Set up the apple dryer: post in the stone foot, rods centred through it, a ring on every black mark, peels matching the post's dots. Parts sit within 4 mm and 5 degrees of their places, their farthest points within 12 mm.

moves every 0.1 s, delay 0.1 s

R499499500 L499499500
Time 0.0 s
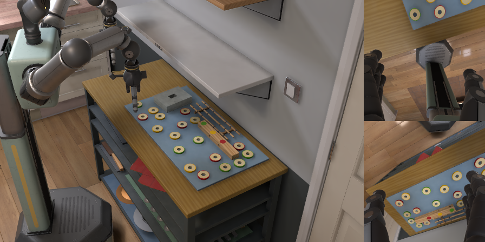C537 R444767647501600501484499599126t500425645i523574647m500574647r477574647e406678582 L411758729500600500516500401126t500576645i523426647m500426647r477426647e362674787

R501502500501500501500t500503500i500496500m500496500r500496500 L501502498499498500500t500496500i500504500m500504500r500504500
R505506500503499503500t500507500i500493500m500493500r500493500 L503507494497495499500t500493500i500507500m500507500r500507500
R514513501508498506500t500510500i500490500m500490500r500490500 L510516487493489499500t500490500i500510500m500510500r500510500
R524522503514497509500t500510500i500490500m500490500r500490500 L517527479489482500500t500489500i500510500m500510500r500510500
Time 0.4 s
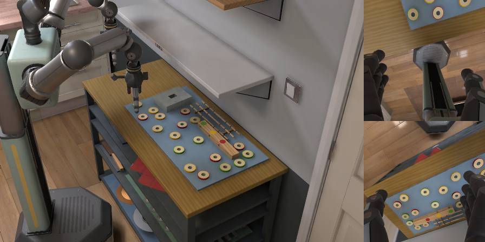C537 R446768647497600504483495598121t500430645i523568647m500568647r477568647e407680582 L412761727501600496522496402121t500571645i523432647m500432647r477432647e363676788

R529528502518496511500t500509499i500490499m500490499r500490499e524541485 L522535474485478501500t500491500i500511500m500511500r500511500
R530530501519496511500t500507499i500490499m500490499r500490499 L523538472483478502500t500492500i500511500m500511500r500511500
R528529501520497511500t500506500i500489500m500489500r500489500 L522537472482478504500t500494500i500511500m500511500r500511500
R526527501520497510500t500506500i500489500m500489500r500489500 L521536474481479506500t500494500i500511500m500511500r500511500e522538512
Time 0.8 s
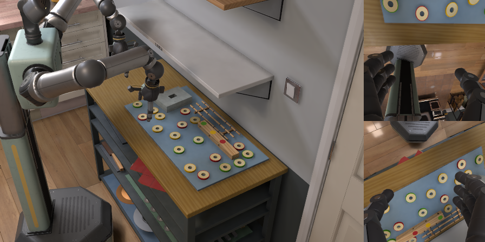C537 R460782649477592532481463591095t500440645i523553646m500553646r477553646e418698576 L424778714503596472555475420095t500559646i523447647m500447647r477447647e376692794

R524527500521497509500t500508500i500489500m500489500r500489500 L521536476480479507500t500493500i500511500m500511500r500511500e520541512
R523526499521498508500t500509500i500489500m500489500r500489500 L521535477480480509500t500492499i500511500m500511500r500511500e518545512
R523526498522499508500t500509500i500495500m500495500r500495500 L520534479479481510500t500491499i500504500m500504500r500504500e514546511
R522525496522499507500t500509500i500496500m500496500r500496500 L519532482479482510500t500491500i500504500m500504500r500504500
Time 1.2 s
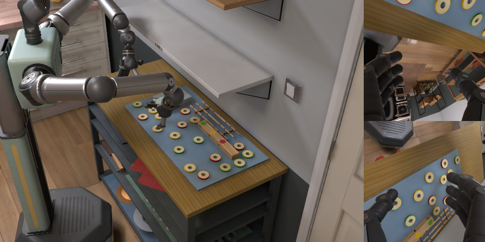C537 R469792649465576555484438577077t500447645i523542646m500542646r477542646e424710576 L433792704503586448577465446077t500553645i523458647m500458647r477458647e383705798

R519524494522500505500t500510500 L518530486479482510500t500490500
R516523492522500504500t500501500i500498500m500498500r500498500 L516528489479482510500t500499500
R513521489522501503500t500509499i500492499m500492499r500492499 L513524492479482509500t500491499i500507499m500507499r500507499
R510520485523503502500t500500499i500499500m500499500r500499500 L511521496479482508500t500500499i500501500m500501500r500501500
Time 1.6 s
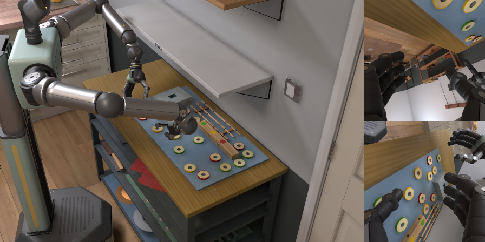C537 R479803646458547578491413548065t500455645i523538646m500538646r477538646e430733578 L442805697510564423593468485066t500545645i523461647m500461647r477461647e384730804

R504518478523505499500t500503499 L509519500478481508500t500497500
R498516472521508496500t500502500 L508516503478480507500t500498500
R492511465519510493500 L506513507479480505500
R486507460516512491500 L504511510479480504500
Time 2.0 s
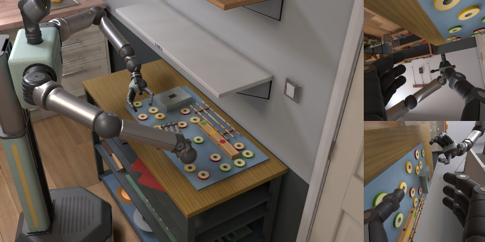C537 R480810634468521592489402519062t500458645i523538646m500538646r477538646e423751569 L447813698528539412595479521063t500542645i523461647m500461647r477461647e376747809

R481503458512514489500 L502509513479480504500
R478500459509514488500 L500508516479480504500e480530503
R478497461505514488500 L499505520479480504500
R478497462501514489500 L498505524479479505500
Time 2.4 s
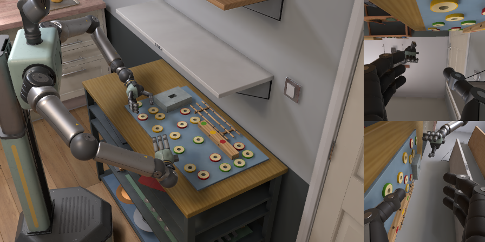C537 R472811616491511599475404509061t500459645i523539646m500539646r477539646e402757548 L448816705553514416585497553062t500541645i523461647m500461647r477461647e365760811

R479496464498514490500 L495503528480479506500
R479496467495514490500 L493502534481480508500
R481496470491514491500 L490500540482480511500
R484497472487513493500 L486500547484481514500
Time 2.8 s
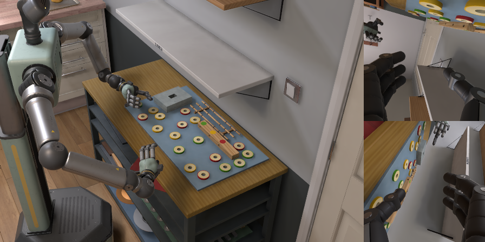C537 R465810602512517598465409520061t500459645i523539646m500539646r477539646e384754538 L446817718573501431567521571062t500541645i523461647m500461647r477461647e357766812

R487498477484512495500 L483499551488484518500
R490499482481512496500 L481498553492487522500
R493500487479511498500 L480497554496488524500
R496501490479509500500 L479496553500489525500
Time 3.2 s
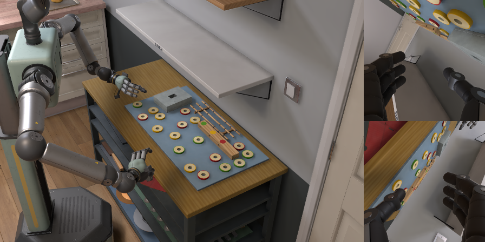C537 R461810592531539587465420549061t500459645i523539646m500539646r477539646e370738532 L438817741585514449538549578062t500541645i523461647m500461647r477461647e340758817

R498502493479508501500 L479497551504491525500
R500504494479509501500 L479497550506491525500
R501504496478509501500 L479498548508491523500e458470495
R502504498478508502500 L480498546510492521500e466480493
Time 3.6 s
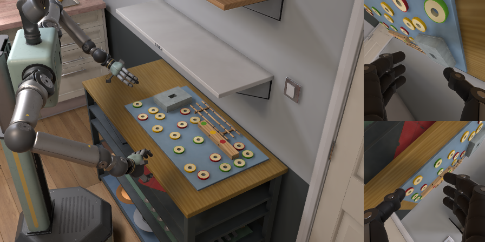C537 R461812589542564565474440575061t500459645i523539646m500539646r477539646e363728531 L429816763580548464506553584062t500541645i523461647m500461647r477461647e319738819

R503504499479508502500 L481498544512493520500
R504505500480508502500 L481499544513494519500
R505505500480507502500 L480499544515495518500
R505505501481507502500 L480498546516496518500
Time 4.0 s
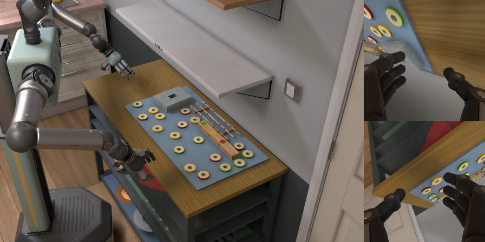C537 R463814588546581537485466593061t500459645i523539646m500539646r477539646e365729531 L420816783565574482484537592062t500541645i523461647m500461647r477461647e308731816

R504503500485506501500 L483498538514498515500
R502502500490504500500 L489499524510500510500
R500501500495502500500 L494500512506500505500
L497501503502500502500
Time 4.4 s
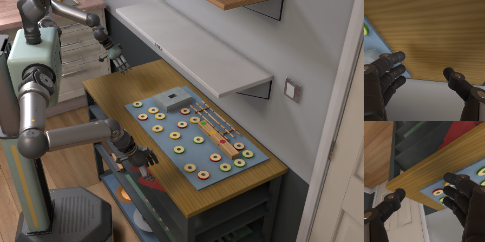C537 R465816588547587517493485599061t500459645i523539646m500539646r477539646e372737532 L414816798550586499476516596062t500541645i523461647m500461647r477461647e308729816

hold
hold
hold
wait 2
R499499500
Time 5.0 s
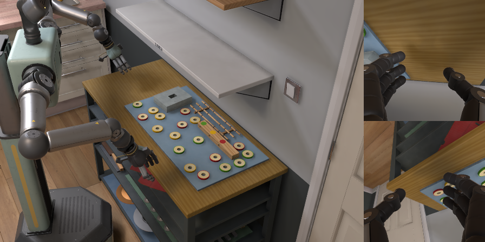C537 R465816588547587517493485599061t500459645i523539646m500539646r477539646e372737532 L414816798550587499476515596062t500541645i523461647m500461647r477461647e308730816

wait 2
R499498500 L499498500
R499494500e501497500 L499494500e500498500
R499487500e501489500 L499487500e501490500
R499479499e501482500 L499479500e501482500
R499474499e501480500 L499474500e500480500
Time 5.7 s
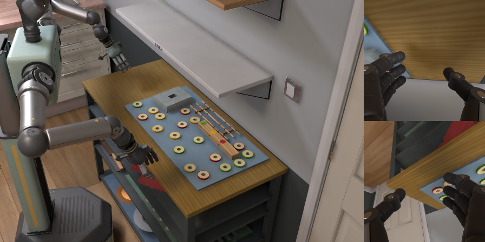C537 R465812588547587517493485599061t500459645i523539646m500539646r477539646e372735532 L414812798550587499476515596062t500541645i523461647m500461647r477461647e308728816

R498476500e501481500 L499476499e501481500
R499480500e501483500 L499481499e501482501
R499482500e501483500 L499482500e501483501
R499482500e501483500 L500481500e501483500
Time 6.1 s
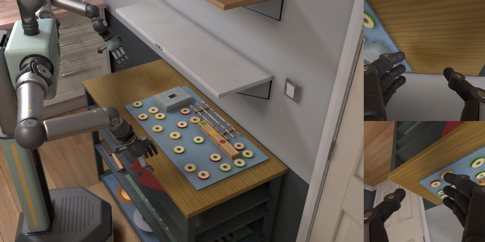C537 R465802588547587517493485599061t500459645i523539646m500539646r477539646e372726532 L414803798550587499476515596062t500541645i523461647m500461647r477461647e308719816

R499481500e501483500 L499482500e501482500
R499483499e502484500 L499484500e501483501
R499485500e502484500 L499485500e502484501
R499491500e502487501 L499490500e503486501
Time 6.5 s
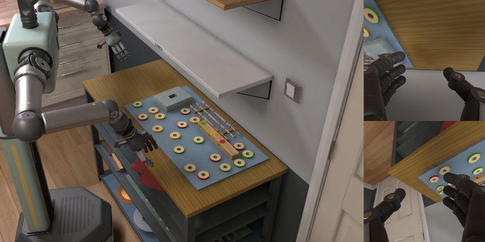C537 R464794588547587517493485599061t500459645i523539646m500539646r477539646e372717532 L414794798550587499476515596062t500541645i523461647m500461647r477461647e308709816

hold
hold
R499499500
hold
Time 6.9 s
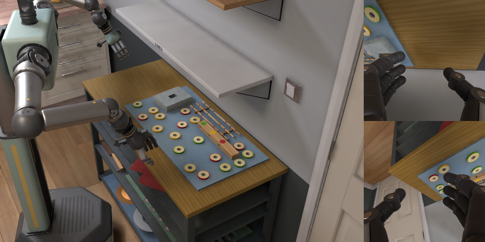C537 R465794588547587517493485599061t500459645i523539646m500539646r477539646e372715532 L414794798550587499476515596062t500541645i523461647m500461647r477461647e309708816

hold
B501497502
B504489508
B508479516
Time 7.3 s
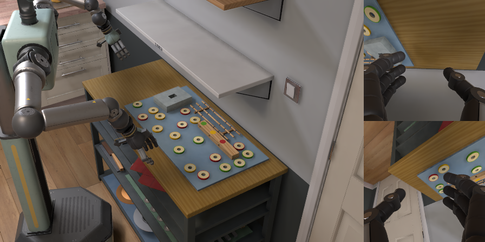C537 R465793588547587517493485599061t500459645i523539646m500539646r477539646e373715532 L413794798550587499475515596062t500541645i523461647m500461647r477461647e308708816

B512469523
B515459529
L501498496 B518451535
B521446540
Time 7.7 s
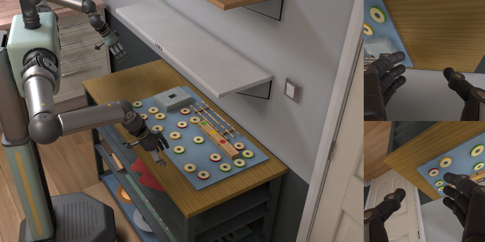C537 R482794584545587521484485597061t500459645i523539646m500539646r477539646e396715520 L411794789550587503467515593062t500541645i523461647m500461647r477461647e305708797

B523442543
B524439545
B524440545
B524441545
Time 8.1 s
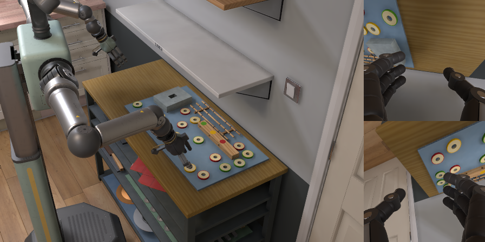C537 R504794582542587526472485595061t500459645i523539646m500539646r477539646e421715510 L410794777549587509456515589062t500541645i523461647m500461647r477461647e303708776

B523443543
B520448539
B517455533
B514463527
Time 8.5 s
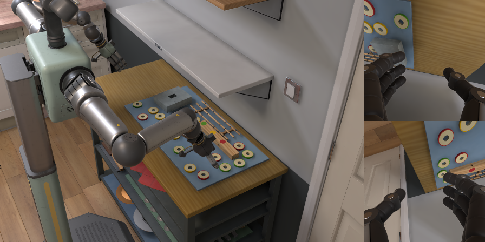C537 R528794583538587532461484591061t500459645i523539646m500539646r477539646e456715501 L410793765547587516445515582062t500541645i523461647m500461647r477461647e304708750

B511472521
B507482514
B503492506
hold
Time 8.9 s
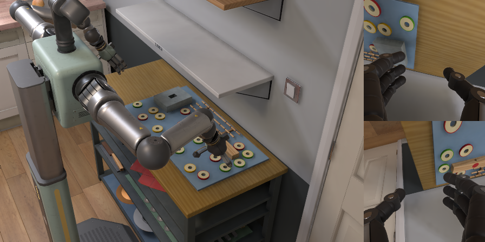C537 R539794585537587534456484588061t500459645i523539646m500539646r477539646e475715498 L411793759546587518441515579062t500541645i523461647m500461647r477461647e306708736

hold
hold
hold
hold
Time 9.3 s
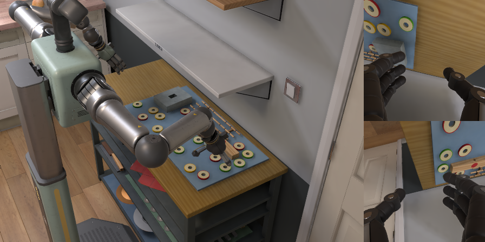C537 R538793585537587534456485588061t500459645i523539646m500539646r477539646e474715498 L410794760547587518441515579062t500541645i523461647m500461647r477461647e306708736

R497501504500499500500 L503501497500501500500t500497500i500502500m500502500r500502500
R491502512501498499500t500504500i500498500m500498500r500498500 L506504494500502500500t500496500
R482505525502495499500t500501500i500499500m500499500r500499500 L513510490500504499500t500499500i500501500m500501500r500501500
R474508536502492499500t500503500i500498500m500498500r500498500 L521515486500507499500t500497500i500502500m500502500r500502500
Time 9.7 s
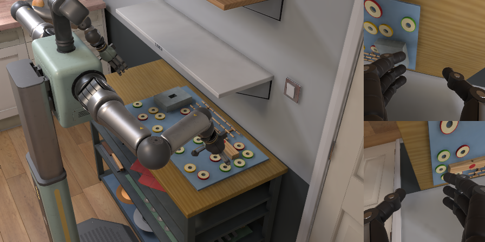C537 R536795589537586535454484587060t500461645i523538646m500538646r477538646e475716499 L413795758547587517443515580059t500539645i523462647m500462647r477462647e307708737

R472511543502491498500t500508499i500496500m500496500r500496500 L525517484500508499500t500499500i500501500m500501500r500501500
R471512545502492497500t500502500i500499500m500499500r500499500 L526517484500508498500
R471512544503493497500t500499500 L525518483500508498500
R471513544502493498500 L525517482500508498500
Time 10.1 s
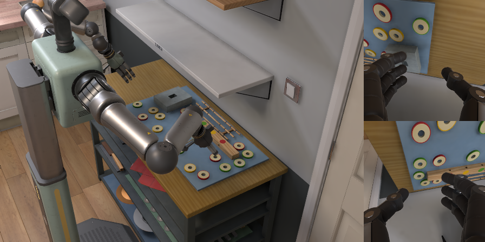C537 R523800608535584542443483580053t500465645i523536647m500536647r477536647e480726504 L424803751550586511453516587057t500538645i523463647m500463647r477463647e316713743

R471514545502494498500 L525518482500508499500
R472514546502496498500 L526519482500508499500
R473516545501497499500 L526519483500508498500
R474516546500497499500e515536543 L525520483500508498500
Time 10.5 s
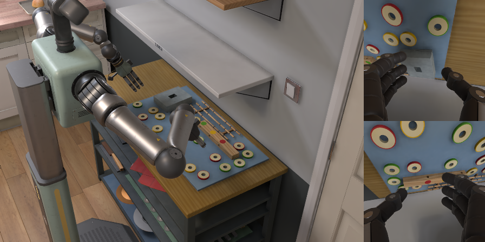C537 R511806628533582547436483575056t500462645i523536646m500536646r477536646e487742516 L436811744553585505464517592057t500538645i523463647m500463647r477463647e326721749

R474516546500497499500 L524520484500508498500
R475516545501498500500 L523522485500508498500
R475517545501498500500 L522524486500507498500
R476518545500498500500 L521524488500507498500
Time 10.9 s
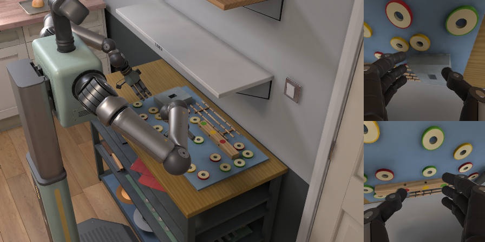C537 R498815651532581549433483572056t500462645i523536646m500536646r477536646e491761541 L449823737555583498477518596057t500538645i523463647m500463647r477463647e340731752

R477520545500498500500 L517524491501507498500e523515501
R478522545500498500500 L513522493501506498500
R481525541500498500500 L508513496500504499500
R485526536501498501500 L502505498500502500500
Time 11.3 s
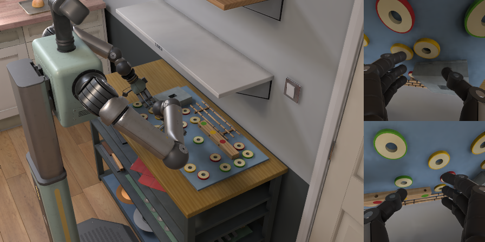C537 R490824668530582549431483571056t500462645i523536646m500536646r477536646e489769555 L454832734557582494485517597057t500538645i523463647m500463647r477463647e346735752

R491521524 L500500499
R497514511501499500500
R500506502
R501501499
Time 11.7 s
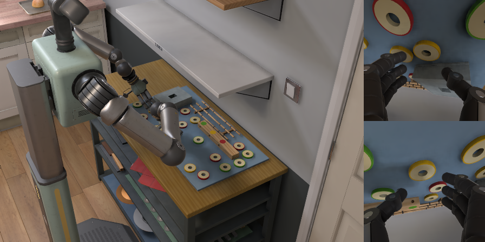C537 R487832678529582550430483569056t500462645i523536646m500536646r477536646e486774564 L455832734557582493486517598057t500538645i523463647m500463647r477463647e348736752

hold
hold
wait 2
L499498499
L499497498
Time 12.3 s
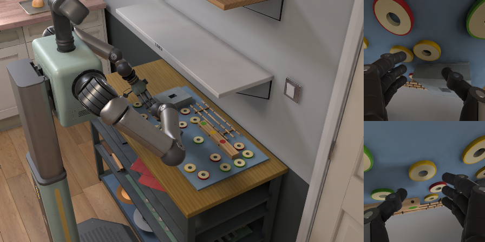C537 R487832678529582550430482569056t500462645i523536646m500536646r477536646e486774564 L455832734557582493486517598057t500538645i523463647m500463647r477463647e348736752

hold
hold
hold
R501503501 L502503499
R502507504 L505507498
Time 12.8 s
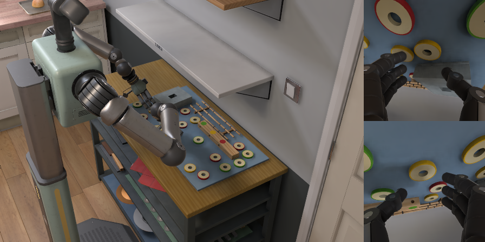C537 R487832678529582550430482569056t500462645i523536646m500536646r477536646e486774564 L455832734557582493486517598057t500538645i523463647m500463647r477463647e347736752

R502512506499500500500 L508513498
R502515507t500502500i500498500m500498500r500498500 L508517498
R501514504t500505500i500495500m500495500r500495500 L505515498
R500509500 L501510499
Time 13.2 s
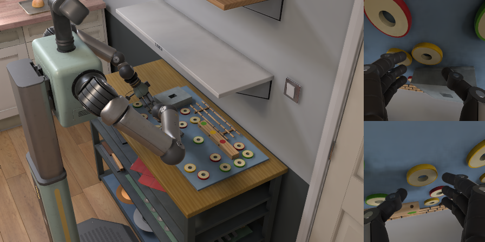C537 R488838681529582549430483570055t500463645i523536647m500536647r477536647e486775567 L458838734557582493486518598057t500538645i523463647m500463647r477463647e352741752

R499503498t500505500i500495500m500495500r500495500
Rt500501500i500499500m500499500r500499500
Rt500501500i500499500 Lt500501500
Rt500501500i500499500m500499500r500499500 Lt500499500i500502500m500502500r500502500
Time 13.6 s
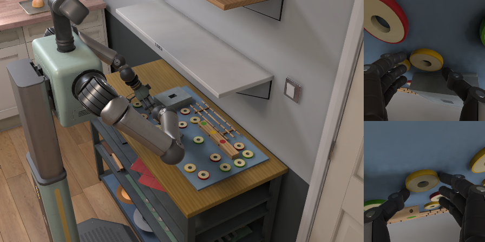C537 R488840681529582549430483570047t500467645i523532647m500532647r477532647e486775567 L458840734557582493486517598057t500537645i523463647m500463647r477463647e352741751

R500501499m500499500r500499500 L500500499t500495500i500505500m500505500r500505500
Li500505500m500505500r500505500
Li500505500m500505500r500505500
Lt500499500i500502500m500501500r500501500
Lt500499500m500501500r500501500
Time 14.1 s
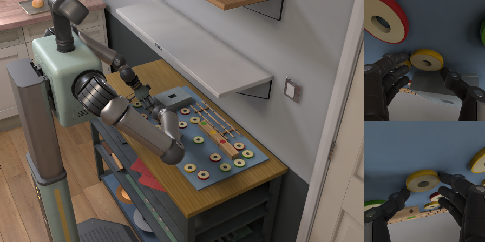C537 R488840681529582549430483569046t500467645i523532646m500531647r477531647e486775567 L458840734557582493486518597047t500533645i523466647m500468647r477468647e353741751

Rt500501500 Lt500499500i500502500
hold
hold
R500501499i500498500 L499501499m500501500r500501500
R500502499
Lt500499500
hold
Li500503500
hold
hold
Lt500499500m500501500r500501500
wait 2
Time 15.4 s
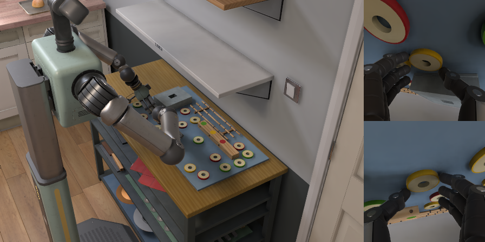C537 R488840681528582549430482569045t500468645i523532646m500531647r477531647e486775567 L458840733557582493486518597044t500532645i523467647m500470647r477470647e353742751

hold
Lt500499500
hold
Li500503500m500501500
Lr500501500
hold
Li500504500
R500501499e503497502
R500499499 L499500500t500499500
R500495499
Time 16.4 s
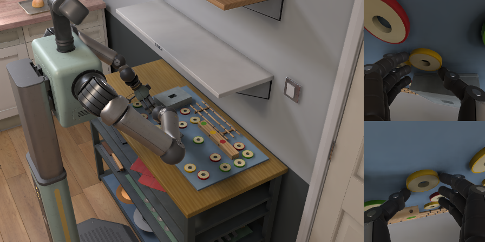C537 R488840681529582549430483569045t500468645i523532646m500531647r477531647e486774567 L458840733557582493486518597043t500531645i523467647m500471647r477471647e352741751

R501490499
R502482497500499500500m500499500r500499500
R504477495500498500500 Lm500501500r500501500
R510474491499497501500t500501500i500499500
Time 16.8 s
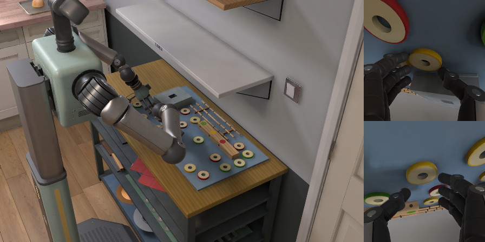C537 R489834680528582549430483569045t500468645i523530646m500530647r477530647e487774567 L458840733557582493486518597042t500531645i523467647m500471647r477471647e352741751

R515473486499497501500
R519475481499498501500 Lt500499500
R522478478499498501500t500501500 L500499500
R524482477499497500500 L500496500
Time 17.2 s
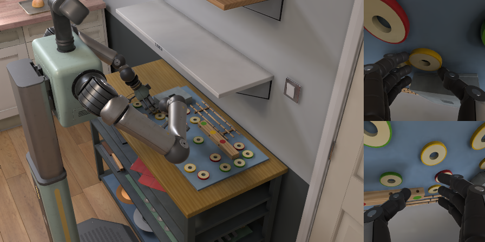C537 R495823674525583549427483566044t500469645i523530646m500530647r477530647e490770563 L458840733557582493486518597041t500530645i523467647m500471647r477471647e352741751

R525486476500497500500t500501500 L499491500
R526490475500498500500m500499500r500499500 L498480500502499499500
R527495475500497500500 L495470504505499500500
R528501476501497499500i500499500 L487466514507499501500
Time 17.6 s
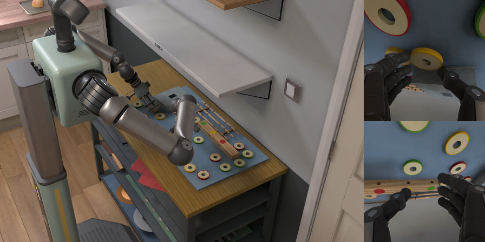C537 R507818664523583550424483563043t500469645i523530646m500530647r477530647e493763553 L458834734557582495486516598042t500531645i523469647m500472647r477472647e351739752

R529508478501497499500m500499500r500499500 L479468525507499502500
R528515481501497500500 L475480537505502502500
R525519485501497500500 L476497542501507501500
R522522490501498499500 L483511538496510500500
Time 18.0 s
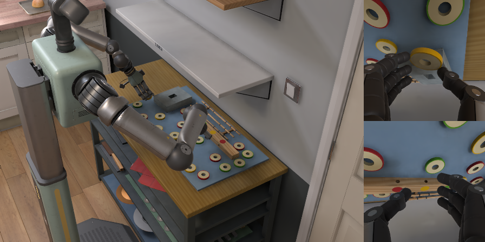C537 R521824655521583552421483559042t500469645i523529646m500529647r477529647e492760543 L447824749555584500489507599042t500531645i523469647m500472647r477472647e339730752

R512516495 L492511522495507500500
R503505499500499500500
hold
hold
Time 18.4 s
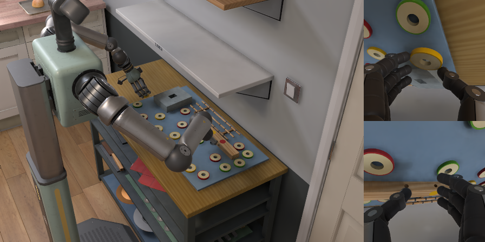C537 R525828654520582553420483557042t500469645i523529646m500529647r477529647e492760542 L445827755555584493495512599042t500531645i523469647m500472647r477472647e339730752

R498498498504501500500t500499500i500501500m500501500r500501500 L499498498502499499500
R496498498508502501500t500496500i500504500m500504500r500504500 L499497499504497497500
R493497497516504502500t500493500i500508500m500508500r500508500 L498498500507496494500
R490494497524505503500t500493500 L497500501509495491500
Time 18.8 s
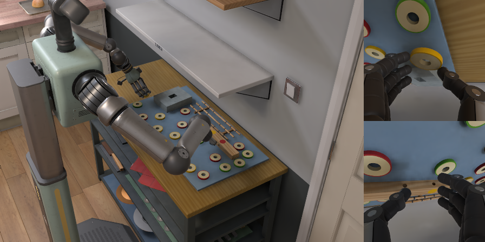C537 R524827654520578559421477557045t500468645i523531646m500531647r477531647e490761539 L445827755557582498493508599042t500531645i523469647m500472647r477472647e338730752

R488493495528506504500 L495503503506497489500
R488493496529506505500 L495505504501501490500
R490494497530505506500 L497506506496505494500
R491494498530504506500 L499506505492508499500
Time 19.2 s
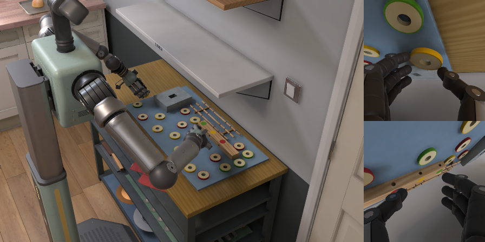C537 R519824653521550584429449548056t500462645i523536646m500536647r477536647e480764525 L444828757568573503492503600042t500531645i523469647m500472647r477472647e333730750

R491494497529503507500 L501505504492508505500
R491494497529501508500 L502504502493507510500
R492495497528497508500 L502503500494505510500
R493495498526493508500 L502502500496503509500
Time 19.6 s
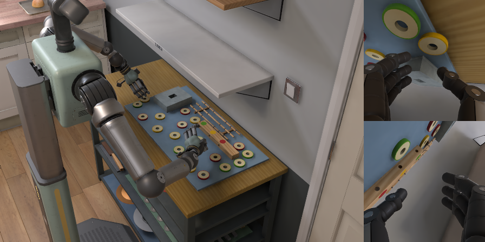C537 R515820652518509598438424518057t500462645i523537646m500537647r477536647e467774523 L444831758560579486503515599041t500530645i523470647m500472647r477472647e339732752

R496496499522487507500 L501501500498502506500
R499497500517481506500 L500500499i500501500
R502497501510476503500 L499500499
R502498502505473500500
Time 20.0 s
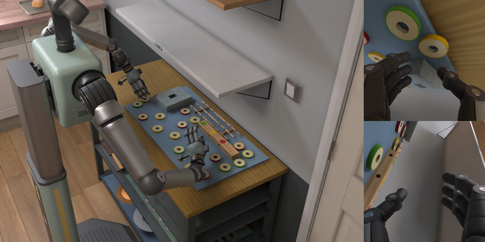C537 R513819652492485598446418483057t500462645i523537646m500537647r477537647e472778535 L445832758555582483504518598041t500530645i523471647m500472647r477472647e342732752

R503499504500471498500
R502500506495472496500
R499499509490474494500
R494500511485477491500
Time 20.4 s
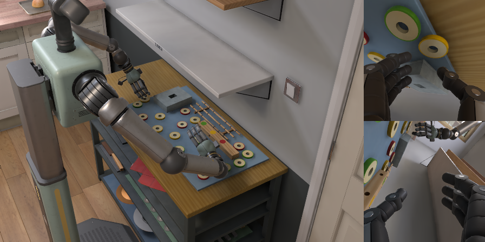C537 R513820655457489590452419467057t500462645i523537646m500537647r477537647e487771550 L445832758555582483503517598041t500530645i523471647m500472647r477472647e342732752

R488502514481482488500
R483504516477488487500
R479505516476494486500
R478505515478499486500
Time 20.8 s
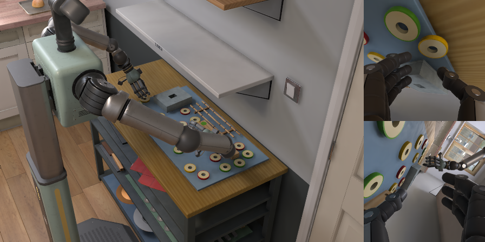C537 R506822662439527575442420482057t500462645i523537646m500537647r477537647e502751561 L445832759555582483504518598041t500530645i523471647m500472647r477472647e342732752

R478505514479503486500e510474494
R480504514480505486500e508479498
R481504514480506487500e507483506
R481505514480507486500
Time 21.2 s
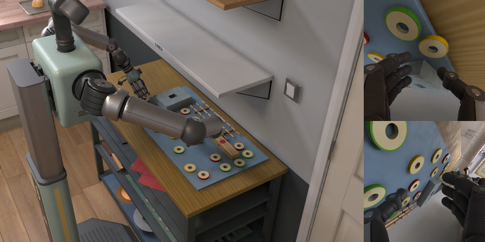C537 R499825668451556566429430506057t500462645i523537646m500537647r477537647e504743559 L444832758555582483504518598041t500530645i523471647m500472647r477472647e342732752

R481505514479508485500
R482505514478510484500
R484506514478510484500
R485507513477510484500
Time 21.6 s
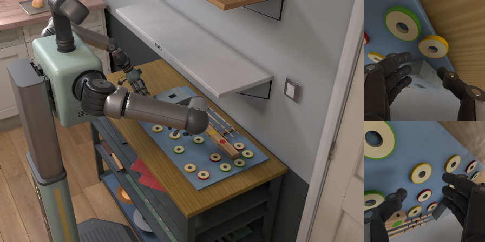C537 R490829675478586546418458539057t500462645i523537646m500537647r477537647e507737572 L444832758555582483503517598041t500530645i523471647m500472647r477472647e342732752

R489508511477511484500
R493508510479511485500
R496505506485508489500
R498503502491504493500
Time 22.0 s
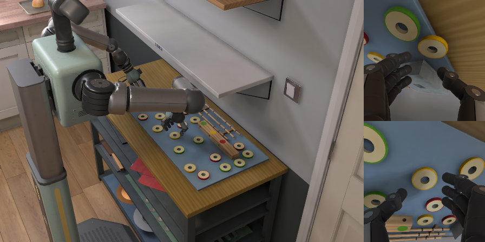C537 R487832679502598520420490559057t500462645i523537646m500537647r477537647e503734598 L444832759555582483504518598041t500530645i523471647m500472647r477472647e342732752

R500501499496502497500
R500500498
hold
hold
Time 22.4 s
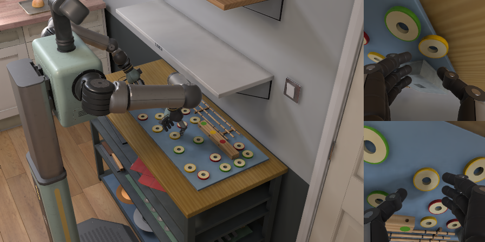C537 R487833679505598517421494560057t500462645i523537646m500537647r477537647e501734601 L445832758555582483504517598041t500530645i523471647m500472647r477472647e342732752

R500502503
R500506505
R501512507
R501516508500500499500t500502500i500498500m500498500r500498500e492506514
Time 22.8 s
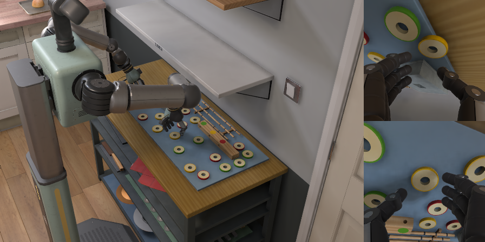C537 R487836681505598517421494560057t500462645i523537646m500537647r477537647e500736603 L444832759555582483503518598041t500530645i523471647m500472647r477472647e342732752

R500514505t500505500i500495500m500495500r500495500
R500509502
Rt500505500i500495500m500495500r500495500
R500501498t500502500i500499500m500499500r500499500
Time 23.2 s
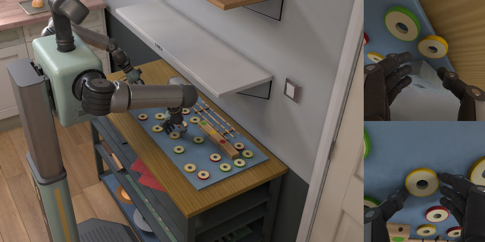C537 R487841683506598516420495560049t500465645i523533646m500533647r477533647e498737606 L444832759555582483504518598041t500530645i523471647m500472647r477472647e342732752

R500501498
Rt500501500i500499500m500499500r500499500
Rm500499500r500499500
R500502498500500500500
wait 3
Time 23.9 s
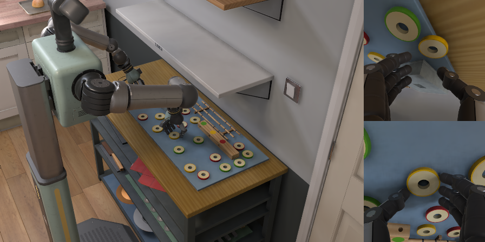C537 R487841683506598516420495560046t500467645i523532646m500531647r477531647e498737606 L444832758555582483504518598041t500530645i523471647m500472647r477472647e342732752

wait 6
R500501498
R500500498
R500496498
R499492498
R499491499t500501500
R499492499i500499500
Rt500502500i500498500m500498500r500498500
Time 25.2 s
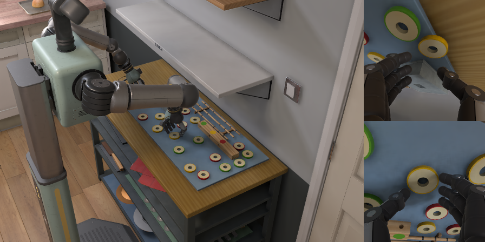C537 R487838683506598516420495560045t500468645i523531646m500531647r477531647e499736606 L445832758555582483504518598041t500530645i523471647m500472647r477472647e342732752

R500498499t500501500i500500501m500499500r500499500
Rt500501500
hold
Rt500501500i500499500m500499500r500499500
Ri500498499
R499499498t500501500
Ri500498500m500499500r500499500
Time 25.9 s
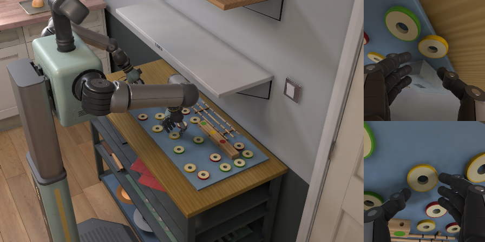C537 R487837683506598516420495560042t500469645i523530647m500529647r477529647e499736606 L444832758555582483504518598041t500530645i523471647m500472647r477472647e342732752

R500499498
hold
hold
R499497499502499496500
R499494499504498492500
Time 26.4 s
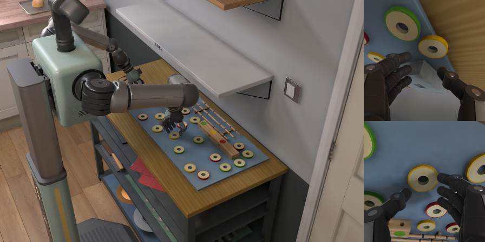C537 R487837683506598516420495560041t500470645i523529647m500529647r477529647e499735605 L444832758555582483504518598041t500530645i523471647m500472647r477472647e342732752

R497491498507496485500
R495489498510493478500
R494490498512489476500
R494491497512485478500e503493496
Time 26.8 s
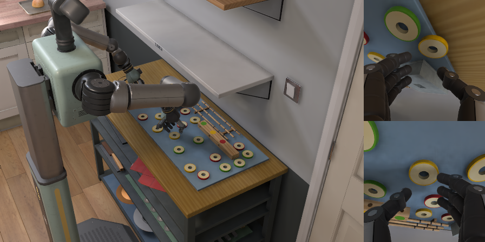C537 R487834683525593527417506555041t500470645i523529647m500529647r477529647e500734604 L445832758555582483504518598041t500530645i523471647m500472647r477472647e342732752

R495495494509481483500
R497497492505478489500
R499499490500476496500e511483478
R500500490495474501500e511491470
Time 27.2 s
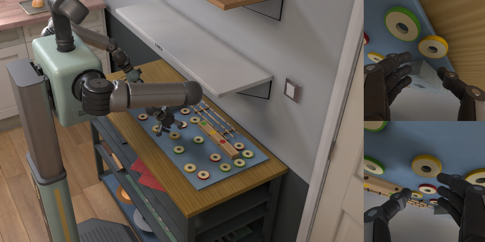C537 R485831681536579549407524529041t500470645i523529647m500529647r477529647e504728597 L444832759555582483504518598041t500530645i523471647m500472647r477472647e342732752

R500502493489475504500e507495480
R501502497483478506500
R502502501478481507500
R502502503475484507500
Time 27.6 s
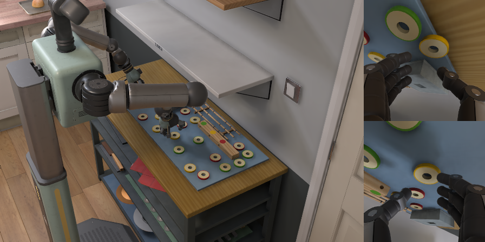C537 R485833679516588544402521495041t500470645i523529647m500529647r477529647e506725593 L445832758555582484504517598041t500530645i523471647m500472647r477472647e342732752

R503502503474486506500
R503501504475488505500
R501500503481492503500
R500499501488495502500
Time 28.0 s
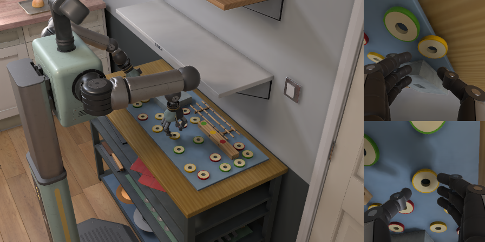C537 R486834681501600507406503466041t500470645i523528647m500529647r477529647e496720616 L444832759555582483503518598041t500530645i523471647m500472647r477472647e342732752

R500500499
hold
hold
hold
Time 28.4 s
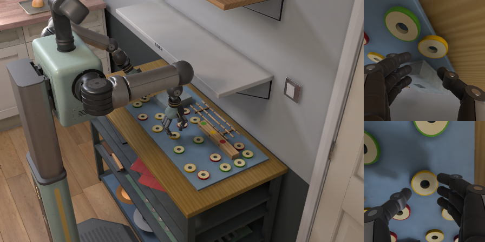C537 R486835681500600500407500464041t500470645i523528647m500529647r477529647e493720619 L445832758555582483504517598041t500530645i523471647m500472647r477472647e342732752

Ri500501500r500501500
Rt500495502i500511502m500506502r500510502
Rt500478505i500531502m500521504r500531502
Rt500464503i500558491m500529503r500558492
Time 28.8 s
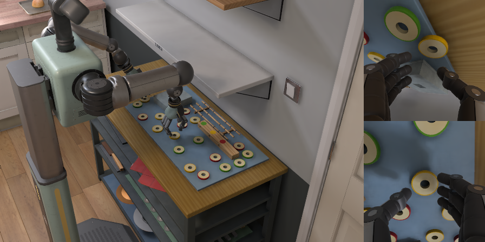C537 R486835681500600500407500464047t500467646i523534648m500532648r477534648e493720619 L444832759555582483504518598041t500530645i523471647m500472647r477472647e342732752

Rt500464499i500555486m500538498r500555486
Rt500473496i500541483r500542481
Ri500520488m500516496r500519488
Ri500511492r500512491
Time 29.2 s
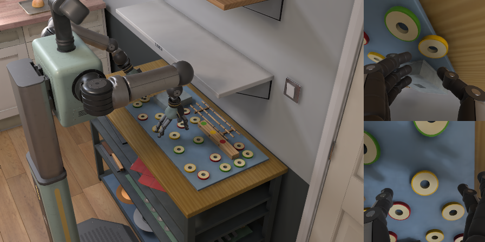C537 R486835681500600500407500464122t500431647i523595635m500571648r477595635e493720619 L444832758555582483504518598041t500530645i523471647m500472647r477472647e342732752

Rt500495498r500505496
Rt500498499m500499500r500504497
Rt500503499m500495500r500501499
Rt500507499m500492500
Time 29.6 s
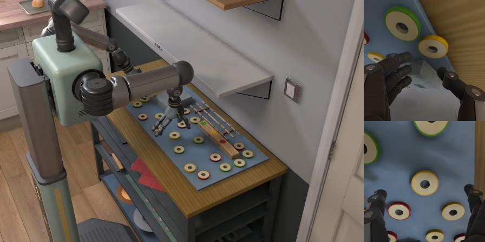C537 R486835681500600500407500464126t500426646i523602630m500573647r477602629e493720619 L444832758555582483504518598041t500530645i523471647m500472647r477472647e342732752

Rt500510499m500490499
Rt500510499m500490499
Rt500509500m500490500
Rt500507500m500490500
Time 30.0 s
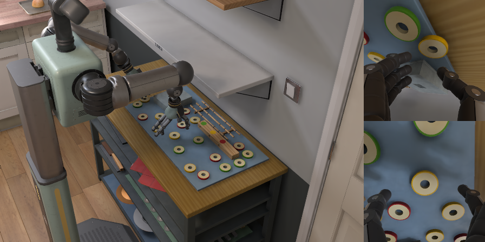C537 R486835681500600500407500464104t500437645i523602629m500560646r477602629e493720619 L444832758555582483504518598041t500530645i523471647m500472647r477472647e342732752

Rt500506500m500489500
Rt500506500m500489500
Rt500507500m500489496
Rt500508500m500489492
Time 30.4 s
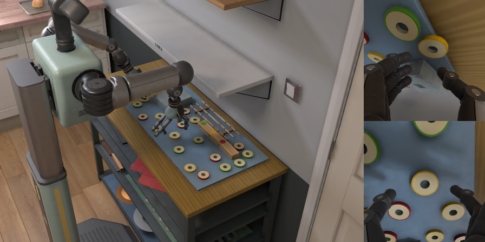C537 R486835681500600500407500464085t500444645i523602629m500547646r477602629e493720619 L444832758555582483504518598041t500530645i523471647m500472647r477472647e342732752

Rt500508500m500495496
Rt500509497m500497495
Rt500509494
Rt500509491
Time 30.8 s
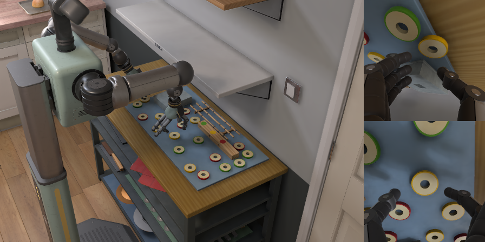C537 R486835681500600500407500464069t500452645i523602629m500539640r477602629e493720619 L444832759555582483504518598041t500530645i523471647m500472647r477472647e342732752

Rt500504502i500499501m500492498r500499501
Rt500500499i500500499m500500499r500501500
Rt500502498i500500499m500499500
Rt500506498i500497502m500494499r500497503
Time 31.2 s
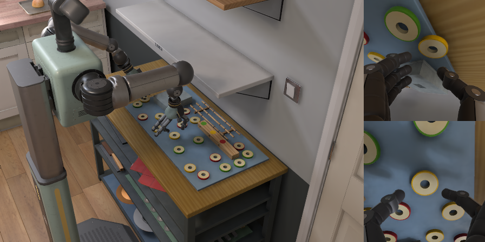C537 R486835681500600500407500464057t500459642i523602630m500534637r477602629e493720619 L444832759555582483504518598041t500530645i523471647m500472647r477472647e342732752

Rt500500498i500501499m500502501r500499500
Rt500499497i500501500
Rr500502498
hold
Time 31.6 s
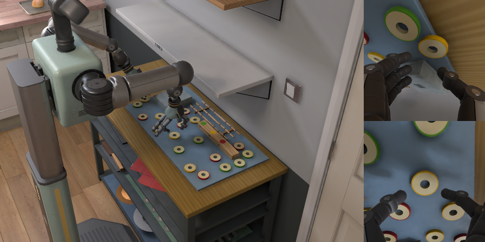C537 R486835681500600500407500464055t500462638i523602629m500535638r477601630e493720619 L444832758555582483504518598041t500530645i523471647m500472647r477472647e342732752

R500500499r500501500
R500501499
R499502498
hold
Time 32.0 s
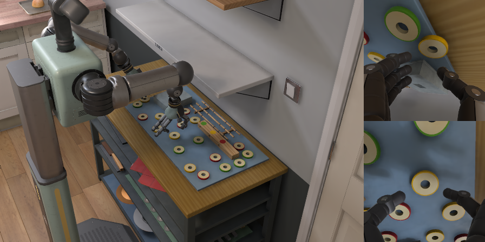C537 R486835681500600500407500464058t500461636i523602629m500537638r477603629e493720619 L444832758555582483504518598041t500530645i523471647m500472647r477472647e342732752

R500501498
R500501499
R499502499
hold
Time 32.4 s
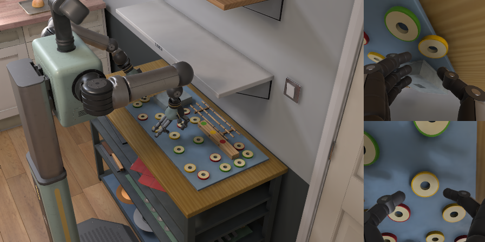C537 R486836681500600500407500464058t500461636i523602629m500537638r477603629e493721620 L444832758555582483504518598041t500530645i523471647m500472647r477472647e342732752

R500501498
R500501499
R500502499
hold
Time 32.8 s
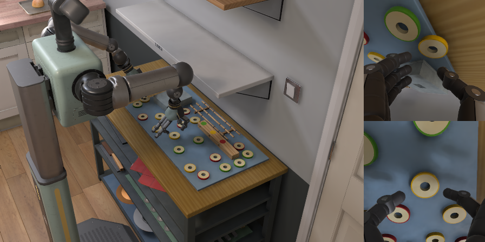C537 R486837681500600500407500464058t500461636i523602629m500537638r477603629e493722620 L444832758555582483504518598041t500530645i523471647m500472647r477472647e342732752

R499500498
R499500498
hold
hold
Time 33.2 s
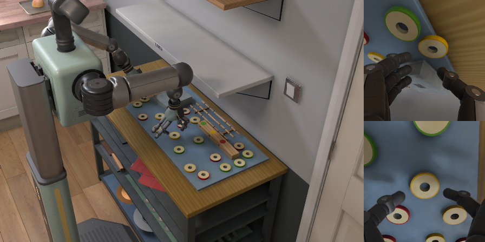C537 R486838681500600500407500464058t500461636i523602629m500537638r477603629e493722620 L444832758555582483504518598041t500530645i523471647m500472647r477472647e342732752

hold
R499503499
R499507499499499501500
R498511499
R499513499t500502498m500499498
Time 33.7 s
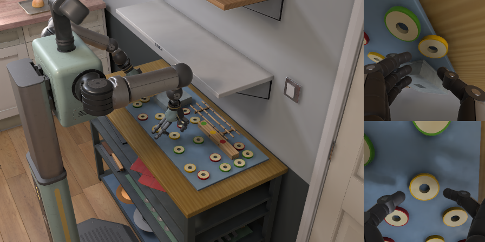C537 R486839681499600500407499463058t500461636i523602629m500537638r477603629e492723621 L444832758555582483504518598041t500530645i523471647m500472647r477472647e342732752

R499510499t500505493m500496493
R499505499m500496493
R499502499m500496495
R500501499t500502498
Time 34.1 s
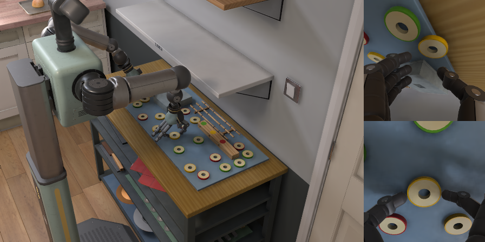C537 R485844681499600499407499463050t500465630i523602629m500533632r477603629e491727622 L445832759555582483504518598041t500530645i523471647m500472647r477472647e342732752

Rt500501499
R499501498t500500503m500499499
Rt500499505i500498502m500497499r500498502
R500501498t500500503i500496503m500496499r500496503
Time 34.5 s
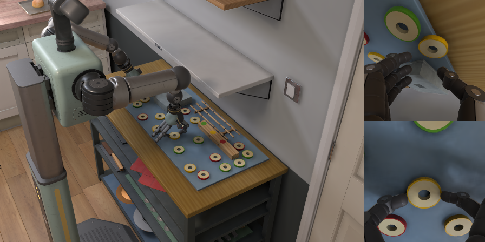C537 R485844681499600499407499463047t500466629i523602630m500531630r477603629e491727622 L444832759555582483504518598041t500530645i523471647m500472647r477472647e342732752

Ri500495504r500495504
Rt500502499r500496503
Ri500495504m500497500r500494504
Ri500494504r500494504
Rr500495504
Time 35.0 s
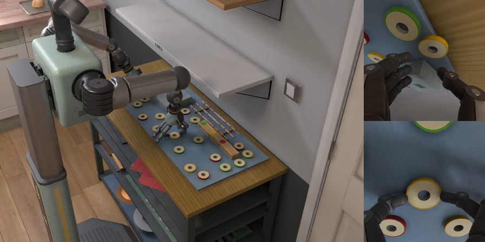C537 R485845681499600499407499463047t500466631i523596635m500531630r477595635e491727622 L444832758555582483504518598041t500530645i523471647m500472647r477472647e342732752

hold
hold
hold
R499501499500500500500
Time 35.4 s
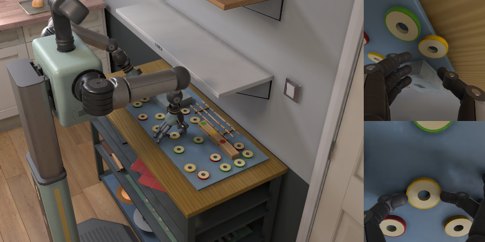C537 R485845681499600499407498463047t500466631i523592637m500531630r477592637e491727622 L444832758555582483504518598041t500530645i523471647m500472647r477472647e342732752

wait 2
R500498498500500500500
R500496498
R500494499
R499491499t500502499i500499501
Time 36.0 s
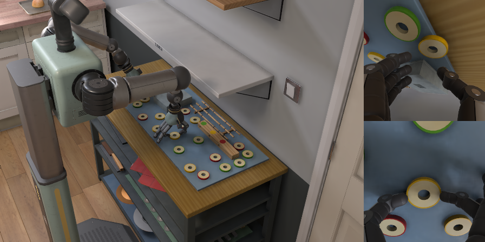C537 R485844681498600499407498463046t500466631i523592637m500530631r477592638e491727622 L445832759555582483504518598041t500530645i523471647m500472647r477472647e342732752

R499491499r500500499
R499494498r500501499
R500497498i500501500r500501499
Ri500501499
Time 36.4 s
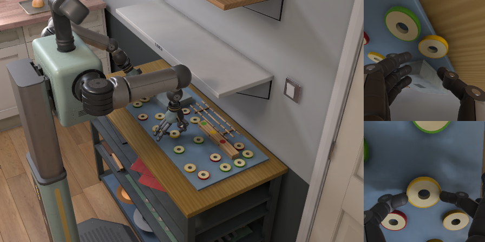C537 R485841681498600499407498463046t500466630i523591638m500530631r477591638e492725621 L444832758555582483504518598041t500530645i523471647m500472647r477472647e342732752

Ri500501499r500501499
Ri500502498
Rr500502499 L500499498
R499496498501500499500 L501498494500497499500
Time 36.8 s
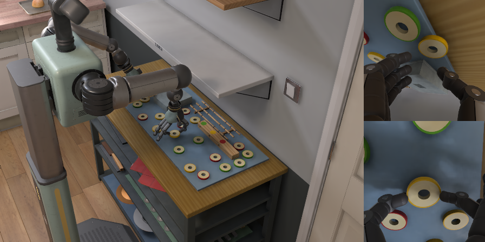C537 R485841681498600499407498463046t500466630i523593636m500530631r477593636e492725621 L445832758555582483503518598041t500530645i523471647m500472647r477472647e342732752

R500493496502501498500e503492497 L504498488501493497500
R501489489504502496500 L508497478502486493500
R502487481506502494500 L511497468503480489500
R503487473507503494500 L513496465504477488500
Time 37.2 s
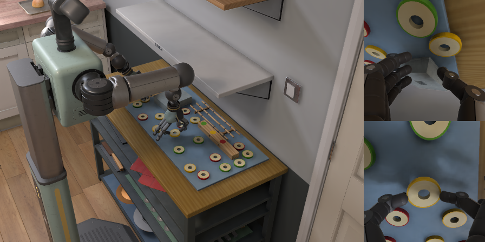C537 R486838678503600503407504465046t500466630i523594636m500530631r477594636e494722618 L448831752563578494490516598041t500530645i523471647m500472647r477472647e339733751

R504489467506503494500 L513496466504476488500
R506491464505502495500 L513497468503476490500
R507494463504502496500 L512499471502476493500
R509495463502502498500 L512500474502476496500
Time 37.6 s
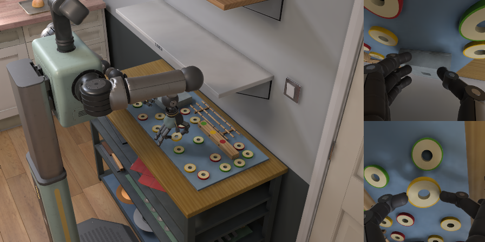C537 R489833662513598513406516470046t500466630i523594636m500530631r477594636e504716600 L454830738571566525454516587041t500530645i523471647m500472647r477472647e341743749

R510497464501502500500 L512500475501475499500
R512498463499502501500e510504462 L512500476499474501500e539537488
R513500464497502503500 L513499477498474503500e542536484
R515502465496503505500 L513499477496474504500e536542476
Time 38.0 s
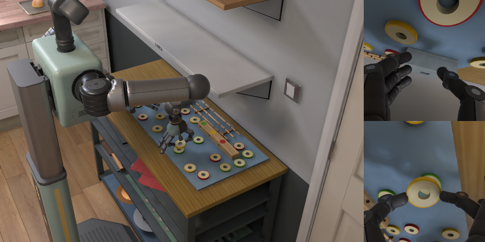C537 R495832647511599511405514473046t500466630i523594636m500530631r477594636e509716584 L459831728555568548424517563041t500530645i523471647m500472647r477472647e355759743

R516502466495503507500e503504470 L513499479493474506500e527550465
R515503466494503507500e502510470 L511499483490476507500e517554454
R514504467494504507500 L509497486488479508500e513551448
R512503472495504505500 L507498489485483508500e512546443
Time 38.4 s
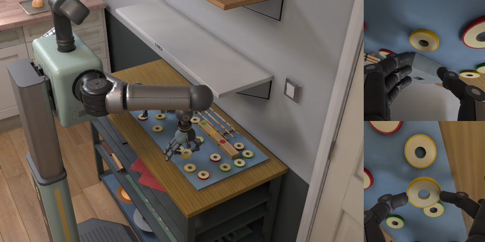C537 R501834634503600504403504476046t500466630i523594636m500530631r477594636e510718574 L464831721533578553407516534041t500530645i523471647m500472647r477472647e363776731

R510502479497503504500 L506496494482485508500
R505501488498502502500 L504496497479487509500
R501500495 L504495499477489508500
L503496501476490507500
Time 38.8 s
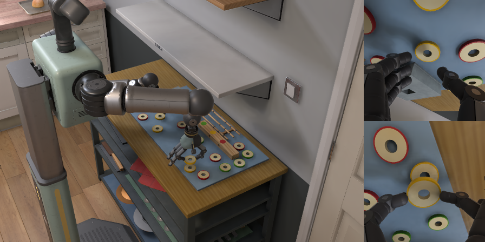C537 R505835626498600500402498480046t500466630i523594636m500530631r477594636e510718568 L466830717512594531401510509041t500530645i523471647m500472647r477472647e369793705

L502496501477492507500
L501496501483495505500
L500497501491498502500
L499498501496499501500
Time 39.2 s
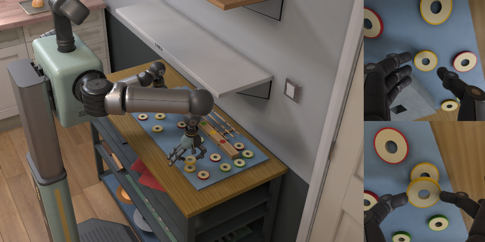C537 R505835626498600499402498480046t500466630i523594636m500530631r477594636e510718568 L467829716502600501400502498041t500530645i523471647m500472647r477472647e384796688

hold
hold
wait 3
R499499501
hold
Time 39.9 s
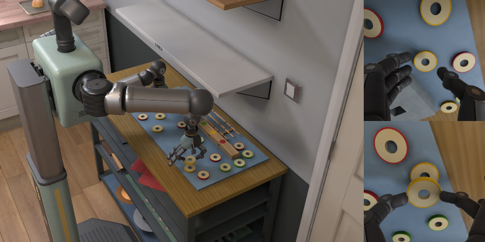C537 R505835626498600499402498480046t500466630i523594636m500530631r477594636e510718568 L467829716502600500400502497041t500530645i523471647m500472647r477472647e384796688

hold
hold
R498502497501500501500
R498506494502500502500
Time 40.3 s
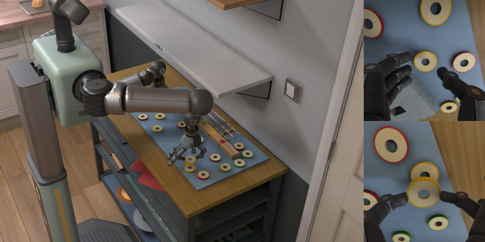C537 R505835626498600500402498480046t500466630i523594636m500530631r477594636e510718567 L467829716502600500400502497041t500530645i523471647m500472647r477472647e384796688

R499510491502500503500e499511489 L499499500
R499513490502500503500e498516487
R499513493e498515492
R499509498e499509499
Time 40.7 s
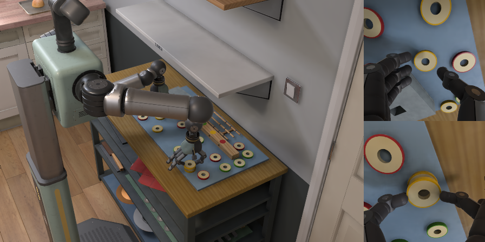C537 R505840623494600502402494480046t500466630i523594636m500530631r477594636e509722563 L467828716502600500400502497041t500530645i523471647m500472647r477472647e384796688

R499505500e500505503
Rt500501500i500501500m500498500r500501499e500502502
Rt500501500i500501500m500499500r500500499
Rt500500501i500499500m500500499r500500501
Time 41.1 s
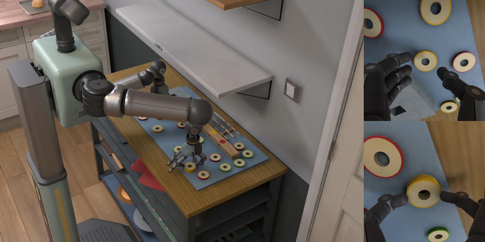C537 R505842623494600502402494480046t500466630i523596635m500530631r477594636e509724562 L467828716502600500400502497041t500530645i523471647m500472647r477472647e384796688

Rt500499501i500501499m500501500
Rt500499501i500501499
Rt500499502i500500499m500501501
Rt500496505i500498501m500504503
Rt500495507i500502499m500507508r500503498
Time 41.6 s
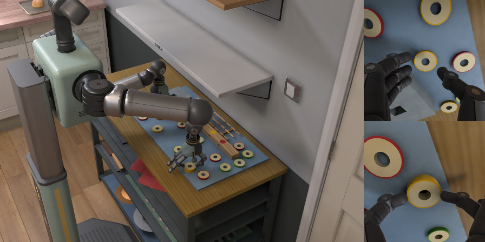C537 R505842623494600502402494480050t500464633i523594635m500532632r477594636e509724562 L467829716502600500400502497041t500530645i523471647m500472647r477472647e384796688

Rt500497504i500505496m500505506r500506496
Rt500499500i500506495r500506495
Ri500504497r500504496
Ri500505496r500504496
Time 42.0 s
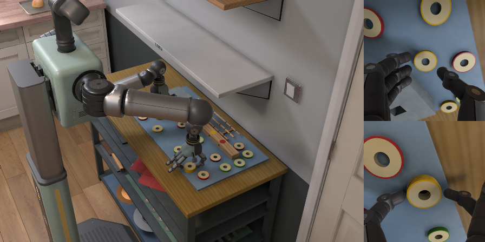C537 R505842623494600502402494480059t500461637i523597634m500537638r477598633e509725562 L467829716502600500400502497041t500530645i523471647m500472647r477472647e384796688

Ri500504496
R499497500t500500499i500502498r500504496
R499495500i500502498
R499490500i500503498
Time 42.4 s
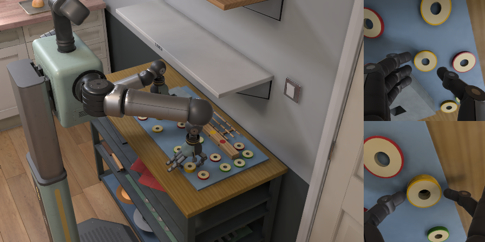C537 R505841623494600502402494480058t500461636i523599632m500537638r477598633e509724562 L467829716502600500400502497041t500530645i523471647m500472647r477472647e384796688

R499486500i500504496
R499488500t500500501i500502498
R499493500r500504496
R499496500
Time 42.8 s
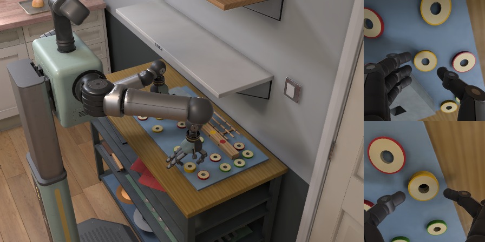C537 R505837623494600502402495480058t500461636i523602629m500537638r477597634e509722561 L467828716502600500400502497041t500530645i523471647m500472647r477472647e384796688

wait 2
Lt500501500r500499500
Rr500504497 Lt500506502i500489502m500493502r500489502
Lt500522504i500468502m500481503r500468502
Lt500536502i500450496m500464501r500450496
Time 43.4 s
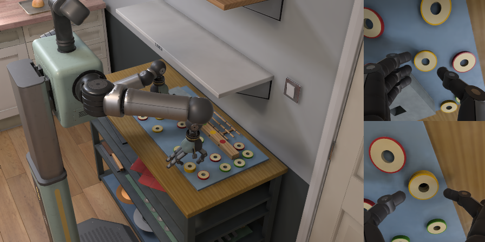C537 R505837623494600502402494480058t500461637i523602629m500537638r477597634e509722561 L467829716502600500400502497043t500531645i523469648m500470647r477469648e384796688

Rr500504496 Lt500536499i500445486m500467499r500445486
Lt500527496i500457481m500476497r500457481
Rr500504497 Li500477486
Rr500503498 Lt500508498i500489491m500492498r500489491
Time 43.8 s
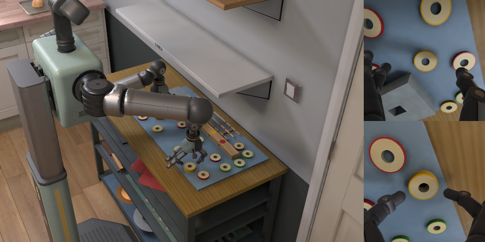C537 R505837623494600502402494480058t500461637i523602629m500537638r477599632e509722561 L467829716502600500400502497115t500567647i523409639m500434649r477410639e384796688

Rr500503497 Lt500503500i500493494r500494495
Lt500501500
Rr500502498 Lt500499499i500496496m500501499
R497497501502502499500 L499500500t500496499m500505500
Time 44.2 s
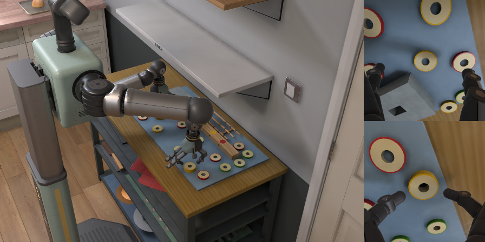C537 R505837623494600502402494480058t500461637i523602629m500537638r477600631e509722561 L467829716502600500400502497126t500574646i523399631m500426647r477398629e384796688

R496494502506504496500 L499500500501501499500t500493499m500508500
R493488504512507492500 L498501500502503498500t500491500m500510500
R490483505517509488500 L497501500502504497500t500490500m500511500
R488481506521508484500 L497502500502504497500t500491500m500511500
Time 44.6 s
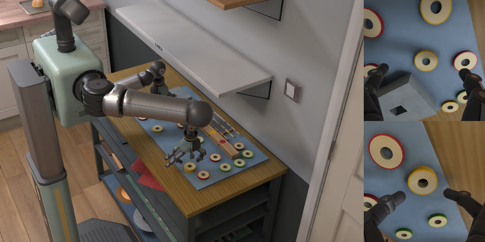C537 R504834624500599512401502485058t500461637i523602629m500537638r477601631e508721554 L467829717503600501400503499114t500566645i523397629m500435647r477397629e383797688

R488481507522506482500 L498502500503505497500m500510500
R490483507519505482500 L498502501503505496500t500495500m500511500
R492486507515506483500e487514474 L497502501503504496500t500494499m500511499
R493490506510508484500e493515490 L498502501503504497500t500493499m500511495
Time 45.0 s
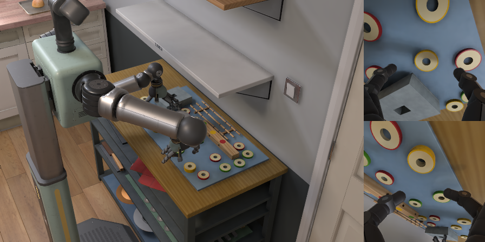C537 R500825627529586541405531502058t500461637i523602629m500537638r477601631e501726532 L467830717509599505401509507090t500557646i523397629m500450647r477397629e379798685

R495492505507510485500e494522498 L498503501503505498500t500492499m500511491
R497494505503513486500e498528509 L498502500502506498500t500492500m500505495
R500496504500517487500e505527526 L497501500502506498500t500491497m500503495
R501498504497519490500e501534527 L497501500502505499500t500491494m500501498
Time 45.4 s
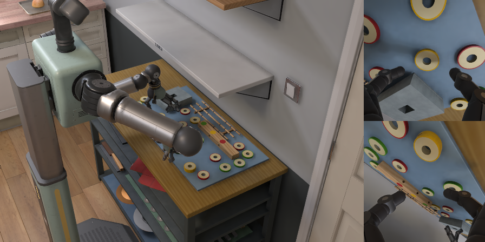C537 R499822629551575542414548519058t500461637i523602629m500537638r477601631e500734533 L466831717512599508402511514071t500550645i523397629m500462640r477397629e377799685

R505499505496520493500e490545517 L498502500502505500500t500492493m500500499
R508499505496518496500e480550506 L499501500502505500500t500496502i500502502m500508498r500502502
R510500502495516498500 L498500499501505500500t500501500i500500501m500500499r500501500
R513500502495514501500 L498500499500506501500t500498497m500501500
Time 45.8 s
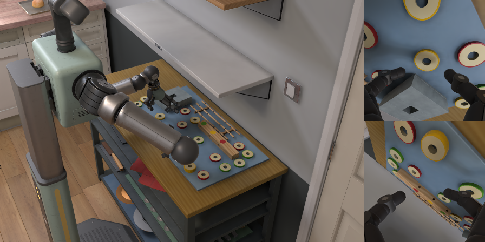C537 R501822631567571521428557538058t500461637i523602629m500537638r477601631e496752540 L466832717513599510403511522059t500541640i523397629m500464638r477397629e375799684

R516500504496513504500 L498501499500506502500t500494497i500502502m500504499r500501501
R518501504497510507500 L498501500500505502500t500499497i500500499m500498501r500496496
R519500504497507508500 L499501500499505502500t500500497r500496496
R520500503498505510500 L499501499498505502500
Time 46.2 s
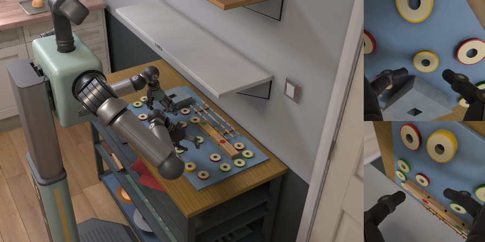C537 R509823631563577502432555548058t500461637i523602629m500537638r477601631e480775542 L465833717512599509405508531054t500538638i523400631m500466637r477400631e376799683

R522500503499504511500 L499501499498505503500i500498498m500498500
R524501503499502512500 L499501500498505503500i500498498r500498498
R526501504500501514500 L499502500498505503500
R528505504500500517500 L499503500497505503500
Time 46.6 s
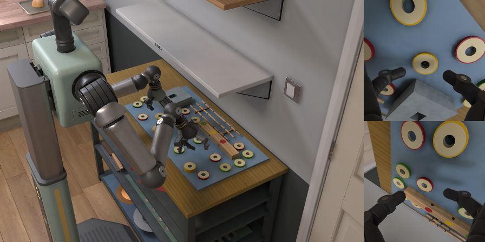C537 R519824632547588497425542550058t500461637i523602629m500537638r477601631e462791553 L465834716508600505408506538057t500538636i523402633m500463638r477402633e379799682

R530509505501499521500 L499503501497505503500i500498498r500498498
R530515507502498523500 L500503501498504503500
R526520509502498524500 L500503501498504503500i500495495
R518518509502497519500 L500503501498504502500r500498498
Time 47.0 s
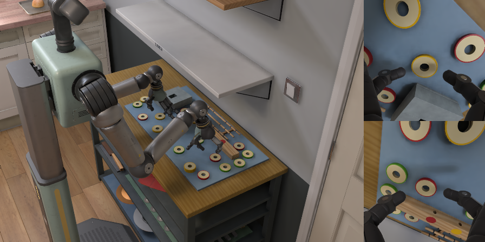C537 R529830634520598499415518550058t500461637i523602629m500537638r477601631e455795574 L465835716504600501410503544058t500538636i523403634m500463638r477403634e381798682

R509512507502498512500 Li500494495
R503506503501499505500 L499500499500501501500r500497497
Li500497497
Li500498498r500495496
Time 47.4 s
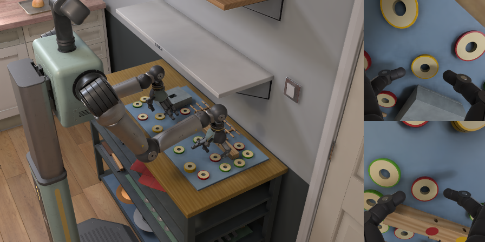C537 R533837637498600501412497547058t500461637i523602629m500537638r477601631e459791589 L466836717502600499412502548058t500538636i523400631m500463638r477405636e383798682

L499499500
hold
Lr500496496
R499499500 L499500500r500496497
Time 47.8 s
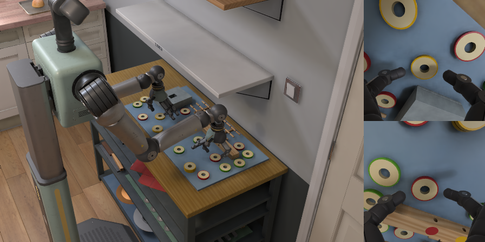C537 R534836637498600501412498547058t500461637i523602629m500537638r477601631e459791589 L465836717502600499412502548058t500538636i523398630m500463638r477400632e383798682

R499502502 L500503501
R500507504 L501507503
R501512506 L503512505
R502514505 L503516505
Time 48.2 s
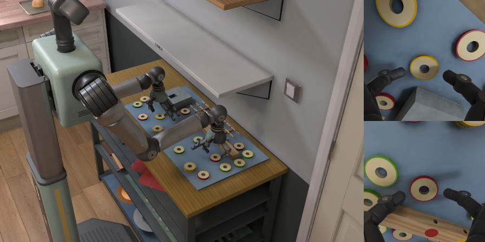C537 R534839639498600501412498547058t500461637i523602629m500537638r477601631e459791590 L466839718502600499412502548058t500538636i523398630m500463638r477398630e383798682

R501512503 L502514503
R500508501 L500509501
R498504500
L499501499
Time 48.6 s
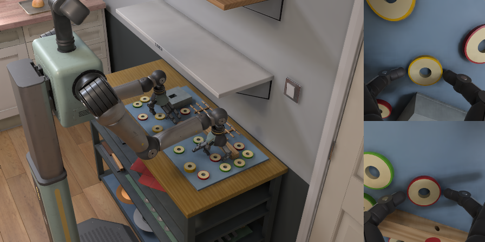C537 R535843640499600501412498548058t500461636i523602629m500537638r477601631e459790592 L467844719502600499412502548058t500538636i523398630m500463638r477397629e384797681

hold
Rt500502497m500498497r500501499 Lt500498497m500502497
R499502499t500505493m500495493 Lt500495493m500504493
Lm500504493
Rm500496496r500502498 Lt500497496m500504496
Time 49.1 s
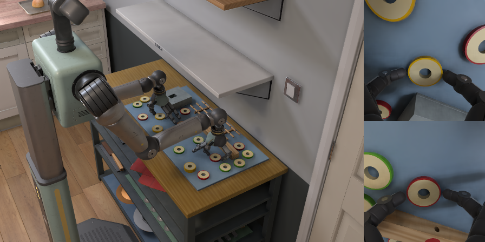C537 R535844640499600501412499547054t500463634i523602629m500535635r477601631e459790592 L467844719501600499412501548053t500536633i523398630m500466635r477397629e384797681

hold
Rt500501499 Lt500499500
Rt500499504m500497499r500502498 Lt500501504i500501501m500504499r500502502
Rt500500503i500495504m500496499r500500499 L499500500t500501502i500499500m500500499r500499500
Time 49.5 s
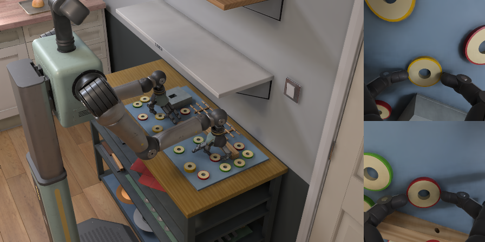C537 R534844640499600501412498547047t500466628i523602629m500531631r477600632e458790592 L467844719502600499412502548047t500533628i523398630m500469631r477397629e384798681

Rt500501501i500501500m500500499r500503497 Lt500500501m500501499r500501500
Rt500502498m500501500 Lt500498498m500498500r500500499
R499500500r500504496 L499500499r500499499
R499501500m500501501r500504496 L499501499t500499499m500499501r500496496
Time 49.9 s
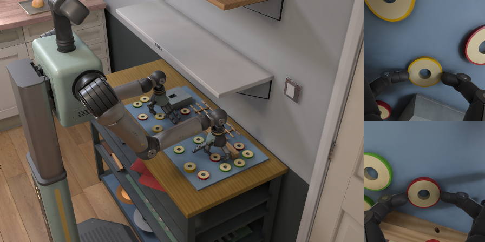C537 R534844640498600501412498547046t500466630i523601630m500530630r477598633e458790592 L467844719502600499412502548046t500534630i523398630m500470630r477400632e384798681

R499501499 Lr500496496
R499501499 L499501500t500500501i500500499m500503500r500498498
Rr500504496 Li500501501m500502500r500500499
Li500501501
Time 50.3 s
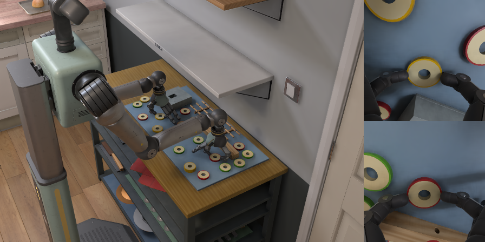C537 R534844640499600501412498547046t500467629i523602629m500531630r477598633e458790592 L467845719502600499412502548046t500533629i523400631m500469630r477401632e384798681

Lr500499499
L499501500t500499500i500501501m500503499r500499499
Rr500504496 Li500502502r500499499
Li500503502r500499499
Lr500499499
Rt500501501 Li500502501
Rm500500501r500504496 Li500504503
Li500505504
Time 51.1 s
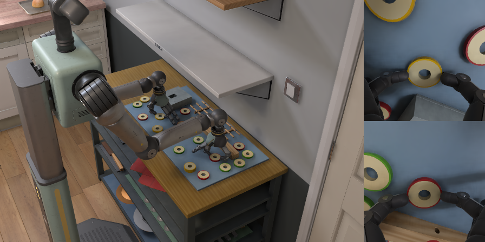C537 R534844640498600501412498547046t500467629i523602629m500531630r477598634e458790592 L467845719502600499412502548046t500533629i523404634m500469630r477407637e384798681

hold
hold
Rr500504497 L499500500i500501500
R499499500 L499499500
R499496499m500499501 L499496500
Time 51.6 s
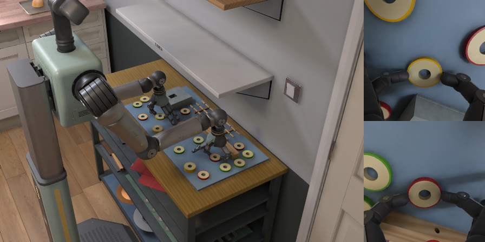C537 R534844640499600501412498547046t500468629i523602629m500531631r477598633e459790592 L467845719502600499412502548046t500533629i523408638m500470630r477407637e384798681

R499492499499500499500r500504496 L499491500501501500500i500501501
R498486499499497498500m500499500 L498483501504504498500m500502500
R496483497499494496500t500499499m500500499r500504497 L495477503507508497500
R492482490499490493500r500503498 L487474511512514496500t500498499
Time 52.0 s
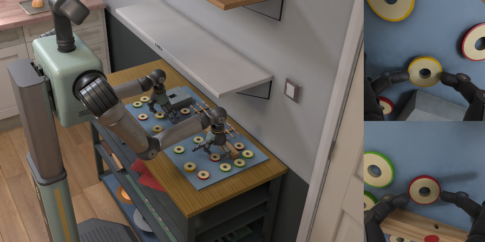C537 R534840640501600500411500545045t500468630i523602629m500531631r477599632e458791589 L467840720503600503414501551045t500533629i523409638m500471630r477407637e381798683

R488482484499488491500r500503497 L478473520515518496500
R483485477500488493500 L472475530515521498500
R481491472501489497500r500502498e479511475 L469480537512521501500t500499499i500499499
R482497469501490502500 L470487542507520504500t500497499m500504499
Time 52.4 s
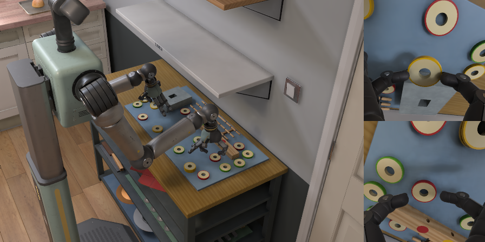C537 R529834631511599501405511529046t500467629i523602629m500531631r477600632e450797577 L457829731511597522432491572045t500533629i523409638m500470630r477407637e367799688

R484501468500492506500 L473494544502519506500t500498500i500498498m500503500r500496497e502500498
R486504470499493509500 L481502543496518508500i500497498r500495496
R489504476498494509500 L490509540491518509500i500496497r500494495
R494503485498497506500 L499515536487519509500i500496497m500502499
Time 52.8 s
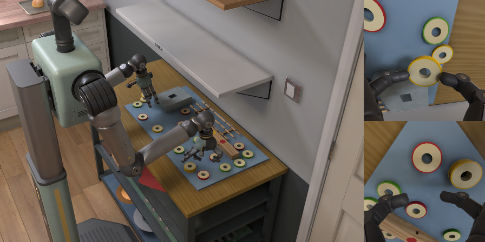C537 R523834620504600502402504518046t500467629i523602629m500531631r477601631e445798575 L447827747509597520453486587044t500532629i523408637m500470631r477406636e370799687

R498501494499499503500 L504517529486518508500i500496497r500495496
R499500498 L504513520489513505500i500496497
L502507510494507502500r500495496
L500502503t500499500
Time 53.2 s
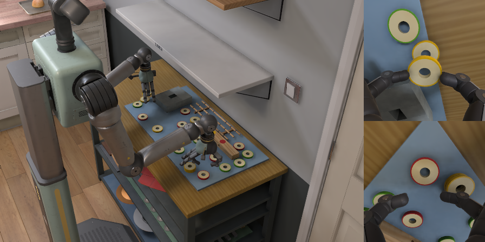C537 R522835616498600500401498515046t500467629i523602629m500531631r477601631e444798575 L448834760501600500478501597044t500532629i523403633m500470631r477402634e387794693

Li500498499r500498498
hold
Lt500498499
Lm500503499r500499499
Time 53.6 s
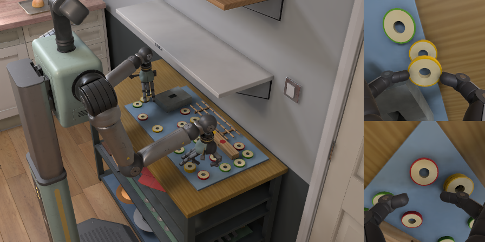C537 R521835616498600500401498515046t500467629i523602629m500531631r477601631e444799575 L448835760501600498480502598044t500533629i523400631m500470631r477401632e388793694

R499499499t500501500 Lr500499499
R499499500t500497502m500503502 L498501499500500501500
R500498501500500499500t500494507m500506507 L496504497i500501501
R503497505501501497500m500506507 L493508496
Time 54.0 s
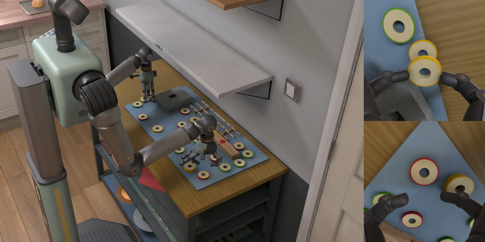C537 R521835616498600500401498515046t500467629i523602629m500531631r477601631e444799575 L448835760500600498480502598044t500532629i523400631m500470631r477403634e388793695

R506495509502502495500 L490512494r500498498
R508494513502503493500 L492514495
R510493517502504493500 L495512497
R512494519502504494500 L498507499
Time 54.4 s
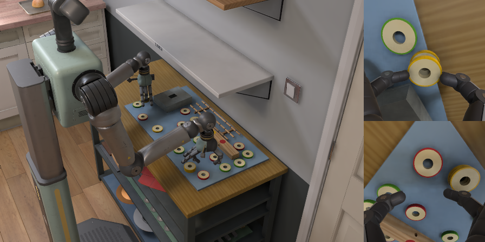C537 R524833620505600502402504517058t500461636i523602629m500537638r477601631e445798575 L444840759500600498480502598044t500532629i523401632m500470631r477404635e385795692

R513495520502505496500 L499503500
R512497520501505500500 Lt500499500m500501500r500498499
R512500520500505503500 Lt500500501m500501500r500499500
R511503518499504505500 Lm500499500
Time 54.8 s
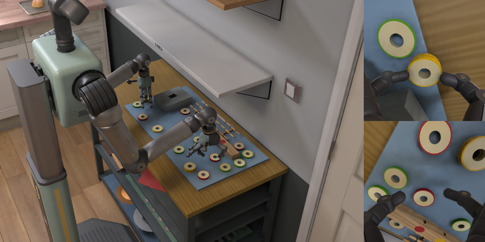C537 R530832630509600504404508526058t500461636i523602629m500537638r477601630e452795581 L444842759500600498480502598045t500532629i523401632m500470631r477404635e385795692

R509506515499504506500 Lt500501501
R506508511499503506500 Lt500501502m500498500
R504508507499502505500 Lt500503504m500498501
R502506504499502503500 L499498498t500505507m500494506r500498499
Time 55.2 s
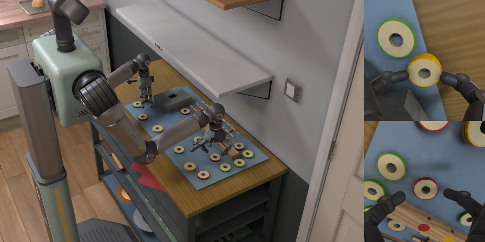C537 R534835636500600501405500530058t500461636i523602629m500537638r477601630e458791588 L444842759500600498480502598047t500533631i523401632m500469631r477405636e384795692

R500503501500501501500 L500496499t500505506i500498498m500494507r500495496
L500492499i500497498r500494495
L499487499t500501500r500494495
L499487499t500500498i500497497
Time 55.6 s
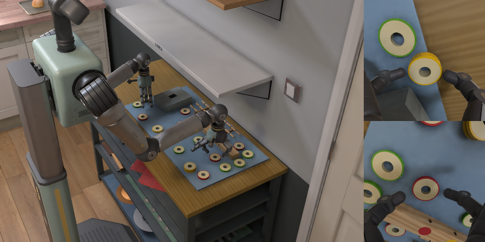C537 R534836637498600501405498532058t500461636i523602629m500537638r477601630e459791589 L444840758500600498480502598058t500539637i523400632m500463637r477401632e385795692

L500491500t500499497
L500495500t500500499
L499497499r500499499
hold
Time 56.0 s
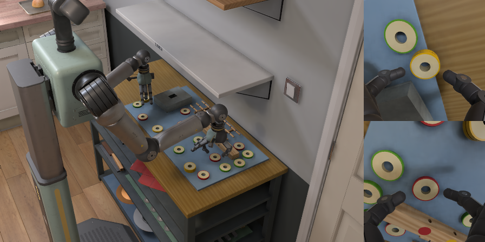C537 R534836637499600501405498532058t500461636i523602629m500537638r477601630e459791589 L444837759500600498480502598058t500538636i523398629m500463638r477398630e386795692

hold
hold
Lr500498498
hold
R500499499
L500499499
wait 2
R499500499
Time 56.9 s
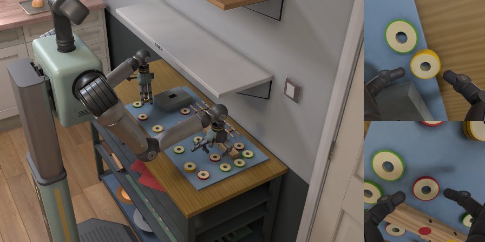C537 R534836637499600501405498532058t500461636i523602629m500537638r477601630e459791589 L444837758500600498480502598059t500539636i523397629m500463638r477399631e386795692

R499503501
R499507504
R499511506
R499514507
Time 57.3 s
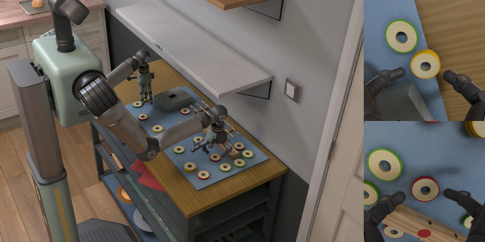C537 R534839639498600501405498532058t500461636i523602629m500537638r477601630e459791590 L444837758500600498480502598059t500539636i523397629m500463638r477399631e386795692

R498513504
R499510501500500500500 L499499499
R499505499
hold
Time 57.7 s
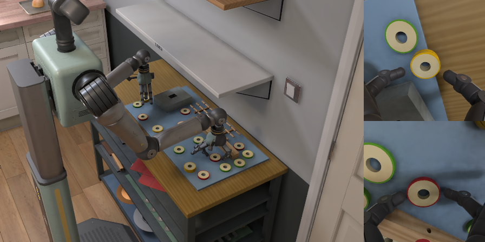C537 R534844640499600500405498532058t500462635i523602629m500537638r477601630e458791591 L444837758500600498480502598059t500539636i523397629m500463638r477399631e386795692

Rt500499501
Rt500501499m500498498r500501499
R499502499t500505493m500495493
hold
Rt500504495m500496495r500502498
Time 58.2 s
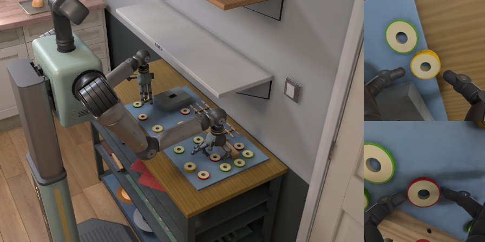C537 R534844640499600500405499532051t500464632i523602629m500533634r477601631e458791591 L444837758500600498480502598059t500539636i523397629m500463638r477399631e386795692

Rm500496498
Rt500498505i500499501m500497500r500501499
Ri500496504r500499501
Rt500501503i500494505m500497499r500498502
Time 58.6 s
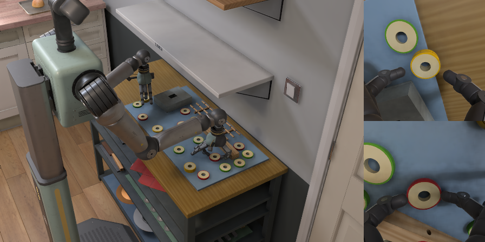C537 R534844640498600501405498532048t500466629i523602629m500531631r477600632e458791591 L444837758500600498480502598059t500539636i523397629m500463638r477399631e386795692

R499500499i500494505r500498502
R499501499t500504497m500496499
Rt500504497i500495503m500497499r500498501
R499501500t500503497i500496503
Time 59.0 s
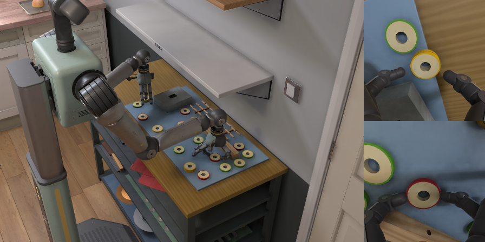C537 R534845640498600501405498532047t500465632i523596635m500530631r477597634e458791591 L444837758500600498480502598059t500539636i523397629m500463638r477399631e386795692

Ri500496503
hold
R500500499
hold
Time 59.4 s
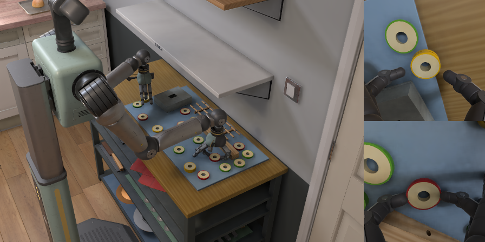C537 R534845640498600501405498532047t500466630i523593637m500531631r477593637e458791592 L444837758500600498480502598059t500539636i523397629m500463638r477399631e386795692

hold
hold
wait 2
R499499499
R499497499
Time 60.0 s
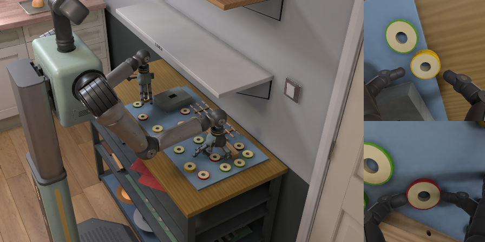C537 R534845640498600501405498532047t500466630i523593637m500531631r477593637e458791592 L444837758500600498480502598059t500539636i523397629m500463638r477399631e386795692

R499495499
R500492499
R500492499
R499493499
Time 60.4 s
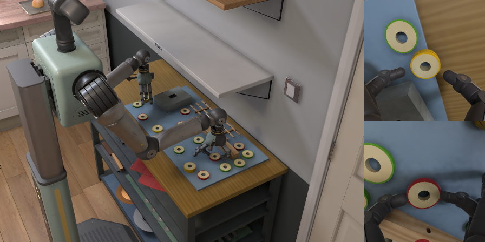C537 R534843640498600501405498532047t500466630i523592638m500530631r477592638e458791591 L444837758500600498480502598059t500539636i523397629m500463638r477399631e386795692

hold
R499498500
hold
hold
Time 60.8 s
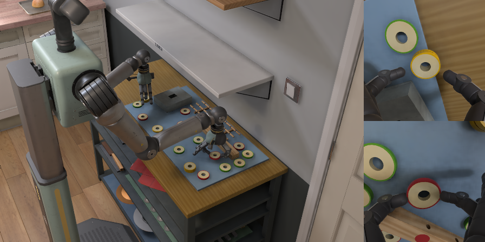C537 R534841640498600501405498532047t500466630i523592638m500530631r477592638e458791591 L444837758500600498480502598059t500539636i523397629m500463638r477399631e386795692

R498493498500498497500
R496486494500497494500
R488481481501496490500
R479479468502494489500
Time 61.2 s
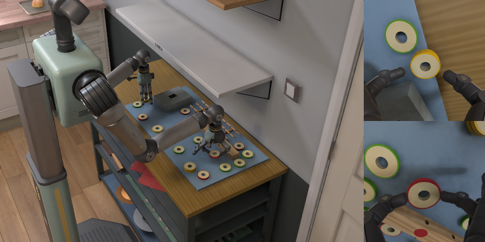C537 R532836637507600501404507528047t500466630i523592638m500530631r477592638e454794584 L444837759500600498480502598059t500539636i523397629m500463638r477399631e385795692

R474487456501492498500e474514468
R475498451499491508500
R483504461498493511500
R490505476498496509500
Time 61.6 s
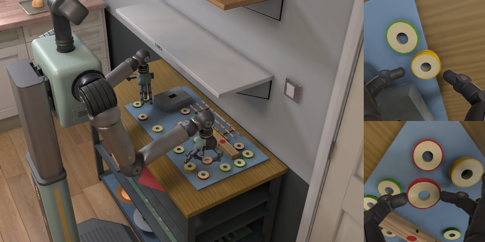C537 R522834618503600502401502517047t500466630i523592638m500530631r477592638e444799575 L444837758500600498480502598059t500539636i523397629m500463638r477399631e386795692

R495503489498498505500
hold
R499499499
hold
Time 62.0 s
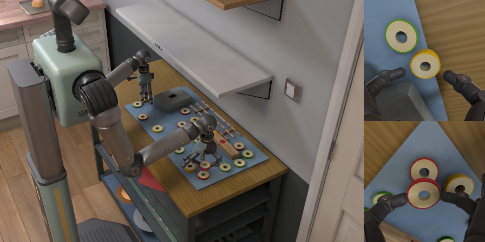C537 R521835616498600500401498515047t500466630i523592638m500530631r477592638e444799574 L444837758500600498480502598059t500539636i523397629m500463638r477399631e386795692

R500500499
R499501497501500501500
R498503494501500502500
R496507490502500503500e493501508
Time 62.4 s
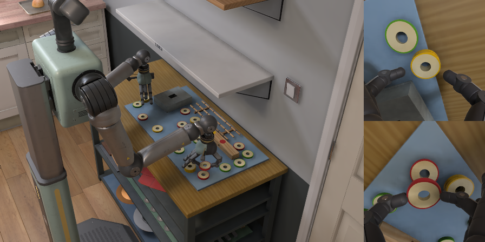C537 R521835615497600501401497515047t500466630i523592638m500530631r477592638e444799575 L444837758500600498480502598059t500539636i523397629m500463638r477399631e386795692

R496510487503500504500e490501512
R496511488503500504500e492500511
R498511492e496500507
R499509496
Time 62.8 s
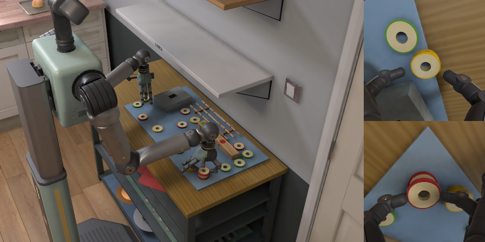C537 R520840610492600505401491514047t500466630i523592638m500530631r477592638e440799578 L444837758500600498480502598059t500539636i523397629m500463638r477399631e386795692

R499506498500500500500
R499503499
Rm500498500r500504497
Rt500501500m500499500r500501499
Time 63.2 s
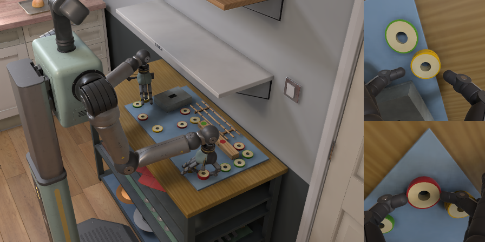C537 R520843610491600505401491514047t500466630i523592638m500530631r477592638e439799579 L444837758500600498480502598059t500539636i523397629m500463638r477399631e386795692

Rt500500501m500501500r500500501
Rt500499502
Rt500499502m500501500
Rt500498503m500501501r500503498
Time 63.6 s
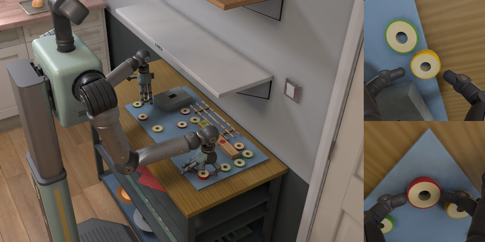C537 R520843610491600505401491514049t500465631i523592638m500532631r477591638e439799579 L444837758500600498480502598059t500539636i523397629m500463638r477399631e386795692

Rt500496505m500503504r500501500
Ri500502499m500505506r500502499
Rt500499502i500505496r500503497
Ri500507495r500506495
Ri500504497m500501501r500505496
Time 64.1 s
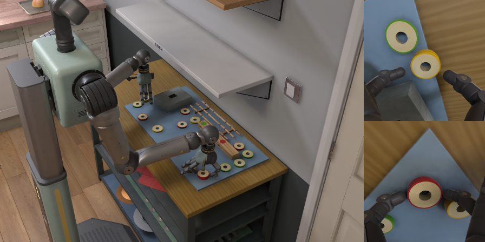C537 R520843610492600505401491514057t500462636i523594636m500537637r477594636e439799579 L444837758500600498480502598059t500539636i523397629m500463638r477399631e386795692

Rt500500499i500508493r500508493
Rt500499500r500507494
R499496499t500499500r500504496
R499492499r500504496
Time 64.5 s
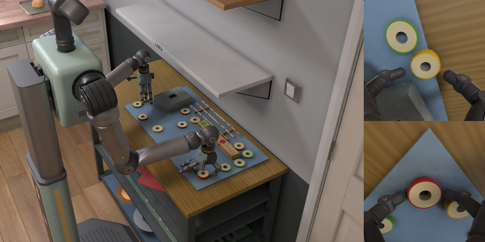C537 R520842610491600505401491514058t500461636i523601630m500537637r477599632e439799579 L444837758500600498480502598059t500539636i523397629m500463638r477399631e386795692

R500486500500500498500r500504496
R502480501499501495500r500504496
R511478503496502487500
R522479507494502480500
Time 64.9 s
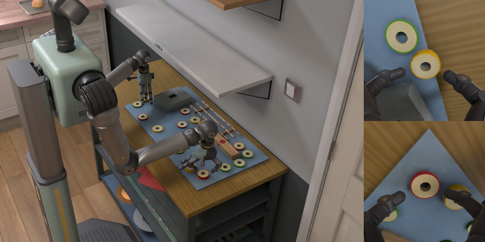C537 R522834611502600502401502516059t500461636i523602629m500537637r477599633e440799575 L444837758500600498480502598059t500539636i523397629m500463638r477399631e386795692

R534482512494502480500
R546486516495502484500
R552493518497501493500r500504496
R553498519499501501500
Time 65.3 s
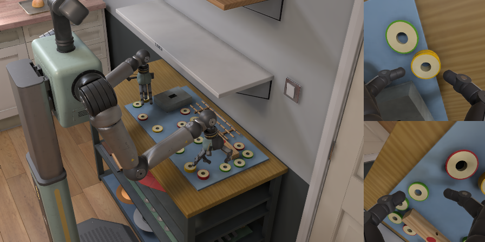C537 R541829617524597494405524518059t500461636i523602629m500537637r477598633e455795571 L444837758500600498480502598059t500539636i523397629m500463638r477399631e386795692

R548502518501500508500
R540506515503498512500r500504496
R529511514505497513500
R520514512505497512500
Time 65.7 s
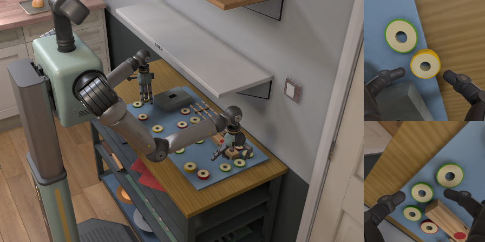C537 R558831624510599496402511517059t500461636i523602629m500537637r477598633e469787584 L444837758500600498480502598059t500539636i523397629m500463638r477399631e386795692

R510512509503498509500r500504496
R503508505502499505500
Rr500506494
R499500500
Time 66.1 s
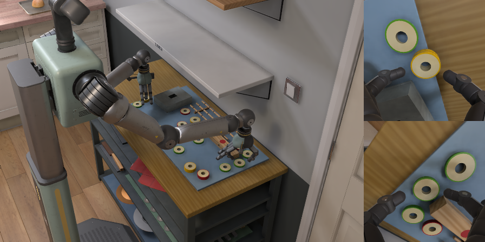C537 R562836628498600500401498514059t500461636i523602629m500537637r477598633e479777592 L444837758500600498480502598059t500539636i523397629m500463638r477399631e385795692

hold
Rr500504496
hold
R498502501
R498506503
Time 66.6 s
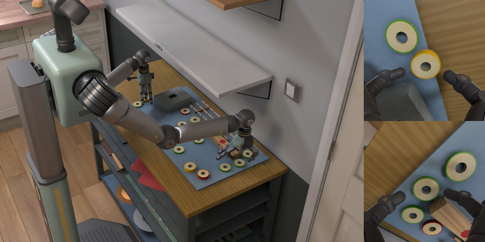C537 R562837628499600500401499515059t500461636i523602629m500537637r477599633e479777592 L444837758500600498480502598059t500539636i523397629m500463638r477399631e385795692

R497512506
R497514507r500504496
R498513504500500501500
R499509501
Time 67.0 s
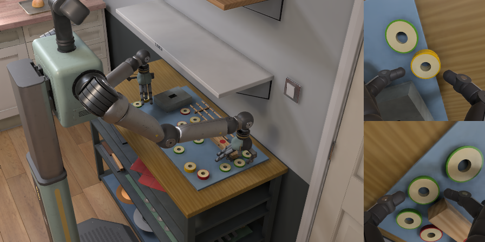C537 R561843631498600500401498515059t500461636i523602629m500537637r477598633e480775594 L444837758500600498480502598059t500539636i523397629m500463638r477399631e385795692

R499504499
Rr500504496
hold
Rt500501498m500498498
R498502499t500505493m500495493
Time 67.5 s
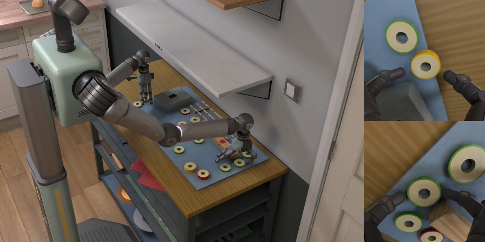C537 R562843631498600500401498515058t500462636i523602629m500537637r477598633e480775594 L444837758500600498480502598059t500539636i523397629m500463638r477399631e385795692

Rm500495494
Rm500495496
Rm500496499
Rt500500502m500499500
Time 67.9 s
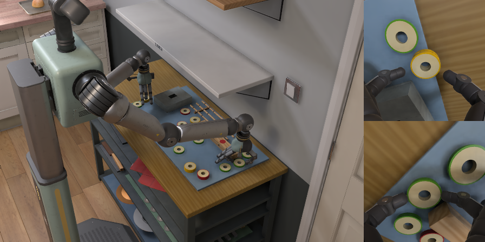C537 R562844630498600500401498515048t500466629i523602629m500532631r477598633e480775594 L444837758500600498480502598059t500539636i523397629m500463638r477399631e385795692

Rt500498506i500497502m500499500r500503497
R499500499t500498505i500495504m500498499r500502498
Rt500500502r500502499
R499500499t500502498m500497499
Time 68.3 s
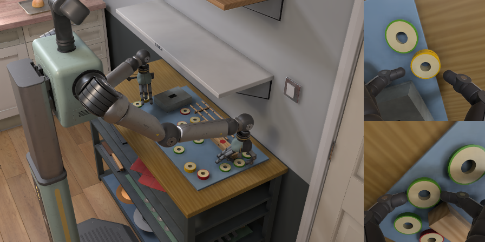C537 R561844630498600500401498515049t500464633i523600631m500531631r477597634e480775594 L444837758500600498480502598059t500539636i523397629m500463638r477399631e385795692

R499501499i500497503r500502498
R499501499
R499501499r500498502
Rr500497503
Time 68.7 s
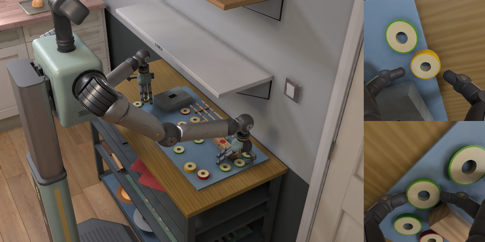C537 R561845630498600500401498515047t500465631i523597634m500530630r477598633e480775594 L444837758500600498480502598059t500539636i523397629m500463638r477399631e385795692

Rr500497502
Ri500500499r500501499
Ri500501499r500501499
Ri500499500r500499500
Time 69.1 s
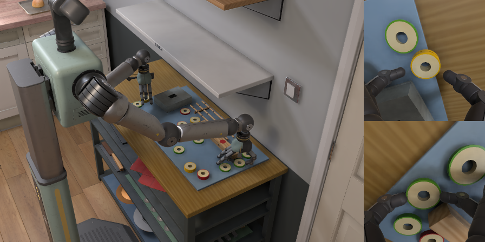C537 R561845630497600500401497515047t500465631i523595635m500530630r477596635e480775594 L444837758500600498480502598059t500539636i523397629m500463638r477399631e385795692

hold
hold
R499500500
R499498500
R499495499
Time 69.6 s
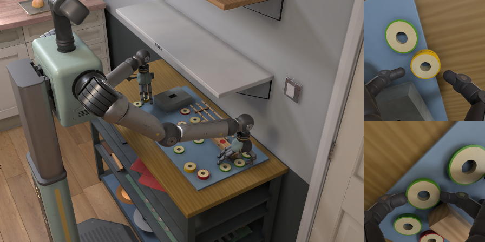C537 R561844631497600500401497515047t500465631i523594635m500530630r477595635e480775594 L444837758500600498480502598059t500539636i523397629m500463638r477399631e385795692

R498491499500500499500
R497484498499500497500i500501500
R495479495499502495500t500502499m500498500
R487477491499506493500
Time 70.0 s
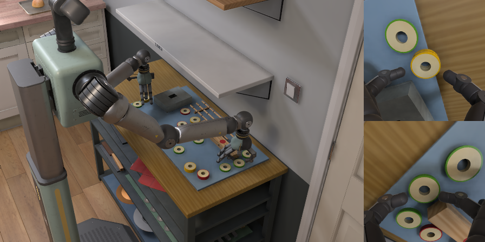C537 R561840630500600499401501515045t500466631i523595635m500528630r477595635e478777593 L444837758500600498480502598059t500539636i523397629m500463638r477399631e386795692

R479479489500512493500t500501498i500507494m500500501r500508494
R474489494501518499500t500503499
R474499500502521505500t500501500i500504497m500498500r500504497
R481504503502517507500t500499500i500503498m500501500r500502498
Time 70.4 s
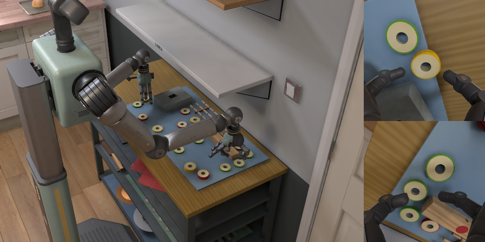C537 R552833627505600500407505535042t500468629i523601630m500528631r477601630e468786588 L444837758500600498480502598059t500539636i523397629m500463638r477399631e385795692

R489504502501510506500t500502500m500501500
R495502502501504503500
R498500500
hold
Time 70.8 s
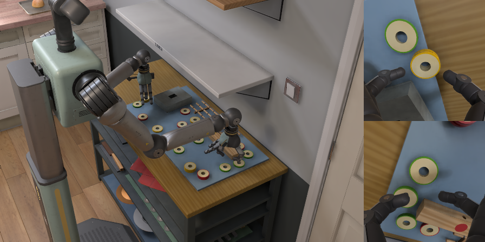C537 R548835628499600501412498548041t500469629i523601630m500528631r477602629e466787590 L444837758500600498480502598059t500539636i523397629m500463638r477399631e386795692

R499499499
R502499499499498499500t500497500m500504500
R508498498499495499500t500496500
R518498497498488497500
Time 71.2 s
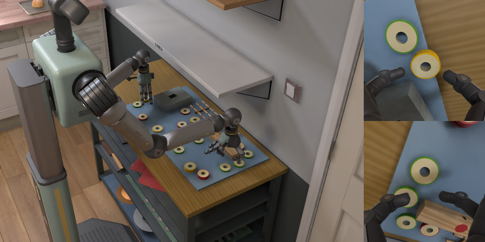C537 R549835628499600500411499545043t500469629i523601630m500530631r477602629e467787589 L444837758500600498480502598059t500539636i523397629m500463638r477399631e385795692

R527500495496480495500
R528501496497475498500
R522501498501473502500
R513501501503478504500
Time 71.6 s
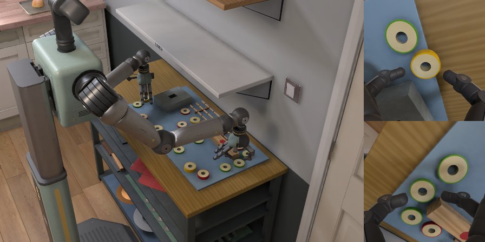C537 R561835627502600498401502511048t500466629i523601630m500532631r477602629e477779590 L444837758500600498480502598059t500539636i523397629m500463638r477399631e385795692

R505502501502486503500
R501501501501493502500
R499500500
hold
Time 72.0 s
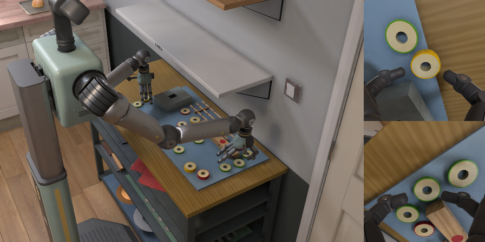C537 R563836628498600500400498497048t500466629i523601630m500532631r477602629e480776592 L444837758500600498480502598059t500539636i523397629m500463638r477399631e385795692

hold
R499500500
R498503502501503499500
R496507503501506499500
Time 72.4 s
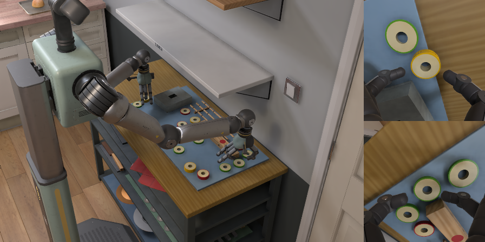C537 R563837628499600500400499498048t500466629i523601630m500532631r477602629e480776592 L444837758500600498480502598059t500539636i523397629m500463638r477399631e385795692

R495513505500509500500
R495516506500510500500
R496514504500507500500
R498510501
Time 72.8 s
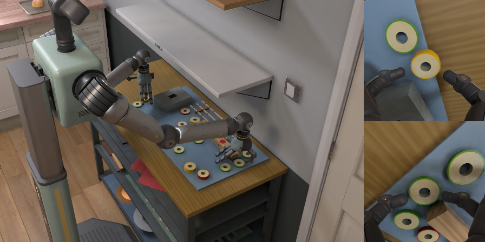C537 R561843630499600500401499511048t500466629i523601630m500532631r477602629e479777592 L444837758500600498480502598059t500539636i523397629m500463638r477399631e385795692

hold
hold
Rt500501501m500498500
R498500500t500501500i500499500m500497499r500498502
Ri500498501
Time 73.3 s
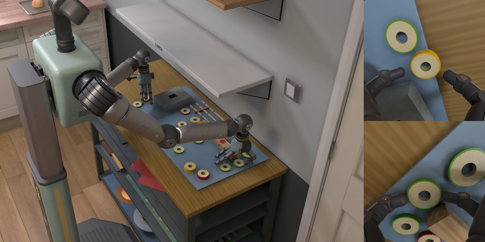C537 R561845630499600500401499512048t500466630i523601630m500532631r477602629e479776593 L444837758500600498480502598059t500539636i523397629m500463638r477399631e385795692

Rr500497503
R499500499t500501500i500501499r500496504
Ri500502498r500495504
Rr500496503
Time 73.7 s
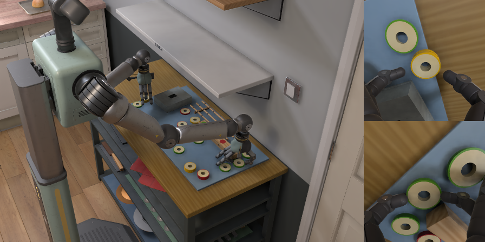C537 R561845630499600500401499512047t500466629i523596635m500531630r477599632e479776593 L444837758500600498480502598059t500539636i523397629m500463638r477399631e385795692

Rr500499501
Rm500499500r500499501
hold
Rr500501499
hold
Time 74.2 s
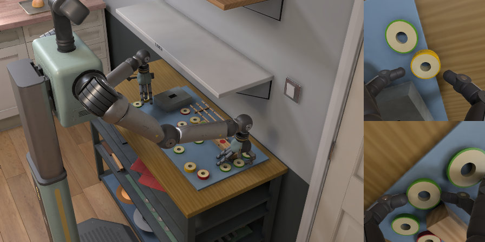C537 R561845630499600500401499512047t500466629i523594636m500531630r477596635e479776593 L444837758500600498480502598059t500539636i523397629m500463638r477399631e385795692

Rr500501499
Rr500499501
R499499499
R499498499
R499497499r500501499
R499496500
R499494500r500502498
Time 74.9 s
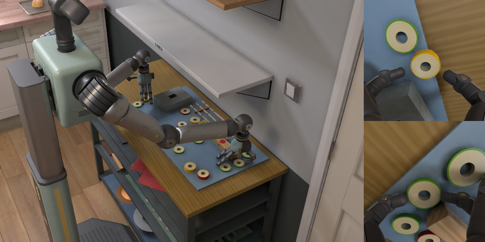C537 R561844630499600500401499512047t500466630i523594637m500531630r477596635e479776592 L444837758500600498480502598059t500539636i523397629m500463638r477399631e385795692

R499493500m500498500r500499500
R499493499t500501499r500498501
R499493499t500500499i500509493r500506495
Rt500499500
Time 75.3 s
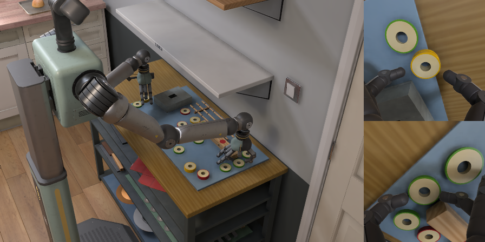C537 R561842630499600500401499511044t500467629i523594636m500529630r477596634e479777592 L444837758500600498480502598059t500539636i523397629m500463638r477399631e385795692

Rt500500501i500507494m500498500r500503497
Rt500500499i500505496m500499500r500502498
Rt500500501m500500501
Rt500501500m500499500r500501499
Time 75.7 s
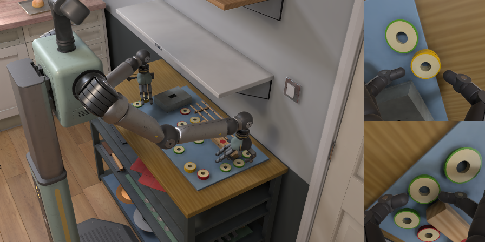C537 R561841630499600500401499511044t500467629i523601630m500528630r477602629e479777592 L444837758500600498480502598059t500539636i523397629m500463638r477399631e385795692

Rt500500501i500501499m500501500
Rt500499500m500502500
Rm500504501r500501500
hold
R499500500
R499502500
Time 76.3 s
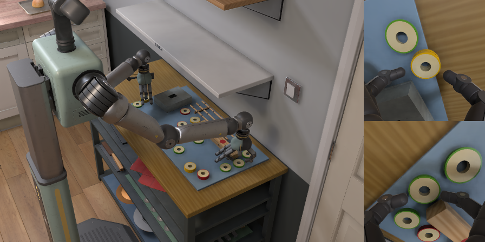C537 R561842630499600500401499512048t500466630i523602629m500532631r477603629e479777593 L444837758500600498480502598059t500539636i523397629m500463638r477399631e385795692

R498504499m500501500
R498505499
R498504499
R499501500
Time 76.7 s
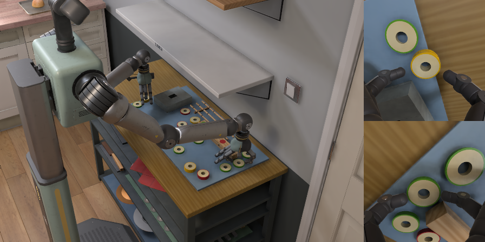C537 R561844630499600500401499512049t500466630i523602629m500532631r477603629e479777592 L444837758500600498480502598059t500539636i523397629m500463638r477399631e385795692

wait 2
R499499499t500501499m500498499
Rt500501500m500499500
Rt500501500i500498502m500497499r500499501
Ri500500499m500499500r500500499
Rt500503500m500497500
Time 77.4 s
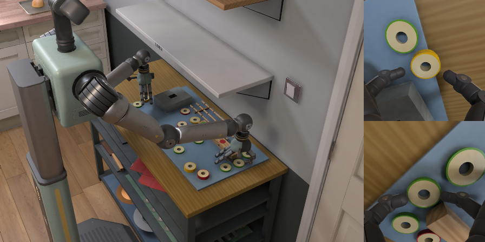C537 R561844630499600500401499511046t500467629i523602630m500531631r477602629e479777592 L444837758500600498480502598059t500539636i523397629m500463638r477399631e385795692

Rt500501500i500499500m500497499r500499501
Rt500499501i500503498m500499500r500502498
Rt500500501i500503498m500497499r500502498
Rt500501500i500501499r500499500
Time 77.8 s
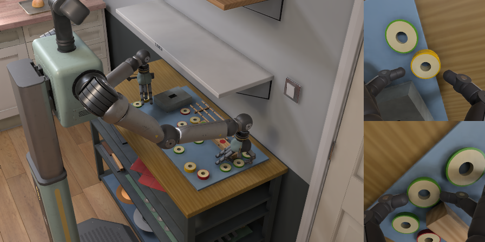C537 R561844630499600500401499512045t500467630i523601631m500530631r477600632e479777592 L444837758500600498480502598059t500539636i523397629m500463638r477399631e385795692

Rt500501499i500498502r500499501
hold
Ri500499501r500501499
hold
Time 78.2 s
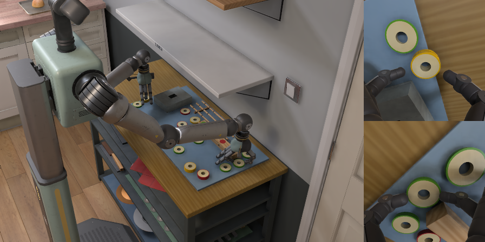C537 R561844630499600500401499512045t500467630i523598633m500530631r477598634e479777592 L444837758500600498480502598059t500539636i523397629m500463638r477399631e385795692

hold
Rr500498501
Rr500497502
Rr500496503
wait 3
R499498500
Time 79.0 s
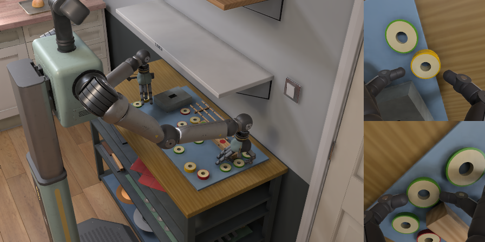C537 R561844630499600500401499512045t500467629i523598634m500530631r477593637e479777592 L444837758500600498480502598059t500539636i523397629m500463638r477399631e385795692

R499497500
R499496499
R499494499
R499492499
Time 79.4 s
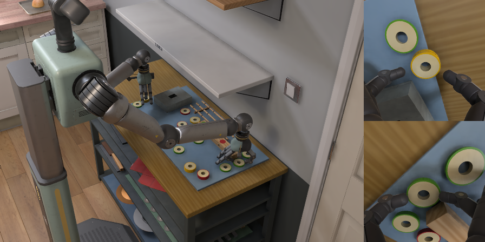C537 R561843630499600500401499511044t500467629i523598634m500529630r477593637e479777592 L444837758500600498480502598059t500539636i523397629m500463638r477399631e385795692

R499492500
R498494499
R499496499
hold
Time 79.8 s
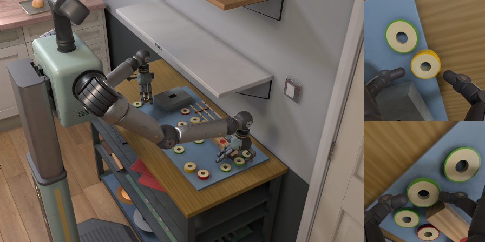C537 R561841630499600500401499511044t500467629i523598634m500529630r477593637e479777592 L444837758500600498480502598059t500539636i523397629m500463638r477399631e385795692

hold
hold
R499494498500501498500
R497488496499503495500
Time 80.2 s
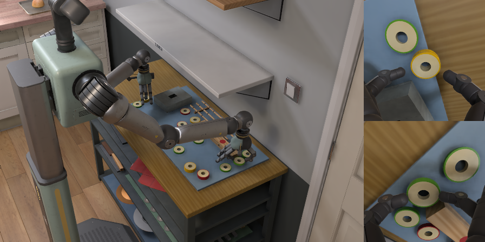C537 R561840630500600500401500512044t500467629i523598634m500529630r477593637e478777592 L444837758500600498480502598059t500539636i523397629m500463638r477399631e385795692

R490483490499508492500
R483482486500513492500
R475489491501519498500t500502499
R472498500502522505500
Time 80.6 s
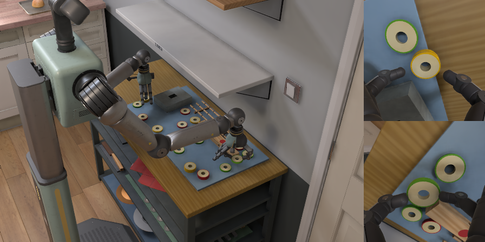C537 R555833626508600499405508531044t500467629i523598634m500529630r477593637e468786587 L444837758500600498480502598059t500539636i523397629m500463638r477399631e385795692

R478504505502517508500
R488504506501510507500
R494502503500505504500
hold
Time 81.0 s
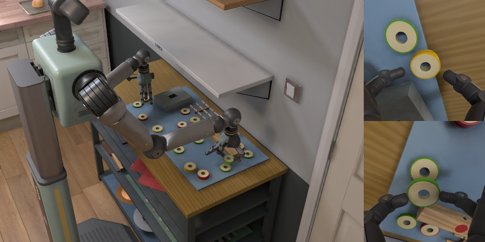C537 R548835628499600500412499547044t500467629i523598634m500529630r477593637e466787589 L444837758500600498480502598059t500539636i523397629m500463638r477399631e386795692

hold
hold
R498501496501500499500 L499498499502500499500
R495504492502500498500 L499497499504499499500
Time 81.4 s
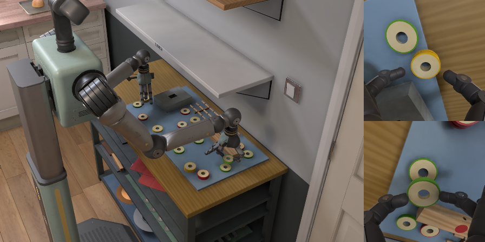C537 R548835628499600500412499548044t500467629i523598634m500529630r477593637e466787589 L444837758500600498480502598059t500539636i523397629m500463638r477399631e385795692

R492508488503500498500 L498494499507497498500
R491511486503500497500 L497491499511496496500
R493511490 L496490498514495495500
R496510496501499499500 L495490497514494495500
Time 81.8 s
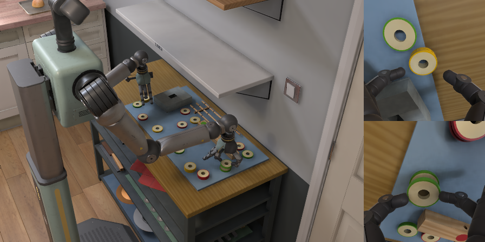C537 R545839623503600504412500548044t500467629i523598634m500529630r477593637e460791587 L444834759504599512475489596059t500539636i523397629m500463638r477399631e380797690

R499506500 L495491497514493495500
Rt500501500 L494491496514493496500
Rm500499500 L492491494513494496500
Rt500500501m500499500 L490491493512494497500
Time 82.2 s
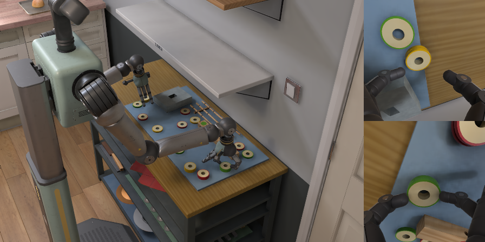C537 R545842623503600505412500547044t500467629i523598634m500529630r477593637e459792586 L441830758507594534464471589059t500539636i523397629m500463638r477399631e363798692

Rt500499501m500501500 L487491492511494498500
L484491490509495498500
Rt500499501i500501500m500502500r500501499 L480491487507495499500
Ri500503498m500503501r500505496 L475491484506495501500
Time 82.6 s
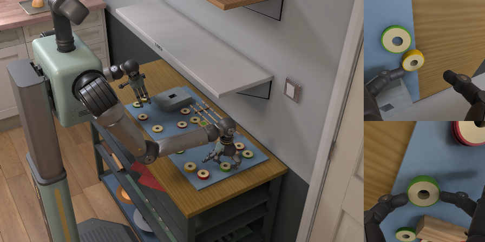C537 R545842623503600505412500547045t500467630i523598634m500530631r477593637e459792586 L435827754507587548455459580059t500539636i523397629m500463638r477399631e346793703

R500496499t500500499i500504497r500507494 L472491484504496503500
R500492499t500500499r500507494 L472492484501497503500
R499487499500502498500i500503497r500505496 L472494485498497503500
R498483499499504495500 L470495486497497503500e481498490
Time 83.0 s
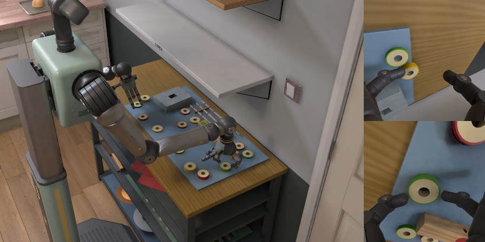C537 R545839623504600505412501548048t500466629i523600631m500532631r477600631e459792586 L422823747500586552452455575059t500539636i523397629m500463638r477399631e332787708

R497481497496508489500i500503497r500502499 L469497486496498503500
R494481496493512483500r500501499 L469499487495499503500
R491481494492513479500 L470501489493499502500
R489482492492512478500e515493439 L472502491492499502500
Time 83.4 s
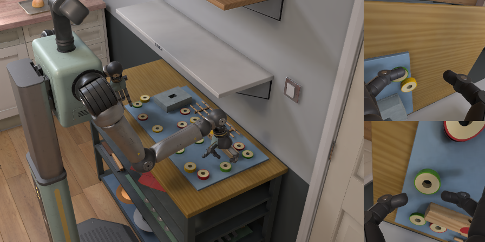C537 R544831621523597496422521558048t500466629i523600632m500532631r477602630e457794577 L410823742496589546452458577059t500539636i523397629m500463638r477399631e325786702

R488483489493510478500 L475504493492499501500
R487485486495509479500r500502498 L478505496492499500500
R487486483499507479500 L480505498492499500500
R488488479503505480500 L481506498493499500500
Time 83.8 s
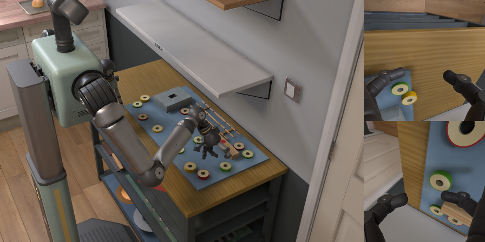C537 R539823615556581482447552567048t500466629i523600632m500532631r477598633e470783544 L399825739496595532451470582059t500539636i523397629m500463638r477399631e323792679

R490493475509503481500r500502498 L481507499493499500500
R492496473515501483500 L481507500493499500500
R494498472519499487500 L482507500493499499500
R496500473520498490500r500503498 L482507500492499499500
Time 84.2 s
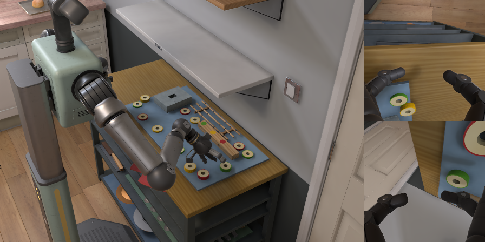C537 R537820605573568492461551577048t500466629i523600632m500532631r477597634e478767526 L392828738496597523450479584059t500539636i523397629m500463638r477399631e327795669

R497500474520497495500e485466457 L481509501492499499500
R498499476520497499500r500504497 L480510502492499499500
R498498481516498504500r500504496 L478511502491499499500
R500497487512499507500 L478512503491498499500
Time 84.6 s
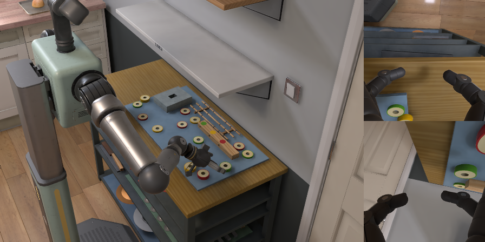C537 R536820595577563514460528587048t500466629i523600632m500532631r477600631e473751508 L384833738499600510449491585059t500539636i523397629m500463638r477399631e337798659

R501496489509499509500i500504496r500503497 L481511503492499499500
R501495490508499512500r500502498 L485509502494499499500
R502494489507500515500 L491505501
R502493488507500518500 L495501501
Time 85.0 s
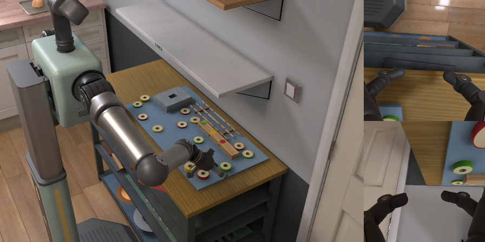C537 R537818590564573526456507589048t500466629i523600632m500532631r477598633e474733501 L377837738501600499447501585059t500539636i523397629m500463638r477399631e346799657

R503492487507499521500 L498499500500500500500
R503491488506499522500r500503498
R502493491503500517500
R500495495502500510500r500504496 L499500501
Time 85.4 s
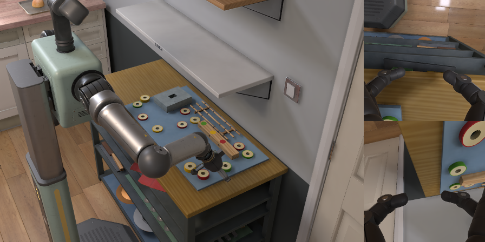C537 R538815586543584533455488589048t500466629i523600632m500532631r477599632e475726500 L377837738501600499447501585059t500539636i523397629m500463638r477399631e346799657

R499497499501500505500r500503497
hold
hold
hold
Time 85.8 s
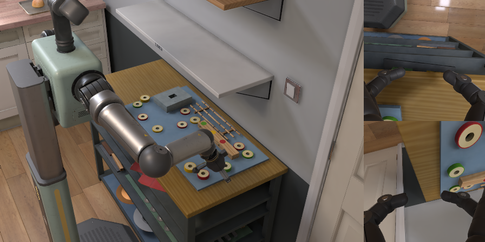C537 R538815585537587533456485589048t500466629i523600632m500532631r477602629e476726500 L377837738501600499447501585059t500539636i523397629m500463638r477399631e346799657

hold
hold
R499499501 L499500501
hold
L498500501
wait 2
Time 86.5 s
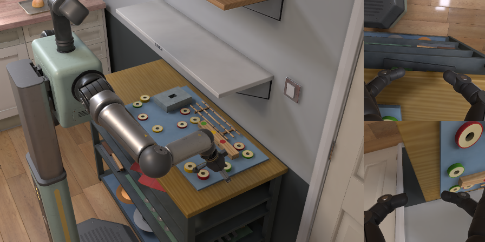C537 R539815585537587533456485589048t500466629i523600632m500532631r477602629e476726500 L376837739501600499447501585059t500539636i523397629m500463638r477399631e346799657

B500500499
B501496491
B502490477
B503483460
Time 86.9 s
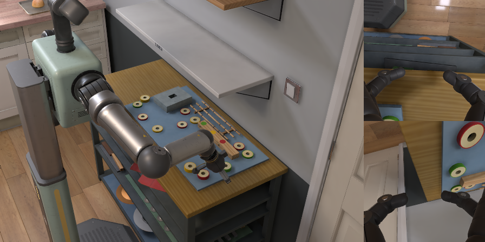C537 R538815579538587532459485590048t500466629i523600632m500532631r477602629e474726496 L381838738501600499450502587059t500539636i523397629m500463638r477399631e349799657

B504478447
B505473438
L500499498 B505472434
B505472434
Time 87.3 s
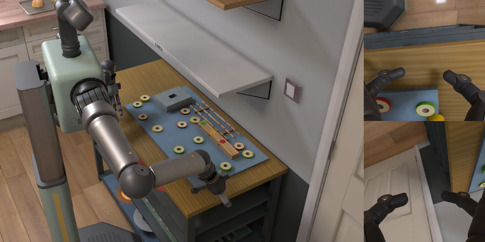C537 R539815547542587526473485595048t500466629i523600632m500532631r477602629e463726479 L408837728501600499464502593059t500539636i523397629m500463638r477399631e361800654

B504474438
B503478447
B503484460
R498498503 B502490476
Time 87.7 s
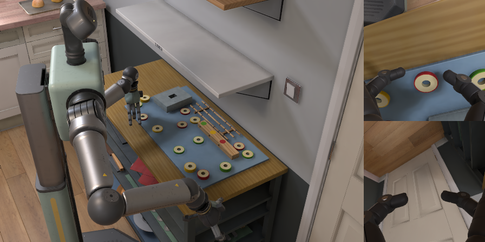C537 R532815511546587518490484598048t500466629i523600632m500532631r477602629e445726456 L435837712500600499481501598059t500539636i523397629m500463638r477399631e376799647

hold
hold
hold
hold
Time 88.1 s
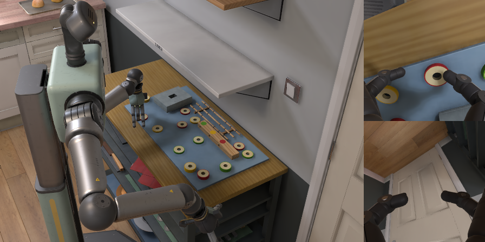C537 R530815506547587517493485599048t500466629i523600632m500532631r477602629e440726451 L438837710500600499483501599059t500539636i523397629m500463638r477399631e380800646

hold
R499500499 L506498497502500499500t500500499m500501499r500498498
L516498496504500498500t500496494m500504494
L532496494508500497500t500496497i500501501m500503499r500499499
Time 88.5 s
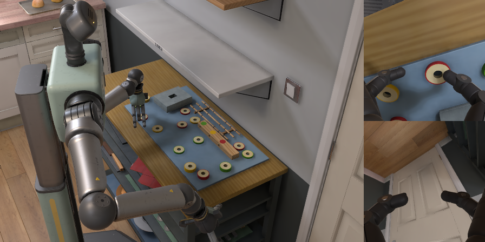C537 R530815506547587517493485599048t500466629i523600632m500532631r477602629e440726451 L441837709501600501483499599057t500538636i523397629m500463637r477399631e380799646

L546493490512501495500t500498500i500505504m500503500r500501500
L553491486512501492500t500500499i500499500m500502497r500498498
L555490485509501491500t500499499i500499499m500501499
L556490487503501494500t500500501i500502501m500502498r500497498
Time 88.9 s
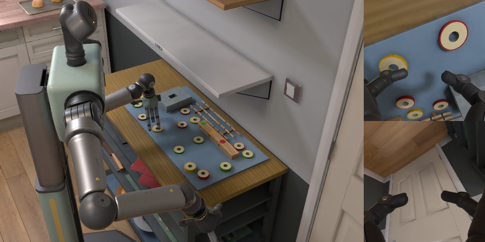C537 R530815506547587517493485599048t500466629i523600632m500532631r477602629e440726451 L461834704509598517483485597050t500535632i523399631m500468634r477402633e376799656

L556493491496501498500t500499498i500499499m500500498r500496496
L556502496489500504500t500499500i500499500m500501499r500497497
L551510498486499508500i500502502m500502499r500501501
L534511500488499508500t500501500i500499499m500499500r500498499
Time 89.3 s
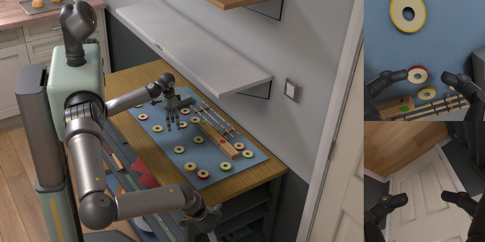C537 R530815506547587517493485599048t500466629i523600632m500532631r477602629e440726451 L485833701507599509484492598048t500534631i523398630m500468632r477399630e397801664

L516508501492500506500t500500498m500499499
L503504501
Lr500498498
hold
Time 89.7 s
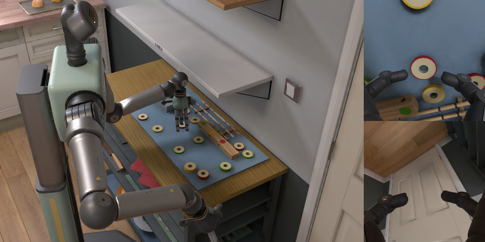C537 R530815506547587517493485599048t500466629i523600632m500532631r477602629e440726451 L492836701500600499484501599049t500534630i523398629m500468631r477399631e413799664

hold
R500499501 L502504501
L504508501
L506513501
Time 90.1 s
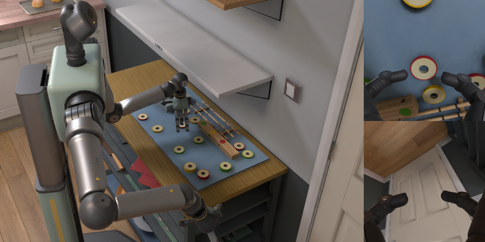C537 R530815506547587517493485599048t500466629i523600632m500532631r477602629e440726451 L493838701500600499484501599049t500534630i523398629m500468631r477399631e413799664

L507516501
L505515501
L501511501
L499505501
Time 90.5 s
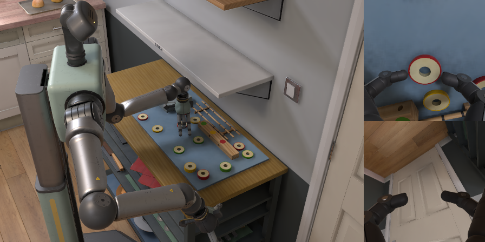C537 R530815506547587517493485599048t500466629i523600632m500532631r477602629e440726451 L496844701500600499484501599049t500534630i523397629m500468631r477399631e415799663

hold
hold
L499500501499499500500t500497499m500503499r500499499
Lt500499500i500501501m500502499
Lt500499500i500503503m500503499r500501501
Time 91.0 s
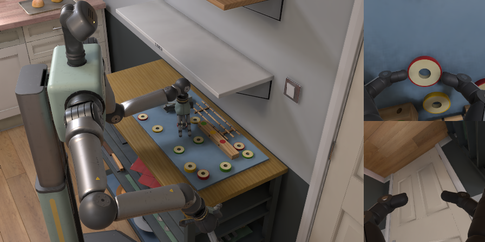C537 R530815506547587517493485599048t500466629i523600632m500532631r477602629e440726451 L496845701500600499483501599047t500533629i523398629m500469631r477399631e415799663

Lt500499499i500504504r500502501
Li500505504r500502502
Li500505504
Lr500504503
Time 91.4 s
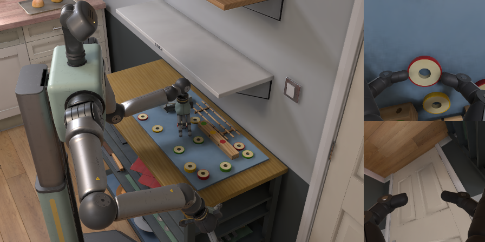C537 R530815506547587517493485599048t500466629i523600632m500532631r477602629e440726451 L496845701500600498483502599047t500534629i523402633m500469631r477401633e415799663

Li500504503r500502502
Lt500498500
Lr500501501
Lr500501500
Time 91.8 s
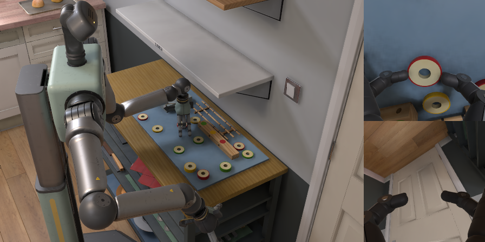C537 R530815506547587517493485599048t500466629i523600632m500532631r477602629e440726451 L496845701500600498483502599047t500533629i523406636m500469631r477403634e415799663

Lr500500499
hold
hold
hold
L499499501
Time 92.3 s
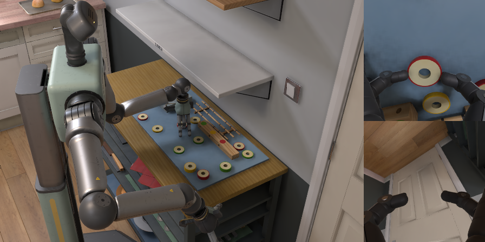C537 R530815506547587517493485599048t500466629i523600632m500532631r477602629e440726451 L496845701500600498483502599047t500533629i523407636m500469631r477408638e415799663

L499497501
L499496501
L499495500
L499494500
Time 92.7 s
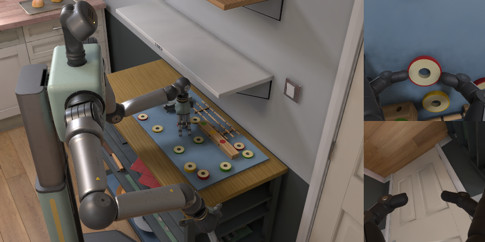C537 R530815506547587517493485599048t500466629i523600632m500532631r477602629e440726451 L496844701500600498483502599047t500533629i523407636m500469631r477408638e415799663

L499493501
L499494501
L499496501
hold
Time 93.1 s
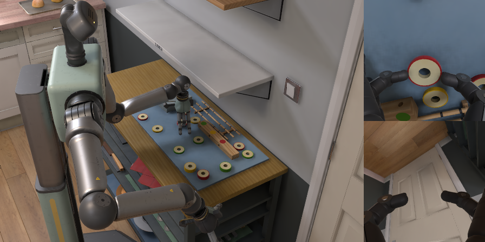C537 R530815506547587517493485599048t500466629i523600632m500532631r477602629e440726451 L496841701500600498483502599047t500533629i523407636m500469631r477408638e415799663

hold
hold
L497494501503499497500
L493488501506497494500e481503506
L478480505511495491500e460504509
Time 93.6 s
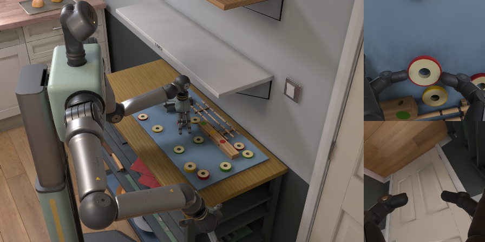C537 R530815506547587517493485599048t500466629i523600632m500532631r477602629e440726451 L495839701503600502482499598046t500533629i523407636m500469631r477408638e411799664

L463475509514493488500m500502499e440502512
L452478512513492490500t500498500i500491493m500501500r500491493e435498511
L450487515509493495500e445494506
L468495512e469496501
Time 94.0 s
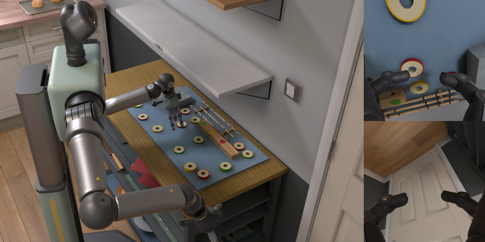C537 R530815506547587517493485599048t500466629i523600632m500532631r477602629e440726451 L482831705515597519472485595043t500532629i523405635m500471630r477407637e391800667

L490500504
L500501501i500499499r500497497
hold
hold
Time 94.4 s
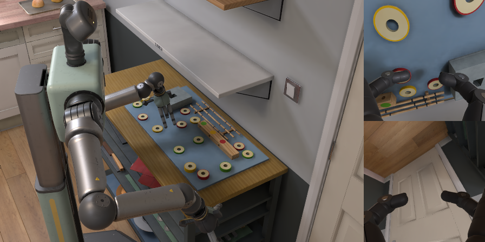C537 R530815506547587517493485599048t500466629i523600632m500532631r477602629e440726451 L474830708515596523469483593041t500530629i523398630m500471630r477399631e383799667

Lr500497497
L500500500500501500500t500502500m500497501
L506500498500503500500t500504500m500496501
L514501496498507501500
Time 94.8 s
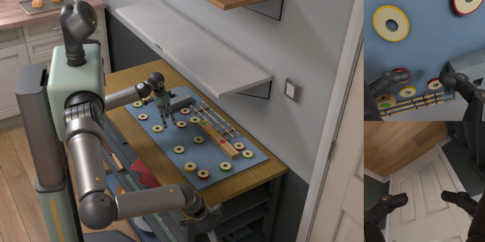C537 R530815506547587517493485599048t500466629i523600632m500532631r477602629e440726451 L474830708515596523469482593042t500531629i523398629m500471630r477400632e383799667

R500499501 L525502493496514503500
L532505491493518506500
L531509491489516511500
L525512493487511513500
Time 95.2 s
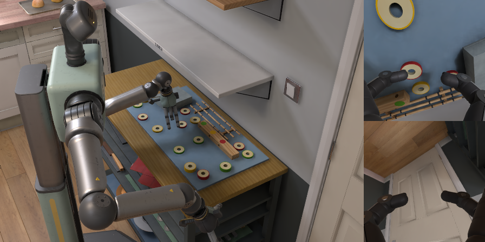C537 R530815506547587517493485599048t500466629i523600632m500532631r477602629e440726451 L486832704512599512491489599049t500534629i523398629m500468631r477400632e402801663

L515511497490506510500
L506508500495503505500
L500504501
hold
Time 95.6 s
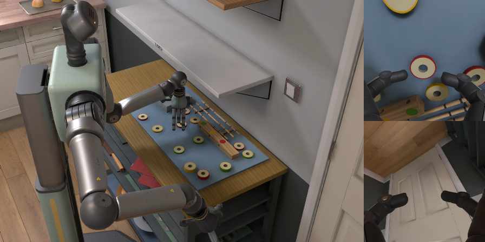C537 R531815506547587517493485599048t500466629i523600632m500532631r477602629e440726451 L492836702500600499501501600049t500534629i523398629m500468631r477400632e412799664

L499499500500500500500
hold
hold
L501504501
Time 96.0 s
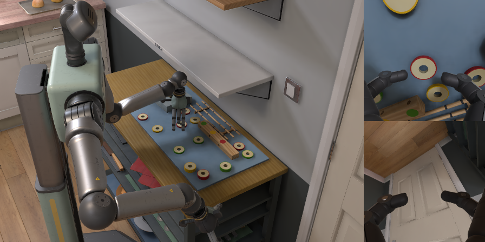C537 R530815506547587517493485599048t500466629i523600632m500532631r477602629e440726451 L492836702500600499501501600049t500534629i523398629m500468631r477400632e413799664

L503508500
L506513499499500500500
L507517499
L505515500
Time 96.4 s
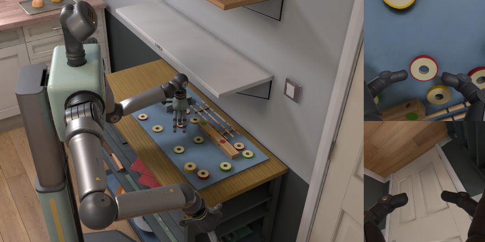C537 R530815506547587517493485599048t500466629i523600632m500532631r477602629e440726451 L494840702500600499501501600049t500534629i523398629m500468631r477400632e414799663

L501510501
L499505501
hold
hold
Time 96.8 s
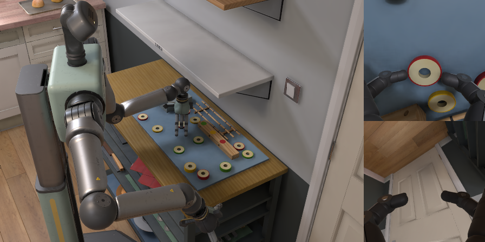C537 R530815506547587517493485599048t500466629i523600632m500532631r477602629e440726451 L495845702500600499501501600049t500534629i523398629m500468631r477400632e415799663

Lt500498500m500502500r500497497
Lt500500501m500501500
Lt500498500i500502502m500503499r500499499
Lt500499500i500500499m500500499r500497497
Lt500500501m500501500r500497497
Lt500499500i500501500m500503499r500498498
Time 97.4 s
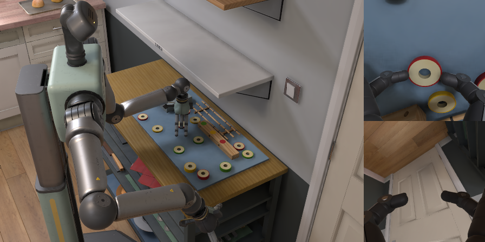C537 R530815506547587517493485599048t500466629i523600632m500532631r477602629e440726451 L495845701500600499501501600046t500533629i523399631m500470630r477401632e415799663

Lt500500499i500498498m500501500r500496497
Lt500497499m500501500
Lt500499500i500496497m500503499r500497498
Li500499499r500502501
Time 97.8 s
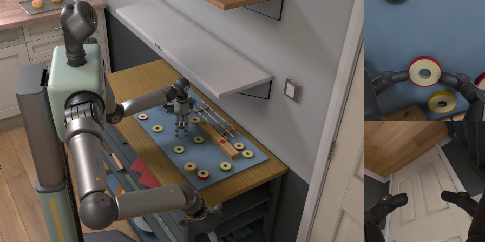C537 R530815506547587517493485599048t500466629i523600632m500532631r477602629e440726451 L495845701500600499501501600045t500533629i523402633m500470630r477398630e415799663

Li500501501r500504503
Li500503502r500504503
Li500504503
Lr500498499
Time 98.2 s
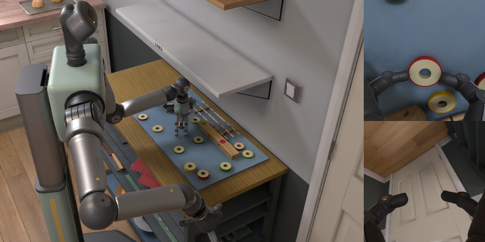C537 R530815506547587517493485599048t500466629i523600632m500532631r477602629e440726451 L495845701500600499501501600045t500533630i523403634m500471630r477406636e415799663

Li500504503
hold
hold
Li500502501r500501500
hold
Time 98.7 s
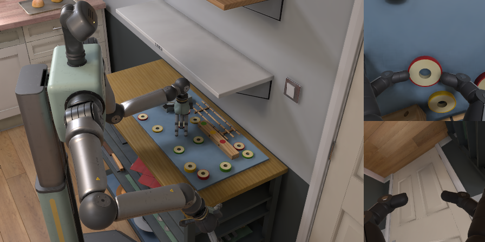C537 R530815506547587517493485599048t500466629i523600632m500532631r477602629e440726451 L495845701500600499501501600045t500533630i523408637m500471630r477406636e415799663

Li500502501r500502501
Lr500504503
hold
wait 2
L499499501
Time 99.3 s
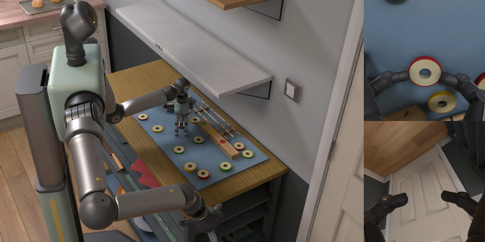C537 R530815506547587517493485599048t500466629i523600632m500532631r477602629e440726451 L495845701500600499501501600045t500533630i523409638m500471630r477409638e415799663

L499498501
L499497501
L499495501
L499493501
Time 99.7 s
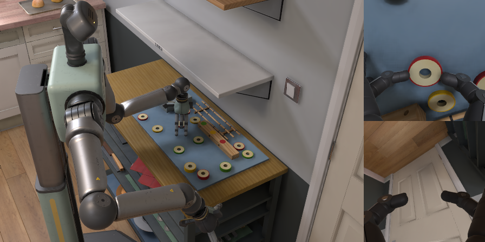C537 R530815506547587517493485599048t500466629i523600632m500532631r477602629e440726451 L495844702500600499501501600045t500533630i523409638m500471630r477409638e415799663

L496487501503499497500
L491480502507497494500
L476475505511494490500
L462474508514492488500e439502511
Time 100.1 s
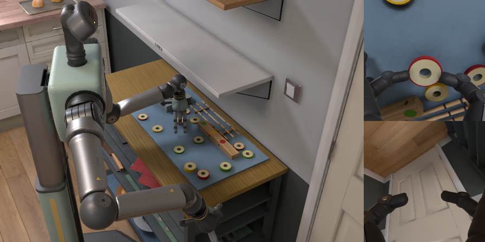C537 R530815506547587517493485599048t500466629i523600632m500532631r477602629e440726451 L491836703508599509496492600045t500533630i523409638m500471630r477409638e405800664

L452480512512492491500e436497512
L449489515508494496500
L449498520500495502500
L449504523493497507500
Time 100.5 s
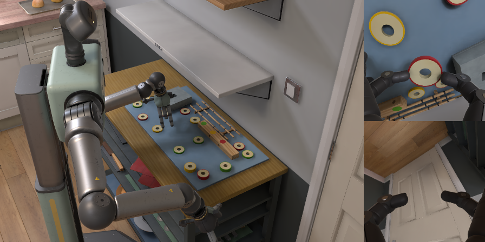C537 R530815506547587517493485599048t500466629i523600632m500532631r477602629e440726451 L472830708514596522485480597045t500533630i523409638m500471630r477409638e384799666

L451509523487498509500
L455511522485498509500
L467510516487499507500
L480506510492500504500
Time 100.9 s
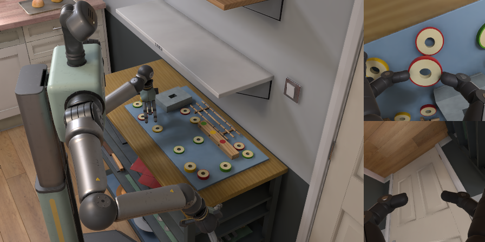C537 R530815506547587517493485599048t500466629i523600632m500532631r477602629e440726451 L450834717502600502484498599045t500533630i523409638m500471630r477409638e388801655

L491503505496500502500
L497501501
hold
hold
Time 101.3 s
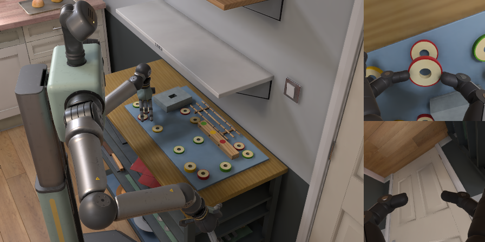C537 R530815506547587517493485599048t500466629i523600632m500532631r477602629e440726451 L448835718501600499484502599045t500533630i523409638m500471630r477409638e389801655

L497503500501500500500
L494507499
L491512497501500500500
L490516496502500499500
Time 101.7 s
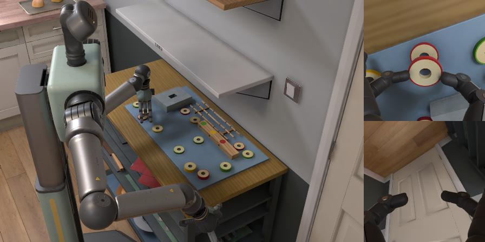C537 R530815506547587517493485599048t500466629i523600632m500532631r477602629e440726451 L447837718501600500484500599045t500533630i523409638m500471630r477409638e388801654

L493515498
L497511500
L499506501
Lt500499499m500501500
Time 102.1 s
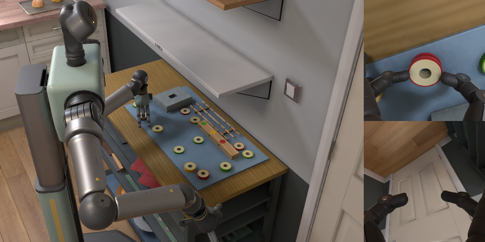C537 R530815506547587517493485599048t500466629i523600632m500532631r477602629e440726451 L445843717501600501484499599045t500533630i523409638m500471630r477409638e386801649

L499501501
L499500500t500500501m500499500
L499497500t500501501
L499493501
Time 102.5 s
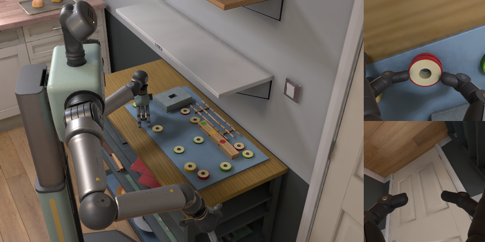C537 R530815506547587517493485599048t500466629i523600632m500532631r477602629e440726451 L445843717501600501484499599045t500533630i523409638m500471630r477409638e386801649

L499486500502502500500i500495496m500497501r500495496e494499507
L502480498504504499500t500500499i500492494r500492494e488499507
L513477492510509497500i500491494r500491493
L527477484516513495500r500493494
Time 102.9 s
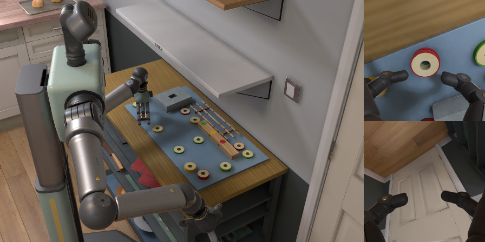C537 R530815506547587517493485599048t500466629i523600632m500532631r477602629e440726451 L446836716503600506488494599048t500534630i523404634m500468631r477404635e383800651

L538481476516513494500i500496497r500495496
L543486470512511493500i500498498
L544489468507509492500
L544490467501507491500
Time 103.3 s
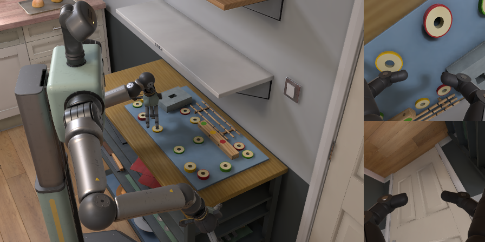C537 R530815506547587517493485599048t500466629i523600632m500532631r477602629e440726451 L465828704515595527505472596048t500534629i523398630m500468631r477398629e372796666

L544492466496503492500i500499499
L544494465492501494500
L544497465490500497500
L544501466489498500500
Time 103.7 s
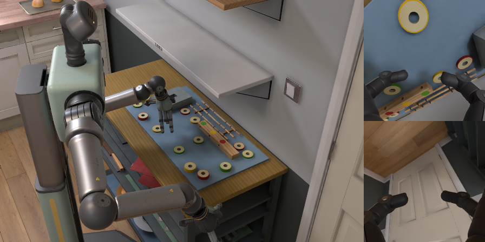C537 R530815506547587517493485599048t500466629i523600632m500532631r477602629e440726451 L485825688524595518506480598048t500534629i523398629m500468631r477398629e387800664

L544506468490497504500
L544511470490497508500
L543517475491497512500
L538521480492497513500
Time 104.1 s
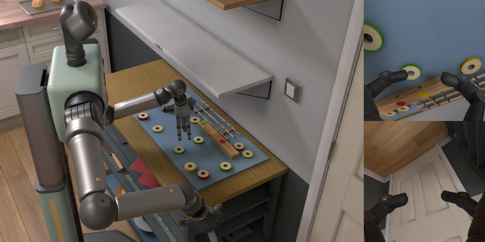C537 R530815506547587517493485599048t500466629i523600632m500532631r477602629e440726451 L503829676515599506503493600048t500534629i523398629m500468631r477398629e406801661

L525518488494498510500
L511512495496499506500
L502506500498500503500
hold
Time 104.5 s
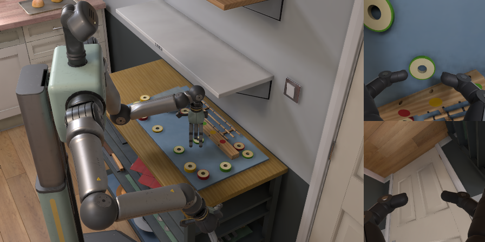C537 R530815506547587517493485599048t500466629i523600632m500532631r477602629e440726451 L512836671500600499501501600048t500534629i523398629m500468631r477398629e425797658

hold
hold
L502503499
L505508498
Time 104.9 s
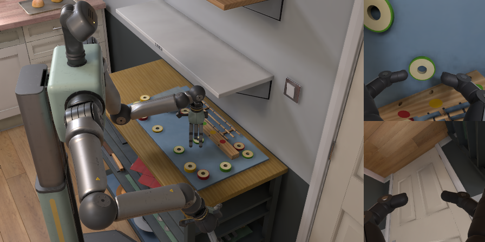C537 R530815506547587517493485599048t500466629i523600632m500532631r477602629e440726451 L513837671500600499501501600048t500534629i523398629m500468631r477398629e425797658

L506513498
L507515498
L504514499
L501510500
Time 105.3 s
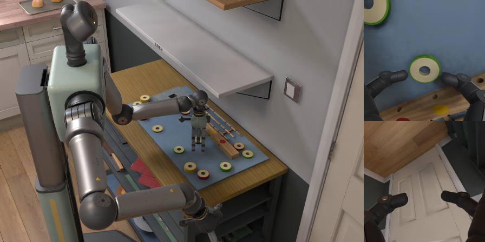C537 R530815506547587517493485599048t500466629i523600632m500532631r477602629e440726451 L516843670500600499501501600048t500534629i523398629m500468631r477398629e427796657

L499505501
hold
Lt500501501
L498501501500500500500t500500501m500502500
Lt500501501m500501500
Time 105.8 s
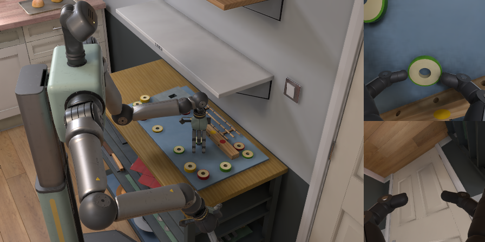C537 R530815506547587517493485599048t500466629i523600632m500532631r477602629e440726451 L516844670500600499501501600048t500533629i523398629m500468631r477398629e427796657

Lt500499501i500502502m500503499r500502501
Lt500498500i500506505m500503499r500504503
Lm500503499r500506505
Lt500497500i500506505m500505499r500505504
Li500505504r500505504
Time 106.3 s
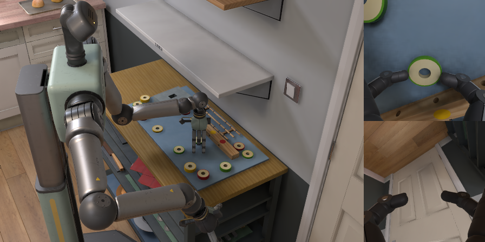C537 R530815506547587517493485599048t500466629i523600632m500532631r477602629e440726451 L516844670500600499501501600045t500532629i523402633m500469631r477401632e426797657

Li500505503r500506504
Lt500498500i500502501m500504499
Li500502501
hold
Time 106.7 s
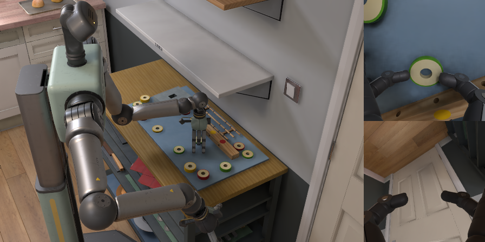C537 R530815506547587517493485599048t500466629i523600632m500532631r477602629e440726451 L516844670500600499501501600041t500530628i523408637m500472630r477408637e426797657

Lr500499500
Li500499499m500501500r500498499
Li500497498r500497498
Lt500500501i500496497r500497498
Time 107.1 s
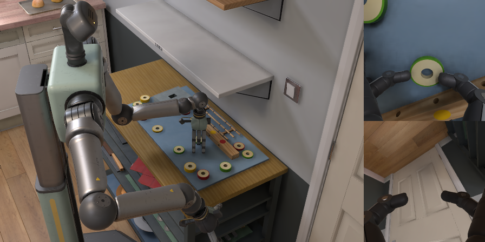C537 R530815506547587517493485599048t500466629i523600632m500532631r477602629e440726451 L516844670500600499501501600040t500530628i523408637m500473630r477407637e426797657

Li500496497r500496497
Li500496497
Lr500497497
Li500497498
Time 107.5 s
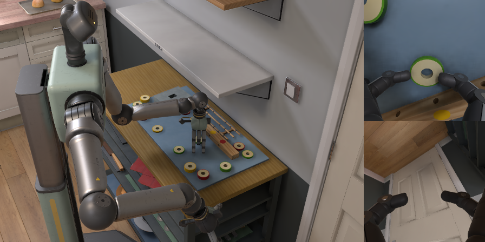C537 R530815506547587517493485599048t500466629i523600632m500532631r477602629e440726451 L516844670500600499501501600039t500529628i523404634m500472630r477404634e426797657

Lr500497498
L499500501i500498499
L499499501i500499499r500499499
L499497501r500499499
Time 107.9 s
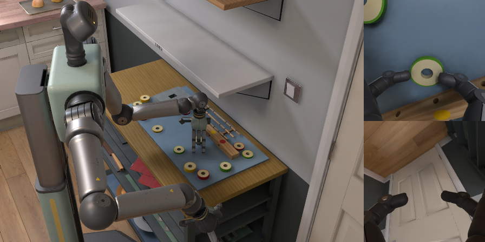C537 R530815506547587517493485599048t500466629i523600632m500532631r477602629e440726451 L516844670500600499501501600039t500529629i523400631m500473630r477400631e426797657

L499495501m500499500
L499489501500499498500i500497497
L497482503501497496500r500496496
L487474511503493492500
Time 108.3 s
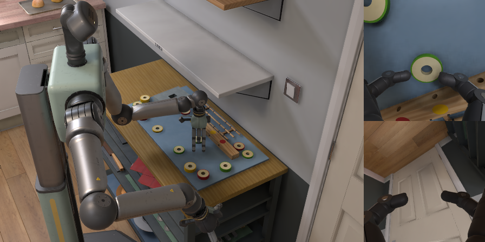C537 R530815506547587517493485599048t500466629i523600632m500532631r477602629e440726451 L515840671503600500499500600040t500530629i523398630m500472630r477401633e425797657

L476469520504489487500e464508514
L466472530504488485500
L461478536505489486500
L459484539506490489500
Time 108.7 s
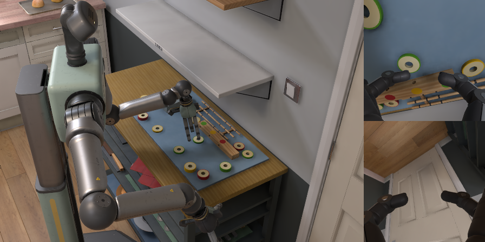C537 R530815506547587517493485599048t500466629i523600632m500532631r477602629e440726451 L503828682522597509482496598040t500530629i523397629m500472630r477402633e405800662

L459489541506490491500
L460495543506490494500
L460500543506490497500
L462505543506490501500
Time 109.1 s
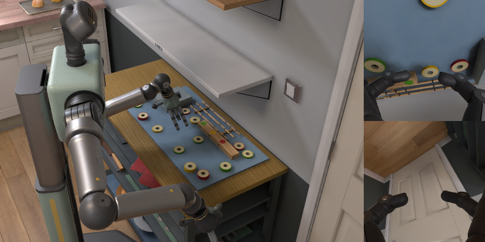C537 R530815506547587517493485599048t500466629i523600632m500532631r477602629e440726451 L485826701529593521467490594040t500530629i523397629m500472630r477402633e388800661

L463510544505490504500
L463512544502489506500e489497510
L462512544498488507500e499499506
L461510544494486507500e511502501
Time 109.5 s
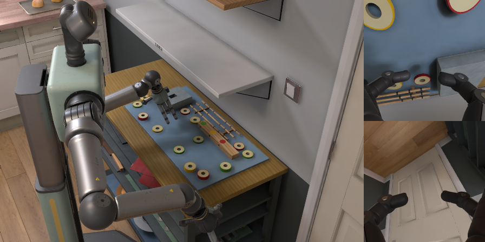C537 R530815506547587517493485599048t500466629i523600632m500532631r477602629e440726451 L468830720518595527453484587040t500530629i523397629m500472630r477402633e383799663

L460508543491485507500e519503501
L459506542488485506500e523502508
L458505542487485505500e523499516
L458504541487485504500e520497522
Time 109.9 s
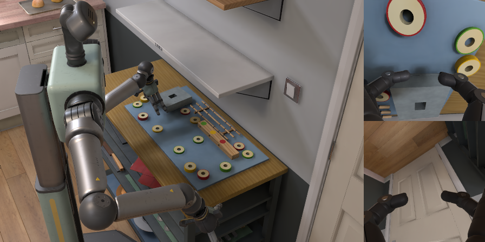C537 R530815506547587517493485599048t500466629i523600632m500532631r477602629e440726451 L450834737505599512436494576040t500530629i523397629m500472630r477402633e392800665

L460503539488486503500e516495526
L471502528492490502500e509495522
L483501517496494501500
L492500507498497501500r500496496
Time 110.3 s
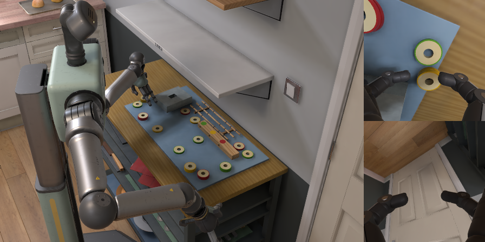C537 R530815506547587517493485599048t500466629i523600632m500532631r477602629e440726451 L437835750502600500425502566040t500530629i523397629m500472630r477402633e397799673

hold
L499499500
hold
L500500500t500502500m500498500r500494494
L503500495502502499500t500505502m500495502
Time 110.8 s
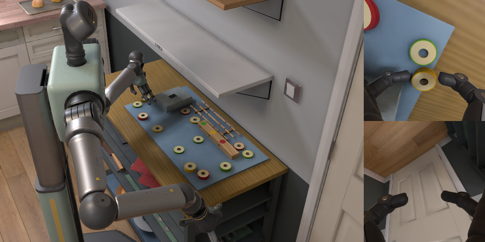C537 R530815506547587517493485599048t500466629i523600632m500532631r477602629e440726451 L437835750501600499424502565041t500530629i523397629m500472630r477402633e397798674

L509499489503503499500t500506503m500495503
L520498477506506498500t500504502r500496496
L530497466510509496500
L534497459512510495500t500501500
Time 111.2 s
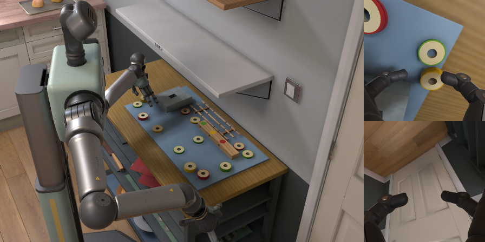C537 R530815506547587517493485599048t500466629i523600632m500532631r477602629e440726451 L442835745503600504427499569050t500534631i523397629m500467633r477401632e396799669

L535496458512509494500
L535496459511509493500
L535495459510509493500r500496496e472497496
L535494458509509492500e474495506
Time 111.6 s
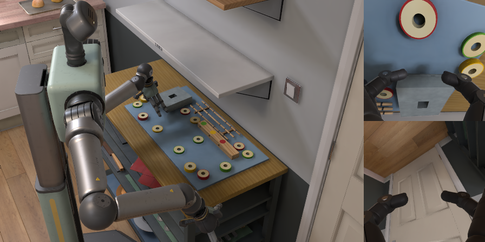C537 R530815506547587517493485599048t500466629i523600632m500532631r477602629e440726451 L460833725514596523438490578051t500535631i523397629m500467633r477402633e383800659

L533493458506508492500
L533492458503508493500
L534492458500508495500r500496496
L534493459498508497500
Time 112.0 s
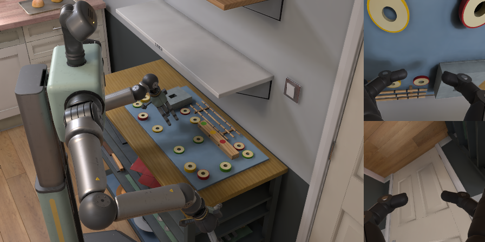C537 R530815506547587517493485599048t500466629i523600632m500532631r477602629e440726451 L473830709525592529446488583051t500535631i523397629m500467633r477402633e377798665

L535495460496508500500
L536497461494508504500
L537499461493508507500r500496496
L538502462492509510500r500494494
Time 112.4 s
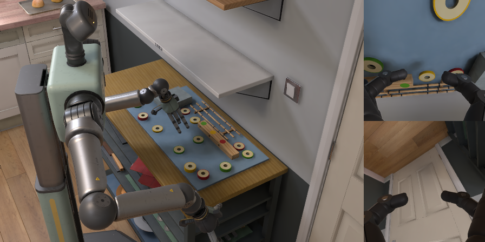C537 R530815506547587517493485599048t500466629i523600632m500532631r477602629e440726451 L489828691527594522456492590051t500535631i523397629m500467633r477402633e388799671

L538506465492511512500
L537513470491513514500
L533518476491513515500r500496496
L522516486493510511500
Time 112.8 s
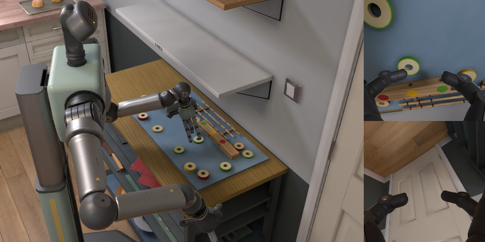C537 R530815506547587517493485599048t500466629i523600632m500532631r477602629e440726451 L508832674509599505475498597051t500535631i523397629m500467633r477401632e419798662

L510511495496507506500
L501505500498503503500
hold
Lr500496496
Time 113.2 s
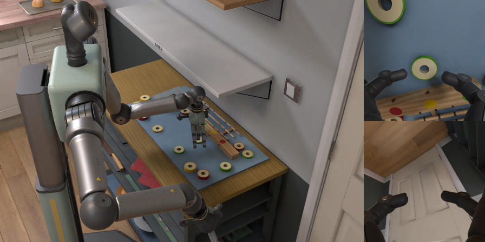C537 R530815506547587517493485599048t500466629i523600632m500532631r477602629e440726451 L513836671500600499484501599051t500535631i523397629m500467633r477401633e424797659

hold
L500501501
L502504502
L504507502r500496496
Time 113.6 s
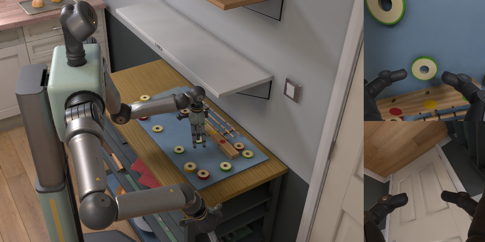C537 R530815506547587517493485599048t500466629i523600632m500532631r477602629e440726451 L513837671500600499484501599051t500535631i523397629m500467633r477402633e424797659

L505512502
L506516502
L504514501
L501510501r500496496
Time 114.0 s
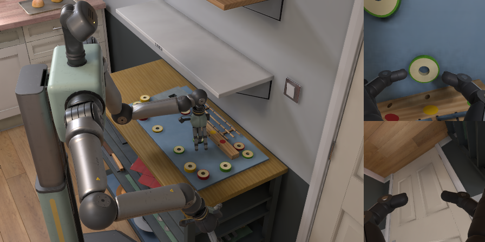C537 R530815506547587517493485599048t500466629i523600632m500532631r477602629e440726451 L515842671500600499484501599051t500535631i523397629m500467633r477402633e426796658

hold
Lr500494494
Lt500498498r500495496
L499500500t500495498
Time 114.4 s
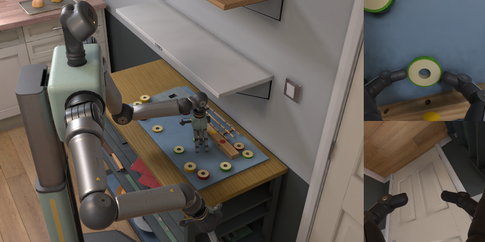C537 R530815506547587517493485599048t500466629i523600632m500532631r477602629e440726451 L516844671500600499484501599051t500535631i523397629m500466633r477402633e426796658

hold
Lt500500501
Lt500500501i500502502m500504499r500501501
Lt500501501i500503503m500505499r500503503
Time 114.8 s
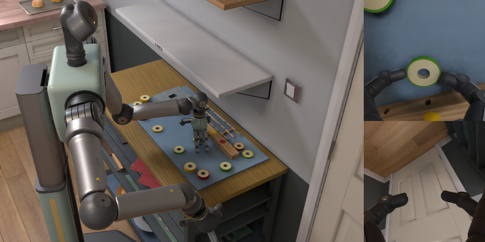C537 R530815506547587517493485599048t500466629i523600632m500532631r477602629e440726451 L516845671500600499484501599049t500533630i523397629m500466633r477398629e426796658

L499500501i500504504r500504504
Lt500499500i500506505m500503499r500504504
Li500506505
Li500505504r500502502
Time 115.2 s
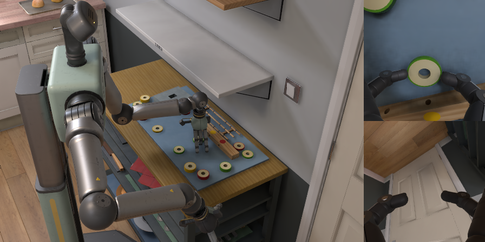C537 R530815506547587517493485599048t500466629i523600632m500532631r477602629e440726451 L516844671500600499484501599048t500534631i523402633m500468633r477402634e426796658

Li500504503
hold
hold
hold
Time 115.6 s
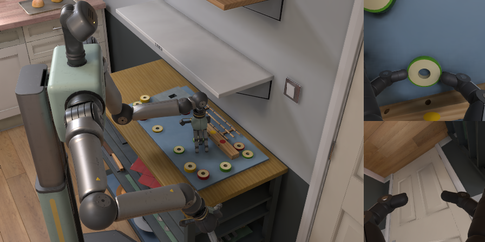C537 R530815506547587517493485599048t500466629i523600632m500532631r477602629e440726451 L516845671500600499484501599048t500533630i523407637m500468633r477405636e426796658

hold
Lt500499499i500502501
hold
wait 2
L499499501
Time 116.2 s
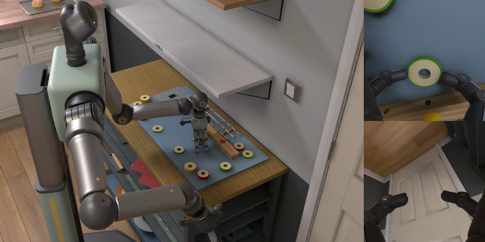C537 R530815506547587517493485599048t500466629i523600632m500532631r477602629e440726451 L516845671500600499484501599048t500534630i523408638m500468633r477405636e426796658

hold
L499498501
hold
L499498501
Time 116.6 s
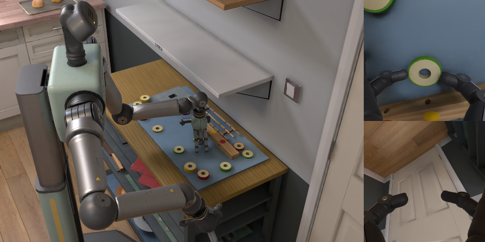C537 R530815506547587517493485599048t500466629i523600632m500532631r477602629e440726451 L516844671500600499484501599048t500533630i523409638m500468632r477405636e426796658

L499495500
L499493500r500499499
L499493501
L499494501
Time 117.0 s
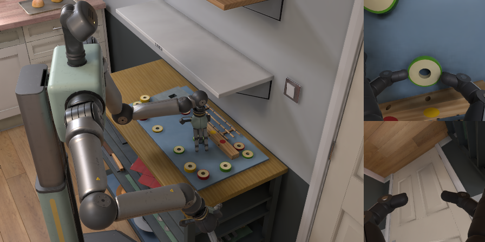C537 R530815506547587517493485599048t500466629i523600632m500532631r477602629e440726451 L516842671500600499484501599048t500534630i523409638m500468632r477406636e427796658

L499496501
Lt500498500
hold
L499499500
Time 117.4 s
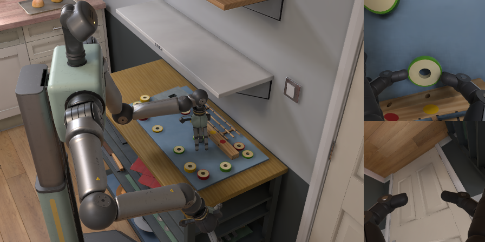C537 R530815506547587517493485599048t500466629i523600632m500532631r477602629e440726451 L516841671500600499484501599048t500533630i523409638m500468632r477407637e427796658

hold
hold
L498494502501499497500
L494487505502497494500
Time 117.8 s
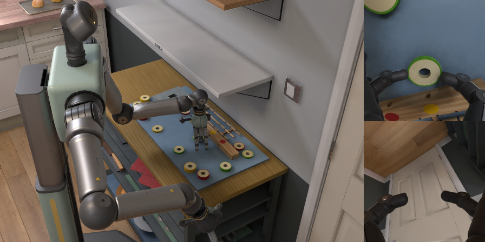C537 R530815506547587517493485599048t500466629i523600632m500532631r477602629e440726451 L516841671501600499483501599047t500533630i523409638m500468632r477407637e427796658

L482479515503494490500
L471474526504492487500e458509512
L463476533505491486500e451508512
L460482536505492488500e450506507
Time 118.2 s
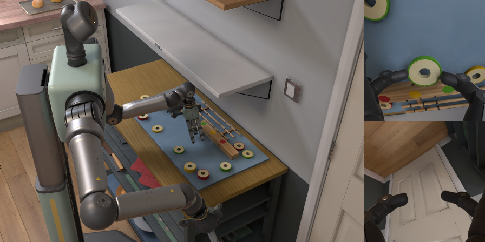C537 R530815506547587517493485599048t500466629i523600632m500532631r477602629e440726451 L505830681519598507472499596047t500533630i523409638m500468632r477407637e409800662

L459487538506492490500
L460491539506492492500
L460496540506492495500
L461501541506492498500
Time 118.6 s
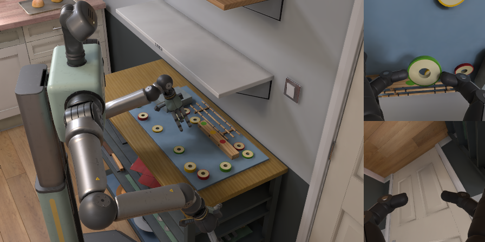C537 R530815506547587517493485599048t500466629i523600632m500532631r477602629e440726451 L490827696529594516462496592047t500533630i523409638m500468632r477407637e394801661

L462505542506491501500
L464508541505490504500
L464511542501489506500
L463511543498489507500
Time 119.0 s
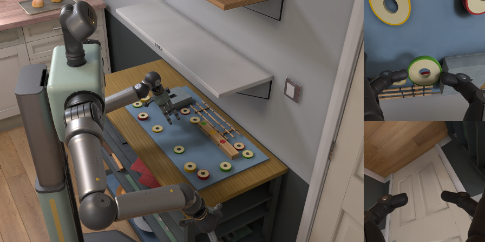C537 R530815506547587517493485599048t500466629i523600632m500532631r477602629e440726451 L473829714523593527449488585047t500533630i523409638m500468632r477407637e382800661

L462509543494488508500
L461507543491488507500e519501508
L460505542488488506500
L460504541487488505500
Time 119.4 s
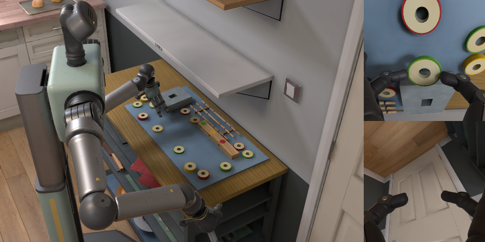C537 R530815506547587517493485599048t500466629i523600632m500532631r477602629e440726451 L454834734508598516435493576047t500533630i523409638m500468632r477407637e390800662

L460503540488489505500
L462502537489490504500
L473501527492493503500
L484500516496496502500
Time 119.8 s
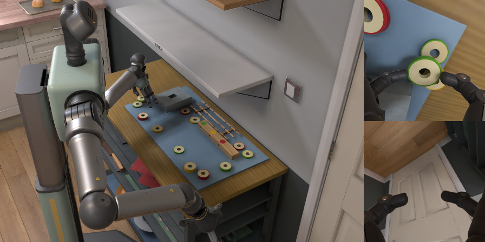C537 R530815506547587517493485599048t500466629i523600632m500532631r477602629e440726451 L439835748502600500425501566047t500533630i523409638m500468632r477407637e397799672

L492499507
hold
hold
hold
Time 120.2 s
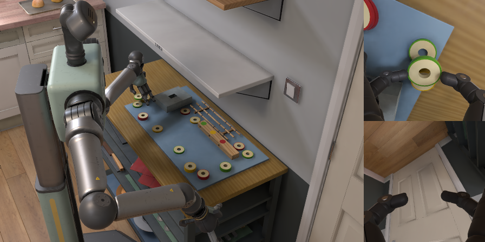C537 R530815506547587517493485599048t500466629i523600632m500532631r477602629e440726451 L437835750501600499424501565047t500533630i523409638m500468632r477407637e397798674

L498503497
L497507495501500500500
L496512491502500500500
L495515490502500500500
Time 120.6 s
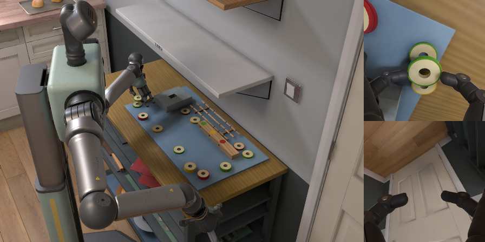C537 R530815506547587517493485599048t500466629i523600632m500532631r477602629e440726451 L436837748501600501424500565047t500533630i523409638m500468632r477407637e396799672

L496514492
L497511497501500500500
L499507500
L499503501m500501500r500498498
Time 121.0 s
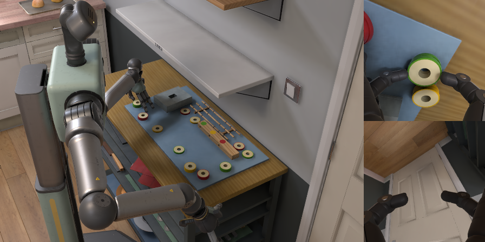C537 R530815506547587517493485599048t500466629i523600632m500532631r477602629e440726451 L435843745501600502424499565047t500533630i523409638m500468632r477407637e395800667

Lt500499500r500499499
Lt500500501m500500501r500499500
L499497500t500501501m500500501
L499493500
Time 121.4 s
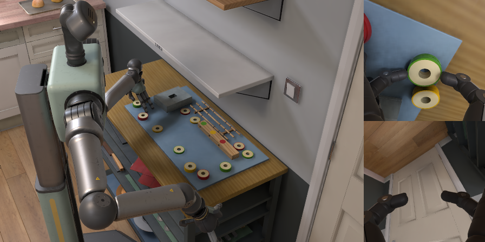C537 R530815506547587517493485599048t500466629i523600632m500532631r477602629e440726451 L435843746501600503424499565048t500533631i523409638m500468633r477408638e395800666

L500486500501501500500i500499499r500498498
L501479497504502499500i500494496m500499500r500494496
L506474488511503497500t500501500i500491494r500492494
L513472476517504496500i500492494r500493494e464500480
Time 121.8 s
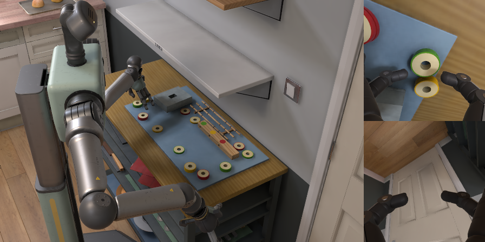C537 R530815506547587517493485599048t500466629i523600632m500532631r477602629e440726451 L436835744502599511426495567049t500534631i523403634m500467634r477403634e390800664

L520475465519505495500t500501500i500495496r500495496e452496481
L524483457516505494500i500497497e448490490
L525492453510504494500t500501500i500498498r500496496
L525499452505504495500r500498498
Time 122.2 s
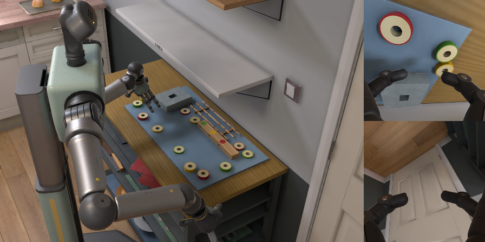C537 R530815506547587517493485599048t500466629i523600632m500532631r477602629e440726451 L446826726511594534429483568051t500535631i523399630m500467634r477399631e368796661

L523505452500503496500r500498498
L521509452495503497500r500497497
L519511452490503501500
L517512453486502505500
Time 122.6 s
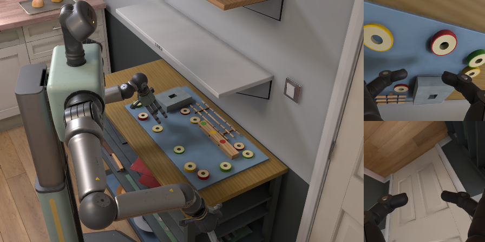C537 R530815506547587517493485599048t500466629i523600632m500532631r477602629e440726451 L455829708515594530431488572051t500535631i523398629m500467634r477400631e362792667

L513514461482503508500
L510516470480503510500
L506512483485503508500
L503507494491502505500
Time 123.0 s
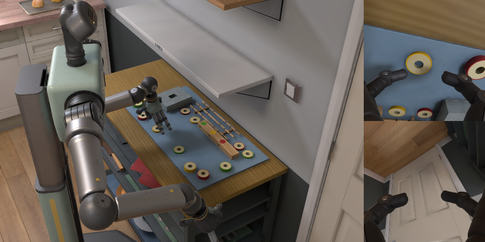C537 R530815506547587517493485599048t500466629i523600632m500532631r477602629e440726451 L461835691504600505435499576051t500535631i523398629m500467634r477400631e375798659

L499503500496501502500
hold
hold
hold
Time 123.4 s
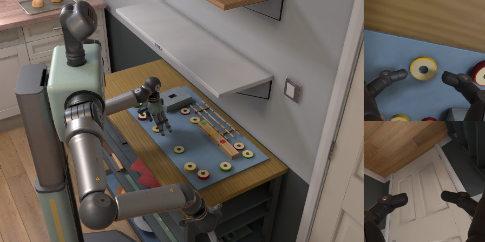C537 R530815506547587517493485599048t500466629i523600632m500532631r477602629e440726451 L461836690501600499437502577051t500535631i523398629m500467634r477400631e381800656

L502504503
L504509504500500501500
L506513505
L506516505
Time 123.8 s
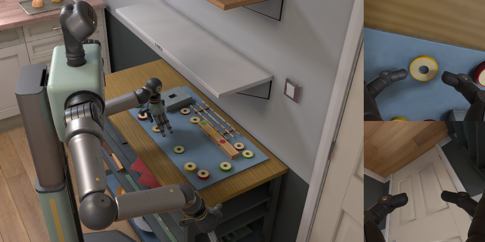C537 R530815506547587517493485599048t500466629i523600632m500532631r477602629e440726451 L463839691500600499437501577051t500535631i523398629m500467634r477400631e382800657

L503515504
L500511502
L500505501
hold
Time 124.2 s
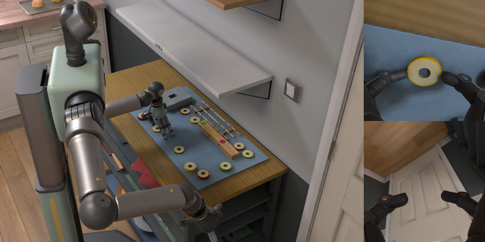C537 R530815506547587517493485599048t500466629i523600632m500532631r477602629e440726451 L464845692500600499437501577051t500535631i523398629m500467634r477400631e384800655

L499500501
Lt500498498m500501498r500498498
Lt500495498m500504497
hold
Lt500501501m500499500r500497497
Lt500500501i500503502m500502500r500499499
Li500506505r500501500
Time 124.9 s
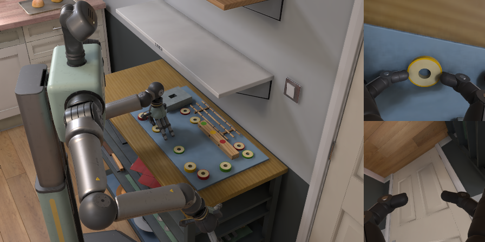C537 R530815506547587517493485599048t500466629i523600632m500532631r477602629e440726451 L464845692500600499437501577046t500533630i523398630m500469631r477401632e384800655

Lt500498498m500503498r500501501
Li500504504m500503498r500501500
Lt500498498i500505504r500499499
hold
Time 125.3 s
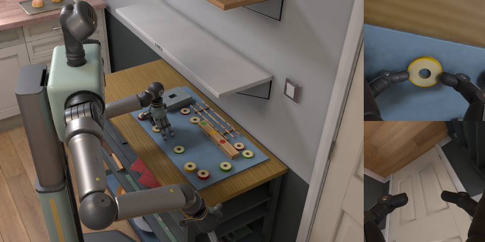C537 R530815506547587517493485599048t500466629i523600632m500532631r477602629e440726451 L464845692500600499437501577045t500533629i523404635m500470630r477404635e384800655

Li500501501m500502500r500504503
Lt500496500i500501501m500504500
hold
Li500499499
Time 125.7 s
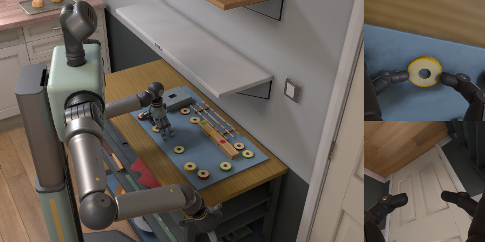C537 R530815506547587517493485599048t500466629i523600632m500532631r477602629e440726451 L464845692500600499437501577045t500532629i523406636m500470630r477407637e384800655

hold
hold
Li500501500m500504499
L499499500
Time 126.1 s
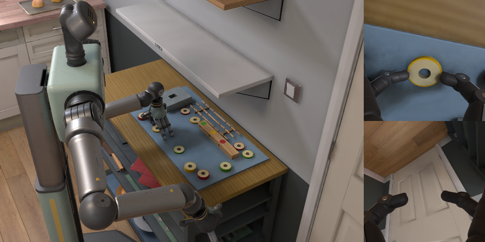C537 R530815506547587517493485599048t500466629i523600632m500532631r477602629e440726451 L464845692500600499437501577044t500532630i523405636m500470631r477408637e384800655

L499497500i500503502r500501500e500500505
L499496501e500500506
L499492501e500500505
L500486498500500498500e499499503
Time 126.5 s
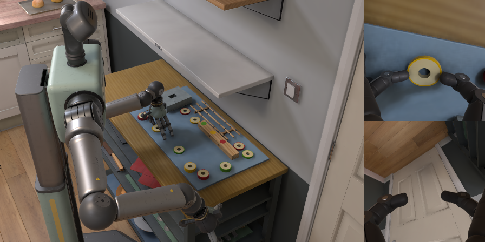C537 R530815506547587517493485599048t500466629i523600632m500532631r477602629e440726451 L464844692500600499437501577044t500532630i523408637m500470631r477409638e384800656

L506478490501499494500
L512472480503498490500
L519475470503498488500
L526481461502498488500
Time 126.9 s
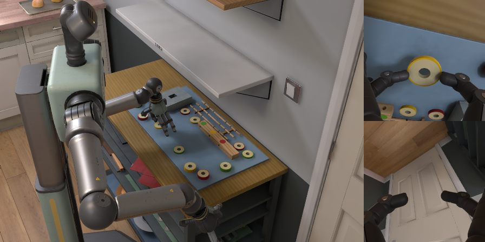C537 R530815506547587517493485599048t500466629i523600632m500532631r477602629e440726451 L469834686511599503435505576044t500532630i523408638m500470631r477409638e382800657

L529488456501498489500
L530493456501498490500
L531497456499498492500
L530500455497498495500
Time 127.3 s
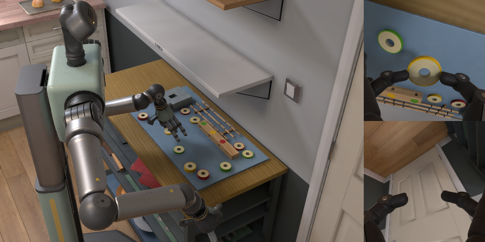C537 R530815506547587517493485599048t500466629i523600632m500532631r477602629e440726451 L482829667525597506434513574044t500532630i523408638m500470631r477409637e381799662

L530504454496497498500
L530507454495496501500
L529508454495496506500
L528507454496496511500
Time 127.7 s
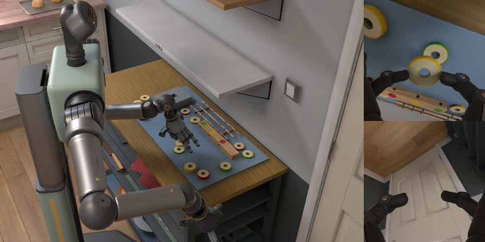C537 R530815506547587517493485599048t500466629i523600632m500532631r477602629e440726451 L497832645524597502429516569044t500532630i523408638m500470631r477409637e400801664

L528505454497496514500
L525502458498497515500
L517500469498498511500
L509499482499499506500
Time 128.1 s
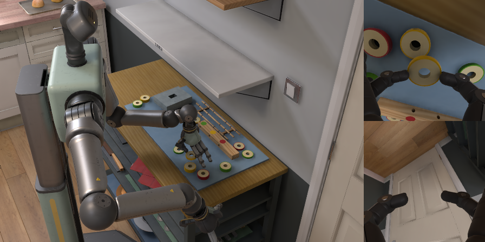C537 R530815506547587517493485599048t500466629i523600632m500532631r477602629e440726451 L508833628505600500425504566044t500532630i523408638m500470631r477409637e419799656

L502499493499500503500
hold
hold
hold
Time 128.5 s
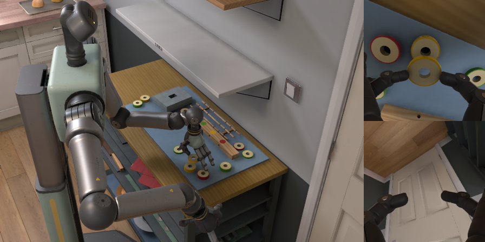C537 R530815506547587517493485599048t500466629i523600632m500532631r477602629e440726451 L509833625501600499424501565044t500532630i523408638m500470631r477409637e425797651

L497502498
L494505495501500499500
L491509492
L490512491501500499500
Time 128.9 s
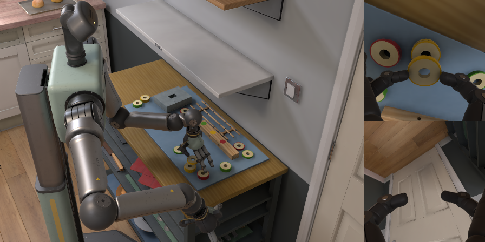C537 R530815506547587517493485599048t500466629i523600632m500532631r477602629e440726451 L508835623502600500424501565044t500532630i523408638m500470631r477409637e424798651

L493512494
L496510498500500499500
L498506500
Lt500498499i500501500m500503499
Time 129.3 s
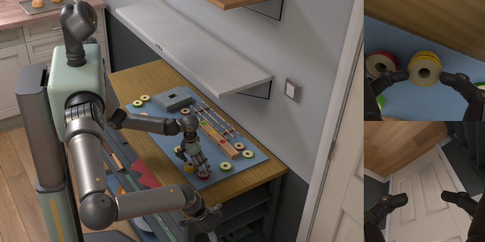C537 R530815506547587517493485599048t500466629i523600632m500532631r477602629e440726451 L505840620503600501424502565044t500532630i523408638m500470631r477409637e421798651

Lt500499500i500501500m500501500
L499500501t500501500i500499500m500499500
Li500499500
Lt500502500
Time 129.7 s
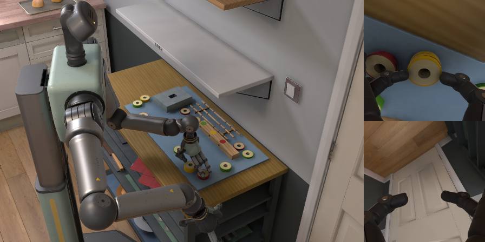C537 R530815506547587517493485599048t500466629i523600632m500532631r477602629e440726451 L505840621503600501424502565045t500532630i523408637m500469631r477409637e421798651

Lt500502500m500498500
Lt500504501m500496503
Lt500504502i500498498r500498499
L499498501t500503502i500493495m500498502r500494496
L499495501t500501501i500491493r500492494
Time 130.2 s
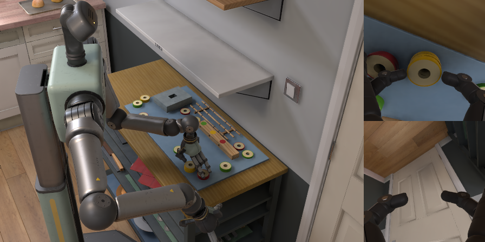C537 R530815506547587517493485599048t500466629i523600632m500532631r477602629e440726451 L505840621503600501424502565053t500536631i523408637m500465633r477407637e421799651

L499491501i500492494r500492494
L498485501500499497500t500499500i500496496e503499508
L497481504499498493500i500496496r500496497e495501514
L489482517496497485500e470506521
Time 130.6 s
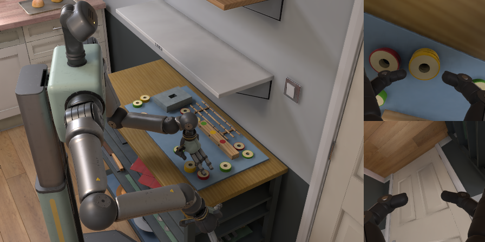C537 R530815506547587517493485599048t500466629i523600632m500532631r477602629e440726451 L505834621508600500424506564053t500536632i523401632m500465634r477398630e420799655

L481485531495496479500i500498498
L474491543497495485500
L472499549499495496500
L477508546501494511500
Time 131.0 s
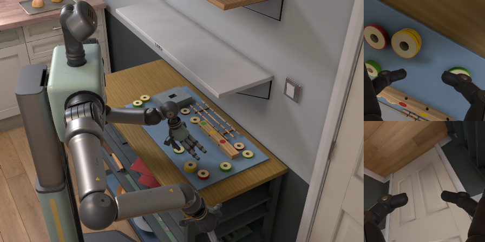C537 R530815506547587517493485599048t500466629i523600632m500532631r477602629e440726451 L497830635528596497423524559052t500535632i523402633m500465634r477397629e402801662

L484514539502493521500i500497498
L493513526502494519500
L498510513501496512500i500496496
L498505505500498506500i500497497
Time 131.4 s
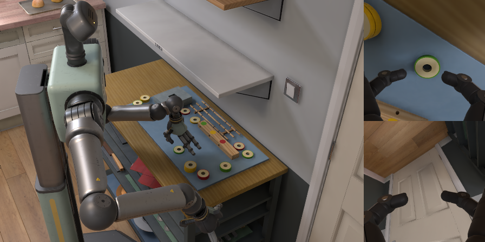C537 R531815506547587517493485599048t500466629i523600632m500532631r477602629e440726451 L491836649503600499414503551052t500535632i523400631m500465634r477397629e403800664

hold
hold
hold
L501504502
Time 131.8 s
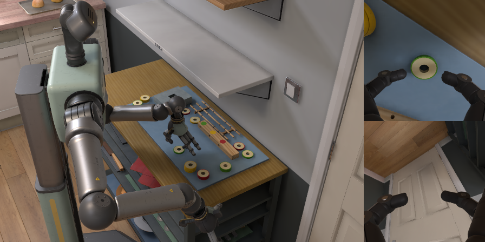C537 R530815506547587517493485599048t500466629i523600632m500532631r477602629e440726451 L491836650502600499414502551052t500535632i523398629m500465634r477397629e404800664

L502508504
L502513505
L502516505501500501500
L501514504
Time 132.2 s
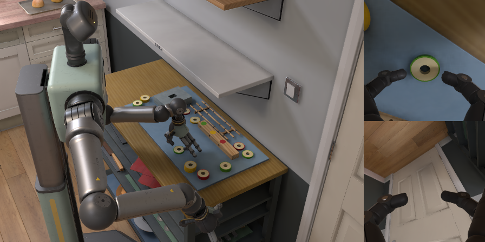C537 R530815506547587517493485599048t500466629i523600632m500532631r477602629e440726451 L492842651501600500414501551052t500535632i523398629m500465634r477397629e404801662

L500509502
L499505501
hold
hold
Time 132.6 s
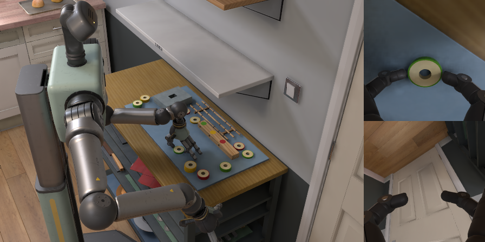C537 R530815506547587517493485599048t500466629i523600632m500532631r477602629e440726451 L492845652500600500414500551052t500535632i523398629m500465634r477397629e404801661

Lm500502498
Lm500505497
Lm500505497
Lt500499500m500501500
Lt500498500i500504503m500501501r500502502
Li500505505r500504504
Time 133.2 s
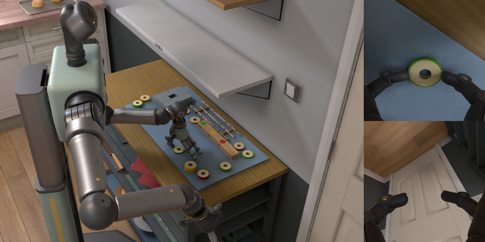C537 R530815506547587517493485599048t500466629i523600632m500532631r477602629e440726451 L492845652500600500414500551049t500535632i523398629m500469631r477397629e404801661

Lt500496497i500505504m500503498r500505504
Li500506504
Lt500497498i500505504r500503503
Li500505503m500503499r500505503
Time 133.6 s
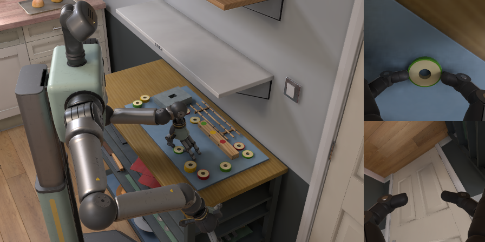C537 R530815506547587517493485599048t500466629i523600632m500532631r477602629e440726451 L492844652500600500414500551047t500533630i523405635m500469630r477403634e404801661

Lt500498499r500505503
Li500503502
Lr500502502
hold
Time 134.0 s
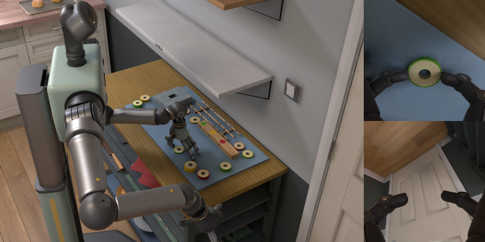C537 R530815506547587517493485599048t500466629i523600632m500532631r477602629e440726451 L492845652500600500414500551047t500534629i523408637m500469630r477408637e404801661

hold
hold
L499499500r500500499
L499498500
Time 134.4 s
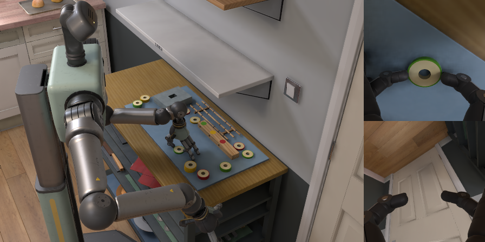C537 R530815506547587517493485599048t500466629i523600632m500532631r477602629e440726451 L492844652501600500414500551047t500534629i523409638m500469630r477408638e404801661

L499496501r500501500
L499494501
L499492501
L499493501
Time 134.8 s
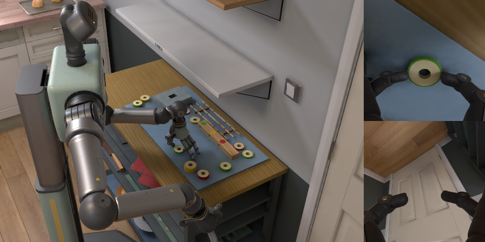C537 R530815506547587517493485599048t500466629i523600632m500532631r477602629e440726451 L492843652500600500414500551047t500533629i523409638m500469630r477409638e404801661

L499495501
hold
hold
hold
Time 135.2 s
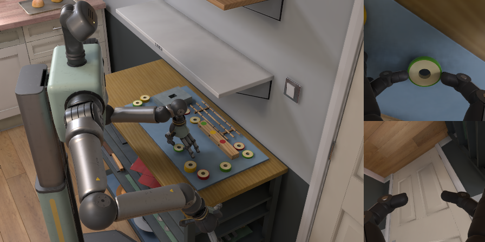C537 R530815506547587517493485599048t500466629i523600632m500532631r477602629e440726451 L492841652500600500414500551047t500533629i523409638m500469630r477409638e405801662

L498496504501503498500
L495493510503505497500
L489492526505507496500
L483491541507509495500
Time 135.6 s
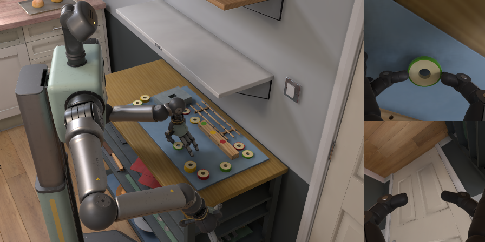C537 R530815506547587517493485599048t500466629i523600632m500532631r477602629e440726451 L491839655503600503417501555047t500533629i523409638m500469630r477409638e403800664

L480492549507509496500e472496519
L480494551506508496500e472496512
L480496552505507497500
L479496551506506497500
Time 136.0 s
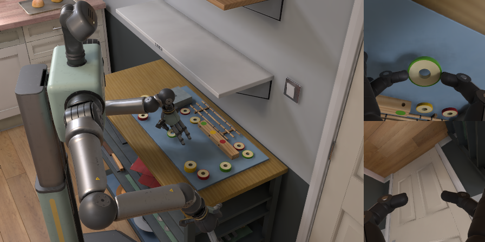C537 R530815506547587517493485599048t500466629i523600632m500532631r477602629e440726451 L481836679511599512425500567047t500533629i523409638m500469630r477409638e388799670

L479496552506505498500
L479497552506504498500
L479498552506503499500
L479498552506502500500
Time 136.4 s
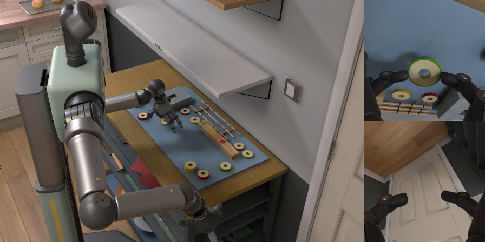C537 R530815506547587517493485599048t500466629i523600632m500532631r477602629e440726451 L473835699515597519430497571047t500533629i523409638m500469630r477409638e381799666

L478497551506501501500
L475497550505500503500
L471497548501500505500
L467497546496500507500e519503501
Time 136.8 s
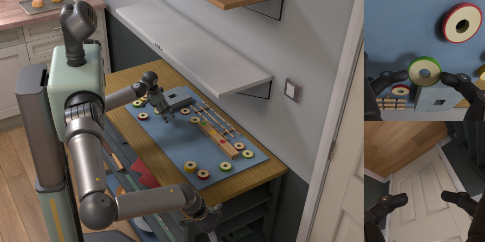C537 R530815506547587517493485599048t500466629i523600632m500532631r477602629e440726451 L461834723512596524431490572047t500533629i523409638m500469630r477409638e382800660

L464497545492501507500e527503507
L462498544488503506500e531501513
L462498541487504505500
L465497538488503505500
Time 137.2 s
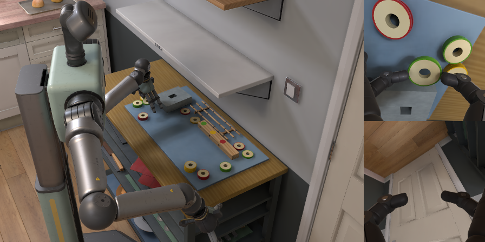C537 R530815506547587517493485599048t500466629i523600632m500532631r477602629e440726451 L445833741504600508435497576046t500533629i523409638m500469630r477409638e395800665

L474498528492502504500
L485499517495501502500
L493499506
hold
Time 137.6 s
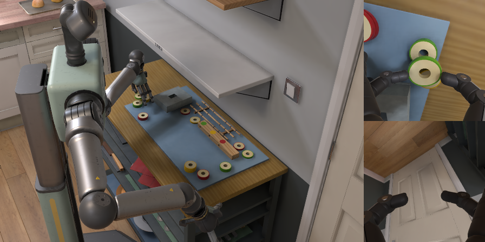C537 R530815506547587517493485599048t500466629i523600632m500532631r477602629e440726451 L437833749501600498437502577046t500533629i523409638m500470630r477409638e399799673

L499499500
hold
L499500500
L498503498501500500500
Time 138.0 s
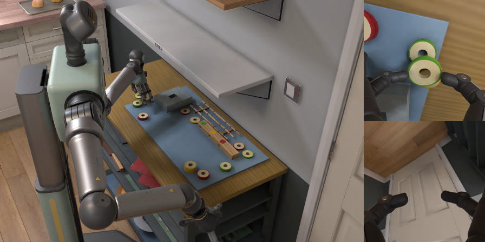C537 R530815506547587517493485599048t500466629i523600632m500532631r477602629e440726451 L437833749501600499437501577046t500533629i523409638m500470630r477409638e399799673

L496507496502500499500
L494511492502500498500
L493515490503500498500
L495514494
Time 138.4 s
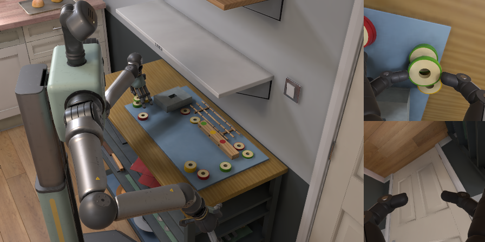C537 R530815506547587517493485599048t500466629i523600632m500532631r477602629e440726451 L435838746503600502437500577046t500533629i523409638m500470630r477409638e397800666

L497511498
L499506500
L500503500t500499500
Lm500501500
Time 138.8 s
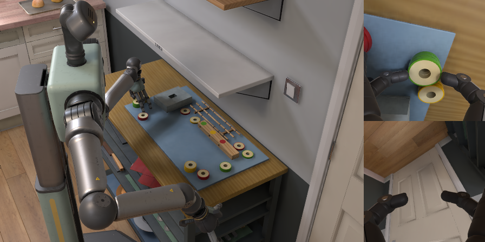C537 R530815506547587517493485599048t500466629i523600632m500532631r477602629e440726451 L435841746503600503437499577046t500533629i523409638m500469630r477409638e397800664

Lt500500501m500499500
Lt500501501
Lt500501502m500499501
Lm500499501
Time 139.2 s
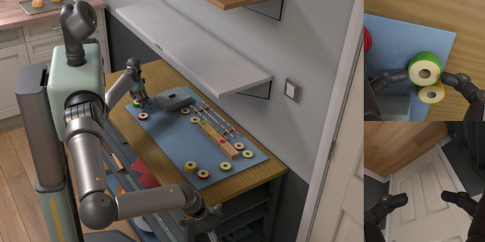C537 R530815506547587517493485599048t500466629i523600632m500532631r477602629e440726451 L435841746503600503437500577049t500535631i523409638m500468631r477409638e397800664

L499500501t500500501m500499501
L499497501
L499493500t500500499
L499487500502500500500i500498499m500499501r500498499
L501482500504501499500t500501500i500493495r500493495
L509481497508503497500i500491494m500499501r500492494
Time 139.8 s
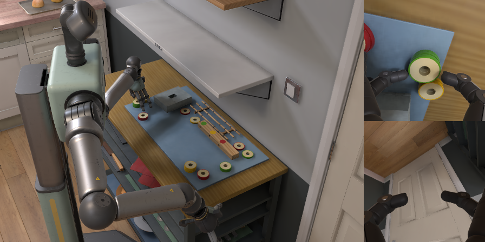C537 R530815506547587517493485599048t500466629i523600632m500532631r477602629e440726451 L435838746503600504437499577049t500534631i523409638m500468632r477409638e397800665

L518482494512504495500i500492494m500499501r500492494
L527484491510504495500i500495496r500494496
L535487489505503496500r500496497
L537491490497501497500i500498498
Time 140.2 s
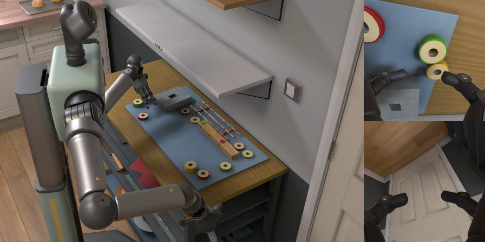C537 R530815506547587517493485599048t500466629i523600632m500532631r477602629e440726451 L443830744509598518440491580052t500535631i523399631m500466633r477400631e394801660

L534495492491500498500r500499499
L525497494491500499500e521498515
L514498496494500500500i500498498
L505499498i500497497
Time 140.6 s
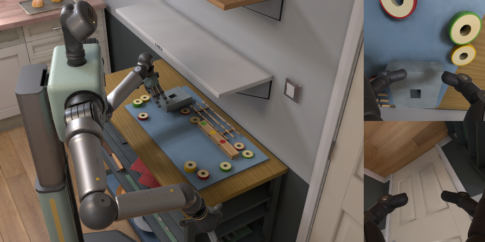C537 R530815506547587517493485599048t500466629i523600632m500532631r477602629e440726451 L458827740512599510441499581052t500535631i523400631m500466633r477398629e402800666

hold
hold
hold
hold
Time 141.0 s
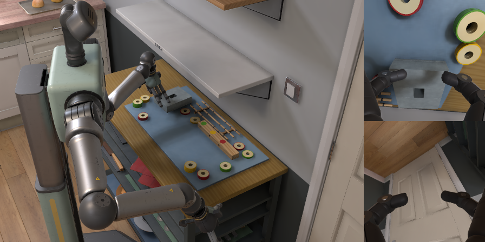C537 R530815506547587517493485599048t500466629i523600632m500532631r477602629e440726451 L459827739512599508441501581052t500535631i523400631m500466633r477397629e403800667

Lt500509504m500491505
Lt500531507m500468509
Lt500552501i500498498m500446502
Lt500554492i500497497m500445491
Lt500542485m500465488r500500499
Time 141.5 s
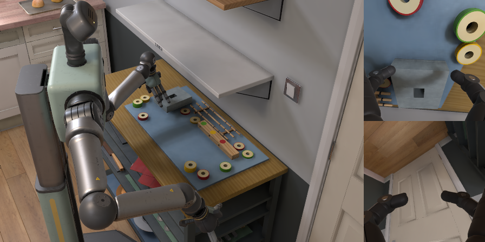C537 R530815506547587517493485599048t500466629i523600632m500532631r477602629e440726451 L459827739512599508441501581126t500570639i523400631m500425641r477397629e403800667

Lt500524487
Lm500492495
Lt500505497m500495497
Lt500501500i500500498m500503502r500502501
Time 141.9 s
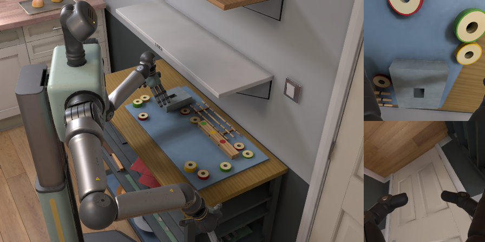C537 R530815506547587517493485599048t500466629i523600632m500532631r477602629e440726451 L459827739512599508441501581126t500600626i523400631m500401631r477398629e403800667

L504499501501500500500t500496504i500504501m500510506r500506504
L511500502503499500500t500492507i500507502m500512507r500509505
L523500506506497501500t500489509i500509504m500511507r500510506
L534501510508496503500t500489509i500507503m500504502r500511507
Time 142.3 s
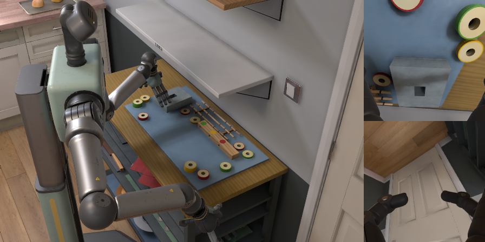C537 R530815506547587517493485599048t500466629i523600632m500532631r477602629e440726451 L463827740511599511440498580126t500597629i523407635m500408635r477406633e403799670

L537502517505497504500t500491508i500503502m500504503r500505504
L535503523499499505500t500497503i500505503m500503502r500505504
L528502525491501505500i500501500m500500501r500501500
L520501523487503503500t500495503i500505503m500504502r500504503
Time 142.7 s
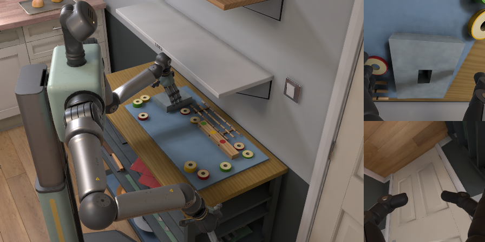C537 R530815506547587517493485599048t500466629i523600632m500532631r477602629e440726451 L477828747504599516438490577126t500589637i523411637m500413638r477413638e410796681

L511499515489503502500t500498501i500502502m500502501r500501501
L504498507494502501500
L500499502497501500500
hold
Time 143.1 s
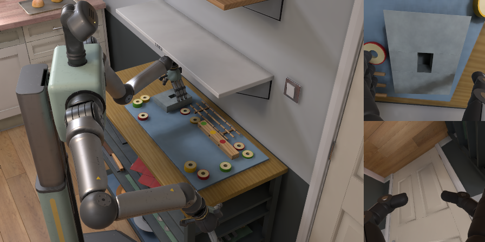C537 R530815506547587517493485599048t500466629i523600632m500532631r477602629e440726451 L483828753500600501441500580126t500587638i523414640m500415640r477415640e424789688

L499499500
hold
L499500500
L498503500
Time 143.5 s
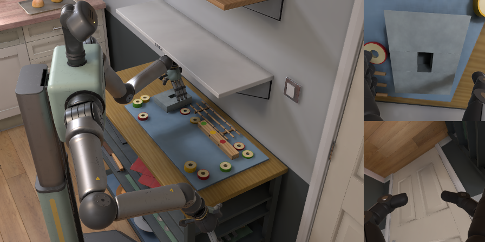C537 R530815506547587517493485599048t500466629i523600632m500532631r477602629e440726451 L483828753500600500441501581126t500587638i523415640m500415640r477415640e424789688

L498507500500499500500
L497513500500498500500
L497518500500498500500t500499501i500503502r500503502
L498519499t500495503i500506504m500504503r500506504
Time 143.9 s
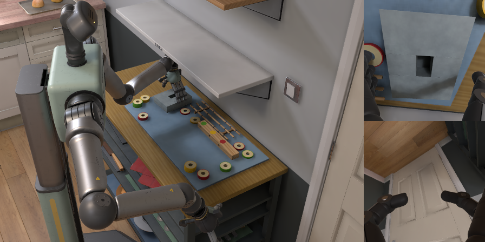C537 R530815506547587517493485599048t500466629i523600632m500532631r477602629e440726451 L482833754500600500440500580126t500587638i523415640m500415640r477415640e424789687

L499516499r500506504
L499511500t500495504i500506504m500504503r500507504
L499505501t500496502i500506503m500505503r500507503
Lt500495503i500507503m500505503r500507503
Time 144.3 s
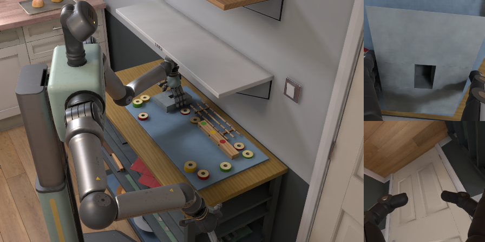C537 R530815506547587517493485599048t500466629i523600632m500532631r477602629e440726451 L482839753500600500439500579126t500582641i523422645m500420643r477423645e424790685

Lt500493504i500507502m500505503r500502501
Lt500496502i500501500m500505502r500499499
Lt500498501i500499500m500506502r500499500
Lt500501499r500499500
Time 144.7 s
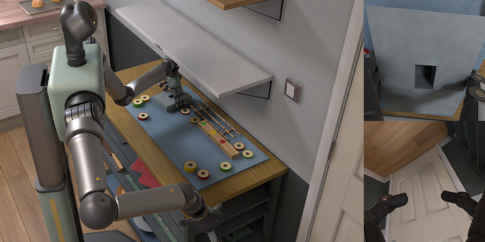C537 R530815506547587517493485599048t500466629i523600632m500532631r477602629e440726451 L482839753500600500439500579126t500579643i523424645m500426646r477423645e424790685

Lt500494502i500508502m500501500r500503501
Li500509503
Lt500493503i500508502m500501501r500504501
Li500505502m500503502
L499500499500499500500
L498500498500496500500r500501501
L497500495500494500500i500504501
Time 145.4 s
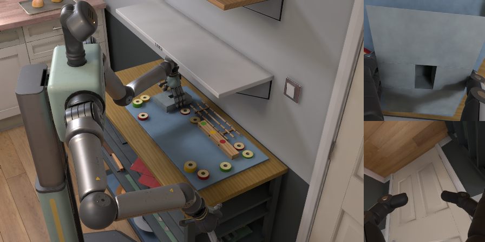C537 R530815506547587517493485599048t500466629i523600632m500532631r477602629e440726451 L482839753500600500438500579126t500577644i523428647m500426646r477426646e424790685

L495500492500490499500
L493500489500487499500
L492500487500485500500t500493503i500499500m500501500r500502501
L492500485499484500500i500502500r500503501
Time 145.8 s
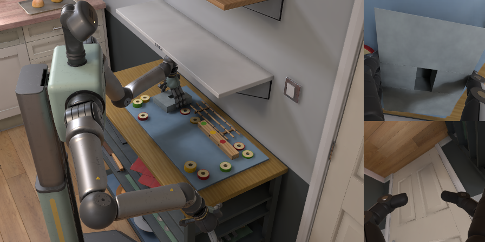C537 R530815507547587517493485599048t500466629i523600632m500532631r477602629e440726451 L480838751501600501427500568126t500578644i523431647m500427647r477424646e420792683

L492501485499483500500t500491504i500502501r500505502
L492500486500483500500t500491504i500503501m500502501r500507503
L492500486500483499500t500490504
L492501486499484499500t500489504i500504501m500503501r500508503
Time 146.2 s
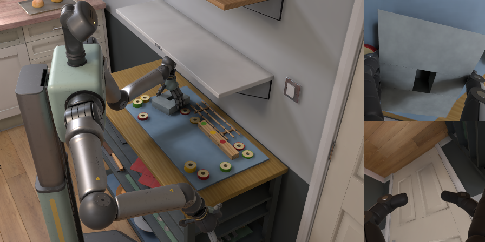C537 R530815506547587517493485599048t500466629i523600632m500532631r477602629e440726451 L478838745500600501415499552126t500577644i523431647m500426646r477423645e417794681

L492501485499484500500
L493501484500484499500t500488505i500505502m500505502r500510504e489502498
L494501484500485499500e489502498
L495500484499487499500t500486505i500506502r500511504
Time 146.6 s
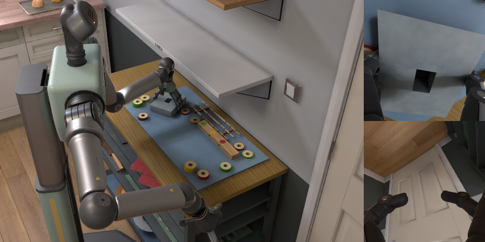C537 R530815506547587517493485599048t500466629i523600632m500532631r477602629e440726451 L475838739500600501404500529126t500577644i523431648m500427647r477424646e411795680

L496501484499488499500
L497501484500489499500t500483506i500506502m500505502
L497501486500490499500
L498501488499493499500t500482506i500508502m500506502r500512504
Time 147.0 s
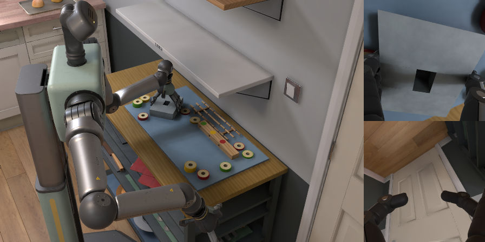C537 R530815506547587517493485599048t500466629i523600632m500532631r477602629e440726451 L474838732500600501401500514126t500576644i523432648m500427647r477424646e407796678

L498501492499495499500t500481506
Lt500480506i500509502m500507502r500513504
L499501498t500479506
Lt500478507i500510503m500508503r500514505
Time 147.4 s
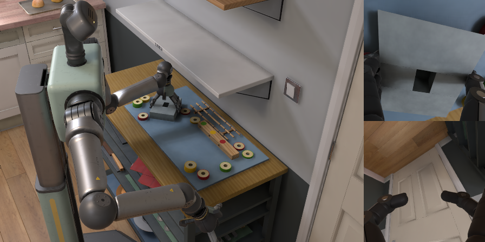C537 R530815506547587517493485599048t500466629i523600632m500532631r477602629e440726451 L473838730500600500400500509126t500576645i523432648m500427647r477424646e406797678

hold
Lt500477507i500511503m500508503r500515505
Lt500475507i500512503m500509503r500516505
L499501497500498499500
L499501495500497499500t500473507i500513503m500510503r500517505
L500500490500495499500
L500500485500493499500t500471507i500514503m500510503r500518506
L500501481500491499500
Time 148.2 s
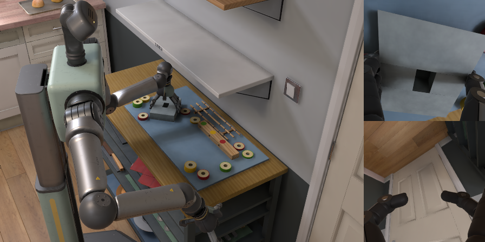C537 R530815506547587517493485599048t500466629i523600632m500532631r477602629e440726451 L473838728500600500400500505126t500575645i523432648m500428647r477425646e405797678

L500501477500489499500
L501500475500489499500
L502500475500490499500
L503500476500490499500
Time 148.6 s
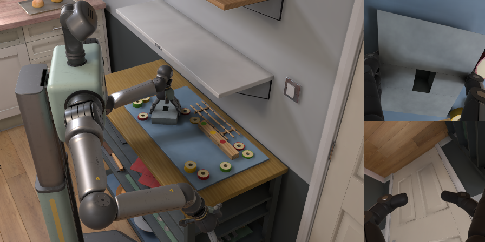C537 R530815506547587517493485599048t500466629i523600632m500532631r477602629e440726451 L474838719499600500400499491126t500575645i523432648m500428647r477425646e401797677

L504500476500490499500
L504500476500491499500
L504500475500491499500e496500502
L505500475500492499500e498500502
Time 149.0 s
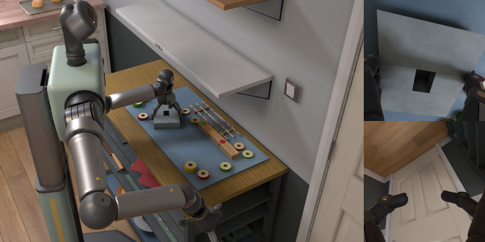C537 R530815506547587517493485599048t500466629i523600632m500532631r477602629e440726451 L476838708499600500403499476126t500575645i523432648m500428647r477424646e398797677

L506500476500493499500t500473507r500520506e499500500
L506500477500493499500e500500499
L506500476500493499500e501500499
L506500476500493499500e502500500
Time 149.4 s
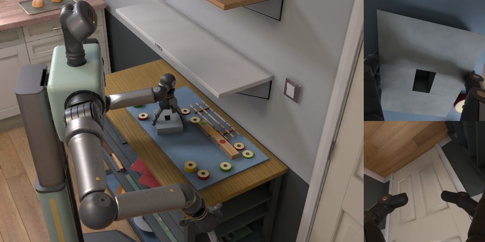C537 R530815506547587517493485599048t500466629i523600632m500532631r477602629e440726451 L478838699499600500406499465126t500575645i523432648m500428647r477425646e398797678

L506500476500493499500e502500500
L506500476500493499500e503500499
L506500476500493499500e503500499
L506500477500493499500e504500500
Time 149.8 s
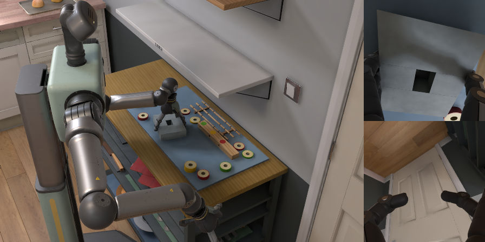C537 R530815506547587517493485599048t500466629i523600632m500532631r477602629e440726451 L481838690499600500410499457126t500575645i523432648m500428647r477425646e399797678

L506500477500493499500
L506500476501493499500
L505500477501493499500
L504500480500494499500
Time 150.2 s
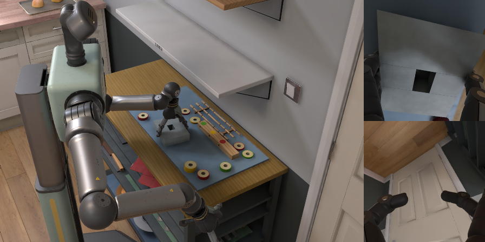C537 R530815506547587517493485599048t500466629i523600632m500532631r477602629e440726451 L483838680499600500414499448126t500575645i523432648m500428647r477425646e401797679

L504500484500495498500
L503500489
L501500494500498499500
L500500497
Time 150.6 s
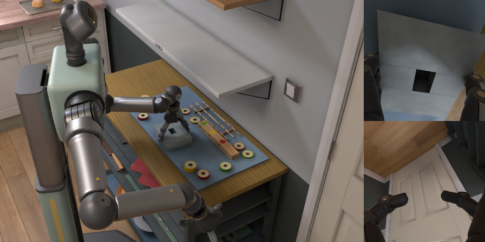C537 R530815506547587517493485599048t500466629i523600632m500532631r477602629e440726451 L485838674499600499418499443126t500575645i523432648m500428647r477425646e402797678

hold
hold
L500500499501500499500t500480506i500511503m500507503r500516505
L500500500501501499500t500494502i500504501m500502501r500505502
L499500501501503499500t500501500i500499500m500500501r500499500
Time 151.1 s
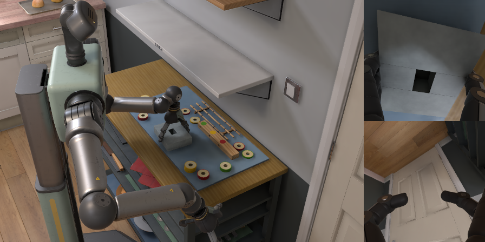C537 R530815506547587517493485599048t500466629i523600632m500532631r477602629e440726451 L485838673499600499418499443126t500575644i523432648m500427647r477424646e403797678

L498500502501505499500m500499500
L497499503501506499500i500499500r500499499
L497497504501506498500t500499501
L497489503502504495500t500501499i500498500m500498499r500497498
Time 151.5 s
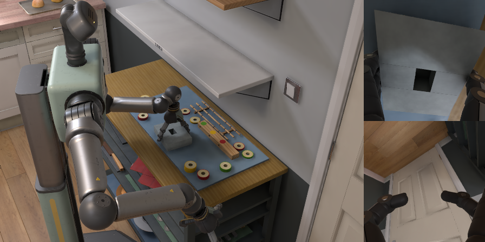C537 R530815506547587517493485599048t500466629i523600632m500532631r477602629e440726451 L485838674501600501414501449126t500578644i523429647m500425646r477423645e401797678

L497481502504502492500t500506496i500491496m500493496r500493496
L498475500505502490500t500509494i500486493m500490494r500490494
L498473500505501490500t500511492i500485491m500489492r500489492e492491523
L498479500504500493500t500508495i500490494r500493495
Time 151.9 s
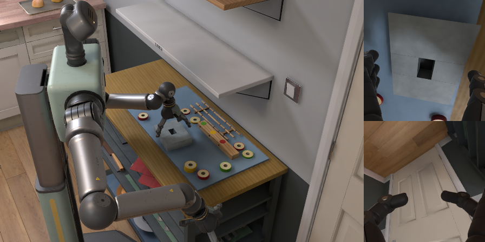C537 R530815506547587517493485599048t500466629i523600632m500532631r477602629e440726451 L484828674514599508414516452126t500584639i523417641m500417641r477414639e396794686

L499488501r500497498
L500494501500500499500r500500501
Lr500501501
hold
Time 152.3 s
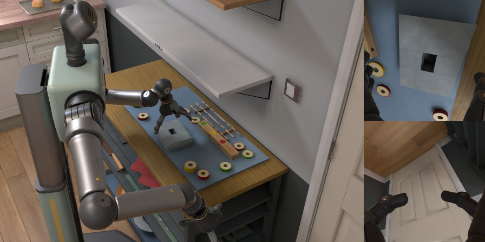C537 R530815506547587517493485599048t500466629i523600632m500532631r477602629e440726451 L484824675517598509414519452126t500590636i523412638m500412638r477411638e396793689

hold
Li500501500m500500501r500501501
Lt500496503i500504502m500504503r500504503
Lt500491506i500509505m500509506r500509506
Lt500488507i500511507m500512507r500512507
Lt500489506i500510506m500511506r500511506
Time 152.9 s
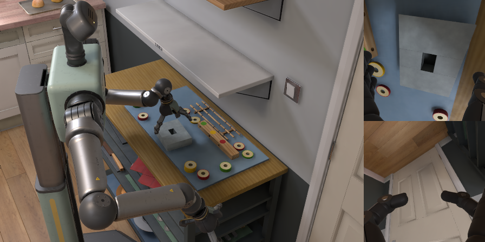C537 R530815506547587517493485599048t500466629i523600632m500532631r477602629e440726451 L484824675517598509414519452126t500585639i523418641m500417641r477417642e396793689

Lt500492504m500507504
hold
hold
Lt500499501i500501501
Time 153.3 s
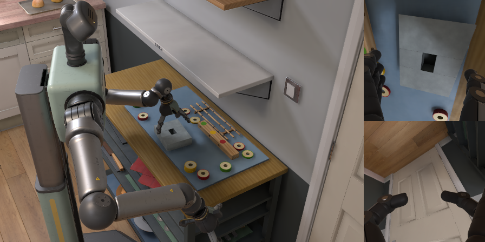C537 R530815506547587517493485599048t500466629i523600632m500532631r477602629e440726451 L484824675517598509414519452126t500576644i523425646m500426646r477426646e396793689

L499498500502501499500t500496500i500505500m500504500r500504500
L499495500504502499500t500493500i500508500m500508500r500508500
L500490502509505498500t500490500i500511500m500510500r500510500
L501486505515508496500t500489500i500510500m500510500r500510500
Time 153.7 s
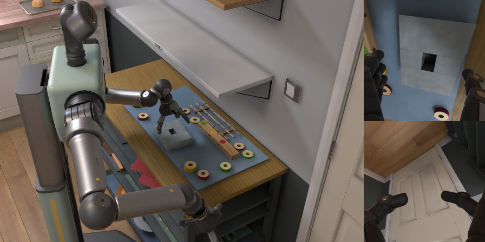C537 R530815506547587517493485599048t500466629i523600632m500532631r477602629e440726451 L484824674518598512414521454124t500572645i523431647m500430647r477430647e396792691

L503485509519510494500t500491500i500510500m500510500r500510500
L504487514520510494500t500492500i500511500m500511500r500510500
L506491518520510494500t500494500i500511500m500511500r500511500
L507494522520511494500t500494500i500512500m500512500r500511500
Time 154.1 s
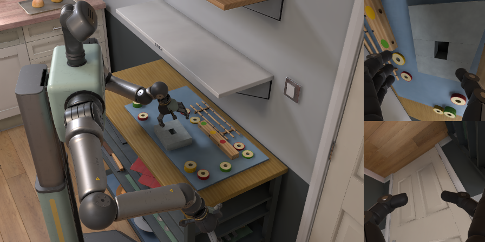C537 R530815506547587517493485599048t500466629i523600632m500532631r477602629e440726451 L486818679527590535411537474100t500561645i523443647m500443647r477443647e400779709

L508497527520512495500t500493500i500511500m500512500r500512500
L508500532520512496500t500492499i500512500m500512500r500512500
L507502534517513497500t500491499i500505500m500505500r500511500
L506503535514515499500t500490500i500505500m500505500r500505500
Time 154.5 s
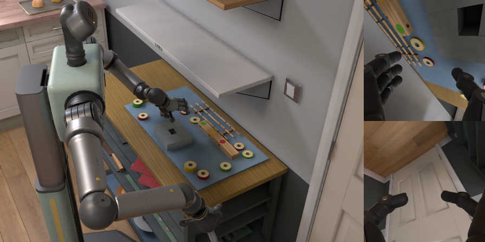C537 R530815506547587517493485599048t500466629i523600632m500532631r477602629e440726451 L490816691541572555412547503079t500554645i523457647m500457647r477457647e405761724

L504505534511516502500t500490500i500504500m500504500r500504500
L502505533508517505500t500490500
L499506532505518507500t500498500r500503500e493458513
L498507531503519508500t500500499i500501500r500501500e483466510
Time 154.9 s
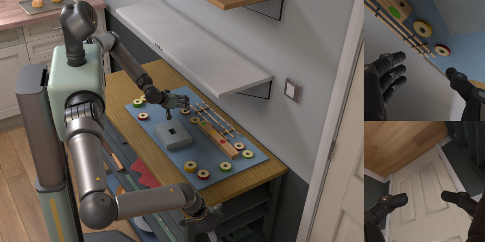C537 R530815506547587517493485599048t500466629i523600632m500532631r477602629e440726451 L493817708554563555416541536062t500542645i523463647m500463647r477463647e405736735

L497508531502519510500t500498500
L497508530500520511500i500501500m500501500r500501500
L498506527499520511500t500489499i500505499m500506499r500505499
L500507524498521511500t500498500i500501500m500501500r500499500
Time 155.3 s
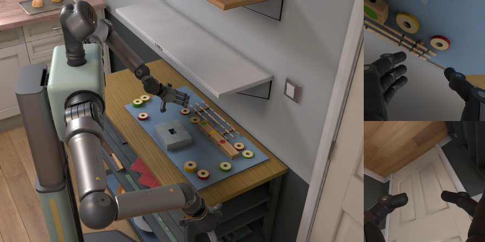C537 R530815506547587517493485599048t500466629i523600632m500532631r477602629e440726451 L493821721559570540425528560060t500541645i523463647m500464647r477464647e396726737

L503509521498522511500t500498500i500499500m500499500r500498500
L506514517498522509500
L508520512498521507500r500499500
L508519507499518505500
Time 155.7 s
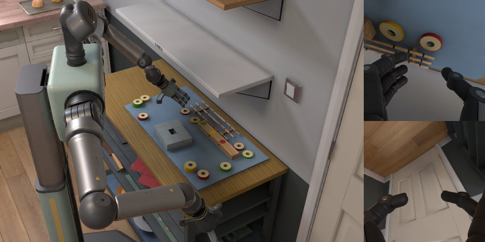C537 R530815506547587517493485599048t500466629i523600632m500532631r477602629e440726451 L495826729557580520445520581056t500538645i523464646m500464647r477464647e394724737

L506514503500512503500
L503508501501506501500
hold
hold
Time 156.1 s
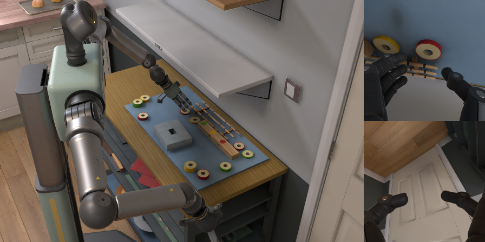C537 R530815507547587517493485599048t500466629i523600632m500532631r477602629e440726451 L497832731556582511457517589056t500538645i523464646m500464646r477464647e397726737

hold
hold
hold
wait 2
L502503500
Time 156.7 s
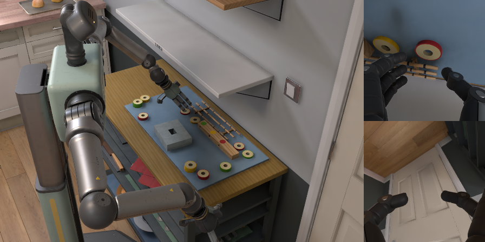C537 R530815506547587517493485599048t500466629i523600632m500532631r477602629e440726451 L497832731557582511457517589056t500538645i523464646m500464646r477464647e397726737

L504507501499500500500
L507513502
L508517502
L504515502
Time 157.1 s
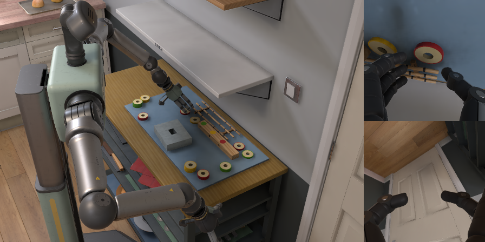C537 R530815506547587517493485599048t500466629i523600632m500532631r477602629e440726451 L500836731557582510458518589056t500538645i523464646m500464646r477464647e399728737

L501509501
L499504500
hold
hold
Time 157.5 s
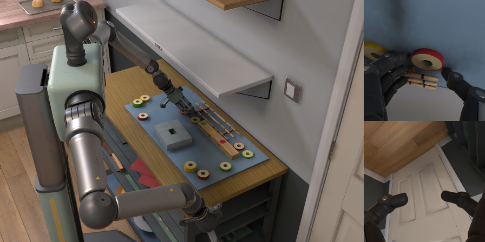C537 R530815506547587517493485599048t500466629i523600632m500532631r477602629e440726451 L501840732557582511458518589056t500538645i523464646m500464646r477464647e402731736

Lt500499500i500502500m500502500r500502500
Lt500495500i500505500m500505500r500505500
hold
Li500505500m500505500r500505500
Lt500495500i500505500m500504500r500504500
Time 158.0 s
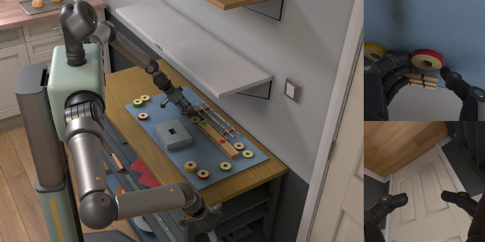C537 R530815506547587517493485599048t500466629i523600632m500532631r477602629e440726451 L501840732557582511458518589048t500534645i523467646m500468647r477468647e402731736

Lt500499500i500501500m500501500r500501500
Lt500497500i500502500m500501500r500501500
Lt500497500i500503500m500502500r500502500
hold
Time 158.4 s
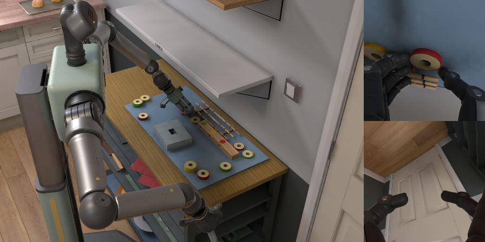C537 R530815506547587517493485599048t500466629i523600632m500532631r477602629e440726451 L501840732557582510457518589043t500531645i523467647m500471647r477470647e402731736

Lt500497500
Li500504500m500502500r500502500
L499501500i500505500
hold
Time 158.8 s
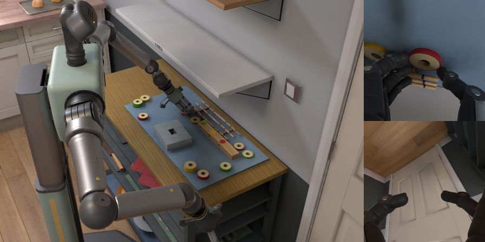C537 R530815506547587517493485599048t500466629i523600632m500532631r477602629e440726451 L501840732557582510457518589039t500529645i523467647m500473647r477473647e402731736

L499502500
hold
hold
Lt500499500i500504500
L499502501
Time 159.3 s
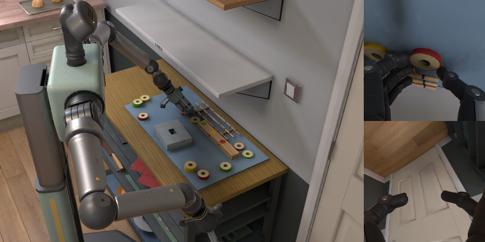C537 R530815506547587517493485599048t500466629i523600632m500532631r477602629e440726451 L501840732557582510458519589039t500530645i523468647m500473647r477473647e402732736

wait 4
L498501501
L497501501
L490500500t500500499
L482500500
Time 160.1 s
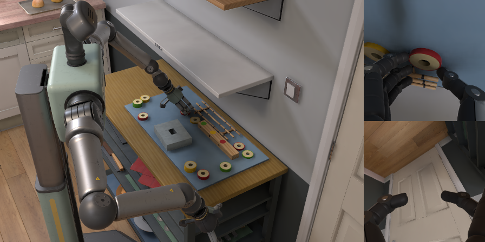C537 R530815506547587517493485599048t500466629i523600632m500532631r477602629e440726451 L500840732557582510457519589039t500530645i523467647m500473647r477473647e401731736

L475501500
L471501501t500499500
L469501500t500498500
L470501500t500497500
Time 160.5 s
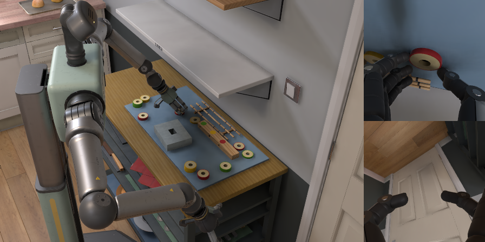C537 R530815506547587517493485599048t500466629i523600632m500532631r477602629e440726451 L490840732557582510457518589039t500530644i523468647m500473647r477473647e394726737

L469501500
L469501501t500499500
L469501500
L469501500
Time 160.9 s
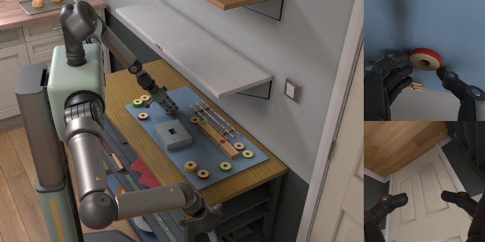C537 R530815506547587517493485599048t500466629i523600632m500532631r477602629e440726451 L479840732557582510457518589038t500529645i523468647m500473647r477473647e390722737

L469501500
L470501500
L470500500
L472500500
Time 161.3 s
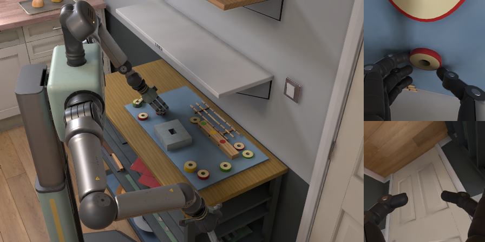C537 R530815506547587517493485599048t500466629i523600632m500532631r477602629e440726451 L465840732557582511457518589039t500529645i523468647m500473647r477473647e384715737

L480500500
L487500500
hold
hold
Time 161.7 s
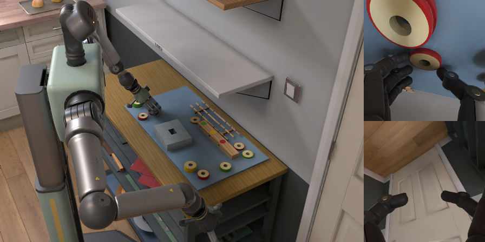C537 R530815506547587517493485599048t500466629i523600632m500532631r477602629e440726451 L457840732557582511457518589039t500530645i523468647m500473647r477473647e382713736

hold
Lt500498500i500504499r500501500
Lt500497500i500505499m500501500
hold
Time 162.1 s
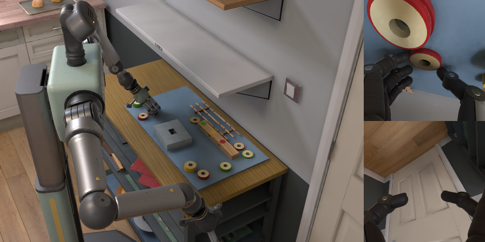C537 R530815506547587517493485599048t500466629i523600632m500532631r477602629e440726451 L457840732557582510457518589039t500530645i523468647m500473647r477473647e382713736

L499500500
Lm500501500r500501500
Lt500497499i500505499
hold
hold
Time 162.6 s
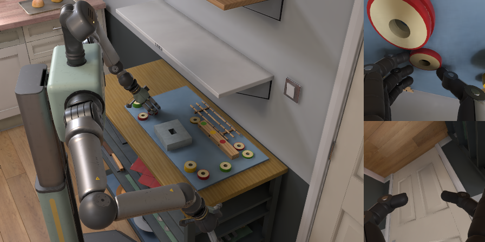C537 R530815506547587517493485599048t500466629i523600632m500532631r477602629e440726451 L457840732557582511457518589037t500529645i523468647m500475646r477475647e382713736

hold
L499499500
L499498500
L500497500
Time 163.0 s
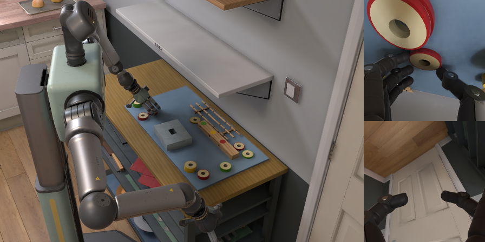C537 R530815506547587517493485599048t500466629i523600632m500532631r477602629e440726451 L457840732556582511457518589036t500529645i523468647m500475646r477475647e382713736

L500495500
L500493500500500500500
L500494500
L500496499t500498500i500502500m500501500r500501500
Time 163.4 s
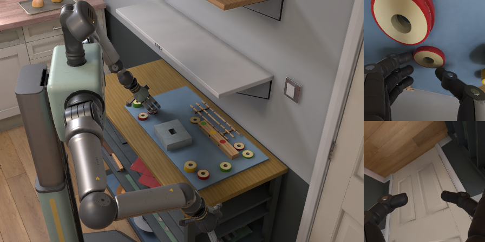C537 R530815506547587517493485599048t500466629i523600632m500532631r477602629e440726451 L457838732556582511457518589035t500527644i523472646m500475646r477475647e382712736

L499497499t500500501i500500501m500500501r500499500
Lm500501500r500501500
Li500501500m500499500r500499500
L499500500i500502500
L499499500t500502500i500501500m500498500r500498500
L500493499500501500500t500505500i500496500m500495500r500495500e494497499
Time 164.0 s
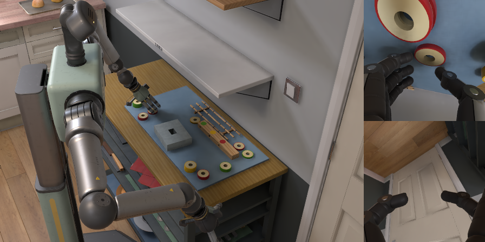C537 R530815506547587517493485599048t500466629i523600632m500532631r477602629e440726451 L457837732556582511457518589035t500527645i523474647m500474647r477474647e381711736

L503485498500502499500t500509500i500492500m500492500r500492500
L514473493501503497500t500510500i500490500m500491500r500491500
L525465487501503496500i500493500
L538466483501503495500
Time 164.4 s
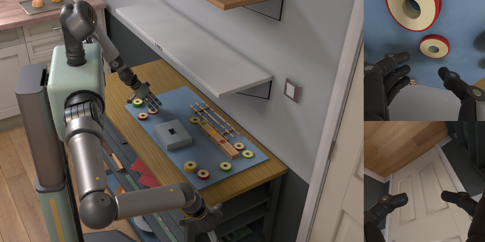C537 R530815506547587517493485599048t500466629i523600632m500532631r477602629e440726451 L462829730559580509461518590051t500535645i523466647m500466647r477466647e378706735

L544474480501504495500m500498500
L548485478502504495500
L550495478501503495500
L551505479500503498500
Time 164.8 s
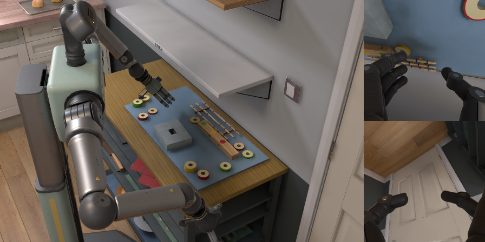C537 R530815506547587517493485599048t500466629i523600632m500532631r477602629e440726451 L482819721565576508467519593056t500538645i523464647m500464647r477464647e384713737

L550513481500504502500
L547520484500504505500
L542523487499504507500
L528520492499503507500
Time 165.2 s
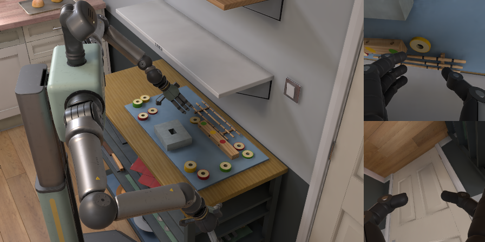C537 R530815506547587517493485599048t500466629i523600632m500532631r477602629e440726451 L504827714562578504472518594056t500538645i523464647m500464647r477464647e401730736

L514514496499502505500
L504506498
L499501500
hold
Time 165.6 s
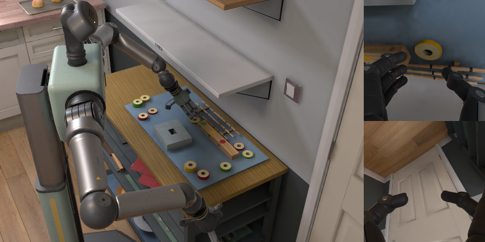C537 R530815506547587517493485599048t500466629i523600632m500532631r477602629e440726451 L510832712557582501473518595056t500538645i523464647m500464647r477464647e406734735

hold
L502503500
L505507500
L507513501501501500500e512506497
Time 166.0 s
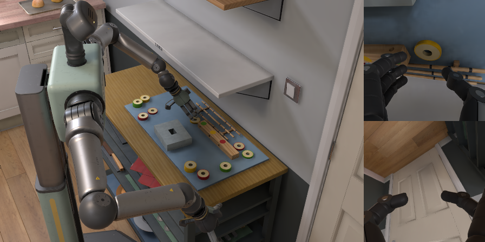C537 R530815506547587517493485599048t500466629i523600632m500532631r477602629e440726451 L511833712557582501473518595056t500538645i523464647m500464647r477464647e407735735

L508517501e514508496
L506514500e510509496
L501511500
hold
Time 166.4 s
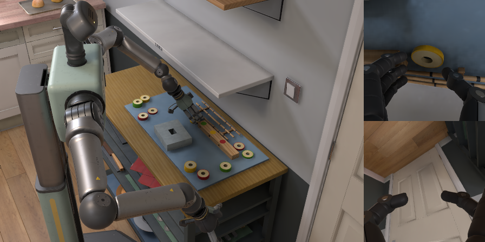C537 R530815506547587517493485599048t500466629i523600632m500532631r477602629e440726451 L514839712557582501474517595056t500538645i523464647m500464647r477464647e411738733

L498501500
Lt500496500i500504500m500504500r500503500
Lt500495500i500505500m500505500r500505500
Lm500505500
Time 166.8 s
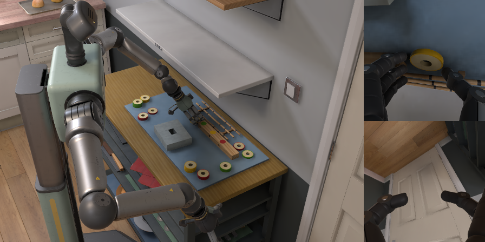C537 R530815506547587517493485599048t500466629i523600632m500532631r477602629e440726451 L514840712558582501474517595055t500537645i523464647m500464647r477464647e411738733

Lt500495500i500505500m500505500r500505500
Lt500496500i500505500
Li500505500
Li500505500
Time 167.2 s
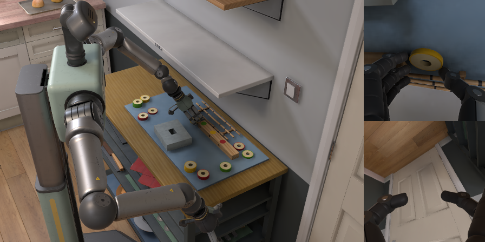C537 R530815506547587517493485599048t500466629i523600632m500532631r477602629e440726451 L514840712558582501474517595044t500532645i523466647m500470647r477470647e411738733

Li500505500
Lt500497500i500502500m500502500r500501500
Lt500496499r500502499
L498502502t500500499i500506500m500500499r500501500
Lt500501500i500508499m500499500
Li500509499
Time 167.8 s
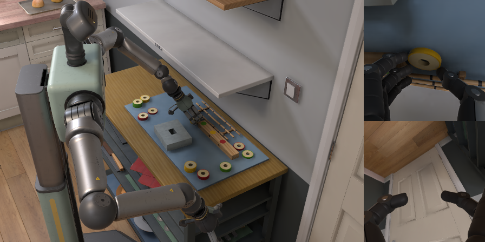C537 R530815506547587517493485599048t500466629i523600632m500532631r477602629e440726451 L514840712558582501474518595039t500529644i523466647m500472646r477472646e411738733

Li500510499
Li500510499
Li500510499
Li500510499
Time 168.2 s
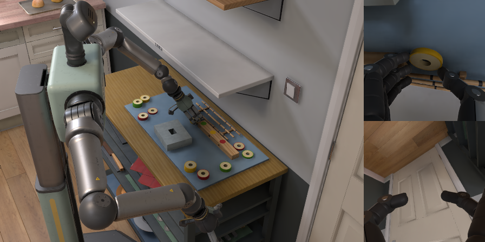C537 R530815506547587517493485599048t500466629i523600632m500532631r477602629e440726451 L514840712558582500474518595042t500530645i523468647m500471647r477472647e411738733

L498503502i500510499
hold
Li500510499
hold
Lt500499500i500511498
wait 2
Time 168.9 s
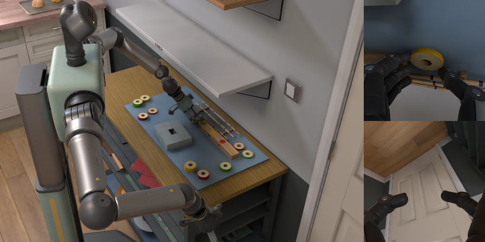C537 R530815506547587517493485599048t500466629i523600632m500532631r477602629e440726451 L514840712558582500474518595042t500531645i523470647m500471647r477472647e411738733

L497502502i500511498
L492501501
L484501498t500498499
L478501498
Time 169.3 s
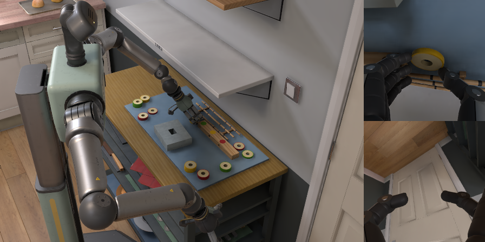C537 R530815506547587517493485599048t500466629i523600632m500532631r477602629e440726451 L512840712558582501474518595043t500532645i523473646m500471647r477472647e410737734

L475501502t500496499
L476502510i500507499
L478502518t500495499
L479502524i500506499
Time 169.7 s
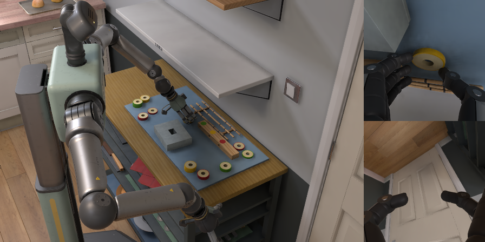C537 R530815506547587517493485599048t500466629i523600632m500532631r477602629e440726451 L504840713558582501474517595044t500532645i523473646m500471647r477472647e405735735

L480502526t500495499
L480502526t500495500
L479502525
L477501524i500507499
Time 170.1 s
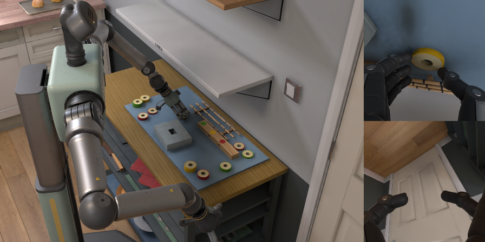C537 R530815506547587517493485599048t500466629i523600632m500532631r477602629e440726451 L495840724558582501474517595041t500530645i523472647m500471647r477472647e397729737

L475501521
L474502518
L474502517i500507498
L477501514
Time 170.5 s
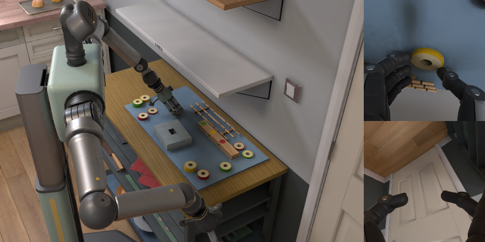C537 R530815506547587517493485599048t500466629i523600632m500532631r477602629e440726451 L487840732558582501474517595041t500530645i523471647m500471647r477472647e393725737

L484501510t500497499
L491501505
L495501502
hold
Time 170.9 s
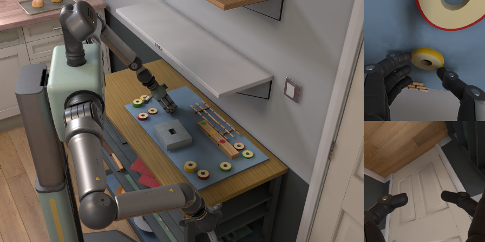C537 R530815506547587517493485599048t500466629i523600632m500532631r477602629e440726451 L480840736558582501474517595041t500530645i523471646m500471647r477472647e389722737

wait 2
Lt500501499i500503499m500497500r500496500
L498500500t500505499i500499499m500494500r500493500
L498499500t500506500i500498500
L499498500t500506500i500497500
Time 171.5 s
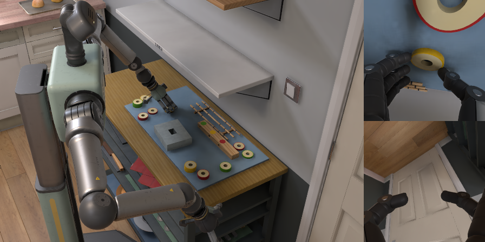C537 R530815506547587517493485599048t500466629i523600632m500532631r477602629e440726451 L480840736557582501474517595048t500533644i523471646m500467647r477467647e389721737

L499493500t500505500i500496500
L499487500t500502500i500496500
L499481500i500497501
L500475499i500498501
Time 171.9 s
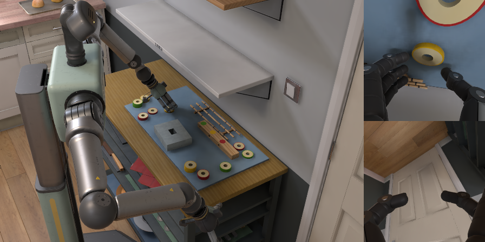C537 R530815506547587517493485599048t500466629i523600632m500532631r477602629e440726451 L479836736558582501474517595053t500537644i523467646m500466647r477465646e388720737

L500469499
L499466499
L499473500
L499485500
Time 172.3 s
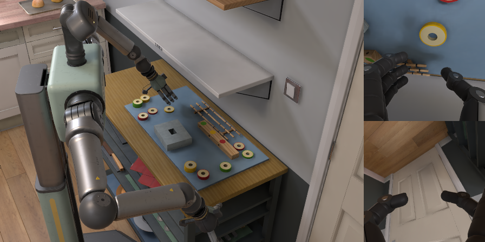C537 R530815506547587517493485599048t500466629i523600632m500532631r477602629e440726451 L480823736558582502474517595054t500537644i523465647m500466647r477465646e383712737

L500493500
hold
hold
L499499499
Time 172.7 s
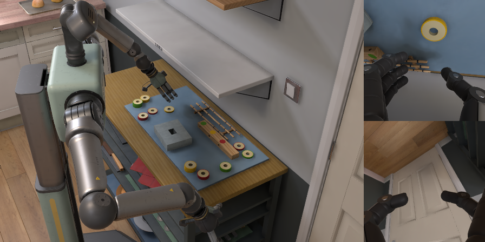C537 R530815506547587517493485599048t500466629i523600632m500532631r477602629e440726451 L480821736558582501474517595054t500537644i523465647m500466647r477465646e382710736

Rt500499501i500502498
Rt500495506i500499501m500505505r500496503
Rt500484514i500493505m500518513r500487510
Rt500473516i500485510m500532515r500478515
Rt500468510i500479512m500534509r500476514
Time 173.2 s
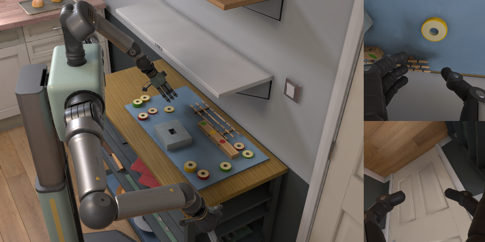C537 R530815506547587517493485599070t500457639i523595635m500544641r477595635e440726451 L480821736558582501474517595054t500537644i523465647m500466647r477465646e382710736

Ri500482510
Rt500485500i500488505
Rt500491499m500503500
Rt500495499
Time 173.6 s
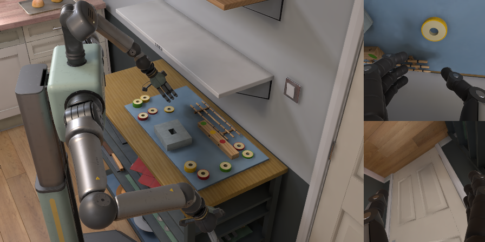C537 R530815506547587517493485599126t500427646i523574646m500574647r477575646e440726451 L480821736558582501474517595054t500537644i523465647m500466647r477465646e382710736

B500501501
B498507509
B495517525
B492529542
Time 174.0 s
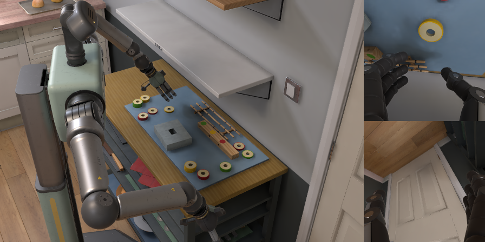C537 R531815510546587518491484598126t500425645i523574646m500574647r477574646e441726453 L476820739557582503472516595054t500537644i523465647m500466647r477465646e380710737

B489538555
B487545563
B486546566
B488542562
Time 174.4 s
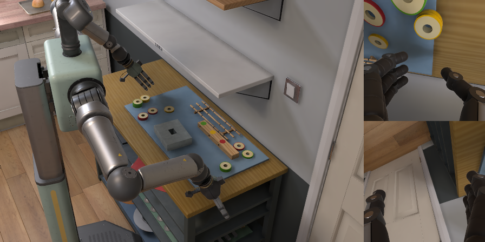C537 R534814559542587526472485595126t500425645i523574646m500574647r477574646e458726485 L435821772556582513454517587054t500537644i523465647m500466647r477465646e340709751

B489536554
B492527539
B496515522
hold
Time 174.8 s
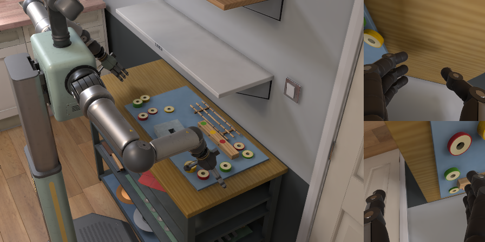C537 R530814587539587531461485591126t500425645i523574646m500574647r477574646e464726503 L407821787554582520444517581054t500537644i523465647m500466647r477465646e317709754

hold
hold
hold
hold
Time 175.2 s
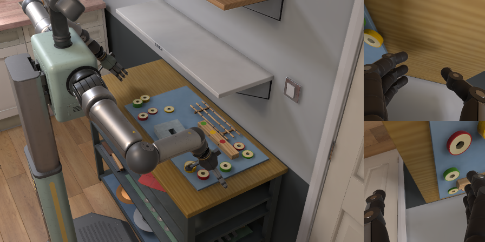C537 R532815587538587531461484591126t500425645i523574646m500574647r477574646e465726505 L408820786554582520444517581054t500537644i523465647m500466647r477465646e315710754

hold
hold
hold
hold
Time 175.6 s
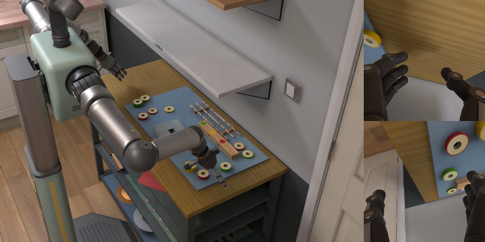C537 R531815588539587531461485591126t500425645i523574646m500574647r477574646e465726505 L407821787554582520444517581054t500537644i523465647m500466647r477465646e314710754

hold
R500500503501502499500t500503500i500496500m500497500r500496500 L502498497
R501502509502505498500t500506500i500493500m500493500r500493500 L507497494500500501500
R503507519505510496500t500509500i500490500m500491500r500491500 L516495488499501502500
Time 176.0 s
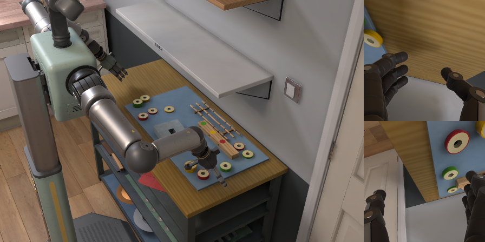C537 R532815589541586531464484592125t500428645i523570647m500570647r477570647e465728506 L408820786553582520444517581054t500537644i523465647m500466647r477465646e315710755

R506510529508513492500t500510500i500490500m500490500r500490500 L524492483499501503500
R507512535510515490500t500509500i500490500m500490500r500490500 L528491480499501503500
R507511538510516489500t500508500i500489500m500489500r500489500 L529491480499501503500
R506509538509517490500t500506499i500489500m500490499r500489500 L528491479499502503500
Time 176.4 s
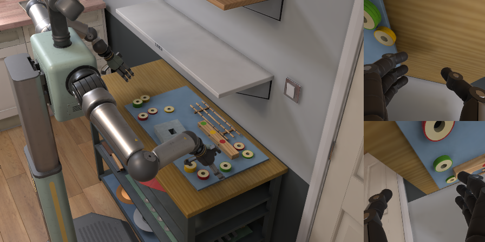C537 R535820604558575532481474595101t500438646i523557647m500558647r477558647e465744511 L420817778550585518444516581054t500537644i523465647m500466647r477465646e320715757

R505508538507519491500t500506499i500489500m500490500r500489500 L526491481499501503500
R505507537506520494500t500507499i500489500m500489500r500489500 L520493486499501502500
R505505537506521497500t500508500i500488500m500489500r500489500 L512496491
R505503536505521499500t500509500i500495500m500490500r500490500 L504498496
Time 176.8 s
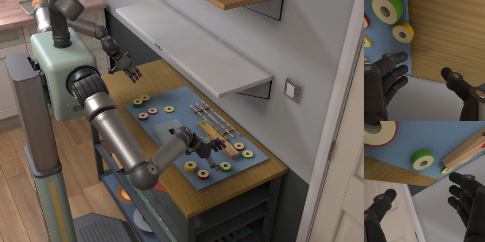C537 R538823618570568521504466594084t500445645i523545647m500546647r477546647e464762521 L429815772548586516445515582054t500537644i523465647m500466647r477465646e325720760

R505502537504521502500t500510500i500495500m500496500r500495500
R507499537504520505500t500510500i500497500m500496500r500497500 L499499499
R509498537504519507500t500510500
R510496534504517510500t500504500i500496500m500495500r500495500
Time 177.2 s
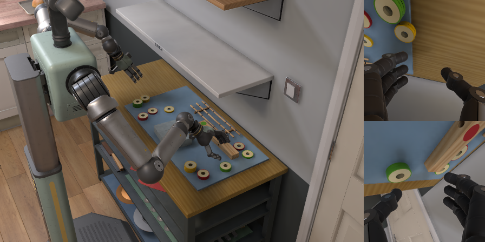C537 R541824634570571503534462586067t500455645i523539647m500539647r477539647e467777544 L430814772548586516445515582054t500537644i523465647m500466647r477465646e326721760

R511495532504516513500t500499500i500499500m500499500r500499500
R511496529504515515500t500501500
R510496526505513516500t500504500i500498500m500499500r500499500
R509498521505512516500t500512498i500495499m500495499r500495499
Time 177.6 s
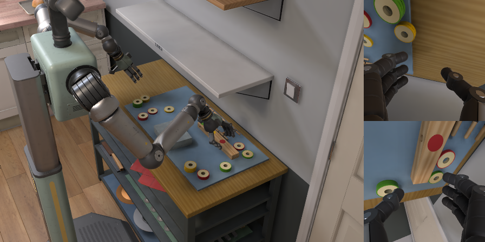C537 R545823648553584493561467572062t500457645i523537647m500537647r477537647e465786573 L430815772548586516445515582054t500537644i523465647m500466647r477465646e326721760

R509500517505512516500t500502500i500501500m500501500r500501500
R508502513505512516500i500502500m500502500
R505504509504512515500
R502504504503509510500t500498500
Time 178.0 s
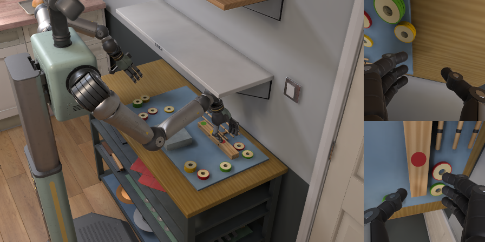C537 R548824656529595492580481557058t500461645i523537646m500537647r477537647e466783596 L430815772548586516445515582054t500537644i523465647m500466647r477465646e326721760

R501503500502505505500
R500501498501502502500
hold
hold
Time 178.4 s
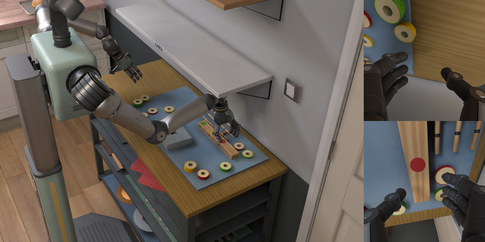C537 R548825657521598492585486551060t500460645i523537646m500538647r477538647e467779602 L430814772548586516445515582054t500537644i523465647m500466647r477465646e326720760

hold
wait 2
R500499497
L500499498
hold
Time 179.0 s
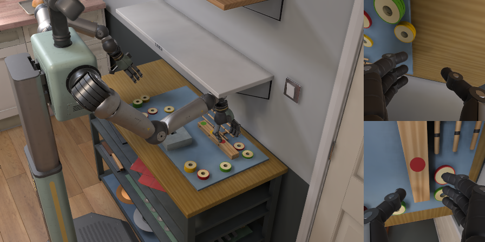C537 R548825656521597492585486551060t500460645i523537646m500538647r477538647e467779602 L430815772548586516445515582054t500537644i523465647m500466647r477465646e326720760

hold
hold
R498505499
R497511499
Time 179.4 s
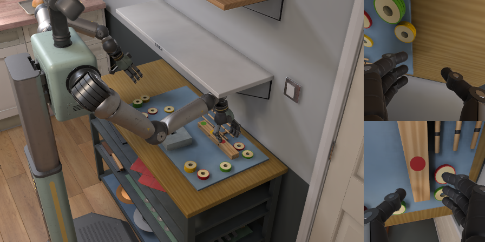C537 R548826656521597492585486551060t500460645i523537646m500538647r477538647e467779602 L430815772548586516445515582054t500537644i523465647m500466647r477465646e326721760

R497518499
R497522499t500502500i500498500m500498500r500498500
R498523499t500505500i500495500m500495500r500495500
R499519499
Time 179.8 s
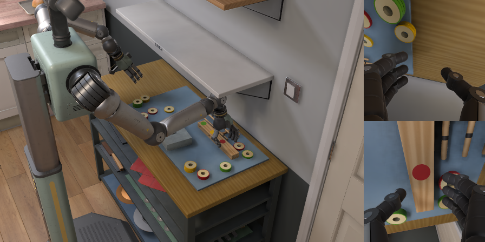C537 R547834656521597492585486552058t500461645i523537646m500537647r477537647e466780602 L430815772548586516445515582054t500537644i523465647m500466647r477465646e326721760

R499512499t500505500i500495500m500495500r500495500
R499505499t500505500i500495500m500495500r500495500
Rt500505500i500495500m500495500r500495500
Rt500505500i500495500m500495500r500494500
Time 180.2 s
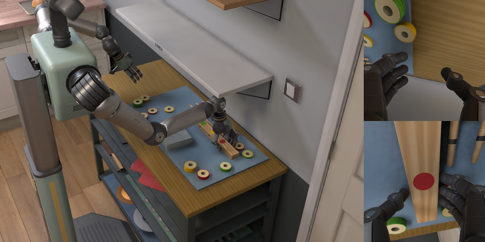C537 R547839656521597492585486551047t500466645i523531647m500531647r477531647e466781602 L430815772548586516445515582054t500537644i523465647m500466647r477465646e326721760

Rt500505500i500495500m500495500r500494500
Rt500505500i500495500m500495500r500494500
Rt500501500i500495500m500495500r500499500
Rt500506499i500498500m500498500r500497499
Rt500516495i500494498m500494498r500492497
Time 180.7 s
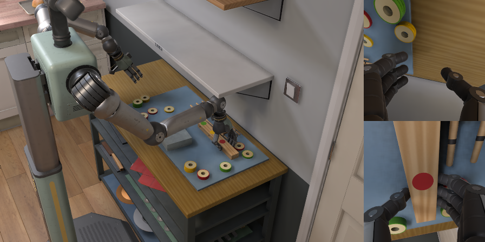C537 R547839657521597492585486551039t500469645i523526647m500526647r477526647e466781602 L430815772548586516445515582054t500537644i523465647m500466647r477465646e326721760

Rt500525491i500489496m500489496r500487496
Rt500527490i500487496m500487496r500486496
Ri500487496m500487496r500486496
R500497499
R500495499
R500489499
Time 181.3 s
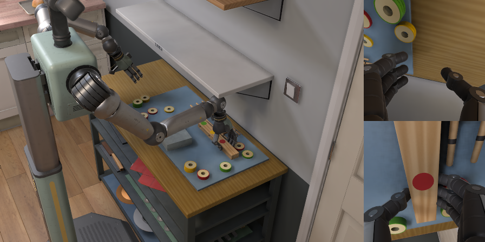C537 R547839656521597492585486551036t500472645i523525646m500525646r477525646e466781602 L430815772548586516445515582054t500537644i523465647m500466647r477465646e326721760

R499484498
R499480498 L499498498
R499480499
R500484499
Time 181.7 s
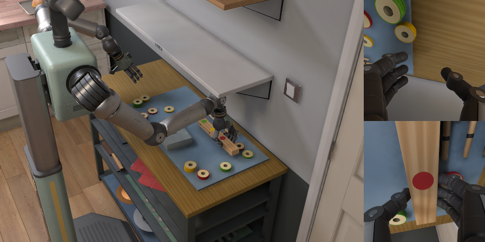C537 R547831656521597492585486552036t500471645i523525646m500525646r477525646e466780601 L430814771548586516445515582054t500537644i523465647m500466647r477465646e326720760

R500490499501500501500
hold
hold
hold
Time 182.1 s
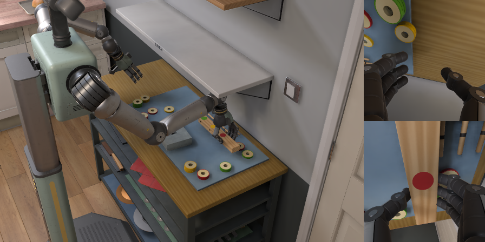C537 R547829657520598492585486552036t500471645i523525646m500525646r477525646e466780602 L430814771548586516445515582054t500537644i523465647m500466647r477465646e326720760

R499495498502501498500
R498491498504502495500
R494486499508504490500
R489484500512506485500
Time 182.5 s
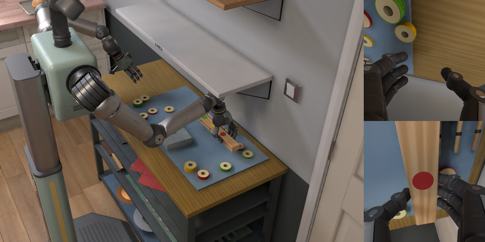C537 R547827656526596495585479549036t500471645i523525646m500525646r477525646e465782600 L430814772548586516445515582054t500537644i523465647m500466647r477465646e326720760

R484487500514507482500
R480491500515507481500
R476495500516507482500
R472497499517507483500
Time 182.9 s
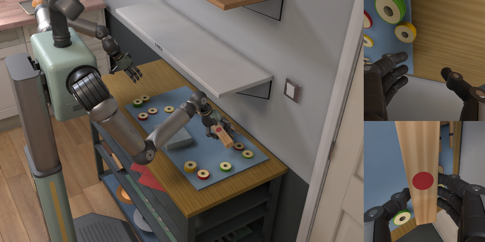C537 R540822657551585511579448533036t500471645i523525646m500525646r477525646e456791584 L430814771548586516445515582054t500537644i523465647m500466647r477465646e326720760

R470498498518507485500
R469498496518506487500
R467496493518506490500
R466494490519506492500
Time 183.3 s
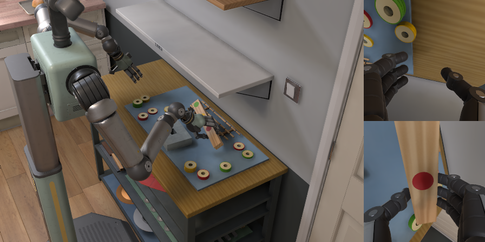C537 R528821656570567525567427509036t500471645i523525646m500525646r477525646e454791562 L430814771548586516445515582054t500537644i523465647m500466647r477465646e326721760

R464490487521507494500
R461487485523507496500
R460484486525507498500e474503477
R462484489525507500500e475503482
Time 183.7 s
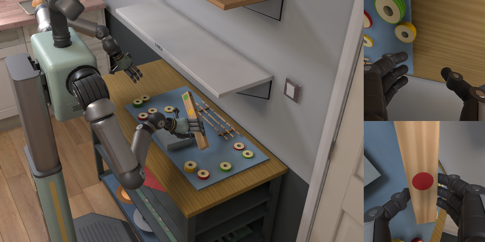C537 R509815651578550538561425473036t500471645i523525646m500525646r477525646e446791547 L430814771548586516445515582054t500537644i523465647m500466647r477465646e326721760

R466485495525508501500e475505490
R469487501525508502500e473507497
R473490508524508503500e473510507
R475493514523509503500e473512517
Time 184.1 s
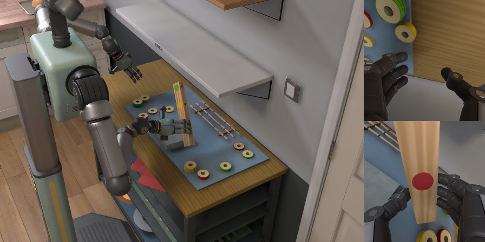C537 R497810650581538545558440445036t500471645i523525646m500525646r477525646e437792544 L430814771548586516445515582054t500537644i523465647m500466647r477465646e326721760

R477495520523510502500
R480496524523510502500
R482498528523511502500
R484498530523511501500e467511544
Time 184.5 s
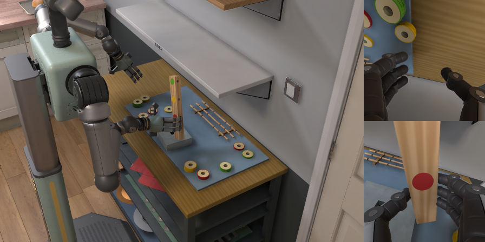C537 R488808660586526543550466420036t500471645i523525646m500525646r477525646e425798553 L430814772548586516445515582054t500537644i523465647m500466647r477465646e326721760

R485500531522511501500e462508546
R486500529521511501500
R490499521515508500500
R494499512509505500500
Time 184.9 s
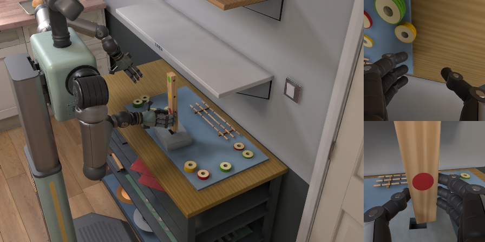C537 R481808674593515534535496406036t500471645i523525646m500525646r477525646e408801576 L430815772548586516445516582054t500537644i523465647m500466647r477465646e326721760

R498500503
R499499500
hold
hold
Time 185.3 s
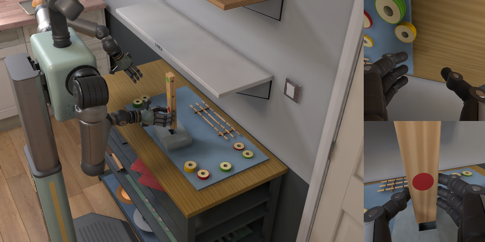C537 R481808675593514533533499406036t500471645i523525646m500525646r477525646e407801578 L430814771548586516445515582054t500537644i523465647m500466647r477465646e326721760

hold
hold
R500502498
R501505498499501501500
R501510498499502502500
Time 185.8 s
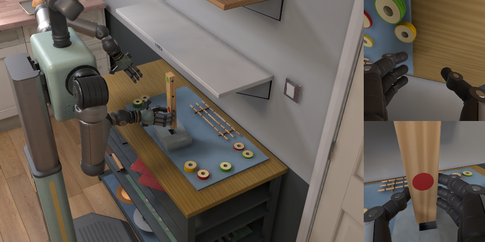C537 R481809675593514533533499406036t500471645i523525646m500525646r477525646e406801578 L430814771548586516445515582054t500537644i523465647m500466647r477465646e326721760

R501513498499502502500
R500511498
R499505499
hold
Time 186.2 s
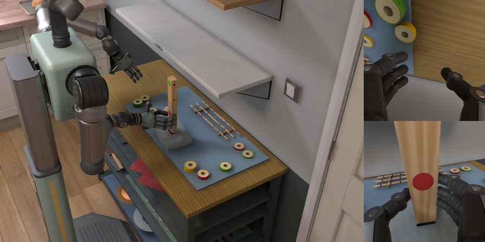C537 R481814675594516531531498405036t500471645i523525646m500525646r477525646e406801580 L430814772548586516445515582054t500537644i523465647m500466647r477465646e326721760

hold
R500499498
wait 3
R500500499
R500501499500500501500
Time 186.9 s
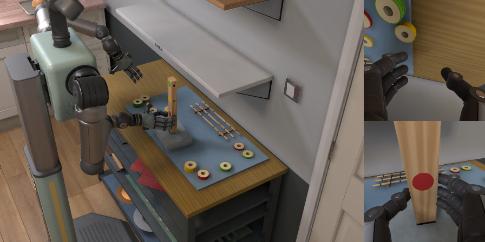C537 R481815675594517531531498405036t500471645i523525646m500525646r477525646e406801580 L430814771548586516445515582054t500537644i523465647m500466647r477465646e326721760

R500502499
R499503499
R499503498
R499502498
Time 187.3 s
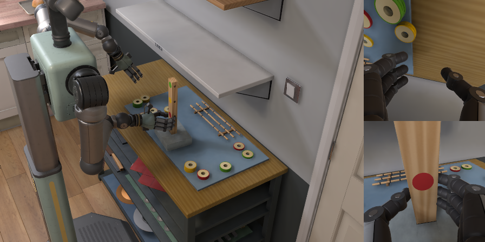C537 R481816675594518531531499405036t500471645i523525646m500525646r477525646e405801580 L430814771548586516445515582054t500537644i523465647m500466647r477465646e326721760

R500502498
R500501499
hold
hold
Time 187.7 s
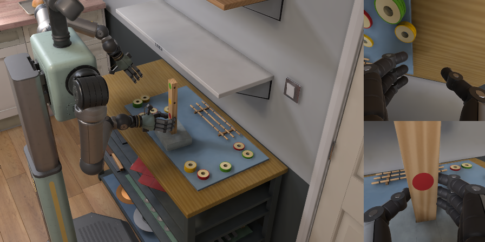C537 R482817674594518531531498405036t500471645i523525646m500525646r477525646e405801580 L430814771548586516445515582054t500537644i523465647m500466647r477465646e326721760

hold
R499501499
R499505498
R499511498500500499500
R499514499i500486496m500487496r500487497
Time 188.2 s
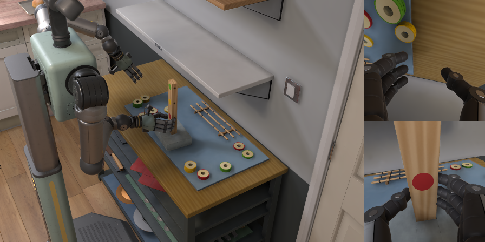C537 R481819674594517531531499405036t500471645i523525646m500525646r477525646e405801580 L430814771548586516445515582054t500537644i523465647m500466647r477465646e326721760

R499512499e504500502
R499507498e504500501
R500503498
hold
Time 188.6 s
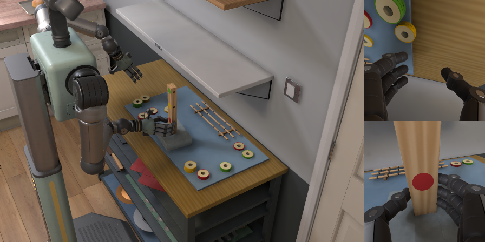C537 R481824674594517531531498405036t500471645i523525646m500525646r477525646e406801580 L430814771548586516445515582054t500537644i523465647m500466647r477465646e326721760

hold
Rt500520494i500490497m500490498r500490498
Rt500507498i500496499m500497499r500497499
Rt500499500i500501500m500501500r500501500
hold
Ri500501500m500501500r500501500
Rt500499500
Rt500497500i500503500m500503500r500503500
Rt500493500i500508500m500507500r500507500
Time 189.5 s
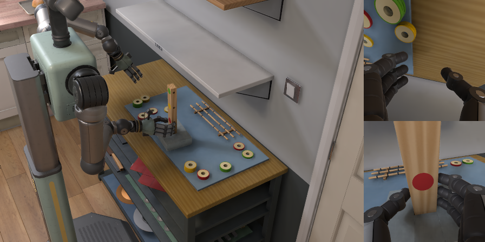C537 R481824674594517531531498405042t500468645i523527646m500528646r477528647e406801580 L430814771548586516445515582054t500537644i523465647m500466647r477465646e326721760

Rt500489500i500511500m500510500r500510500
Rt500488500i500512500m500512500r500512500
Rt500489500i500512500m500512500r500512500
Rt500493500i500508500
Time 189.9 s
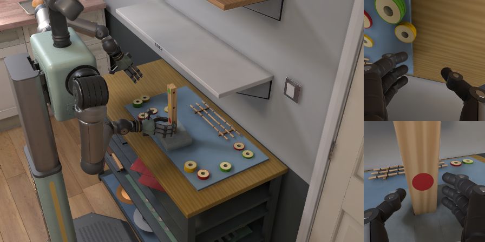C537 R481824674594517531531498405065t500457645i523540646m500540647r477540647e406801580 L430814771548586516445515582054t500537644i523465647m500466647r477465646e326721760

hold
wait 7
R499500499
R497499498500498500500
R493498496501496500500
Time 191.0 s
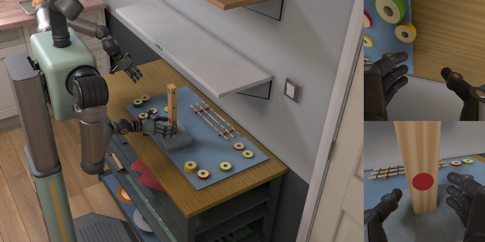C537 R481824674594517531531498405073t500454645i523544646m500544646r477545647e406801580 L430814771548586516445515582054t500537644i523465647m500466647r477465646e326721760

R485497493501493500500
R478495491501490501500t500502500i500498500m500498500r500498500
R475494489499488501500t500505500i500495500m500495500r500495500
R475494489495488500500
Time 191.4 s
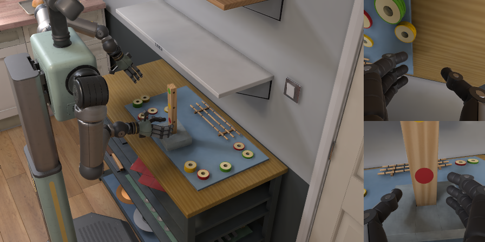C537 R474823672589518542543499410072t500454645i523544646m500544646r477544647e406801566 L430814771548586516445515582054t500537644i523465647m500466647r477465646e326721760

R480494488487487498500t500505500i500495500m500495500r500495500
R487494487480486497500t500505500i500495500m500495500r500495500e516495471
R498494485476486497500t500503500i500498500m500498500r500498500e522495474
R509494482474487496500t500510499i500495500m500495500r500495500e524494476
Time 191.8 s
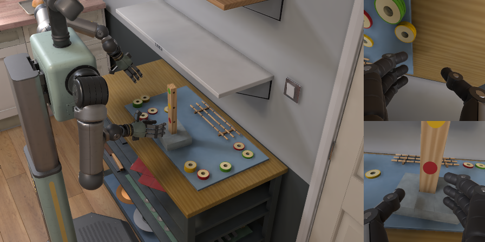C537 R467821668581525553557483420062t500459645i523539646m500539646r477539647e410799556 L430814771548586516445515582054t500537644i523465647m500466647r477465646e326721760

R521495479474487495500t500502500i500499500m500499500r500499500e529493478
R531495477474488495500t500505500i500497500m500497500r500496500e536491479
R543495477474489495500t500498500i500501500m500501500r500501500
R550496479475489496500r500501500 L500499499
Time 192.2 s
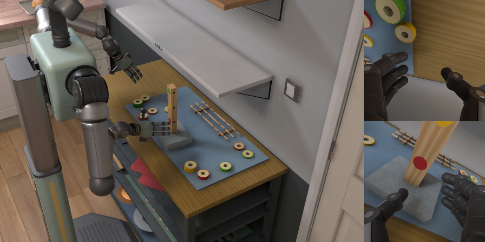C537 R477819659572543554569448450053t500465645i523535646m500535646r477535647e428794544 L430814771548586516445515582054t500537644i523465647m500466647r477465646e326721760

R555498481475490496500i500501500m500501500
R556499485474491495500
R556500490473491495500
R554501494473492496500e539487509
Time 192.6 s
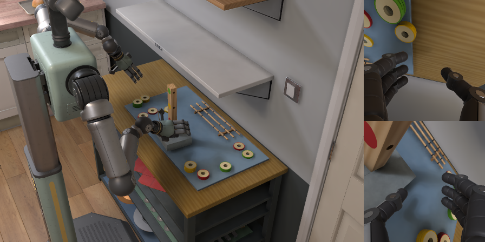C537 R502818652569557545569429485056t500463645i523536646m500536646r477536647e447788542 L430814771548586516445515582054t500537644i523465647m500466647r477465646e326721760

R553501498473492496500
R552501502473492496500
R551503506473491498500
R551503509473491499500
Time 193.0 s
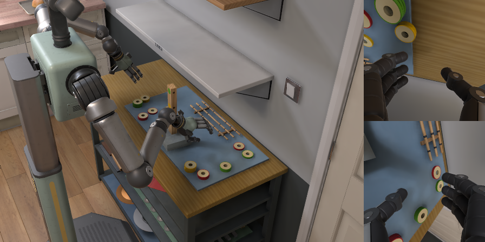C537 R523819652569567529564426519056t500463645i523536646m500536646r477536647e458785549 L430814771548586516445515582054t500537644i523465647m500466647r477465646e326721760

R552504511473489501500
R552505512474488504500
R547509511475488506500
R541511509475487507500
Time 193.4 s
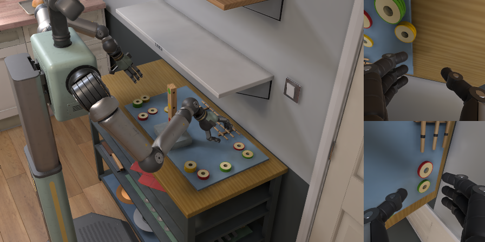C537 R546822657565576510559442556056t500463645i523536646m500536646r477536647e466785570 L430815771548586516445515582054t500537644i523465647m500466647r477465646e326721760

R532516505476487507500
R523520502478488506500
R514517499483491504500
R507511497490494502500
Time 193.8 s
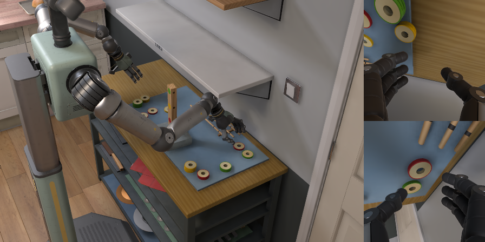C537 R561830660557582490548477584056t500463645i523536646m500536646r477536647e477773592 L430815772548586516445515582054t500537644i523465647m500466647r477465646e326720760

R501505497496497501500
hold
hold
R500500499
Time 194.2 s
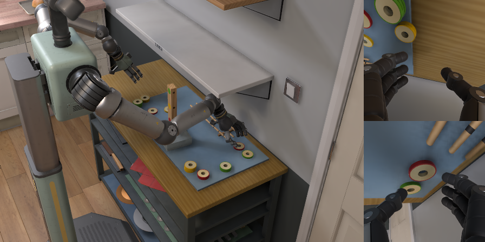C537 R562832660556582487545483588056t500463645i523536646m500536646r477536647e478773593 L430814771548586516445515582054t500537644i523465647m500466647r477465646e326720760

hold
hold
R502502498
R504506498
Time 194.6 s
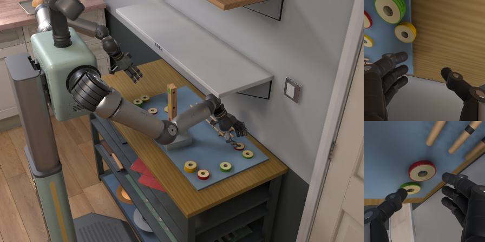C537 R562832660556582487545483587056t500463645i523536646m500536646r477536647e478772594 L430815772548586516445515582054t500537644i523465647m500466647r477465646e326721760

R506511498
R507515498t500502500i500498500m500498500r500498500
R504512499t500505500i500495500m500495500r500495500
R500508499
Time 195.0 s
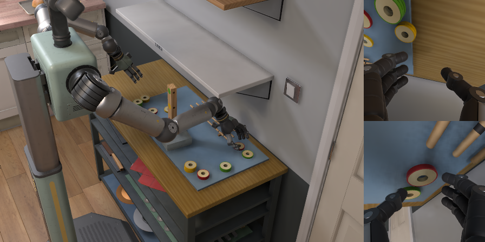C537 R565837659556582487545483587056t500463645i523536646m500536646r477536647e478771596 L430814771548586516445515582054t500537644i523465647m500466647r477465646e326721760

R499504498t500505500i500495500m500495500r500495500
R499501498500501500500t500501500i500499500m500499500r500499500
R499501498500501500500t500503500i500498500m500498500r500498500
Rt500503500i500497500
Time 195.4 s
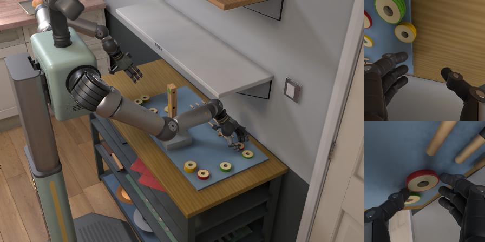C537 R565839660556582487546482587046t500467645i523533647m500531647r477531647e478771598 L430814771548586516445515582054t500537644i523465647m500466647r477465646e326720760

hold
R499502498t500503500i500497500m500498500r500498500
Ri500496500
Rr500498500
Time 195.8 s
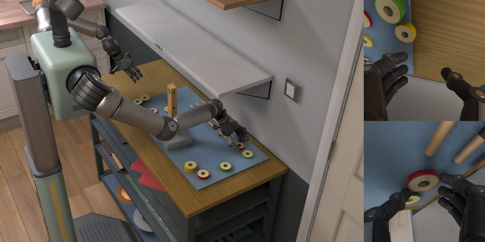C537 R565839660556582487546482587041t500470645i523532646m500529647r477529647e478771598 L430814771548586516445515582054t500537644i523465647m500466647r477465646e326721760

Rt500502500m500498500
Ri500495500r500498500
Rt500503500
hold
Rt500502500
hold
Rt500501500
Ri500496500
Rr500501500
R499501497m500501500
R497500496t500500499
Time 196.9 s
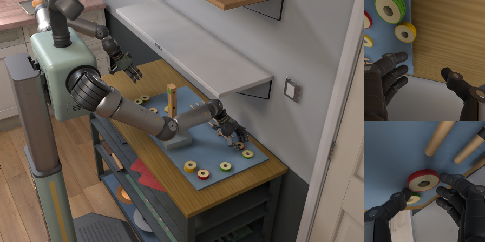C537 R565839660556582488546482587039t500470645i523532647m500527647r477527647e478771598 L430814771548586516445515582054t500537644i523465647m500466647r477465646e326721760

R491500493
R484500489
R478500486t500501500
R474500485t500503500i500495500m500499500r500499500
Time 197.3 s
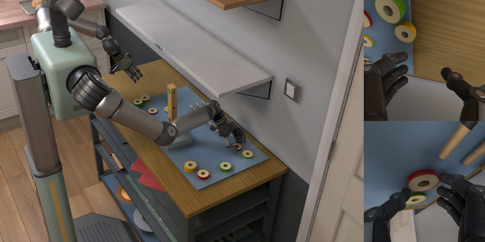C537 R561839657556582487546482587041t500469645i523532647m500528647r477528647e477774593 L430815772548586516445515582054t500537644i523465647m500466647r477465646e326721760

R473501484t500504500
R474501484
R474501484t500502500i500495499
R473501484t500501500i500495499
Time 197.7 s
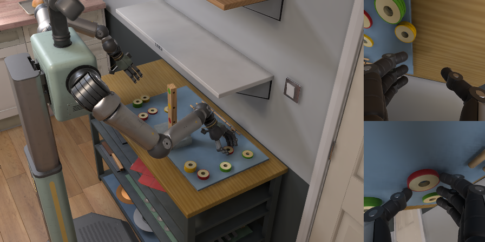C537 R550839651556582488546482587039t500471645i523532647m500527647r477527647e472780582 L430814771548586516445515582054t500537644i523465647m500466647r477465646e326720760

R473500484
R474500483i500496499
R474500484t500500499r500501500
R476500486m500501500
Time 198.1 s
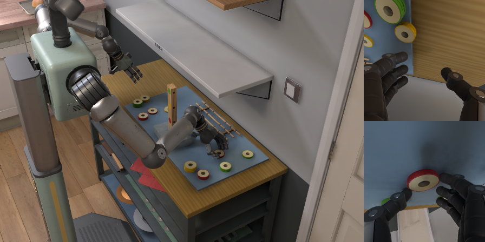C537 R539839644556582487546482587039t500470645i523532647m500527647r477527647e468784571 L430815771548586516445515582054t500537644i523465647m500466647r477465646e326721760

R482500489
R489500493t500501500
Rt500503500m500499500r500499500
R499500498t500504500i500496500
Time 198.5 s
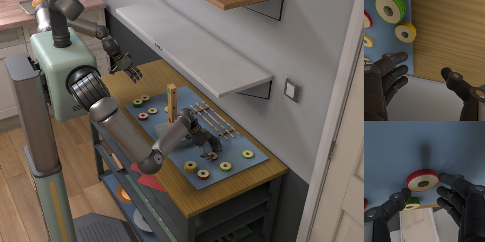C537 R532839641556582487546482587041t500469645i523531647m500528647r477528647e465785565 L430814771548586516445515582054t500537644i523465647m500466647r477465646e326721760

hold
Rt500503500
Rt500501500i500497500
Ri500499500
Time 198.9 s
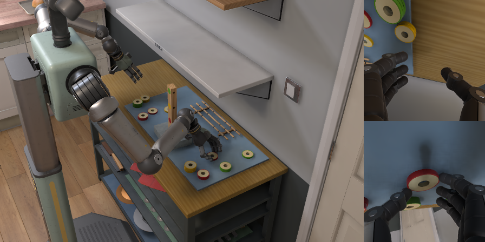C537 R532839641556582487546482587039t500470645i523531647m500527647r477527647e464785565 L430814771548586516445515582054t500537644i523465647m500466647r477465646e326721760

R500499499t500499500i500500499m500501500r500501500
R500498499i500501500
R500496499t500500499i500499500
R500491499t500500499i500499500
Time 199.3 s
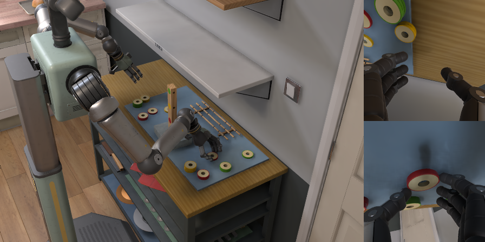C537 R532839641556582487546483587040t500470645i523532647m500528647r477528647e464785565 L430815771548586516445515582054t500537644i523465647m500466647r477465646e326721760

R500485499500498500500t500498500i500502500m500503500r500504500
R504479500501492501500t500494500i500506500m500507500r500507500
R511475499501485503500t500492501i500507500m500508500r500508500
R527475500501479505500t500494500i500504500
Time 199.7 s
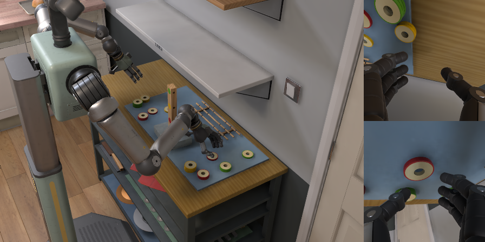C537 R535831641555583494536483592049t500466645i523536647m500533647r477533647e461788564 L430814771548586516445515582054t500537644i523465647m500466647r477465646e326721760

R542480500501476505500i500501500
R553489499501477504500i500499500
R558497499501479502500t500499500
R556508501501480498500
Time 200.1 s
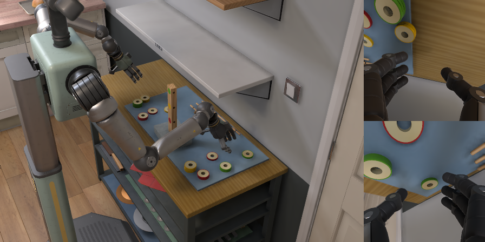C537 R553825642549586511507483598056t500462645i523537647m500536646r477536647e460789573 L430815772548586516445515582054t500537644i523465647m500466647r477465646e326721760

R549515500501482494500
R533515498501486493500
R515511498501490495500
R504505498501495497500
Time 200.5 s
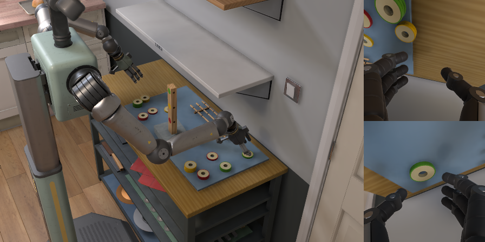C537 R571832643550583524481483597056t500462645i523537647m500536646r477536647e472780574 L430814771548586516445515582054t500537644i523465647m500466647r477465646e326721760

R501500499
hold
hold
R502503500
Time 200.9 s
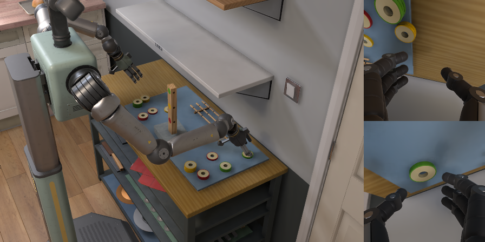C537 R571832644551582526479483596056t500462645i523537647m500536646r477536647e473780573 L430815771548586516445515582054t500537644i523465647m500466647r477465646e326721760

R504506501
R506511503
R507514504t500502500i500498500m500498500r500498500
R505513503t500505500i500495500m500495500r500495500
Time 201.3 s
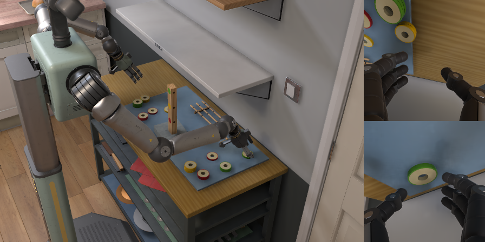C537 R574836645551582526479483596056t500462645i523537647m500536646r477536647e474779575 L430814771548586516445515582054t500537644i523465647m500466647r477465646e326721760

R502509500i500495500r500495500
R499505499t500505500i500495500m500495500r500495500
Rt500501500i500499500m500499500r500499500
Rt500503500i500497500m500498500r500498500
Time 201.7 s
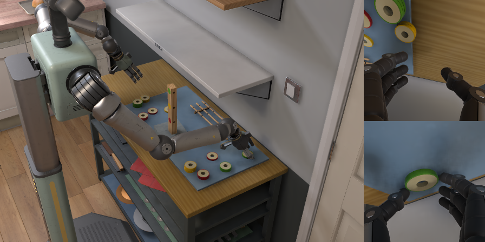C537 R575839646551582526479482596046t500467645i523532647m500531647r477531647e475778577 L430814771548586516445515582054t500537644i523465647m500466647r477465646e326720760

R499502498t500503500
hold
Rt500503500i500496500m500498500r500498500
Rt500503499r500498499
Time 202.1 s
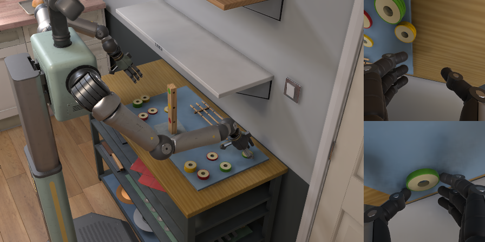C537 R575839646551582526479482596043t500469645i523532647m500530647r477530647e475778577 L430815772548586516445515582054t500537644i523465647m500466647r477465646e326721760

Ri500495499r500498499
Rm500498500r500498500
hold
hold
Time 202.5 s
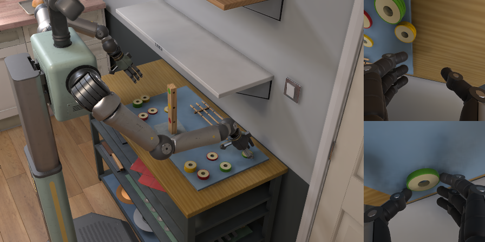C537 R575839646551582527479482596039t500470644i523532647m500527647r477527647e475778577 L430815771548586516445515582054t500537644i523465647m500466647r477465646e326721760

Rt500502500
Ri500495500
hold
Rt500501500
hold
Rt500500501m500501500
Ri500496500
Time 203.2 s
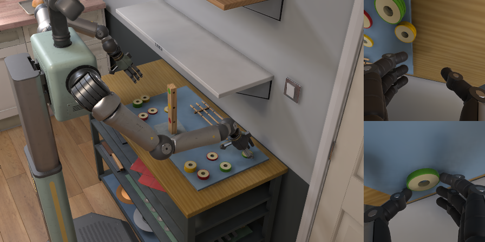C537 R575839646551582527479482596039t500470645i523532647m500527647r477527647e475778577 L430814771548586516445515582054t500537644i523465647m500466647r477465646e326721760

R497501497r500501500
R492501495
R486501492t500501499
R480501490
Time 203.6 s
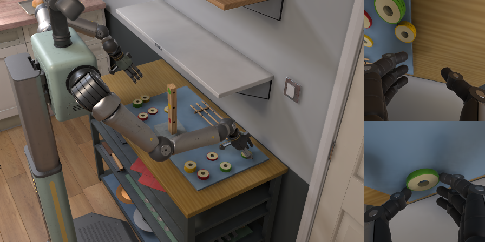C537 R573839645551582526479482596041t500469646i523531647m500528647r477528647e474779576 L430815772548586516445515582054t500537644i523465647m500466647r477465646e326721760

R476501489
R474501488
R474501488
R475501489
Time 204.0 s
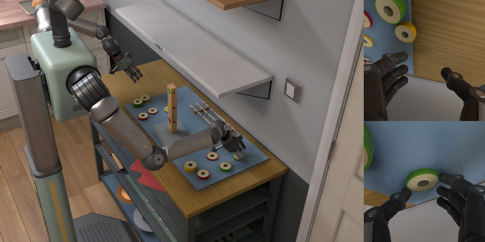C537 R563839641551582526479482596041t500469645i523531647m500528647r477528647e468784568 L430814771548586516445515582054t500537644i523465647m500466647r477465646e326721760

R477501490
R483501491t500502500r500499500
R489501494
hold
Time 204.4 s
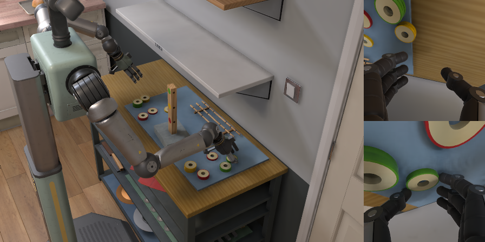C537 R555839637551582526479482596041t500470645i523531647m500528647r477528647e461787562 L430814771548586516445515582054t500537644i523465647m500466647r477465646e326721760

Rt500501500
hold
Rr500501500
Ri500498500
Rt500501500i500499500r500501500
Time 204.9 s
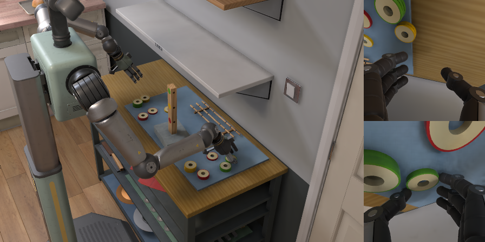C537 R555839637551582526479482596041t500470645i523531647m500528647r477528647e461787561 L430814771548586516445515582054t500537644i523465647m500466647r477465646e326721760

R499500499t500499500i500501500
R499499499m500501500
R499498499t500498500i500501500m500502500r500501500
R499492499i500502500r500502500
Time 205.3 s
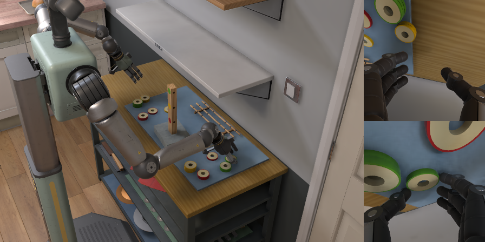C537 R555839637551582526479483596042t500469645i523532647m500528647r477528647e461787561 L430815771548586516445515582054t500537644i523465647m500466647r477465646e326721760

R499486499t500496500i500504500m500504500r500504500
R499480499t500495500i500504500m500506500r500506500
R500478498i500502500m500505500
R500481499
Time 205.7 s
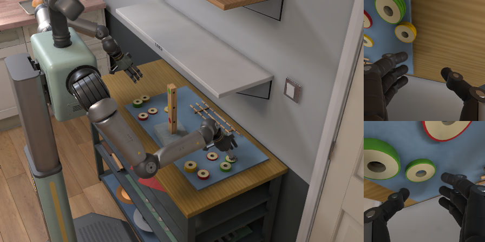C537 R554833637551582526479483596050t500465645i523535647m500533647r477532647e461787561 L430814771548586516445515582054t500537644i523465647m500466647r477465646e326721760

R500488499
R500493499
hold
hold
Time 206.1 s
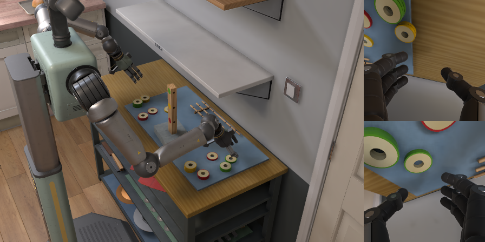C537 R554828637551582526479483596053t500464645i523535647m500535647r477534647e461787563 L430814771548586516445515582054t500537644i523465647m500466647r477465646e326721760

hold
Lt500502501i500496500m500498500r500496501
Lt500511504i500484501m500488503r500484501
Lt500522504i500455496m500474503r500455496
Lt500532501i500450491m500468500r500441485
Lt500530497i500452482m500472497r500456485
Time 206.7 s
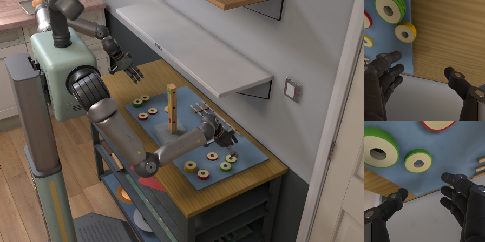C537 R554829637551582526479483596053t500464645i523535647m500535647r477534647e461787563 L430814771548586516445515582075t500546648i523447649m500454650r477447648e326721760

Li500475487r500476487
Lt500510497i500487492r500488491
Li500493495m500498499
Li500495496
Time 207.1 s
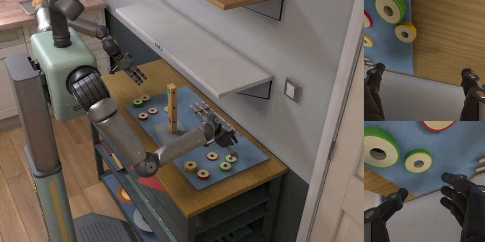C537 R554829637551582526479483596053t500464645i523535647m500535647r477534647e461787563 L430814771548586516445515582126t500574645i523401632m500426647r477400631e326721760

Rt500498501i500503500m500502501r500504501
Rt500488503i500520502m500512503r500516501
Rt500477503i500538498m500525502r500545496
Rt500467500i500552488m500532499r500550491
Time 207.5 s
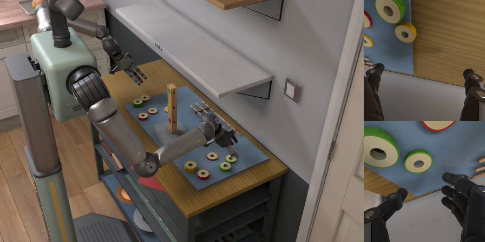C537 R554829637551582526479483596060t500461646i523541648m500538648r477539648e461787563 L430814771548586516445515582126t500576645i523398630m500426647r477398629e326721760

Rt500470497i500541487m500528497r500549482
Ri500525488r500526487
Ri500512492r500513492
Ri500506495r500507494
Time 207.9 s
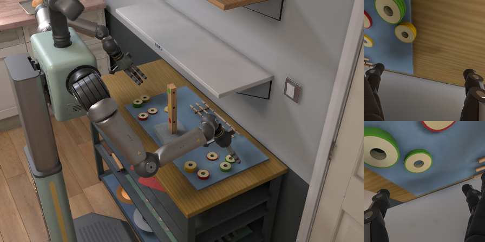C537 R554829637551582526479483596126t500427646i523595636m500573647r477597634e461787563 L430814771548586516445515582126t500576645i523398630m500426647r477397629e326721760

Ri500510492
Rt500503500i500508493m500496500r500502498 L500500499502500500500t500496500m500504500
R499500499499501500500t500507500m500493500 L500503499504500499500t500493500m500507500
R497501499496502500500t500510500m500490500 L501507499508499497500t500490500m500510500
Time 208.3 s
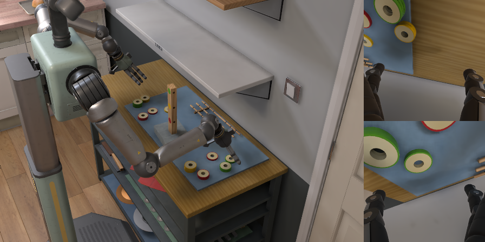C537 R554829637551582526479483596126t500425645i523601631m500573647r477599632e461787563 L430815772548586517445514582126t500575645i523398630m500427647r477397629e326721760

R495502500493503500500t500511500m500490500 L503510500513499494500t500489500m500510500
R494502500491503500500t500509500m500490500 L505512498516498493500t500490500m500510500
R494502499491503500500t500508500m500490500 L506511495517496494500t500492500m500510500
R495502499491503502500t500506500m500489500 L508510490517495496500t500494500m500511500
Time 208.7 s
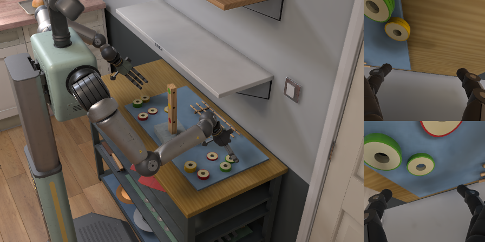C537 R553830637552584516483492598105t500438646i523602629m500560647r477600632e462787564 L431819772553579532444504583105t500563645i523398630m500440647r477397629e326723760

R495502499491502503500t500506499m500489500 L511509486516493497500t500494500m500511500
R495502500492501505500t500506499m500489498 L515507482513491498500t500494500m500511498
R496501499492501506500t500507499m500489493 L518505476510489500500t500493499m500511493
R496501499493501507500t500508500m500489489 L521504471507488502500t500492500m500512489
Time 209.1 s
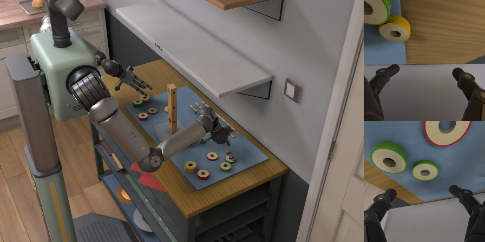C537 R550831637547588502486506599082t500445645i523602629m500545646r477600631e465786572 L437823766549566556434487574082t500555646i523398630m500455646r477397629e337741759

R497501499494501508500t500509499m500495493 L524503467505486503500t500491499m500505493
R497502498496499508500t500509496m500496493 L528503466502487504500t500491496m500504493
R498501498497498509500t500509493m500497496 L531502465498488506500t500491493
R498501498498498509500t500509490 L529503467494489507500t500491490
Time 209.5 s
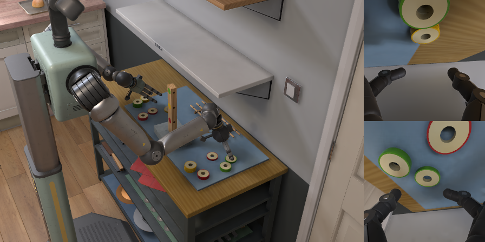C537 R549832636537593495484512598062t500455643i523602629m500535635r477600631e465786582 L449825753534566567422480559063t500545643i523398630m500465635r477397629e356761753

R498500498499498509500t500505493 L526504471491492507500t500495493
R499500498500497509500t500504494m500500499 L525505476488495507500t500496494
R500501498501497509500t500502496 L525506480486497507500t500498496
R501502498501497509500t500501500m500498499 L524507484484499507500t500498499i500499499m500502499
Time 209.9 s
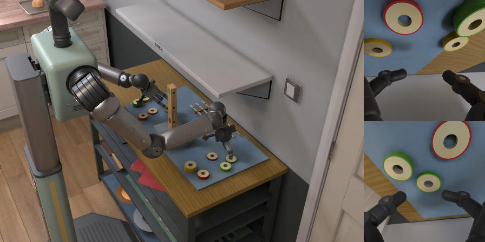C537 R549833636523597495479510597052t500464634i523602629m500534633r477600631e466784590 L460828740518580558418480554053t500536634i523398630m500466634r477397629e365783732

R501502498502496509500t500501502i500497503m500494498r500500499 L523507487483500506500t500499503i500501500m500507498r500502502
R501502498502496509500t500500499i500501500m500501500r500502498 L521507489481501507500t500500499i500499499m500500499r500500499
R501503498502497508500m500502501r500504496 L519507492479502507500i500497497
R501503499502497508500i500501499r500504496 L516509494478503507500i500497498m500497501
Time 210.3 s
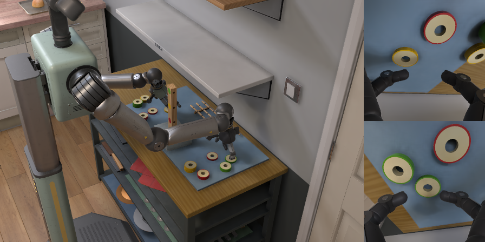C537 R549835635510599498472505596049t500465633i523602629m500531632r477599633e470779595 L470832734509594532421487559049t500535633i523401632m500469632r477399630e378794708

R501503500502497507500 L513509497479504506500i500496496r500496496
R501502500502498505500r500504496 L509506499482503505500i500498498r500496496
R500501500501499503500r500504496 L504503500488502503500
Rr500504496 L501501500494501501500
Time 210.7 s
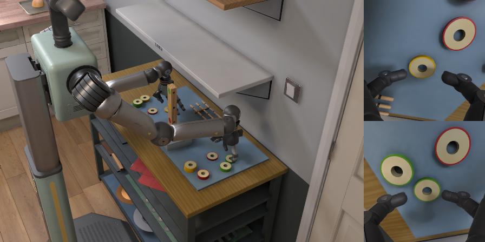C537 R550837635501600501468499595051t500465631i523601630m500533633r477598633e474776597 L475836732502600505424498565051t500535632i523398629m500466633r477400632e390793698

hold
R498498499500500500500 L499499501500500500500
hold
R499499500r500504496
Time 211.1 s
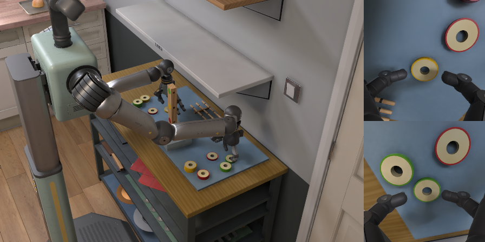C537 R550837635500600501468499595051t500464632i523601630m500533633r477598633e474775597 L476836732501600499425501566051t500535632i523397629m500466633r477401632e393793696

hold
hold
R498498501 L498498501
Rr500504496
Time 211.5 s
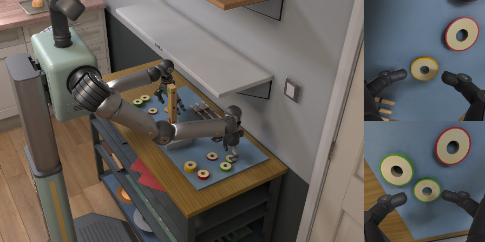C537 R550837635500600501468499595051t500464632i523601630m500533633r477598633e474775597 L476836732501600499425501566051t500535632i523397629m500466633r477401632e393793696

hold
Rr500506494
hold
R499499500 L499500500
R500502502r500504496 L501503502
R502506503 L503507503
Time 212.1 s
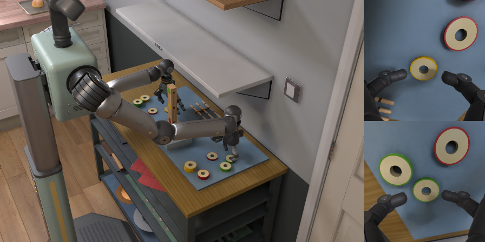C537 R550837636500600501468499595051t500464632i523601630m500533633r477599632e474775597 L476837733501600499425501566051t500535632i523397629m500466633r477401632e393793697

R504511504500499500500 L504512504
R505514504 L504516505
R502512502500500500500 L502514503
R500508500r500504496 L500509501
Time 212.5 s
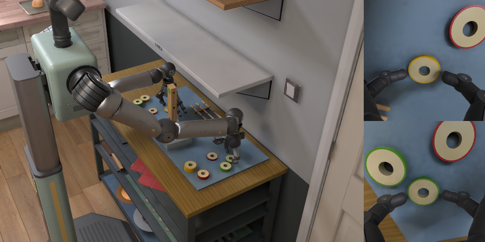C537 R552843638499600501467499595051t500464632i523601630m500533633r477598633e478771596 L478843735501600499425501566051t500535632i523397629m500466633r477401632e395792697

R498504499 L498504500
L498501499
hold
Rt500502498m500499498 Lt500498497m500501497r500496497
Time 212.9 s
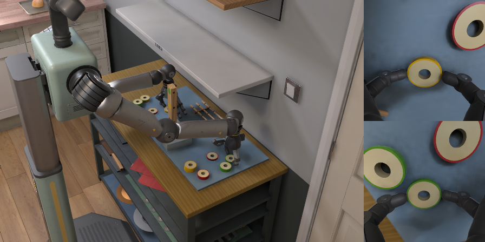C537 R552844638500600501468499595051t500464632i523601630m500533633r477598633e478771595 L478844735501600499425501566051t500535632i523397629m500466633r477401632e395792697

Rt500505497m500496497 Lt500495497m500505497
Rm500496498 Lm500505498
Rm500496499 Lt500500501m500501500r500499499
Rt500500502i500500499m500498500r500504497 Lt500500501i500504504m500502500r500503502
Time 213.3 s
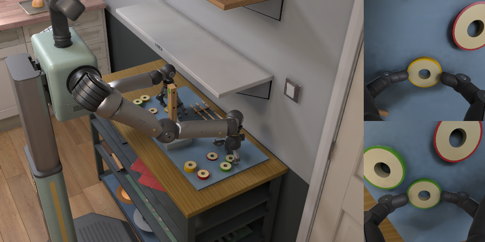C537 R552844638500600501468499595046t500467629i523601630m500531631r477598633e478771595 L478844735501600499425501566046t500533629i523397629m500469631r477398629e395792697

Rt500499502i500498501r500501499 L499500500t500499500i500506505m500503499r500505504
Rt500500501i500497502m500497499r500499500 Lt500498499i500506505r500506505
Ri500499501r500497502 Lr500506504
Rt500502498i500501500m500497498r500495504 Li500504503r500506505
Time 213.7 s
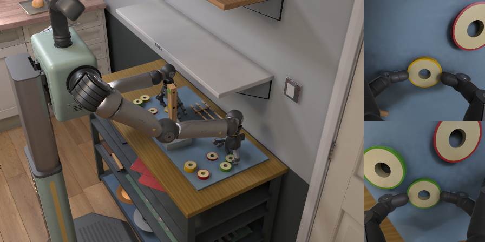C537 R552844638500600501468499595046t500467630i523595635m500530631r477598633e478771595 L478844735501600499425501566046t500533630i523403634m500469631r477403634e395792697

Rr500495504 Li500504503r500505503
Rr500495504 Li500504503r500503502
Ri500498501m500498500
Ri500496502
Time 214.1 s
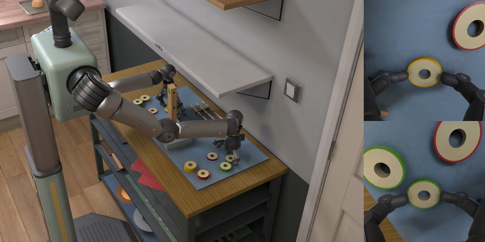C537 R552844638500600501468499595045t500467629i523596635m500530630r477593637e478771596 L478844735501600499425501566046t500533630i523407637m500469631r477409638e395792697

Ri500496503
hold
hold
hold
L499499500
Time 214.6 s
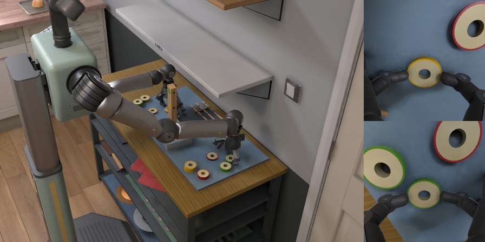C537 R552844638500600501468499595046t500467629i523592637m500530630r477592638e478771595 L478844735501600499425501566046t500533630i523408637m500469631r477409638e395792697

R498498500 L499498500
R498496500 L499497500
R498495500 L499496500
R499493500t500503500m500496499 L499494500i500501500
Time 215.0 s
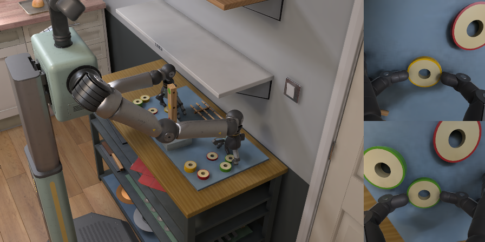C537 R552843638500600501468499595044t500467629i523592638m500530631r477592638e478771596 L478844735501600499425501566045t500533629i523408638m500470630r477409638e395792697

R499492500t500503500m500496499 L499492500
R499492500 L499492500t500498500i500489491m500500501r500490492
R498494500m500496499 L499494500i500489492
R498496500m500497499
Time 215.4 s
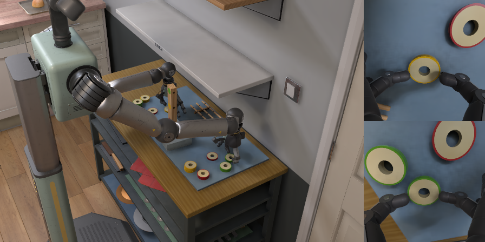C537 R552841638500600501468499595042t500469629i523592638m500529631r477592638e478771596 L478841735501600499425501566042t500531629i523407636m500472630r477407636e395792697

Ri500501499r500501499 Li500497497r500496497
Ri500511492m500502501r500510492 Li500499499
Rt500497500m500506501 Lt500504500m500497500r500498499
Rt500494502m500508503r500509493 Lt500505502i500497497m500495502
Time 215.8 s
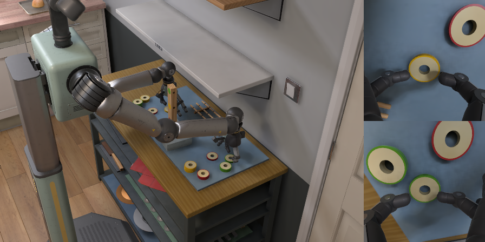C537 R552841638500600501468499595039t500470629i523597634m500527630r477597634e478771596 L478841735501600499425501566042t500530629i523400631m500471631r477398629e395792697

Rt500495503
Lt500503502
hold
Rt500499500
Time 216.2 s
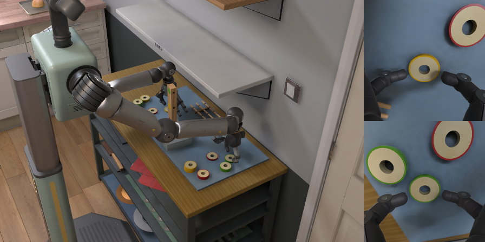C537 R552841638500600501468499595051t500465632i523602630m500534633r477603629e478771596 L478841735501600499425501566051t500535631i523400631m500466633r477397629e395792697

R498499500
hold
R497501501 L500501499
R497502501 L500503499
R498505500 L500505499
R499507499 L499507500
R499505499 L499506500
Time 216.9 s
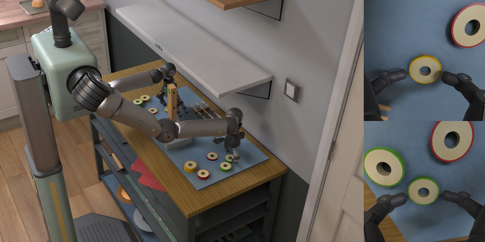C537 R552843638499600501467499595052t500464631i523602630m500534633r477603629e478771596 L478843735501600499425501566051t500535631i523400631m500466633r477397629e395791697

hold
R498499500 L499500500
R498499500
hold
hold
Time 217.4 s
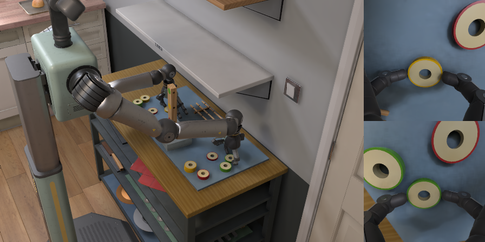C537 R552844638500600501468499595052t500464631i523602630m500534633r477603629e478771596 L478844735501600499425501566051t500535631i523400631m500466633r477397629e395791697

Rt500501500m500499500 Li500498498
Rt500504498m500496498 Lt500496498m500504498
Rt500505498m500495498 Lt500495498m500505498
Rt500501500m500499500 Lt500498499m500499500
Rt500501500i500497503m500498500r500497502 Li500498498m500502500r500502501
Ri500494505r500496504 Li500501500r500504503
Rr500495504 Li500501501r500505504
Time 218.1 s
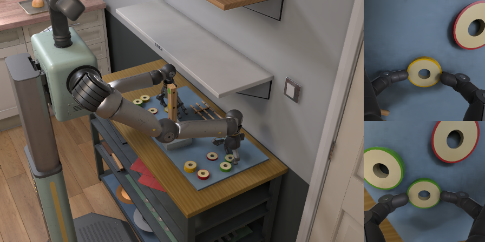C537 R552844638500600501468499595046t500467630i523602630m500531632r477602630e478771596 L478844735501600499425501566046t500532630i523401632m500468632r477398630e395791697

Rr500494505 Li500501501r500506504
Ri500495503 Lt500499499r500505504
Ri500495503r500495503 Lr500505504
Ri500496503 Li500501500
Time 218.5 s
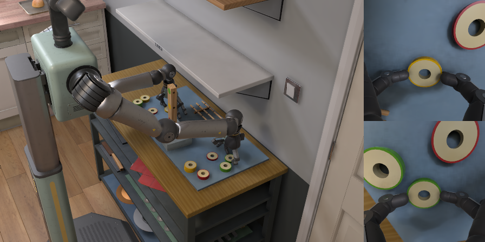C537 R552844638500600501468499595046t500467630i523594636m500530632r477595635e478771596 L478844735501600499425501566046t500533630i523403634m500470632r477405635e395791697

Rr500497502 Lr500504503
R498498500 L499498500
Li500504503m500501499
Rt500502498m500497498r500499501
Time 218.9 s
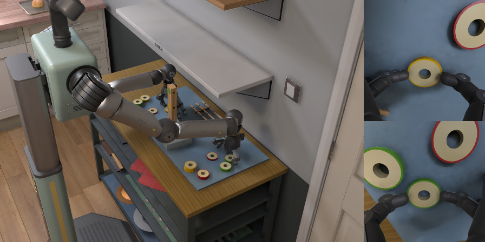C537 R552844638500600501468499595045t500467630i523592638m500530632r477592637e478771596 L478844735501600499425501566045t500533630i523405635m500470632r477408638e395791697

Lt500498499m500503498
hold
Rt500502499
hold
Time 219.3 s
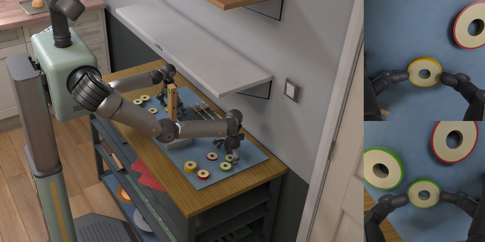C537 R552844638500600501468499595045t500467629i523591638m500530631r477591638e478772596 L478844735501600499425501566045t500532629i523409638m500470631r477409638e395791697

hold
R499498499
L499498499
Rt500504499m500496499
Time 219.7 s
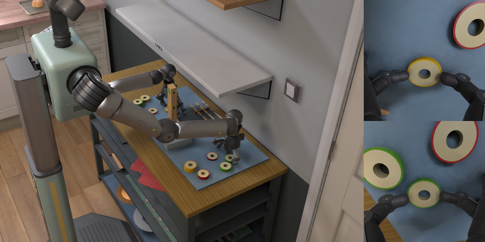C537 R552844638500600501468499595044t500468629i523591638m500530631r477591638e478771596 L478844735501600499425501566045t500532629i523409638m500470631r477409638e395791697

R498498500
R498497500 L498499500
L498498500
R498498500 L499498500
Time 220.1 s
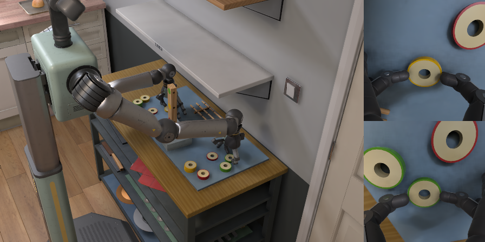C537 R552843638500600501468499595044t500468629i523591638m500530631r477591638e478772596 L478843735501600499425501566045t500532629i523409638m500470631r477409638e395792697

R498497500 L499497500
R499496500 L499497500
R499496499 L499497500
hold
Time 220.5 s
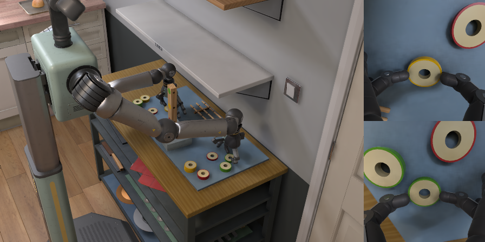C537 R552842638500600501468499595042t500469629i523591638m500529631r477591638e478772596 L478843735501600499425501566045t500532629i523409638m500470631r477409638e395792697

R498498500 L499498500
R498498500t500502500r500501499
Ri500501499
Ri500502498r500503498
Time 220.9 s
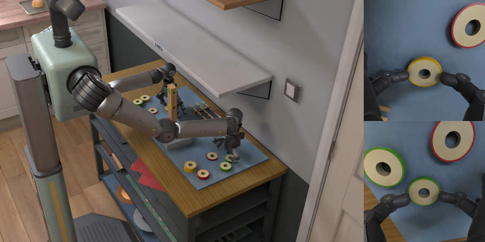C537 R552842638500600501468499595039t500470629i523591638m500527630r477591638e478772596 L478842735501600499425501566045t500532629i523409638m500470631r477409638e395792697

Rt500499500i500511491m500502501r500511491
Rt500498500i500510492m500503501
Rt500494502m500507502
R499498500t500494503i500504497m500506503
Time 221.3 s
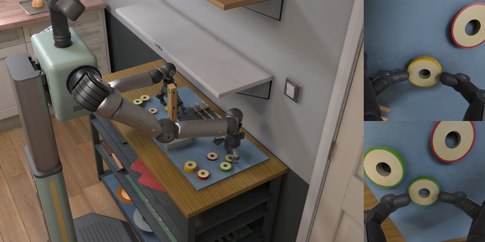C537 R552842638500600501468499595042t500469629i523601630m500529631r477601630e478772596 L478842735501600499425501566045t500532629i523409638m500470631r477409638e395791697

R499497500
hold
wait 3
R498500499
R498502500
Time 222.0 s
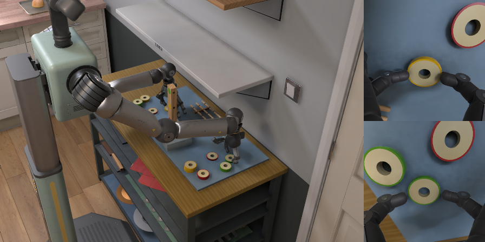C537 R552842638500600501468499595051t500465632i523603629m500534633r477602629e478772596 L478842735501600499425501566045t500532629i523409638m500470631r477409638e395791697

R499504500
R499504500
R499503499
R499501500
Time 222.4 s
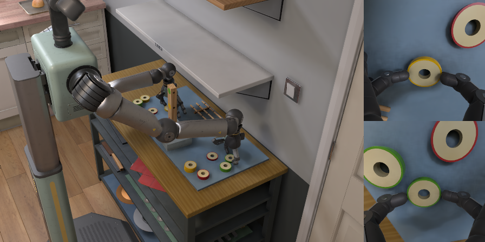C537 R552844638500600501468499595051t500465632i523603629m500534633r477602629e478771596 L478842735501600499425501566045t500532629i523409638m500470631r477409638e395791697

hold
hold
Rt500503497m500498497
Rt500505497m500496497
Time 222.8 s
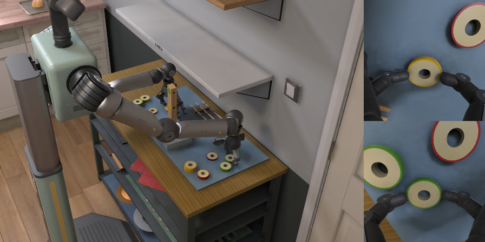C537 R552844638500600501468499595051t500465632i523603629m500534633r477602629e478771596 L478842735501600499425501566045t500532629i523409638m500470631r477409638e395791697

Rm500496498
Rt500501500i500499501m500498500r500499501
Rt500501500i500495505m500496500r500497503
R498499499i500494505r500495504
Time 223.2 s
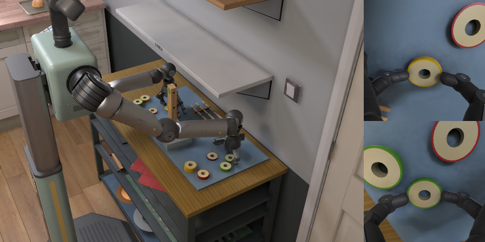C537 R552844639500600501468499595047t500467629i523603629m500532631r477602629e478771596 L478842735501600499425501566045t500532629i523409638m500470631r477409638e395791697

Ri500494505m500495499r500494505
Ri500494505m500496499r500494505
Ri500494505r500494505
Rr500493505
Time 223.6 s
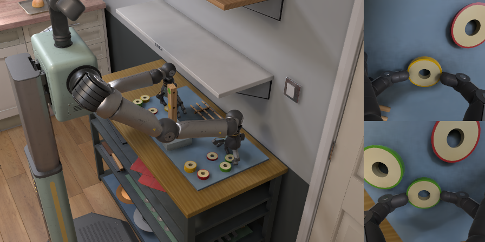C537 R552844638500600501468499595047t500467630i523596635m500531632r477596635e478771596 L478842735501600499425501566045t500532629i523409638m500470631r477409638e395791697

Rt500503499i500498501r500493504
Rr500494504
Rr500494504
hold
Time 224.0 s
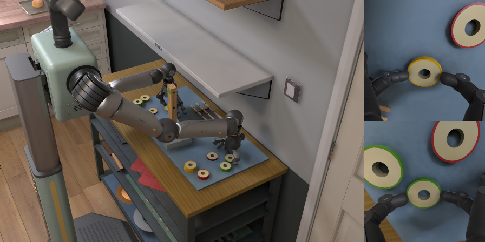C537 R552844638500600501468499595046t500467630i523591639m500531632r477590639e478771596 L478842735501600499425501566045t500532629i523409638m500470631r477409638e395791697

hold
hold
hold
R498499500
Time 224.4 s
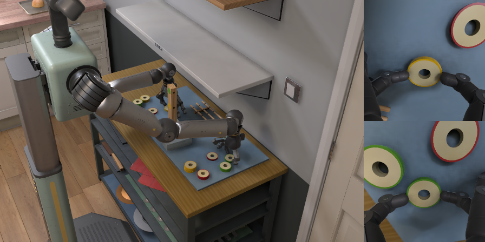C537 R552844639500600502467498595046t500467629i523590640m500531632r477589640e478771596 L478842735501600499425501566045t500532629i523409638m500470631r477409638e395791697

hold
hold
R498498499t500502500i500503498r500498501
hold
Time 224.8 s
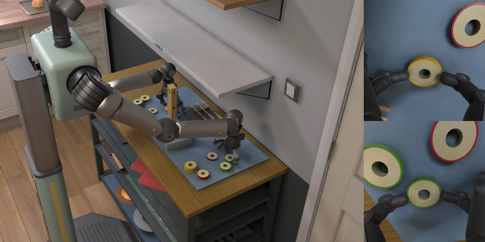C537 R552844639499600502467498595046t500467629i523589640m500531631r477588640e478771596 L478842735501600499425501566045t500532629i523409638m500470631r477409638e395791697

R498497499t500503499m500495497r500498501
Rr500497501
R499497500m500496498
R499497500r500498501
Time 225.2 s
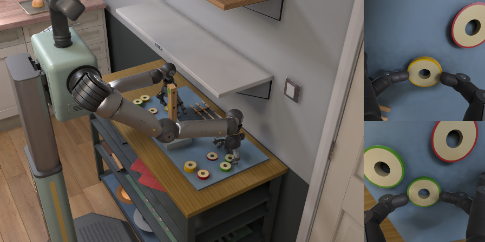C537 R552843638500600501468499595044t500467630i523590639m500529630r477586641e478771596 L478842735501600499425501566045t500532629i523409638m500470631r477409638e395791697

hold
hold
hold
R498498500
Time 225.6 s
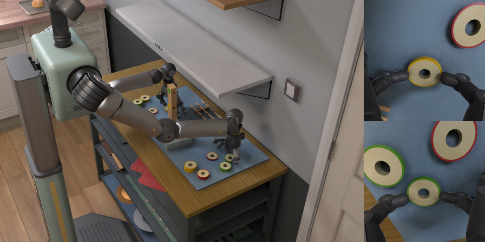C537 R552843638500600501468499595044t500468629i523590639m500529630r477584642e478771596 L478842735501600499425501566045t500532629i523409638m500470631r477409638e395791697

R498496500i500503498m500498499r500501499
R498495500r500502499
R499495499t500504499i500503497m500496499r500503498
R499495499t500501500i500509493m500500501r500516489
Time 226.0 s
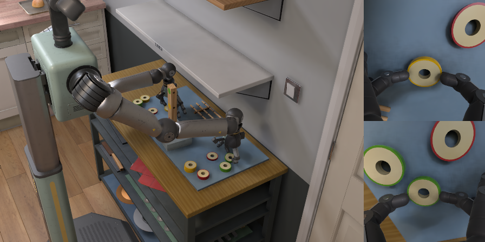C537 R552842638500600501468499595041t500469629i523592638m500528629r477585641e478771596 L478842735501600499425501566045t500532629i523409638m500470631r477409638e395792697

R499495500i500509493r500516489
Ri500509492r500513490
Ri500504496r500506495
Ri500503497
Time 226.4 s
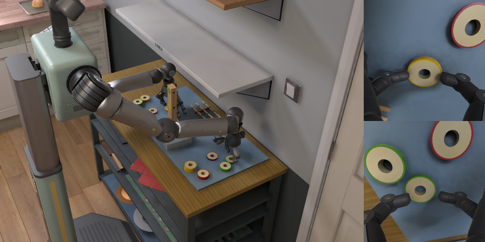C537 R552841638500600501468499595041t500470629i523600632m500528630r477601631e478771596 L478842735501600499425501566045t500532629i523409638m500470631r477409638e395791697

Rt500498500m500502500
R499496499t500495503m500506503 L499498500
R498493499500500499500 L499497500
R497489500500499497500t500496502 L499496500
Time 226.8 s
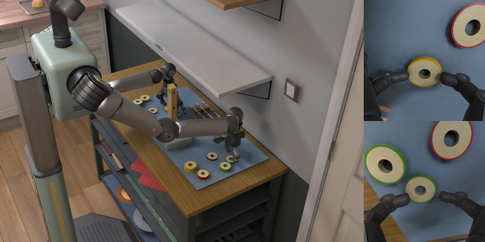C537 R552840638500600501468499595044t500468630i523602630m500530631r477603629e478771596 L478842735501600499425501566045t500532629i523409638m500470631r477409638e395791697

R496488498501497495500 L499494500
R495489495501494492500 L498491500501500499500
R493493493501490491500 L495486501503499498500
R494495493500486494500 L487480506507497494500
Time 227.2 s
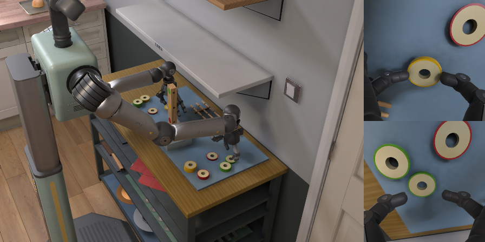C537 R551836637509600502461501592052t500465632i523602629m500534633r477603629e471779594 L478839735502600501425501566045t500532629i523409638m500470631r477409638e393792697

R496496493499484500500 L477477513509496491500
R497498495498486506500 L466480522509495491500
R497500497497489509500 L460486530507494494500
R499501499497492508500 L459494536502494499500
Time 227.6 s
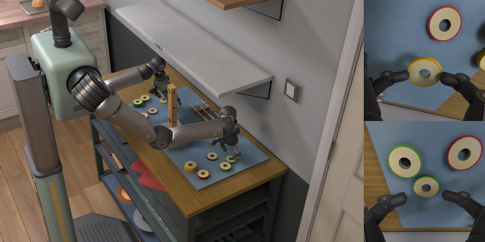C537 R550835634508600503444502583052t500465632i523602629m500534633r477603629e473777594 L469831741512599512421502562045t500532629i523409638m500470631r477409638e381796698

R500502500499495505500 L461501539496494504500
L463505539491495508500
R499499499500500501500 L468506534489496508500
L477505524491497506500
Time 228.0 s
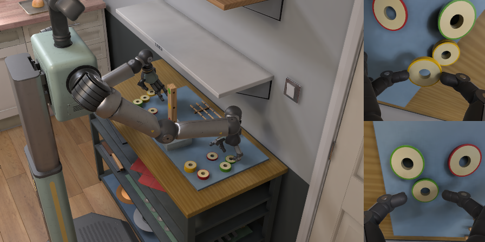C537 R550836634500600501437499578052t500465632i523602629m500534633r477603629e478772595 L452831757507599509416501555045t500532629i523409638m500470631r477409638e377797700

L487503513495498504500
hold
L498499500
hold
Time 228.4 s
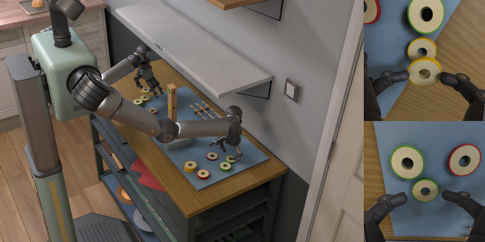C537 R550836634499600501437499578052t500465632i523602629m500534633r477603629e478772595 L445833764501600499415501552045t500532629i523409638m500470631r477409638e380795703

hold
hold
hold
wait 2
R500502501 L499502496
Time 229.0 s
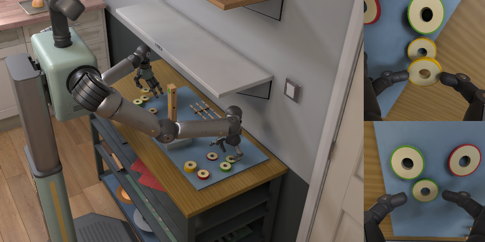C537 R550836634499600501437499578052t500465632i523602629m500534633r477603629e478772596 L445833764501600500414501552045t500532629i523409638m500470631r477409638e380795703

R502506503 L498506492501500499500
R503511505 L497510488503500498500
R504514505 L496513486503500497500
R503513503 L496513490
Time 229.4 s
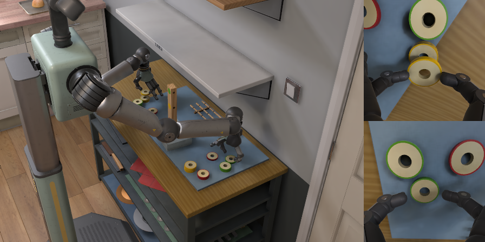C537 R551840636499600501437499578052t500464632i523602629m500534633r477603629e480769595 L445836760503600502414501552045t500532629i523409638m500470631r477409638e376798698

R500509500500500499500 L497511496
R499505499 L499506499
L500502500
R498499500
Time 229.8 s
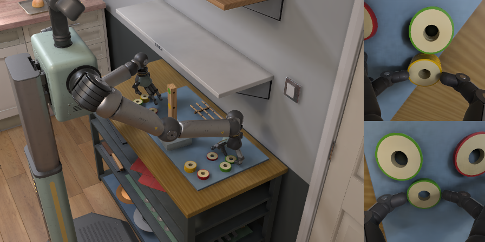C537 R552844637500600501438499578052t500464632i523602629m500534633r477603629e481769594 L444840758504600503414502552045t500532629i523409638m500470631r477409638e375798697

hold
hold
Rt500502497m500498497 Lm500501500
Rt500506497m500495497 Lt500499500
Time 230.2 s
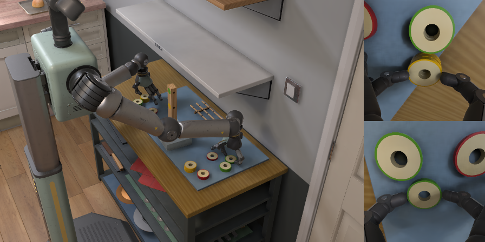C537 R552844637500600501437499578052t500464632i523602629m500534633r477603629e481769594 L444840759504600503414502552045t500533629i523409638m500470630r477409638e375798697

Rm500495498 Lt500500501m500499500
Rt500501500i500500501m500498500r500499501 Lt500501501
Ri500496504m500496500r500495504 Lt500502502m500498500
Ri500494505r500494505 Lt500502503
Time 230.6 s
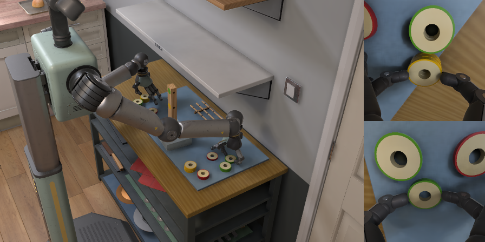C537 R552844637500600501437499578048t500467630i523603629m500533632r477603629e481769594 L444840759504600503414502552046t500533630i523409638m500470630r477409638e375798697

Rt500502500r500494505 Lm500498501
Rr500495504 L499499499
Ri500496503r500494504
Ri500495504r500494504 Lt500499499i500498499m500499501r500498499
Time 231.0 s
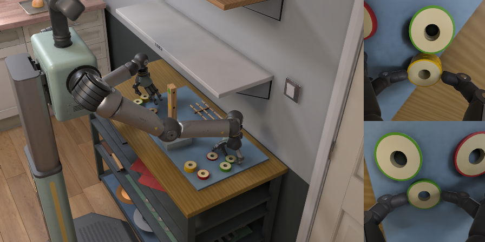C537 R552844637500600501437499578048t500466630i523596634m500532632r477596634e481769594 L444841758504600503414502552050t500535632i523409638m500468631r477409638e375798697

Lt500500499i500494495m500499502r500493495
Li500492494r500492494
Ri500500499 Li500493494r500492494
L499497500i500492493
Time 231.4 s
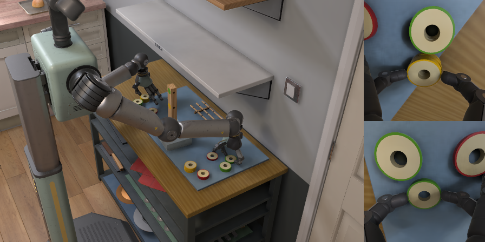C537 R552844637500600501437499578048t500466630i523592638m500532632r477591638e481769594 L444841758504600503414502552051t500534632i523405636m500466633r477404634e375798697

Ri500500499 L499495500t500501500i500496496r500496497
Ri500498501 L499490500i500496496
L499486499
L500488499i500498498r500499499
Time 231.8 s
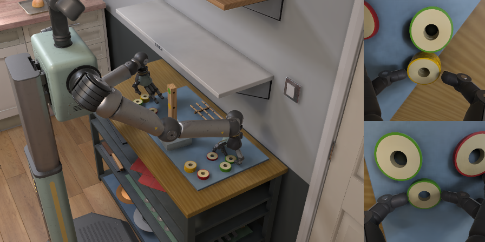C537 R552844637500600501437499578048t500466630i523591637m500532632r477591638e481769594 L444838758504600503414502552051t500535632i523401633m500466633r477398630e375798697

R499498499 L500493500
hold
Li500495495
L499499499
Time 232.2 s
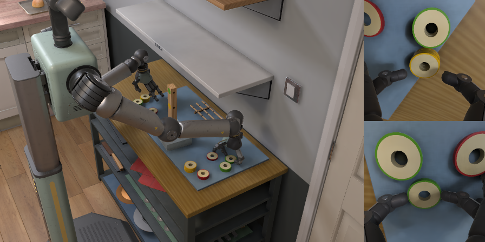C537 R552844637500600501437499578048t500466630i523590638m500532632r477591638e481769594 L444835758504600503414502552052t500536632i523403634m500466633r477399630e375798698

hold
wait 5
R498499499
hold
hold
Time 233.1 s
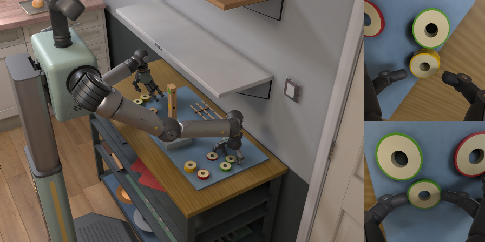C537 R552844637500600501437499578048t500466630i523590638m500532632r477590638e481769594 L444835758504600503414502552052t500536632i523402633m500466633r477399630e375798698

hold
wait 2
R499498499
hold
hold
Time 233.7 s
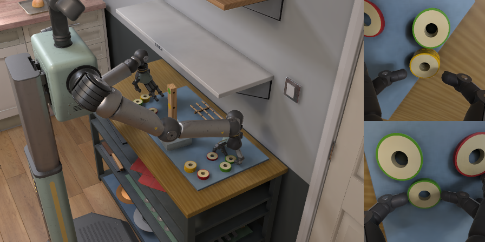C537 R552844637500600501437499578048t500466630i523590638m500532632r477590638e481769594 L444835758504600503414502552052t500536632i523402633m500466633r477399630e375798698

R498498500
R498497500
hold
Rm500498499
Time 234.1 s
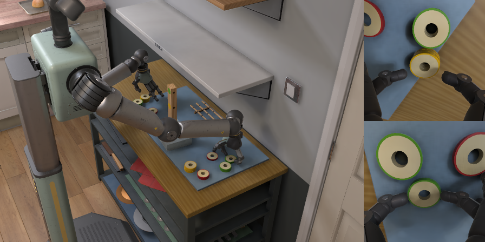C537 R552843637500600501437499578047t500466630i523590638m500531632r477590638e481769594 L444835758504600503414502552052t500536632i523402633m500466633r477399630e375798698

R499498499
R499497499
R499496499
R498496500t500502498m500497498
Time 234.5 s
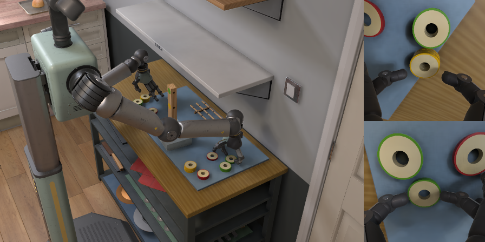C537 R552843637500600501437499578045t500467630i523590638m500530631r477590638e481769594 L444835758504600503414502552052t500536632i523402633m500466633r477399630e375798698

R498496500t500502498
Rt500501499i500513491m500499500r500512491
R499498499t500501500
hold
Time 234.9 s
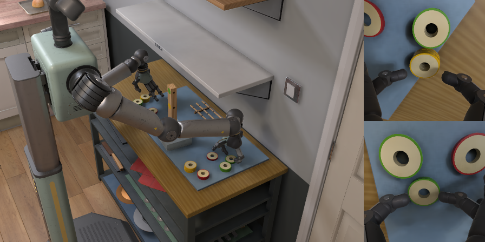C537 R552842637500600501437499578042t500469628i523600631m500528630r477599632e480769594 L444835758504600503414502552052t500536632i523402633m500466633r477399630e375798698

L499499500501500500500
R498495499 L498497500504500500500
R498489499 L497494500508500500500
R498480500500500499500 L495489500517501500500
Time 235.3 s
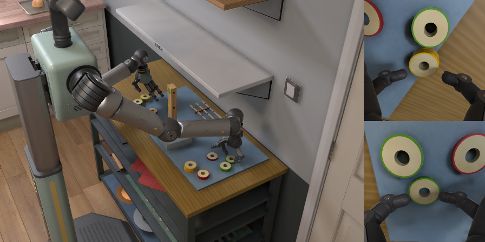C537 R552841636500600501438499578041t500469629i523602630m500528631r477602630e480769594 L444834759504600507414500552052t500536632i523402633m500466633r477399630e374798698

R498474500500501498500 L493486500524502499500
R496478500501504493500 L491485499527502498500
R495486498501506487500 L491486500527502497500
R491491496501508482500 L489489502524503496500
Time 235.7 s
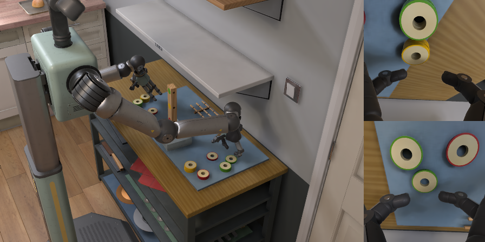C537 R552832636511599502442505581041t500469629i523602630m500528631r477602629e474776595 L441828760506588547415479549052t500536632i523402633m500466633r477399630e348791719

R488493494501509478500 L488490503521504495500
R483493490500510476500 L485490505518505493500
R479492487500509475500 L481491508514506491500
R478493486501506478500 L479494509508506491500
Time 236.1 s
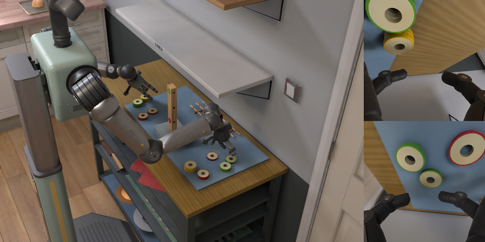C537 R547829633540592498457520588041t500470629i523602630m500528631r477602629e464786581 L435824762515572567416473548052t500536632i523402633m500466633r477399630e340772742

R480495484502504482500 L481496508503506491500
R482495481504503485500 L480497508500506491500
R482495474507500486500 L475497512497507491500
R483494465510497489500e506451424 L471497513494509491500
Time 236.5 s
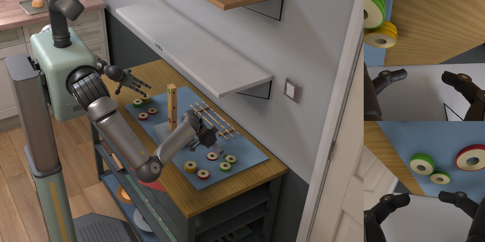C537 R539826626563577499469526592041t500470629i523602630m500528631r477602629e464782550 L427822768531566569418482554052t500536632i523402633m500466633r477399630e334747757

R486492455514494494500 L469496513491510491500
R489489452517492500500 L471493514487510493500
R494487453515492508500e490440446 L474492514483509499500
R496487455511493515500e499436462 L478491513481507503500
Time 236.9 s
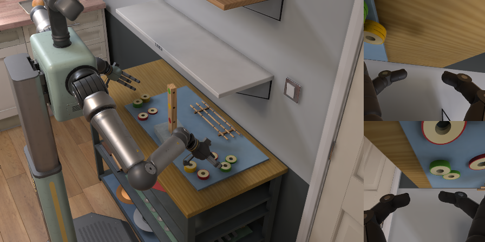C537 R534822607567572521462508592041t500470629i523602630m500528631r477602629e463759518 L414820774548570553425501567052t500536632i523402633m500466633r477399630e321722758

R497485456507496520500 L481490513480506507500
R497484459504500522500 L484489512482506508500
R497487469502502517500 L488490508488505506500e493487495
R498491480501501510500 L493493504493503503500
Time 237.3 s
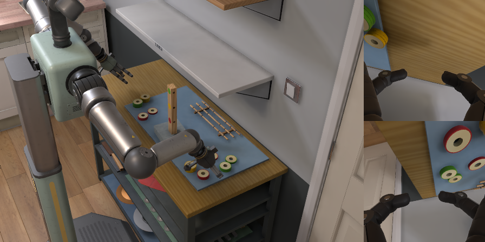C537 R532816590544584531459488590041t500470629i523602630m500528631r477602629e464733506 L407816778545585528431513571052t500536632i523402633m500466633r477399630e317704755

R499495490 L497497501
R500498496500500501500
hold
hold
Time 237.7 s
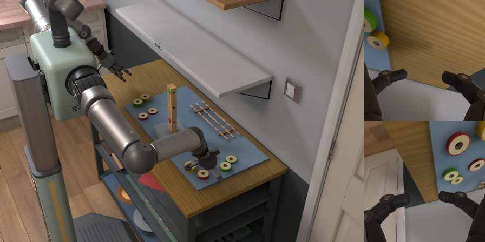C537 R531815587539587532460485590041t500470629i523602630m500528631r477602629e464727505 L406815779544587523432515572052t500536632i523402633m500466633r477399630e316703754

L499499499
hold
hold
R500500499
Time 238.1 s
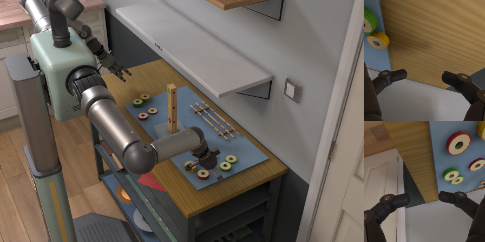C537 R531815587539587531460485590041t500470629i523602630m500528631r477602629e464727505 L406815779544587523432515572052t500536632i523402633m500466633r477399630e316703754

hold
R500499500
hold
hold
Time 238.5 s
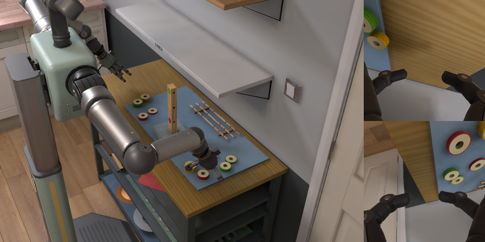C537 R532815587539587531460485590041t500470629i523602630m500528631r477602629e464728505 L406815779544587523432515572052t500536632i523402633m500466633r477399630e316703754

Lt500503503i500498498m500497503r500501501
Lt500512510i500503502m500487510r500507506
Lt500527514i500513509m500472514r500515511
Lt500533510i500519510m500470510r500522513
Lt500524505i500515508m500475504r500517510
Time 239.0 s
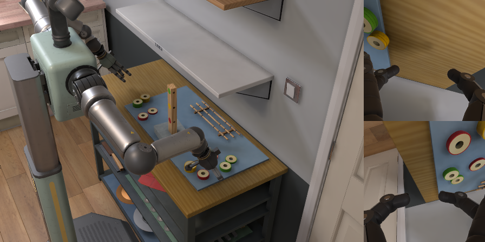C537 R532815587539587531460485590041t500470629i523602630m500528631r477602629e464728505 L406815779544587523432515572090t500553644i523413641m500445646r477408638e316703754

Lt500513501i500509503m500487500r500514506
Lt500508499i500504501m500494499r500507503
hold
hold
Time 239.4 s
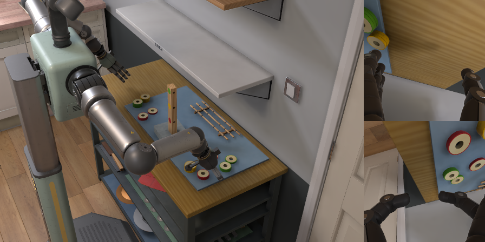C537 R532815587539587531460485590041t500470629i523602630m500528631r477602629e464728505 L406815779544587523432515572126t500574645i523425647m500427647r477425646e316703754

Rt500498503i500499500m500503503r500498501 Lm500499500
Rt500487513i500492506m500514512r500491508
Rt500470517i500483511m500531516r500481513
Rt500462513i500478512m500539512r500481512
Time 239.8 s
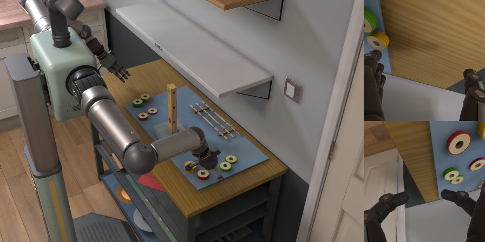C537 R532815587539587531460485590068t500458640i523591639m500544642r477596635e464728505 L406815779544587523432515572126t500576645i523426647m500426647r477426647e316703754

Rt500471506i500484508m500526505r500480511
Rr500488505
Rt500494499i500497500m500505499r500493502
Rt500496499i500499500m500505499r500497501
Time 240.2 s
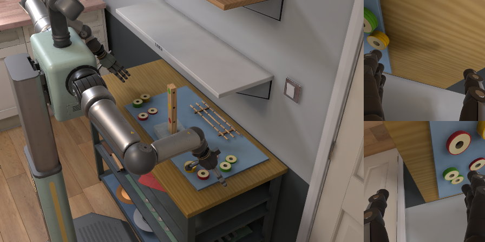C537 R532815587539587531460485590123t500429646i523574647m500570647r477575646e464728505 L406815779544587523432515572126t500576645i523426647m500426647r477426647e316703754

Rt500496499m500504499
Rt500496499 B501495493
B502484477
B502471460
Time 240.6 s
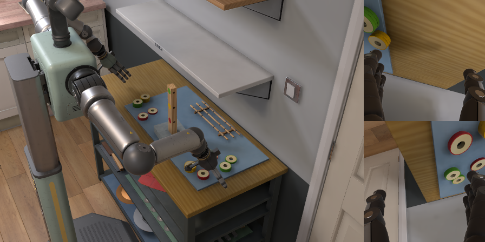C537 R532814584539587530461486591126t500425645i523574647m500574646r477574647e463728504 L409815778545587522434515573126t500576645i523426647m500426647r477426647e317703754

B503463449
B503460446
L500498497500500500500 B503465451
L497500502 B502476467
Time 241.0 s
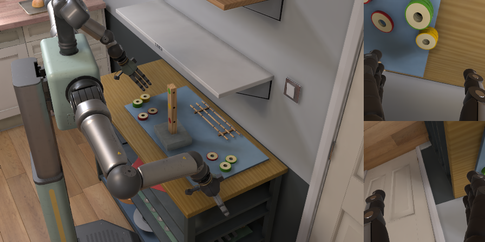C537 R534816541543587524477484596126t500424645i523574647m500574646r477574647e451728474 L445814752547587515447515583126t500576645i523426647m500426647r477426647e351703746

B501490485
hold
hold
hold
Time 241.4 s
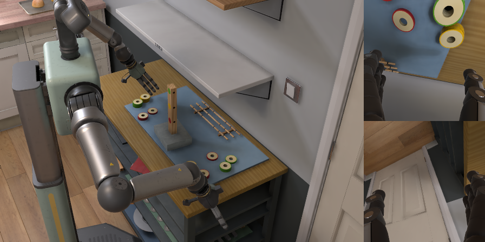C537 R532814537545587523479485597126t500424645i523574647m500574646r477574647e449728470 L448815750548587513449516584126t500576645i523426647m500426647r477426647e356702744

hold
hold
hold
hold
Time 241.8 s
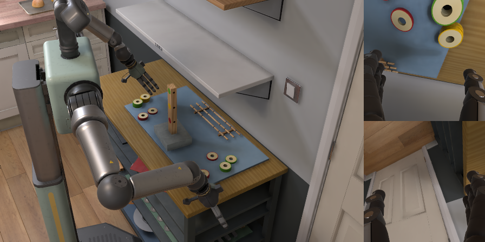C537 R533815535544587523480485597126t500424645i523574647m500574646r477574647e449728470 L449815749548587513449515585126t500576645i523426647m500426647r477426647e356703745

hold
hold
Rt500502500i500498500m500498500r500498500 L499499501502502500500t500498500i500502500m500502500r500502500
Rt500505500i500494500m500494500r500495500 L500499501505504500500t500495500i500506500m500505500r500506500
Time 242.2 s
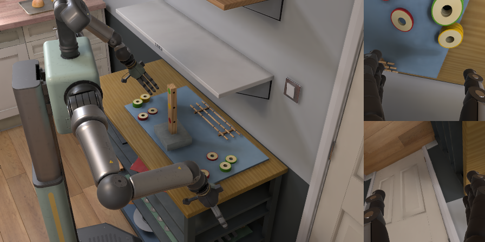C537 R532815536544587523480485597126t500424645i523574647m500574646r477574647e449728470 L449815750548587513449515585126t500576645i523426647m500426647r477426647e356703744

Rt500508500i500492500m500491500r500492500 L500499502509506500500t500492500i500508500m500508500r500508500
Rt500510500i500490500m500490500r500490500 L501499504514509499500t500490500i500510500m500510500r500510500
Rt500510500i500490500m500490500r500490500 L502500505517510499500t500490500i500510500m500510500r500510500
Rt500508500i500489500m500490500r500489500 L502500504518509499500t500492500i500511500m500511500r500510500
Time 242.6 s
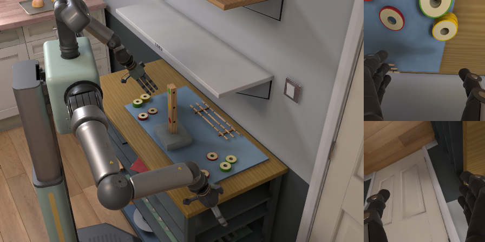C537 R532815536544587523480485597111t500434645i523563647m500563647r477564647e449728470 L449815752550584522459500591112t500566645i523436647m500436647r477437647e356703745

Rt500507500i500489500m500489500r500489500 L503500503519508499500t500493499i500511499m500510499r500510499
Rt500506500i500489500m500489500r500489500 L505500502520507499500t500494499i500511499m500510499r500511499
Rt500507499i500489500m500488500r500489500 L507501501519506500500t500494500i500511500m500510500r500511500
Rt500507499i500489500m500488500r500489500 L508501499518506502500t500493499i500511500m500511500r500511500
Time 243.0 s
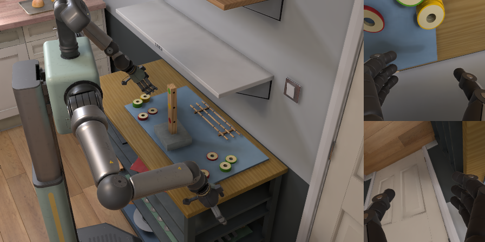C537 R532815536544587523480485597091t500442646i523550647m500550647r477550647e449728470 L452815754554574539469474591091t500558645i523450646m500449646r477449646e357706745

Rt500508499i500489500m500488500r500489500 L510501498517506503500t500491499i500511500m500512500r500511500
Rt500509500i500496500m500495500r500496500 L512501496516506504500t500490500i500512500m500512500r500511500
Rt500510500i500495500m500495500r500495500 L513502495515506506500t500490500i500512500m500512500r500512500
Rt500511500i500496500r500496500 L514502493515506508500t500490500i500512500m500512500r500512500
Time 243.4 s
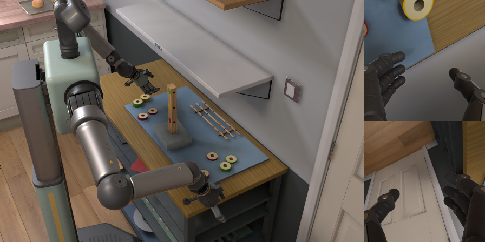C537 R532815536544587523480485597071t500450645i523540647m500539647r477540647e449728470 L456816753553567552480450584069t500549645i523463646m500462647r477462646e361716747

Rt500510500 L516502492515507509500t500490500i500512500m500512500r500512500
Rt500505499i500496499m500496499r500496499 L518502491515507511500t500490500i500512500m500512500r500512500
Rt500501500i500499500m500499500r500499500 L520502490514507512500t500489500i500505500m500506500r500506500
Rt500502500 L521502488513507513500t500489500i500505500m500505500r500505500
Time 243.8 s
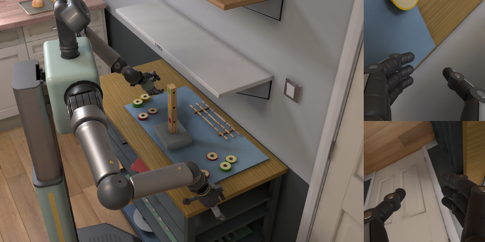C537 R532815536544587523480485597058t500460645i523536646m500535646r477536647e449728470 L464817750549562561497431572044t500538645i523477646m500476647r477476647e366729746

Rt500502500 L523503487513508514500t500488500i500503500m500504500r500504500
Rm500501500 L525503486512508514500t500488500
L527504485511508515500t500497500
L530505483509509516500t500491497i500506498m500506498r500506498
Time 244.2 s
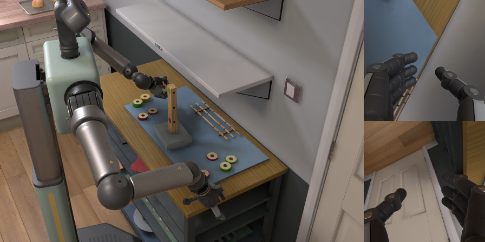C537 R532815536544587523480485597057t500461645i523536647m500536647r477537647e449728470 L475819744543560567521421558027t500526645i523480646m500481647r477480647e376743744

L533505481506508516500t500498500i500501500m500501500r500501500
L533506481503508515500t500499500
L533506482500507513500t500494499i500502500m500502500r500502500
L533505483496506511500t500500501i500499501m500498501r500498501
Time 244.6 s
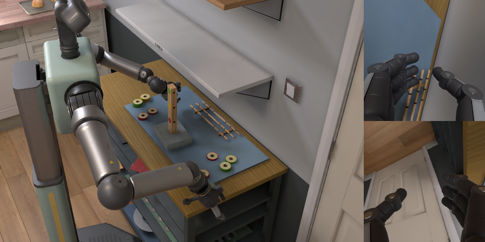C537 R532815536544587523480485597057t500461645i523536647m500536647r477537647e449728470 L490821736537565566547425548023t500523644i523482646m500483646r477482646e386762735

L531506484493505510500t500499500i500499500m500499500r500499500
L530506485490505509500t500500501m500498500r500498500
L528505487487504508500r500499500
L526505488486504507500i500499500m500499500
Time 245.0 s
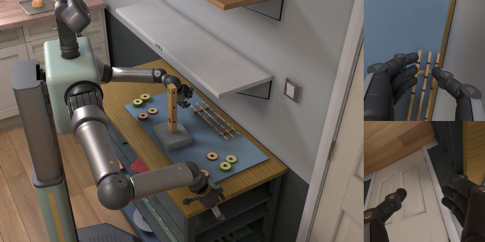C537 R532815536544587523480485597057t500461645i523536647m500536647r477537647e449728470 L504825729530578555561440552022t500521645i523482646m500482646r477482646e397780717

L524505490485505507500
L523505491483505507500
L519506492483506507500
L516506494484507508500
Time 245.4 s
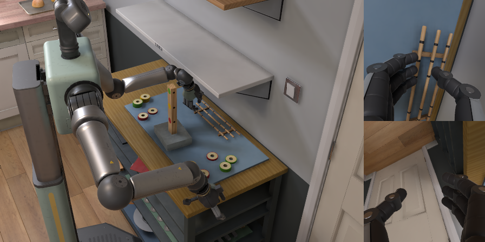C537 R532815536544587523480485597057t500461645i523536647m500536647r477537647e449728470 L516828723523593528572464559022t500520645i523481646m500481646r477481646e417787694

L511505497485509508500
L507504498487510508500
L503503500491508506500
L501501501495505503500
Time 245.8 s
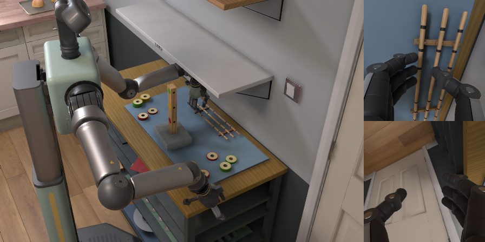C537 R533815536544587523480485597057t500461645i523536647m500536647r477537647e449727470 L519830721515599508582483554022t500520645i523481646m500481646r477481646e429782689

L499499501498502501500
hold
hold
hold
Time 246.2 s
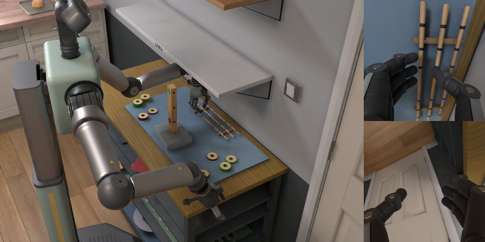C537 R532815536544587523480485597057t500461645i523536647m500536647r477537647e449727470 L520831721514599504584486552022t500520645i523481646m500481646r477481646e433780689

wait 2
L498500501
R498498501
L498499501
hold
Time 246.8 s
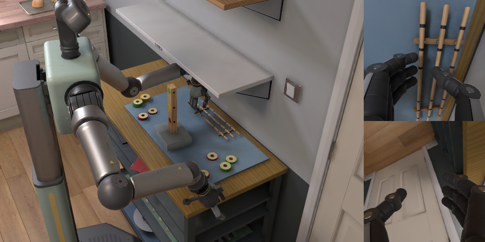C537 R532815536544587523480485597057t500461645i523536647m500536647r477537647e449727470 L519831721514599505584486552022t500520645i523481646m500481646r477481646e432780689

hold
hold
L499503499
L499507498
L499513497499499500500
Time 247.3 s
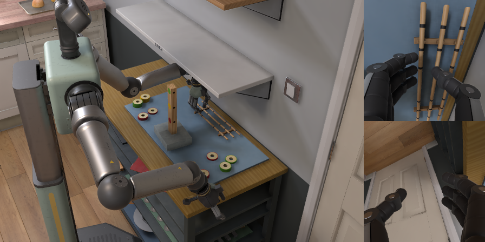C537 R532815536544587523480485597057t500461645i523536647m500536647r477537647e449727470 L520832721514599505584486552022t500520645i523481646m500481646r477481646e432780689

L500517496
L500516497
L499512499t500498500i500501500m500501500r500501500
L498508500t500495500i500504500m500504500r500505500
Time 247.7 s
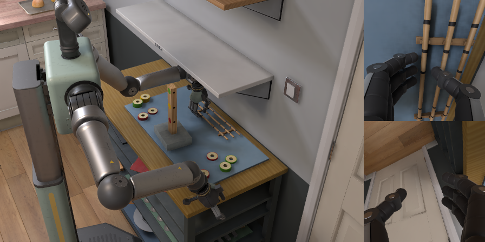C537 R532815536544587523480485597057t500461645i523536647m500536647r477537647e449727470 L520839719513599504584487553022t500520645i523481646m500481646r477481646e430780691

L498505500
Lt500495500i500504500m500504500r500505500
Lt500495500i500504500m500505500r500505500
Lt500495500i500504500r500505500
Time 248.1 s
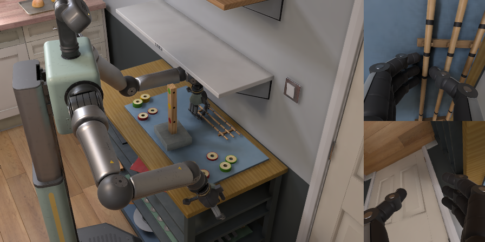C537 R532815536544587523480485597057t500461645i523536647m500536647r477537647e449727470 L520841719514599504584486553013t500515645i523485646m500485646r477486647e430781692

Lt500495500i500504500m500505500r500505500
Lt500500499i500504500m500505500r500502500
Lt500501499i500504500m500502500r500500499
Lt500497499i500500499r500502499
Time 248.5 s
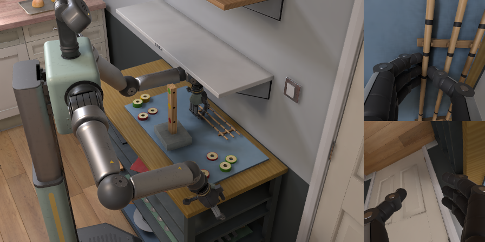C537 R532815536544587523480485597057t500461645i523536647m500536647r477537647e449727470 L520841719514599504584486553007t500513645i523489647m500489647r477489647e430781692

L499499501t500492498i500500499m500501499r500504499
L499496501t500489497i500502499m500503499r500505499
L499493501t500490496m500504498r500506498
L499487500500500499500i500504499m500505498
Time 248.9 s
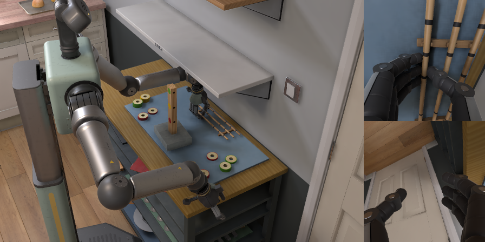C537 R532815536544587523480485597057t500461645i523536647m500536647r477537647e449727470 L520840719514599504584486553005t500512645i523489646m500489647r477489647e430780692

L498482501502499498500r500507497
L496479502506498495500t500492497i500505498
L494478503511497491500
L488480507516495486500
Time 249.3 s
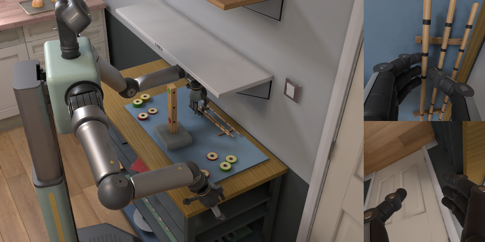C537 R532815536544587523480485597057t500461645i523536647m500536647r477537647e449727470 L520833720517598508582481554005t500511645i523488647m500489647r477490647e429783689

L481484511520495483500e438516536
L474489512520496483500e430503553
L469492513517497484500e433484563
L463492516514499485500e438467565
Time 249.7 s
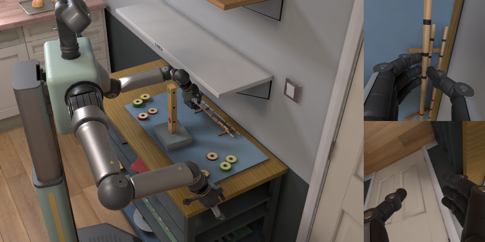C537 R532815536544587523480485597057t500461645i523536647m500536647r477537647e449727470 L511826725538583540569445548005t500512645i523489646m500489647r477490647e397786709

L456490517512501486500e441456562
L450487517510503489500e447448555
L447485517507504491500e453440547
L445484516504505492500
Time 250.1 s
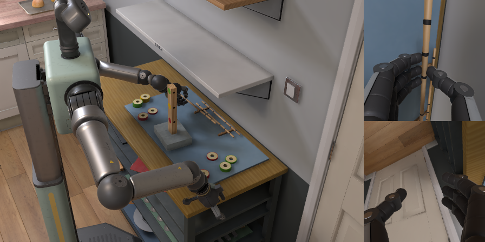C537 R532815536544587523480485597057t500461645i523536647m500536647r477537647e449728470 L494822732552568551558428537005t500512645i523489646m500489647r477490647e378770729

L444484513502507493500
L444486509499508494500
L444489505497509495500
L444493500496510495500
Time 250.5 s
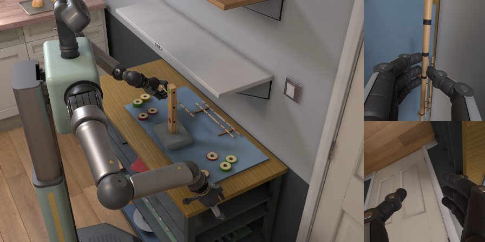C537 R532815536544587523480485597057t500461645i523536647m500536647r477537647e449728470 L467815737565560546553420529005t500512645i523489646m500489647r477490647e360729745

L447495497496510495500
L461496498497508496500
L477497499499505497500
L489499500
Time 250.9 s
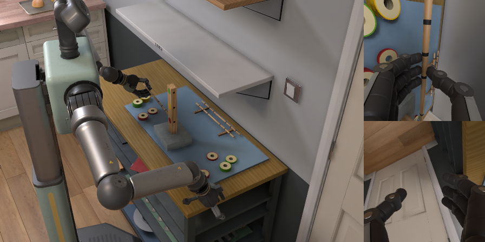C537 R532815536544587523480485597057t500461645i523536647m500536647r477537647e449728470 L448813735574558533552419526005t500512645i523489646m500489647r477490647e363711747

hold
hold
hold
hold
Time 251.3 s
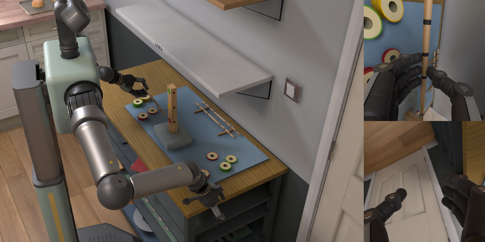C537 R532815536544587523480485597057t500461645i523536647m500536647r477537647e449728470 L446813735575557533552418525005t500512645i523489646m500489647r477490647e363711747

Lt500493497
L499499499
L500500498
hold
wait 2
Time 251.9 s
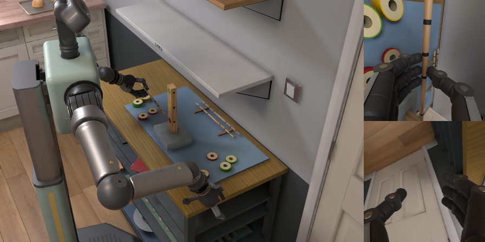C537 R532815536544587523480485597057t500461645i523536647m500536647r477537647e449728470 L446813735575557533551418525005t500512645i523489646m500489647r477490647e362712747

L500500501
L503501502t500494498i500504499
L509503504t500495498
L513505505501501500500m500504498r500505498
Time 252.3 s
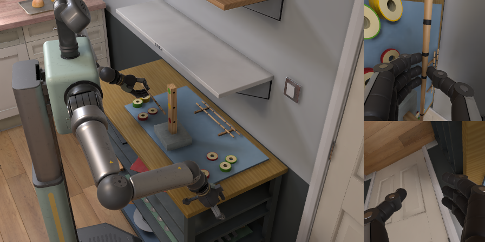C537 R532815536544587523480485597057t500461645i523536647m500536647r477537647e449728470 L448814736575557533551418525005t500512645i523489647m500489647r477490647e362713747

L512505504
L509504500501501501500t500495498i500503498
L505501498i500503499
L502500497500500500500i500502499m500503499
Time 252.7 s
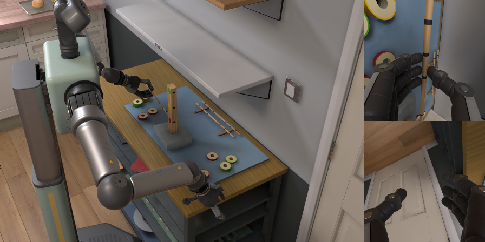C537 R532815536544587523480485597057t500461645i523536647m500536647r477537647e449728470 L453816737575558533553418523005t500512645i523489646m500490646r477490647e361716747

hold
hold
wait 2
L500500498
L500500496
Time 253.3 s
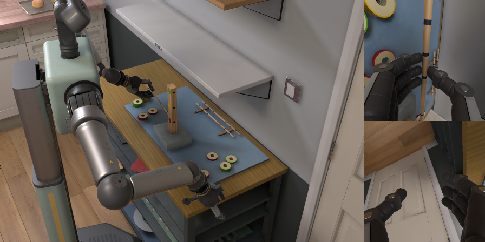C537 R532815536544587523480485597057t500461645i523536647m500536647r477537647e449728470 L453816736575557533552418523005t500512645i523489646m500489647r477490647e361717747

L501499495
L502499494
L503499492
L502499493
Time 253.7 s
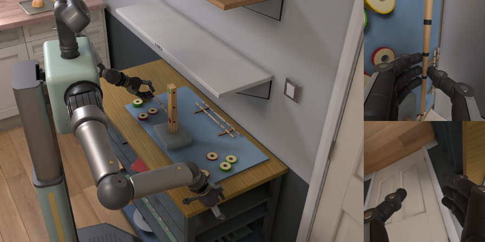C537 R532815536544587523480485597057t500461645i523536647m500536647r477537647e449728470 L454816734575557533552418523005t500512645i523489646m500489647r477490647e360720746

L501499495
hold
hold
hold
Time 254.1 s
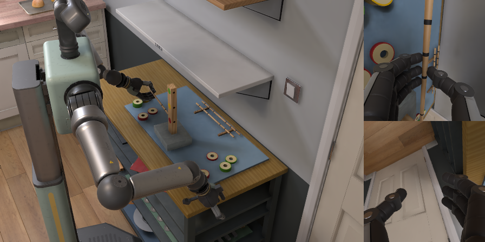C537 R532815536544587523480485597057t500461645i523536647m500536647r477537647e449728470 L455816732575557533552418523005t500512645i523489646m500489647r477490647e360721746

L500500496
L503500492
L507499484
L510499476
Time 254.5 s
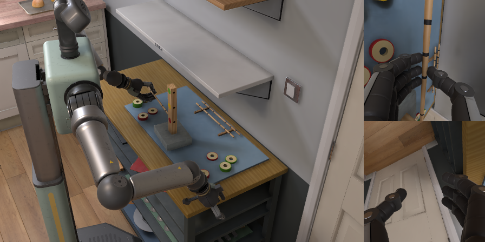C537 R532815536544587523480485597057t500461645i523536647m500536647r477537647e449728470 L456816730575557533552418523005t500512645i523489646m500489647r477490647e359723746

L512499472
L513499471500500499500
L513500472
L512499474
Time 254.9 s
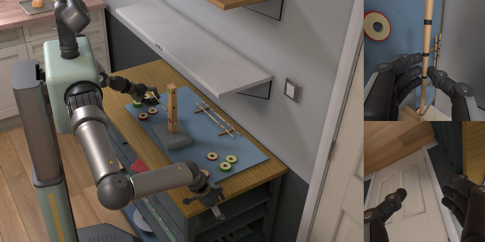C537 R532815536544587523480485597057t500461645i523536647m500536647r477537647e449728470 L462816718575557533552418524005t500512645i523489646m500489647r477490647e357738742

L508499481
L504500488
L501499495
L500499499
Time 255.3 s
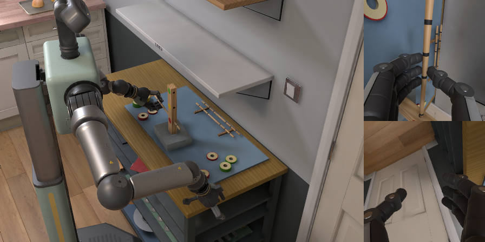C537 R532815536544587523480485597057t500461645i523536647m500536647r477537647e449728470 L466816710575557533552418524005t500512645i523489646m500489647r477490647e356751737

hold
hold
L498500499499499499500t500494498i500503499r500506498
L499501497t500492497i500504498m500505498r500507497
L502501491
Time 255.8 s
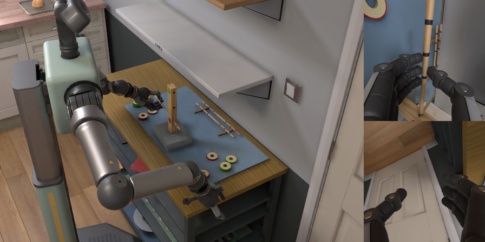C537 R532815536544587523480485597057t500461645i523536647m500536647r477537647e449728470 L466816710575557533551418525005t500512645i523489646m500489647r477490647e356753736

L505500485i500504499
L508499479499500499500
L510499476
L511499475
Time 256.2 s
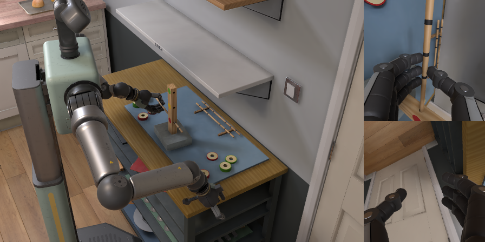C537 R532815536544587523480485597057t500461645i523536647m500536647r477537647e449728470 L469817703575557533551418525005t500512645i523489646m500490646r477490646e357765729

L511499477
L509499481
L506499485
L503499491
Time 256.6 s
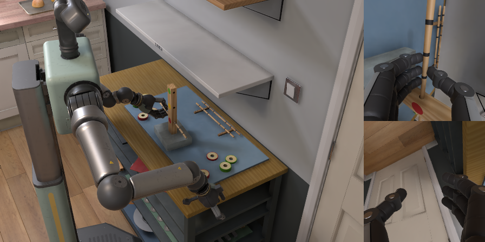C537 R532815536544587523480485597057t500461645i523536647m500536647r477537647e449728470 L474817694575557533551418525005t500512645i523490646m500490646r477490646e360775720

L501499496
L500499499
hold
hold
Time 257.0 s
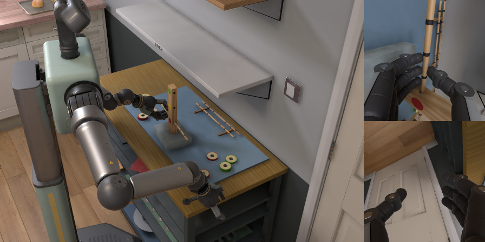C537 R532815536544587523480485597057t500461645i523536647m500536647r477537647e449728470 L475817692575557533551418525005t500512645i523490646m500490646r477490646e361779717

hold
hold
hold
L499499501
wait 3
L499500499499499500500t500486494i500506497m500507497r500511495
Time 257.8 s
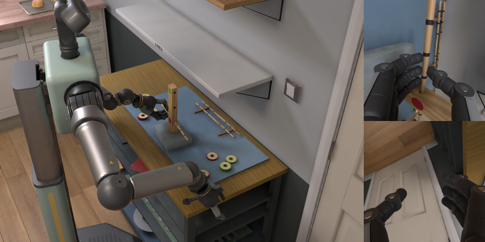C537 R532815536544587523480485597057t500461645i523536647m500536647r477537647e449728470 L475816692575557533551418525005t500512645i523490646m500490646r477490646e361778717

L499500498r500510496
L499500498t500496498i500502499m500502499r500503499
Lt500501500i500499500m500499500r500499500
Lt500501500
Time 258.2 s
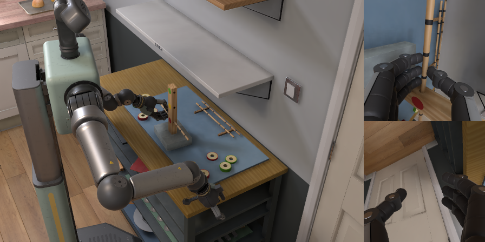C537 R532815536544587523480485597057t500461645i523536647m500536647r477537647e449728470 L475817691575557533551418526006t500513645i523489646m500489646r477489647e361779716

Lt500501500i500499500m500499500r500499500
Lt500501500i500499500m500499500r500499500
Lt500504500i500497500m500497500r500497500
L498500500t500508500i500493501m500494500r500493500
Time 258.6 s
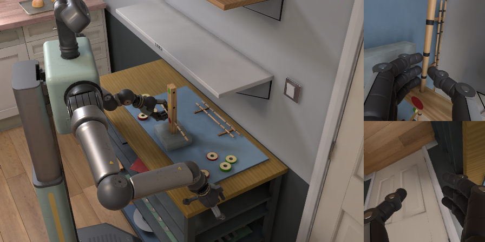C537 R532815536544587523480485597057t500461645i523536647m500536647r477537647e449728470 L475817691575557533551418526010t500515645i523488646m500487647r477487647e361779716

L497499500499500500500t500510500i500490501m500490500r500490500
L494496498498503499500
L489492497497505498500t500500499i500500499m500499500r500500499
L483488495495508497500t500498500i500501500m500501500r500501500
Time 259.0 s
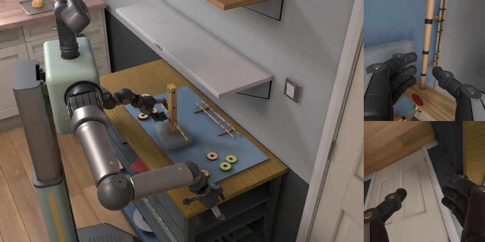C537 R532815536544587523480485597057t500461645i523536647m500536647r477537647e449728470 L473815690577557529551418526026t500523645i523479647m500479647r477479647e359775721

L479485494494510497500t500498500i500502500r500502500
L481485495498508497500
L490486499503504497500
L509486511509500498500e506508496
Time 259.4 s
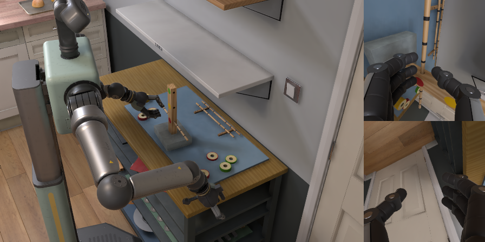C537 R532815536544587523480485597057t500461645i523536647m500536647r477537647e449728470 L466809688582554519550416523023t500521645i523481647m500481647r477481647e354761730

L526487524514497500500e517520491
L538490532514495501500
L542493535511495502500
R499499501 L543496535508495503500
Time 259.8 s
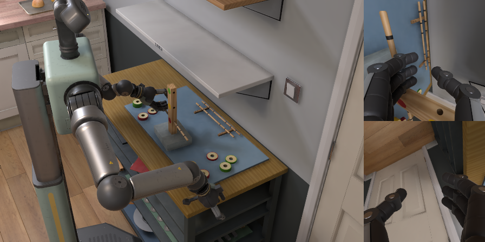C537 R532815536544587523480485597057t500461645i523536647m500536647r477537647e449728470 L481805701580550533550414510023t500521645i523481647m500481647r477481647e364769728

L544498535506495504500
L544502533504495505500
L543505530502495506500
L540509525499494507500e528524479
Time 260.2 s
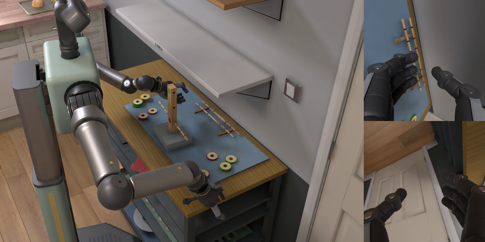C537 R532815536544587523480485597057t500461645i523536647m500536647r477537647e449728470 L498805714574553542555417508023t500521645i523481647m500481647r477481647e374770728

L538514520495493509500e531534466
L533519514491493512500e536539452
L528523511487493514500
L525525508483493516500
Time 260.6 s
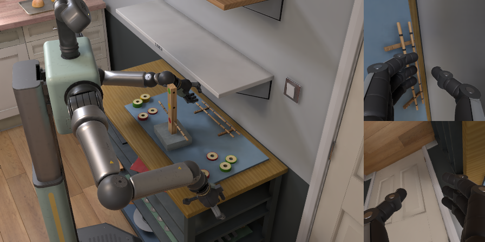C537 R532815536544587523480485597057t500461645i523536647m500536647r477537647e449728470 L516814723558570542567430525023t500521645i523481647m500481647r477481647e393787708

L523524507481493518500
L520521507480495519500
L517519507480497520500
L512518506483499519500
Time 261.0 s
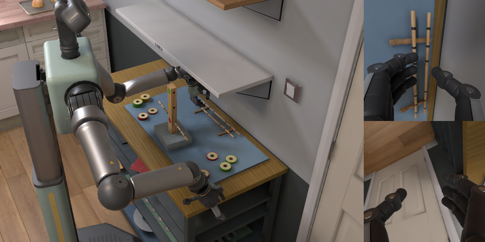C537 R532815536544587523480485597057t500461645i523536647m500536647r477537647e449728470 L524823725535591523578458545023t500521645i523481647m500481647r477481647e414790691

L508516505486499516500
L503512503490499511500
L500507502495499506500
L498503501498500503500
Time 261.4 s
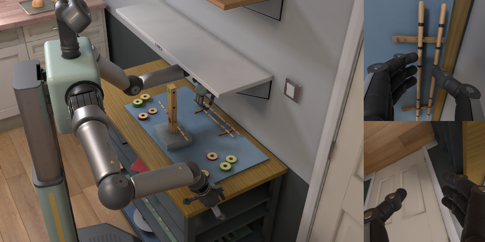C537 R532815536544587523480485597057t500461645i523536647m500536647r477537647e449727470 L528830726515599505584484552023t500521645i523481647m500481647r477481647e435778689

hold
hold
hold
L499503500500499500500
L499507499
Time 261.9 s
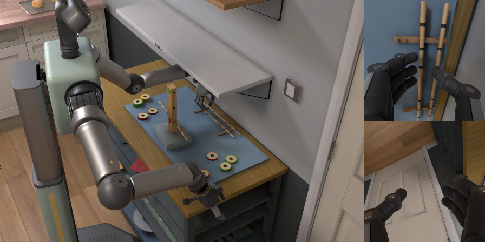C537 R532815536544587523480485597057t500461645i523536647m500536647r477537647e449727470 L527831726513599504585486552023t500521645i523481647m500481647r477481647e436776690

L500513497500498499500
L500518496
L499517497
L499514499t500498500i500502500m500502500r500502500
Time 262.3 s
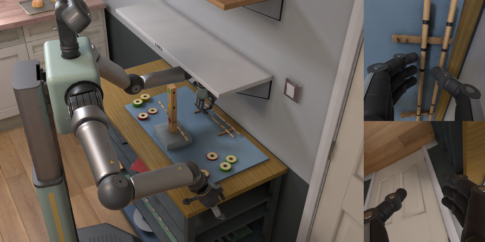C537 R532815536544587523480485597057t500461645i523536647m500536647r477537647e449727470 L528836724514599504583486553023t500521645i523481647m500481647r477481647e436777690

L499509500t500495500i500506500m500505500r500505500
L499505500t500495500r500505500
Lt500495500i500506500m500505500r500505500
Lt500495500i500506500m500505500r500505500
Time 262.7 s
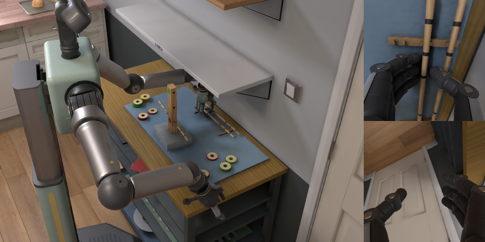C537 R532815536544587523480485597057t500461645i523536647m500536647r477537647e449727470 L528841724514599505583486553016t500518645i523485647m500484647r477485647e435777691

Lt500495500i500506500m500505500r500505500
Lt500495500i500506500m500505500r500505500
Lt500499500i500501500m500505500r500505500
Lt500498499i500502499m500501499r500501499
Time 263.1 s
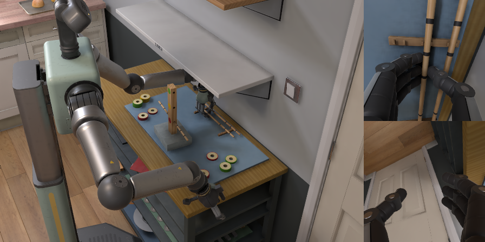C537 R532815536544587523480485597057t500461645i523536647m500536647r477537647e449727470 L528841724514599505583486553007t500513646i523490648m500489647r477489647e435777691

L499500501t500494497i500504498m500502498r500502498
Lt500491496i500505498m500503498r500504498
L499497501t500490496i500506498m500504499r500505498
L499494501m500504499
L499488500
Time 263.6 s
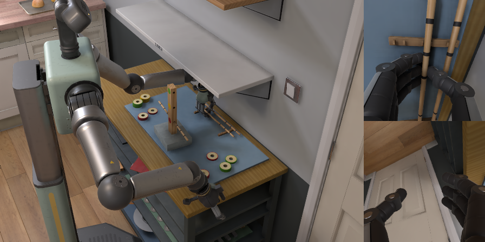C537 R532815536544587523480485597057t500461645i523536647m500536647r477537647e449728470 L528840724514599505583486553005t500512645i523491647m500490646r477490647e435777691

L499483500
L498478500500499500500
L498475501
L499480501
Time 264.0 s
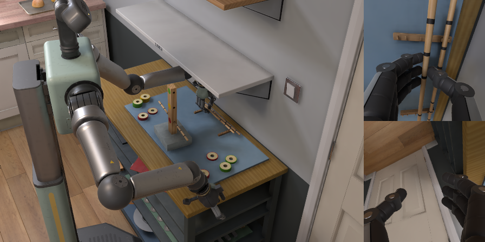C537 R532815536544587523480485597057t500461645i523536647m500536647r477537647e449727470 L528831724514599505583486554005t500512645i523491647m500490647r477490647e436777689

L499487501
hold
hold
L499499500
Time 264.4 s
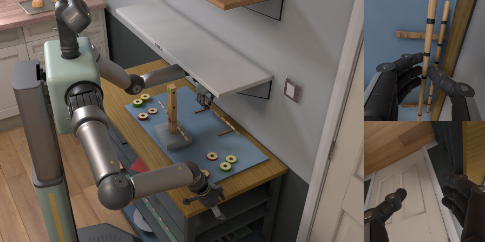C537 R532815536544587523480485597057t500461645i523536647m500536647r477537647e449727470 L528828724514599505583486554005t500512645i523491647m500490647r477490647e436777689

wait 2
B493501504
B480504511
L496498501 B466508520
B454510526
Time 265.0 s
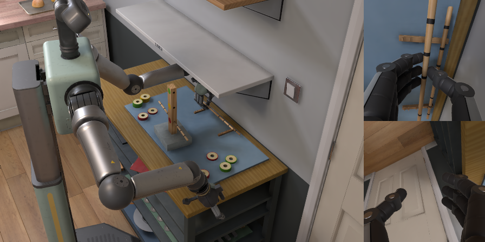C537 R530816539543587524478485596057t500461645i523536647m500536647r477537647e445727471 L521829727513599505582486556005t500512645i523491647m500490647r477490647e425777690

B446512531
B441513534
B442512534
B445511532
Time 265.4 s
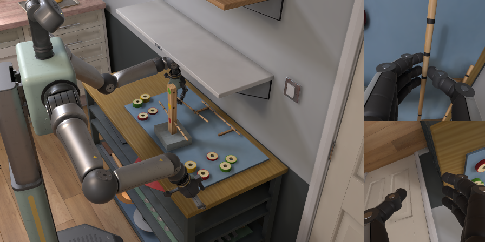C537 R511814549542587527469485594057t500461645i523536647m500536647r477537647e435726474 L487828736514599506577486563005t500512645i523491647m500490647r477490647e400777691

B452510528
B462508523
B474506516
B487503508
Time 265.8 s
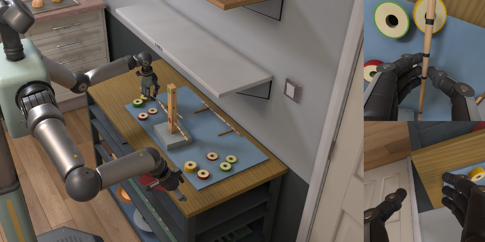C537 R492814559539587531461485591057t500461645i523536647m500536647r477537647e423728478 L450828743513599507571486569004t500512645i523491647m500490647r477490647e367776690

hold
hold
hold
hold
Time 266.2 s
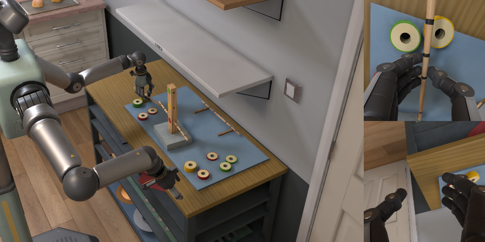C537 R492815560539587531460485591057t500461645i523536647m500537647r477537647e423728478 L449829743513599507570486570004t500512645i523491647m500490647r477490647e366776690

hold
hold
hold
hold
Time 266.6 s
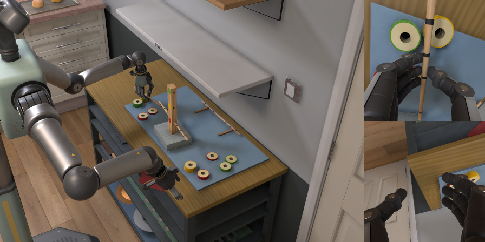C537 R491815560539587531460485591057t500461645i523536647m500537647r477537647e423727478 L448828743513599507570486570004t500512645i523491647m500490647r477490647e366777690

hold
L500495500502501498500
L501488500504501495500
L503477500508503489500
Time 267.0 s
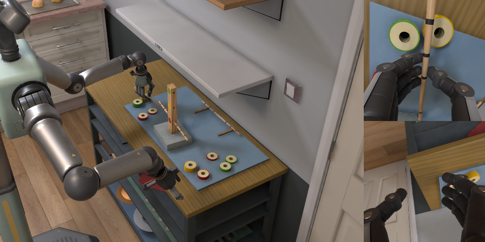C537 R491815560539587531460485591057t500461645i523536647m500537647r477537647e423727478 L449827743515598509570483569004t500512645i523491647m500490647r477490647e365778689

L506467500513505484500
L504462497515507481500
L500460494516508480500
L495460492515510480500
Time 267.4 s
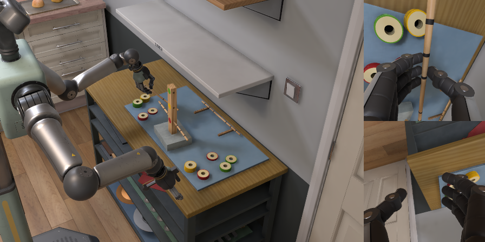C537 R491815560539587531460485591057t500461645i523536647m500537647r477537647e423727478 L452815743535591523568458560004t500512645i523491647m500490647r477490647e357785685

L492461490514511480500
L489465489513512480500e466516491
L488469488511513482500e469513492
L490477491508510487500e479508493
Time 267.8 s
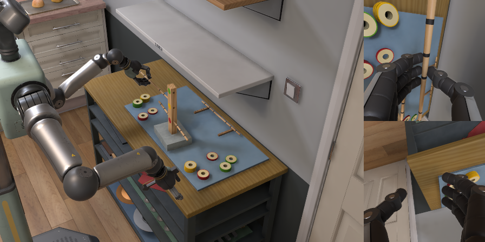C537 R491815560539587531460485591057t500461645i523536647m500537647r477537647e423728478 L450797739564569534559428537004t500512645i523491647m500490647r477490647e342793680

L493487495504505493500
L497495498502502497500
hold
Lt500492497m500505498
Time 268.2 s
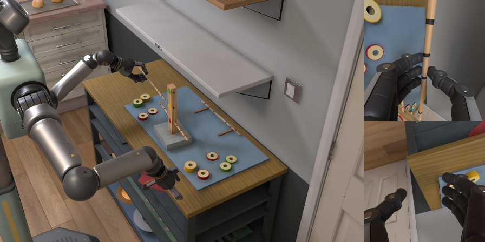C537 R491815560539587531460485591057t500461645i523536647m500537647r477537647e423728478 L447791736575557533552418524004t500512645i523491647m500490647r477490647e336796678

hold
hold
L498499500
L500500500499500499500t500493497m500504498
L502502501499501499500t500494498i500504498
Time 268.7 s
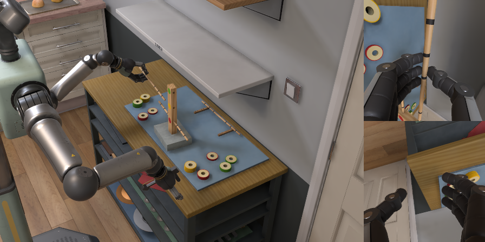C537 R491815560539587531460485591057t500461645i523536647m500537647r477537647e423728478 L447791736575557533552418524004t500512645i523491647m500490646r477490647e336796678

L507505502498502499500
L512509502497502499500t500495498m500503499
L514510501497502498500i500503499r500504499
L513509499497502498500
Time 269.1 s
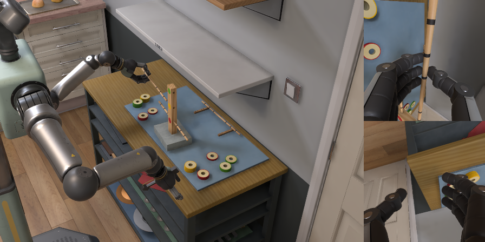C537 R491815560539587531460485591057t500461645i523536647m500537647r477537647e423728478 L451793736577557529551418526005t500512645i523492647m500490646r477490647e337795679

L509505498498502499500
L504501497
L501500497e499499504
hold
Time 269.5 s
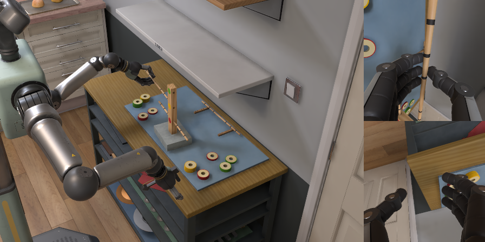C537 R491815560539587531460485591057t500461645i523536647m500537647r477537647e423728478 L456796735578557526551418527005t500513645i523491647m500490646r477490647e339794680

hold
hold
hold
hold
L498499501499501500500
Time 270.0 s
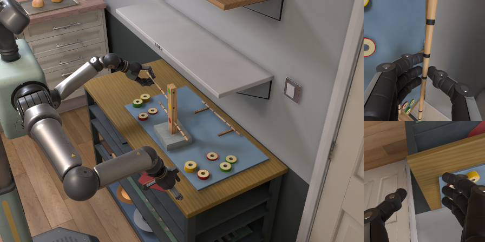C537 R491815560539587531460485591057t500461645i523536647m500537647r477537647e423728478 L456796735578557526551418527005t500512645i523491647m500490646r477490647e339794681

hold
L498500500499502499500
hold
L498499501
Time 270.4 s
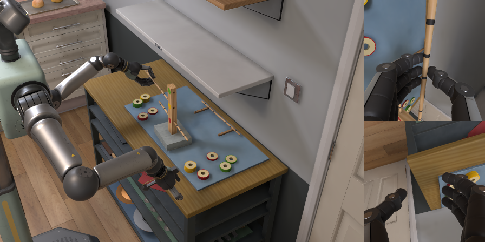C537 R491815560539587531460485591057t500461645i523536647m500537647r477537647e423728478 L456796735579557523551418527005t500512645i523491647m500490646r477490647e339794681

hold
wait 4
L498499501
hold
hold
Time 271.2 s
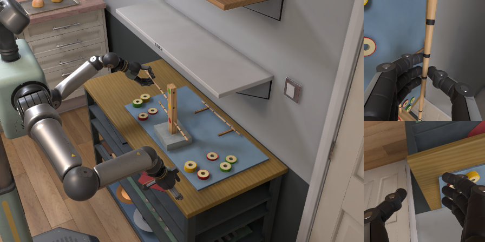C537 R491815560539587531460485591057t500461645i523536647m500537647r477537647e423728478 L455796735579557523551418527005t500512645i523491647m500490646r477490647e339794681

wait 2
L499500499
L500500497
L501499495
L502499493
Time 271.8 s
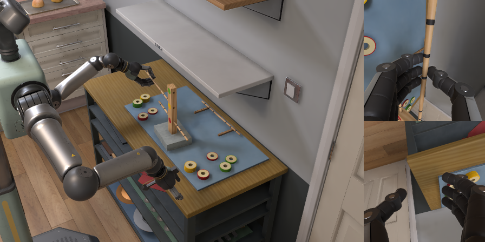C537 R491815560539587531460485591057t500461645i523536647m500537647r477537647e423728478 L456796734579557523551418527005t500512645i523491647m500490646r477490647e339794681

L502499493
L502499494
L501499496
hold
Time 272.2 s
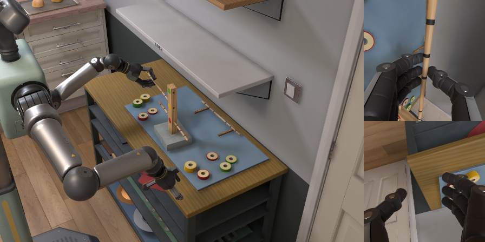C537 R491815560539587531460485591057t500461645i523536647m500537647r477537647e423728478 L457796731579557523551418527005t500512645i523491647m500490646r477490647e339794680

hold
hold
L500500497
L502499492
L506499484t500495498i500502499m500502499r500505497e503501494
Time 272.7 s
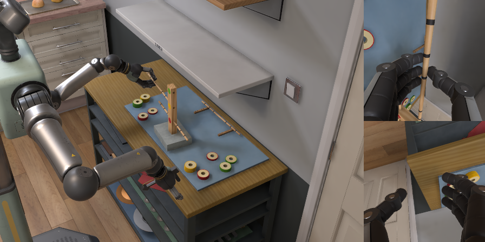C537 R491815560539587531460485591057t500461645i523536647m500537647r477537647e423728478 L458796730579557523551418527005t500512645i523491647m500490646r477490647e339794680

L510498476
L512498472500500500500e498499504
L512498471e497497509
L512499473e500498504
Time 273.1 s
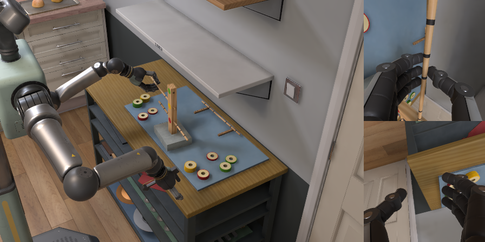C537 R491815560539587531460485591057t500461645i523536647m500537647r477537647e423728478 L464796718579557523551418526005t500512645i523492647m500490646r477490646e338794680

L511499474
L507499481
L504499489
L501499496
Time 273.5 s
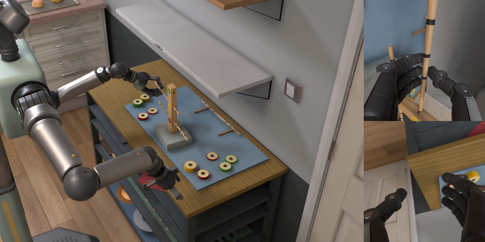C537 R491815560539587531460485591057t500461645i523536647m500537647r477537647e423728478 L468796709579557524551418526005t500512645i523492647m500490646r477490646e339794680

hold
hold
L499499498t500494497i500503499m500503499
L501500493t500492497r500506498
L505500485i500504499m500504499
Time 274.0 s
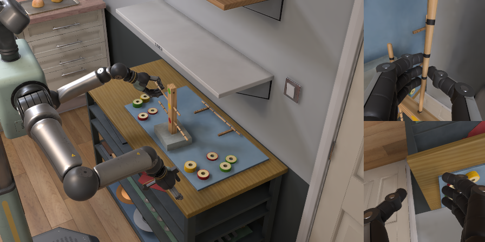C537 R491815560539587531460485591057t500461645i523536647m500537647r477537647e423728478 L468796709579557523551418526005t500512645i523492647m500490646r477490646e339794680

L509499478
L511498473e507494512
L512499471
L510499475
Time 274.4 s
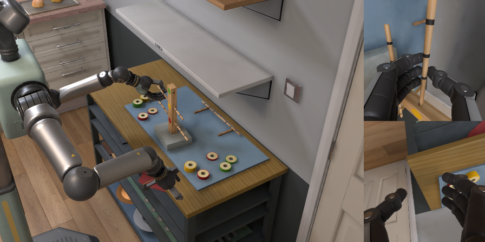C537 R491815560539587531460485591057t500461645i523536647m500537647r477537647e423728478 L473796698579557524551418526004t500512645i523492647m500490646r477490646e341792684

L508499479
L505499487
L502498494
L500499498
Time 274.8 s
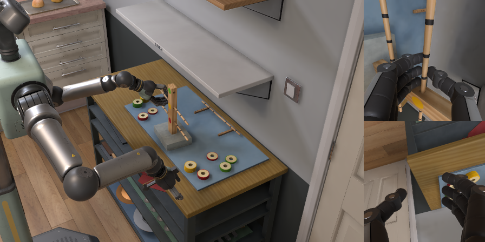C537 R491815560539587531460485591057t500461645i523536647m500537647r477537647e423728478 L477796691579557524551418526004t500512645i523492647m500490646r477490646e344791685

hold
hold
hold
Lt500496499i500502499m500502499r500503499
Lt500501500i500501500m500501500r500501500
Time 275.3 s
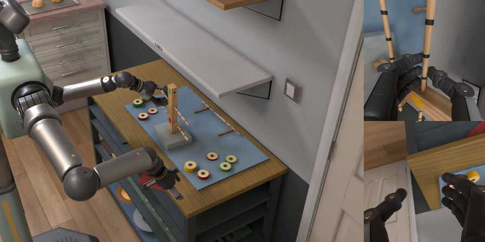C537 R491815560539587531460485591057t500461645i523536647m500537647r477537647e423728478 L477796690579557524551418526004t500512645i523492647m500490646r477490646e344791684

Li500499500m500499500r500499500
hold
Lt500500499i500498500m500498500r500499500
Lt500501500i500498500m500498500r500499500
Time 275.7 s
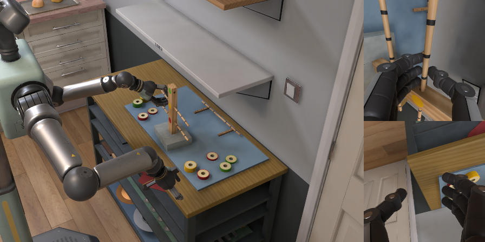C537 R491815560539587531460485591057t500461645i523536647m500537647r477537647e423728478 L477796690579557523551418526007t500513645i523491647m500489646r477488647e344791684

Lt500505500i500495500m500495500r500495500
Lt500509500i500489500m500492500r500490500
Lt500510500i500488500m500490500r500489500
Lr500493500
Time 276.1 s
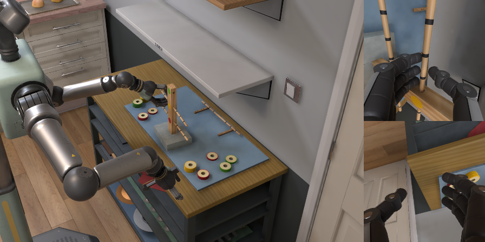C537 R491815560539587531460485591057t500461645i523536647m500537647r477537647e423728478 L477796690579557523551418526015t500517645i523486647m500485646r477484647e344791684

hold
hold
hold
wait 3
L497498500
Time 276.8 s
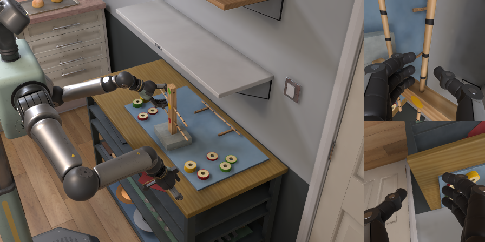C537 R491815560539587531460485591057t500461645i523536647m500537647r477537647e423728478 L477796690579557524551418526030t500524645i523477647m500477646r477477647e344791684

L494496499
L489492498
L482487496
L476483494498497499500e488504500
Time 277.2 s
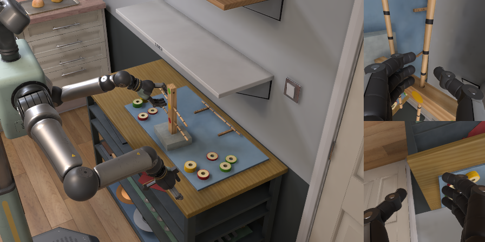C537 R491815560539587531460485591057t500461645i523536647m500537647r477537647e423728478 L474794689579557523551418526030t500524645i523477647m500477646r477477647e343791685

L472481494496493498500e487501506
L469483495494489497500e486494522
L465489498493485496500e486482543
L461498503493485496500e486469558
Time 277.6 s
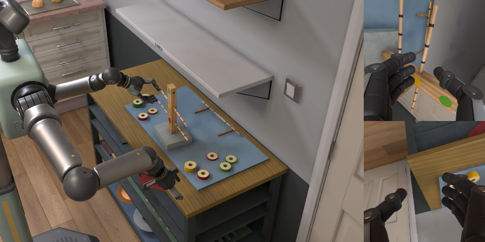C537 R491815560539587531460485590057t500461645i523536647m500537647r477537647e423728478 L459786687577556531542419541030t500524645i523477647m500477646r477477647e335789695

L459507509495487496500e487459561
L458515515496489496500e487457554
L457521520497491496500e481467538
L456523524497493496500
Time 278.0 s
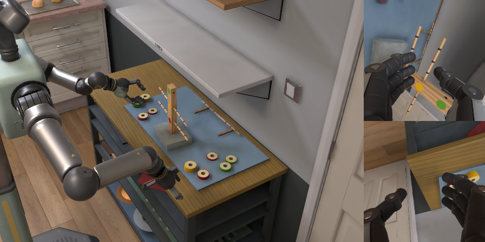C537 R491815560539587531460485591057t500461645i523536647m500537647r477537647e423728478 L441792693575553540529420552030t500524645i523477647m500477646r477477647e327772717

L456525527496494496500
L457525531495496496500
L459523533493497495500
L461521532491498495500
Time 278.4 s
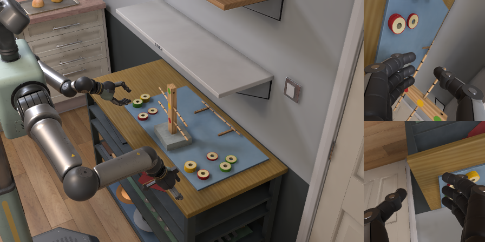C537 R491815560539587531460485590057t500461645i523536647m500537647r477537647e423728478 L423803706575551542520422560030t500524645i523477647m500477646r477477647e303763723

L463519532489498496500
L465516533486497496500
L465513535483495496500
L464510535482493496500
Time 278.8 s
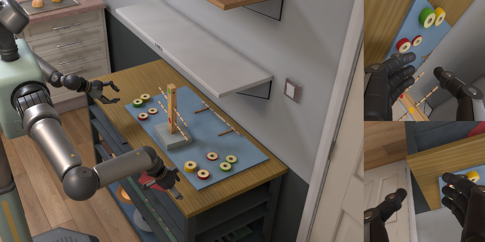C537 R491815560539587531460485591057t500461645i523536647m500537647r477537647e423728478 L407810721577553535511435575030t500524645i523477647m500477646r477477647e287741729

L466508532481491497500
L467507530480488498500
L469505528479485499500
L471503524479483501500
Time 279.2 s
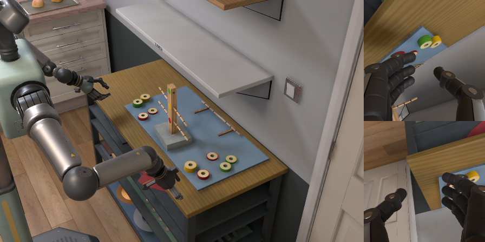C537 R491815560539587531460485591057t500461645i523536647m500537647r477537647e423728478 L394813732575559531498456590030t500524645i523477647m500477646r477477647e282726731

L474501521480482502500
L475500519481481503500
L476500517482481504500
L476500516482480504500
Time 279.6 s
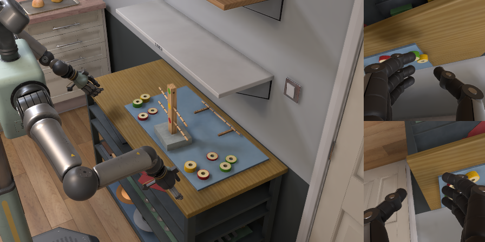C537 R491815560539587531460485591057t500461645i523536647m500537647r477537647e423728478 L383815741565570531473483595030t500524645i523477647m500477646r477477647e280713731

L475499515482479504500
L474498515482479505500
L473498516481479505500
L476498515484482504500
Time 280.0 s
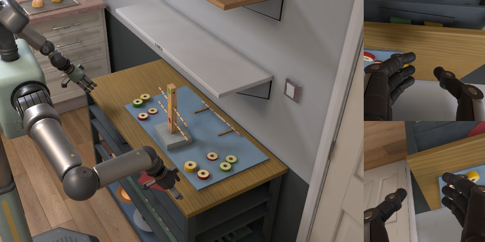C537 R491815560539587531460485591057t500461645i523536647m500537647r477537647e423728478 L372815748551581527446506584030t500524645i523477647m500477646r477477647e279704729

L482499510490488503500
L490499505495493502500
L496499501498497501500
hold
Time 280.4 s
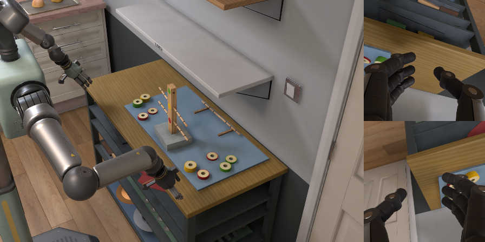C537 R491815560539587531460485591057t500461645i523536647m500537647r477537647e423728478 L365815752544587523433515573030t500524645i523477647m500477646r477477647e278699728

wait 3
L500499499
L501500499
hold
hold
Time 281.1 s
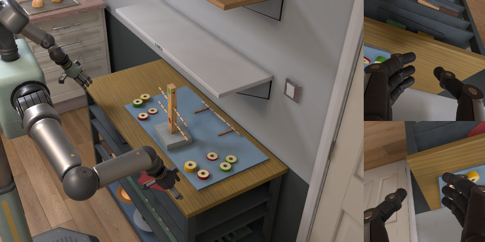C537 R491815560539587531460485591057t500461645i523536647m500537647r477537647e423728478 L366815752544587523433515573030t500524645i523477647m500477646r477477647e278700728

L499499499
hold
B503499498
B511497493
B523494486
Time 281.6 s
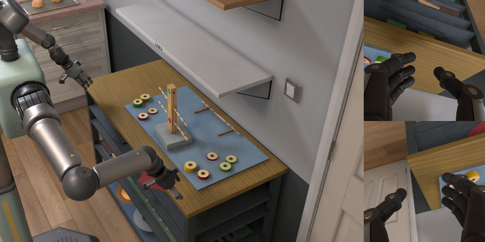C537 R491814559539587531461485591057t500461645i523536647m500537647r477537647e423728478 L367815751544587523433515573030t500524645i523477647m500477646r477477647e279700729

B535490479
B544487473
B550485469
B553484467
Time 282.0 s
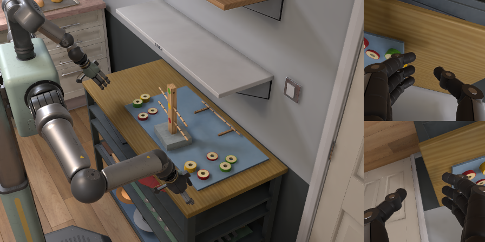C537 R505814552541587528467485593057t500461645i523536647m500537647r477537647e430728476 L394815752546587520438515577030t500524645i523477647m500477646r477477647e301700735

B553484467
B550485469
B546487472
B537490477
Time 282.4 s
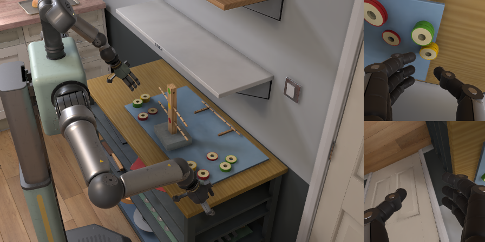C537 R526815538544587524477485596057t500461645i523536647m500537647r477537647e444728470 L438815749547587515447515584030t500524645i523477647m500477646r477477647e347700742

B526493483
B514496490
hold
hold
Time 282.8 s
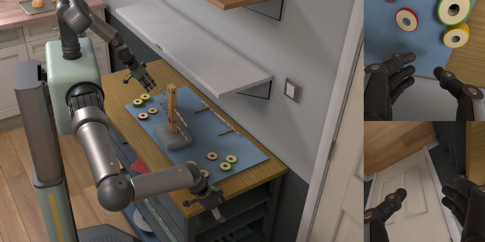C537 R532815533544587522481485597057t500461645i523536647m500537647r477537647e447727468 L451815747548587513450514585030t500524645i523477647m500477646r477477647e359699743

hold
hold
hold
hold
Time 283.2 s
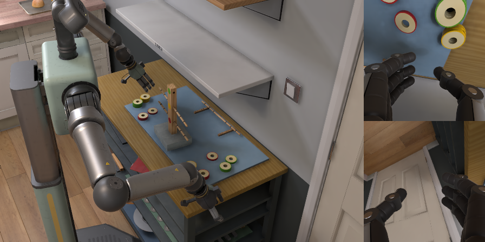C537 R531815533545587522480485597057t500461645i523536647m500537647r477537647e447728468 L450815747548587513450515585030t500524645i523477647m500477646r477477647e359700744

hold
hold
hold
hold
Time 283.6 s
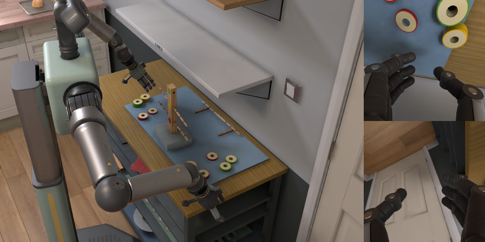C537 R531815533545587522481485597057t500461645i523536647m500537647r477537647e447728468 L450815747548587513450515585030t500524645i523477647m500477646r477477647e359700744

L501499502503502499500t500497500i500504500m500503500r500503500
L502498505507505499500i500502500m500501500r500501500
L503498508514510498500t500491498i500505499m500504499r500505499
L504497511519516498500t500498500i500501500m500502500r500503500
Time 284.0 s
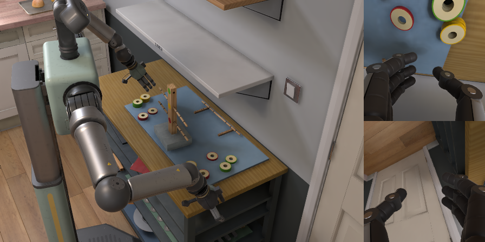C537 R531815533544587522481485597057t500461645i523536647m500537647r477537647e447728468 L451814749550585517455508589026t500522645i523480647m500479646r477478647e359700744

L504497511521519499500t500496499i500504499m500503500r500503500
L505497511522520499500t500502501i500499500m500501501r500500501
L506497509522520500500i500499500
L506497507522521502500i500499500
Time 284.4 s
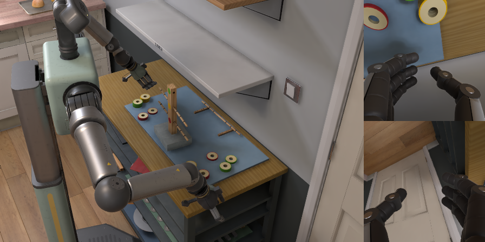C537 R531815533545587522480485597057t500461645i523536647m500537647r477537647e447728468 L453813754557577529481478596021t500519644i523482646m500481647r477481647e360700744

L508497506523521503500
L509496505523520503500r500500499
L510496504523520504500
L511495503523519504500
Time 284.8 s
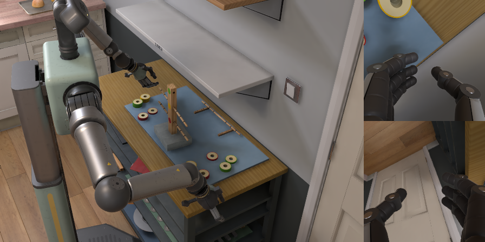C537 R531815533545587522481485597057t500461645i523536647m500537647r477537647e447728468 L457812757563569536511447584022t500521645i523481646m500481647r477481647e360703744

L514494501523518505500
L517494500524517506500
L522493497525515507500
L525492494525512507500
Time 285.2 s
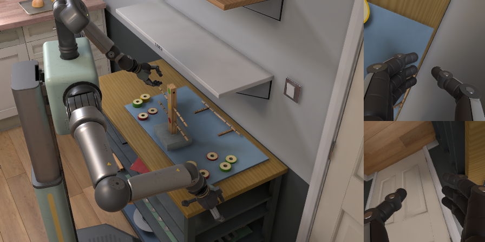C537 R531815533545587522480485597057t500461645i523536647m500537647r477537647e447728468 L465809758567560543538422550022t500521645i523481646m500481647r477481646e362712745

L529491491524509507500
L531491489522507507500
L534491487520505507500
L536492486518503507500
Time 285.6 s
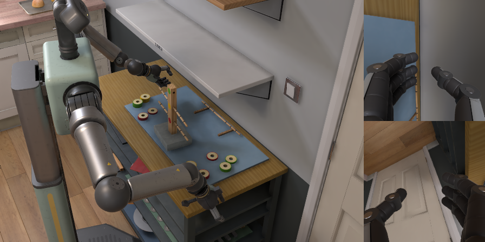C537 R531815533545587522481485597057t500461645i523536647m500537647r477537647e447728468 L479805754566552554552416518022t500521645i523481646m500481647r477481646e366730745

L540495484516500507500
L544497481512498507500
L549500477507497508500
L552503476502496509500
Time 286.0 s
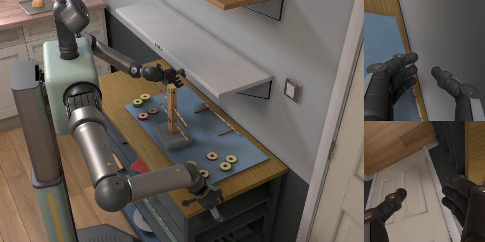C537 R531815533545587522481485597057t500461645i523536647m500537647r477537647e447728468 L496804748560549564560420505022t500521645i523481646m500481647r477481646e377749741

L551507477495496509500
L546511479489496509500
L542517482483495509500
L542522483478495510500
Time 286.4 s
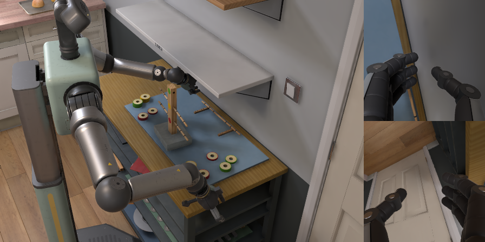C537 R532815533545587522481485597057t500461645i523536647m500537647r477537647e447728468 L518809738548563561570431517022t500521645i523481646m500481647r477481646e399770726

L536527485474496511500
L531530487472498511500
L523531491474499510500
L515530494476500510500
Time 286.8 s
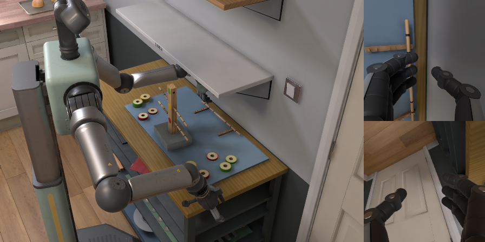C537 R532815533544587522481485597057t500461645i523536647m500537647r477537647e447728468 L534821731533589533578455543022t500521645i523481646m500481647r477481646e423781699

L507523497482501507500
L502513499490501504500
L498505501496500502500
L498500501
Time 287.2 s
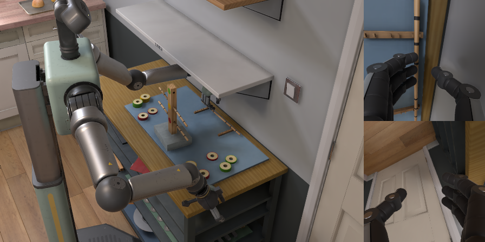C537 R532815533544587522480485597057t500461645i523536647m500537647r477537647e447727468 L537830729524596511582474550022t500521645i523481646m500481647r477481646e438772693

hold
L499500501500500500500
hold
hold
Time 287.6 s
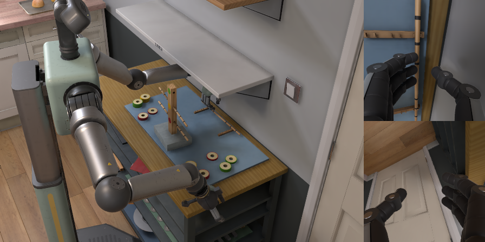C537 R531815533544587522481485597057t500461645i523536647m500537647r477537647e447727468 L537831729524597511583474550022t500521645i523481646m500481647r477481646e439772693

L498498501
hold
L498500500
L497504500
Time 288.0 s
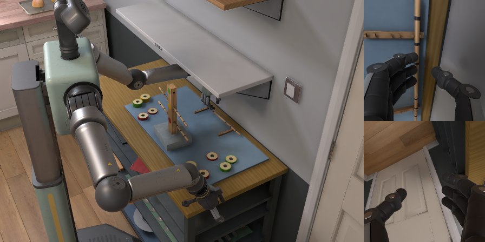C537 R531815533545587522481485597057t500461645i523536647m500537647r477537647e447727468 L537830729524597511582474550022t500521645i523481646m500481647r477481646e438772693

L496509500500499500500
L494515501
L494517501499499499500
L496515500499499499500
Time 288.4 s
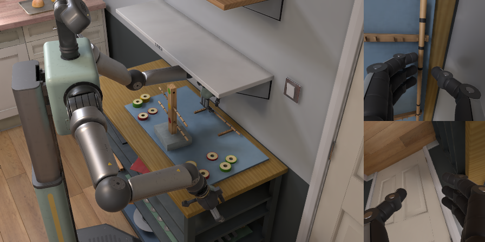C537 R532815533544587522480485597057t500461645i523536647m500537647r477537647e447727468 L536836729523597511582474551022t500521645i523481646m500481647r477481646e437773694

L498511500t500497500i500502500m500504499r500502500
L499507500t500495500i500505500m500506499r500504500
L499504500t500495500m500506500
Lt500495500i500505500m500505500r500504500
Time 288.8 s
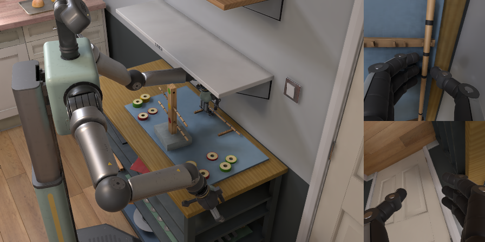C537 R532815533544587522480485597057t500461645i523536647m500537647r477537647e447727468 L535841729524597511581474552014t500517645i523485646m500486646r477483646e437773694

Lt500495500i500504500m500504500r500504500
Lt500495500i500504500m500505500r500504500
Lt500495500i500505500m500505500r500504500
Lt500500499m500500499r500504500
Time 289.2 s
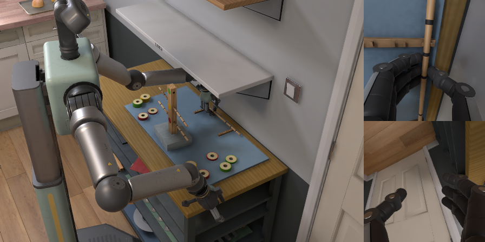C537 R532815533544587522480485597057t500461645i523536647m500537647r477537647e447727468 L535841729524596511581474552006t500513645i523489647m500489647r477488646e437773694

Lt500500499i500499500m500499499r500504500
Lr500504500
L498498500t500496499i500502499m500502500r500500499
L498496500t500492498i500504499m500504499r500501499
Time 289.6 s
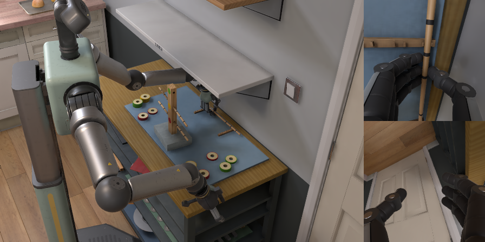C537 R532815533544587522480485597057t500461645i523536647m500537647r477537647e447727468 L535841729524596511581474552008t500514645i523489647m500489646r477490647e437773694

L499492501t500490496i500506498m500506498r500503498
L499487501r500504498
L499481500
L498476500t500492497r500505498
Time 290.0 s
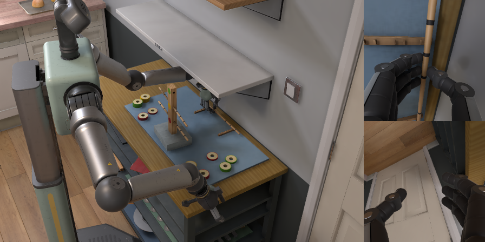C537 R532815533544587522480485597057t500461645i523536647m500537647r477537647e447727468 L535835729524596511581474552005t500512644i523490646m500489646r477489646e437774694

L498476501
L498482501
L499490501
hold
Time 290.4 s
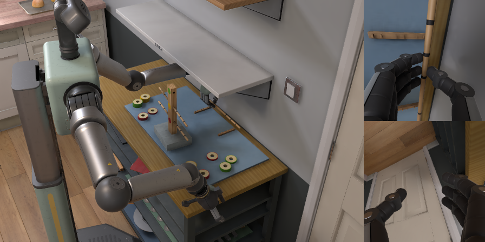C537 R531815533544587522480485597057t500461645i523536647m500537647r477537647e447727468 L535828729524596510581474552005t500512645i523490646m500489646r477489646e437774693

hold
L498499500
hold
hold
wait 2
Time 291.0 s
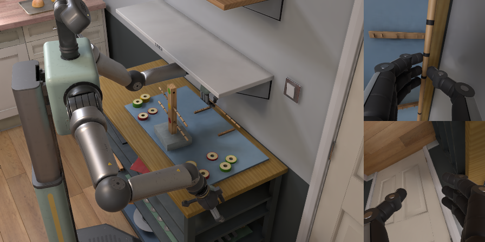C537 R532815533544587522480485597057t500461645i523536647m500537647r477537647e447727468 L535828729524597510581474552005t500512645i523490646m500489646r477489646e437774693

L499499501
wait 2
L498499501
B495501503
B483504510
B469507519
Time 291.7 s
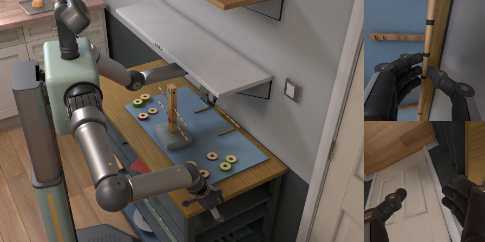C537 R531816535544587523479485597057t500461645i523536647m500537647r477537647e446727468 L532828731523597511581475553005t500512645i523490646m500489646r477489646e433774694

B457509526
B447511531
B441512534
B441512535
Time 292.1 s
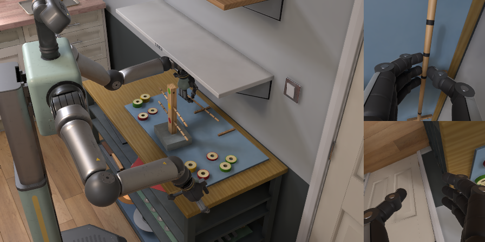C537 R515815545542587526472485595057t500461645i523536647m500537647r477537647e439726471 L501828741523596512576474559005t500512645i523490646m500489646r477489646e411774695

B443511534
B449510531
B458509526
B470507519
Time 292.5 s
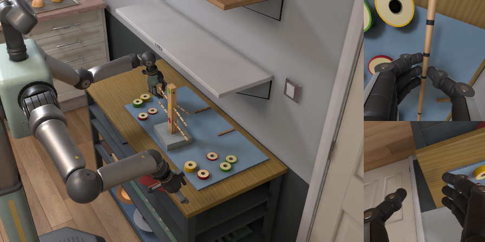C537 R493814556540587531462485591057t500461645i523536647m500537647r477537647e424728476 L458827750522596515570474567005t500512645i523490646m500489646r477489646e370774695

Lt500493498i500506498m500506498 B483504511
hold
hold
hold
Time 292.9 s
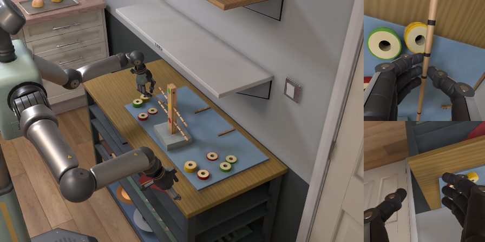C537 R490815559539587531460485591057t500461645i523536647m500537647r477537647e422728477 L451828751522596515568474568005t500513645i523491646m500490646r477489646e364773695

hold
Lt500492497i500503499
hold
hold
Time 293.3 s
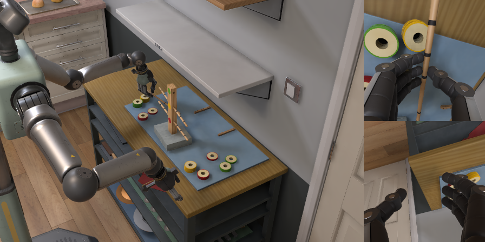C537 R490815558539587531460485590057t500461645i523536647m500537647r477537647e422727476 L452827751521596515568474568005t500513645i523491646m500490646r477490646e364774694

hold
hold
hold
L499492499502500498500
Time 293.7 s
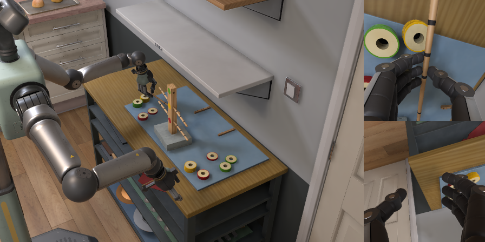C537 R491815558539587531460485590057t500461645i523536647m500537647r477537647e422727476 L452828751521597515568474568005t500513645i523491646m500490646r477490646e364774694

L501482498505501495500
L503466496511502489500
L504452494516502484500
L501444489518504480500
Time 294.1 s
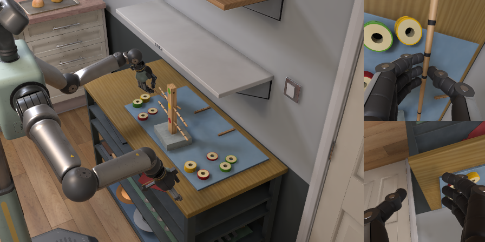C537 R490815558539587531460485590057t500461645i523536647m500537647r477537647e422727476 L454814750535589529564454561005t500513645i523491646m500490646r477490646e356781692

L498442485518506477500e457522499
L492443482518509476500e452519501
L488444481517511476500e451515502
L484446480515514478500
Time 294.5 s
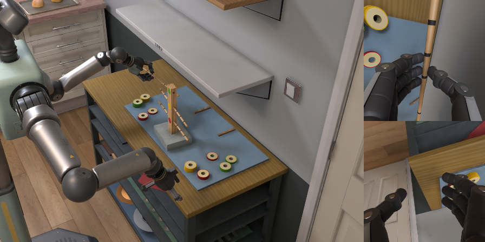C537 R490815558539587531460485590057t500461645i523536647m500537647r477537647e422727476 L453792744562565543551424541005t500513645i523491646m500490646r477490646e341788691

L482451481513516480500
L485464486509512485500
L490479492505507491500
L495490496502504496500e495501497
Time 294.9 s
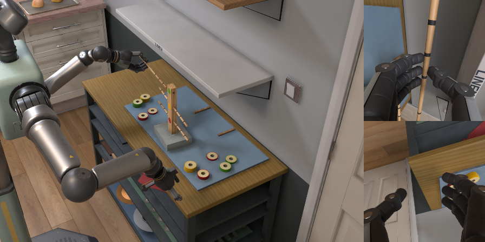C537 R490815558539587531460485590057t500461645i523536647m500537647r477537647e422728477 L447773736583540539535408518005t500513645i523491646m500490646r477490646e325792690

hold
hold
hold
hold
hold
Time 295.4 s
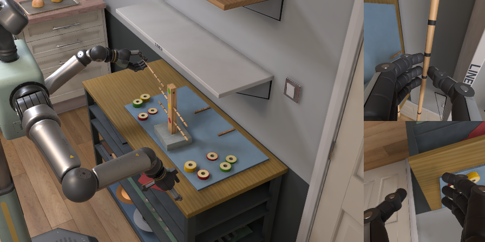C537 R490815558539587531460485590057t500461645i523536647m500537647r477537647e422728477 L447772735585537537534407516005t500513645i523491646m500490646r477490646e323792689

L498499501
hold
L498499501
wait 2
L500501501r500503499
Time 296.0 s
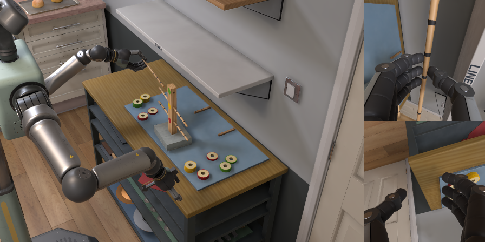C537 R490815558539587531460485590057t500461645i523536647m500537647r477537647e422728477 L446772736585537537534407516005t500513645i523491646m500490646r477490646e323792689

L503502501499500499500t500493497m500504498
L509504502498501499500
L514506502497501499500t500494497i500503499
L514505500497501499500t500494498r500503499
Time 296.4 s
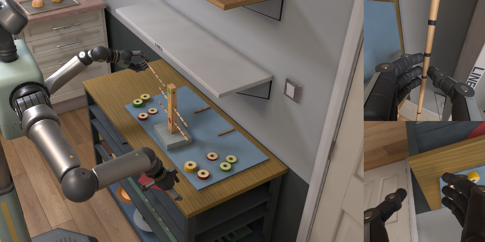C537 R490815558539587531460485590057t500461645i523536647m500537647r477537647e422728477 L451774736586538535533407519005t500513645i523491646m500490646r477489646e326792690

L511504498498501499500i500502499m500504499r500502499
L506502497499500499500t500495498
L501499497
hold
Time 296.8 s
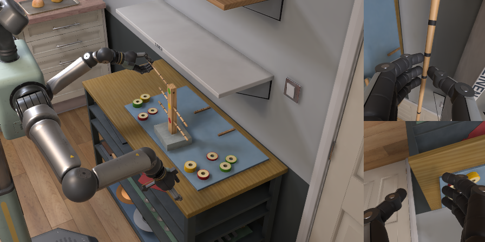C537 R491815558539587531460485590057t500461645i523536647m500537647r477537647e422728477 L454775735586537534532407520006t500513645i523491646m500490646r477489646e328792689

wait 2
L499500500
hold
L499500498499501500500
L500499496
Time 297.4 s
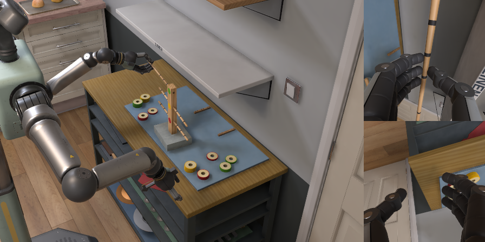C537 R490815558539587531460485590057t500461645i523536647m500537647r477537647e422728477 L454775735586537534532407520006t500513645i523491646m500490646r477489646e328792689

L501499494499500499500e504502495
L502499492e504503494
L502499493
L501499496
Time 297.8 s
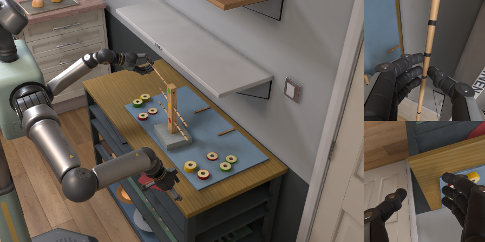C537 R490815558539587531460485590057t500461645i523536647m500537647r477537647e422728477 L456775732587537533532408521006t500513645i523491646m500490646r477489646e329793687

hold
hold
hold
L500499497
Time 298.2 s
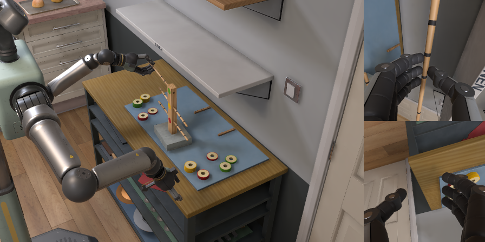C537 R490815558539587531460485590057t500461645i523536647m500537647r477537647e422728477 L456775731587537533532408521006t500513645i523491646m500490646r477489646e329793687

L502499492
L506498483
L510498476e507502493
L512499473e508502492
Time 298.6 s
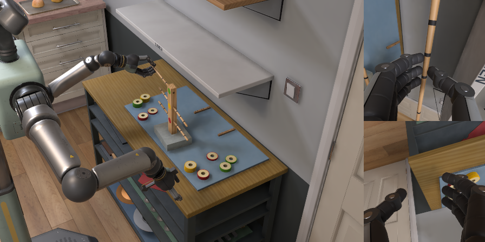C537 R490815558539587531460485591057t500461645i523536647m500537647r477537647e422728477 L459775724587537533532408521006t500513645i523491646m500490646r477489646e330793685

L513499471
L512499471e505495508
L510499475e504494513
L507499482
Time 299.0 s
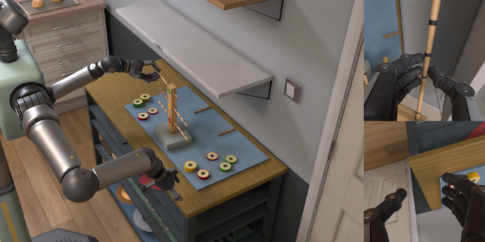C537 R490815558539587531460485590057t500461645i523536647m500537647r477537647e422728477 L465775712586537534532408521006t500513645i523491646m500490646r477489646e333792687

L504499489
L501499495
hold
hold
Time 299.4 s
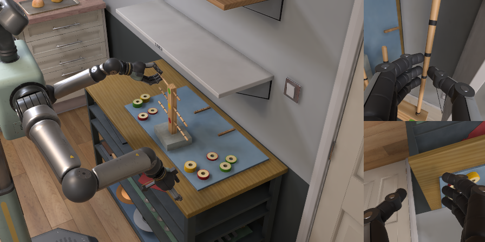C537 R490815558539587531460485590057t500461645i523536647m500537647r477537647e422728477 L467775709586537534532408521006t500513645i523491646m500490646r477489646e334792688

hold
L498500499t500492497i500503499m500506498r500504499
L499500497499499499500
L502500491e502496506
L505500485e505492512
L508500480m500506497e510492510
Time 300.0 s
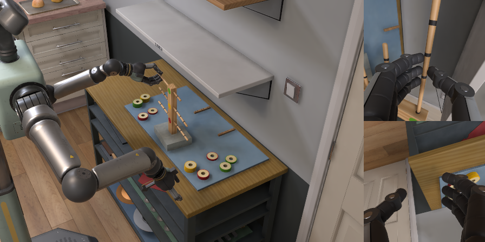C537 R490815558539587531460485590057t500461645i523536647m500537647r477537647e422728477 L467775707586537534531407522005t500513645i523491646m500490646r477489646e334791689

L510500477e514492509
L510499475r500504498e516490511
L509498477e516491507
L507498481499500500500e515494502
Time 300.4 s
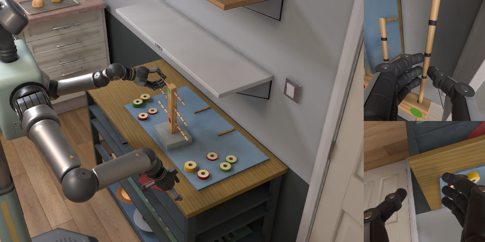C537 R490815558539587531460485591057t500461645i523536647m500537647r477537647e422728477 L472775696586537534531407522005t500513645i523491646m500490646r477489646e340786694

L506498485e513493504
L503499491e508493507
L500499497e505494506
L499499499
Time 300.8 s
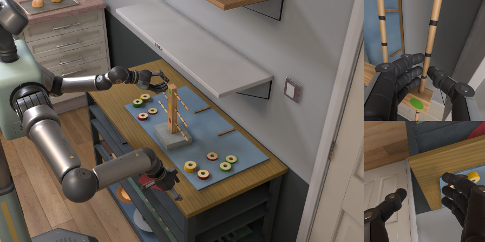C537 R490815558539587531460485590057t500461645i523536647m500537647r477537647e422728477 L475775691586537534531408522005t500513645i523491646m500490646r477489646e344783697

hold
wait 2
Lt500496499i500502500m500503499r500502500
Lt500501500i500501500m500501500r500501500
Li500499500m500499500r500499500
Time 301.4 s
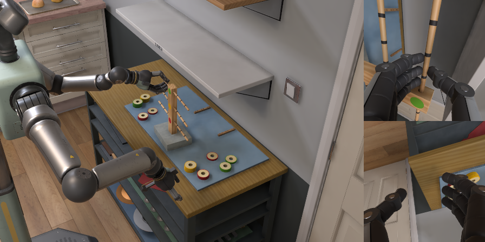C537 R490815558539587531460485590057t500461645i523536647m500537647r477537647e422728477 L475775690586537534531408522006t500513645i523491647m500490646r477489647e344783697

hold
Lt500501500i500498500m500499500r500499500
Li500498500m500498500r500498500
Lt500505500i500494500m500495500r500495500
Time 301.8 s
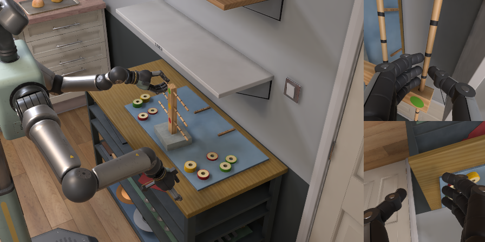C537 R490815558539587531460485590057t500461645i523536647m500537647r477537647e422728477 L475775690586537534531408522009t500515646i523490646m500489646r477487647e344783697

Lt500508499i500490500m500491500r500491500
Lt500509499i500489500m500490500r500490500
Lr500494500
hold
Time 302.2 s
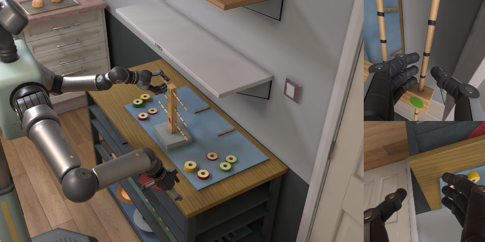C537 R490815558539587531460485590057t500461645i523536647m500537647r477537647e422728477 L475775690586537534531408522022t500521645i523481646m500481646r477480647e344783697

hold
hold
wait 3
L497499500
L494497498
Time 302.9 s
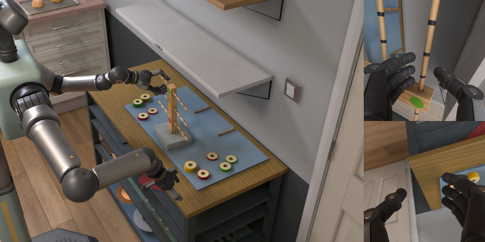C537 R490815558539587531460485590057t500461645i523536647m500537647r477537647e422728477 L475775690586537534531408523030t500525645i523477647m500477646r477477647e344783697

L487494496
L479491494
L473490492497499497500
L468489492493497493500
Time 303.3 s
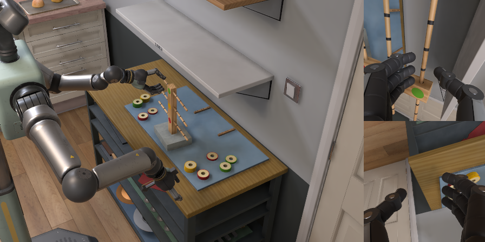C537 R490815558539587531460485590057t500461645i523536647m500537647r477537647e422728477 L469772688587537534530408523030t500525645i523477647m500477646r477477647e341783699

L464494496487495489500e474504505
L461503505482493485500
L459513515479492483500
L458520524479493483500
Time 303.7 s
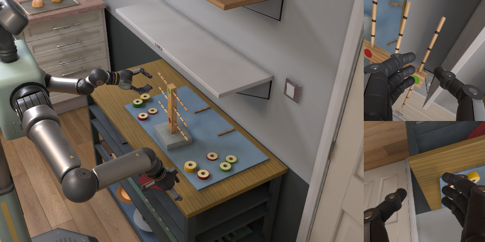C537 R490815558539587532460485590057t500461645i523536647m500537647r477537647e422728477 L454772688590528534511411545030t500525645i523477647m500477646r477477647e329784702

L460526529479494485500
L463528531480495489500
L468528530482496493500
L471527530482497497500
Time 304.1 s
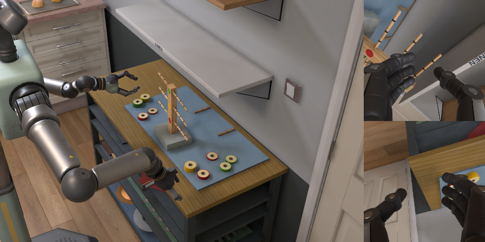C537 R490815558539587531460485590057t500461645i523536647m500537647r477537647e422728477 L437783700592520535489429569030t500525645i523477647m500477646r477477647e302780706

L473525530483498500500
L475524529484498503500
L476523527483498505500
L477522527483498506500
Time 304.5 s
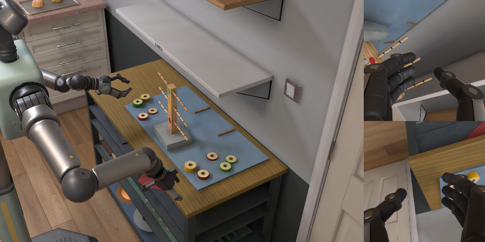C537 R490815559539587531460485590057t500461645i523536647m500537647r477537647e422728477 L424796714590531531488451586030t500525645i523477647m500477646r477477647e286762717

L478521527484498507500
L478520525484497509500
L477518525483496510500
L476517525482494511500
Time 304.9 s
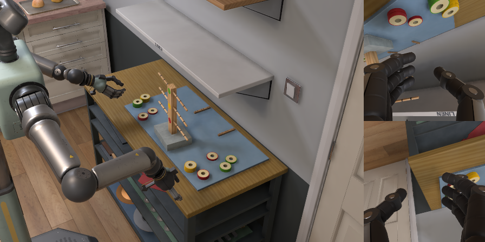C537 R490815559539587531460485590057t500461645i523536647m500537647r477537647e422728477 L416804724585546525489469594030t500525645i523477647m500477646r477477647e282749723

L474516525482491513500
L473513524482488514500
L472510521482486513500
L472508519482483513500
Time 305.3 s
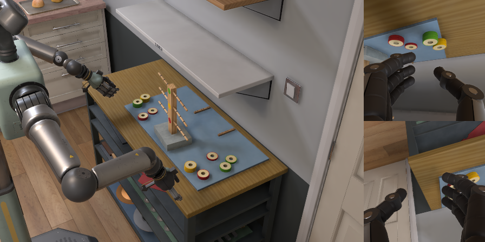C537 R490815559539587531460485591057t500461645i523536647m500537647r477537647e422728477 L405811735572566521478493597030t500525645i523477647m500477646r477477647e282734728

L471506517483481514500
L472503515483481513500
L476502512485483511500
L483501508490488507500
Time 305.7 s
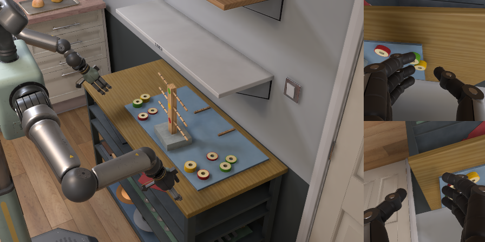C537 R490815559539587531460485591057t500461645i523536647m500537647r477537647e422728477 L391814742551584517450513586030t500525645i523477647m500477646r477477647e283727730

L491501504495494504500
L496499501
L499499499499499500500
hold
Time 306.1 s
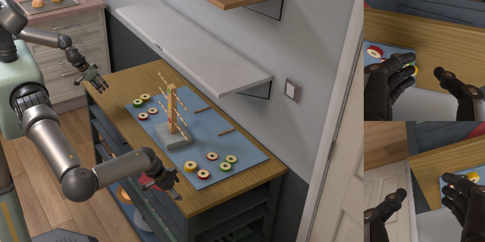C537 R490815559539587531460485591057t500461645i523536647m500537647r477537647e422728477 L389815743547587516445515582030t500525645i523477647m500477646r477477647e283727730

L499500499500500500500
hold
hold
L500499498
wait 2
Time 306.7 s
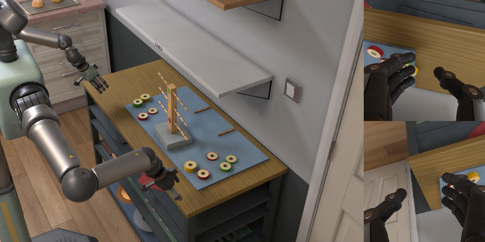C537 R490815559539587531460485591057t500461645i523536647m500537647r477537647e422728477 L389815743547587516445515582030t500525645i523477647m500477646r477477647e283728730

hold
B503500500
L499500500 B511500500
B523500500
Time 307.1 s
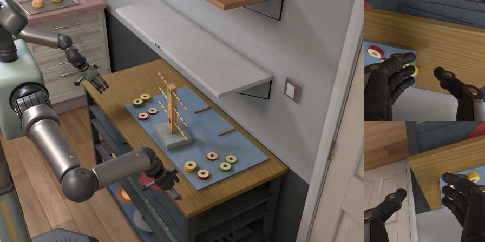C537 R490815559539587531460485590057t500461645i523536647m500537647r477537647e423728477 L389815743547587516445515582030t500525645i523477647m500477646r477477647e284728730

B534500500
B543499501
B550499501
B553499500
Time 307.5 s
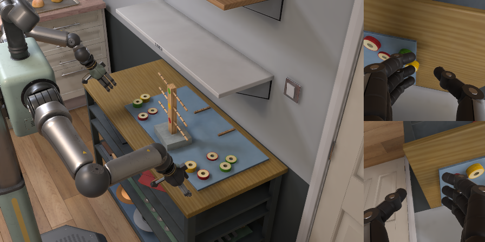C537 R502814565539587532460485590057t500461645i523536647m500537647r477537647e435728483 L401815749547587516445515582030t500525645i523477647m500477646r477477647e296728737

B554500500
B551500501
B545499501
B537499500
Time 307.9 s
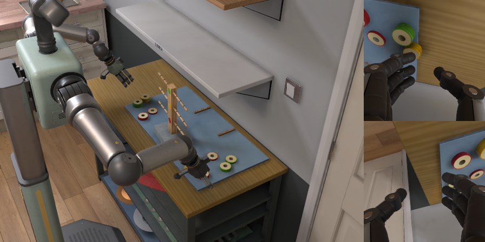C537 R526815578538587531460485590057t500461645i523536647m500537647r477537647e459728496 L424815762547587516444515582030t500525645i523477647m500477646r477477647e320728750

B527500500
B515500500
hold
hold
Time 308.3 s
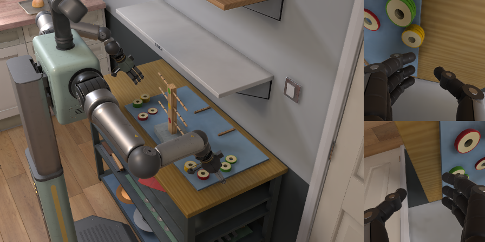C537 R535815583538587531460485590057t500461645i523536647m500537647r477537647e466727500 L433815767547587516444515582030t500525645i523477647m500477646r477477647e327727753

hold
hold
hold
hold
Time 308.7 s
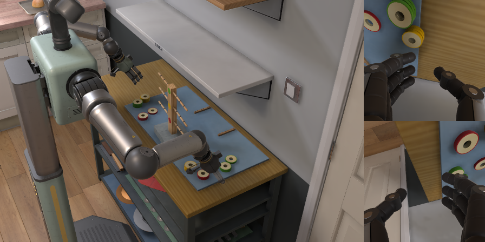C537 R534815582539587532460485590057t500461645i523536647m500537647r477537647e466728500 L432815766547587516445515582030t500525645i523477647m500477646r477477647e327728753

hold
L498498499
hold
hold
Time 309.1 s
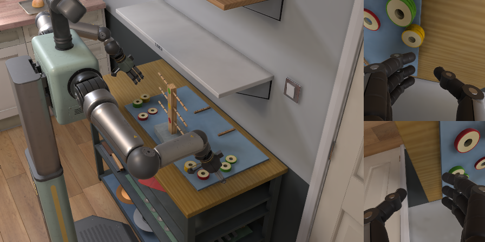C537 R534815582539587531460485590057t500461645i523536647m500537647r477537647e466728500 L433815766547587516445515582030t500525645i523477647m500477646r477477647e327728753

R501500507500499500500 L499502496t500503500i500497500m500497500r500497500
R504502516501498499500 L498504490499500500500t500507500i500493500m500493500r500493500
R507505531502497499500 L496509480497500500500t500510500i500490500m500490500r500490500
R510508545503495499500 L495514472497500500500t500511500i500489500m500489500r500489500
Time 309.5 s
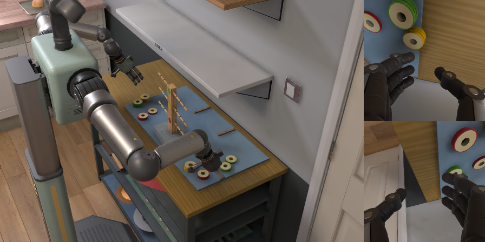C537 R535815586539586533458485590057t500461645i523536647m500536647r477537647e467732502 L432816764547587515445516582035t500527645i523475647m500475646r477475647e327728753

R512512553503494498500 L495518468499500499500
R513517553503494498500 L497519469501500496500
R513523549503495498500 L499518474502499494500
R512527542503495498500 L499517481502499494500
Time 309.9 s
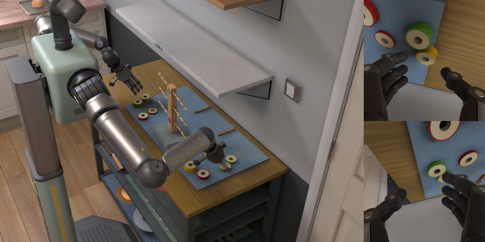C537 R541822610537584540450481585057t500461645i523536647m500537647r477537647e473758520 L431824750550586514445519581055t500537645i523464647m500464646r477464647e325733751

R509523526502497498500 L500512490502500495500
R505516512502498499500 L500507495501500497500
R502507503501499499500 L500502499
R500502499 L499500499500500499500
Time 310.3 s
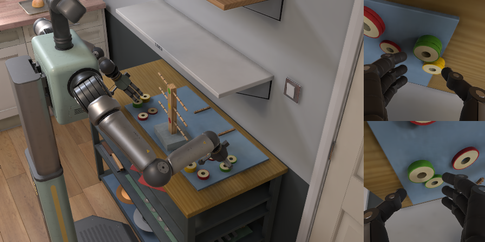C537 R544831620536582544446480582057t500461645i523536647m500537647r477537647e474763527 L432829747554582517445520581056t500537645i523464647m500464646r477464647e324735750

hold
hold
hold
hold
hold
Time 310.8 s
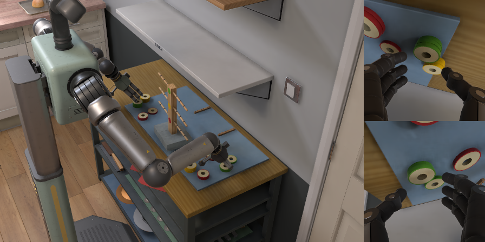C537 R544831620537582544446480582057t500461645i523536647m500537647r477537647e474764527 L432829747555582517445520581056t500538645i523464647m500464646r477464647e324735750

L500499500
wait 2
R500499499 L499499499
hold
R500500500 L500501499
R501502501 L502503500
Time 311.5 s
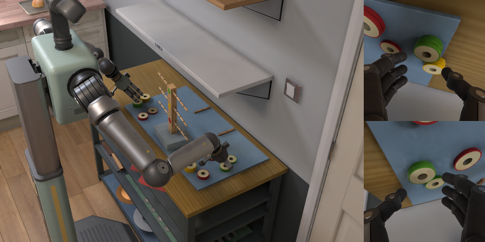C537 R545831620537582544446480582057t500461645i523536647m500537647r477537647e474764527 L432829747555582517445520581056t500538645i523464647m500464646r477464647e324736750

R502506503 L505507501
R504511506 L508512502
R505513506 L508514502
R503513503 L505514501
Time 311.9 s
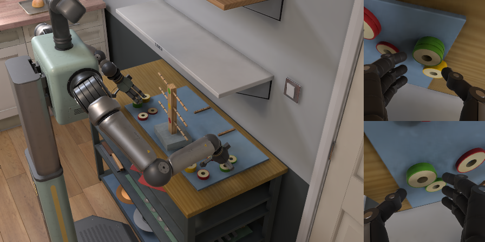C537 R547836623536582544446480582057t500461645i523536647m500537647r477537647e475766531 L435834748555582517445520581056t500538645i523464647m500464646r477464647e325743748

R501509501 L502511500
R499505499 L500506500
R499502499 L499502499
L499500499
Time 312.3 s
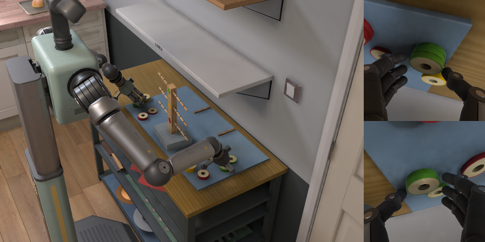C537 R547839623537582544446480582057t500461645i523536647m500537647r477537647e474767531 L436838748555582517445520581056t500538645i523464647m500464646r477464647e326747747

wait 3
Rt500502500i500498500m500498500r500498500 Lt500498500i500502500m500502500r500502500
Rt500505500i500495500m500495500r500495500 Lt500495500i500505500m500505500r500505500
Ri500495500r500495500
Rt500505500i500495500m500495500r500495500 Lt500495500i500505500m500505500r500505500
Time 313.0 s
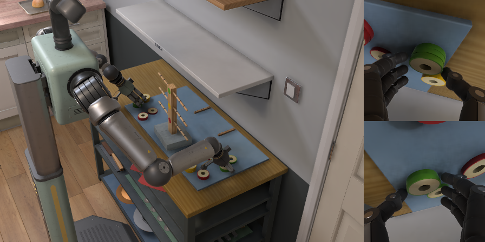C537 R547839623537582544446480582052t500464645i523534647m500534647r477534647e474767531 L436838748555582517445520581051t500535645i523467647m500467646r477467647e326747747

Rt500501500i500499500m500499500r500499500 Lt500498500i500501500m500501500r500501500
Rt500501500i500499500r500499500 Li500501500m500501500r500501500
Rt500502500i500498500m500499500r500499500 Lt500499500r500501500
Rm500499500
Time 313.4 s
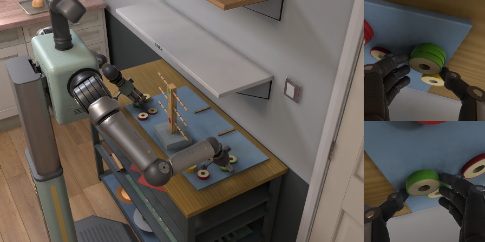C537 R547839623537582544446480582048t500466645i523532647m500532647r477531647e474767531 L436838748555582517445520581046t500533645i523469647m500469647r477469647e326747747

hold
Ri500498499 Lt500498500i500502500m500501500
Rr500499499
R499499500
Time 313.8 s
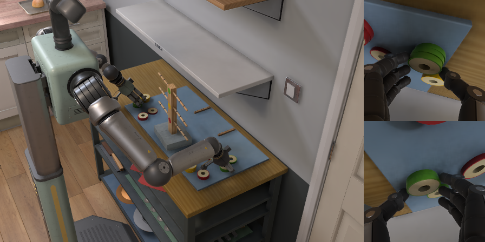C537 R547839623537582544446480582047t500466645i523532647m500531647r477530647e474767531 L436838748555582517445520581045t500532645i523469647m500470647r477470647e326747747

R499498500 L499498499r500501500
R500497500 L499497499m500501500
R500495499 L500496500
R500493499 L500494500
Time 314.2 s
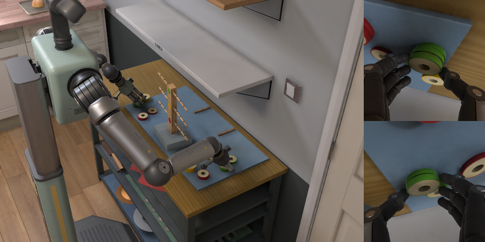C537 R547838623537582544446480582047t500466645i523532646m500531647r477530646e474767531 L436837748555582517445520581044t500532645i523469647m500470647r477471647e326746747

R499492499 L499492499i500503500
R499493499 L499492499
R500494499 L499494500
hold
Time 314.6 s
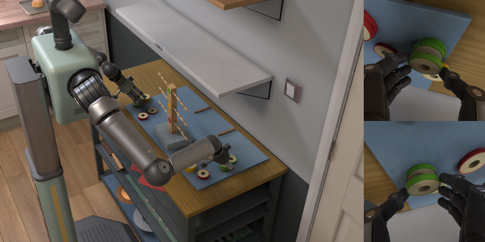C537 R547836623537582544446480582047t500466645i523532646m500531647r477530646e475766531 L436834748555582517445520581044t500532645i523469647m500471647r477471647e325744748

hold
L500499499i500502500
hold
R499498499501500501500 L499498499
R499494499502501503500 L501495498497500499500i500502499
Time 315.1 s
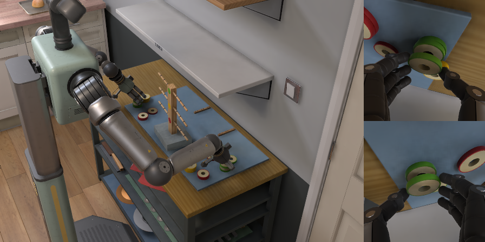C537 R547835623536582545446479582047t500466645i523532646m500531647r477530646e475766531 L436834748555582517445520581044t500532645i523469647m500471647r477471647e325744748

R499487499505501505500 L503489496493500498500
R495476499511503510500 L507478493486500497500
R491465499516504515500 L510469490478500496500
R486461500519505518500 L511464488474500495500
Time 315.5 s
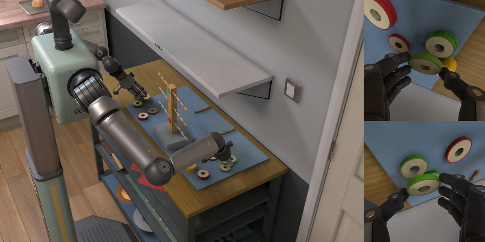C537 R546828623529580553452464580047t500466645i523532646m500531647r477530646e475764529 L439827745558581504446535577044t500532645i523469647m500471647r477471647e326741750

R482461501520505520500 L512463488472500495500
R478462502520505520500 L513464488472500495500
R477462502520505520500 L515465489472500495500
R475465502520504520500 L516466489473500496500
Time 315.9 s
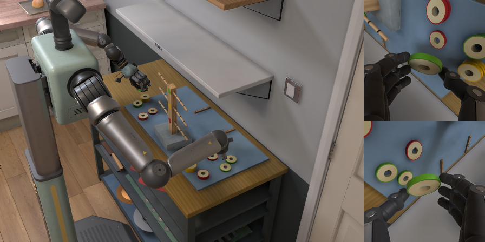C537 R537811624512567573473431567047t500466645i523532646m500531647r477530646e473761523 L445811740565571472451567556044t500532645i523469647m500471647r477471647e326735752

R475465503520503520500 L516466488472499496500
R474465504520502520500 L517466487472499496500
R473466504519502521500 L517466485472500496500
R472469505518502521500 L517467484473500495500
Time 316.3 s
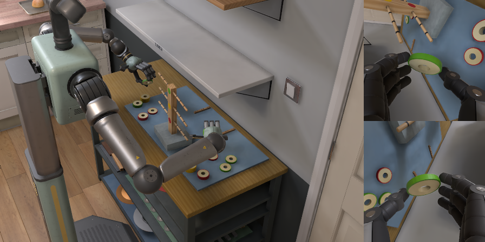C537 R524793626496541591505409542047t500466645i523532646m500531647r477530646e465763517 L454794733569545444456588518044t500532645i523469647m500471647r477471647e331744751

R472470506518501521500 L517467483473500495500
R471470507518501521500 L517468482473500495500
R472472507517501520500 L516470483475500496500
R479480505512500514500 L511479487482500497500
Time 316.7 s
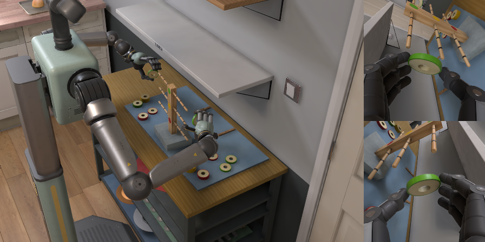C537 R514781629490518598532407520047t500466645i523532646m500531647r477530646e458769517 L461782727571519432463592486044t500532645i523469647m500471647r477471647e335752748

R487488503507500508500 L506487492490500497500
R494495501504500504500 L502495496495500499500
R498498500
L499499500
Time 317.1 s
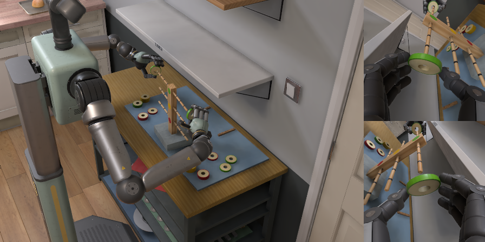C537 R509777630488507599543410511047t500466645i523532646m500531647r477530646e452775518 L463777724571507430465589472044t500532645i523469647m500471647r477471647e338759745

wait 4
L499500499
hold
hold
L499499499
hold
R497499501500502500500 L499499498501498499500
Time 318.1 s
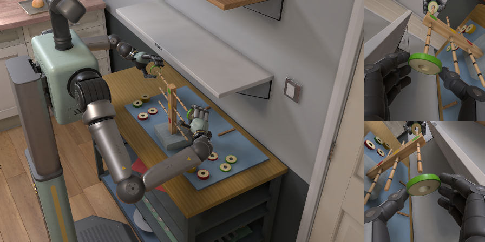C537 R509777630488507599543410511047t500466645i523532646m500531647r477530646e452775518 L463777724571507430465590473044t500532645i523469647m500471647r477471647e338759745

R494499502500506500500 L501499497501495499500
R490499504500511499500 L503499493500491499500
R486499508500516499500 L505500488500487500500
R485499513501517500500 L506500483500486500500
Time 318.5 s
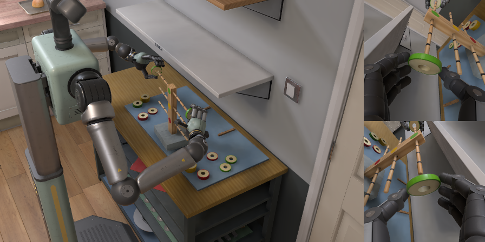C537 R507777631497507600543410508047t500466645i523532646m500531647r477530646e445778518 L465777723577507436468590471044t500532645i523469647m500471647r477471647e335761743

R486499518501515500500 L507499480500487499500
R488499523500511500500 L509499476500490499500
R488499527500506500500 L511499472500495500500
R487500530 L513499469
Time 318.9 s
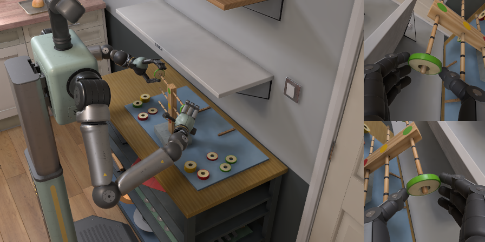C537 R502777639519507598544410498047t500466645i523532646m500531647r477530646e429786523 L468777715587506451474590465044t500532645i523469647m500471647r477471647e329769735

R486500531 L513499468
R485499531 L512500468
R485499531 L511500468
R486499527 L510499472
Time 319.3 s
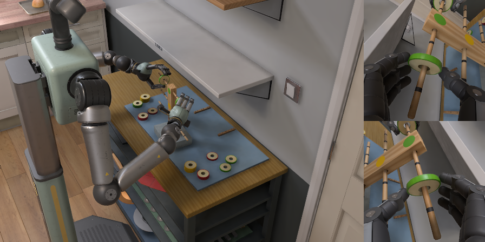C537 R496777652521506598544410497047t500466645i523532646m500531647r477530646e428791532 L474777701588506452474590464044t500532645i523469647m500471647r477471647e334775731

R490500518 L507499481
R495500510 L504499489
R497500504
L499499498
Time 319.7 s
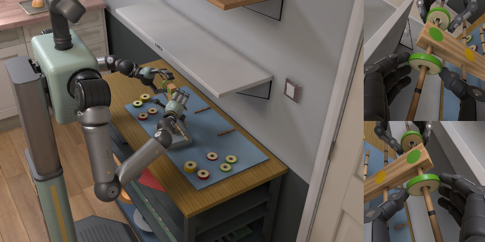C537 R492777661521506598544410497047t500466645i523532646m500531647r477530646e427794538 L478777693588506452474590464044t500532645i523469647m500471647r477471647e339780728

hold
hold
L499499500
hold
R500500499 L500499500
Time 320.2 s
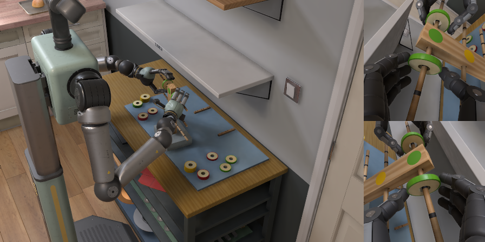C537 R492777662520507598544410497047t500466645i523532646m500531647r477530646e427794538 L478777692588506452474590464044t500532645i523469647m500471647r477471647e339780728

hold
L499499500
hold
hold
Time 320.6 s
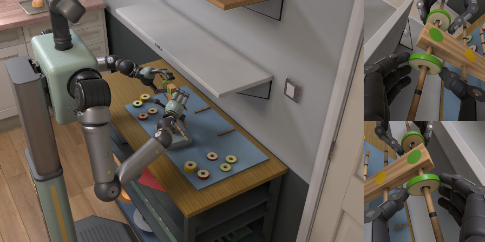C537 R492777662520507598544410497047t500466645i523532646m500531647r477530646e427794538 L478777693588506452474590464044t500532645i523469647m500471647r477471647e339779728

R499500498 L499501499500499499500
R499502498500499499500 L498503499500498499500
R500502498500498499500 L497504499500498500500
R501501499 L497503499500498500500
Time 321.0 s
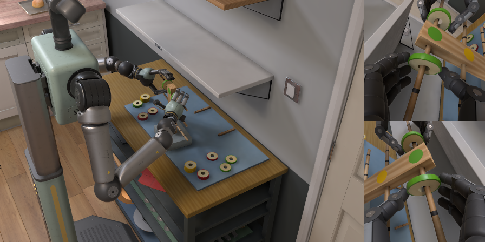C537 R492778661519506598543410498047t500466645i523532646m500531647r477530646e428794538 L478778693589506454475590464044t500532645i523469647m500471647r477471647e338780726

R501500499500499500500
L499500499i500501500
Rt500501500i500499500 Lt500499500i500501500
Rt500499500i500501500 Lt500501500i500500499
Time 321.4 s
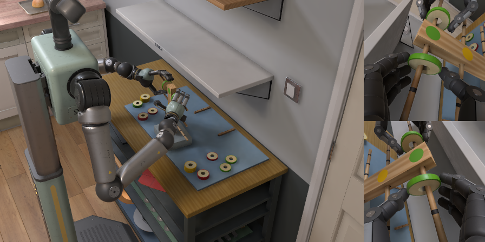C537 R492778661518507598543410498047t500466645i523532646m500531647r477530646e429794538 L478778693589506455476590463044t500532645i523469647m500471647r477471647e337780726

Rm500501500r500501500 Li500499500m500499500r500499500
Rt500498500i500501500m500502500r500502500 Lt500502500m500498500r500498500
Rt500498500i500501500 Lt500502500i500499500
Rt500496500i500503500m500504500r500504500 Lt500504500i500497500m500496500r500496500
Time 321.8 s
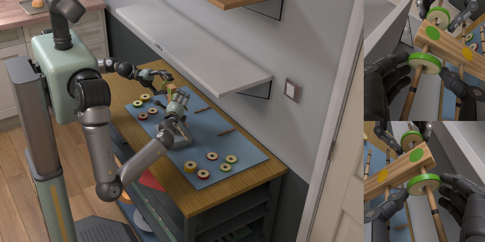C537 R492778661518507598543410498049t500465645i523533647m500532647r477531646e429794538 L478778693589506455476590463046t500533645i523467647m500469647r477469647e337780726

Rt500497500m500504500r500504500 Lt500505500i500496500m500494500r500494500
Rr500504500
Rm500502500r500503500 L499499499
hold
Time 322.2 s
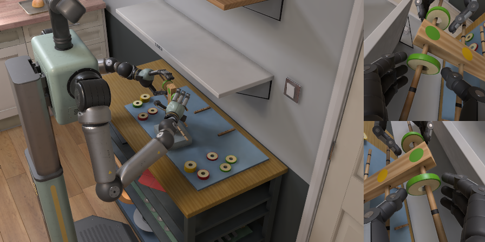C537 R492778661518507598543410498055t500463645i523536647m500535647r477535646e429794538 L478778693589506455476590464055t500537645i523464647m500464647r477465647e337780726

hold
hold
hold
L499499498
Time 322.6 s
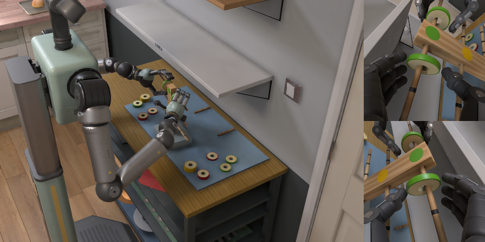C537 R492778661518507598543410498056t500462645i523536647m500536647r477536646e429794538 L478778693589506455476590464056t500538645i523464647m500464646r477464647e337780726

hold
hold
hold
hold
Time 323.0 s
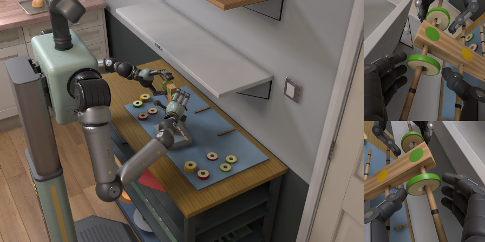C537 R492778661518507598543410498056t500462645i523536647m500536647r477536646e429794538 L478778692589506455476590464056t500538645i523464647m500464646r477464647e337781726

hold
hold
hold
hold
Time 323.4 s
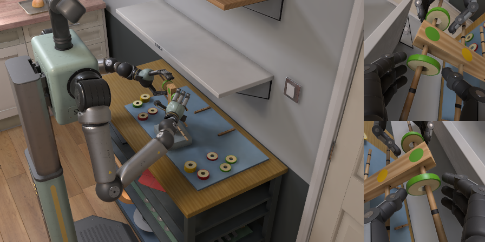C537 R492778661518507598543410498056t500462645i523536647m500536647r477536646e429794538 L478778692589506455476590463056t500538645i523464647m500464646r477464647e337781726

hold
hold
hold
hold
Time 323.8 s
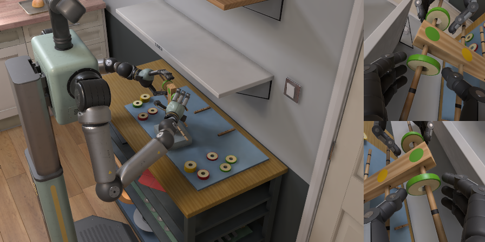C537 R492778661518507598543410498056t500462645i523536647m500536647r477536646e429794538 L478778692589506455476590463056t500538645i523464647m500464646r477464647e337781726

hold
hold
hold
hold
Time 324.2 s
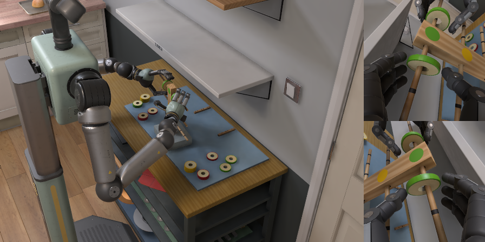C537 R492778661518507598543410498056t500462645i523536647m500536647r477536646e429794538 L478778692589506455476590464056t500538645i523464647m500464646r477464647e337781726

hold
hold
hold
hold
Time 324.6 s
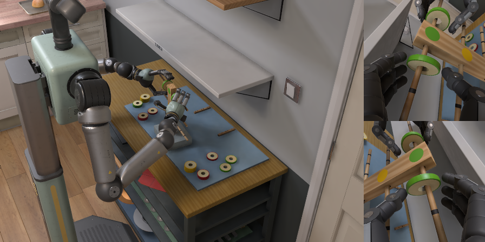C537 R492778661518507598543410498056t500462645i523536647m500536647r477536646e429794538 L478778692589506455476590464056t500538645i523464647m500464646r477464647e337781726

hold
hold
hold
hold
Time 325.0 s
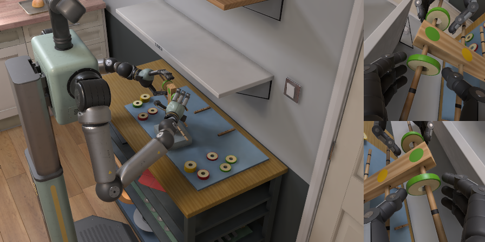C537 R492778661518507598543410498056t500462645i523536647m500536647r477536646e429794538 L478778692589506455476590464056t500538645i523464647m500464646r477464647e337781726

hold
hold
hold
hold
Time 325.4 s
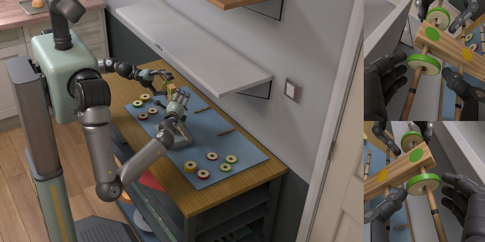C537 R492778661518507598543410498056t500462645i523536647m500536647r477536646e429794538 L478778692589506455476590464056t500538645i523464647m500464646r477464647e337781726

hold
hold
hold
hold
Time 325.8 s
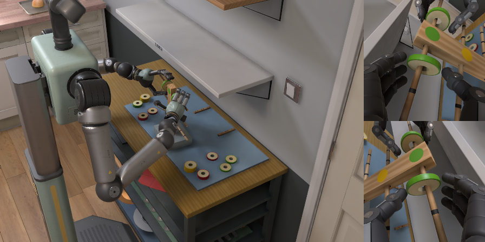C537 R492778661518507598543410498056t500462645i523536647m500536647r477536646e429794538 L478778692589506455476590464056t500538645i523464647m500464646r477464647e337781726

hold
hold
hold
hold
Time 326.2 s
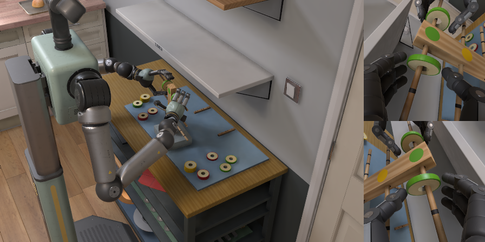C537 R492778661518507598543410498056t500462645i523536647m500536647r477536646e429794538 L478778692589506455476590464056t500538645i523464647m500464646r477464647e337781726

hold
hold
R499499496 L496499502
R499498491 L493499505
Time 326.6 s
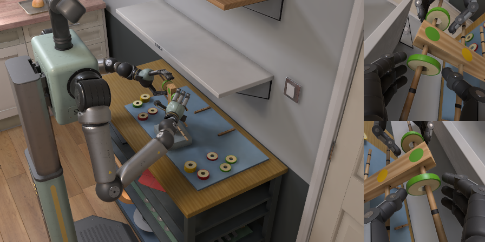C537 R492778661518506598543410498056t500462645i523536647m500536647r477536646e429794538 L477778692589506455476590463056t500538645i523464647m500464646r477464647e337781726

R499497483 L487498510
R500497475499500499500 L481496515501500500500
R501496470498497495500 L475495520505500501500
R501496468496494491500 L472495524509501503500
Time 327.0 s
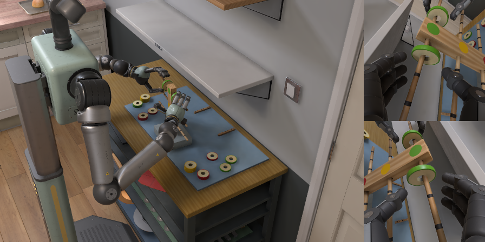C537 R493777653518507598542409499056t500462645i523536647m500536647r477536646e428791532 L471778698589507455476590465057t500538645i523464647m500464646r477464647e331777727

R502495466493490485500 L470495529515502504500
R503494465490487480500e526472468 L469496535520503505500
R505495466489486477500 L473499538523504506500
R505497467489486477500 L478503540524504505500
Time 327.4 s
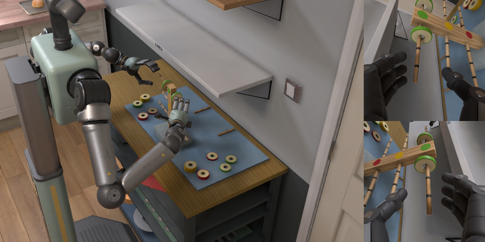C537 R494775636503518598512402517056t500462645i523536647m500536647r477536646e438778515 L456777714586527457467594493057t500538645i523464647m500464646r477464647e318753740

R506503469489486477500 L483511541524503505500
R507511472489486477500 L487520540525502505500e499468513
R509520476489486477500 L489527535525501506500
R510527478488486478500 L488532532524501507500
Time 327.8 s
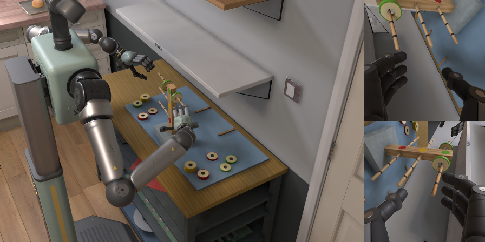C537 R497779626494532594477407530056t500462645i523536647m500536647r477536646e445767508 L450784730582546466461589525057t500538645i523464647m500464646r477464647e316741744

R510534480487486478500 L487535529523500508500
R509539483486486478500 L487537527523499509500
R509543486486486478500 L486537525523498509500
R509545489485487479500 L486537525522498510500
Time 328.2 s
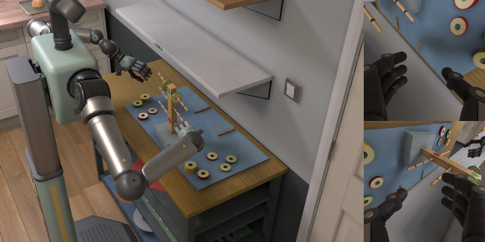C537 R502795618489553584442428538056t500462645i523536647m500536647r477536646e455756504 L445800743575565486450569552057t500538645i523464647m500464646r477464647e318735747

R508548493485486479500 L487538526521497512500
R506547497485486480500 L489538526520497512500
R504547503485486480500 L494539523519497512500
R502544508486487481500 L498538517518497512500
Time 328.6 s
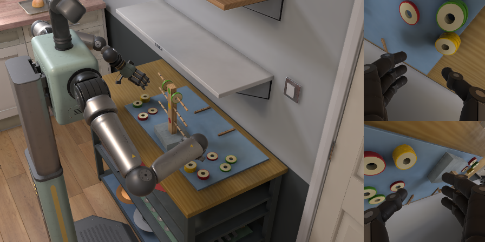C537 R506819616494575566413463534056t500462645i523536647m500536647r477536646e464757511 L440820756560579514436536568057t500538645i523464647m500464646r477464647e323742748

R500532508490491486500 L502528509513498510500
R500518505494495491500 L503516504508499506500
R499507502497497496500 L502506501
L500501499
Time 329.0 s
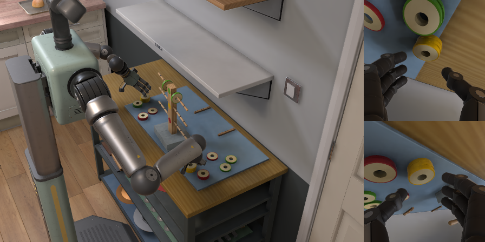C537 R506830618499582557406480528056t500462645i523536647m500536647r477536646e465762516 L441829759551582526432520571057t500538645i523464647m500464646r477464647e328753745

hold
hold
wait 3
R499499500
hold
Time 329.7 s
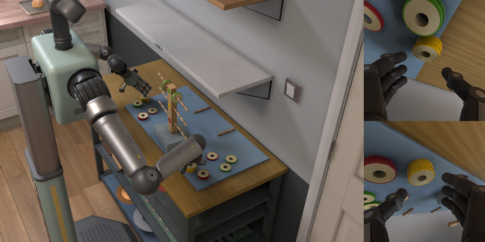C537 R506829619499582557406480528056t500462645i523536647m500536647r477536646e465762516 L441829759551582526432520571057t500538645i523464647m500464646r477464647e328753745

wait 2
R500502502 L501502500
R500505506 L504507501
R501510509500501499500 L508513503
R501514510 L509516504500499500500
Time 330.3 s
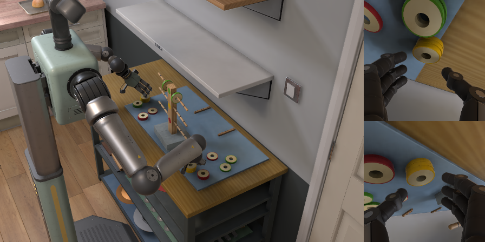C537 R506831620499582557406480528056t500462645i523536647m500536647r477536646e466763517 L442831759551582526432520571057t500538645i523464647m500464646r477464647e329755744

R500514508 L506515502
R500511502 L502511500
R499506499 L499505500
L499501500
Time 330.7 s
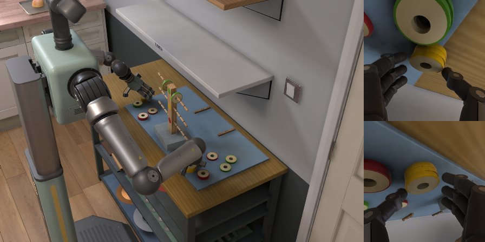C537 R507837623500582557406480528056t500462645i523536647m500536647r477536646e465767521 L445838761551582526432520570057t500538645i523464647m500464646r477464647e331761742

hold
hold
R500499500t500502500i500498500m500498500r500499500 Lt500498500i500502500m500502500r500502500
Rt500505500i500495500m500495500r500495500 Lt500495500i500505500m500505500r500505500
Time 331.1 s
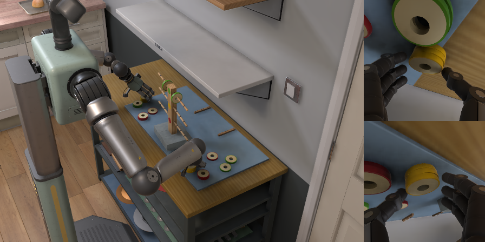C537 R507837623500582557406480528056t500462645i523536647m500536647r477536646e465767521 L445838761551582526431520570057t500538645i523464647m500464646r477464647e332761742

L499499499
Rt500504500i500496500m500496500 Lt500499500i500501500m500501500r500501500
Rt500502500i500499500m500499500r500500501 Lt500498500i500501500m500501500r500501500
Ri500499500m500499500r500499500 Li500502500m500501500r500502500
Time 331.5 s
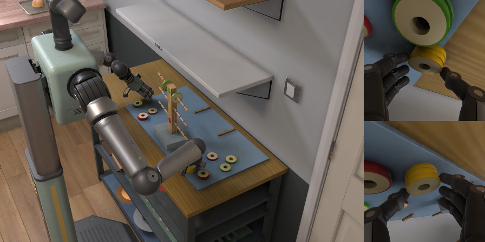C537 R507837623500582557406480528047t500467645i523532647m500531647r477532646e465767521 L445838761551582526431520570048t500534645i523468647m500468647r477468647e332761742

Rt500502500 Li500501500m500501500r500501500
Rr500499500 Lt500498500i500501500m500501500r500501500
Rm500499500 Li500501500m500501500r500501500
Ri500498500
Rm500499500r500499500 Lt500498500m500501500
R499498499 L499497499i500502500r500501500
R499496499m500499500 L499496499m500501500
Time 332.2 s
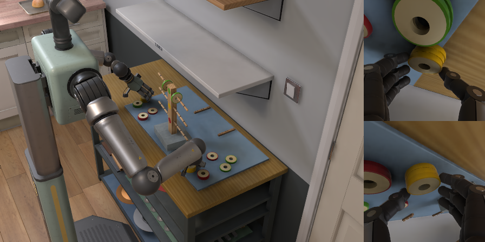C537 R507837623500582557406480528045t500468645i523531647m500530647r477531647e465767521 L445838760551582526431520570046t500533645i523468647m500469647r477469647e332761742

R499494499t500502500 L499494500
R500492500 L499492500m500501500r500501500
R500492500 L500492500
R499494500t500501500 L500494500
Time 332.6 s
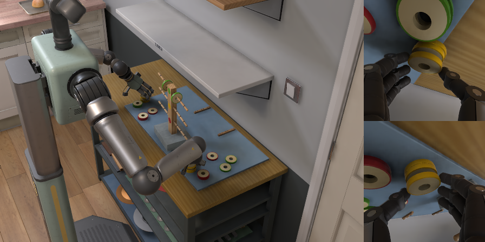C537 R507834623500582557406480528044t500468645i523531647m500530647r477530647e466766520 L445835760551582526431520570045t500532645i523468647m500470647r477470647e331760742

R499496500 L499496500
hold
L499499499
hold
R499499499 Lt500499500
R499496498502502502500 L500496497498500499500
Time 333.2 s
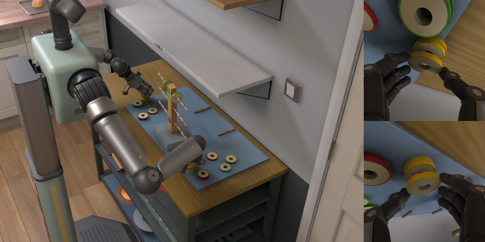C537 R507833623500582557406480528044t500468645i523532647m500530647r477530647e466766520 L445834761551582526431520570045t500532645i523468647m500470647r477470647e331759743

R500492497503504506500 L501491493494501498500
R500485494506509512500 L502483488487501496500
R501478492509514516500e493497491 L504477484481501495500
R501476492511516519500 L504474481478502494500
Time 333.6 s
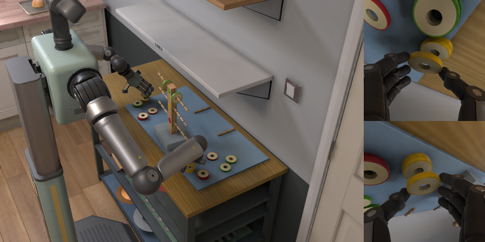C537 R507830622497579562411470534044t500468645i523532647m500530647r477530647e465765518 L446830758554582517433530568045t500533645i523468647m500470647r477470647e331757744

R502475493512516520500 L505473480476502493500
R503476494512515521500 L506475480476502493500
R503478495513514521500 L507477482476502493500
R504480497513513521500 L507480482476502493500
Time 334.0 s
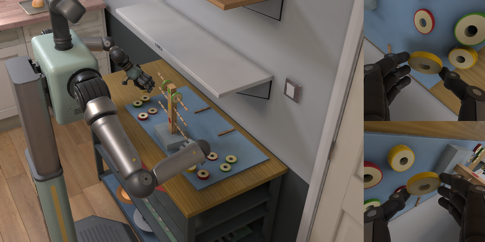C537 R508819619491565575434439545044t500468645i523532647m500530647r477530647e461763514 L449819749563577488440558555045t500533645i523468647m500470647r477470647e330754746

R504481499513512522500 L507481481476502493500
R504482502513511523500 L509482482476502493500
R503484504513510523500 L509484482476502494500
R502485507513509523500 L510485482476503494500
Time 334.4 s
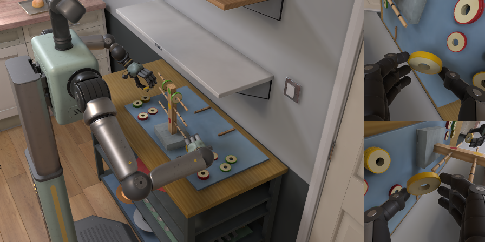C537 R510810619487545588468414540044t500468645i523532647m500530647r477530647e458766514 L453810740570560461449580531045t500533645i523468647m500470647r477470647e332757744

R501485509512508524500 L511486481477503494500
R500486512511506525500 L511486481477503494500
R499487514511505525500 L511486481476503494500
R497488515510505525500 L511487481477504494500
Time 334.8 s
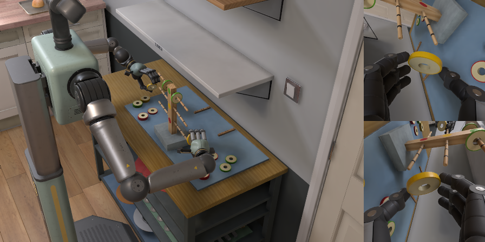C537 R511803624485521597511403523044t500468645i523532647m500530647r477530647e455775521 L459803731572532439459591499045t500533645i523468647m500470647r477470647e340766741

R497489515509505524500 L511487482478503495500
R497492511506504517500 L507490487484502497500
R498495506504503510500 L503494492491502498500
R498497502 L501497496496501498500
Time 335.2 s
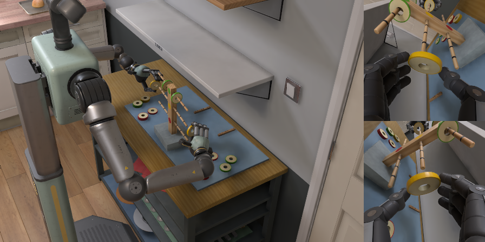C537 R510799630487507599540409512044t500468645i523532647m500530647r477530647e452780526 L463798725571510430464590476045t500533645i523468647m500470647r477470647e346771739

R498499500501500501500
hold
hold
R496500501499504500500 L501500498500497500500
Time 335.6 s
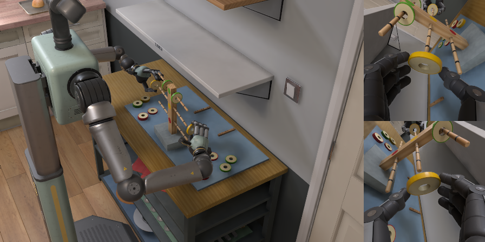C537 R510798630488504599544411509044t500468645i523532647m500530647r477530647e451782527 L463797724570506429465590473045t500533645i523468647m500470647r477470647e347772738

R492499503500508500500 L503500496500494500500
R487498505500513499500 L505500490500491500500
R484498508500517499500 L507500486500488499500
R484499514501517499500e447519514 L508500481500487499500
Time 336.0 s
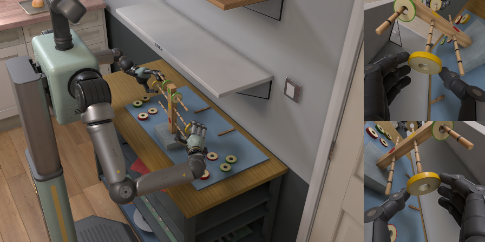C537 R507798632499505600545411505044t500468645i523532647m500530647r477530647e440785526 L465798722576506435467590470045t500533645i523468647m500470647r477470647e344776734

R487499519501514500500e459517520 L508499478501488500500
R489499525500508500500e475512520 L510499474500493500500
R487500530500504500500 L512500471500497500500
R487500531 L513500469
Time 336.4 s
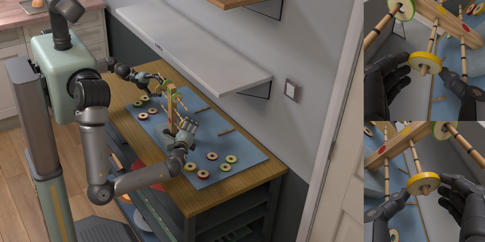C537 R501798640518504598544411496044t500468645i523531647m500530647r477530647e422792533 L469798713585506448473590466045t500533645i523468647m500470647r477470647e338784721

R485500531 L513500468
R485499531 L512499467
R486499530 L511499470
R489499523 L508499477
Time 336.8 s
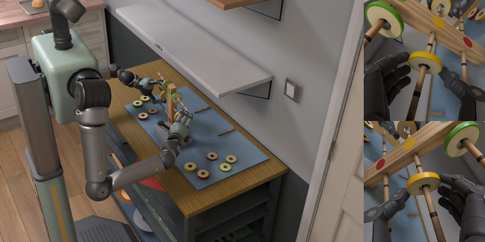C537 R496798654520504598544411495044t500468645i523531647m500530647r477530647e418796541 L476798700585506448473590465045t500533645i523468647m500470647r477470647e341788715

R492500515 L505499484
R496499507 L503499492
hold
R499499499
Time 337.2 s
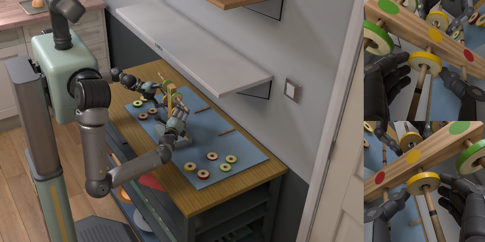C537 R492798661520504598544411495044t500468645i523531647m500530647r477530647e417797546 L479798693585506448473590465045t500533645i523468647m500470647r477470647e343791712

hold
hold
hold
L499499499
R499500499
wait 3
R500501498500498500500 L498501500500499499500
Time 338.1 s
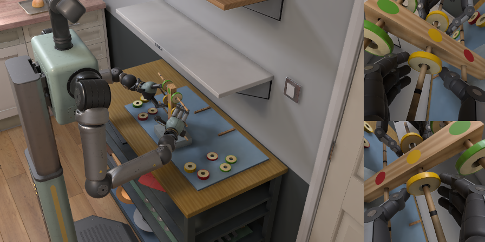C537 R492798661520504598544411495044t500468645i523531647m500530647r477530647e417797546 L479798693585506448473590465045t500533645i523468647m500470647r477470647e343791712

R501502498 L498503500500498499500
R501502498500498500500 L498503499500498500500
R501501499500498499500 L497502499500498500500
L497501499
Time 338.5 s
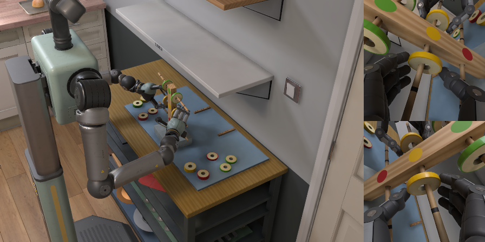C537 R493799661517504598545411496044t500468645i523532647m500530647r477530647e419797545 L478799693587506450474590465045t500533645i523468647m500470647r477470647e342791711

R499500500500499500500t500500499i500499500 Li500501500
R499500500t500501500 Lt500500499i500501500
Rt500499500i500501500 Lt500501500i500500499
Rm500501500r500501500 Li500499500m500499500r500499500
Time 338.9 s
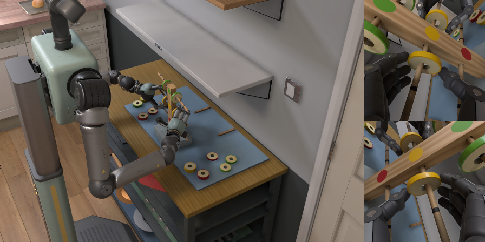C537 R493800661516504599544410497044t500468645i523532647m500530647r477530647e421797545 L478800693587505451474590464045t500532645i523467647m500470647r477470647e341791710

Rt500498500i500501500m500502500r500502500 Lt500502500m500498500r500498500
Rt500498500i500501500 Lt500502500i500499500
Rt500496500i500503500m500504500r500504500 Lt500504500i500497500m500496500r500496500
Rt500495500i500504500m500506500r500505500 L499499499t500505500i500496500m500495500r500494500
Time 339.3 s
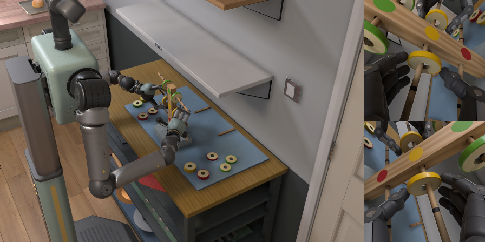C537 R493800661516504599544410497047t500466645i523533647m500531647r477532647e421797545 L478800693587505451474590464048t500534645i523466647m500468647r477469647e341791710

Rm500505500 Li500497500r500495500
Ri500501500 Li500499500
Lt500501500
hold
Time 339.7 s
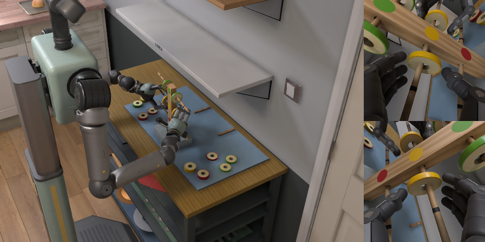C537 R493800661516504599544410497056t500463645i523536647m500536647r477536646e421797545 L478800693587505451474590465056t500538645i523463647m500464647r477464647e341791710

hold
hold
hold
R499499496 L497499502
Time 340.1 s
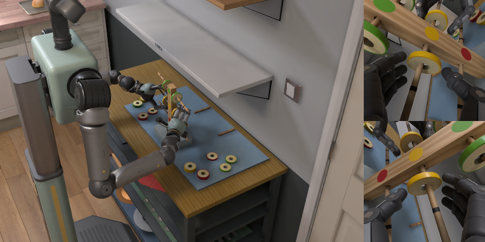C537 R493800661516504599544410497056t500462645i523536647m500536647r477536646e421797545 L478800693587505451474590464056t500538645i523463647m500464647r477464647e341791710

R500499491 L493498505
R500498483 L487497510
R500497476499500500500 L482497515
R501495470496500497500 L478496518505501500500e484490510
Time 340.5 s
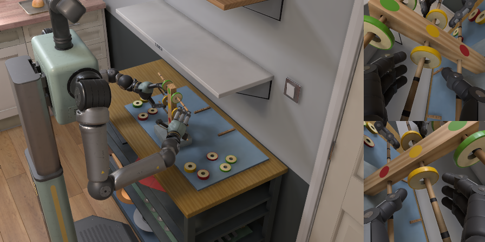C537 R493799654516505599544410497056t500462645i523536647m500536647r477536646e420795540 L473799697587506451474590465056t500538645i523463647m500464647r477464647e337789712

R504494465491500494500 L476494521511502500500
R511492460484501490500 L473492522518503500500
R517491456479501487500e516480465 L472490523524504500500
R521493456477502485500e520478467 L472491520527505501500
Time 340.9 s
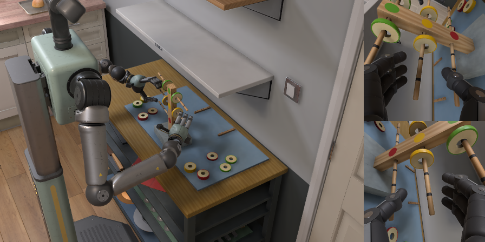C537 R498796637519524595531407517056t500462645i523536647m500536647r477536646e424788526 L461796707585519451473596490056t500538645i523463647m500464647r477464647e327780721

R525497459476503485500 L474494517528505501500
R524504463476504487500 L476501515528505502500
R521512466475505488500 L478510513528505504500
R516522472474506490500 L480519510527504506500
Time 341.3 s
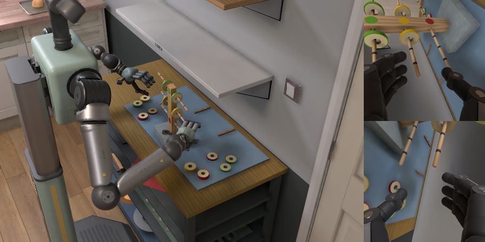C537 R508798623530548582516412545056t500462645i523536647m500536647r477536646e431781516 L452797713581539457470592527056t500538645i523463647m500464647r477464647e320769728

R512529476474507491500 L482526508527504508500
R508532480473506492500 L484530506527504509500
R505534483472505493500 L485533505527504509500
R504535487472504494500 L486535503527504509500
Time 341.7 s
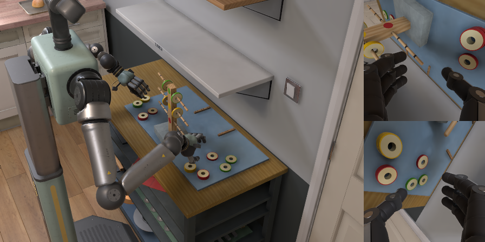C537 R514811612545571555510435575056t500462645i523536647m500536647r477536646e436777513 L444809717572564473462569562056t500538645i523463647m500464647r477464647e317761733

R505535491473504494500 L489535502527504509500
R507533496474503494500 L494535501526504509500
R507530499476502495500 L499533500524504508500
R505521499483502496500 L502524500517503506500
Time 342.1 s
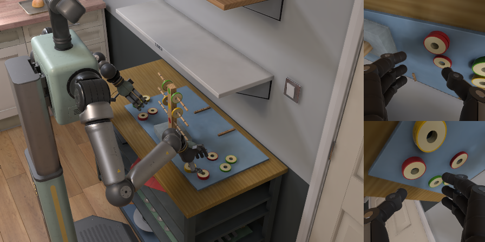C537 R517827609554581522510468594056t500462645i523536647m500536647r477536646e442781520 L441825718561579498460534585056t500538645i523463647m500464647r477464647e320764733

R503511498491501498500 L502513500510501504500
R500504498496501499500 L500505499
L499501499501500500500
hold
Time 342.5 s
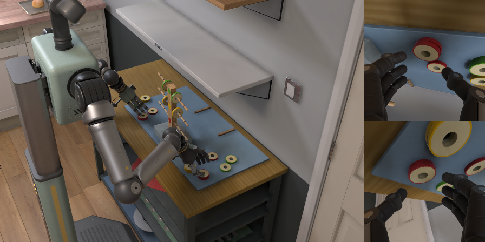C537 R518832608556582510511481597056t500462645i523536647m500536647r477536646e449780523 L441831718557582507460520589056t500538645i523463647m500464647r477464647e323770729

hold
hold
hold
R502502501 L502502499
R504506501 L505507499
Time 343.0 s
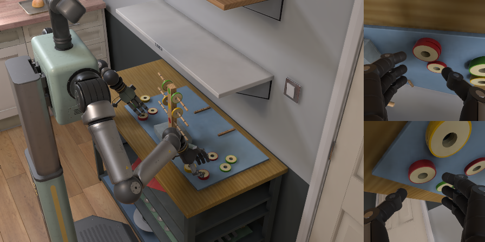C537 R518832608556582510511480597056t500462645i523536647m500536647r477536646e449780523 L442831719557582507460520589056t500538645i523463647m500464647r477464647e323770729

R506511501501499500500 L508513500
R507515501 L510516500
R505514501 L507515499
R501510500 L502511500
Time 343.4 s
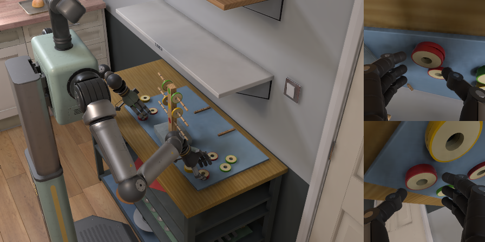C537 R521838610556582511511480597056t500462645i523536647m500536647r477536646e453777522 L446838719557582507460520589056t500538645i523463647m500464647r477464647e326775726

R499505499 L499506500
L499502499
hold
hold
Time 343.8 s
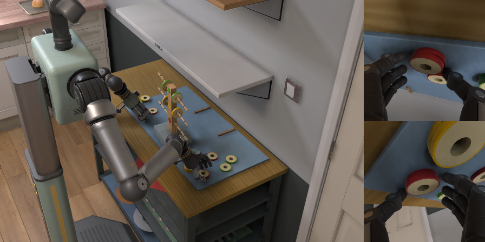C537 R521839609556582511511480597056t500462645i523536647m500536647r477536646e454776522 L446840718557582507460520589056t500538645i523463647m500464647r477464647e326776725

Rt500502500i500498500m500498500r500498500 Lt500498500i500502500m500502500r500502500
Rt500505500i500495500m500495500r500495500 Lt500495500i500505500m500505500r500505500
Ri500495500
Rt500501500i500499500m500499500r500499500 Lt500499500i500501500m500501500r500501500
Rt500502500i500499500m500499500r500499500 Lt500498500i500501500m500501500r500501500
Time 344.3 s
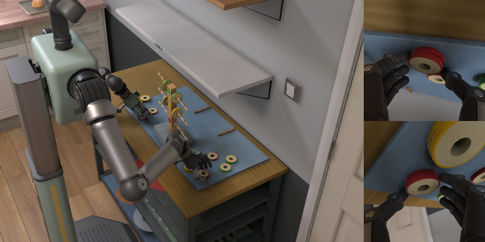C537 R521839609556582511511480597049t500466645i523533647m500533647r477533647e454776522 L446840719557582507460520589049t500535645i523467647m500468647r477467647e326776725

Ri500498500m500498500r500499500 Li500502500m500501500r500502500
Rm500499500r500499500 Lr500501500
Rt500502500m500499500r500499500 Lt500498500r500501500
Rm500499500r500499500 Lm500501500r500501500
Li500502500
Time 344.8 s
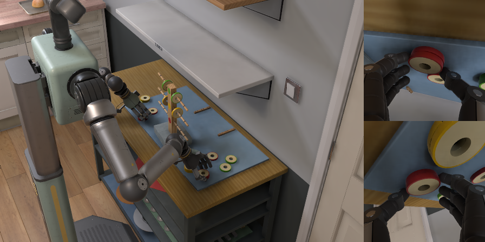C537 R521839609556582511511479597047t500467645i523531647m500532647r477532647e454776522 L446840719557582507460520589048t500533645i523468647m500468647r477468647e326776725

Rt500502500i500498500r500499500 L499499500t500498500
R499498500m500499500r500499500 L499498500m500501500r500501500
R499496500 L499496500
R499494500i500498499m500499500r500499500 L499494499m500501500r500501500
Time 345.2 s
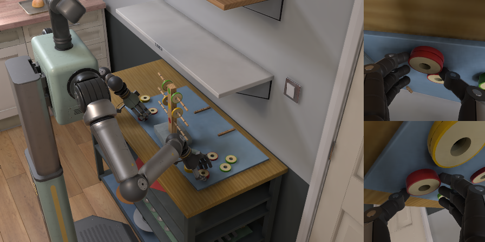C537 R521839609556582511511480597045t500468645i523531647m500531647r477531647e454776522 L446840719557582507460520589046t500532645i523469647m500469647r477469647e326776726

R500492499 L499493499t500499500
R500492499 L499493500
R499494499 L500493500
hold
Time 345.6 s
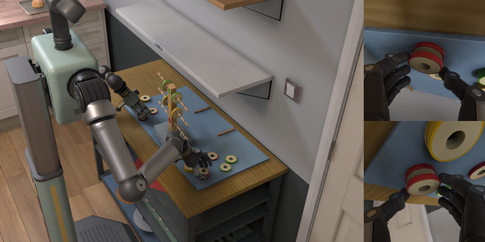C537 R521836609556582511510479597045t500468645i523531647m500530647r477530647e453777522 L446837719557582507460520589045t500532645i523469647m500470647r477470647e326775727

L499498500
hold
Rt500501500
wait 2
R499499500i500499500
R499498501
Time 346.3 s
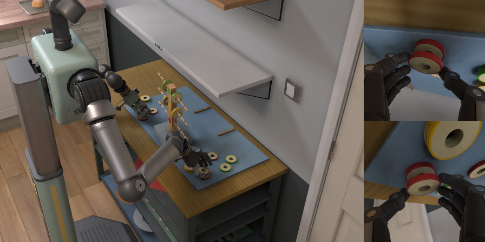C537 R521836609556582511511479597045t500467645i523531647m500530647r477530647e452778522 L446836719557582507460520589045t500532645i523469647m500470647r477470647e327775727

hold
R500499500
hold
hold
R499496500503500500500 L499496500497499498500
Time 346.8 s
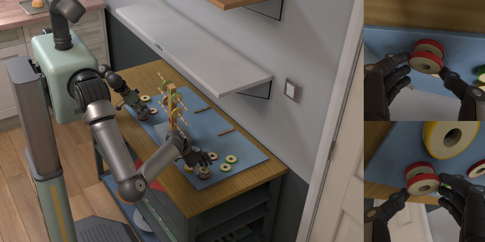C537 R522836610556582511511479597045t500467645i523531647m500530647r477530647e452778523 L446836719557582507460520589045t500532645i523469647m500470647r477470647e327775727

R499493500507499501500 L499491500493498496500
R497487501515498503500 L499484501486497493500e489491502
R496483503523497505500 L498479502479496489500e483488501
R494483507527496507500e482493482 L498478504476495487500
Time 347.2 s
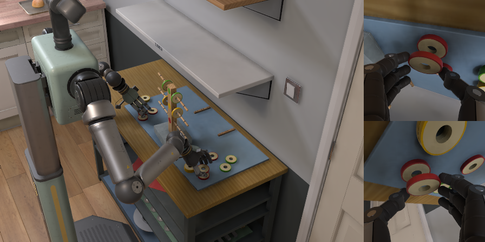C537 R521831611553581526510464593045t500467645i523531647m500530647r477530647e447776517 L446831719564577497459537584045t500532645i523469647m500470647r477470647e322771728

R493485510528495508500 L499480505474494488500
R493488512527495509500 L502484507473495490500
R494490513526494510500 L504488509472497491500
R493491513526493512500 L506491509471499494500
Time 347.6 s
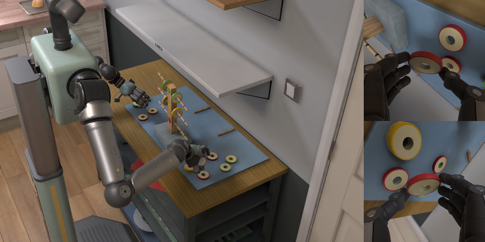C537 R518826615542571556510435575045t500467645i523531647m500530647r477530647e442774513 L446824721576562478462568563045t500532645i523469647m500470647r477470647e317769727

R492492512525492514500 L508492509471501497500
R492492511523490516500 L511493508471503499500
R493492511522489516500 L514496506471504500500
R493494512523489516500 L518497503472505501500
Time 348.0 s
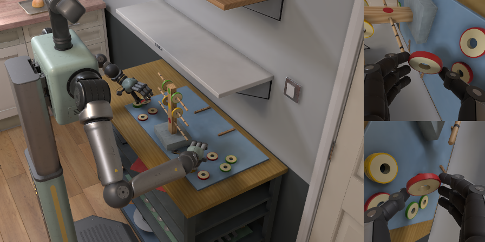C537 R515822621520552583519415549045t500467645i523531647m500530647r477530647e443775514 L450820725579542455468591528045t500532645i523469647m500470647r477470647e325771729

R493495513523490516500 L520498500472506502500
R491496514522490515500 L521498499472506503500
R491497514521490513500 L521498498475506503500
R493498511516493510500 L516498497482504502500
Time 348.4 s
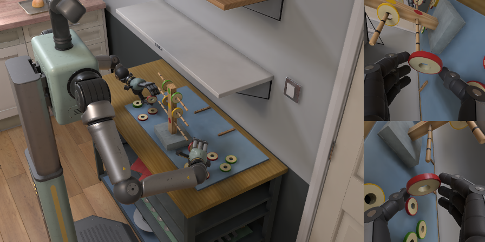C537 R511820628494520598536409521045t500467645i523531647m500530647r477530647e452780525 L460819725573516433466593486045t500532645i523469647m500470647r477470647e352776735

R496498507509496506500 L509499498489502501500
R496498503504498502500
hold
hold
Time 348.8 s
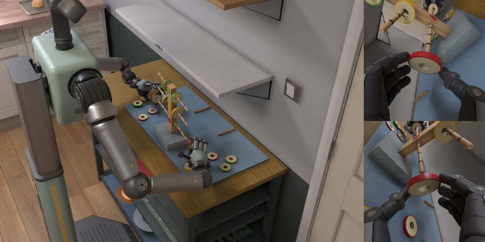C537 R510819631488507599543410512045t500467645i523531647m500530647r477530647e455781529 L464819724570507429465590474045t500532645i523469647m500470647r477470647e358775736

R500499499500500500500
hold
hold
hold
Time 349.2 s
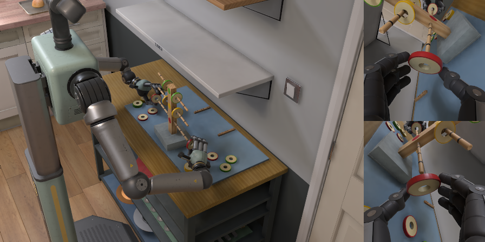C537 R510819631488507599543410511045t500467645i523531647m500530647r477530647e455780529 L463819724570507429465590474045t500532645i523469647m500470647r477470647e358775736

R496499502500504500500 L500499497500497499500
R493499505501508500500 L502500494500493499500
R489499509501513499500 L503501488500489500500
R487498513500517499500 L504501485500486500500
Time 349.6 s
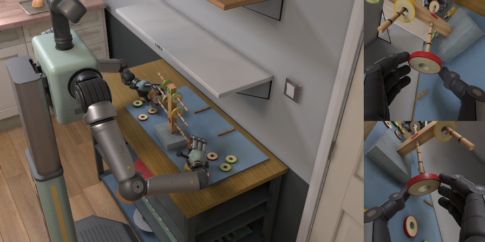C537 R509819632493507600543410509045t500467645i523531647m500530647r477530647e450783528 L464819723574507433466590472045t500532645i523469647m500470647r477470647e354778733

R486498517500516500500 L506500481500486499500
R487499520501513500500 L508499478500488499500
R488500525501508500500 L511500474500492500500
R487500529500503500500 L513500472
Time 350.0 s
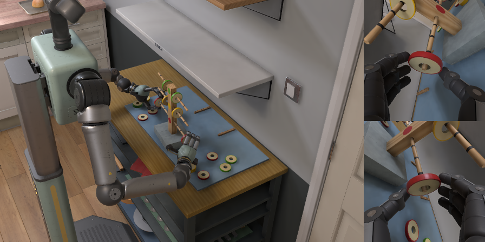C537 R503819639515506599544410499045t500467645i523531647m500530647r477530647e430790530 L467819716585506448473590466045t500532645i523469647m500470647r477470647e343788718

R486500531 L514500470
R485499531 L513500469
R484499531 L513500467
R485500529 L512499469
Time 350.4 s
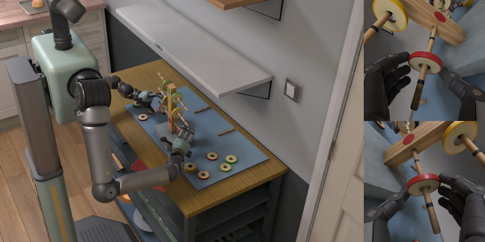C537 R497819654518506598544410497045t500467645i523531647m500530647r477530647e424795539 L475819702587506450473590465045t500532645i523469647m500470647r477470647e345793708

R489500522 L509499476e507507484
R493499514 L506500485e505505489
R496499506 L503499493
hold
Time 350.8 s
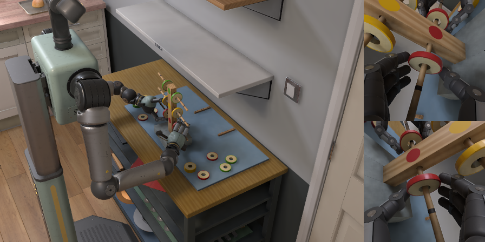C537 R493819662518506598544410497045t500467645i523531647m500530647r477530647e423797543 L479819693587506450473590465045t500532645i523469647m500470647r477470647e347795703

hold
Li500502499
hold
hold
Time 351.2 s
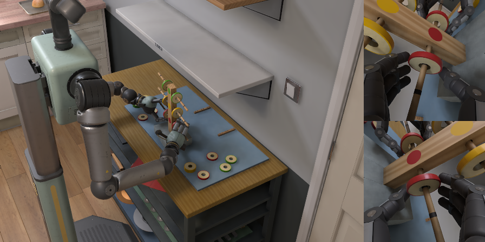C537 R493819662518506598544410498045t500467645i523531647m500530647r477530647e423797543 L479819693587506450473590465045t500532645i523469647m500470647r477470647e347795703

R500501499 L499501500i500501500
R500502498 L498503500500499499500
R500502498 L498503499
R499502498 L498502499
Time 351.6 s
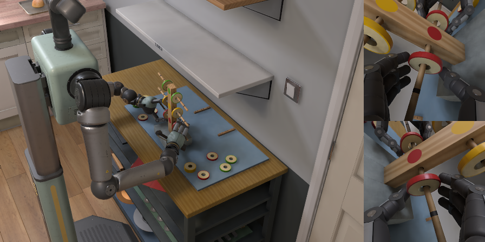C537 R493820662518506598544410497045t500467645i523531647m500530647r477530647e423797543 L478820693587506451474590465045t500532645i523469647m500470647r477470647e347795703

L498501499
R499500499
Rt500500499i500499500 Lt500500499i500501500
Rt500499500i500499500 Lt500501500i500501500
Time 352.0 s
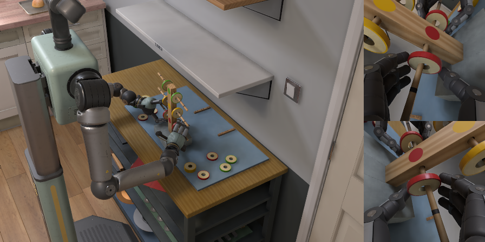C537 R493820662518506598544410497044t500468645i523531647m500530647r477530647e423797543 L478821693587505451475590465045t500532645i523468647m500470647r477470647e346795703

Ri500501500m500501500r500501500 Li500499500m500499500r500499500
R499499499500500499500t500498500m500502500r500502500 Lt500502501m500498500r500498500
Rt500498500i500501500 Lt500502500i500499500
Rt500496500i500503500m500504500r500504500 Lt500504500i500497500m500496500r500496500
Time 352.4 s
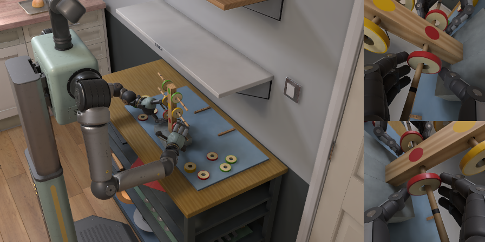C537 R493820662518506598543410498046t500467645i523533647m500531647r477531647e423797543 L478821693587506451474590465046t500533645i523467647m500469647r477469647e346795703

Rt500495500i500504500m500505500r500505500 L499499500t500505500i500495500m500495500r500495500
Li500496500
Li500499500
Rt500499500
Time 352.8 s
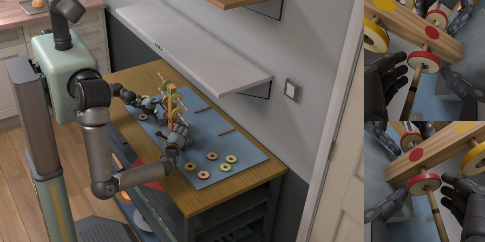C537 R493820662518506598543410498054t500463645i523536647m500535647r477535647e423797543 L478821693587506451474590465055t500537645i523463647m500465647r477465647e346795703

R500499496 L497499502
R500499492 L493498505
R500498483 L487497510
R500496475 L481496516
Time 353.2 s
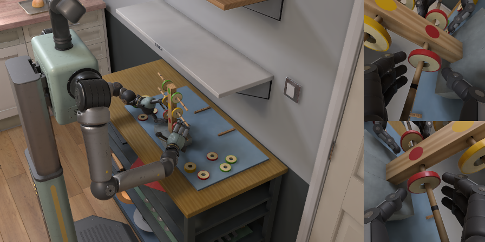C537 R493820660518506598543410498056t500462645i523536647m500536647r477536647e423796542 L477821694587506451474590465057t500538645i523463647m500464647r477464647e345795703

R500496470498497496500 L477495520504500502500
R501495469495494490500 L474494524509499504500
R503495467492490484500 L475492529515499506500
R504494466490487480500 L476490533520499507500
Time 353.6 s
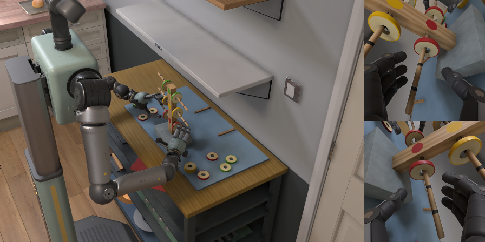C537 R493819646513510599534406505056t500462645i523536647m500536647r477536647e427790528 L466819704587514453471592473057t500538645i523463647m500464647r477464647e334789710

R506493466489486478500 L478488537522499508500
R506493468489486478500 L480488538522499509500
R507495471489486478500 L482490538522499509500
R508497473488486477500 L483493538522499510500
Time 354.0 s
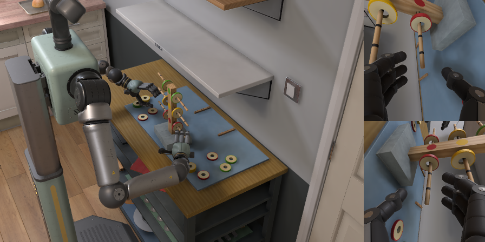C537 R496816632498524597498403524056t500462645i523536647m500536647r477536647e441777516 L456815721584540464458591503057t500538645i523463647m500464647r477464647e325778721

R508500477488486477500 L483498537521499511500
R507504481487486478500 L482502535521499511500
R508508485486486479500 L482506532521498512500
R508510488485486479500 L483509530521498512500
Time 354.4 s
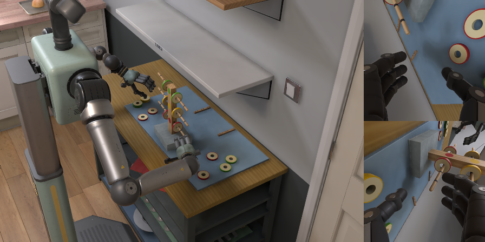C537 R500818623490544589460416537056t500462645i523536647m500536647r477536647e453766510 L449815737576562481444577529057t500538645i523463647m500464647r477464647e322768731

R509510489486486479500 L485510528520498512500
R508510490486486479500 L487511527521498512500e505492510
R507511492486485479500 L490513524521498512500
R506511495486485479500 L492515521521498512500
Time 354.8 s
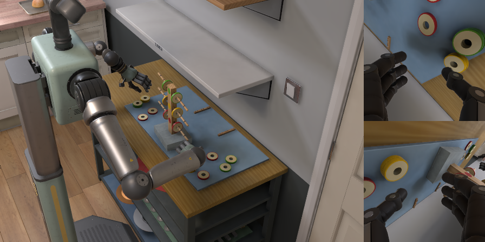C537 R503823619490563577432439541056t500462645i523536647m500536647r477536647e459761511 L443820749565576502431557545057t500538645i523463647m500464647r477464647e322764734

R504514499486485480500 L496518518521498512500
R502515502487486481500 L499520515519498511500
R500512503491490486500 L501516509514499507500
R499507503495494492500 L501510504509499504500
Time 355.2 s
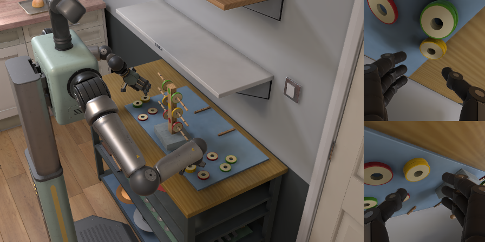C537 R506830618497580560408474530056t500462645i523536647m500536647r477536647e466761515 L441829758548582530422525557057t500538645i523463647m500464647r477464647e328767735

R499503501498497496500 L500505500
hold
hold
hold
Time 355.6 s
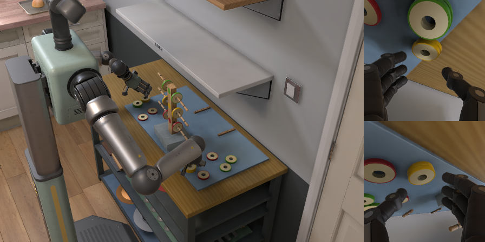C537 R506831619499582557406480527056t500462645i523536647m500536647r477536647e466761516 L441831759546582535421520557057t500538645i523463647m500464647r477464647e328768735

R500502503500501500500 L502502501
R500506506 L504507501
R500511509 L506513502
R500514510 L507517502
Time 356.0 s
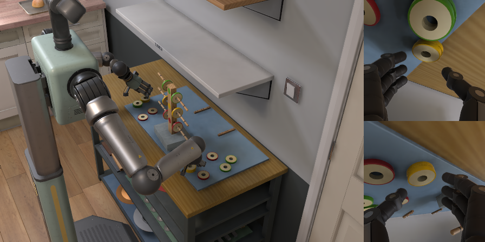C537 R506834621500582557406480528056t500462645i523536647m500536647r477536647e466764518 L443834759546582535420520557057t500538645i523463647m500464647r477464647e330770734

R500513507 L505515502
R499510503500501500500 L502511500
R499506500 L499506499
R499502499500500500500 L499502499
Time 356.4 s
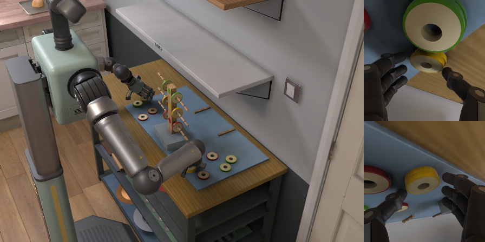C537 R506839623500582557406480529056t500462645i523536647m500536647r477536647e466767521 L445840760546582535421520557057t500538645i523463647m500464647r477464647e332772733

hold
hold
Rt500502500i500498500m500498500r500498500 Lt500498500i500502500m500502500r500502500
Rt500505500i500495500m500495500r500495500 Lt500495500i500505500m500505500r500505500
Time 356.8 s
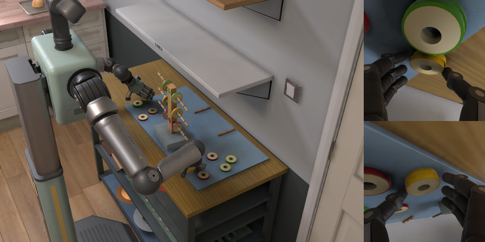C537 R507839623500582557406480529056t500462645i523536647m500536647r477536647e466767521 L445840760546582535421520557057t500538645i523463647m500464647r477464647e332772733

Li500506500r500505500
Rt500501500i500499500m500499500r500499500 Lt500498499i500501499m500501500r500501500
Rt500502500i500499500m500499500r500499500 Lt500497499i500502499m500501500r500501500
Rt500502500i500499500m500499500r500499500 Lm500501500r500501500
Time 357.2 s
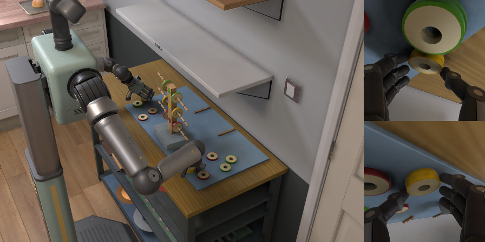C537 R507839623500582557406480529049t500466645i523533647m500532647r477533647e466767521 L445840760546582535421520557049t500534645i523467647m500467647r477468647e332772733

hold
Lt500499500
Rt500502500i500498500m500499500r500499500 Lt500499500
Lr500501500
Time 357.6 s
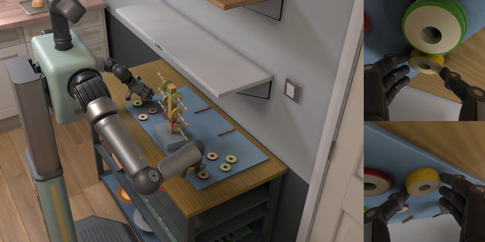C537 R507839623500582557406480529047t500467645i523532647m500531647r477532647e466767521 L445840760546582535421520557047t500533645i523468646m500468647r477469647e332772733

R499498500m500499500r500499500
R499497500m500499500r500499500 L499497500t500499500
R499496499 L499496500m500501500
R499494499t500502500m500499500r500499500 L499494499
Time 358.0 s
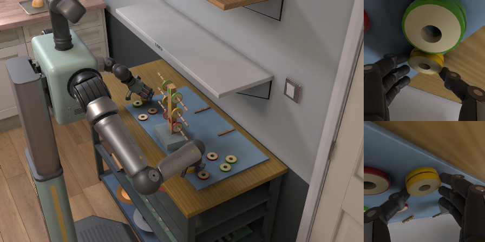C537 R506838623500582557406480529045t500468645i523532647m500531647r477531647e466766520 L445839760546582535421520557047t500533645i523468646m500468647r477469647e332772733

R499493500i500498500 L499493499
R500493500 L499492500t500499500
R500493499t500501500 L499493500
Ri500498499
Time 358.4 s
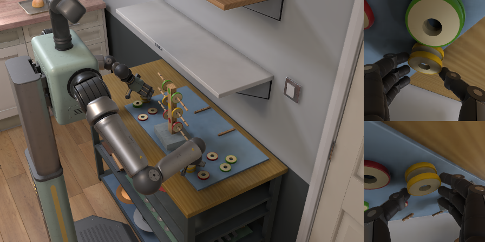C537 R507836623500582557406480529044t500468645i523532647m500530647r477530647e466765520 L444836760546582535421520557046t500533645i523468646m500469647r477469647e331771734

Li500502500
L500499499
Lr500501500
hold
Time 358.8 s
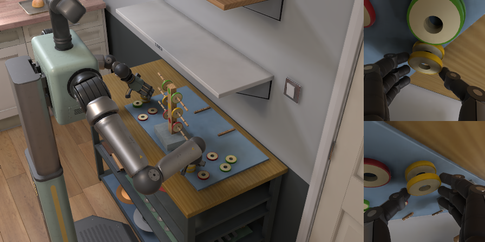C537 R507836623500582557406480529044t500468645i523532647m500530647r477530647e466765520 L445836760546582535421520557046t500533645i523468647m500469647r477470647e332771734

Lt500498500
R499497500501501501500 L499497500499501499500
R499494499502503504500 L499493499497501497500
R500487498504506509500 L498486498493501493500m500501500
R501480496507510515500e498498497 L498478495487502488500
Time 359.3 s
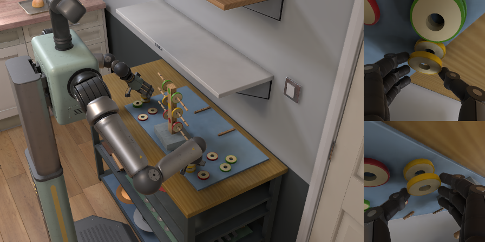C537 R506834623498581559408475531044t500468645i523532647m500530647r477530647e466765520 L445834760549581531422525557045t500532645i523468647m500469647r477470647e331770734

R501476494509513519500 L498474490482503485500
R501476493511515521500 L498474485481503484500
R502477492512515521500 L500475481480503483500
R502479493512514521500 L501477478479504484500t500499500e486502489
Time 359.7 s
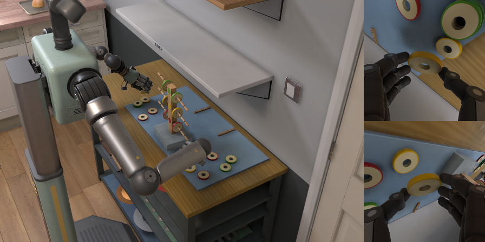C537 R507824621489569571427446542044t500468645i523532647m500530647r477530647e465763517 L445823755568573509433555550045t500532645i523468647m500470647r477470647e322765734

R503480495512513522500 L503478478478505486500
R503482498512513522500 L506479478478505489500
R504482500512513522500 L508479478476506491500
R503482502512511523500 L510480478476507492500
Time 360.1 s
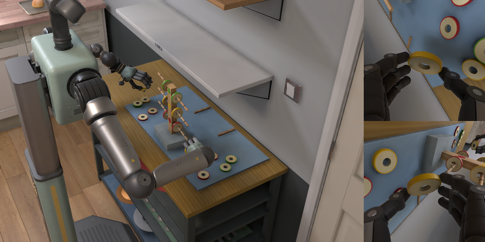C537 R509815619485551585459419542044t500468645i523532647m500530647r477530647e461764514 L447813744581556482450581531045t500532645i523468647m500470647r477470647e318766730

R502482504512510523500 L512482479476508494500
R501483507511510524500 L514484480476510496500
R500483510511509524500 L515484481476511497500
R499483513511508524500 L516484481476511497500
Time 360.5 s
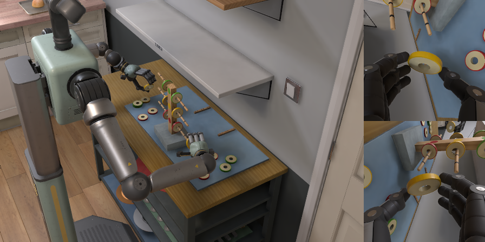C537 R510806623484527595502404528044t500468645i523532647m500530647r477530647e456771518 L454805734580535451461592502045t500532645i523468647m500470647r477470647e330770734

R498484515510508524500 L517486481477511496500
R498485515509507524500 L518487481478510496500
R498487513508506520500 L516488484482508497500
R498492509506504513500 L510491490488506498500
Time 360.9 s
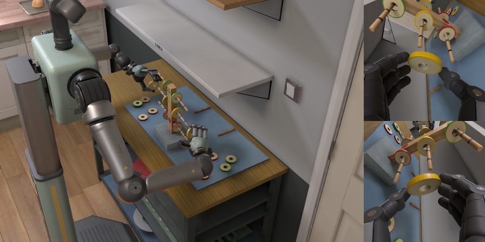C537 R509800628487511599535407515044t500468645i523532647m500530647r477530647e452778523 L461799727573514433464591480045t500532645i523468647m500470647r477470647e342773736

R498496504503502506500 L504495494494503499500
R498498501501501502500
hold
R499499499 L499499499500500500500
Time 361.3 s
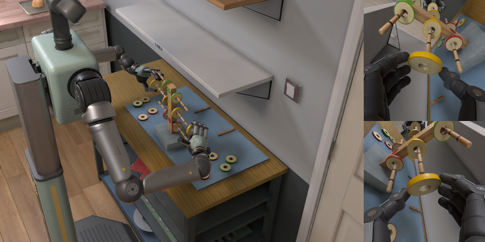C537 R509798630489506599544411510044t500468645i523532647m500530647r477530647e449781525 L463797725570507429465590474045t500532645i523468647m500470647r477470647e349774737

hold
R499499501500502500500 L500500498500499500500
R496499502500505500500 L500501496500496499500
R492499505500509499500 L501501492500492499500
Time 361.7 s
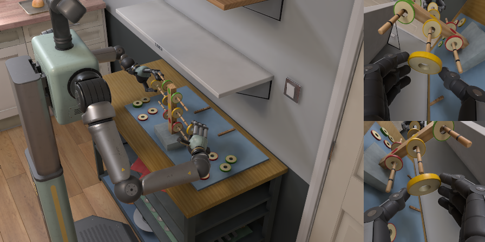C537 R509798631493506600544411508044t500468645i523532647m500530647r477530647e446782525 L464798724572507431466590473045t500532645i523468647m500470647r477470647e347775735

R489499508500514499500e457518507 L503500487500488499500
R487499512500516499500 L504499483500486499500
R488499516500515500500 L506499481500487500500
R489499520501511500500 L508500478500490500500
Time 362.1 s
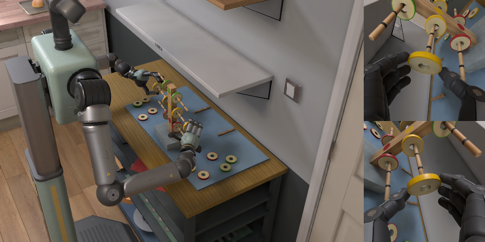C537 R505798635512506599544410500044t500468645i523532647m500530647r477530647e432788527 L466798719583506444471590467045t500532645i523468647m500470647r477470647e340782725

R489499524501506500500 L511500476500494500500
R487500527 L512500473500497500500
R486500528 L513500471
R487500524 L510500474
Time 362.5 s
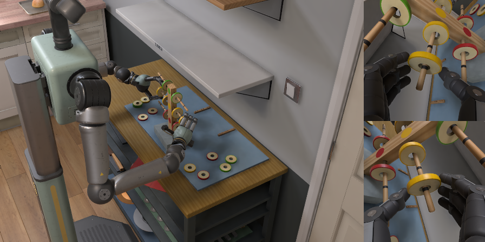C537 R499798647519505598544410496044t500468645i523532647m500530647r477530647e421794536 L472798706587506451474590465045t500532645i523468647m500470647r477470647e339789713

R491499516 L506499483
R495499508 L503499490
hold
R499500500
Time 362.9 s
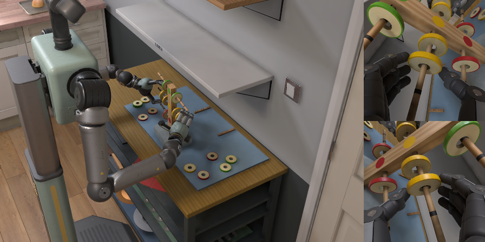C537 R497798652519505598544410496044t500468645i523532647m500530647r477530647e421795538 L474798702587506451474590465045t500532645i523468647m500470647r477470647e340790711

hold
hold
R499500499 L498501500500500499500
R499502498 L498503501
R499503498499501499500 L498503501
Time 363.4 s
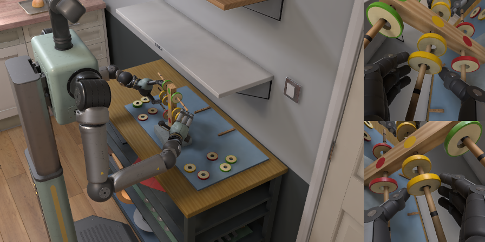C537 R497799652519505598544410496044t500468645i523532647m500530647r477530647e421795539 L474799702587505451474590465045t500532645i523468647m500470647r477470647e340790711

L498502500
R499500500
Rt500500499 L499501500i500501500
Rt500500499i500499500 Lt500499500i500501500
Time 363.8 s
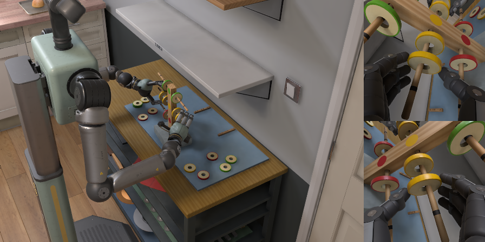C537 R497800652520506598543410497044t500468645i523532647m500530647r477530647e420795538 L473800702587505451474590465045t500532645i523468647m500470647r477470647e340790711

Rt500499500i500500501 Lt500501500i500501500
Ri500501500m500501500r500501500 Li500500499m500499500r500499500
Rt500498501m500502500r500502500 L499499499t500502500i500499500m500498500r500498500
Ri500501499 Lt500502500
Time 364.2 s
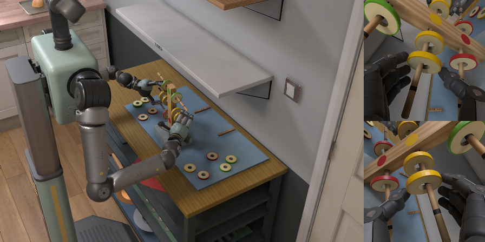C537 R497800652520506598543410497046t500467645i523534647m500531647r477531647e420795538 L474800702587505451474590465046t500533645i523466647m500469647r477469647e340790711

R499499499t500496500i500503500m500504500r500504500 Lt500504500i500497500m500496500r500496500
Rt500495500i500505500m500505500r500505500 Lt500505500i500496500m500495500r500495500
Ri500503500
Ri500501500m500503500 Li500499500r500497500
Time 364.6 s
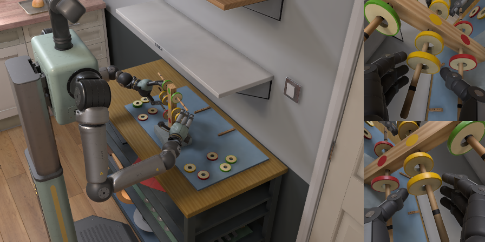C537 R497800652520506598543410497053t500464645i523537647m500534647r477535647e420795538 L473800702587505451474590465053t500536645i523463647m500465647r477466647e340790711

hold
R499499496 L497499502i500501500
R500498492 L494498505
R500498484 L488497510
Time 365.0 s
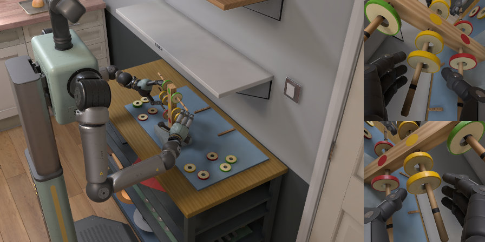C537 R497800651520506598543410497056t500462645i523537647m500536647r477536647e420795538 L473800703587505451474590465056t500538645i523463647m500464647r477464647e339790711

R499497476 L482497515
R499496469496499498500 L477496520504500501500
R501496464491499495500 L473496524509500503500
R504497460484500492500 L470497528516501506500e477478521
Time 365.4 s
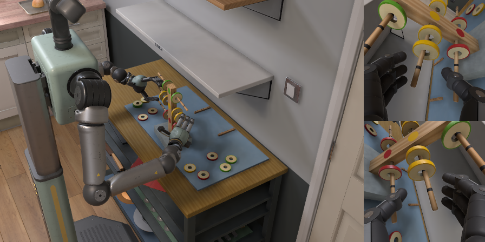C537 R497798640520510597541409501056t500462645i523537647m500536647r477536647e419791531 L464799711587509451473591468056t500538645i523463647m500464647r477464647e333787714

R506500459479500489500 L468499531523501508500
R509504463476500487500 L468502531526501508500
R513508468475500487500 L470506529526501509500
R514513474475500488500 L474511526525501510500
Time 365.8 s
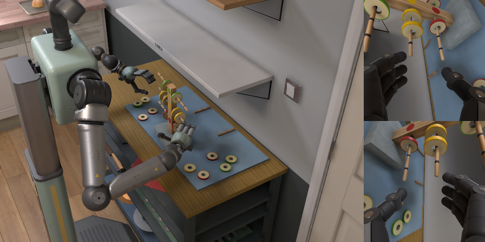C537 R501800623524536590525408530056t500462645i523537647m500536647r477536647e422782516 L451800724584535458462592500056t500538645i523463647m500464647r477464647e322775724

R515518479475501488500e518488490 L476515525526501510500
R515522482474501488500e518493496 L477519523526501510500
R513524485474501489500e519495499 L479521519525500510500
R513526487474501489500 L481524517525500511500
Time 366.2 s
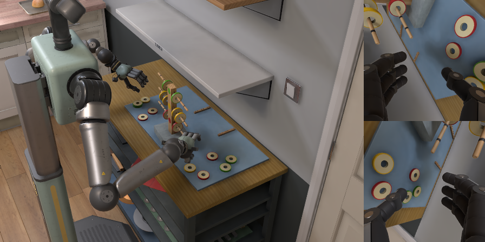C537 R508809614534562570510423563057t500462645i523537647m500536647r477536647e430776511 L440808735576561476448578534056t500538645i523463647m500464647r477464647e315763730

R512527488474500490500 L483526515525501512500
R512528490473500491500 L486527514526501512500
R512528493473500491500 L489527513525501511500
R511528496475499490500 L495527511524500510500
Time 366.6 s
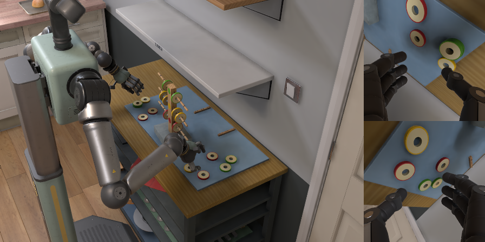C537 R514822609546579542501453588057t500462645i523537647m500536647r477536647e440776513 L433820742563578502437550559056t500538645i523463647m500464647r477464647e313759732

R509525499477499491500 L499526508523500510500
R505517500483500494500 L501518504517500507500
R502509500491500497500 L501510501510500504500
R500504499496500499500 L500504499
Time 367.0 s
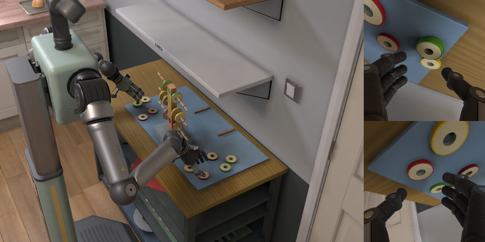C537 R518831609554582518496481598057t500462645i523537647m500536647r477536647e445779520 L432830746552582524432522570056t500538645i523463647m500464647r477464647e316764730

L500500499
L500499500500500500500
hold
hold
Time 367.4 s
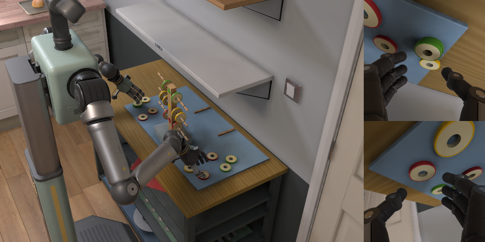C537 R518832609555582517496483598057t500462645i523537647m500536647r477536647e446779521 L433831746551582526432520570056t500538645i523463647m500464647r477464647e317766729

L499500499
hold
hold
hold
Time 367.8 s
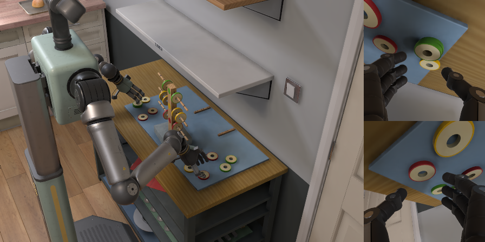C537 R518832609554582517496483598057t500462645i523537647m500536647r477536647e446779521 L433831746551582526432520570056t500538645i523463647m500464647r477464647e317766729

hold
hold
hold
hold
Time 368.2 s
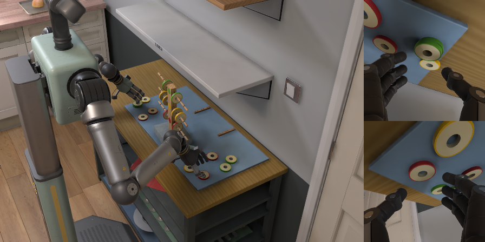C537 R518832609554582517496483598057t500462645i523537647m500536647r477536647e446779521 L433831746551582526432520570056t500538645i523463647m500464647r477464647e317766729

hold
hold
hold
hold
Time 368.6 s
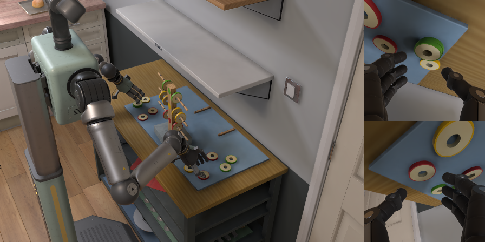C537 R518832609554582517496483598057t500462645i523537647m500536647r477536647e446779521 L433831746551582526432520570056t500538645i523463647m500464647r477464647e317766729

hold
hold
hold
hold
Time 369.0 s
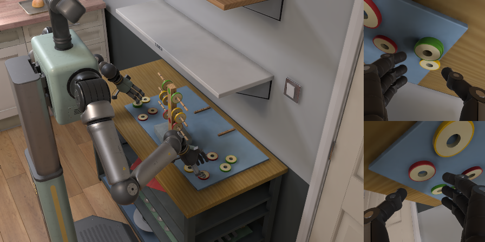C537 R518832609554582517496483598057t500462645i523537647m500536647r477536647e446779521 L433831746551582526432520570056t500538645i523463647m500464647r477464647e317766729

hold
R502503500
R504507501
R507512502501500499500
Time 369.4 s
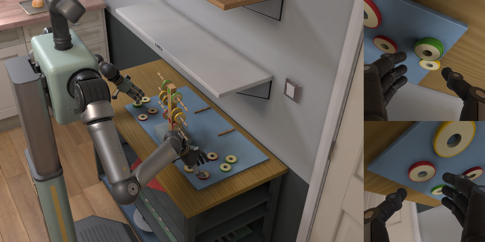C537 R519834609555582517496483598057t500462645i523537647m500536647r477536647e447779521 L433831746551582526432520570056t500538645i523463647m500464647r477464647e317766729

R508516503t500502500i500498500m500498500r500498500
R505514501t500505500i500495500m500495500r500495500
R500510500i500495500
R499504499t500505500i500495500m500495500r500495500
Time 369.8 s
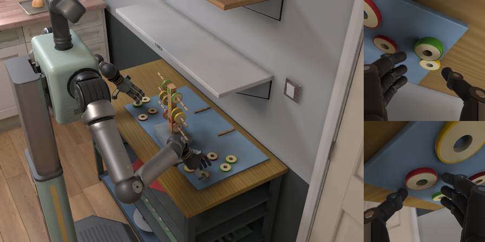C537 R522839610555582517496482598052t500464645i523534647m500534647r477534647e450778521 L433831746551582526432520570056t500538645i523463647m500464647r477464647e317766729

Rt500501500i500499500m500499500r500499500
R499502500t500502500i500499500m500499500r500499500
Rt500502500i500498500
hold
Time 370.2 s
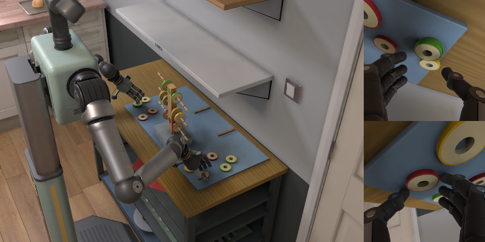C537 R522840610555581517496482598047t500466645i523532647m500531647r477531647e450778521 L433831746551582526432520570056t500538645i523463647m500464647r477464647e317766729

R499503499
hold
hold
hold
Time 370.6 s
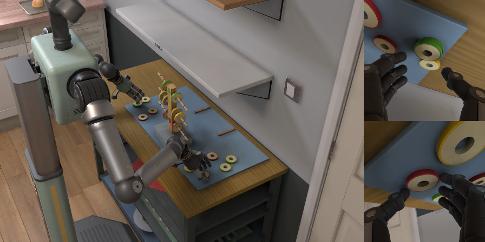C537 R522840610555581517496482598047t500467645i523532647m500531647r477531647e450777521 L433831746551582526432520570056t500538645i523463647m500464647r477464647e317766729

hold
hold
hold
hold
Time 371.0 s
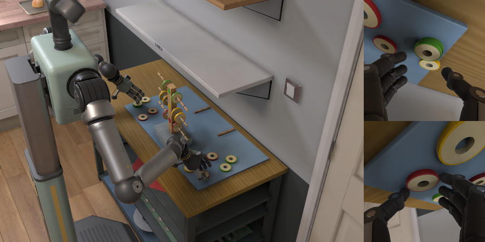C537 R522840610555581517496482598047t500467645i523532647m500531647r477531647e450777521 L433831746551582526432520570056t500538645i523463647m500464647r477464647e317766729

hold
hold
hold
hold
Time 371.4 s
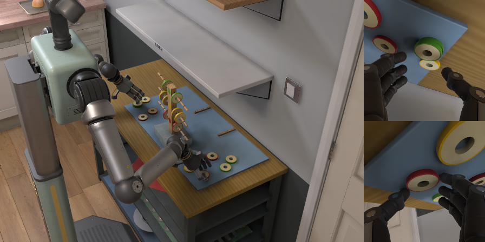C537 R522840610555581517496482598047t500467645i523532647m500531647r477531647e450778521 L433831746551582526432520570056t500538645i523463647m500464647r477464647e317766729

R499502500
R499502502
R500501510
R500501519
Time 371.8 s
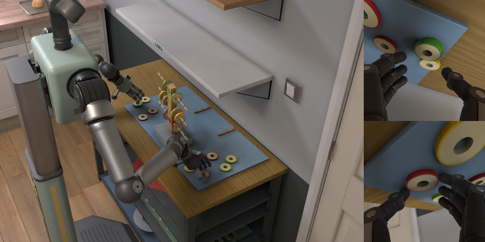C537 R522840612555582517496482598047t500466645i523531646m500531647r477531647e450779522 L433831746551582526432520570056t500538645i523463647m500464647r477464647e317766729

R500501525
R500501527
R499501521
R499501513
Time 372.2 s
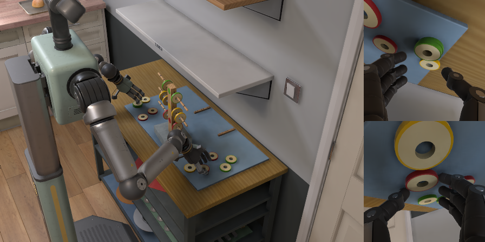C537 R522840621555582517496482598047t500466645i523531646m500531647r477531647e452782529 L433831746551582526432520570056t500538645i523463647m500464647r477464647e317766729

R499501506
hold
hold
hold
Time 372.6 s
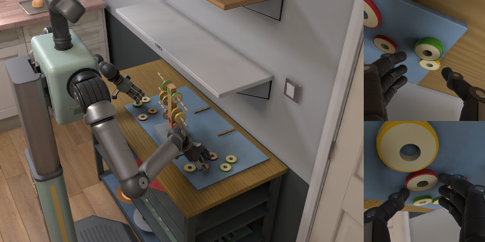C537 R522840623555582517496482598047t500466645i523531646m500531647r477531647e453783532 L433831746551582526432520570056t500538645i523463647m500464647r477464647e317766729

hold
hold
hold
hold
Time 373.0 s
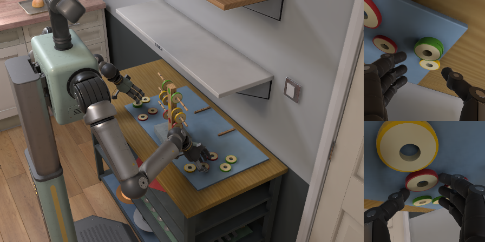C537 R522840623555582517496482598047t500466645i523531646m500531647r477531647e453783532 L433831746551582526432520570056t500538645i523463647m500464647r477464647e317766729

hold
Rt500502499m500499500r500499500
Rt500501500
Rt500499500m500501500r500501500
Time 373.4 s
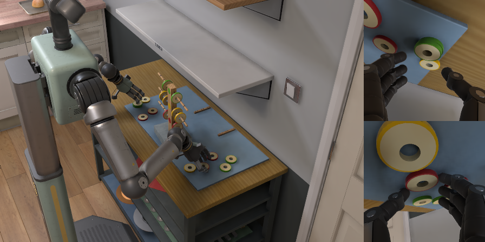C537 R522840623555582517496482598046t500467645i523531646m500531647r477531647e453783532 L433831746551582526432520570056t500538645i523463647m500464647r477464647e317766729

Ri500501500
Rt500498500m500502500r500502500
Rt500498500i500502500m500502500r500502500
Rt500497500i500503500m500503500r500503500
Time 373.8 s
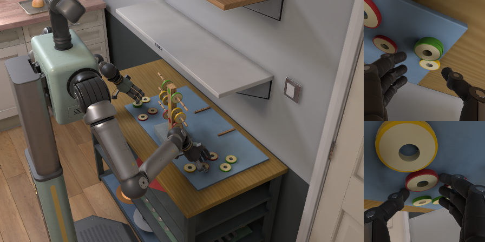C537 R522840624555582517496482598048t500466645i523531646m500532647r477532647e454783532 L433831746551582526432520570056t500538645i523463647m500464647r477464647e317766729

Rt500496500i500504500m500503500r500503500
Rt500495500
Ri500501500
Rt500495501
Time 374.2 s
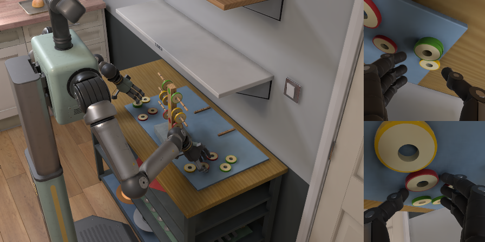C537 R522840624555582517496482598052t500465645i523535646m500534647r477534647e454783532 L433831746551582526432520570056t500538645i523463647m500464647r477464647e317766729

R499500498t500495501
R499499498t500495501
R499496499t500494500i500501500m500502500r500502500
R499491499t500494500
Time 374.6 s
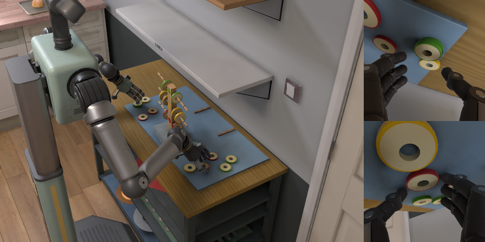C537 R522839623555582517496482598056t500461645i523535646m500535647r477535647e453783532 L433831746551582526432520570056t500538645i523463647m500464647r477464647e317766729

R501485499502498498500t500499500i500502500
R502481498504495496500t500502500
R510482495507492493500t500504500
R520486492510488491500
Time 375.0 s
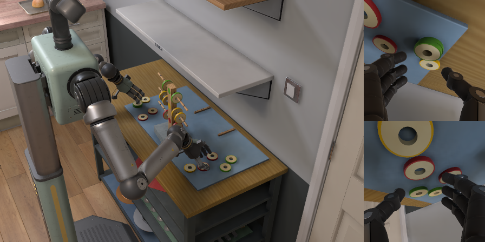C537 R524832623558577526488477597059t500460645i523536646m500536647r477536647e454779526 L433831746551582526432520570056t500538645i523463647m500464647r477464647e317766729

R530489489510487495500
R537493487508487501500
R535499491499488506500
R529504498488489506500
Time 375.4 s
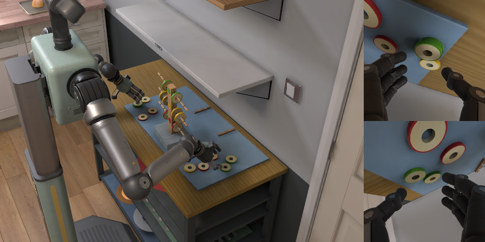C537 R537829619554572543471468590057t500461645i523536646m500536647r477536647e457773520 L433831746551582526432520570056t500538645i523463647m500464647r477464647e317766729

R519506503486492504500
R509506503490495502500
R502503501494497501500
R499500500
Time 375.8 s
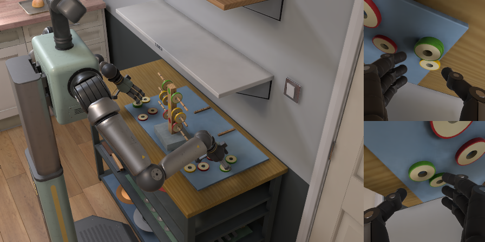C537 R544832620546582535462482591057t500462645i523536646m500536647r477536647e469772530 L433831746551582526432520570056t500538645i523463647m500464647r477464647e317766729

hold
hold
hold
hold
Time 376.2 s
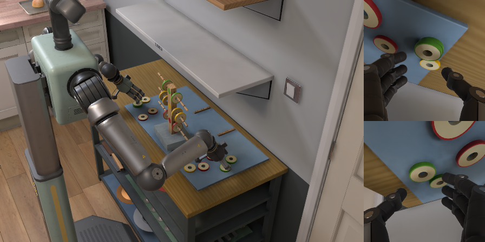C537 R544832620546582535462483591057t500462645i523536646m500536647r477536647e469772530 L433831746551582526432520570056t500538645i523463647m500464647r477464647e317766729

hold
hold
hold
hold
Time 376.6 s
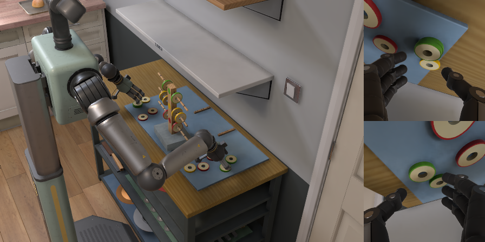C537 R544832621546582535462483591057t500462645i523536646m500536647r477536647e469772531 L433831746551582526432520570056t500538645i523463647m500464647r477464647e317766729

hold
hold
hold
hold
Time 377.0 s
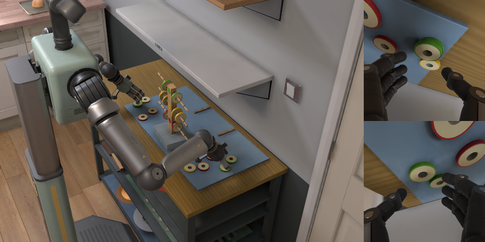C537 R544832621546582535462483591057t500462645i523536646m500536647r477536647e469772530 L433831746551582526432520570056t500538645i523463647m500464647r477464647e317766729

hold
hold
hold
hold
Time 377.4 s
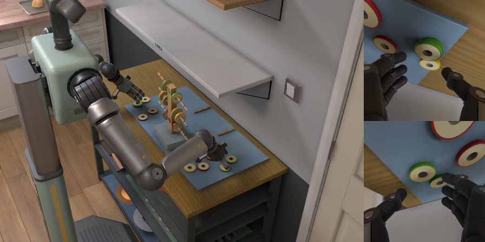C537 R544832621546582535462483591057t500462645i523536646m500536647r477536647e469772530 L433831746551582526432520570056t500538645i523463647m500464647r477464647e317766729

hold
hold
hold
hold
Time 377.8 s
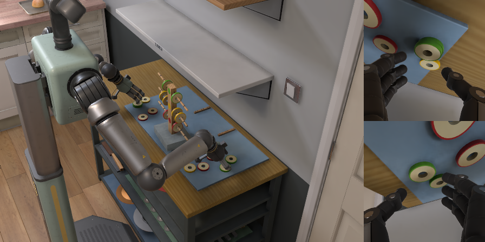C537 R544832621546582535462483591057t500462645i523536646m500536647r477536647e469772530 L433831746551582526432520570056t500538645i523463647m500464647r477464647e317766729

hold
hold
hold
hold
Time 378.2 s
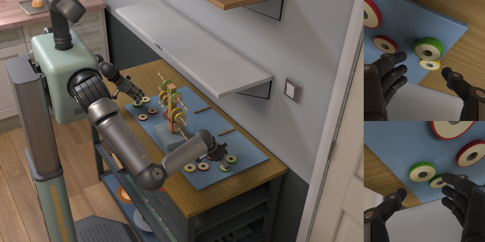C537 R544832621546582535462483591057t500462645i523536646m500536647r477536647e469772530 L433831746551582526432520570056t500538645i523463647m500464647r477464647e317766729

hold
R502503501 L500502500
R504507503 L502507501
R506512506 L505513503
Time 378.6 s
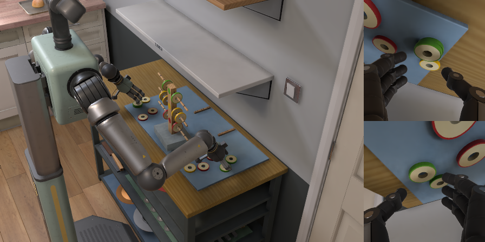C537 R545834621546582535462483591057t500462645i523536646m500536647r477536647e469772532 L433833746551582526432520570056t500538645i523463647m500464647r477464647e317767729

R507514506t500502499i500498500m500498500r500498500 L506517503
R504513504t500505499i500495500m500495500r500495500 L504516502
R501509500t500505500 L501511500
R499504499t500505500i500495500m500495500r500495500 L499505499
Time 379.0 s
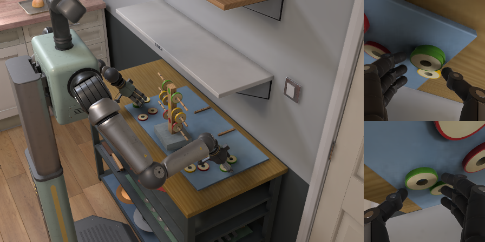C537 R547839623545582535462483591052t500464645i523534646m500534647r477534647e469774535 L435839748551582526432520570056t500538645i523463647m500464647r477464647e319770727

Rt500505500i500496500m500496500r500496500
Rt500502500i500499500m500499500r500499500 L499500499
Ri500499500m500499500r500499500 Lt500498500i500502500m500502500r500502500
Rt500501500i500498500m500499500r500499500 Lt500495500i500505500m500505500r500505500
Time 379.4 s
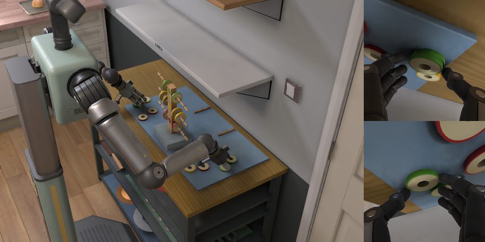C537 R547839623546582535462482591045t500468645i523531646m500530647r477530647e469774535 L435840747551582526432520570056t500538645i523463647m500464647r477464647e319770727

R499501499 Li500505500r500505500
Lt500499500i500501500m500501500r500501500
Rt500502500 Lt500498500i500501500m500501500r500501500
Li500502500m500502500r500502500
Li500501500m500501500r500501500
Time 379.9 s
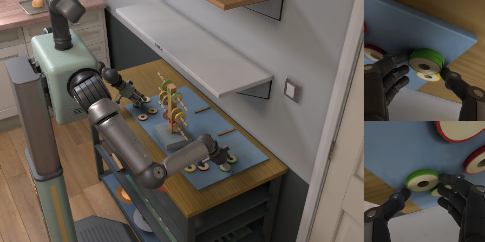C537 R547839623546582535462482591043t500468645i523531646m500529647r477529647e469774535 L435840747551582526432520570049t500534645i523467647m500468647r477467647e319770727

Rm500499500r500499500 Lt500498500i500501500m500501500r500501500
Li500501500m500501500r500501500
hold
Lt500498500i500502500
Lm500501500r500501500
hold
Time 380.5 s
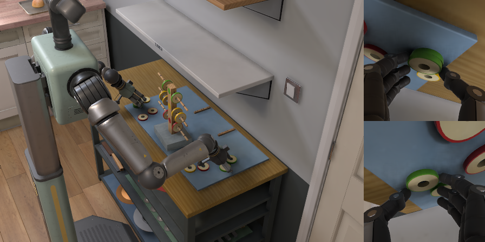C537 R547839623546582535462482591042t500469645i523531646m500529647r477529647e469774535 L435840747551582526432520570046t500532645i523468647m500469647r477469647e319770727

Lm500501500r500501500
R498501498 L500499500
R493501493500496499500 L500498500
R488501487500493500500i500497500 L500496499
R483501480499490500500 L499493499
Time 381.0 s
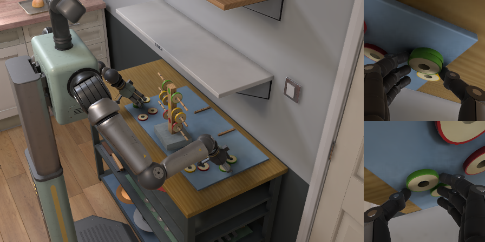C537 R546839622545582536460482590042t500469645i523532646m500529647r477529647e469774533 L435840748551582526432520570044t500532645i523468647m500470647r477470647e320770727

R480501477499487500500 L499492499
R477501475500485500500 L499492499
R476501476500486500500 L499494500
R476501477500486500500 L499496500
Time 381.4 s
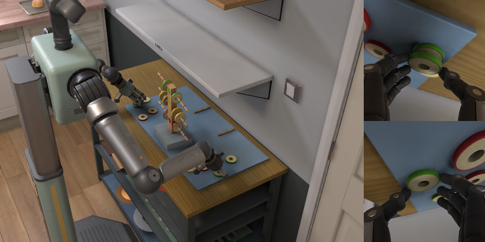C537 R537839612537582544443482580042t500469645i523532647m500529647r477529647e465766519 L435837747551582526432520570044t500532645i523468647m500470647r477470647e319769728

R475501478500486500500
R475501478499486500500m500499500
R475501478499486500500
R475501479500486501500
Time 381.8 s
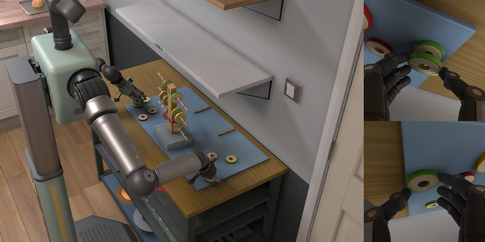C537 R527839604528582551428483567042t500469645i523531647m500528647r477529647e462756509 L435836747551582526432520570044t500532645i523468647m500470647r477470647e319769728

R475501479500486501500
R477501481500488500500
R481501484500490500500i500498500
R487501489500493500500i500499500
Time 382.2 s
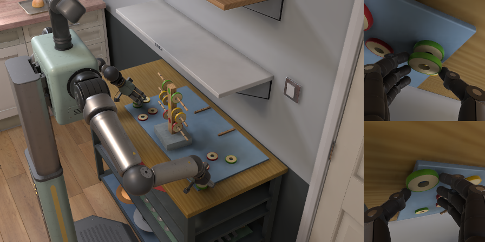C537 R518840595518582555417482553041t500469645i523531647m500528647r477529647e461748503 L435836747551582526432520570044t500532645i523468647m500470647r477470647e319769728

R494500495t500499500i500501500
Rm500501500r500501500 Lt500499500
Rt500498500i500501500m500502500r500502500
R499501500500499501500i500501500
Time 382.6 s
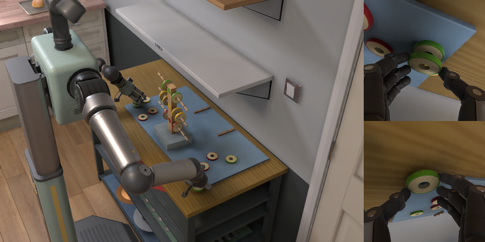C537 R516840593515582556415482549042t500468645i523532647m500528647r477529647e461746502 L435836747551582526432520570044t500532645i523468647m500470647r477470647e319769728

R499503499500498501500t500496500i500503500m500504500r500504500
R499503499500499501500t500494500i500505500m500507500r500506500
R499502499500499502500t500495500
R499501500t500497500i500502500
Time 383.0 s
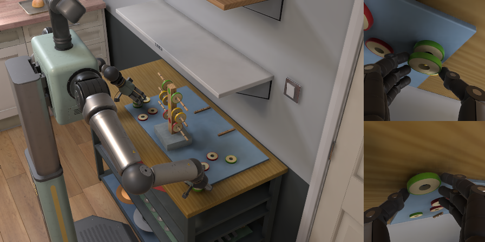C537 R516841593513582556414481548049t500465645i523535647m500532647r477532647e461747503 L435836747551582526432520570044t500532645i523468647m500470647r477470647e319769728

hold
Ri500499500
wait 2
R499498500
R498498501
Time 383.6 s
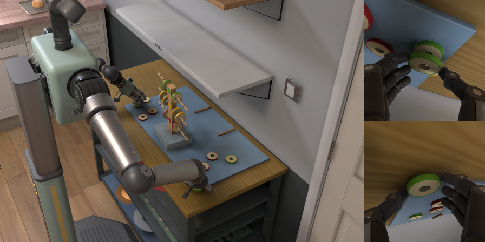C537 R516841593512582556414480547056t500462645i523536647m500536647r477536647e461748504 L435836747551582526432520570044t500532645i523468647m500470647r477470647e319769728

R498498501
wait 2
Rt500502500i500498500m500498500r500498500
Rt500505500i500495500m500495500r500495500
Ri500495500
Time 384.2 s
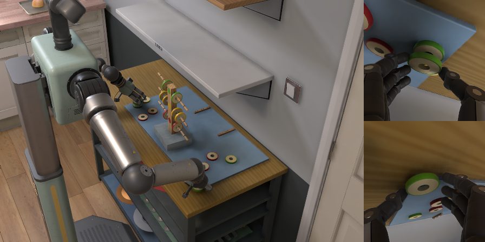C537 R515841594512582556414480547055t500463645i523536647m500536647r477535647e461748504 L435836747551582526432520570044t500532645i523468647m500470647r477470647e319769728

Rt500502500i500499500m500499500r500499500
Rt500502500i500499500m500499500r500499500
Rt500501500
Rt500502500i500499500m500499500r500499500
Rm500499500r500499500
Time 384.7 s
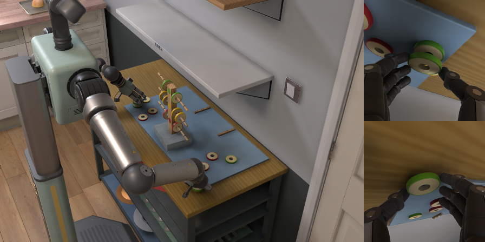C537 R515841594512582556414480547048t500466645i523532647m500532647r477532647e461748504 L435836747551582526432520570044t500532645i523468647m500470647r477470647e319769728

hold
R499498500t500502500i500499500m500499500r500499500
R499496500i500498500
R500494499m500499500r500499500
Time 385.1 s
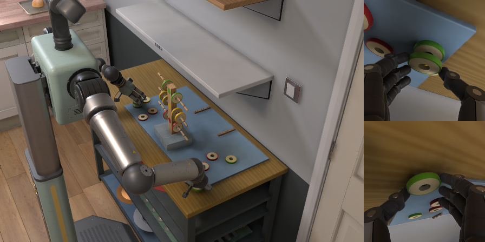C537 R515841594512582556414480547045t500468645i523532647m500531647r477531647e461747503 L435836747551582526432520570044t500532645i523468647m500470647r477470647e319769728

R499492500m500499500
R499492500r500499500
R499493499
hold
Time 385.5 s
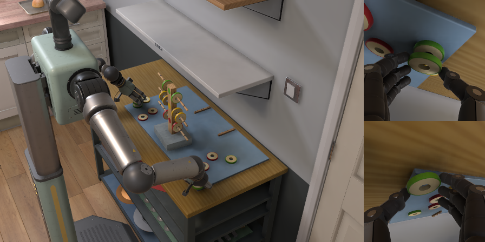C537 R515838594512582556414480547045t500468645i523532647m500530647r477530647e462746503 L435836747551582526432520570044t500532645i523468647m500470647r477470647e319769728

hold
hold
R500493500502501503500 L500494500497500498500
R500486501505503507500 L500487499493501496500
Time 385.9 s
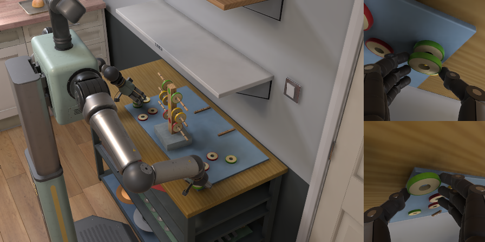C537 R515837594511582556414479547045t500468645i523532647m500530647r477530647e462745502 L435836747551582526432521570044t500532645i523468647m500470647r477470647e319769728

R500474503508507514500 L499475498487501491500
R499465506511509520500 L500465495481501487500
R499461510513511523500 L502460491477501486500
R497464514513511525500 L504461488476502486500
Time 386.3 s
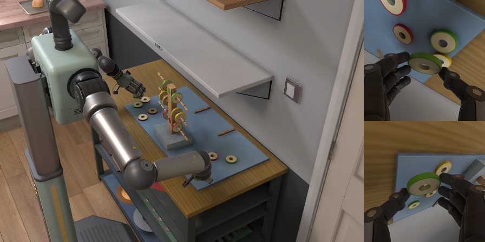C537 R515823597497573568432449552045t500468645i523532647m500530647r477530647e463741502 L436821745566575504439551561044t500532645i523468647m500470647r477470647e314762730

R498464518514510525500 L507462487475502487500
R498465520515510524500 L509463486474502488500
R498465521515511524500 L513463485473504491500
R497465522514511525500 L515463484473505493500
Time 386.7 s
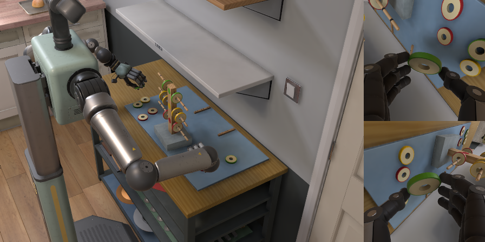C537 R514807605485553583465418546045t500468645i523532647m500530647r477530647e464745504 L441805738578557475453580538044t500532645i523468647m500470647r477470647e314761731

R497465524514510525500 L518465485473506495500
R496466526514509524500 L521467485472507497500
R495467528514509525500 L523468485472508498500e537511513
R494467529513509526500 L525469485473508497500
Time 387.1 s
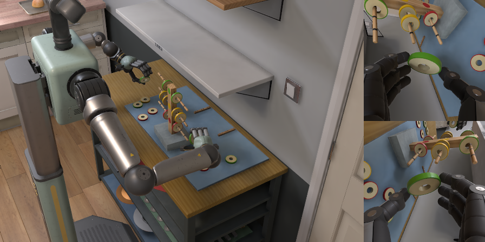C537 R513793615482532593500405533045t500468645i523532647m500530647r477530647e462752506 L449791732577539450460591510044t500532645i523468647m500470647r477470647e323762736

R493468529513508525500 L527470485474507497500
R493469529512508524500 L526472485475507497500
R494477521509506518500 L519480488481505497500
R496486513506504511500 L511488493488503498500
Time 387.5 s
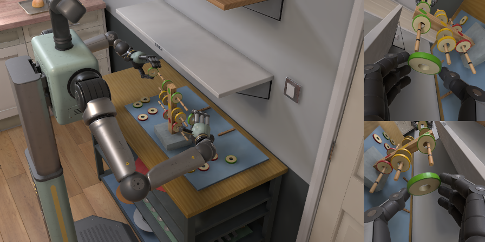C537 R510779629486508599540409512045t500468645i523532647m500530647r477530647e455768514 L462778725572511431464591477044t500532645i523468647m500470647r477470647e342770739

R497493505 L504494497495501499500
L500497498
L499499499
hold
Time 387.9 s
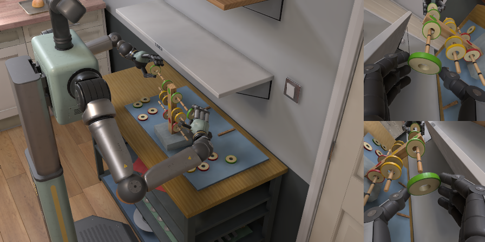C537 R509777630488505599544411510045t500468645i523532647m500530647r477530647e453770515 L463776724571507430465590473044t500532645i523468647m500470647r477470647e344771738

hold
hold
R496499501500503500500 L500500498500498500500
R493499503500507500500 L502500495500495499500
R489499505500512500500 L503500491500490499500
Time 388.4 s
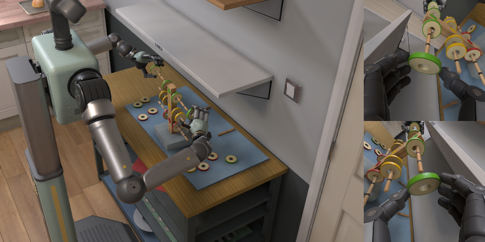C537 R508777631493505600544411508045t500468645i523532647m500530647r477530647e450772514 L464777724573507432466590472044t500532645i523468647m500470647r477470647e343773736

R486498508501516499500 L505500487499487499500
R485498513501516499500 L506500483500487499500
R487499518500513500500 L507500480500488500500
R489500522500508500500 L509500477500492500500
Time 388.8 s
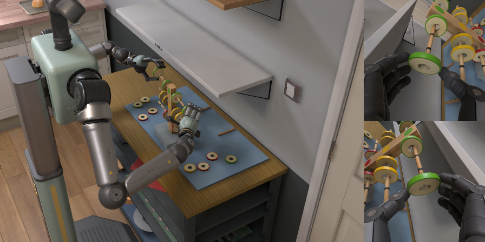C537 R504777635513504599544410498045t500468645i523532647m500530647r477530647e437778515 L466777718584506445472590467044t500532645i523468647m500470647r477470647e338779727

R489500525500505500500 L511500474500496500500
R487500528 L512500472
R486500527 L511500472
R489499521 L508499478
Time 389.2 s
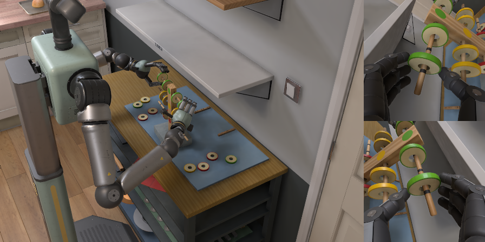C537 R498777648519504598545411495045t500468645i523532647m500530647r477530647e432786523 L472777706586506450473590465044t500532645i523468647m500470647r477470647e339786718

R493499513 L504499486
R496500506 L501499494
R498499501
L499499499
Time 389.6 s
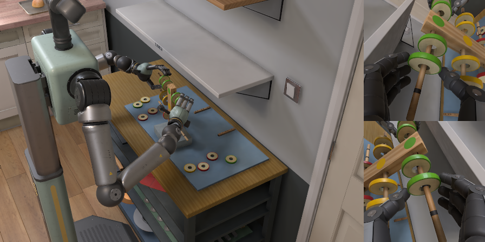C537 R496777652519504598545411495045t500468645i523532647m500530647r477530647e432787526 L474777702586506450473590465044t500532645i523468647m500470647r477470647e341787717

hold
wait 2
R500501499500499500500 L499501500500499499500
R500502498500498500500 L498503500
R500502498 L498503499499499500500
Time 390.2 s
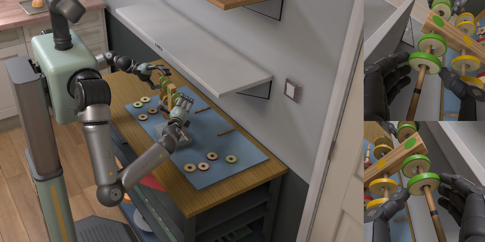C537 R496778652518504598545411496045t500468645i523532647m500530647r477530647e433787526 L474777702587506450474590465044t500532645i523468647m500470647r477470647e340788716

R501502499500499499500 L497502499
hold
Ri500499500 L498500499t500499500
Rt500500499i500499500 Lt500500499i500501500
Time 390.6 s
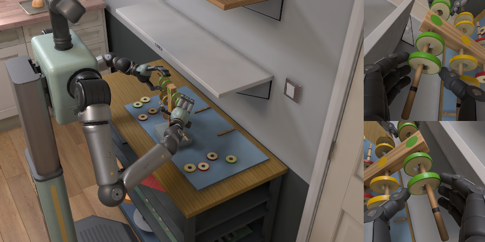C537 R497778652517504599544410496044t500468645i523532647m500530647r477530647e434787526 L473778702587505451474590464044t500532645i523468647m500470647r477470647e339788715

Rt500499500i500499500 Lt500501500i500499500
Ri500500499m500501500r500501500 Lm500499500r500499500
Rt500498500i500501500m500502500r500502500 Lt500502500i500499500m500498500r500498500
Rt500498500i500501500 Lt500502500i500499500
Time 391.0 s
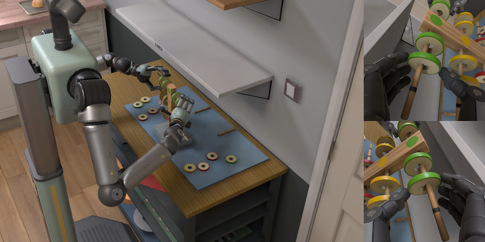C537 R497779652517504599544410497045t500468645i523533647m500530647r477530647e434787526 L473779702587505451474590464045t500532645i523467647m500470647r477470647e339788715

Rt500496500i500503500m500504500r500504500 Lt500504500i500497500m500496500r500496500
Rt500495500i500504500m500505500r500506500 Lt500505500i500495500m500494500r500494500
Rr500505500 Li500497500m500495500r500495500
Ri500501500
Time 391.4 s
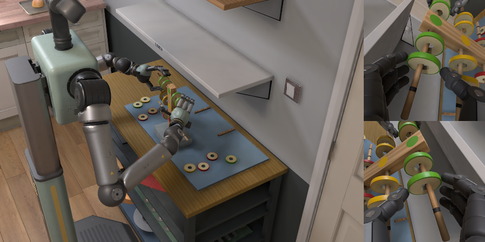C537 R497779652517504599544410497051t500465645i523536647m500534647r477534647e434787526 L473779702587505451474590464051t500535645i523465647m500466647r477466647e339788715

hold
hold
hold
hold
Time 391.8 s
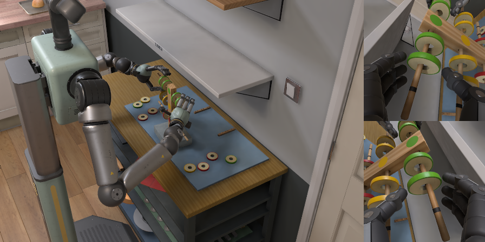C537 R497779652517504599544410497056t500462645i523537647m500536647r477536647e434787526 L473779702587505451474590464057t500538645i523463647m500464647r477463647e339788715

hold
hold
hold
hold
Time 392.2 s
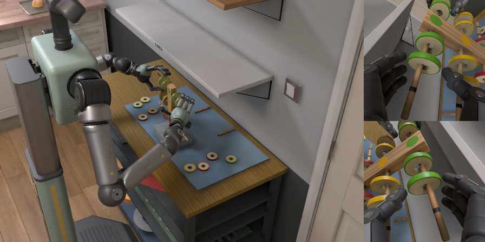C537 R497779652517504599544410497056t500462645i523537647m500536647r477536647e434787526 L473779702587505451474590464057t500538645i523463647m500464647r477463647e339788715

hold
hold
hold
hold
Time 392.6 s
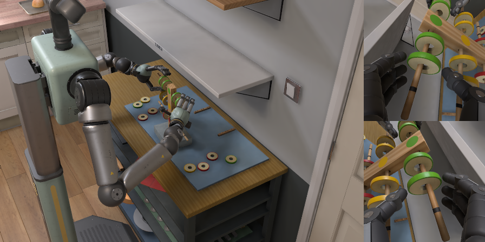C537 R497779652517504599544410497056t500462645i523537647m500536647r477536647e434787526 L473779702587505451474590464057t500538645i523463647m500464647r477463647e339788715

hold
hold
R499499496 L496499502
R500499492 L493498505
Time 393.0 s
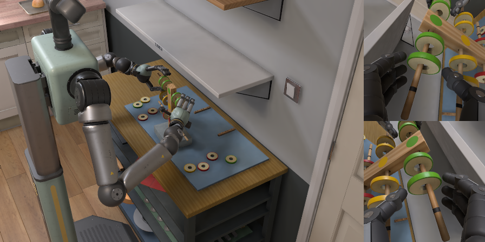C537 R497779652517504599544410497056t500462645i523537647m500536647r477536647e434787525 L473778702587505451474590464057t500538645i523463647m500464647r477463647e339788715

R500498483 L487497510
R500497475 L481497515501500500500
R501496467496499497500 L475497521505500501500
R505497461491497493500 L471497526511501502500
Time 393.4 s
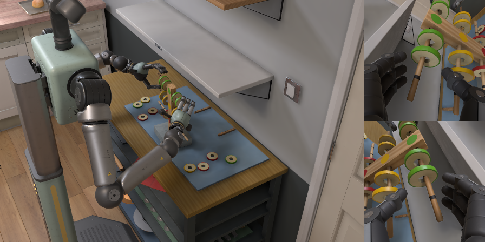C537 R497778643516505599544410497056t500462645i523537647m500536647r477536647e432781517 L467778708587506451474590465057t500538645i523463647m500464647r477463647e332784718

R512500459485496488500 L467500531518502504500
R520505461481495485500 L465506533524503505500
R529513469479494483500 L467513532526504506500
R536520477478494482500 L470519530527504506500
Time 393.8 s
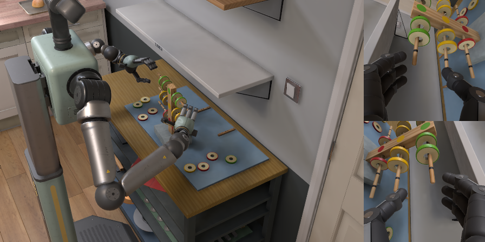C537 R504780626513525596525406522056t500462645i523537647m500536647r477536647e442765505 L452780721585526454467594494057t500538645i523463647m500464647r477463647e320769728

R541526487478494482500 L472526527527503507500
R543531494478495482500 L474530523527502507500
R541535500478496482500 L477534520527502508500
R538538505477497482500 L479537519527502509500
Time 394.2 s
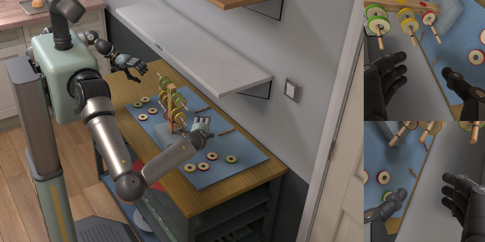C537 R521791622515548586500413549056t500462645i523537647m500536647r477536647e456757506 L441791732580549464459587527057t500538645i523463647m500464647r477463647e314761731

R535539511477497483500 L481539518526502510500
R534539515477497483500 L484541516526502510500
R533539518477498484500 L488541515526502510500
R532540519476498485500 L490542514526503511500
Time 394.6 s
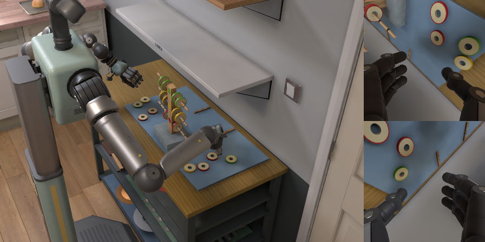C537 R538808626527569567476437574056t500462645i523537647m500536647r477536647e470761520 L433809740570570486449562559057t500538645i523463647m500464647r477463647e311757732

R528541519476498486500 L496541512526502511500
R523540517478498487500 L502539509524502509500e513521494
R514531512484499491500 L503528504517501507500
R506519507490500494500 L503515501510501504500
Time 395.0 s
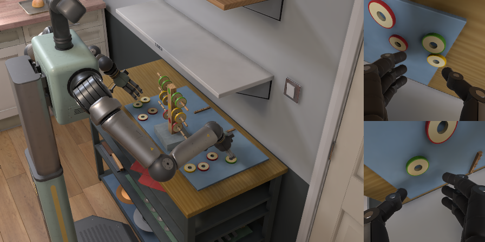C537 R552829634543581540463476590056t500462645i523537647m500536647r477536647e479768542 L432829746556582515444524579057t500538645i523463647m500464647r477463647e315763730

R500508502 L501505499
L499501499501500500500
R499499500 L499499499
hold
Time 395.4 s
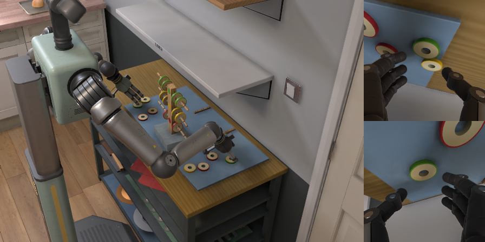C537 R553832635546582535462483591056t500462645i523537647m500536647r477536647e479769543 L432832747554582520444517581057t500538645i523463647m500464647r477463647e316764730

hold
hold
R500503501 L500501499
R501507503 L502504499
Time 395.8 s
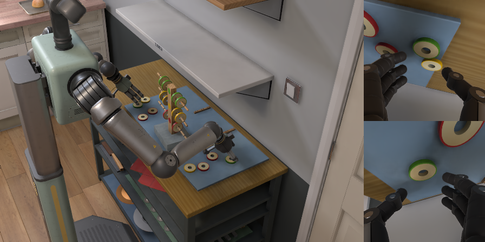C537 R553832635546582535462482591056t500462645i523537647m500536647r477536647e479769544 L432832747554582520444518581057t500538645i523463647m500464647r477463647e316765730

R502512505 L505509500500499500500
R503515505t500502500i500498500m500498500r500498500 L508513501
R502512503t500505500i500495500m500495500r500495500 L506513500
R500507501500500500500m500495500 L503512499t500498500i500502500m500502500r500502500
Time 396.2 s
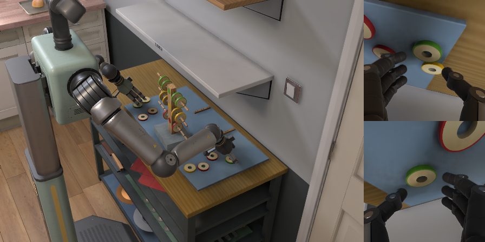C537 R554838637546582535462483591055t500463645i523536647m500535647r477536647e479771547 L435837747553582520443518580057t500538645i523463647m500464647r477463647e319769728

Rt500505500i500495500m500495500r500495500 L501509499t500495500i500505500m500505500r500505500
R498500498t500501500i500499500m500499500r500499500 L500505499
R499501498t500502500i500498500m500499500r500499500 L499502500t500495500i500506499m500505500r500505500
Rm500499500r500499500 Lt500499500i500501500m500501500r500501500
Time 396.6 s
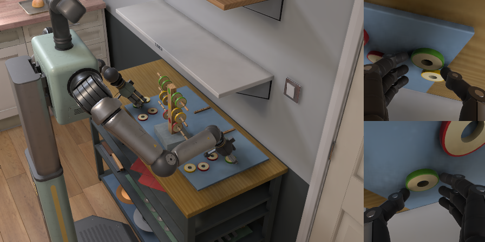C537 R554839637546582535463482591046t500467645i523533647m500531647r477531647e479771547 L436840747554582520443518580049t500534645i523467647m500467647r477467647e319770727

Lt500498500i500502500m500501500r500501500
Rt500502500i500497500 Li500502500m500501500r500501500
L500501499
R499501499m500499500r500499500 Lt500498500
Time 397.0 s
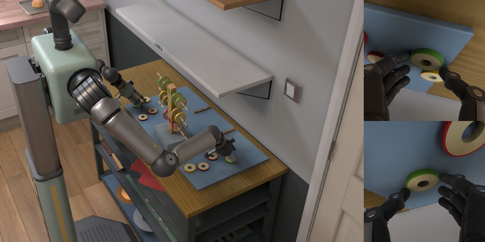C537 R554839637546582535462482591045t500467645i523533647m500530647r477531647e479771547 L436840747554582520443518580047t500533645i523468647m500469647r477469647e319770727

L499501500i500503500m500501500r500501500
R497500496499499500500 L499501500
R492500489499496500500 Lm500501500r500501500
R488500482500493500500t500502500m500499500r500499500 Lr500501500
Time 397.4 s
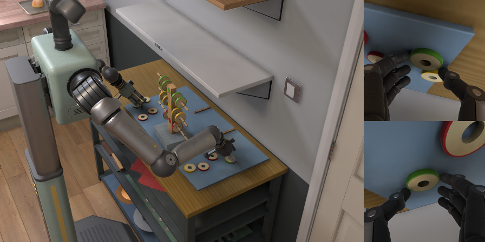C537 R554839637545582535462482591044t500468645i523533647m500530647r477530647e479771547 L436840747554582520443518580044t500532645i523468647m500470647r477470647e319770727

R484500476500491500500i500496500 Lt500499500m500501500
R482500473500490500500
R481501473500490500500 L498500500501501500500r500501500
R481501474500490500500i500496499 L497500499501503500500t500498500i500504500
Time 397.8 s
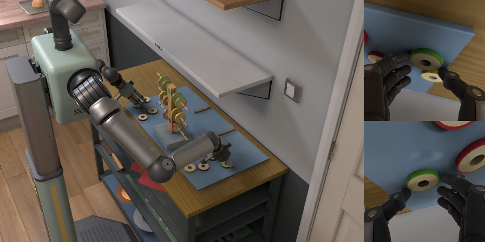C537 R547839626540582541450482585042t500469645i523532647m500529647r477529647e475767532 L436840747554582520443518580043t500531645i523468647m500471647r477470647e319770727

R480501474500489500500 L493500499501507500500m500501500
R480501474500489500500 L489500498500511500500
R479500475499490500500 L486500498500514501500r500501500
R478500476499490500500 L485500498500516501500
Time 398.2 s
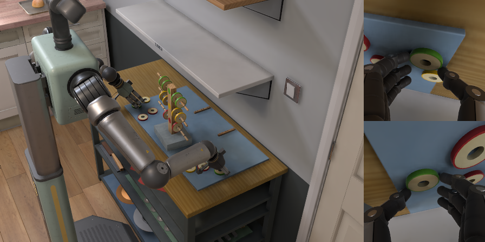C537 R540839617534582546439482577042t500469645i523532647m500529647r477529647e472762523 L433840747556582515451518585042t500531645i523469647m500471647r477471647e317766729

R478500477500490500500 L484500498500517500500
R477500477500490500500 L484500498500517500500
R476500478500490500500 L484500498500517500500
R476500479500490501500 L485500499500516500500
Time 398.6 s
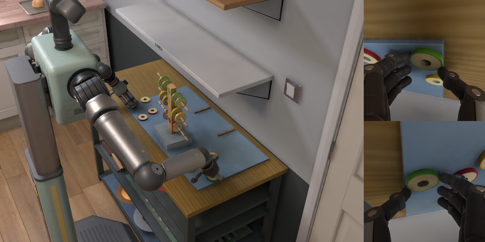C537 R529839606527582551427483566042t500469645i523532647m500529647r477529647e468752511 L426840745557582499476518596042t500531645i523469647m500471647r477472647e313756735

R476500479500490501500 L488500499500513500500t500499500
R476500480500490500500 L492500499500510500500i500502500
R478500481501491500500 L495500499t500499500i500501500
R482500484501493500500i500498500 L497500499500502500500t500501500i500499500
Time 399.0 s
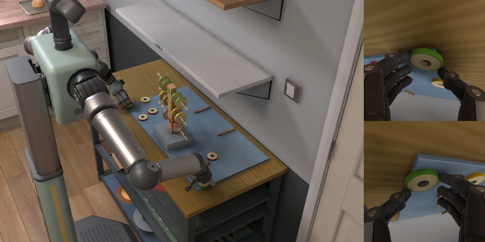C537 R520839598519582554419483556042t500469645i523532647m500529647r477529647e466745506 L422840745557582489493517598042t500531645i523469647m500471647r477472647e313752737

R488500490500495500500t500501500i500499500 Lm500499500r500499500
R495500496t500499500i500501500 Li500499500m500498500r500498500
Rm500501500r500501500 Lt500502500i500499500
Rt500498500i500501500m500502500r500502500 L499501500t500504500i500497500m500496500r500496500
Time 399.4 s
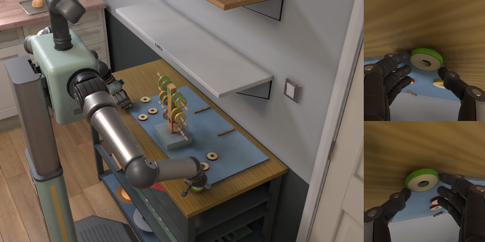C537 R515840593515582555415483549043t500468645i523533647m500529647r477529647e465741503 L421840745556582488495517598044t500532645i523468647m500470647r477471647e313751737

R499501500500499501500i500501500 L499502500499501500500t500507500i500494500m500494500r500493500
R499502499501499502500t500496500i500503500m500504500r500504500 L499502500498501501500t500505500i500495500r500494500
R499503499501499502500t500493500i500505500m500506500r500506500 L499502500498501501500i500498500
R500503499t500494500i500503500r500505500 L500501500
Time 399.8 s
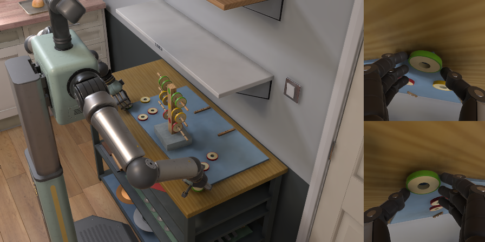C537 R515840593513582556414481548047t500466645i523534647m500531647r477531647e465741503 L421842745556582487496519598054t500537645i523464647m500466647r477465647e314752738

Rt500497500i500501500
Ri500499500 L499500500
hold
R499499500
R499499500500499500500
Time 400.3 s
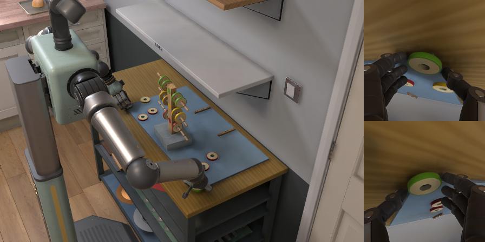C537 R515841593512582556414480548056t500462645i523536647m500536647r477536647e465742503 L421842745555582486496520598056t500538645i523463647m500464647r477464647e315752738

R498499500 L499499499
R497499501 L499499498500501500500
hold
hold
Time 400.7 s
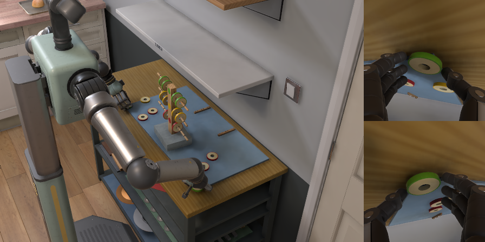C537 R515841594512582556414480547056t500462645i523536647m500536647r477536647e465742503 L421842745555582485497520598056t500538645i523463647m500464647r477464647e315752738

R499500499t500502500i500498500m500498500r500498500 Lt500498500i500502500m500502500r500502500
Rt500505500i500495500m500495500r500495500 Lt500495500i500505500m500505500r500505500
Ri500495500m500495500 Li500506500r500505500
Rt500502500i500499500m500499500r500499500 Lt500498500i500502500m500501500r500501500
Rt500503500i500498500m500499500r500499500 Lt500497499i500501499m500501499r500501499
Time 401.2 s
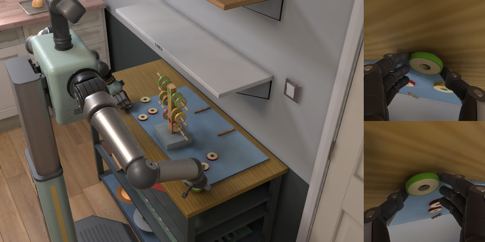C537 R515841594512582556414480547049t500465645i523532647m500532647r477532647e465742503 L421842745555582485497520598048t500534645i523468647m500468647r477468647e315752738

Rm500499500r500499500 Li500502500m500501500r500501500
Lr500502500
Rt500502499i500498499m500498499 L500499499i500502500
R499498500r500498499 Lm500501500
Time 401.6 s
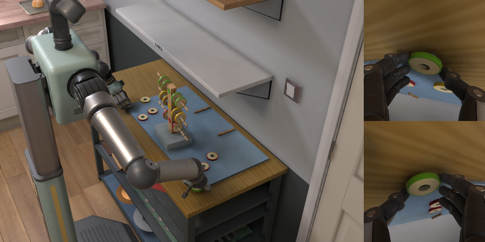C537 R515841593512582556414480547047t500467645i523532647m500531647r477532647e465742503 L421842745555582485497520598046t500533645i523468647m500469647r477469647e315752738

R499497500m500499500r500498500 L499498499
R500496500i500498500r500499500 L499496500
R500494499 L499494500
R499493499 L499493499
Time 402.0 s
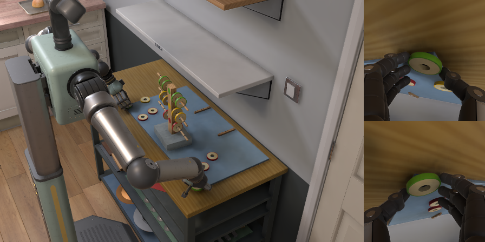C537 R515840594512582556414480547045t500467645i523532647m500530647r477530647e465742503 L422841745555582485497520598046t500533645i523468647m500469647r477469647e315752738

R499493500 L499493499
R499493500 L499493499
hold
hold
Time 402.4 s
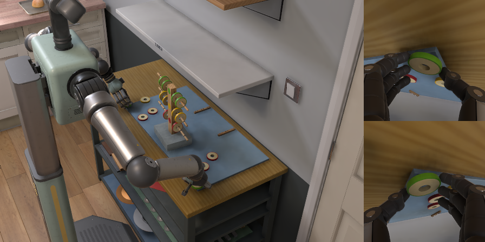C537 R515837594512582556414480547045t500467645i523532647m500530647r477530647e465739503 L421838744555582485497520598046t500533645i523468647m500469647r477469647e314750739

hold
hold
R499493500502501504500 L499492500496499499500
R500486500504503508500 L500483500492497499500
R501475502508506514500 L502470498484494500500
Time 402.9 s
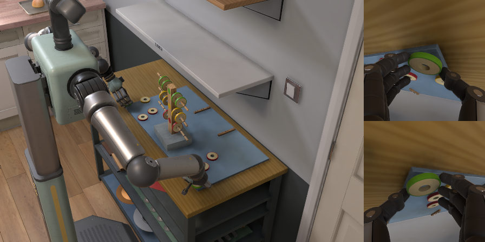C537 R515835594508581558416474548045t500467645i523532647m500530647r477530647e466738502 L422835744556581481495526597046t500533645i523468647m500469647r477470647e314748740

R500465506511509521500 L505459495477491500500i500502499
R500460511513511524500 L509455492474489499500
R500461515513511525500 L513455489473489499500
R499463518513511525500 L516457487472490500500
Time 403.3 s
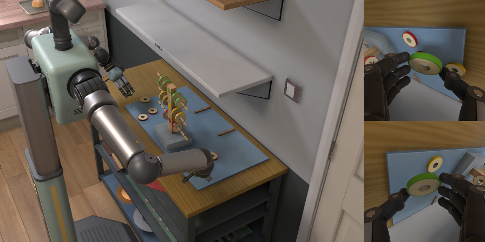C537 R514821598494571570435444551045t500467645i523532647m500530647r477530647e467735502 L425819742561571465484555582046t500533645i523469646m500469647r477470647e314745741

R499464520514511525500 L520459487472490501500
R499464521515511525500 L524461486472491501500
R498465522515510525500 L526463485472492501500
R497465524514510525500 L529465485471493502500
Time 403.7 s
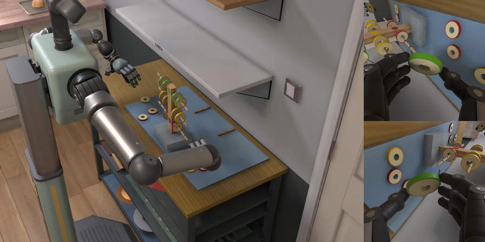C537 R514805607483551585470416545045t500467645i523532647m500530647r477530647e467738503 L435801736567552447474583550046t500533645i523469646m500469647r477470647e318749742

R495466526514510525500 L531467485471494503500
R495467528514510525500 L533469485471496503500e533528499
R494468529514509525500 L534471485471497503500e537530496
R493468530513509525500 L535473486471498503500
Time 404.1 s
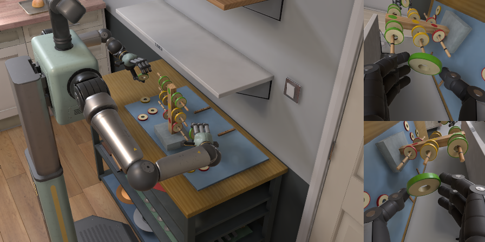C537 R512789619481525595511404528045t500467645i523532647m500530647r477530647e465745505 L449786729570528434469595507046t500533645i523469646m500469647r477470647e329759742

R493470530512509524500i500497499 L533476486473498503500
R495478522509507518500e490524508 L524483489481498502500
R496486513506504511500 L514489493488498501500
R497493506i500498500
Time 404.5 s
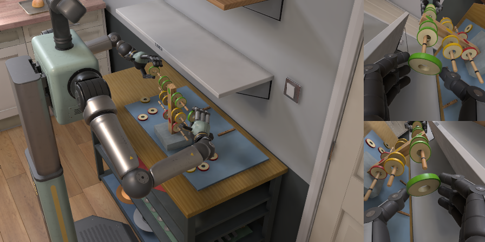C537 R510778630487506599542410511045t500467645i523531646m500530647r477530647e459757508 L462777724570507429465590475046t500533645i523469646m500469647r477470647e343770739

Rt500502500 L500498500
L499499500500500500500
R499500499
R499500499500501500500 L499500499
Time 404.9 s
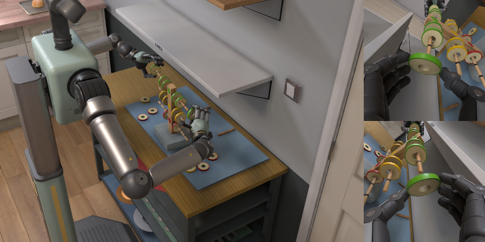C537 R510777631488504599544411509045t500467645i523532647m500530647r477530647e459759508 L463776724571505430465589471046t500533645i523469646m500469647r477470647e344771738

R497499500500503500500 L499500498500498500500
R494499502500505500500 L500500496500495500500
R490499504500509499500 L501500493500490499500
R487499507501513499500 L502501490501487499500
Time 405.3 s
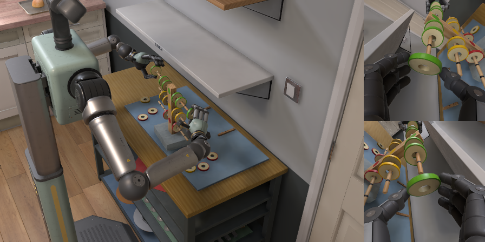C537 R508777632496504600545411505045t500467645i523532647m500530647r477530647e454760506 L464776722576505435468589469046t500533645i523469646m500469647r477470647e341775733

R487498511501514500500 L503500486500487499500
R488498514500513500500 L505499483500488500500t500498500
R489499518500510500500 L507500481500491500500
R490501520500506500500 L508500480500494500500
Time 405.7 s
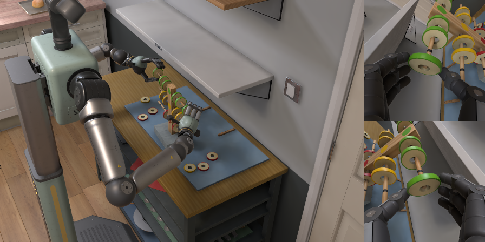C537 R503777638514503599545411496045t500467645i523532647m500530647r477530647e444766507 L467776716586505449474589464045t500532645i523469646m500469647r477470647e336783722

R493500516500503500500 L507500484500497500500
R494500510 L504500490t500499500
L500500495
hold
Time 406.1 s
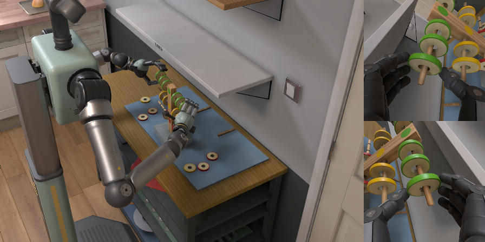C537 R501777643517503598545411495045t500467645i523532647m500530647r477530647e444770509 L469777711588505452475589463045t500532645i523469646m500469647r477470647e336785719

hold
hold
R499501500 L499501500
R499502500 L499503500500499499500
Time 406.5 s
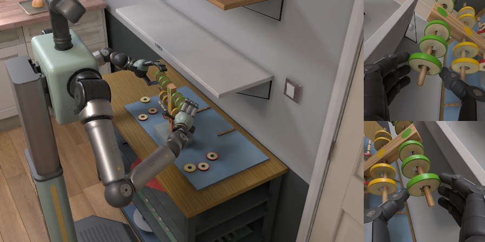C537 R501778643517503598545411495045t500467645i523532647m500530647r477530647e444770509 L469777711587505452475589463045t500533645i523469646m500469647r477470647e336785719

R499501499 L498504500
R500501499 L497503500
hold
Rt500501500i500498500 Li500501500
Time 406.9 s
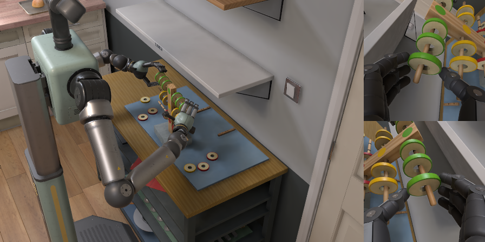C537 R501778643517503598545411495045t500467645i523532647m500530647r477530647e444770510 L468778711588504453476590463045t500532645i523468646m500469647r477470647e335785717

Rt500501500i500499500 L499500500t500499500i500501500
Rt500499500i500500499 Lt500501500i500501500
Ri500501500m500501500r500501500 Li500499500m500499500r500499500
R499499500500500499500t500498500m500502500r500502500 Lt500502500m500498500r500498500
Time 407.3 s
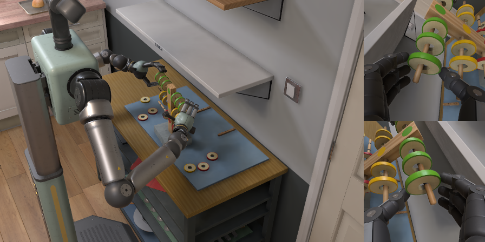C537 R501778643517503598545411495045t500468645i523533647m500530647r477530647e444770510 L468779711588504453476590463046t500533645i523468647m500469647r477470647e335785717

Rt500497500i500502500 Lt500502500i500499500
Rt500496500i500503500m500504500r500504500 L499499499t500504500i500497500m500496500r500496500
Rt500496500i500504500m500504500r500504500 Lt500504500i500496500m500496500r500496500
Ri500502500m500504500r500504500
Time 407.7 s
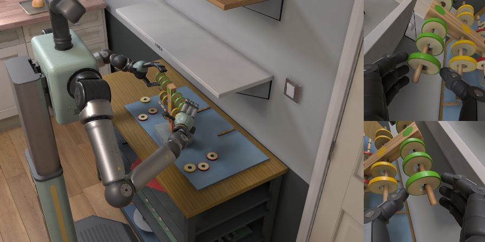C537 R501778643517503598544411495050t500465645i523535647m500533647r477533646e444770510 L468779711588504453476590463051t500535645i523466647m500467647r477467647e335785717

Rm500503500r500503500 Li500499500m500497500r500497500
hold
Rt500499500 Lt500501500m500499500r500499500
hold
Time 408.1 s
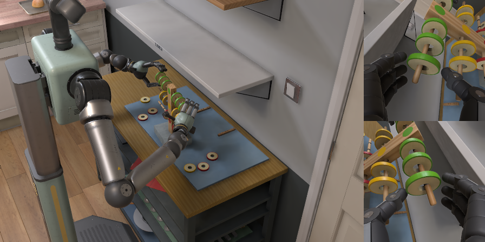C537 R501778643517503598544411495055t500463645i523536647m500536647r477536646e444770510 L468779711588504453476590463056t500537645i523464647m500464647r477464647e335785717

hold
hold
hold
hold
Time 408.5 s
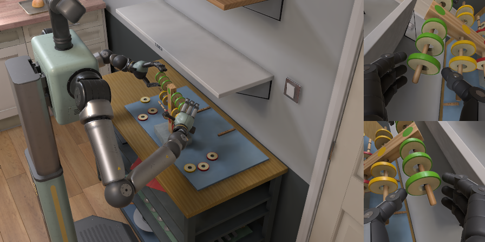C537 R501778643517503598544411495056t500462645i523536647m500536647r477536646e444770510 L468779711588504453476590463056t500537645i523464647m500464647r477464647e335785717

hold
hold
hold
hold
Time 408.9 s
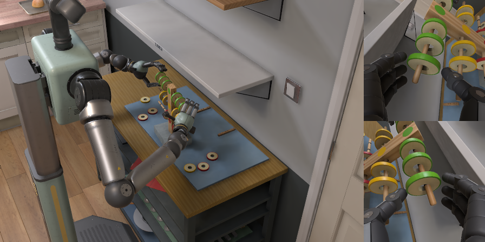C537 R501778643517503598544411495056t500462645i523536647m500536647r477536646e444770510 L468779711588504453476590463056t500537645i523464647m500464647r477464647e335785717

hold
hold
hold
hold
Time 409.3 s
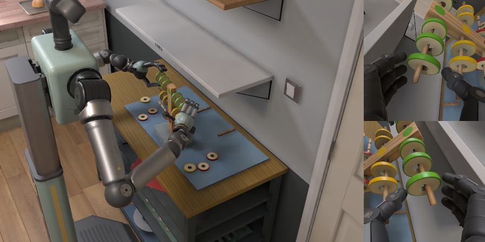C537 R501778643517503598544411495056t500462645i523536647m500536647r477536646e444770510 L468779711588504453476590463056t500537645i523464647m500464647r477464647e335785717

hold
hold
hold
hold
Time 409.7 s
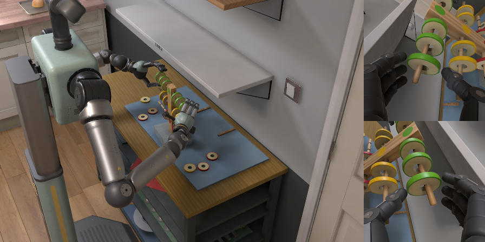C537 R501778643517503598544411495056t500462645i523536647m500536647r477536646e444770510 L468779711588504453476590463056t500537645i523464647m500464647r477464647e335785717

hold
R499499496 L496499502
R499499491 L493499505
R499498483 L487498510
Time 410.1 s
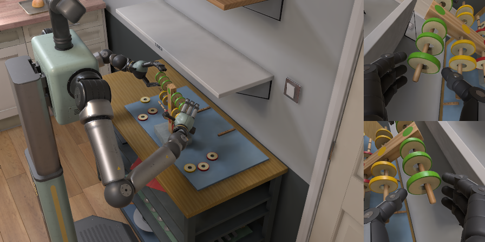C537 R502778641517503598544411495056t500462645i523536647m500536647r477536646e443769509 L467778712588504453476590463056t500537645i523464647m500464647r477464647e334785718

R500497475499499500500 L481497515
R501497473496498497500 L478497517505501501500
R502498473492497492500 L478499517511502502500
R503503476486495487500 L479504515519504503500
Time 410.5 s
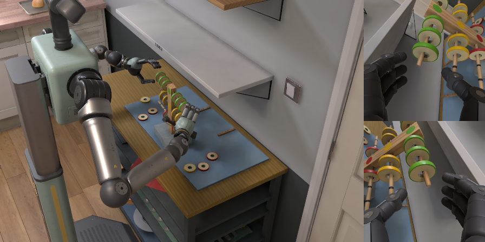C537 R502778630515509598540408502056t500462645i523536647m500536647r477536646e442759500 L458778719587509452474592470056t500537645i523464647m500464647r477464647e327779722

R505509480481493484500 L480511510525506504500
R508516483479493482500 L481519505528506505500
R510522485478493481500e526464496 L481526501528505505500
R509527487479493482500e527469501 L482531497528505504500
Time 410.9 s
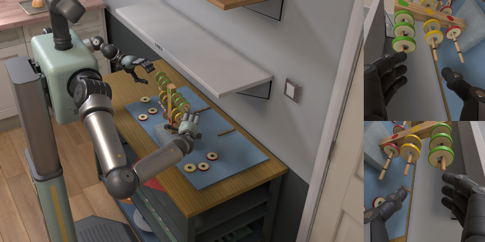C537 R506785623511535593513407533056t500462645i523536647m500536647r477536646e452742496 L450787722582535454466594510056t500537645i523464647m500464647r477464647e320768730

R510530489479493482500e524480505 L484533495528505504500
R511534491479493481500e519497509 L486536494528505505500
R511535493478493481500e514512512 L487537493528505505500
R509537496478493482500 L488538493527505506500
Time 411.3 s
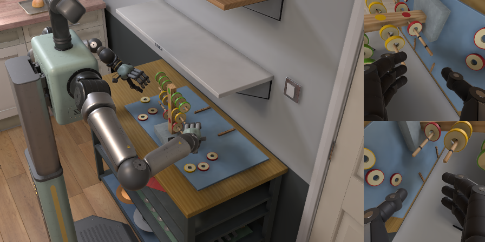C537 R510799619514556582486420558056t500462645i523536647m500536647r477536646e459738498 L445801720576555466462580546056t500537645i523464647m500464647r477464647e317764731

R509538498478493482500 L489538494527504507500
R509541500478493482500 L491539494527504508500
R510541502478494483500 L494538495527504509500
R509541506478494483500 L498535497526504509500
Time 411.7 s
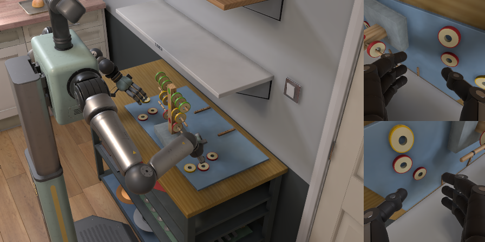C537 R516819618527576559458454578056t500462645i523536647m500536647r477536646e464754508 L441821718565575491458546578056t500538645i523464647m500464647r477464647e317767728

R509538508479495484500 L502531499524504509500
R506528507485496488500 L503522500518503507500
R503515504491498493500 L502511500510502504500
R500506501496499496500 L500504499505501502500
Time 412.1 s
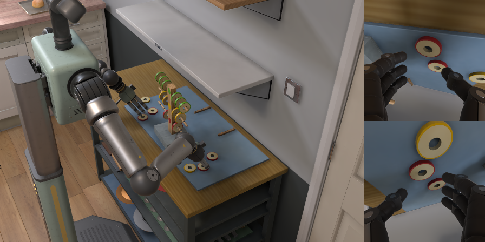C537 R520831621538582544448480583056t500462645i523536647m500536647r477536646e465763517 L442831718557582508458520589056t500538645i523464647m500464647r477464647e322773725

hold
hold
hold
hold
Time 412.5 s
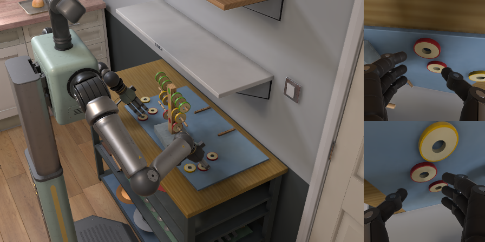C537 R520832621539582542447483583056t500462645i523536647m500536647r477536646e465765518 L442832718556582510458517589056t500538645i523464647m500464647r477464647e323775724

hold
hold
R499499500
hold
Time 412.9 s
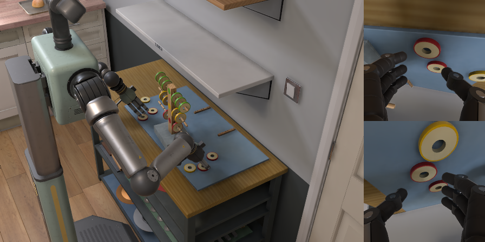C537 R520832621539582542447483583056t500462645i523536647m500536647r477536646e465765518 L442832718556582510458517589056t500538645i523464647m500464647r477464647e323775724

hold
hold
hold
hold
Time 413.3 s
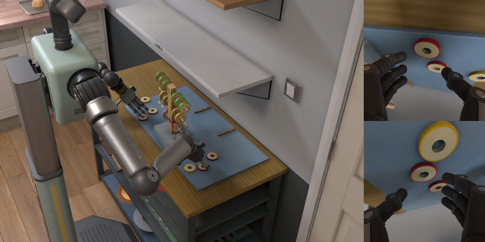C537 R520832621539582542447483583056t500462645i523536647m500536647r477536646e465765518 L442832718556582510458517589056t500538645i523464647m500464647r477464647e323775724

hold
hold
hold
hold
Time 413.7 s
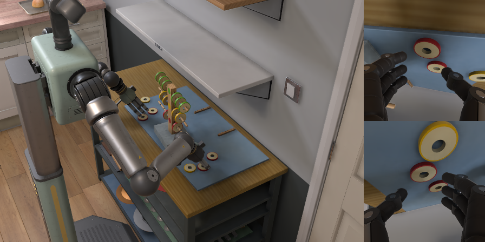C537 R520832621539582542447483583056t500462645i523536647m500536647r477536646e465765518 L442832718556582510458517589056t500538645i523464647m500464647r477464647e323775724

hold
hold
hold
hold
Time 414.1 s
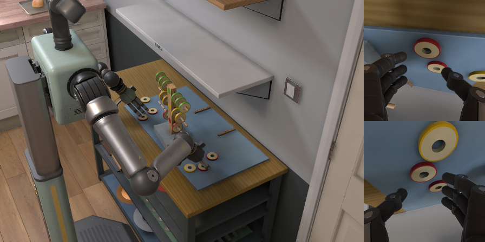C537 R520832621539582542447483583056t500462645i523536647m500536647r477536646e465765518 L442832718556582510458517589056t500538645i523464647m500464647r477464647e323775724

hold
hold
hold
hold
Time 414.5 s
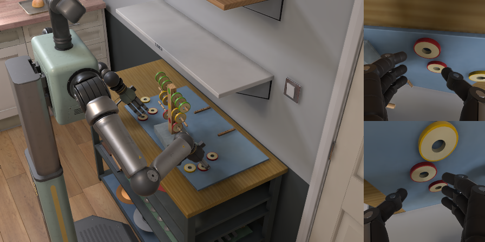C537 R520832621539582542447483583056t500462645i523536647m500536647r477536646e465765518 L442832718556582510458517589056t500538645i523464647m500464647r477464647e323775724

hold
hold
R501502502 L501503500
R503506505 L504508500
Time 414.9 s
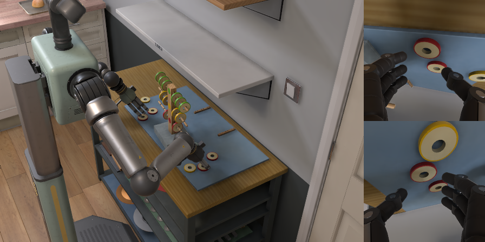C537 R520833621539582542447483583056t500462645i523536647m500536647r477536646e465765518 L442832718556582510458517589056t500538645i523464647m500464647r477464647e323775724

R505511508500501501500 L507514500500499499500
R505514509 L507517501
R503513506 L504515500
R500509502 L501510500500500500500
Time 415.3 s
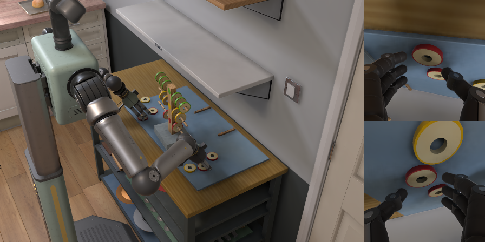C537 R522838625539582542448482583056t500462645i523536647m500536647r477536646e465769523 L445839718557582511458517589056t500538645i523464647m500464647r477464647e325778721

R499504499 L499505499
hold
hold
Rt500501500i500498500m500498500r500498500 Lt500498500i500502500m500502500r500502500
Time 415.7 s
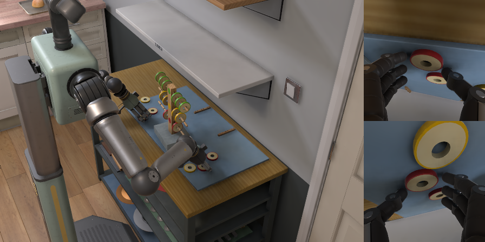C537 R522839625539582542448482583056t500463645i523536647m500536647r477536646e464770523 L445840718556582511458517589056t500538645i523464647m500464647r477464647e325779721

Rt500505500i500495500m500495500r500495500 Lt500495500i500505500m500505500r500505500
R499500500i500495500
Ri500495500m500495500r500495500 Lt500495500i500505500m500505500r500505500
Rt500505500i500496500m500496500r500496500 Lt500496500i500505500m500504500r500504500
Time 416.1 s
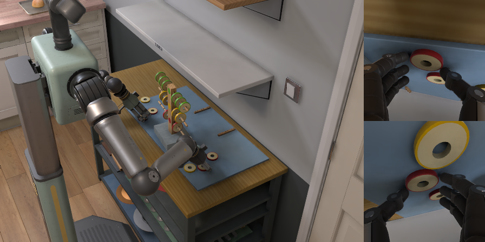C537 R522839625539582542448482583048t500466645i523533647m500532647r477532647e464770523 L445840718556582511458518589048t500533645i523467647m500468647r477468647e325779721

Rt500501500i500498500m500499500r500499500 Lt500499500i500501500m500501500r500501500
Rt500501500i500498500m500499500 Lt500499500i500502500m500501500r500501500
Rt500501500i500497500r500499500 Lt500498500
Rr500499500
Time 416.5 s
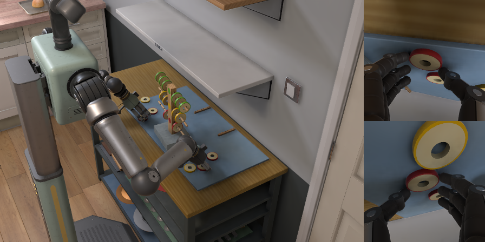C537 R522839625539582542448482583044t500468645i523532647m500530647r477530647e464770523 L445840718556582511458518589044t500532645i523467647m500470647r477470647e325779721

L499501500
Rm500499500 Lm500501500r500501500
R500501500t500501500 L499501500500500500500i500503500
Ri500497499
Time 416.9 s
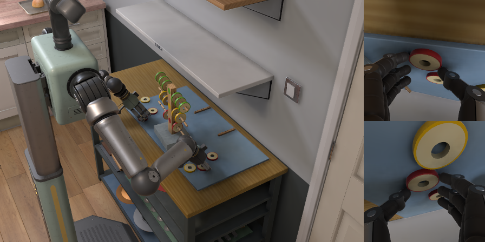C537 R522839625539582542448482583043t500468645i523532647m500529647r477529647e464770523 L445840718557582510458518589043t500531645i523467647m500471647r477471647e325778721

hold
hold
hold
R500500499 L499500501
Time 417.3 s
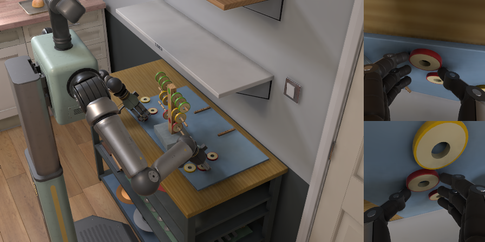C537 R522840625539582542448482583043t500469645i523532647m500529647r477529647e464770523 L445840718557582510458518589043t500531645i523467647m500471647r477471647e325778721

R502500495499498499500 L495500505500502500500
R504499489500496500500 L490500510500505500500
R505500480500493500500t500501500 L485500516501507500500e489484512
R504500474500489500500 L481500521501509500500e488480514
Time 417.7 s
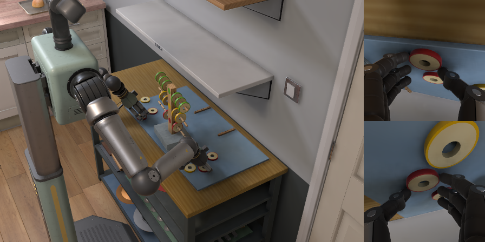C537 R524840622537582544445482581043t500469645i523531646m500529647r477529647e465768522 L442840721557582507462518591043t500531645i523467647m500471647r477471647e323776723

R498500470500487500500 L479500524500510500500
R492500470500487500500 L479500524500510500500
R489499471500487500500r500499500 L479500524500510501500
R487499471500487500500 L479500524500509501500r500501500
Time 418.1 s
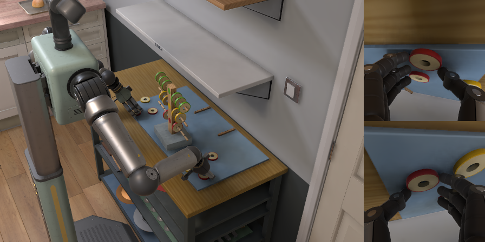C537 R522840610528582550430482570042t500469645i523531646m500529647r477529647e464759513 L434840731558582499476518595043t500531645i523467647m500471647r477471647e317766730

R487500472500487500500 L479500524500509500500
R488499473500487500500 L480500522500510500500
R490499475500489500500 L482500520500509500500
R492500481500492500500i500498500 L485500518500507500500
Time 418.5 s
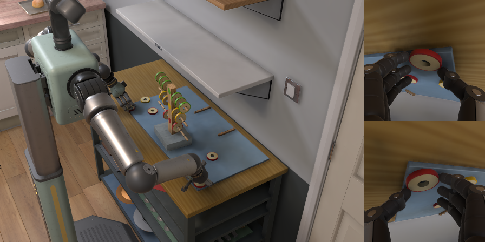C537 R517839598518582554418482555042t500469645i523531646m500529647r477529647e463748505 L425840741557582491489518598043t500531645i523468647m500471647r477472647e314755736

R495500489500495500500i500499500 L490500511500504500500i500501500
Rt500499500i500501500 Lt500501500i500499500
R499499498m500501500r500501500 Lm500499500r500499500
R499500499t500498500i500501500m500502500r500502500 L499500500t500502500i500499500m500498500r500498500
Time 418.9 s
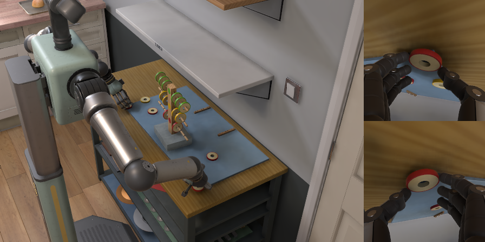C537 R516840594515582555415483550043t500468645i523532647m500529647r477529647e463743503 L422841745556582488494518598043t500531645i523467647m500471647r477472647e314751738

R499501500501499501500t500498500i500502500 L499501500499501500500t500502500i500499500r500497500
R499502500t500496500i500503500m500504500r500504500 L499503500t500504500i500497500m500496500r500496500
R500503500501499502500t500495500i500505500m500506500r500506500 L499503500499501500500t500505500i500495500m500494500r500494500
R500503499i500503500 L499502500498501500500i500496500m500495500
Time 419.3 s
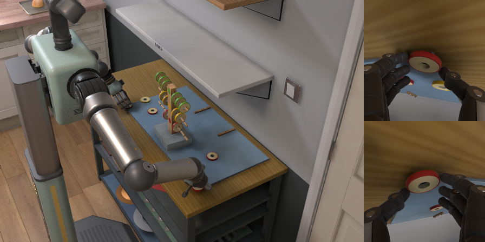C537 R515840594513582556415481549048t500466645i523534647m500532647r477531647e463744503 L421842745556582487495519598048t500534645i523465647m500468647r477468647e314751738

R499501499500499501500i500501500m500503500 L499501500i500499500
Li500501500
hold
hold
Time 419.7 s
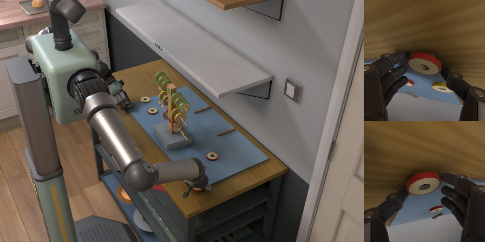C537 R515841593511582556414479548055t500463645i523536647m500536647r477535646e463745504 L421842745556582485496521598055t500537645i523463647m500464647r477465647e315751738

hold
hold
hold
hold
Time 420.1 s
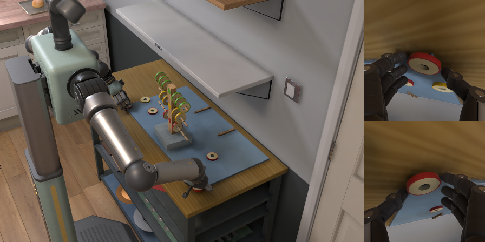C537 R515841593511582556414479548055t500463645i523536647m500536647r477536646e463745504 L421842745556582485496521598055t500537645i523463647m500464647r477465647e315751738

hold
hold
hold
hold
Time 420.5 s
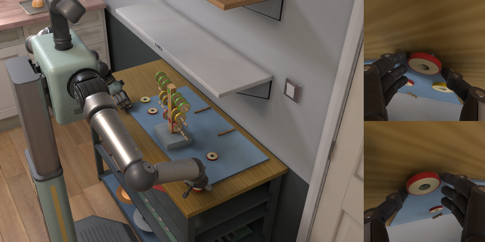C537 R515841593511582556414479548055t500463645i523536647m500536647r477536646e463745504 L421842745556582485496521598055t500537645i523463647m500464647r477465647e315751738

hold
L500499498500501500500
R498500500500500499500
L500499498501501500500
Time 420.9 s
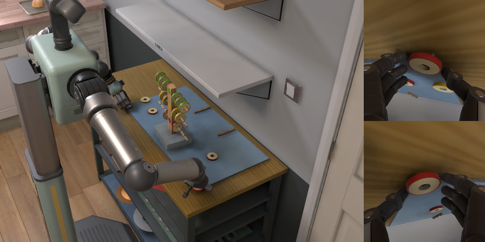C537 R515841593512582556414480548055t500463645i523536647m500536647r477536646e463745504 L421842745556582485497521598055t500537645i523463647m500464647r477465647e315752738

hold
L500499499
hold
Rt500503500i500497500m500496500r500497500 Lt500497500i500504500m500503500r500504500
Rt500505500i500495500m500495500r500495500 L499499500t500495500i500505500m500505500r500505500
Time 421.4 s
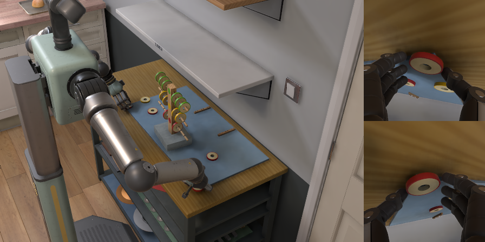C537 R515841594512582556414480548055t500463645i523536647m500535647r477535646e463745503 L422842744555582485497520598055t500537645i523463647m500464647r477465647e315752738

Ri500495500 Li500506500m500505500
Rt500502500i500499500m500499500r500499500 Lt500498500i500501500m500501500r500501500
Rt500501500i500499500m500499500r500499500 Li500502500m500501500r500501500
Rt500502500i500499500 Lt500498500m500501500
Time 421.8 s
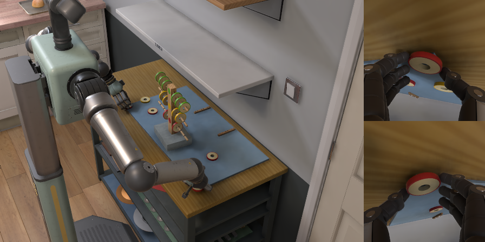C537 R515841594512582556414480548047t500467645i523532647m500531647r477532647e463745503 L422842744556582485497520598048t500534645i523468647m500468647r477469647e315752738

hold
Rm500499500 Lr500501500
R499498499i500498500r500499500 L499498500i500502499
R499497499m500499500 L499497499m500501500
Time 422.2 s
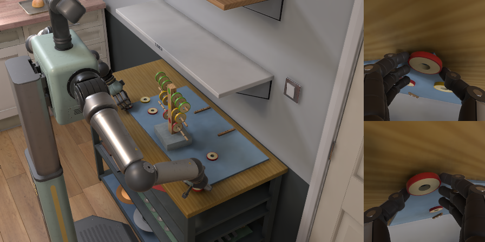C537 R515841594512582556414480548045t500468645i523532647m500531647r477531647e463745503 L422842745555582485497520598047t500533645i523468647m500469647r477469647e315751739

R499495500 L499495499r500501500
R499493500m500499500r500499500 L499494500
R500492499 L499493500
R500493499t500502500 L500493499
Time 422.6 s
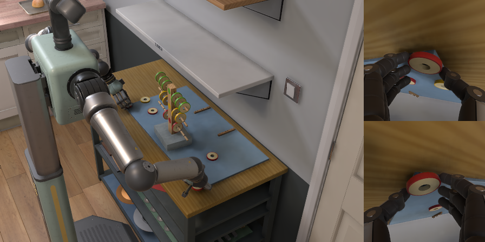C537 R515839594512582556414480548045t500468645i523531647m500530647r477530647e464743503 L422840745556582485497520598046t500533645i523468647m500470647r477470647e315750739

R499495500 L500494499
R499497500
Rt500501500
hold
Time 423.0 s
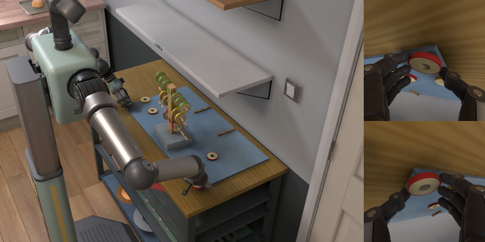C537 R515838594512582556414480548044t500468645i523532647m500530647r477530647e464742502 L422838744556582485497520598046t500533645i523468647m500470647r477470647e314749739

hold
R500496499502501503500 L499494500496498500500
R500491500504503507500 L499487499492496500500
R500484503508506514500 L501477497485492499500
R499481507511509521500 L505470494479488497500
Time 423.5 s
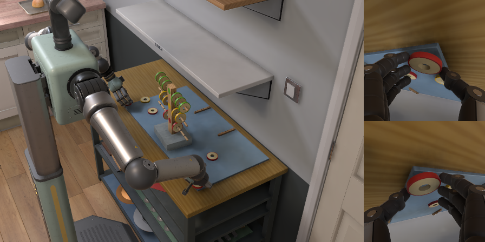C537 R515835594508580559418471549044t500468645i523532647m500530647r477530647e464741503 L422834744557580480493528596046t500533645i523468647m500470647r477470647e314747740

R499482512512511524500 L509469491476486496500
R498484516513511525500 L512472488475485497500
R498487519514511525500 L516476486474486497500
R497489521514511524500 L519480485473489498500
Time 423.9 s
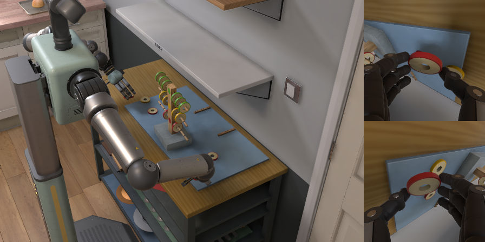C537 R514828599493570571439440552044t500468645i523532647m500530647r477530647e465745505 L426823741565569468478557579046t500533645i523468647m500470647r477470647e312749738

R496490523514511524500 L522485485471491499500
R497492523514510524500 L525488486471493500500
R497493525514510525500 L528493486471495501500
R496493526514510525500 L531497487471497502500
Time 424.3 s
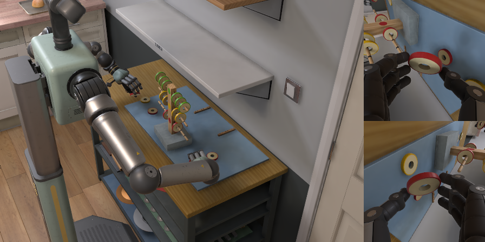C537 R513823610482545587480411542044t500468645i523532647m500530647r477530647e465758513 L438815733573547450471587540046t500533645i523468647m500470647r477470647e322761736

R495494527513509525500 L533502487471499502500
R495496528513509525500 L534505487471501503500
R494496529513509524500 L536506487471501503500
R494497528512509523500 L536506488473501503500
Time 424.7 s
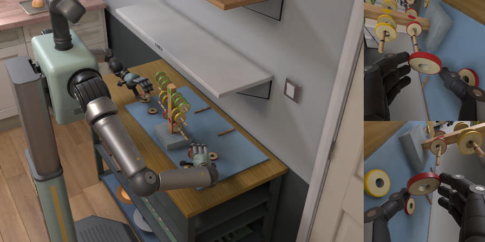C537 R511821623482520596521405523044t500468645i523532647m500530647r477530647e461771522 L453816728572523434467594498046t500533645i523468647m500470647r477470647e344773737

R496497520509506517500 L526506491481501502500
R497498512506504510500 L515503494489500502500t500498500i500502500
R498498505503502504500 L505501497
L500500499499500500500
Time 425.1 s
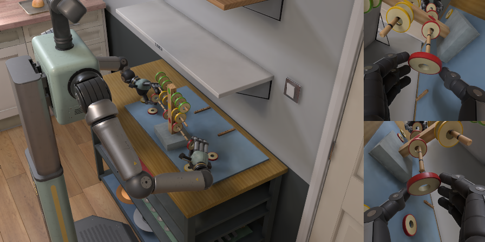C537 R510820631488505599544411510044t500468645i523532647m500530647r477530647e457778527 L464818724570508429464590475045t500533645i523468647m500470647r477470647e357776736

hold
hold
hold
hold
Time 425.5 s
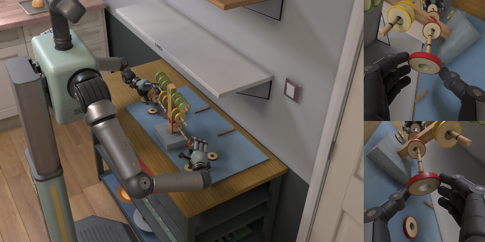C537 R510819631488505599544411510044t500468645i523532647m500530647r477530647e457778527 L463818724570508429465590474045t500533645i523468647m500470647r477470647e357775736

R496499501500503500500 L500499497500497500500t500499500
R494499503500506500500 L500501495500494500500
R490499507500511500500 L501502491500490499500
R488498511500515499500 L503502487500486499500
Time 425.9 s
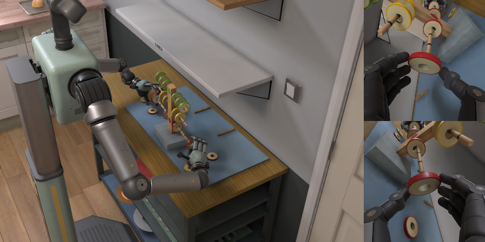C537 R509820632492505600544411508044t500468645i523532647m500530647r477530647e453779526 L464819723573508432465590473045t500533645i523468647m500470647r477470647e354778734

R487499514501515499500 L504501483500486499500
R488499517501512500500 L506499481500488499500e482521463
R488500522500507500500 L509500478500492500500
R488500526500504500500 L512501474500496500500
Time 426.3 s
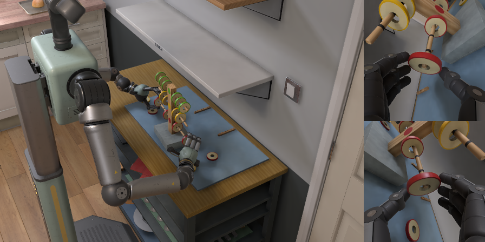C537 R504819639513504599544410498044t500468645i523532647m500530647r477530647e434788527 L467819716586507449473590466046t500533645i523468647m500470647r477470647e342789715

R488500528 L513500472
R487499527 L512500472
R489499520 L508499479
R492500512 L504499487
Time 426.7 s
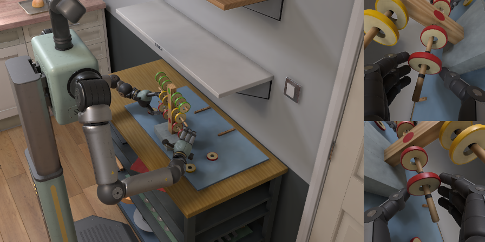C537 R499819649516504599545411497044t500468645i523532647m500530647r477530647e431791532 L472819705586507450473590466046t500533645i523468647m500470647r477470647e344792710

R495500506 L501499493
L500499497
hold
R500499499
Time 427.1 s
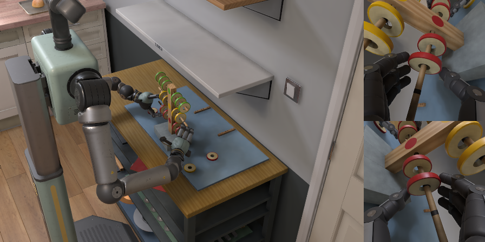C537 R497820653516504599545411497044t500468645i523532647m500530647r477530647e430792534 L474819702587507450473590466046t500533645i523468647m500470647r477470647e344793708

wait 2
R499500498 L499501500
R499501498 L498503500500499500500
R499501498 L498503500
R500501498
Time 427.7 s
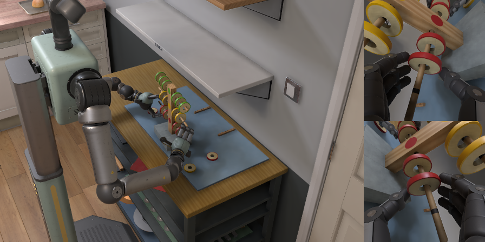C537 R497820652516504599544410497044t500468645i523532647m500530647r477530647e431792533 L474820702587507451474590465046t500533645i523468647m500470647r477470647e344793708

L499500500
Rt500500499i500499500 Lt500499500i500501500
R499500500t500500499 Lt500499500
Rt500499500i500501500 Lt500501500i500500499
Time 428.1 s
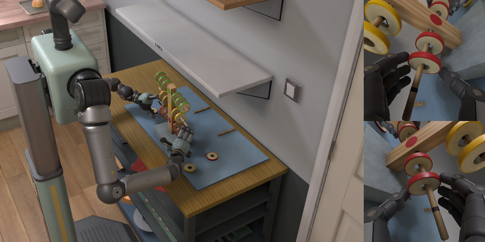C537 R497820652515504599544410497044t500468645i523532647m500530647r477530647e431792533 L473820702587507451474590465045t500533645i523468647m500470647r477470647e344793708

Rm500501500r500501500 Li500499500m500499500r500499500
Rt500498501i500501500m500502500r500502500 L499500499t500502500m500498500r500498500
Ri500501500 Lt500502500i500499500
Rt500497500i500503500m500504500r500504500 Lt500504500i500497500m500496500r500496500
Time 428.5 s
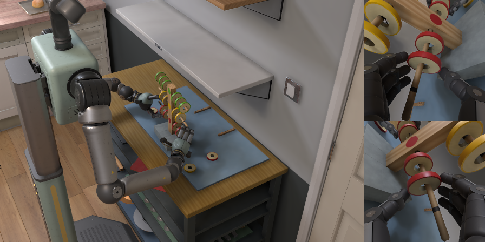C537 R497821652516504599545411497046t500466645i523533647m500531647r477531647e431792533 L473821702587507451474590465047t500534645i523466647m500469647r477469647e344793708

Rt500496500i500504500m500506500r500505500 Lt500505500i500495500m500495500r500494500
Rm500505500 Lt500504500i500497500r500495500
Ri500501500 Li500499500
R499499499 L499499500i500501500
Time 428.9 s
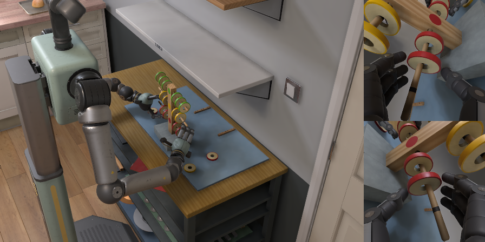C537 R497821652516504599545411497055t500463645i523537647m500536647r477535647e431792533 L473821702587507451474590465056t500538645i523462647m500464647r477464647e344793708

R499498496 L497499502
R500498491 L493498506
R500498483 L487497511
R500497476499499499500 L481496516
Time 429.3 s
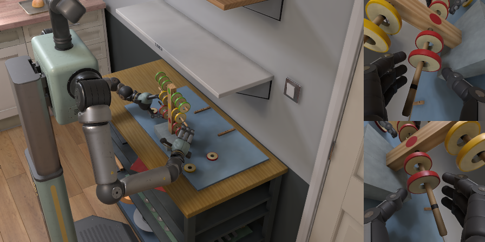C537 R498820649516504599545411497056t500463645i523537647m500536647r477536647e430790531 L471820704587507451474590465057t500538645i523463647m500464647r477464647e342792709

R501495471496498495500 L476495521505501501500
R502495469492496491500 L473494525511502503500
R503495470486494486500 L472493531518502505500
R505494471482492482500 L472494534524503506500
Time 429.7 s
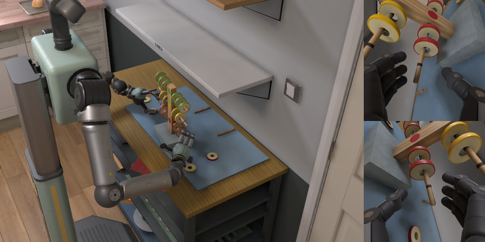C537 R499819637512512599536407507056t500463645i523537647m500536647r477536647e433782519 L461819714586515451470592476057t500538645i523463647m500464647r477464647e332785717

R506493474481491481500 L475494535526504507500
R506494476481490480500 L479495536526504508500
R506497479480490480500 L482498536526503508500
R505500483480491480500 L484501535526504509500
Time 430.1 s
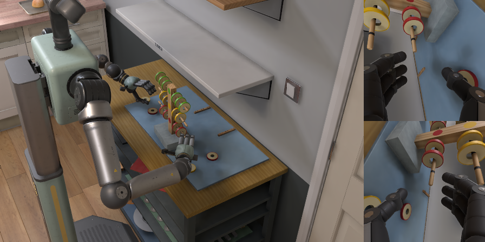C537 R501817627507534594508406533056t500463645i523537647m500536647r477536647e441772510 L451817728581540457460591509057t500538645i523463647m500464647r477464647e326775727

R503503487481491480500 L486503533526504509500
R502506489480491481500 L487505532526503509500
R501509491480491481500 L488507529526503509500
R500512492480491481500 L490508527525503509500
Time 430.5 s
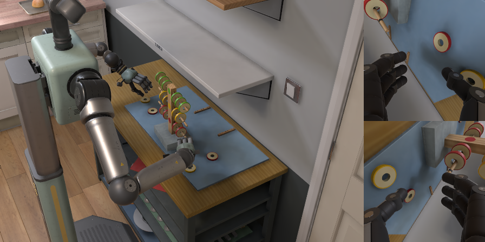C537 R503820620510561579471426561056t500463645i523537647m500536647r477536647e451761505 L444820745570567477449571548057t500538645i523463647m500464647r477464647e323761738

R500513494480491480500 L492510524526503509500
R501515496480491480500 L494513521526503508500
R501517499481491481500 L498515516526503508500e506505500
R502518503482491482500 L501517512524502507500
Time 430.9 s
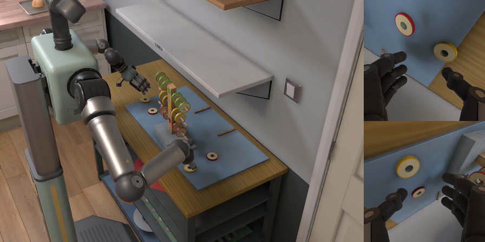C537 R504826618520576562447455572056t500462645i523537647m500536647r477536647e454760507 L441825755561579499444544570057t500538645i523463647m500464647r477464647e324758740

R501514504487494487500 L503514506518502505500
R500508502492497492500 L503509502511501503500
R500504500496499497500 L501504500
L500501498501500500500
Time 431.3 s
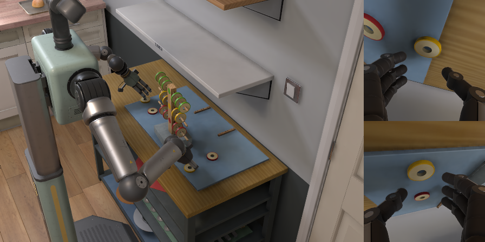C537 R505832619531582548434482573056t500462645i523537647m500536647r477536647e456766512 L442832759554582520443518580057t500538645i523463647m500464647r477464647e327762739

R500499500500500500500
L499499499
L499500500
R500503502 L501503500
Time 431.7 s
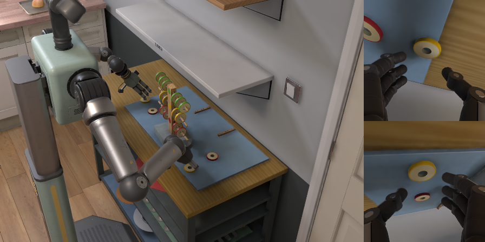C537 R505832619531582548433483573056t500462645i523537647m500536647r477536647e456766513 L442832759554582520443517581057t500538645i523463647m500464647r477464647e327762739

R502507504 L504507500
R503512506 L506512501
R503515507501500499500t500502500i500498500m500498500r500498500 L506517501
R501513504t500505500i500495500m500495500r500495500 L504515500
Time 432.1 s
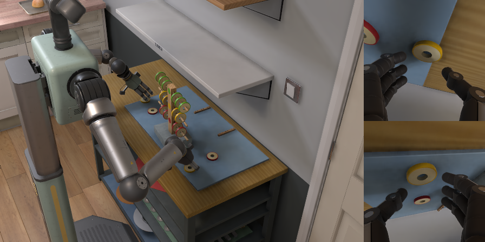C537 R506837622531582548433483573056t500463645i523536647m500536647r477536647e455770516 L444837759554582520443517581057t500538645i523463647m500464647r477464647e330766737

R499508500i500494500 L501510500
Rt500505500i500494500m500495500r500495500
Rt500502500i500499500m500499500r500499500
R500500499t500502500i500499500m500499500r500499500
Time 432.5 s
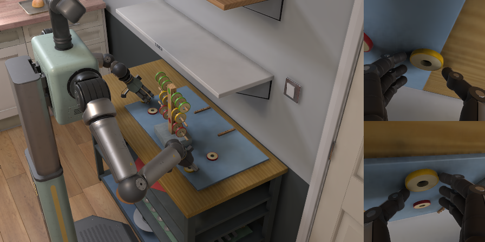C537 R506839622532581549433483573046t500467645i523531647m500531647r477531647e454771516 L445840759554582520443517581057t500538645i523463647m500464647r477464647e330768736

Rt500502500i500498500m500499500r500499500 Lt500496500i500504500m500504500r500504500
L500500499t500495500i500505500m500505500r500505500
Lt500495500i500505500m500505500r500505500
Rt500502500m500499500r500499500 Lt500495500i500505500m500505500r500505500
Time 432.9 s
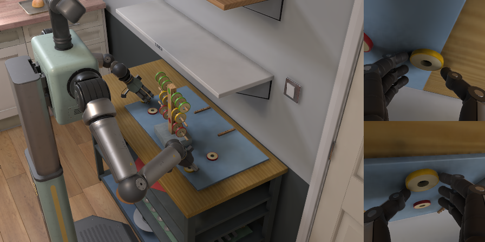C537 R507839622531582549433483572045t500468645i523532647m500531647r477530647e454771516 L445840759554582520443518581049t500535645i523466647m500468647r477467647e330768736

Rt500502499i500497499 Lt500498500i500502500m500501500r500501500
Rm500499500r500499500 Lt500498500i500502500m500501500r500501500
Lt500498500i500503500m500501500r500501500
hold
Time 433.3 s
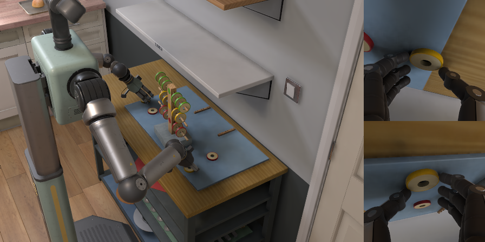C537 R507840622532582549433483573043t500469645i523532647m500530647r477529647e454771516 L445840759554582520443518581045t500533645i523468647m500470647r477469647e330768736

L499500500
Lt500498500m500501500r500502500
R499501500 Lt500499500i500504500r500501500
L499501500
Li500505499
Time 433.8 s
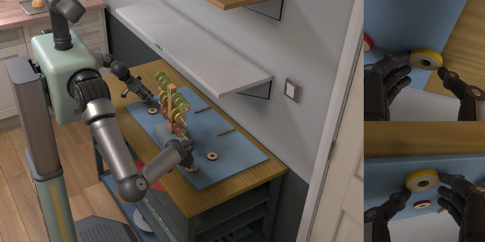C537 R507840622532581549433483573043t500469645i523531646m500530647r477529647e454771516 L445840759554582520443518580042t500531645i523468647m500471647r477471647e330768736

Li500506499
R499500499 Li500507499
L499500500
R501500494500499500500 L496500499501502500500i500507499
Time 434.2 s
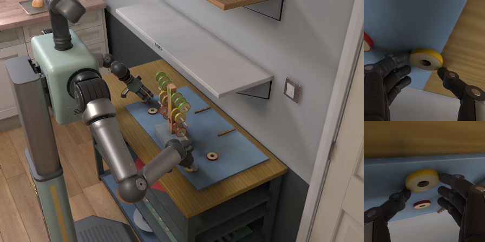C537 R507840622532581549433482573043t500469645i523531646m500530647r477529647e454771516 L445840759554582520443518580042t500531645i523468647m500471647r477471647e330768736

R503499486500496500500 L492500496501505500500t500499499i500507499
R506499478500494500500 L485500491500510500500
R508499473500492500500 L478500486500514500500i500506499
R508499471500491500500 L474500484500517500500
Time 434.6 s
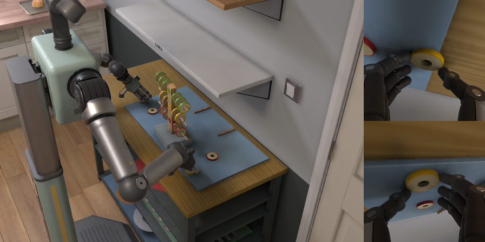C537 R508840617529582550430482569043t500469645i523532647m500530647r477529647e455767512 L442840758555582516450518584043t500532645i523471647m500471647r477471647e327764737

R508499470500491500500 L473500484500518500500
R509499470500491500500 L473500484500518500500t500497500
R509500470500491500500 L473501484500519500500
R508500472500491500500 L475501485499518500500t500496500
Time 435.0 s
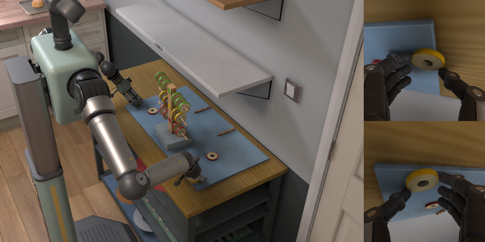C537 R512839604522582553421482559043t500469645i523531647m500530647r477529647e457757506 L431840751558582502473517595044t500532645i523472646m500471647r477471647e319753740

R507499475500492500500 L478501487499515500500i500504500
R505499482500495500500t500501500i500498500 L484500491500510500500t500500499i500499500m500496500r500496500
R502500491500498500500t500501500i500500501 L491500495500505500500t500505499i500494500m500493500r500493500
R500500497500499500500t500499500i500501500m500501500r500501500 Lt500506500i500493500
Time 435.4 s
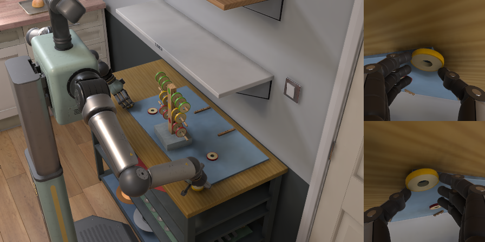C537 R515839594516582556415482550043t500469645i523531647m500530647r477529647e458749503 L422840746557582489493517598044t500532645i523472647m500470647r477470647e316744743

R499499499 L499500499t500506500i500494500
R499500499t500498500i500501499m500502500r500502500 L500501500
R499502499500499501500t500498500i500502500m500502500r500502500 L499502500499501501500t500502500
R499503499501499502500t500495500i500505500m500505500r500505500 L499502500498502501500
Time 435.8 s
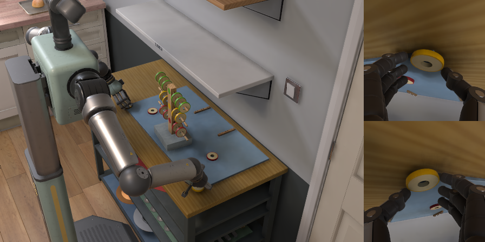C537 R516840593515582556414482549045t500468645i523533647m500530647r477530647e459749502 L421841745557582488495518598055t500537645i523465647m500464647r477464647e316744743

R500503500501499502500i500504500 L499502500
R499502500i500502500m500504500r500504500 L499501500499501500500
hold
L499500499
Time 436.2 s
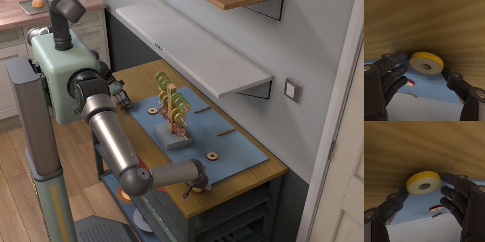C537 R515841593512582557414480547054t500464645i523536647m500535647r477535647e459750503 L421842745556582485497520598056t500538645i523465647m500464647r477464647e317745743

Rt500499500r500501500 L499500499
hold
hold
R499500500 L500500500
R498500499499500500500 L500500500500499500500
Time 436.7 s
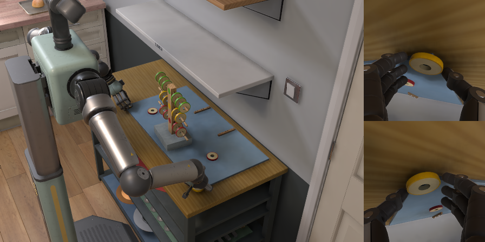C537 R515841593512582557414480547055t500463645i523536647m500536647r477536647e459750503 L421842745555582485497520598056t500538645i523465647m500464647r477464647e317745743

hold
hold
Rt500501500i500498500m500498500r500498500 L499499500t500498500i500502500m500502500r500502500
Rt500505500i500495500m500495500r500495500 Lt500495500i500505500m500505500r500505500
Lr500505500
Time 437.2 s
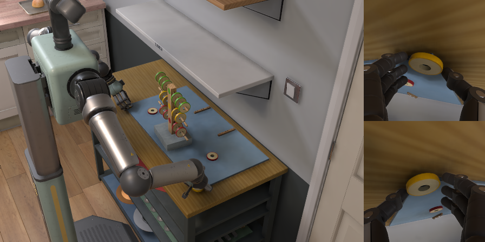C537 R515841593512582556414480547052t500464645i523535647m500534647r477534647e459750503 L421842745556582485496520598053t500537645i523466647m500466647r477466647e317745743

Rt500501500i500499500m500499500r500499500 Lt500499500i500501500m500501500r500501500
Rt500501500i500499500m500499500r500499500 Lt500498500i500501500m500501500r500501500
Ri500498500m500498500r500499500 Li500501500m500502500r500501500
Rt500501500i500499500m500499500 Lm500501500
Lm500501500r500502500
Rt500502500i500499500m500499500 Lt500498500i500501500m500501500
hold
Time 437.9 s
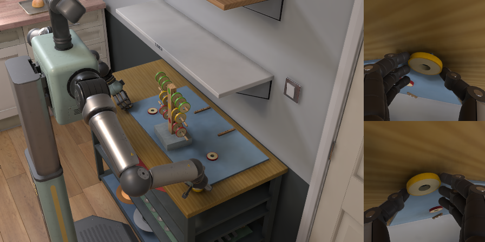C537 R515841593512582556414480547047t500467645i523532647m500531647r477531647e459750503 L421842745556582485496520598047t500533645i523469647m500469647r477470647e317745743

R499499500r500499500 Li500502500
R499498500 L499497499m500501500r500501500
R500496500i500498500 L500496499
R500494499 L500494500
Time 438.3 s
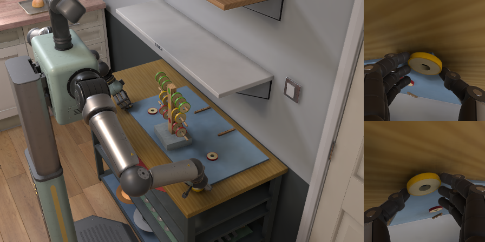C537 R515841593512582556414480547045t500467645i523532647m500530647r477530647e459750503 L421842745556582485496520598045t500533645i523469647m500470647r477470647e317745743

R499492500 L499493500
R499493500 L499492499
R499494499m500499500r500499500 L499493499
R499496499
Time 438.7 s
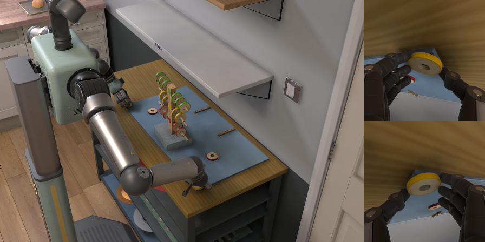C537 R515838593512582556414480547045t500467645i523532647m500530647r477530647e460748503 L422839745556582485496520598045t500533645i523469647m500470647r477471647e317742744

hold
Rt500502500
hold
R500498500501500501500 L499498500499500500500
R500494500502501503500 L499493500496499500500
R500489500504503507500t500501500 L500487500492498500500
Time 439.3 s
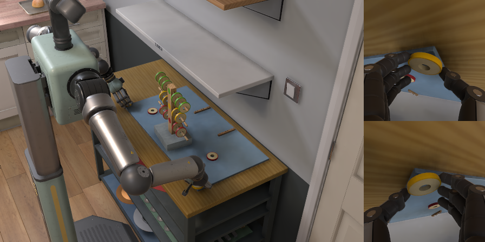C537 R515837593511582557415479547044t500468645i523532647m500530647r477530647e460748503 L422838745556582484496521598045t500533645i523469647m500470647r477471647e317741745

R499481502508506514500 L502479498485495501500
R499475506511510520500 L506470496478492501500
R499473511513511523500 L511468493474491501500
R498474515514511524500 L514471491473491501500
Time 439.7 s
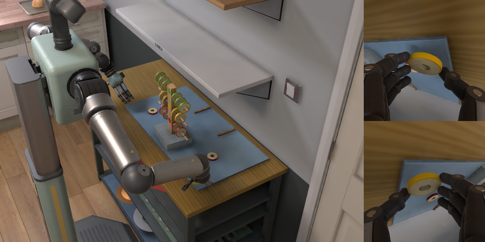C537 R515828596499575566428454552044t500468645i523532647m500530647r477530647e461747503 L424828744557576469488546588045t500533645i523469647m500470647r477471647e318739746

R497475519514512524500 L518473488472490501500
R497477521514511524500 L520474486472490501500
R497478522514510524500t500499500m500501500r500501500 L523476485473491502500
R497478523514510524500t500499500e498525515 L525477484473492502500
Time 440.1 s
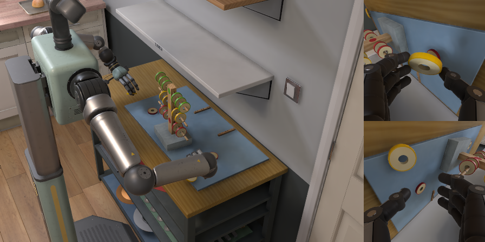C537 R514818604487557581460422548043t500468645i523531647m500530647r477530647e462754508 L432816738563559449476577559045t500533645i523469647m500470647r477471647e323747745

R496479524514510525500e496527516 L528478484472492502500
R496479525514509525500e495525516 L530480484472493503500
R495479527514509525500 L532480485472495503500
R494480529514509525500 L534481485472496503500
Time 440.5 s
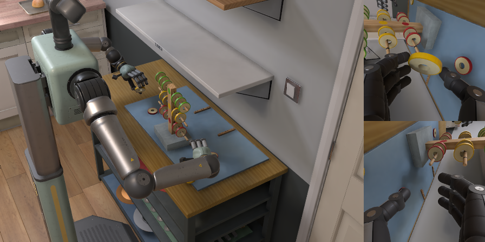C537 R512808616483533593500406533045t500468645i523530647m500530647r477530647e459766514 L446806731567536435469593519045t500533645i523469647m500470647r477471647e333760743

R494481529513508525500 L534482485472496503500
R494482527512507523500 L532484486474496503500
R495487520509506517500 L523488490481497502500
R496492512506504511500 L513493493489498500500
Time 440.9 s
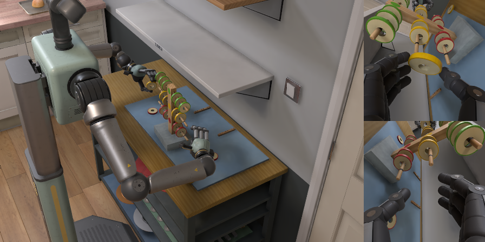C537 R510800627485511598534407516045t500468645i523530647m500530647r477530647e454775521 L459799726570513429465592483045t500533645i523469647m500470647r477471647e344769740

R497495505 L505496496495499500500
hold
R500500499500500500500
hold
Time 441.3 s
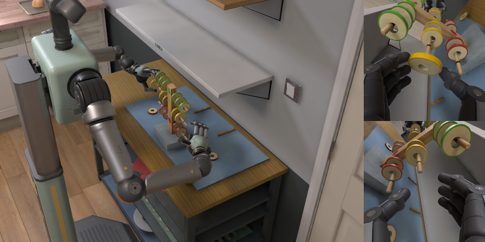C537 R509798630488505599544411510045t500468645i523530647m500530647r477530647e451779523 L463797724570506429465589472045t500533645i523469647m500470647r477471647e347772738

hold
R498501497498500497500t500498500i500502500m500502500r500502500 L500500498500497499500
R497505492495499493500t500495500i500505500m500505500r500505500 L502500495500494499500
R495510484489498488500t500494500i500506500m500506500r500506500 L504501489500490500500
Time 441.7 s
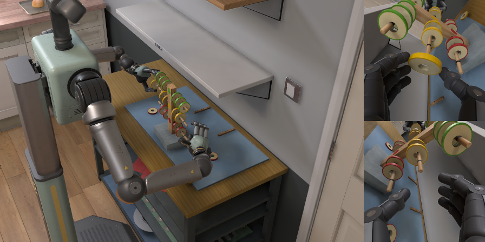C537 R509799629488508599541410512046t500467645i523531647m500531647r477531647e452777521 L464797724573505431466590471045t500533645i523469647m500470647r477471647e345774735

R494516477484497483500 L506501484500486499500
R493518474482497480500 L507500480500486499500
R493519475481497479500t500499500 L507499479500488500500
R494519478480497479500 L507500480500493500500
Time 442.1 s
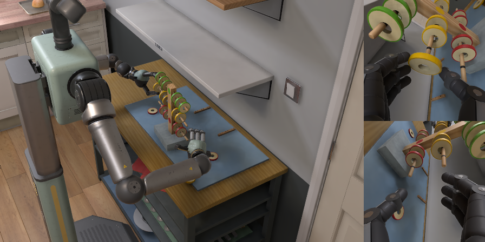C537 R507806621489530595520407532056t500462645i523536647m500536647r477536647e452770513 L467798718583505444472590466045t500533645i523469647m500470647r477471647e338781725

R494519480480496479500 L507500482500497499500
R494519481481496479500 L504500489
R494518482481497479500 L501500496500499500500
R494517483481497479500 Le502503497
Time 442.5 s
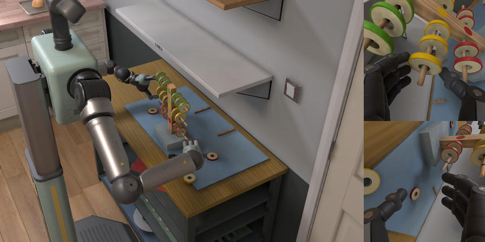C537 R506815612499558581489419558056t500462645i523536647m500536647r477536647e450760505 L470798711587505450475590464045t500533645i523469647m500470647r477471647e337786718

R494517484481496478500
R496517486481496479500
R498518490481496479500
R500519495481496479500 L499500500
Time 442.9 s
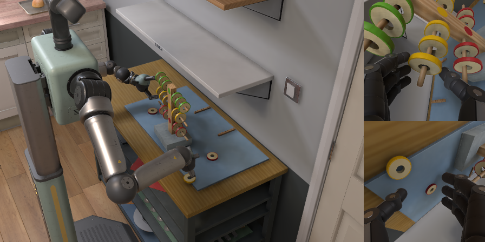C537 R504824604517576562463446576056t500462645i523536647m500536647r477536647e448755500 L470798711587505451475590464045t500533645i523469647m500470647r477471647e337786717

R500519499483497480500
R500513501487498486500
R500508501492499492500
hold
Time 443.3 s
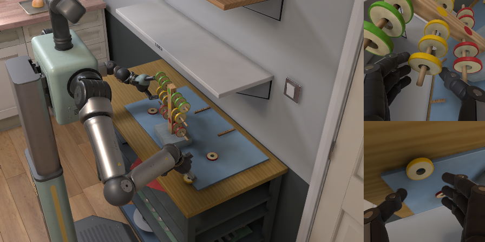C537 R505832603537582543448480583056t500462645i523536647m500536647r477536647e445761503 L470798711587505451475590464045t500533645i523469647m500470647r477471647e337786717

R499501500499500499500
hold
hold
R500503502
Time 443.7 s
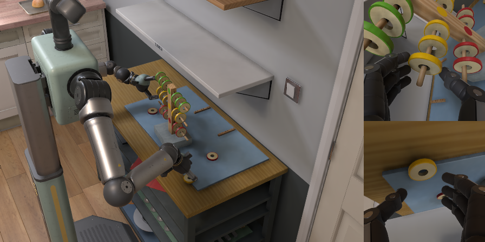C537 R505832603539582542447483583056t500462645i523536647m500536647r477536647e444762503 L470798711587505451474590464045t500533645i523469647m500470647r477471647e337786717

R501508504
R501513505
R500515504t500502500i500498500m500498500r500498500
R500512502501500499500t500505500i500495500m500495500r500495500
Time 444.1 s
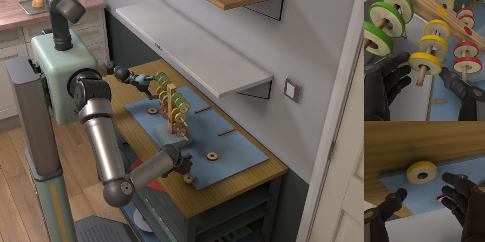C537 R506836605539582542447483583056t500462645i523536647m500536647r477536647e444765505 L470798711587505451474590464045t500533645i523469647m500470647r477471647e337786717

R499507501i500495500m500495500
Rt500505500i500495500m500495500r500495500
R499500500t500501500i500499500m500499500r500499500
Rt500502500i500499500m500499500r500499500
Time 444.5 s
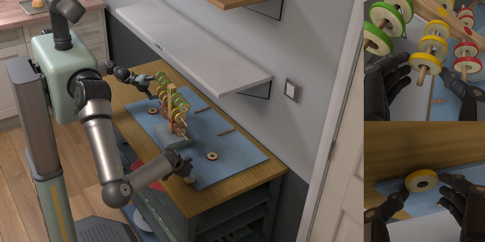C537 R506840605539582542447482583047t500467645i523531647m500531647r477531647e442767506 L470798711587505451475590464045t500533645i523469647m500470647r477471647e337786717

Rt500502500i500499500m500499500r500499500
R500501500
hold
R499500500i500498500m500499500r500499500
hold
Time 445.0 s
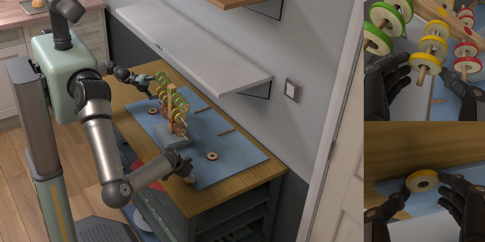C537 R506840605540582542447483583045t500468645i523531647m500530647r477530647e442767506 L470798711587505451474590464045t500533645i523469647m500470647r477471647e337786717

R500500499500499500500t500502500
R502499497500496500500
R508499492500490500500m500499500r500499500
R514499487500484500500
R516500482500480501500
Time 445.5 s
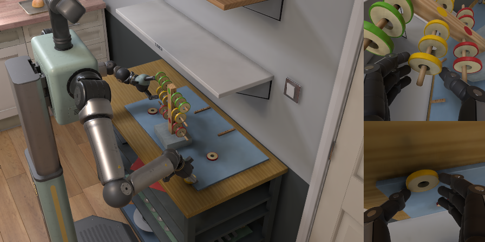C537 R509840603535582546439483577043t500468645i523531647m500530647r477530647e446763505 L470798711587505451475590464045t500533645i523469647m500470647r477471647e337786717

R515500480501479501500
R512499479500480500500
R509499481500482500500
R505499488500488500500i500499500
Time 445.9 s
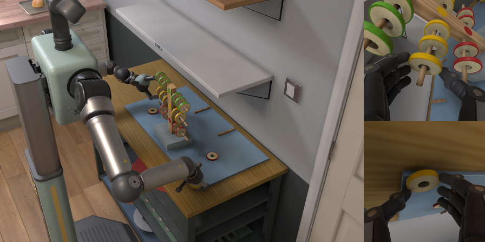C537 R514840596521582554420483558043t500469645i523531647m500529647r477529647e452756503 L470798711587505451474590464045t500533645i523469647m500470647r477471647e337786717

R501499495500495500500t500499500i500501500
Rm500501500r500501500
Rt500498500i500501500m500502500r500502500
R499501500500500501500i500501500
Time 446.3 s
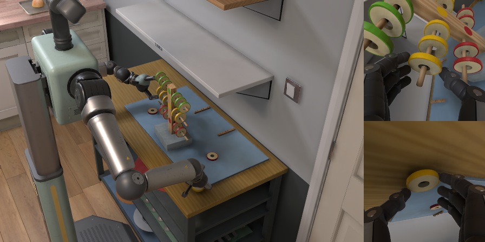C537 R516840593515582556414483549043t500468645i523532647m500529647r477529647e455754503 L470798711587505451474590464045t500533645i523469647m500470647r477471647e337786717

R499502500500499502500t500496500i500503500m500504500r500504500
R499503500t500495500i500504500m500506500r500506500
R500502500501499501500r500505500
R499501499m500503500
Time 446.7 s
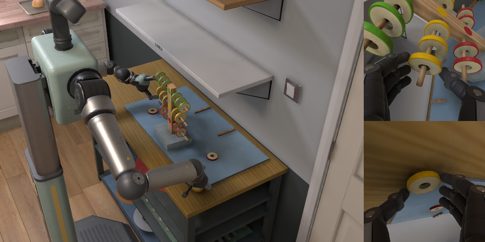C537 R516841593513582556414481548050t500465645i523534647m500533647r477533647e455755504 L470798711587505451474590464045t500533645i523469647m500470647r477471647e337786717

Ri500501499
hold
R499499500
hold
R498499501
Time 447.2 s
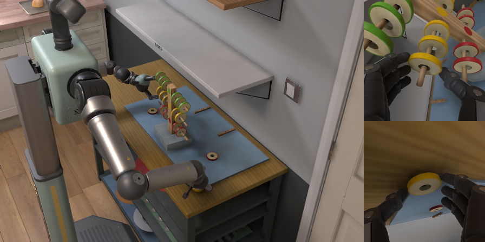C537 R516841593512582557414480547055t500463645i523536646m500536647r477536647e456755504 L470798711587505451474590464045t500533645i523469647m500470647r477471647e337786717

R498500502499499501500
R498500501
hold
hold
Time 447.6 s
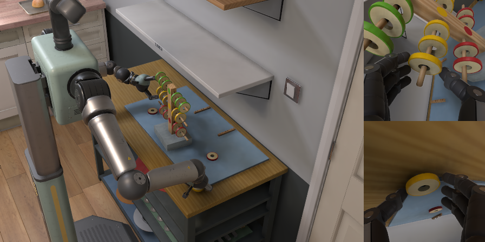C537 R515841593511582556414480547055t500463645i523536646m500536647r477536647e456756505 L470798711587505451474590464045t500533645i523469647m500470647r477471647e337786717

Rt500502500i500498500m500498500r500498500
Rt500505500i500495500m500495500r500495500
hold
Rt500501500i500500501m500499500r500499500
Rt500502500i500499500m500499500r500499500
Ri500499500m500499500r500498500
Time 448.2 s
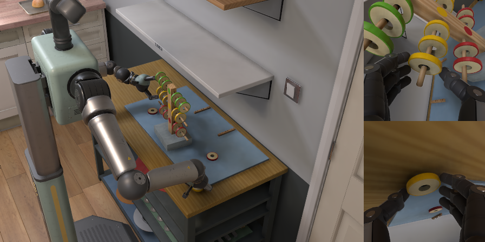C537 R515841593511582556414480547047t500467645i523532647m500531647r477531647e456756505 L470798711587505451474590464045t500533645i523469647m500470647r477471647e337786717

Rr500499500
Rt500502500m500498500r500499500
R499498501t500501500i500499500m500499500r500499500
R499497501t500502500m500499500
R499496500
R499494499m500499500r500499500
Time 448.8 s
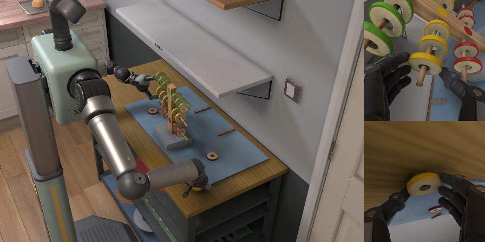C537 R515841594511582556414480547045t500468645i523532647m500530647r477531647e456756505 L470798711587505451474590464045t500533645i523469647m500470647r477471647e337786717

R499493500i500498500
R499493500
R498493500
hold
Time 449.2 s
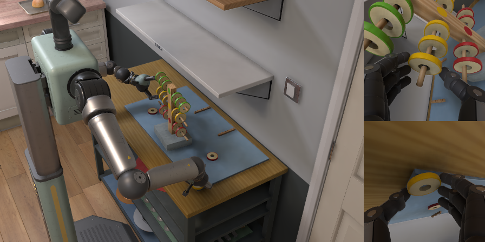C537 R515838594511582556414480547044t500468645i523532647m500530647r477530647e457754504 L470798711587505451474590464045t500533645i523469647m500470647r477471647e337786717

R499498500
Ri500499500
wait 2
R499495500502502503500
R499489500504504507500
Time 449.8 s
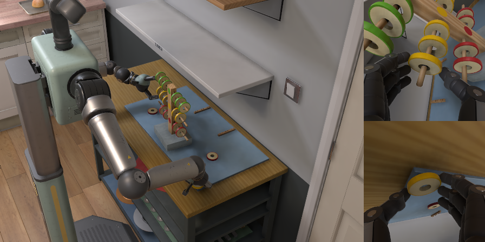C537 R515838594511582556414480547044t500468645i523532647m500530647r477530647e457753504 L470798711587505451474590464045t500533645i523469647m500470647r477471647e337786717

R499480503508508513500
R498473507512511519500
R497471512514513522500e500507504
R496473517515513522500
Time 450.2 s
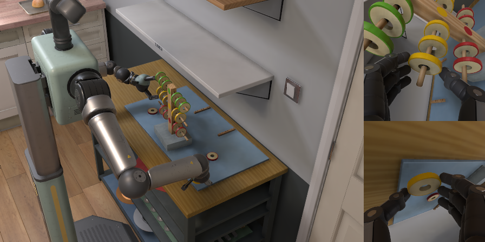C537 R515830595502576565426458552044t500468645i523532647m500530647r477530647e458752504 L470798711587505451474590464045t500533645i523469647m500470647r477471647e337786717

R495475520515513523500
R495475521515512523500
R496477523515511523500
R496478524515511524500
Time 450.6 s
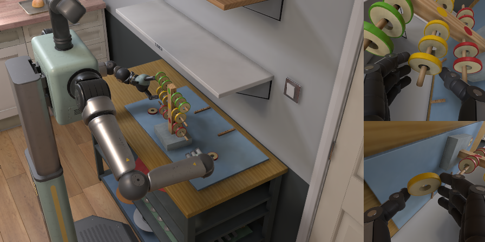C537 R513818604492559580457425551044t500468645i523532647m500530647r477530647e456758506 L470798711587505451474590464045t500533645i523469647m500470647r477471647e337786717

R497478525515510525500
R497479525515508525500
R497481526515507525500
R496482528514506525500
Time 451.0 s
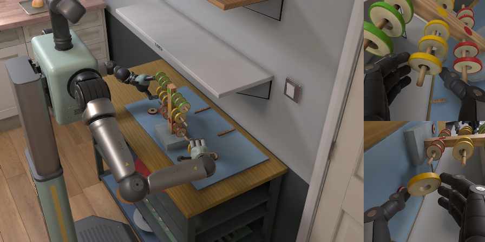C537 R511808615487536593496407535044t500468645i523532647m500530647r477530647e455768513 L470798711587505451474590464045t500533645i523469647m500470647r477471647e337786717

R496482529514506525500
R495483529513505525500
R496487522510504518500
R497492513506503510500
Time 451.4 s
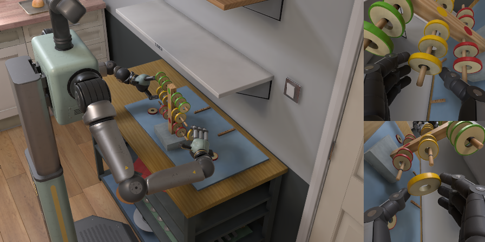C537 R510800629486508599538409513044t500468645i523532647m500530647r477530647e452780525 L470798711587505451474590464045t500533645i523469647m500470647r477471647e337786717

R498496505502501505500
R499498501
hold
hold
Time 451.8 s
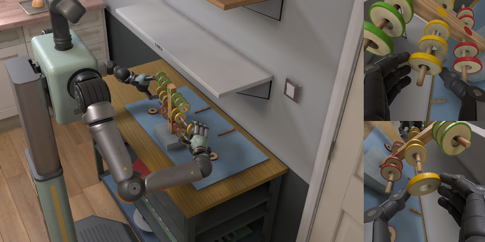C537 R509798631487504599545411510044t500468645i523532647m500530647r477530647e451781527 L470798711587505451475590464045t500533645i523469647m500470647r477471647e337786717

R496500500501503499500
R493500501501506499500
R489499503500511500500
R487499505500516500500
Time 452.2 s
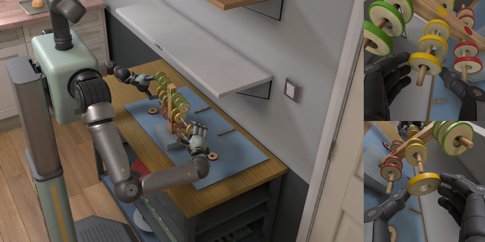C537 R508799631492504600544411507044t500468645i523532647m500530647r477530647e447783526 L470798711587505451474590464045t500533645i523469647m500470647r477471647e337786717

R487499509500516500500
R488499514500513499500
R489499518501510499500
R491500519501506500500e479511518
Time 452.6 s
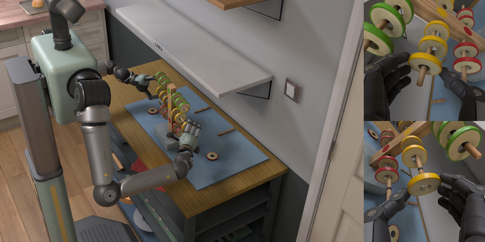C537 R504798635513504599545411498044t500468645i523532647m500530647r477530647e427790528 L469798711587505451475590464045t500533645i523469647m500470647r477471647e337786717

R493500515500503500500
R494500511
hold
hold
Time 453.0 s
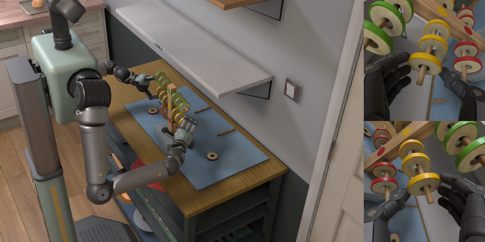C537 R501799642520504598544411495044t500468645i523532647m500530647r477530647e421793534 L470798711587505451474590464045t500533645i523469647m500470647r477471647e337786717

hold
hold
R500499500 L498499499
R502499501500499500500 L497500499
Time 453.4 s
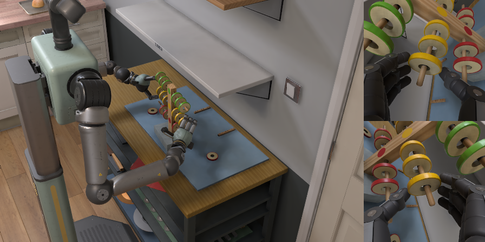C537 R501799642519504598544411494044t500468645i523532647m500530647r477530647e421793534 L470798711587505451475590464045t500533645i523469647m500470647r477471647e337786717

R503499501 L495501498500499500500
R504500500500498500500 L494501498
R502500500 L495500498499499500500
R501499501 L497500499
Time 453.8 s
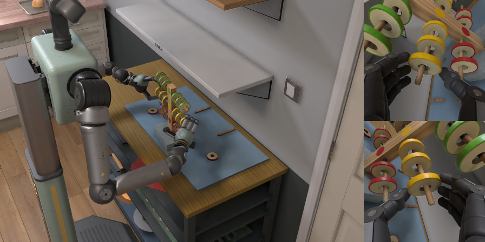C537 R502799643517504598544411495044t500468645i523532647m500530647r477530647e424793534 L468799711587505452475589463045t500533645i523469647m500470647r477471647e335786716

hold
hold
R498500498 L500500500
R496501498 L502501500
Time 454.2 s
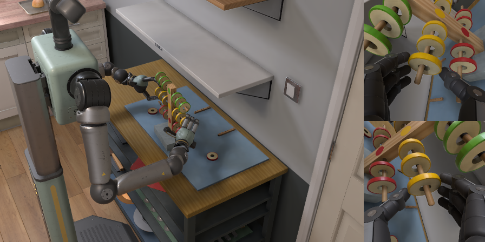C537 R502799643517504598545411496044t500468645i523532647m500530647r477530647e424793534 L468799711588504452475589462045t500533645i523469647m500470647r477471647e334786715

R496502498 L502501501
R497501498 L501501501
L500500500
hold
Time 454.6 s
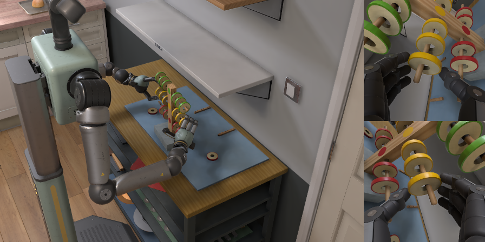C537 R501800642517504598545411495043t500469645i523533647m500530647r477530647e423793534 L469799711588504452475589463045t500533645i523469647m500470647r477471647e335787716

hold
Rt500499500 Li500501500
Rt500497500i500501500m500503500r500503500 Lt500501500i500500501
Rt500494500i500503500m500506500r500506500 Li500499500m500499500r500499500
Rt500494500i500504500m500506500r500506500
Rm500505500 Lt500502500i500499499m500498500r500498500
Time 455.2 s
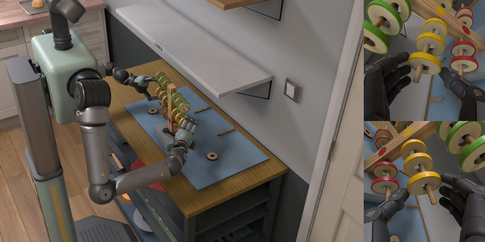C537 R501800642517504598545411496052t500465645i523535647m500534647r477534647e423793534 L469800711588504452475589462046t500533645i523468647m500470647r477470647e335787716

Lt500502500i500498500m500498500r500498500
Lt500505500i500495500m500494500r500494500
Li500496500r500494500
hold
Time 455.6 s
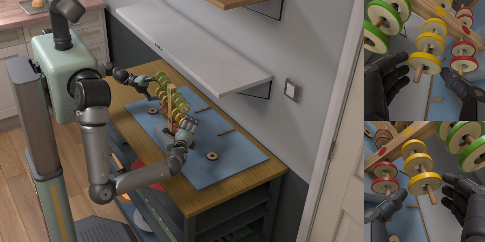C537 R501800642517504598545411496056t500462645i523536647m500536647r477536647e423793534 L469800711588504452475589463053t500536645i523464647m500465647r477466647e335787716

hold
R499499498 L498499501
R499499494 L496499503
R500498487 L490498507
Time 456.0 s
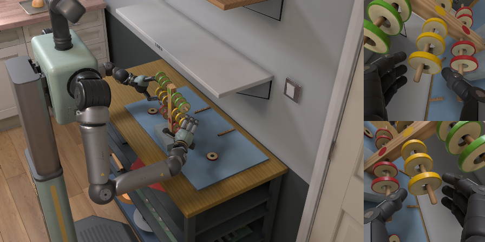C537 R501800641517504598545411496056t500462645i523536647m500536647r477536647e423792533 L468800712588504452475589463056t500538645i523463647m500464647r477464647e335786716

R500497478 L483497513
R501497473498498498500 L480496517503501500500
R502497472494497494500 L480496518509503501500
R506499475489495489500 L483499516516505502500
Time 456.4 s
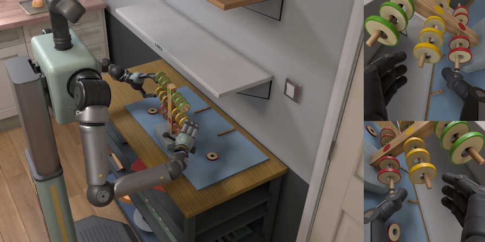C537 R502799631515507599541409500056t500462645i523536647m500536647r477536647e424788525 L460798719587508451474591469057t500538645i523463647m500464647r477464647e330781720

R511503479484492484500 L485503514523506502500
R516507484481491481500 L488507512526507503500
R520511488480491480500 L489511510527508504500
R522514494480491480500 L491514509528509504500
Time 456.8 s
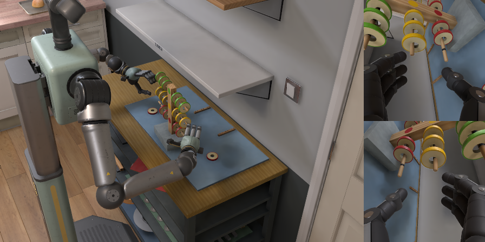C537 R508801624509527596517405525056t500462645i523536647m500537647r477536647e434781518 L455801724582528449468595501057t500538645i523463647m500464647r477464647e327773729

R523516500480491480500 L492516508528509504500
R523518504480491480500 L494518508527508504500
R522520508480490480500 L495519508527508504500
R520521512480490480500 L496520508527508504500
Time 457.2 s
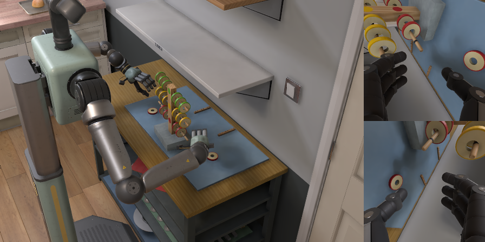C537 R518810625508551585484416552056t500462645i523536647m500537647r477536647e452773517 L452810728573553457465583543057t500538645i523463647m500464647r477464647e327763738

R519522516480491480500 L497521508528508504500
R518523518480491480500 L499522507528508504500
R516523520479491480500 L500523506528508504500
R514524520479491481500 L502525504528508504500
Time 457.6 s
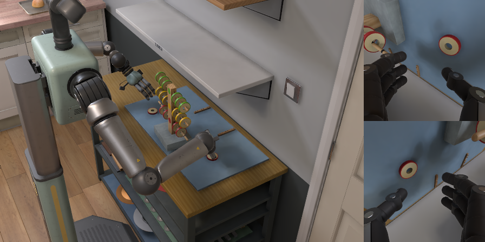C537 R527821632516571568453445569056t500462645i523536647m500537647r477536647e465772525 L451820732564573475467555577057t500538645i523463647m500464647r477463647e330760742

R510525518481492481500 L504525501527507504500
R507522514484493484500 L504521500522505503500
R503515507489496490500 L503513499515504502500
R500507503494498494500 L501507499508502501500
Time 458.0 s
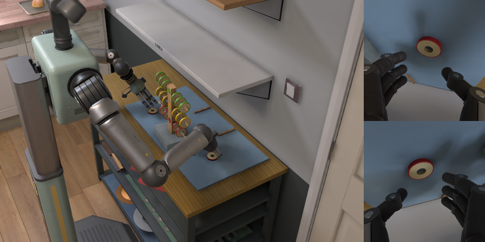C537 R532831639530582550434480573056t500462645i523537647m500537647r477536647e471774538 L453831733558582499474520594057t500538645i523463647m500464647r477463647e336765741

R499503500
L500500499501500500500
L500499499
hold
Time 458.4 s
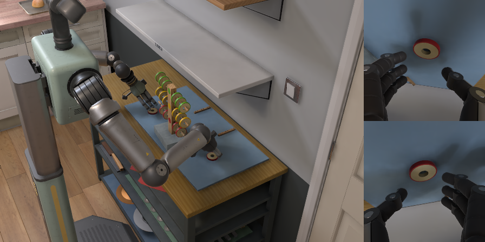C537 R532832640531582548433483573056t500462645i523537647m500537647r477536647e471775539 L454832733557582501475517595057t500538645i523463647m500464647r477463647e336766740

R500501501 L500500500
R500504504 L502503499
R501509506 L505509498
R502513506 L508515499
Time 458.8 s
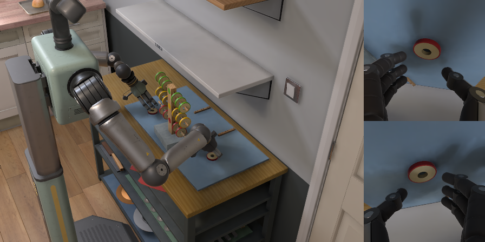C537 R532835641531582548434482573056t500462645i523537647m500537647r477536647e471776540 L455834733557582501475517595057t500538645i523463647m500464647r477463647e337767739

R501514505t500504500i500496500m500496500r500496500 L507516498
R500509503t500505500i500495500m500495500r500495500 L504513499
R499504500t500505500i500495500m500495500r500495500 L500508499t500496500i500504500m500504500r500504500
R499501499t500505500i500495500m500495500r500495500 L499503499t500495500i500505500m500505500r500505500
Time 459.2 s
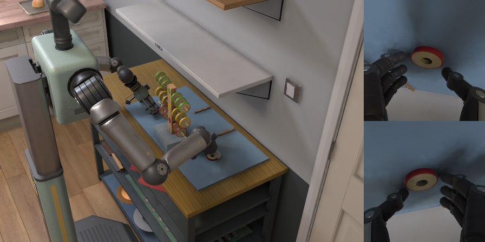C537 R533839643531582548434482573049t500466645i523533647m500533647r477532647e471777542 L457840732557582501474517595056t500538645i523464647m500464647r477464647e339771737

Rt500502500i500498500m500499500r500499500 L499501499t500495500i500505500m500505500r500505500
R499501499t500502500m500499500r500499500 Lt500495500i500505500m500505500r500505500
Rt500502500i500498500m500499500r500499500 L499501500t500498500i500502500m500501500r500501500
Lt500498500i500502500m500501500r500501500
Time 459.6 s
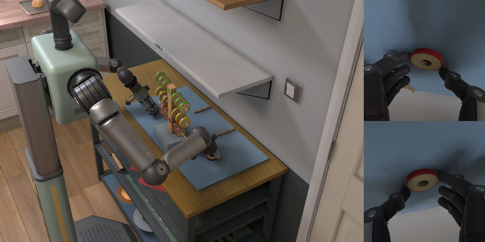C537 R533839643531582548434482573045t500468645i523531647m500531647r477530647e471777542 L457840732557582501475517595046t500533645i523467647m500469647r477469647e339771737

Li500503500m500501500r500501500
Rm500498500r500499500 L499501500500500500500
Rt500502500i500497500 Lt500499500
R499500498 Lt500498500
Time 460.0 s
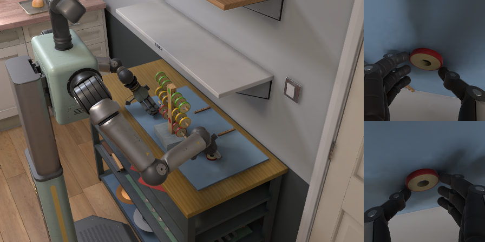C537 R533839643531582548434482573043t500469645i523531647m500529647r477529647e471777542 L457840732558582500475518595044t500532645i523467647m500470647r477470647e339771737

R497500492500499500500r500499500 Lr500501500
R494500484500497500500 L498500500m500501500
R491500476500496500500 L494500502i500504500
R489500472500495499500 L487500504500502500500r500501500
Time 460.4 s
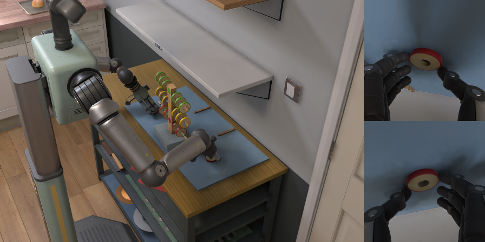C537 R531839639529582549432482571041t500469645i523531647m500529647r477528647e470776539 L457840733558582500474518595043t500531645i523467647m500471647r477471647e339771737

R488500470500494499500 L480500506500504500500m500501500
R488500469499494500500 L475500508501504500500t500498500
R489500469499495500500t500501500 L473500509501504500500
R489500470500495500500e490488476 L472500510500505500500i500504499
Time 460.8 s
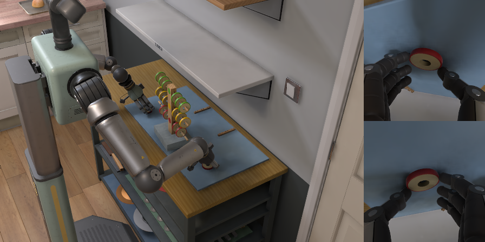C537 R527839626526582551426483565041t500469645i523531647m500528647r477528647e467771527 L448840735558582498479518596042t500531645i523468647m500471647r477471647e333765739

R488500470500494500500 L472501510500505500500m500501500r500501500
R488500470500494500500 L473500509500505500500t500499500
R489500469500494500500 L473500509500505501500
R489500470500495500500 L472500509500505501500i500503500e486478505
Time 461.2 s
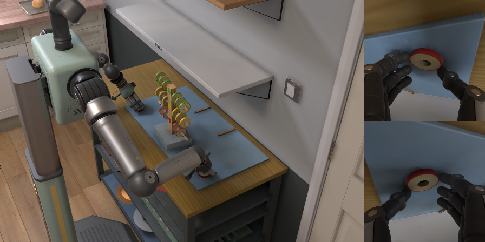C537 R522839611521582554421482558042t500469645i523531647m500528647r477528647e462762514 L435840740557582493487518598041t500530645i523469647m500472647r477472647e323753743

R489500470500495500500 L473500509500505500500
R489500470500494500500 L473500508500505500500
R490500471500495500500 L476501508500504500500
R490500475500496500500 L483501506500503500500
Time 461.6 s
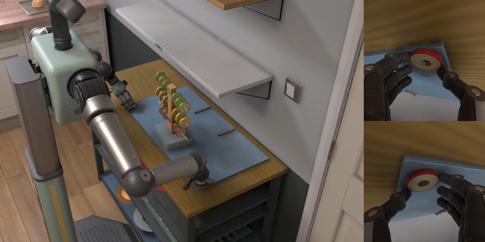C537 R518839600517582555417482552042t500469645i523531647m500528647r477528647e460755507 L425840744556582489493518598040t500530645i523469647m500472647r477472647e319744745

R492500482500496500500t500501500i500499500 L490500503t500500499i500501500
R496499490t500501500i500501500 Lt500501500i500501500
Rt500499500m500501500r500501500 L498500500i500499500m500499500r500499500
Ri500501500
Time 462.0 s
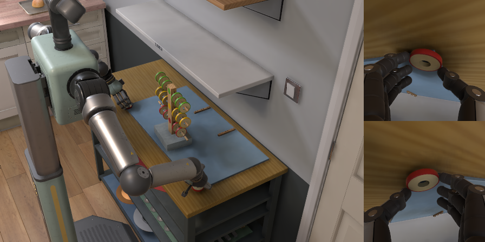C537 R515840594515582556415482549042t500469645i523532647m500528647r477528647e459749503 L422840745556582488495518598041t500531645i523468647m500472647r477472647e318739746

R499500500t500498500i500501500m500502500r500502500 L499501500499501500500t500502500i500499500m500498500r500498500
R499502499500499501500t500498500i500502500m500502500r500502500 L499502500i500498500m500498500r500498500
R500503499t500494500i500505500m500506500r500506500 L499503500498501500500t500506500i500495500m500494500r500494500
R500503500501499501500t500494500m500506500r500506500 L499503500t500508500i500494500m500493500r500493500
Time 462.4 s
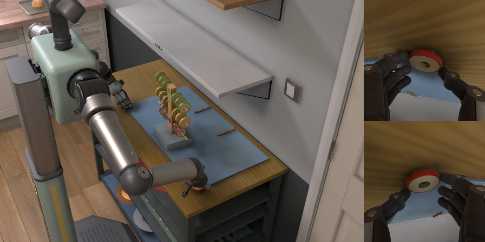C537 R516840593513582556414481548047t500467645i523534647m500531647r477531647e459749503 L421842745556582486496519598046t500533645i523466647m500470647r477469647e318740746

R499502500501499502500r500505500 L499501499499501500500t500505500i500496500
Ri500500499 L499500499i500500499
R499500499500500500500 Lr500499500
Li500502500
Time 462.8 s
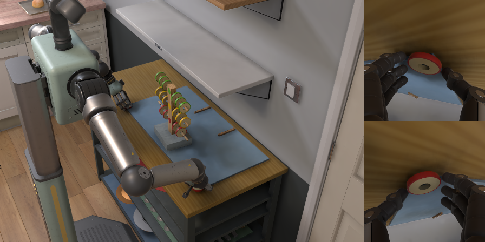C537 R515841594512582556414480547055t500462645i523536647m500535647r477535647e460750504 L421842745556582485497520598056t500538645i523463646m500464647r477464647e319741746

Li500501500
hold
R498500499 L500499498
R497500499
hold
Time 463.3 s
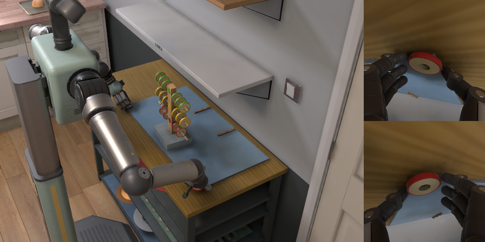C537 R515841593512582556414480547056t500462645i523536646m500536647r477536647e459750503 L422842745556582485497520598056t500538645i523464647m500464647r477464647e319741746

hold
R499499500t500502500i500498500m500498500r500498500 Lt500498500i500502500m500502500r500502500
Rt500505500i500495500m500495500r500495500 Lt500495500i500505500m500505500r500505500
Lm500505500r500505500
Rt500502499i500499500m500499499r500499499 Lt500498500i500501500m500501500r500501500
Rt500503499i500499500m500499499r500499499 L499499499t500498500i500501500m500501500r500501500
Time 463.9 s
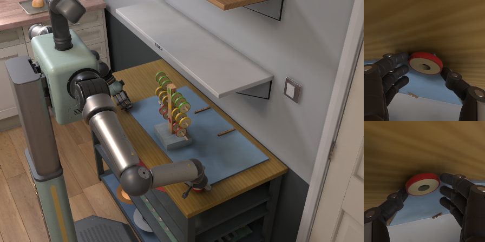C537 R515841593512582556414480547048t500466645i523532646m500532647r477532647e459750503 L422842745556582485497520598049t500534645i523468647m500468647r477468647e319741746

Rt500501500m500499500r500499500 Lt500499500
Rt500502500 Lt500498500i500501500m500502500r500502500
hold
Rm500499500 Li500501500
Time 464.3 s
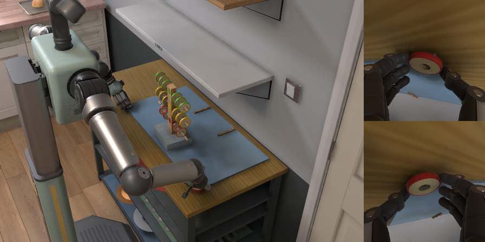C537 R515841593512582556414480547046t500467645i523532646m500531647r477531646e459750503 L421842744556582485497520598047t500534645i523468647m500469647r477469647e319741746

R499498500i500499500r500499500 L500497499t500498500i500502500
R499496500m500499500 L500496499m500501500r500501500
R499494499t500502500 L499494500
R499493499 L499493500t500498500r500501500
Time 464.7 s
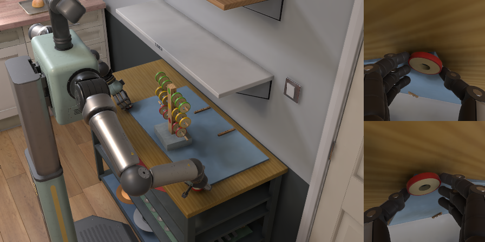C537 R515841594512582556414480547045t500467645i523532647m500530647r477530647e460749503 L422841744556582485497520598046t500533645i523468647m500470647r477470647e319740746

R500492499i500498500 L499493499
R500493499m500499500r500499500 L499494499
L499496500t500499500
hold
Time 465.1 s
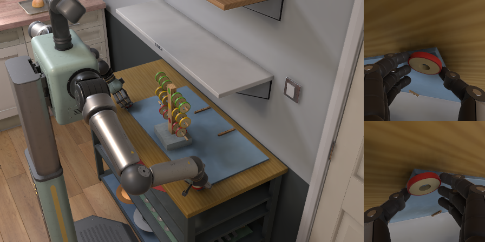C537 R515838593512582556414480547044t500468645i523532647m500530647r477530647e460747502 L422838744556582485497520598045t500532645i523468647m500470647r477470647e319737747

R499499500
hold
Rt500501500 L499498499
R500496499501501503500 L499494499497499501500
R500491500504503507500 L500490500492497501500
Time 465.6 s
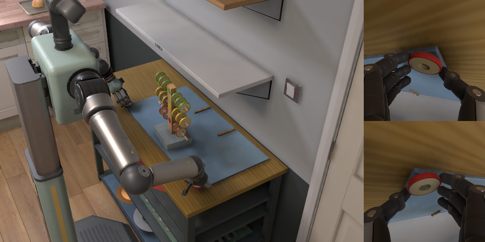C537 R515837593511582557415478548043t500468645i523532647m500529647r477529647e460747502 L422837744555582484496522597045t500532645i523468647m500470647r477470647e319736748

R500485504508507514500 L502483499484494500500
R499482507511510520500 L505477497477492500500
R499481512513512523500i500499500 L509477495474490501500
R498485516514512524500 L514480493473489501500
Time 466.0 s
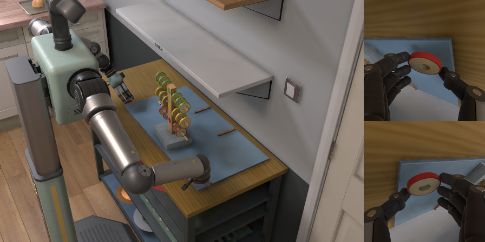C537 R515831596500575566428454552043t500468645i523532647m500529647r477529647e461747503 L424830743558576469488546588045t500532645i523468647m500470647r477470647e320734749

R499487519514512524500 L518484490473490500500
R498489520514511524500 L520487487473490500500
R496490522514510524500 L523489486472491501500
R496491523514510524500t500500499 L525490485472492501500
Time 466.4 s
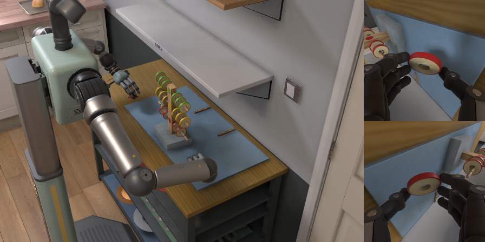C537 R514825605488557581461422549043t500468645i523532647m500529647r477529647e462755508 L432823738564558450476577559045t500532645i523468647m500470647r477470647e322745746

R496492524514510525500 L529491485472492502500
R495493525515509525500 L530493484472493503500
R495494527514508525500t500501500 L532495484472495503500
R495495528514508525500i500498500 L534497484472497503500
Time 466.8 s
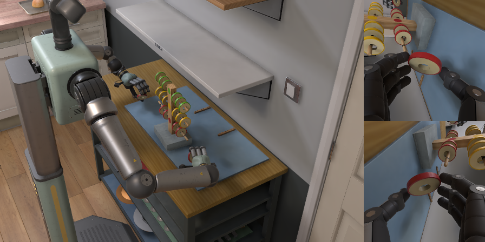C537 R511821618482529594506405531044t500468644i523532647m500529647r477529647e461769519 L448819731569532435469594513045t500532645i523468647m500470647r477470647e337764742

R496496529513508525500t500502500 L535498485472497503500
R495498527512508523500 L533499486474497503500
R496498520509506517500 L523499489481498502500
R496498511506504510500t500501500 L513498493488499501500
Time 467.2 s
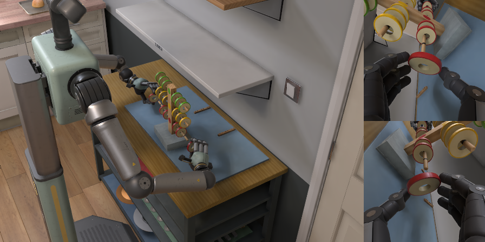C537 R510820629486507599540409512043t500468645i523532647m500529647r477529647e457780529 L462818725570508429465591476045t500532645i523468647m500470647r477470647e354773738

R497498504503502504500 L504499496
R498499501
hold
hold
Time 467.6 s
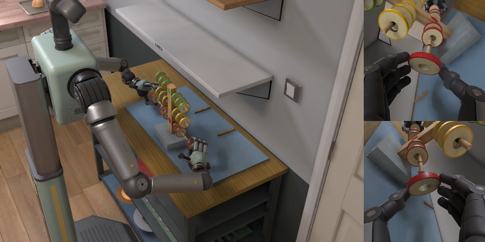C537 R509820631488504599544411509043t500468645i523532647m500529647r477529647e455781530 L463818724570505429465590472045t500532645i523468647m500470647r477470647e356774738

L500499500
hold
R498499500500502500500 L500500498500498500500
R495499503500506500500 L500501495499495500500
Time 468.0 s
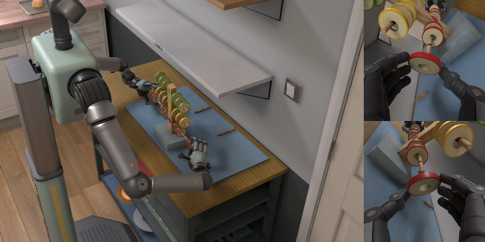C537 R510820631488504599544411509043t500468645i523532647m500529647r477529647e456781530 L463818724571506430465590472045t500532645i523468647m500470647r477470647e356774738

R491499507500510500500 L501501490499491499500
R487498512501515500500 L503501485500487499500
R486498517501516500500 L505501482500485499500
R486499520500514500500 L507500478500487499500
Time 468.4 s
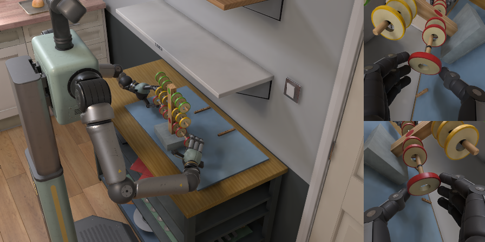C537 R505819636508504600545411500043t500468645i523532647m500529647r477529647e436789529 L465819719582504443472589466045t500532645i523468647m500470647r477470647e344783725

R489500520500509500500 L508500479500491500500
R492501517501504500500 L508500483
R495500511 L506500489
R497500505 L502500494
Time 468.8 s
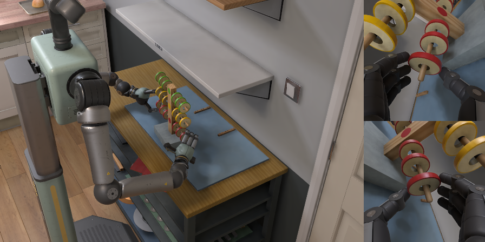C537 R502819643516503599545411495043t500468645i523532647m500529647r477529647e428792534 L469819712587504450474589463045t500532645i523468647m500470647r477470647e341788717

hold
hold
hold
hold
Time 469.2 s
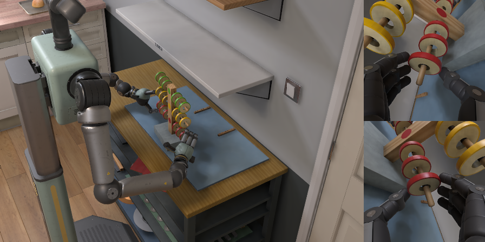C537 R502820643516503599545411495043t500468645i523532647m500529647r477529647e428792534 L469819711586504450474589463045t500532645i523468647m500470647r477470647e341788717

R500501498499500500500 L499501500
R499502498 L499502500500499499500
R499501498 L499503499499499499500
R499501498 L499503499
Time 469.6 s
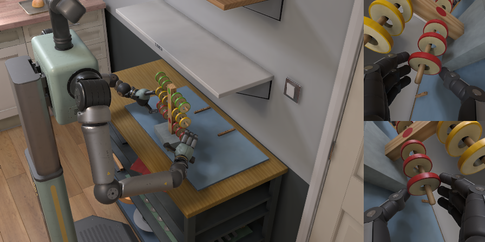C537 R502820643516504599545411496043t500468645i523532647m500529647r477529647e428792533 L469820711587503451475589462045t500532645i523468647m500470647r477470647e341788716

hold
Rt500501500i500499500 Li500501500
Rt500499500i500499500 Lt500500499i500501500
Ri500499500 Lt500501500i500500499
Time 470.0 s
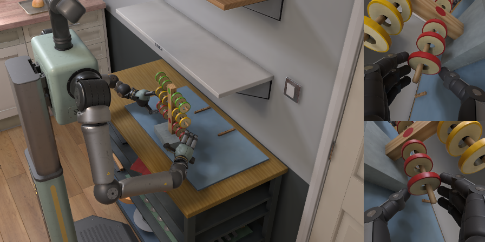C537 R502821643516504599545411496043t500468645i523532647m500529647r477529647e428792533 L469821711587503451476589462044t500532645i523468647m500470647r477470647e341788716

Ri500501500m500501500r500501500 Li500499500m500499500r500499500
Rt500498500m500502500r500502500 Lt500502500m500498500r500498500
Rt500498500i500501500 Lt500502500i500499500
Rt500496500i500503500m500504500r500504500 Lt500504500i500497500m500496500r500496500
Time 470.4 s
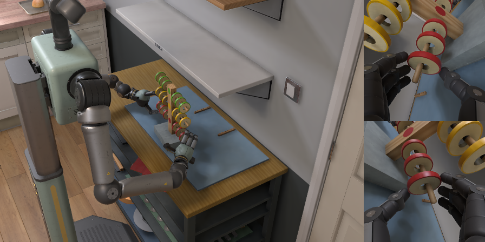C537 R502821643516504599545411496045t500467645i523534647m500530647r477530647e428792533 L469821711587503451475589462047t500533645i523466647m500469647r477469647e341788716

Rt500495500i500504499m500506500r500506500 Lt500505500i500496500m500494500r500494500
Lm500495500
Ri500501499 Li500499500
R499499499 Lt500501500
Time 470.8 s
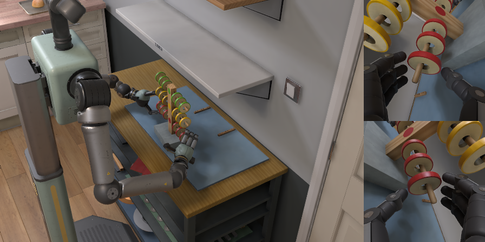C537 R502821643516504599545411496055t500463645i523537646m500535647r477536646e428792533 L469821711587503451475589462056t500537645i523463647m500464647r477464647e341788716

R499499496 L497499501
R500499492 L494498504
R500498485 L488497510
R500497477 L483497515
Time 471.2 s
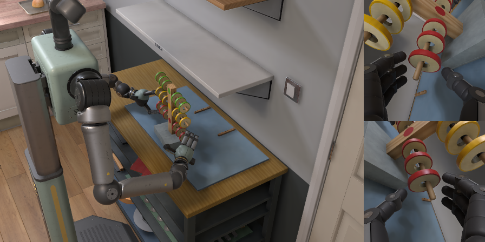C537 R502821640516504599545411496056t500462645i523537646m500536647r477536646e428792532 L467821713587503451475589462057t500538645i523463647m500464647r477463647e341788716

R501495470499498500500 L478495519500502500500
R500493466499496500500 L474492522501504501500
R500484462498492499500 L469483524502508501500
R498476460497488499500e520475471 L465474523502511502500
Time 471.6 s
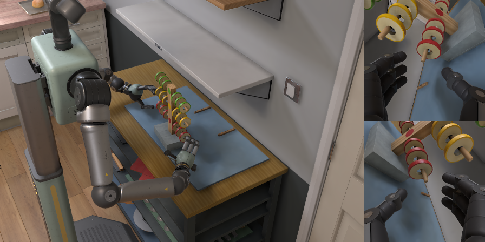C537 R502818627512505599545411499056t500462645i523537646m500536647r477536646e428787524 L457818722585504447473589464057t500538645i523463647m500464647r477463647e335783722

R496469462498487499500 L467467519503512502500
R494467467498488500500 L470464514503512502500
R494474478498491500500 L478472507501509502500
R496484488499494500500 L487483503500505501500
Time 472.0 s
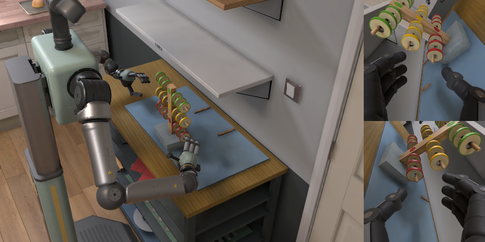C537 R500804611493510599543410512056t500462645i523537646m500536647r477536646e437773510 L442803729574510433464590473057t500538645i523463647m500464647r477463647e329767736

R498492496 L495493501500503500500
hold
hold
hold
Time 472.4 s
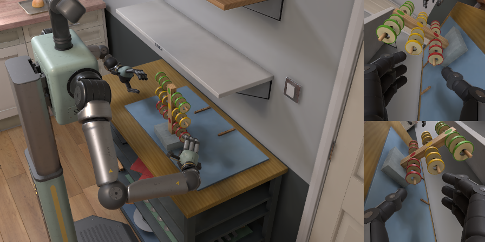C537 R500803610491510599543411513056t500462645i523537646m500536647r477536646e438772509 L441802730572510431463589474057t500538645i523463647m500464647r477463647e329765737

hold
R499500499
hold
hold
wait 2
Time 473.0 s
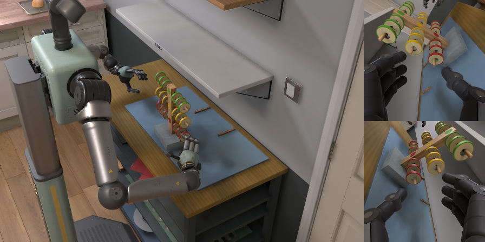C537 R500803610491510599543411513056t500462645i523537646m500536647r477536646e438772509 L441802730572510431463589474057t500538645i523463647m500464647r477463647e329765737

hold
hold
hold
hold
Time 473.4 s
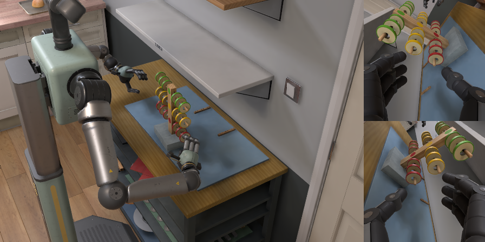C537 R500803610491510599543410513056t500462645i523537646m500536647r477536646e438772509 L441802730572510431464590474057t500538645i523463647m500464647r477463647e329765737

hold
hold
hold
hold
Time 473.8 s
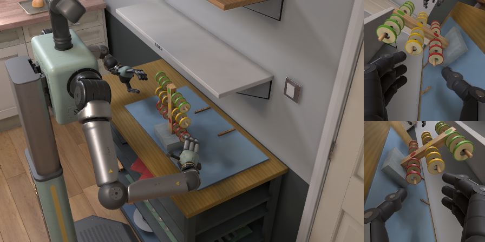C537 R500803610491510599543410513056t500462645i523537646m500536647r477536646e438772509 L441802730572510431464590474057t500538645i523463647m500464647r477463647e329765737

done
